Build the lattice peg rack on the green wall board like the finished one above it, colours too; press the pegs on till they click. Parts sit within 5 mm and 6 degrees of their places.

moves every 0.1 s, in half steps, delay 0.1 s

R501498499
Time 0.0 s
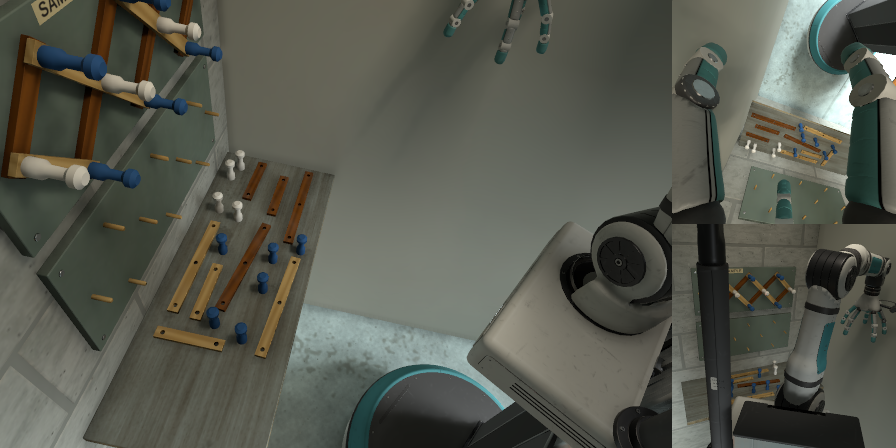C551 R585588447500600500433500426158t500410647i585472647m553573647r447573647l415472647e618518351

R499498493
R494498487500504500500
R486504472500508500500
R477510456500510500500
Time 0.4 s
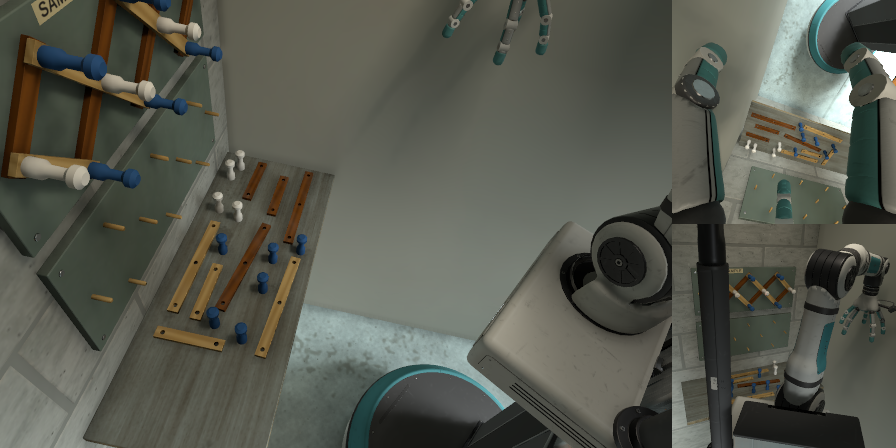C551 R584589444500600500431500428158t500410647i585472647m553573647r447573647l415472647e619517349

R472518447500512500500
R471522446500512500500
R478522458500510500500
R489518475
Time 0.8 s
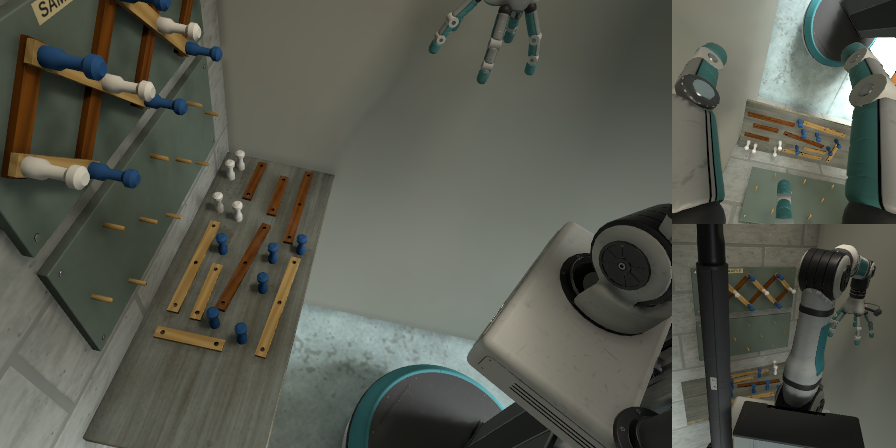C551 R578593435501600500426501433158t500410647i585472647m553573647r447573647l415472647e620517344

R496512490499502501500
R500504497
hold
hold
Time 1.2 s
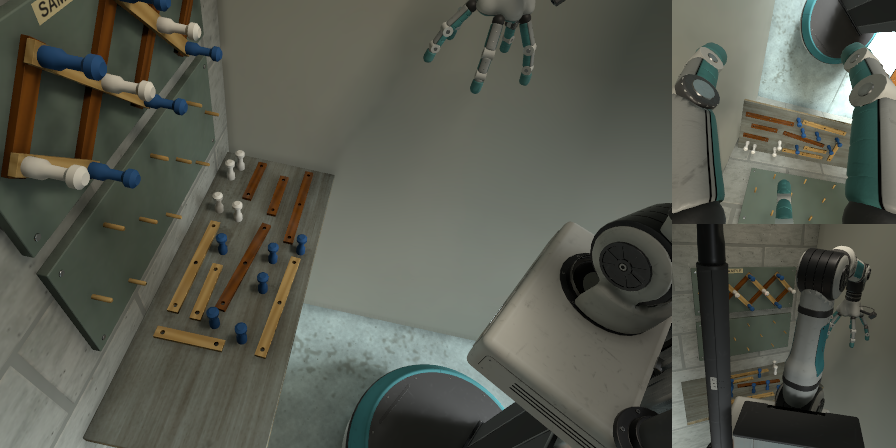C551 R577595433500600500425500434158t500410647i585472647m553573647r447573647l415472647e621517342

hold
hold
hold
R504498499
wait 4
Ri505498498l495498498
Ri514496493l486496493
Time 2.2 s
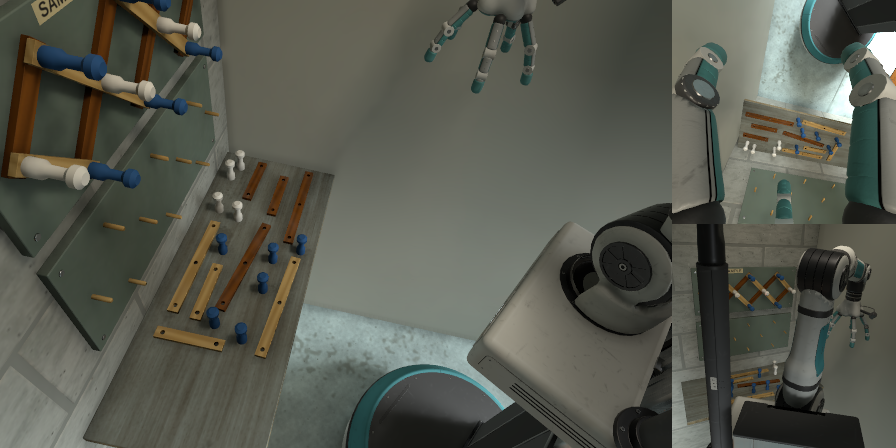C551 R577595432500600500425500434158t500410647i586472646m553573647r447573647l414472646e621517342

Ri518494490l482494490
Ri520494486l480494486
Ri515495489l485495489
Ri510497492l490497492
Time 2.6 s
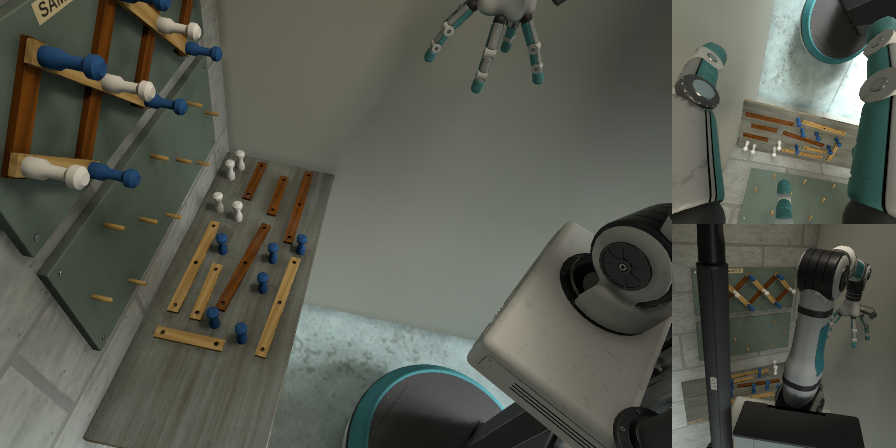C551 R577595432500600500425500434158t500410647i608465633m553573647r447573647l392465633e621517342

hold
hold
R498502491500502500500t500502500m499498500r501498500
R491508481t500505500m497496500r503496500
R480516462501506501500t500508500m495493500r505493500
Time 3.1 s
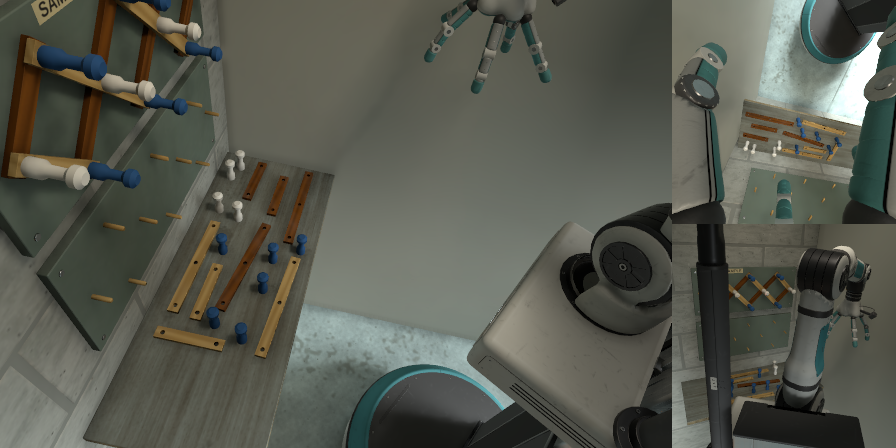C551 R576595431500600500424500435158t500411647i613463629m552571647r448571647l387463629e621517341

R469522444501512501500t500510500m494492500r506492500
R460528431500518500500t500510500m494492500r506492500
R455534422500522500500t500508500m494492500r506492500
R453536416499524501500t500506500m494491500r506491500
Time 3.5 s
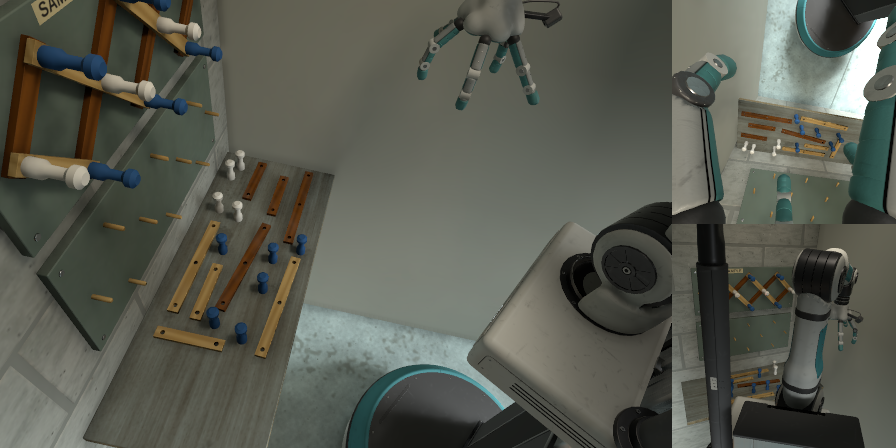C551 R569601419500600500418501443136t500424647i613464629m545562647r455562647l387463629e625517335

R453536416499524501500t500505500m494491500r506491500
R452536419499524501500t500506500m494491500r506491500
R455534422499522501500t500507500m493491500r507491500
R460532428499518501500t500508500m493491500r507491500
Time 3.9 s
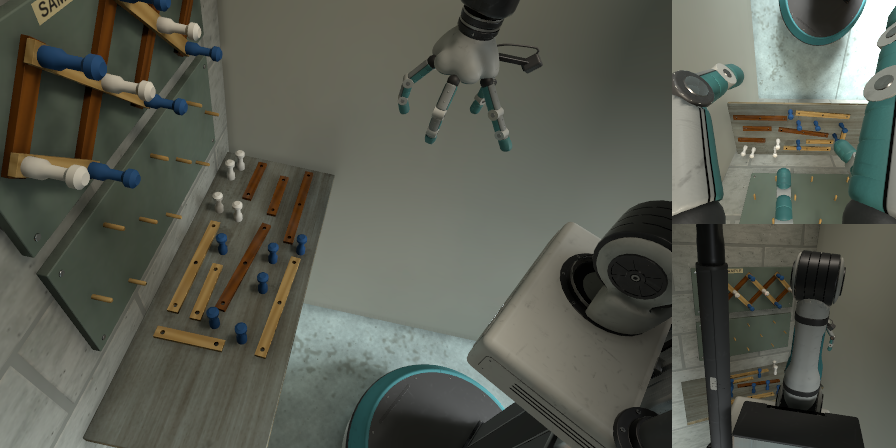C551 R558609401500600500409501459114t500431647i613464629m537551647r463551647l387463629e628517333

R465526440499514501500t500508500m493491500r507491500
R477518459t500508500m493491500r507491500
R487510477t500508500m493491499r507491499
R496504490t500508500m493491495r507491495
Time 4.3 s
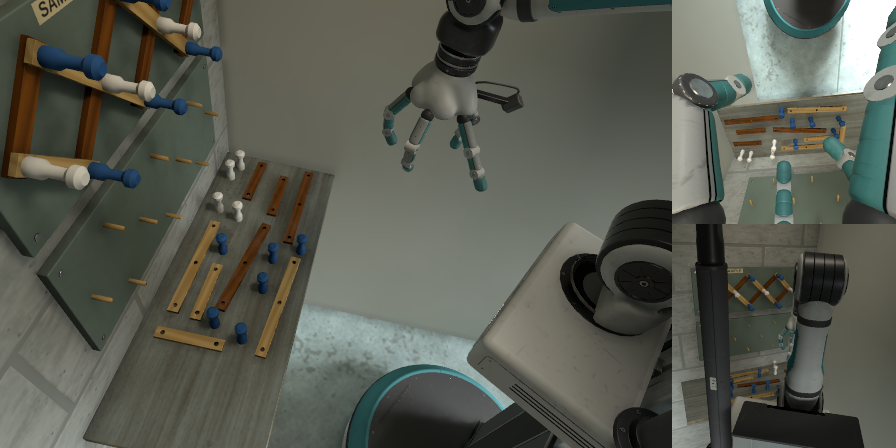C551 R551614389500600500406500467090t500441647i613464629m529540647r471540647l387464629e629517333

R500500497500502500500t500509500m493490491r507490491
Rt500510500m494491489r506491489
Rt500511497m494492490r506492490
Rt500511493m494492494r506492494
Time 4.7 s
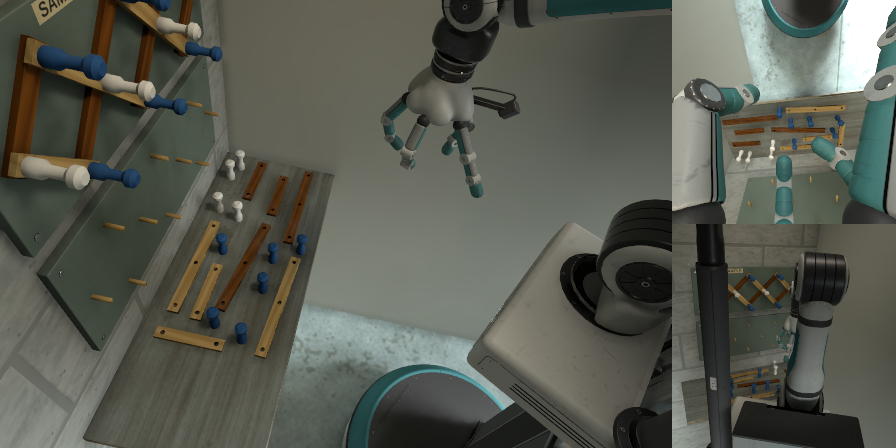C551 R551615388500600500405501467062t500453647i613464629m520528637r480528637l387464629e629517333

Rt500511489m498497497r502497497
Rt500510489m498497499r502497499
Rt500510493m498498500r502498500
Rt500508498m498498499r502498499
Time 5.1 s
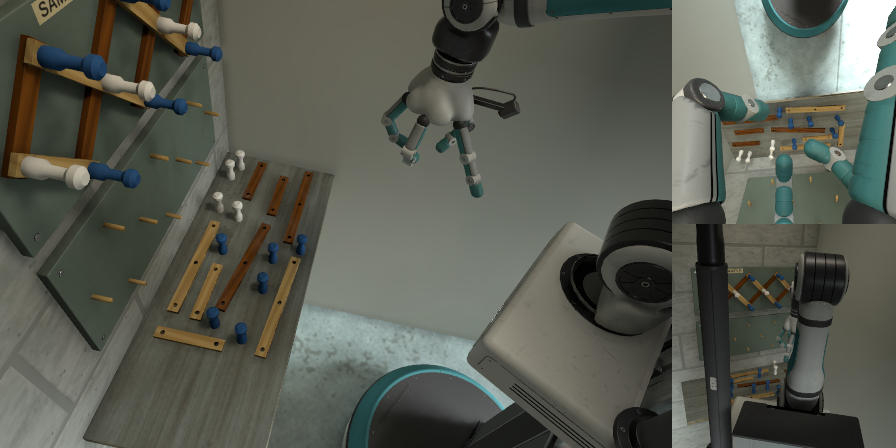C551 R551615388500600500405500467045t500466636i613464629m517523633r483523633l387464629e629517333

Rt500507498i498501502m494492495r506492495l502501502
Rt500496500i500499500m500499500r500499500l500500499
Rt500498499i500500499l500500499
Rt500503499m502502502r499502502l499499499 B503499500
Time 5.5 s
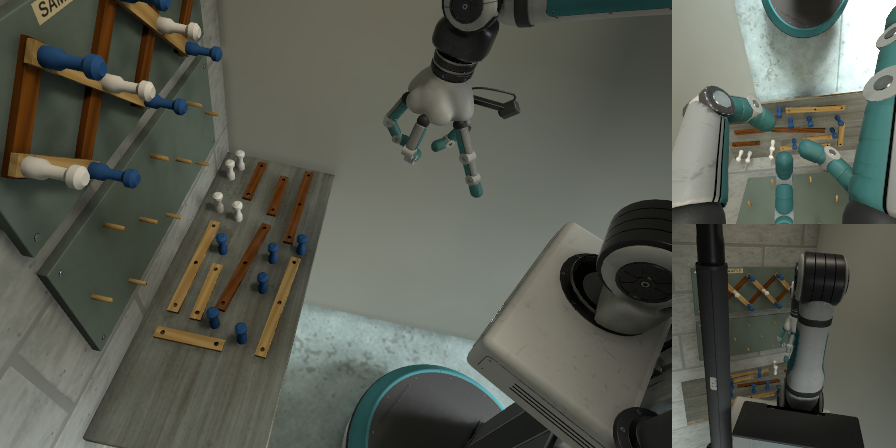C551 R551615388500600500406500467031t500473633i612464630m513518630r487518630l388464630e629517333

Rt500504499m501502501r499502501 B512496500
Rt500502500i502499498 B525491500
Ri502499498 B536487500
B543485500
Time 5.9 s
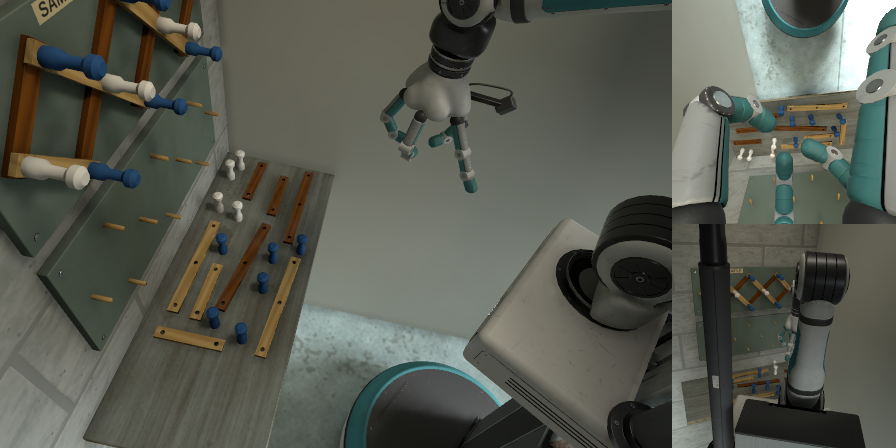C551 R549614392500600501406500467035t500474632i609465633m515521632r485521632l387463629e626517338

R500502506i504499496 B544484500
B540485500
B532488500
B520493500
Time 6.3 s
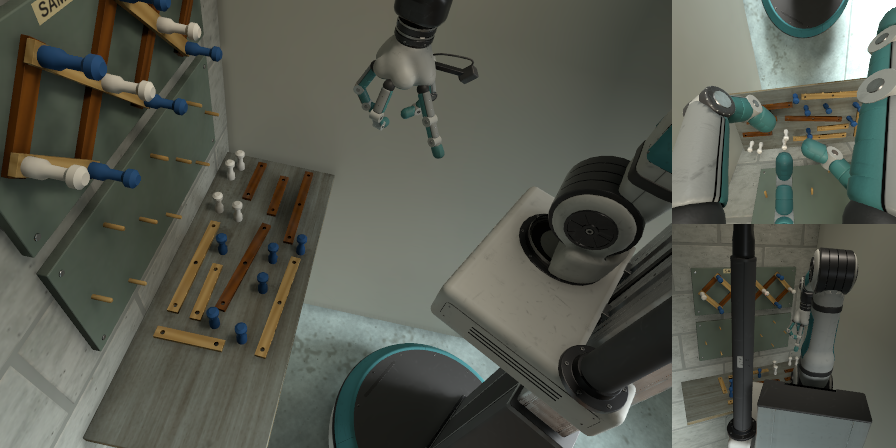C551 R538615413501600500405501467036t500474633i610464632m515521632r485521632l387463629e615517358

hold
hold
hold
hold
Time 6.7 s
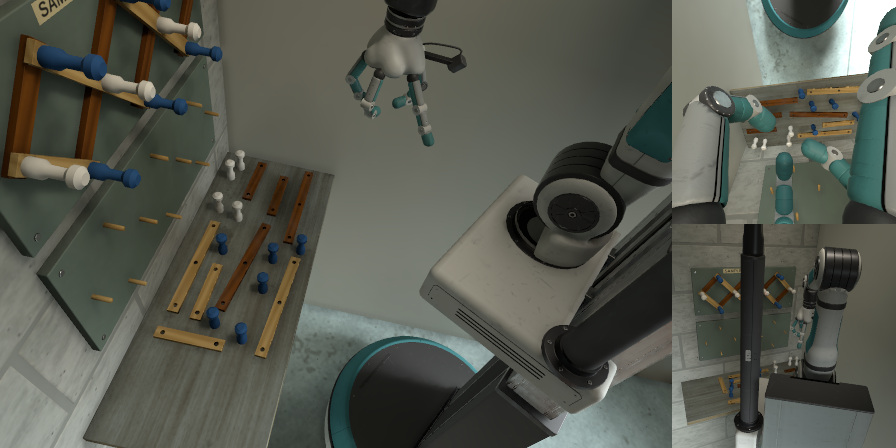C551 R537614414500600500406500467036t500474633i610464632m515521632r485521632l387463629e615517359

hold
hold
hold
hold
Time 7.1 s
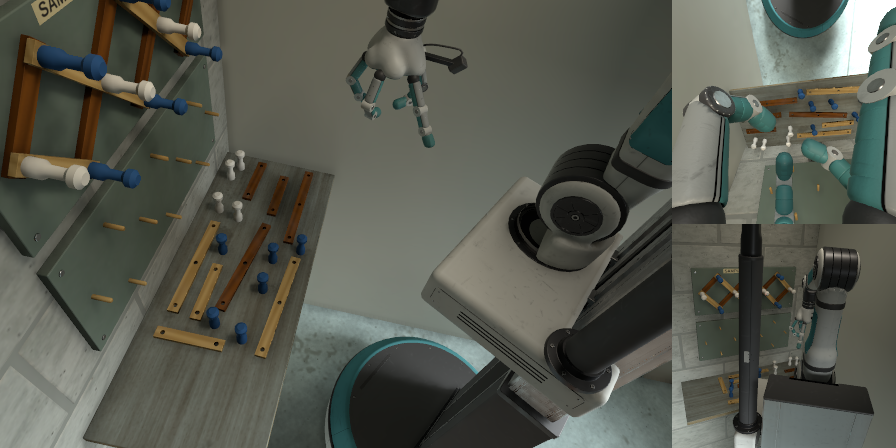C551 R536615415500600500406501467036t500474633i610464632m515521632r485521632l387463629e614517360

hold
R503502500
R501510501e500510500
R501520501e500522500
R501528501e501534499
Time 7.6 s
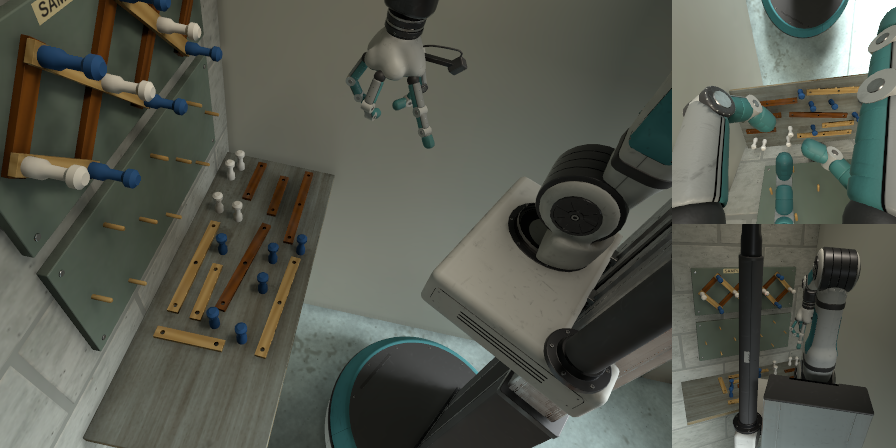C551 R536616415500600500406500467036t500474633i610464632m515521632r485521632l387463629e614519360

R503536500e501540499
R503546500e499542501
R503552500e497542503
R501550501e497542503
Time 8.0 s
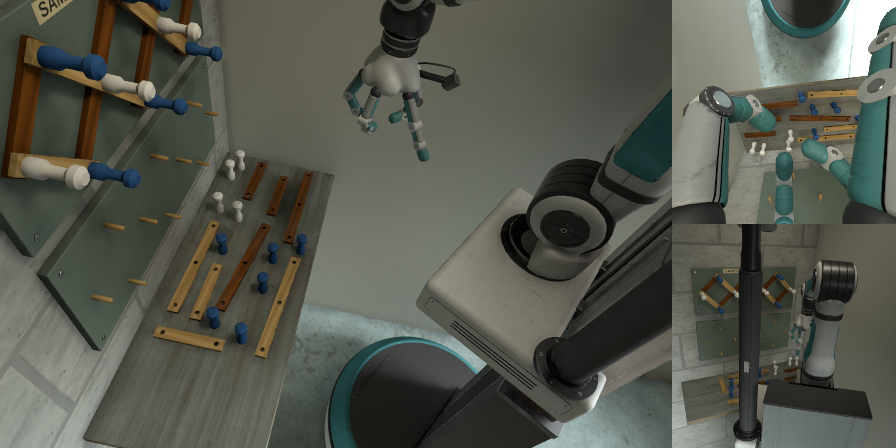C551 R537625415500600500406501467036t500474633i610464632m515521632r485521632l387463629e614528360

R501544501e500542500
R503540503e500542500
R504540502e500542500
R503538500e501542499
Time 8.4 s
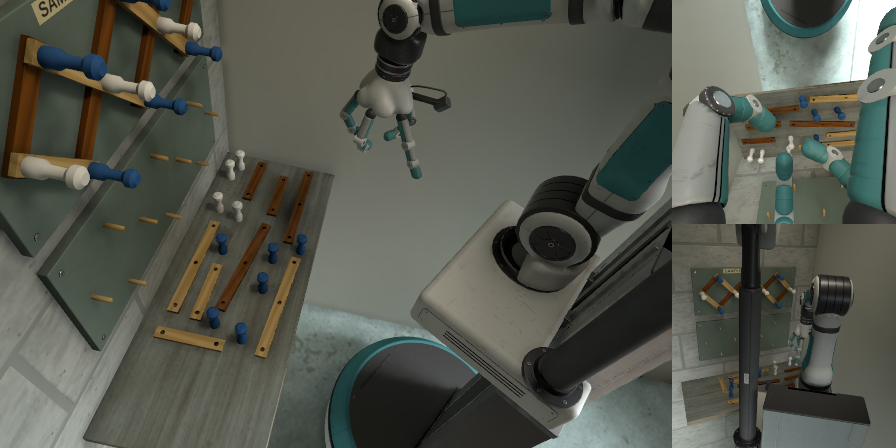C551 R537636415500600500406500467036t500474633i610464632m515521632r485521632l387463629e614537360

R503538500e501542499
R501540501e500542500
R501540501e500542500
R501540501e500542500
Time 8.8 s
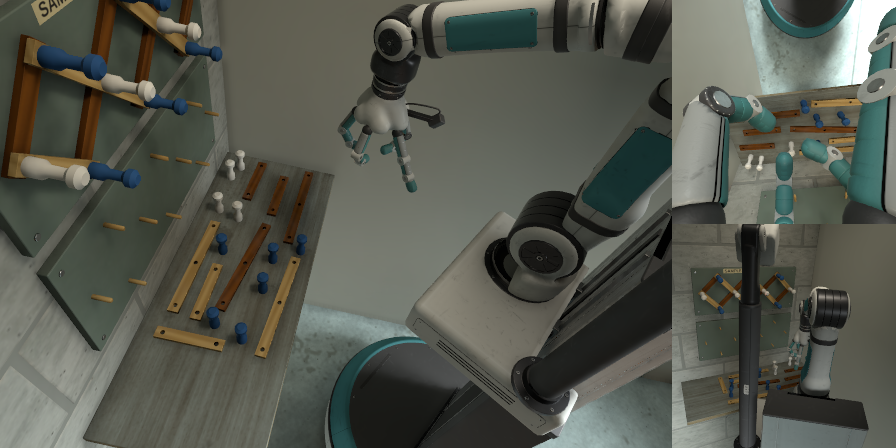C551 R537644415500600500406500467036t500474633i610464632m515521632r485521632l387463629e614546360

R503542500e500542500
R503542500e500542500
R503540500e500542500
R501538501e500542500
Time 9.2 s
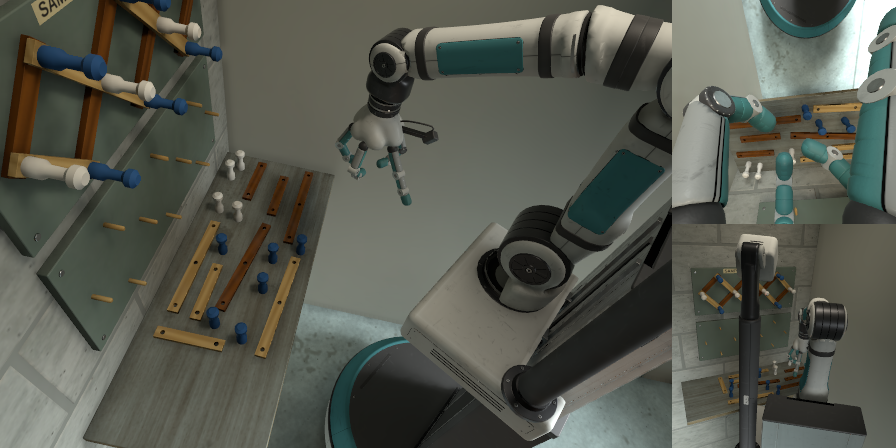C551 R537654415500600500406501467036t500474633i610464632m515521632r485521632l387463629e614555360

R501540501e500542500
R501540501e500542500
R503542500e500542500
R503540500e500542500
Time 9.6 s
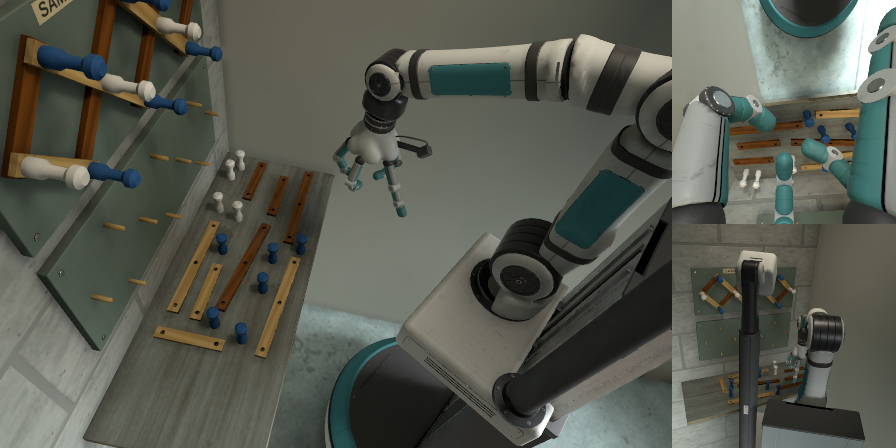C551 R536661415500600500406500467036t500474633i610464632m515521632r485521632l387463629e614562360

R503536500e501542499
R501528501e503542497
R501520501e503532497
hold
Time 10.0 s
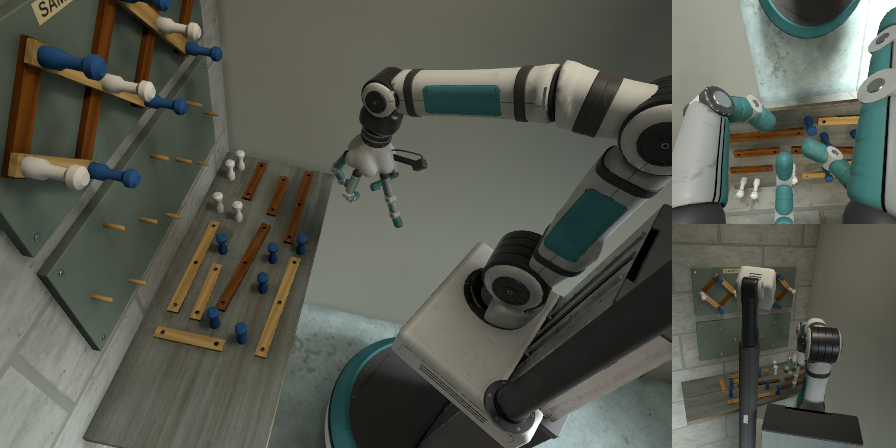C551 R536670415500600500406500467036t500474633i610464632m515521632r485521632l387463629e614573360

hold
hold
R503502500
hold
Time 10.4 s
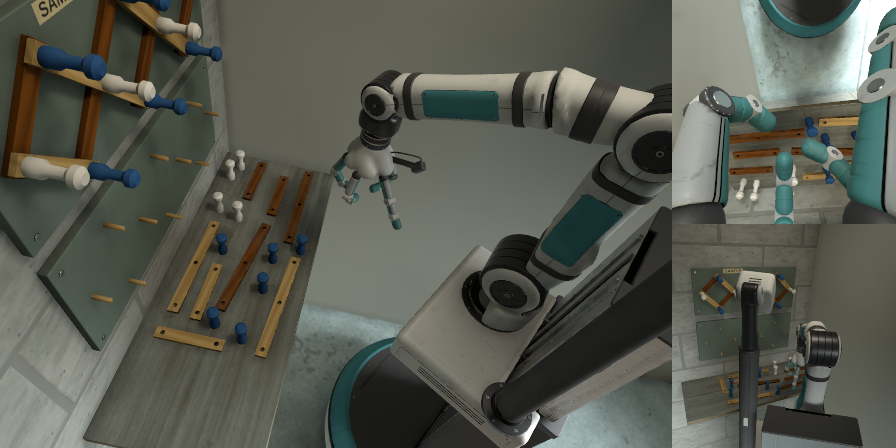C551 R537670415500600500406500467036t500474633i610464632m515521632r485521632l387463629e614573360

hold
R498494504
R493488507499502499500
R478494517497508497500
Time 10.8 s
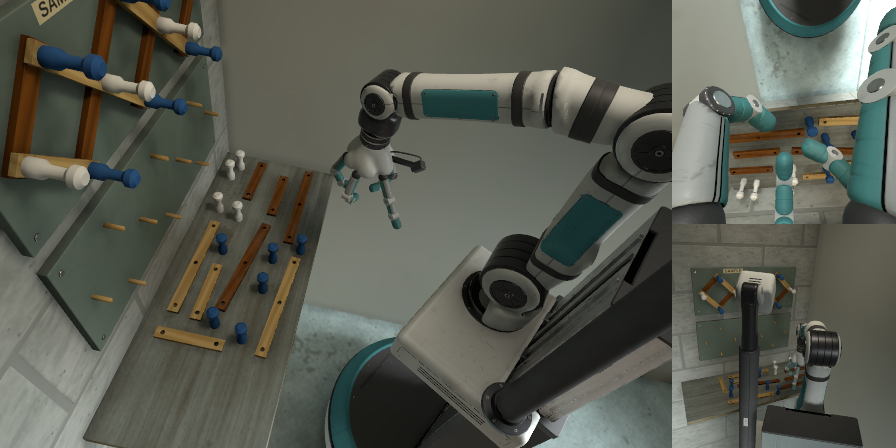C551 R536669415501600500405501468036t500474633i610464632m515521632r485521632l387463629e614573360

R460506530496512496500
R445524541496516496500
R436536546499520496500
R432546550499522496500
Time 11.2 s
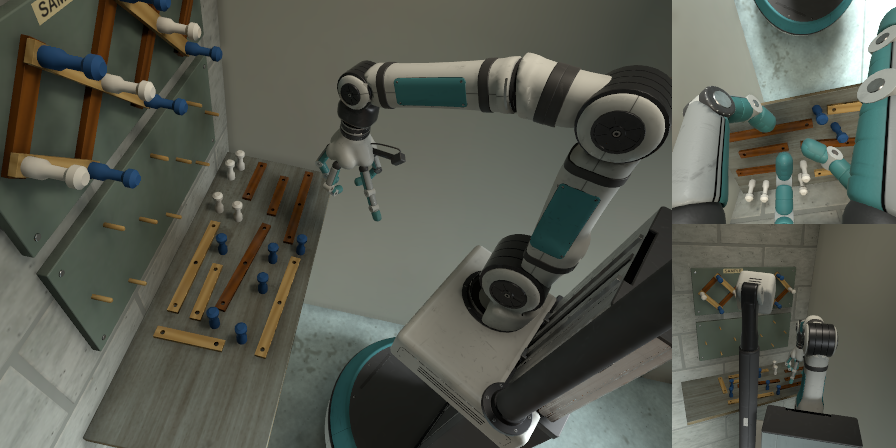C551 R527673422504600497403503477036t500474633i610464632m515521632r485521632l387463629e604573367

R430550548499520499500
R433556548501520501500
R435556547503520503500
R435558547503520503500
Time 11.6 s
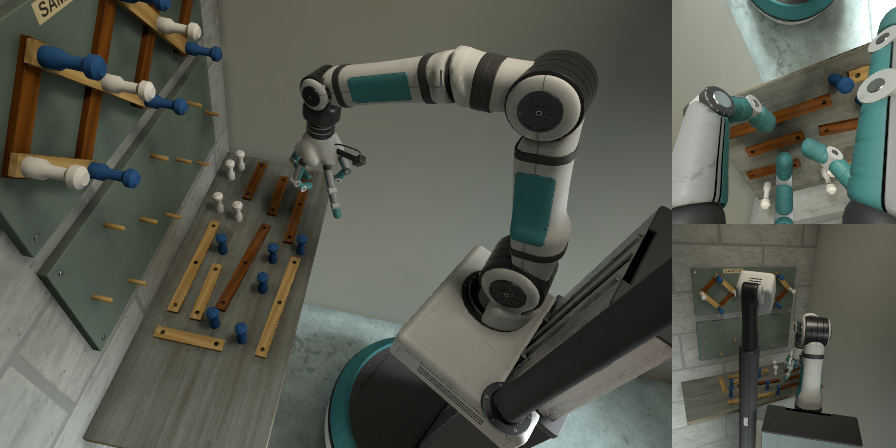C551 R509686434505600496400505494036t500474633i610464632m515521632r485521632l387463629e582579383

R436562546503520503500
R438564544504520504500
R439566543505520506500
R448564538505518506500
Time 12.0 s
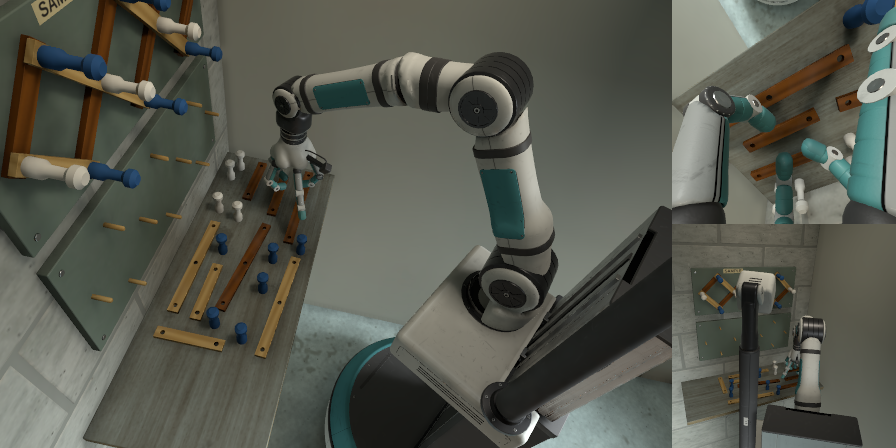C551 R495700443503600498401503510036t500474633i610464632m515521632r485521632l387463629e567589393

R458560531505514506500
R473546521502508506500
R485532510501504504500
R496516504
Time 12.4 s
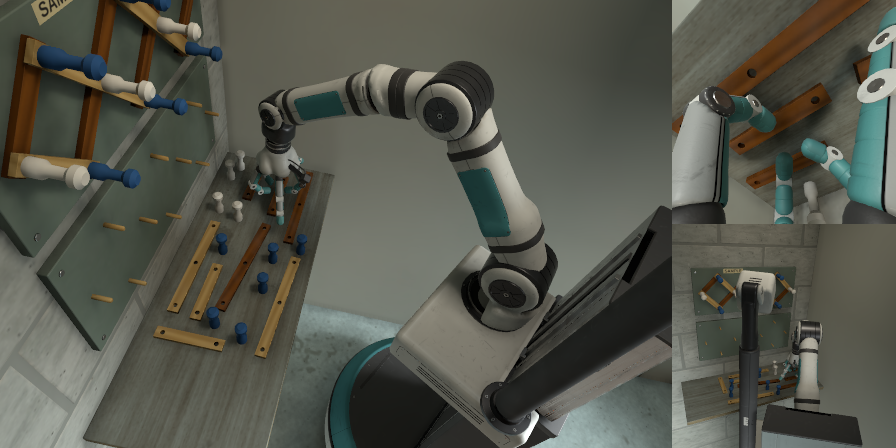C551 R488710448501600499401501517036t500474633i610464632m515521632r485521632l387463629e561595398

hold
hold
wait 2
R506510500
R507524499
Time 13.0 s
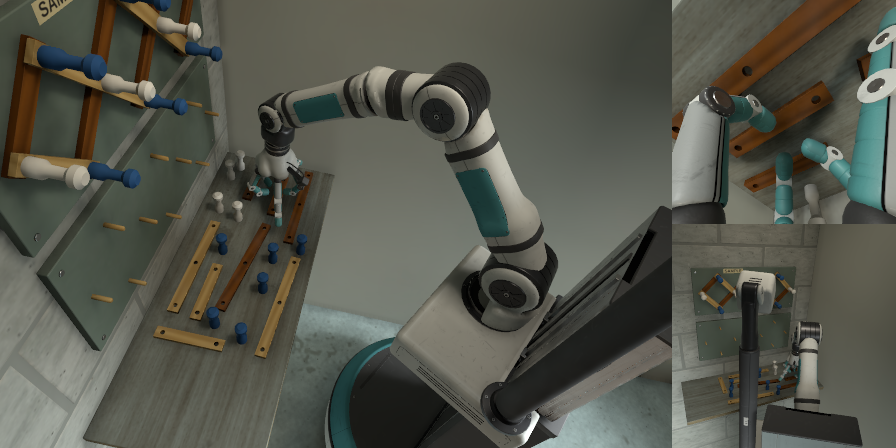C551 R488712448500600500401500517036t500474633i610464632m515521632r485521632l387463629e560596399

R504532499
R503532500t500502500i503499497m499499500r501499500
R503524500t500505500m497496500r503496500
R503516500t500509500m495493500r505493500
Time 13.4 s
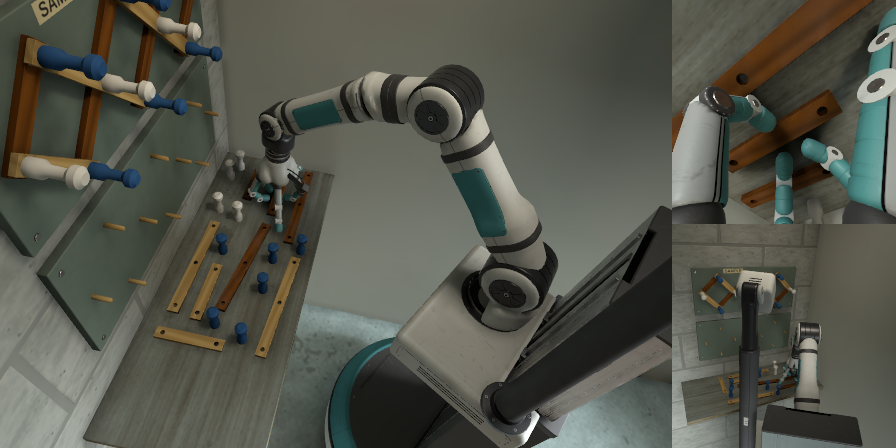C551 R488719448500600500401500517034t500475633i610464632m515521632r485521632l387463629e557599400

Rt500510500m494491500r506491500
Rt500500499m500499499r500499499
Rt500503496i501500499m498497496r501497496l502501502
Rt500506493i497501502m497495494r503495494l505502505
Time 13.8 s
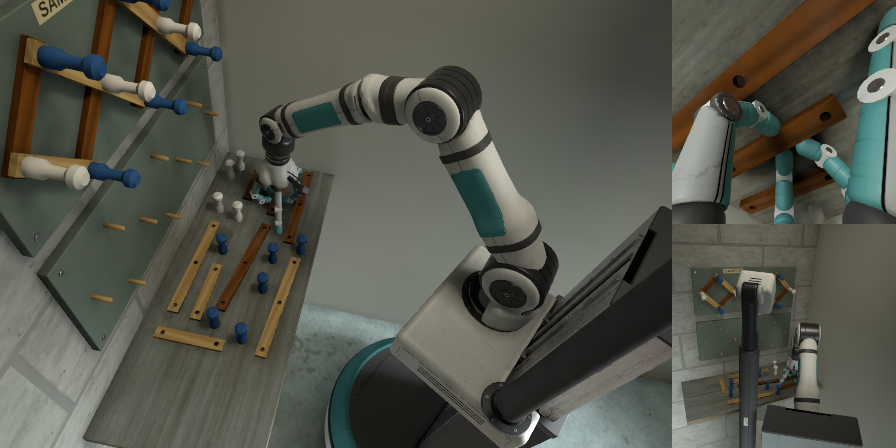C551 R488719448500600500401500517025t500480633i610464632m512517633r488517633l387463629e557599400

Rt500507495i495502504l507503506
Rt500508495i493502505m496494496r504494496l507502506
R503500500t500507496i493502505m497493496l506502505
R503492500i494502505l506502505
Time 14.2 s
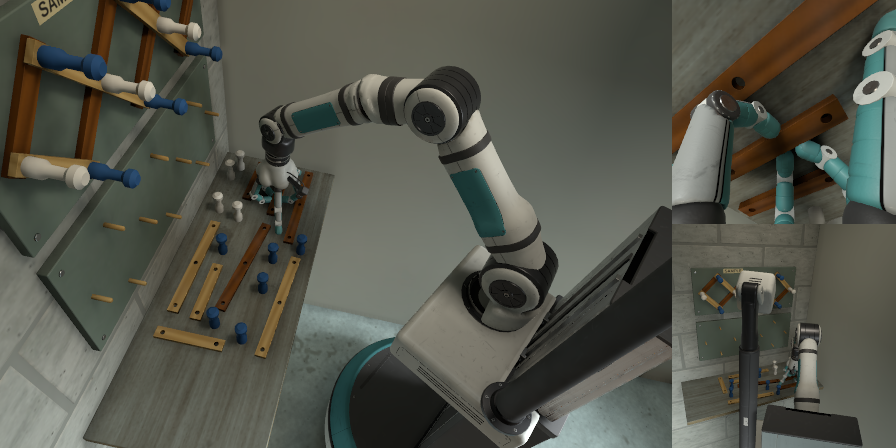C551 R488720448500600499401500517023t500480631i606466635m510517631r490517631l391465633e557599400

R503482500503500500500t500508496r501493497l507502505
R500470500507498505500i496501503m499493497l506502505
R497460497511496509500t500508495l506502504
R495454494515492514500l506502504
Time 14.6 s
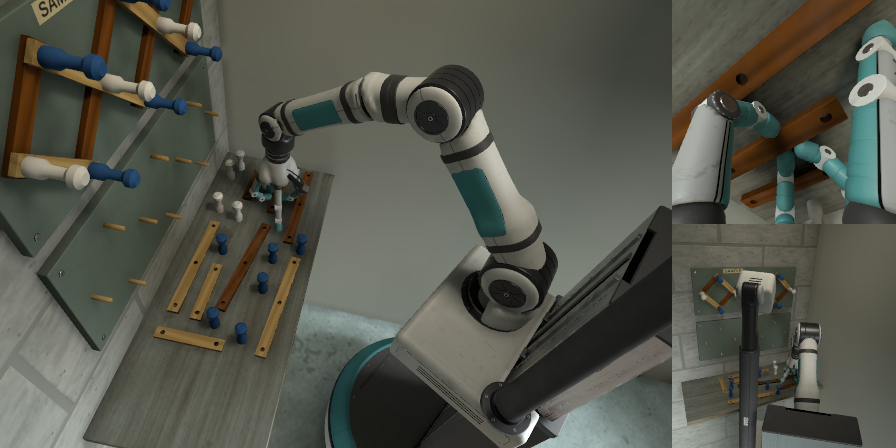C551 R488715448498600502401498516023t500480632i600468640m510517632r490517631l398467638e560595398

R492456491520488517500
R492458491524486521500m500492496r501492496l504501502
R491460492524486524500
R489460491523484525500r500492496l503501501
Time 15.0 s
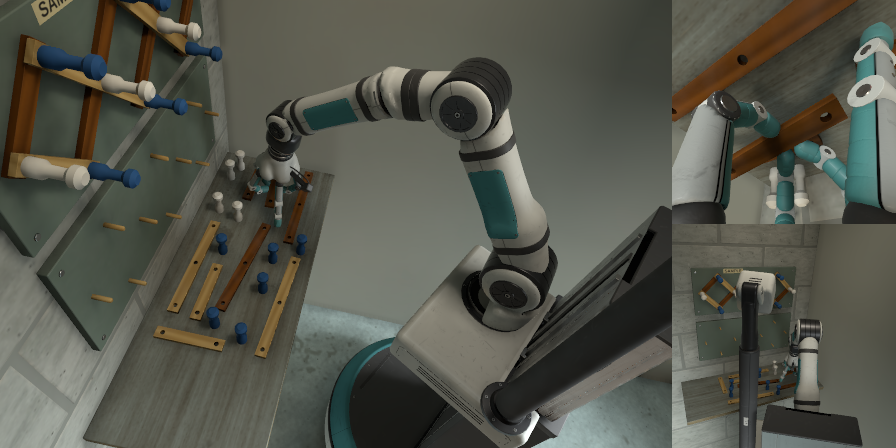C551 R485706447484597516402483506023t500480632i600468640m510517632r490517632l404469642e568587390

R486464491521484524500l504501502
R488466492521484524500
R488466492523484525500l504501502
R488466489521484527500
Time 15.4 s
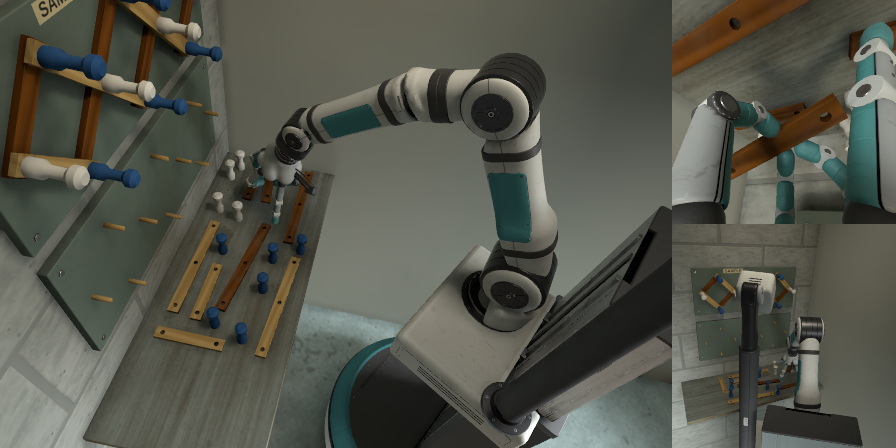C551 R482700446467590527406467492023t500480632i600468640m510517632r490517632l408470644e573583386

R486466491520486528500
R485468492520484528500
R486468491518484527500m501491496r499491496
R486468491518484527500
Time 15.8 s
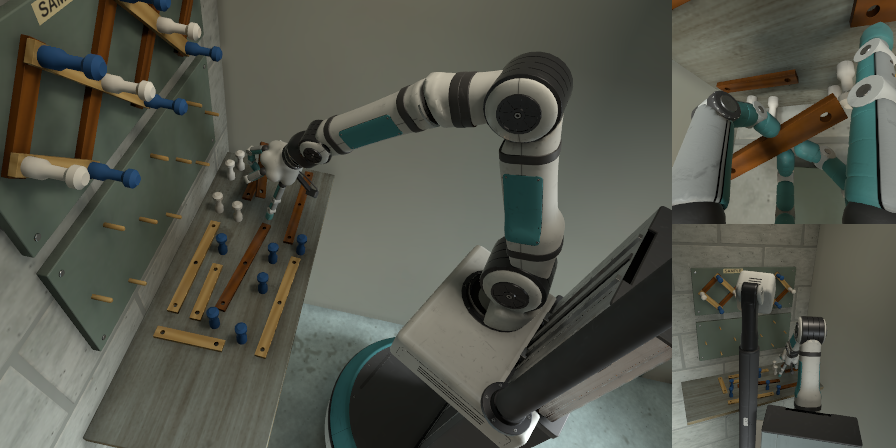C551 R477691444443574536418450473023t500480632i600468640m510516632r490517632l410471645e580579381

R485468492518484529500
R483470493518484529500
R482470492515484529500
R482468492515484529500
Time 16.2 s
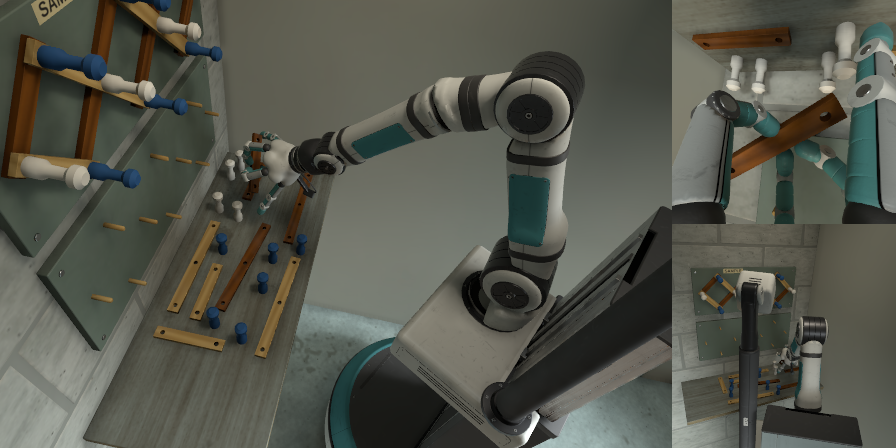C551 R473684442425556537433439457023t500480632i600468640m510516632r490516632l410471645e582578381

R482470495514484531500
R480470496514484531500
R479470494512484532500
R478470493512482532500t500509494m502492496r498492496
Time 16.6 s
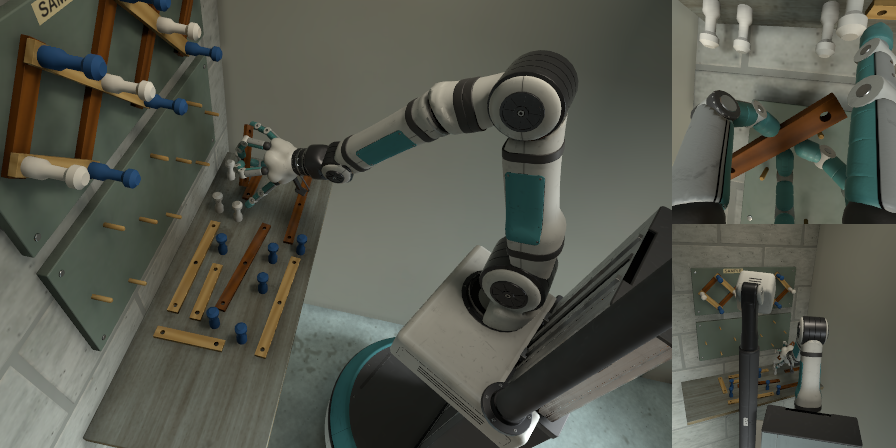C551 R468678441413537532451433445023t500480632i600468640m510516632r490516632l410471645e580580383

R476470494512482532500
R475472496511484530500
R472476495508486527500
R472480498507488523500
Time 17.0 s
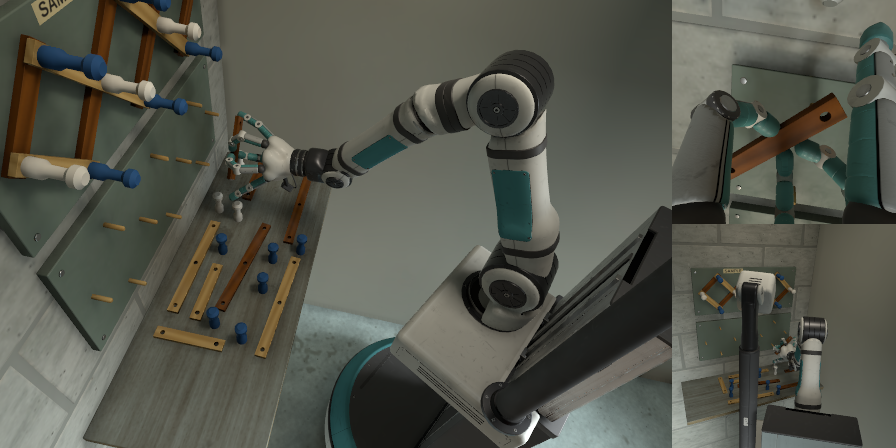C551 R461671439403511522477429433023t500480632i600468640m510516632r489516632l410471645e572585390

R472484501505492517500
R477490501502494511500
R484496500
R494498502
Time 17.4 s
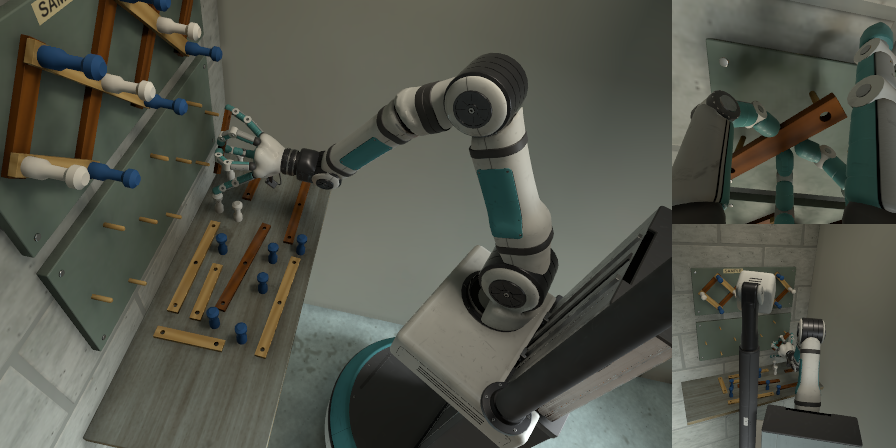C551 R455668439401500516489429430023t500480632i600468640m510516632r489516632l410471645e568588393

hold
R503498500
Rm503491496r497491496
hold
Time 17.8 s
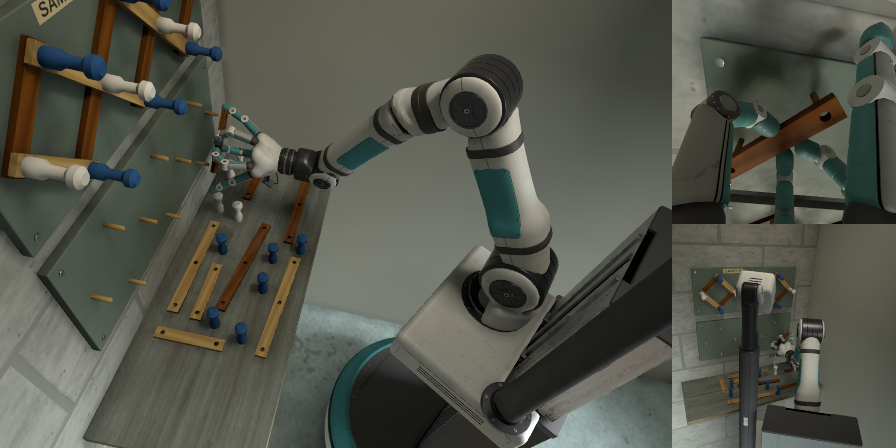C551 R454669439401500516489429430023t500480632i600468640m511516632r489516632l410471645e568588393

R499496501
R494496502
R493496504
R491498502
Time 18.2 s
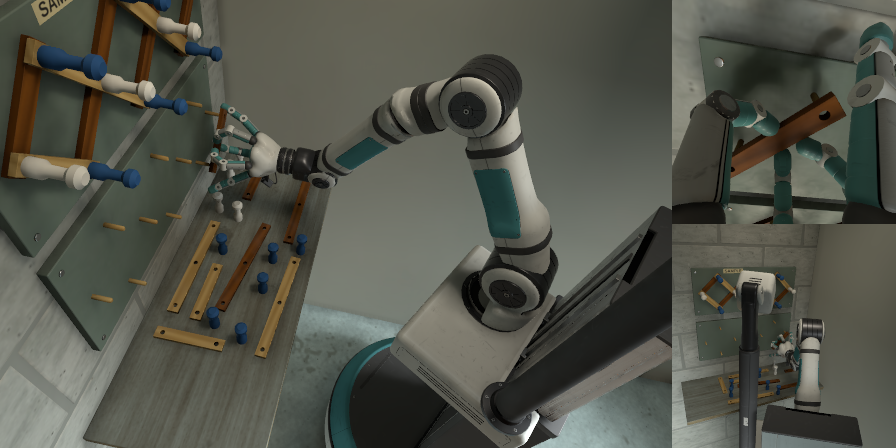C551 R453668439401500516489429430024t500479633i600468640m513515632r487515632l410471645e567589393

R491498502
R493498501
R493498501
R491498502
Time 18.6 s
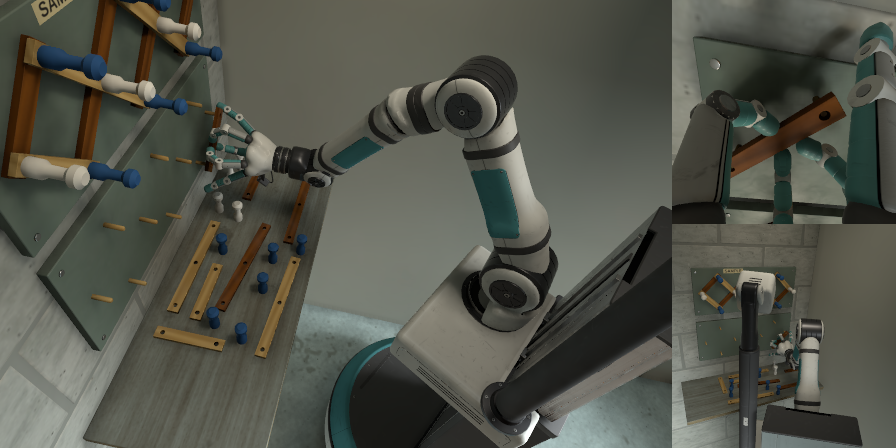C551 R451668440401500516489429430024t500479633i600468640m513515632r487515632l410471645e566590393

R490496504
R491496502t500510493m500493496r500493496
R494498502
R497498503
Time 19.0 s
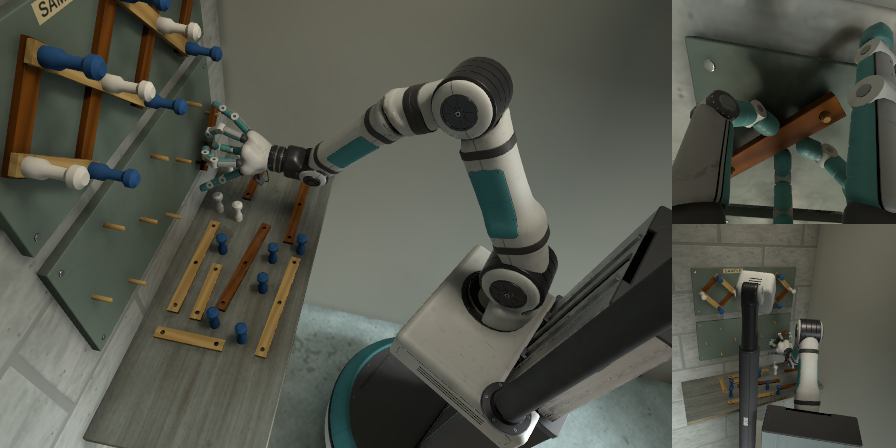C551 R448668440401500516489429430024t500479633i600468640m513515632r487515632l410471645e565590394

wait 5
R503496500
hold
hold
Rt500509494m499494497r501494497
R506496500t500504498m500497499r500497499
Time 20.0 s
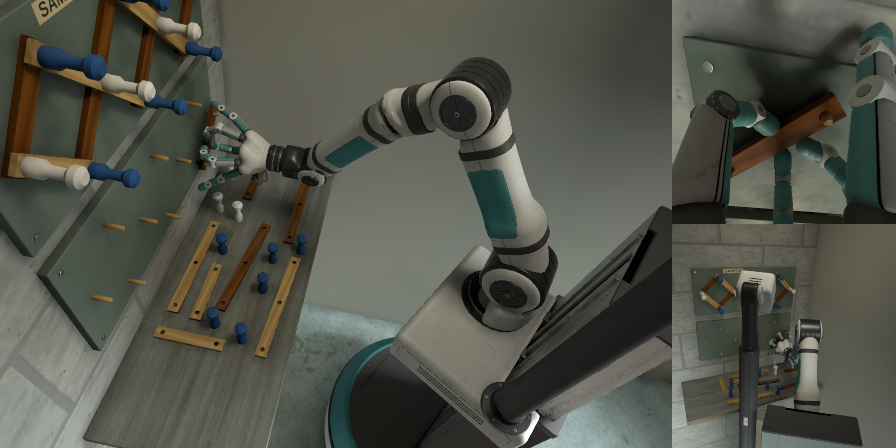C551 R448668440401500516489429430024t500479633i600468640m513515632r487515632l410470645e564591393

Rt500499500m501500500r499500500
Rm501501500r499501500
R503498500t500499500
Rt500499500m501501500r499501500
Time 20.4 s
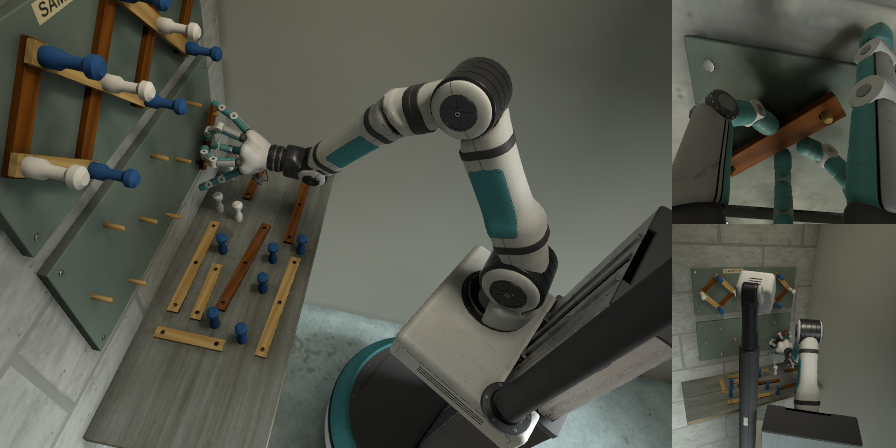C551 R448668440401500516489429430027t500478633i600468640m513516632r487516632l410471645e565590393

Rt500497500m502502500r498502500
Rt500496500m502503500r498503500
Ri504499497m502503500r498503500l492498496
Ri506498496m501503500r499503500l487496492
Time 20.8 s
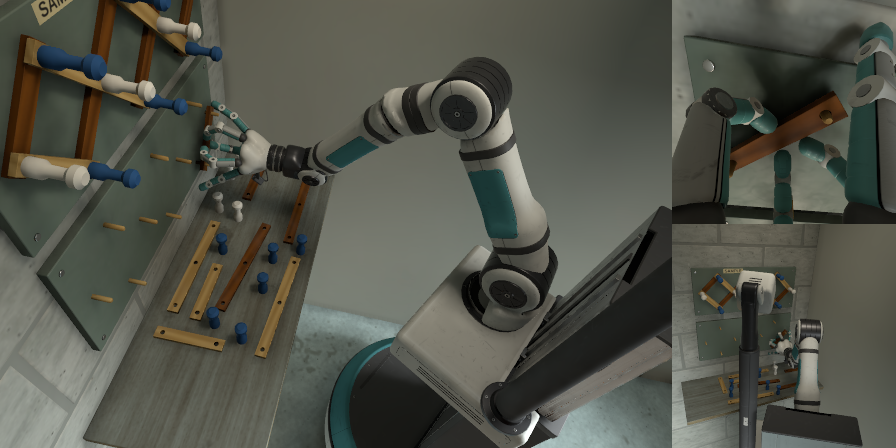C551 R448668440401500516489429430033t500474633i600468640m515518632r485518632l410470645e565590394

R513498499i505498496l485495491
R524498497499502499500i509497493l487496491
R540500497498506491500i509497492l489497492
R551504495495510483500
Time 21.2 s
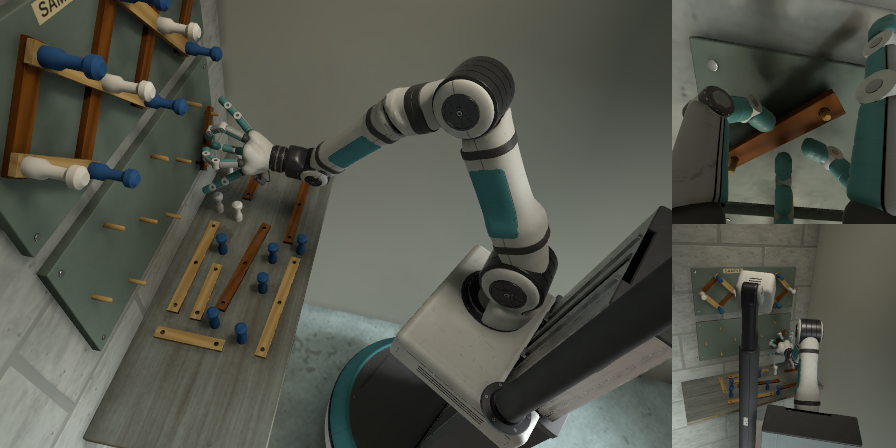C551 R451668440402501517487429431036t500473633i607465634m516521632r484521632l393465634e568588392

R555508496493514477500l496499496
R554512498490516471500
R549514502491516468500l498499498
R547514501489518467500
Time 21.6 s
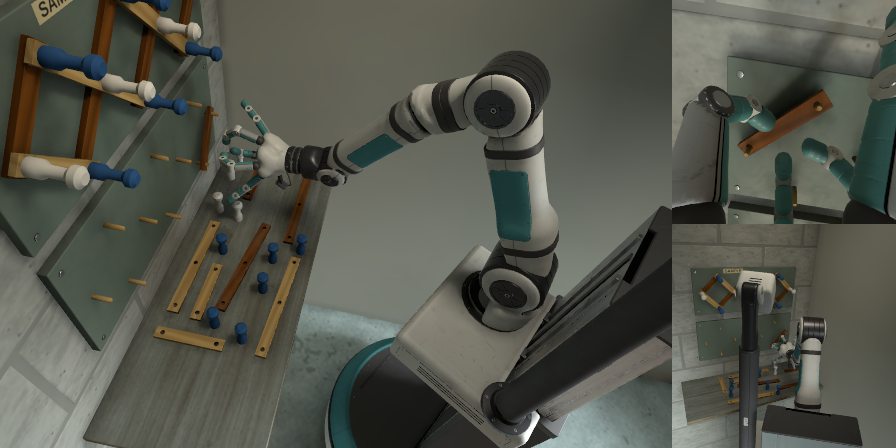C551 R463671440406520527467430437036t500473633i612463630m516521632r484521632l388464630e578581385

R545516503488518468500
R545516503486518469500
R542518503486518469500
R542518503486518469500
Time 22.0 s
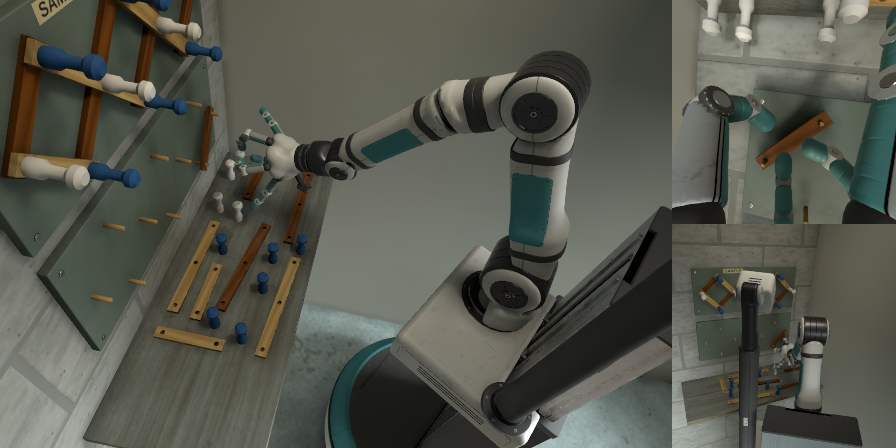C551 R472676441418544536443435449036t500473633i612463629m516521632r484521632l387463629e586577378

R541518504485516471500
R539518505482516471500
R537520505482518471500
R537520505482518471500
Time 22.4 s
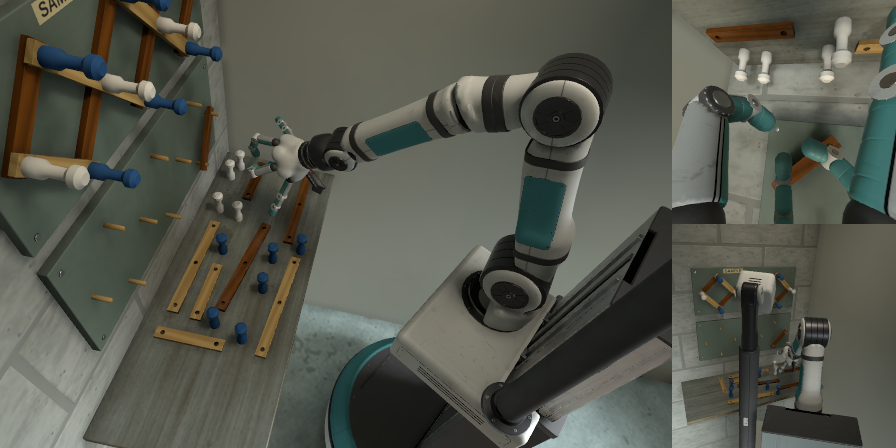C551 R481681441434565538425444465036t500473633i612463629m516521632r484521632l387463629e589576376

R537522505480516472500
R537522505479516473500
R534522505479516473500
R532524506479516473500
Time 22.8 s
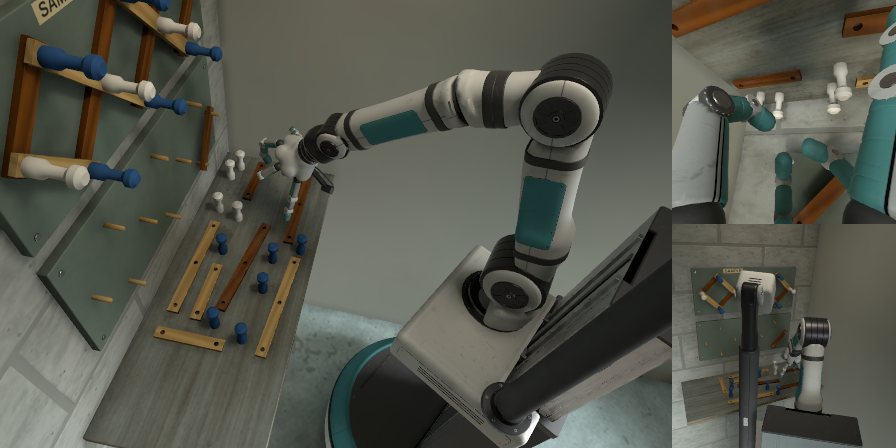C551 R489687442454582534411457482036t500473633i612463629m516521632r484521632l387463629e587576377

R532528506479516473500
R532528506477516475500
R531530508476516476500
R529532506476516476500
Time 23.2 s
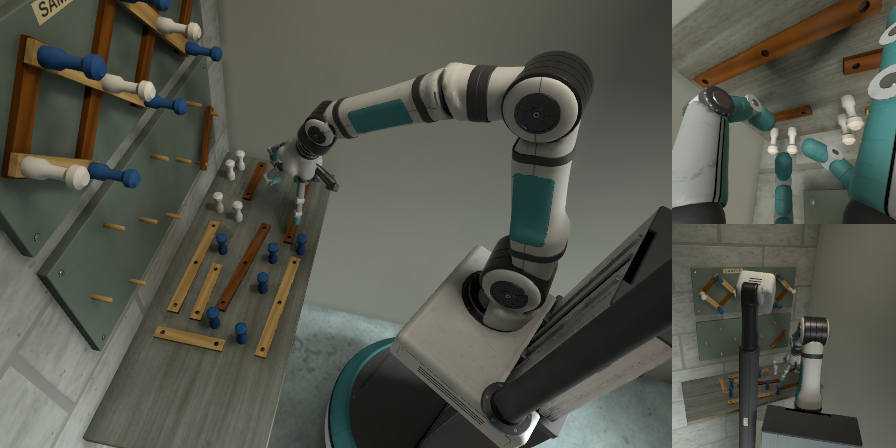C551 R496693443474594523403474499036t500473633i612463629m516521632r484521632l387463629e582579382

R529538506476516476500
R529542506476514476500
R525546504477512480500
R520548504481510485500
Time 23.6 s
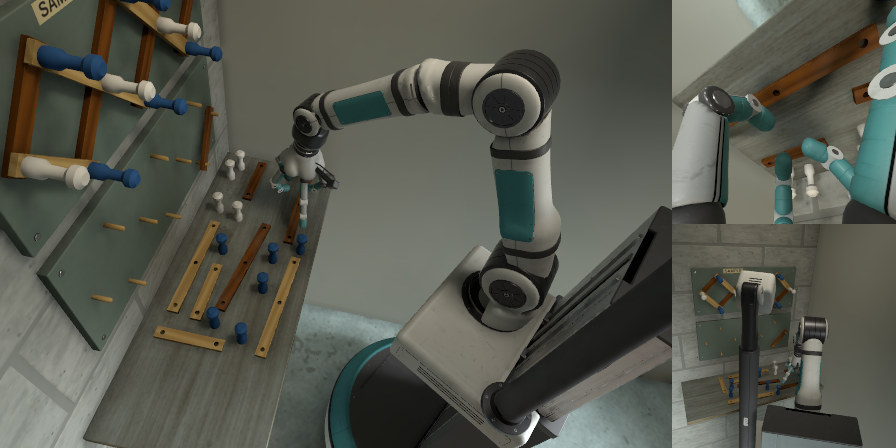C551 R502703444494600508401493513036t500473633i612463629m516521632r484521632l387463629e574584390

R513542502488506489500
R507528502
R506512500499502499500
hold
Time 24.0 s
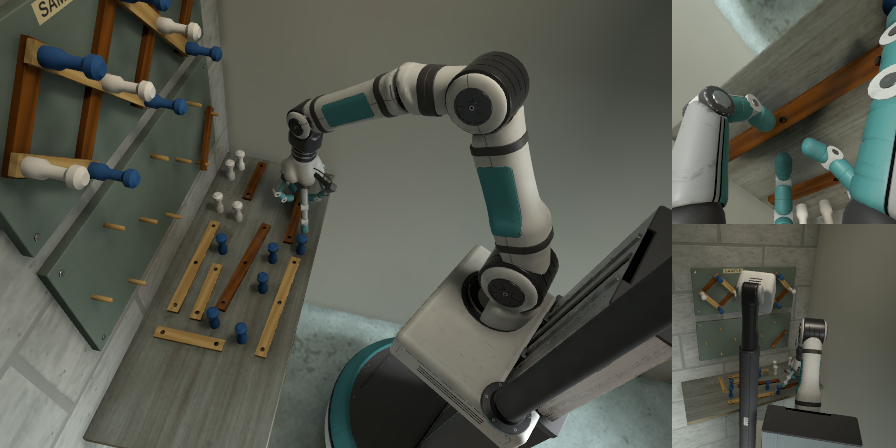C551 R504711444500600500401500517036t500473633i612463629m516521632r484521632l387463629e570588394

hold
hold
R499514501
R499528501501498501500
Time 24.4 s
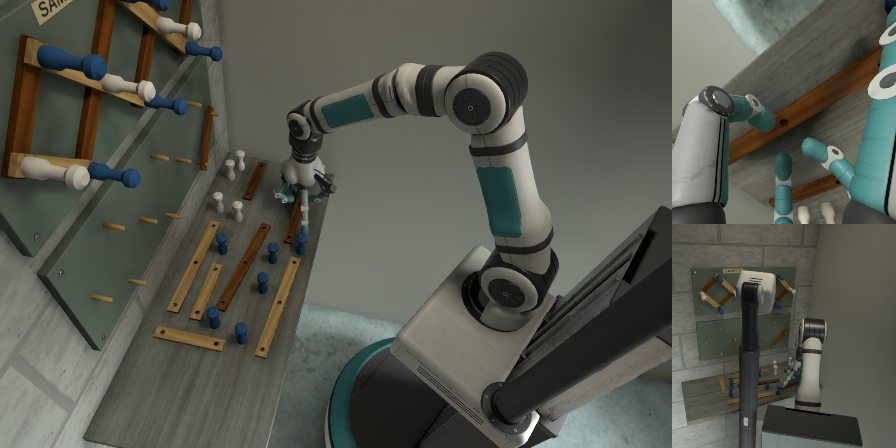C551 R504712444501600500402501518036t500473633i612463629m516521632r484521632l387463629e569588394

R501536501
R503532500t500502499m499499500r501499500
R503524500t500506499m497496500r503496500
R503514500t500509500m495494500r505494500
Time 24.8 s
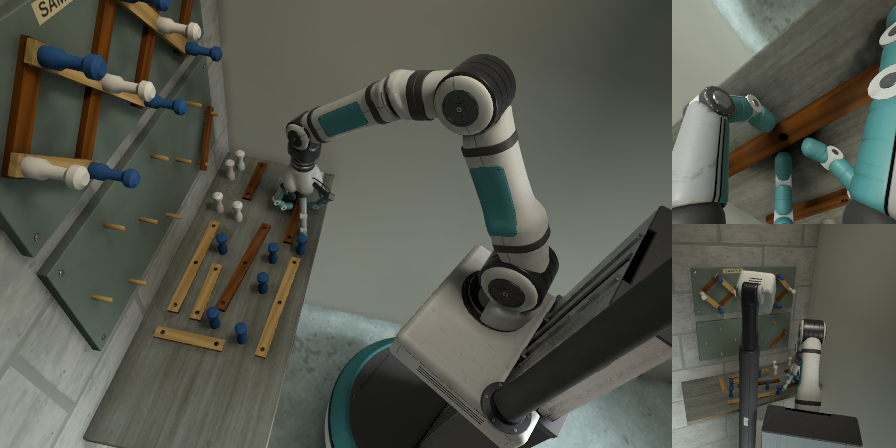C551 R504718444500600500401500517035t500474633i612463629m515520632r485520632l387463629e567590396

R503506500t500510500m493492500r507492500
Rt500499500m499500500r501500500
Rt500502497i497501503m499498497r501498497l503501503
Rt500506493i494502505m497495494r502495494l506502505
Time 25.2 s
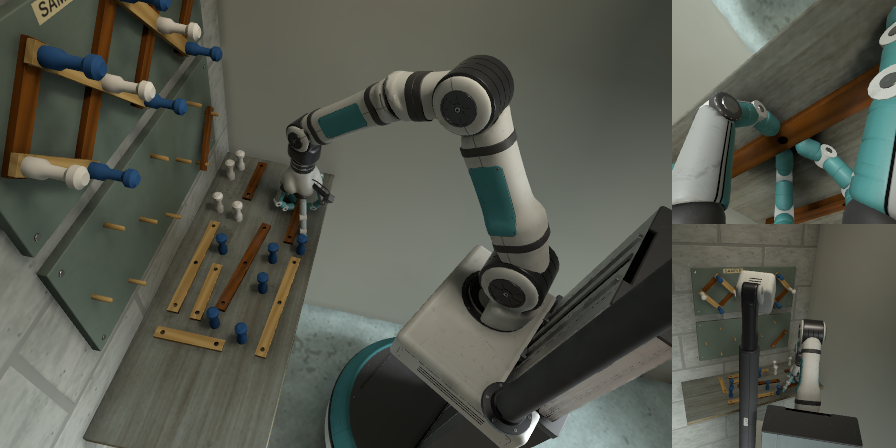C551 R504720444500600501401500517025t500479632i612464630m512517632r488517632l387463629e566591397

Rt500508494i494502505m497494495r503494495l506502505
Ri494502505m496493496r504493496l506502505
R503498500i494502505m497493496r503493496l506502505
R503490500i494502505l506502505
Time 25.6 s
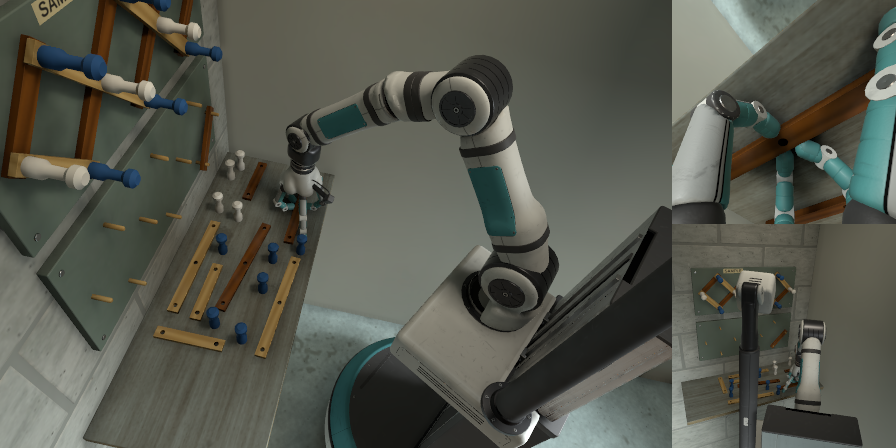C551 R504720444500600500401500517023t500480631i609465633m511517632r489517632l392465634e566591397

R503478500i494502505m498493496l506502505
R501460499i494502505l506502505
R501442499i494502504l506502504
R495426494507496507500m498492496r502492496l504501502
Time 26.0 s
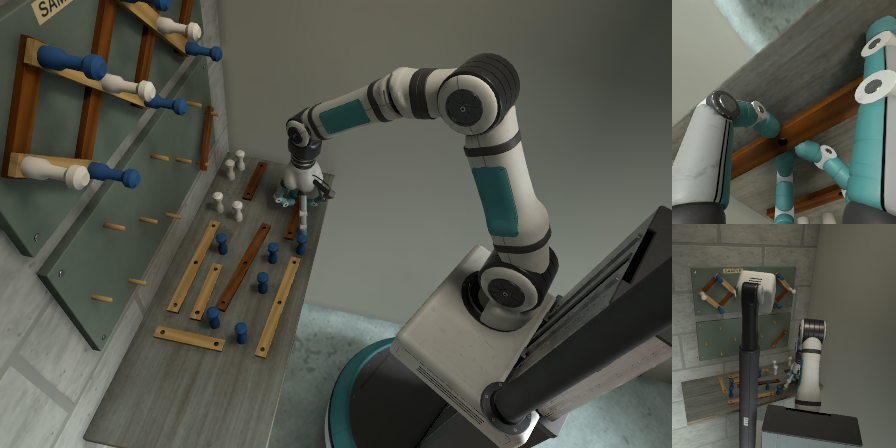C551 R504712444500600500401500517023t500480631i601467639m511517632r489517632l399468640e569588394

R488420487512492513500
R483424481517488519500i496501503m499492496r501492496l503501502
R477436477521486524500i495502503l506502503
R476446476523484525500t500508495i496501502
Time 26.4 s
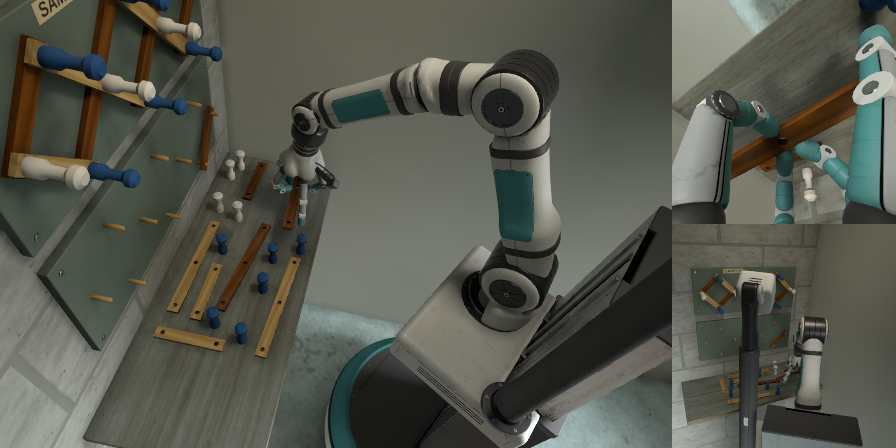C551 R499697440486598512401485508023t500480631i596469642m511516632r489516632l404469642e579580384

R475452474521484527500i501500499l503501502
R476456476522484528500i499500500l504501502
R475458474522484528500i498501501
R475460474520484528500i497501502l501500500
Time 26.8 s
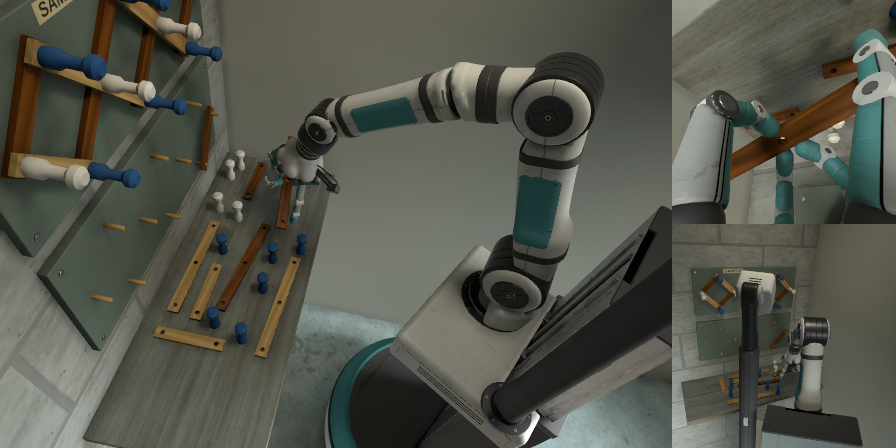C551 R493687435465590525406465492023t500480631i594470643m511516632r489516632l410471645e589576376

R472462474520484528500i497501502m500492495r500492495l501500500
R473464476521484530500
R472464474521484530500i499500500
R472466474518484529500
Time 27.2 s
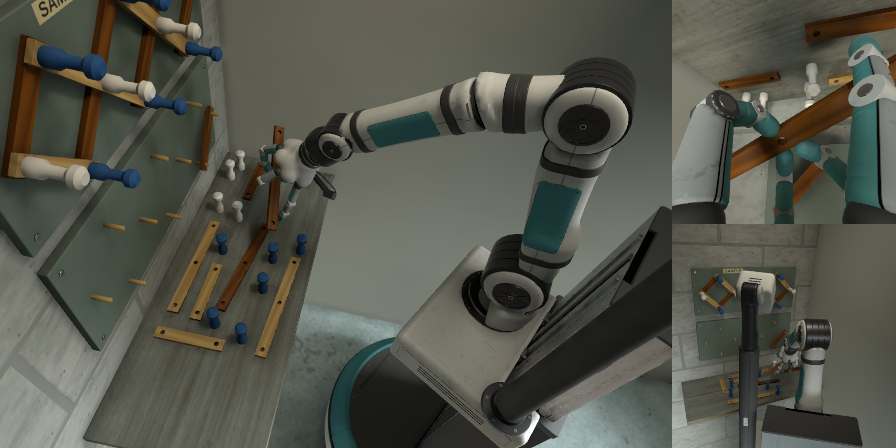C551 R485679430443576533418449475023t500479632i591471645m511516632r489516632l411471645e595574371

R468466473518482529500
R466466474519484531500i499500500
R468468473518484532500
R466470471517484531500i498501501m501491496r499491496
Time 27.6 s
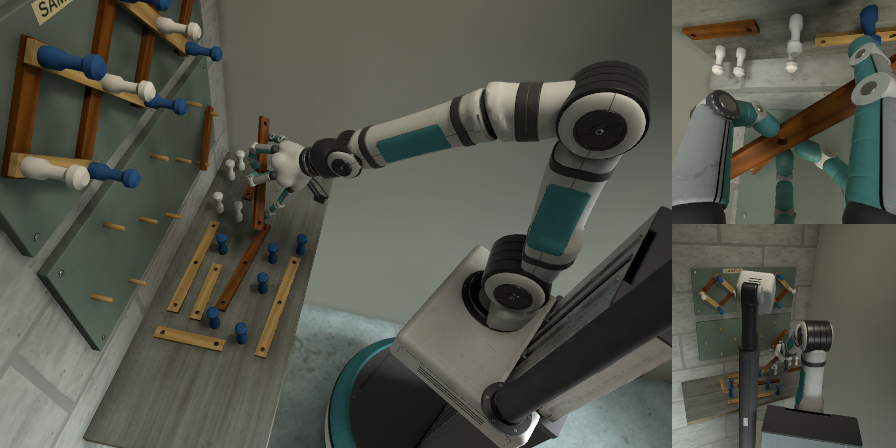C551 R477671424424556534435437458023t500479632i590471645m511516632r489516632l411471645e597573369

R464468471517482531500
R461470474515484532500
R461470474515484532500
R459470475515484532500
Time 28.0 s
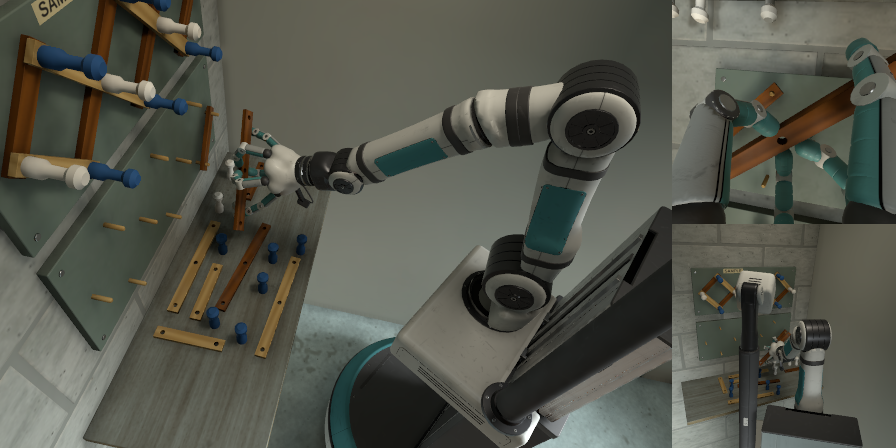C551 R469665419412536530453431445023t500479632i589471645m511515632r489515632l411471645e595574370

R458472476514484533500
R456474477512484532500
R455474479511486530500
R456480483508488525500
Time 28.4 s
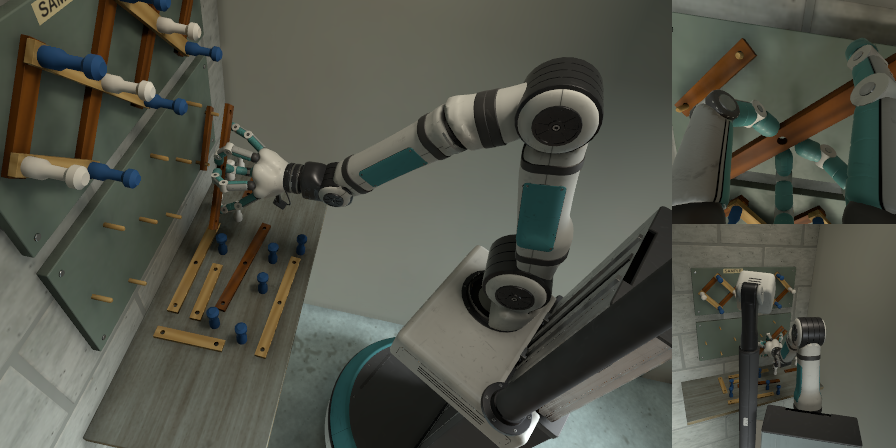C551 R458658413403509521479429433023t500479632i589471645m511515632r489515632l411471645e583577374

R461486489506492519500
R472490495502496511500
R482494500
Rm502491496r498492496
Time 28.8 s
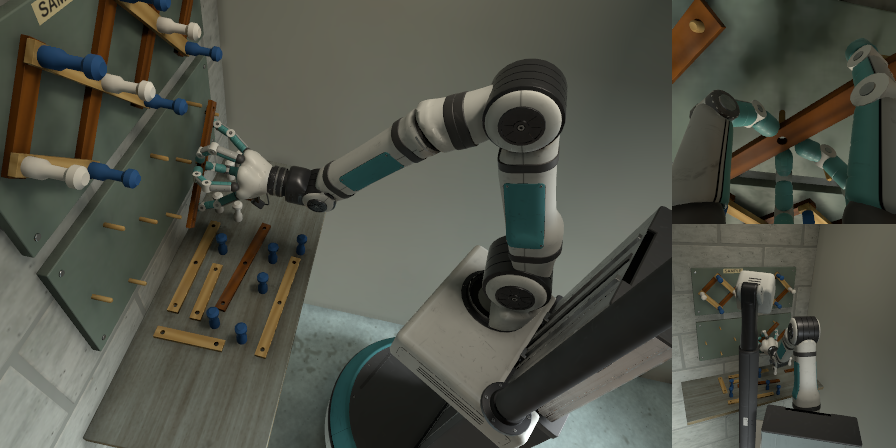C551 R450656411401500517488429430023t500479632i589471645m511515632r489515632l411471645e576580376

R500498503
hold
hold
hold
R500496500
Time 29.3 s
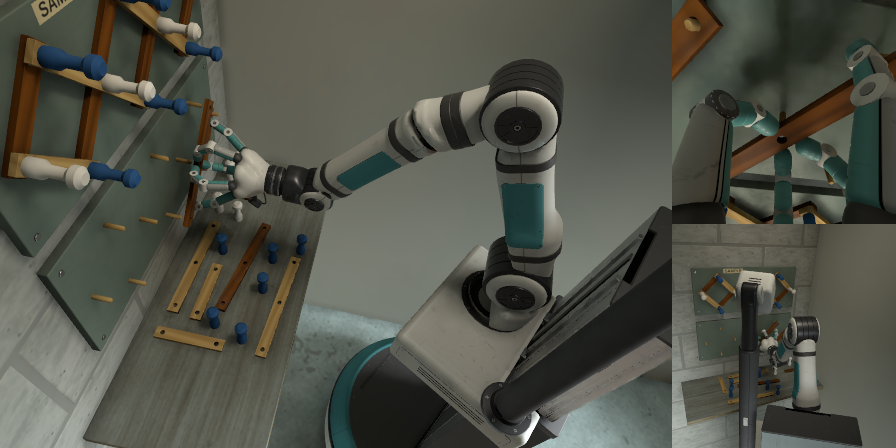C551 R450656412401500517488429430024t500479632i589471645m512515632r488515632l411471645e575580377

R494494500
R491496502
R491496502
R491498502
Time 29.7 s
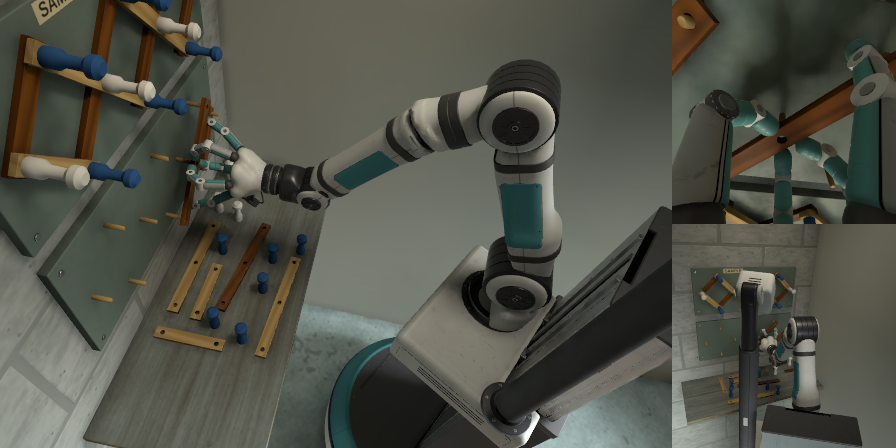C551 R448656412401500517488429430024t500479632i589471645m512515632r488515632l411471645e574581377

R493498501
R491498502
R491496502
R491496502
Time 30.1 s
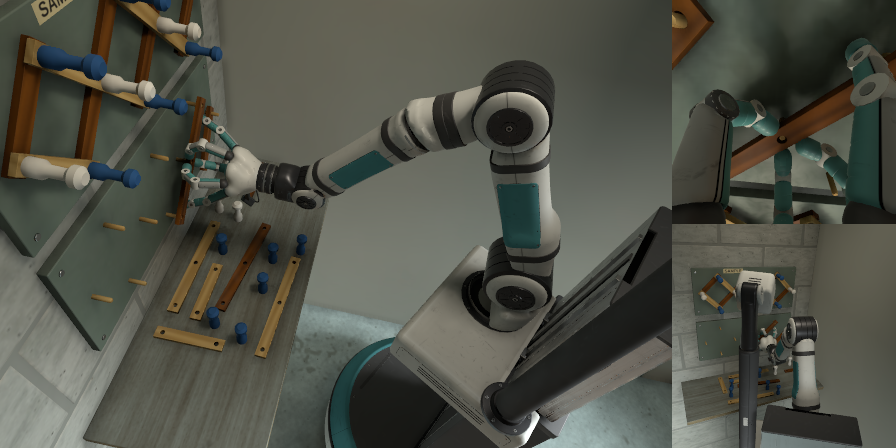C551 R446656412401500517488429430024t500479632i589471645m512515632r488515632l411471645e573581377

R493496501
R493498501
R494498502
R499498501
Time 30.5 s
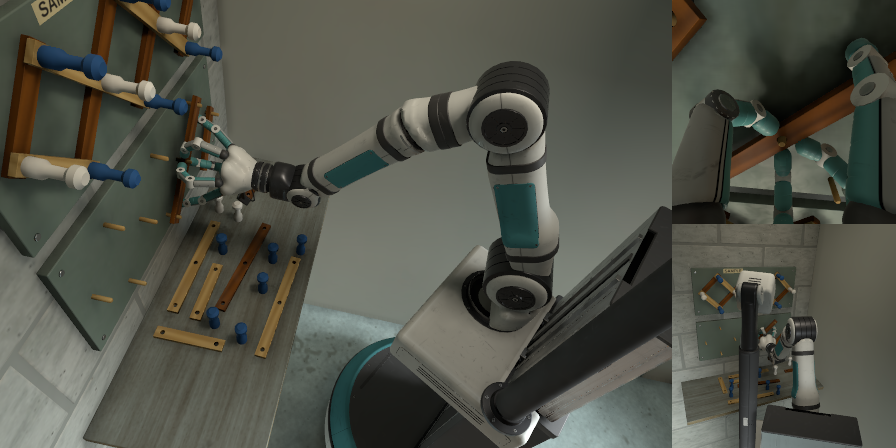C551 R443656413401500517488429430024t500479632i589471645m512515632r488515632l411471645e572582378

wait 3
R504498499t500505497m501496498r499496498
Rt500499500m500499500r500499500
R506498500m500501500r500501500
Rt500499500m501501500r499501500
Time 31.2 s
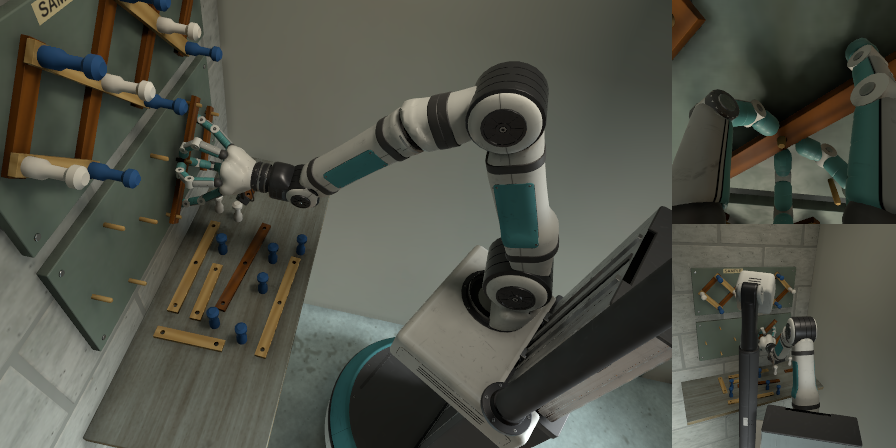C551 R443656413401500517488429430025t500478633i589471645m512515632r488515632l411471645e571582378

Rt500499500
R503496500m501501500r498501500
Rt500496500m503503500r497503500
Rm502503500r498503500
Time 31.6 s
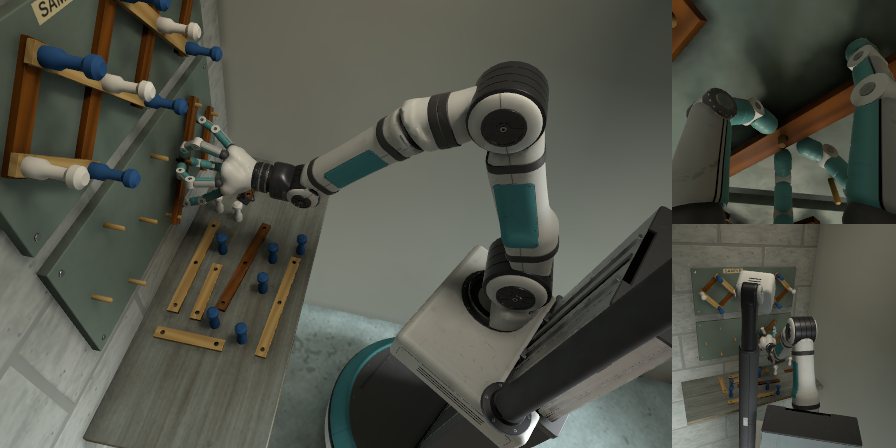C551 R443656413401500517488429430028t500476633i589471645m513516632r487516632l411471645e572582378

Rt500498500i503499499m502503500r498503500l497499499
Ri512496494m501503500r499502500l489496494
R509498498t500501500i513496492r500502501l487496492
R519498497i511496492l487496492
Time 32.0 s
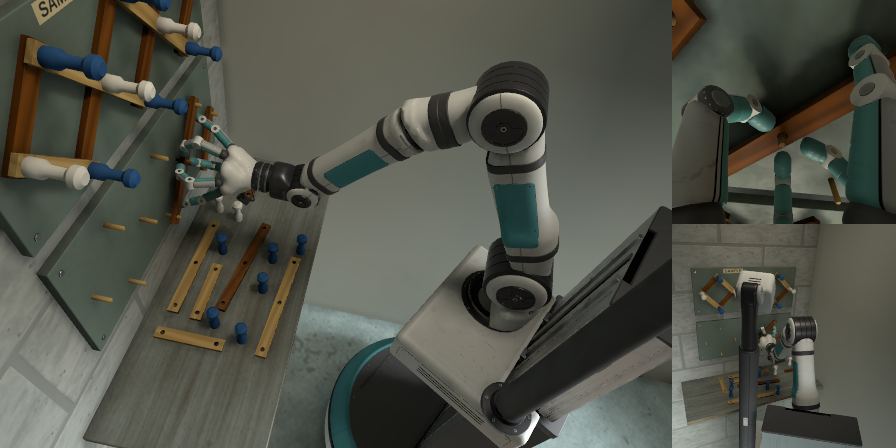C551 R443656413401500517488429430035t500473633i597469642m515520632r484519632l404468642e572582377

R528500499499504496500i506498495l488496491
R537506505495510488500i513496489r500501500l490497492
R539512511493514480500
R535516515490516474500
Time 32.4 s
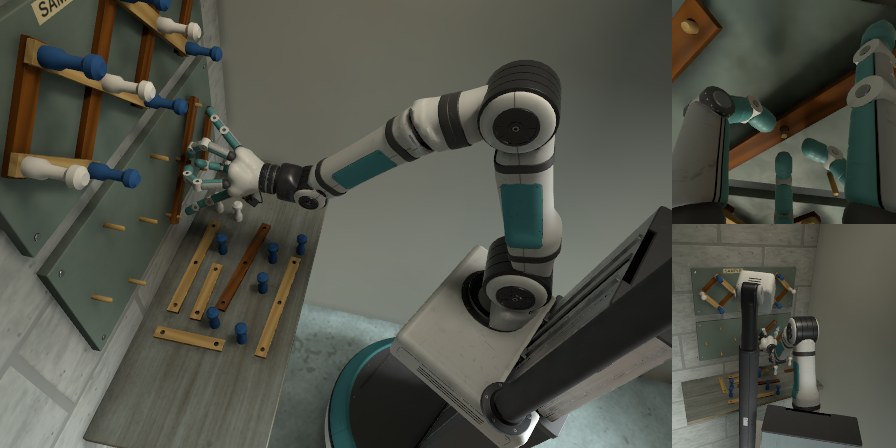C551 R450657413403507522480429433036t500474633i605466636m516521632r485521633l392465633e578579375

R527518519488518471500i506498494l496499496
R524520521483518469500
R523520523482518471500l496499496
R518520524480516472500i502499498l497499498
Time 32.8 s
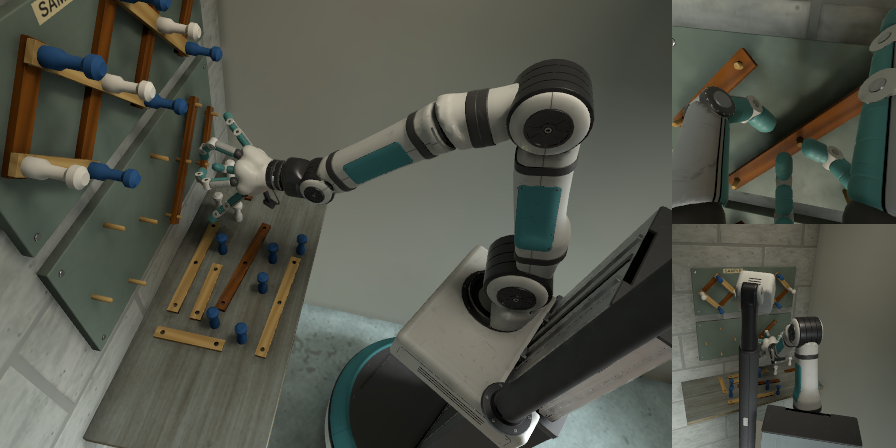C551 R455663418410530532457429444036t500474633i610465632m516521632r485521633l390464632e584576372

R516520524476514473500
R516520524475514474500
R516520524473512476500i504499496
R514520522472510477500
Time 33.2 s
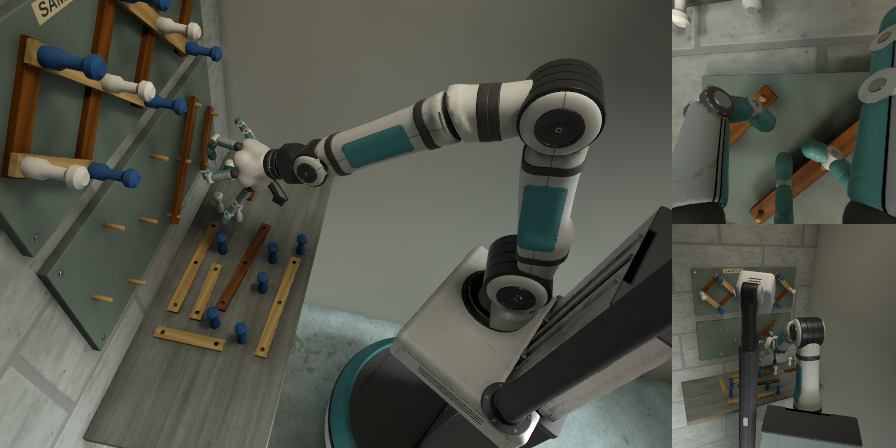C551 R458668422421552533438431462036t500474633i610464632m516521632r485521633l388464630e585576373

R514522525470510478500i503499497
R513522526469508480500i503499497
R513522526467506481500
R511520525467506484500
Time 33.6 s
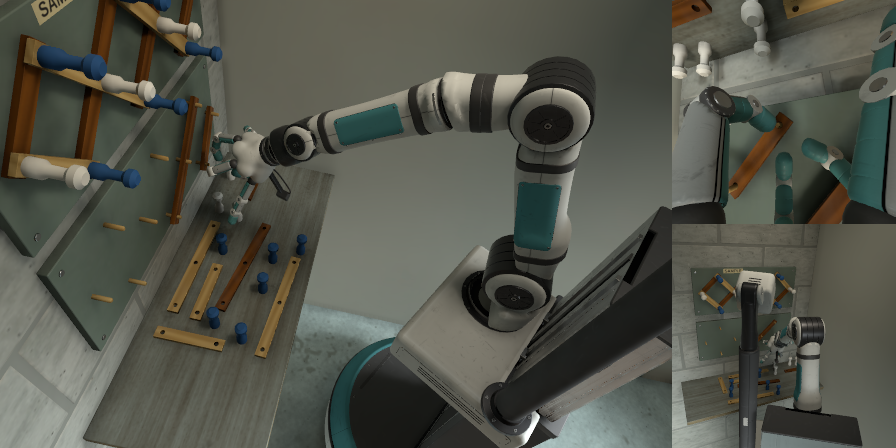C551 R461673426432568526427435480036t500474633i611464631m516521632r485521633l388463629e583577375

R508520525465504485500
R508522525464502486500
R508524525464502489500
R507522523465502491500
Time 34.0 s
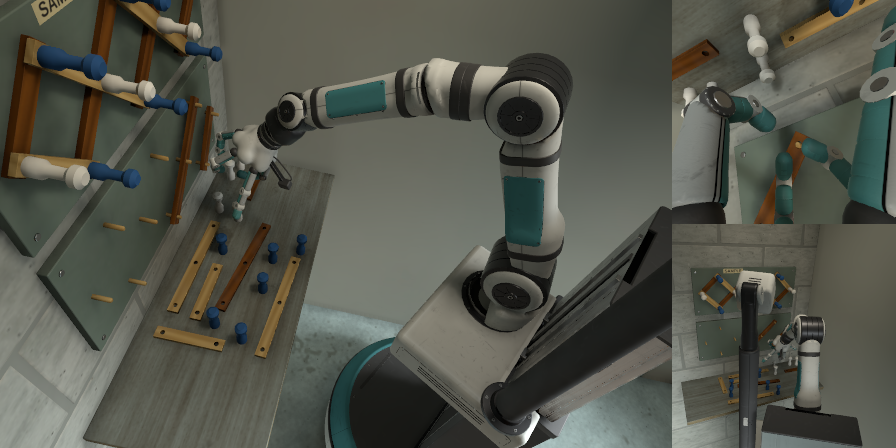C551 R463679432442581505419442500036t500474633i611464631m516521632r485521633l388463629e576581384

R507522523464500492500
R506524524462500496500
R503528524462500499500
R500530524462498499500
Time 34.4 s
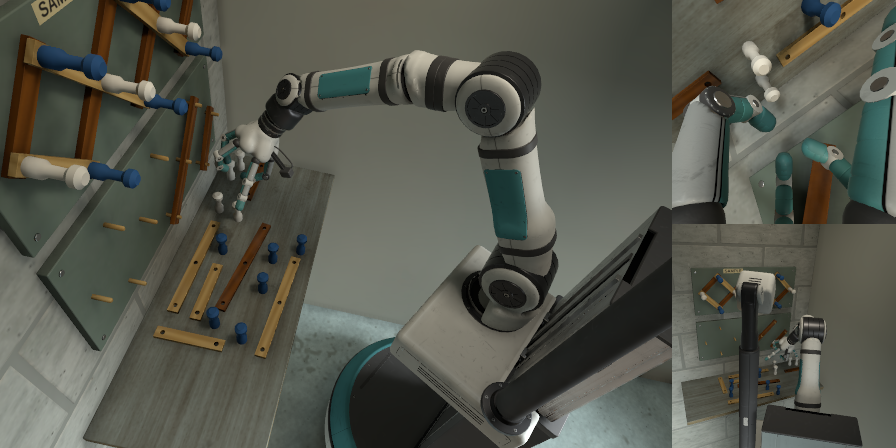C551 R463685436446582483416448516036t500474633i611464631m516521632r485521633l388463629e570588394

R492534521469496501500
R479538519477498501500
R475536511487500501500
R478526506496500501500
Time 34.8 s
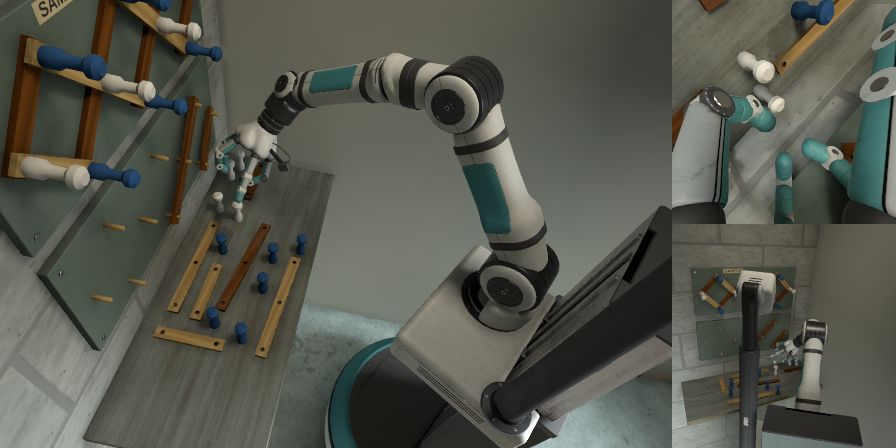C551 R460693440446577465416453526036t500474633i611464631m516521632r485521633l388463629e562598404

R487512503
R496504501
hold
hold
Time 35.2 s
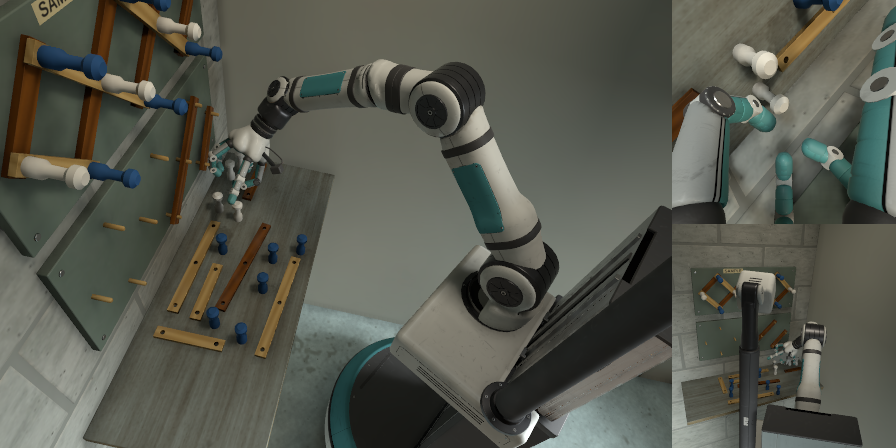C551 R457696441446576465416452526036t500474633i611464631m516521632r485521633l388463629e560600405

hold
R501510499
R500522497
R500528497
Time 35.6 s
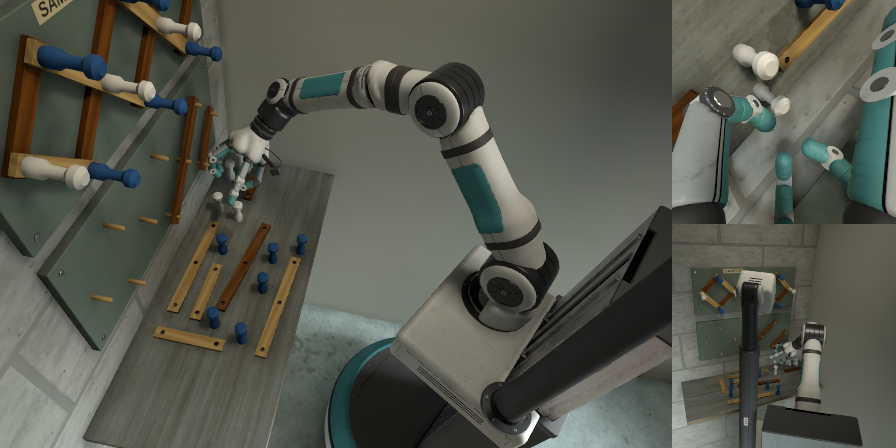C551 R457698440446576465416452526036t500474633i611464631m516521632r485521633l388463629e559601405

R503524500
R506514500
R510506499499500501500
R526502496
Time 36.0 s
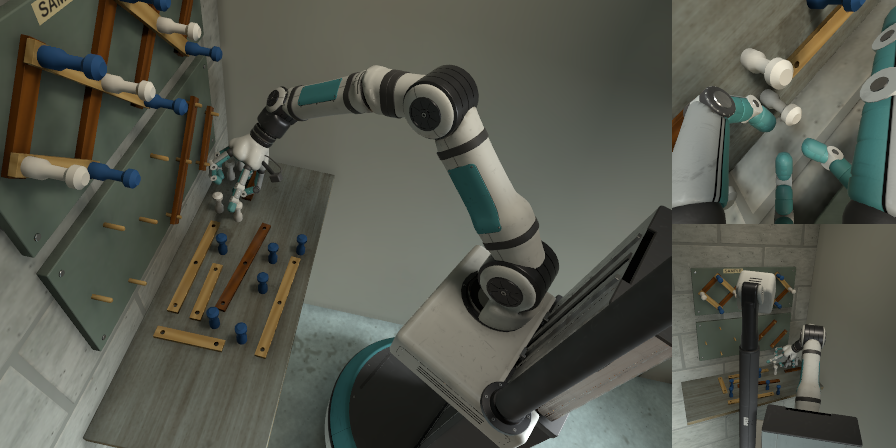C551 R457702440446576464416452526036t500474633i611464631m516521632r485521633l388463629e559602406

R542500493
R546496491
R542498493
R530498495
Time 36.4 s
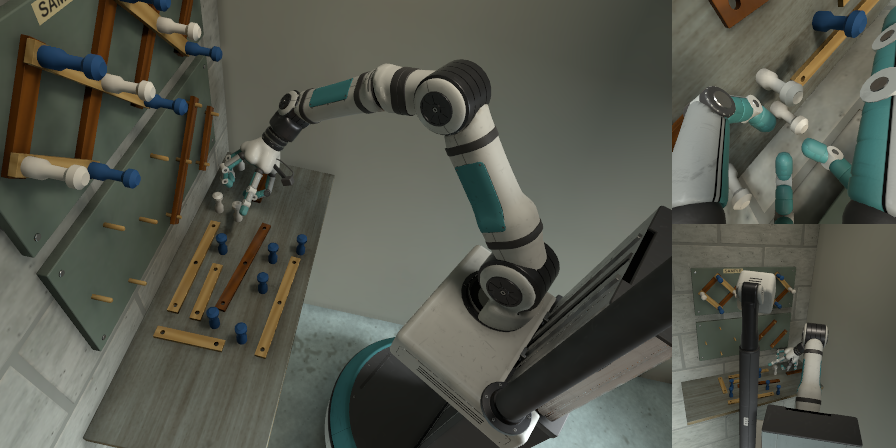C551 R465702439445576464416452526036t500474633i611464631m516521632r485521633l388464629e562598405

R520498496
hold
hold
hold
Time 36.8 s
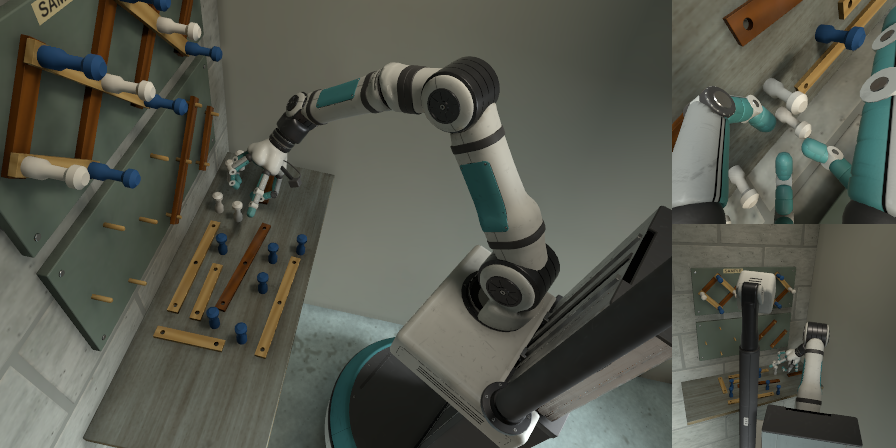C551 R468702438446576464416452526036t500474633i611464631m516521632r485521633l388463629e564596404

R501488501501500499500
R500478506502498496500
R506482516505498488500
R515492526510496478500
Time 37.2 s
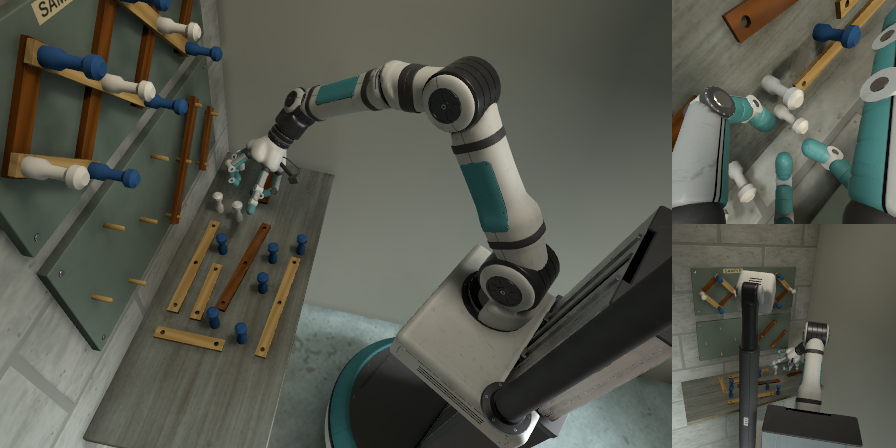C551 R468700440449579465414456524036t500474633i611464631m516521632r485521633l388463629e564596404

R524502533515496471500
R526510536519498467500
R528514537522500467500
R528516537522500467500
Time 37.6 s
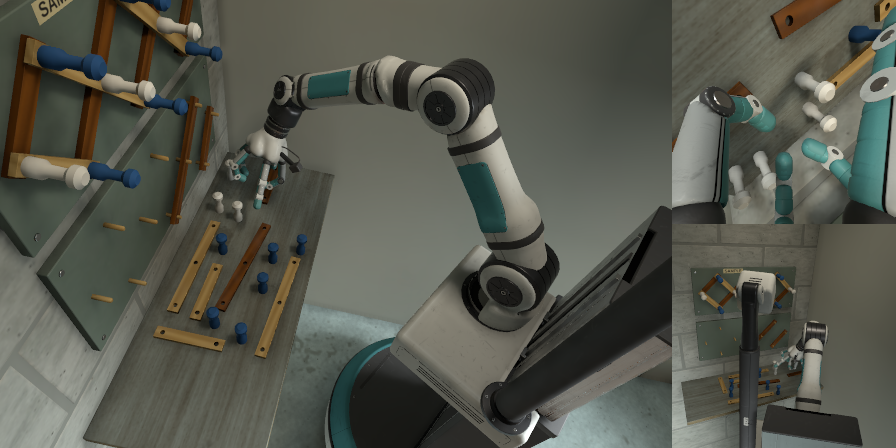C551 R474702447470592476405474518036t500474633i611464631m516521632r485521633l388463629e562598404

R528518534523502469500
R526520533523502469500
R525522528523502472500
R521522524521502476500
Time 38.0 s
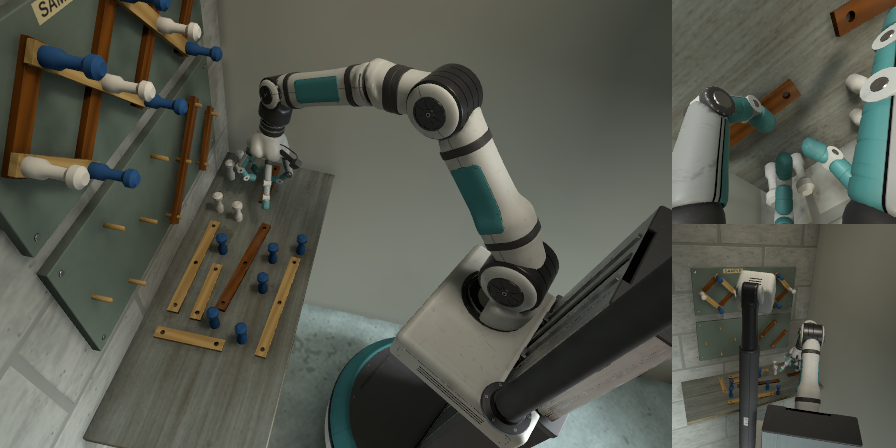C551 R480707455491599492402493517036t500474633i611464631m516521632r485521633l388463629e558601404

R515520516515502484500
R509516510510502491500
R507508505
hold
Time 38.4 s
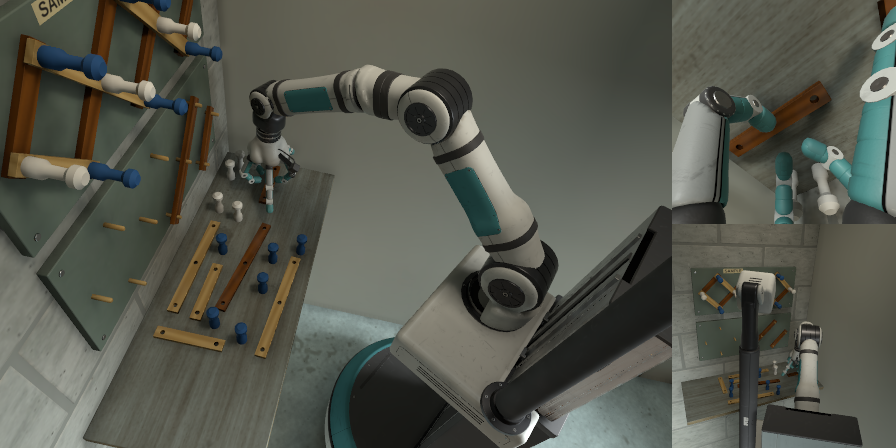C551 R482711458500600500402500518036t500474633i611464631m516521632r485521633l388463629e556603403

hold
hold
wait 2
R503514500500498500500
R504528502
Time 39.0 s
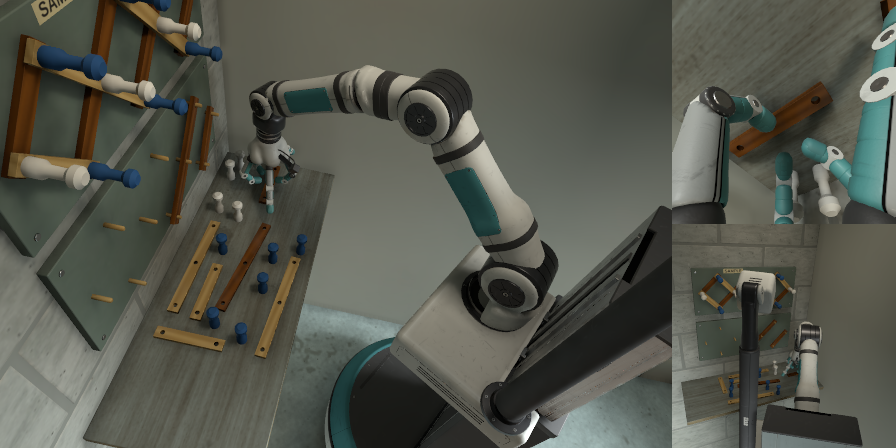C551 R482712458500600500401500517036t500474633i611464631m516521632r485521633l388463629e555603404

R503536500
R503532500t500502500i501499498m499499501r501499500
R503524500t500505500m497497501r503496500
R503514500t500509500m495494500r505493500
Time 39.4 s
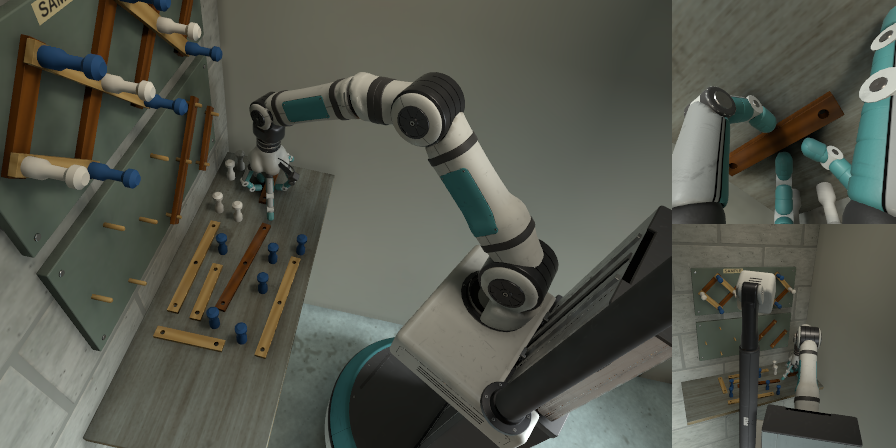C551 R482719458500600500401500517033t500476633i610464632m515520633r486520633l388463629e553606405

Rt500510500i503499497m494492500r506491500
R503504500t500500499m499499499r501499499
Rt500503496i502500499m498497496r502497496l503501503
Rt500506493i498501502m496494494r504494494l506502505
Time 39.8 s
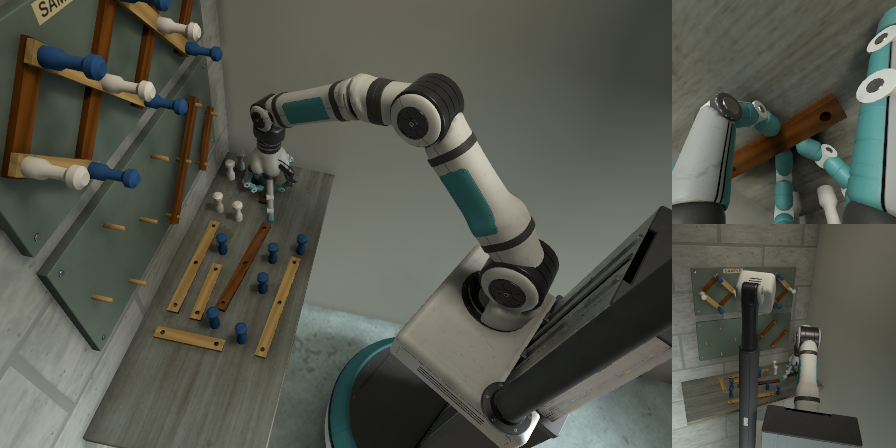C551 R482720458500600500401500517025t500480632i610464632m512517632r488517632l388464630e553606405

Rt500508494i495502504m496494495r504494495l506502505
Rt500508495i493502506m496493496r504493496l506502505
R503500500m497493496r503493496l506502505
R503490500
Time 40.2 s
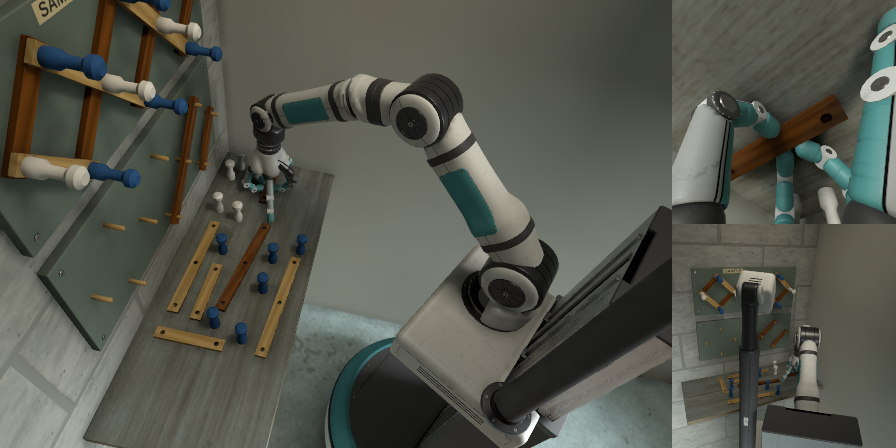C551 R482720458500600500401500517024t500480631i609465633m511517632r489517632l392465633e553606405

R503478497i492503506l506502505
R501466486501498504500i493502505m498493496l506502505
R497456473504494510500r502493496l506502504
R491450454506490516500i496501503l506502504
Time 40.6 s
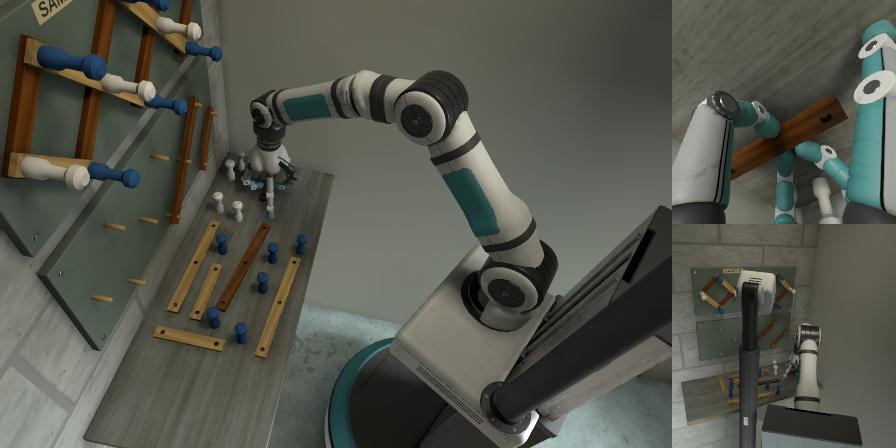C551 R481714455497600501401497515023t500480631i600467640m511517632r489517632l399467639e556601402

R488446441507488520500i496502503l504501502
R486446430508486525500i497501502l504501502
R483448424508484527500i501500499m499492496r502492496l504501502
R482450422511484528500i501500499l505501502
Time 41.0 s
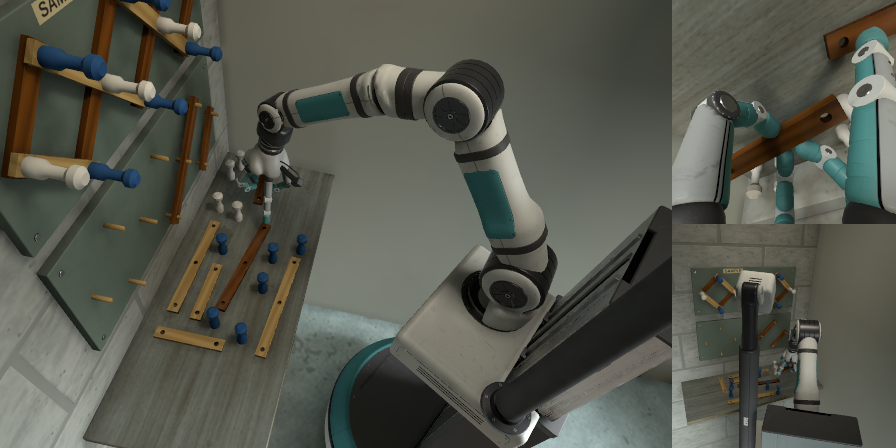C551 R477703441479598506402479504023t500480631i597469642m511517632r489517632l405469642e565589391

R483452424512484529500i499500500r501492495l504501502
R484452421512484529500i497501502l504501502
R484454421512484529500
R482456422514484528500i497501502l502501501
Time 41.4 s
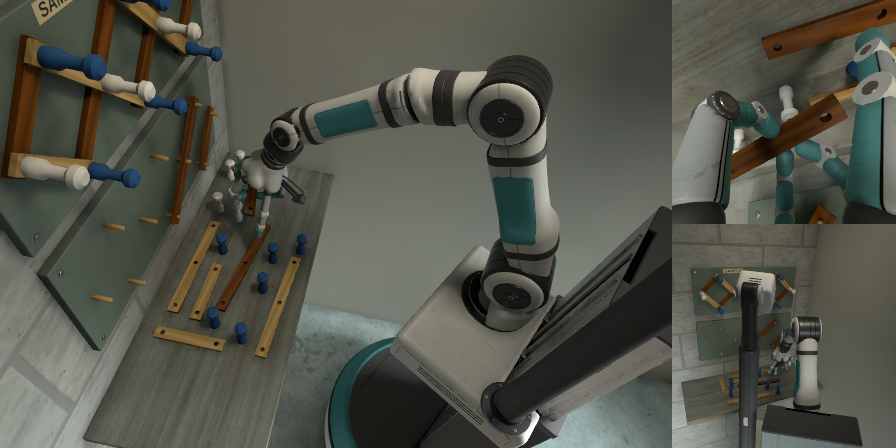C551 R472692424458590512410459489023t500480631i596469642m511516632r489516632l409470644e576580380

R482456422514484528500i499500500
R481456421514486531500
R482456422515486529500t500507496i499500500
R481458421515484529500i498501501m500492495r500492495
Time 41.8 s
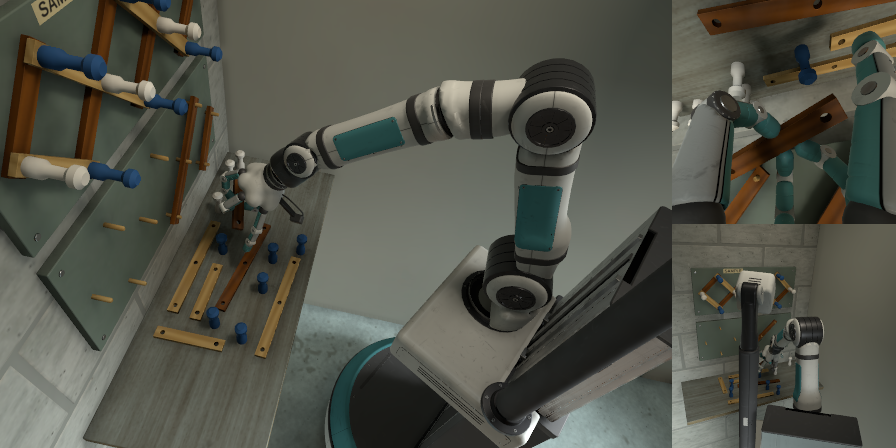C551 R467683407438577516422443474023t500480631i594469643m511516632r489516632l410471645e585576371

R479458419515484529500i497501502l501500500
R479458419514486528500
R478456418514486528500
R477456416515486529500
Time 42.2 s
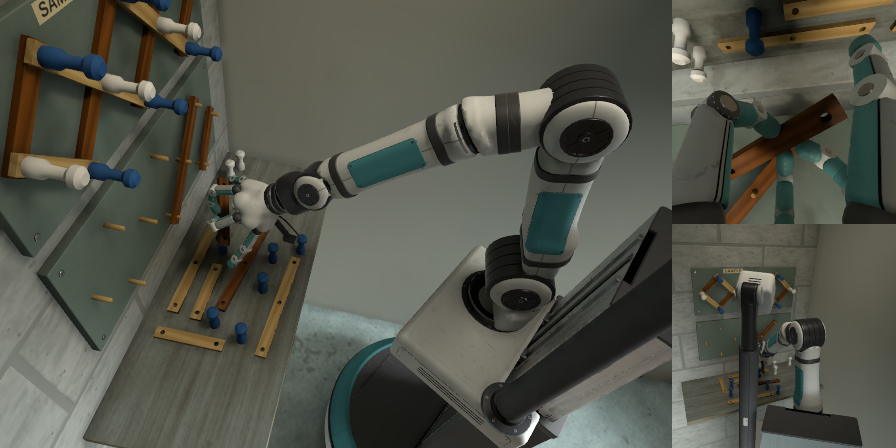C551 R463675392424563517436433461023t500480631i592470645m511516632r489516632l411471645e590575368

R475456415515488529500i501500499
R475456415515490529500
R474458416515490529500
R474458416515490529500i498500500m500491495r500491495
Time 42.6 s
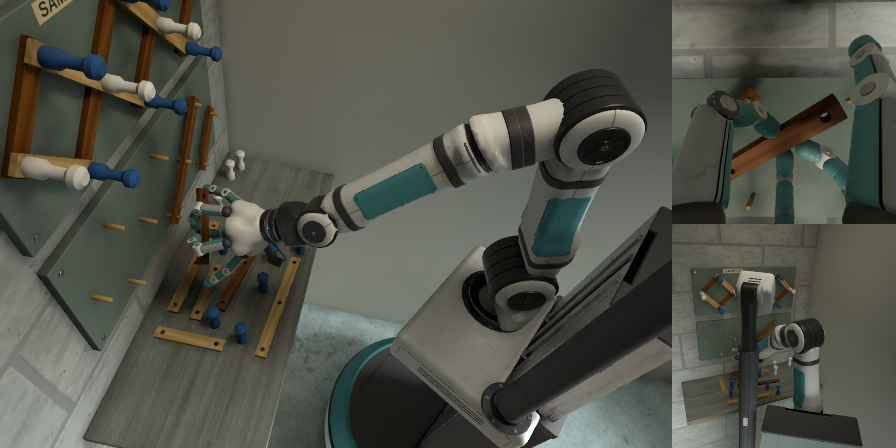C551 R457666374411543516455427448023t500480631i592470644m511516632r489516632l411471645e592574364

R472458418515492529500
R471458416515494529500
R470460417515496529500
R468462422514498528500
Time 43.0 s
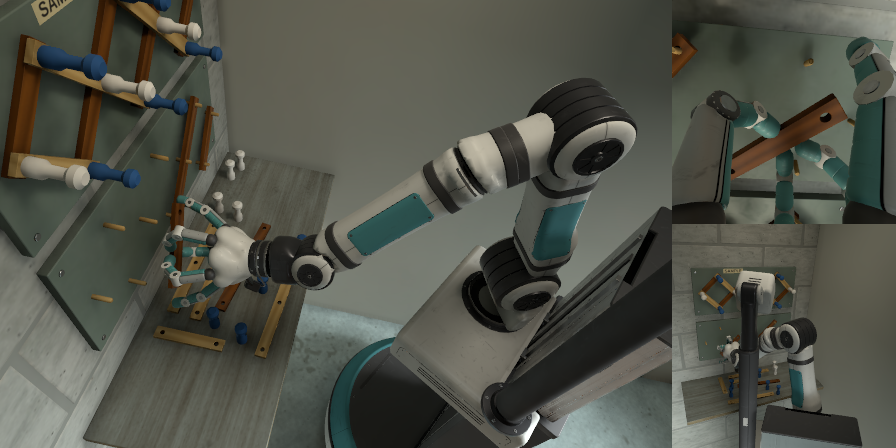C551 R450656356404521516474426438023t500480631i589471644m511516632r489516632l411471645e587575360

R466464429513498526500
R467472444511500522500
R470478460507500517500i500501501m501491495r499491495
R474486480504500510500
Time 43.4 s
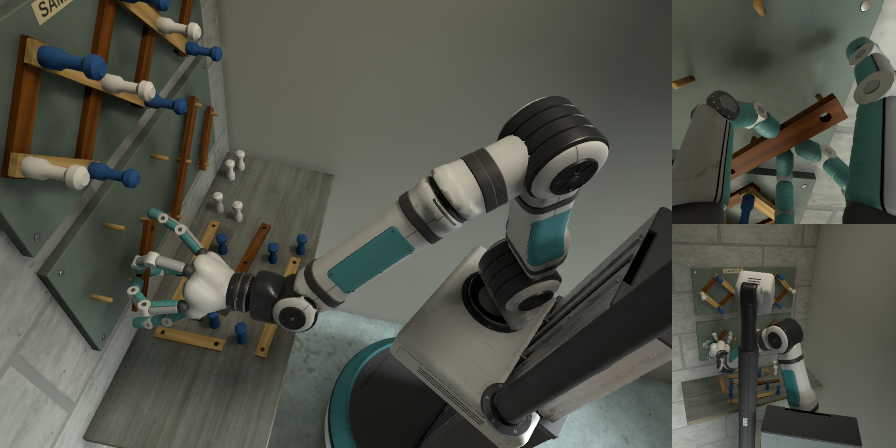C551 R441649341401502517487429431023t500480631i590471645m511516632r489516632l411471645e576580353

R482494495
R491498502
hold
hold
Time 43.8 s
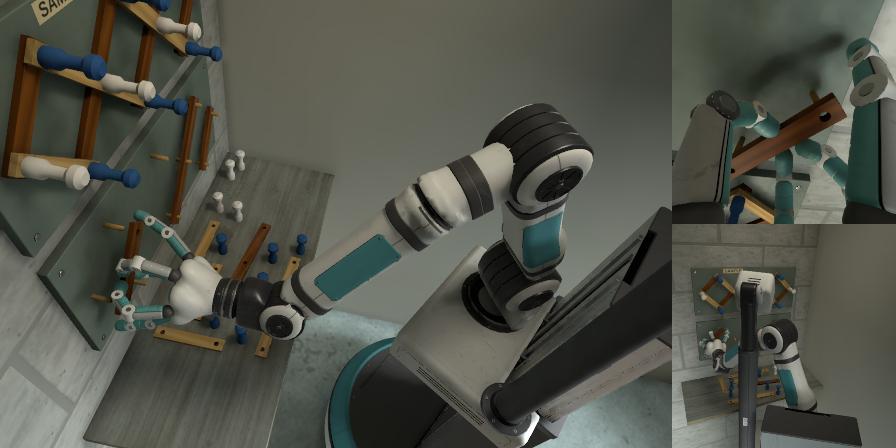C551 R438648340401500517488429430023t500480631i590471645m511515632r489516632l411471645e573581353

hold
R501498501
R496498501500498503500
R491498502
R490498504
R490496504
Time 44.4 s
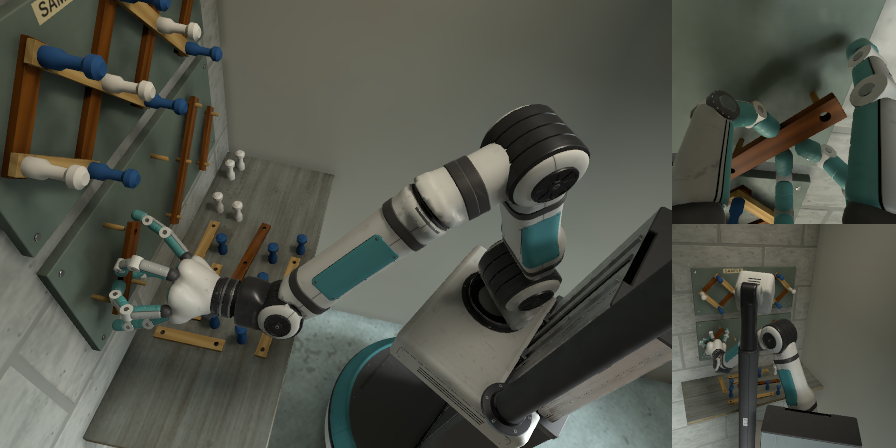C551 R437648340401499516490429430023t500480631i590471645m511515632r489516632l411471645e572581353

R493496504
R491498502m502491495r498491495
R491498502
R491498502
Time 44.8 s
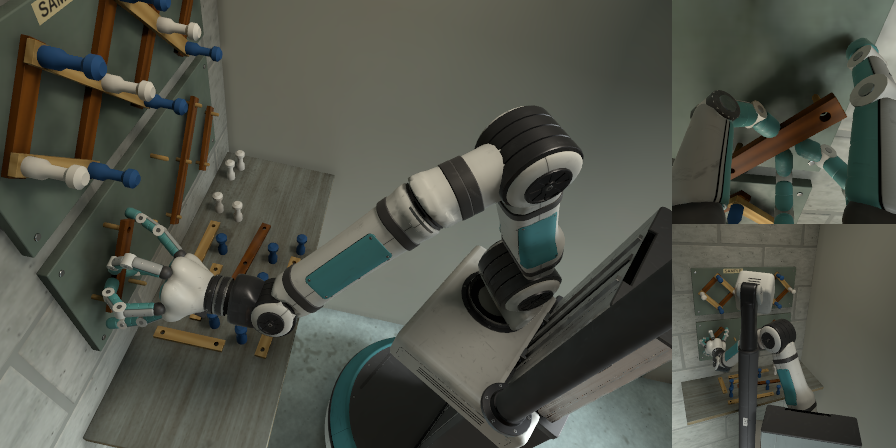C551 R434648341401499516490429430023t500480632i590471645m512515632r488515632l411471645e570582353

R491498502
R491498502
R493498504
R497496503
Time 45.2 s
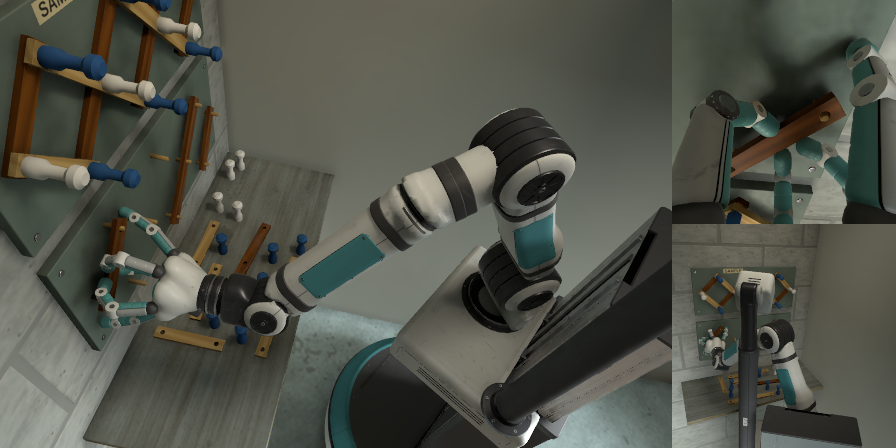C551 R432648341401499516490429430024t500479632i590471645m513515632r488515632l411471645e569583352

hold
hold
R503498500t500508496m499494496r502494496
Rt500504498m500496498r500496498
R506498500t500499500m500499500r500499500
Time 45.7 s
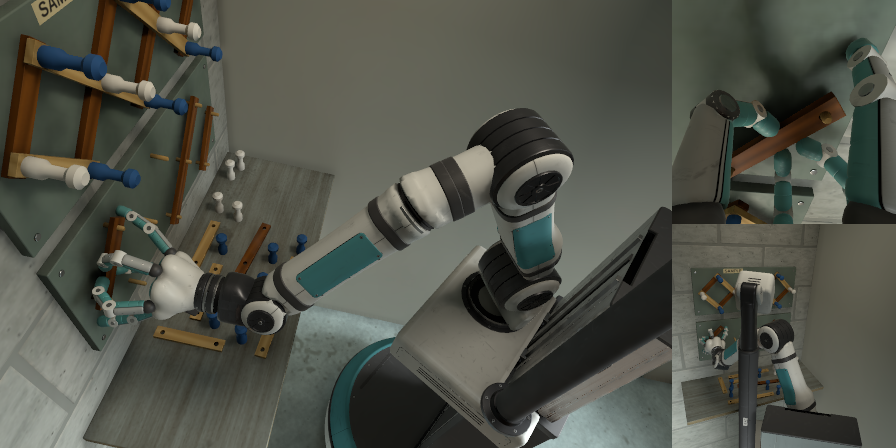C551 R431648341401499516490429430024t500479632i590471645m513515632r488515632l411471645e569583353

Rm501500500r499500500
Rm501501500r499501500
Rt500500499
Rt500498500i502499499m502502500r498502500l498500499
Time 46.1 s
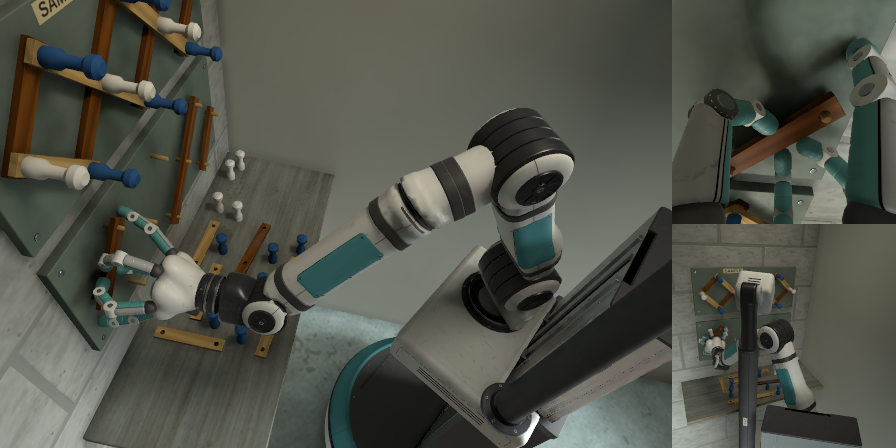C551 R432648341401499516490429430026t500478632i590471645m513516632r487516632l411471645e569583353

Rt500496500m502503500r497503500
Rt500497500i505498497m502503500r498503500l495498497
Ri513496492m501503500r499503500l487495492
R504498499i515495490l484495491
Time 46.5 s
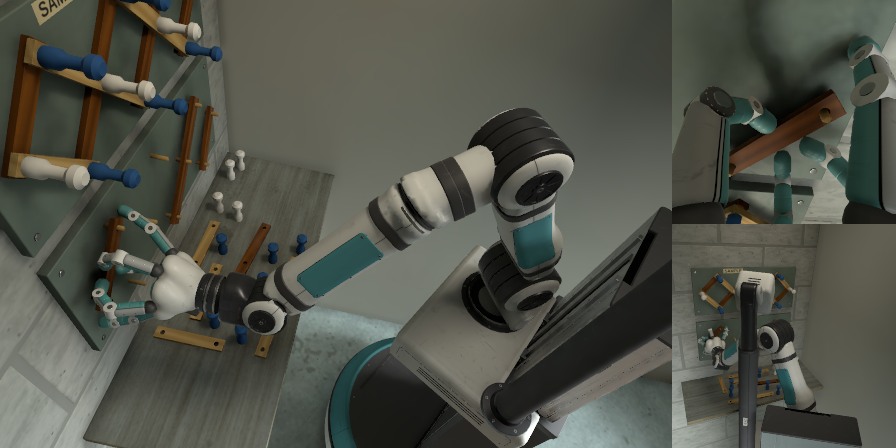C551 R432648341401499516490429430033t500474632i593470644m515519632r485519632l408470643e569583353

R514498498i514495490m500502501r500502501l488496492
R526500499499500499500t500500501i511496492l490497492
R545504500495498494500
R561514505487496488500i504499496l492498493
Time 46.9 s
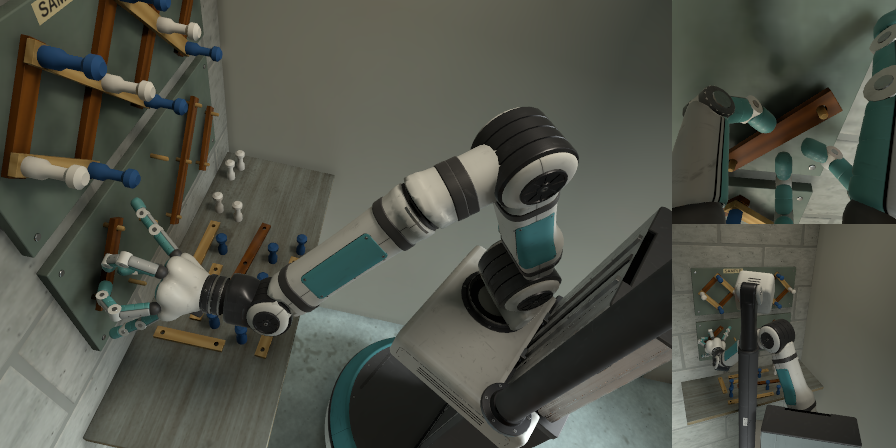C551 R435649341401500515489429431035t500474632i610464632m515521633r485521633l394465635e573581353

R559520512480494480500
R548528519476494476500i503499497
R538532522473496473500i502499498l498499498
R531532523472498471500
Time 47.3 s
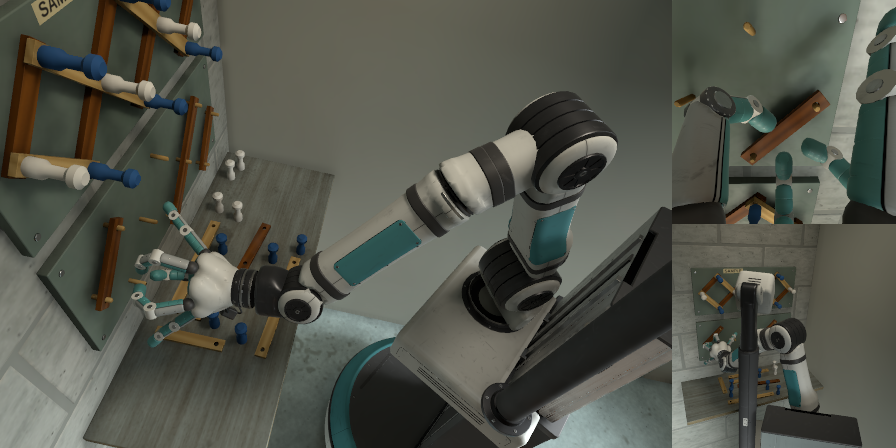C551 R446655344402517510481421442035t500474633i610465632m515521633r485521633l387464629e583576357

R524530524472500471500i504499496
R523532525472500471500
R520532525473502470500
R518532527473504470500
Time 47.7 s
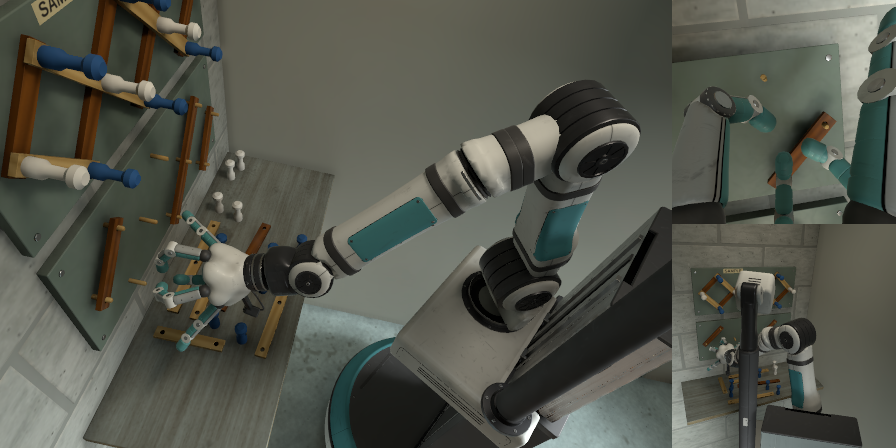C551 R451662348407536505466417457035t500474633i610464632m515521633r485521633l387463629e588575360

R514532525475504472500
R513532526476506470500
R513532526476508470500
R511534525476508470500
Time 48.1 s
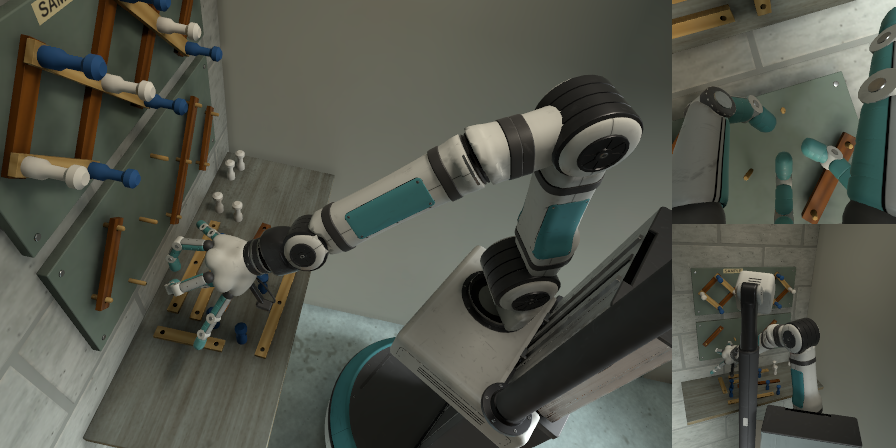C551 R454670353417556499446420474035t500474633i610464632m515521633r485521633l387463629e589575362

R510534526478508469500
R508534527479510468500
R510536529479510468500
R508536527479510468500
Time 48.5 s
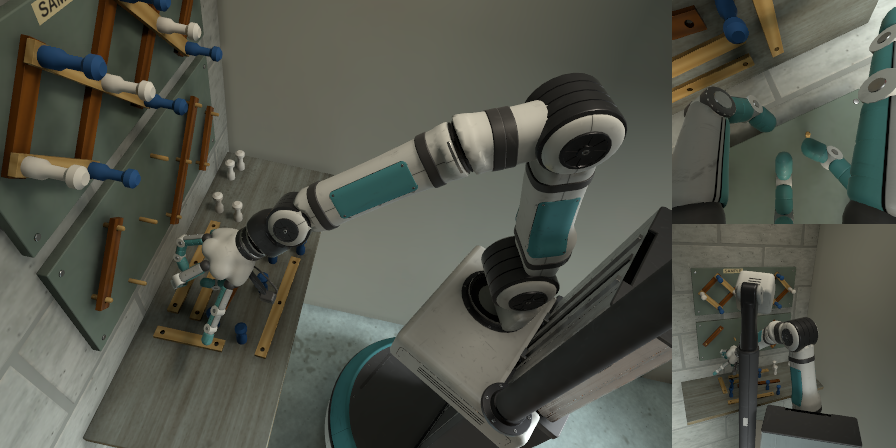C551 R457679358434575492426434493035t500474633i610464632m515521633r485521633l387463629e583576364

R507534526481512469500
R506534524482512468500
R506536524484512466500
R506538524484512466500
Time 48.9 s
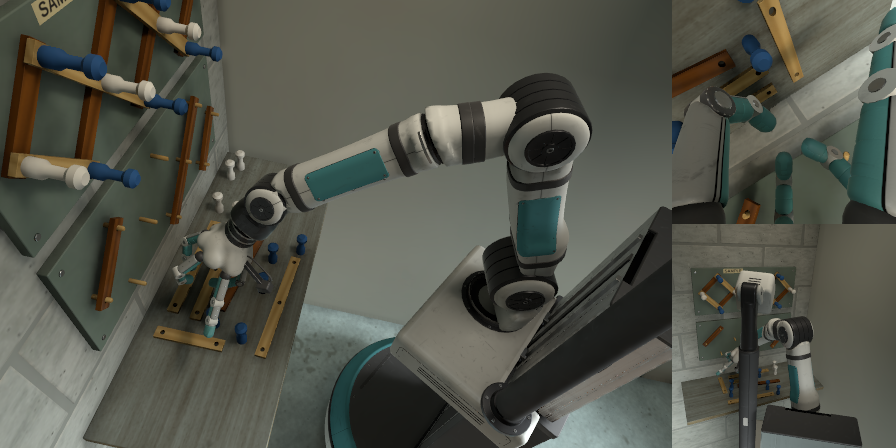C551 R458687364453587485412454509035t500474633i610464632m515521633r485521633l387463629e574580367

R504540523485512468500
R504540523486512467500
R503540521488510468500
R503540519490510474500
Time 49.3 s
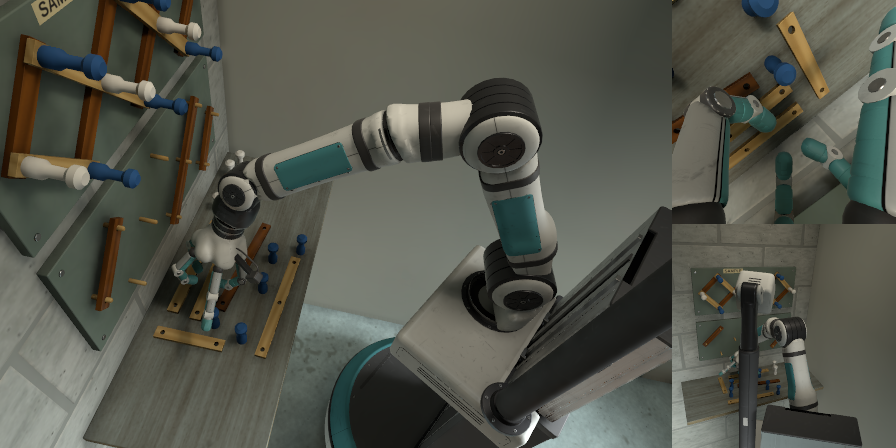C551 R459695368472594479405475519035t500474633i610464632m515521633r485521633l387463629e565585370

R503534513494506484500
R504524507495504491500
R503510503
R503502500500500500500
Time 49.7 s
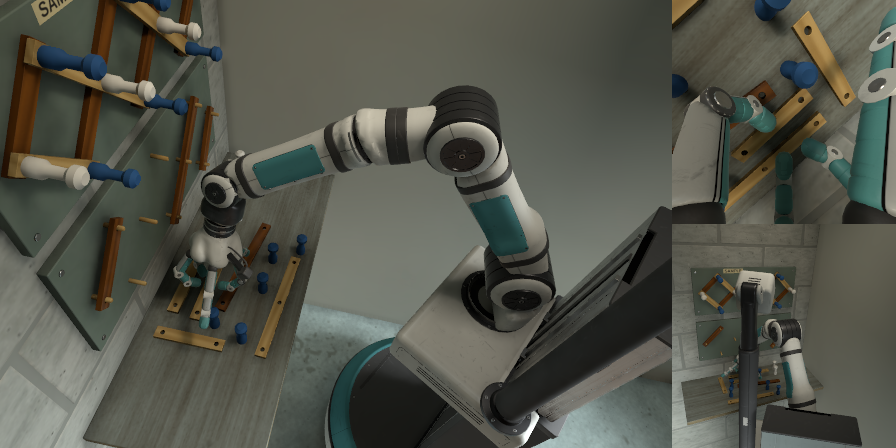C551 R460703371484595475404491526035t500474633i610464632m515521633r485521633l387463629e556591373

hold
hold
R500508494
R499520490
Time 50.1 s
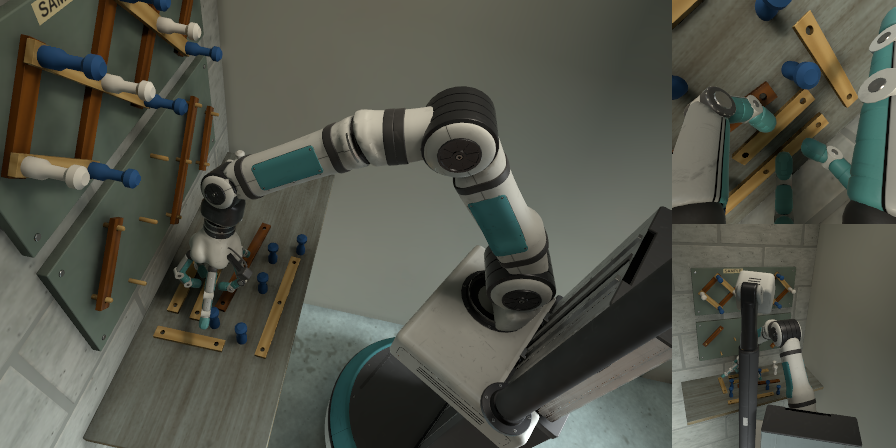C551 R460704371484595475404491525035t500474633i610464632m515521633r485521633l387463629e556590372

R499526493
R501524499
R503516500
R503508500
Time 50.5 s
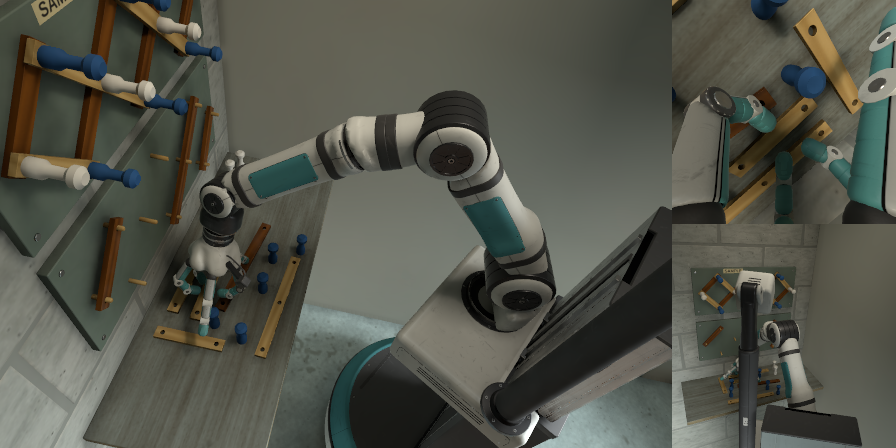C551 R459709369484595475404491525035t500474633i610464632m515521633r485521633l387463629e553593372

R506502498l499500499
R509500495l499500499
R513498488l499499499
R518498481
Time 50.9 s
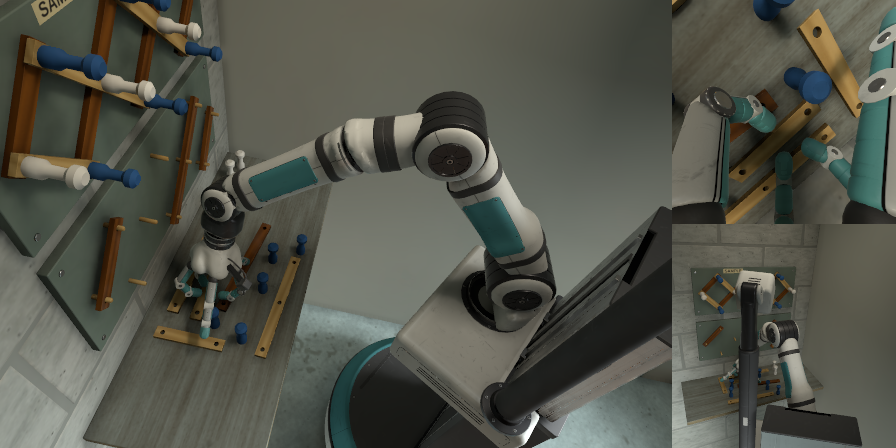C551 R460710369484596475404491525035t500474633i610464632m515521633r485521633l386464628e554592372

R518498484
R512498489l500499499
hold
hold
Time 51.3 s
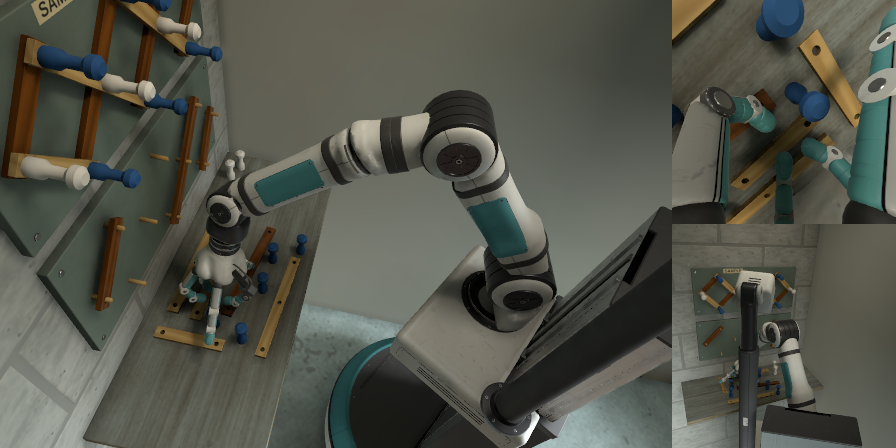C551 R463710366484596475404491525035t500474633i610464632m515521633r485521633l385463627e556591371

Rl501500501
Rl501500501
R503498497l500500499
R503490497l501500500
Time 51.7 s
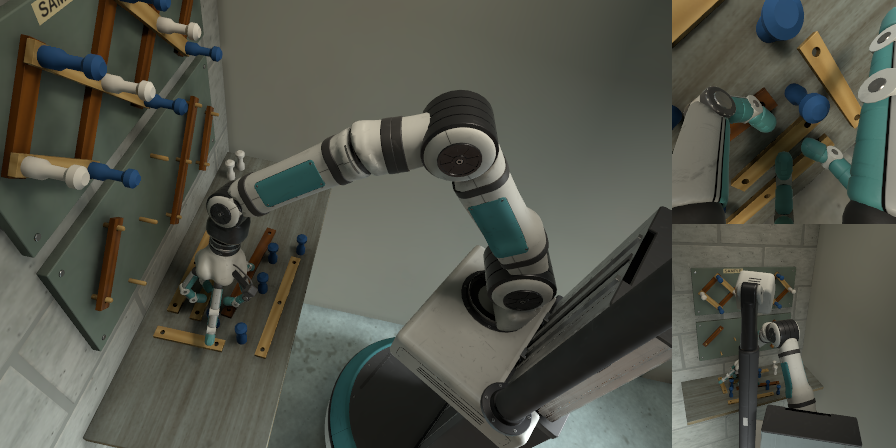C551 R463710366484596475404491525035t500474633i610464632m515521633r485521633l387463629e556591371

R503478500l501500500
R503456503l498499497
R507438507501500501500l496499496
R521434530508502501500l496499496
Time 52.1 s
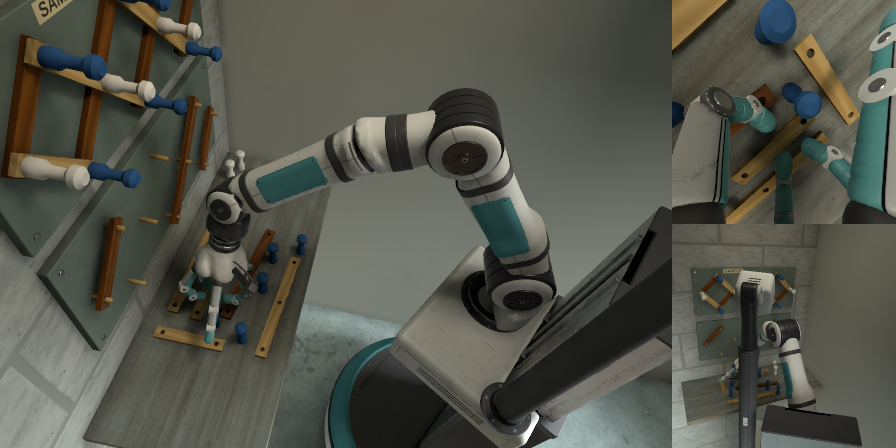C551 R463704366484596475404490525035t500474633i610464632m515521633r485521633l391464633e560588370

R535444555516504497500
R542472572520504493500
R546502576522506489500
R544532573519506486500
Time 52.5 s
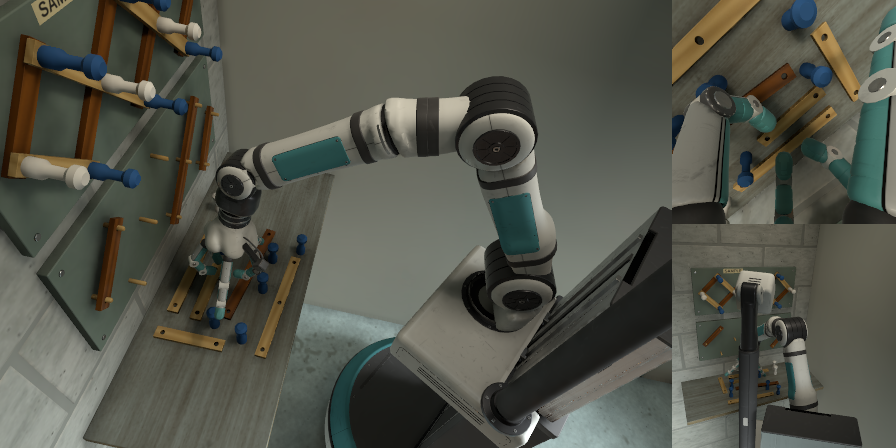C551 R470695378487598487404491527035t500474633i610464631m515521633r485521633l391464633e567584371

R539550565516504485500
R531558550514502485500
R523552535511502488500
R514538522506502492500
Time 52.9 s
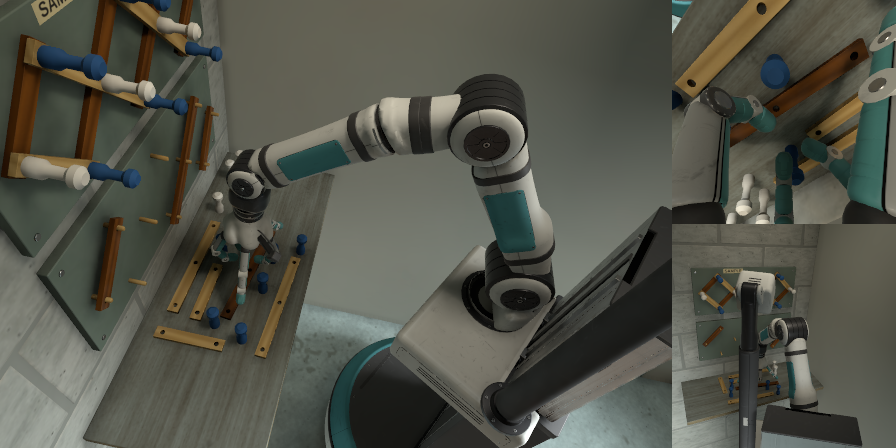C551 R478706391497600498404498529035t500474633i610464631m515521633r485521633l391464633e562587374

R509524510
R505510503
hold
hold
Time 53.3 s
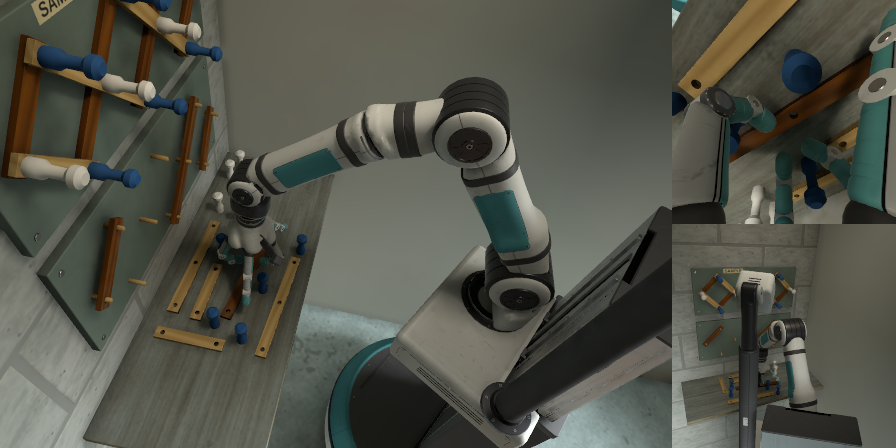C551 R479711394500600500404500529035t500474633i610464631m515521633r485521633l391464633e560588375

R500514497
R499528496
R499534496
R501532499500500500500t500502500i502499498m499499500r501499500
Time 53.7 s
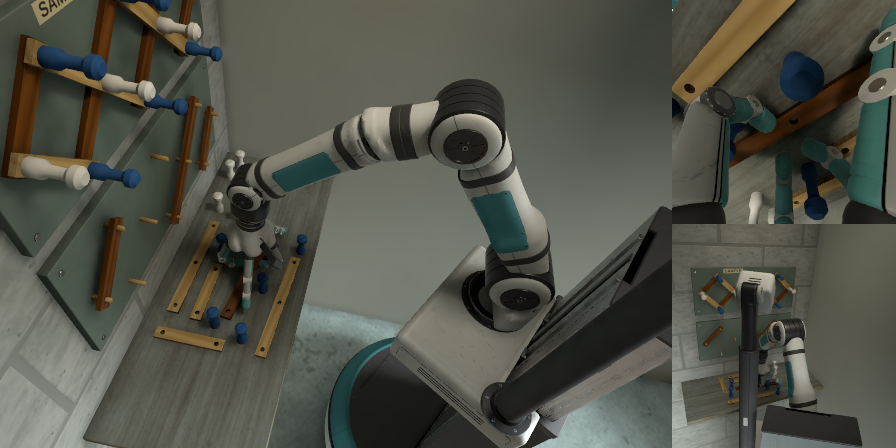C551 R479715393500600500404500529035t500474633i610464631m515521633r485521633l391464633e557590375

R503524500t500506500m497496500r503496500
R501514501t500509500m495493500r505493500
R503506500t500510500m493491500r506491500
Rt500501499m499499499r501499499l496499497
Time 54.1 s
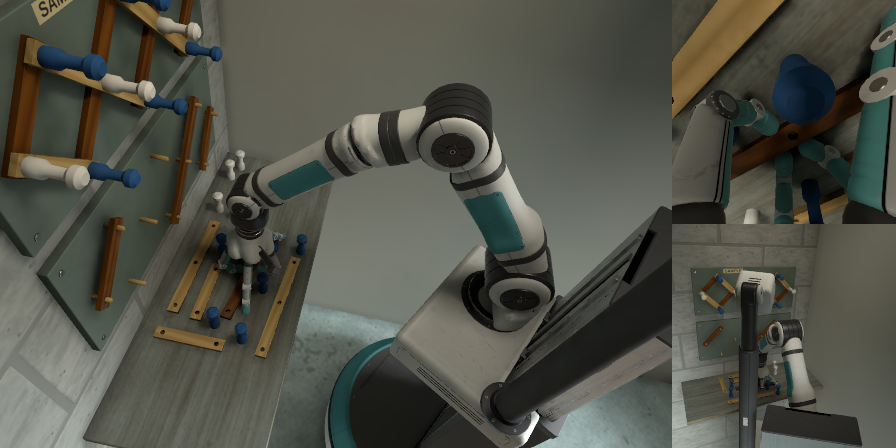C551 R478719393500600500404500529025t500480633i611464631m513517633r488517633l391464633e555591376

Rt500504495i499500501m498497495r502497495l499500499
Rt500507492i496501503m496494493r504494493l502501502
Ri493502505l506502505
Rt500508495i493502505m496493496r504493496
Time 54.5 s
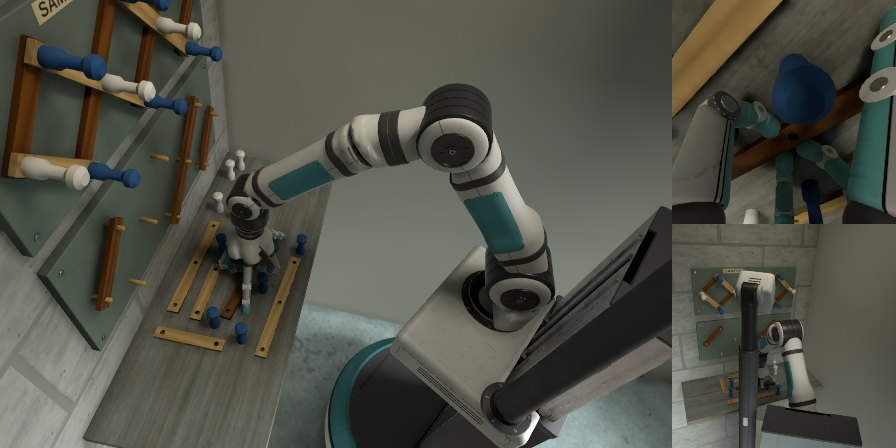C551 R479720393500600500404500529024t500481631i609464632m511517631r489517631l390464632e555592376

R503498500m497493496l506502505
R503490500i494502505l506502505
R503478500
R503460500i494502504m498492496r502492496l506502505
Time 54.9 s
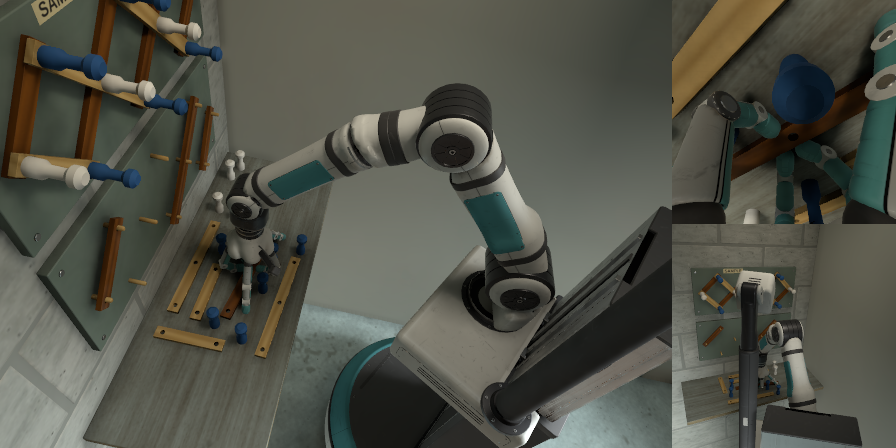C551 R479719393500600500404500529024t500481631i605466636m511517632r489517632l395466636e556591376

R503442500i494502504l505501503
R501422499500498503500i494502504
R500412497501496507500i493502504m498492495r502492495
R496420493505492517500t500508496i493502504
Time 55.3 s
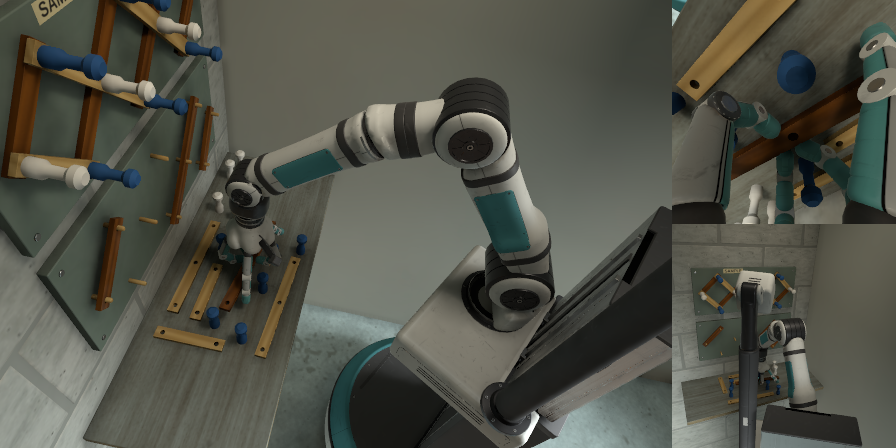C551 R478705393498600500404498528023t500481631i598468641m511516632r489516632l404468642e564585374

R492438488505486527500
R488452487505482533500i495502502
R488458487508482533500
R488462487511482533500
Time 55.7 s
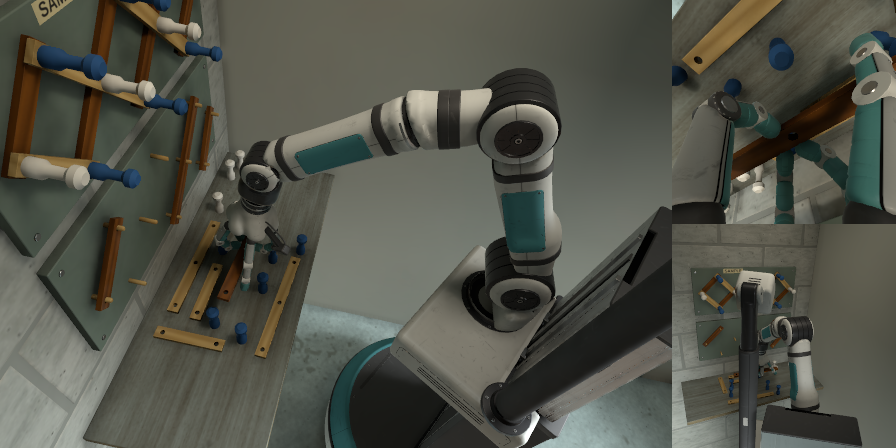C551 R475693390478598503404478518023t500481632i590470644m511516632r489517632l405469643e577579370

R490464485511482533500
R490464485511482533500
R488464487511484533500m499491495r501491495l495499497
R488466487514484533500
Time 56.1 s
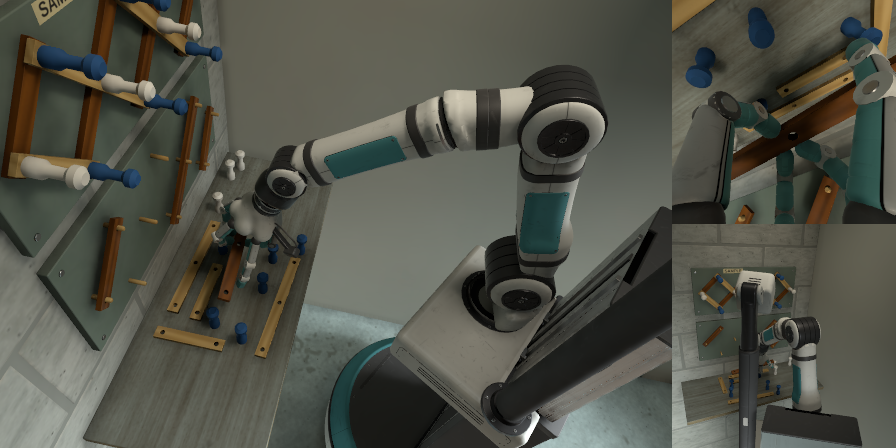C551 R472686387457590506410457504023t500481632i589471645m511516632r489517632l405469643e585576368

R487466485515484532500
R487466485515484532500
R485468486517484531500
R482468486518486532500
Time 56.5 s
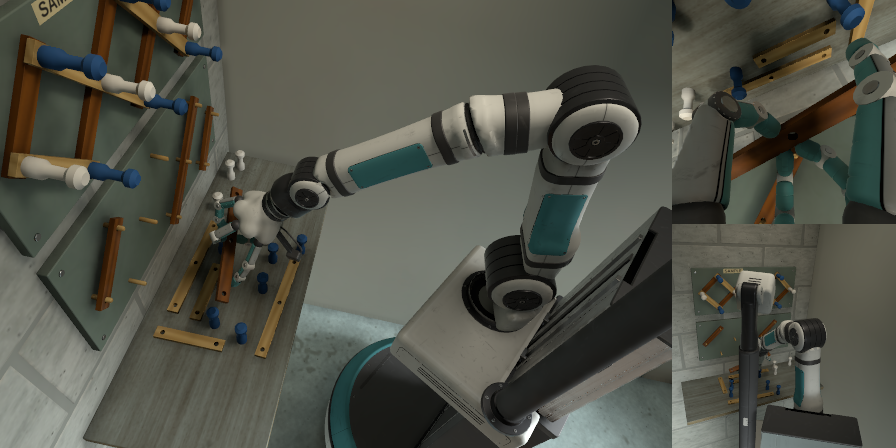C551 R468679384436577508423437488023t500481632i589471645m511516632r489516632l401468641e592574366

R481468485519488531500
R484468485519488531500
R484470485522488531500m500490495r500490495
R481470485522490531500
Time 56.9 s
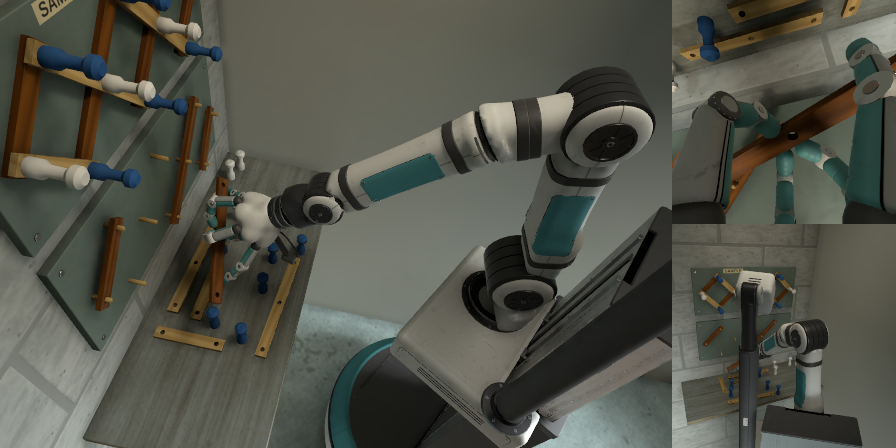C551 R463670381418556511444423469023t500481632i589471645m511516632r489516632l400468640e595574365

R480470486524492530500
R478468485524492530500
R478470485524492530500
R475470484525494528500
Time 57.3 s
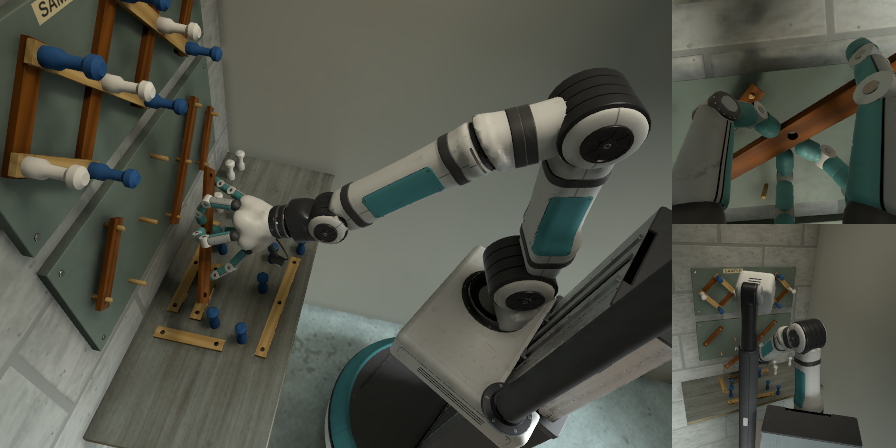C551 R458664378407534514464420452023t500481632i589471645m511516632r489516632l400468640e591574365

R472470487525496528500
R471472488525498528500
R469474490523500525500
R469478492517500522500
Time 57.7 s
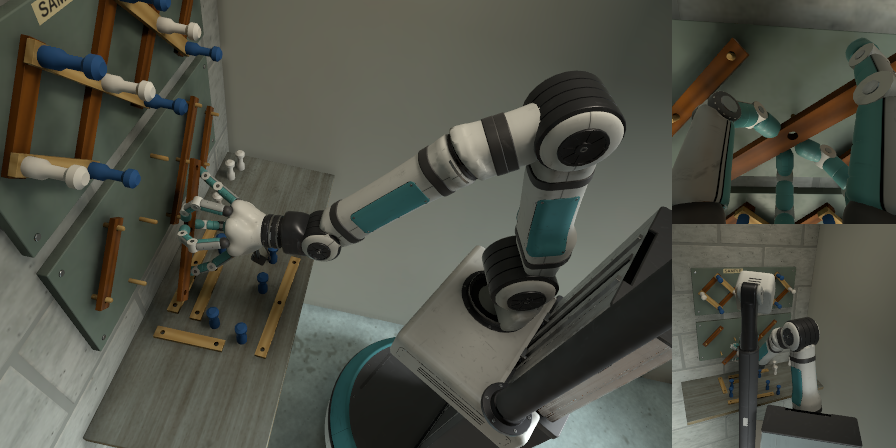C551 R452658375402514515479424438023t500481632i589471645m511516632r489516632l400468640e584576364

R471482494513500518500
R477490499509500510500
R483494502m501490494r499490494
R493498504
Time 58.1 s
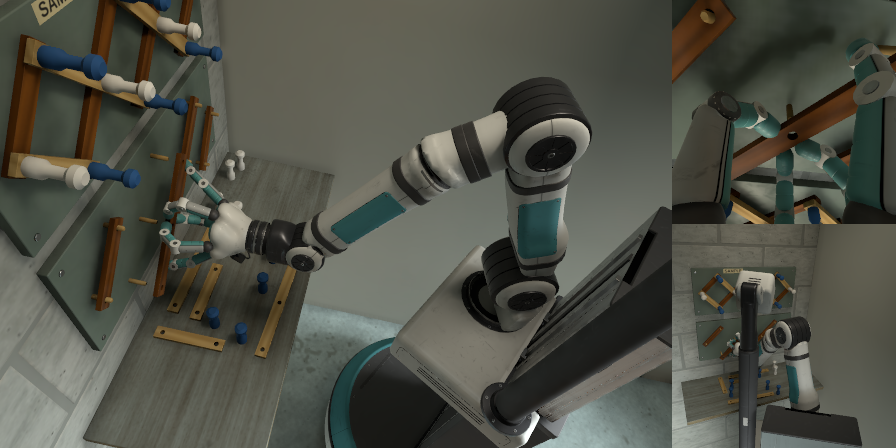C551 R445654374401501516488429430023t500481632i589471645m511516632r489516632l400468640e576579364

R499498501
hold
hold
hold
R499496501499500501500
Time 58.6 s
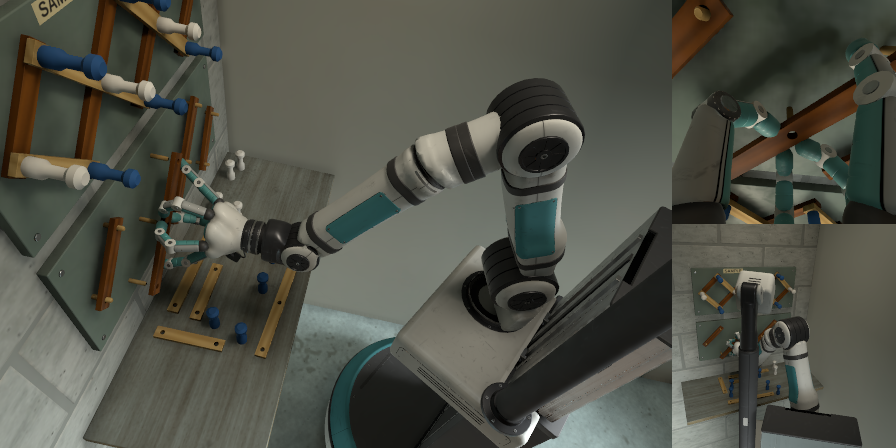C551 R444654374401500516488429430023t500480632i589471645m511515632r489516632l400468640e575579364

R494496502m501491495r498490495
R491498502497500500500
R491498502
R491498502
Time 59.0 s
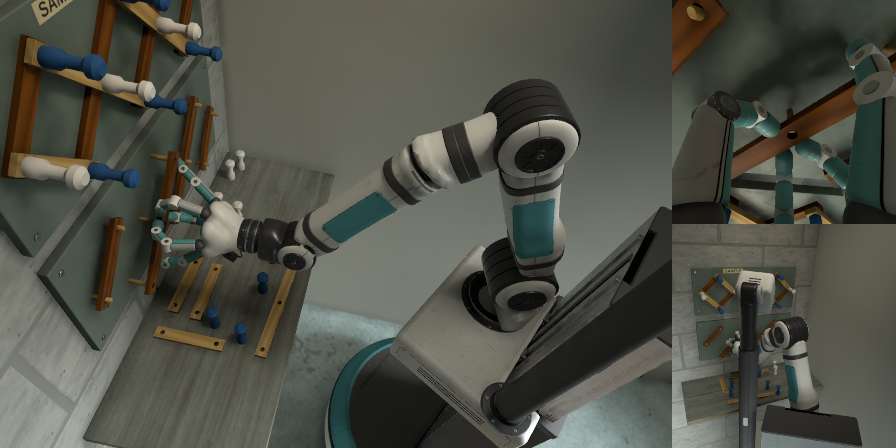C551 R442654374401500516489428431023t500480632i589471645m511515632r489516632l400468640e574580364

R493498501
R493498501
R491496502
R491496502
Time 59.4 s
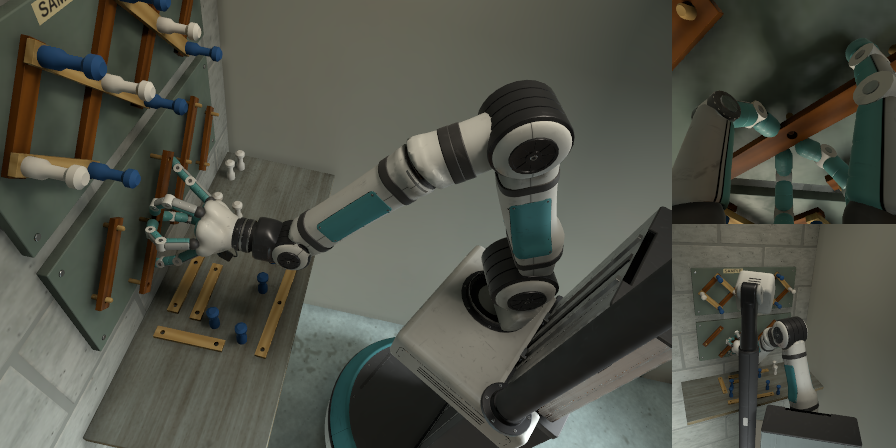C551 R439654375401500516488428431023t500480632i589471645m512515632r489516632l400468640e572581364

R491498502
R491498502
R493498501
hold
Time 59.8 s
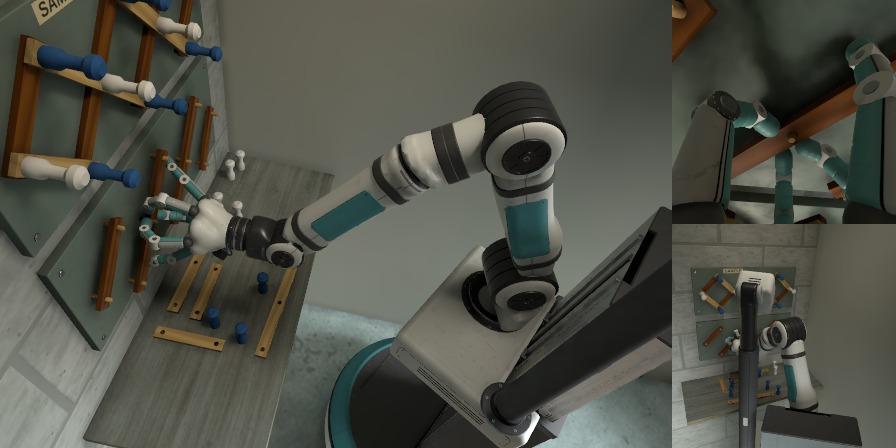C551 R437654375401500516488428431023t500480632i589471645m512515632r489515632l400468640e571581364

hold
R503496500
hold
Rt500506497m500495497r500494497
R506498500t500502499m500498499r500498499
Rt500499500m500501500r499500500
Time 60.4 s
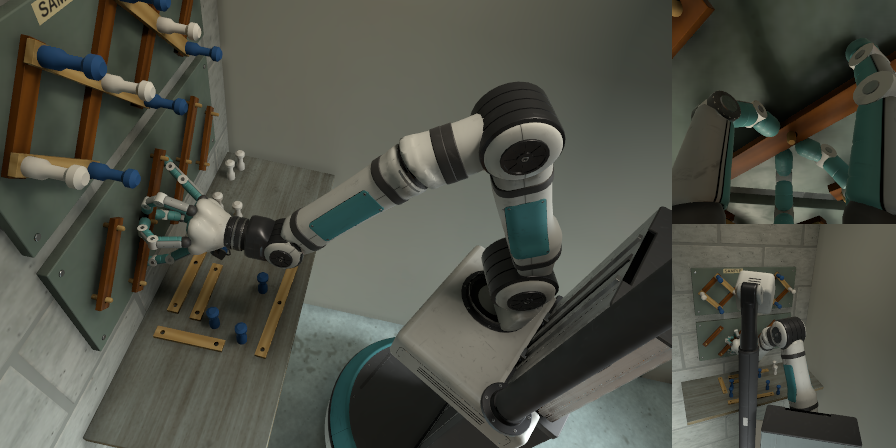C551 R436654375401500516488428431023t500479633i589471645m512516632r489516632l400468640e570581364

R506496500r499501500
Rm501501500
Rt500499499r499501500
R503498500t500497499i502499499m503503500r497503500l499500499
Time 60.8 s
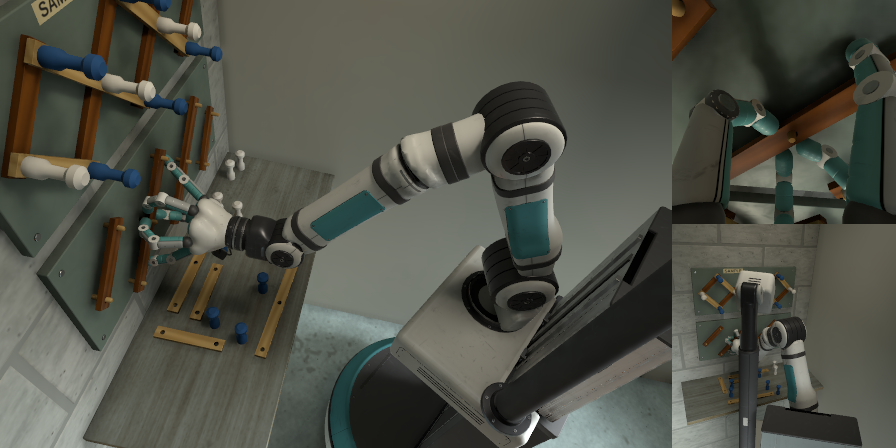C551 R437654375401500516488428431026t500478633i589471645m512517632r488517632l400468640e571581364

Rt500495499m503504500r497504500
hold
Rt500499500i504499498l495498497
R506498500i511497494l490496492
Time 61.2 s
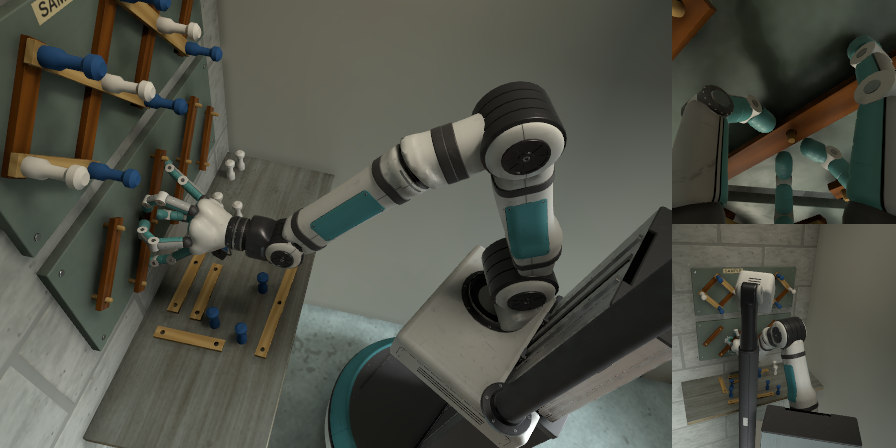C551 R437654375401500516488428431035t500473632i591470644m515520632r485520632l402468642e570581364

R514498498t500501501i513496492l492497494
R526498496499500499500i513496492l492498494
R541504495493498493500i510497493l492498493
R554512498487498485500i508497493
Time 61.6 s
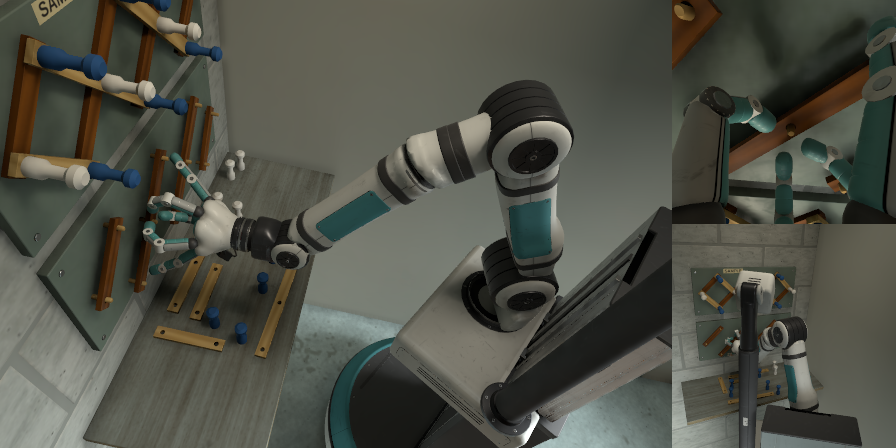C551 R442655374401503516487427433035t500474633i607465635m515521632r485521633l391465633e575579364

R558520499481498479500i506498495
R555524499477498475500l496499496
R552526502475500472500
R549528502475502472500
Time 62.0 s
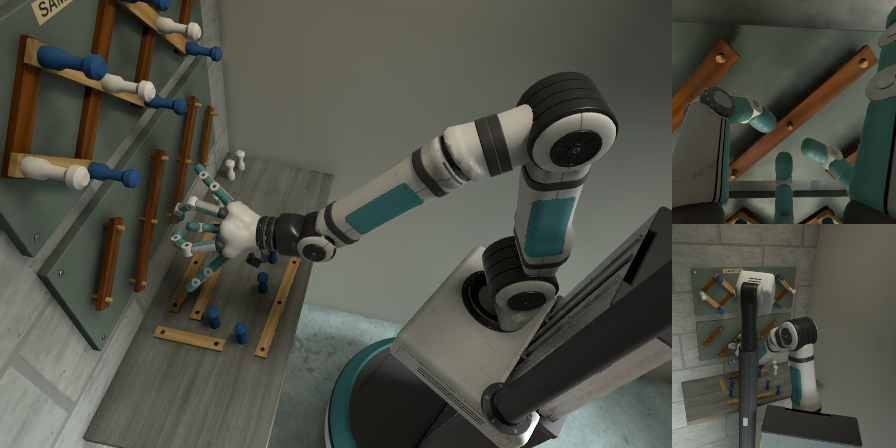C551 R453661374403523513474421445035t500474633i613463629m515521632r485521633l391465633e587575364

R548528503476504470500
R547528501478504472500
R547528501478506472500
R544530501478506472500
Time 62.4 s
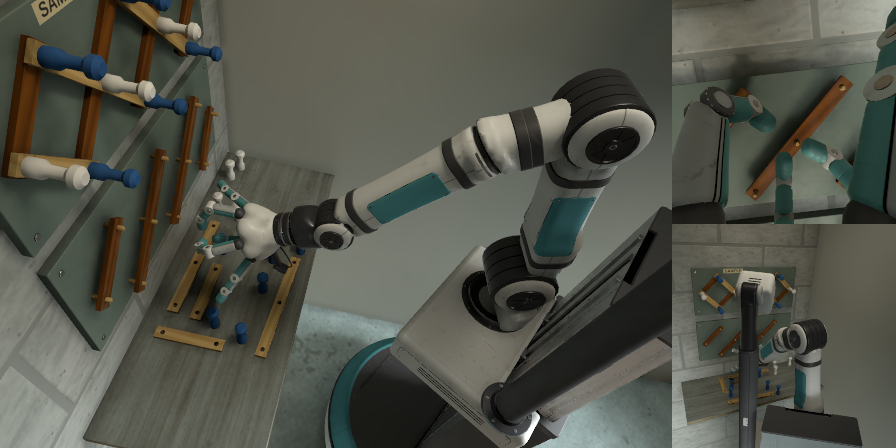C551 R463668374411544510456420460035t500474633i613463629m515521632r485521633l391465633e596573364

R541528504479508470500
R539528505479510470500
R540528502479510470500
R540530502481510469500
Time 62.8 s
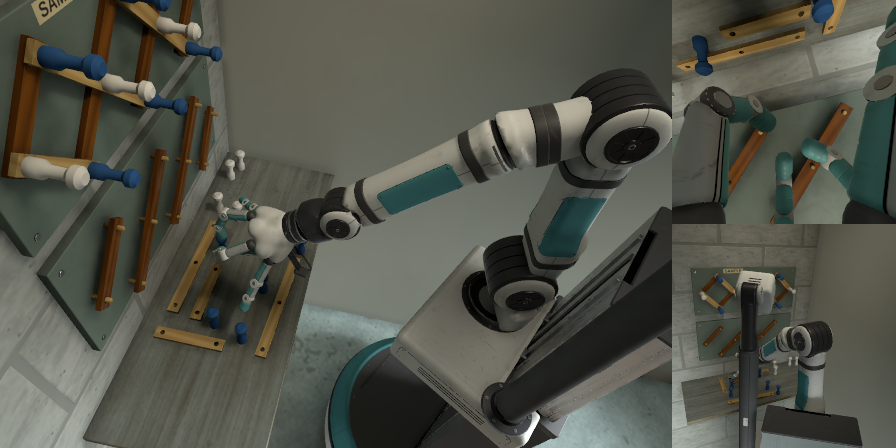C551 R472675374423564507437426476035t500474633i613463629m515521632r485521633l391465633e601573364

R538530504482512468500
R537530505485512468500
R535530506488514468500
R534530505486514467500
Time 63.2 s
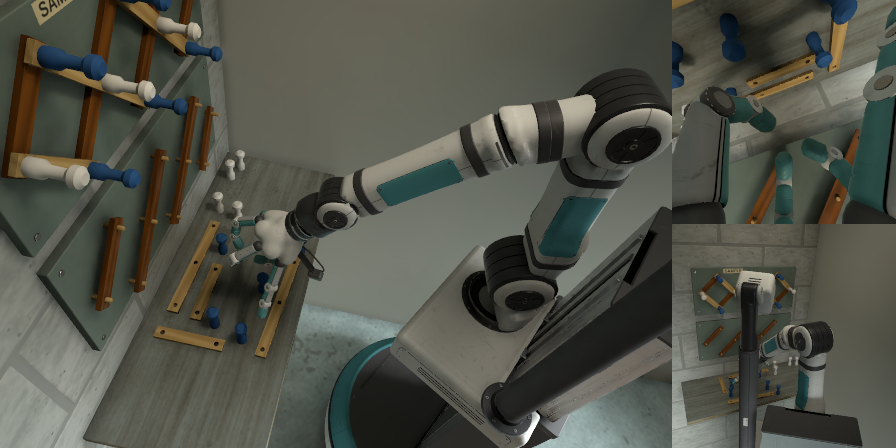C551 R480682375439579505421439489035t500474633i613463629m515521632r485521633l391465633e601573364

R535532504486514467500
R532530503488514468500
R531532502491516468500
R531532502492516467500
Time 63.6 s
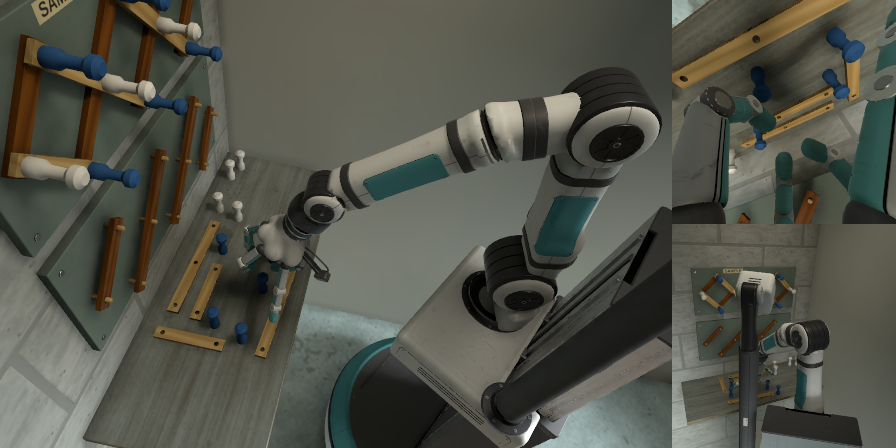C551 R488690375463593502407463505035t500474633i613463629m515521632r485521633l391465633e595574365

R531534502494514466500
R530534503495514467500
R530538503495516467500
R527542503496514469500
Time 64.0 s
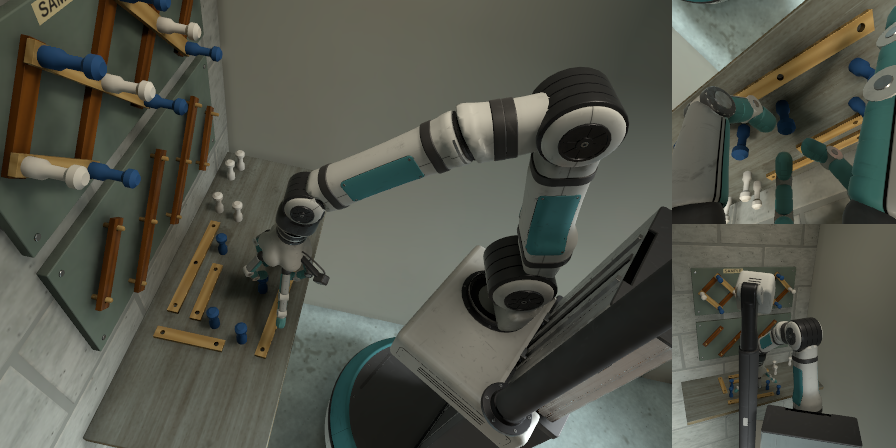C551 R495698376487599501402487517035t500474633i613463629m515521632r485521633l391465633e585576366

R520552501497510476500
R513556502500506484500
R507544502
R503526500
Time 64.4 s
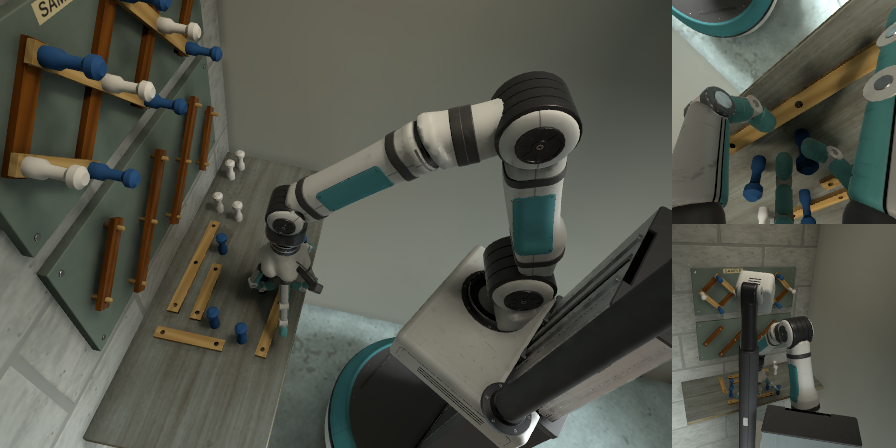C551 R498708376500600500403500522035t500474633i613463629m515521632r485521633l391465633e576579367

R504510499
R504502499500502500500
hold
hold
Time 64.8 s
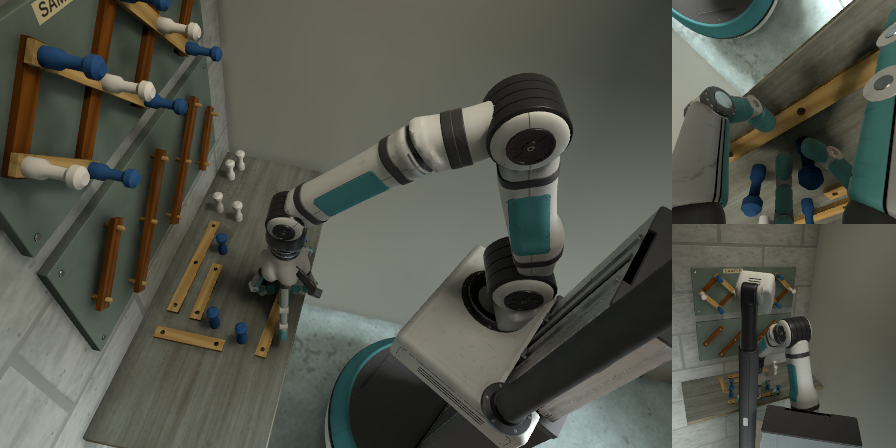C551 R498711376500600500403500523035t500474633i613463629m515521632r485521633l391465633e573580368

R500512500
R500528500
R500534500
R503532500t500502500m499499500r501499500
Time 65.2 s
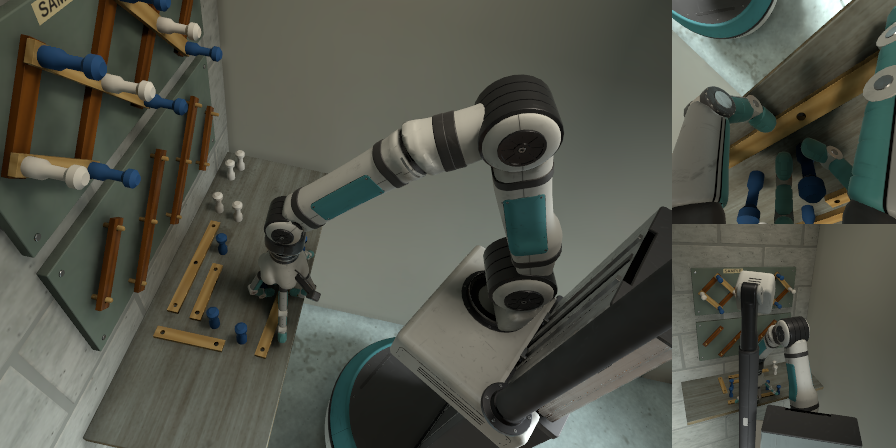C551 R498715376500600500403500523035t500474633i613463629m515521632r485521633l391465633e571581368

R503524500t500505500m497496500r503496500
R503516500t500508500m495493500r505493500
Rt500510500m494491500r506491500
Rt500501499m499500499r501499499l497498497
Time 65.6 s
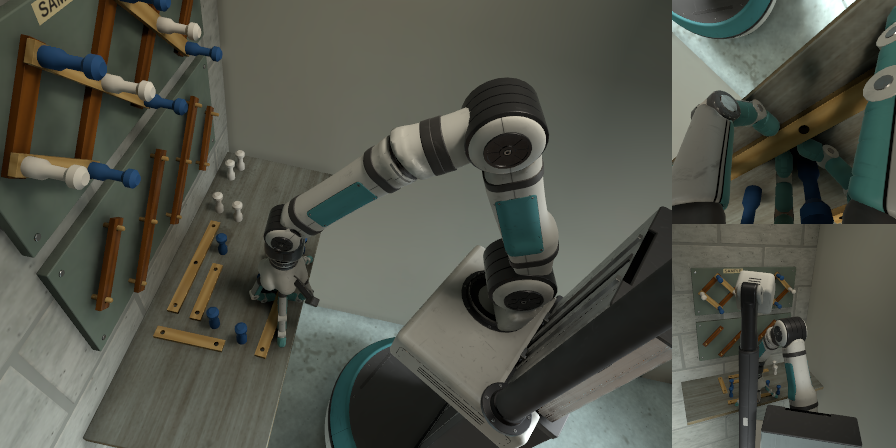C551 R498719376500600500403500523024t500480633i613463629m512516633r488517633l391465633e568583368

Rt500503496i498501502m498497496r502497496l499499499
Rt500507492i494502505m496495493r504495493l503500502
Ri493502506m496494495r504494495l506502505
Rt500508495i494502505m497493496r503493496l507502506
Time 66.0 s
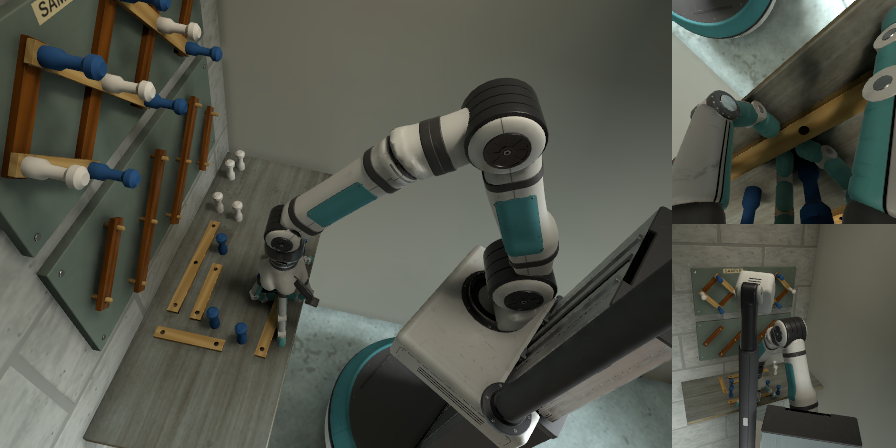C551 R498720376500600500403500523023t500480631i609465632m510517631r490517631l392465634e567583368

Rt500508496i494502505l507502505
R503490500i494502505l507502505
R503478500i494502505
R503460500t500507496i494502505l506502504
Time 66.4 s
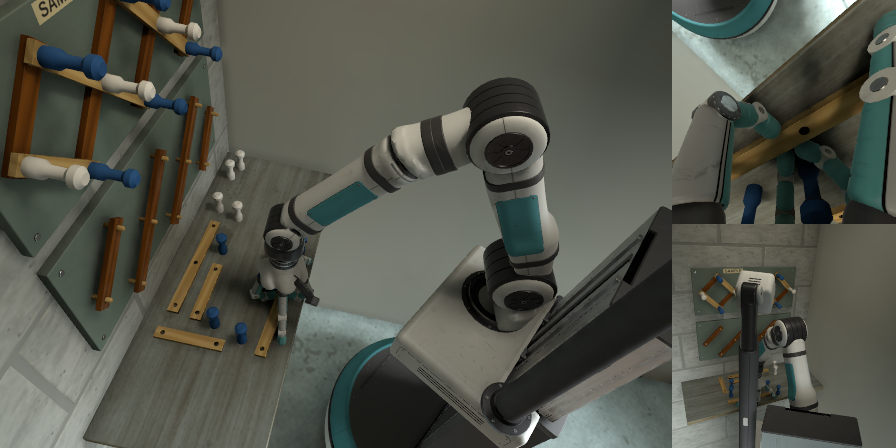C551 R498718376501600500403500523023t500481631i604466637m510517632r490517632l398467638e569582368

R503440500i494502504m499492495l506502504
R500422500498502504500i496501503l506502504
R496412501499504508500r501492495l506502503
R490424501500506521500i498501501
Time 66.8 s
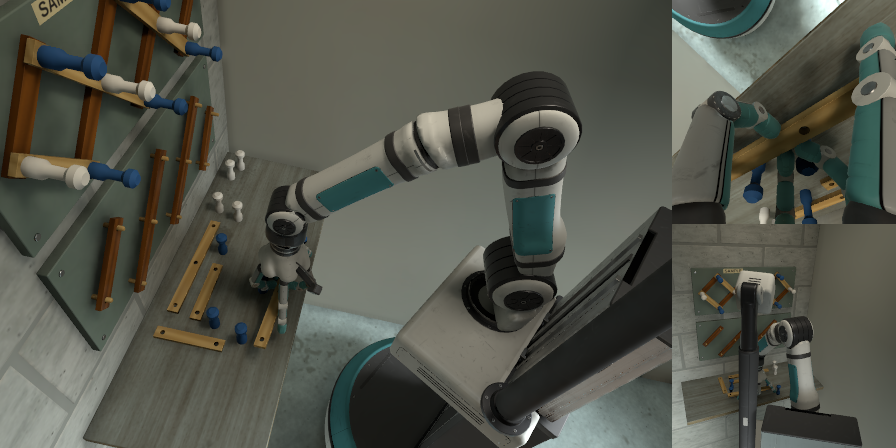C551 R497703376497600500403497525023t500481631i600468640m510517632r490517632l405469643e579578367

R483444499501510531500i499500500l503501501
R479456500499514535500l504501502
R476462500501514537500i497501501
R474466501499514538500i495502503m500491495r500492495
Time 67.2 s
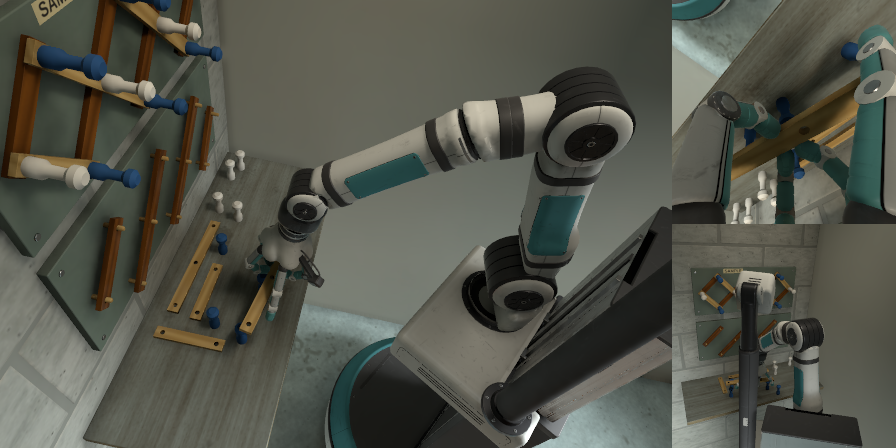C551 R492692376473596502409474533022t500481631i598468641m510517632r490517632l410470645e592574366

R475466498498514537500
R473468500498514537500i495502503l501501500
R473468500496512538500
R470470500495512537500
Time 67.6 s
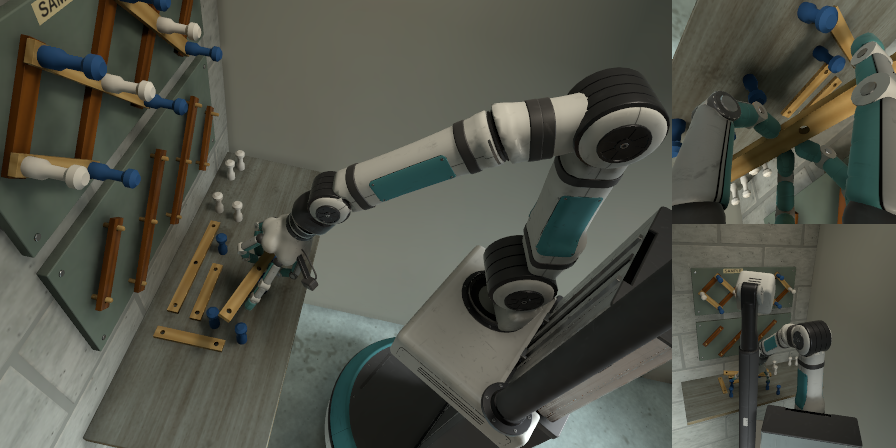C551 R485686376451587504422454541022t500481631i592470644m510516632r490517631l411471645e598573365

R470468500495512537500t500507496r499491496
R470470500493512538500
R469470501493514538500
R466470501493512538500
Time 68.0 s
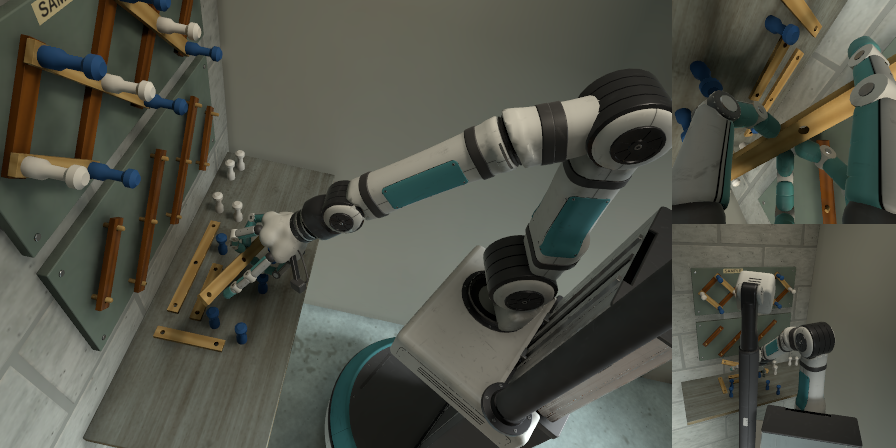C551 R477678376427568507444435551022t500481631i591471645m510516632r490516632l411471645e602573364

R463472501492510536500
R462470499491510538500
R462472499491510538500
R460472500491510538500m501491495r499491496
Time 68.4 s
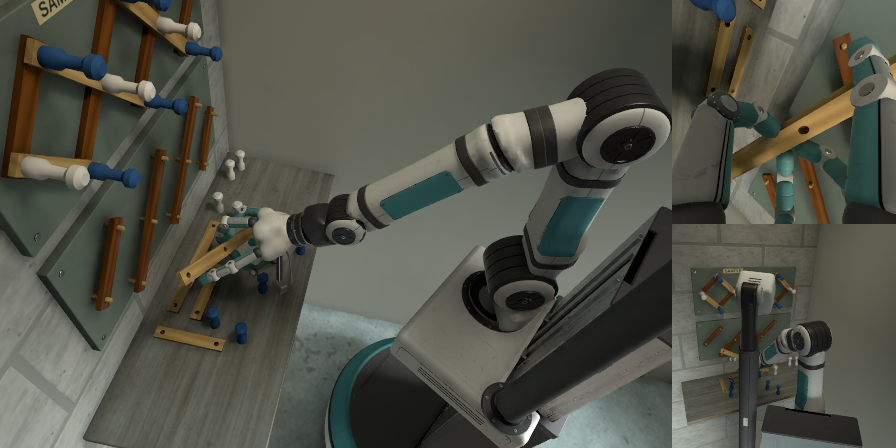C551 R468672376412546510468426559022t500480631i591471645m510516631r490516632l411471645e597573364

R459472502491510538500
R457470503491508538500
R456472502491508538500
R453474501492506536500
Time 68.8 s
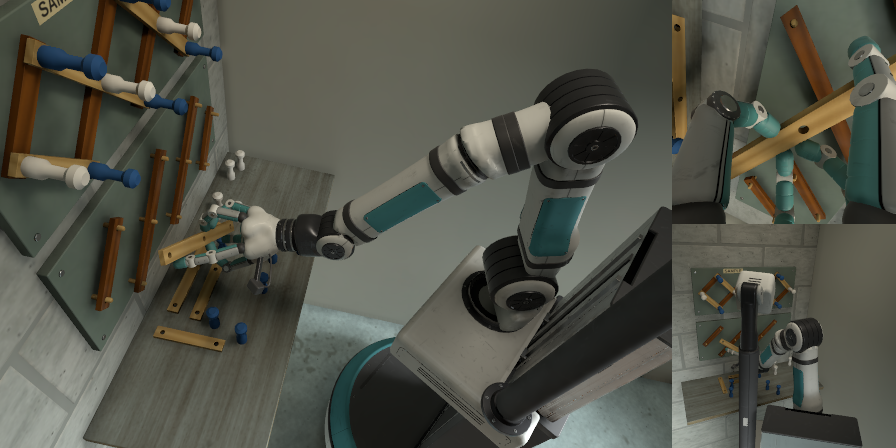C551 R458665376403522514493425566023t500480631i591471645m511516631r489516632l411471645e586575365

R453476501492506534500
R456480504494504529500
R461484505496502522500
R470490505498502513500
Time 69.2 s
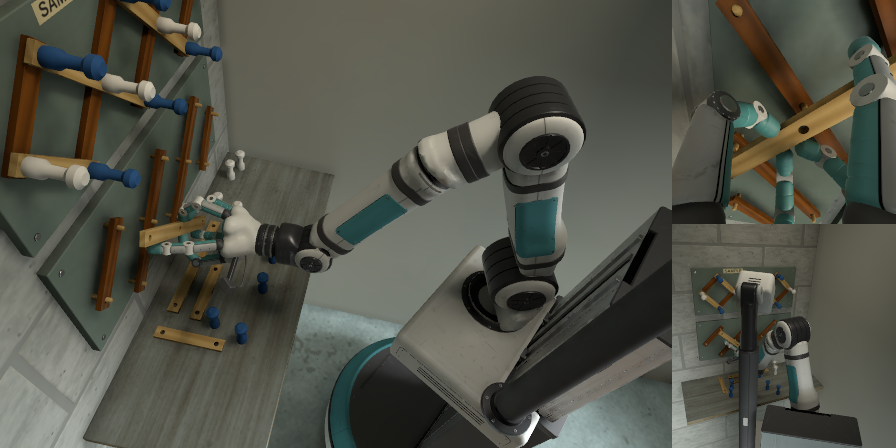C551 R447661377401502516510429570023t500480631i591471645m511516631r489516632l411471645e573580365

R480496504
R491498502m502491495r498491495
hold
R503496500
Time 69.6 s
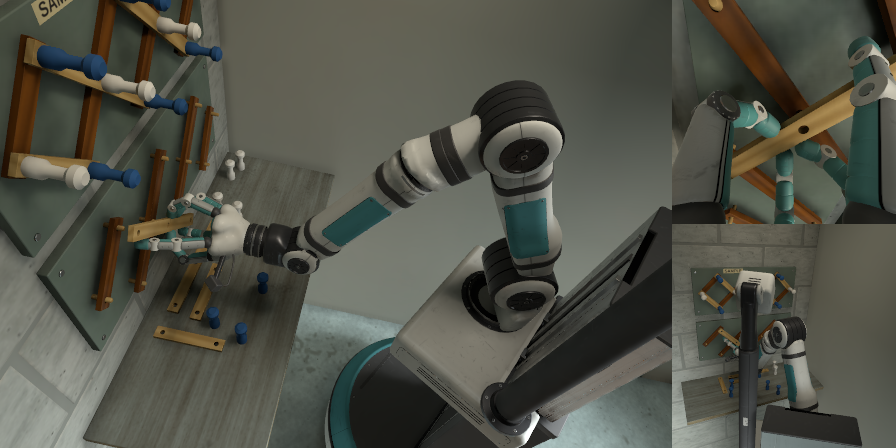C551 R444661377401500517512429570023t500480632i591471645m511515631r489515632l411471645e570581365

hold
hold
R499496499500502503500
R493494498498502504500
R492496499
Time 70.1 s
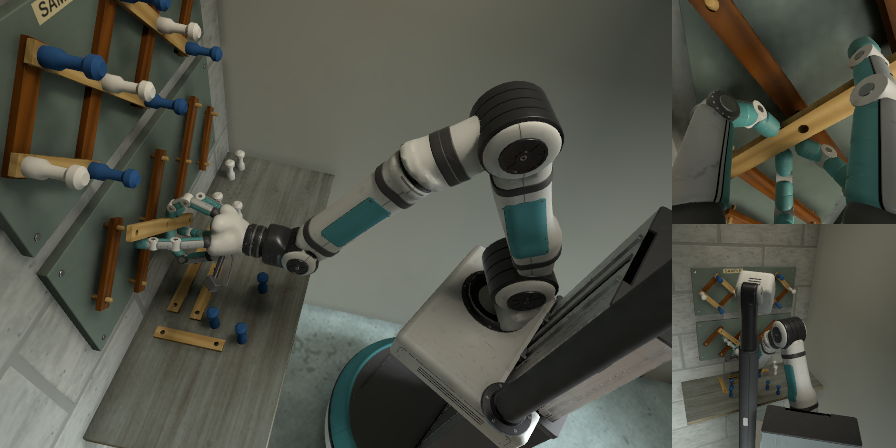C551 R443660377402499518513430570023t500480632i591471645m511515631r489515632l411471645e569582365

R493498501
R491498502
R491498502
R491498502
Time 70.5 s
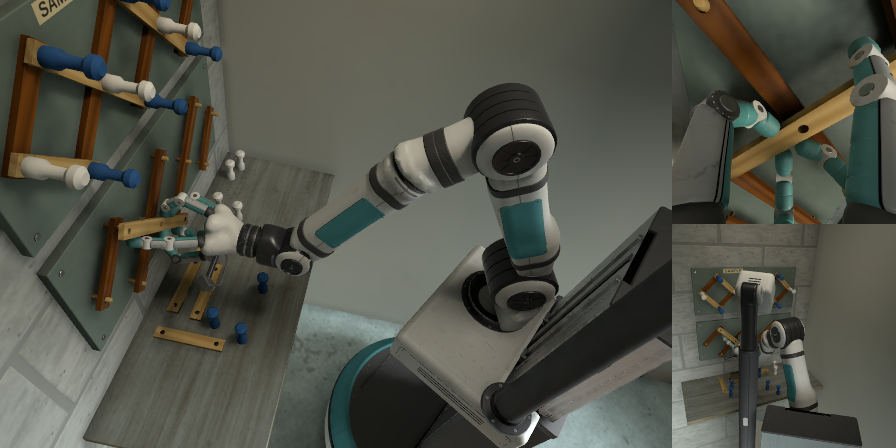C551 R441660377402499518513430570023t500480631i591471645m512515631r489515631l411471645e568582365

R487498503
R484498503
R504498502m501493497r499493497
hold
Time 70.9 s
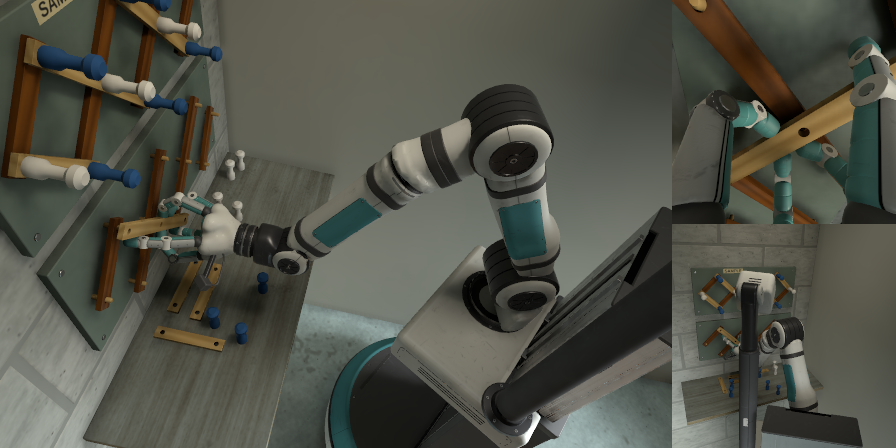C551 R440660377402499518513430570022t500479631i591471645m512514629r488514629l411471645e567583365

hold
Rt500510493m500494498r499494498
hold
hold
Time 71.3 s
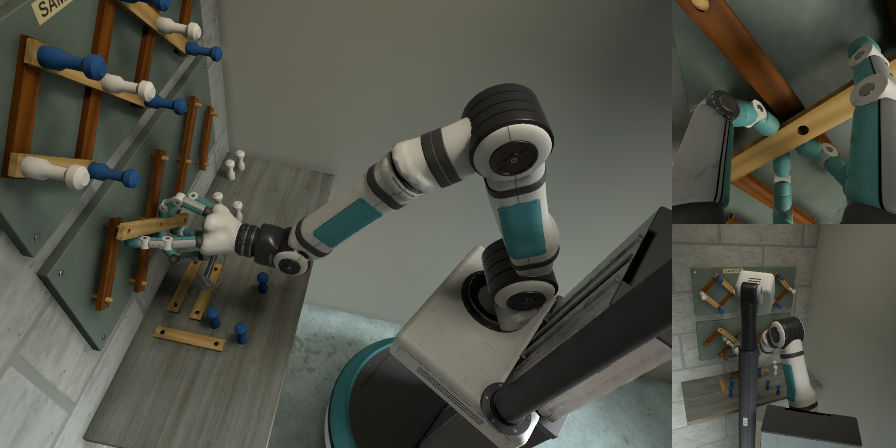C551 R441660377402499517513430570023t500479632i591471645m513514630r487514630l411471645e568583365

R511496498
R520496498
R524496497
R523496499
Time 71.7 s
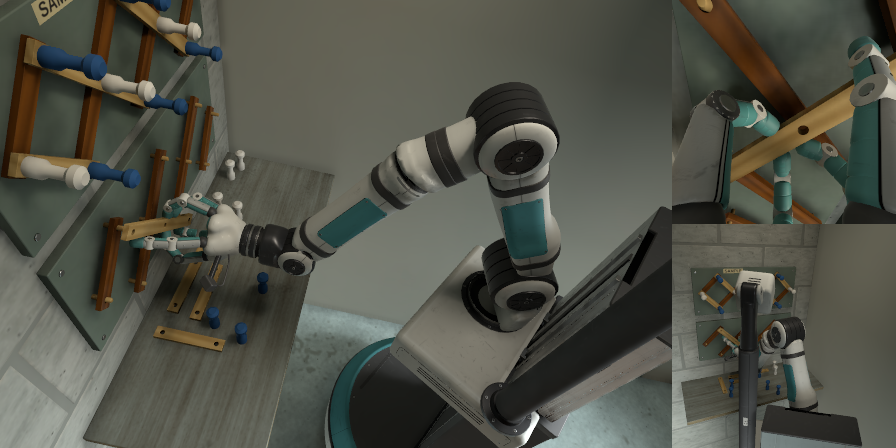C551 R444660377402499517514430570023t500479632i591471645m513514630r487514630l411471645e570582365

hold
hold
R503498500
hold
Rm500495498r500494498
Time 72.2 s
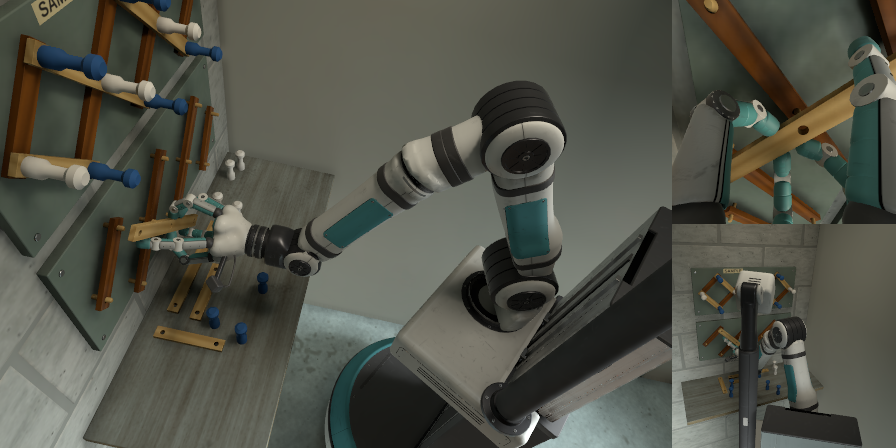C551 R445660377402499517513430570023t500479632i591471645m513514630r487514630l411471645e571581365

hold
R500498500
R496498501
R493498504
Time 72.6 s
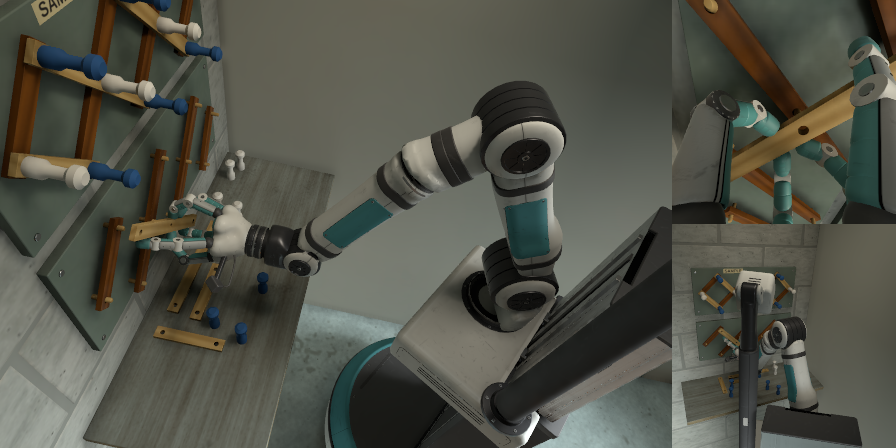C551 R444660377402499517513430570023t500479632i591471645m513514631r488514631l411471645e570581365

R491496505
R491496502
R491498502500502500500
R491498502t500511492m499495499r501495498
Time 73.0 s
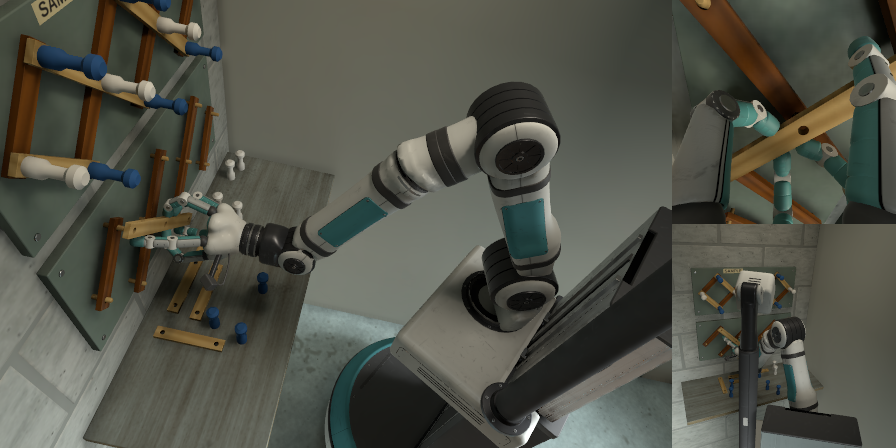C551 R442660378402499518514430570023t500479632i591471645m513514631r488514631l411471645e569582365

R491498502
R494498502
R494496502
R494496502t500509493m499493496r501493496
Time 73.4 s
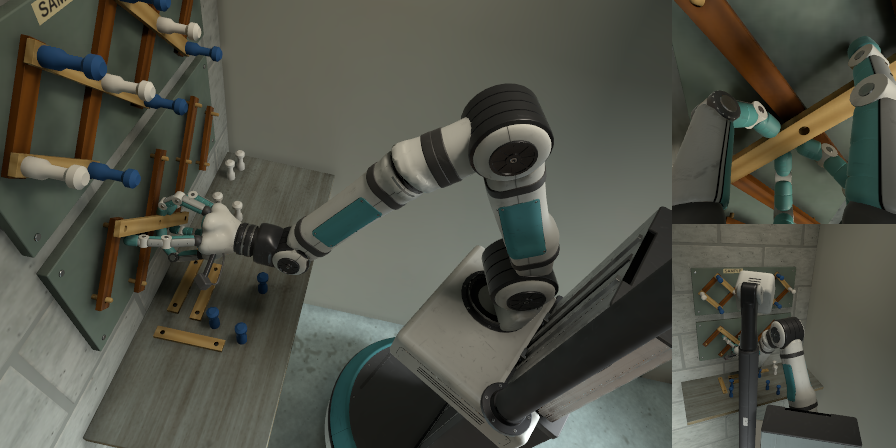C551 R440660378402499518514430570023t500480631i591471645m512515632r488515632l411471645e567583365

R494496502
R494496502
R494496502
R496498501
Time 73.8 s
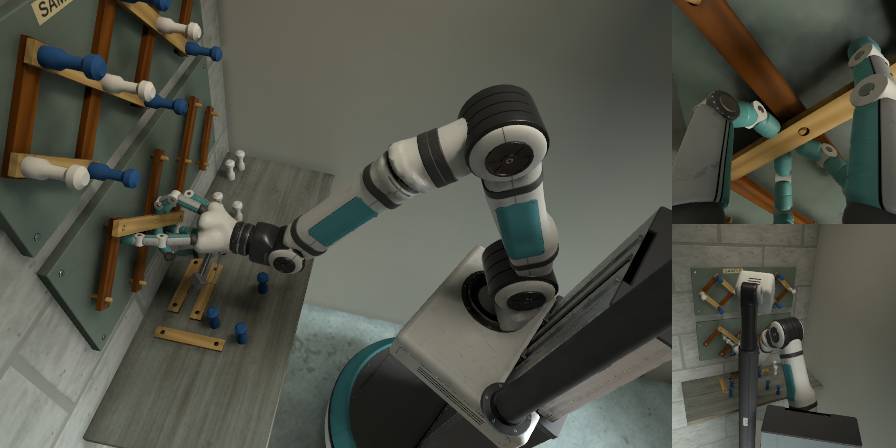C551 R438660378402499518514430570023t500480631i591471645m512515631r488515632l411471645e566583365

hold
hold
hold
R506496500t500506496m499496498r501496498
R507496499t500501499m500499499r500499499
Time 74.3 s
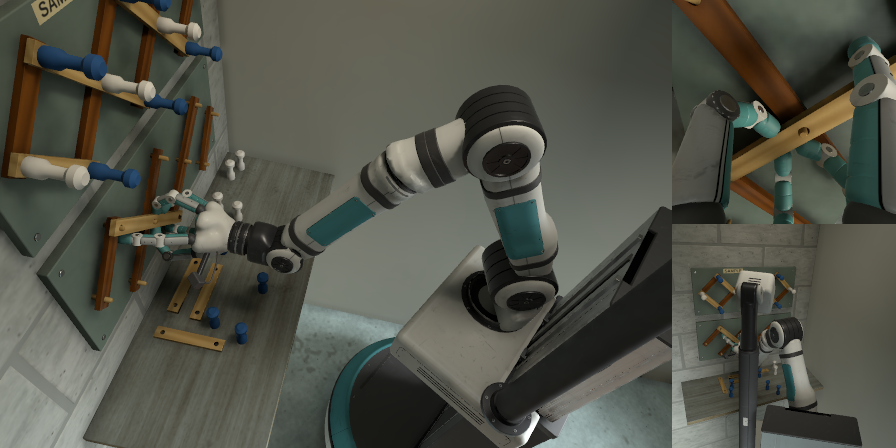C551 R438660378402499518514430570023t500480631i591471645m512515631r488515632l411471645e566584365

Rt500499500m501500500r500501500
Rm501501500r499501500
hold
Rt500499499m501501500r499501500
R503498500t500496500i501500499m503503500r497503500l498499499
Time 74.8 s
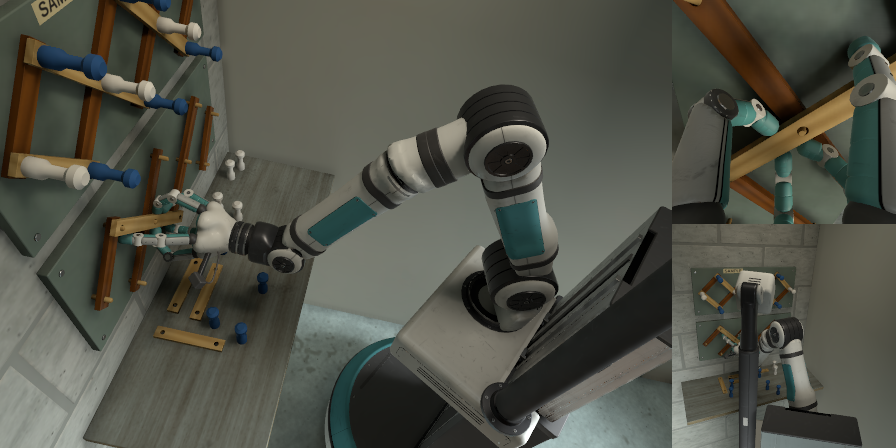C551 R438660378402499518514430570026t500478632i591471645m513516632r487516632l411471645e566583365

Rt500496500m503504500r497503500
Rm502502500r498502500
Rt500499500i510496494m501502500r499502500l490497495
R507498499i515495490l487496492
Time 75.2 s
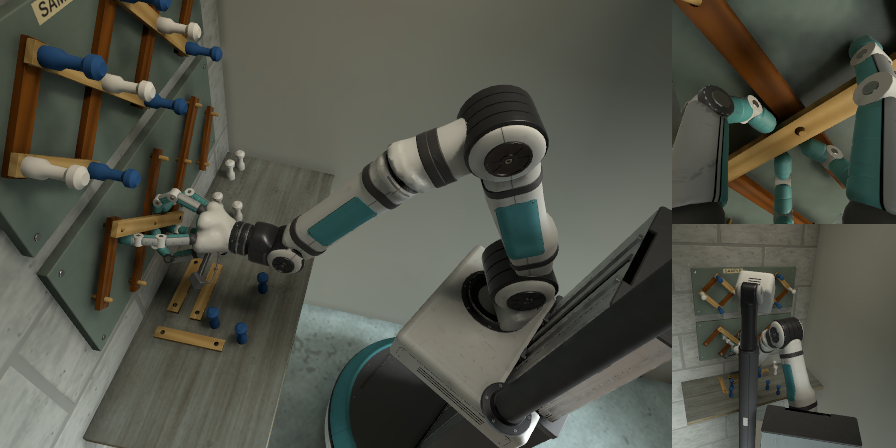C551 R438660378402499518514430570034t500474632i593470643m516519632r485519632l408470643e566583365

R517498498t500500501i515495490m500502501l487496492
R529494485501498499500i512496491r500501501l488496492
R542488466502496496500l491497494
R552482444501492492500i505498496l493498494
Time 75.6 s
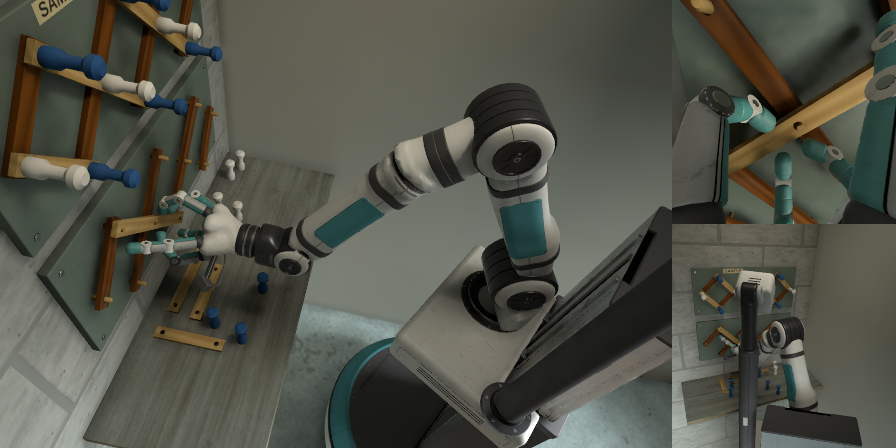C551 R443659375401500517512429570036t500474633i610465632m515521633r484521633l391465633e571581364

R560480429502490487500
R561480422504488486500l497499497
R560482417504488486500
R556486416505486485500
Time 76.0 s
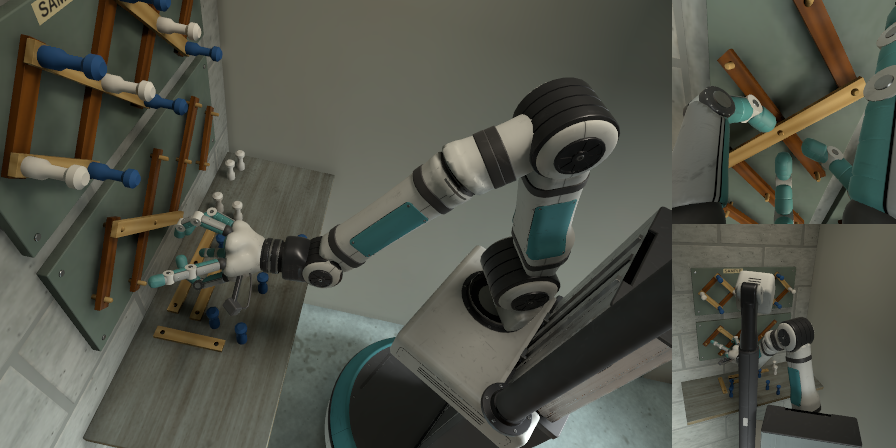C551 R456656358401509509499427569036t500474633i613463630m515521633r484521633l390464632e587575361

R553488413505484482500l496499496
R549494414506482479500
R542498415506482476500l497499497
R530508422506482473500
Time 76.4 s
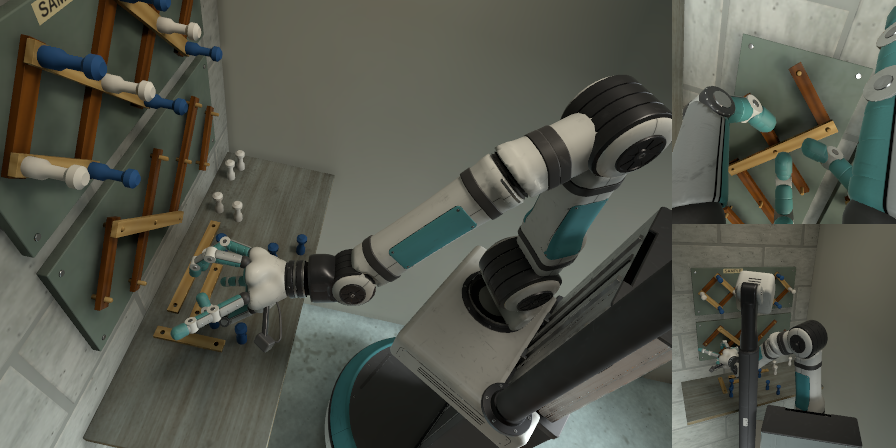C551 R466655339403524498480426564036t500474633i612463630m515521633r484521633l389464631e600573361

R514516431505484469500
R498528446503484468500
R481538461502486466500
R466548480499490466500
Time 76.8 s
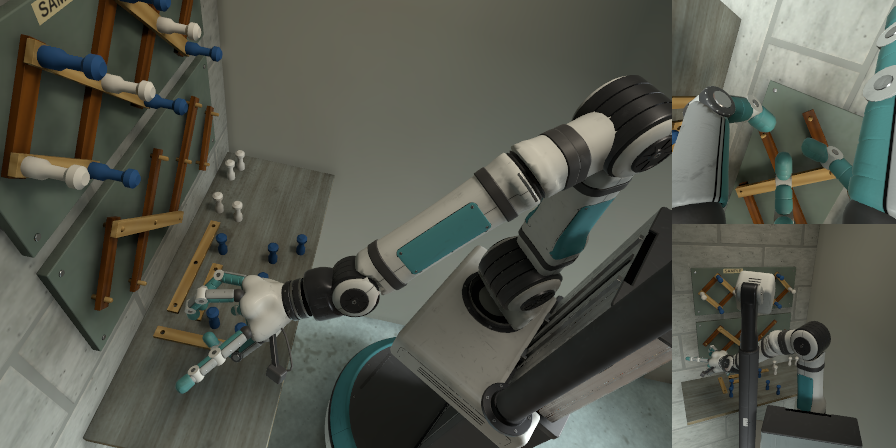C551 R466662326412546489456431558036t500474633i612463630m515521633r484521633l389464631e599573360

R449554494498492467500
R440558511496492471500
R434560521493494474500
R434560531493498480500
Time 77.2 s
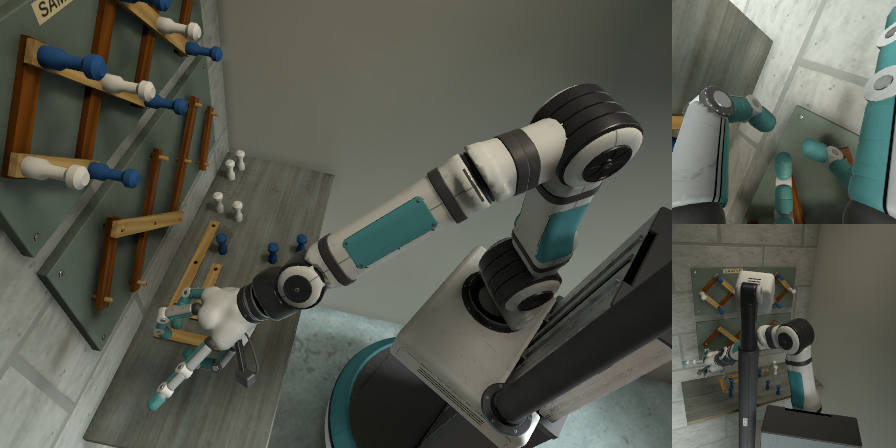C551 R456674326424563484441443557036t500474633i612463630m515521633r484521633l389464631e587575358

R438556533492498485500
R443552532492498488500
R448548532493500493500
R459542529493500495500
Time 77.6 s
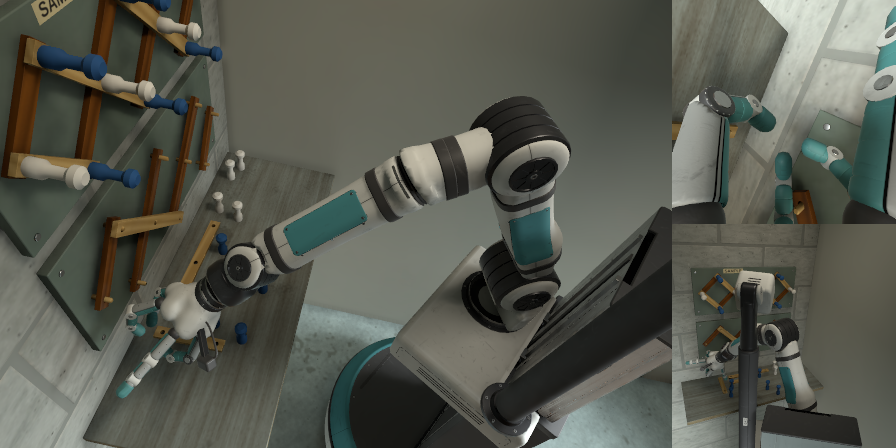C551 R441688333432571479434454559036t500474633i612463630m515521633r484521633l389464631e566584358

R475530520
R490516509
R499504501
hold
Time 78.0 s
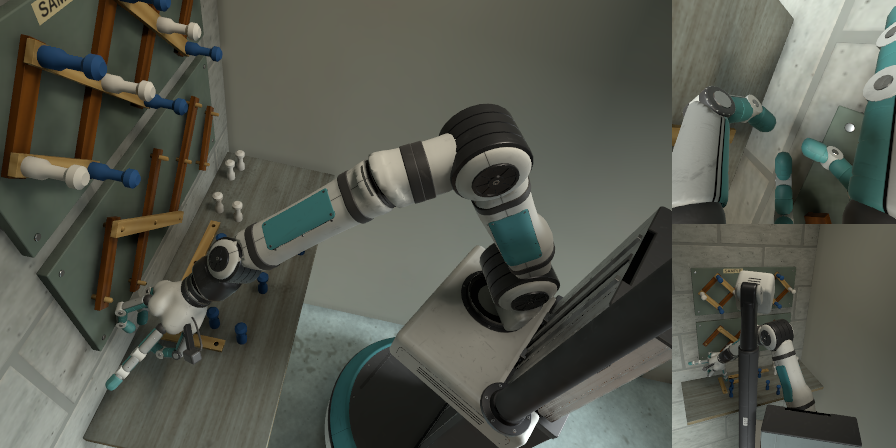C551 R437693336433571477433456560036t500474633i612463630m515521633r484521633l389464631e560587359

R503498500
hold
hold
R504510502
R504522502
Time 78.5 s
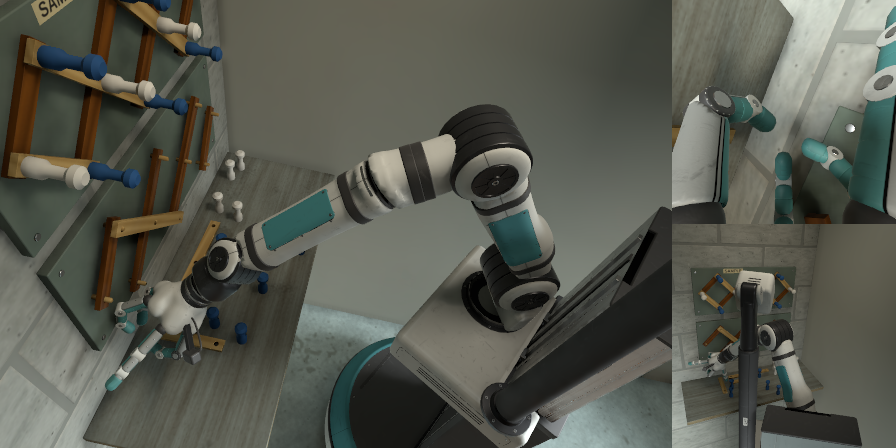C551 R437693336433571477433456560036t500474633i612463630m515521633r484521633l389464631e560587359

R504526502499500499500
R504524502
R503516500
R502508493
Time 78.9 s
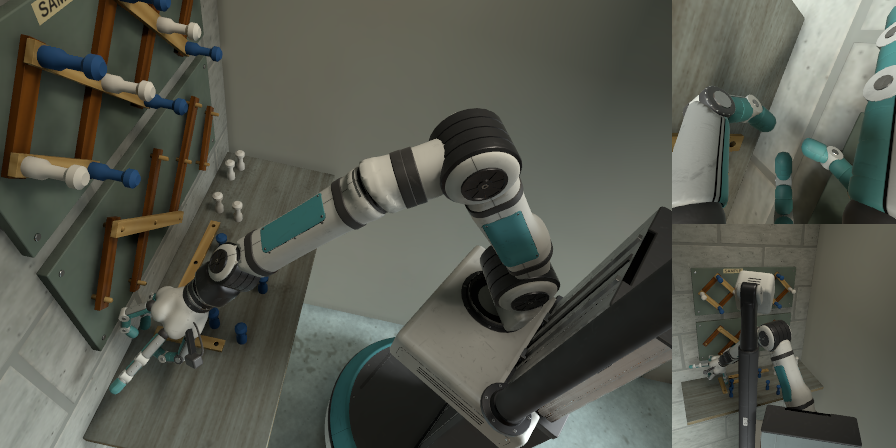C551 R437699336434571477433457560036t500474633i612463630m515521633r484521633l389464631e557589358

R499500474
R495498459
R497498460
R499498474
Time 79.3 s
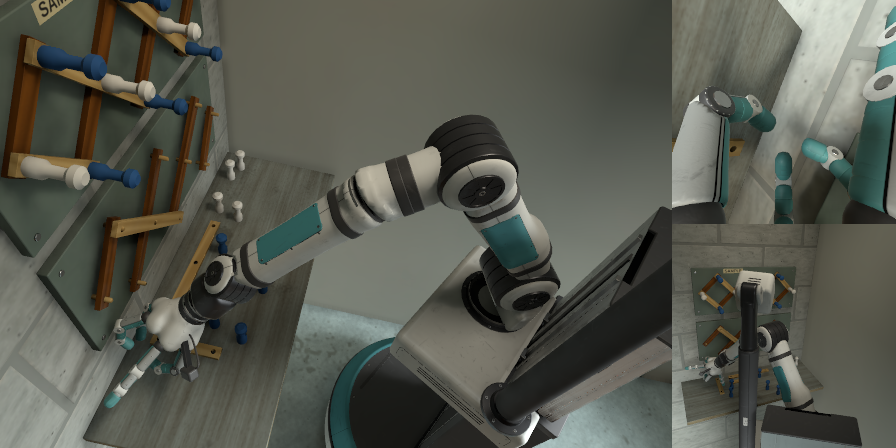C551 R436700329434571477433457560036t500474633i612463630m515521633r484521633l389464631e556590356

R499496487
hold
hold
hold
R504494502
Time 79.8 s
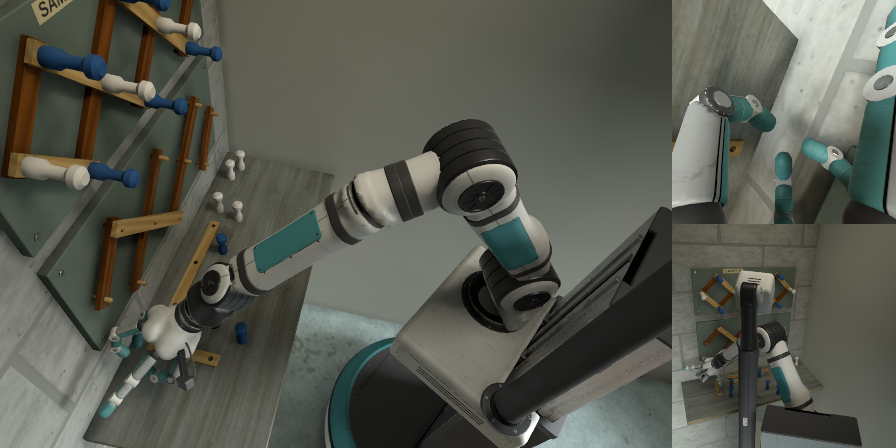C551 R435699327434571477433457560036t500474633i612463630m515521633r484521633l389464631e556591355

R505488503
R511480506496502498500
R516476509492504494500
R525480510487508488500
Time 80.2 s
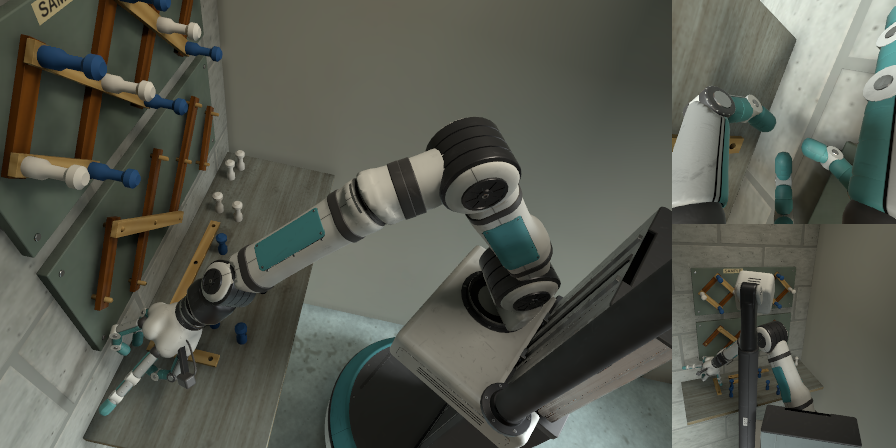C551 R437697328434571476433459562036t500474633i612463630m515521633r484521633l389464631e558589356

R534488508481510482500
R538494507479512479500
R538498509480516475500
R534500508482516473500
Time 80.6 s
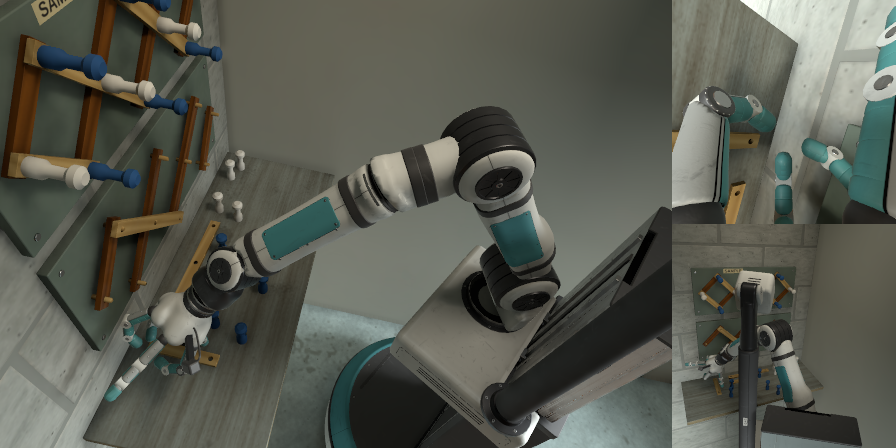C551 R444695330442576471434477572036t500474633i612463630m515521633r484521633l389464631e562586358

R531502508483518472500
R528504507486520472500
R528504507488520471500
R527506506490520471500
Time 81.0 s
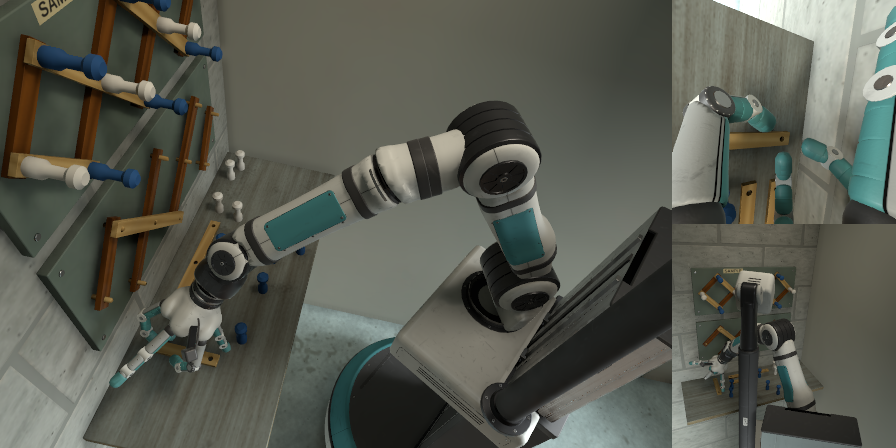C551 R450696331454584469442499582036t500474633i612463630m515521633r484521633l389464631e562586359

R522506507493522471500
R519508507496524471500
R519510507499524472500
R517510507500526473500
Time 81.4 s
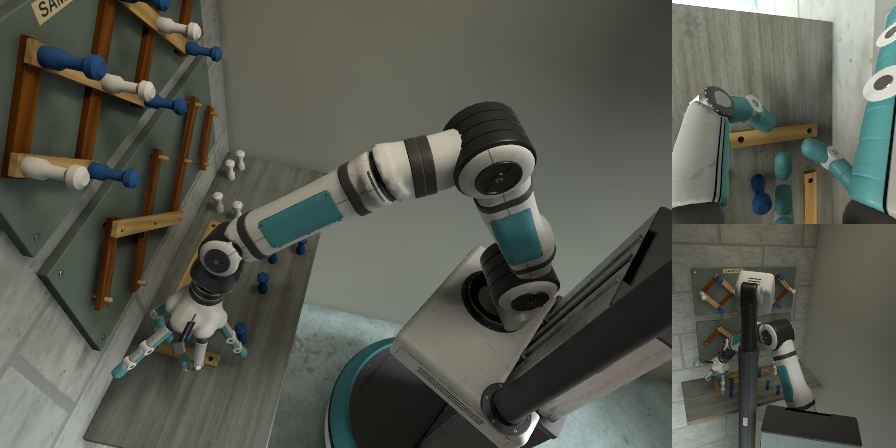C551 R455698333468591472458514590036t500474633i612463630m515521633r484521633l389464631e560587359

R514510507503526473500
R512512508506526476500
R509512508509528476500
R508512506510528478500
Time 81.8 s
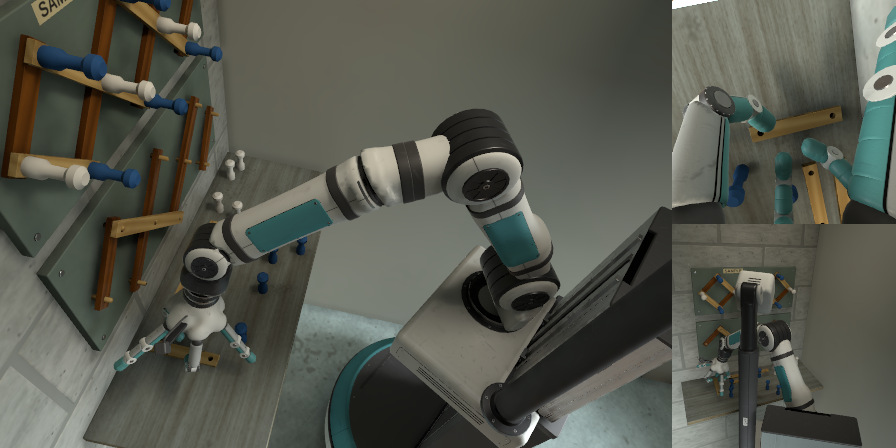C551 R458701335481596479480517596036t500474633i612463630m515521633r484521633l389464631e556590358

R505516506511528479500
R504518507512530481500
R501520507514530482500
R500520506514526485500
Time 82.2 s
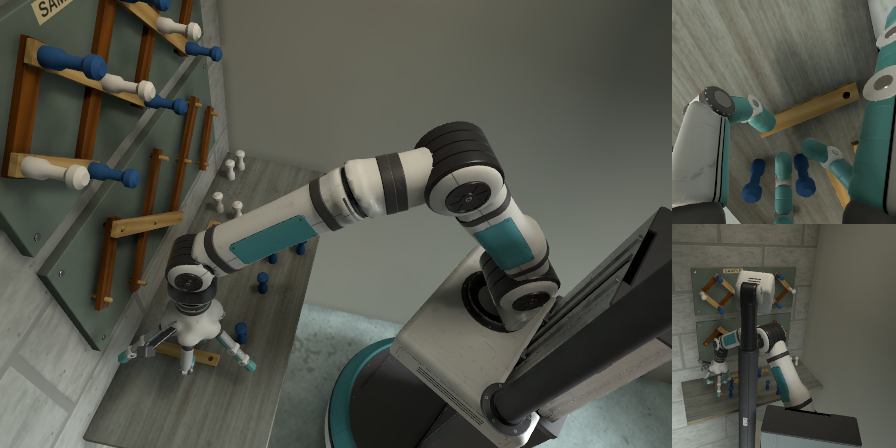C551 R458705337493599491504510599036t500474633i612463630m515521633r484521633l389464631e551595355

R498520504512522489500
R498520504509514495500
R500516503506508498500
R503508503
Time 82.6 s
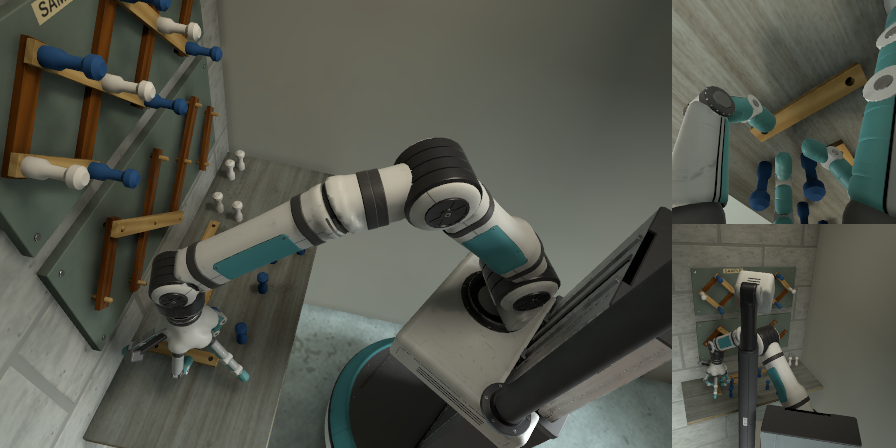C551 R458710338499600498517502598036t500474633i612463630m515521633r484521633l389464631e547598353

hold
R503498500
hold
hold
hold
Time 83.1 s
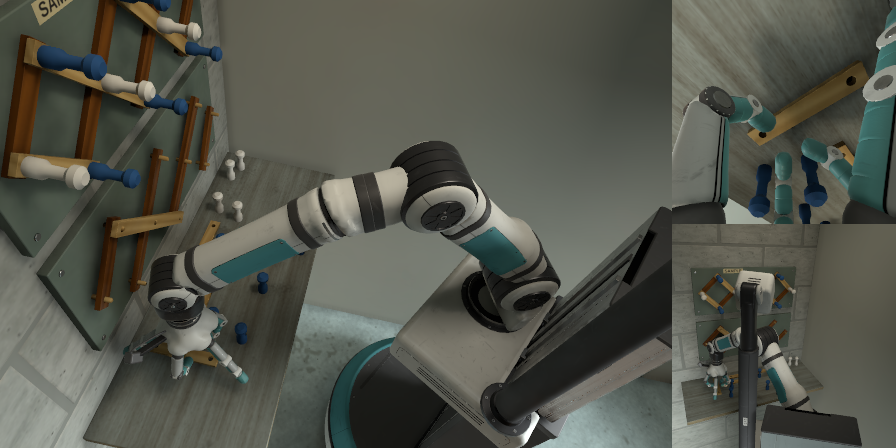C551 R458711338500600500519500598036t500474633i612463630m515521633r484521633l389464631e546599353

R501512501500502500500
R500526503
R501534501
R503532500t500502500m499499500r502499500l498499498
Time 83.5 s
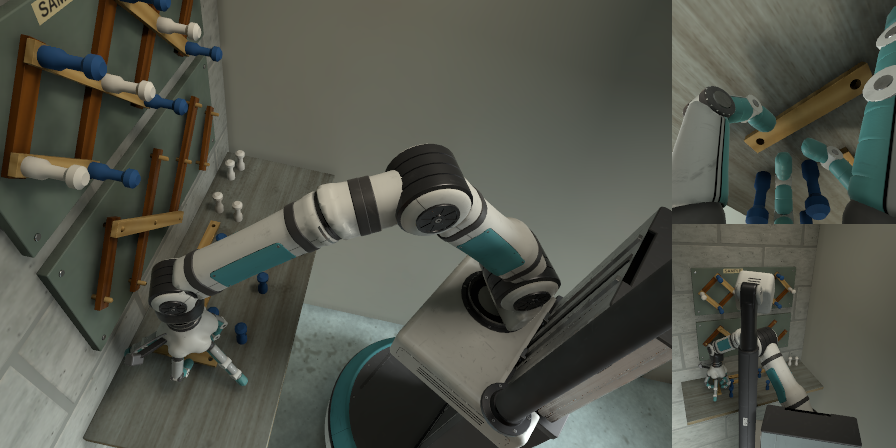C551 R457716338500600500520500598036t500474633i612463630m515521633r484521633l389464631e544601353

R503524500t500505500m497496500r504496500
R503514500t500508500m495493500r505493500
R503506500t500510500m493491500r506491500
Rt500501499m499499499r501498499
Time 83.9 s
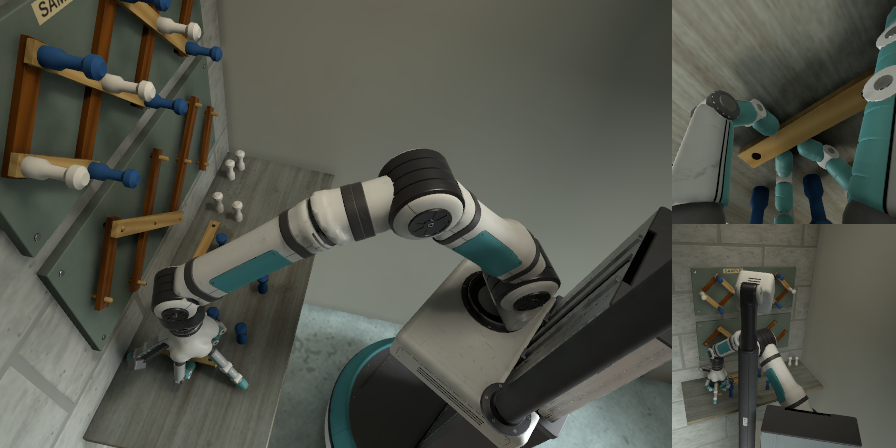C551 R457719338500600500520500598024t500480634i612463630m512516633r488516633l387463629e543603353

Rt500504495i498501502m498497496r502496496l502501502
Rt500507492i495502505m497495493r504494493l506502505
Rt500508494i493502506m496494495l508503507
Ri493502506r504493496l508502506
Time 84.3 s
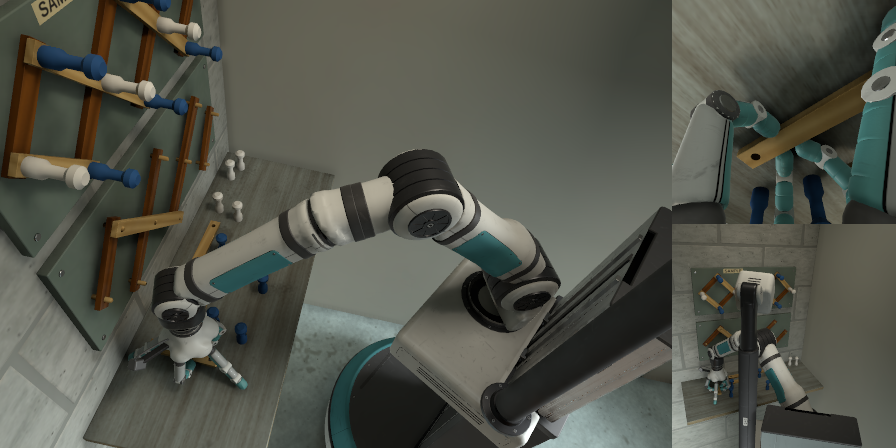C551 R457720338500600500520500598023t500480631i609465632m511517631r490517631l392465634e543603353

R503500500t500508496i494502505l507502505
R501490501i494502505m498493496l507502505
R501480501i492502506
R501462501
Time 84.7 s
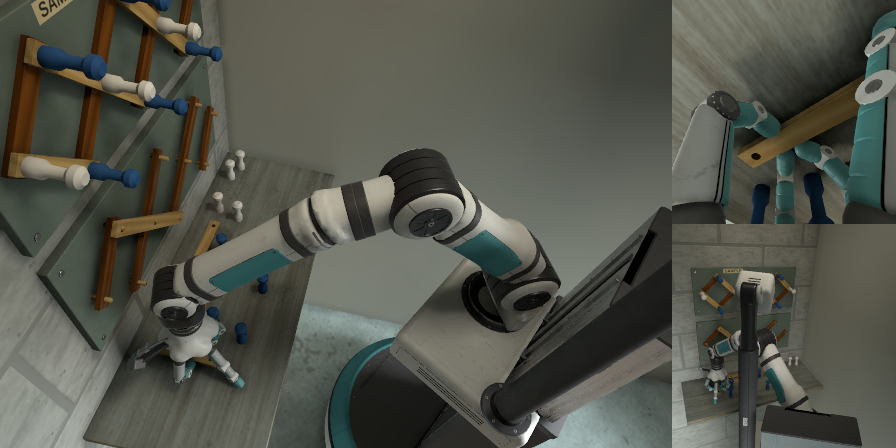C551 R457718338501600499520501598023t500480632i604466637m510517631r490516632l401468640e544602353

R503446500501500504500
R501438501498494513500t500508495i497501502r502492495l497499498
R503440503494488521500i497501502m499493496
R501448507493486528500
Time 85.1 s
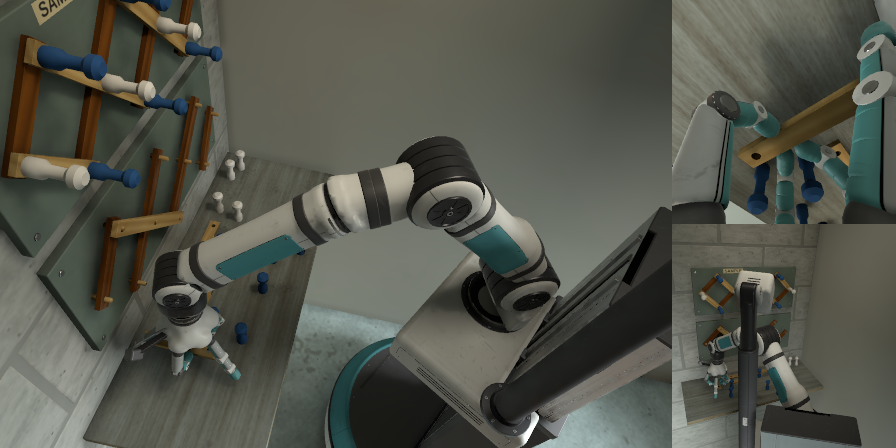C551 R457706338492600497515504599023t500480632i599468640m511517631r490516632l403469642e551595354

R501456507492486531500i497501502r501492495
R500464506494484532500
R500466506496484535500
R500468506499486535500
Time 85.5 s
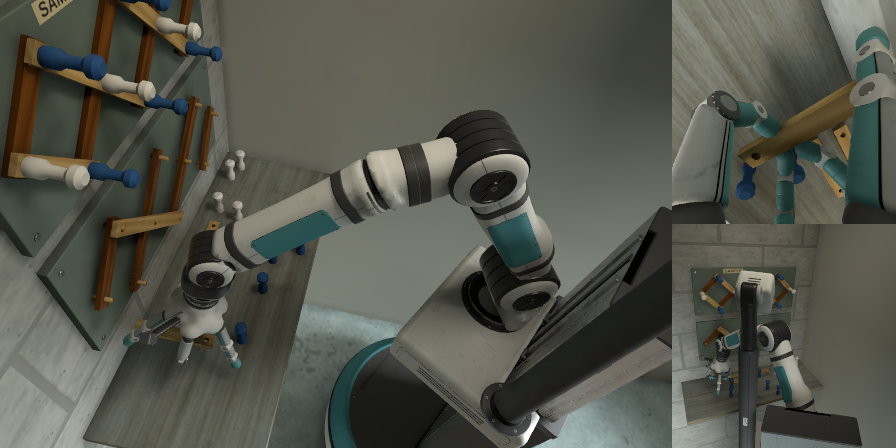C551 R456698340469595491502510599023t500480632i597468642m511516631r490516632l403469642e562586357

R500470506502486536500
R500472506503486537500
R498472507506488537500m500492496r501491495
R498472507508490536500
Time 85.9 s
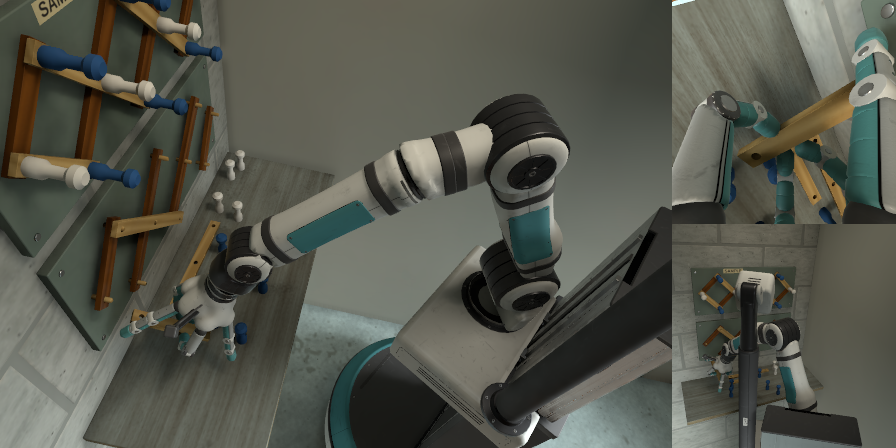C551 R454692341446583489490506599023t500480632i596468642m511516631r490516632l402468642e571581359

R497476505511490533500
R500482506510492523500
R501490504506496513500
R501492501502498509500r500491495
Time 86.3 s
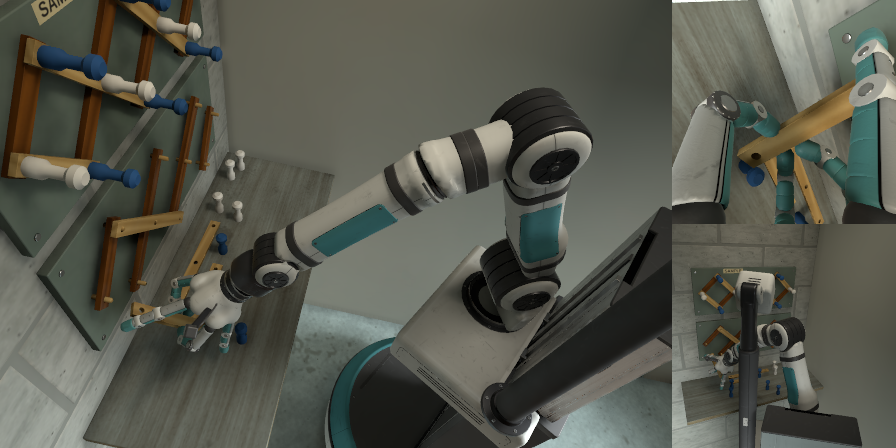C551 R453688342432573490483498599023t500480632i596468642m511516631r490516632l402468642e575579359

R501494499501498507500
R500492500502498509500
R501492504504498507500
R501494507504500507500m501492496r499490495
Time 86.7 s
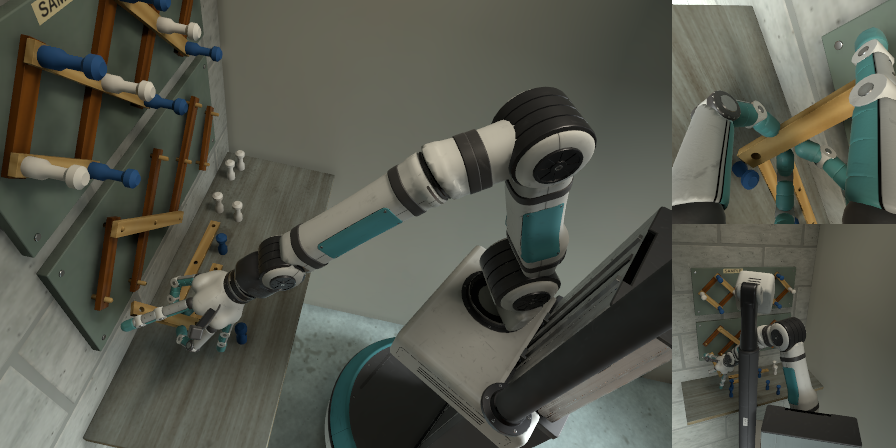C551 R453687342429569490482495598023t500480632i596468642m511516631r490516632l402468642e576579359

R501494504505500509500
R500494503505500509500
R500486503510498515500
R497480505517496525500
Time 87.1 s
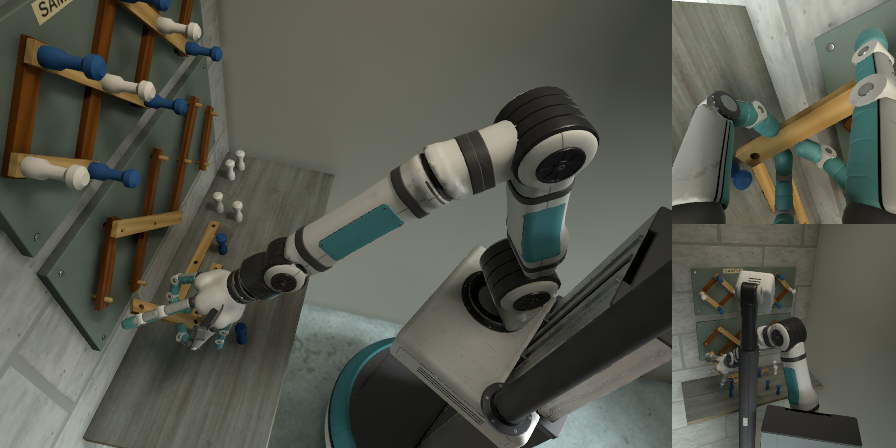C551 R452685342423564492481489598023t500480632i596468642m511516631r489515632l402468642e577579359

R495478507521496532500
R494478505522496534500
R494478505524498533500
R494478505524498530500
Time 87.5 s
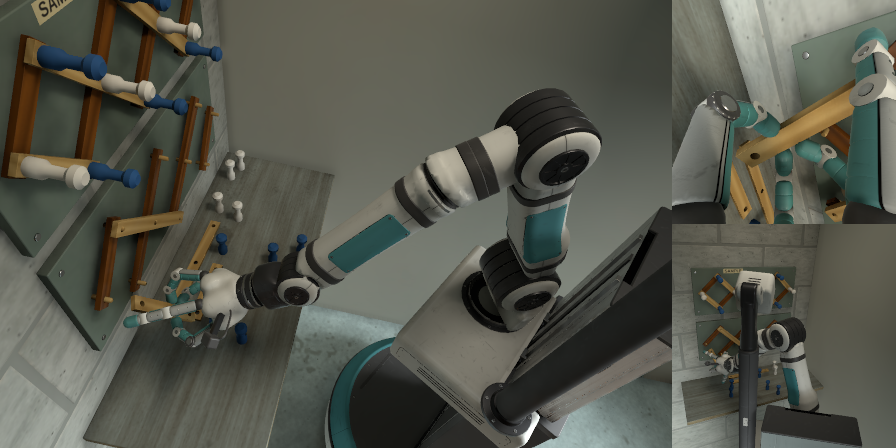C551 R450680344410545499484469594023t500480632i596468642m511516631r489515632l402468641e576579357

R493478507525500528500m502492497
R490478506528502529500
R490480506530504527500
R488480505530506527500
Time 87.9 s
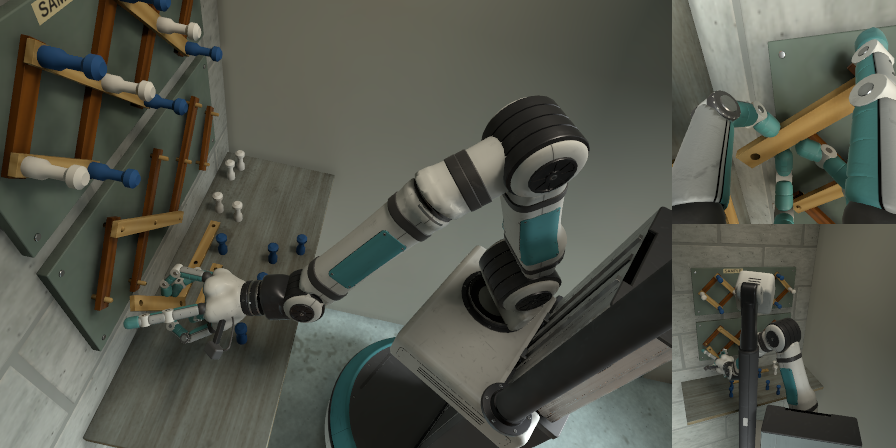C551 R447675345403525507493448585023t500480632i596468642m512516632r489515632l402468641e572581355

R487482506527506527500
R484484506525508526500
R481486506523508520500
R478488506519506515500
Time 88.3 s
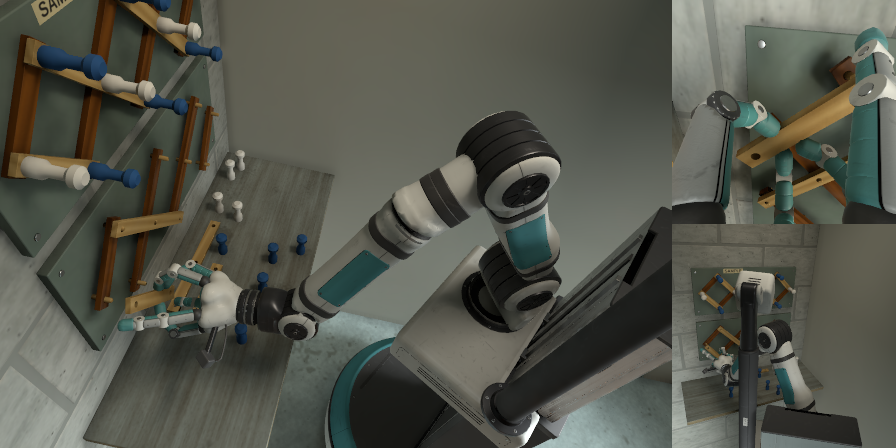C551 R443672346401505515508432573023t500480632i596468642m512516632r489515632l402468641e564586352

R480490507511504509500
R483494505504502504500
R490496504
hold
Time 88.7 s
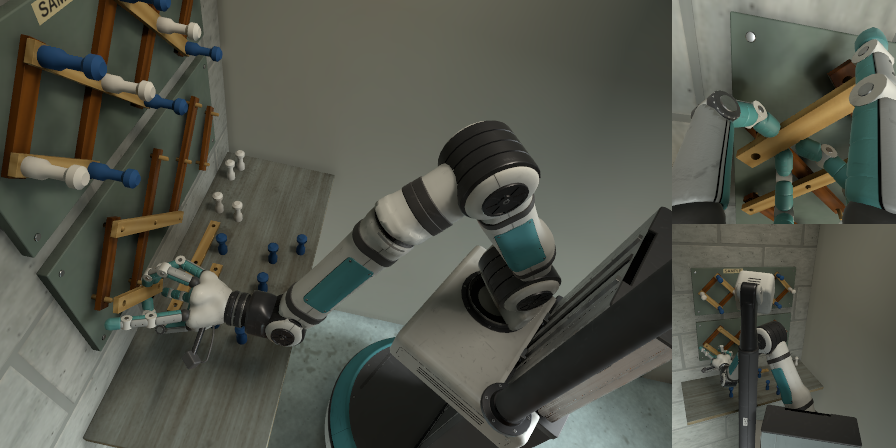C551 R439670348402500517512429570023t500480632i596468642m512516632r489515632l402468641e560588351

hold
hold
R501498499500502503500
R497498500501506507500
R496498501501508507500
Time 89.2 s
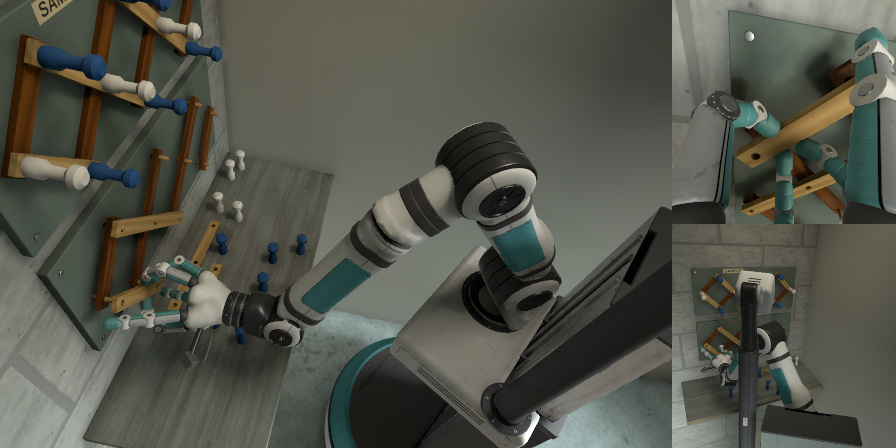C551 R439670348402499518514429569023t500480632i596468642m512516632r489515632l402468641e560588351

R496496501
R497496503
R494498502
R491498502
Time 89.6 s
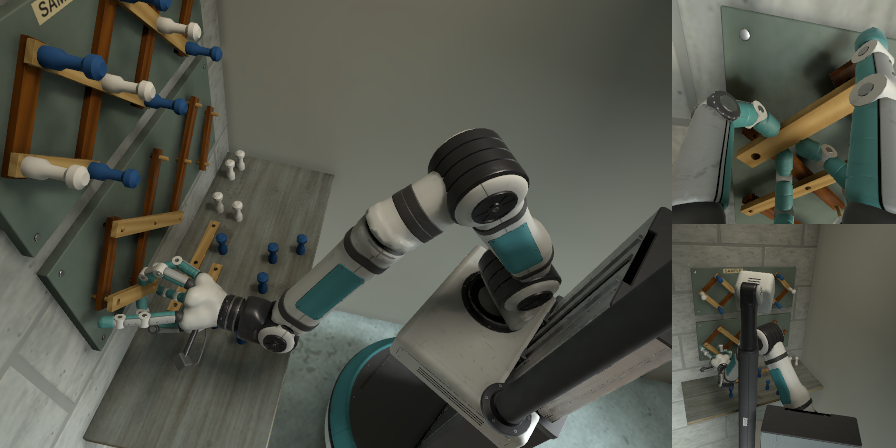C551 R438670348402497521517429569023t500480632i596468642m512516632r489515632l402468641e558590350

R491498502
R491496502
R491498502
R491498502
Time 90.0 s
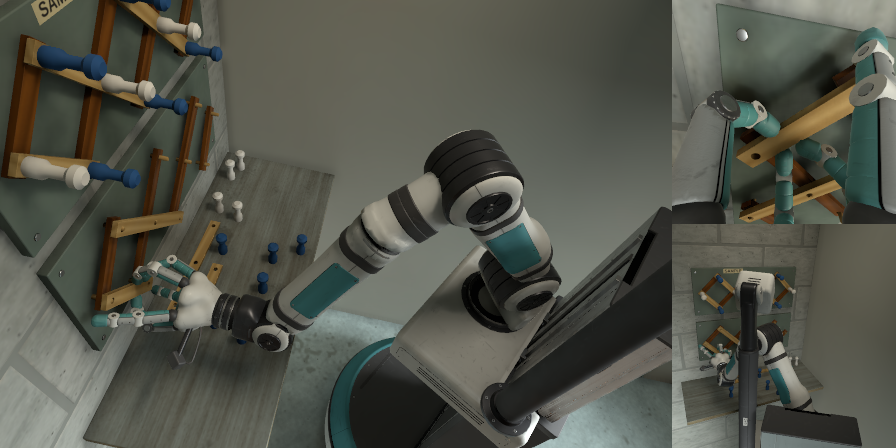C551 R435670348402497521517429569023t500480632i596468642m512515632r489515632l402468641e556591350

R491498502
R491496502
R491496502
R494498502
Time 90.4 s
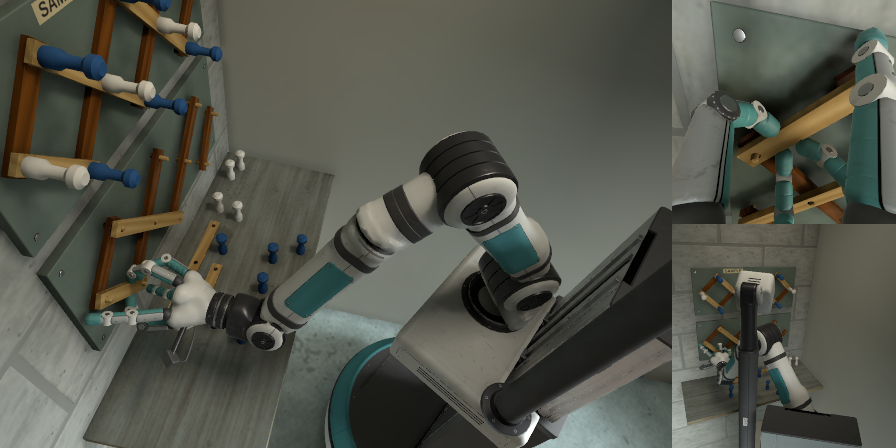C551 R432670349402497521517429569023t500480632i596468642m512515632r489515632l402468641e555592351

hold
hold
R503496500
hold
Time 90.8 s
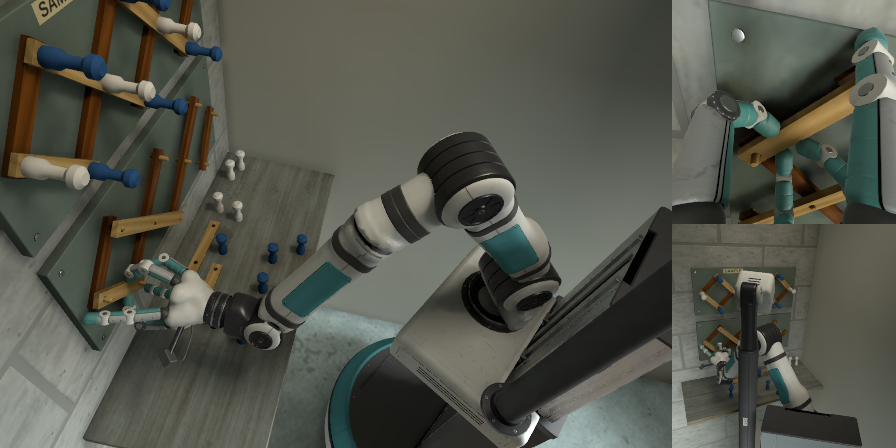C551 R432670349402497521517429569023t500480632i596468642m512515632r489515632l402468641e555592351

hold
R504498499t500506496m499495497r501494496l499499499
Rt500502499m500498499r500498499l499500500
Rt500499500m501500500r499500500
Rm501501500r499501500
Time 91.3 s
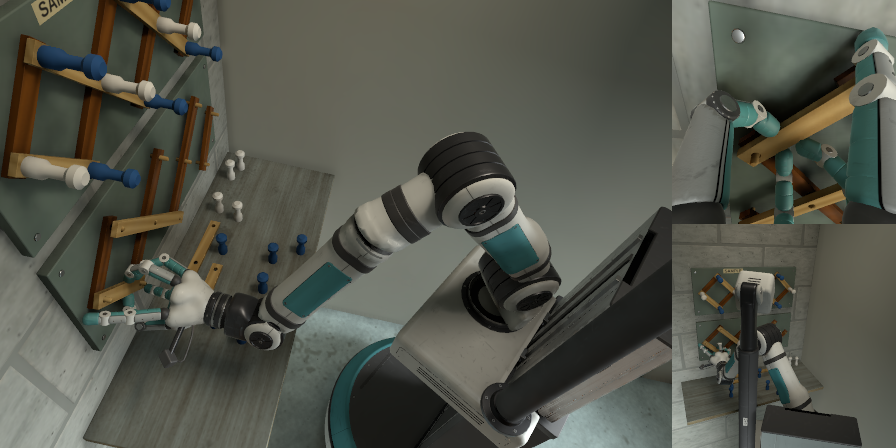C551 R432670349402497521517430569024t500479632i596469642m512516632r489516632l402469642e555592350

Rt500499500
Rm501501500r499501500l501500501
Rt500497500m502503500r498503500l500500501
Rt500496499m502503500r498503500l501500501
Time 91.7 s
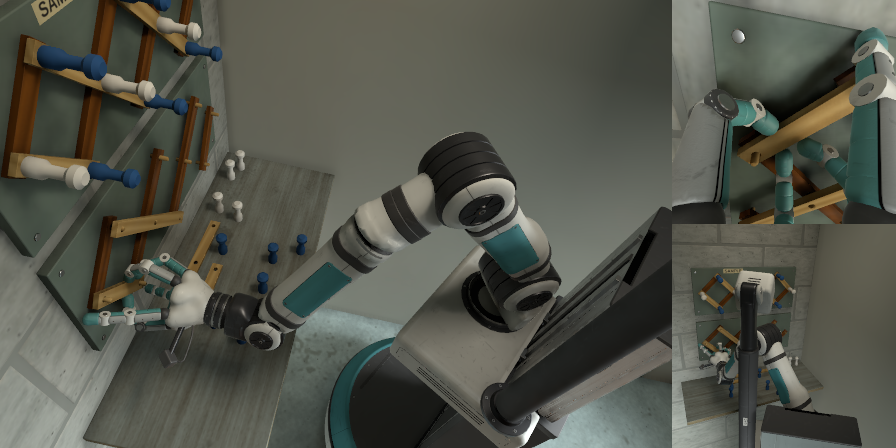C551 R432670349402497521517430569028t500477632i596469642m513517632r487517632l402468641e555592350

Ri501500499m502503500r498503500l499500499
R506498500t500499500i508497494r498502500l493498495
R514498498t500500501i512496491l489496492
R524498494501500499500t500500501i511497492m500501500l489496491
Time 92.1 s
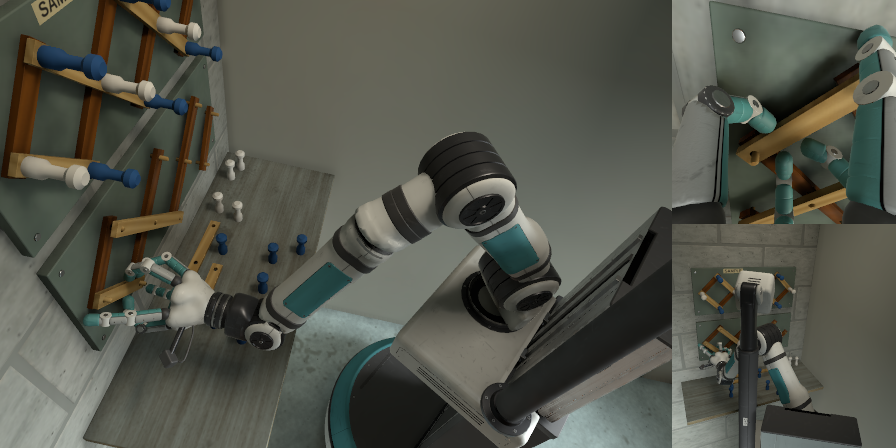C551 R433670349402497521517430569034t500474632i602466638m515520632r485520632l396467637e555592350

R535500491502496490500i509497492l492497493
R538502488504492480500i506498495l493498494
R535504488507488472500l496499497
R526506487509486468500i502499498l497499497
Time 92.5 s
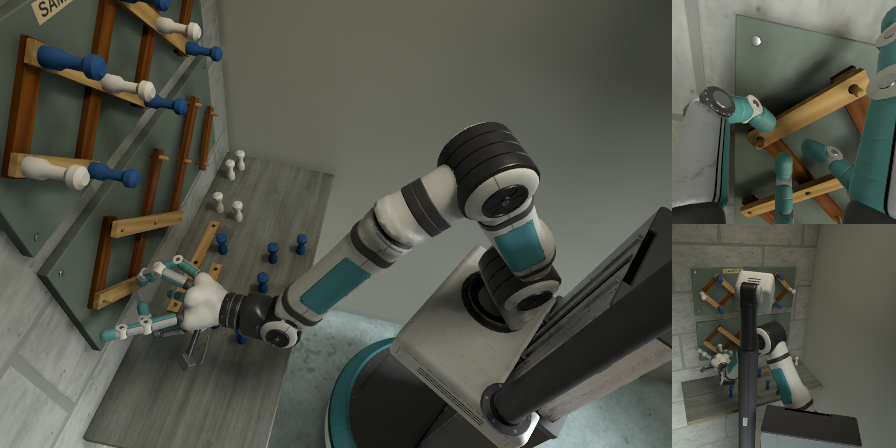C551 R440672346402509516504426567035t500474633i612463630m515521632r485521632l389464631e563586352

R522508489511484467500i501500499
R518508487511484467500
R516510488511482467500i503499497
R513510488511482467500i503499497
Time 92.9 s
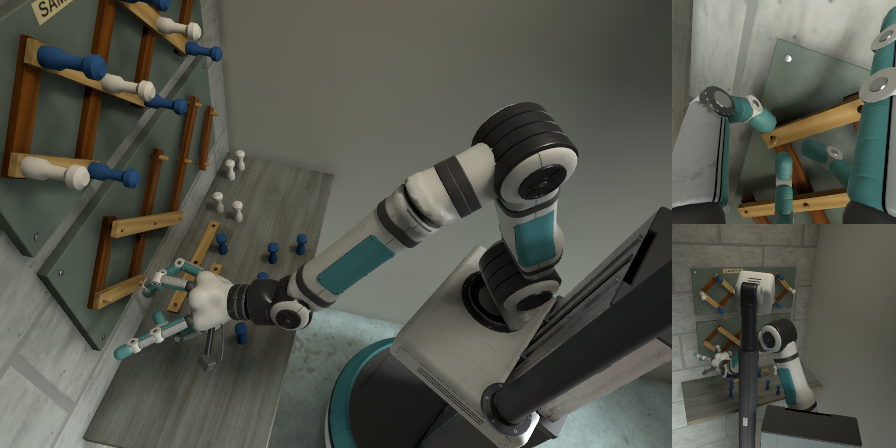C551 R444675343405532506478423560035t500474633i611464631m515521632r485521632l387464629e572581355

R512510489512480468500
R512510489510480469500
R510512491510478469500
R509514489510478469500
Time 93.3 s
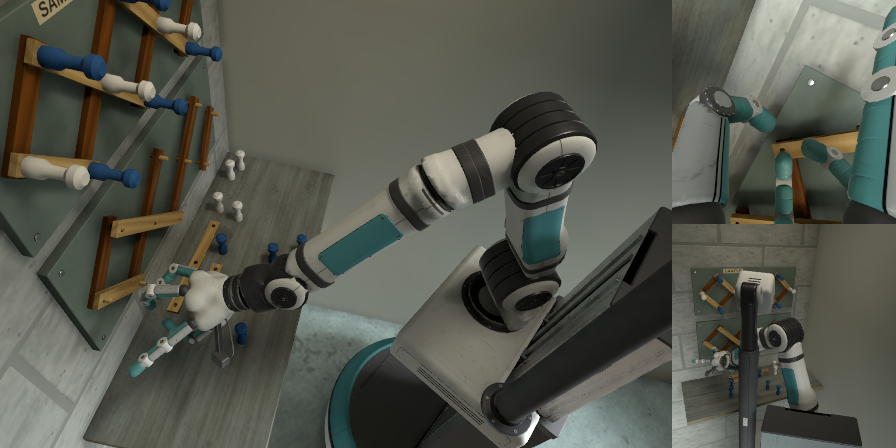C551 R446678340414550497455426550035t500474633i612464630m515521632r485521632l387464629e575579357

R508514491510478472500
R506514489510476472500
R508516491510474472500
R506518492509476471500
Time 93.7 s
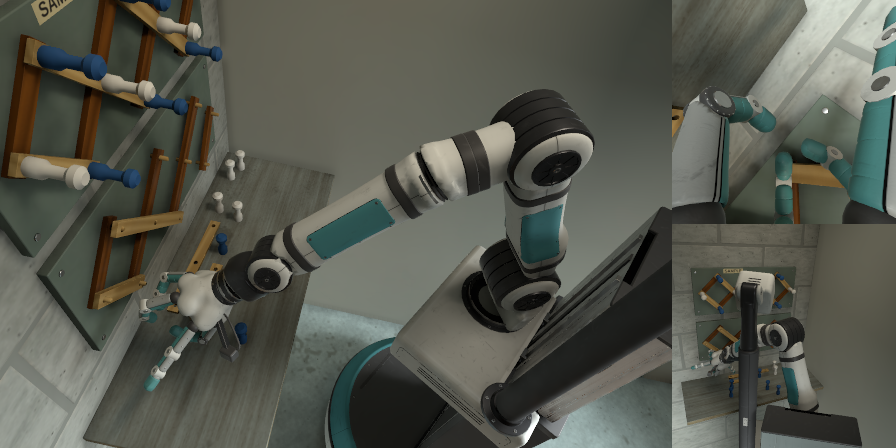C551 R448682337430570487430436532035t500474633i612464630m515521632r485521632l387464629e574580358

R506520492509476471500
R506522492509474474500
R506524492507472475500
R505526490506472473500
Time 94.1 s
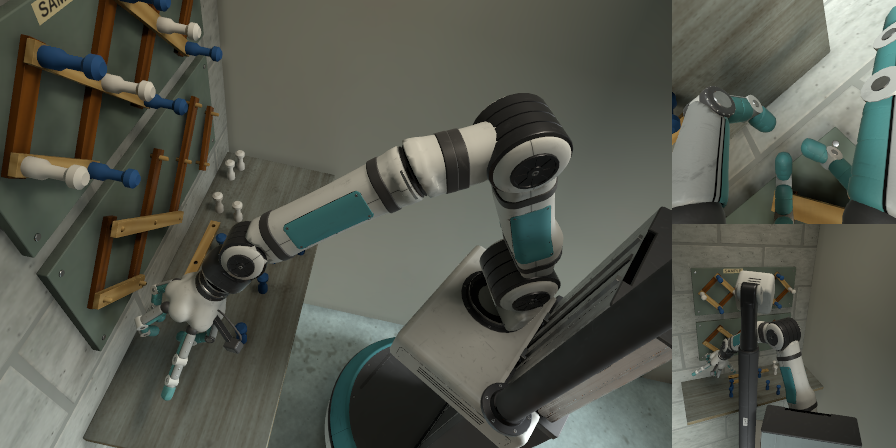C551 R449688335449583480414450512035t500474633i612464630m515521632r485521632l387464629e568583359

R505532490506472473500
R505536490506472476500
R503544492504476478500
R505548493503480482500
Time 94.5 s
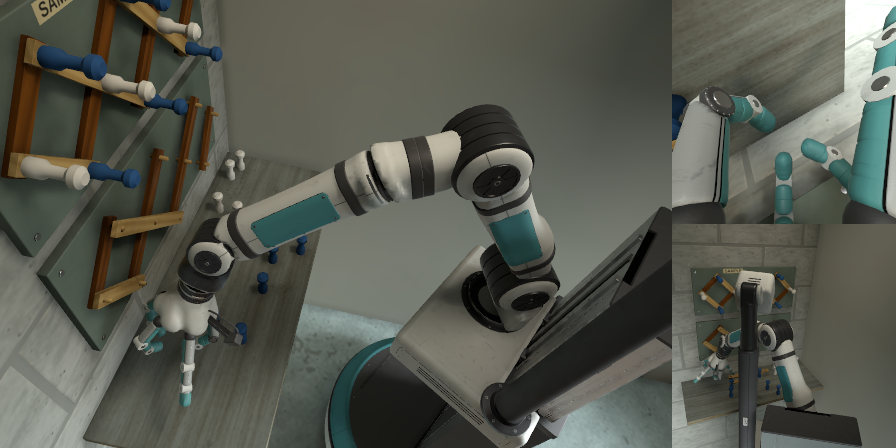C551 R450697333470592475406467493035t500474633i612464630m515521632r485521632l387464629e558589358

R504540496501486489500
R501526499
R501512499
R503502500500500500500
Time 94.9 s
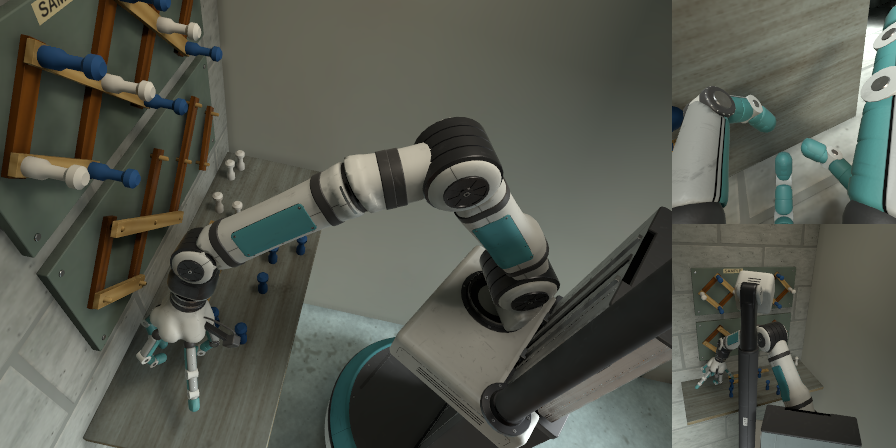C551 R450703332476594474405472487035t500474633i612464630m515521632r485521632l387464629e553593358

hold
hold
R502512496
R500524494
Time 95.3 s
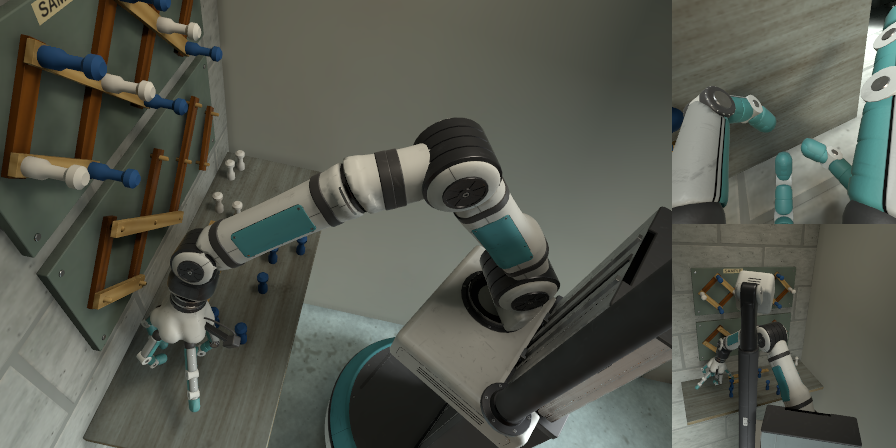C551 R450705332476594474405472486035t500474633i612464630m515521632r485521632l387464629e552593358

R502528496
R503522497
R504514499
R503508500
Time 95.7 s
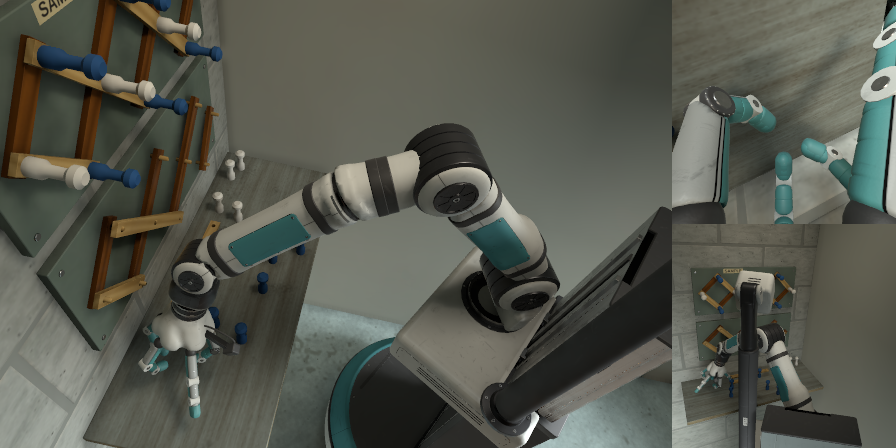C551 R450710331476594474405472486035t500474633i612464630m515521632r485521632l387464629e550595357

R503504497
R501500489
R496498466
R493498444l503500503
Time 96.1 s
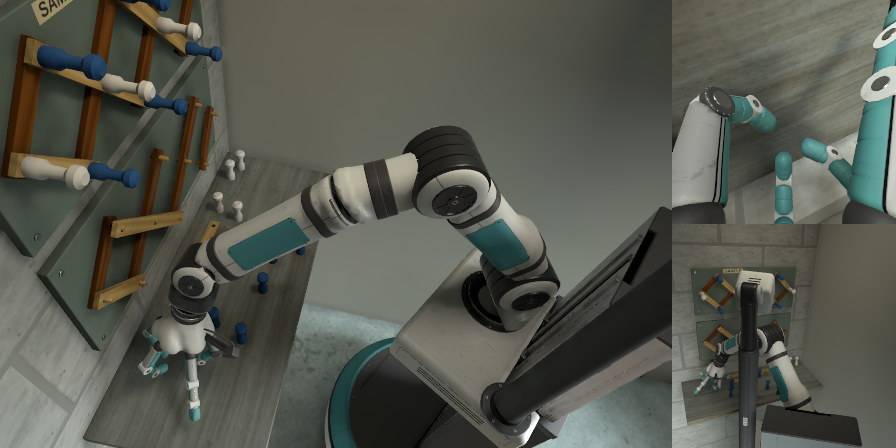C551 R450710328476594474405472486035t500474633i612464630m515521632r485521632l385463627e550596356

R491500436
R491500439l504500503
R492498443499500501500l505501504
R492498446
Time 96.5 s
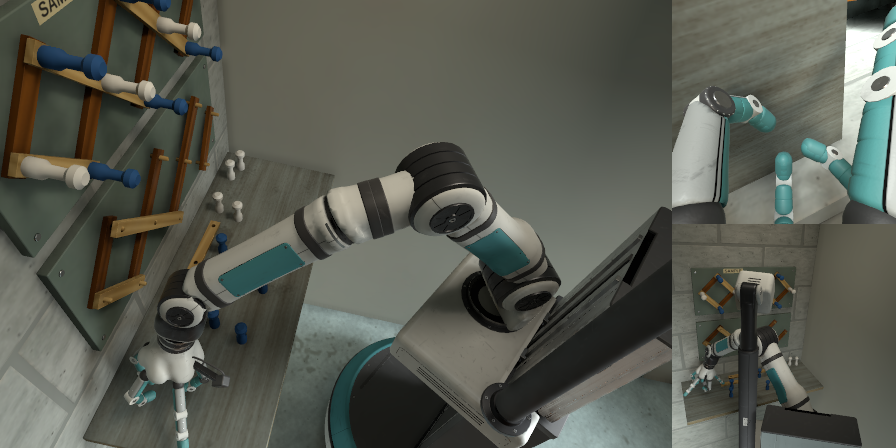C551 R448710317477594475405473486035t500474633i612464630m515521632r485521632l385463627e548598351

R494498451l504501503
R495498459l504501504
R496498466l502500502
R497500473l502500502
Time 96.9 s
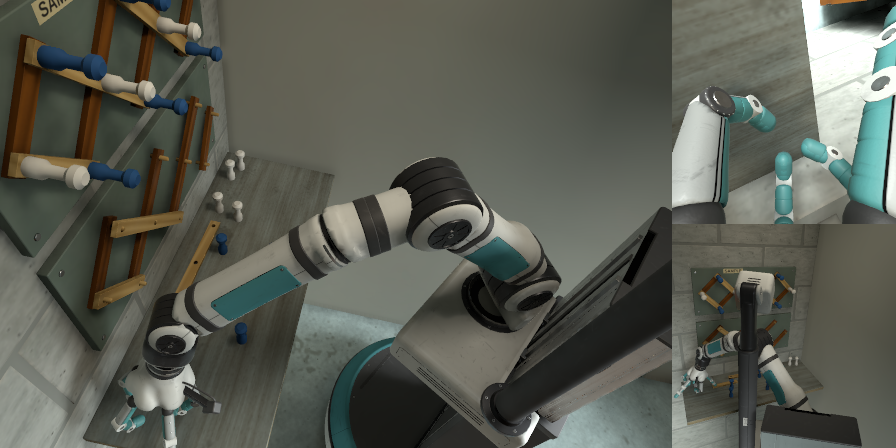C551 R446710306476594475405472486035t500474633i612464630m515521632r485521632l386463628e546601346

R498498480l504501504
R499498487
Rl505501505
hold
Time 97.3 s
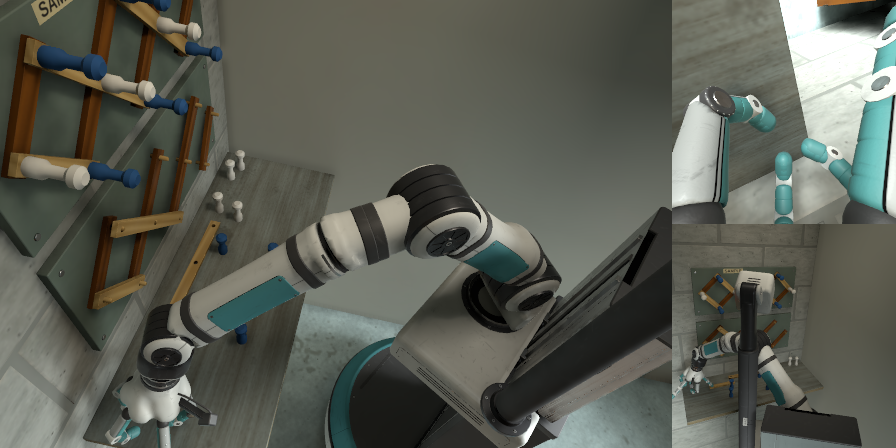C551 R445710303476594475405472486035t500474633i612464630m515521632r485521632l387463629e546602345

Rl503501503
Rl505501504
Rl505501504
Rl504501504
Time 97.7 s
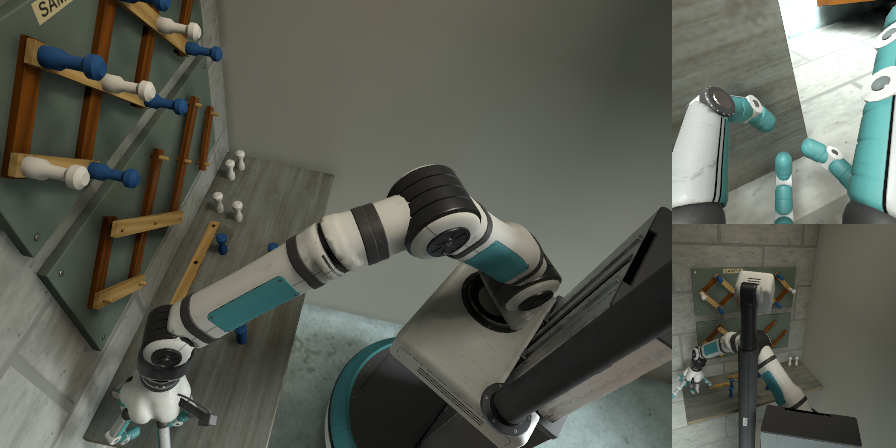C551 R445710303476594475405472486035t500474633i612464630m515521632r485521632l388464630e546602345

Rl503501502
hold
hold
R501488501l504501503
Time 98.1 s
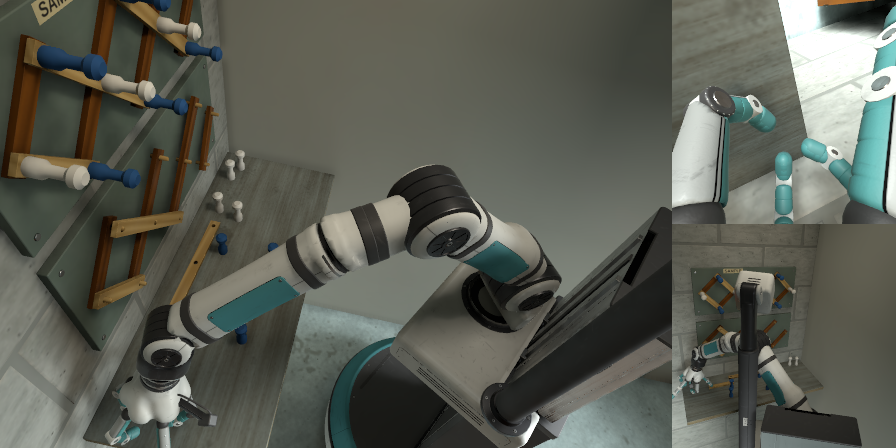C551 R445710303476594475405472486035t500474633i612464630m515521632r485521632l388464629e546602345

R502474506l502500502
R504454526500504497500
R510442550503508495500l498499499
R512444574508514491500l498499498
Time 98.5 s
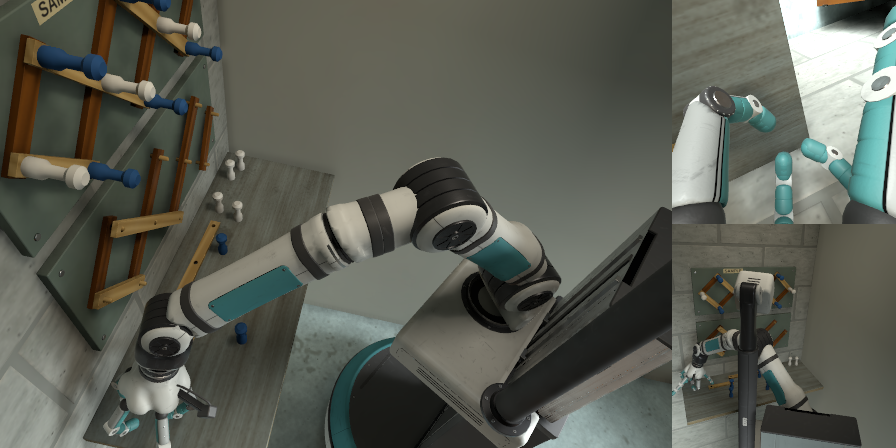C551 R446702308477594476404474489035t500474633i612464630m515521632r485521632l389464631e549598347

R514458592511518488500l498500498
R514478600514520485500
R515498602515520481500l496499496
R512518599515520481500l496499496
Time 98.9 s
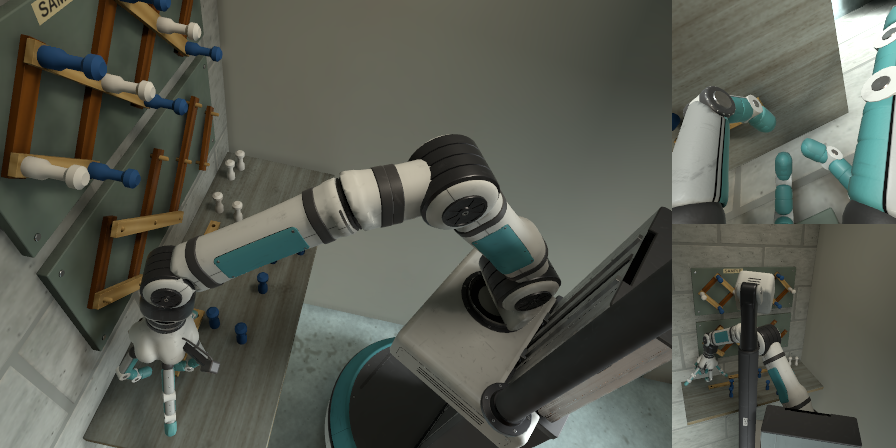C551 R449697329485598488401485501035t500474633i612463630m515521632r485521632l391465632e551595353

R513536593515520481500
R511546579514518482500l496499496
R509552561511514485500
R509542537508508491500
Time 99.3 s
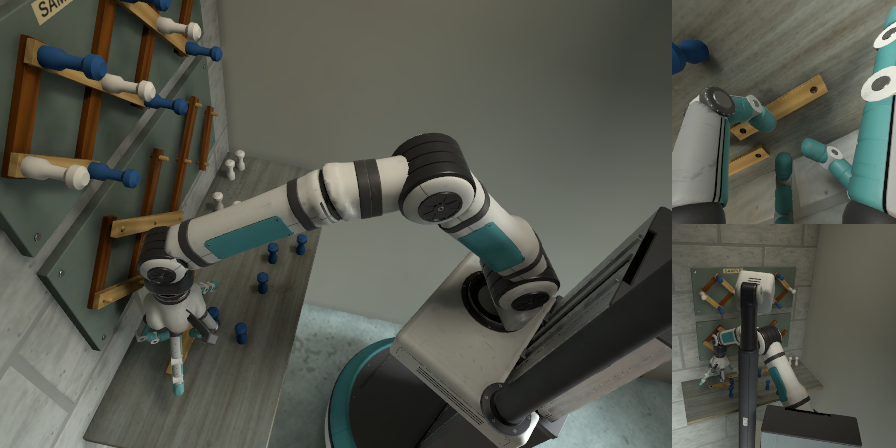C551 R451707347498600498401498513035t500474633i612463630m515521632r485521632l389464631e545600357

R506528519504504496500
R502512506501502499500
hold
hold
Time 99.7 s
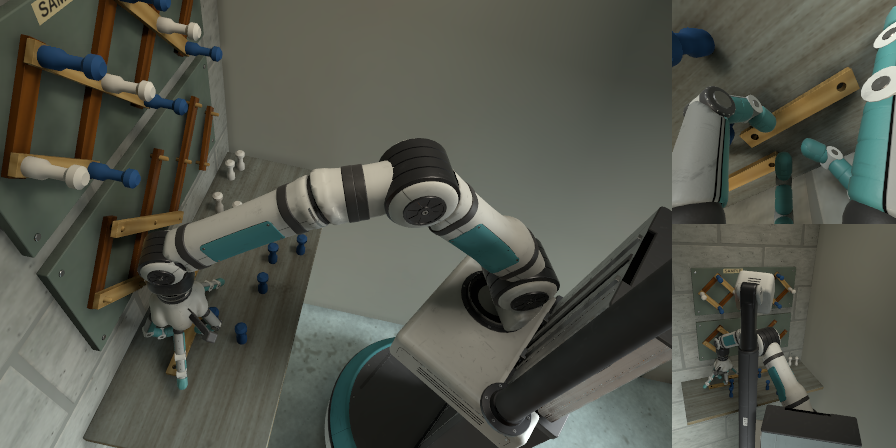C551 R451711349500600500401500515035t500474633i612463630m515521632r485521632l389464631e543602358

hold
R504512496500504500500
R505526493500506500500
R503536495500504500500
R501532499t500502500i501500499m499499500r501499500l498499498
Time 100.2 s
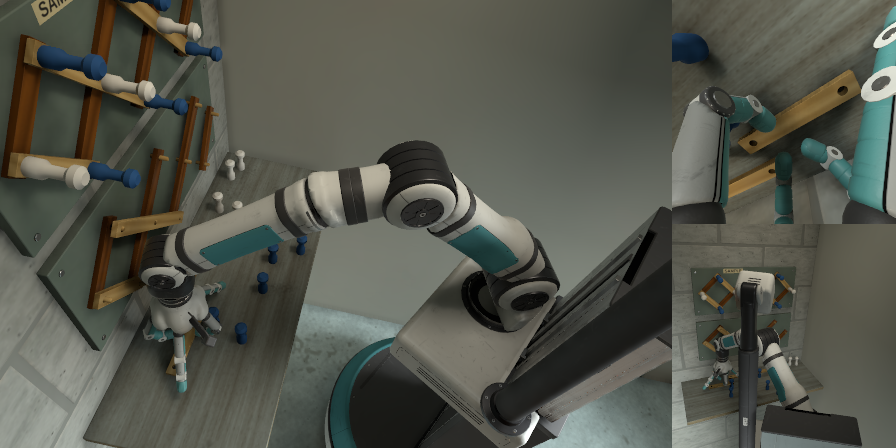C551 R452715348500600500402500517035t500474633i612463630m515521632r485521632l389464631e541604357

R501524501t500505500m497496500r503496500
R503514500t500508500m495493500r505494500
R503504500t500510500m494492500r506492500
Rt500500499m500500499r501500499
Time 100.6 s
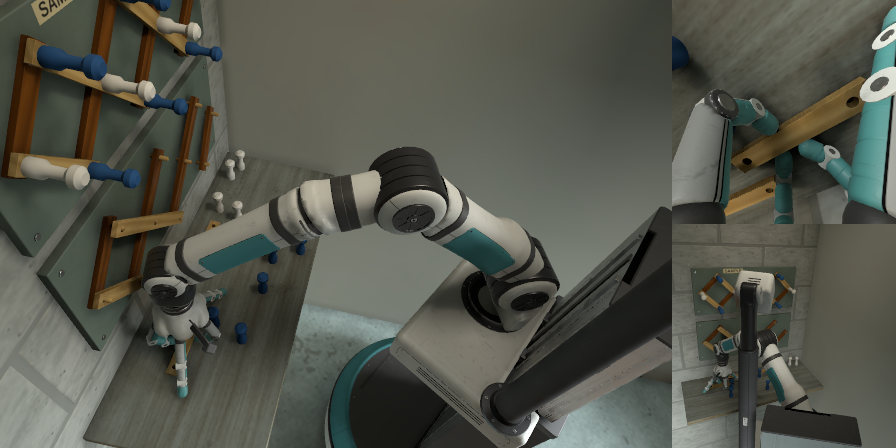C551 R451719348500600500402500518025t500480633i611464631m512517633r488517632l389464631e540606357

Rt500503496i499500501m499497496r501497496l501500501
Rt500506493i496501504m497494494r503494494l504501504
Rt500507495i493502506l507502506
Rt500508496i492502506m496494496l507502506
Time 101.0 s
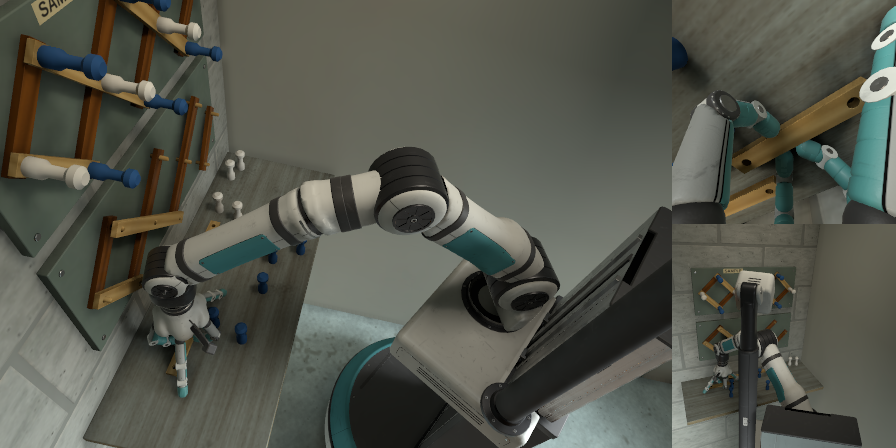C551 R451720348500600500402500518024t500480631i610464632m512517631r488517631l390464632e540606357

R503498500l507502506
R503490500i493502505m497493496r503493496l508503506
R503478500i494502505l508503506
R503460500i494502504m498492496
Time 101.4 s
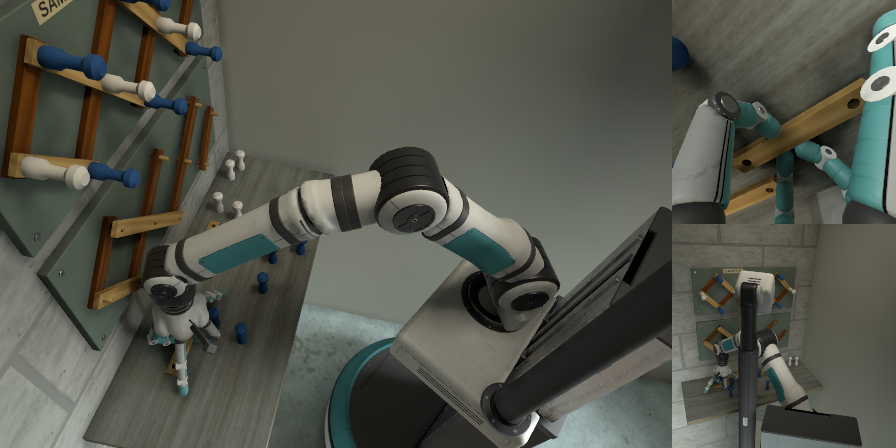C551 R452719348500600500402500518023t500481631i604466637m510517631r489517631l396466637e540605357

R503442503501502501500i494502504r502492496l506502504
R508428515502504509500
R512420529503508516500i495502503l505501503
R517422544506512522500
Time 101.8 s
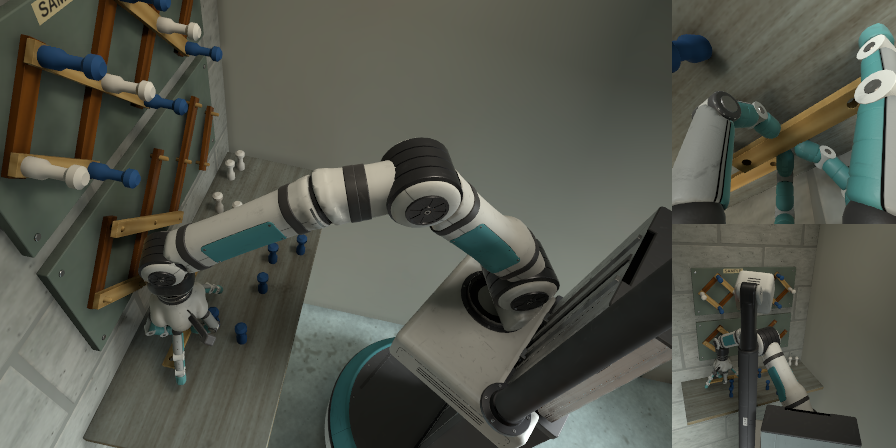C551 R452706350496600501402496520023t500481631i598468641m510517632r489516632l403469641e548597358

R521432554505514527500i496502502m499492495r502492495l503501501
R522442558505516530500i496501502l502501501
R522446561505516533500i496501502l502501501
R519450561504516534500i496501502l504501502
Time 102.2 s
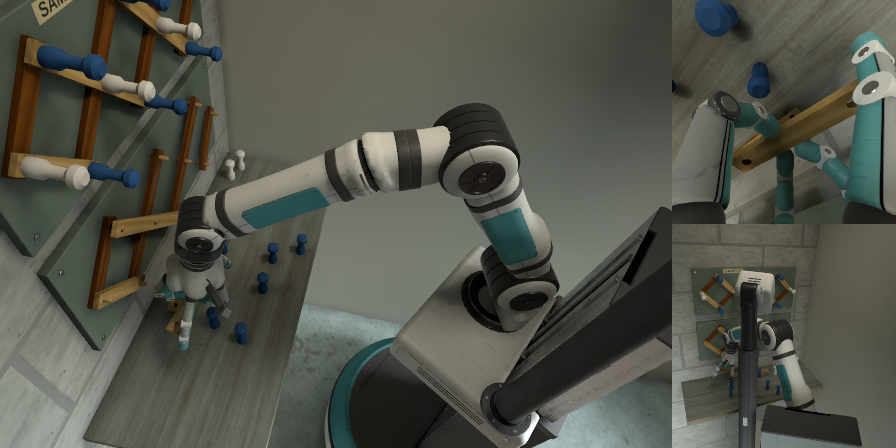C551 R455692362476597506408475530023t500481631i593470644m510517632r489516632l406470643e564585362

R520454562502516533500
R520456562501514534500
R520458562499514535500
R520458562499514535500
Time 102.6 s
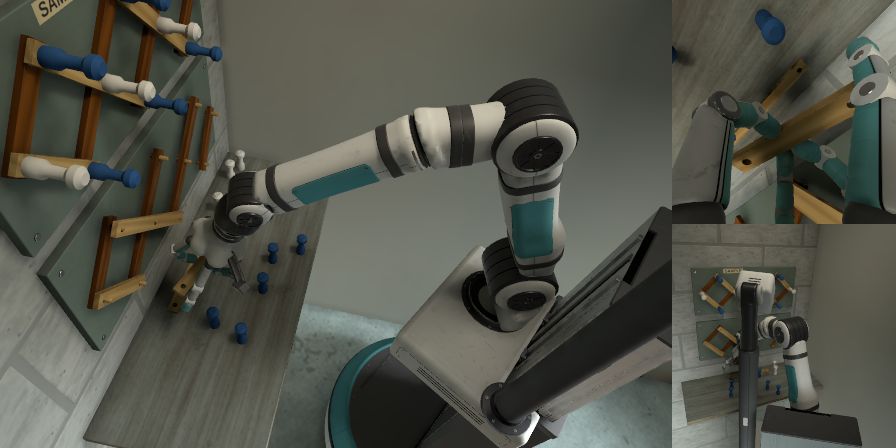C551 R458682376453588511421453539022t500481631i590471645m510516632r490516632l410470645e579578365

R519460563499514535500m500491495r501491495l501501500
R517462565498514534500
R517462568496514535500
R517462568495512537500
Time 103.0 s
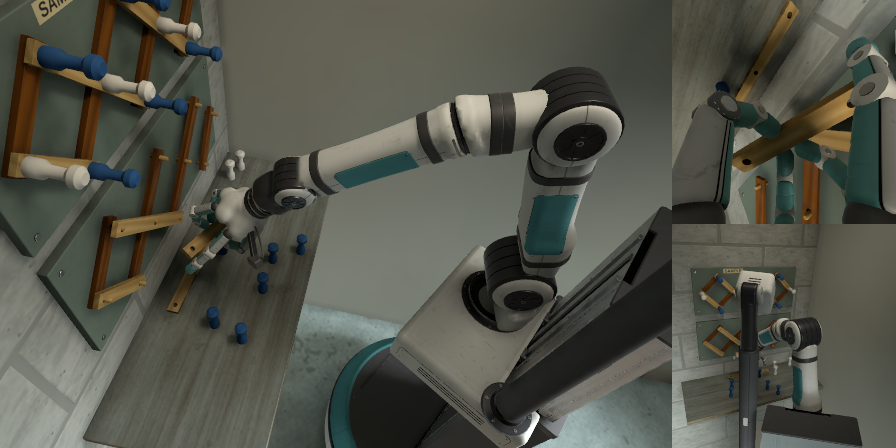C551 R461675388436575515438437547022t500481631i590471645m510516632r490516632l411471645e588575367

R517464568494512535500
R514464573494512535500
R514462576494510535500
R514462576494508535500
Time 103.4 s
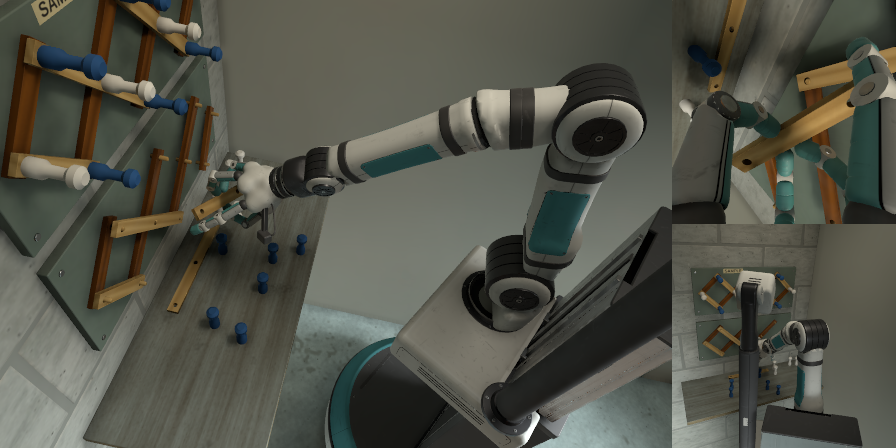C551 R464666404418554519464425555022t500481631i590471645m510516632r490516632l411471645e595574368

R512464574492508536500m501491496r499491495
R509466577492508536500
R507466577491506535500
R502466578489502536500
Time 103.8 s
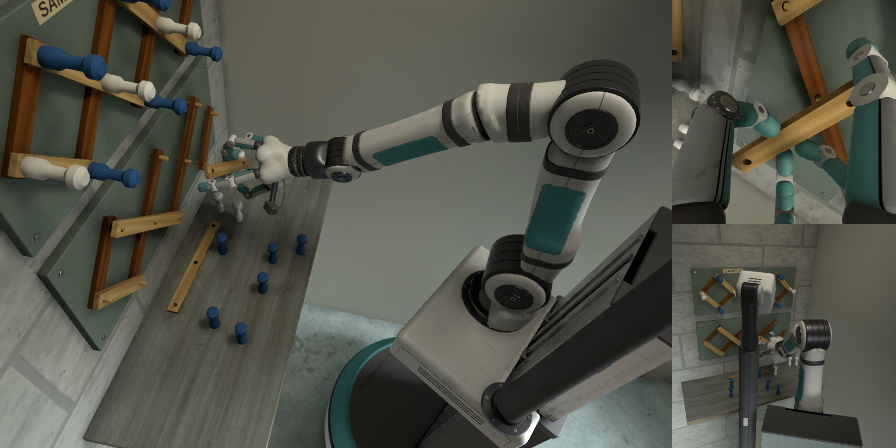C551 R465659418409535521484422561023t500480632i590471645m511516632r489516632l411471645e594574371

R498466576489500536500
R491470575491498535500
R483474568491496532500
R474480555494496524500
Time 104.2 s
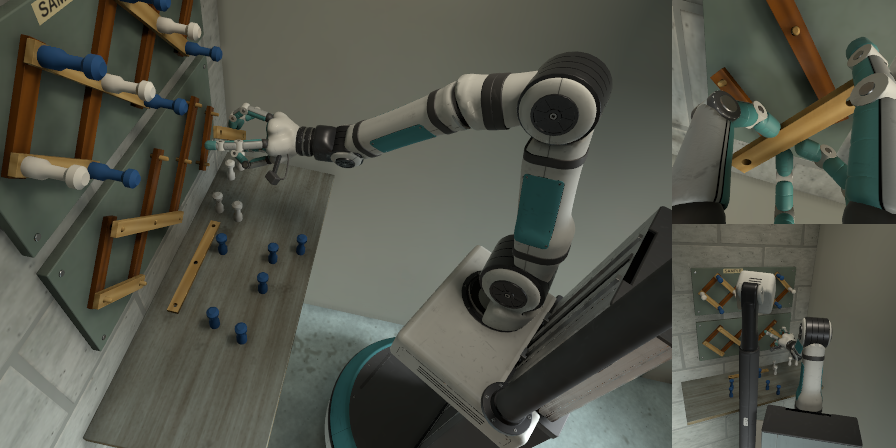C551 R463651436402509518506426567023t500480632i590471645m511516632r489516632l411471645e585578382

R468484539495498515500
R473490521
R481496509500500503500
hold
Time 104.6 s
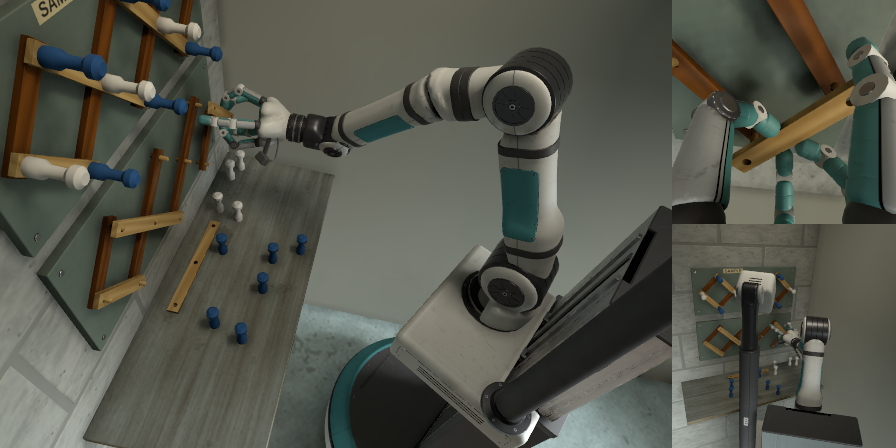C551 R457648444401501517511429570023t500480632i590471645m511516632r489516632l411471645e580581386

R500498500
hold
hold
R501498501
R497498500500502503500
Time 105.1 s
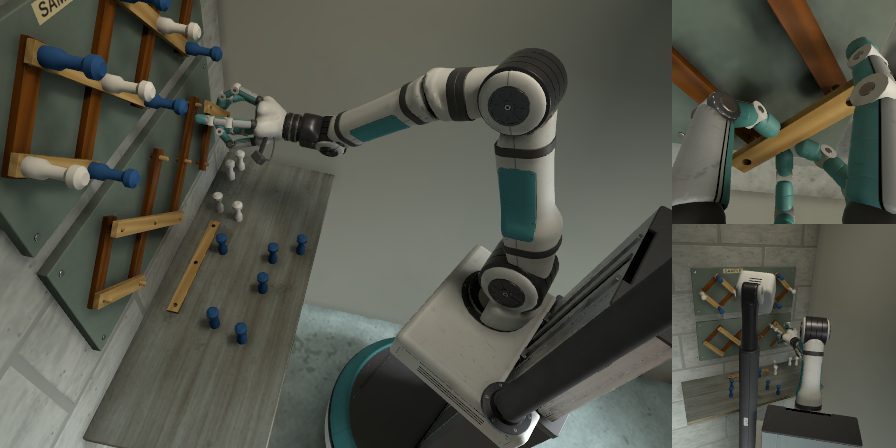C551 R456648444401500517512429570023t500480632i590471645m511516632r489516632l411471645e579581387

R494496500500504506500
R493496501500504506500
R491496502
R491496502m501491495r498491495
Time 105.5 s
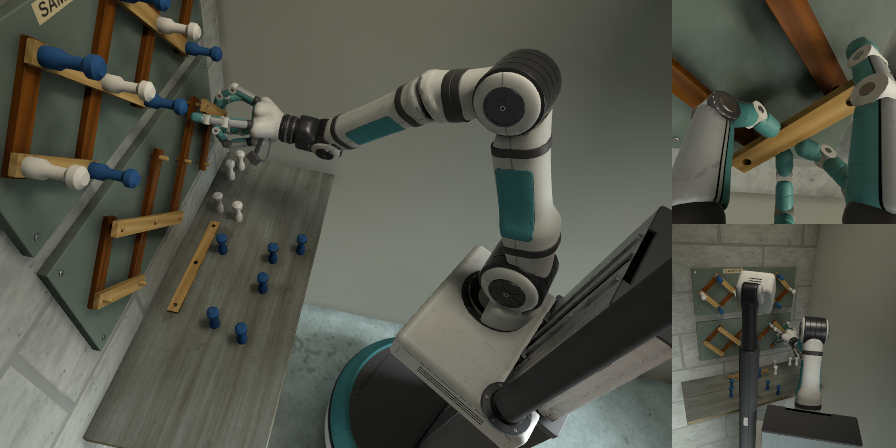C551 R454648444402497519515430569023t500480632i590471645m511516632r489516632l411471645e577582387

R491496502
R493498501
R492498499
R490498501
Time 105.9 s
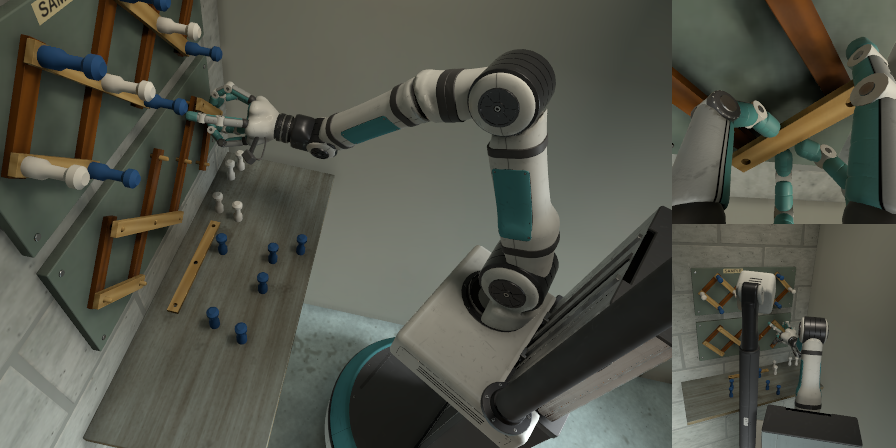C551 R451648445402497519515430569023t500480632i590471645m511515632r488516632l411471645e575583388

R491496502
R491496502
R493498501
hold
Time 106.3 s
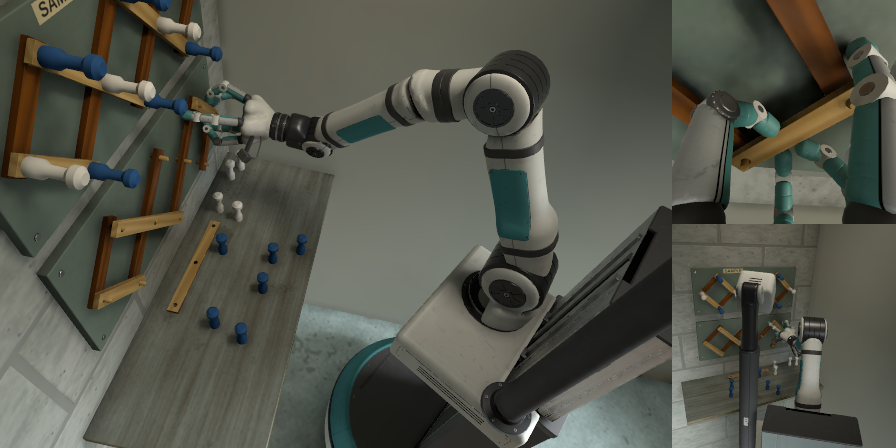C551 R449648445402497519515430569023t500480632i590471645m511515632r488515632l411471645e574584389

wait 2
R504498499500500500500t500504498m500496498r500495498
Rt500501500m500499500r500499500
R504498499t500499500m501500500r500501500
Rm501501500r499501500
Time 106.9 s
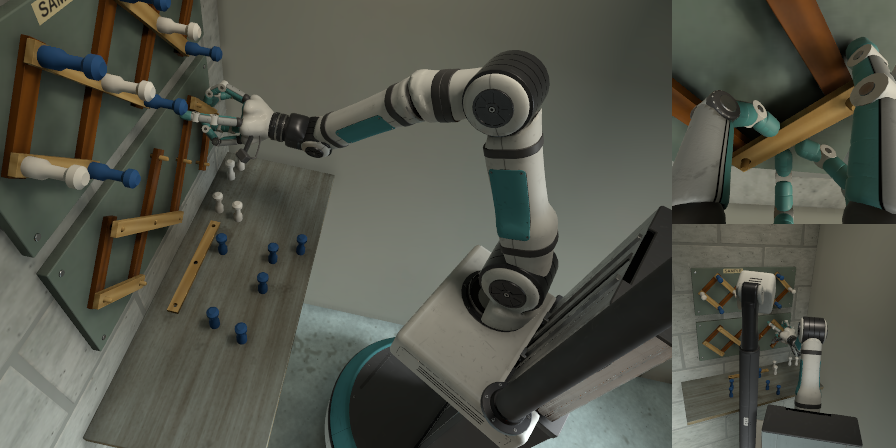C551 R449648445402497519515430569024t500479632i590471645m511516632r488516632l411471645e574583388

Rt500499499
Rt500499499m501501499r499501499
Rt500496500m503503500r497503500
Rt500496500
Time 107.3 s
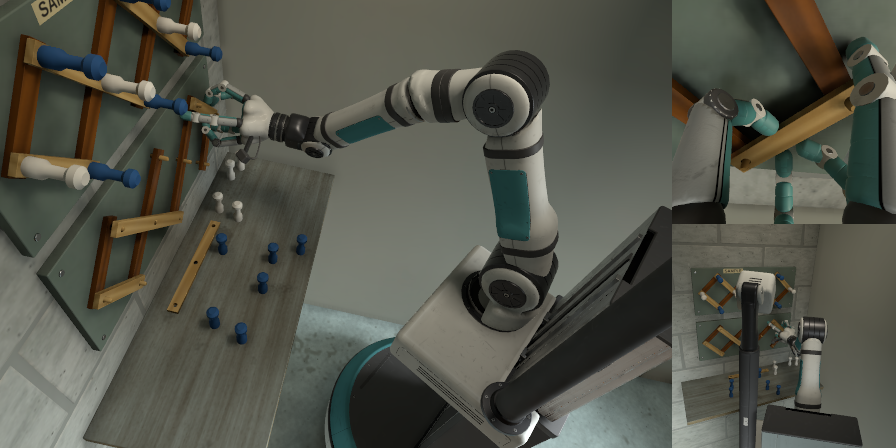C551 R449648445402497519515430569027t500477632i590471645m512517632r487517632l411471645e574583388

Rt500498500i505498497l494498497
R506498500i513496492m501502500r499502500l488496493
R514498498i515495491m501501500l487495492
R524500494499500499500t500500501i515495490l487495492
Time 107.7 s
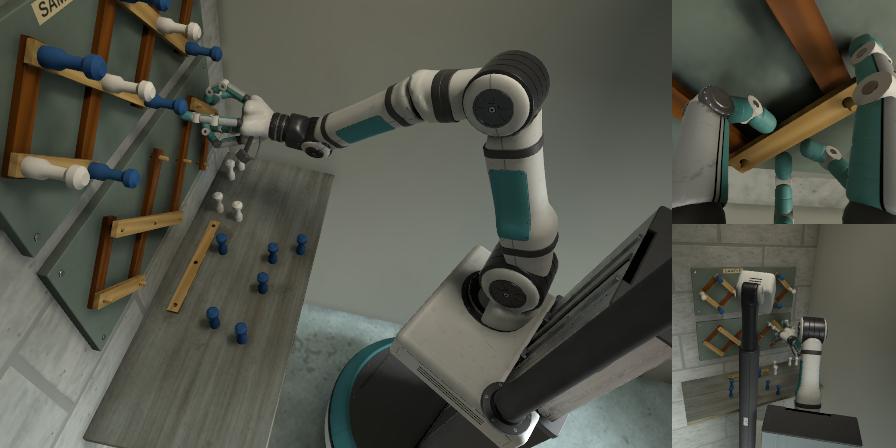C551 R449648445402497519515430569034t500474632i594469643m514520632r485520632l406470642e574583388

R539512487498504491500i511497491m501501501r500501501l490496493
R547524477497508481500i507498494l491497493
R549536468497510473500i505499496
R545544466495510467500i503499497
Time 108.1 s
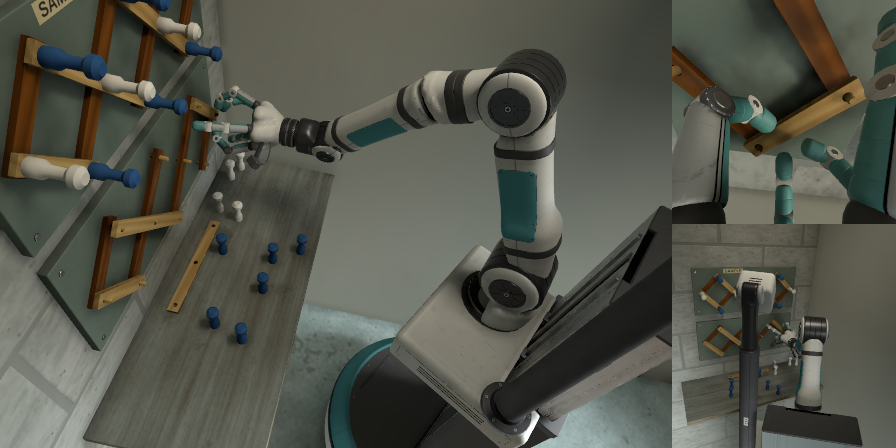C551 R457652441403507523511430570036t500474633i611464631m515521633r485521633l391464633e582579383

R538548464495510464500l497499497
R532546464495510464500
R528544462494508463500l499500499
R526544463495506461500i502499498l498500498
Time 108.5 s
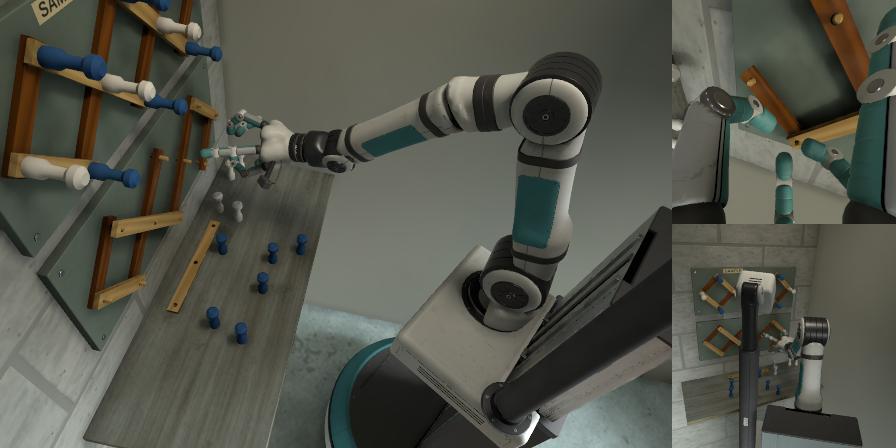C551 R465664433410533529498431572036t500474633i609465633m515521633r485521633l388464630e588576376

R520542466495506461500i502499498
R515540465494504463500
R512538465492504464500
R509538468491504463500i504499496l497499497
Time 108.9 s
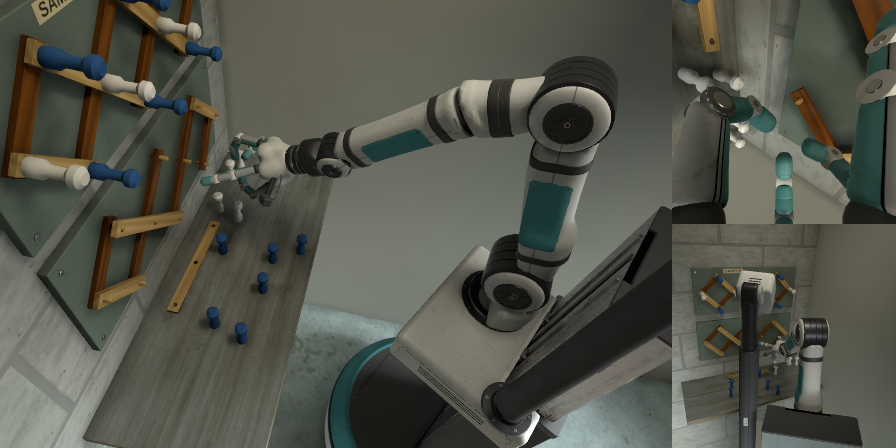C551 R469674426424557530482437575036t500474633i608465633m515521633r485521633l389464631e589575373

R505536466491502463500
R502534466491500463500i503499498
R499532469491500463500l498499498
R496532469488500462500i504499496
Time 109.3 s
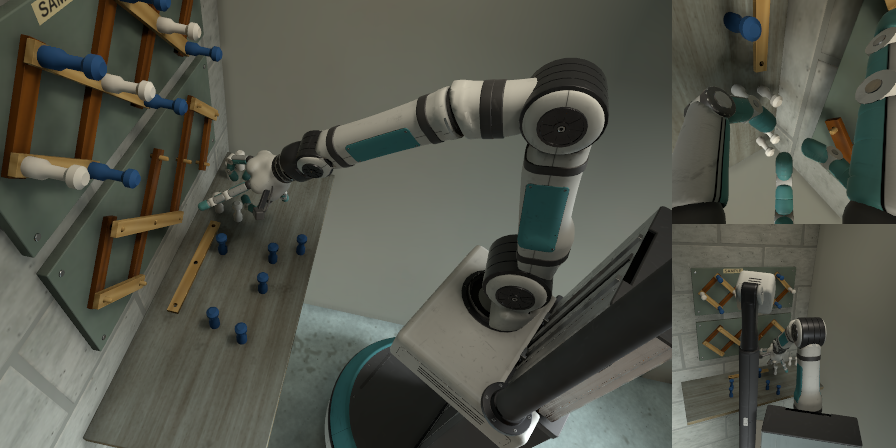C551 R470682420440575527469447579036t500474633i609465633m515521633r485521633l388464630e586576373

R492530470487500464500i503499497
R490528471487500464500
R488526471487498464500
R483526472485498465500
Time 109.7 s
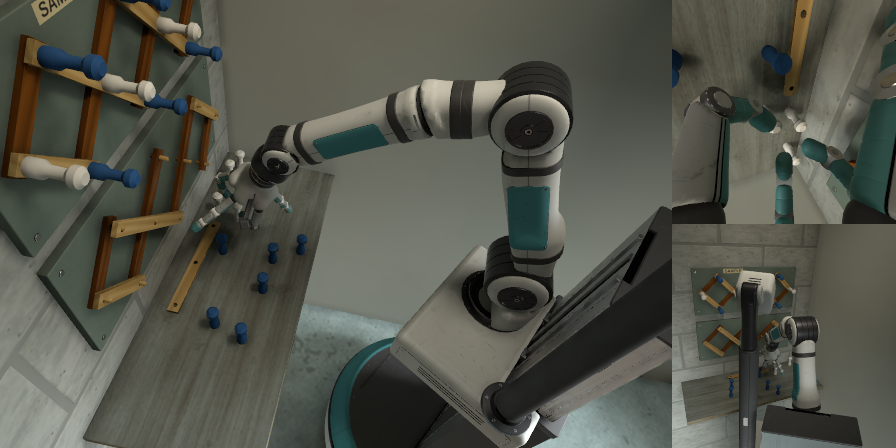C551 R468690412467592519455467583036t500474633i612464630m515521633r485521633l387463629e572581375

R479526473484498466500l501500500
R477526475483498469500
R477524477485496474500l500500499
R477522480486496478500l498499498
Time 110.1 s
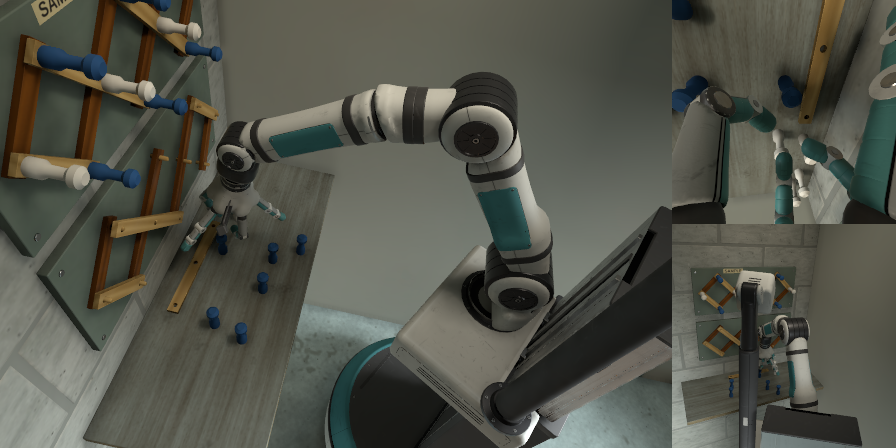C551 R465695406488599509449486585036t500474633i612464629m515521633r485521633l389464631e561588377

R484520488490498485500l498499498
R492518494493500493500
R500510497l496499496
Rl496499496
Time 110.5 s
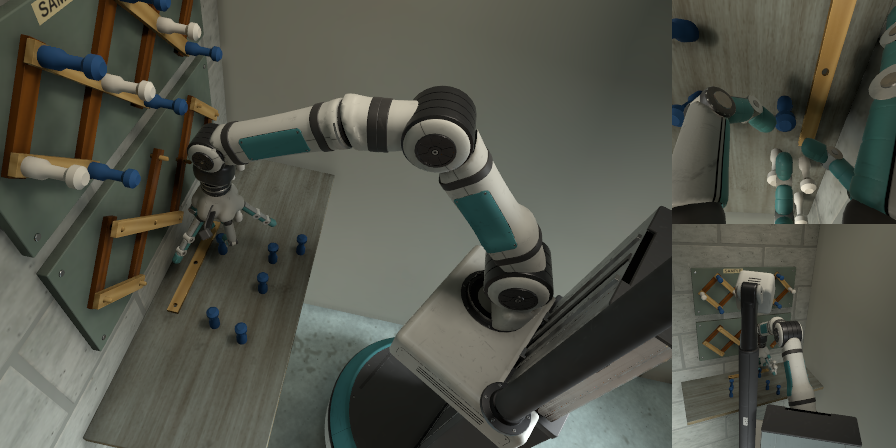C551 R461701403500600500447500585036t500474633i612464629m515521633r485521633l391464632e551596379

hold
hold
R500514500l497499497
R500530500t500502500m499498500r501498500
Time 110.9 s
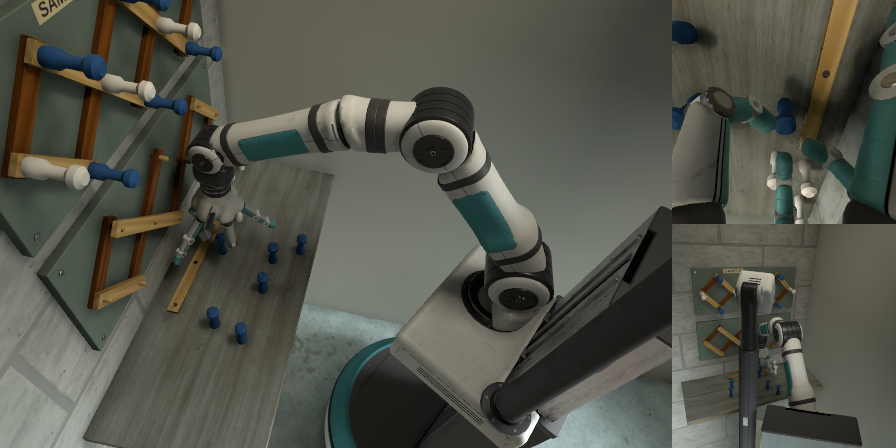C551 R461701403500600500447500585036t500474633i612464629m515521633r485521633l390464632e551596379

R501534501t500505500m497496500r503495500
R503526500t500508500m495493500r505493500
R503512500t500510500m494491500r506491500
Rt500501499m499498499r501498499
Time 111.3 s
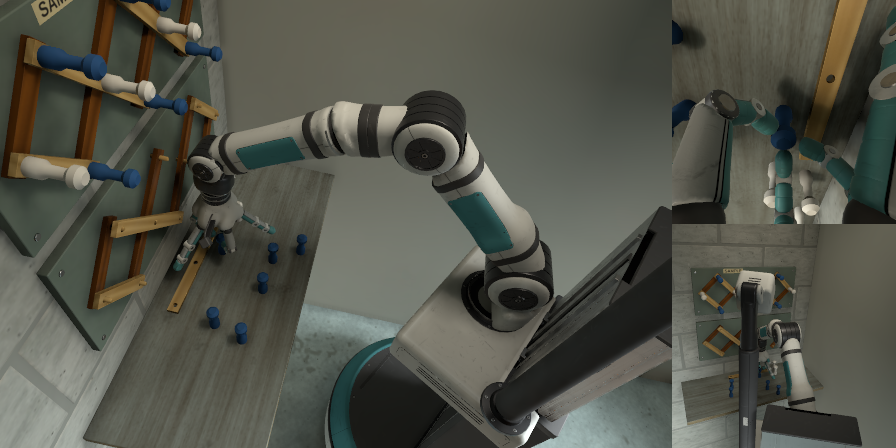C551 R461708403500600500447500585024t500481633i612464629m512516633r488516633l390464632e549598380

Rt500502497i497501503m498498497r502498497l499500499
Rt500505495i494502505m497497495r503496495l503501502
Rl506502505
Ri494502505l506502505
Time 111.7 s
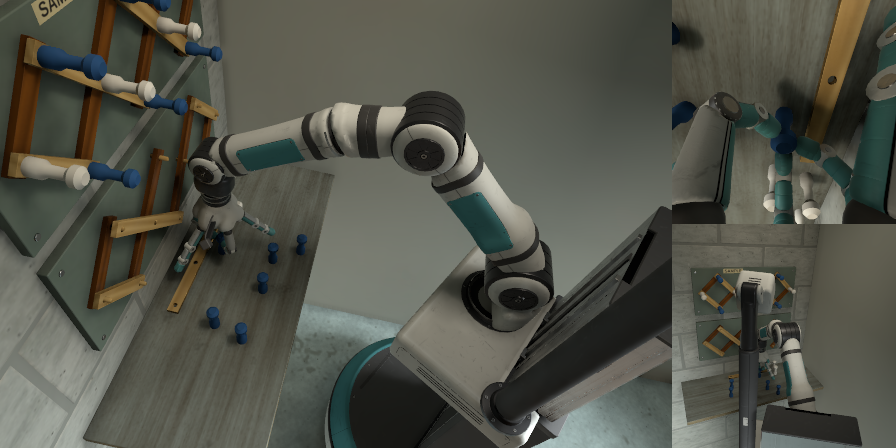C551 R461708403500600500447500585021t500482632i609465633m511515632r489515632l394465635e549598380

Ri494502505m497497498l504501503
Ri494502505
Ri494502504l502501501
R503490500i494502504
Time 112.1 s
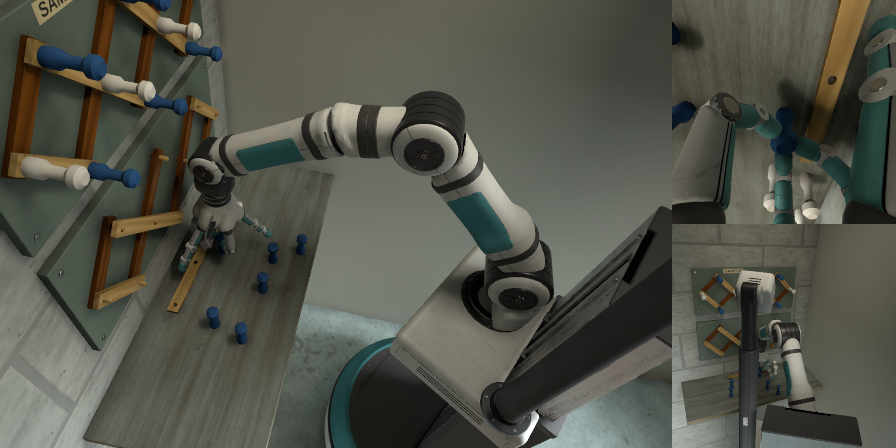C551 R461708403500600500447500585020t500482632i602467638m511515632r489515632l399467639e549598380

R504482502i494502504l502501502
R509472508i494502503l504501503
R520464517
R536466532500498500500i497501501l501500500
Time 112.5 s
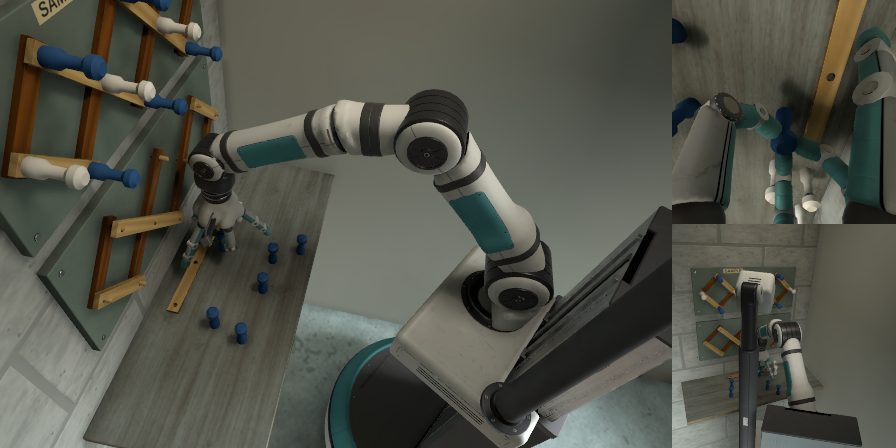C551 R462704404500600500447500585020t500482632i594469643m511515632r489515632l402468641e551596380

R551476548499498499500i496501502l498499498
R564490563
R572502570
R568514565
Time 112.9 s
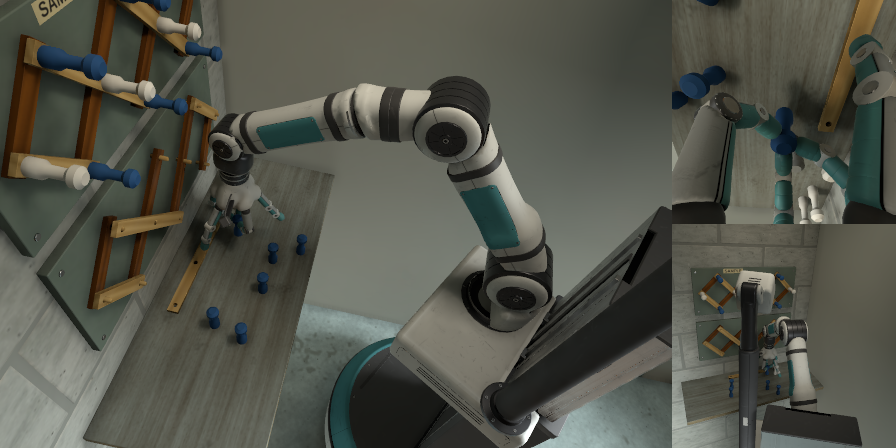C551 R473700415500600500446500584020t500482632i590471645m511515632r489515632l405469643e559591384

R559520555
R546524542
R532524530501502501500
R519522515
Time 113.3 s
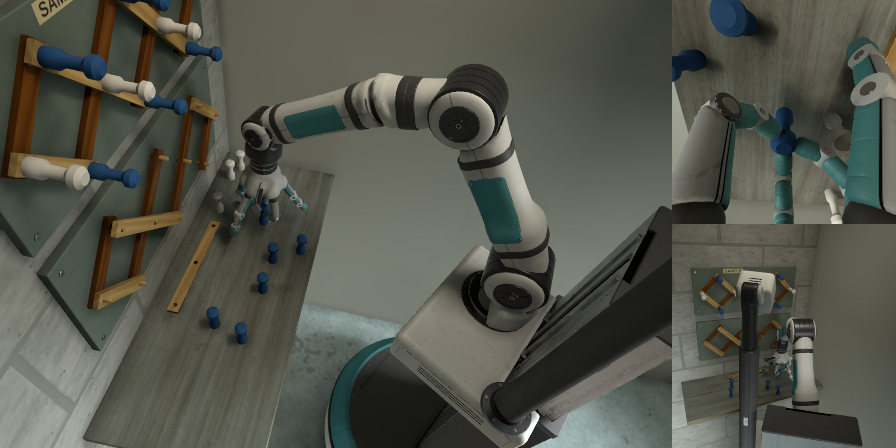C551 R483704425500600499446500584020t500482632i590471645m511515632r489515632l405469643e562590387

R508516506
hold
hold
hold
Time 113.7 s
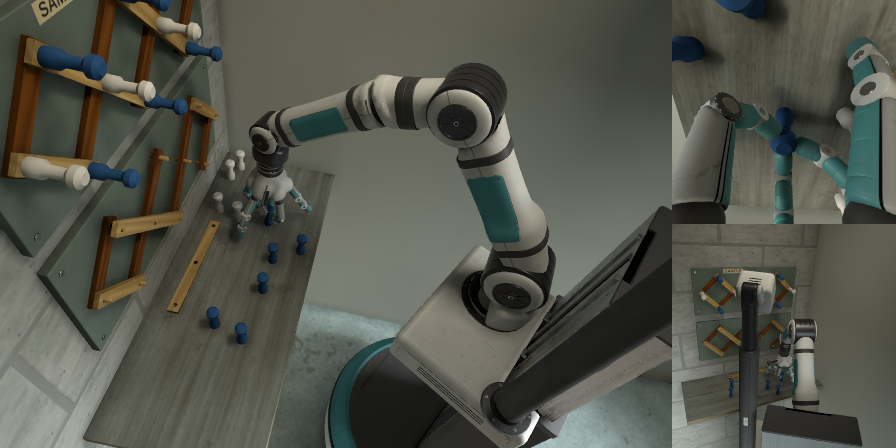C551 R485708428500600500447500585020t500482632i590471645m511515632r489515632l405469643e562590388

Rt500503498m498497499r503497498l496499497
Rt500501499m499499499r501499499l499500499
Rt500499500m500500499r499500500l499500500
Rm500501500r499501500
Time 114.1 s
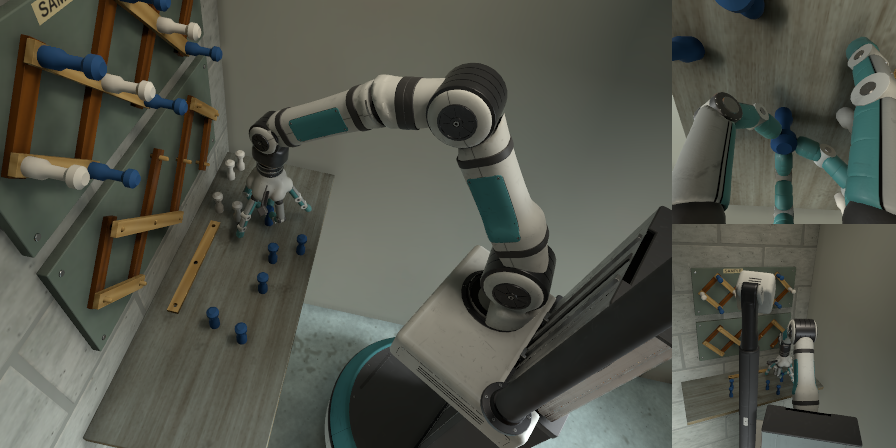C551 R485708428500600500447500585021t500482632i590471645m511515632r489515632l406469644e562590388

Rt500499500m501501500
Rm501501500r500501500
Rt500496500i504499498m502503500r498503500l496499498
Rt500494500i510497494m503505500r497505500l492497494
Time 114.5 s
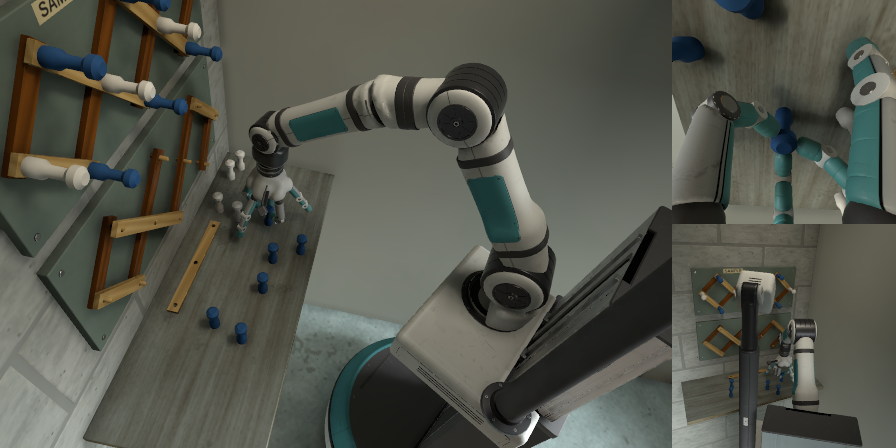C551 R485708428500600500447500585024t500480632i590471645m512516632r488516632l405469643e562590388

Ri514495491l489496491
Ri515495490l492497494
Ri513496490l486496489
Rl489497491
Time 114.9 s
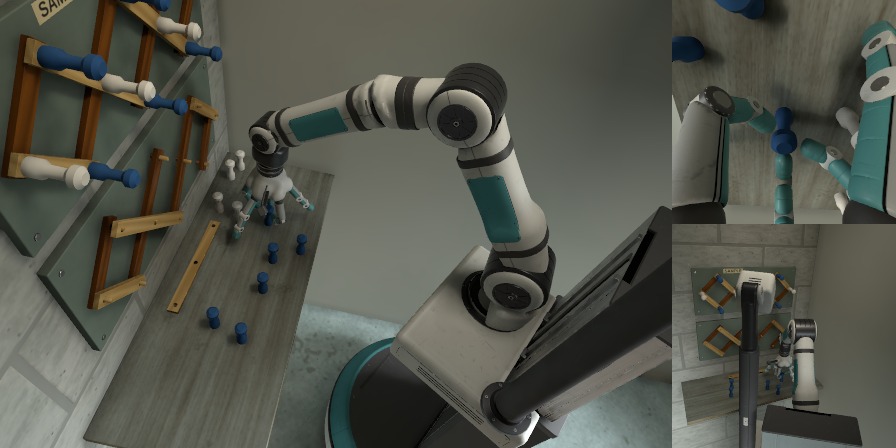C551 R485708428500600500447500585035t500475632i603466637m515521632r485521632l399467639e562590388

Ri506498495l493498494
Rl496499496
hold
R503496500
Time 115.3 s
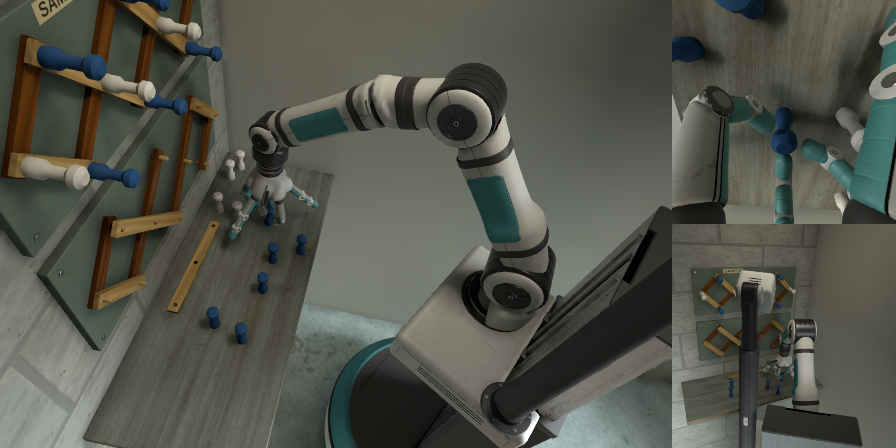C551 R485708428500600500447500585036t500474632i612463629m515521632r485521632l389464631e562590388

R503490500l496499496
R501480499l496499496
R494468490502504496500
R483460475504508489500
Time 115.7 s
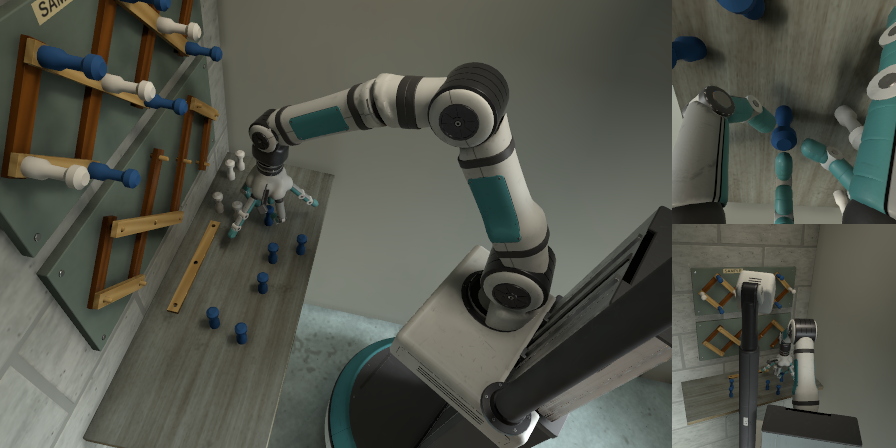C551 R485706427500600500447500585036t500474632i613463629m515521632r485521632l390465632e563589387

R470468460508512485500l496498496
R462482451512518481500
R459494448515520481500l497499497
R461502449517520483500l500500499
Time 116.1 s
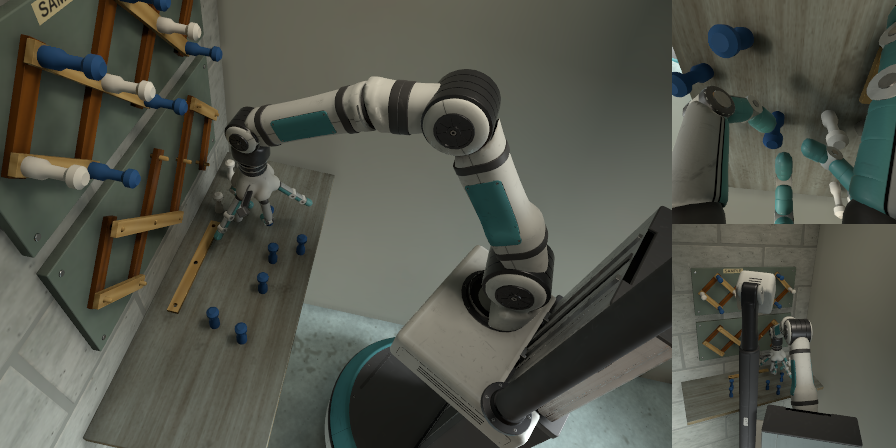C551 R478700419512599507457500590036t500474632i613463629m515521632r485521632l387463629e555593382

R466508455516518485500
R474510464516514491500l499499498
R484512476510510496500l498499498
R492510488506506498500l498499498
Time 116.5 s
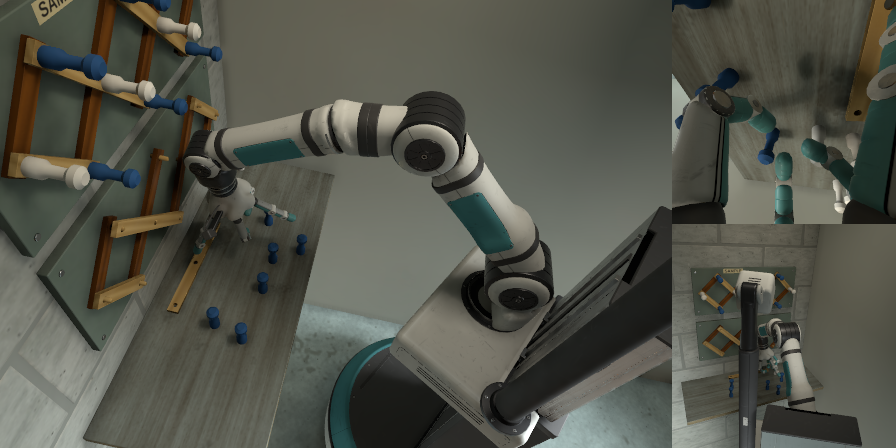C551 R471702410523596516467492594036t500474632i613463629m515521632r485521632l391464632e547599378

R499506496
Rl496499496
R503498500
hold
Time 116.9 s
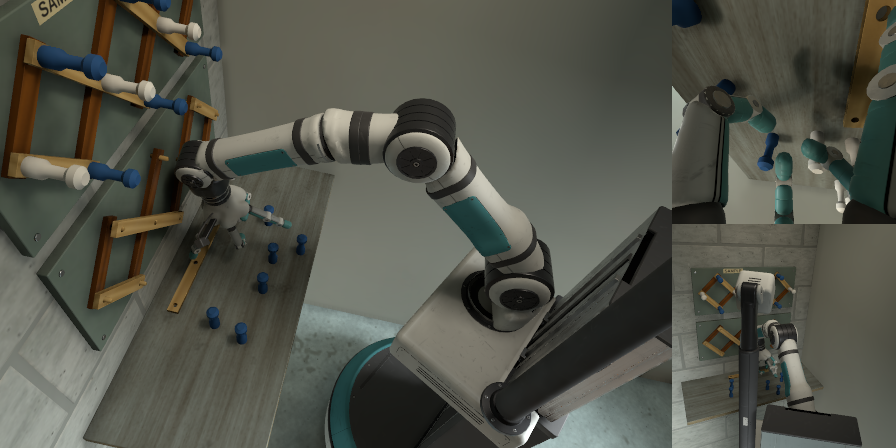C551 R470703409524596517469491595036t500474632i613463629m515521632r485521632l390464632e546600378

R503500500
R507510502
R511522501
R508526501
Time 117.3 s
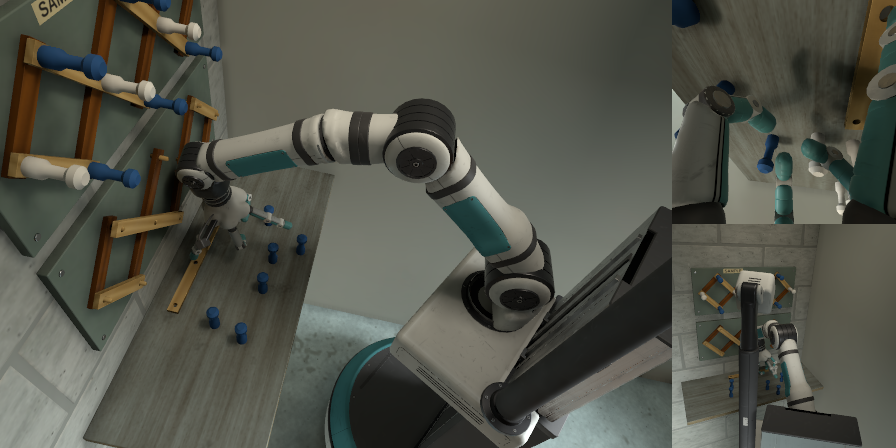C551 R471706409524595517469491595036t500474632i613463629m515521632r485521632l390464632e546601378

R503522500
R503516500
R503508500
R506502498
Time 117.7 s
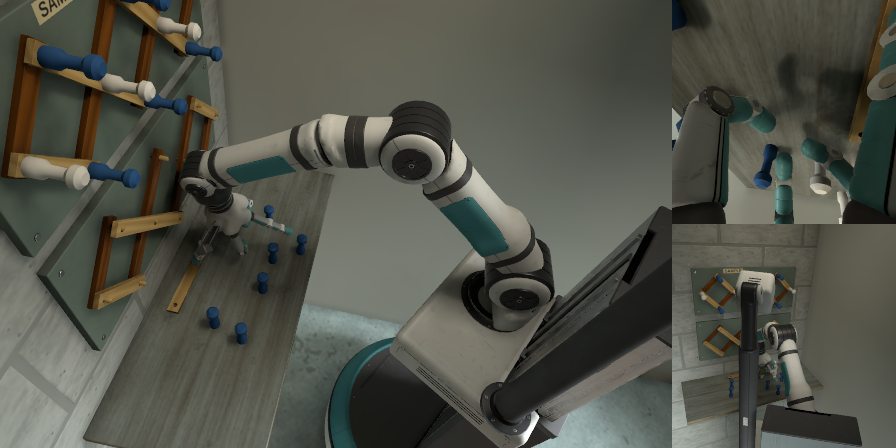C551 R471710409524596517469491595036t500474632i613463628m515521632r485521632l390464632e545602378

R510500494
R522500483
R531500475
R533500474i498500502
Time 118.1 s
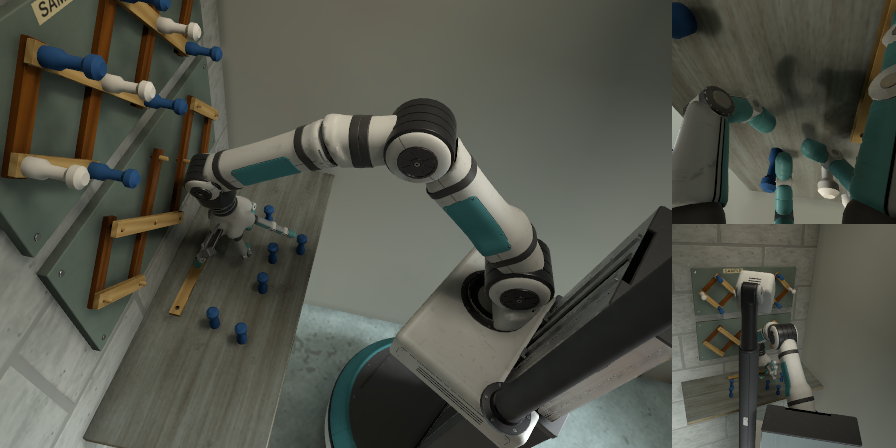C551 R475710406523596517469491595036t500474632i615463628m515521632r485521632l390464632e547599377

R530498479i497500502
R521498484i497500502
R515498490
R509500495i497500502
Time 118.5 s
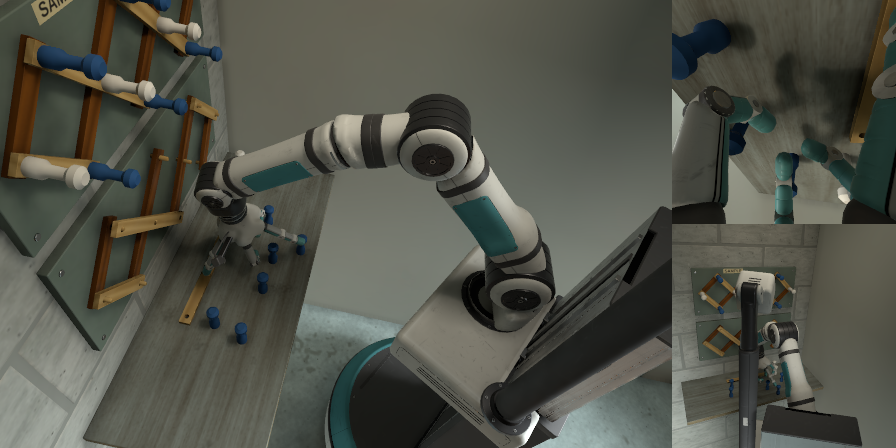C551 R479710402523596517469491595036t500474632i613464628m515521632r485521632l390464632e550596375

Ri498499502
Ri499499501
Ri498500502
R503498500i497500503
R501490499500498500500
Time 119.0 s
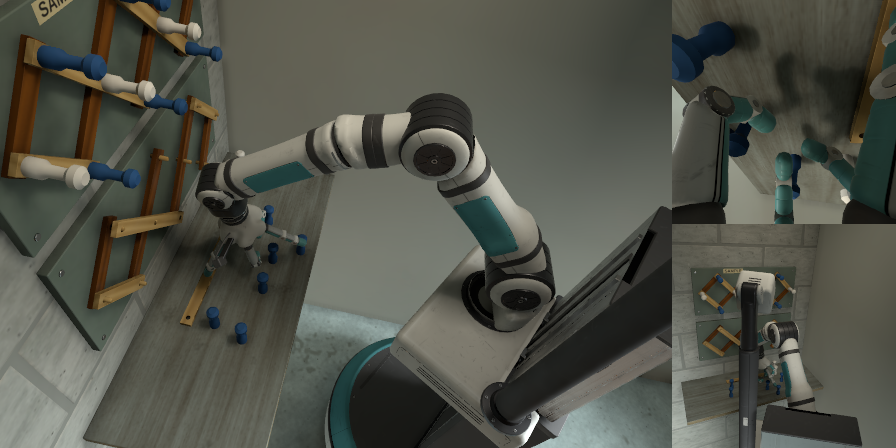C551 R480710402523596517469491595036t500474632i613463628m515521632r485521632l390464632e550596375

R499482499499496499500
R493482495496486498500i499500501
R485488492493478501500i501500499
R479492489489472502500
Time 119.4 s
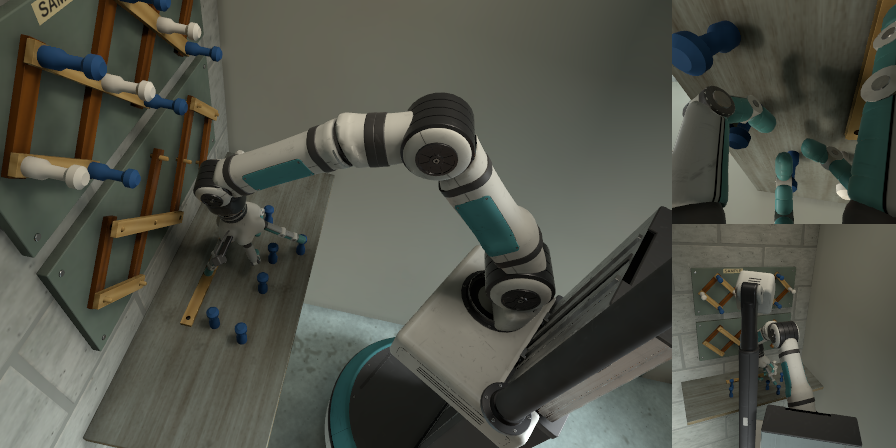C551 R478708401523596516463493593036t500474632i611463631m515521632r485521632l390464632e551595375

R475496487487466503500
R474498488486464505500i502500498
R475498487487464506500
R475500487488464505500i503499497
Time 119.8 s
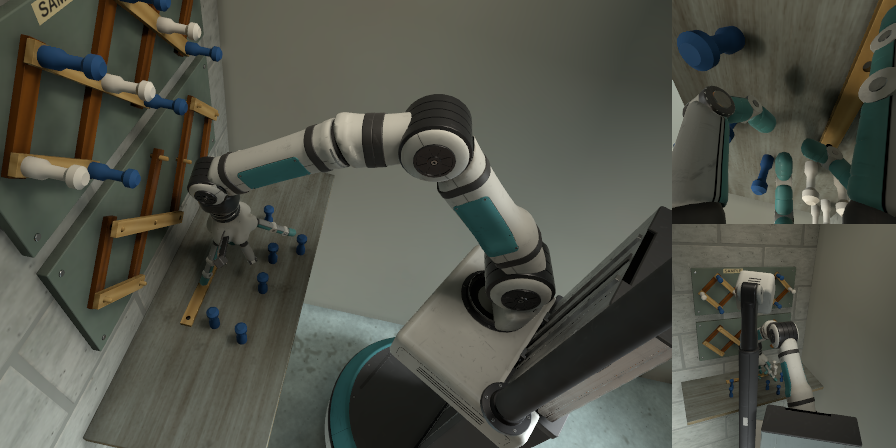C551 R473707399518598512444500583036t500474632i610464631m515521632r485521632l390464632e550596375

R474500486488464505500
R475502487490464506500
R475502487490464506500
R475500487491464505500
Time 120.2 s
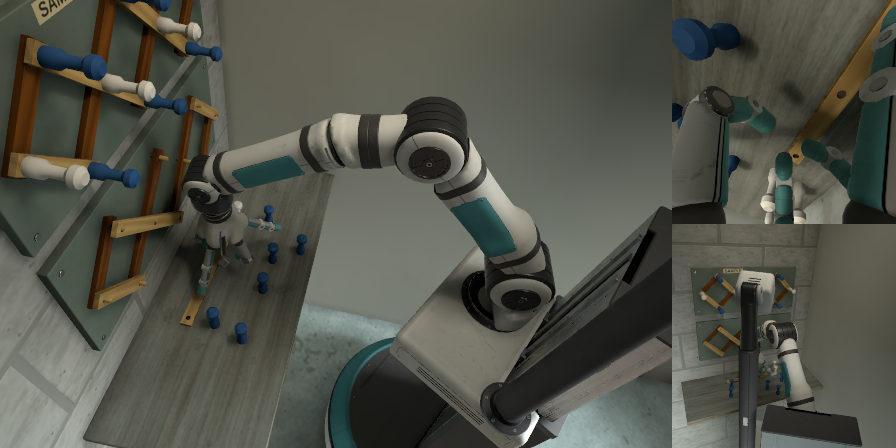C551 R466708395510599507421504562036t500474632i611464631m515521632r485521632l390464632e548598375

R474502486493464507500
R475504487491464508500
R475504487491466508500
R477504489494468508500
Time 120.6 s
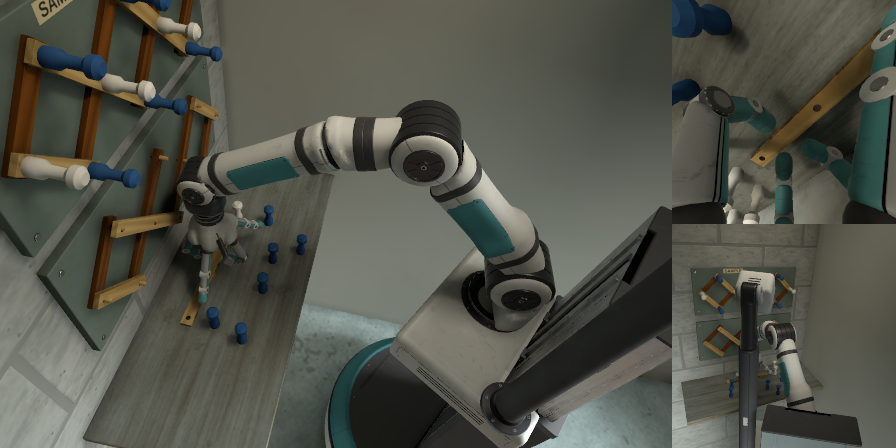C551 R460709392504600503407503538036t500474632i611464631m515521632r485521632l390464632e546599375

R482506489495472507500
R488506492497480505500
R493504495497490503500
R499502499499496501500
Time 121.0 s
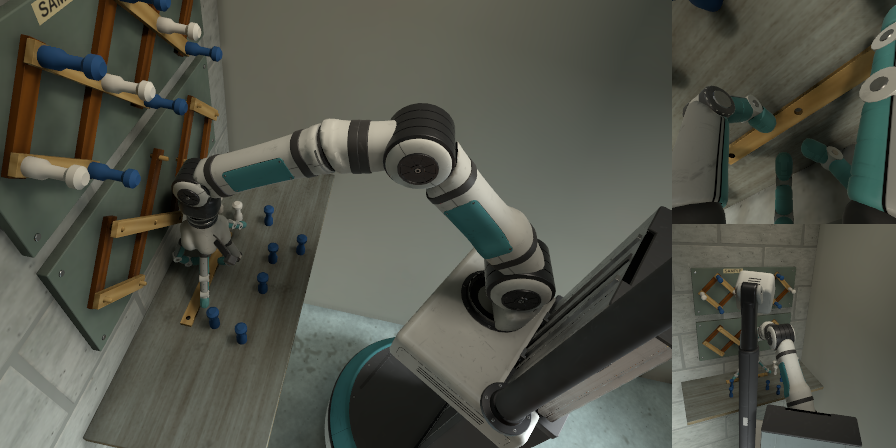C551 R456711390500600500402500520036t500474632i611464631m515521632r485521632l390464632e545601375

hold
hold
hold
R504512499
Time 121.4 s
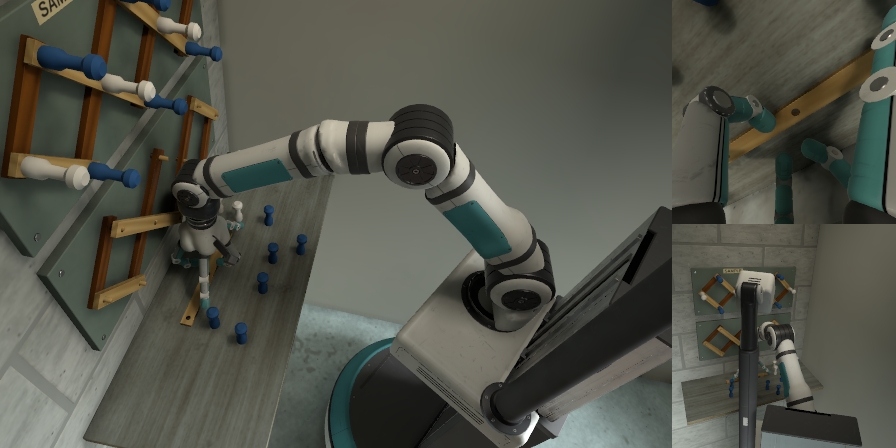C551 R455711390500600500402500519036t500474632i611464631m515521632r485521632l390464632e545601375

R504526499500498500500
R503534497
R503532497t500501500i502500498m499499500r501499500l497499497
R504524499t500505500m497496500r503496500
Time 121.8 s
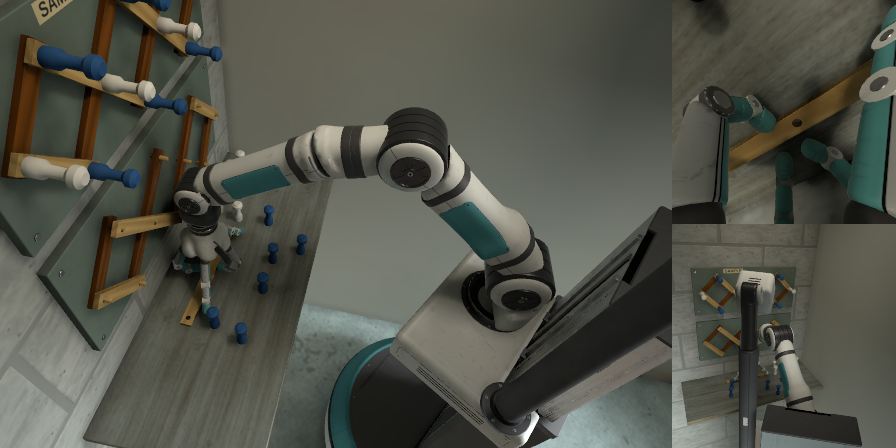C551 R456718390500600500402500519035t500474632i611464631m515521632r485521632l390464632e543603375

R503514500t500508500m495493500r505493500
Rt500510500i502499498m494492500r506491500
Rt500499500m500499500r500499500
Rt500502497i501500499m499498497r501498497l499500499
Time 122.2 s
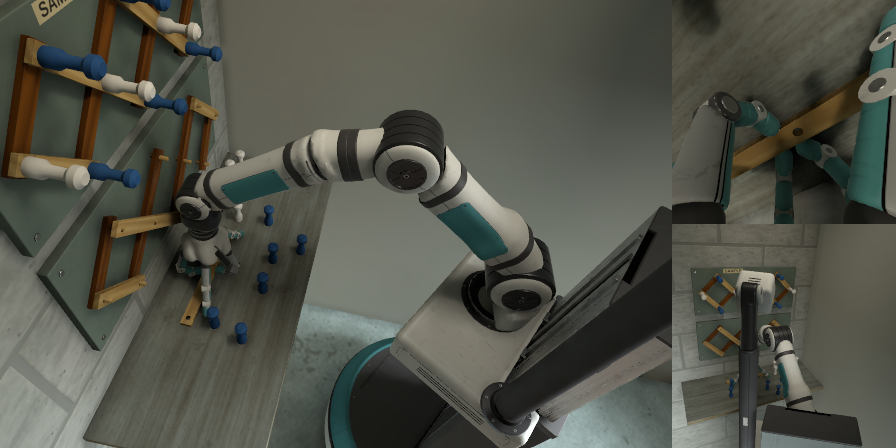C551 R455719390500600500402500519024t500480634i610464631m512516634r488516634l390464632e542604375

Rt500506494i497501502m497495494r503495494l502501502
Rt500508494i494502505m496494495r504494495l505502504
R503500500t500508495i494502505r504494496l507502506
Ri494502505
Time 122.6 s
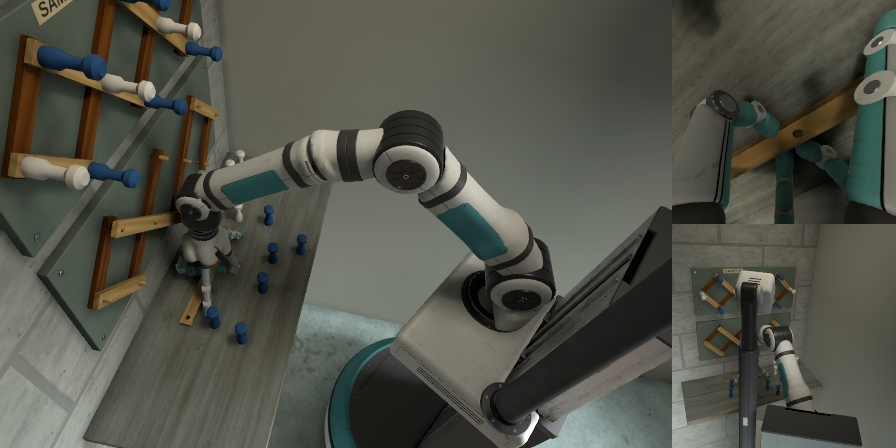C551 R456719390500600499402500519024t500480631i607465635m511517632r489516631l392465633e542604375

R504492502i494502505m496493495
R504480502501500501500r502493496l507502506
R505466503502502506500
R507454505505506512500i497501502m497492495l504501503
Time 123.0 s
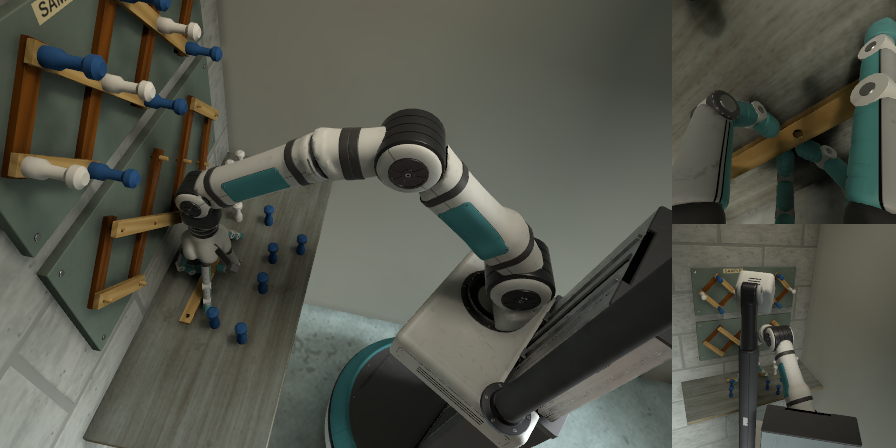C551 R456716390499600500402499519023t500480631i601467639m511517632r490516631l399467639e544602375

R512448508506510519500t500506496m498493496r501494497
R515448511507512526500t500505497m499494497r500495498
R516450515507514532500i498500501
R516452515506516534500r499495498
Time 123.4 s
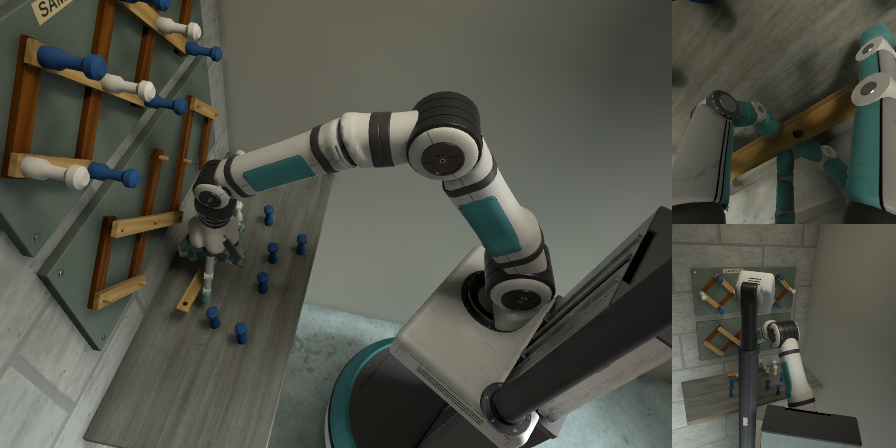C551 R458706392481598506406480527023t500480631i599468641m511517632r490516631l400467640e556591373

R515454516505516533500i498501501
R515454516504514534500i498501501
R515456516502514536500i497501501m499494496r499494498
R515458514502514536500t500506497i497501502
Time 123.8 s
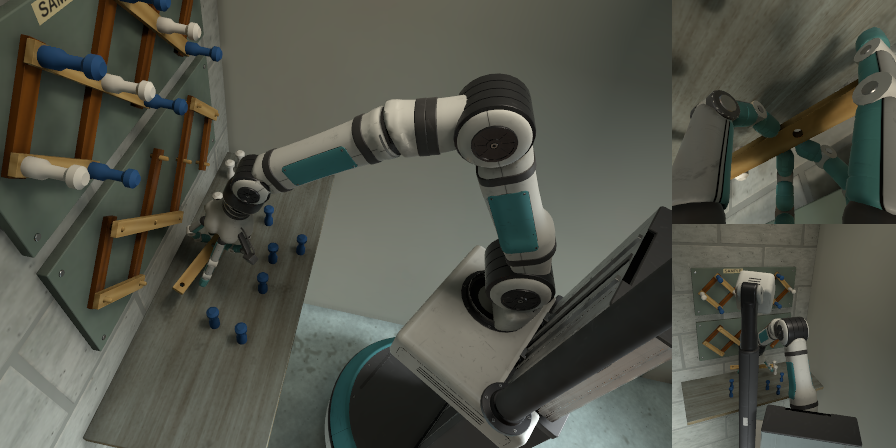C551 R460696396457590512418456536023t500480631i596469642m511516632r490516631l400467640e569582372

R513460515501514534500i496501502m499493496
R512460516499512535500i496501502r500494497
R513462518498512537500t500507496i498501501
R513462518495510537500i498501501
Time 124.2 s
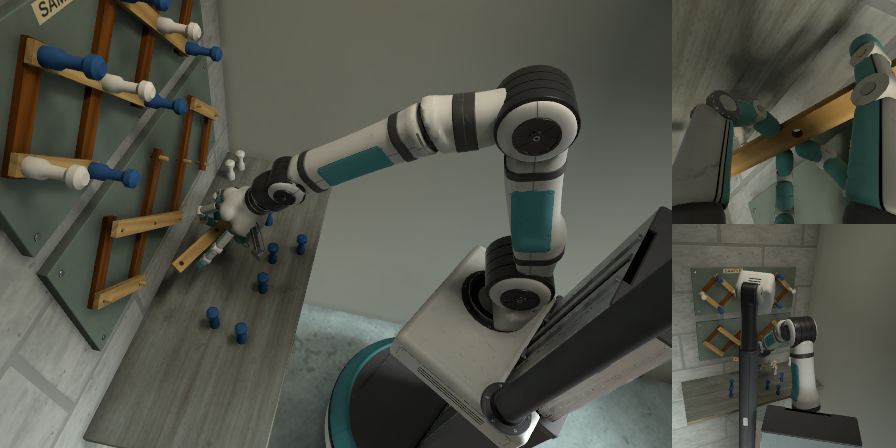C551 R461687400437576517436437544023t500480632i592470644m511516632r489516632l400467640e580578371

R510462518495510537500t500507495
R509462519494510535500m499493496
R509462519492510536500t500508495i499500500r500493496
R509462519492508536500
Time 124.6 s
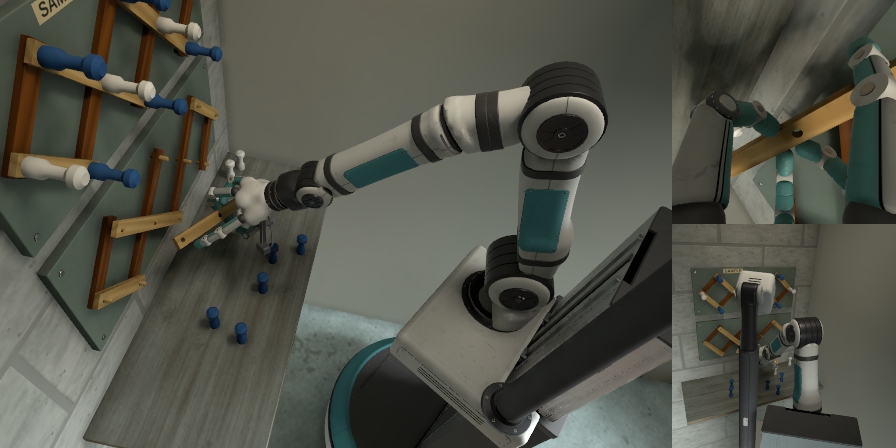C551 R462679403420557519458425551023t500480632i590471645m511516632r489516632l400467640e586576370

R507464520492506536500i499500500m499492495
R503464519489506536500
R502464520488506538500r500492496
R499464520488504538500
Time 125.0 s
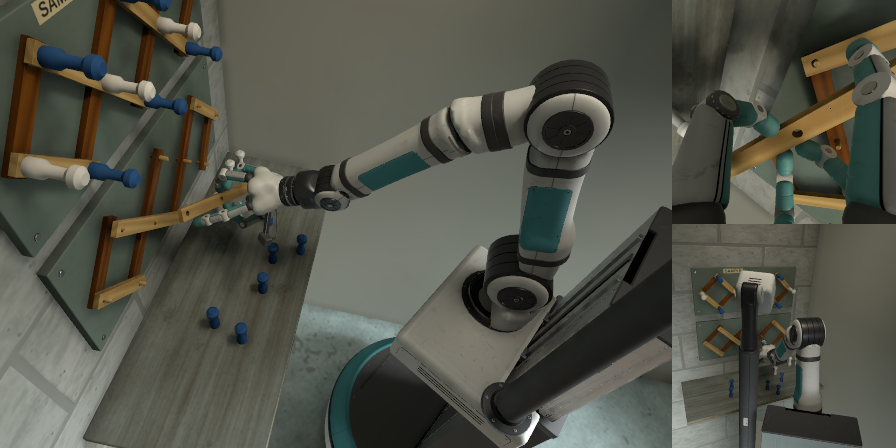C551 R462671407409535520482421559023t500480632i589471645m511516632r489516632l400467640e587576372

R497464521489502536500
R492464521488500535500
R485468522488500535500
R476470521488498532500
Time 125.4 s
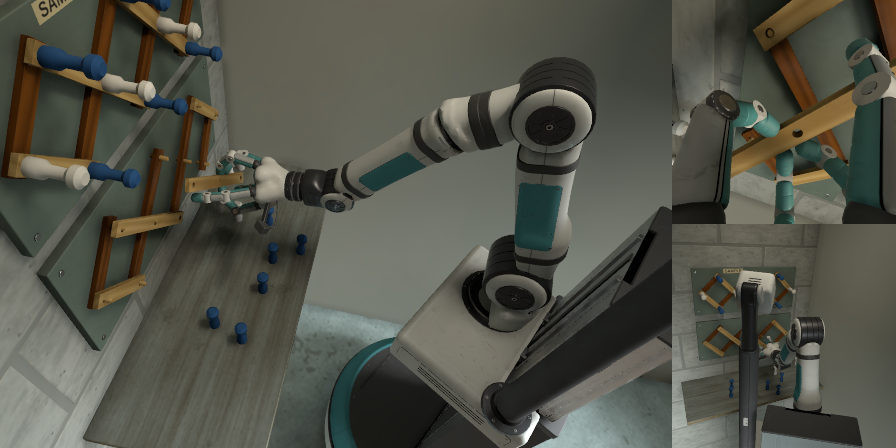C551 R460663412402512518503425566023t500480632i589471645m511516632r489516632l400467640e582578375

R468476521490498525500
R464484516493498517500
R471492510
R481496503500500503500
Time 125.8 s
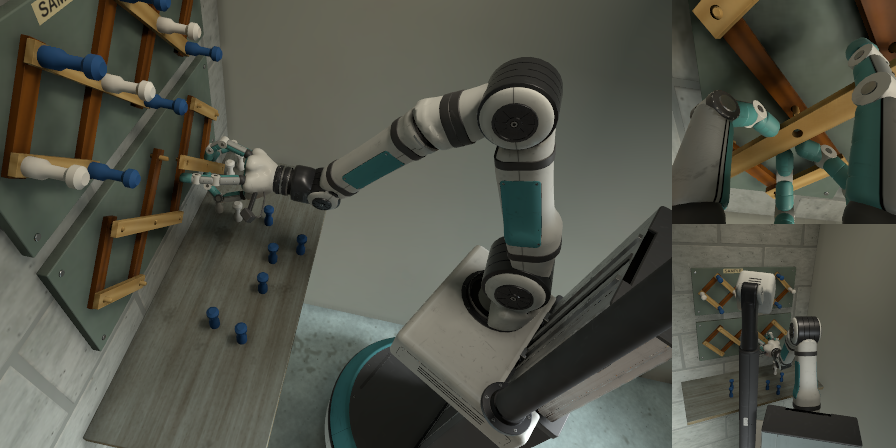C551 R453660415401501516511429570023t500480632i589471645m511516632r489516632l400467640e575580378

R493496501
hold
Rt500509494m500491495r499492496
hold
R501496501
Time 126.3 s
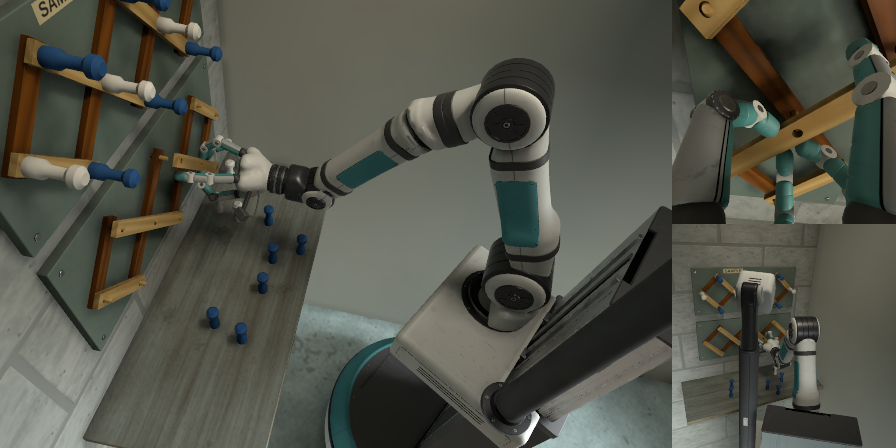C551 R451659415401500517512429570023t500480632i589471645m511516632r489516632l400467640e573581379

R499494501501500501500
R494494500503500500500
R493494501
R491496502
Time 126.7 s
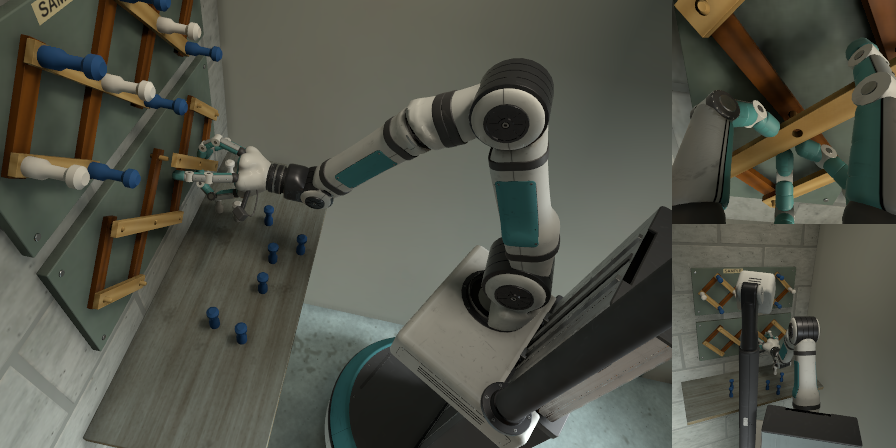C551 R450659415401500516512428569023t500480632i589471645m511516632r489516632l400467640e573582379

R491498502
R491498502
R491496502r498492496
R491496502
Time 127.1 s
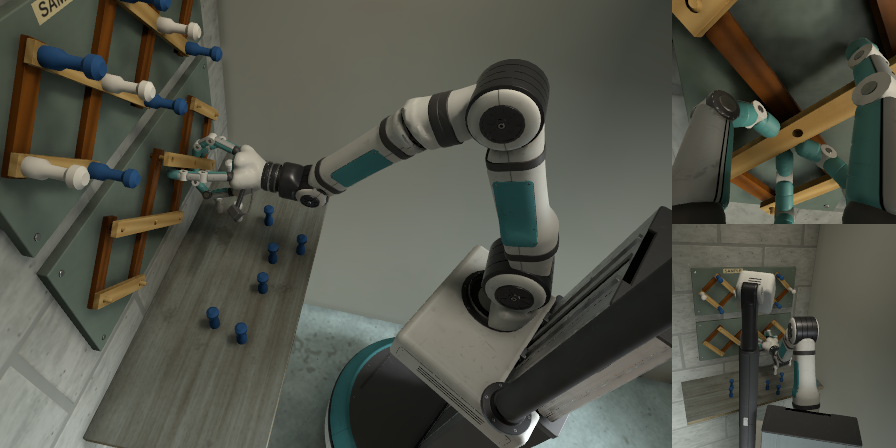C551 R447659416401500517511428569023t500480631i589471645m511516632r489516631l400467640e571582380

R490496501
R490496501
R491496502
R493496501t500508496m501491496r498492497
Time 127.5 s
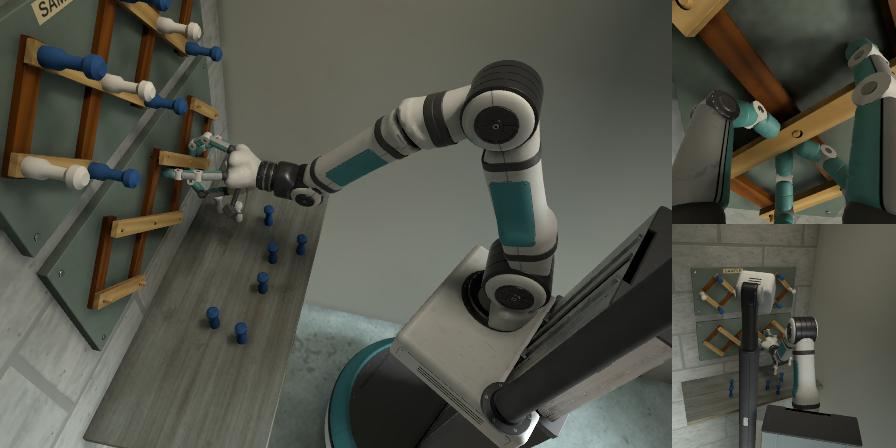C551 R445659416401500517511428569023t500480631i589471645m511516632r489515631l400467640e570583380

R496496501
hold
hold
hold
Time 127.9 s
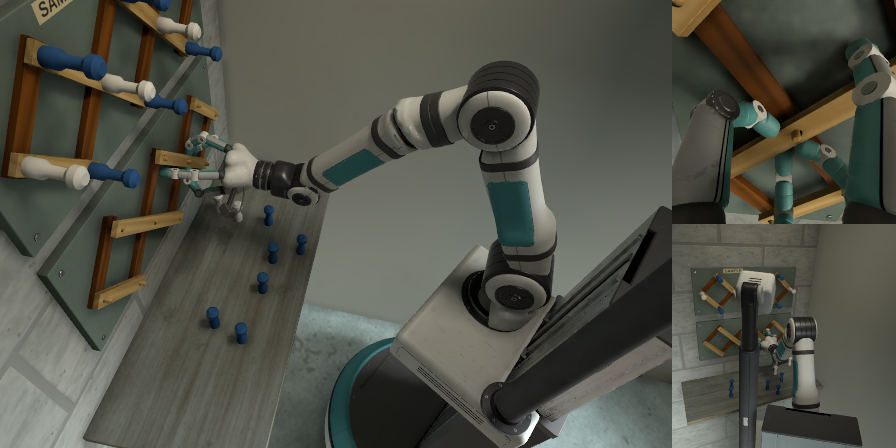C551 R444659417401500517511428569023t500480631i589471645m511515632r488515632l400467640e569584380

R504496499t500504498m500496498r499496498
Rt500500499m500499500r501500500
R504496499t500499500m501500500r500501500
Rm501501500r499501500
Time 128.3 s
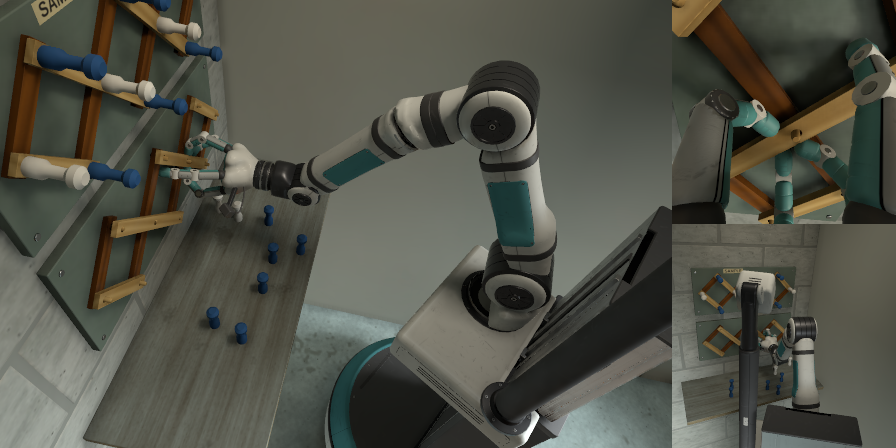C551 R444659417401500517512428569024t500478632i589471645m511516632r489516632l400467640e570583380

Rt500499500
Rm501502500r499501500
Rt500497500m503503500r498503500
Rt500496499m502503500r498503500
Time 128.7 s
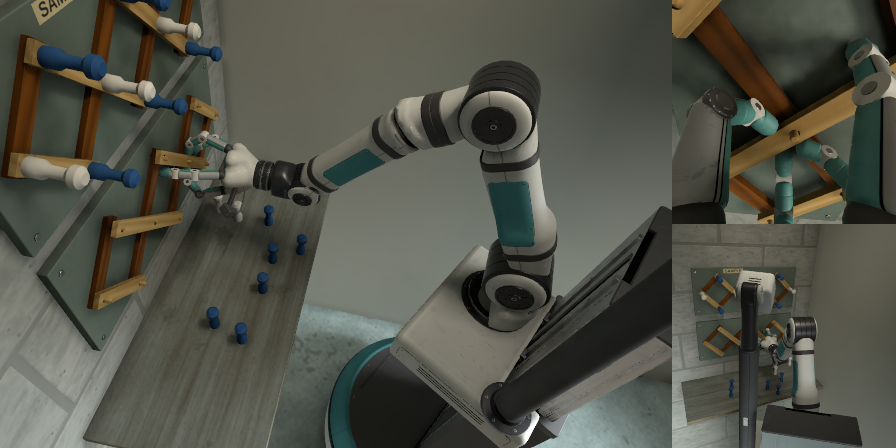C551 R444659416401500517512428569028t500476632i589471645m512518632r487517632l400467640e570583380

Rt500498500
Ri508497496m502502500r498502500l496499497
R508498501i515495491l492497493
R517498498t500500501i516495490
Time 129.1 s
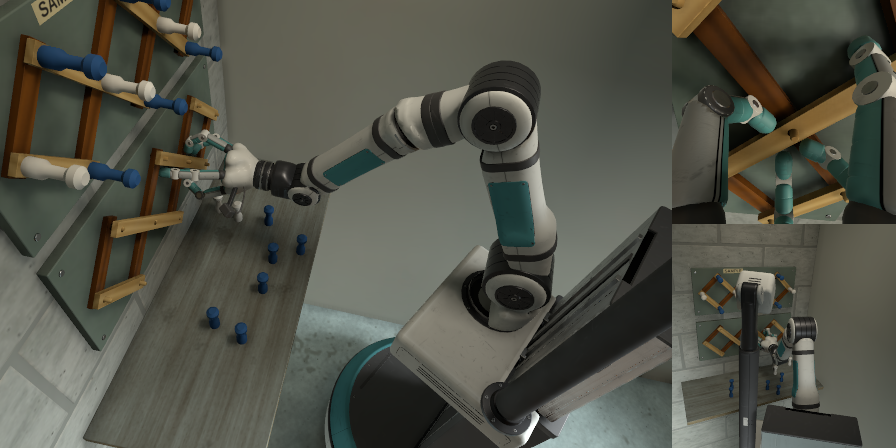C551 R444659416401500517511428569034t500474632i596469642m515520632r485520632l399467639e570583380

R529498496i514496490r500501501l494498495
R544498493i510497492l494499496
R550496493i507498494l489497491
R539496495l492498493
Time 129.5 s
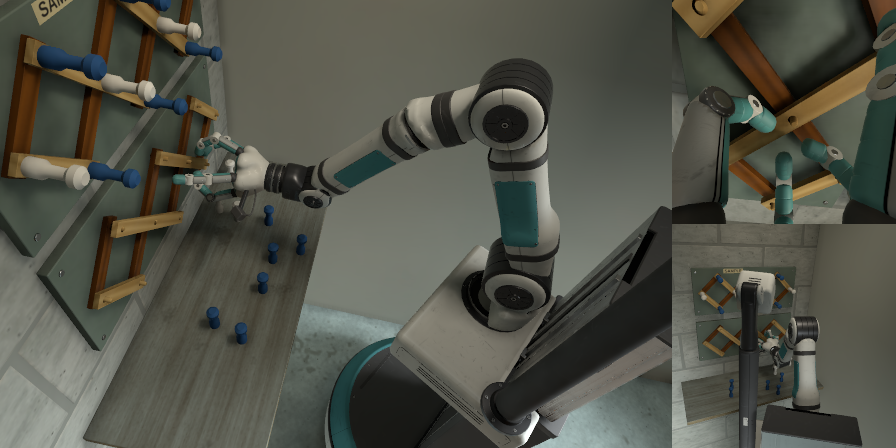C551 R452659415401500517512428569035t500474633i610464631m515521632r485521633l393465634e575581379

R521498497l495498495
R509498498
R504498499
hold
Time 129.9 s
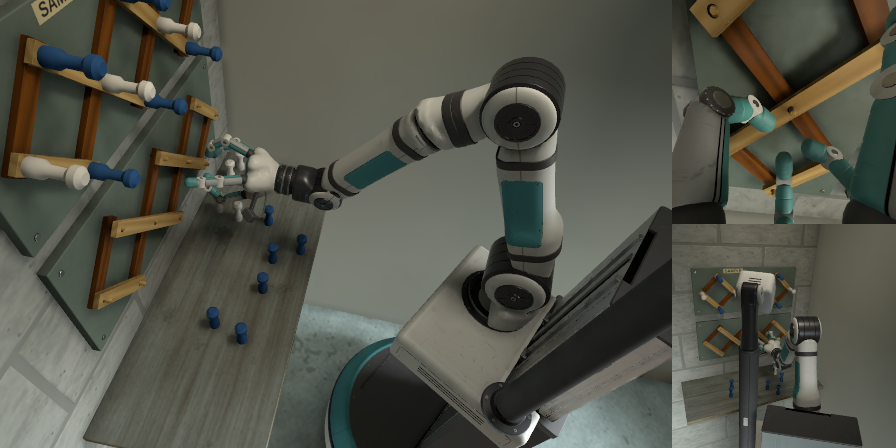C551 R455659415401500517511428569035t500474633i612464630m515521632r485521633l388463629e576580378

hold
Rt500498501m501502502r499502501l500500501
Rt500486510i494502505m508512511r492512510l506502506
Rt500463517i484505512m522530517r478530516l516506512
Rt500447513i477507515m531542513r469542513l524508515
Rt500453504i479507513m528539504r472539504l521507512
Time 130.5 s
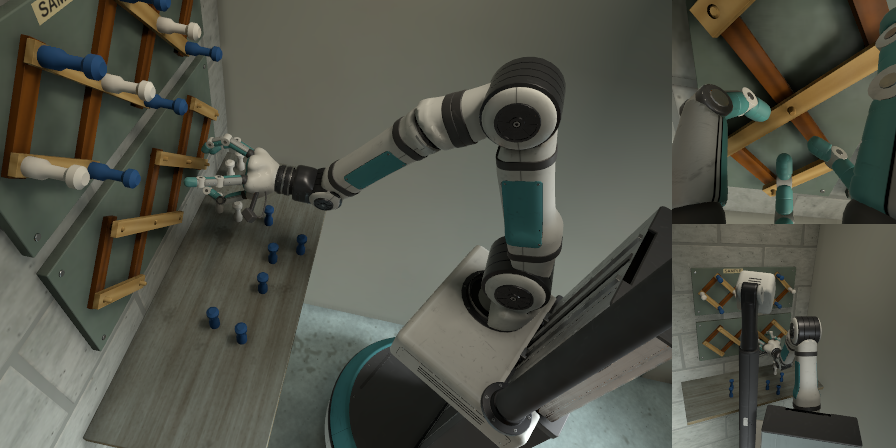C551 R455659415401500517511428569065t500459644i607466634m523533644r477533643l394465635e576580378

Rt500471497i487504507m518525497r482525497
hold
hold
hold
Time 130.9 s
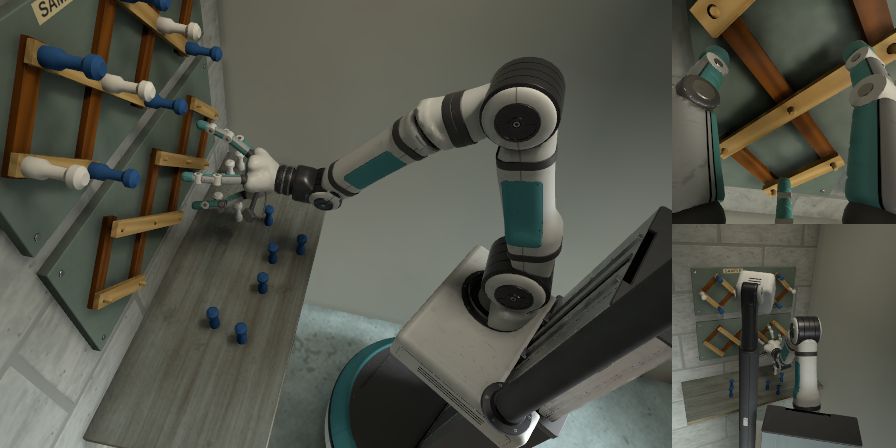C551 R455659415401500517511428569158t500411647i587472646m552571647r448572647l414472647e576580378

R507498499t500507500i496501500m499498500r502497500l503501500
R511498498t500511500i493502500m496495500r504494500l507502500
R517500495500500497500t500511500i491503500m495492500r506492500l509503500
R522502491499502493500t500509500i491503500m494492500r506492500l510503500
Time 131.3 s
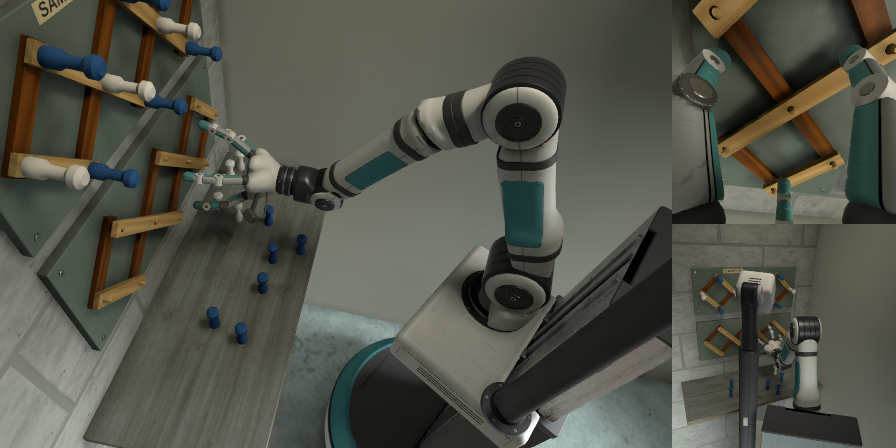C551 R456659414401500517511428569150t500419647i581474647m549568647r451568647l420474647e577579378

R525504489498502489500t500506500i490503500m494492500r506492500l510503500
R526506485497502484500t500505500i490503500m494491500r506491500l510503500
R527510482497502481500t500504500i490503500m494491500r506491500l510503500
R527512479497502479500t500505500i490504500m494491500r506491500l510503500
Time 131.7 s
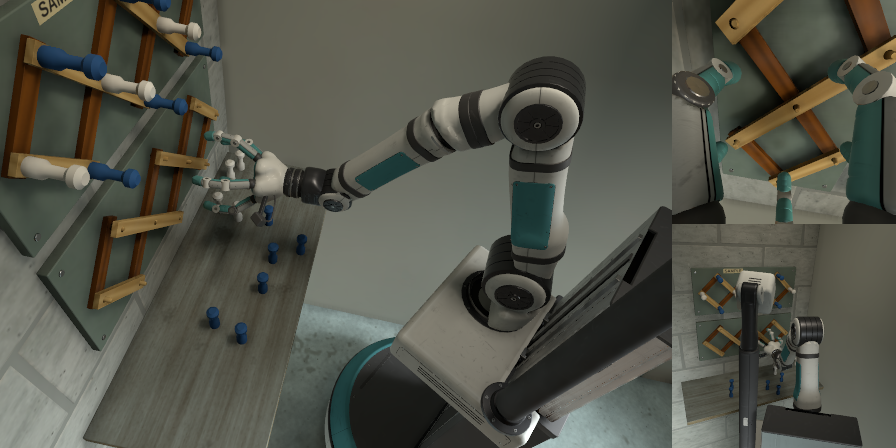C551 R461661411402510518505429570127t500427647i569478647m542558647r459557647l432478647e584577374

R525512480497504479500t500506500i490504500m493491500r507491500l510503500
R524512479497504479500t500507500i489504500m493491500r507491500l510503500
R522512480496502477500t500508500i489503500m493491500r507490500l510504500
R522512480496502477500t500508500i489503500m493491500r507490500l511504500
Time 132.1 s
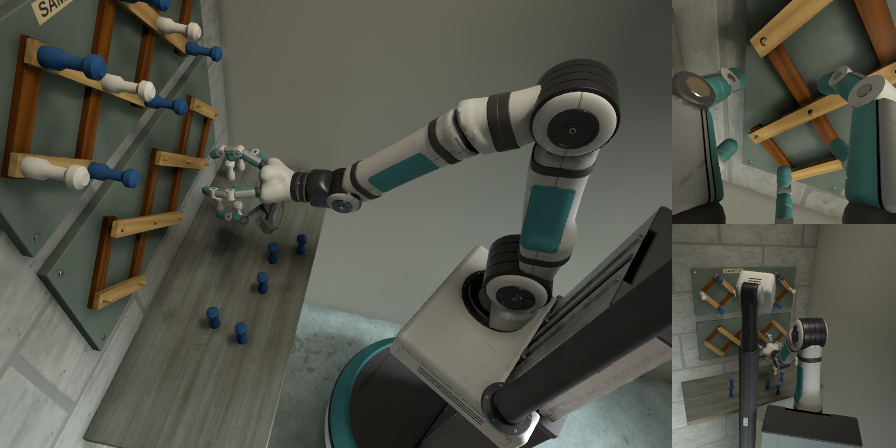C551 R466664407405526520496430571104t500435647i556482647m534547647r466546647l444481647e592574370

R520512480496502477500t500509500i489503500m493491500r507490500l511504500
R520514480496502477500t500508500i489504500m493491500r507490500l511503500
R518514481496502477500t500509500i489504500m493490500r507490500l511503500
R518514481496500477500t500509500i489504500m493490500r507491500l511504500
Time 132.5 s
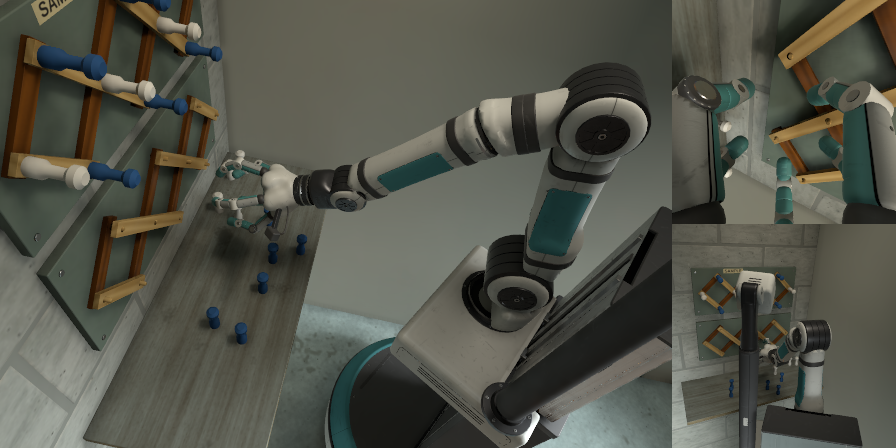C551 R469668403411540520486434573082t500444647i545485647m527538647r474536647l455485647e597573368

R515512481494500478500t500511500i489504500m493490500r507491500l511504500
R515514481494502478500t500511500i488504500m493490500r507491500l511504500
R515514481494502478500t500511499i488504499m496495499r503495499l512504499
R515514481494500478500t500511499i494502499m496495499r503495499l507502499
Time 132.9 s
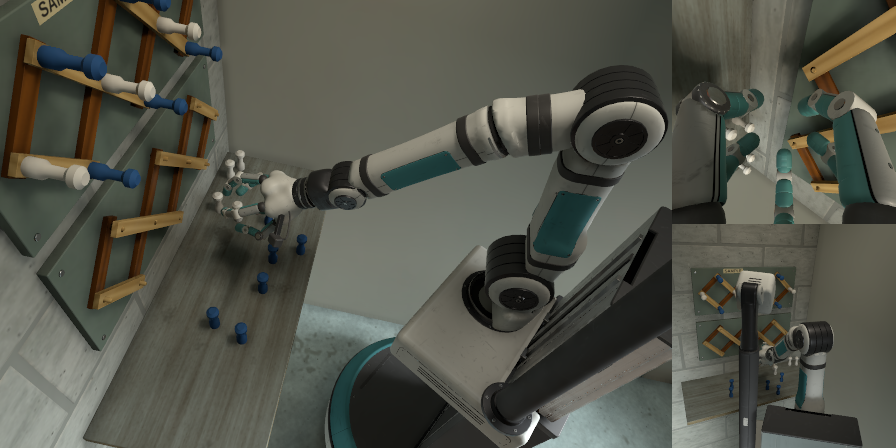C551 R473672398420557519475440576052t500459647i530490647m518525647r483524647l469490647e601573366

R514514482496500477500t500511500i495501500m497496500r502497500l505502500
R515514484496500477500t500511500m498497500l502501500
R514514482494502478500t500502499i495502498m498496498r503497499l505502498
R514514482494502478500t500506497i489504495m493490495r507490495l512503495
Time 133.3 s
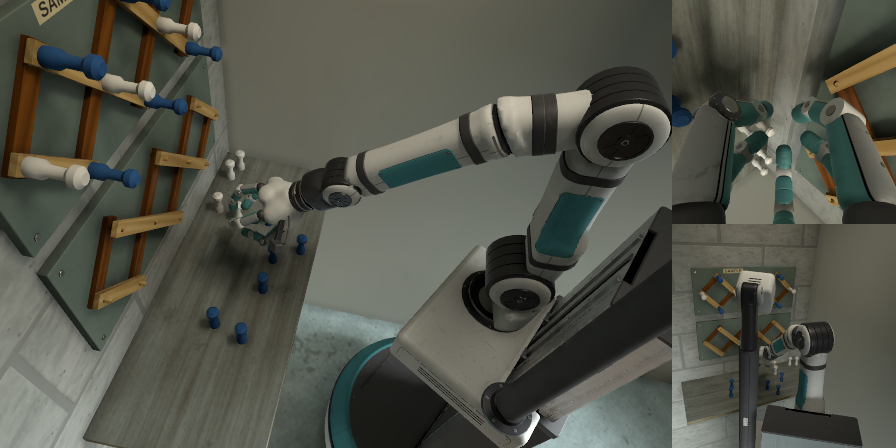C551 R476676394431570517466448578037t500472647i524492647m515521647r485521647l475492647e601573365

R514516482494500478500t500503500i501500500m500500501r500499500l500499500
R512514484494500478500t500504499i496501499m498497499r502497499l503501499
R512514484494500476500t500508497i491503496m495493496r505493496l508503496
R512514484494500476500t500500501i504499502m502503501r498504502l496499502
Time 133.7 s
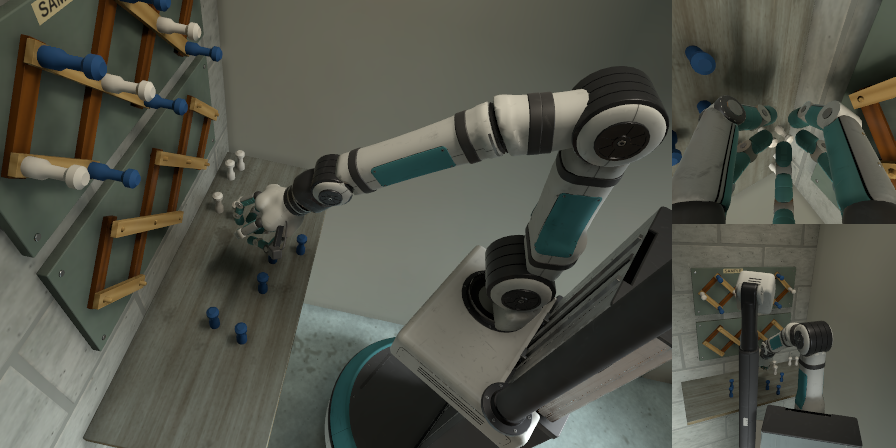C551 R479680390443581514459457581027t500476645i519494645m512516645r488516645l481494645e598573366

R511516485494500478500
R511516485494500478500
R511514485494502478500
R511514485494502478500r499501500
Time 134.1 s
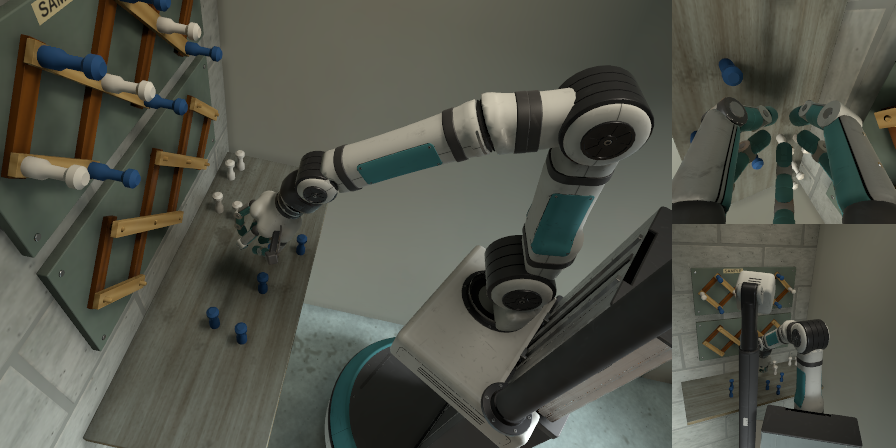C551 R481684387458590511453468582032t500476646i523493647m514519646r486520647l477493647e593574366

R511516485494500478500
R509516486494500478500
R509518486494500478500
R509518486493500477500
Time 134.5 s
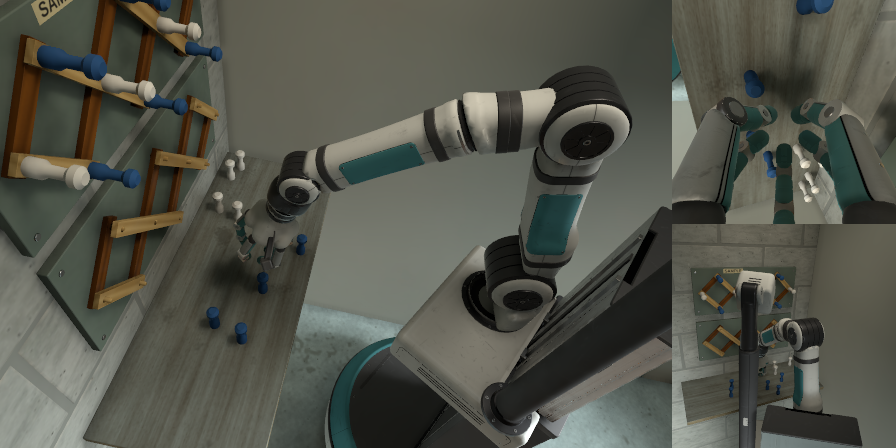C551 R484688383473596507449480584033t500475647i524493647m514520646r486520647l477492647e586575367

R511518488493500477500
R511518488494500478500
R508518488497500481500
R508518488495500483500
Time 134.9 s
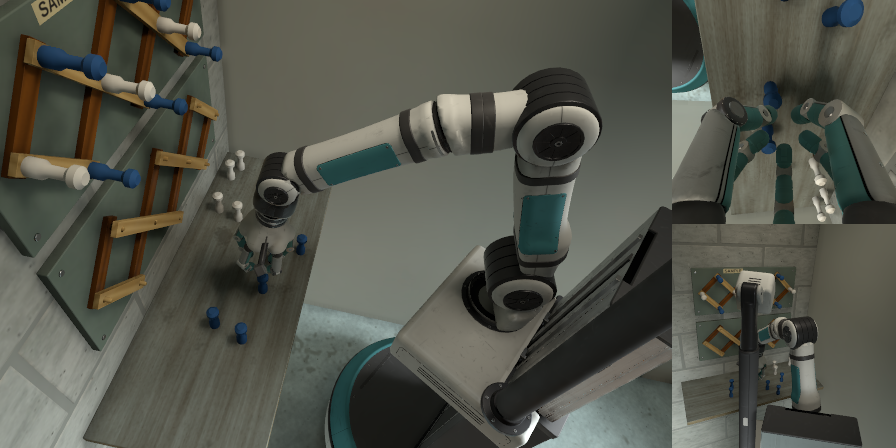C551 R486692381490599503447492584033t500475647i524493647m514520646r486520647l477492647e578578368

R506518492497500487500
R506518495496500490500
R506512498
R504508499
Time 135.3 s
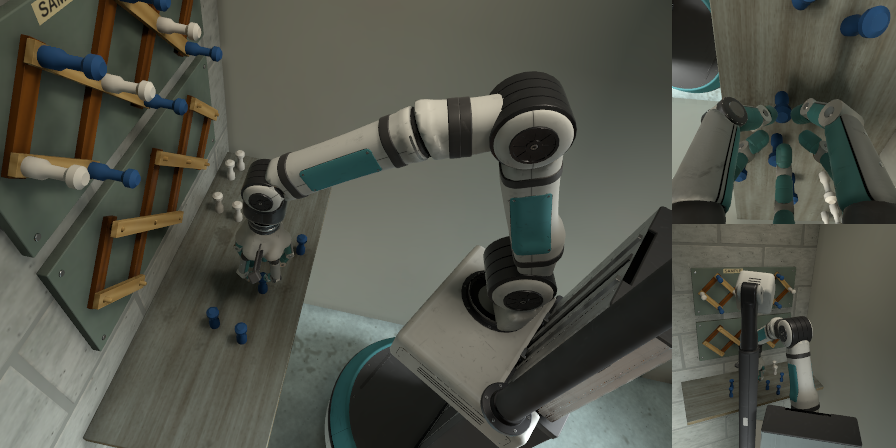C551 R487696379499600500446499584033t500475647i524493647m514520646r486520647l477492647e574580368

R503504500500500500500
hold
hold
hold
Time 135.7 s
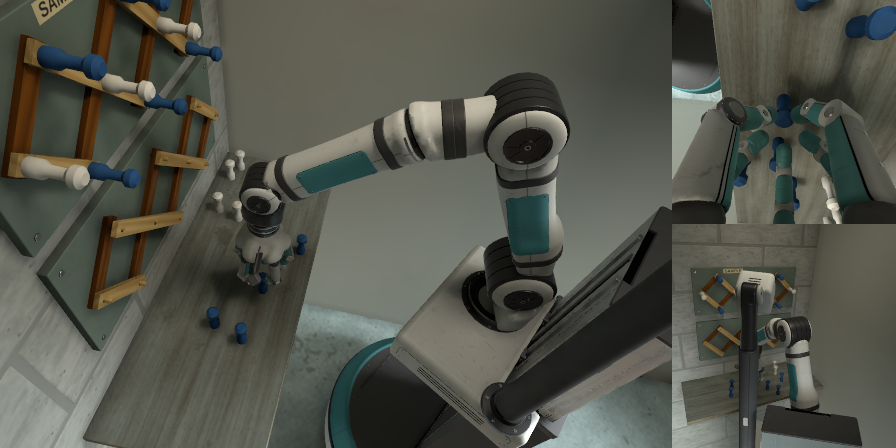C551 R487697379500600500446500584033t500475647i524493647m514520646r486520647l477492647e573580368

R503514500
R503530500t500502500i498500500m499499500r501499500l502501500
R503534500t500505500i494501500m497497500r503496500l505502500
R503526500t500505500m497496500l505502500
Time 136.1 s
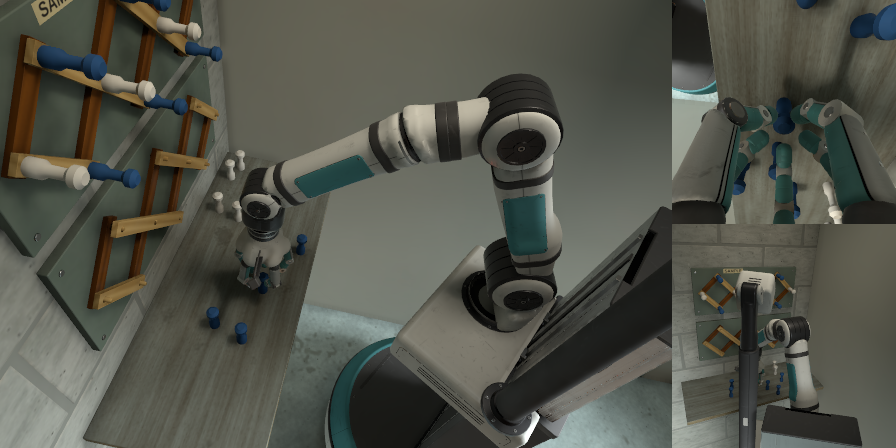C551 R487702379500600500446500584032t500476647i523493647m514519646r486520647l477493647e571581368

R503512500500500500500t500505500i494502500m497496500r503496500l506502500
Rt500505500i494502500m497496500r503496500l506502500
Rt500505500i494502499m497496500r503496500l504501499
Rt500501499i497501498m499498499r501498499
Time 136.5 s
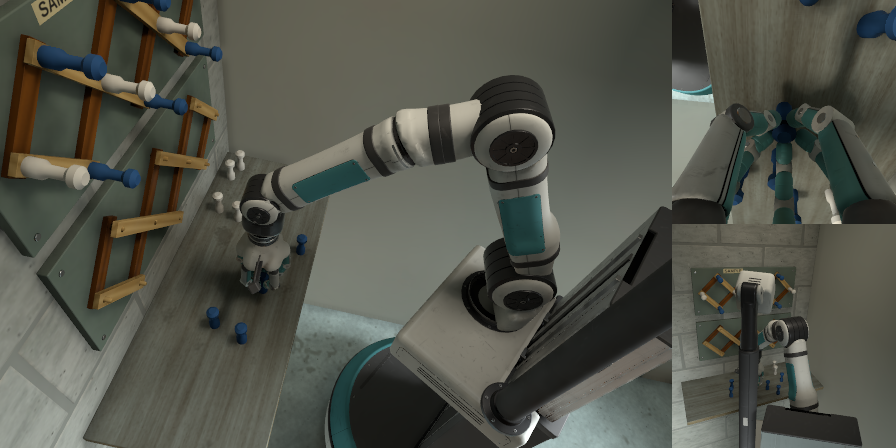C551 R487704379500600500446500584022t500482647i517494648m511516648r489516648l482495648e569582369

Rt500508495i486505492m492489493r508489493l514504492
Rt500516490i476508484m486480485r514481485l525507484
Rt500521487i471510478m483476479r517476479l530509478
R503488500r517477480
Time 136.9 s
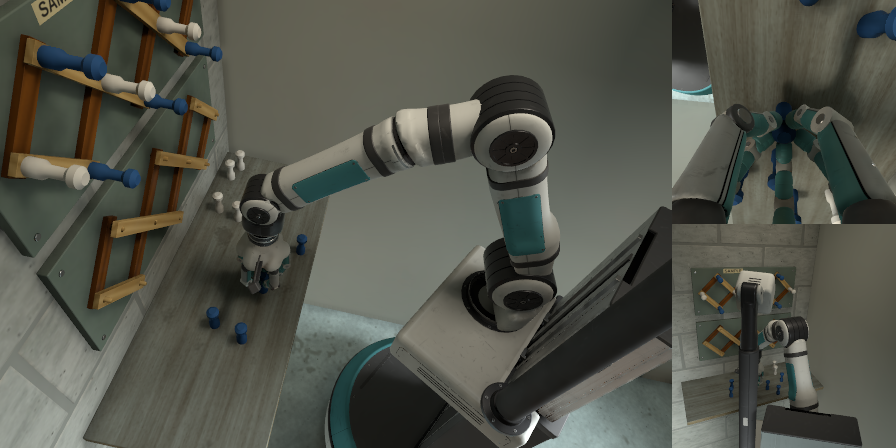C551 R487704379500600500446500584018t500483646i516494647m510514646r490514646l483495647e569582369

R501474501i472510479m484477481
R500458503501500510500r516478482
R500446503502500520500m485477482
R500442503504500529500
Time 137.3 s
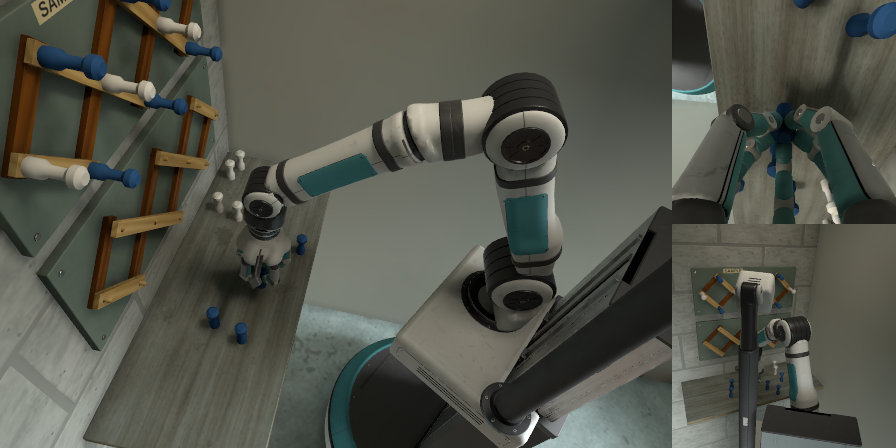C551 R486697379493600501446495584018t500483646i516494647m509514646r490514646l483495647e576579368

R498442504505500533500
R500444506505500536500
R498448507506502537500
R497450505506502537500
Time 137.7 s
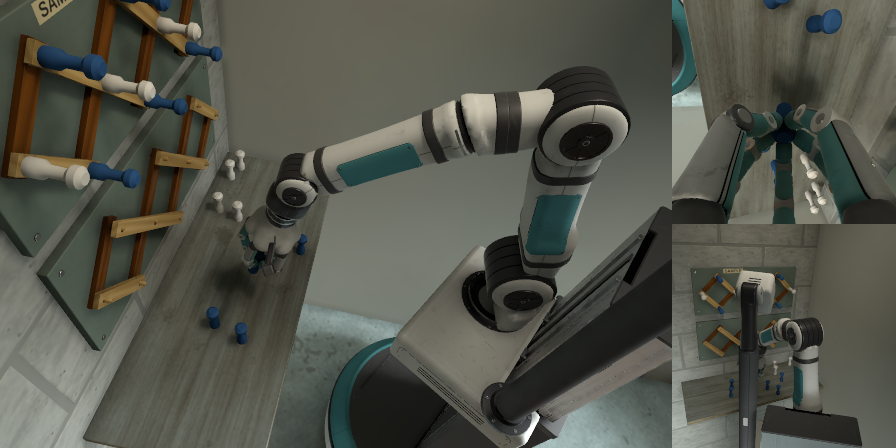C551 R485685380467594505450478584018t500483646i516494647m510514646r490514646l483495647e592574366

R497450505505500536500
R495452507505498536500
R495452507506500537500
R494452508506500537500l529507479
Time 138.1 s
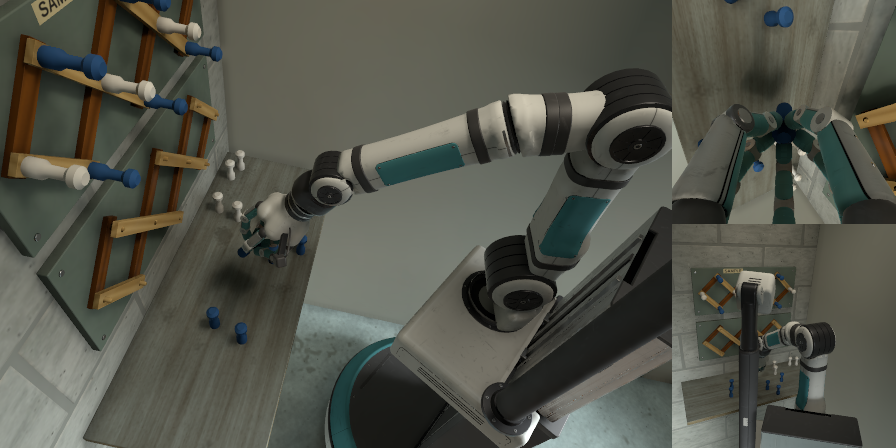C551 R483676381446584508457464583018t500483646i516494647m510514646r490514646l483495647e603573364

R494452508506500537500
R492454509506500537500
R491454508506500537500
R491454508505500536500
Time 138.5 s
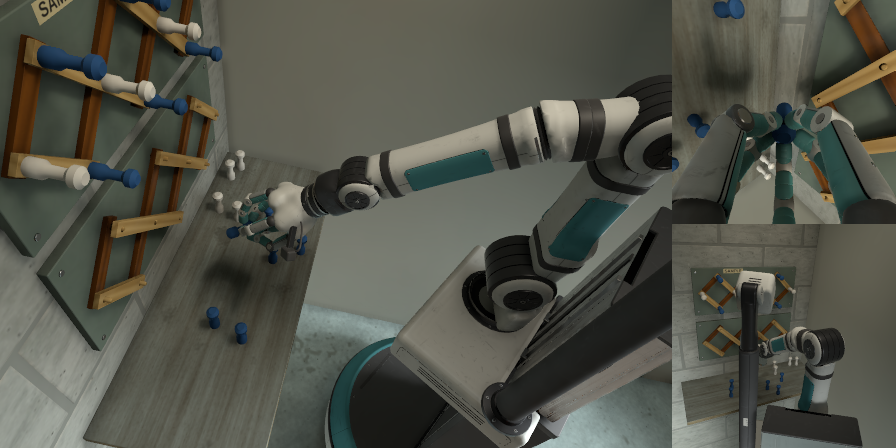C551 R480664383423563512471449581018t500483646i516494647m509514646r490514646l483495647e615573363

R491454508506500534500
R491452511508502536500
R488452511506502537500
R485452510506500537500
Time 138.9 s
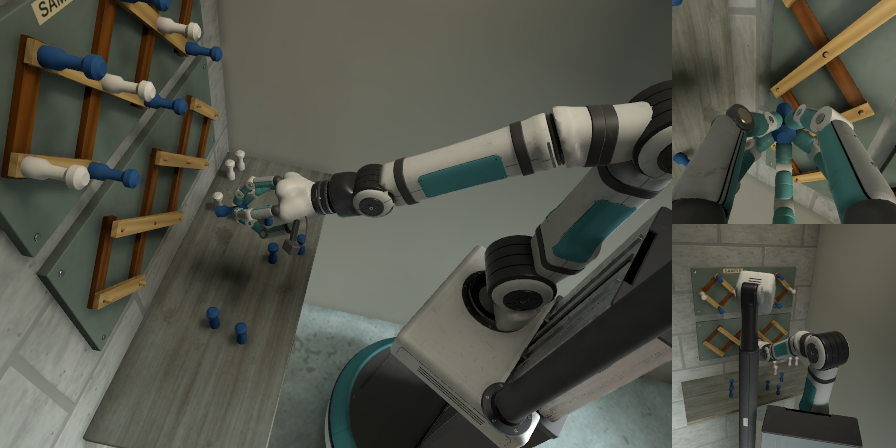C551 R477655385411543515484440578018t500483646i516494647m509514646r490514646l483495647e618573362

R484452512506500537500
R481450512508500536500i472511479m486477482l530507479
R478450511508500536500
R472456511505500533500
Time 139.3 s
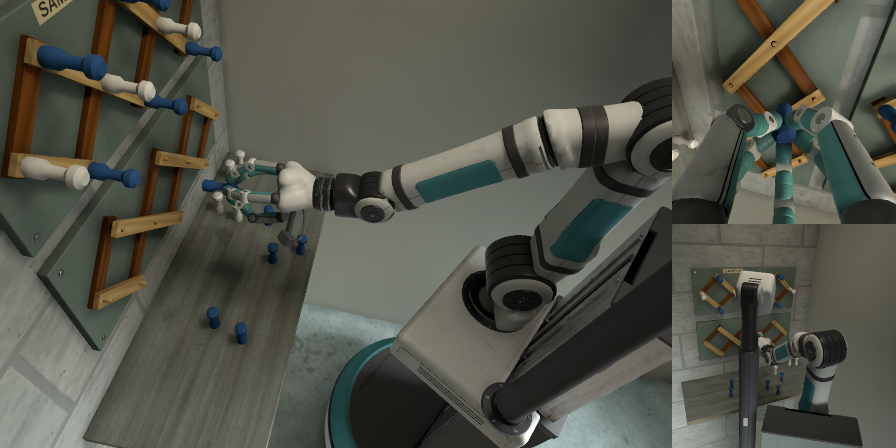C551 R472642387402514516503434575018t500483646i516494647m510514646r490514646l483495647e614573363

R470464511505500527500
R471478510505500517500
R477490507
R488496505
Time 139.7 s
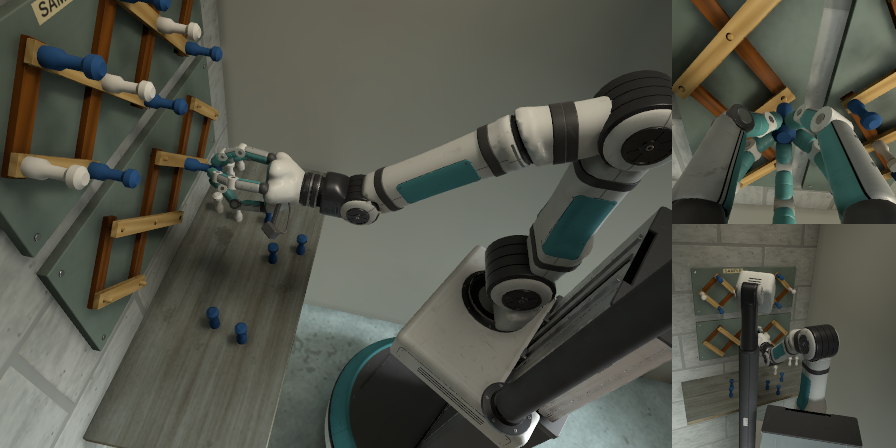C551 R466637389401500516512433573018t500483646i516494647m510514646r490514646l483495647e606572364

R499498501499500501500
hold
hold
R491500502
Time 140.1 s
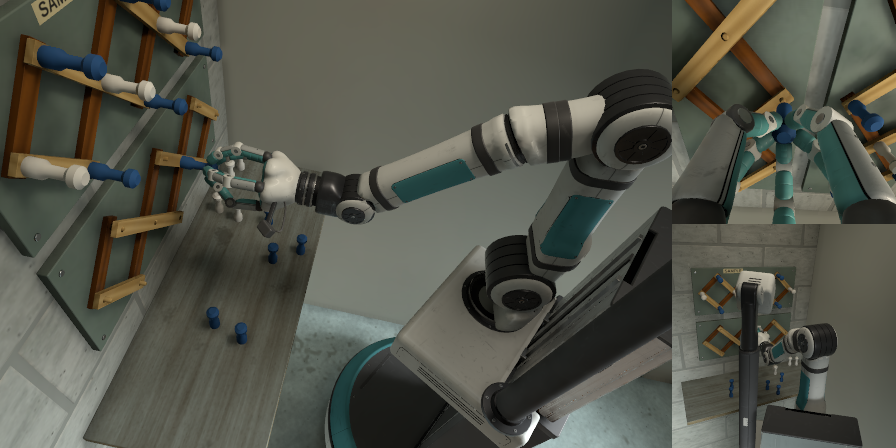C551 R465637389401500516512433573018t500483646i516494647m510514646r490514646l483495647e605573364

R480500504
R474500504
R477498504
R483496505
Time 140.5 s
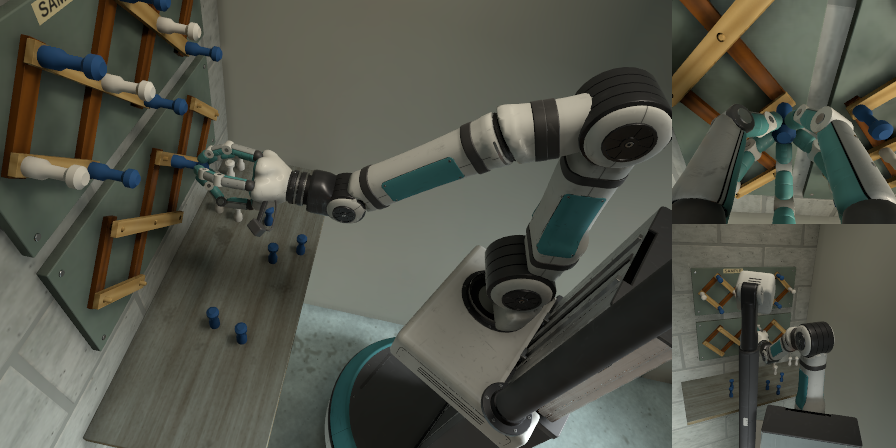C551 R460637390401500517512433573018t500483646i516494647m510514646r490514646l483495647e600573365

R486498505
R486498505t500520487m487476482l530506479
R484498503
R480498504
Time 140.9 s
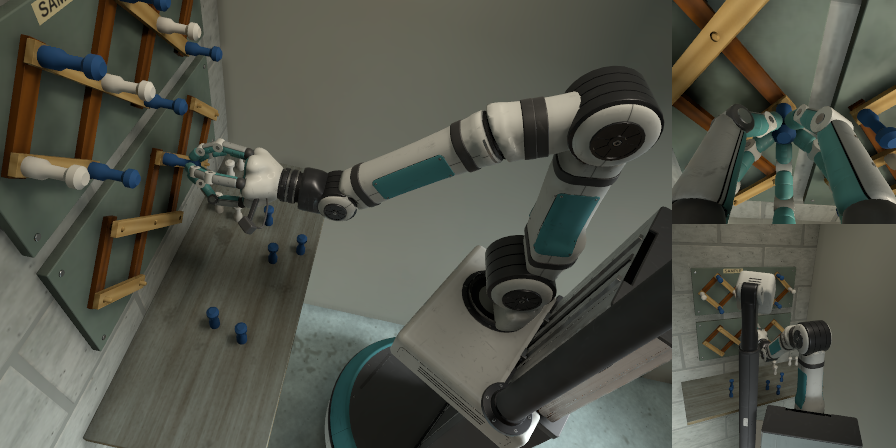C551 R457637390401500517512433573018t500483646i516494647m510514646r490514646l484494646e597573366

R480496504
R480498504
Ri472510479m483478481r516478481l528510480
hold
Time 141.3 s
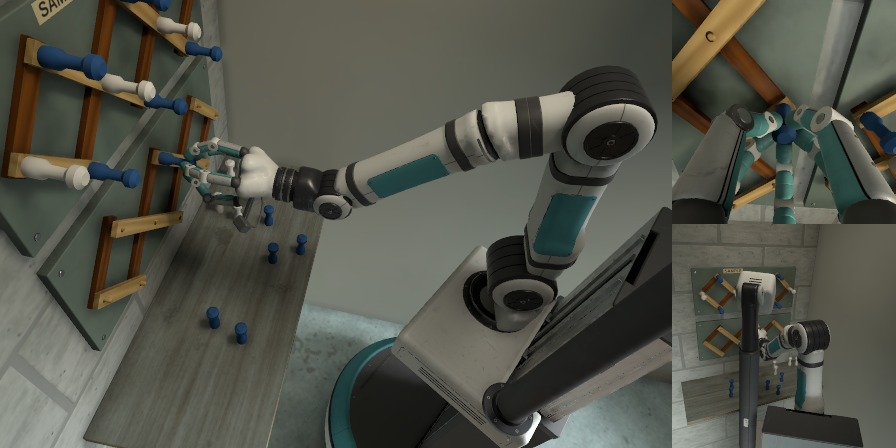C551 R455637391401500517512433573018t500483646i516494646m510514646r490514646l484495646e595574366

hold
R499498501t500515492i478508486m488482487r513482487l523506486
R503498500t500505497i492503496m496493496r505493496l508502496
R504498499t500499500i501500500m500499500r500499500l500499500
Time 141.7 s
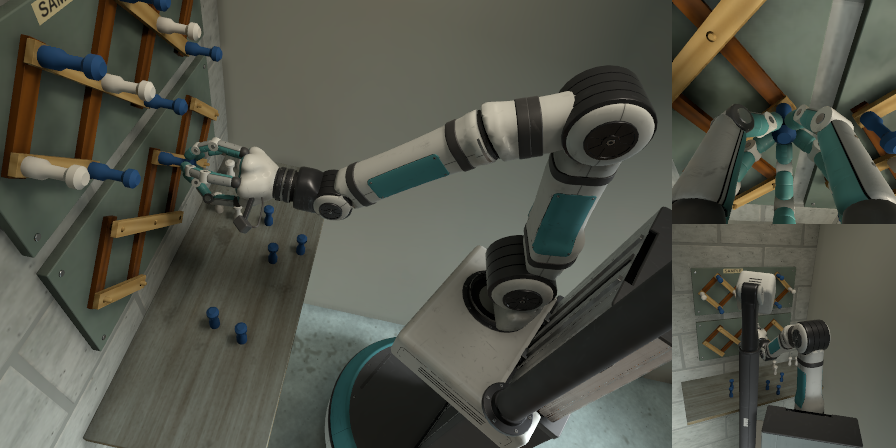C551 R456637391401500517512433573019t500483646i516494647m510515646r490514646l483496647e596573366

Rm501500500r500500499
Rr500500499l500500499
Rt500500499i500500499m500500499r500500499l500500499
Rt500497499i502499499m501502499r499502499l498499499
Rt500492500i508497500m504505500r496505500l493497500
Rt500492501i509498500m506507500r495507501l492496500
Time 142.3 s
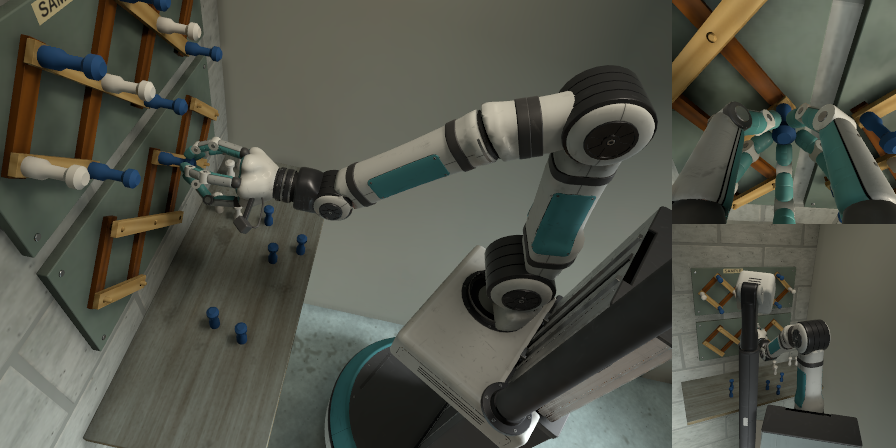C551 R455637390401500517512433573025t500480645i518493646m512517646r488517645l480494646e596573366

R504498502t500495501i506499500m504504500r496505501l494498500
R510498502i503500500m502502500r499502500l498499500
R518498500
R534502502497502497500r500499500
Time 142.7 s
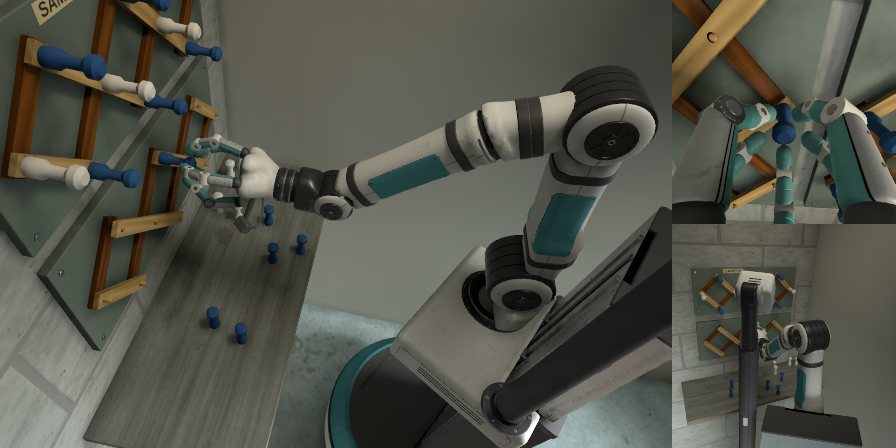C551 R457637390401500516512433573038t500473646i526492646m516522646r484522646l474492646e597573366

R553508512492506494500
R559520528484510491500
R547528544477514486500
R532534554473518481500
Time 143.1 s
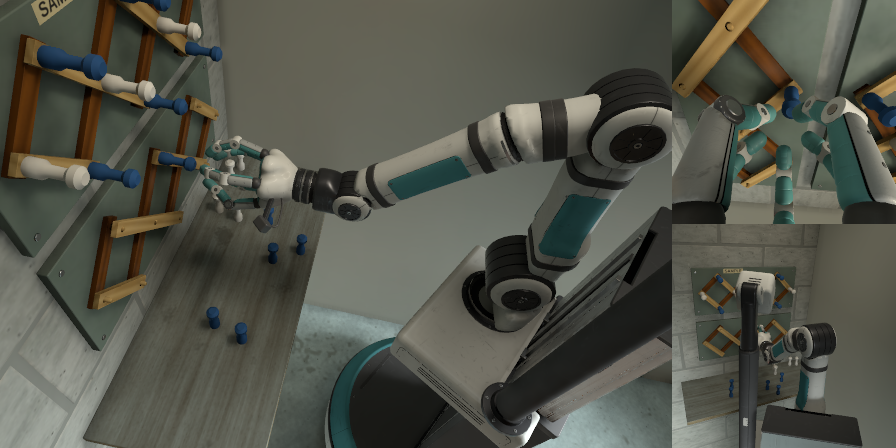C551 R467640394403507521513439578038t500473646i526492646m516522646r484522646l474492646e606572364

R522536558471520480500
R516536558470520481500
R512534559470520484500
R512534559470520484500
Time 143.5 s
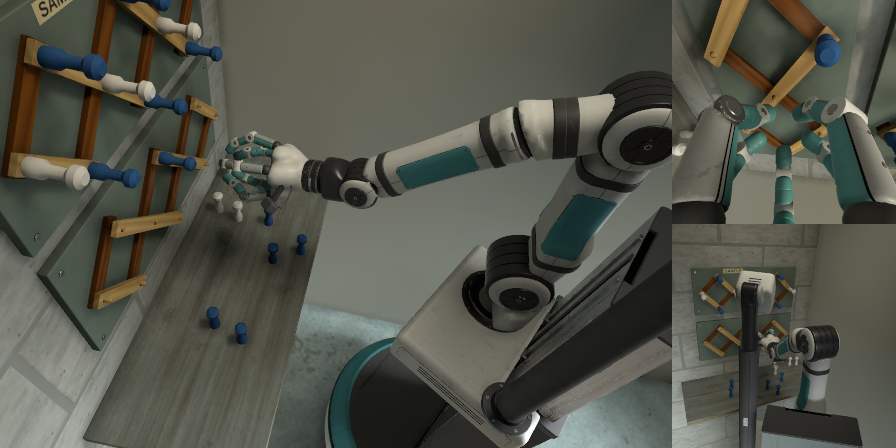C551 R471649407409526531517455588038t500473646i526492646m516522646r484522646l474492646e607572364

R509536559471520485500
R506536558471520485500
R504534558470520487500
R504534558470522487500
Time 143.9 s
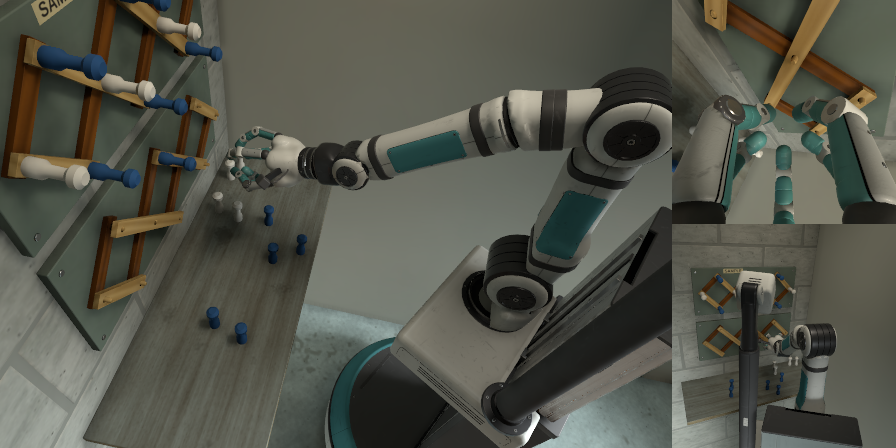C551 R472656418416541536525470592038t500473646i526492646m516522646r484522646l474492646e603573366

R504534558470522487500
R502534560471522488500
R502536560469522490500
R502536560469522490500
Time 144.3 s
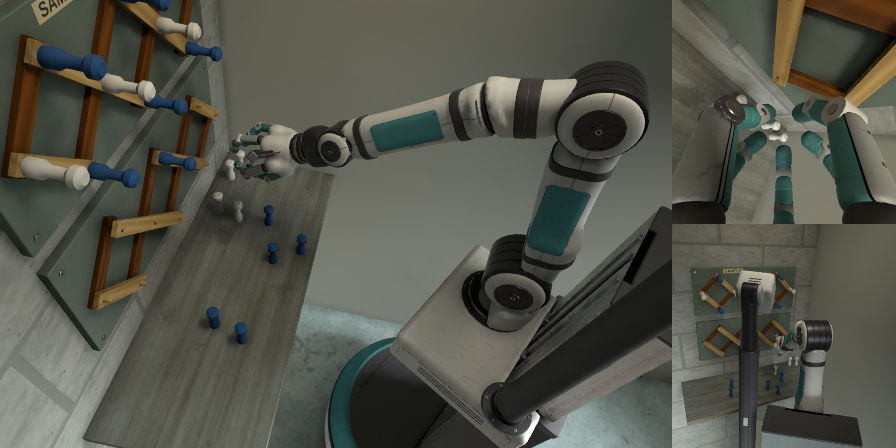C551 R473666432428558537540491591038t500473646i526492646m516522646r484522646l474492646e594574371

R501536561469522490500
R501536561471522491500
R499536559469522492500
R499536559469522492500
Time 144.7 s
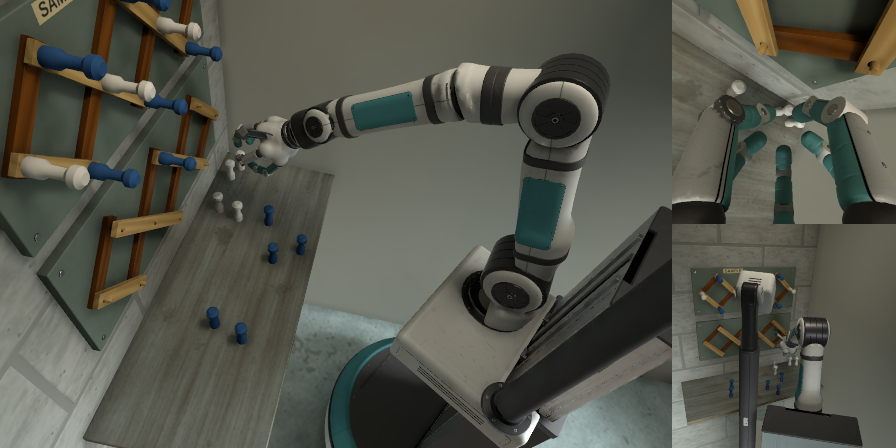C551 R472674444438571533554508584038t500473646i526492646m516522646r484522646l474492646e584577379

R498538561469522492500
R496540559469520495500
R495540561469520495500
R493540562469522495500
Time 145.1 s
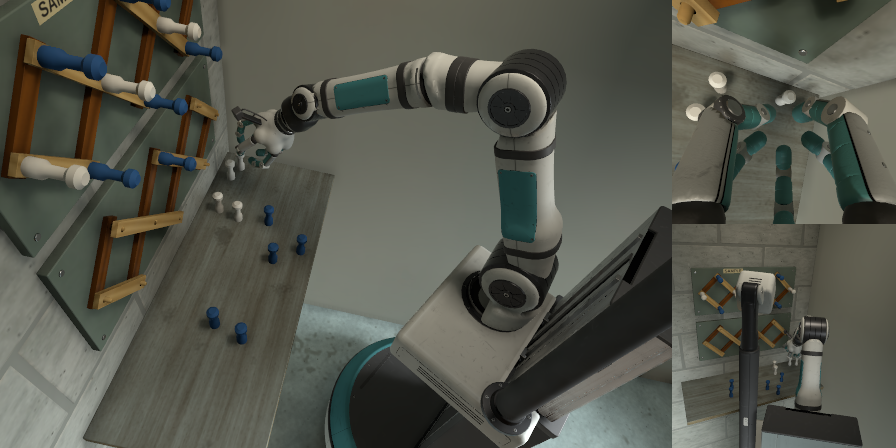C551 R471683457446581523567524570038t500473646i526492646m516522646r484522646l474492646e575584390

R492544560470522497500
R492544558472518498500
R490544552475516498500
R490536541482512497500
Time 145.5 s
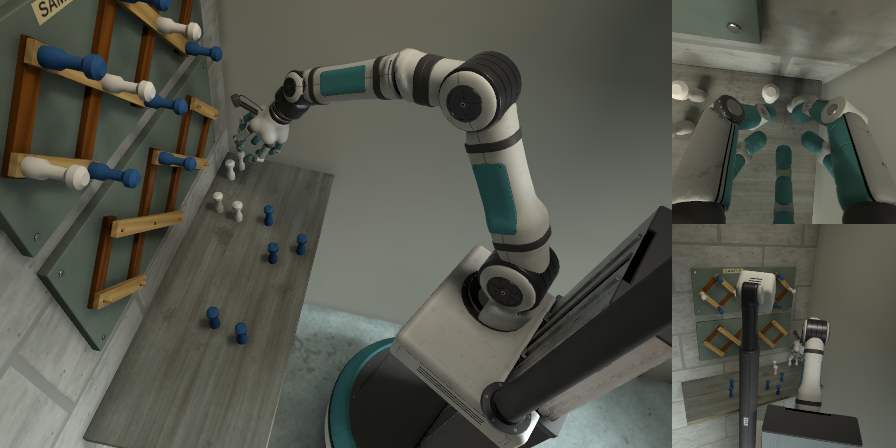C551 R469693470452587512577536553038t500473646i526492646m516522646r484522646l474492646e566594403

R491528524489508499500
R495514512
hold
hold
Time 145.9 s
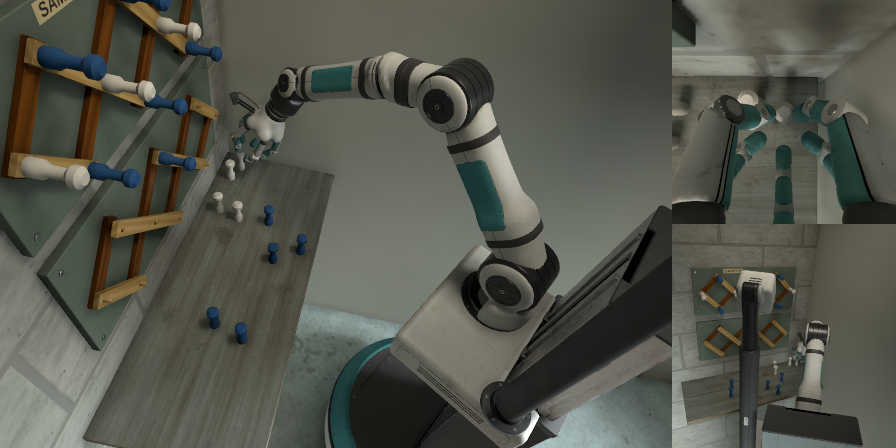C551 R467699474453588508580539546038t500473646i526492646m516522646r484522646l474492646e563598407

hold
R493514501
R484528500
R480536502
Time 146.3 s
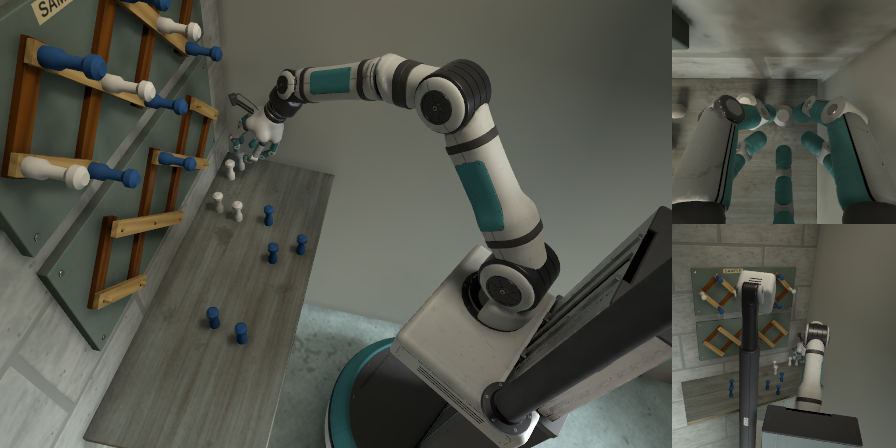C551 R466701474453588508580539546038t500473646i526492646m516522646r484522646l474492646e563599407

R484530503t500501500i499500500r501500500l501500500
R491520502t500505500i496501500m498497500r503497500l504501500
R496508501
Rt500505500i496501500r502496500l504501500
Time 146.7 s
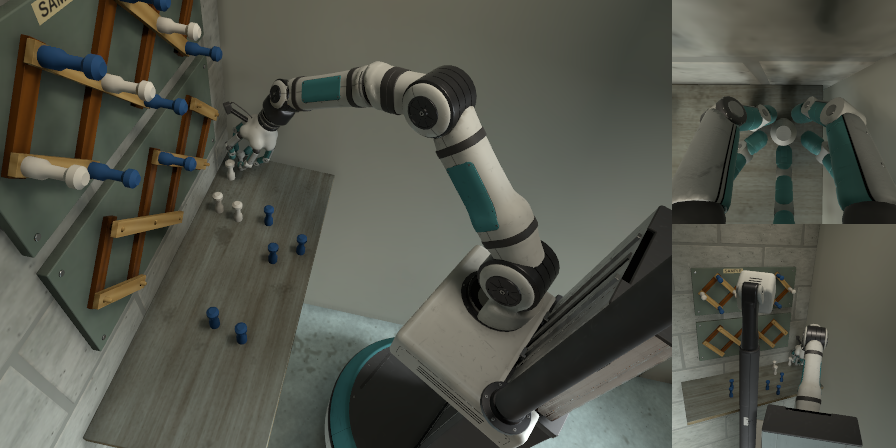C551 R462707475453588508580539546032t500477647i523492646m515520646r486520646l476492646e559604409

R501500499t500505500i496501500m498497500r502496500l504501500
Rt500505500i496501500r503496500l504501500
Rt500505500i496502500m498497501l504502500
Rt500505500i496502500m498497500r503496500l505502500
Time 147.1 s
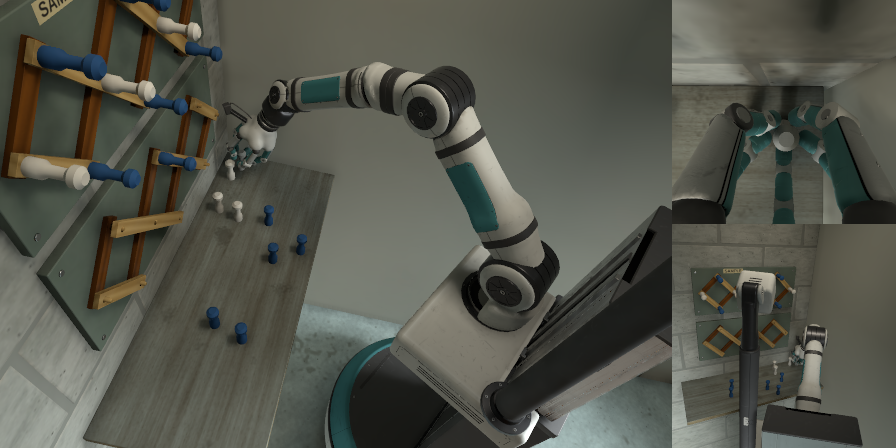C551 R462707475453588508580539546023t500483647i519494647m513518646r489516646l481494647e559604409

Rt500505500i495502500m497496500r503496500l505502500
Rt500505500i495501500m497496500r500501500l505501500
Rt500499500i495501500m497496500r499501500l505502500
Ri495502500m497496500l505502500
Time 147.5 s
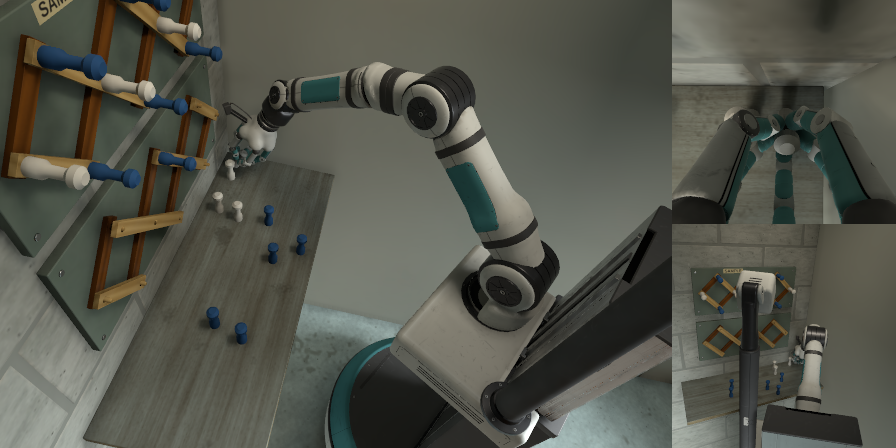C551 R462708475453588508580539546015t500488647i514495647m510514647r490515647l486495647e559604409

Ri495502500m497496500l505502500
Ri494502500m500499500l501500500
Rt500501499i497501498m498498498r501499499l504501498
Rt500509495i487504491m492489492r508490493l514505491
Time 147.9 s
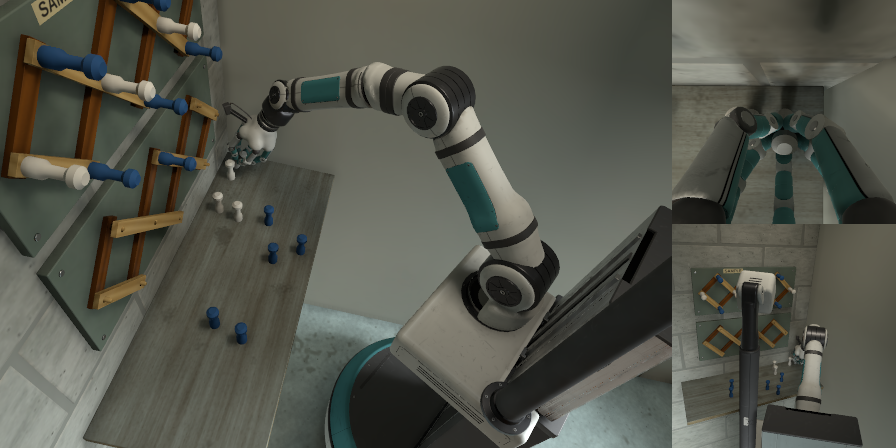C551 R462708475453588508580539546017t500485647i511497648m509513648r489515647l487496648e559604409

Rt500516491i478507483m485480484r514481486l525508483
Rt500519487i472509477m482476478r517477480l530510476
R503494500t500517489m483477479r516478482l529510477
R503482500i474508479r516479482
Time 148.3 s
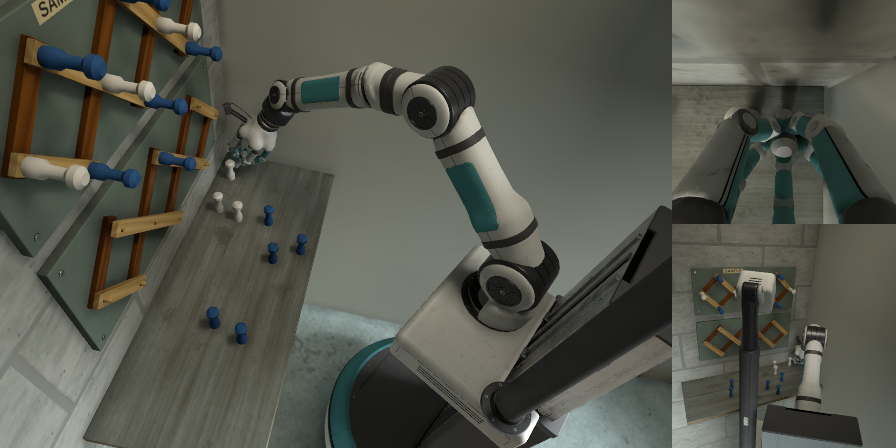C551 R462707475453588508580539546009t500490644i509497646m508510646r491512645l489496647e559604409

R503468500
R503446497l528511478
R503432492503502500500
R509430471514504504500
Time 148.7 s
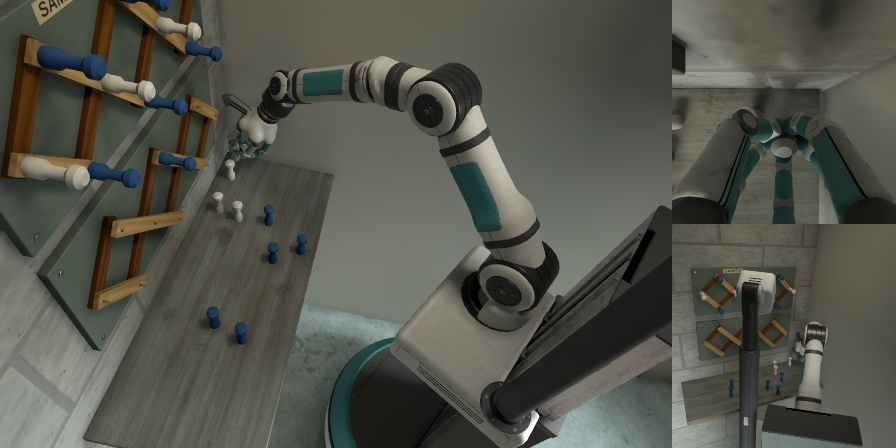C551 R462699475453588509580539546009t500490644i509497646m508510646r491512645l489496647e560602408

R513436448522504507500
R515444436528502510500
R514452434528502513500
R514458434527500516500i474507479
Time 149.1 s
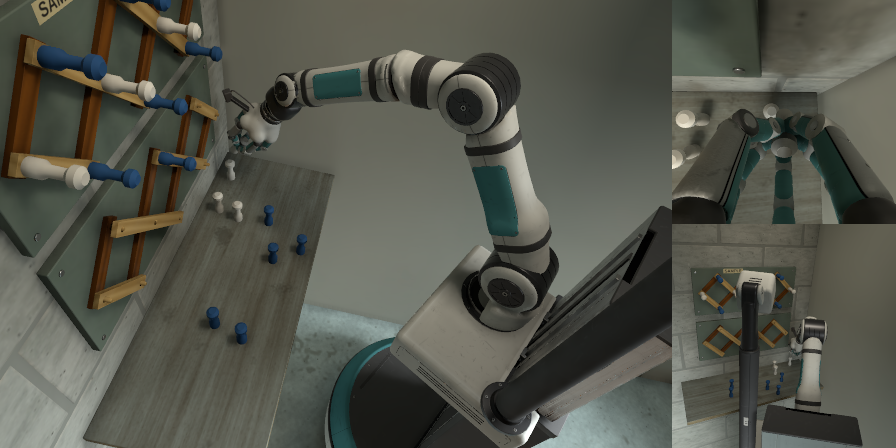C551 R464685462447580526578535551009t500490644i509497646m508510646r491512645l489496647e570587392

R514460434527498519500
R514462434524496521500
R515464436523494523500
R515466436521492527500
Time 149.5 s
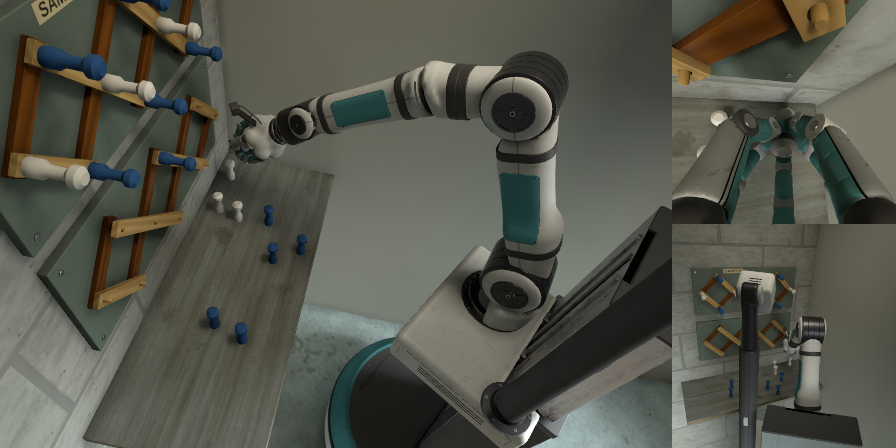C551 R467677448435565539571536560009t500490644i509497646m508510646r491512645l489496647e580579381

R514466434520490528500
R511466434515488529500
R510468435514488531500
R509468438512486532500
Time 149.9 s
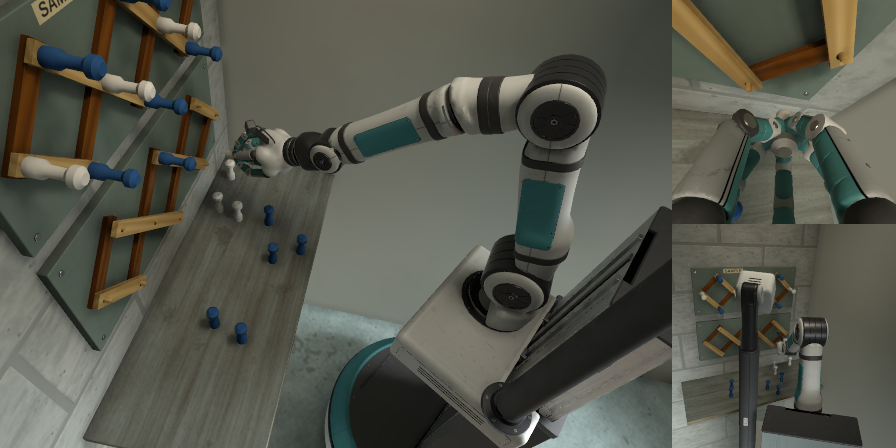C551 R468669434420544540558542570009t500490644i509497646m508510646r491512645l489496647e588576374

R509470438509484532500
R508470440507482532500
R506472441504482531500
R503472444501482531500i474506480
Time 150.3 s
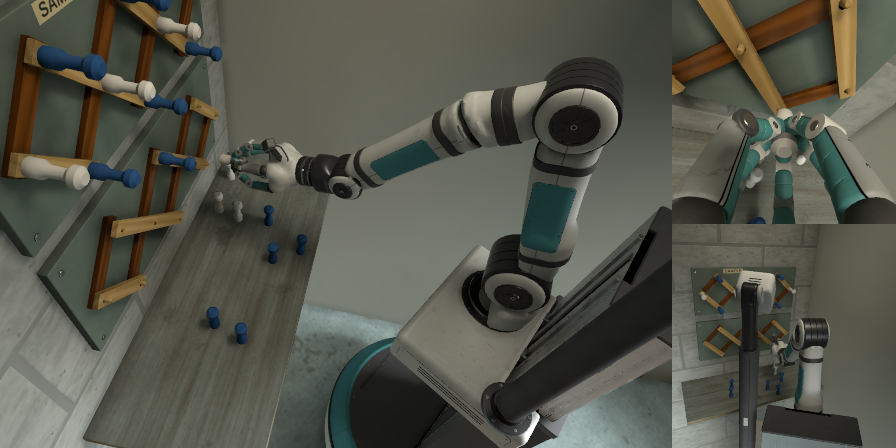C551 R469662421408522531538549579009t500490644i509497646m508510646r491512645l489496647e591575372

R499474448501480531500
R491478454498482528500
R487482464497484524500
R483488481499490514500
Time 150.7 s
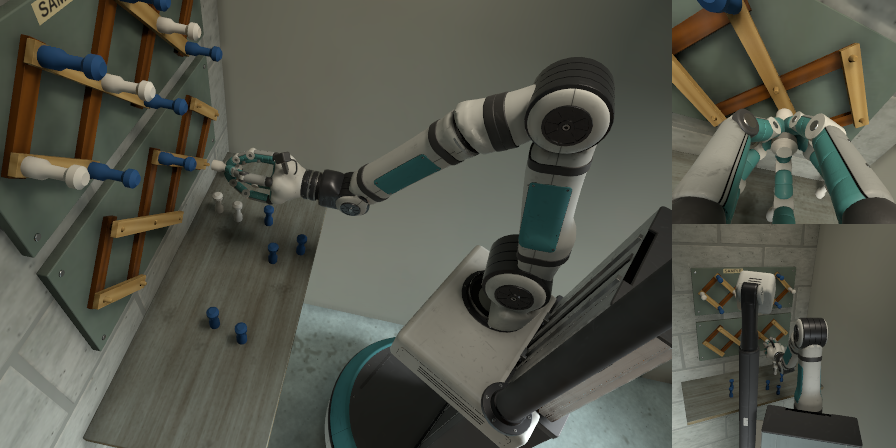C551 R467657410402502519517555582009t500490644i509497646m508510646r491512645l489496647e587576373

R480492496500496506500
hold
R499498501
hold
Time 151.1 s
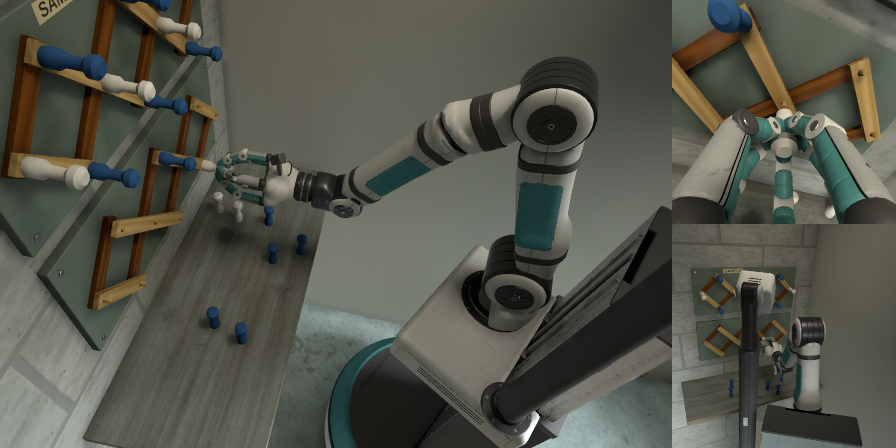C551 R464657409401500517514556582009t500490644i509497646m508510646r491512645l489496647e584577374

hold
R493496501
R486494502
R480496502r517480482
R479498503
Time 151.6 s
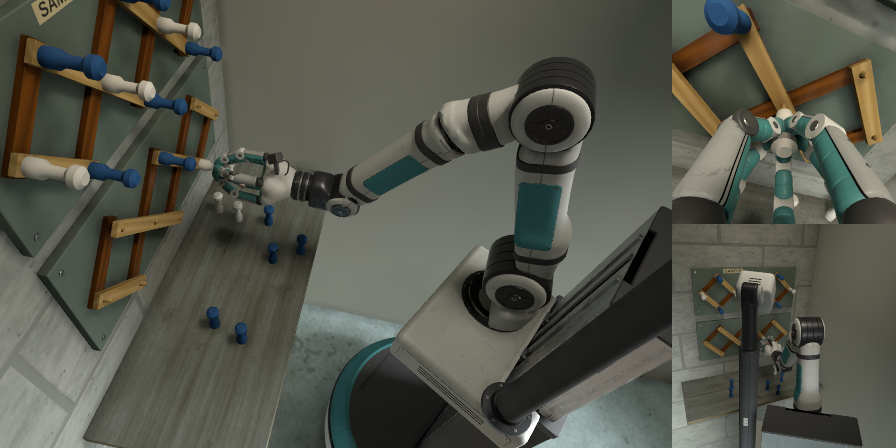C551 R462656410401500517514556582009t500490644i509497646m508510646r491512645l489496647e583577375

R481498503
R486498505
R487496503
R486496502i474505480
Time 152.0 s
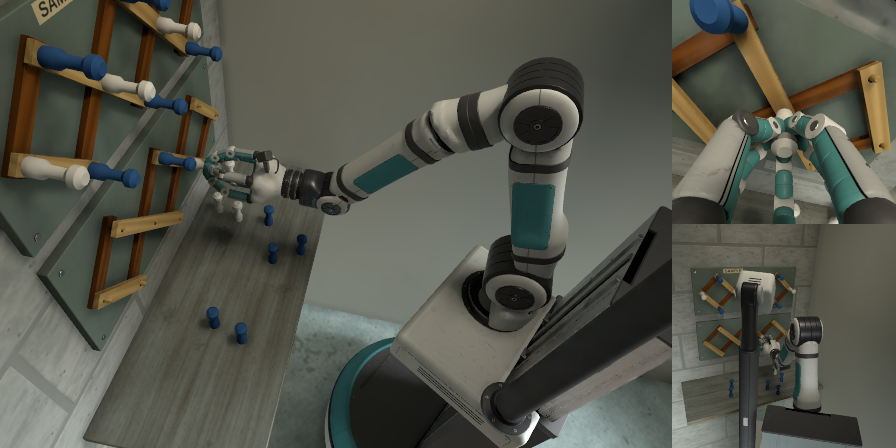C551 R457656410401500517514556582009t500490644i509497646m508510646r491512645l489496647e580578375

R483496505
R480498504
R484498503m484478480l528512477
Ri474509479m483478480r515479482l528510478
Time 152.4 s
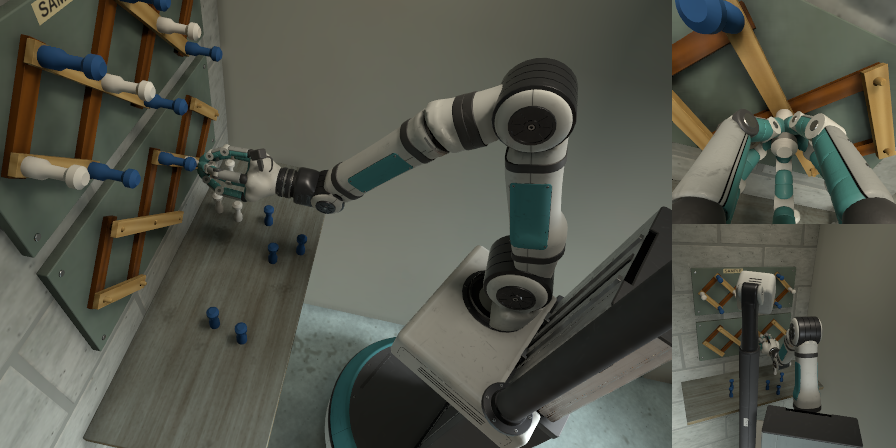C551 R455656411402500517515556582008t500490644i509497646m508510645r492512645l489496646e578579376

hold
hold
R499498501t500508495i486505491m491488491r508489492l515506490
R503498500t500499500i499500500m500499500r501500500l501500500
R504498499i501500500m501500500r500501500l499500500
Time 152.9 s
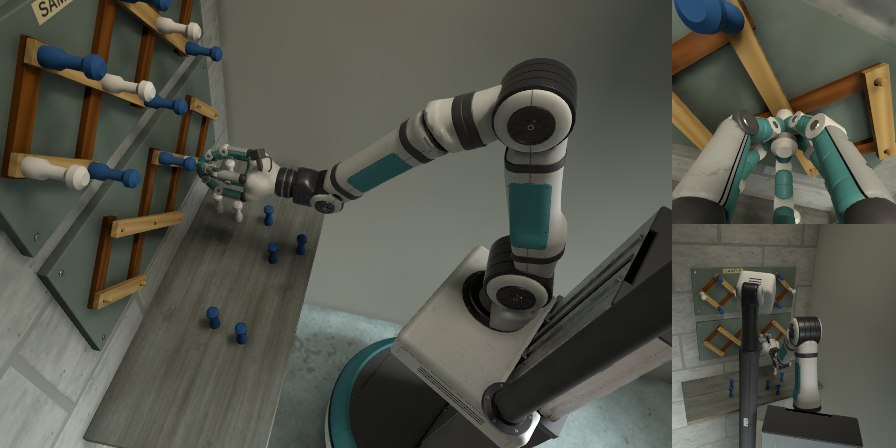C551 R455656411402500517515556582010t500489645i510497646m508510646r491512645l489495647e579579376

hold
Rt500500499i500500499m500500499r500500499l500500499
Rt500499499i500499499m500500499l500500499
Rt500496500i504498499m502503499r497503499l496498499
Rt500491502i512495500m505508500r493508501l488496500
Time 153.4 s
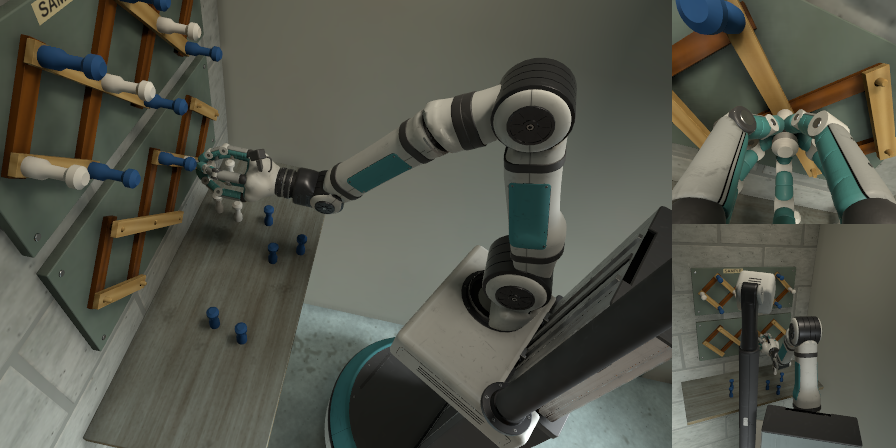C551 R455656411401500517514556582015t500486644i512496646m510512646r490514645l487495646e579579376

R504498502t500488502i516494500m506511500r491512501l487496500
Ri511496501m504508501r494508502l490498501
Rt500494501i505499501r498503501
Rm501501501r501499501
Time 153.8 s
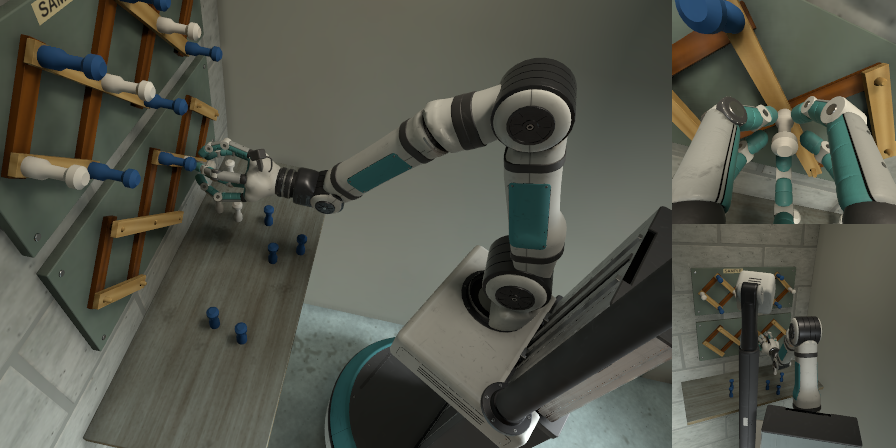C551 R455656411401500517514556582038t500475646i525491646m515522646r482524646l475492647e579579376

R509498498
R519498497r502498500
R536496495r501499500
R558496494501502499500
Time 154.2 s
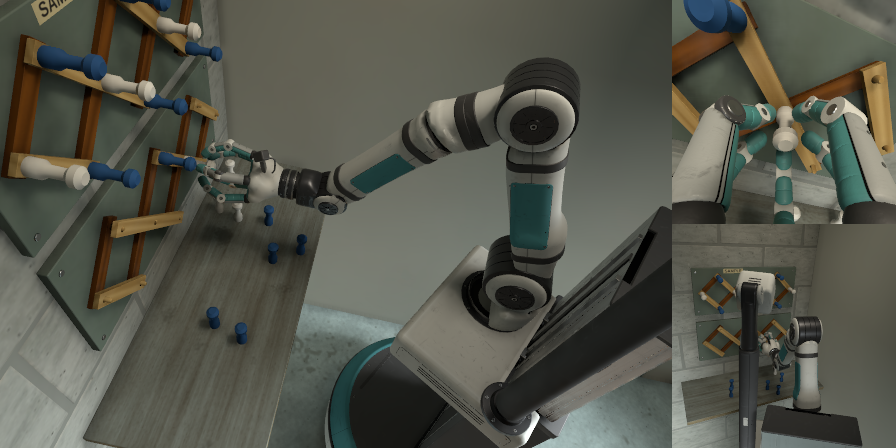C551 R459656410402500517515556582038t500473647i525492646m516522647r484522647l474492647e581578375

R564504502505506493500
R548516521508514482500
R529526539509520474500
R517528544509522471500
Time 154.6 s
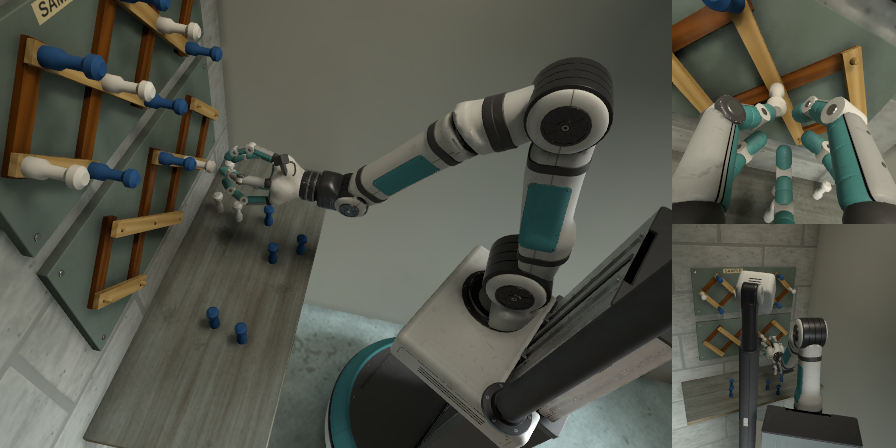C551 R469660414404511526528549582038t500473647i525492646m516522647r484522647l474492647e589575372

R510530547506520468500
R506530549503518468500
R504532553501516467500
R501534555498516464500
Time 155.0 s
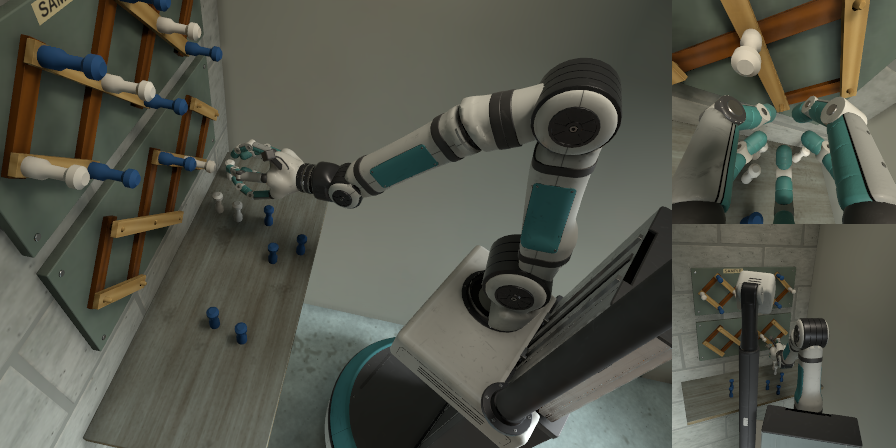C551 R470667424412529538547539579038t500473647i525492646m516522647r484522647l474492647e590575372

R499534557494514466500
R498536558489512467500
R498538561485508468500
R495542563481506469500
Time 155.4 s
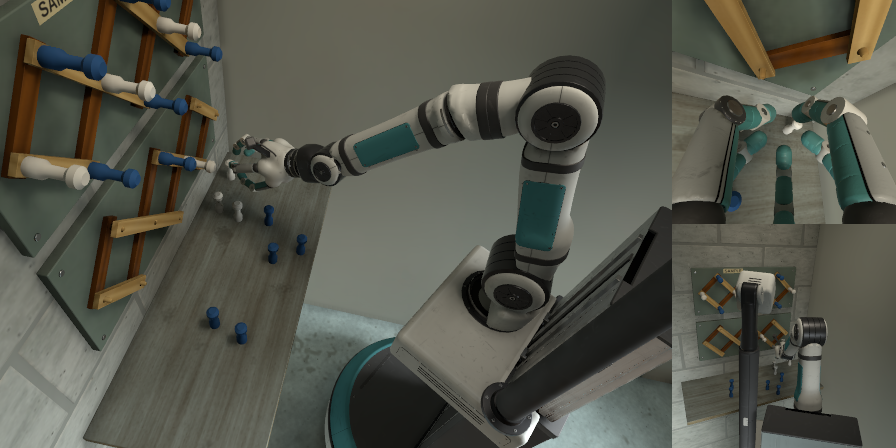C551 R470677438428555543564528572038t500473647i525492646m516522647r484522647l474492647e584577376

R496538559482504473500
R496528544484500482500
R498520534486498491500
R498520531488498492500
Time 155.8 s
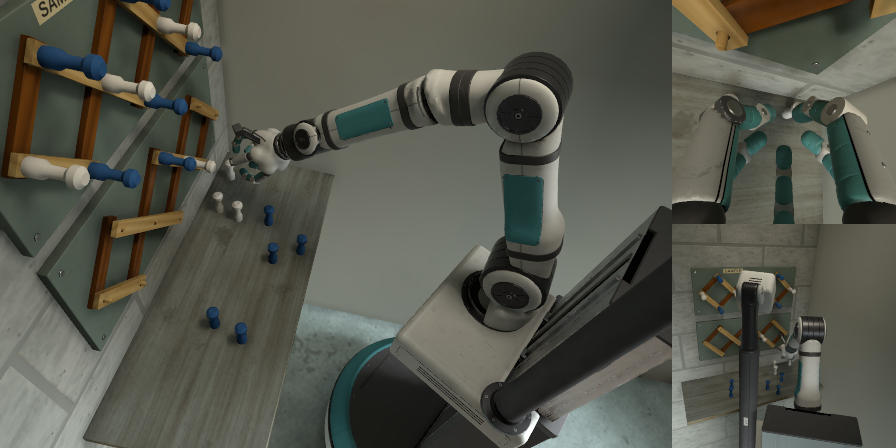C551 R468684448438570536569527568038t500473647i525492646m516522647r484522647l474492647e578580383

R498526537485498492500
R493536552476494491500
R486544560472492493500
R484546557473492497500
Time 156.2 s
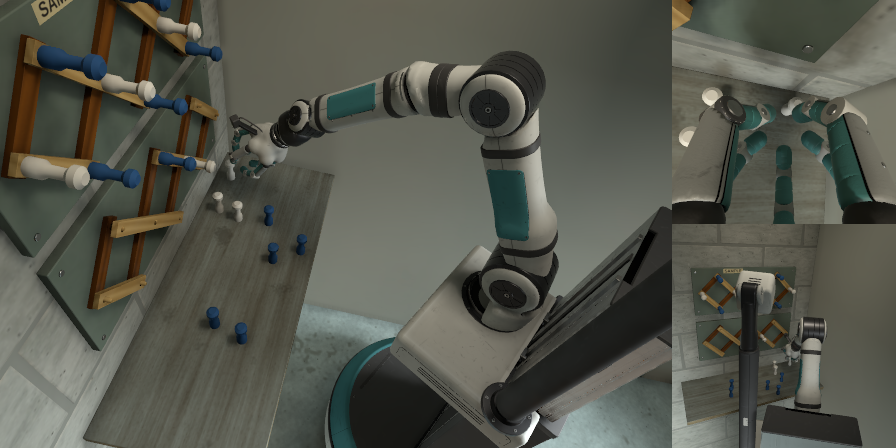C551 R466692458441578521568533565038t500473647i525492646m516522647r484522647l474492647e571587393

R486540542480492502500
R488528526489494502500
R492518512
R497508503499500501500
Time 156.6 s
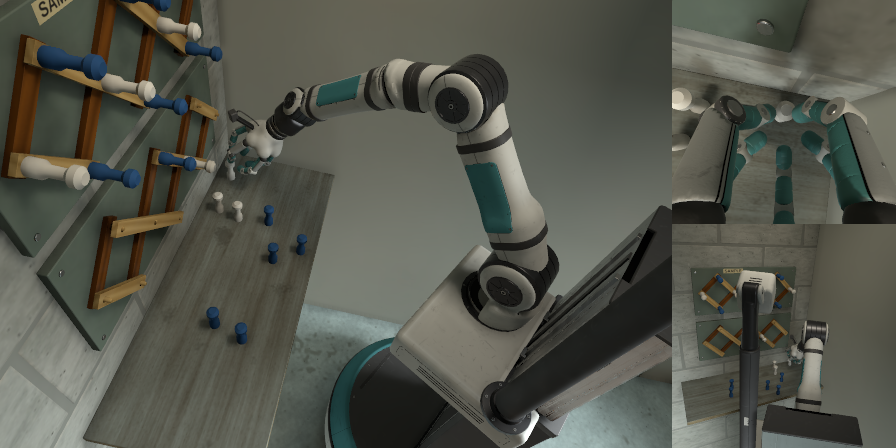C551 R463700464441580511565540565038t500473647i525492646m516522647r484522647l474492647e565594401

hold
R503496500500500500500
hold
hold
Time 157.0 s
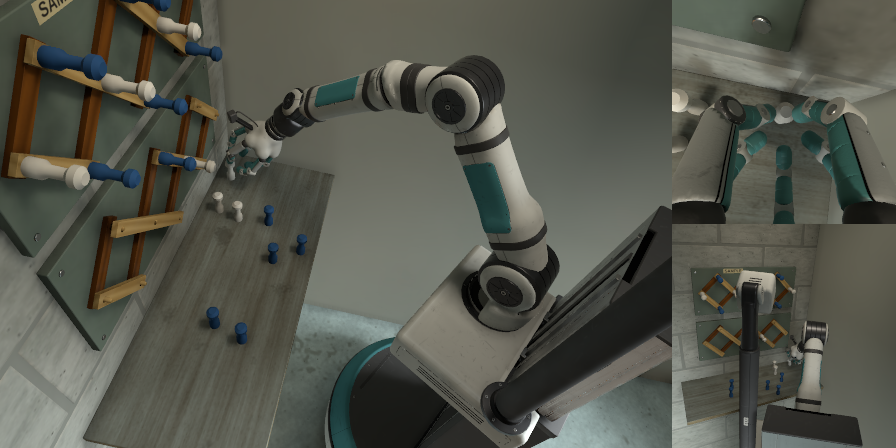C551 R463700464440580510565540564038t500473647i525492646m516522647r484522647l474492647e565594402

R491512502
R481524503
R477532504
R479528503t500502500i499500500m499498500r501499500l502500500
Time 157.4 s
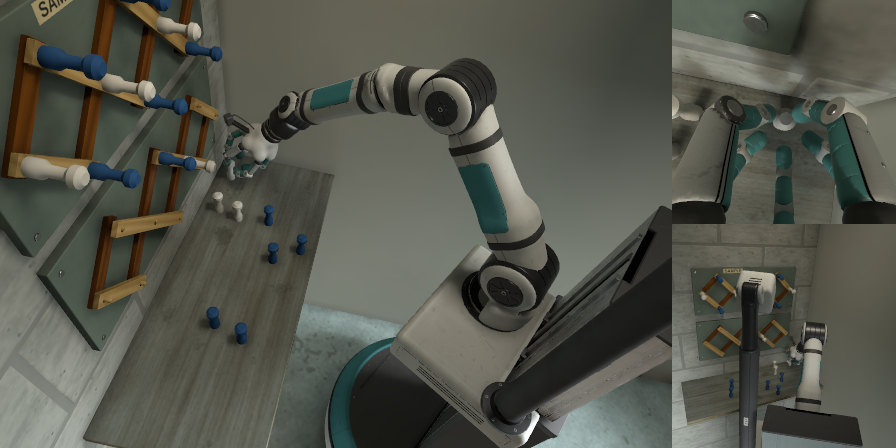C551 R459705464441580510565540564038t500473647i525492646m516522647r484522647l474492647e562598403

R486520502t500506500i496501500m497496500r503496500l505501500
R496508501m497496500
Rt500506500i496501500m497496500r503496500l505502500
Rt500506500i495502500m497496500r503496500l505502500
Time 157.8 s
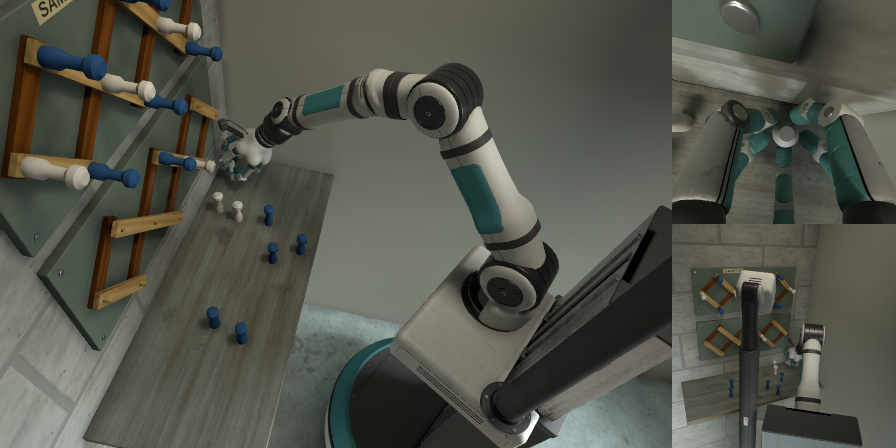C551 R457708465440580510565540564029t500479647i522493647m514519647r486519647l478493647e560600405

Rt500506500m497496500r503496500l505502500
Rt500506500i495502500m496495500r503495500l506502500
Rt500506500i495502500m496495500r504495500l506502500
Rt500506500i495501500m496495500r504495500l506502500
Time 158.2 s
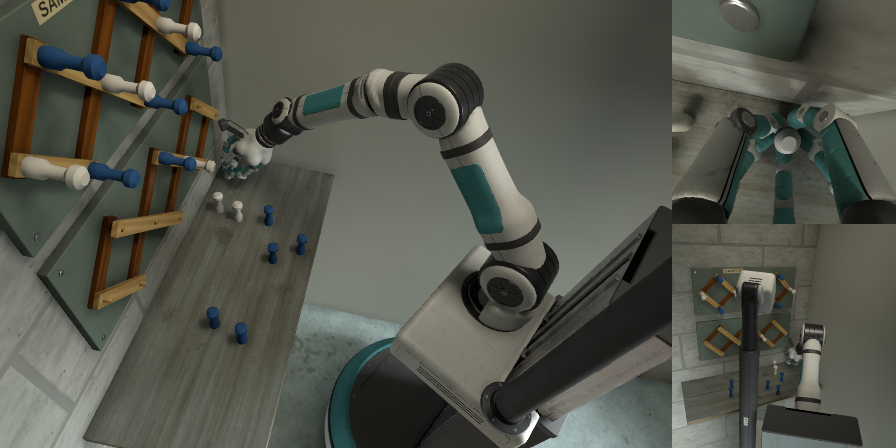C551 R457708465440580510565540564015t500487647i517495647m510513647r490514647l485495647e560600405

Rt500506499i495502499m496495499r504495499l506502499
Rt500501499i495502500m499499499r501499499l507502499
Ri495502500l502500499
Ri495501500
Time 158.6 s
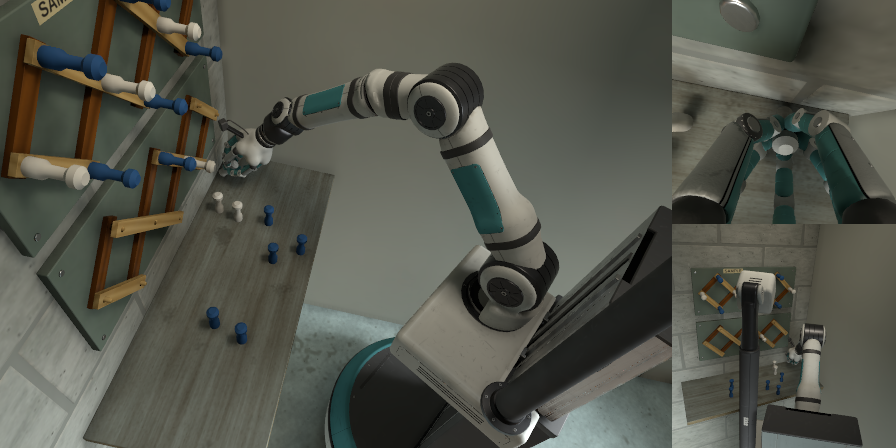C551 R457708465440580510565540564013t500488647i512496647m509512648r491513648l488496648e560600405

Rt500505498i494501497m495494497r504494497l508503496
Rt500513493i484505489m489485489r511484489l520507488
R501496501t500517490i479507484m486480485r514480485l525508483
R503484500m486481485l524508484
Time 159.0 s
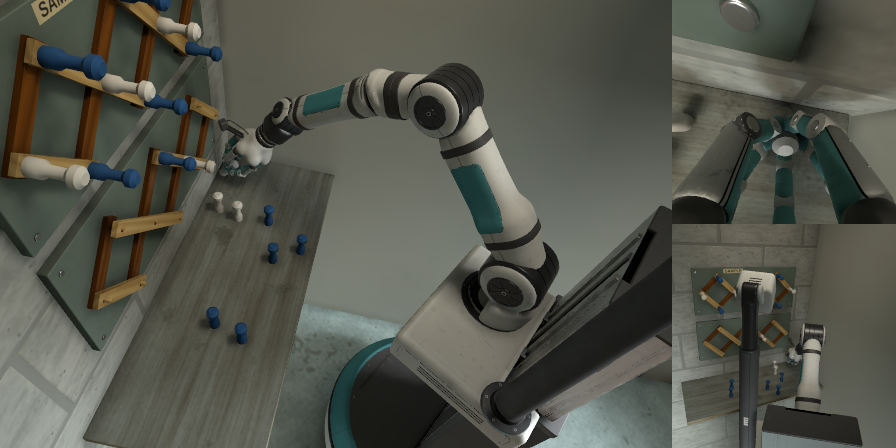C551 R457707465440580510565540564009t500490647i510497647m508511647r492512647l489496647e560600405

R506470498i480506486
R520460493509504498500m486482486
R535462485517508493500
R548464479526508493500
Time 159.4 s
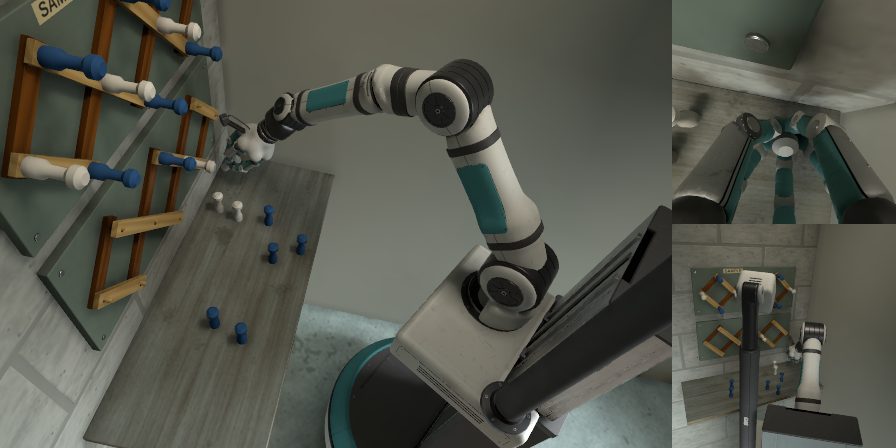C551 R460702464442580515567536565009t500490646i510497646m508511647r492512647l489497647e562597402

R553468475533508498500t500517489i478507483m484480483r514479483l526509481
R553468475535506504500t500515491i480506486m486482486r513481486l523508484
R548468476534502508500t500517489i478507483m484480483r514479483l525509481
R538474482525500510500t500515490i479506485m485482485r513481485l524508483
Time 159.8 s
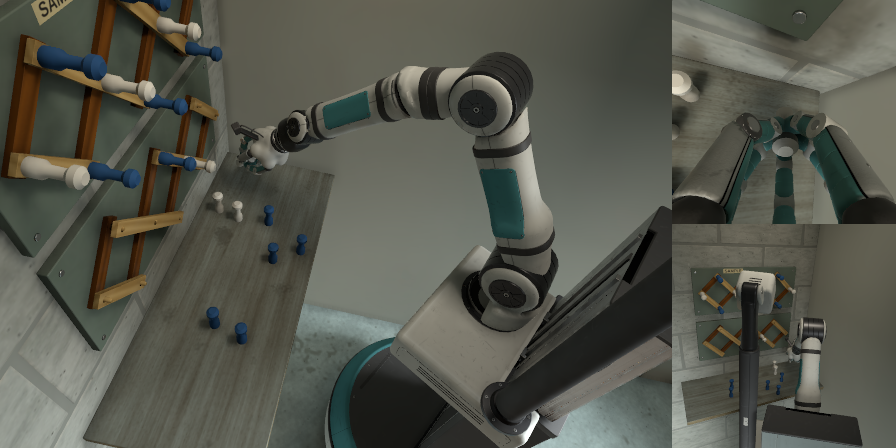C551 R471693459442572539570519569009t500490646i510497646m508511647r492512647l489497647e573584389

R528480486518498511500t500515491i480506486m486482486r513481486l523508484
R522482491513498512500
R522478491513496512500
R525470489516494518500
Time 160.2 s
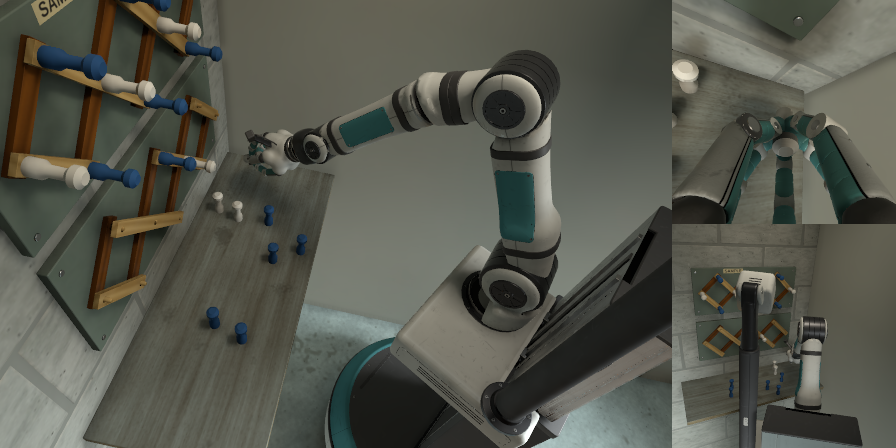C551 R476689456436562546567516572009t500490646i510497646m508511647r492512647l489497647e578581385

R526460485518492524500
R524456482515490529500
R518454484512486532500t500516490i479506485m485481485r514480485l524508483
R512452487509484535500t500518488i476507482m483479482r515478482l527509480
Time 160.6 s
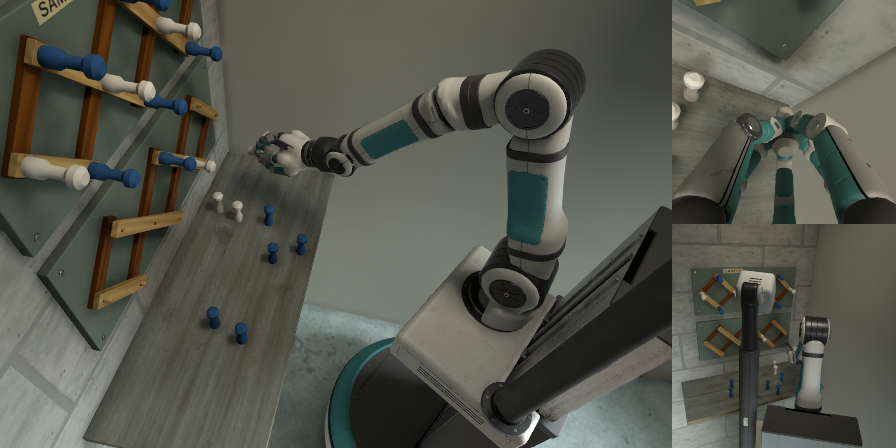C551 R480680453422542546558521579009t500490646i510497646m508511647r492512647l489497647e584578383

R508450488506482534500t500520486i474508479m481477479r517476479l529510477
R502450490504480531500i473508478m481476478r517475478l530510476
R498450491501480531500
R492450494498478531500l530510477
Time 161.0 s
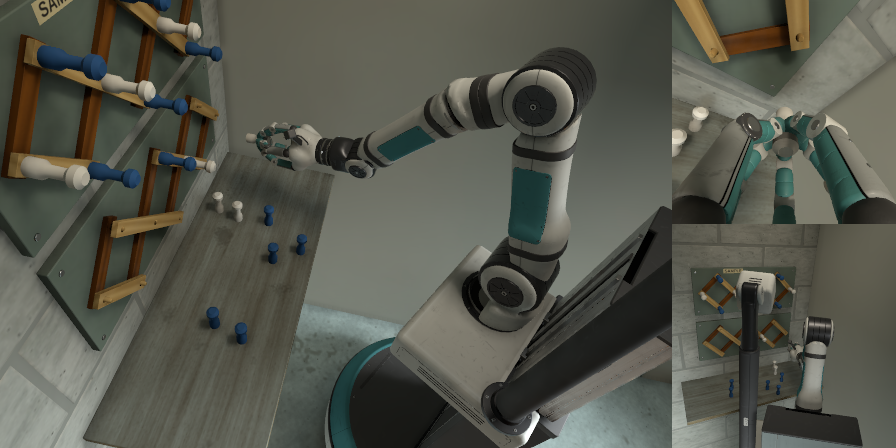C551 R479670450410523537543529586008t500491646i510497646m508511647r492512647l489497647e586578383

R488448495498476528500
R479450497498478525500
R475458498500480521500
R476474503501486513500t500518487i475507481m482479480r516477480l527509479
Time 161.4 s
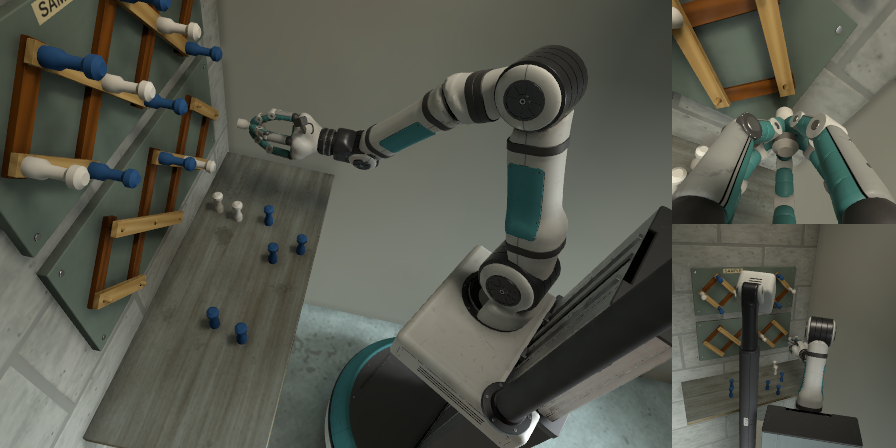C551 R474658449402503520519537591008t500491646i510497646m508511647r492512647l489497647e584580389

R480488504501494507500t500514491i481505487m485483486r513481486l522508485
R489494502
hold
Ri480506486
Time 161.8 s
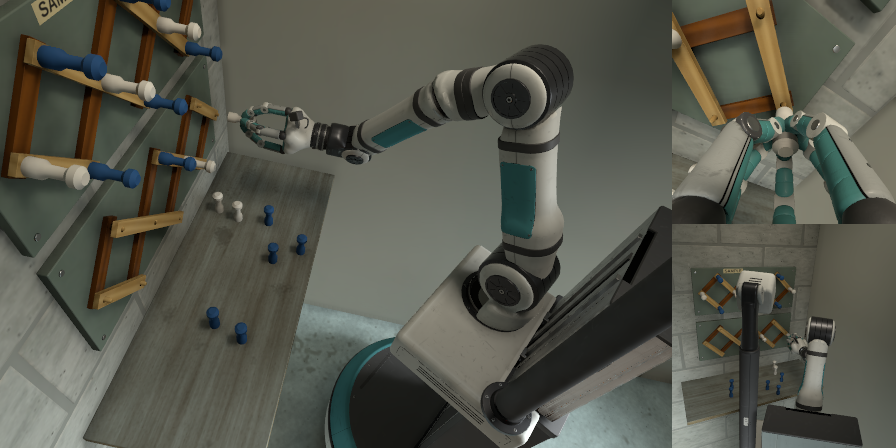C551 R471657449401500517516537592009t500490646i510497646m508511647r492512647l489497647e582581390

hold
R501498499
R494496500499504496500
R486496499499506493500
R479496500
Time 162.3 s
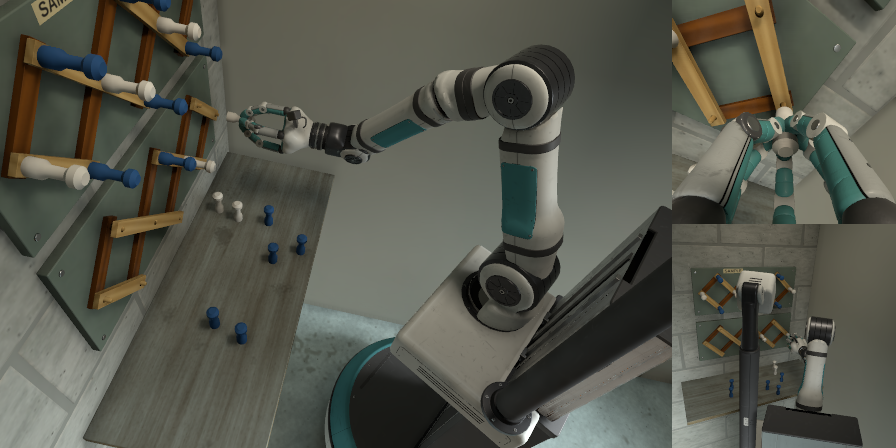C551 R470656449402502519518537591009t500490646i510497646m508511647r492512647l489497647e582581390

R479498503499502499500
R483498505
R486496502
R486496502
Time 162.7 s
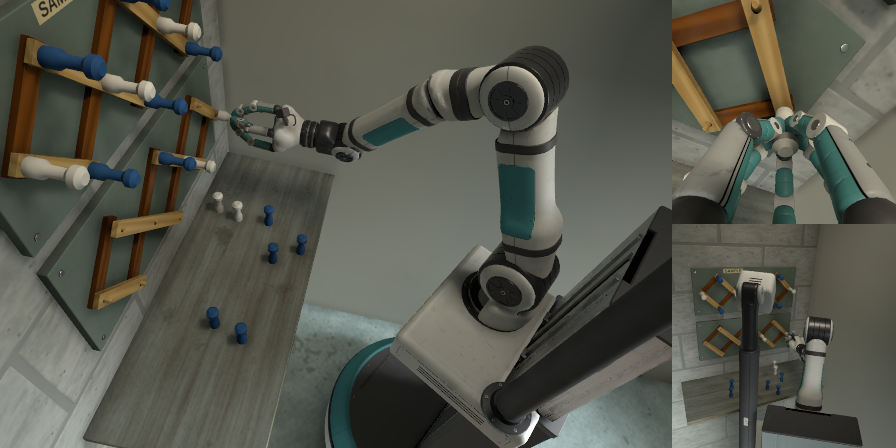C551 R465657450402504520520537591009t500490646i510497646m508511647r492512647l489497647e580581390

R484498503
R481498503t500516490i478506484m483481484r514478483l525509482
R480496504t500518488i475507481m481479481r516476480l528510479
R481496503t500520486i473508479m480477478r517474478l530511476
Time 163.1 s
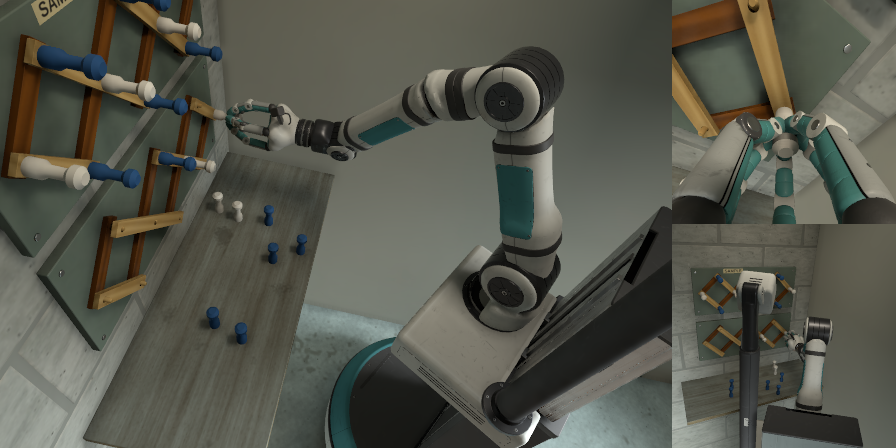C551 R462656450402504520520537591008t500491646i510497646m508511647r492512647l489497647e578582390

Rl530511477
Rm482475478r518475478l530510476
hold
Rt500516490i478507484m485480484r515479484l525508482
R497498503t500506497i491503495m494492495r506492495l510503495
R503498500t500499500i500501500m499500500r499500500l500500501
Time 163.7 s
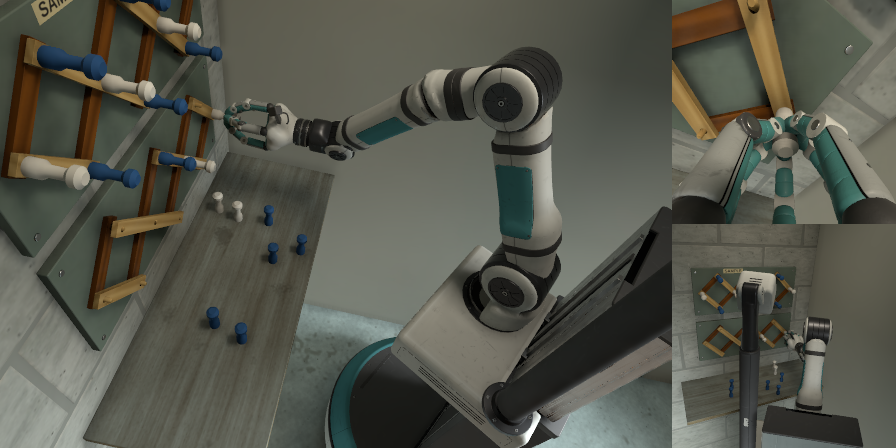C551 R462656450402504520520537591008t500491646i510497646m508510647r492512647l489497647e578583390

R504498499i501500500m500501500l499500500
Rt500500499r500500499
R503498500t500500499i500500499m500500499r500500499l500500499
Rt500498499i502499499m501502499r499502499l498500499
Rt500494500i506498499m503505499r497505500l493498499
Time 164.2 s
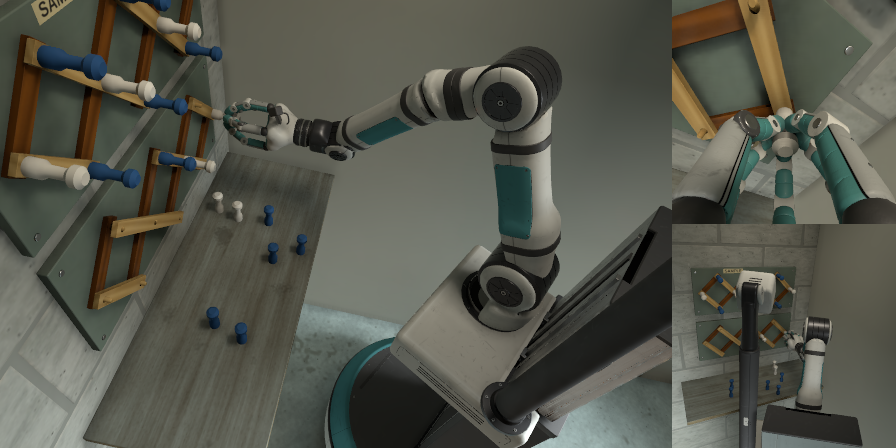C551 R462656450402504520520537591013t500488646i512497646m509512647r490513647l487496648e578582390

Rt500490500i510496499m506509499r494508499l489497498
Rt500488501i511496501m506509500r494508500l489496499
Rm504505500r496505500
Rm501502501r499502501l497499501
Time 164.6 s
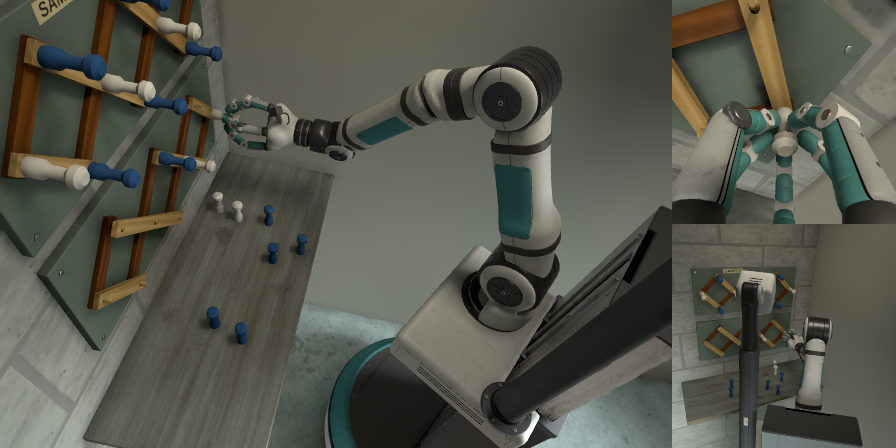C551 R462656450402504520520537591033t500477646i522493646m515520646r485521646l477493646e578582390

R506498500
Rr500499500
hold
hold
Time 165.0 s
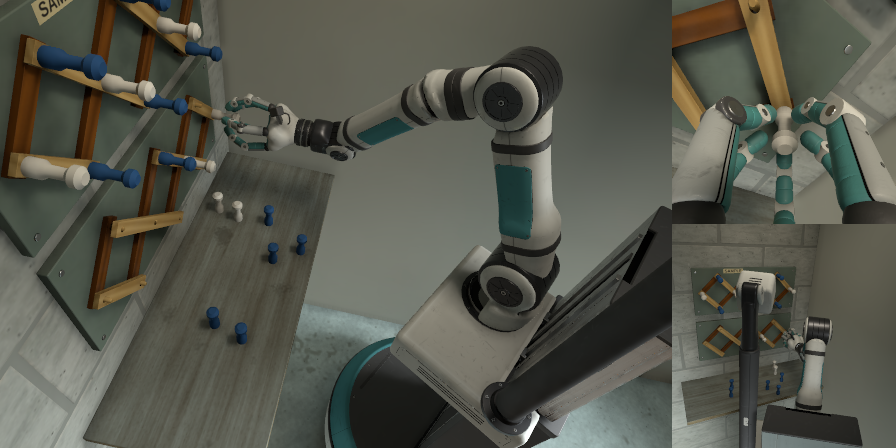C551 R463656450402504520520537591036t500474647i524492646m515521647r484521647l475492647e579582390

R511496498t500501500i499500500m499499500r501499500l501500500
R524498494501500499500
R545504490503502495500m500499500
R559512485504506489500
R562524480506510479500
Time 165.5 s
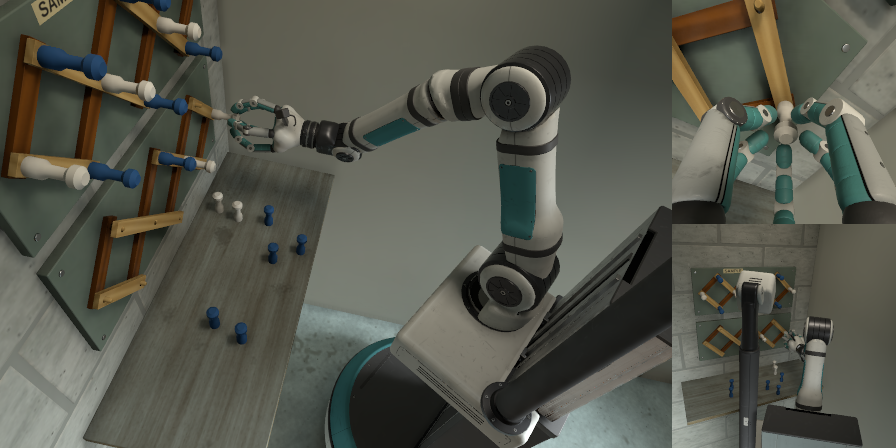C551 R467657449402505521521536591034t500475647i524492646m515520647r485520647l476492647e582581389

R557534477506512471500
R548538476508510466500
R538540477509510465500
R531538481509508465500
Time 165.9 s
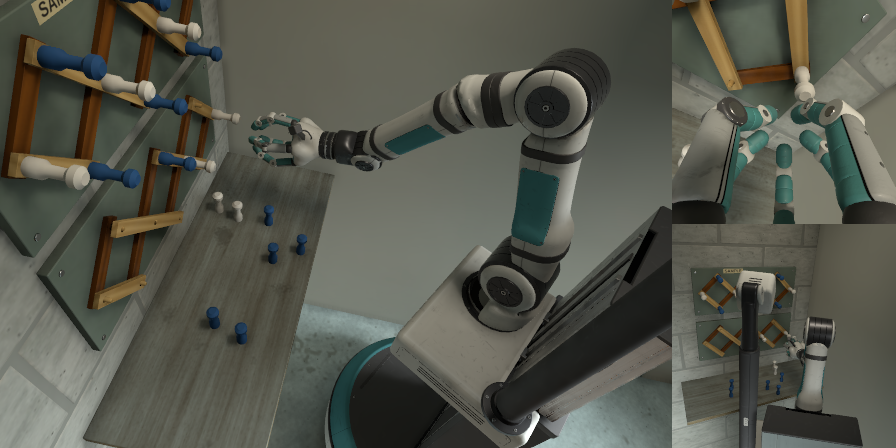C551 R480666444408525530536524590034t500475647i524492646m515520647r485520647l476492647e591575379

R525536480508506464500
R521536481508504464500
R517534483506502465500
R512532484505500463500
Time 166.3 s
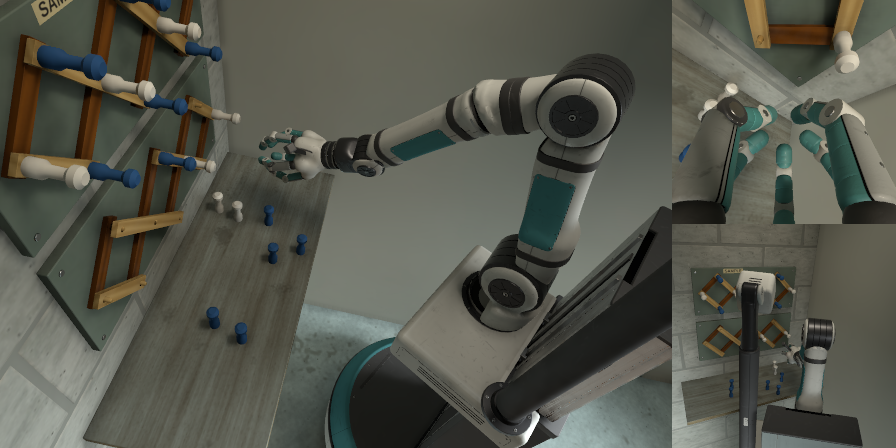C551 R485675440419546536543508590034t500475647i524492646m515520647r485520647l476492647e595574374

R509530484505498463500
R505528485502498463500
R502528487502498463500
R498524489501496465500
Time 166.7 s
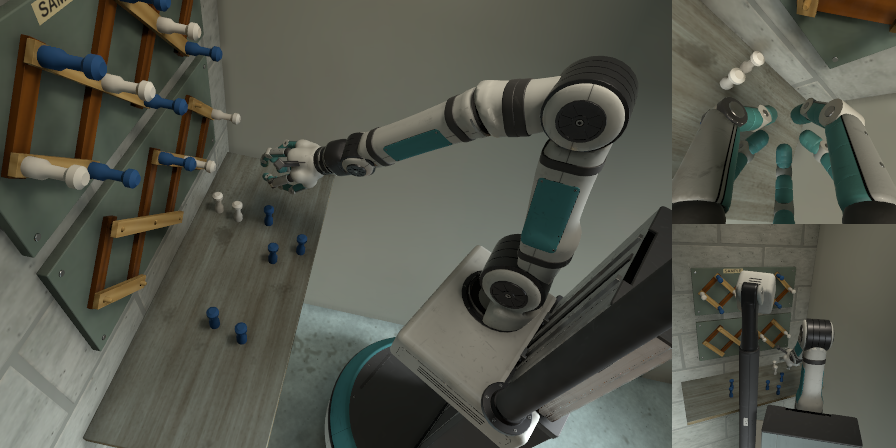C551 R487681437432563536543495590034t500475647i524492646m515520647r485520647l476492647e594574373

R495524486498494464500
R492524485495492464500
R488524487494492466500
R485522489494492466500
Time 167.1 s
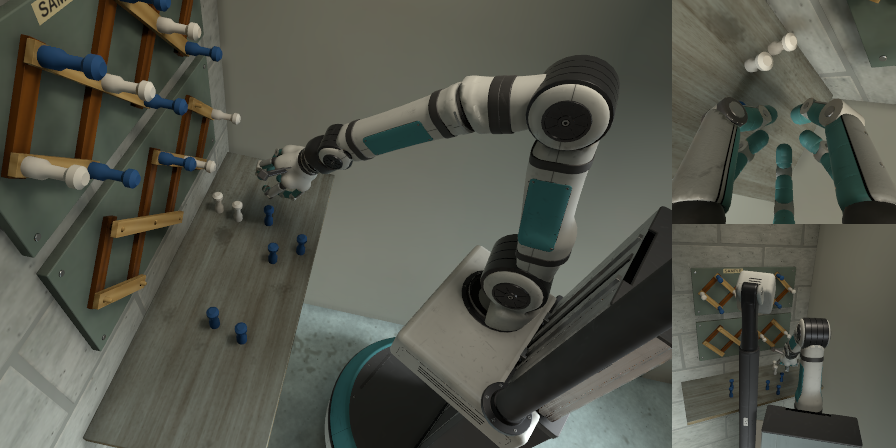C551 R486687434449580533536485592034t500475647i524492646m515520647r485520647l476492647e589575375

R484518491491492465500
R479516492489490467500
R476516491488490468500
R472514493483490469500
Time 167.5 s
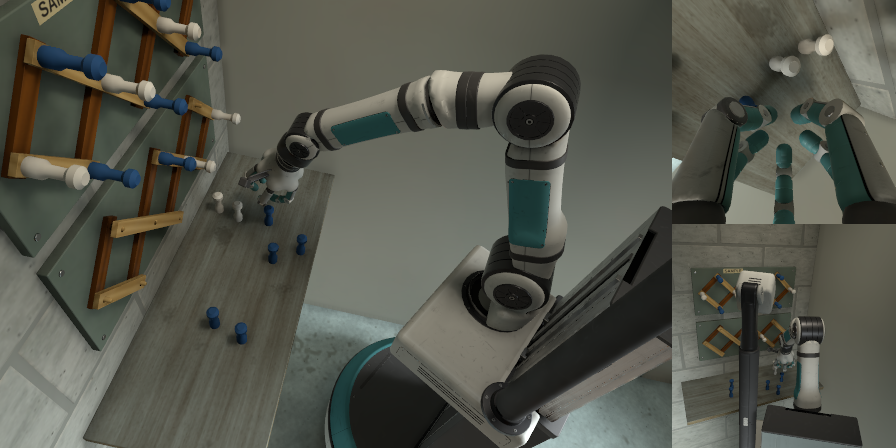C551 R482693431472593524524483596034t500475647i524492646m515520647r485520647l476492647e575581380

R468512494482488471500
R463510495482488473500
R461508495483488478500
R460504498483488483500
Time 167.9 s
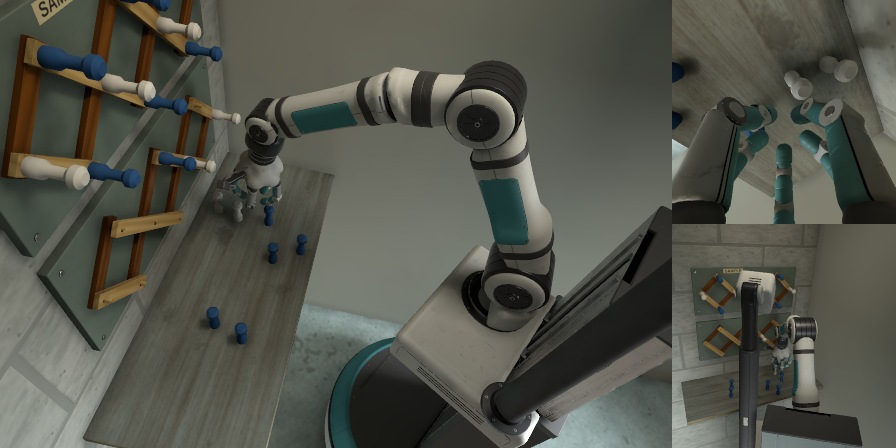C551 R475696429492599510513492599034t500475647i524492646m515520647r485520647l476492647e561590386

R462502499485490486500
R472500501491494492500
R480500502
hold
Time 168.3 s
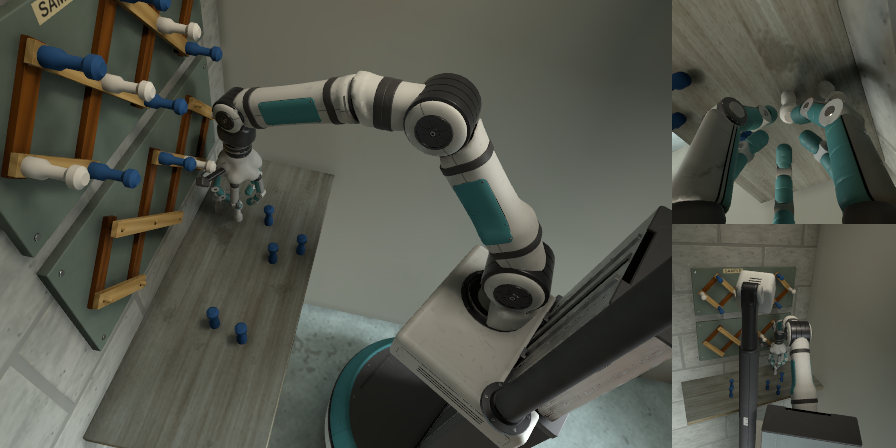C551 R467697429500600500506500600034t500475647i524492646m515520647r485520647l476492647e553597389

R500498500500500500500
hold
hold
hold
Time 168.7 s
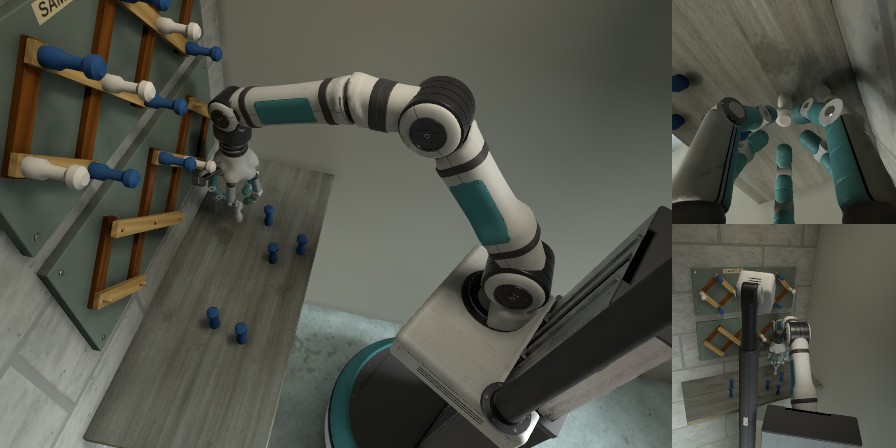C551 R466697429500600500506500600034t500475647i524492646m515520647r485520647l476492647e553597389

R503498500
R503506500
R501522499
R501532499t500503500i497501500m498497500r502497500l503501500
R503532500t500505500i496501500m497496500r503496500l505502500
R503522500t500505500i495501500m497496500r503496500l505502500
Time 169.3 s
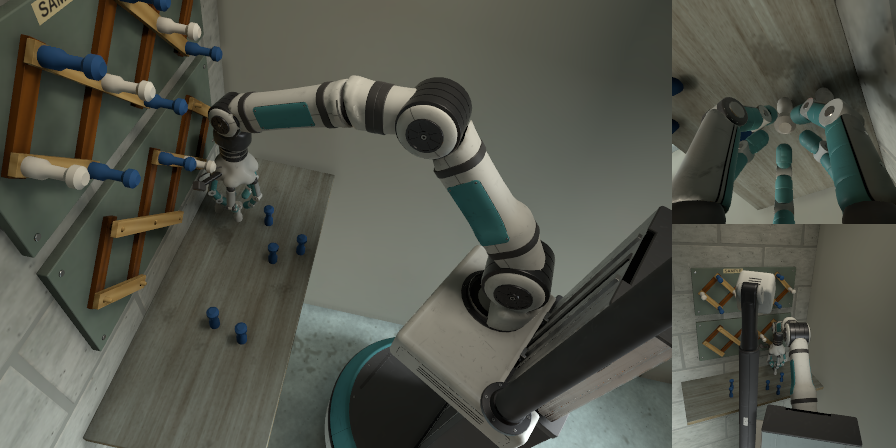C551 R466701429500600500506500600033t500476647i523493646m515520647r486520647l477492647e552599390

R503508500t500505500i495501500m496495500r503496500l505502500
Rt500505500i495502500m496495500r503496500l505502500
Rt500505500i495502500m496495500r503495500l505502500
R503498500t500504498i495502497m496495496r503495497l506502497
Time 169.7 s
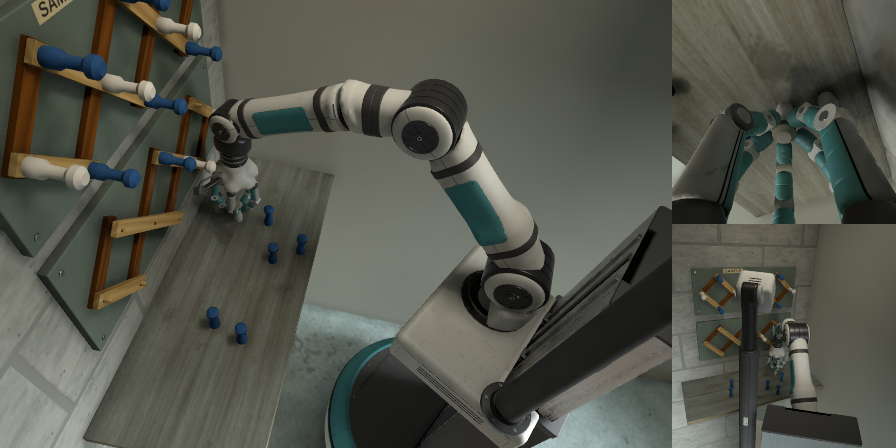C551 R466704429500600500506500600022t500482647i518494647m511515648r489516648l482494648e551600390

Rt500512493i484505490m489485489r510486490l516505490
Rt500519487i475508482m484477480r516478481l526508481
Rt500521486i473509480m482475479r517476479l528510479
Rt500520487
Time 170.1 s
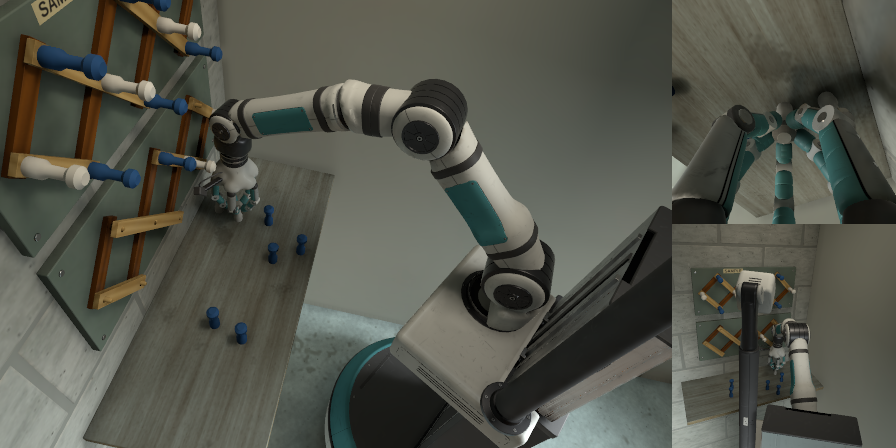C551 R466705429500600500506500600018t500484646i516494646m510514647r490514646l484494646e551600390

Ri474509481r516477480
R500498500t500519488l526510481
hold
hold
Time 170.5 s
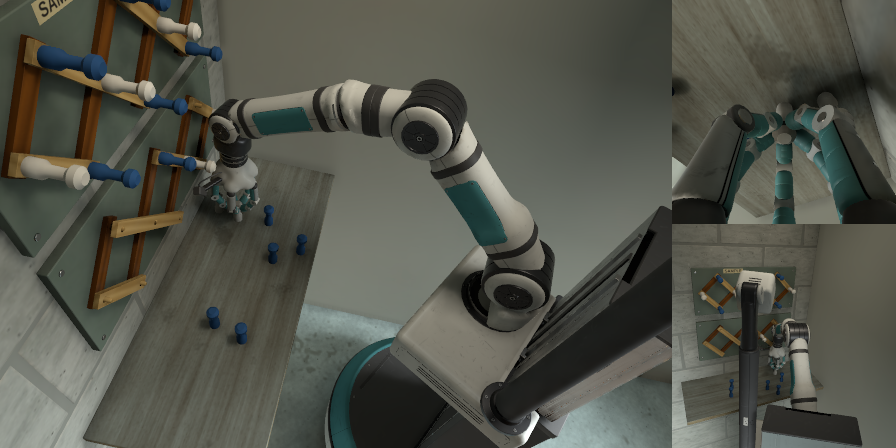C551 R466705429500600500506500600018t500484646i516494646m510514647r490514646l484494646e551600390

hold
R503486500
R504474496499500501500
R514468480498500507500i475510482m484475480l526511481
R521468460499500514500
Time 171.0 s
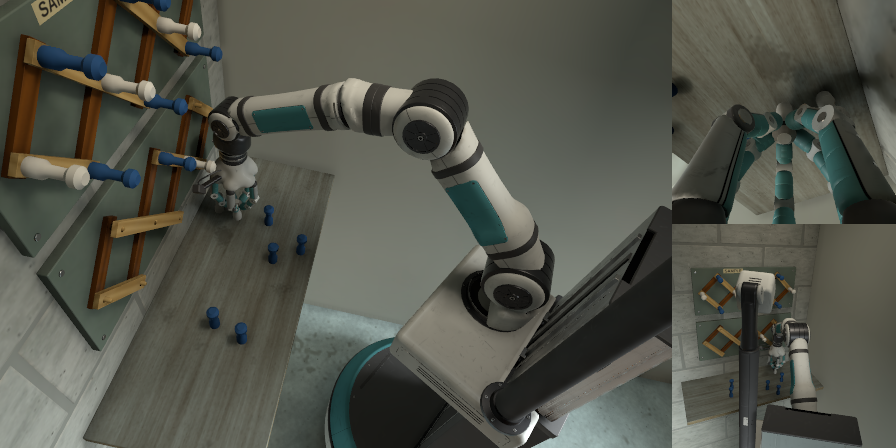C551 R466701428499600500506500600018t500484646i516494646m510514647r490514646l484494646e553597389

R526470442499500523500
R527474431500502527500
R526478426501502528500
R524478425501500531500
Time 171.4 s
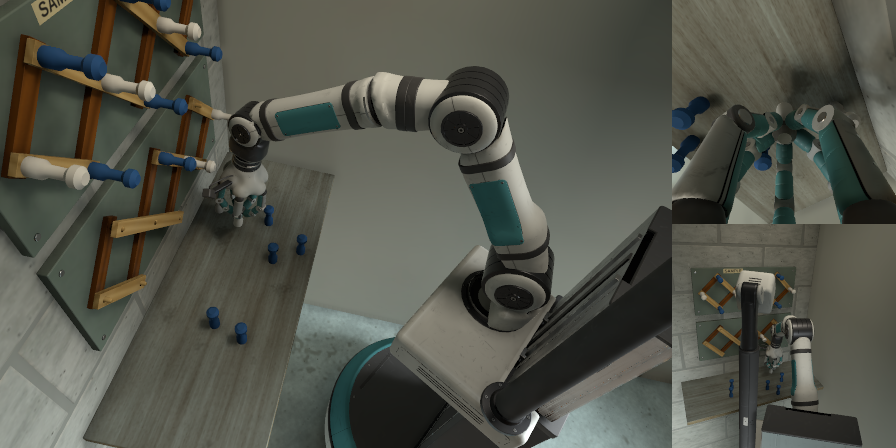C551 R470696415482598500507501600018t500484646i516494646m510514647r490514646l484495646e567585380

R520478423502500533500
R519476425504500534500
R516476422505500536500
R515476423505500536500
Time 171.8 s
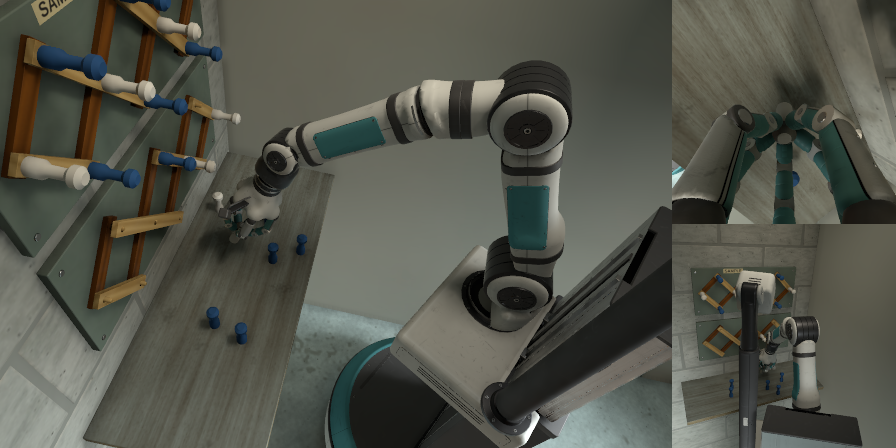C551 R474691399458591502507500600018t500484646i516494646m510514647r490514646l484495646e583577371

R512474423505500536500
R509472423506498534500m484474479r516476481
R505472421506498534500
R502470421505498536500
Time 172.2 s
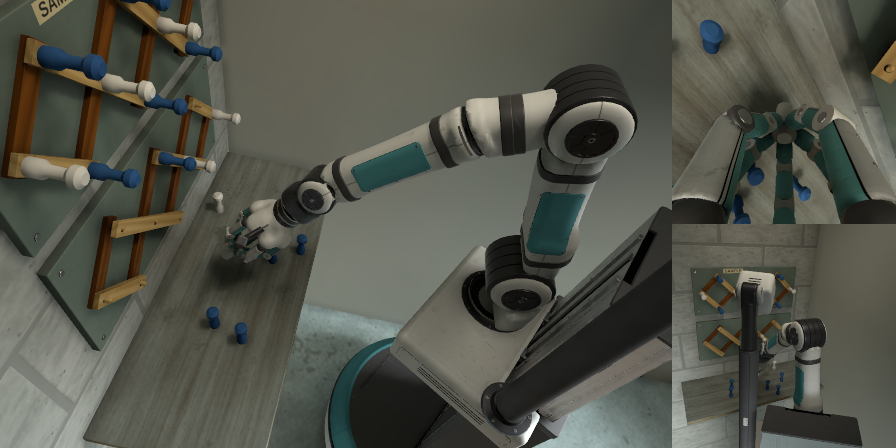C551 R475685382436577506506497600018t500484646i516494646m510514647r490514646l484495646e595574366

R498468422506498534500
R496466420506496534500
R494464420506496534500
R491462423505498536500
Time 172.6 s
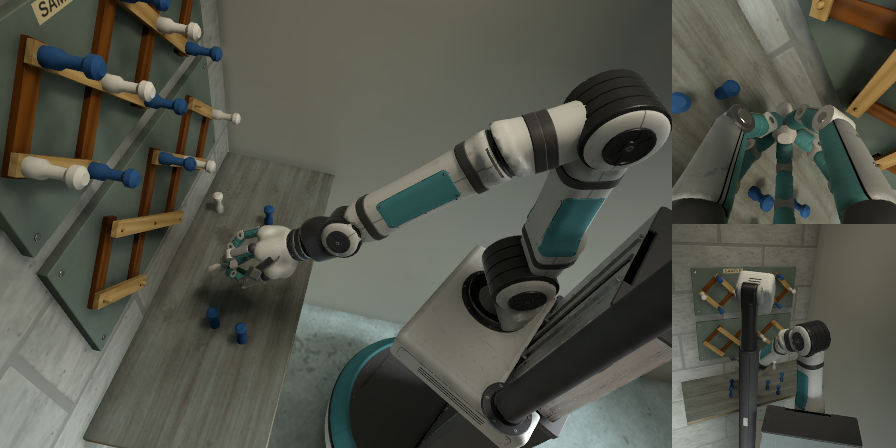C551 R474680367421560508506494600018t500484646i516494646m510514647r490514646l484495646e599573363

R486462424506498534500
R482462425506498534500
R478458426506500534500
R475456429505502536500
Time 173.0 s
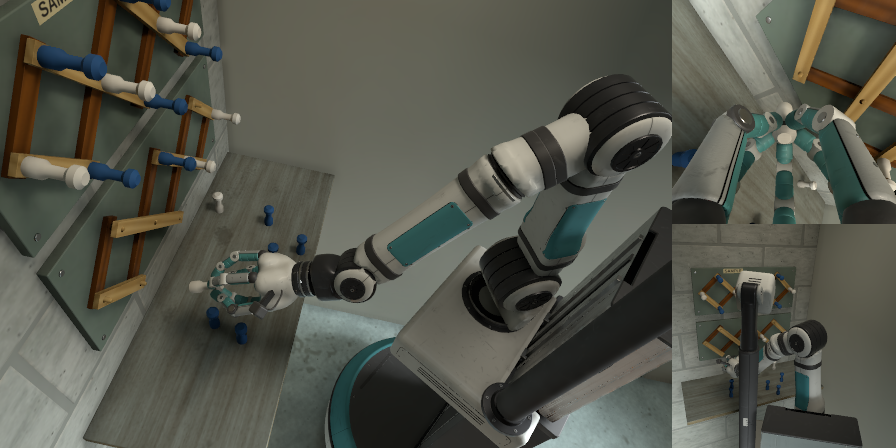C551 R470671350408538510507491599018t500484646i516494646m510514647r490514646l484495646e596573361

R469456432505504536500
R464458435505506536500
R462462445504506531500i475511482r515476481l526512481
R461468459503506524500
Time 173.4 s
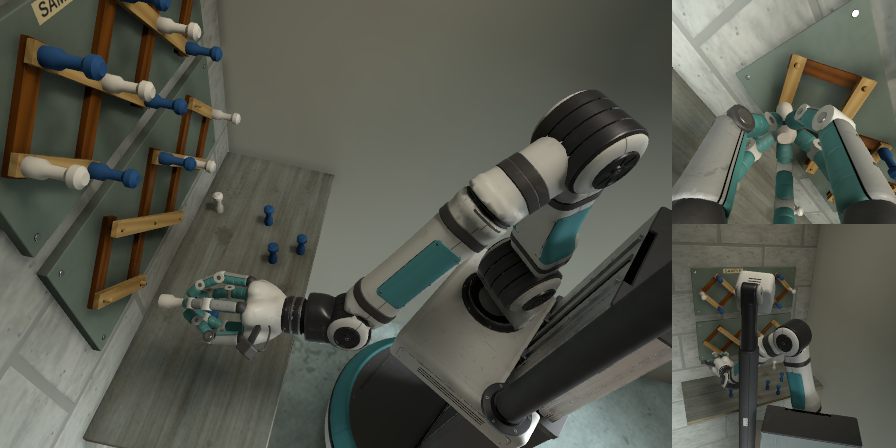C551 R462660334402510515514489598018t500484646i516494646m510514647r490514646l484495646e583577351

R467478481500504516500
R475488496501500507500
hold
R497498503
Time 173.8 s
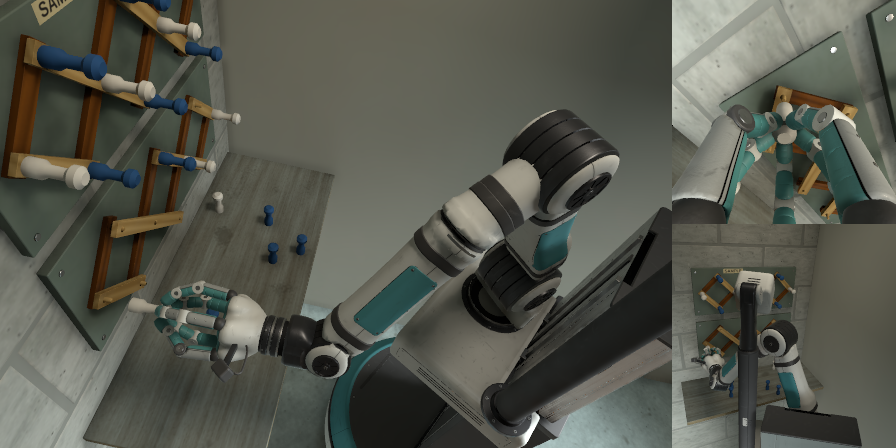C551 R455656330401500517517490598018t500484646i516494646m510514647r490514646l484495646e578579349

hold
hold
hold
hold
R491498502
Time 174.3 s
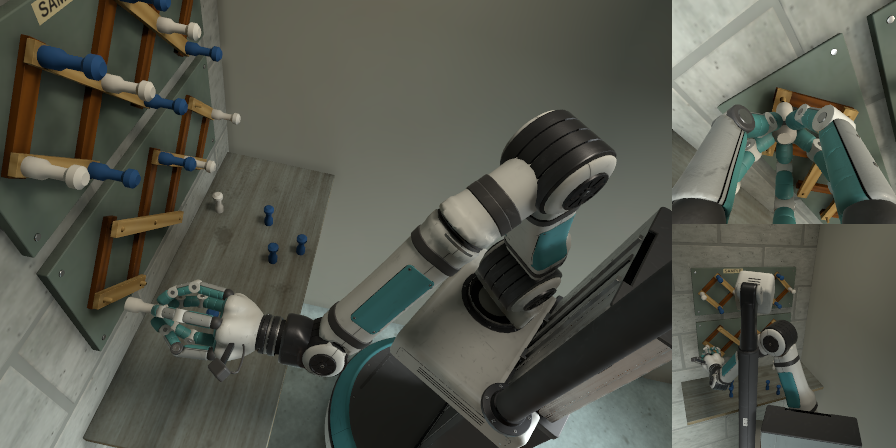C551 R455656330401500517516490598018t500484646i516494646m510514647r490514646l484495646e578579349

R480498504
R474500507
R476500506
R481496503
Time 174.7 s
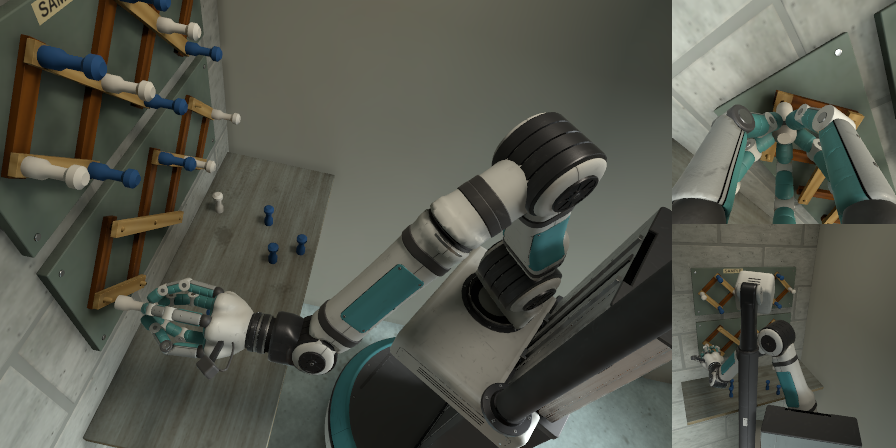C551 R450656331401500517516490598018t500484646i516494646m510514647r490514646l484495646e575581348

R486498505
R486498505
R480498504
R474498507
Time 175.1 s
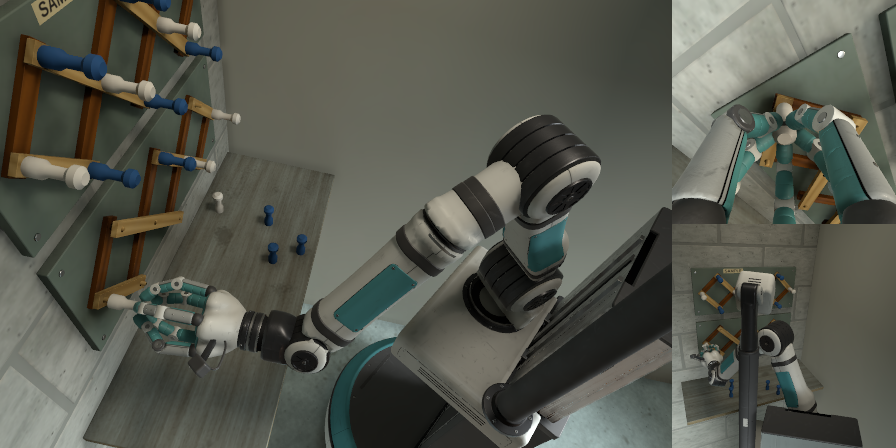C551 R448656331401500516516489598018t500484646i516494646m510514646r490514646l484495646e573582348

R468500509i474509481m482476480r516477481l527509481
R468500509
hold
hold
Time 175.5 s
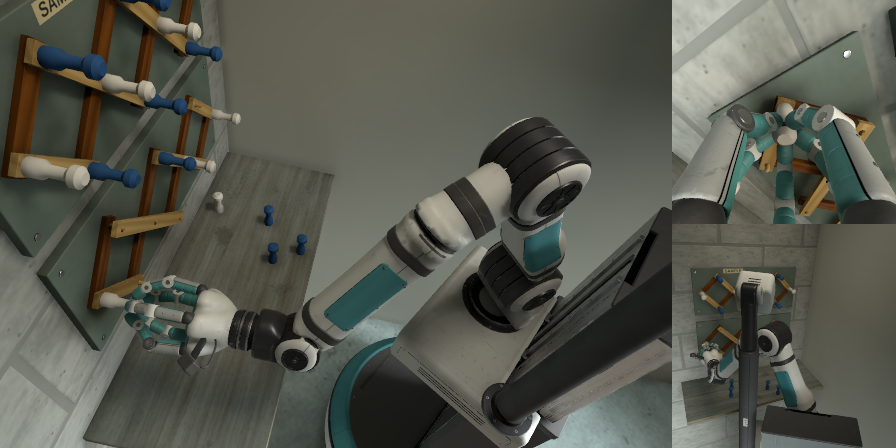C551 R445657332401501517517489598018t500484646i516494645m510514646r490515646l484495646e571582348

hold
R497496503t500510495i486505492m491487492r509487492l514505492
R503496503t500501500i499500500m500499500r500499500l501500500
R504496502t500499500i501500500m500501500r500501500l499500500
hold
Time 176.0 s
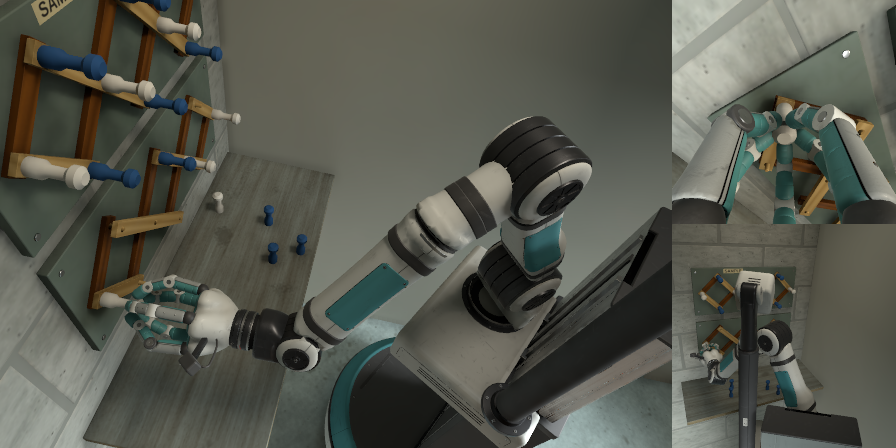C551 R445657332401501517516489598021t500482647i517493646m511516647r489516647l483494647e572582348

Rt500500499i500500499m500500499r500500499l500500499
R501496501t500499499i500500499m500500499r500500499l500500499
Rt500495499i504499499m503504499r498503499l496499499
Rt500491500i509498500m506507500r495507500l492498500
Ri508498501m505506500l491497500
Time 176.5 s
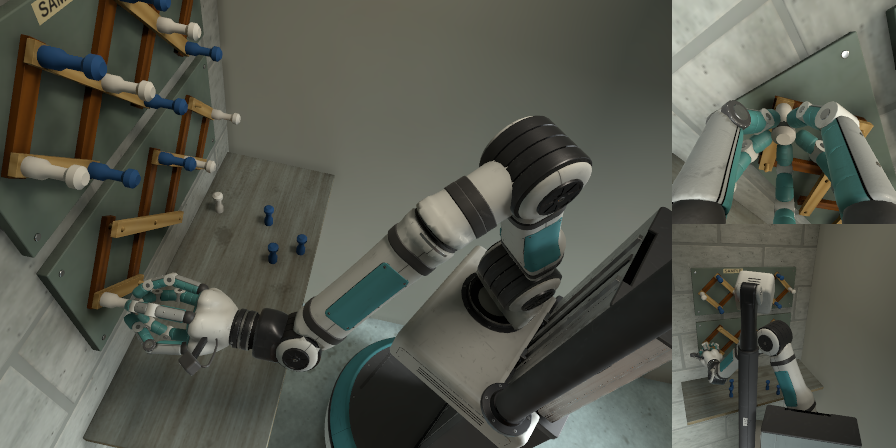C551 R445656332401500517516490598030t500477646i521492645m513519646r487519646l479493646e572582348

Rt500496501i504499502m503503501r497503501l495499501
R508498501i501500501
R520498498l501500500
R535504506500500497500l501500500
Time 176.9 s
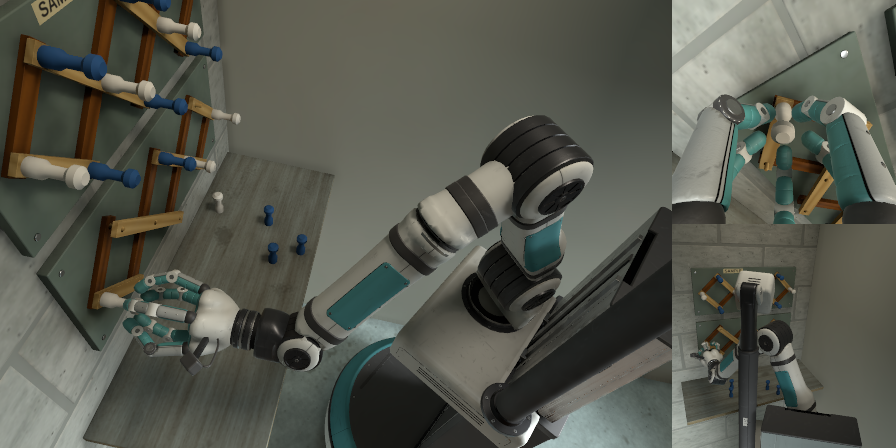C551 R447656331401500517516490598039t500473647i525491647m516522647r484522647l474492647e573582348

R550516520501500489500
R556530542503498479500
R554540564502498472500
R548544578502500469500
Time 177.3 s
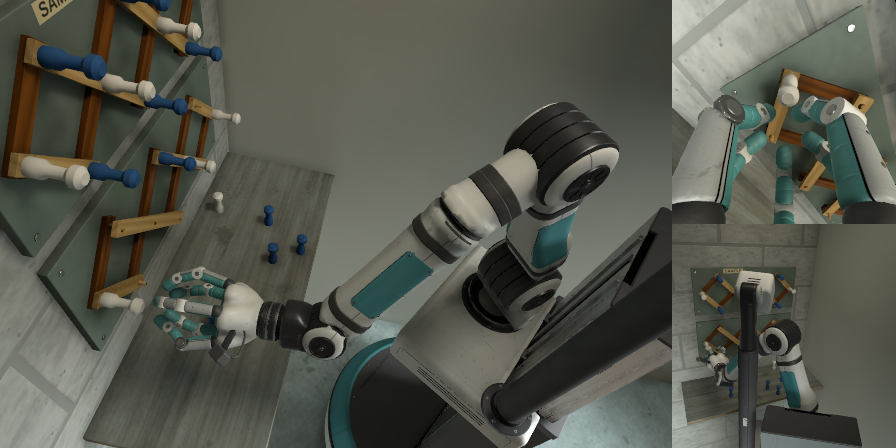C551 R458663340402514516514486598038t500473647i525491647m516522647r484522647l474492647e582577353

R540544582501502467500
R535544584501502467500
R530542585499504469500
R526540589496506469500
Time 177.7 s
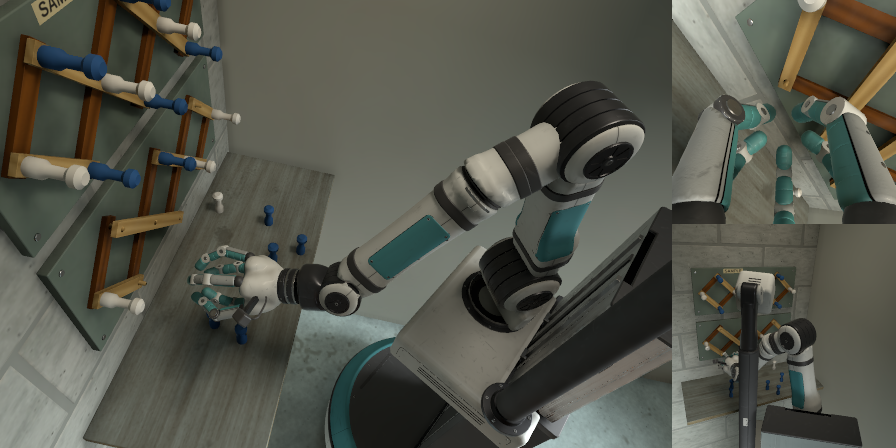C551 R465673358408536517511483598038t500473647i525492647m516522647r484522647l474492647e589575360

R520538592496506469500
R514536594495506470500
R511534594493506471500
R508532597493506471500
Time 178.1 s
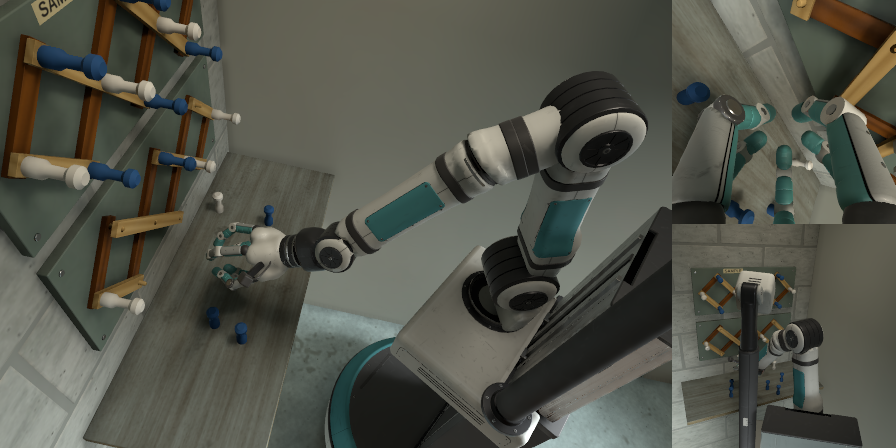C551 R469682377419556518511484598038t500473647i525492647m516522647r484522647l474492647e591574364

R502530599493506471500
R498528600492506473500
R494526602490504474500
R491526604492502475500
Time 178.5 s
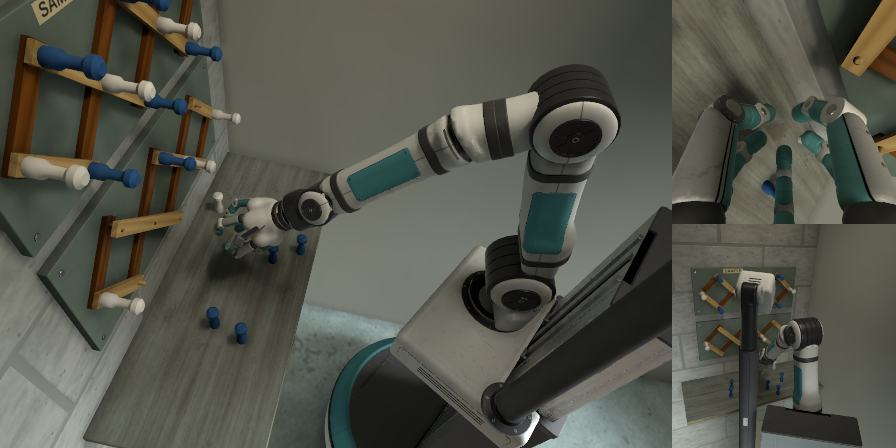C551 R468689398433573517512488599038t500473647i525492647m516522647r484522647l474492647e585576370

R488526607492502475500
R482524607491502478500
R477520603491500481500
R473518590494498484500
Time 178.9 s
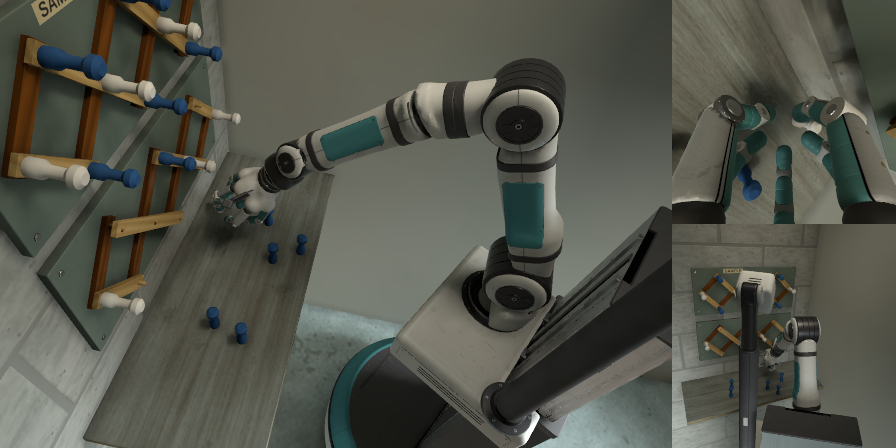C551 R464695421447584511510493599038t500473647i525492647m516522647r484522647l474492647e573582380

R473516578497496487500
R475514554498496491500
R483512532
R491508514499500499500
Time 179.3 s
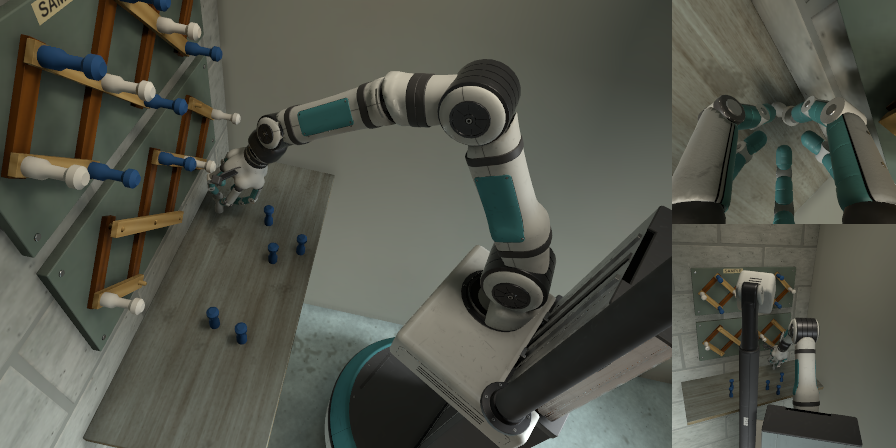C551 R459699433453588508508495600038t500473647i525492647m516522647r484522647l474492647e564588388

hold
hold
R503500500501500501500
R496512501
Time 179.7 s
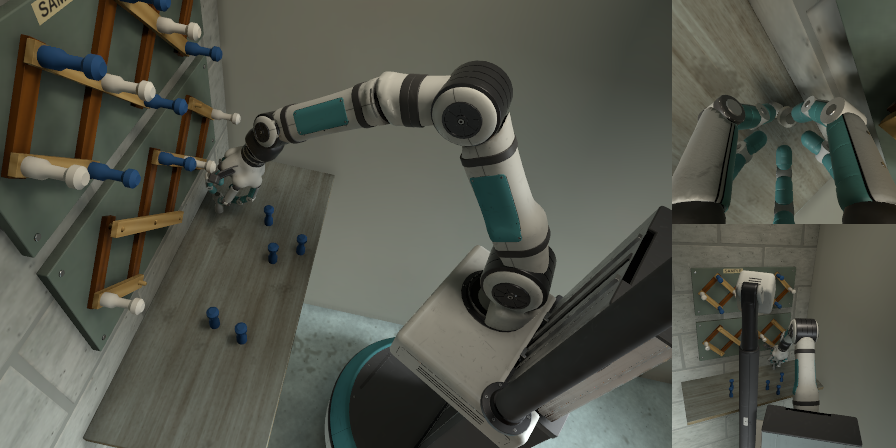C551 R458699434453588508508495600038t500473647i525492647m516522647r484522647l474492647e564589388

R487524503
R481532503
R484530503t500502500i498501500m498498500r501499500l501501500
R490522501t500505500i495502500m497495500r503496500l505502500
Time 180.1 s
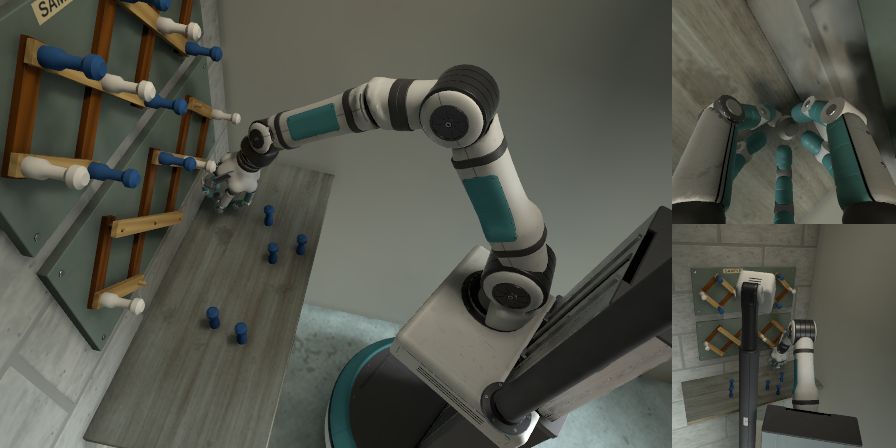C551 R455705435453588508508495600038t500473647i525492647m516522647r484522647l474492647e560592390

R497508500t500505500m496495500
R500500500t500505500i495502500m496495500r503496500l505501500
R503498500t500505500i495502500m496495500r503496500l505501500
Rt500505500i495502500m496495499r503496500l505501500
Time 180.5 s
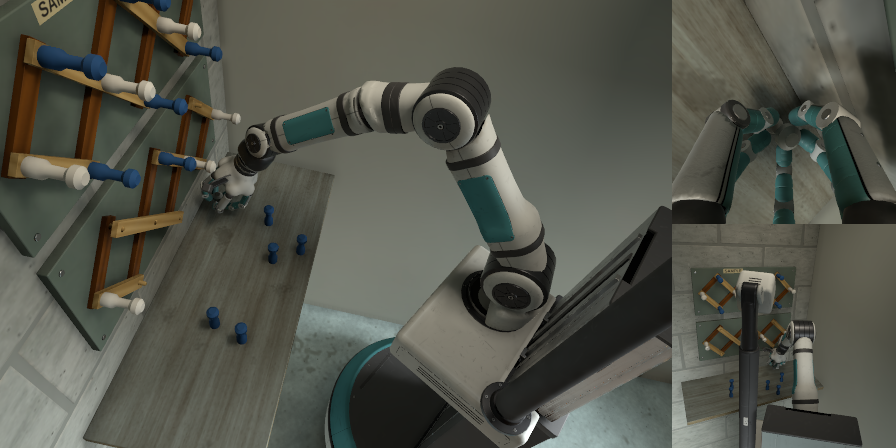C551 R454707435453588508508495600025t500480647i520494647m511516647r487518647l480493647e558594391

Rt500505500i494502500m496494499r503495500l505502500
Rt500505500i494502500m496495500r503495500l505502500
Rt500505500i494502500m500500499r503495500l500500499
Rt500505500i494502500m501501500r504495500
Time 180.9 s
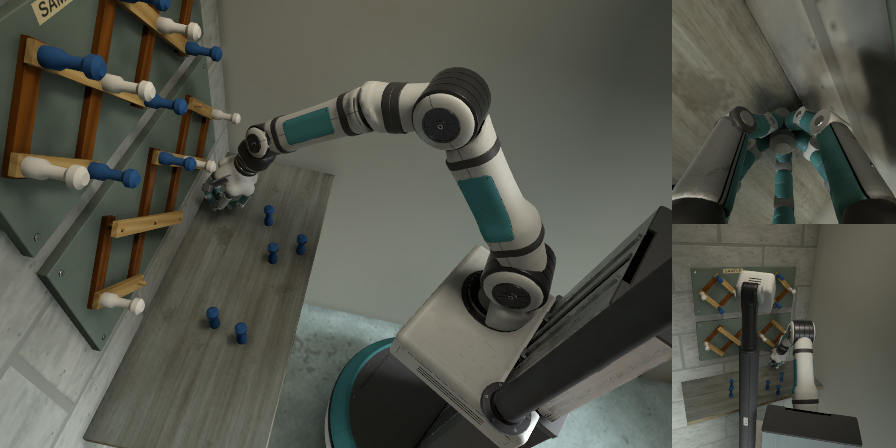C551 R454707435453588508508495600013t500486647i513496647m508511647r491513647l485495647e558594391

Rt500502500i494502500r501499500l498499500
Ri496501499m500499500r502497498l499500500
Rt500509495i487504492m493490494r509488492l511504495
Rt500516489i478507483m487482486r515479483l521507487
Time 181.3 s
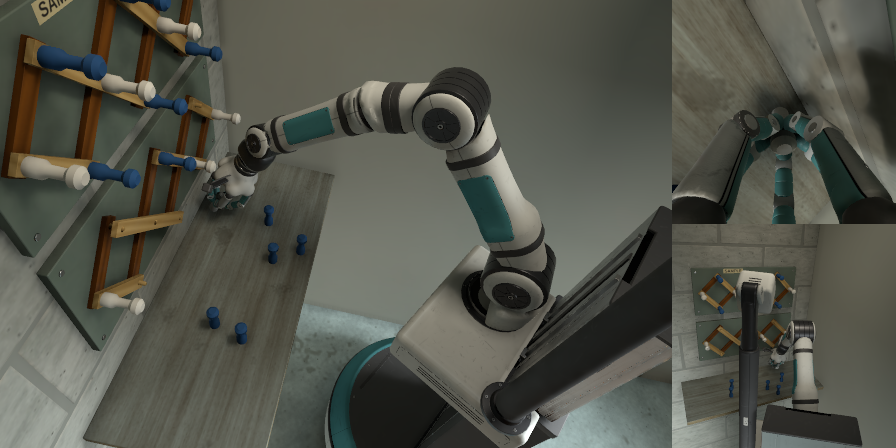C551 R454707435453588508508495600011t500487647i510497648m508511646r491512648l485495646e558594391

Rt500516490l519506488
R503494500i480506485l517505489
R503482500t500514492m490485489l516505490
R504468496501500501500r513480485
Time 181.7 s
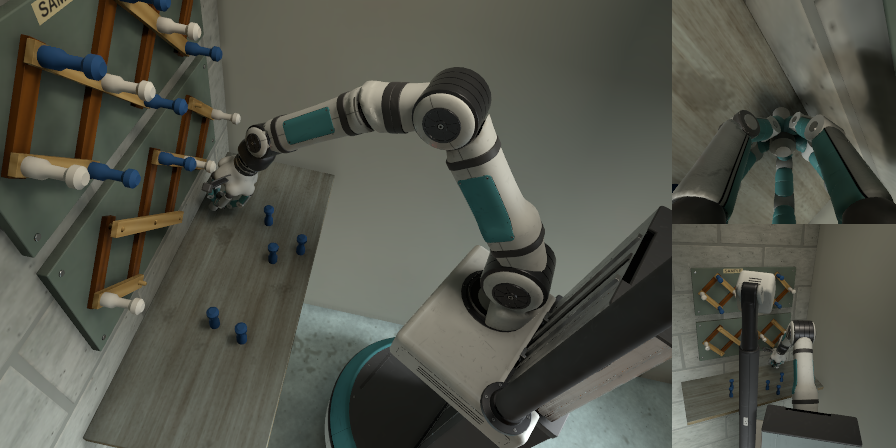C551 R454706435453588508508495600008t500489646i509497646m506509645r492511647l486496645e558593390

R507458478505502509500
R513454457510504515500
R518448439513506521500
R520444429514506525500
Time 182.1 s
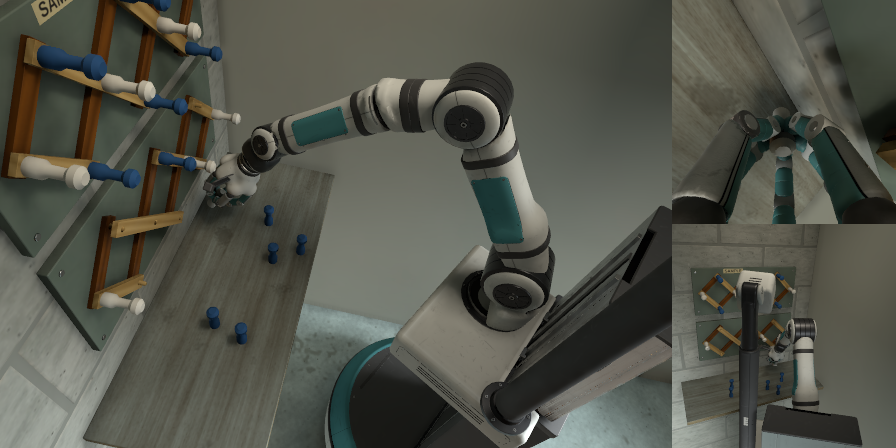C551 R455696427445582515511489599008t500489646i509497646m506509645r492511647l486496645e566586383

R520446426515504529500
R519448427514504531500
R518452430511502530500
R517452432511500530500
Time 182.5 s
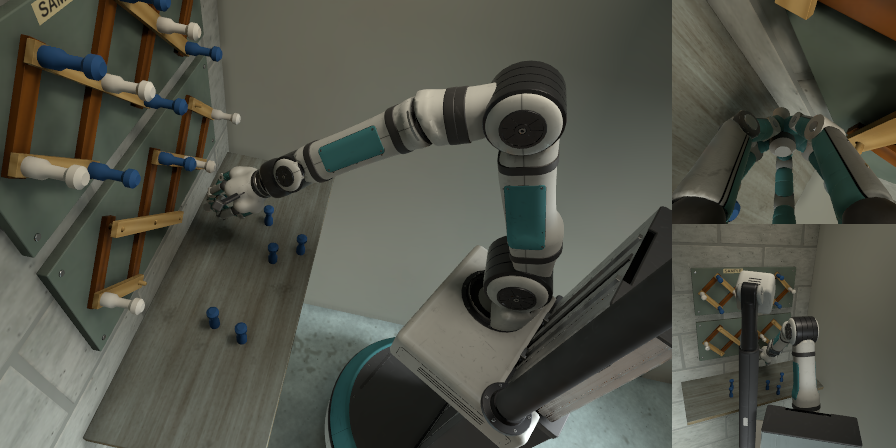C551 R458686413431568524517483597008t500489646i509497646m506509645r492511647l486496645e576580375

R514452429509498532500t500515491i480507485m489485488r514479484l518506489
R514452429508498533500
R514454429505496536500t500516490i478508484m488484487r514478483l519506488
R513454430505494536500t500518488i476508481m487481484r516476479l521507485
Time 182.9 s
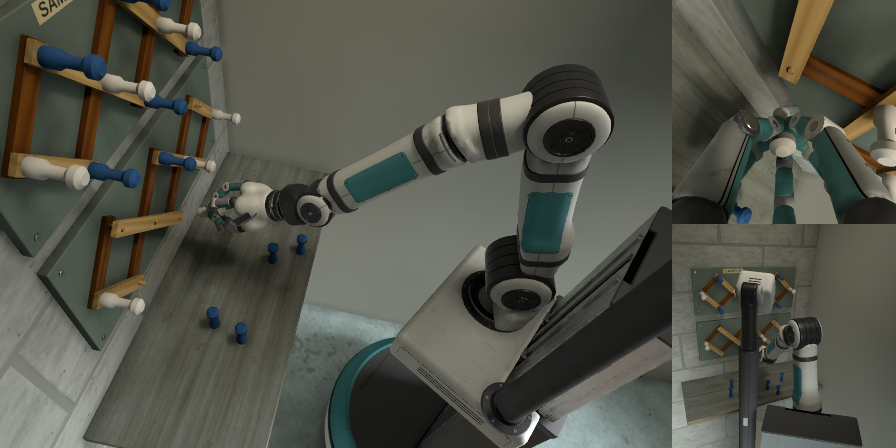C551 R461676398416548527520481596008t500489646i509497646m506509645r492511647l487496645e585576368

R511454431503494537500t500520487i473509479m485479482r517474477l524508483
R510454433502492536500
R507454432501490537500i474509479m486480482
R503456434501490537500
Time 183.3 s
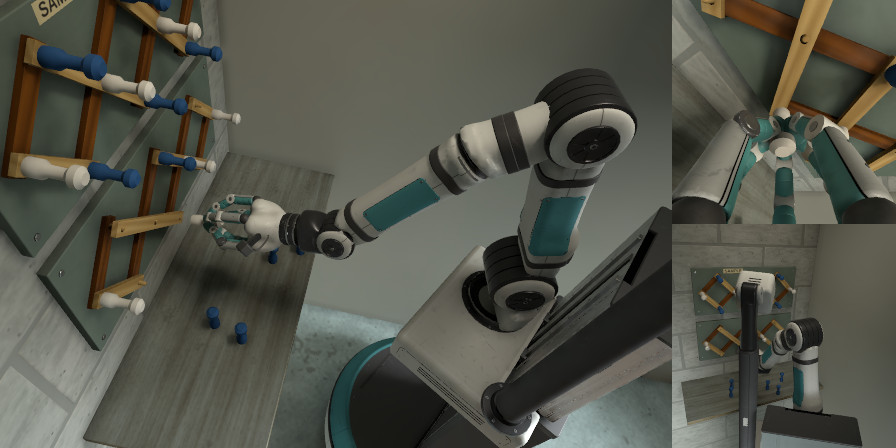C551 R463664381405520523520485597007t500489646i509497646m506509645r492511647l487496645e589575364

R495462440499492533500
R489466451498492528500
R483478472497494518500
R479490492499496508500
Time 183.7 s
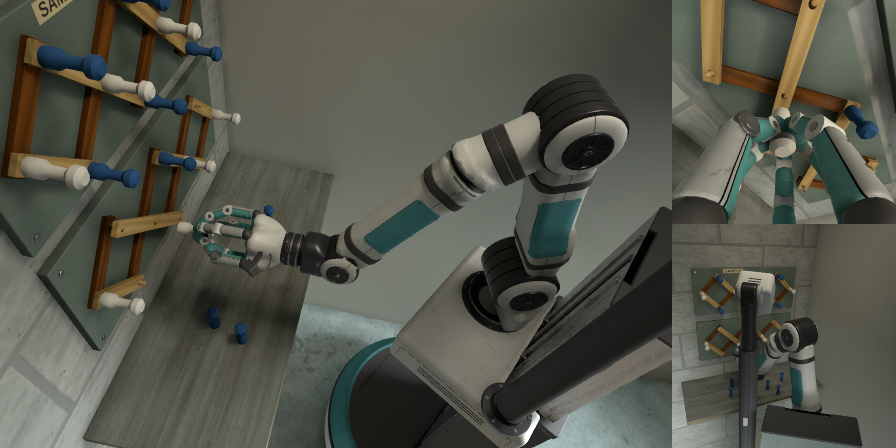C551 R460657370402501517517489598007t500489646i509497646m506509645r492511647l487496645e585576362

R484496500
hold
hold
hold
R491494502500504500500
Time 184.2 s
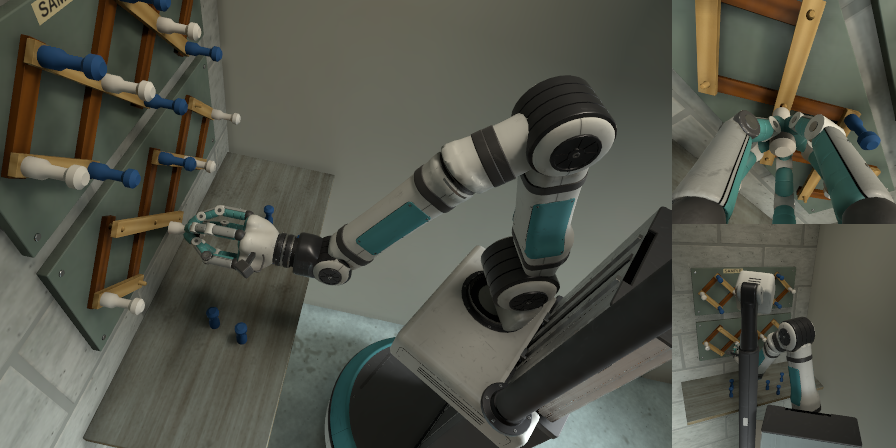C551 R458657370401500516516489598007t500489646i509497646m506509645r492511647l487496645e583576363

R483492505500508500500
R477494504500506500500
R477498504
R481498506
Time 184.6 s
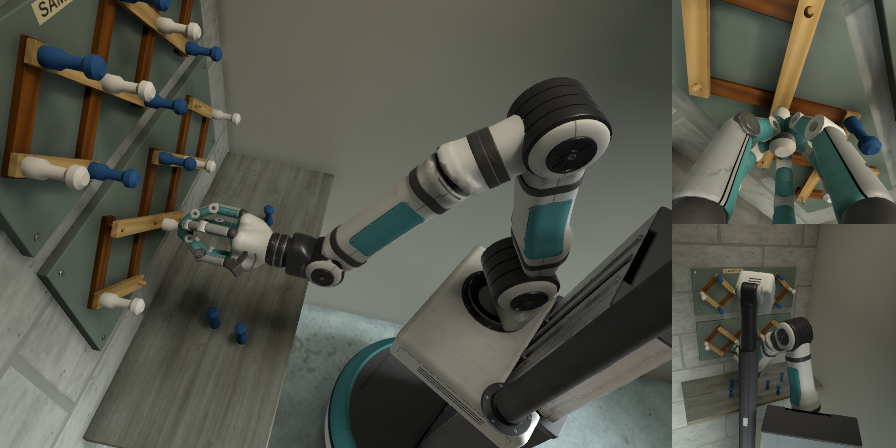C551 R454656371402500520520489597007t500489646i509497646m506509645r492511647l487496645e581577362

R486496505
R487496503r516473477
R486498502
R481496503
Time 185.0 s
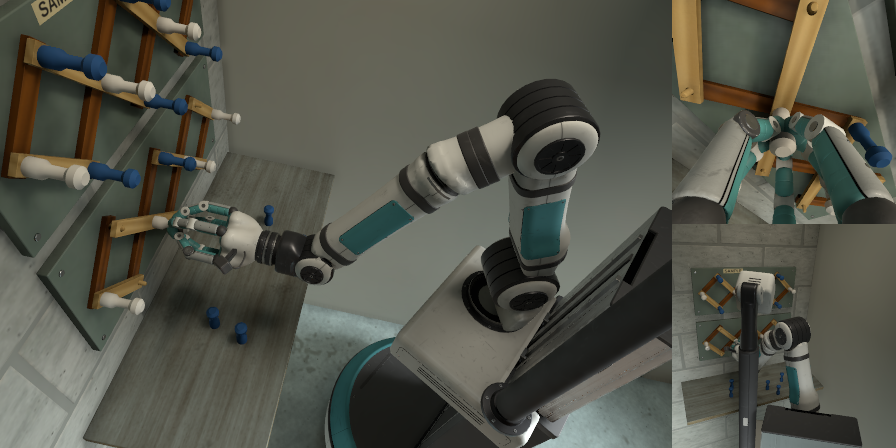C551 R450656372402500520520489597007t500489646i509497646m506509645r492511647l487496645e577578362

R480496504
hold
R490496504
Ri473509478m486480482r518475478l525508482
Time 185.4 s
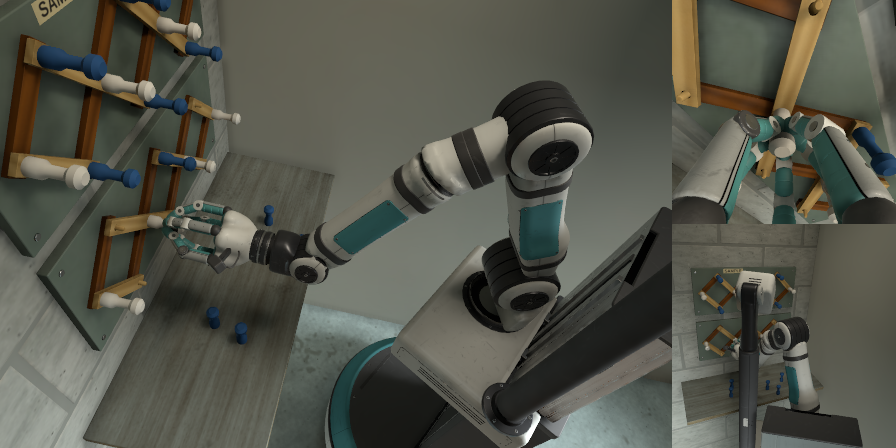C551 R448656372402500520520489597007t500489646i509497646m506509644r493511647l487496645e576579362

hold
Rt500515490i479507484m489484487r514481484l519506487
R497496503t500505497i492502495m496494496r505493495l507502496
R503496503t500499500i501500500m500501500r499500500l500500501
R504496502l499500500
Rm500500499r499500500
R501496501t500500499i500500499m500500499r500500499l500500499
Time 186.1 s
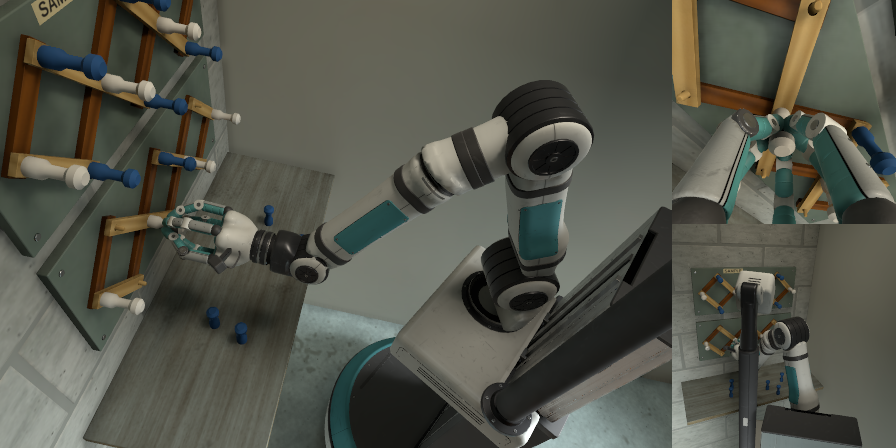C551 R448656372402500520520489597011t500487647i510497647m507510645r491512647l485495646e576579362

Rt500498499i502499499m502502499r499502499l498500499
Rt500492500i508497500m505505501r496505500l493498500
Rt500487500i512496501m507509502r494509500l488496501
Ri512496501m507509502l488496501
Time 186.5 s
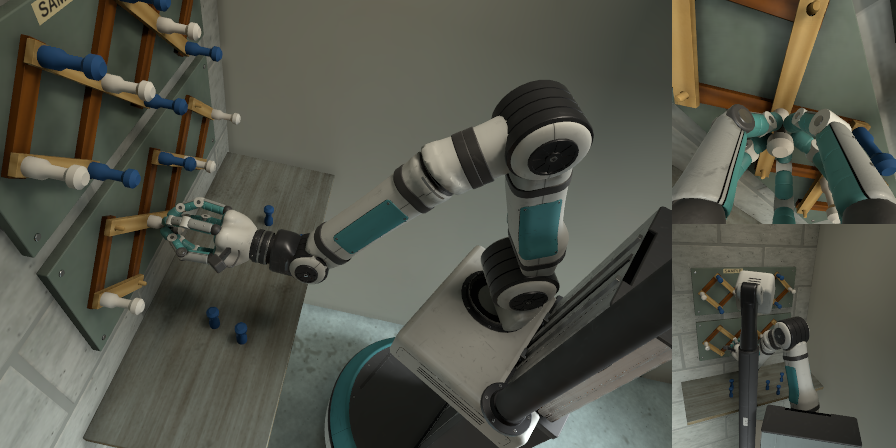C551 R448656372402500520520489597024t500479646i517495646m511515645r488517647l478493645e576579362

Rt500495500m504506501r497505500l494498501
R506498500t500500501i503499500m502502500r499501500l500500501
R514498498l503501500
R524498494t500501500l503501500
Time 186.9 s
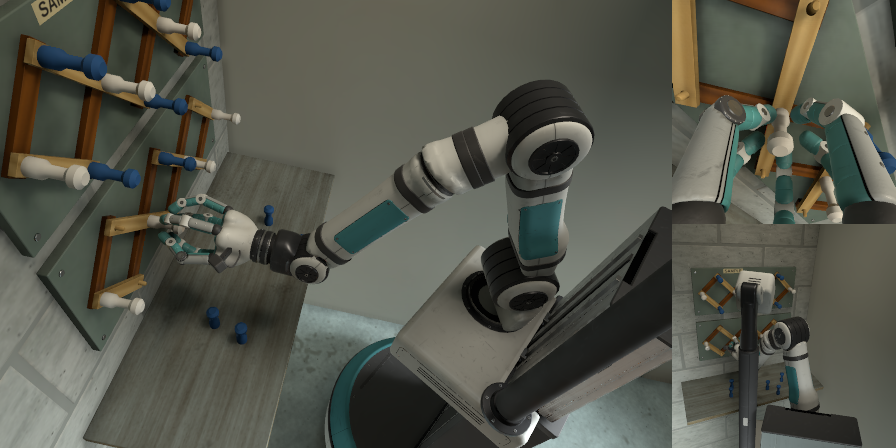C551 R449656372402500520520489597035t500475647i524492647m515520646r485521647l473491647e577578362

R542502490498498494500m500500501l503501500
R556508485495496486500
R555514483493492477500
R544520483490490471500
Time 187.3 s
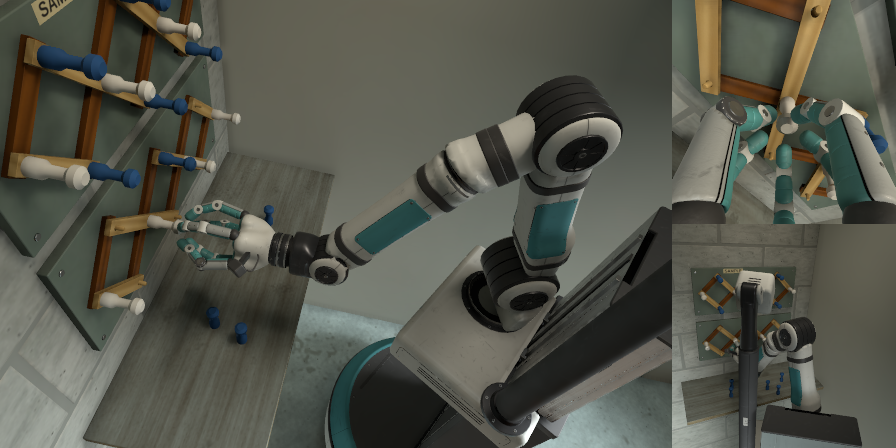C551 R458658369402508518517490598034t500475646i524492647m515520647r485521646l476492647e584576362

R529524485489490467500
R521526487489490464500
R513524488491490463500
R511524488494492463500
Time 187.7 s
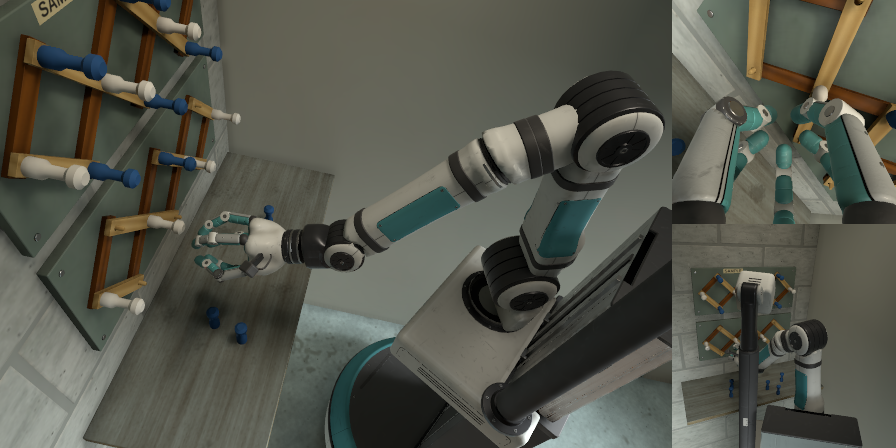C551 R464665365407536508507495600034t500475646i524492647m515520647r485521646l476492647e597573363

R509524489494492463500
R506524492494492466500
R503518495496494474500
R502512496498496480500
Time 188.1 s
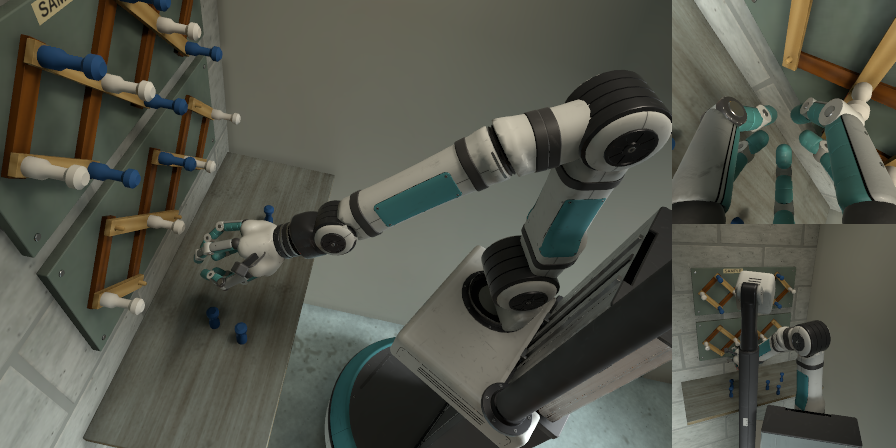C551 R465670363418557502501498600034t500475646i524492647m515520647r485521646l476492647e598573363

R503508497500496484500
R502508496498496489500
R502508496498496489500
R502512496498496480500
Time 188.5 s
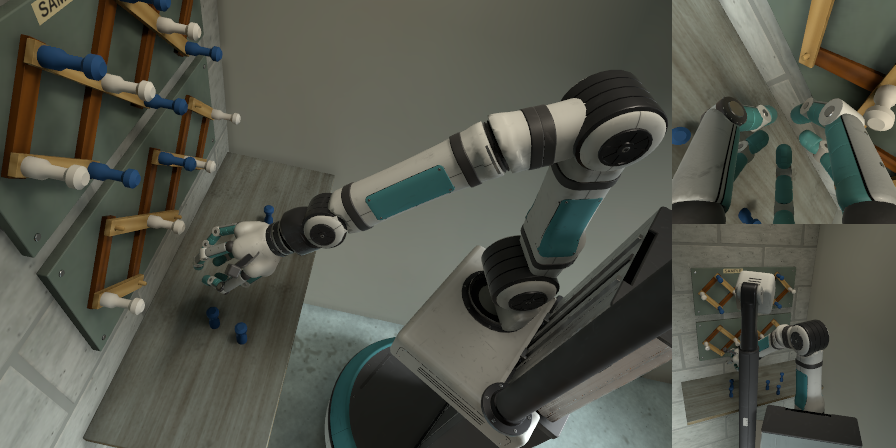C551 R465673362424564499498499600034t500475646i524492647m515520647r485521646l476492647e597573363

R502518496499496472500
R500524494499496466500
R498526491499494463500
R498526491501494462500
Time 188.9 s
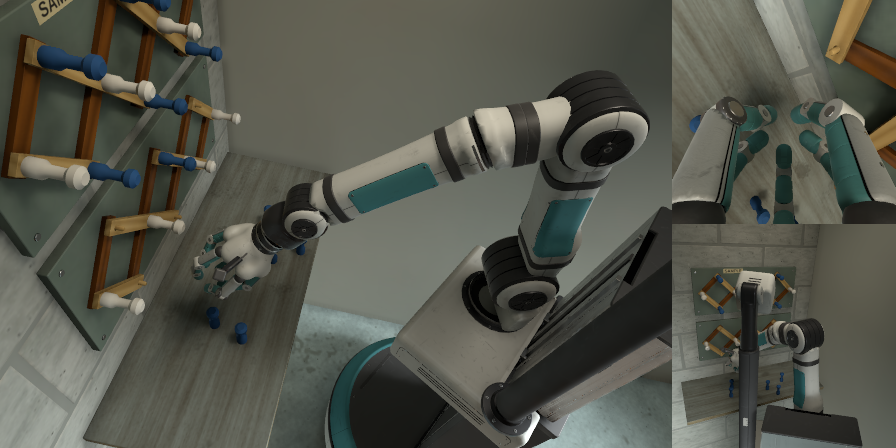C551 R465678360442581496494501600034t500475646i524492647m515520647r485521646l476492647e589575363

R498528491501494462500
R495528491502494463500
R495528491502494463500
R495530491504494462500
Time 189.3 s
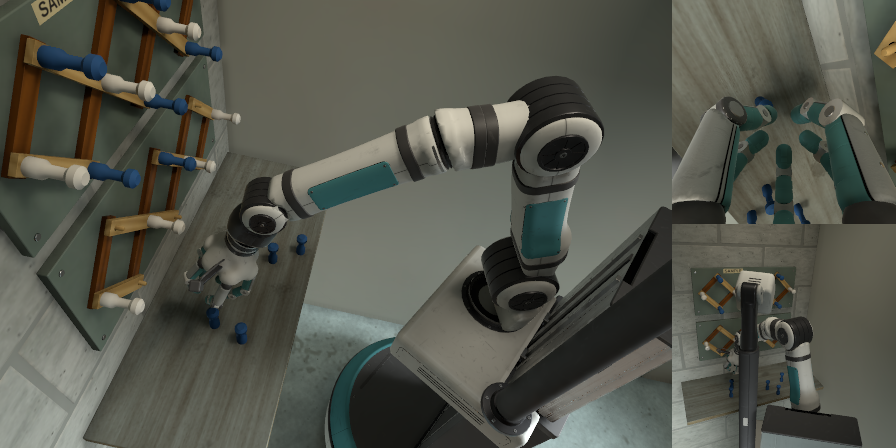C551 R465685358467594496490501599034t500475646i524492647m515520647r485521646l476492647e576579363

R495532491505494463500
R496534493505496466500
R496534493505498469500
R498530494504498478500
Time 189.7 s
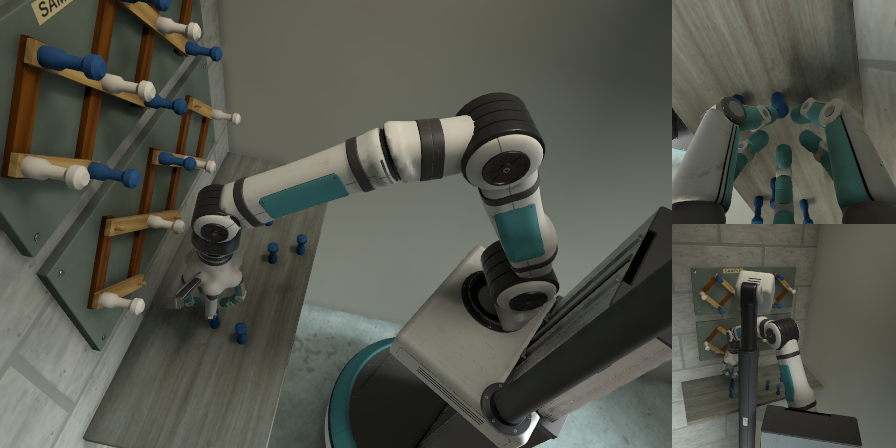C551 R464693356493600498487501599034t500475646i524492647m515520647r485521646l476492647e561587362

R500524497504498486500
R501514499
R501506499
hold
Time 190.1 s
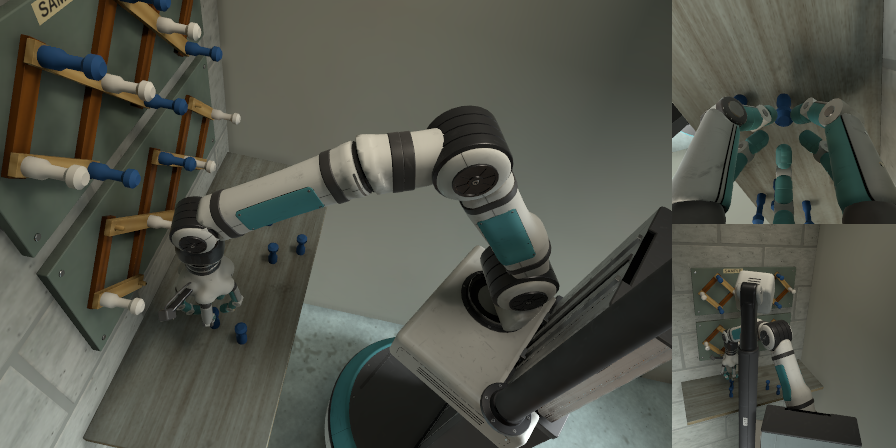C551 R464697356500600500486500599034t500475646i524492647m515520647r485521646l476492647e556590361

R503498500500500500500
hold
hold
R503514500
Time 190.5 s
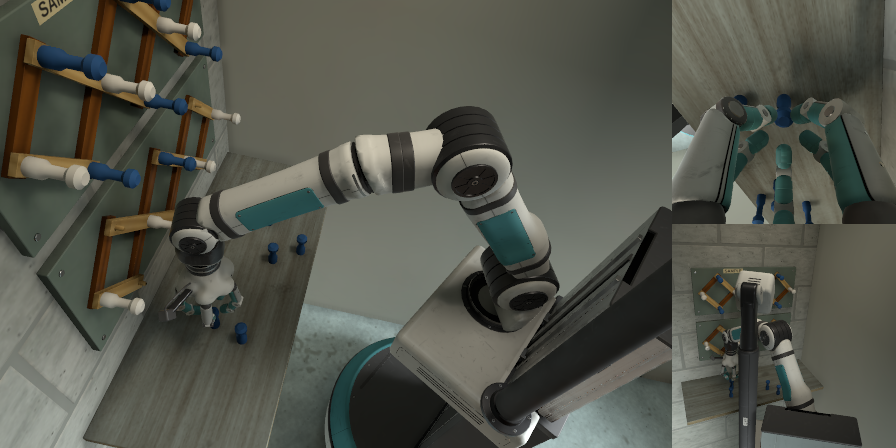C551 R464697356500600500486500599034t500475646i524492647m515520647r485521646l476492647e556590361

R503530500t500501500i499501500m499498500r501499500l502501500
R501534499t500505500i495502500m497495500r503496500l505502500
R503526500m497495500
R503512500t500505500i495501500m496495500r503496500l505501500
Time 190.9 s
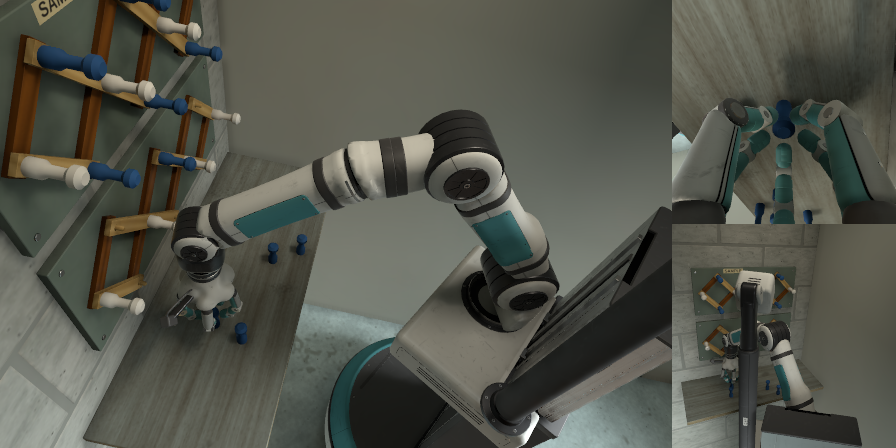C551 R464704356500600500486500599027t500479646i520494647m513517647r487518647l480494647e554592361

R503502500t500505500i495501500m496495499r503496500l505501500
Rt500505500i495501500m496495499r503496500l505502500
Rt500499500i499500500m499499499r503496500l501500499
Rt500507496i489504494m492490493r507491494l512504493
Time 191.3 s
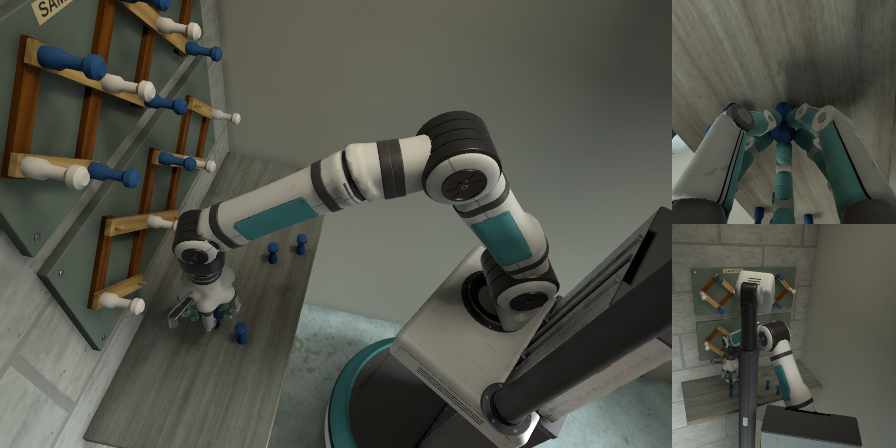C551 R464704356500600500486500599021t500481647i518494648m511515648r489516648l482494648e553592361

Rt500515491i479507486m486481485r513482486l522507486
Rt500522487i471510479m482475479r517477479l529510479
Rt500521487i472509480r516477481
R503490500
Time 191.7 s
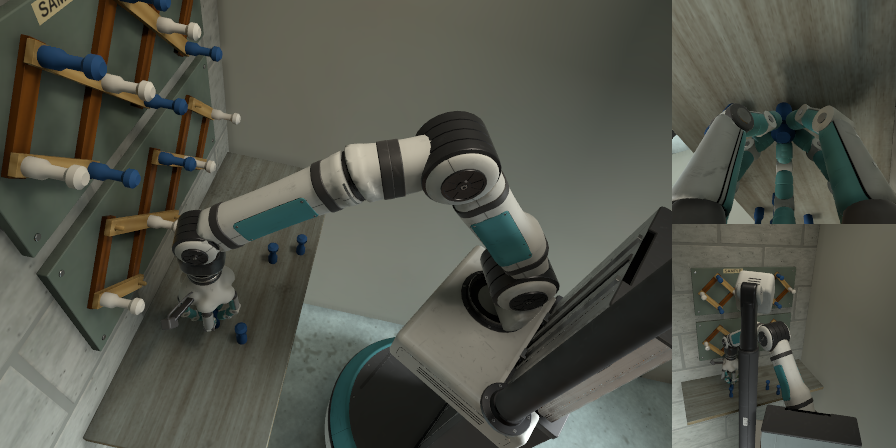C551 R464705356500600500486500599018t500483646i516495646m510513646r491514646l484494646e553592361

R503480500
R504464499497500505500
R506450498495500515500
R509442498491502524500
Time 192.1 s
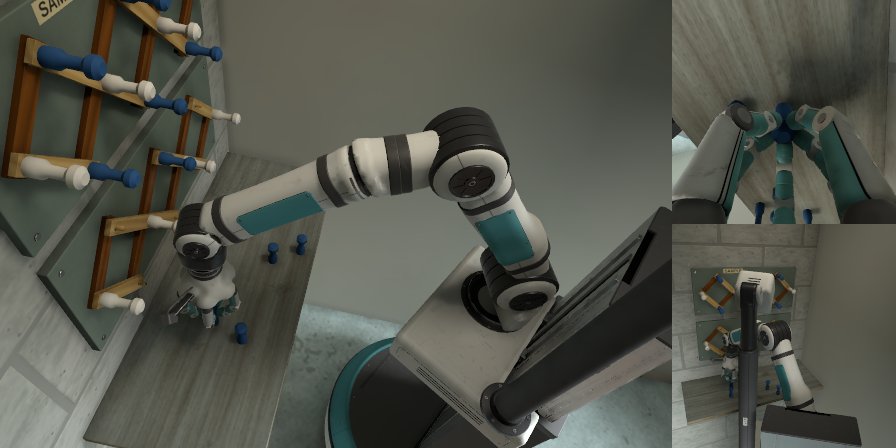C551 R464698355495600498486501599018t500483646i516495646m510513646r491514646l484494646e558588361

R509440498490504531500
R510442496491506535500
R510446496492506536500
R509448495492506536500i472507480r514477482l527510481
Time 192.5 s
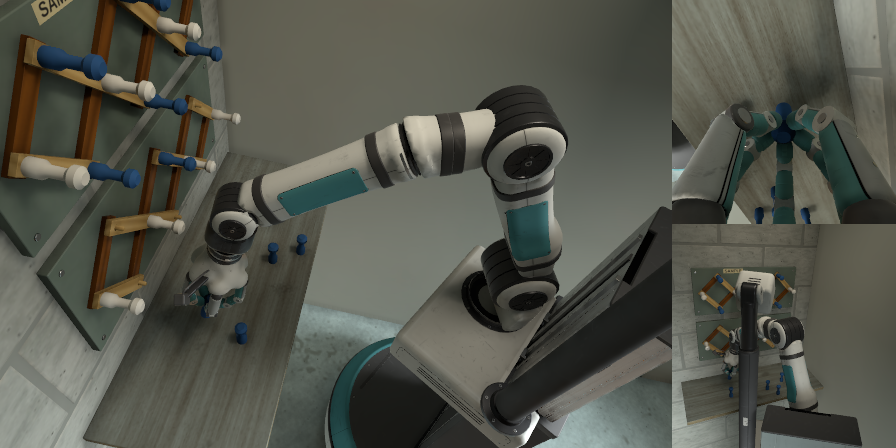C551 R465686354470595492489505599018t500483646i516495646m510513646r491514646l484494646e574579362

R509450495492506536500
R509450495493506538500
R507452496495508537500
R509452495495508537500
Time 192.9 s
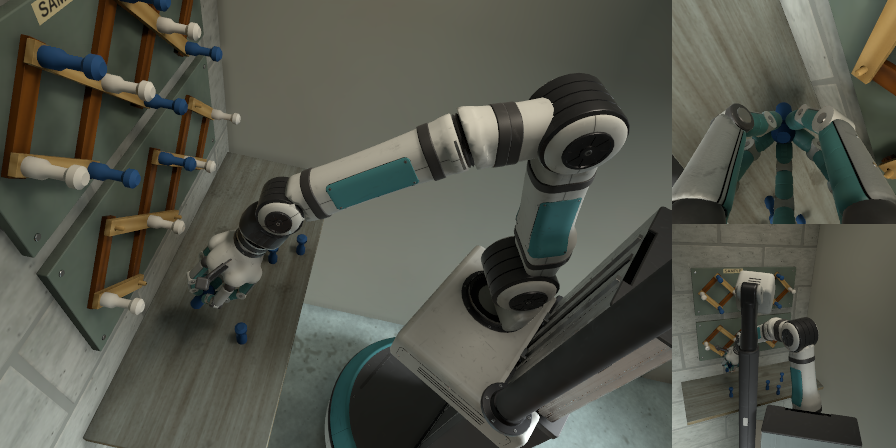C551 R465675353445583490492507599018t500483646i516495646m510513646r490514646l484494646e589575363

R507452493496506538500
R506452495499508538500
R505454493499508538500
R505454493498508537500
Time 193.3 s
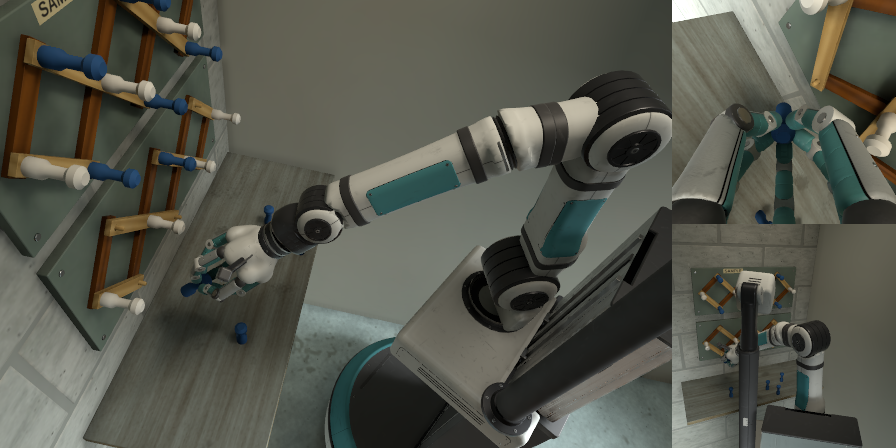C551 R465665352424564493496507600018t500483646i516495646m510513646r490514646l484494646e601573363

R504454496499508535500
R503452495502510536500m483477481l527511481
R503452495503512537500
R500452494503512537500
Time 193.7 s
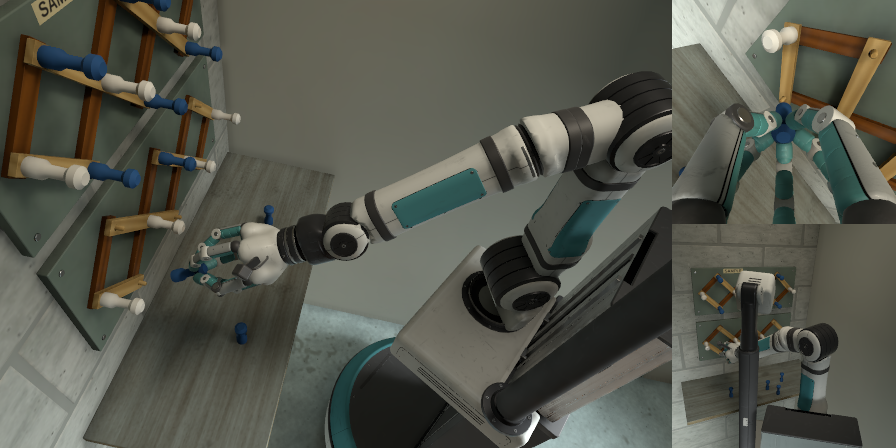C551 R465654351409542499502506600018t500483646i516495646m510513646r490514646l484494646e607572363

R499452496503512537500
R498452494503512537500
R495452494505514536500
R489454496505514533500
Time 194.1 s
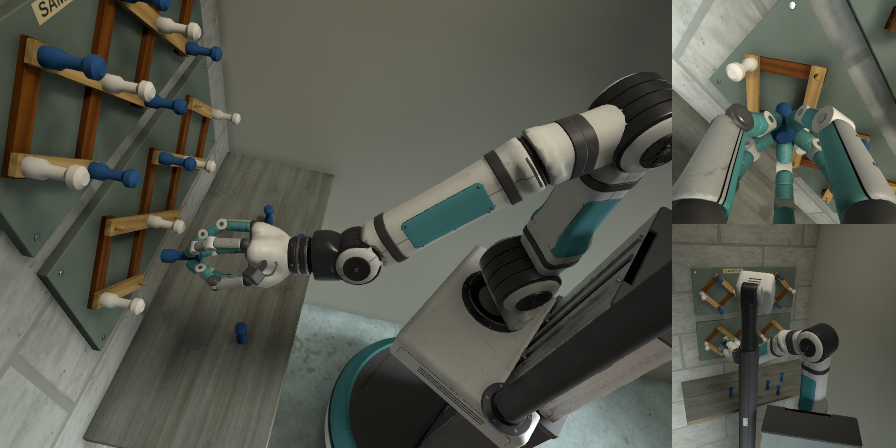C551 R464643349402516509510504599018t500483646i516495646m510513646r490514646l484494646e606572363

R482460497504514529500
R479472500503510521500
R479486503502506511500i473503482m485477482r512476482
R483492505
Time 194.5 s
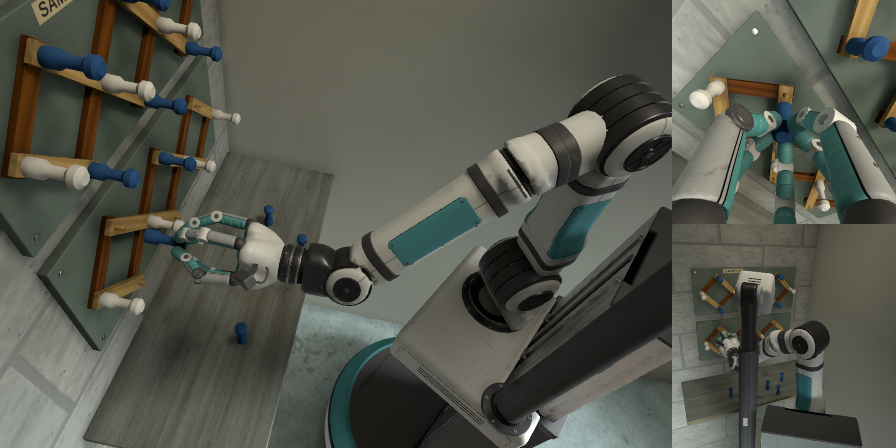C551 R460637349401500517517504598017t500482646i516497645m509513646r492515646l483493647e599573361

Ri473502482r511475482l527513480
hold
hold
R490498504i473501482
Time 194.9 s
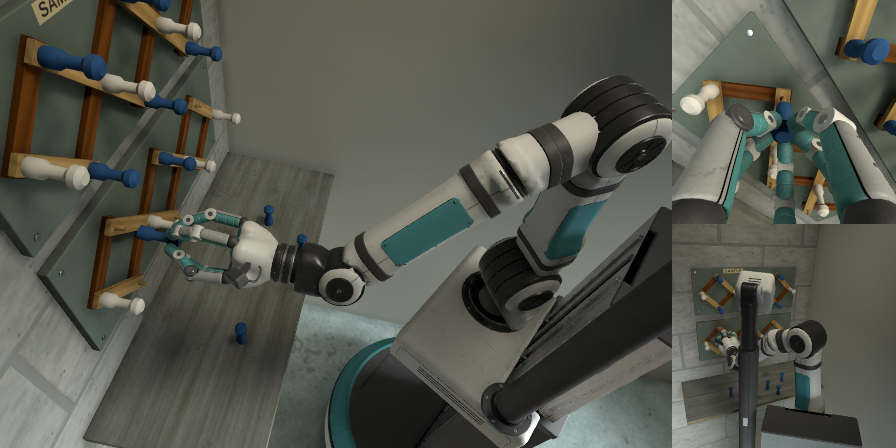C551 R459636350401500517517504598017t500482646i516497645m509513646r491514646l483493647e598573360

R478500506
R474500507
R476500506
R481498506i473500483r510475482l527514480
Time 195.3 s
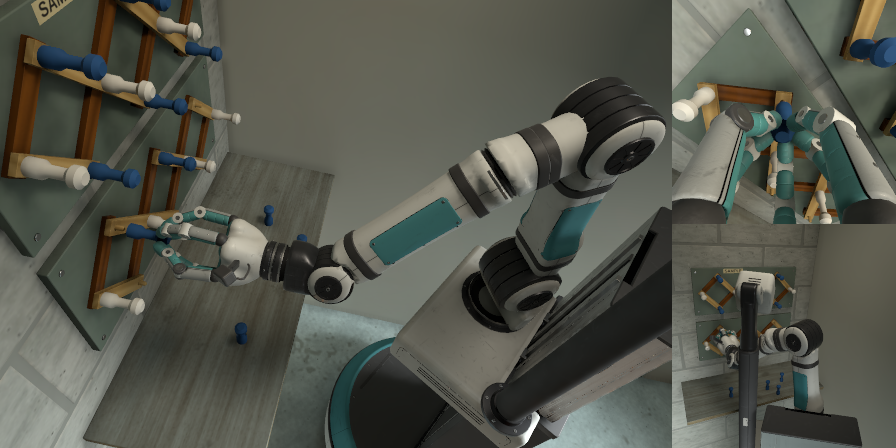C551 R453637351401500517517504598017t500482646i516497645m509513646r491514646l483493647e593574360

R486498505
R487498503
R484498503t501522486m486478483l527515479
R480496504
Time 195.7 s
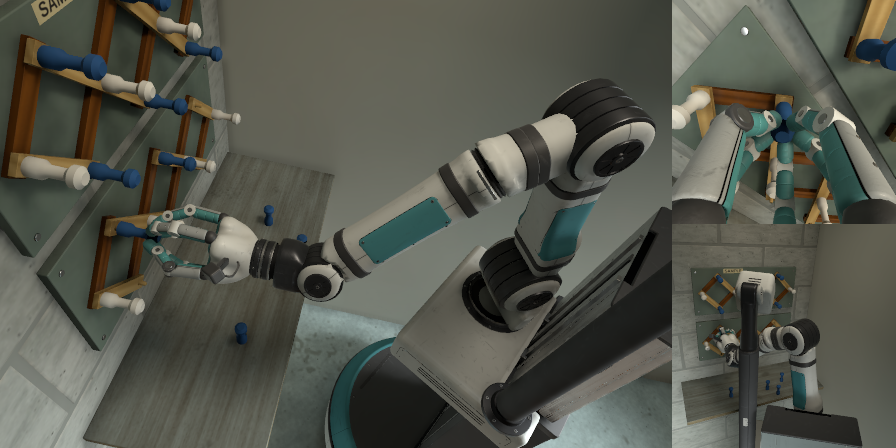C551 R450637351401500517517504598017t500482646i516496645m509512646r491514646l483494647e591574359

R478496506
R481498506
Rt500520488i474507482m482477480r515477482l528510480
hold
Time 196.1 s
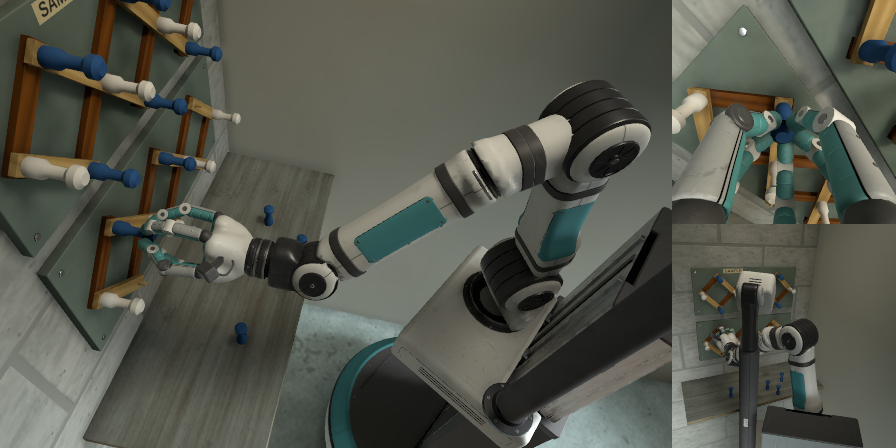C551 R449637351401500517517504598017t500482646i516497645m510512646r492515645l483494646e589575359

hold
R497498503t500511494i485503492m491487491r507487492l515506491
R504498502t500499500i500499500m500499500r500499500l500501500
R504498502m501500500r499500500l499500500
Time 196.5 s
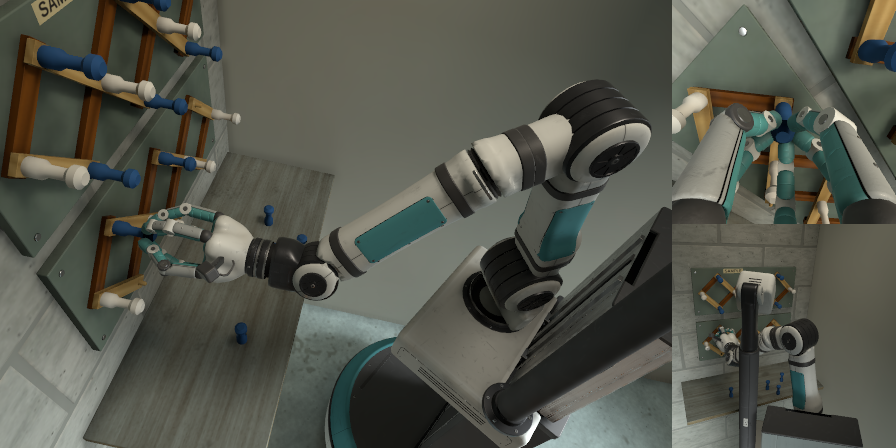C551 R449637351401500517517504598019t500481646i517497646m510513646r492515646l482493647e590575359

Ri500499500
Rt500500499i500499499m500500499r500500499l500500499
Rt500499499m500500499r500500499l500500499
Rt500495499i504498499m503504499r497503499l496499499
Rt500493500i507496500m505507500r494505500l493499500
Rt500495501i507496501r494505501
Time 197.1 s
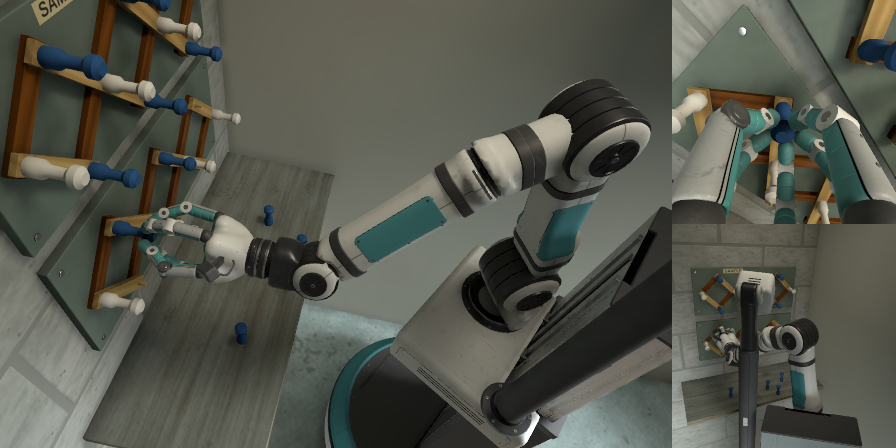C551 R449637351401500517517504598026t500477646i520496645m512516646r490518645l479492646e590575359

Rt500499501i503497502m502503501r497502502l498500501
R513498499r499500501
R526500499
R541508507499498493500
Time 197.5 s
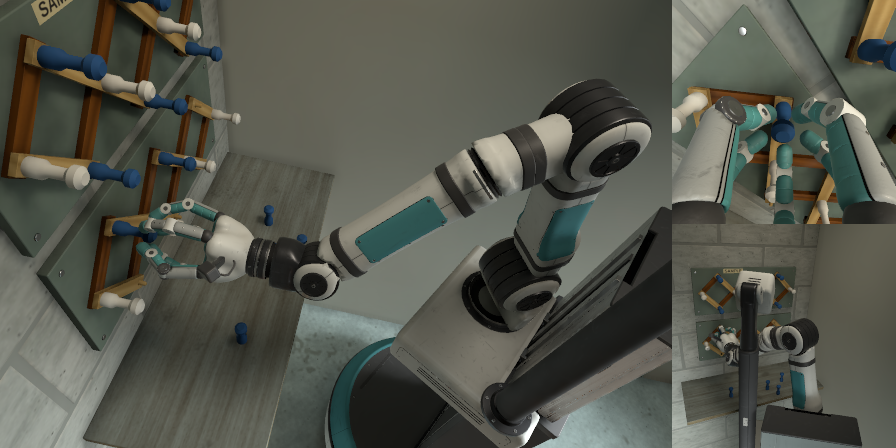C551 R451637351401500517517504598035t500475647i524492647m515520647r485521647l476492647e592574360

R550518517498494483500
R553530530499492474500
R550538541499492469500
R543544545498492464500
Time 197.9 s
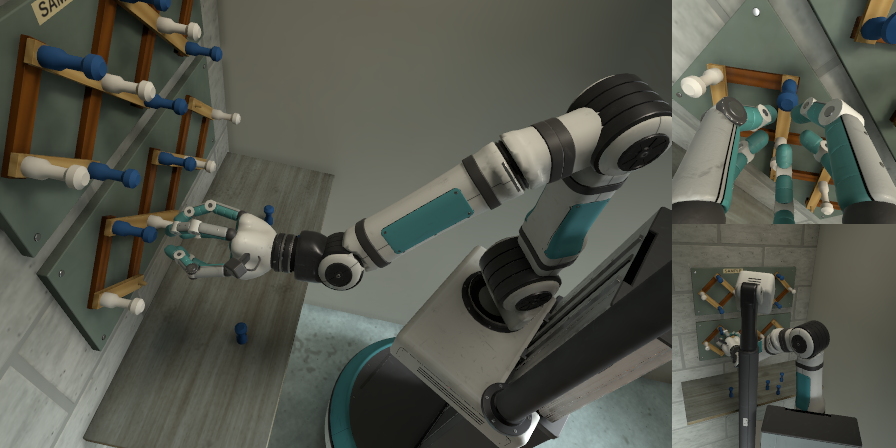C551 R461642356402514513513502599034t500475647i524492647m515520647r485521647l476492647e604573363

R538544546497494463500
R537544548497496463500
R535544546498496464500
R533544546498496464500
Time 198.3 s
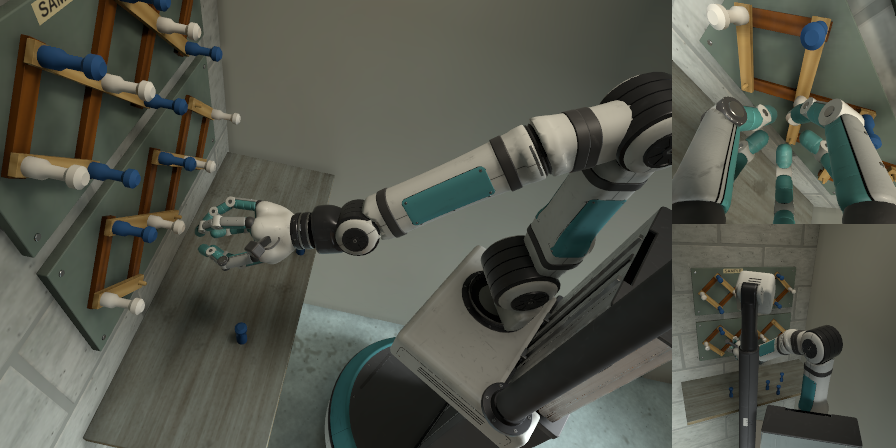C551 R469653365409540508509501600034t500475647i524492647m515520647r485521647l476492647e612572364

R530544546497498463500
R527542546498498462500
R527544546498498462500
R525544547498500462500
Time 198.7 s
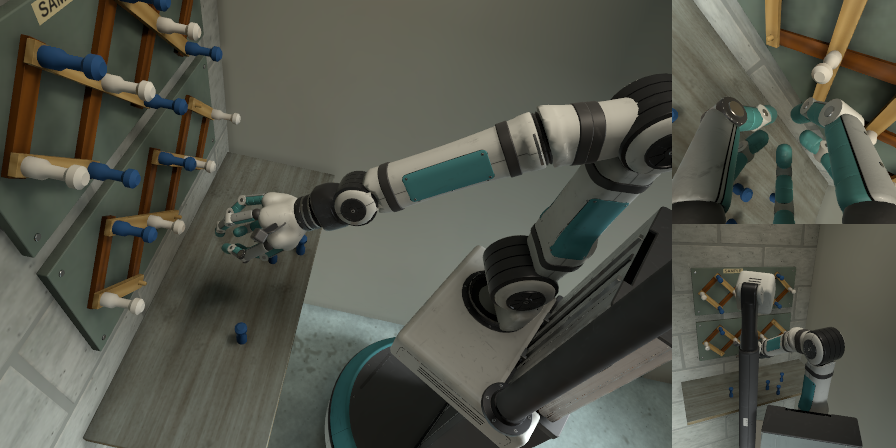C551 R475663374423563505507501600034t500475647i524492647m515520647r485521647l476492647e611572363

R524542545498500462500
R523540541498500464500
R522542540498500464500
R520542538498500462500
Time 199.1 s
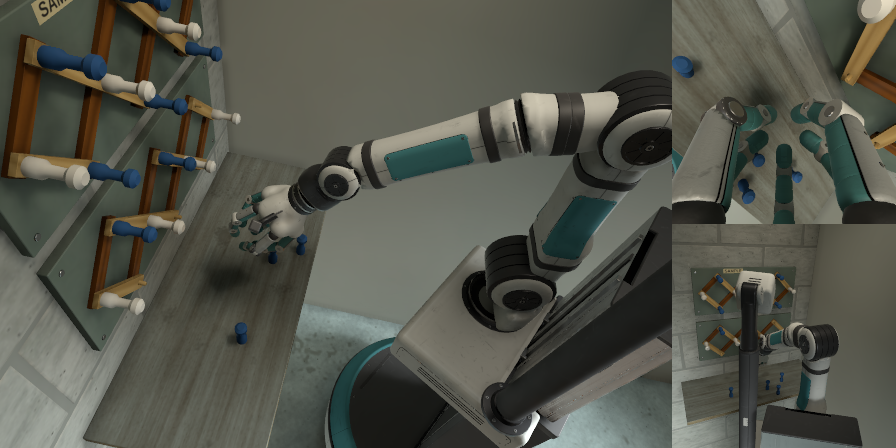C551 R481673383443582503507501600034t500475647i524492647m515520647r485521647l476492647e603573365

R520540538498500462500
R519540537498500462500
R518542535498500464500
R518544535498500464500
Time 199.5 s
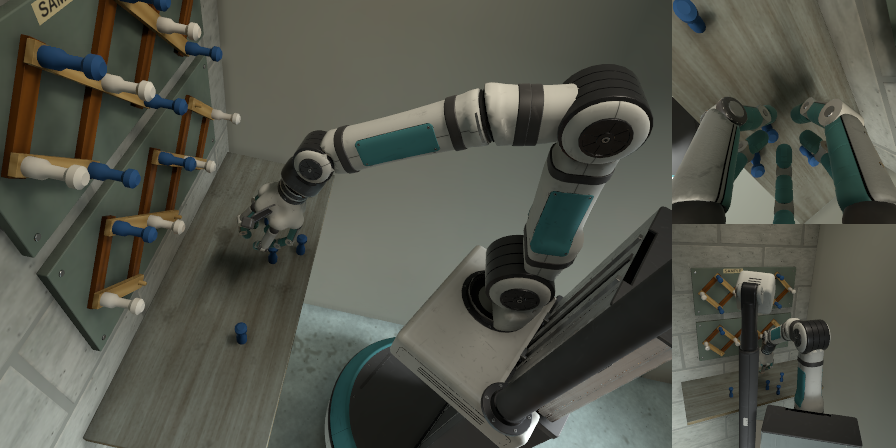C551 R485683391468595502507501600034t500475647i524492647m515520647r485521647l476492647e590575369

R519544534498500464500
R515544529499500466500
R513540523500500473500
R509532516500500482500
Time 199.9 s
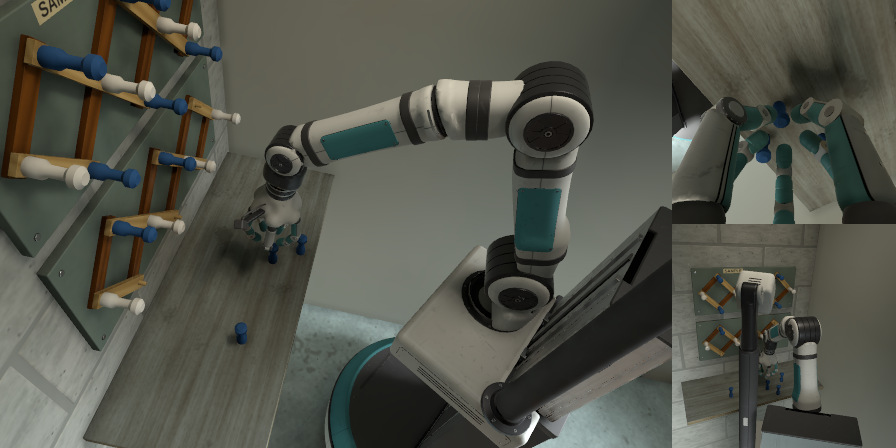C551 R489693398493600500507500600034t500475647i524492647m515520647r485521647l476492647e577579373

R507522507499500490500
R505510503
hold
R503498500
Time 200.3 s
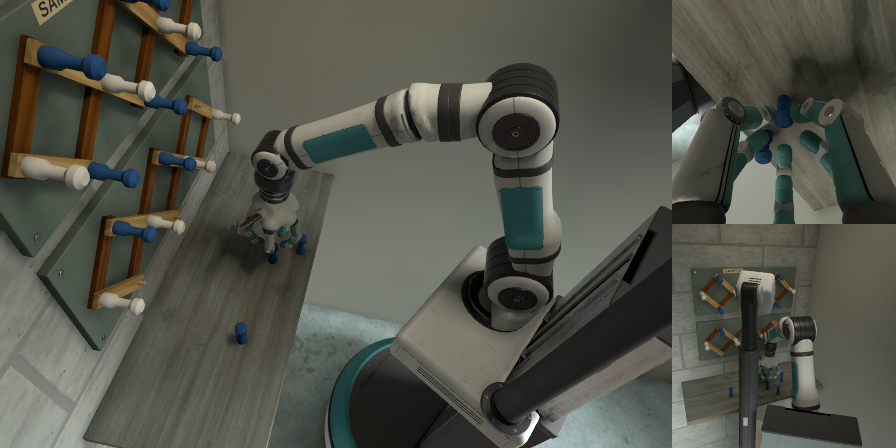C551 R490697399500600500507500600034t500475647i524492647m515520647r485521647l476492647e574581374

hold
hold
hold
R503514500
R503530500t500502500i498501500m499499500r501498500l502501500
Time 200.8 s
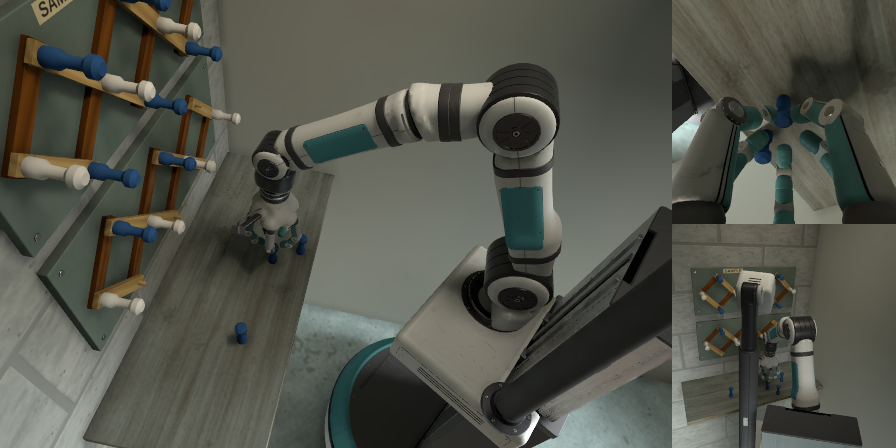C551 R490698399500600500507500600034t500475647i524492647m515520647r485521647l476492647e573581375

R503534500t500505500i495502500m497496500r503496500l505502500
R503526500t500505500i494502500r503496500l505502500
R504514499t500505500i494502500m497496500r503495500l506502500
Rt500505500i494502500m497496500r503495500l506502500
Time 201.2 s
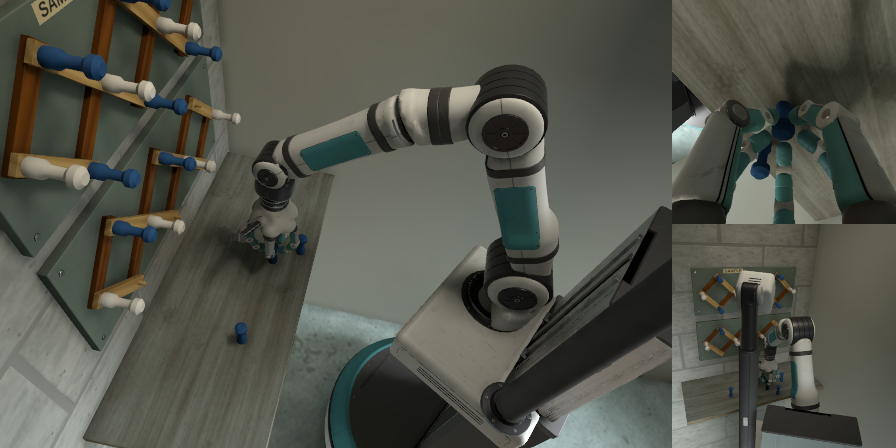C551 R490704399500600500507500600026t500479647i519494647m513517647r488517647l480494647e570582375

Rt500505500i494502500m497496500r503495500l506502500
Rt500501499i497501498m498498499r502498499l503501498
Rt500508495i486504492m492489493r508489492l514504492
Rt500516490i476508484m486481485r515480484l524507484
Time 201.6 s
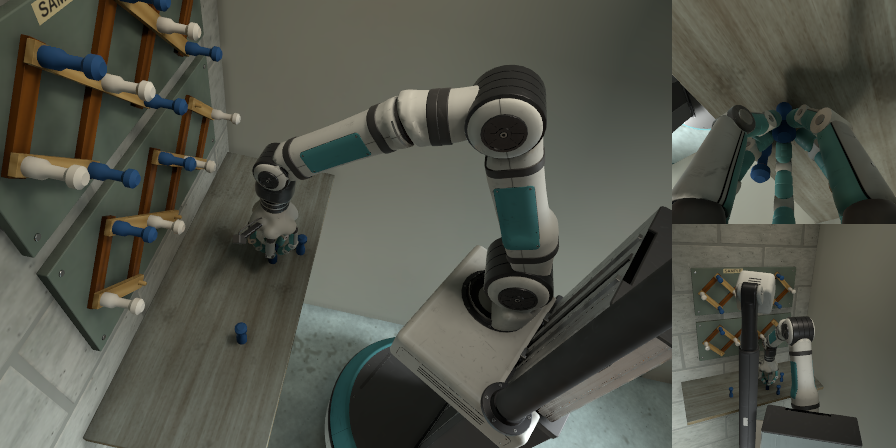C551 R491704399500600500507500600022t500482647i517494648m512515647r489515648l482494648e570582375

Rt500521487i471510478m482476479r518476479l530509478
Rl529509479
R503492500m483478481
R503480500t500519488i472509480
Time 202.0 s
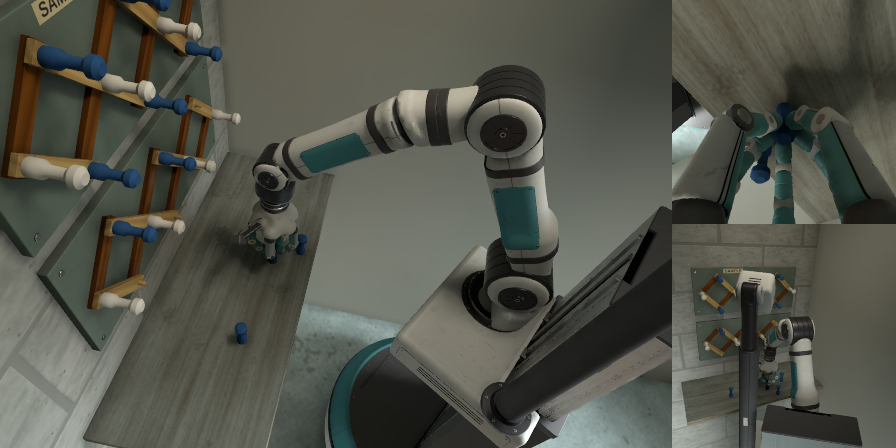C551 R491705399500600500507500600018t500483646i515495646m511513646r489514646l483495647e570582375

R501466501504498504500
R501452507509498513500
R502444511513496523500
R500444516515496529500
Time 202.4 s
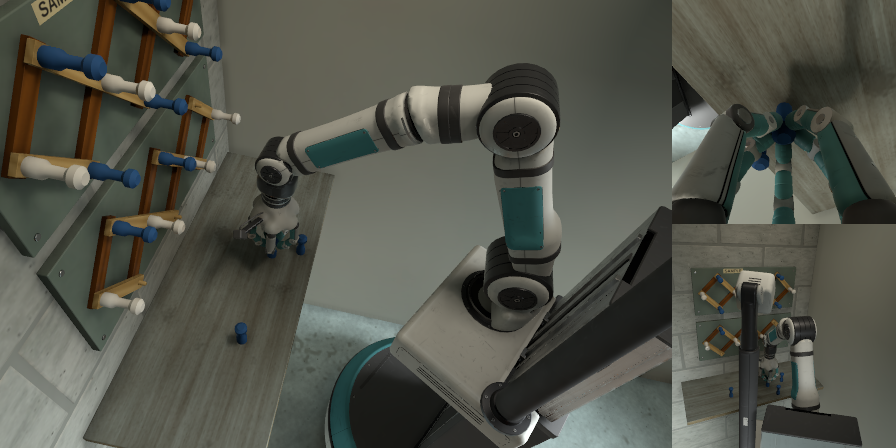C551 R490697400493600504506496600018t500483646i515495646m511513646r489514646l483495647e579578373

R499446517518496532500
R499448517518494532500
R499450517518494532500
R500452518516496534500m482479482l529507479
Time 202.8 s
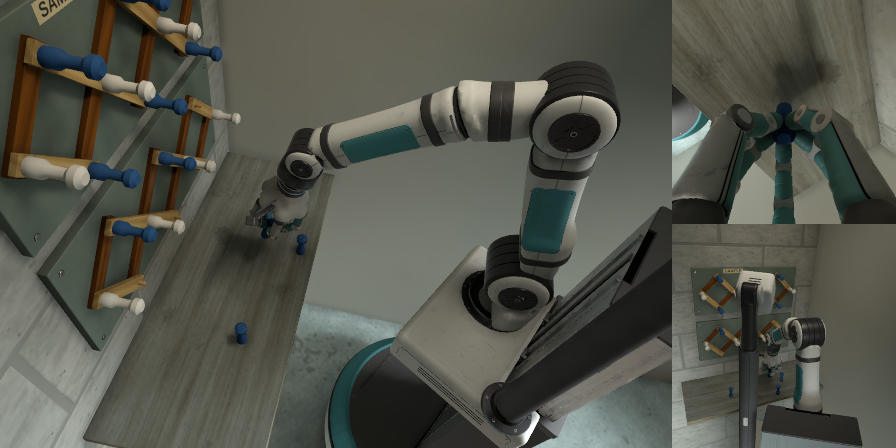C551 R489685404470594516504485599018t500483646i515495646m511513646r489514646l483495647e593574368

R499452520516496534500
R499452520516494534500
R497454521515494535500
R497454521515494535500
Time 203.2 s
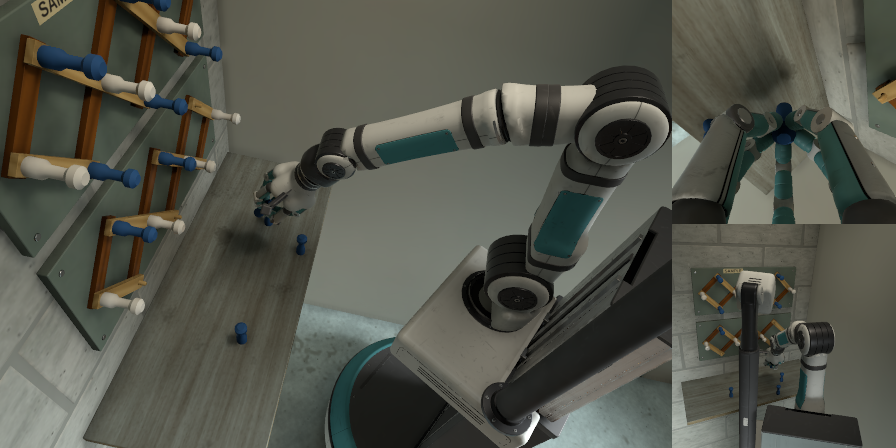C551 R488676408450583524505475597018t500483646i515495646m510514646r489514646l483495647e603573366

R496452522515494535500
R496452522515494535500
R496452525515494535500
R494450527513492536500
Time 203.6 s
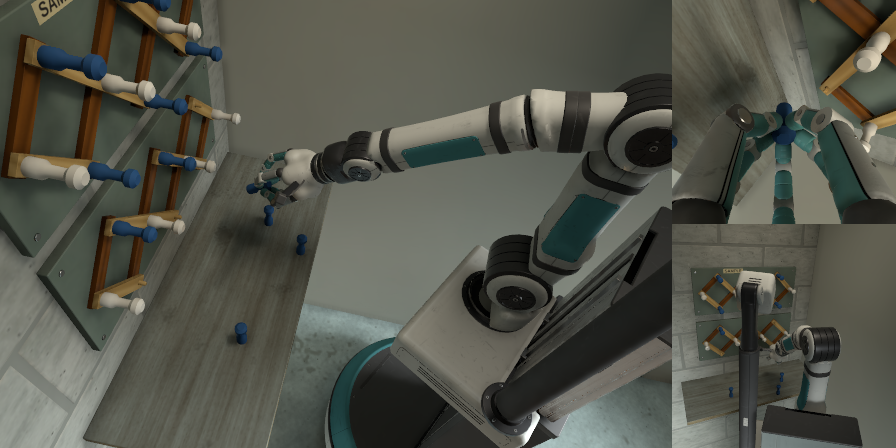C551 R485665413427562530509465593018t500483646i515495646m510514646r489514646l483495647e612572362

R493450528512492535500
R491450529512492535500
R490450531512490535500
R488450529511490536500
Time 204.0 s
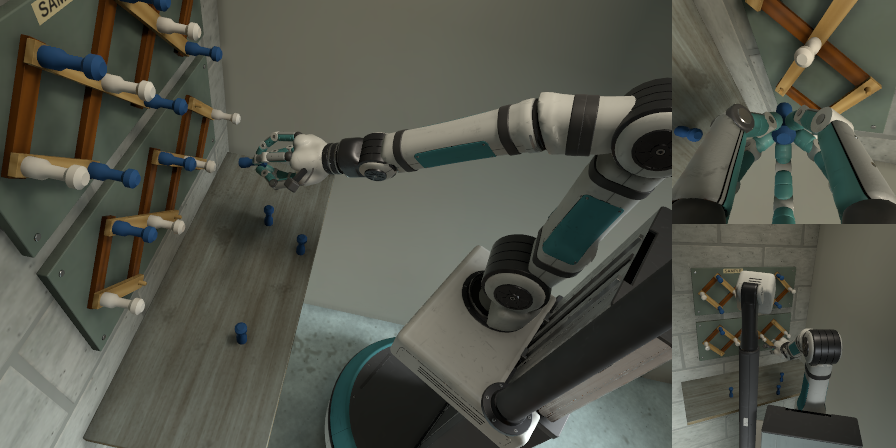C551 R483653419412538529513460591018t500483646i515495646m510514646r489514646l483495647e612572362

R485448529509488535500
R481448530509486535500
R477452531508486533500
R473460530507488529500
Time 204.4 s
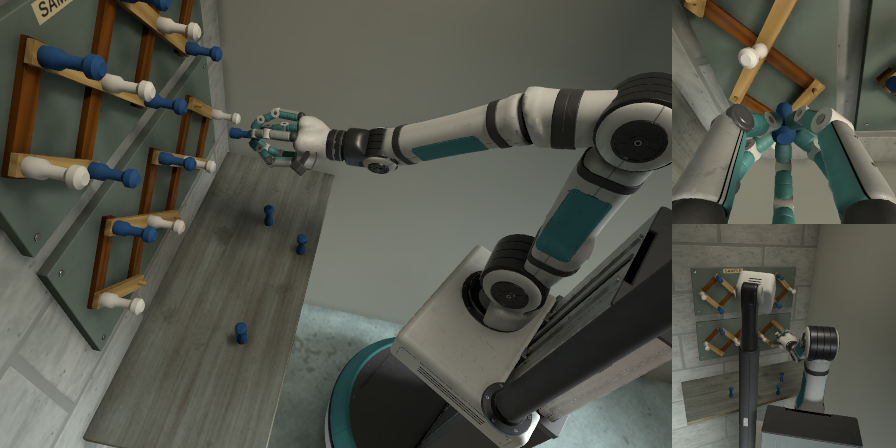C551 R479643424404516523515457589018t500483646i515495646m510514646r489514646l483495647e607572365

R473470521504492520500
R475484511504496510500
R483494505501498504500
R494498502
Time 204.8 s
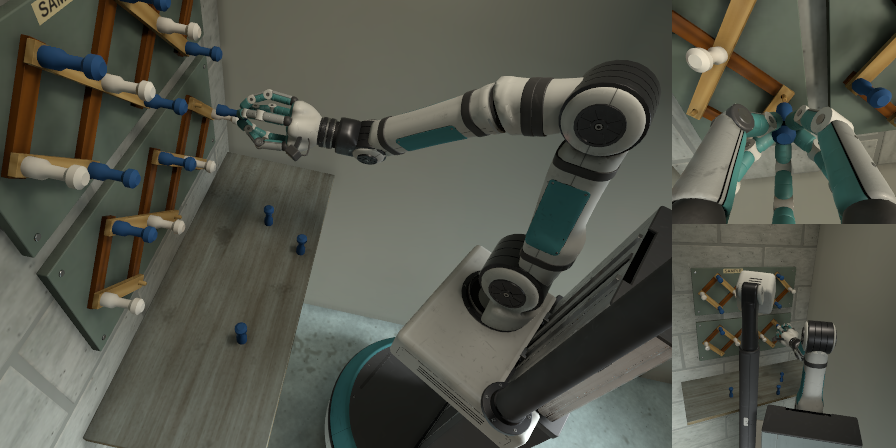C551 R472637428401500517515456589018t500483646i515495646m510514646r489514646l483495647e598573371

hold
hold
hold
R491498502
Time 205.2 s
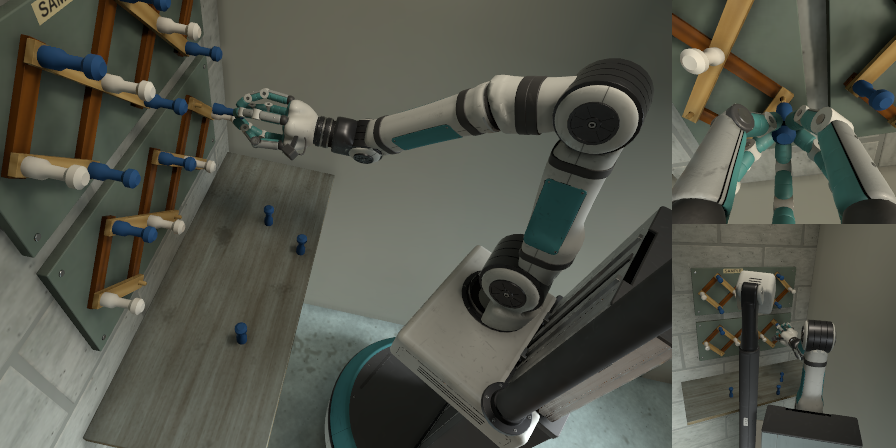C551 R472637428401500517515456589018t500483646i515495646m510514646r489514646l483495647e598573371

R481498503
R477500504
R480498504i473508480m482480482r519477479l530507478
R481498503
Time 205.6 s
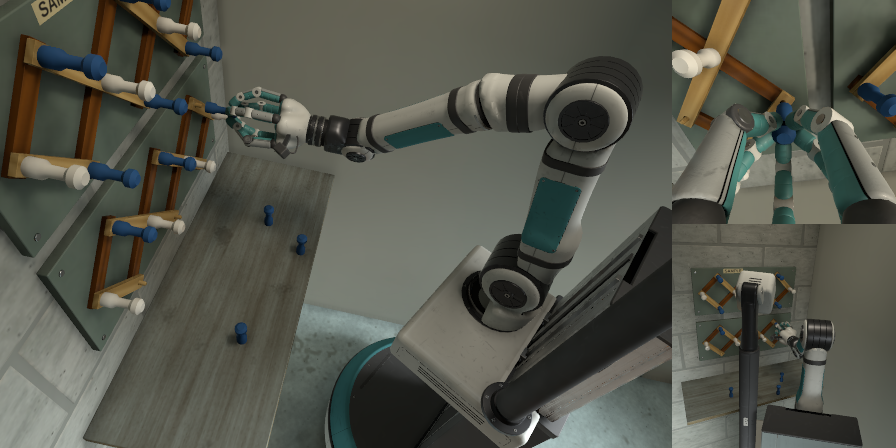C551 R467637429401500517515456589018t500483646i515495646m510514646r489514646l483495647e595574373

R484498503
R487498503
R487496503
R481496503
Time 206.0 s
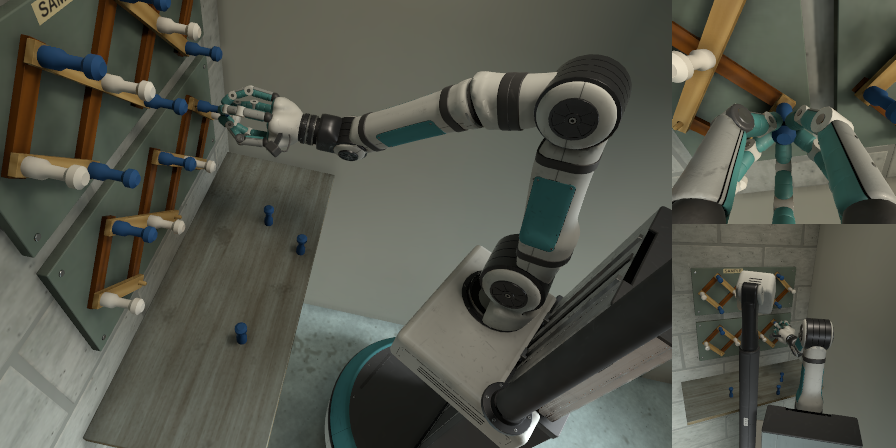C551 R464637430401500517515456589018t500483646i515495646m510514646r489514646l484495646e593575375

R480498504
R481498503
Ri472509480m483478481r517477480l528509480
hold
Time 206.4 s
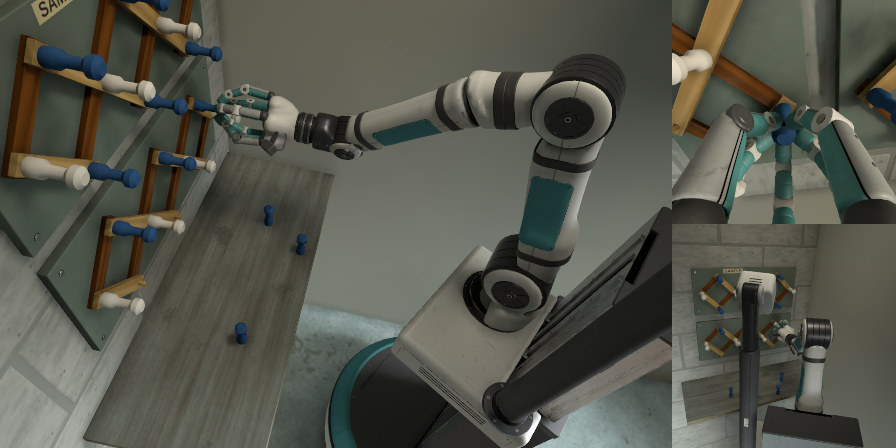C551 R462637430401500517515456589018t500483646i515495646m510514646r489514646l484495646e591575375

hold
R499498501t500515492i478507486m487483487r514482487l522507486
R503498500t500505497i492503496m495494496r505493496l508502496
R503498500t500499500i501500500m500501500r501500500l501500500
Rr500500499l499500500
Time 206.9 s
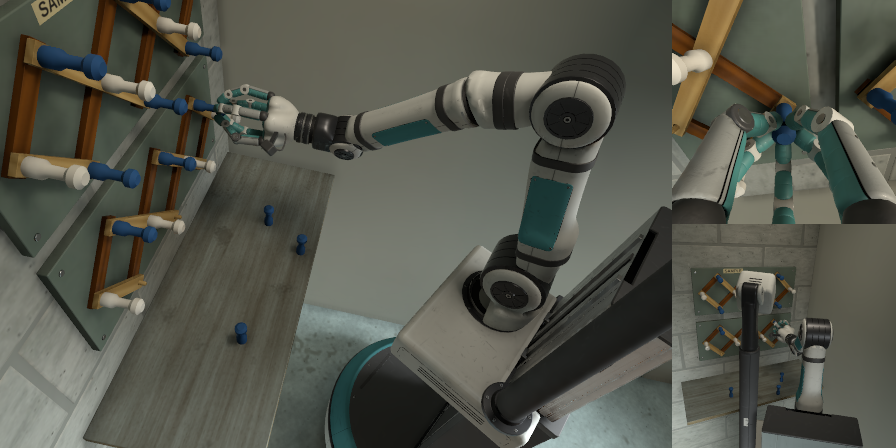C551 R462637430401500517515456589020t500483646i516495647m511514646r489514647l483495647e592575375

Rm500500499
Rt500500499i500500499m500500499r500500499l500500499
Rt500497499i502499499m501502499r499502499l498499499
Rt500493500i508497499m504505500r496505500l493497499
Rt500492501i508497500m504506501r496506501l493497500
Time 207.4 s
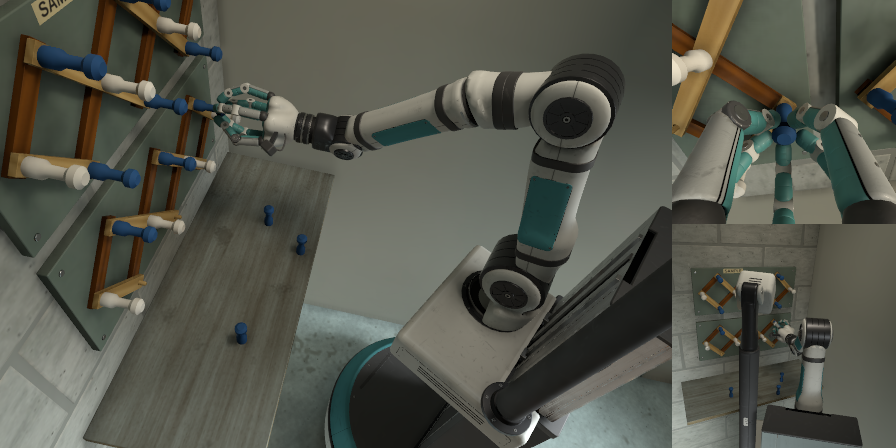C551 R462637430401500517515456589025t500480645i519494646m512516645r487516646l480494646e592575375

Rt500498501i503499501m501502501r499502501l497499501
R510496499t500500501i501500501m500501501r500501501
R521496497t500501500r501500500l501500500
R536504492500502497500
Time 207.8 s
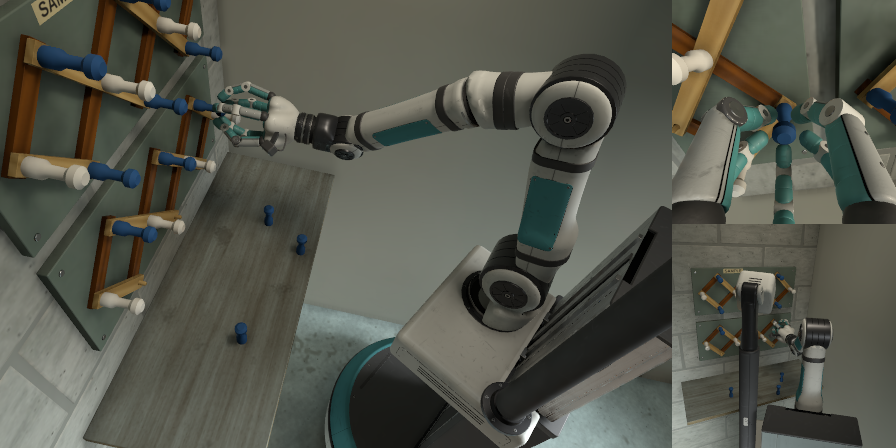C551 R464637430401500517515456589034t500475647i524492647m515520647r485520647l476492647e593575374

R550514487501506489500
R556524482500512479500
R555534478500514470500
R548542476499514466500
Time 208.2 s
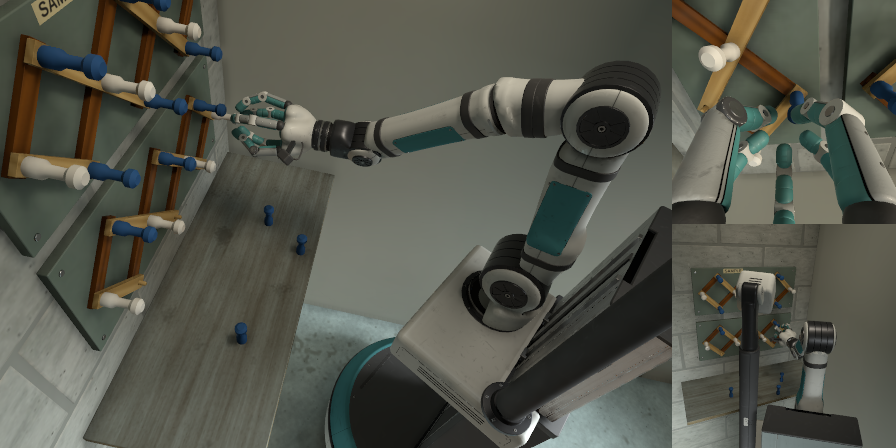C551 R474642426404514524515454587034t500475646i524492647m515520647r486520647l476492646e603573367

R544544477498514464500
R542544478495514464500
R540544478495512464500
R535546479494508463500
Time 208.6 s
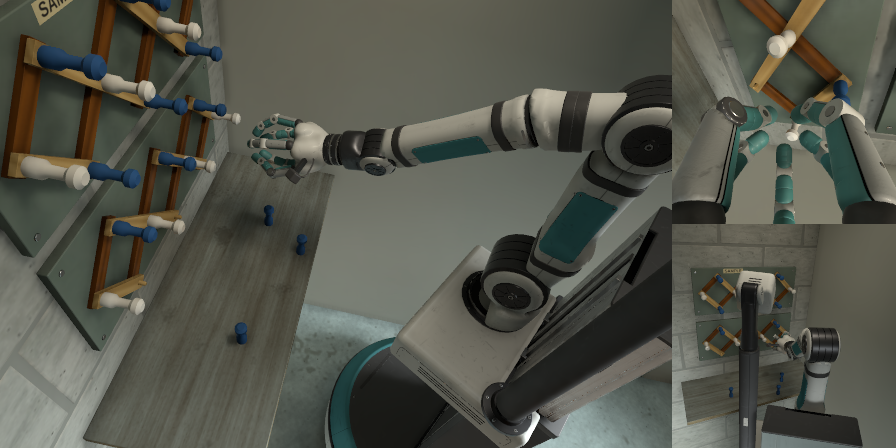C551 R483653422414538532511452587034t500475646i524492647m515520647r486520647l476492646e613573362

R534544481494506463500
R532542482492506464500
R531544483491506463500
R528544483488506462500
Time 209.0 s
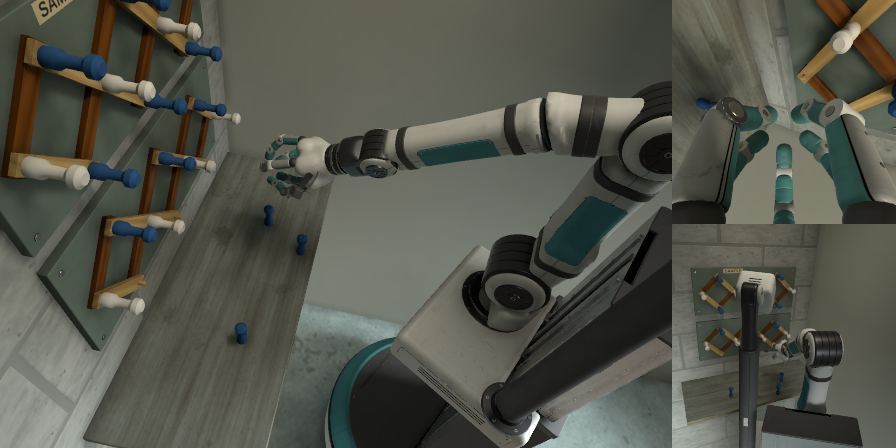C551 R491663418429562534503455589034t500475646i524492647m515520647r486520647l476492646e615573361

R527544482487504464500
R527542482487502464500
R526542485487502464500
R523540487485502465500
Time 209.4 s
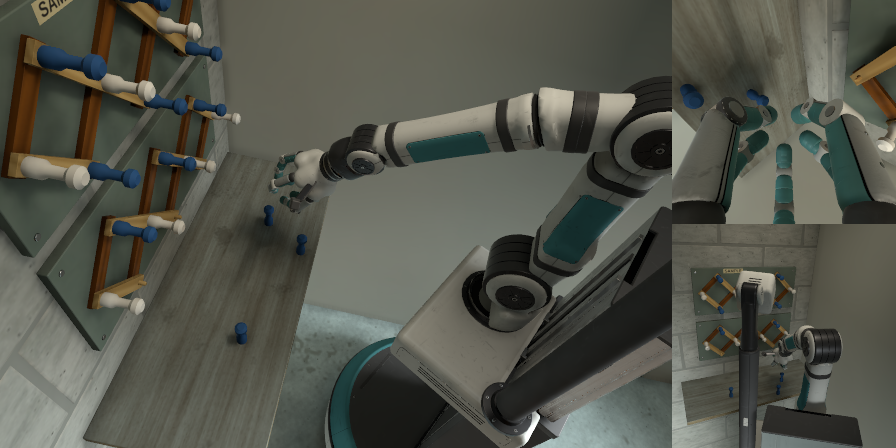C551 R497674413449581528494464593034t500475646i524492647m515520647r486520647l476492646e611572363

R523542487485502465500
R523542487482502465500
R522540489481502466500
R520542490481500466500
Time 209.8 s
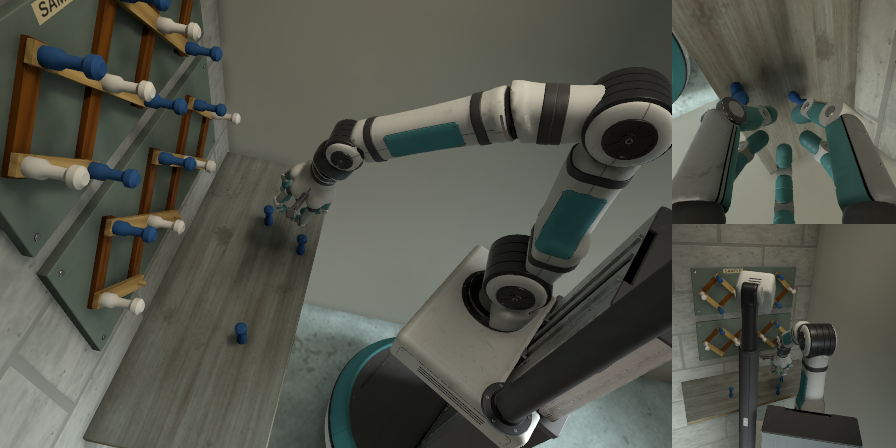C551 R502683410473595517488479597034t500475646i524492647m515520647r486520647l476492646e601573367

R518544490482500468500
R516544491482502471500
R516542491483502475500
R513534494486500481500
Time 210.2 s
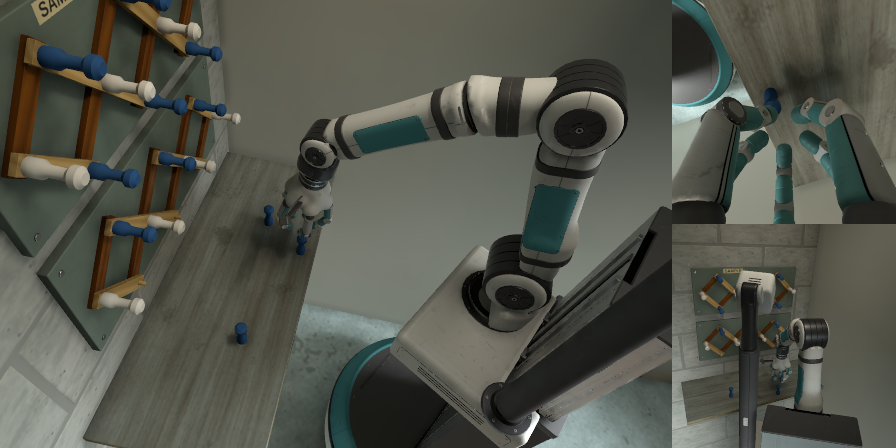C551 R505692408492600506486493599034t500475646i524492647m515520647r486520647l476492646e591574371

R509526498491500490500
R506516500496500496500
hold
hold
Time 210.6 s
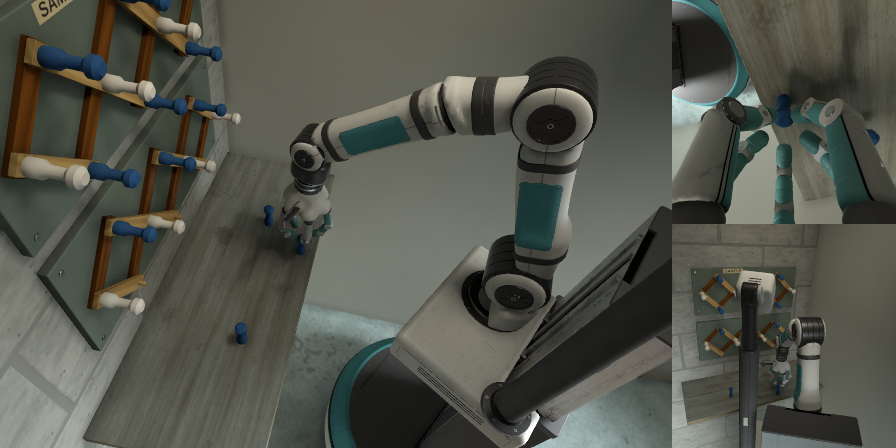C551 R507697407500600500485500599034t500475646i524492647m515520647r486520647l476492646e584577374

R503500500
R503516500
R503530500t500501500i498500500m499498500r501499500l501500500
R503532500t500504500i495501500m497496500r503496500l504501500
R503526500t500504500m497496500
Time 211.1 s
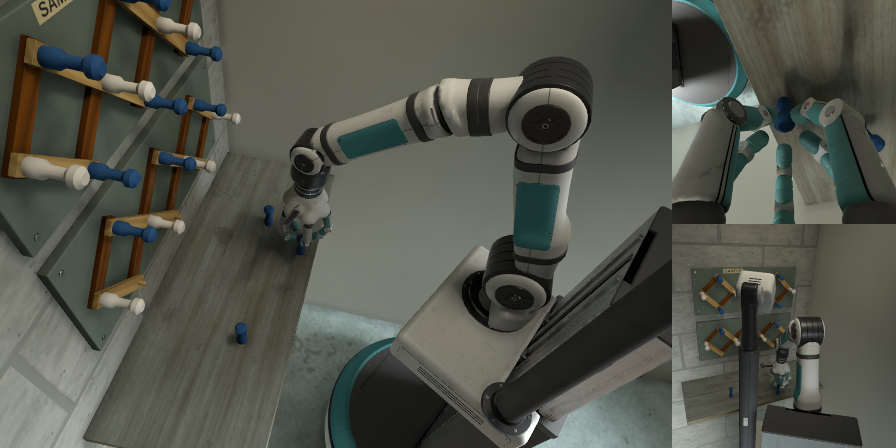C551 R507701407500600500485500599033t500476646i524492647m515520647r486520647l476492646e582577375

R503514500t500504500i495502500m497495500r503496500l504502500
Rt500504500i495502500m497495500r503496500l505502500
Rt500504500i495502500m497495500r503496500
Rt500501500i499500500m499499499r502497500l501500500
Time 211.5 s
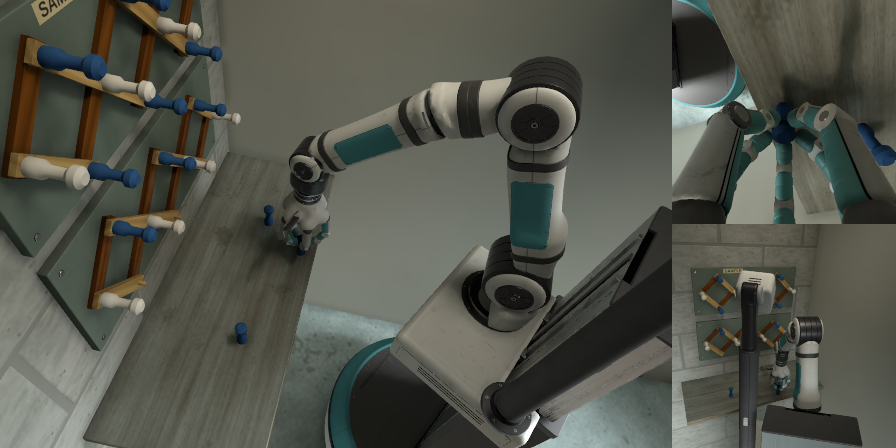C551 R507705407500600500485500599022t500481647i518494647m511515648r489516647l481494647e580578376

Rt500507496i489504494m492490493r507490494l511503494
Rt500515491i478507485m486481485r513482485l521507486
Rt500521487i471510479m482475479r517476479l528510480
R503486500m483476480l527509481
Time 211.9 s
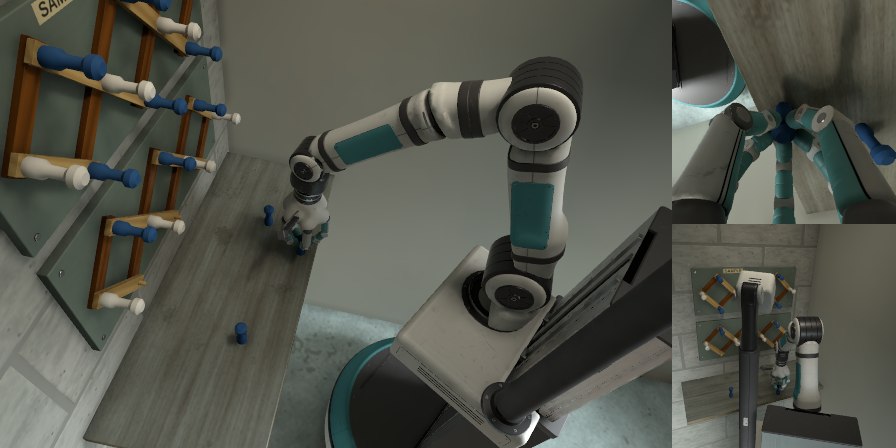C551 R507705407500600500485500599018t500482646i516494646m510514646r490514646l483495646e580578376

R501474501501500501500t500519488i473510480m484477481r516478481
R497466503506498510500l527507481
R494464505513496518500
R494466508517494525500
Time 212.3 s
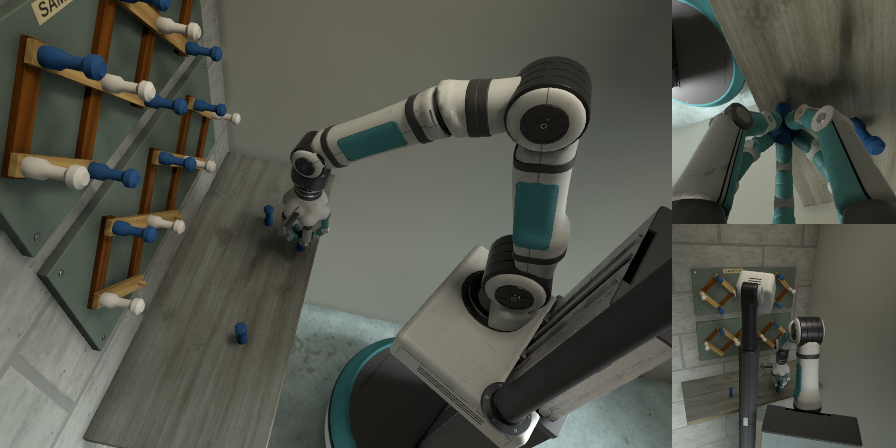C551 R506699408495600503484496599018t500482646i516494646m509513646r490513646l483495646e586576373

R491470511518492529500
R489474512519492531500
R488478513518492532500
R487480512518490532500
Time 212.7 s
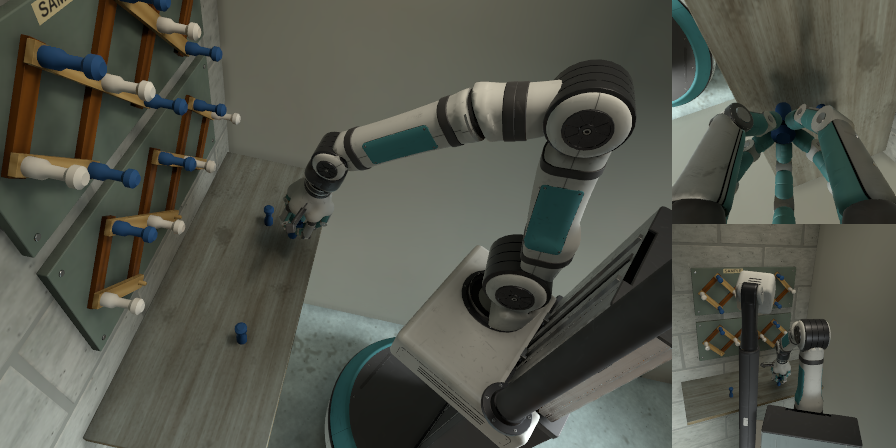C551 R503693410473595516482479596018t500482646i516494646m509513646r490513646l483495646e597573369

R487480512519492534500
R485480513519492534500
R485482516516490534500
R485484516516490534500
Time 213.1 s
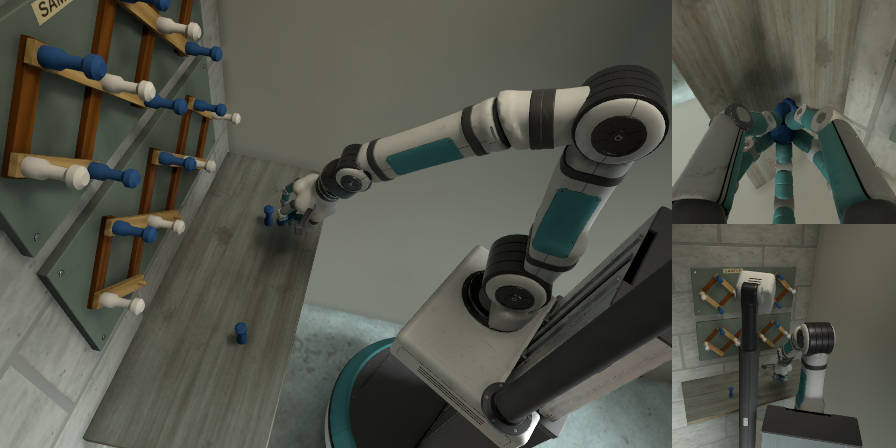C551 R498689413450583525483462591018t500482646i516494646m509513646r490513646l483495646e603573366

R483484517516492534500t500519488m485476481l527506482
R482482519515492535500
R480482520512492535500
R479484519512490535500
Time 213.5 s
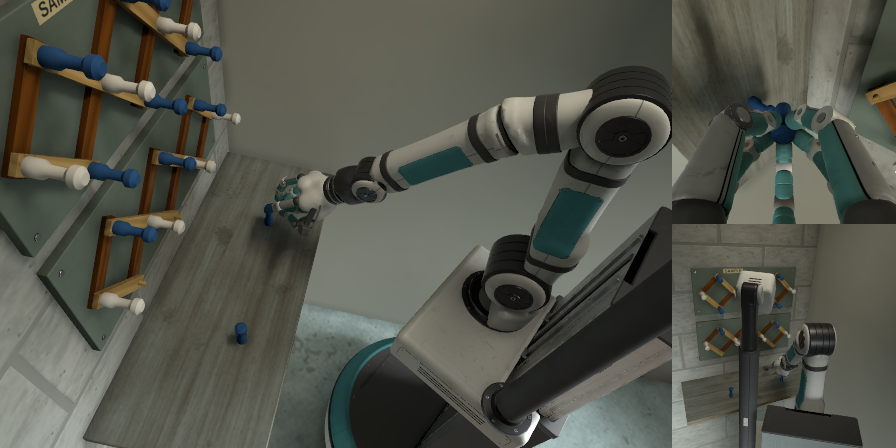C551 R494685417429564530488448585017t500482646i516494646m509513646r490513646l483495646e602573367

R478486520512490535500
R475486523509490535500
R475484523508490536500
R473484521506490537500
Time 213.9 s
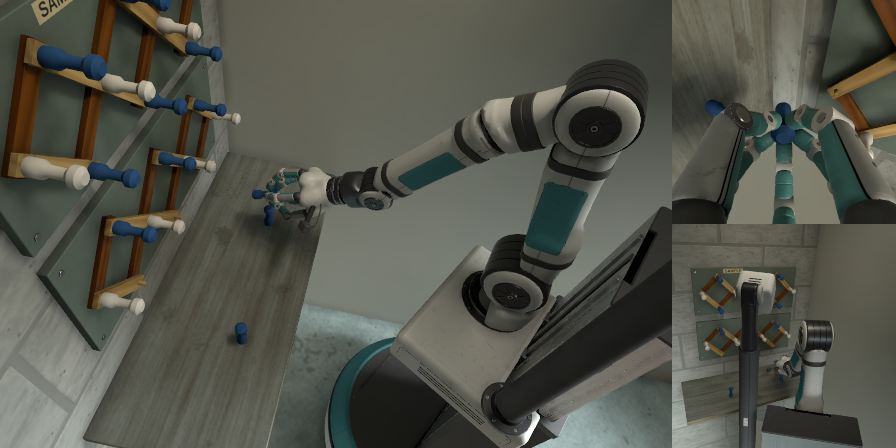C551 R487682421414542528496440580017t500482646i516494646m509513646r490513646l483495646e593574373

R472486520505490539500
R470488521503490537500
R468488521505490536500
R465488521504490531500
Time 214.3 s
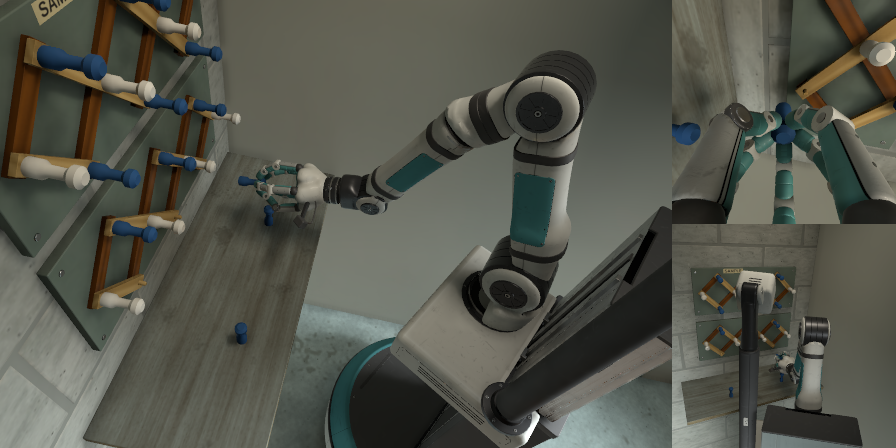C551 R480678425404517522507438578017t500482646i516494646m509513646r490513646l483495646e580580385

R465492518503492527500
R471494512500494518500
R478496506i473511480m486476481
R490496501
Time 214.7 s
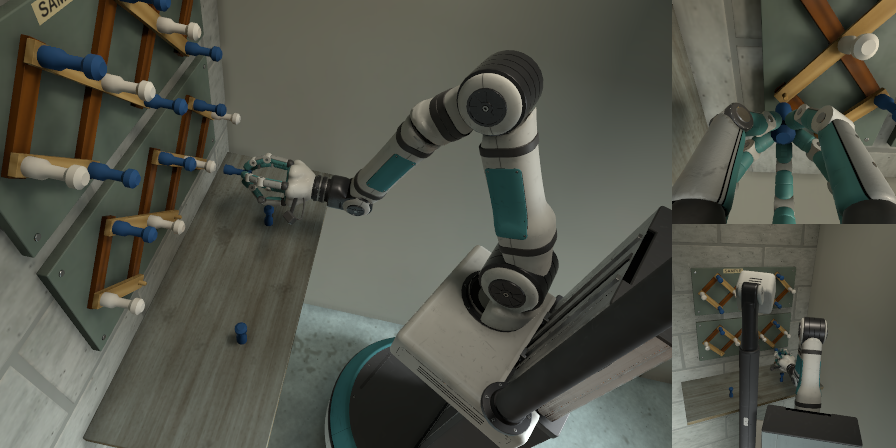C551 R473677429401501517513439578017t500482646i516494646m509513646r490513646l483495646e572586391

R497496500501500501500
hold
hold
R493498501
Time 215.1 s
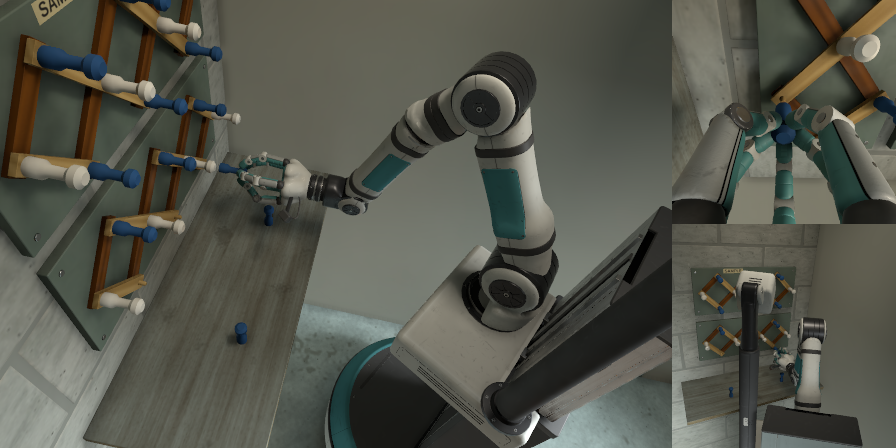C551 R472677429401500517513438577017t500482646i516494646m510513646r490513646l483495646e571586391

R481498503
R477498504
R480498504
R483496505
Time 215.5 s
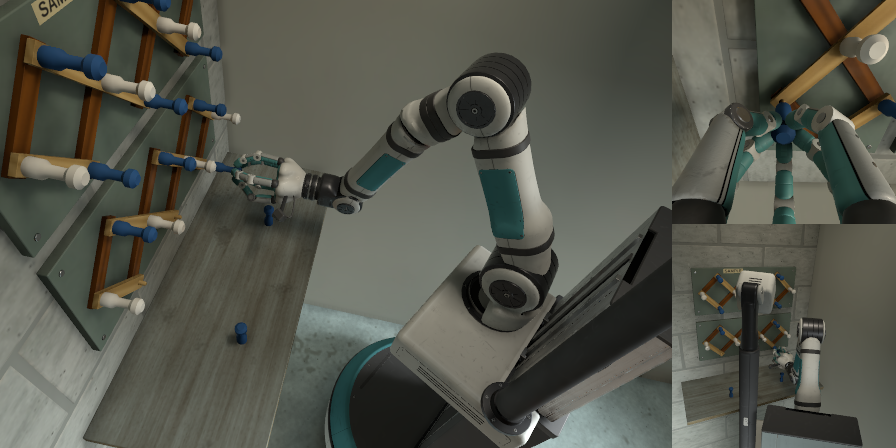C551 R468677429401500517513438577017t500482646i516494646m510513646r490513646l483495646e569587391

R484496503
R486498502
R486498502
R483498505m487476482r515478482l527505482
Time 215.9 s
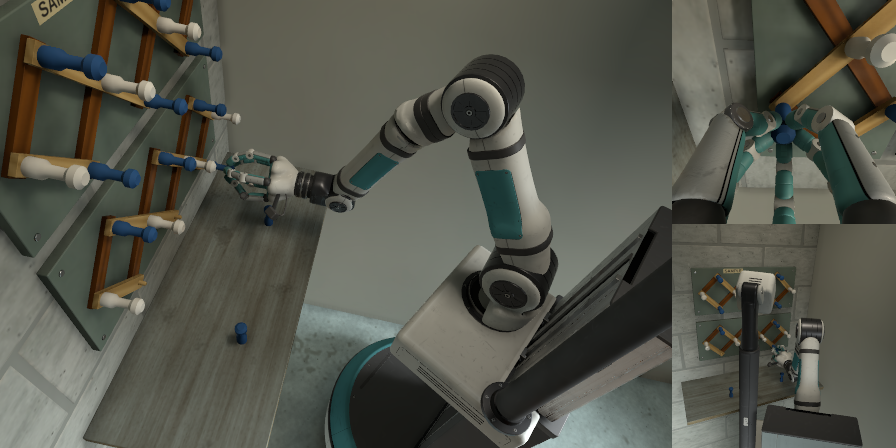C551 R464677430401500517513438577017t500482646i516494646m510513646r491513646l483495646e567588392

R480498504
R481496503
Ri473509480m483477480r516478481l526509481
hold
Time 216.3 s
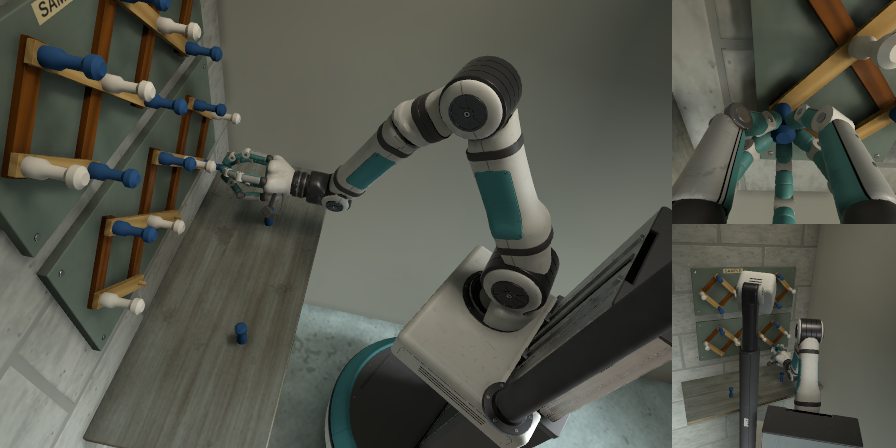C551 R462677430401500517513438577017t500482646i516494646m510513646r490513646l483494645e566589392

hold
R497496500t500510495i486505492m491487492r509488492l514504492
R504496499t500499500i500500501m500499500r500499500l500499500
R504498499i501500500m501500500r500500499
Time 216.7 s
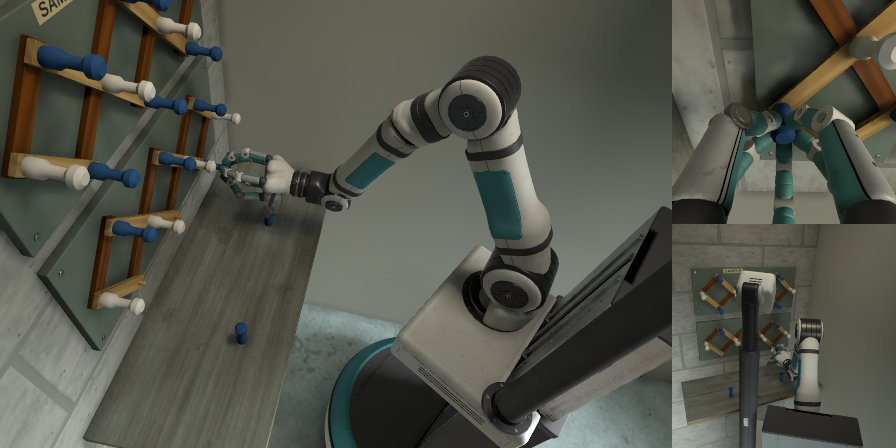C551 R462677430401500517513438577019t500481646i516494646m509514646r490514646l482495646e567588392

Rr500500499l500499500
Rt500500499i500500499m500500499r500500499
Rt500499499i501500499m500500499l500500499
Rt500495500i505498500m503504500r498503500l496499500
Rt500493501i508498500m505506500r496506500l494498500
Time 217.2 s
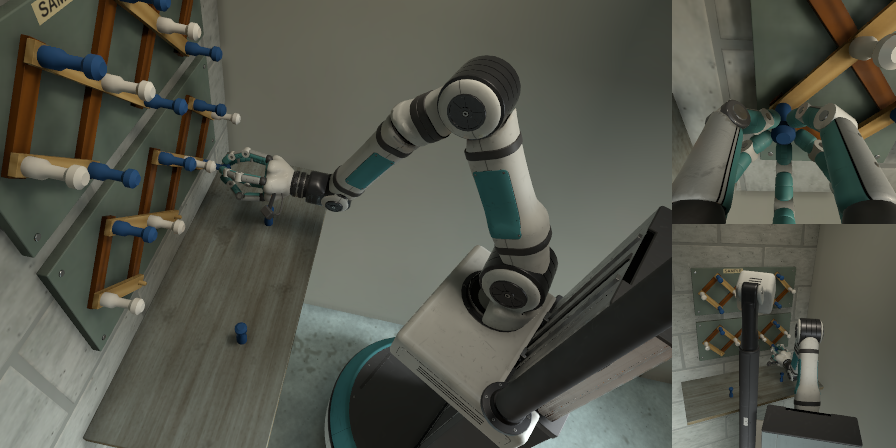C551 R462677430401500517513438577024t500479645i519493646m511516646r488516646l480494646e567588392

Rt500495501i506499500m505506500r495507500l494498500
Rm503503501r497504501l497499501
R510496499t500501501i500500501m500500501r500500501l500500501
R520496498t500501500
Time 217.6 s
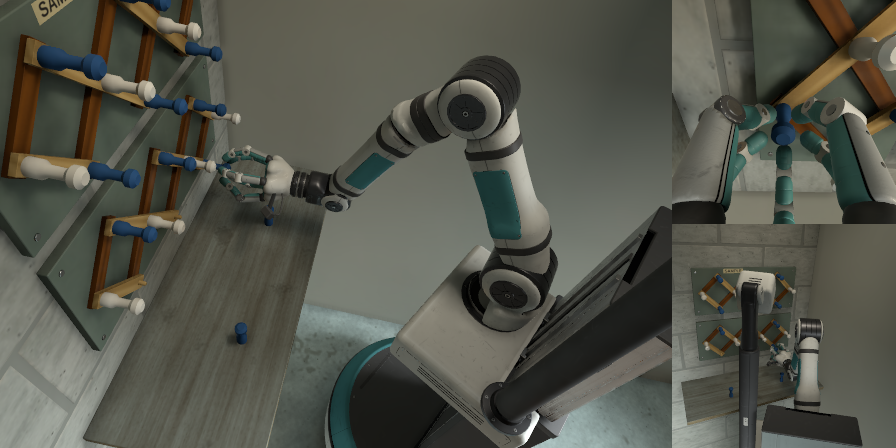C551 R463677430401500517513438577036t500474647i525492646m515521647r484522647l475492647e567588392

R531498496502502496500m499499500
R540502494501506486500
R540502494501508477500
R534502494502510469500
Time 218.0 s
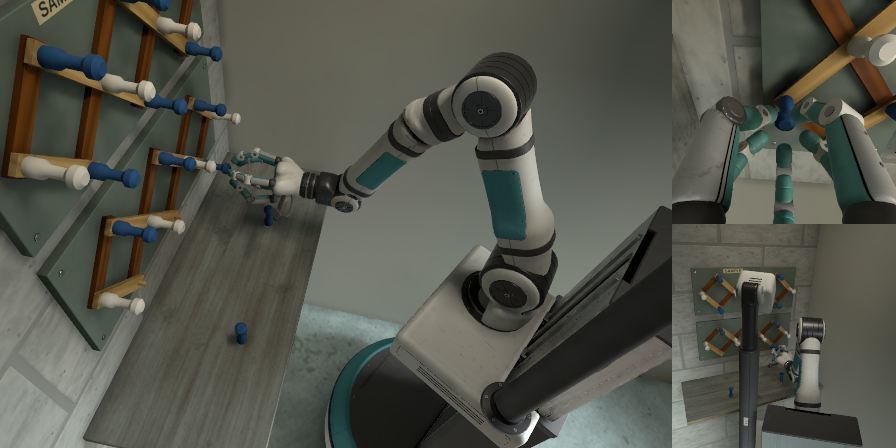C551 R469677429402506519511437577034t500475646i524492647m515520647r486520647l476492647e571585390

R527504497504510465500
R524506497502510463500
R521506497499510463500
R519506497499510463500
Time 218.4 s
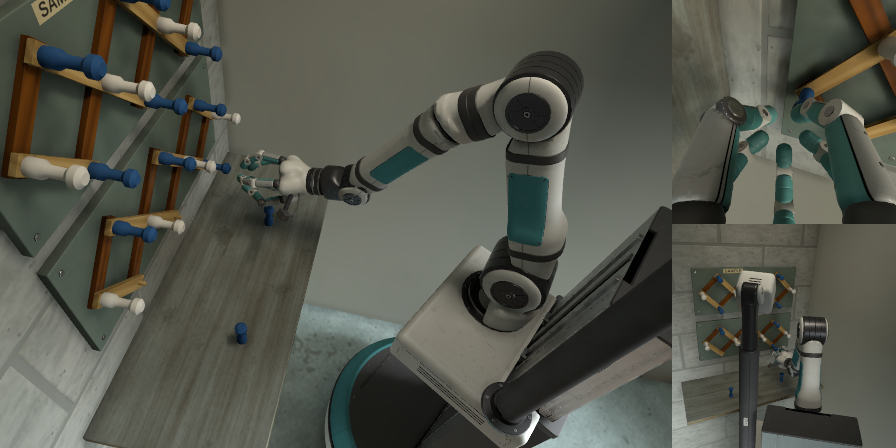C551 R475680428410534527498434575034t500475646i524492647m515520647r486520647l476492647e584577379

R517506498499510463500
R516506497497508463500
R516506500494508463500
R514508501492508464500
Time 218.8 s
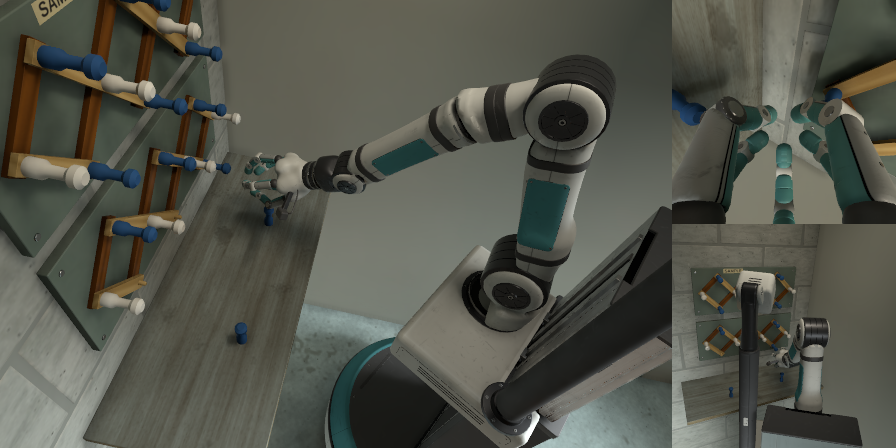C551 R478682428422554532487437577034t500475646i524492647m515520647r486520647l476492647e589575375

R511510501492508464500
R511510501489508464500
R511510501488506462500
R511510501487506464500
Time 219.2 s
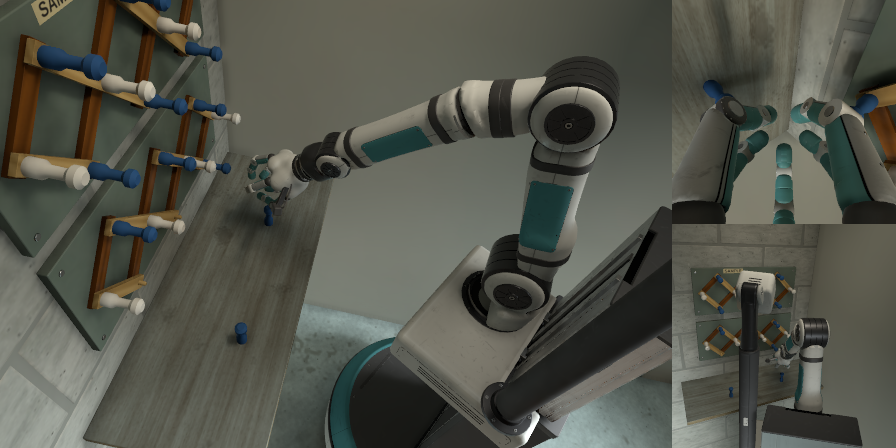C551 R481685428444577530474449582034t500475646i524492647m515520647r486520647l476492647e589575373

R511512501485506465500
R510512502484506466500
R508512501482506468500
R508514501482504468500
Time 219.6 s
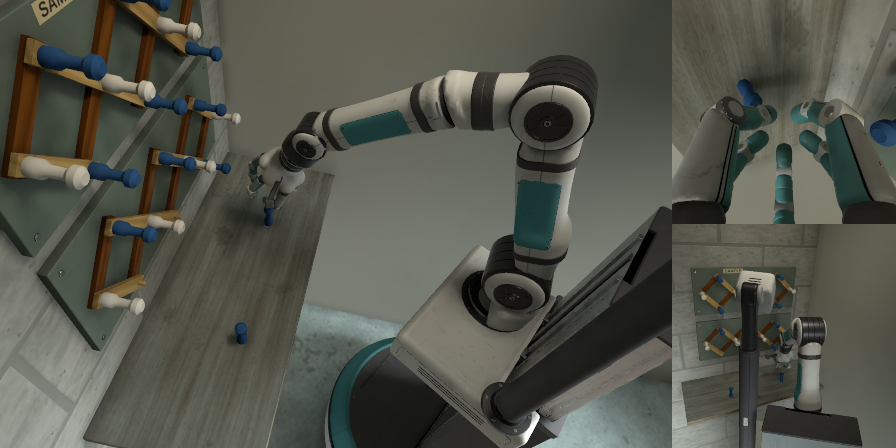C551 R483688428464590523468464588034t500475646i524492647m515520647r486520647l476492647e584577375

R510516502479504468500
R508518503479504468500
R507518502479504470500
R507520502480504475500
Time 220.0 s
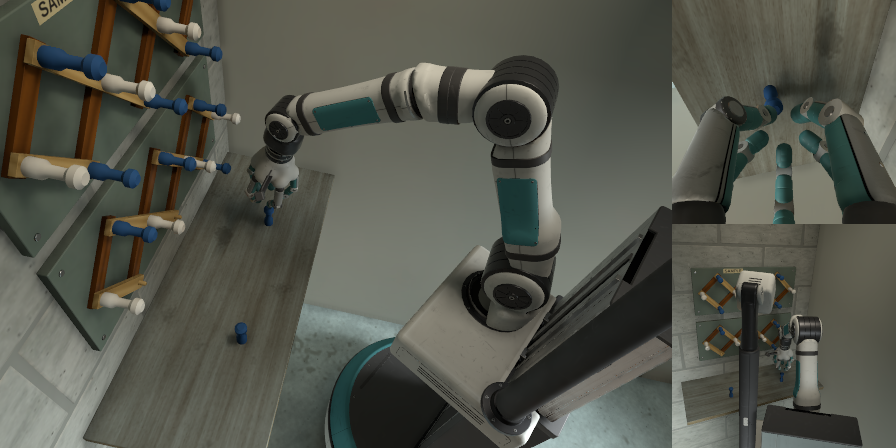C551 R485693428490599508465489593034t500475646i524492647m515520647r486520647l476492647e572583382

R507520502486502481500
R504520502491502490500
R503514500496502496500
R503506500499500499500
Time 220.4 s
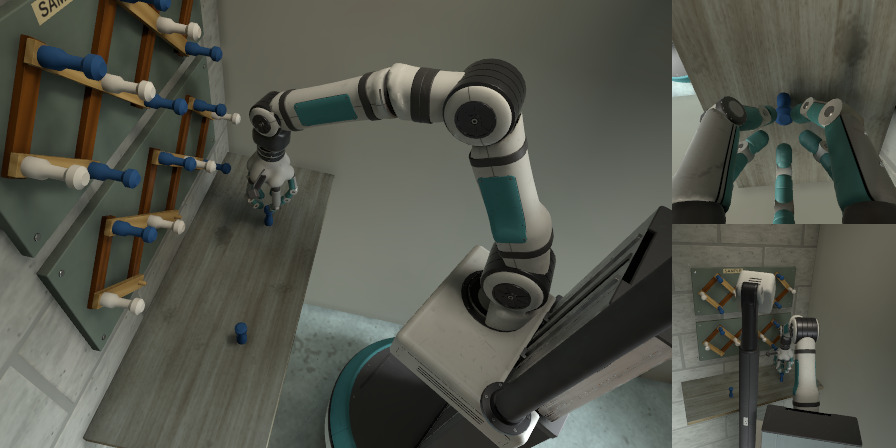C551 R486697428499600500466500594034t500475646i524492647m515520647r486520647l476492647e567586386

hold
hold
R500514500
R500530500t500501501i497501500m499498500r501498500l502500500
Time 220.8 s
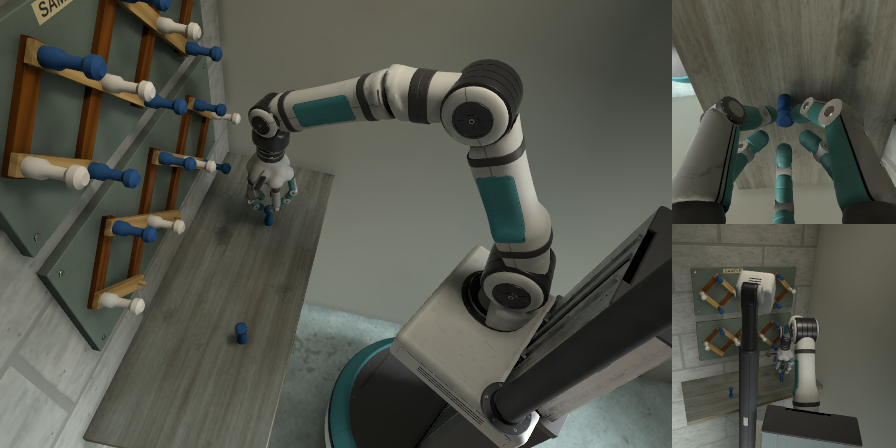C551 R486699428500600500465500594034t500475646i524492647m515520647r486520647l476492647e565587386

R501534499t500504501i494502500m497495500r503496500l505501500
R503526500t500505500m497495500r503496500l505502500
R503512500t500506500i494502500m496495500r503496500l506502500
Rt500506499i494502499m496495499r503495499l506502499
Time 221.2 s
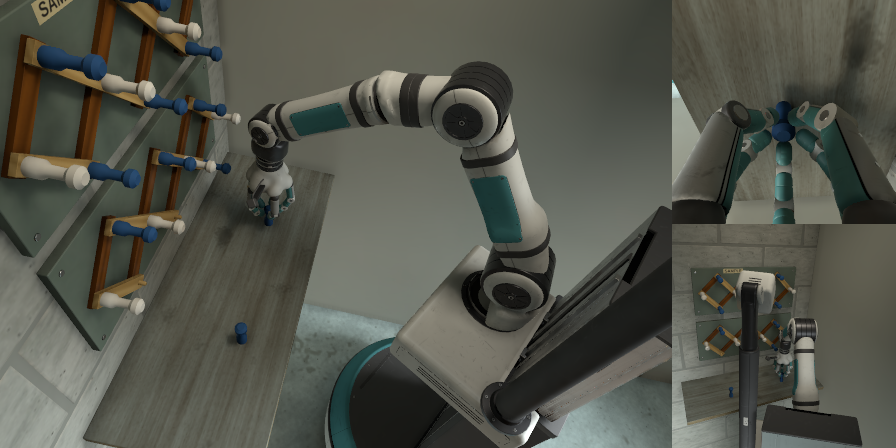C551 R485704428500600500465500594024t500480647i519494647m512516647r488516647l481494647e563589387

Rt500506499i494502499m496495499r503495499l506502499
Rt500504497i493503496m496494496r504495496l507502496
Rt500512493i482506489m489485489r511486490l518506489
Rt500519488i473509480m483477480r516478481l527509481
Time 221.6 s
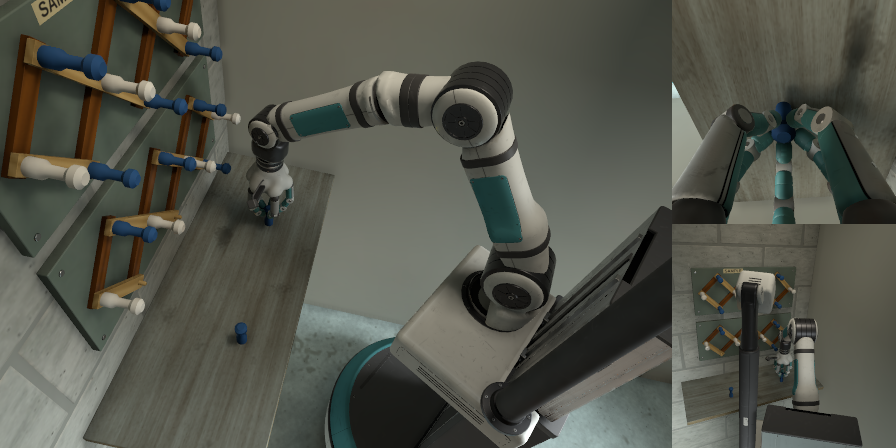C551 R485704428500600500465500594019t500482646i516494647m510514647r490515646l483494647e563589387

Rt500520487i471510478m482475478r517476480l529510479
R503488500i472510480m483475480
R503476497t500519488l528510480
R502464490505500509500
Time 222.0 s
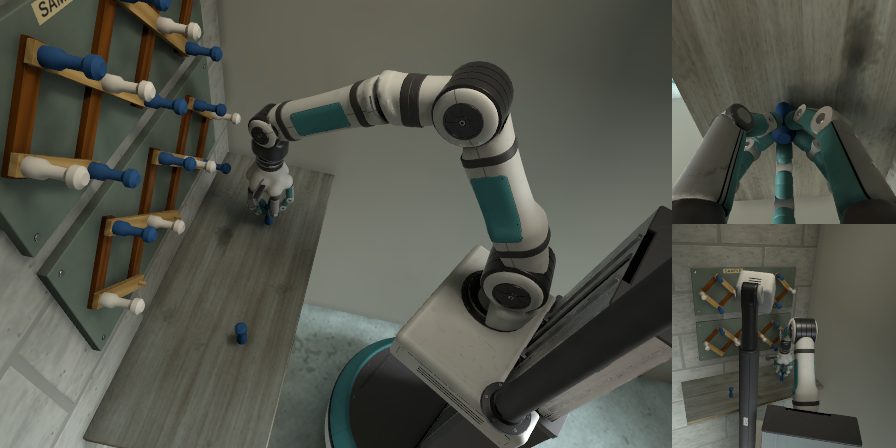C551 R485703428500600500465500594018t500483646i515494646m510514646r490514646l483494646e564589387

R501460483509500519500
R500462476514500528500
R499468472515500532500
R498474470514500533500
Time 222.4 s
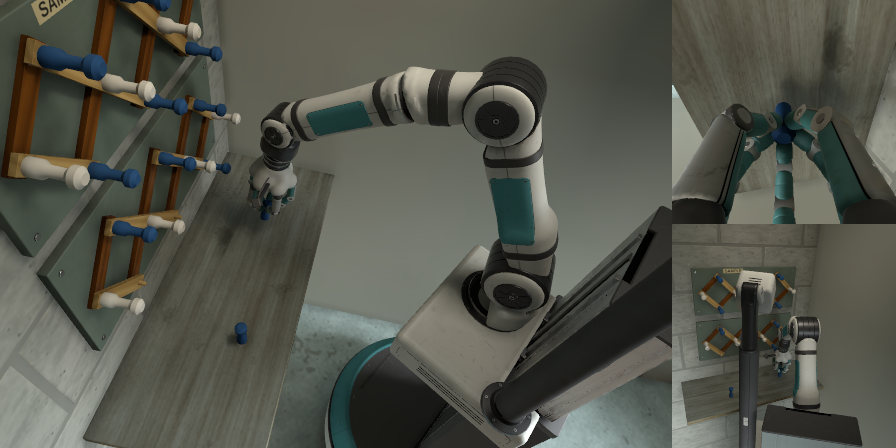C551 R484695423482598509467485593018t500483646i515494646m510514646r490514646l483494646e575581380

R498478470513500536500
R498480470513500536500
R496478469512500535500
R496480469511498536500
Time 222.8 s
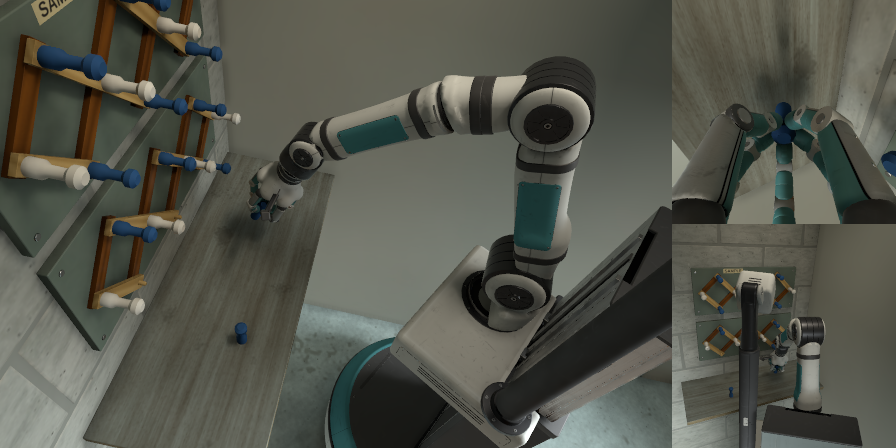C551 R482690417457588519473468591018t500483646i515494646m510514646r490514646l483494646e586576373

R496482469511498536500
R496484469509498537500
R493484468509498537500i473511480m484475479r516476481l527511480
R493484468508498536500
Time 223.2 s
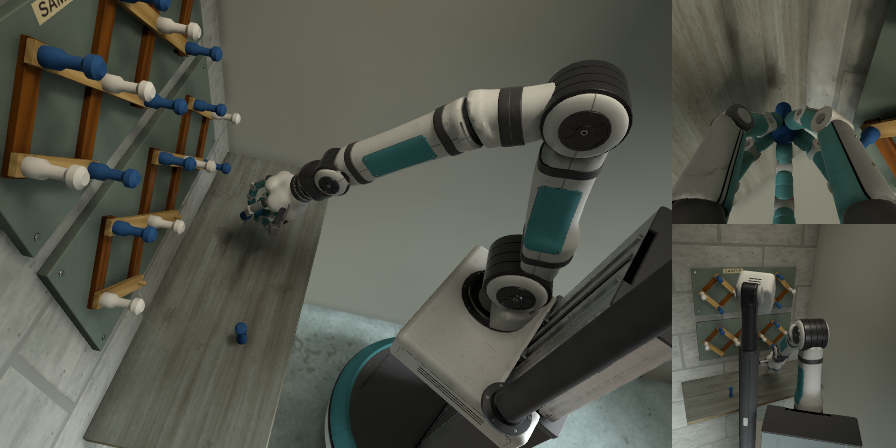C551 R480687410435572524482455588018t500483646i515494646m510514646r490514646l483494646e593574369

R492484467506498537500
R492486467505496539500
R491486465503496537500
R489484467503496537500
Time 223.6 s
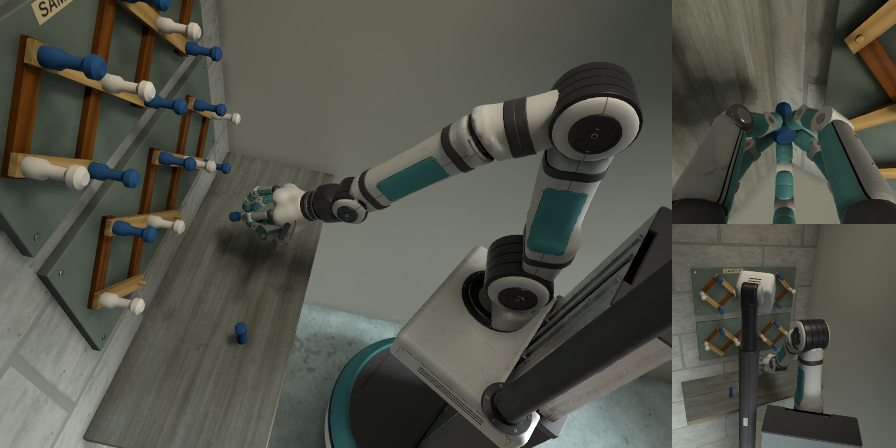C551 R477683403417551525494448585018t500483646i516494646m510514646r490514646l483495646e593574368

R489486467503494537500
R488486468502494536500
R485486468501494537500
R482486468499494538500
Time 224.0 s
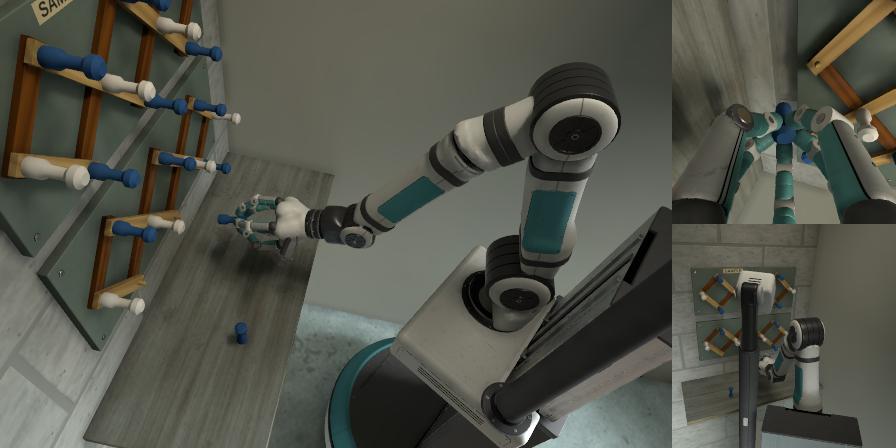C551 R474679395406527522505447585018t500483646i516494646m510514646r490514646l483495646e585576369

R481488469501494537500
R476490473499494533500
R473490481498494528500
R474492491500496518500
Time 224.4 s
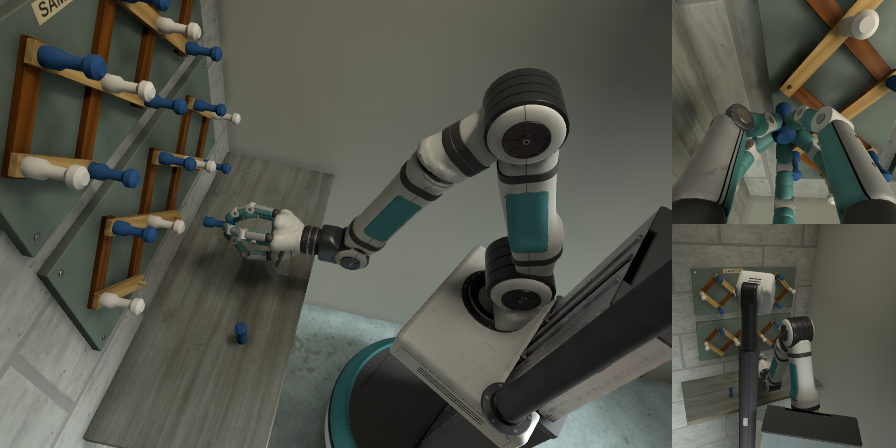C551 R468677389402504518514450585018t500483646i516494646m510514646r490514646l483495646e571581371

R479496497
R489498499500500503500
R499498501t500518489i473512480r515475481l527512480
hold
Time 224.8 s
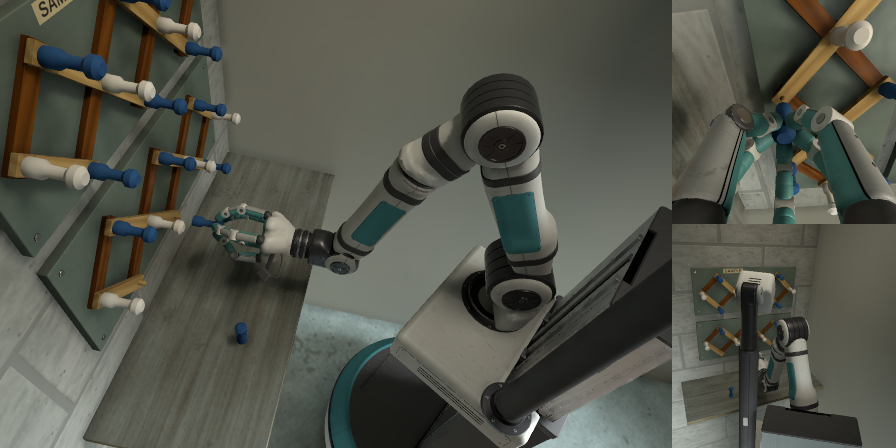C551 R465677389402500517515450585018t500483646i516494646m510514646r490514646l483495646e567583371

hold
R493496501
R481496503
R476498503
R477498504
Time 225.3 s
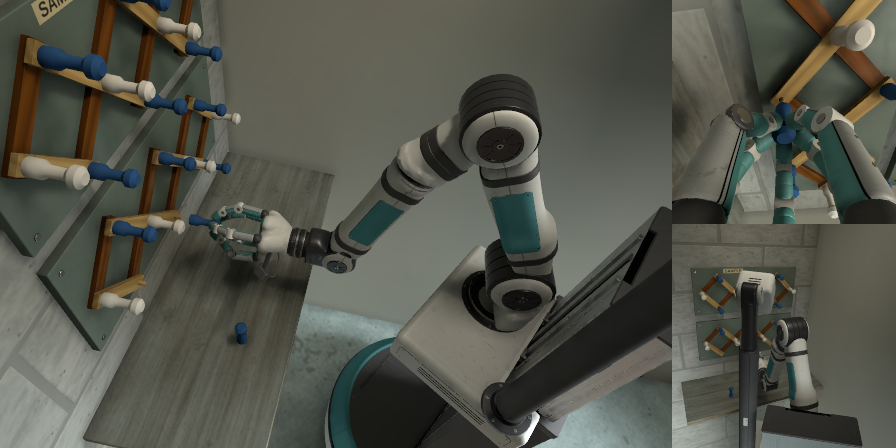C551 R462676390402500517515450585018t500483646i516495646m510514646r490514646l483495646e566584371

R483496505
R487496503
R486498502
R484498503
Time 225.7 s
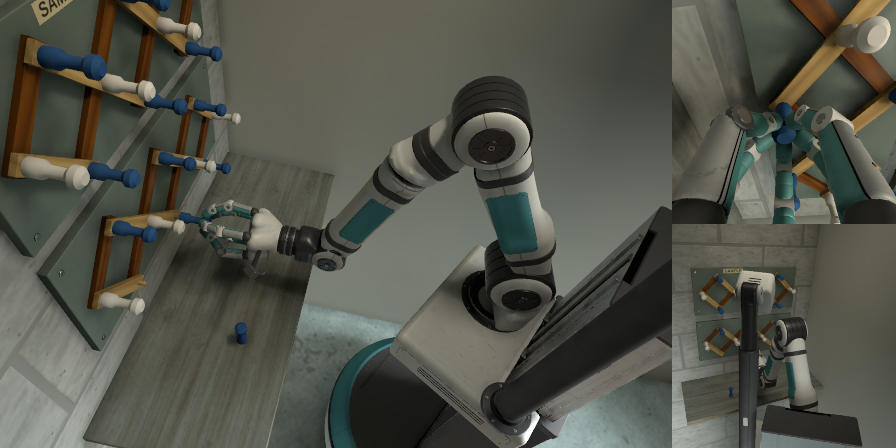C551 R458676390402500517515450585018t500483646i516495646m510514646r490514646l483495646e564585372

R481496503
R480496504
R481496503
Rt500519488i472509480m483476480r517477481l528508480
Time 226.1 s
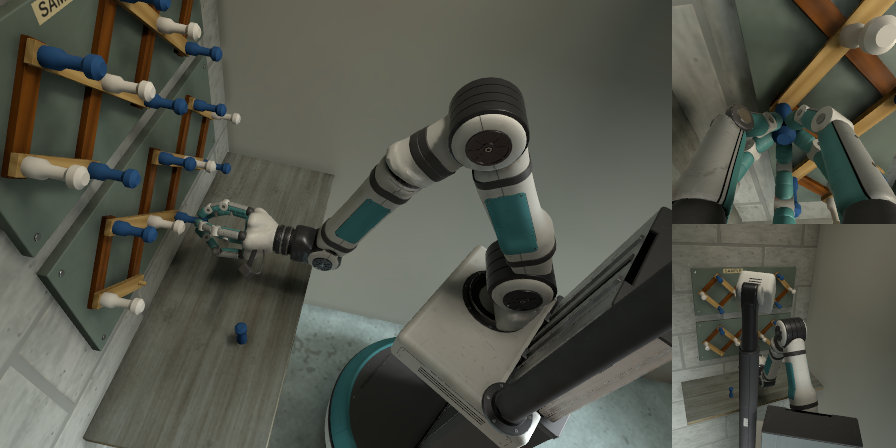C551 R456676391402501518515450585018t500483646i516495646m510514646r490514646l483495646e563586372

R487498503
hold
R491496502t500515492i478508486m487481486r513482487l521508487
R499496501t500505497i492503496m495493496r505493496l508503496
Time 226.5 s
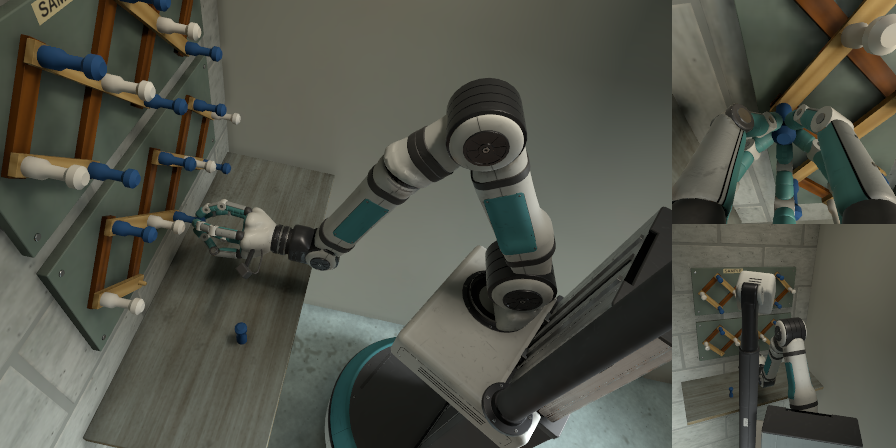C551 R455677391402500518515450585018t500483646i515494646m510514646r490514646l484494646e563586372

R504496499t500499500i501500500m500500501r500500501l500500501
R506496500m500501500r500501500l500500499
Rm500500499r500500499l500500499
Rt500500499i500500499m500500499r500500499l500500499
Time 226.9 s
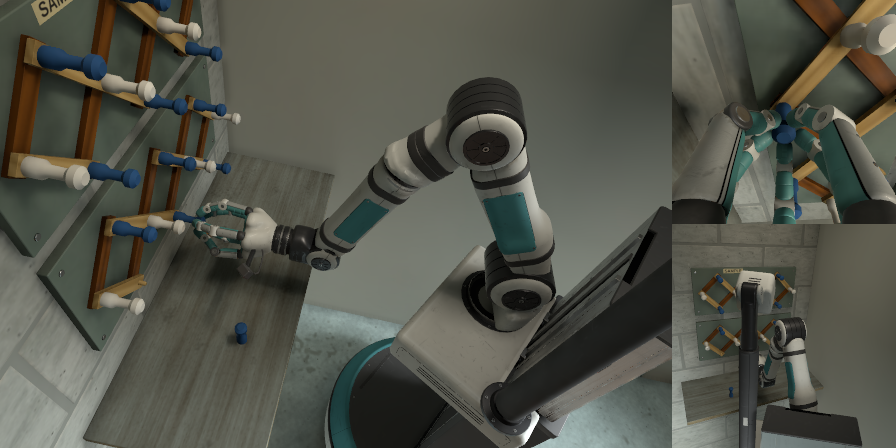C551 R456677391402500517515450585022t500481646i518494647m511516647r489516646l481494647e563586372

R503496500t500498499i502499499m502502499r499502499l498499499
Rt500493500i508498500m505506500r496505500l494498500
Rt500492501r496506500l493498500
Rt500495501r497503501l496499501
Ri502500500m501501500
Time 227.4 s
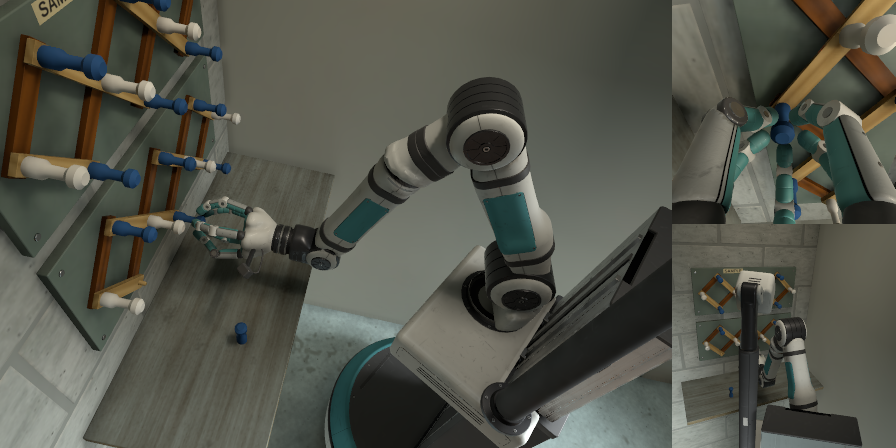C551 R456676391402500517515450585035t500474646i524492646m515521647r486521646l476492646e563585372

hold
hold
R514498498t500501499i498501499m499498499r501498499l503501499
R526498496t500506498i492502497m495493497r505493497l509503496
R536498487496498493500t500501500i499500500m499499500r501498499l503501499
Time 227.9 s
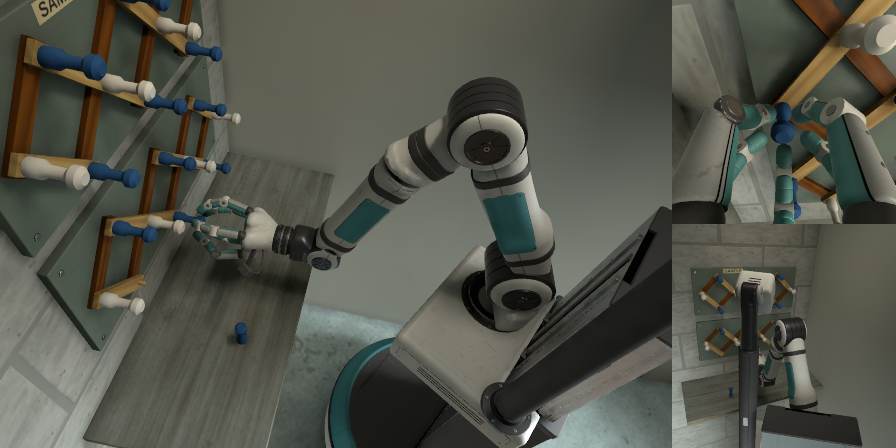C551 R457676390402500517515450585034t500474646i524492646m515520646r485520646l476492647e565585372

R541500477494496484500t500505498i493502497m496494497r505494497l508503497
R539502468492496475500t500498502i503499502m502503502r498503502l496499502
R533504465489496470500
R526506463488494465500t500497501m503504502r497504502
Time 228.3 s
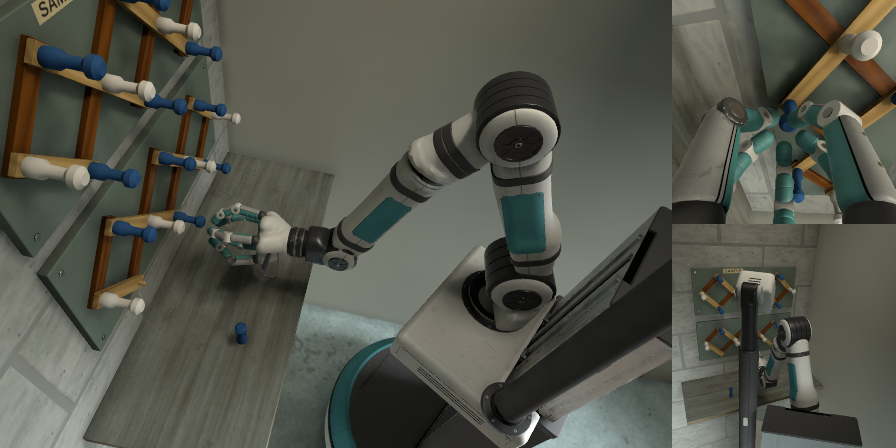C551 R465678385402515515506453588028t500477646i520493645m513517645r488517645l480494645e577578368

R523506463489494464500t500499500
R521506463489496464500
R519506464489496464500
R516508464489496464500
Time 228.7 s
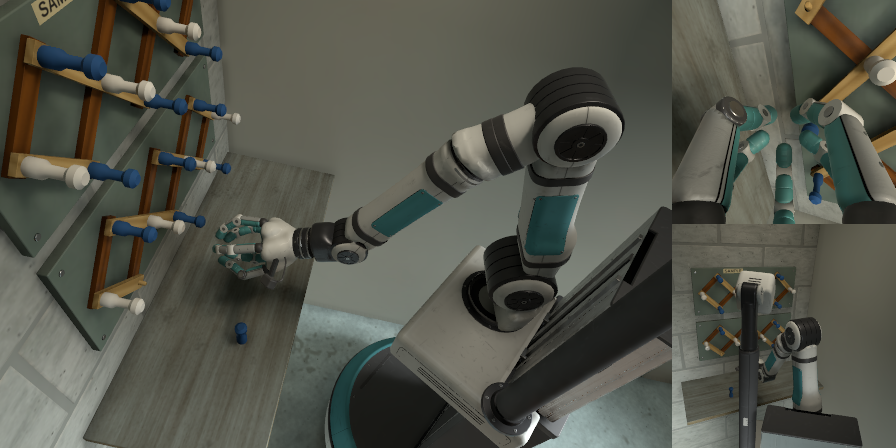C551 R469680378408537510493460591034t500475647i523492647m515520647r486520647l477492647e588575366

R515508465489496464500
R513508467492496464500
R513508467492496464500
R512510465494496463500
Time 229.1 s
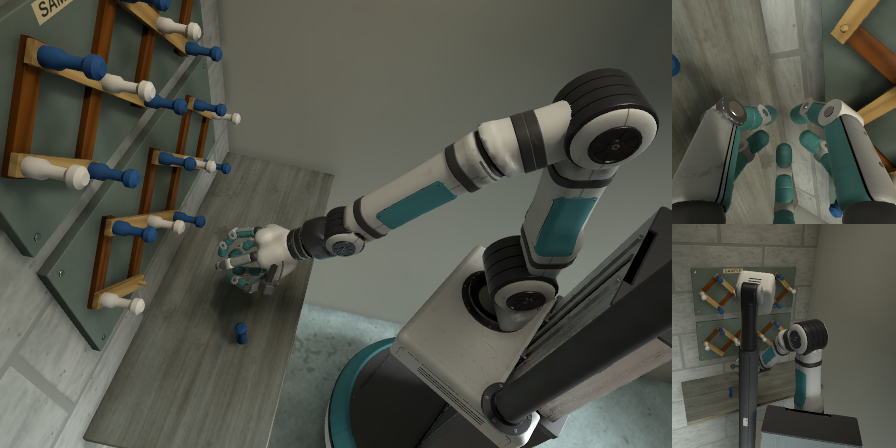C551 R473683369423563503480471593034t500475647i523492647m515520647r486520647l477492647e596573364

R510510469494498463500
R510510469497498463500
R511512467497498463500
R509512468497498463500
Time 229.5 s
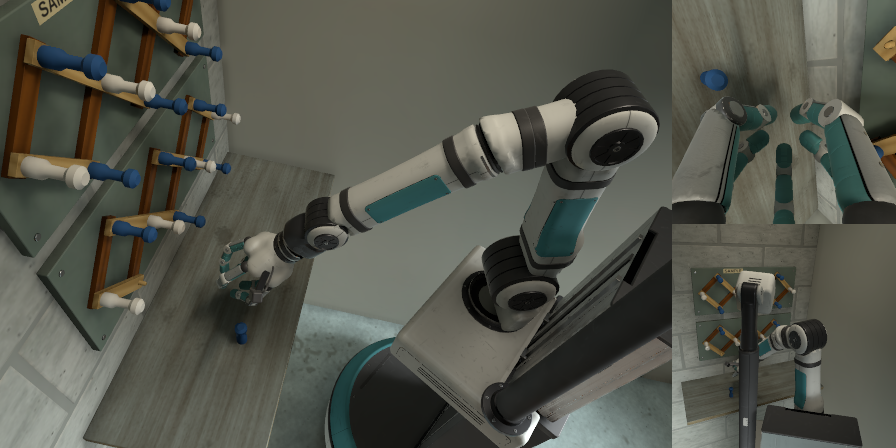C551 R475686362443582500472480594034t500475647i523492647m515520647r486520647l477492647e593574363

R508512469497498463500
R507512472498500462500
R507516472501500462500
R507518472501500462500
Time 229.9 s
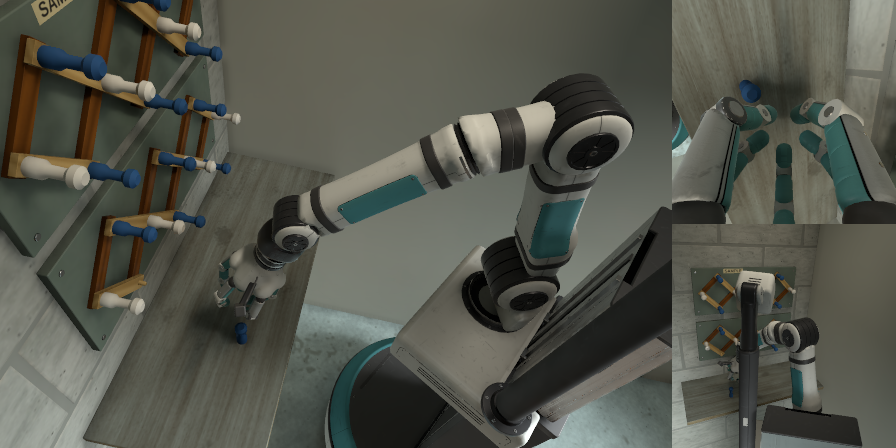C551 R477689355468595498468491594034t500475647i523492647m515520647r486520647l477492647e583576362

R507518472501498465500
R506518476502498469500
R506520479502500472500
R504520486501500480500
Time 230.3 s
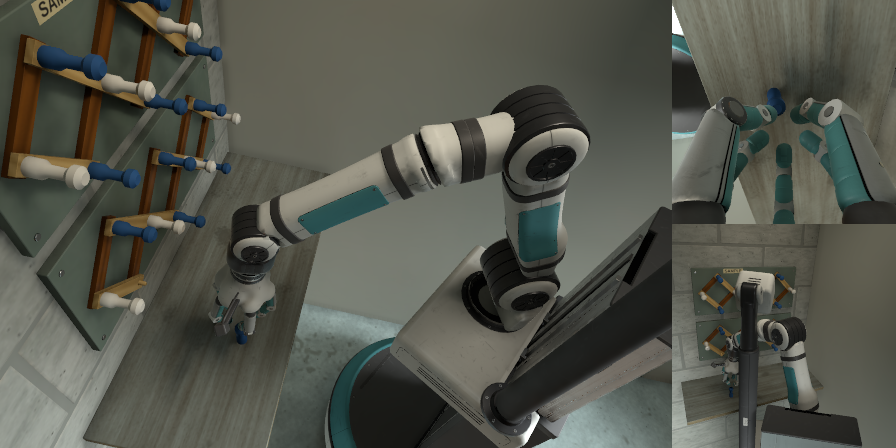C551 R479694349493600500465498594034t500475647i523492647m515520647r486520647l477492647e571581359

R503518492501500489500
hold
R503500500
hold
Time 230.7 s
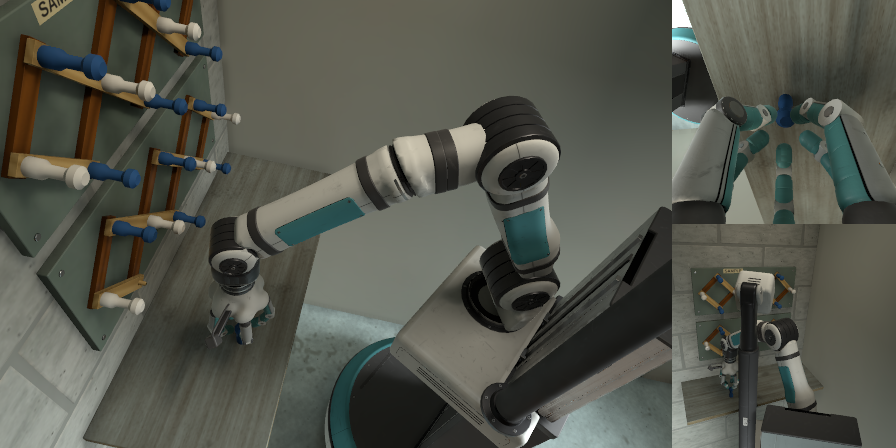C551 R480697348500600500465500594034t500475647i523492647m515520647r486520647l477492647e567583359

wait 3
R501498501
R500500500
hold
hold
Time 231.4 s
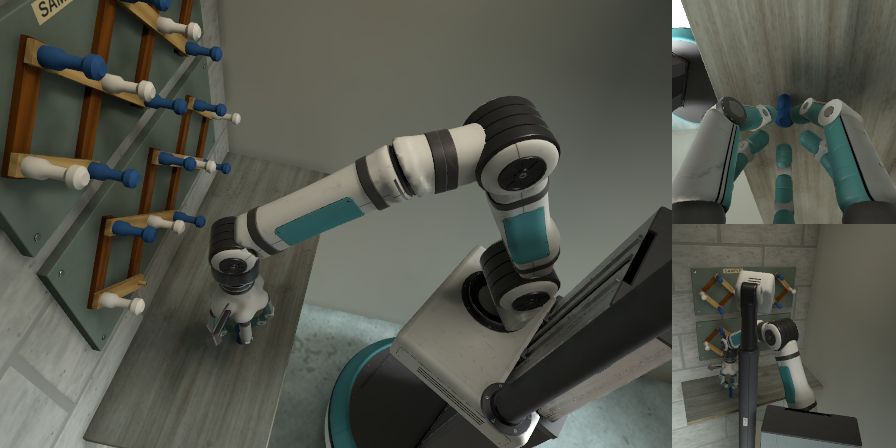C551 R479697348500600500465500594034t500475647i523492647m515520647r486520647l477492647e567583359

hold
R503514500
R501530501t500502500i498501500m499498500r501498500l502501500
R503534503t500505500i495502500m497496500r503496500l505502500
R501526501t500505500i495502500m497496500r503496500
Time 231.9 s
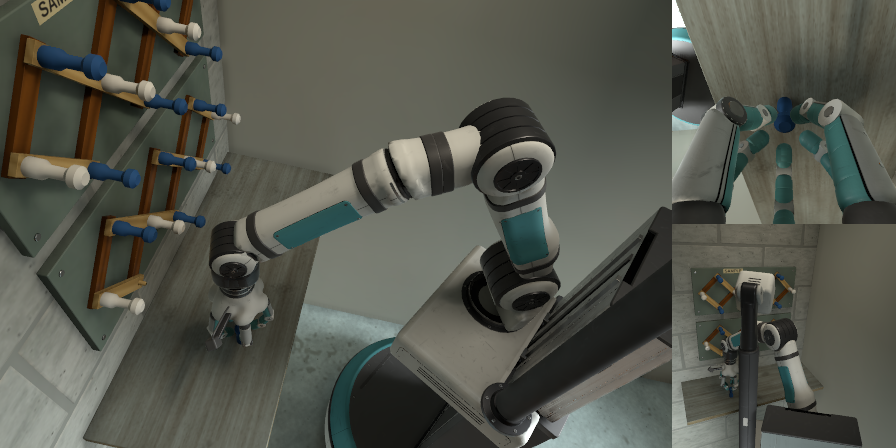C551 R479702348500600500465500594032t500476647i523493647m514520647r486519647l477493647e564585358

R503512500t500505500i495502500m497496500r503496500l505502500
R504502499t500505500i494502500m497496500r503496500l505502500
Rt500505500i494502500m497496500r503495500l505501500
R503498500t500501499i497501499m499498499r501498499l502500499
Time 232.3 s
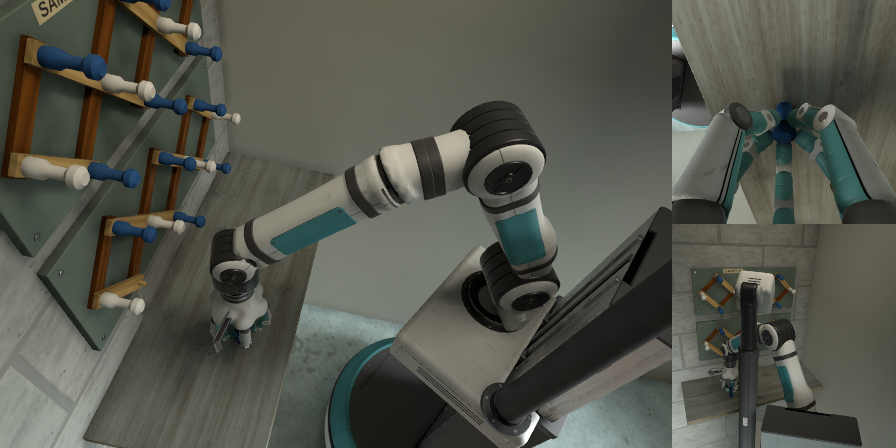C551 R479704348500600500465500594022t500481647i518494648m511516647r489516648l482495648e564585358

Rt500508495i487504492m492489493r508489492l513504492
Rt500516490i477507484m486481485r515480484l523507484
Rt500521487i470509478m482476480r518475479l529509479
R503486500r518476480
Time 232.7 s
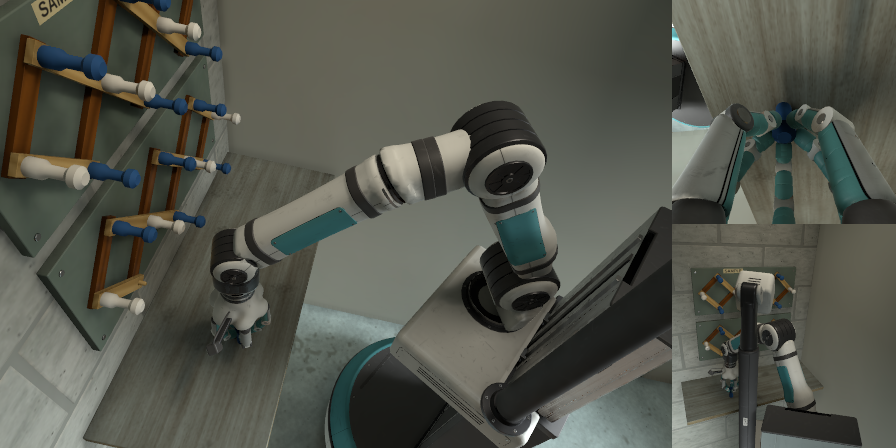C551 R479705348500600500465500594019t500483646i517495647m511514646r489514646l484495646e564585358

R503474500500500503500
R501464501496502511500r518478481l527509481
R501462501493506522500
R499464501491508529500
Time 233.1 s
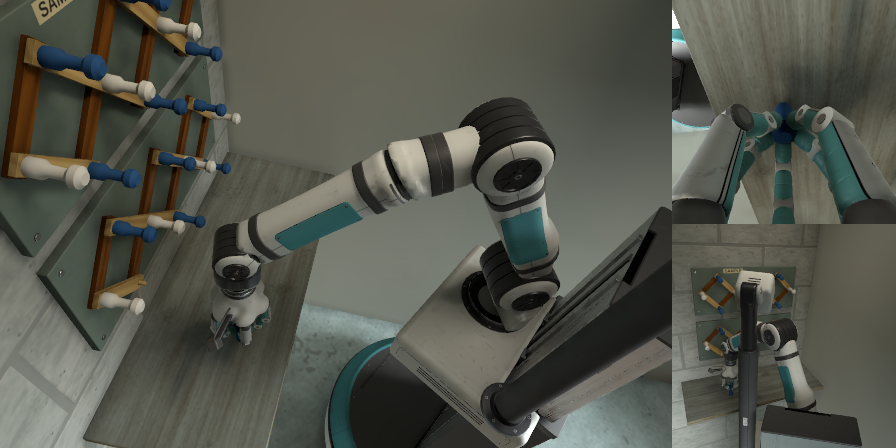C551 R479699348495600498466500594018t500483646i517495647m510514646r489513646l484495646e570582359

R499470501489508533500
R499474501491508535500
R499476501492508536500
R497478500492508536500
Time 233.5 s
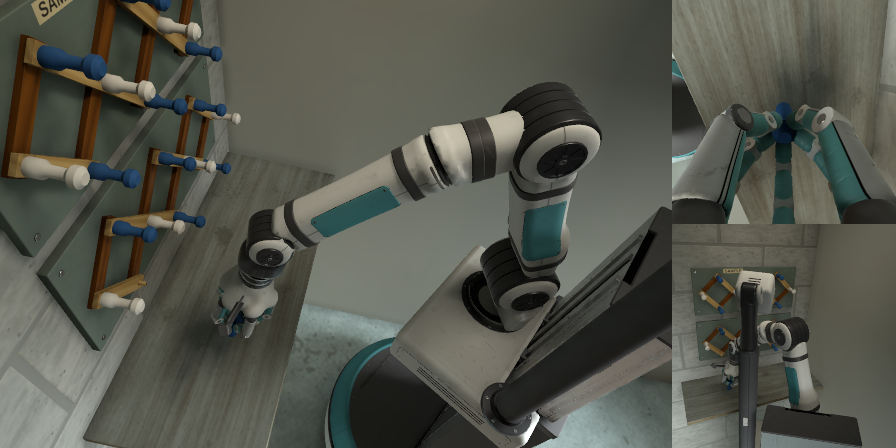C551 R477693348470595493472499596018t500483646i517495647m511514646r489514646l484495646e582577361

R497480500492510536500
R496482501493510538500
R496482501495510537500
R494482502496510535500
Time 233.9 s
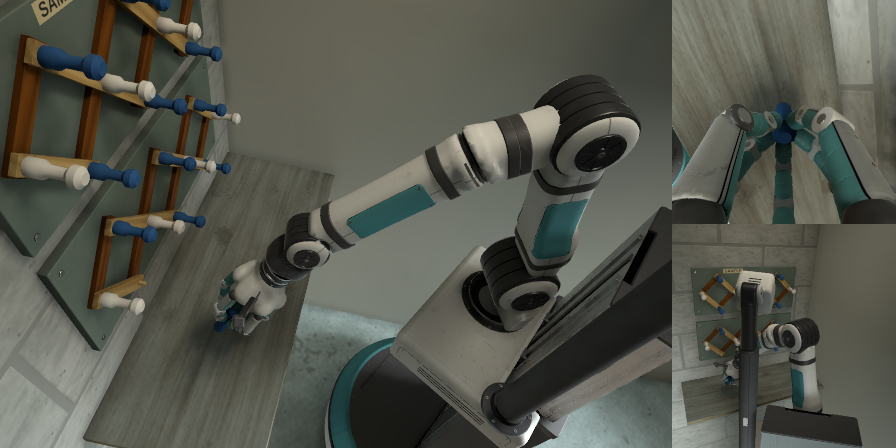C551 R476690348448585491479497598018t500483646i517495647m511514646r489514646l484495646e589575362

R494484500496508535500
R494484500498508537500i470507478r519478480
R493484501499510538500
R491486502501510537500
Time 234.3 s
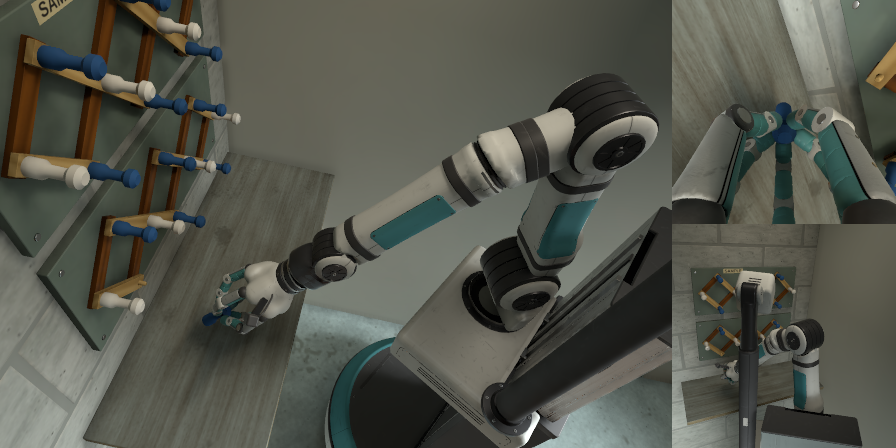C551 R473685348424565494488495599018t500483646i516495647m511514646r490514646l484495646e593574361

R490486501502510536500
R490486501503510537500
R489484502506510537500
R486486502506510537500
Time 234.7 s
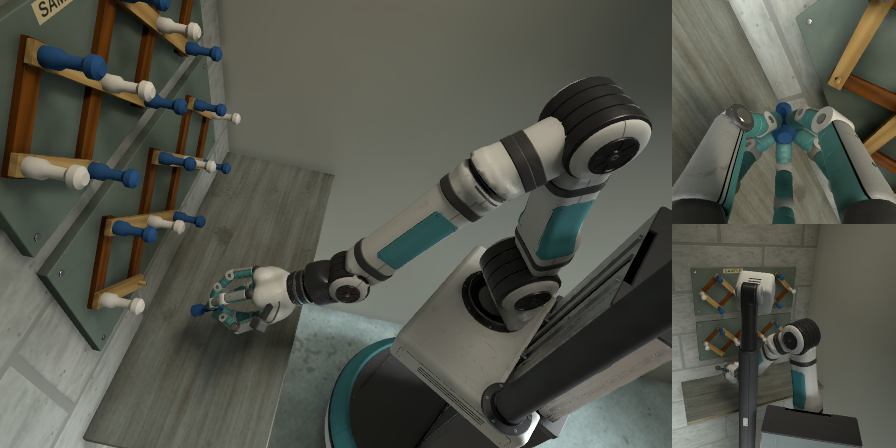C551 R470682348410543501497491600018t500483646i516495647m511514646r490514646l484495646e588575359

R483486502508512536500
R482488500508512536500
R480488502509512535500
R476490503509510532500
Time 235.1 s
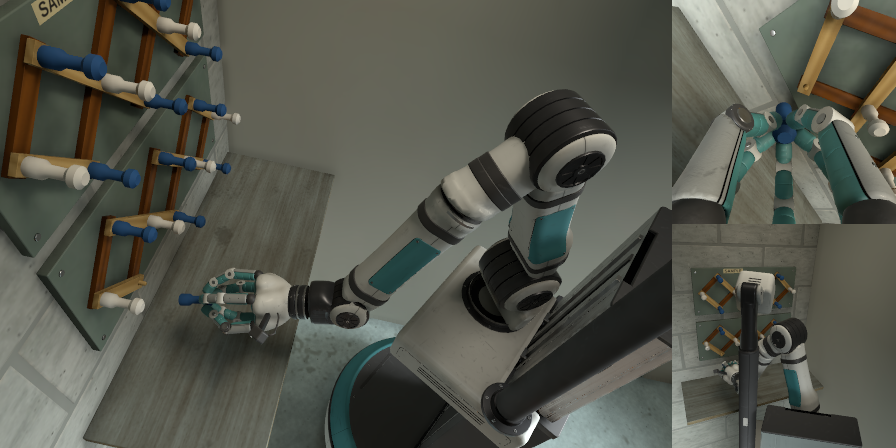C551 R466679349403521510507486599018t500483646i516495647m511514646r490514646l484495646e578578356

R471490504508508527500
R473492503506506519500
R477496504
R487498503
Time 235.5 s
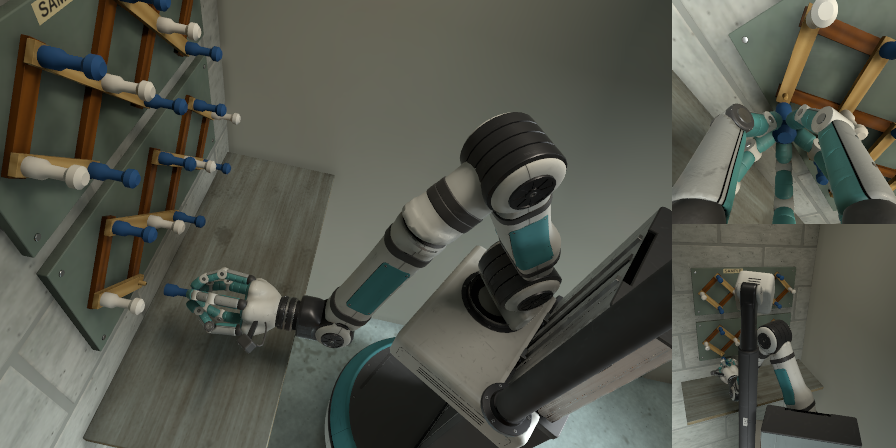C551 R460677349401501517516483597018t500483646i516495647m511514646r490514646l484495646e565585351

R497498503
Rm481478480r519479481l526509482
hold
R501498501
R493496501
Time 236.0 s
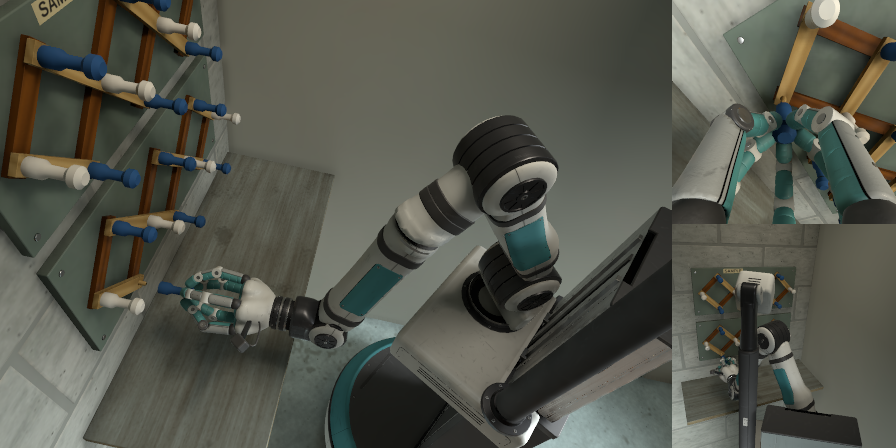C551 R458677350401501517517483597018t500483646i516495647m511514646r490514646l484495646e565585351

R481494503
R477496504
R478498506
R481498506
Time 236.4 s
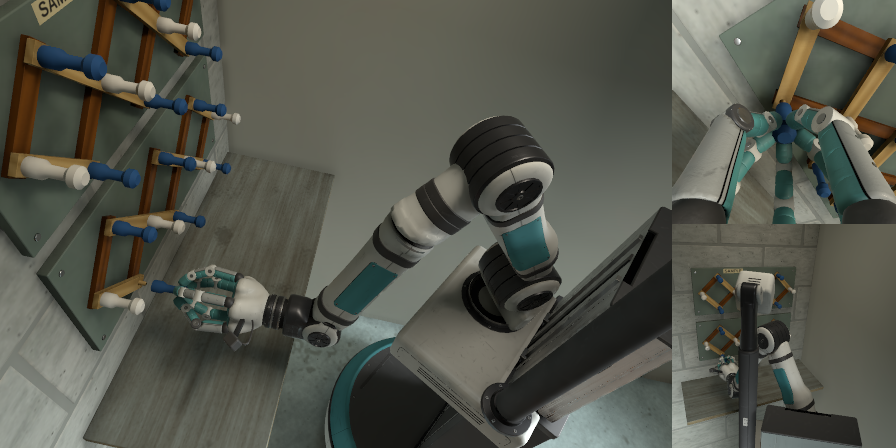C551 R454676350401500517517483597018t500483646i516495647m511514646r490514646l484495646e563586352

R484498503
R486498502
R484498503
R483496505
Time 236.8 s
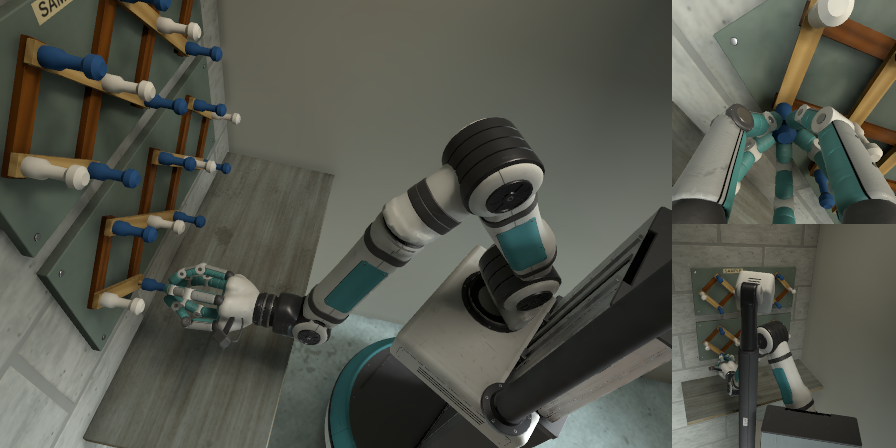C551 R450676351401501517517483597018t500483646i516495647m511514646r490514646l484495646e561587352

R481496503
R483496505
hold
hold
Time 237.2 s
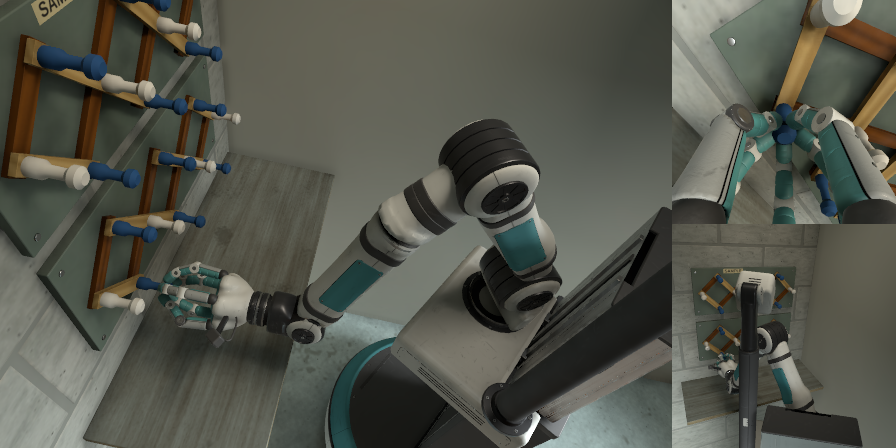C551 R449677351401501517517482597018t500483646i516495647m510514646r490514646l484495646e560588352

R499496501t500516491i475506483m485482485r515482485l522506486
R503496500t500506497i490503495m494493495r506493495l509503496
R506496500t500499500i500500501m500499500r501500500l500501500
Ri501500500m500500499r500501500l499500500
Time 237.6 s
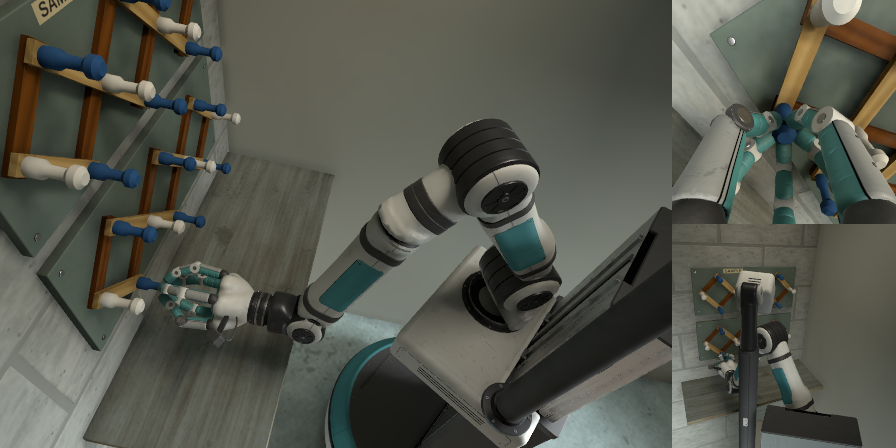C551 R449677351401501517517482597020t500483646i517495647m511514646r489515646l483495647e561588352

Rm500500499
Rt500500499i500500499m500500499r500500499l500500499
Rt500498499i502499499m501502500r499501499l499499499
Rt500493499i507497499m504505500r497505499l494498499
Rt500489500i510496499m506508500r494509499l489496499
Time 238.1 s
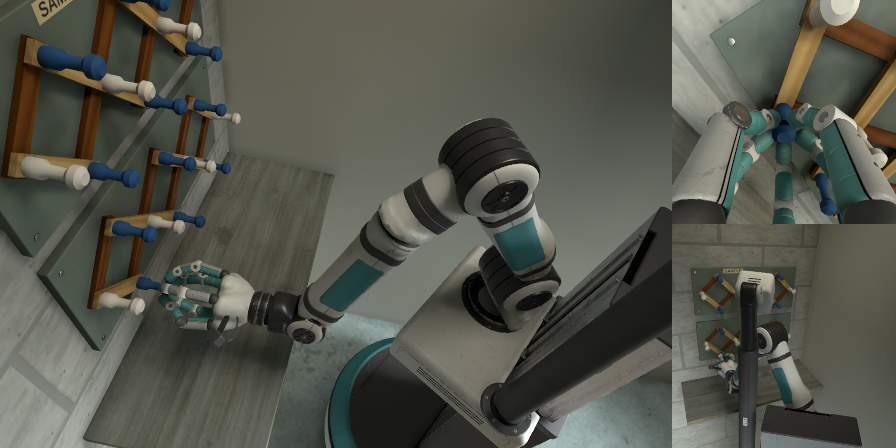C551 R449676351401501517517483597025t500480646i519494647m512516646r488517646l481494646e561588352

Rt500488501i511496500m507510500r493510500l487495500
R507498499t500493501r495507501l491497501
R514498498l496498501
R530500492500500497500
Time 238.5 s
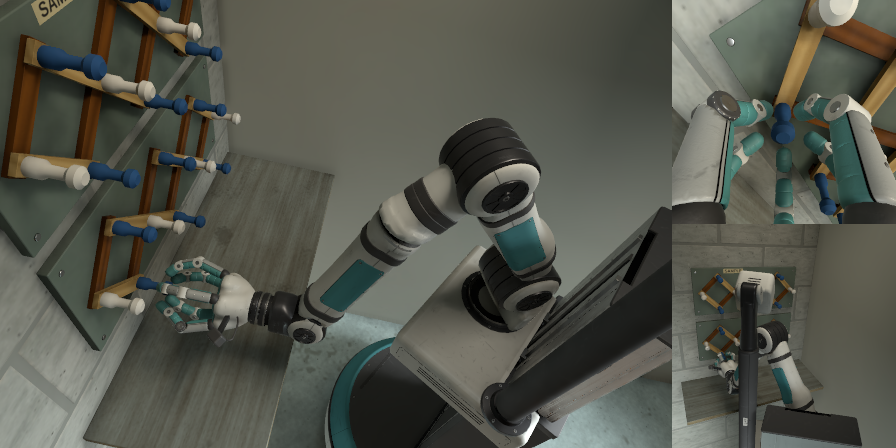C551 R449676351401501517517483597047t500468646i529490646m519525646r482525646l469490646e561587352

R548500482500502494500
R562502467499502487500
R568506453499502477500
R570510446496502471500
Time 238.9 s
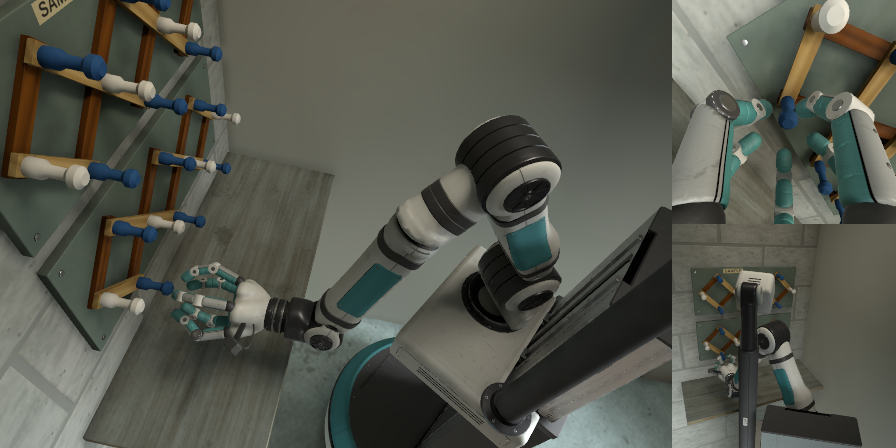C551 R460677346402508518516482597050t500467646i531490646m520527646r481526647l468489647e571582350

R570510443495500470500
R564510449495498473500
R558508457493498477500
R546506470494500484500
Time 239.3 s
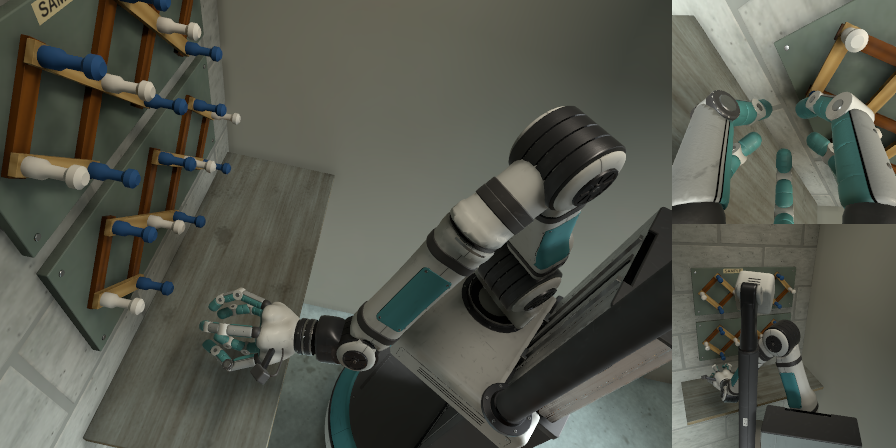C551 R474680334406528517512482598050t500467646i531490646m520527646r481526647l468489647e584577350

R534502484498500491500
R520500493499498496500
hold
hold
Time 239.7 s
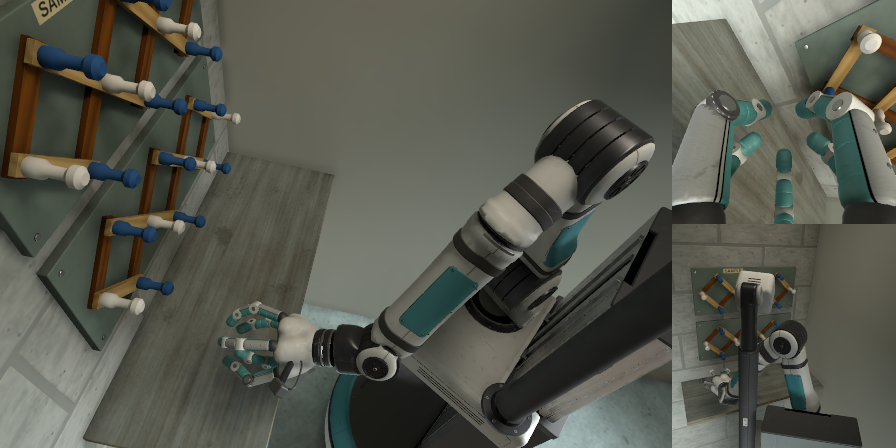C551 R481681331407534516510483598050t500467646i531490646m520527646r481526647l468489647e588576351

hold
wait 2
R500498503
hold
hold
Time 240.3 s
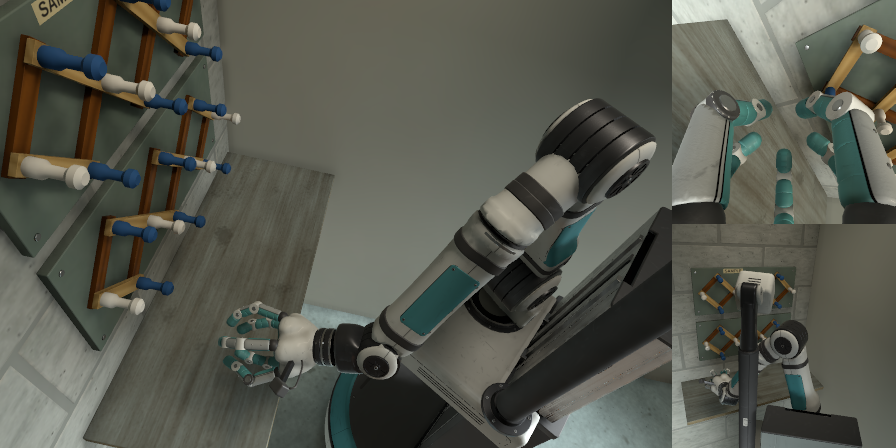C551 R480681331407534516510484598050t500467646i531490646m520527646r481526647l468489647e588576351

hold
hold
hold
hold
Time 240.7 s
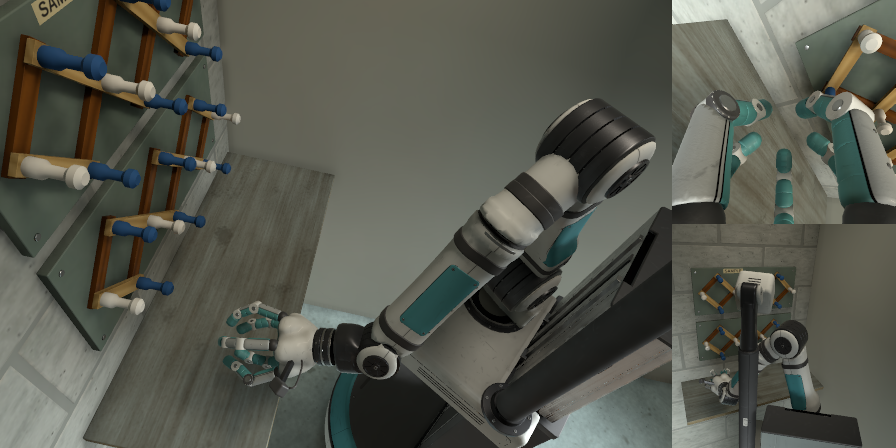C551 R480681331407534516510484598050t500467646i531490646m520527646r481526647l468489647e588576351

hold
hold
hold
hold
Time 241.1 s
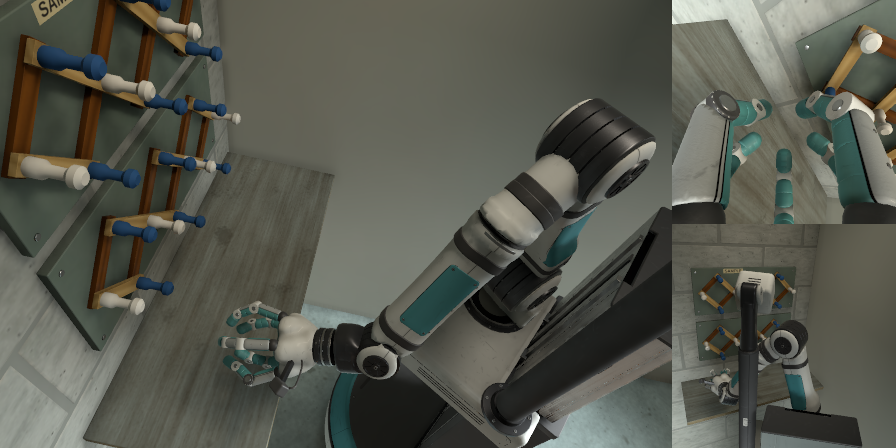C551 R480681331407534516510484598050t500467646i531490646m520527646r481526647l468489647e588576351

done
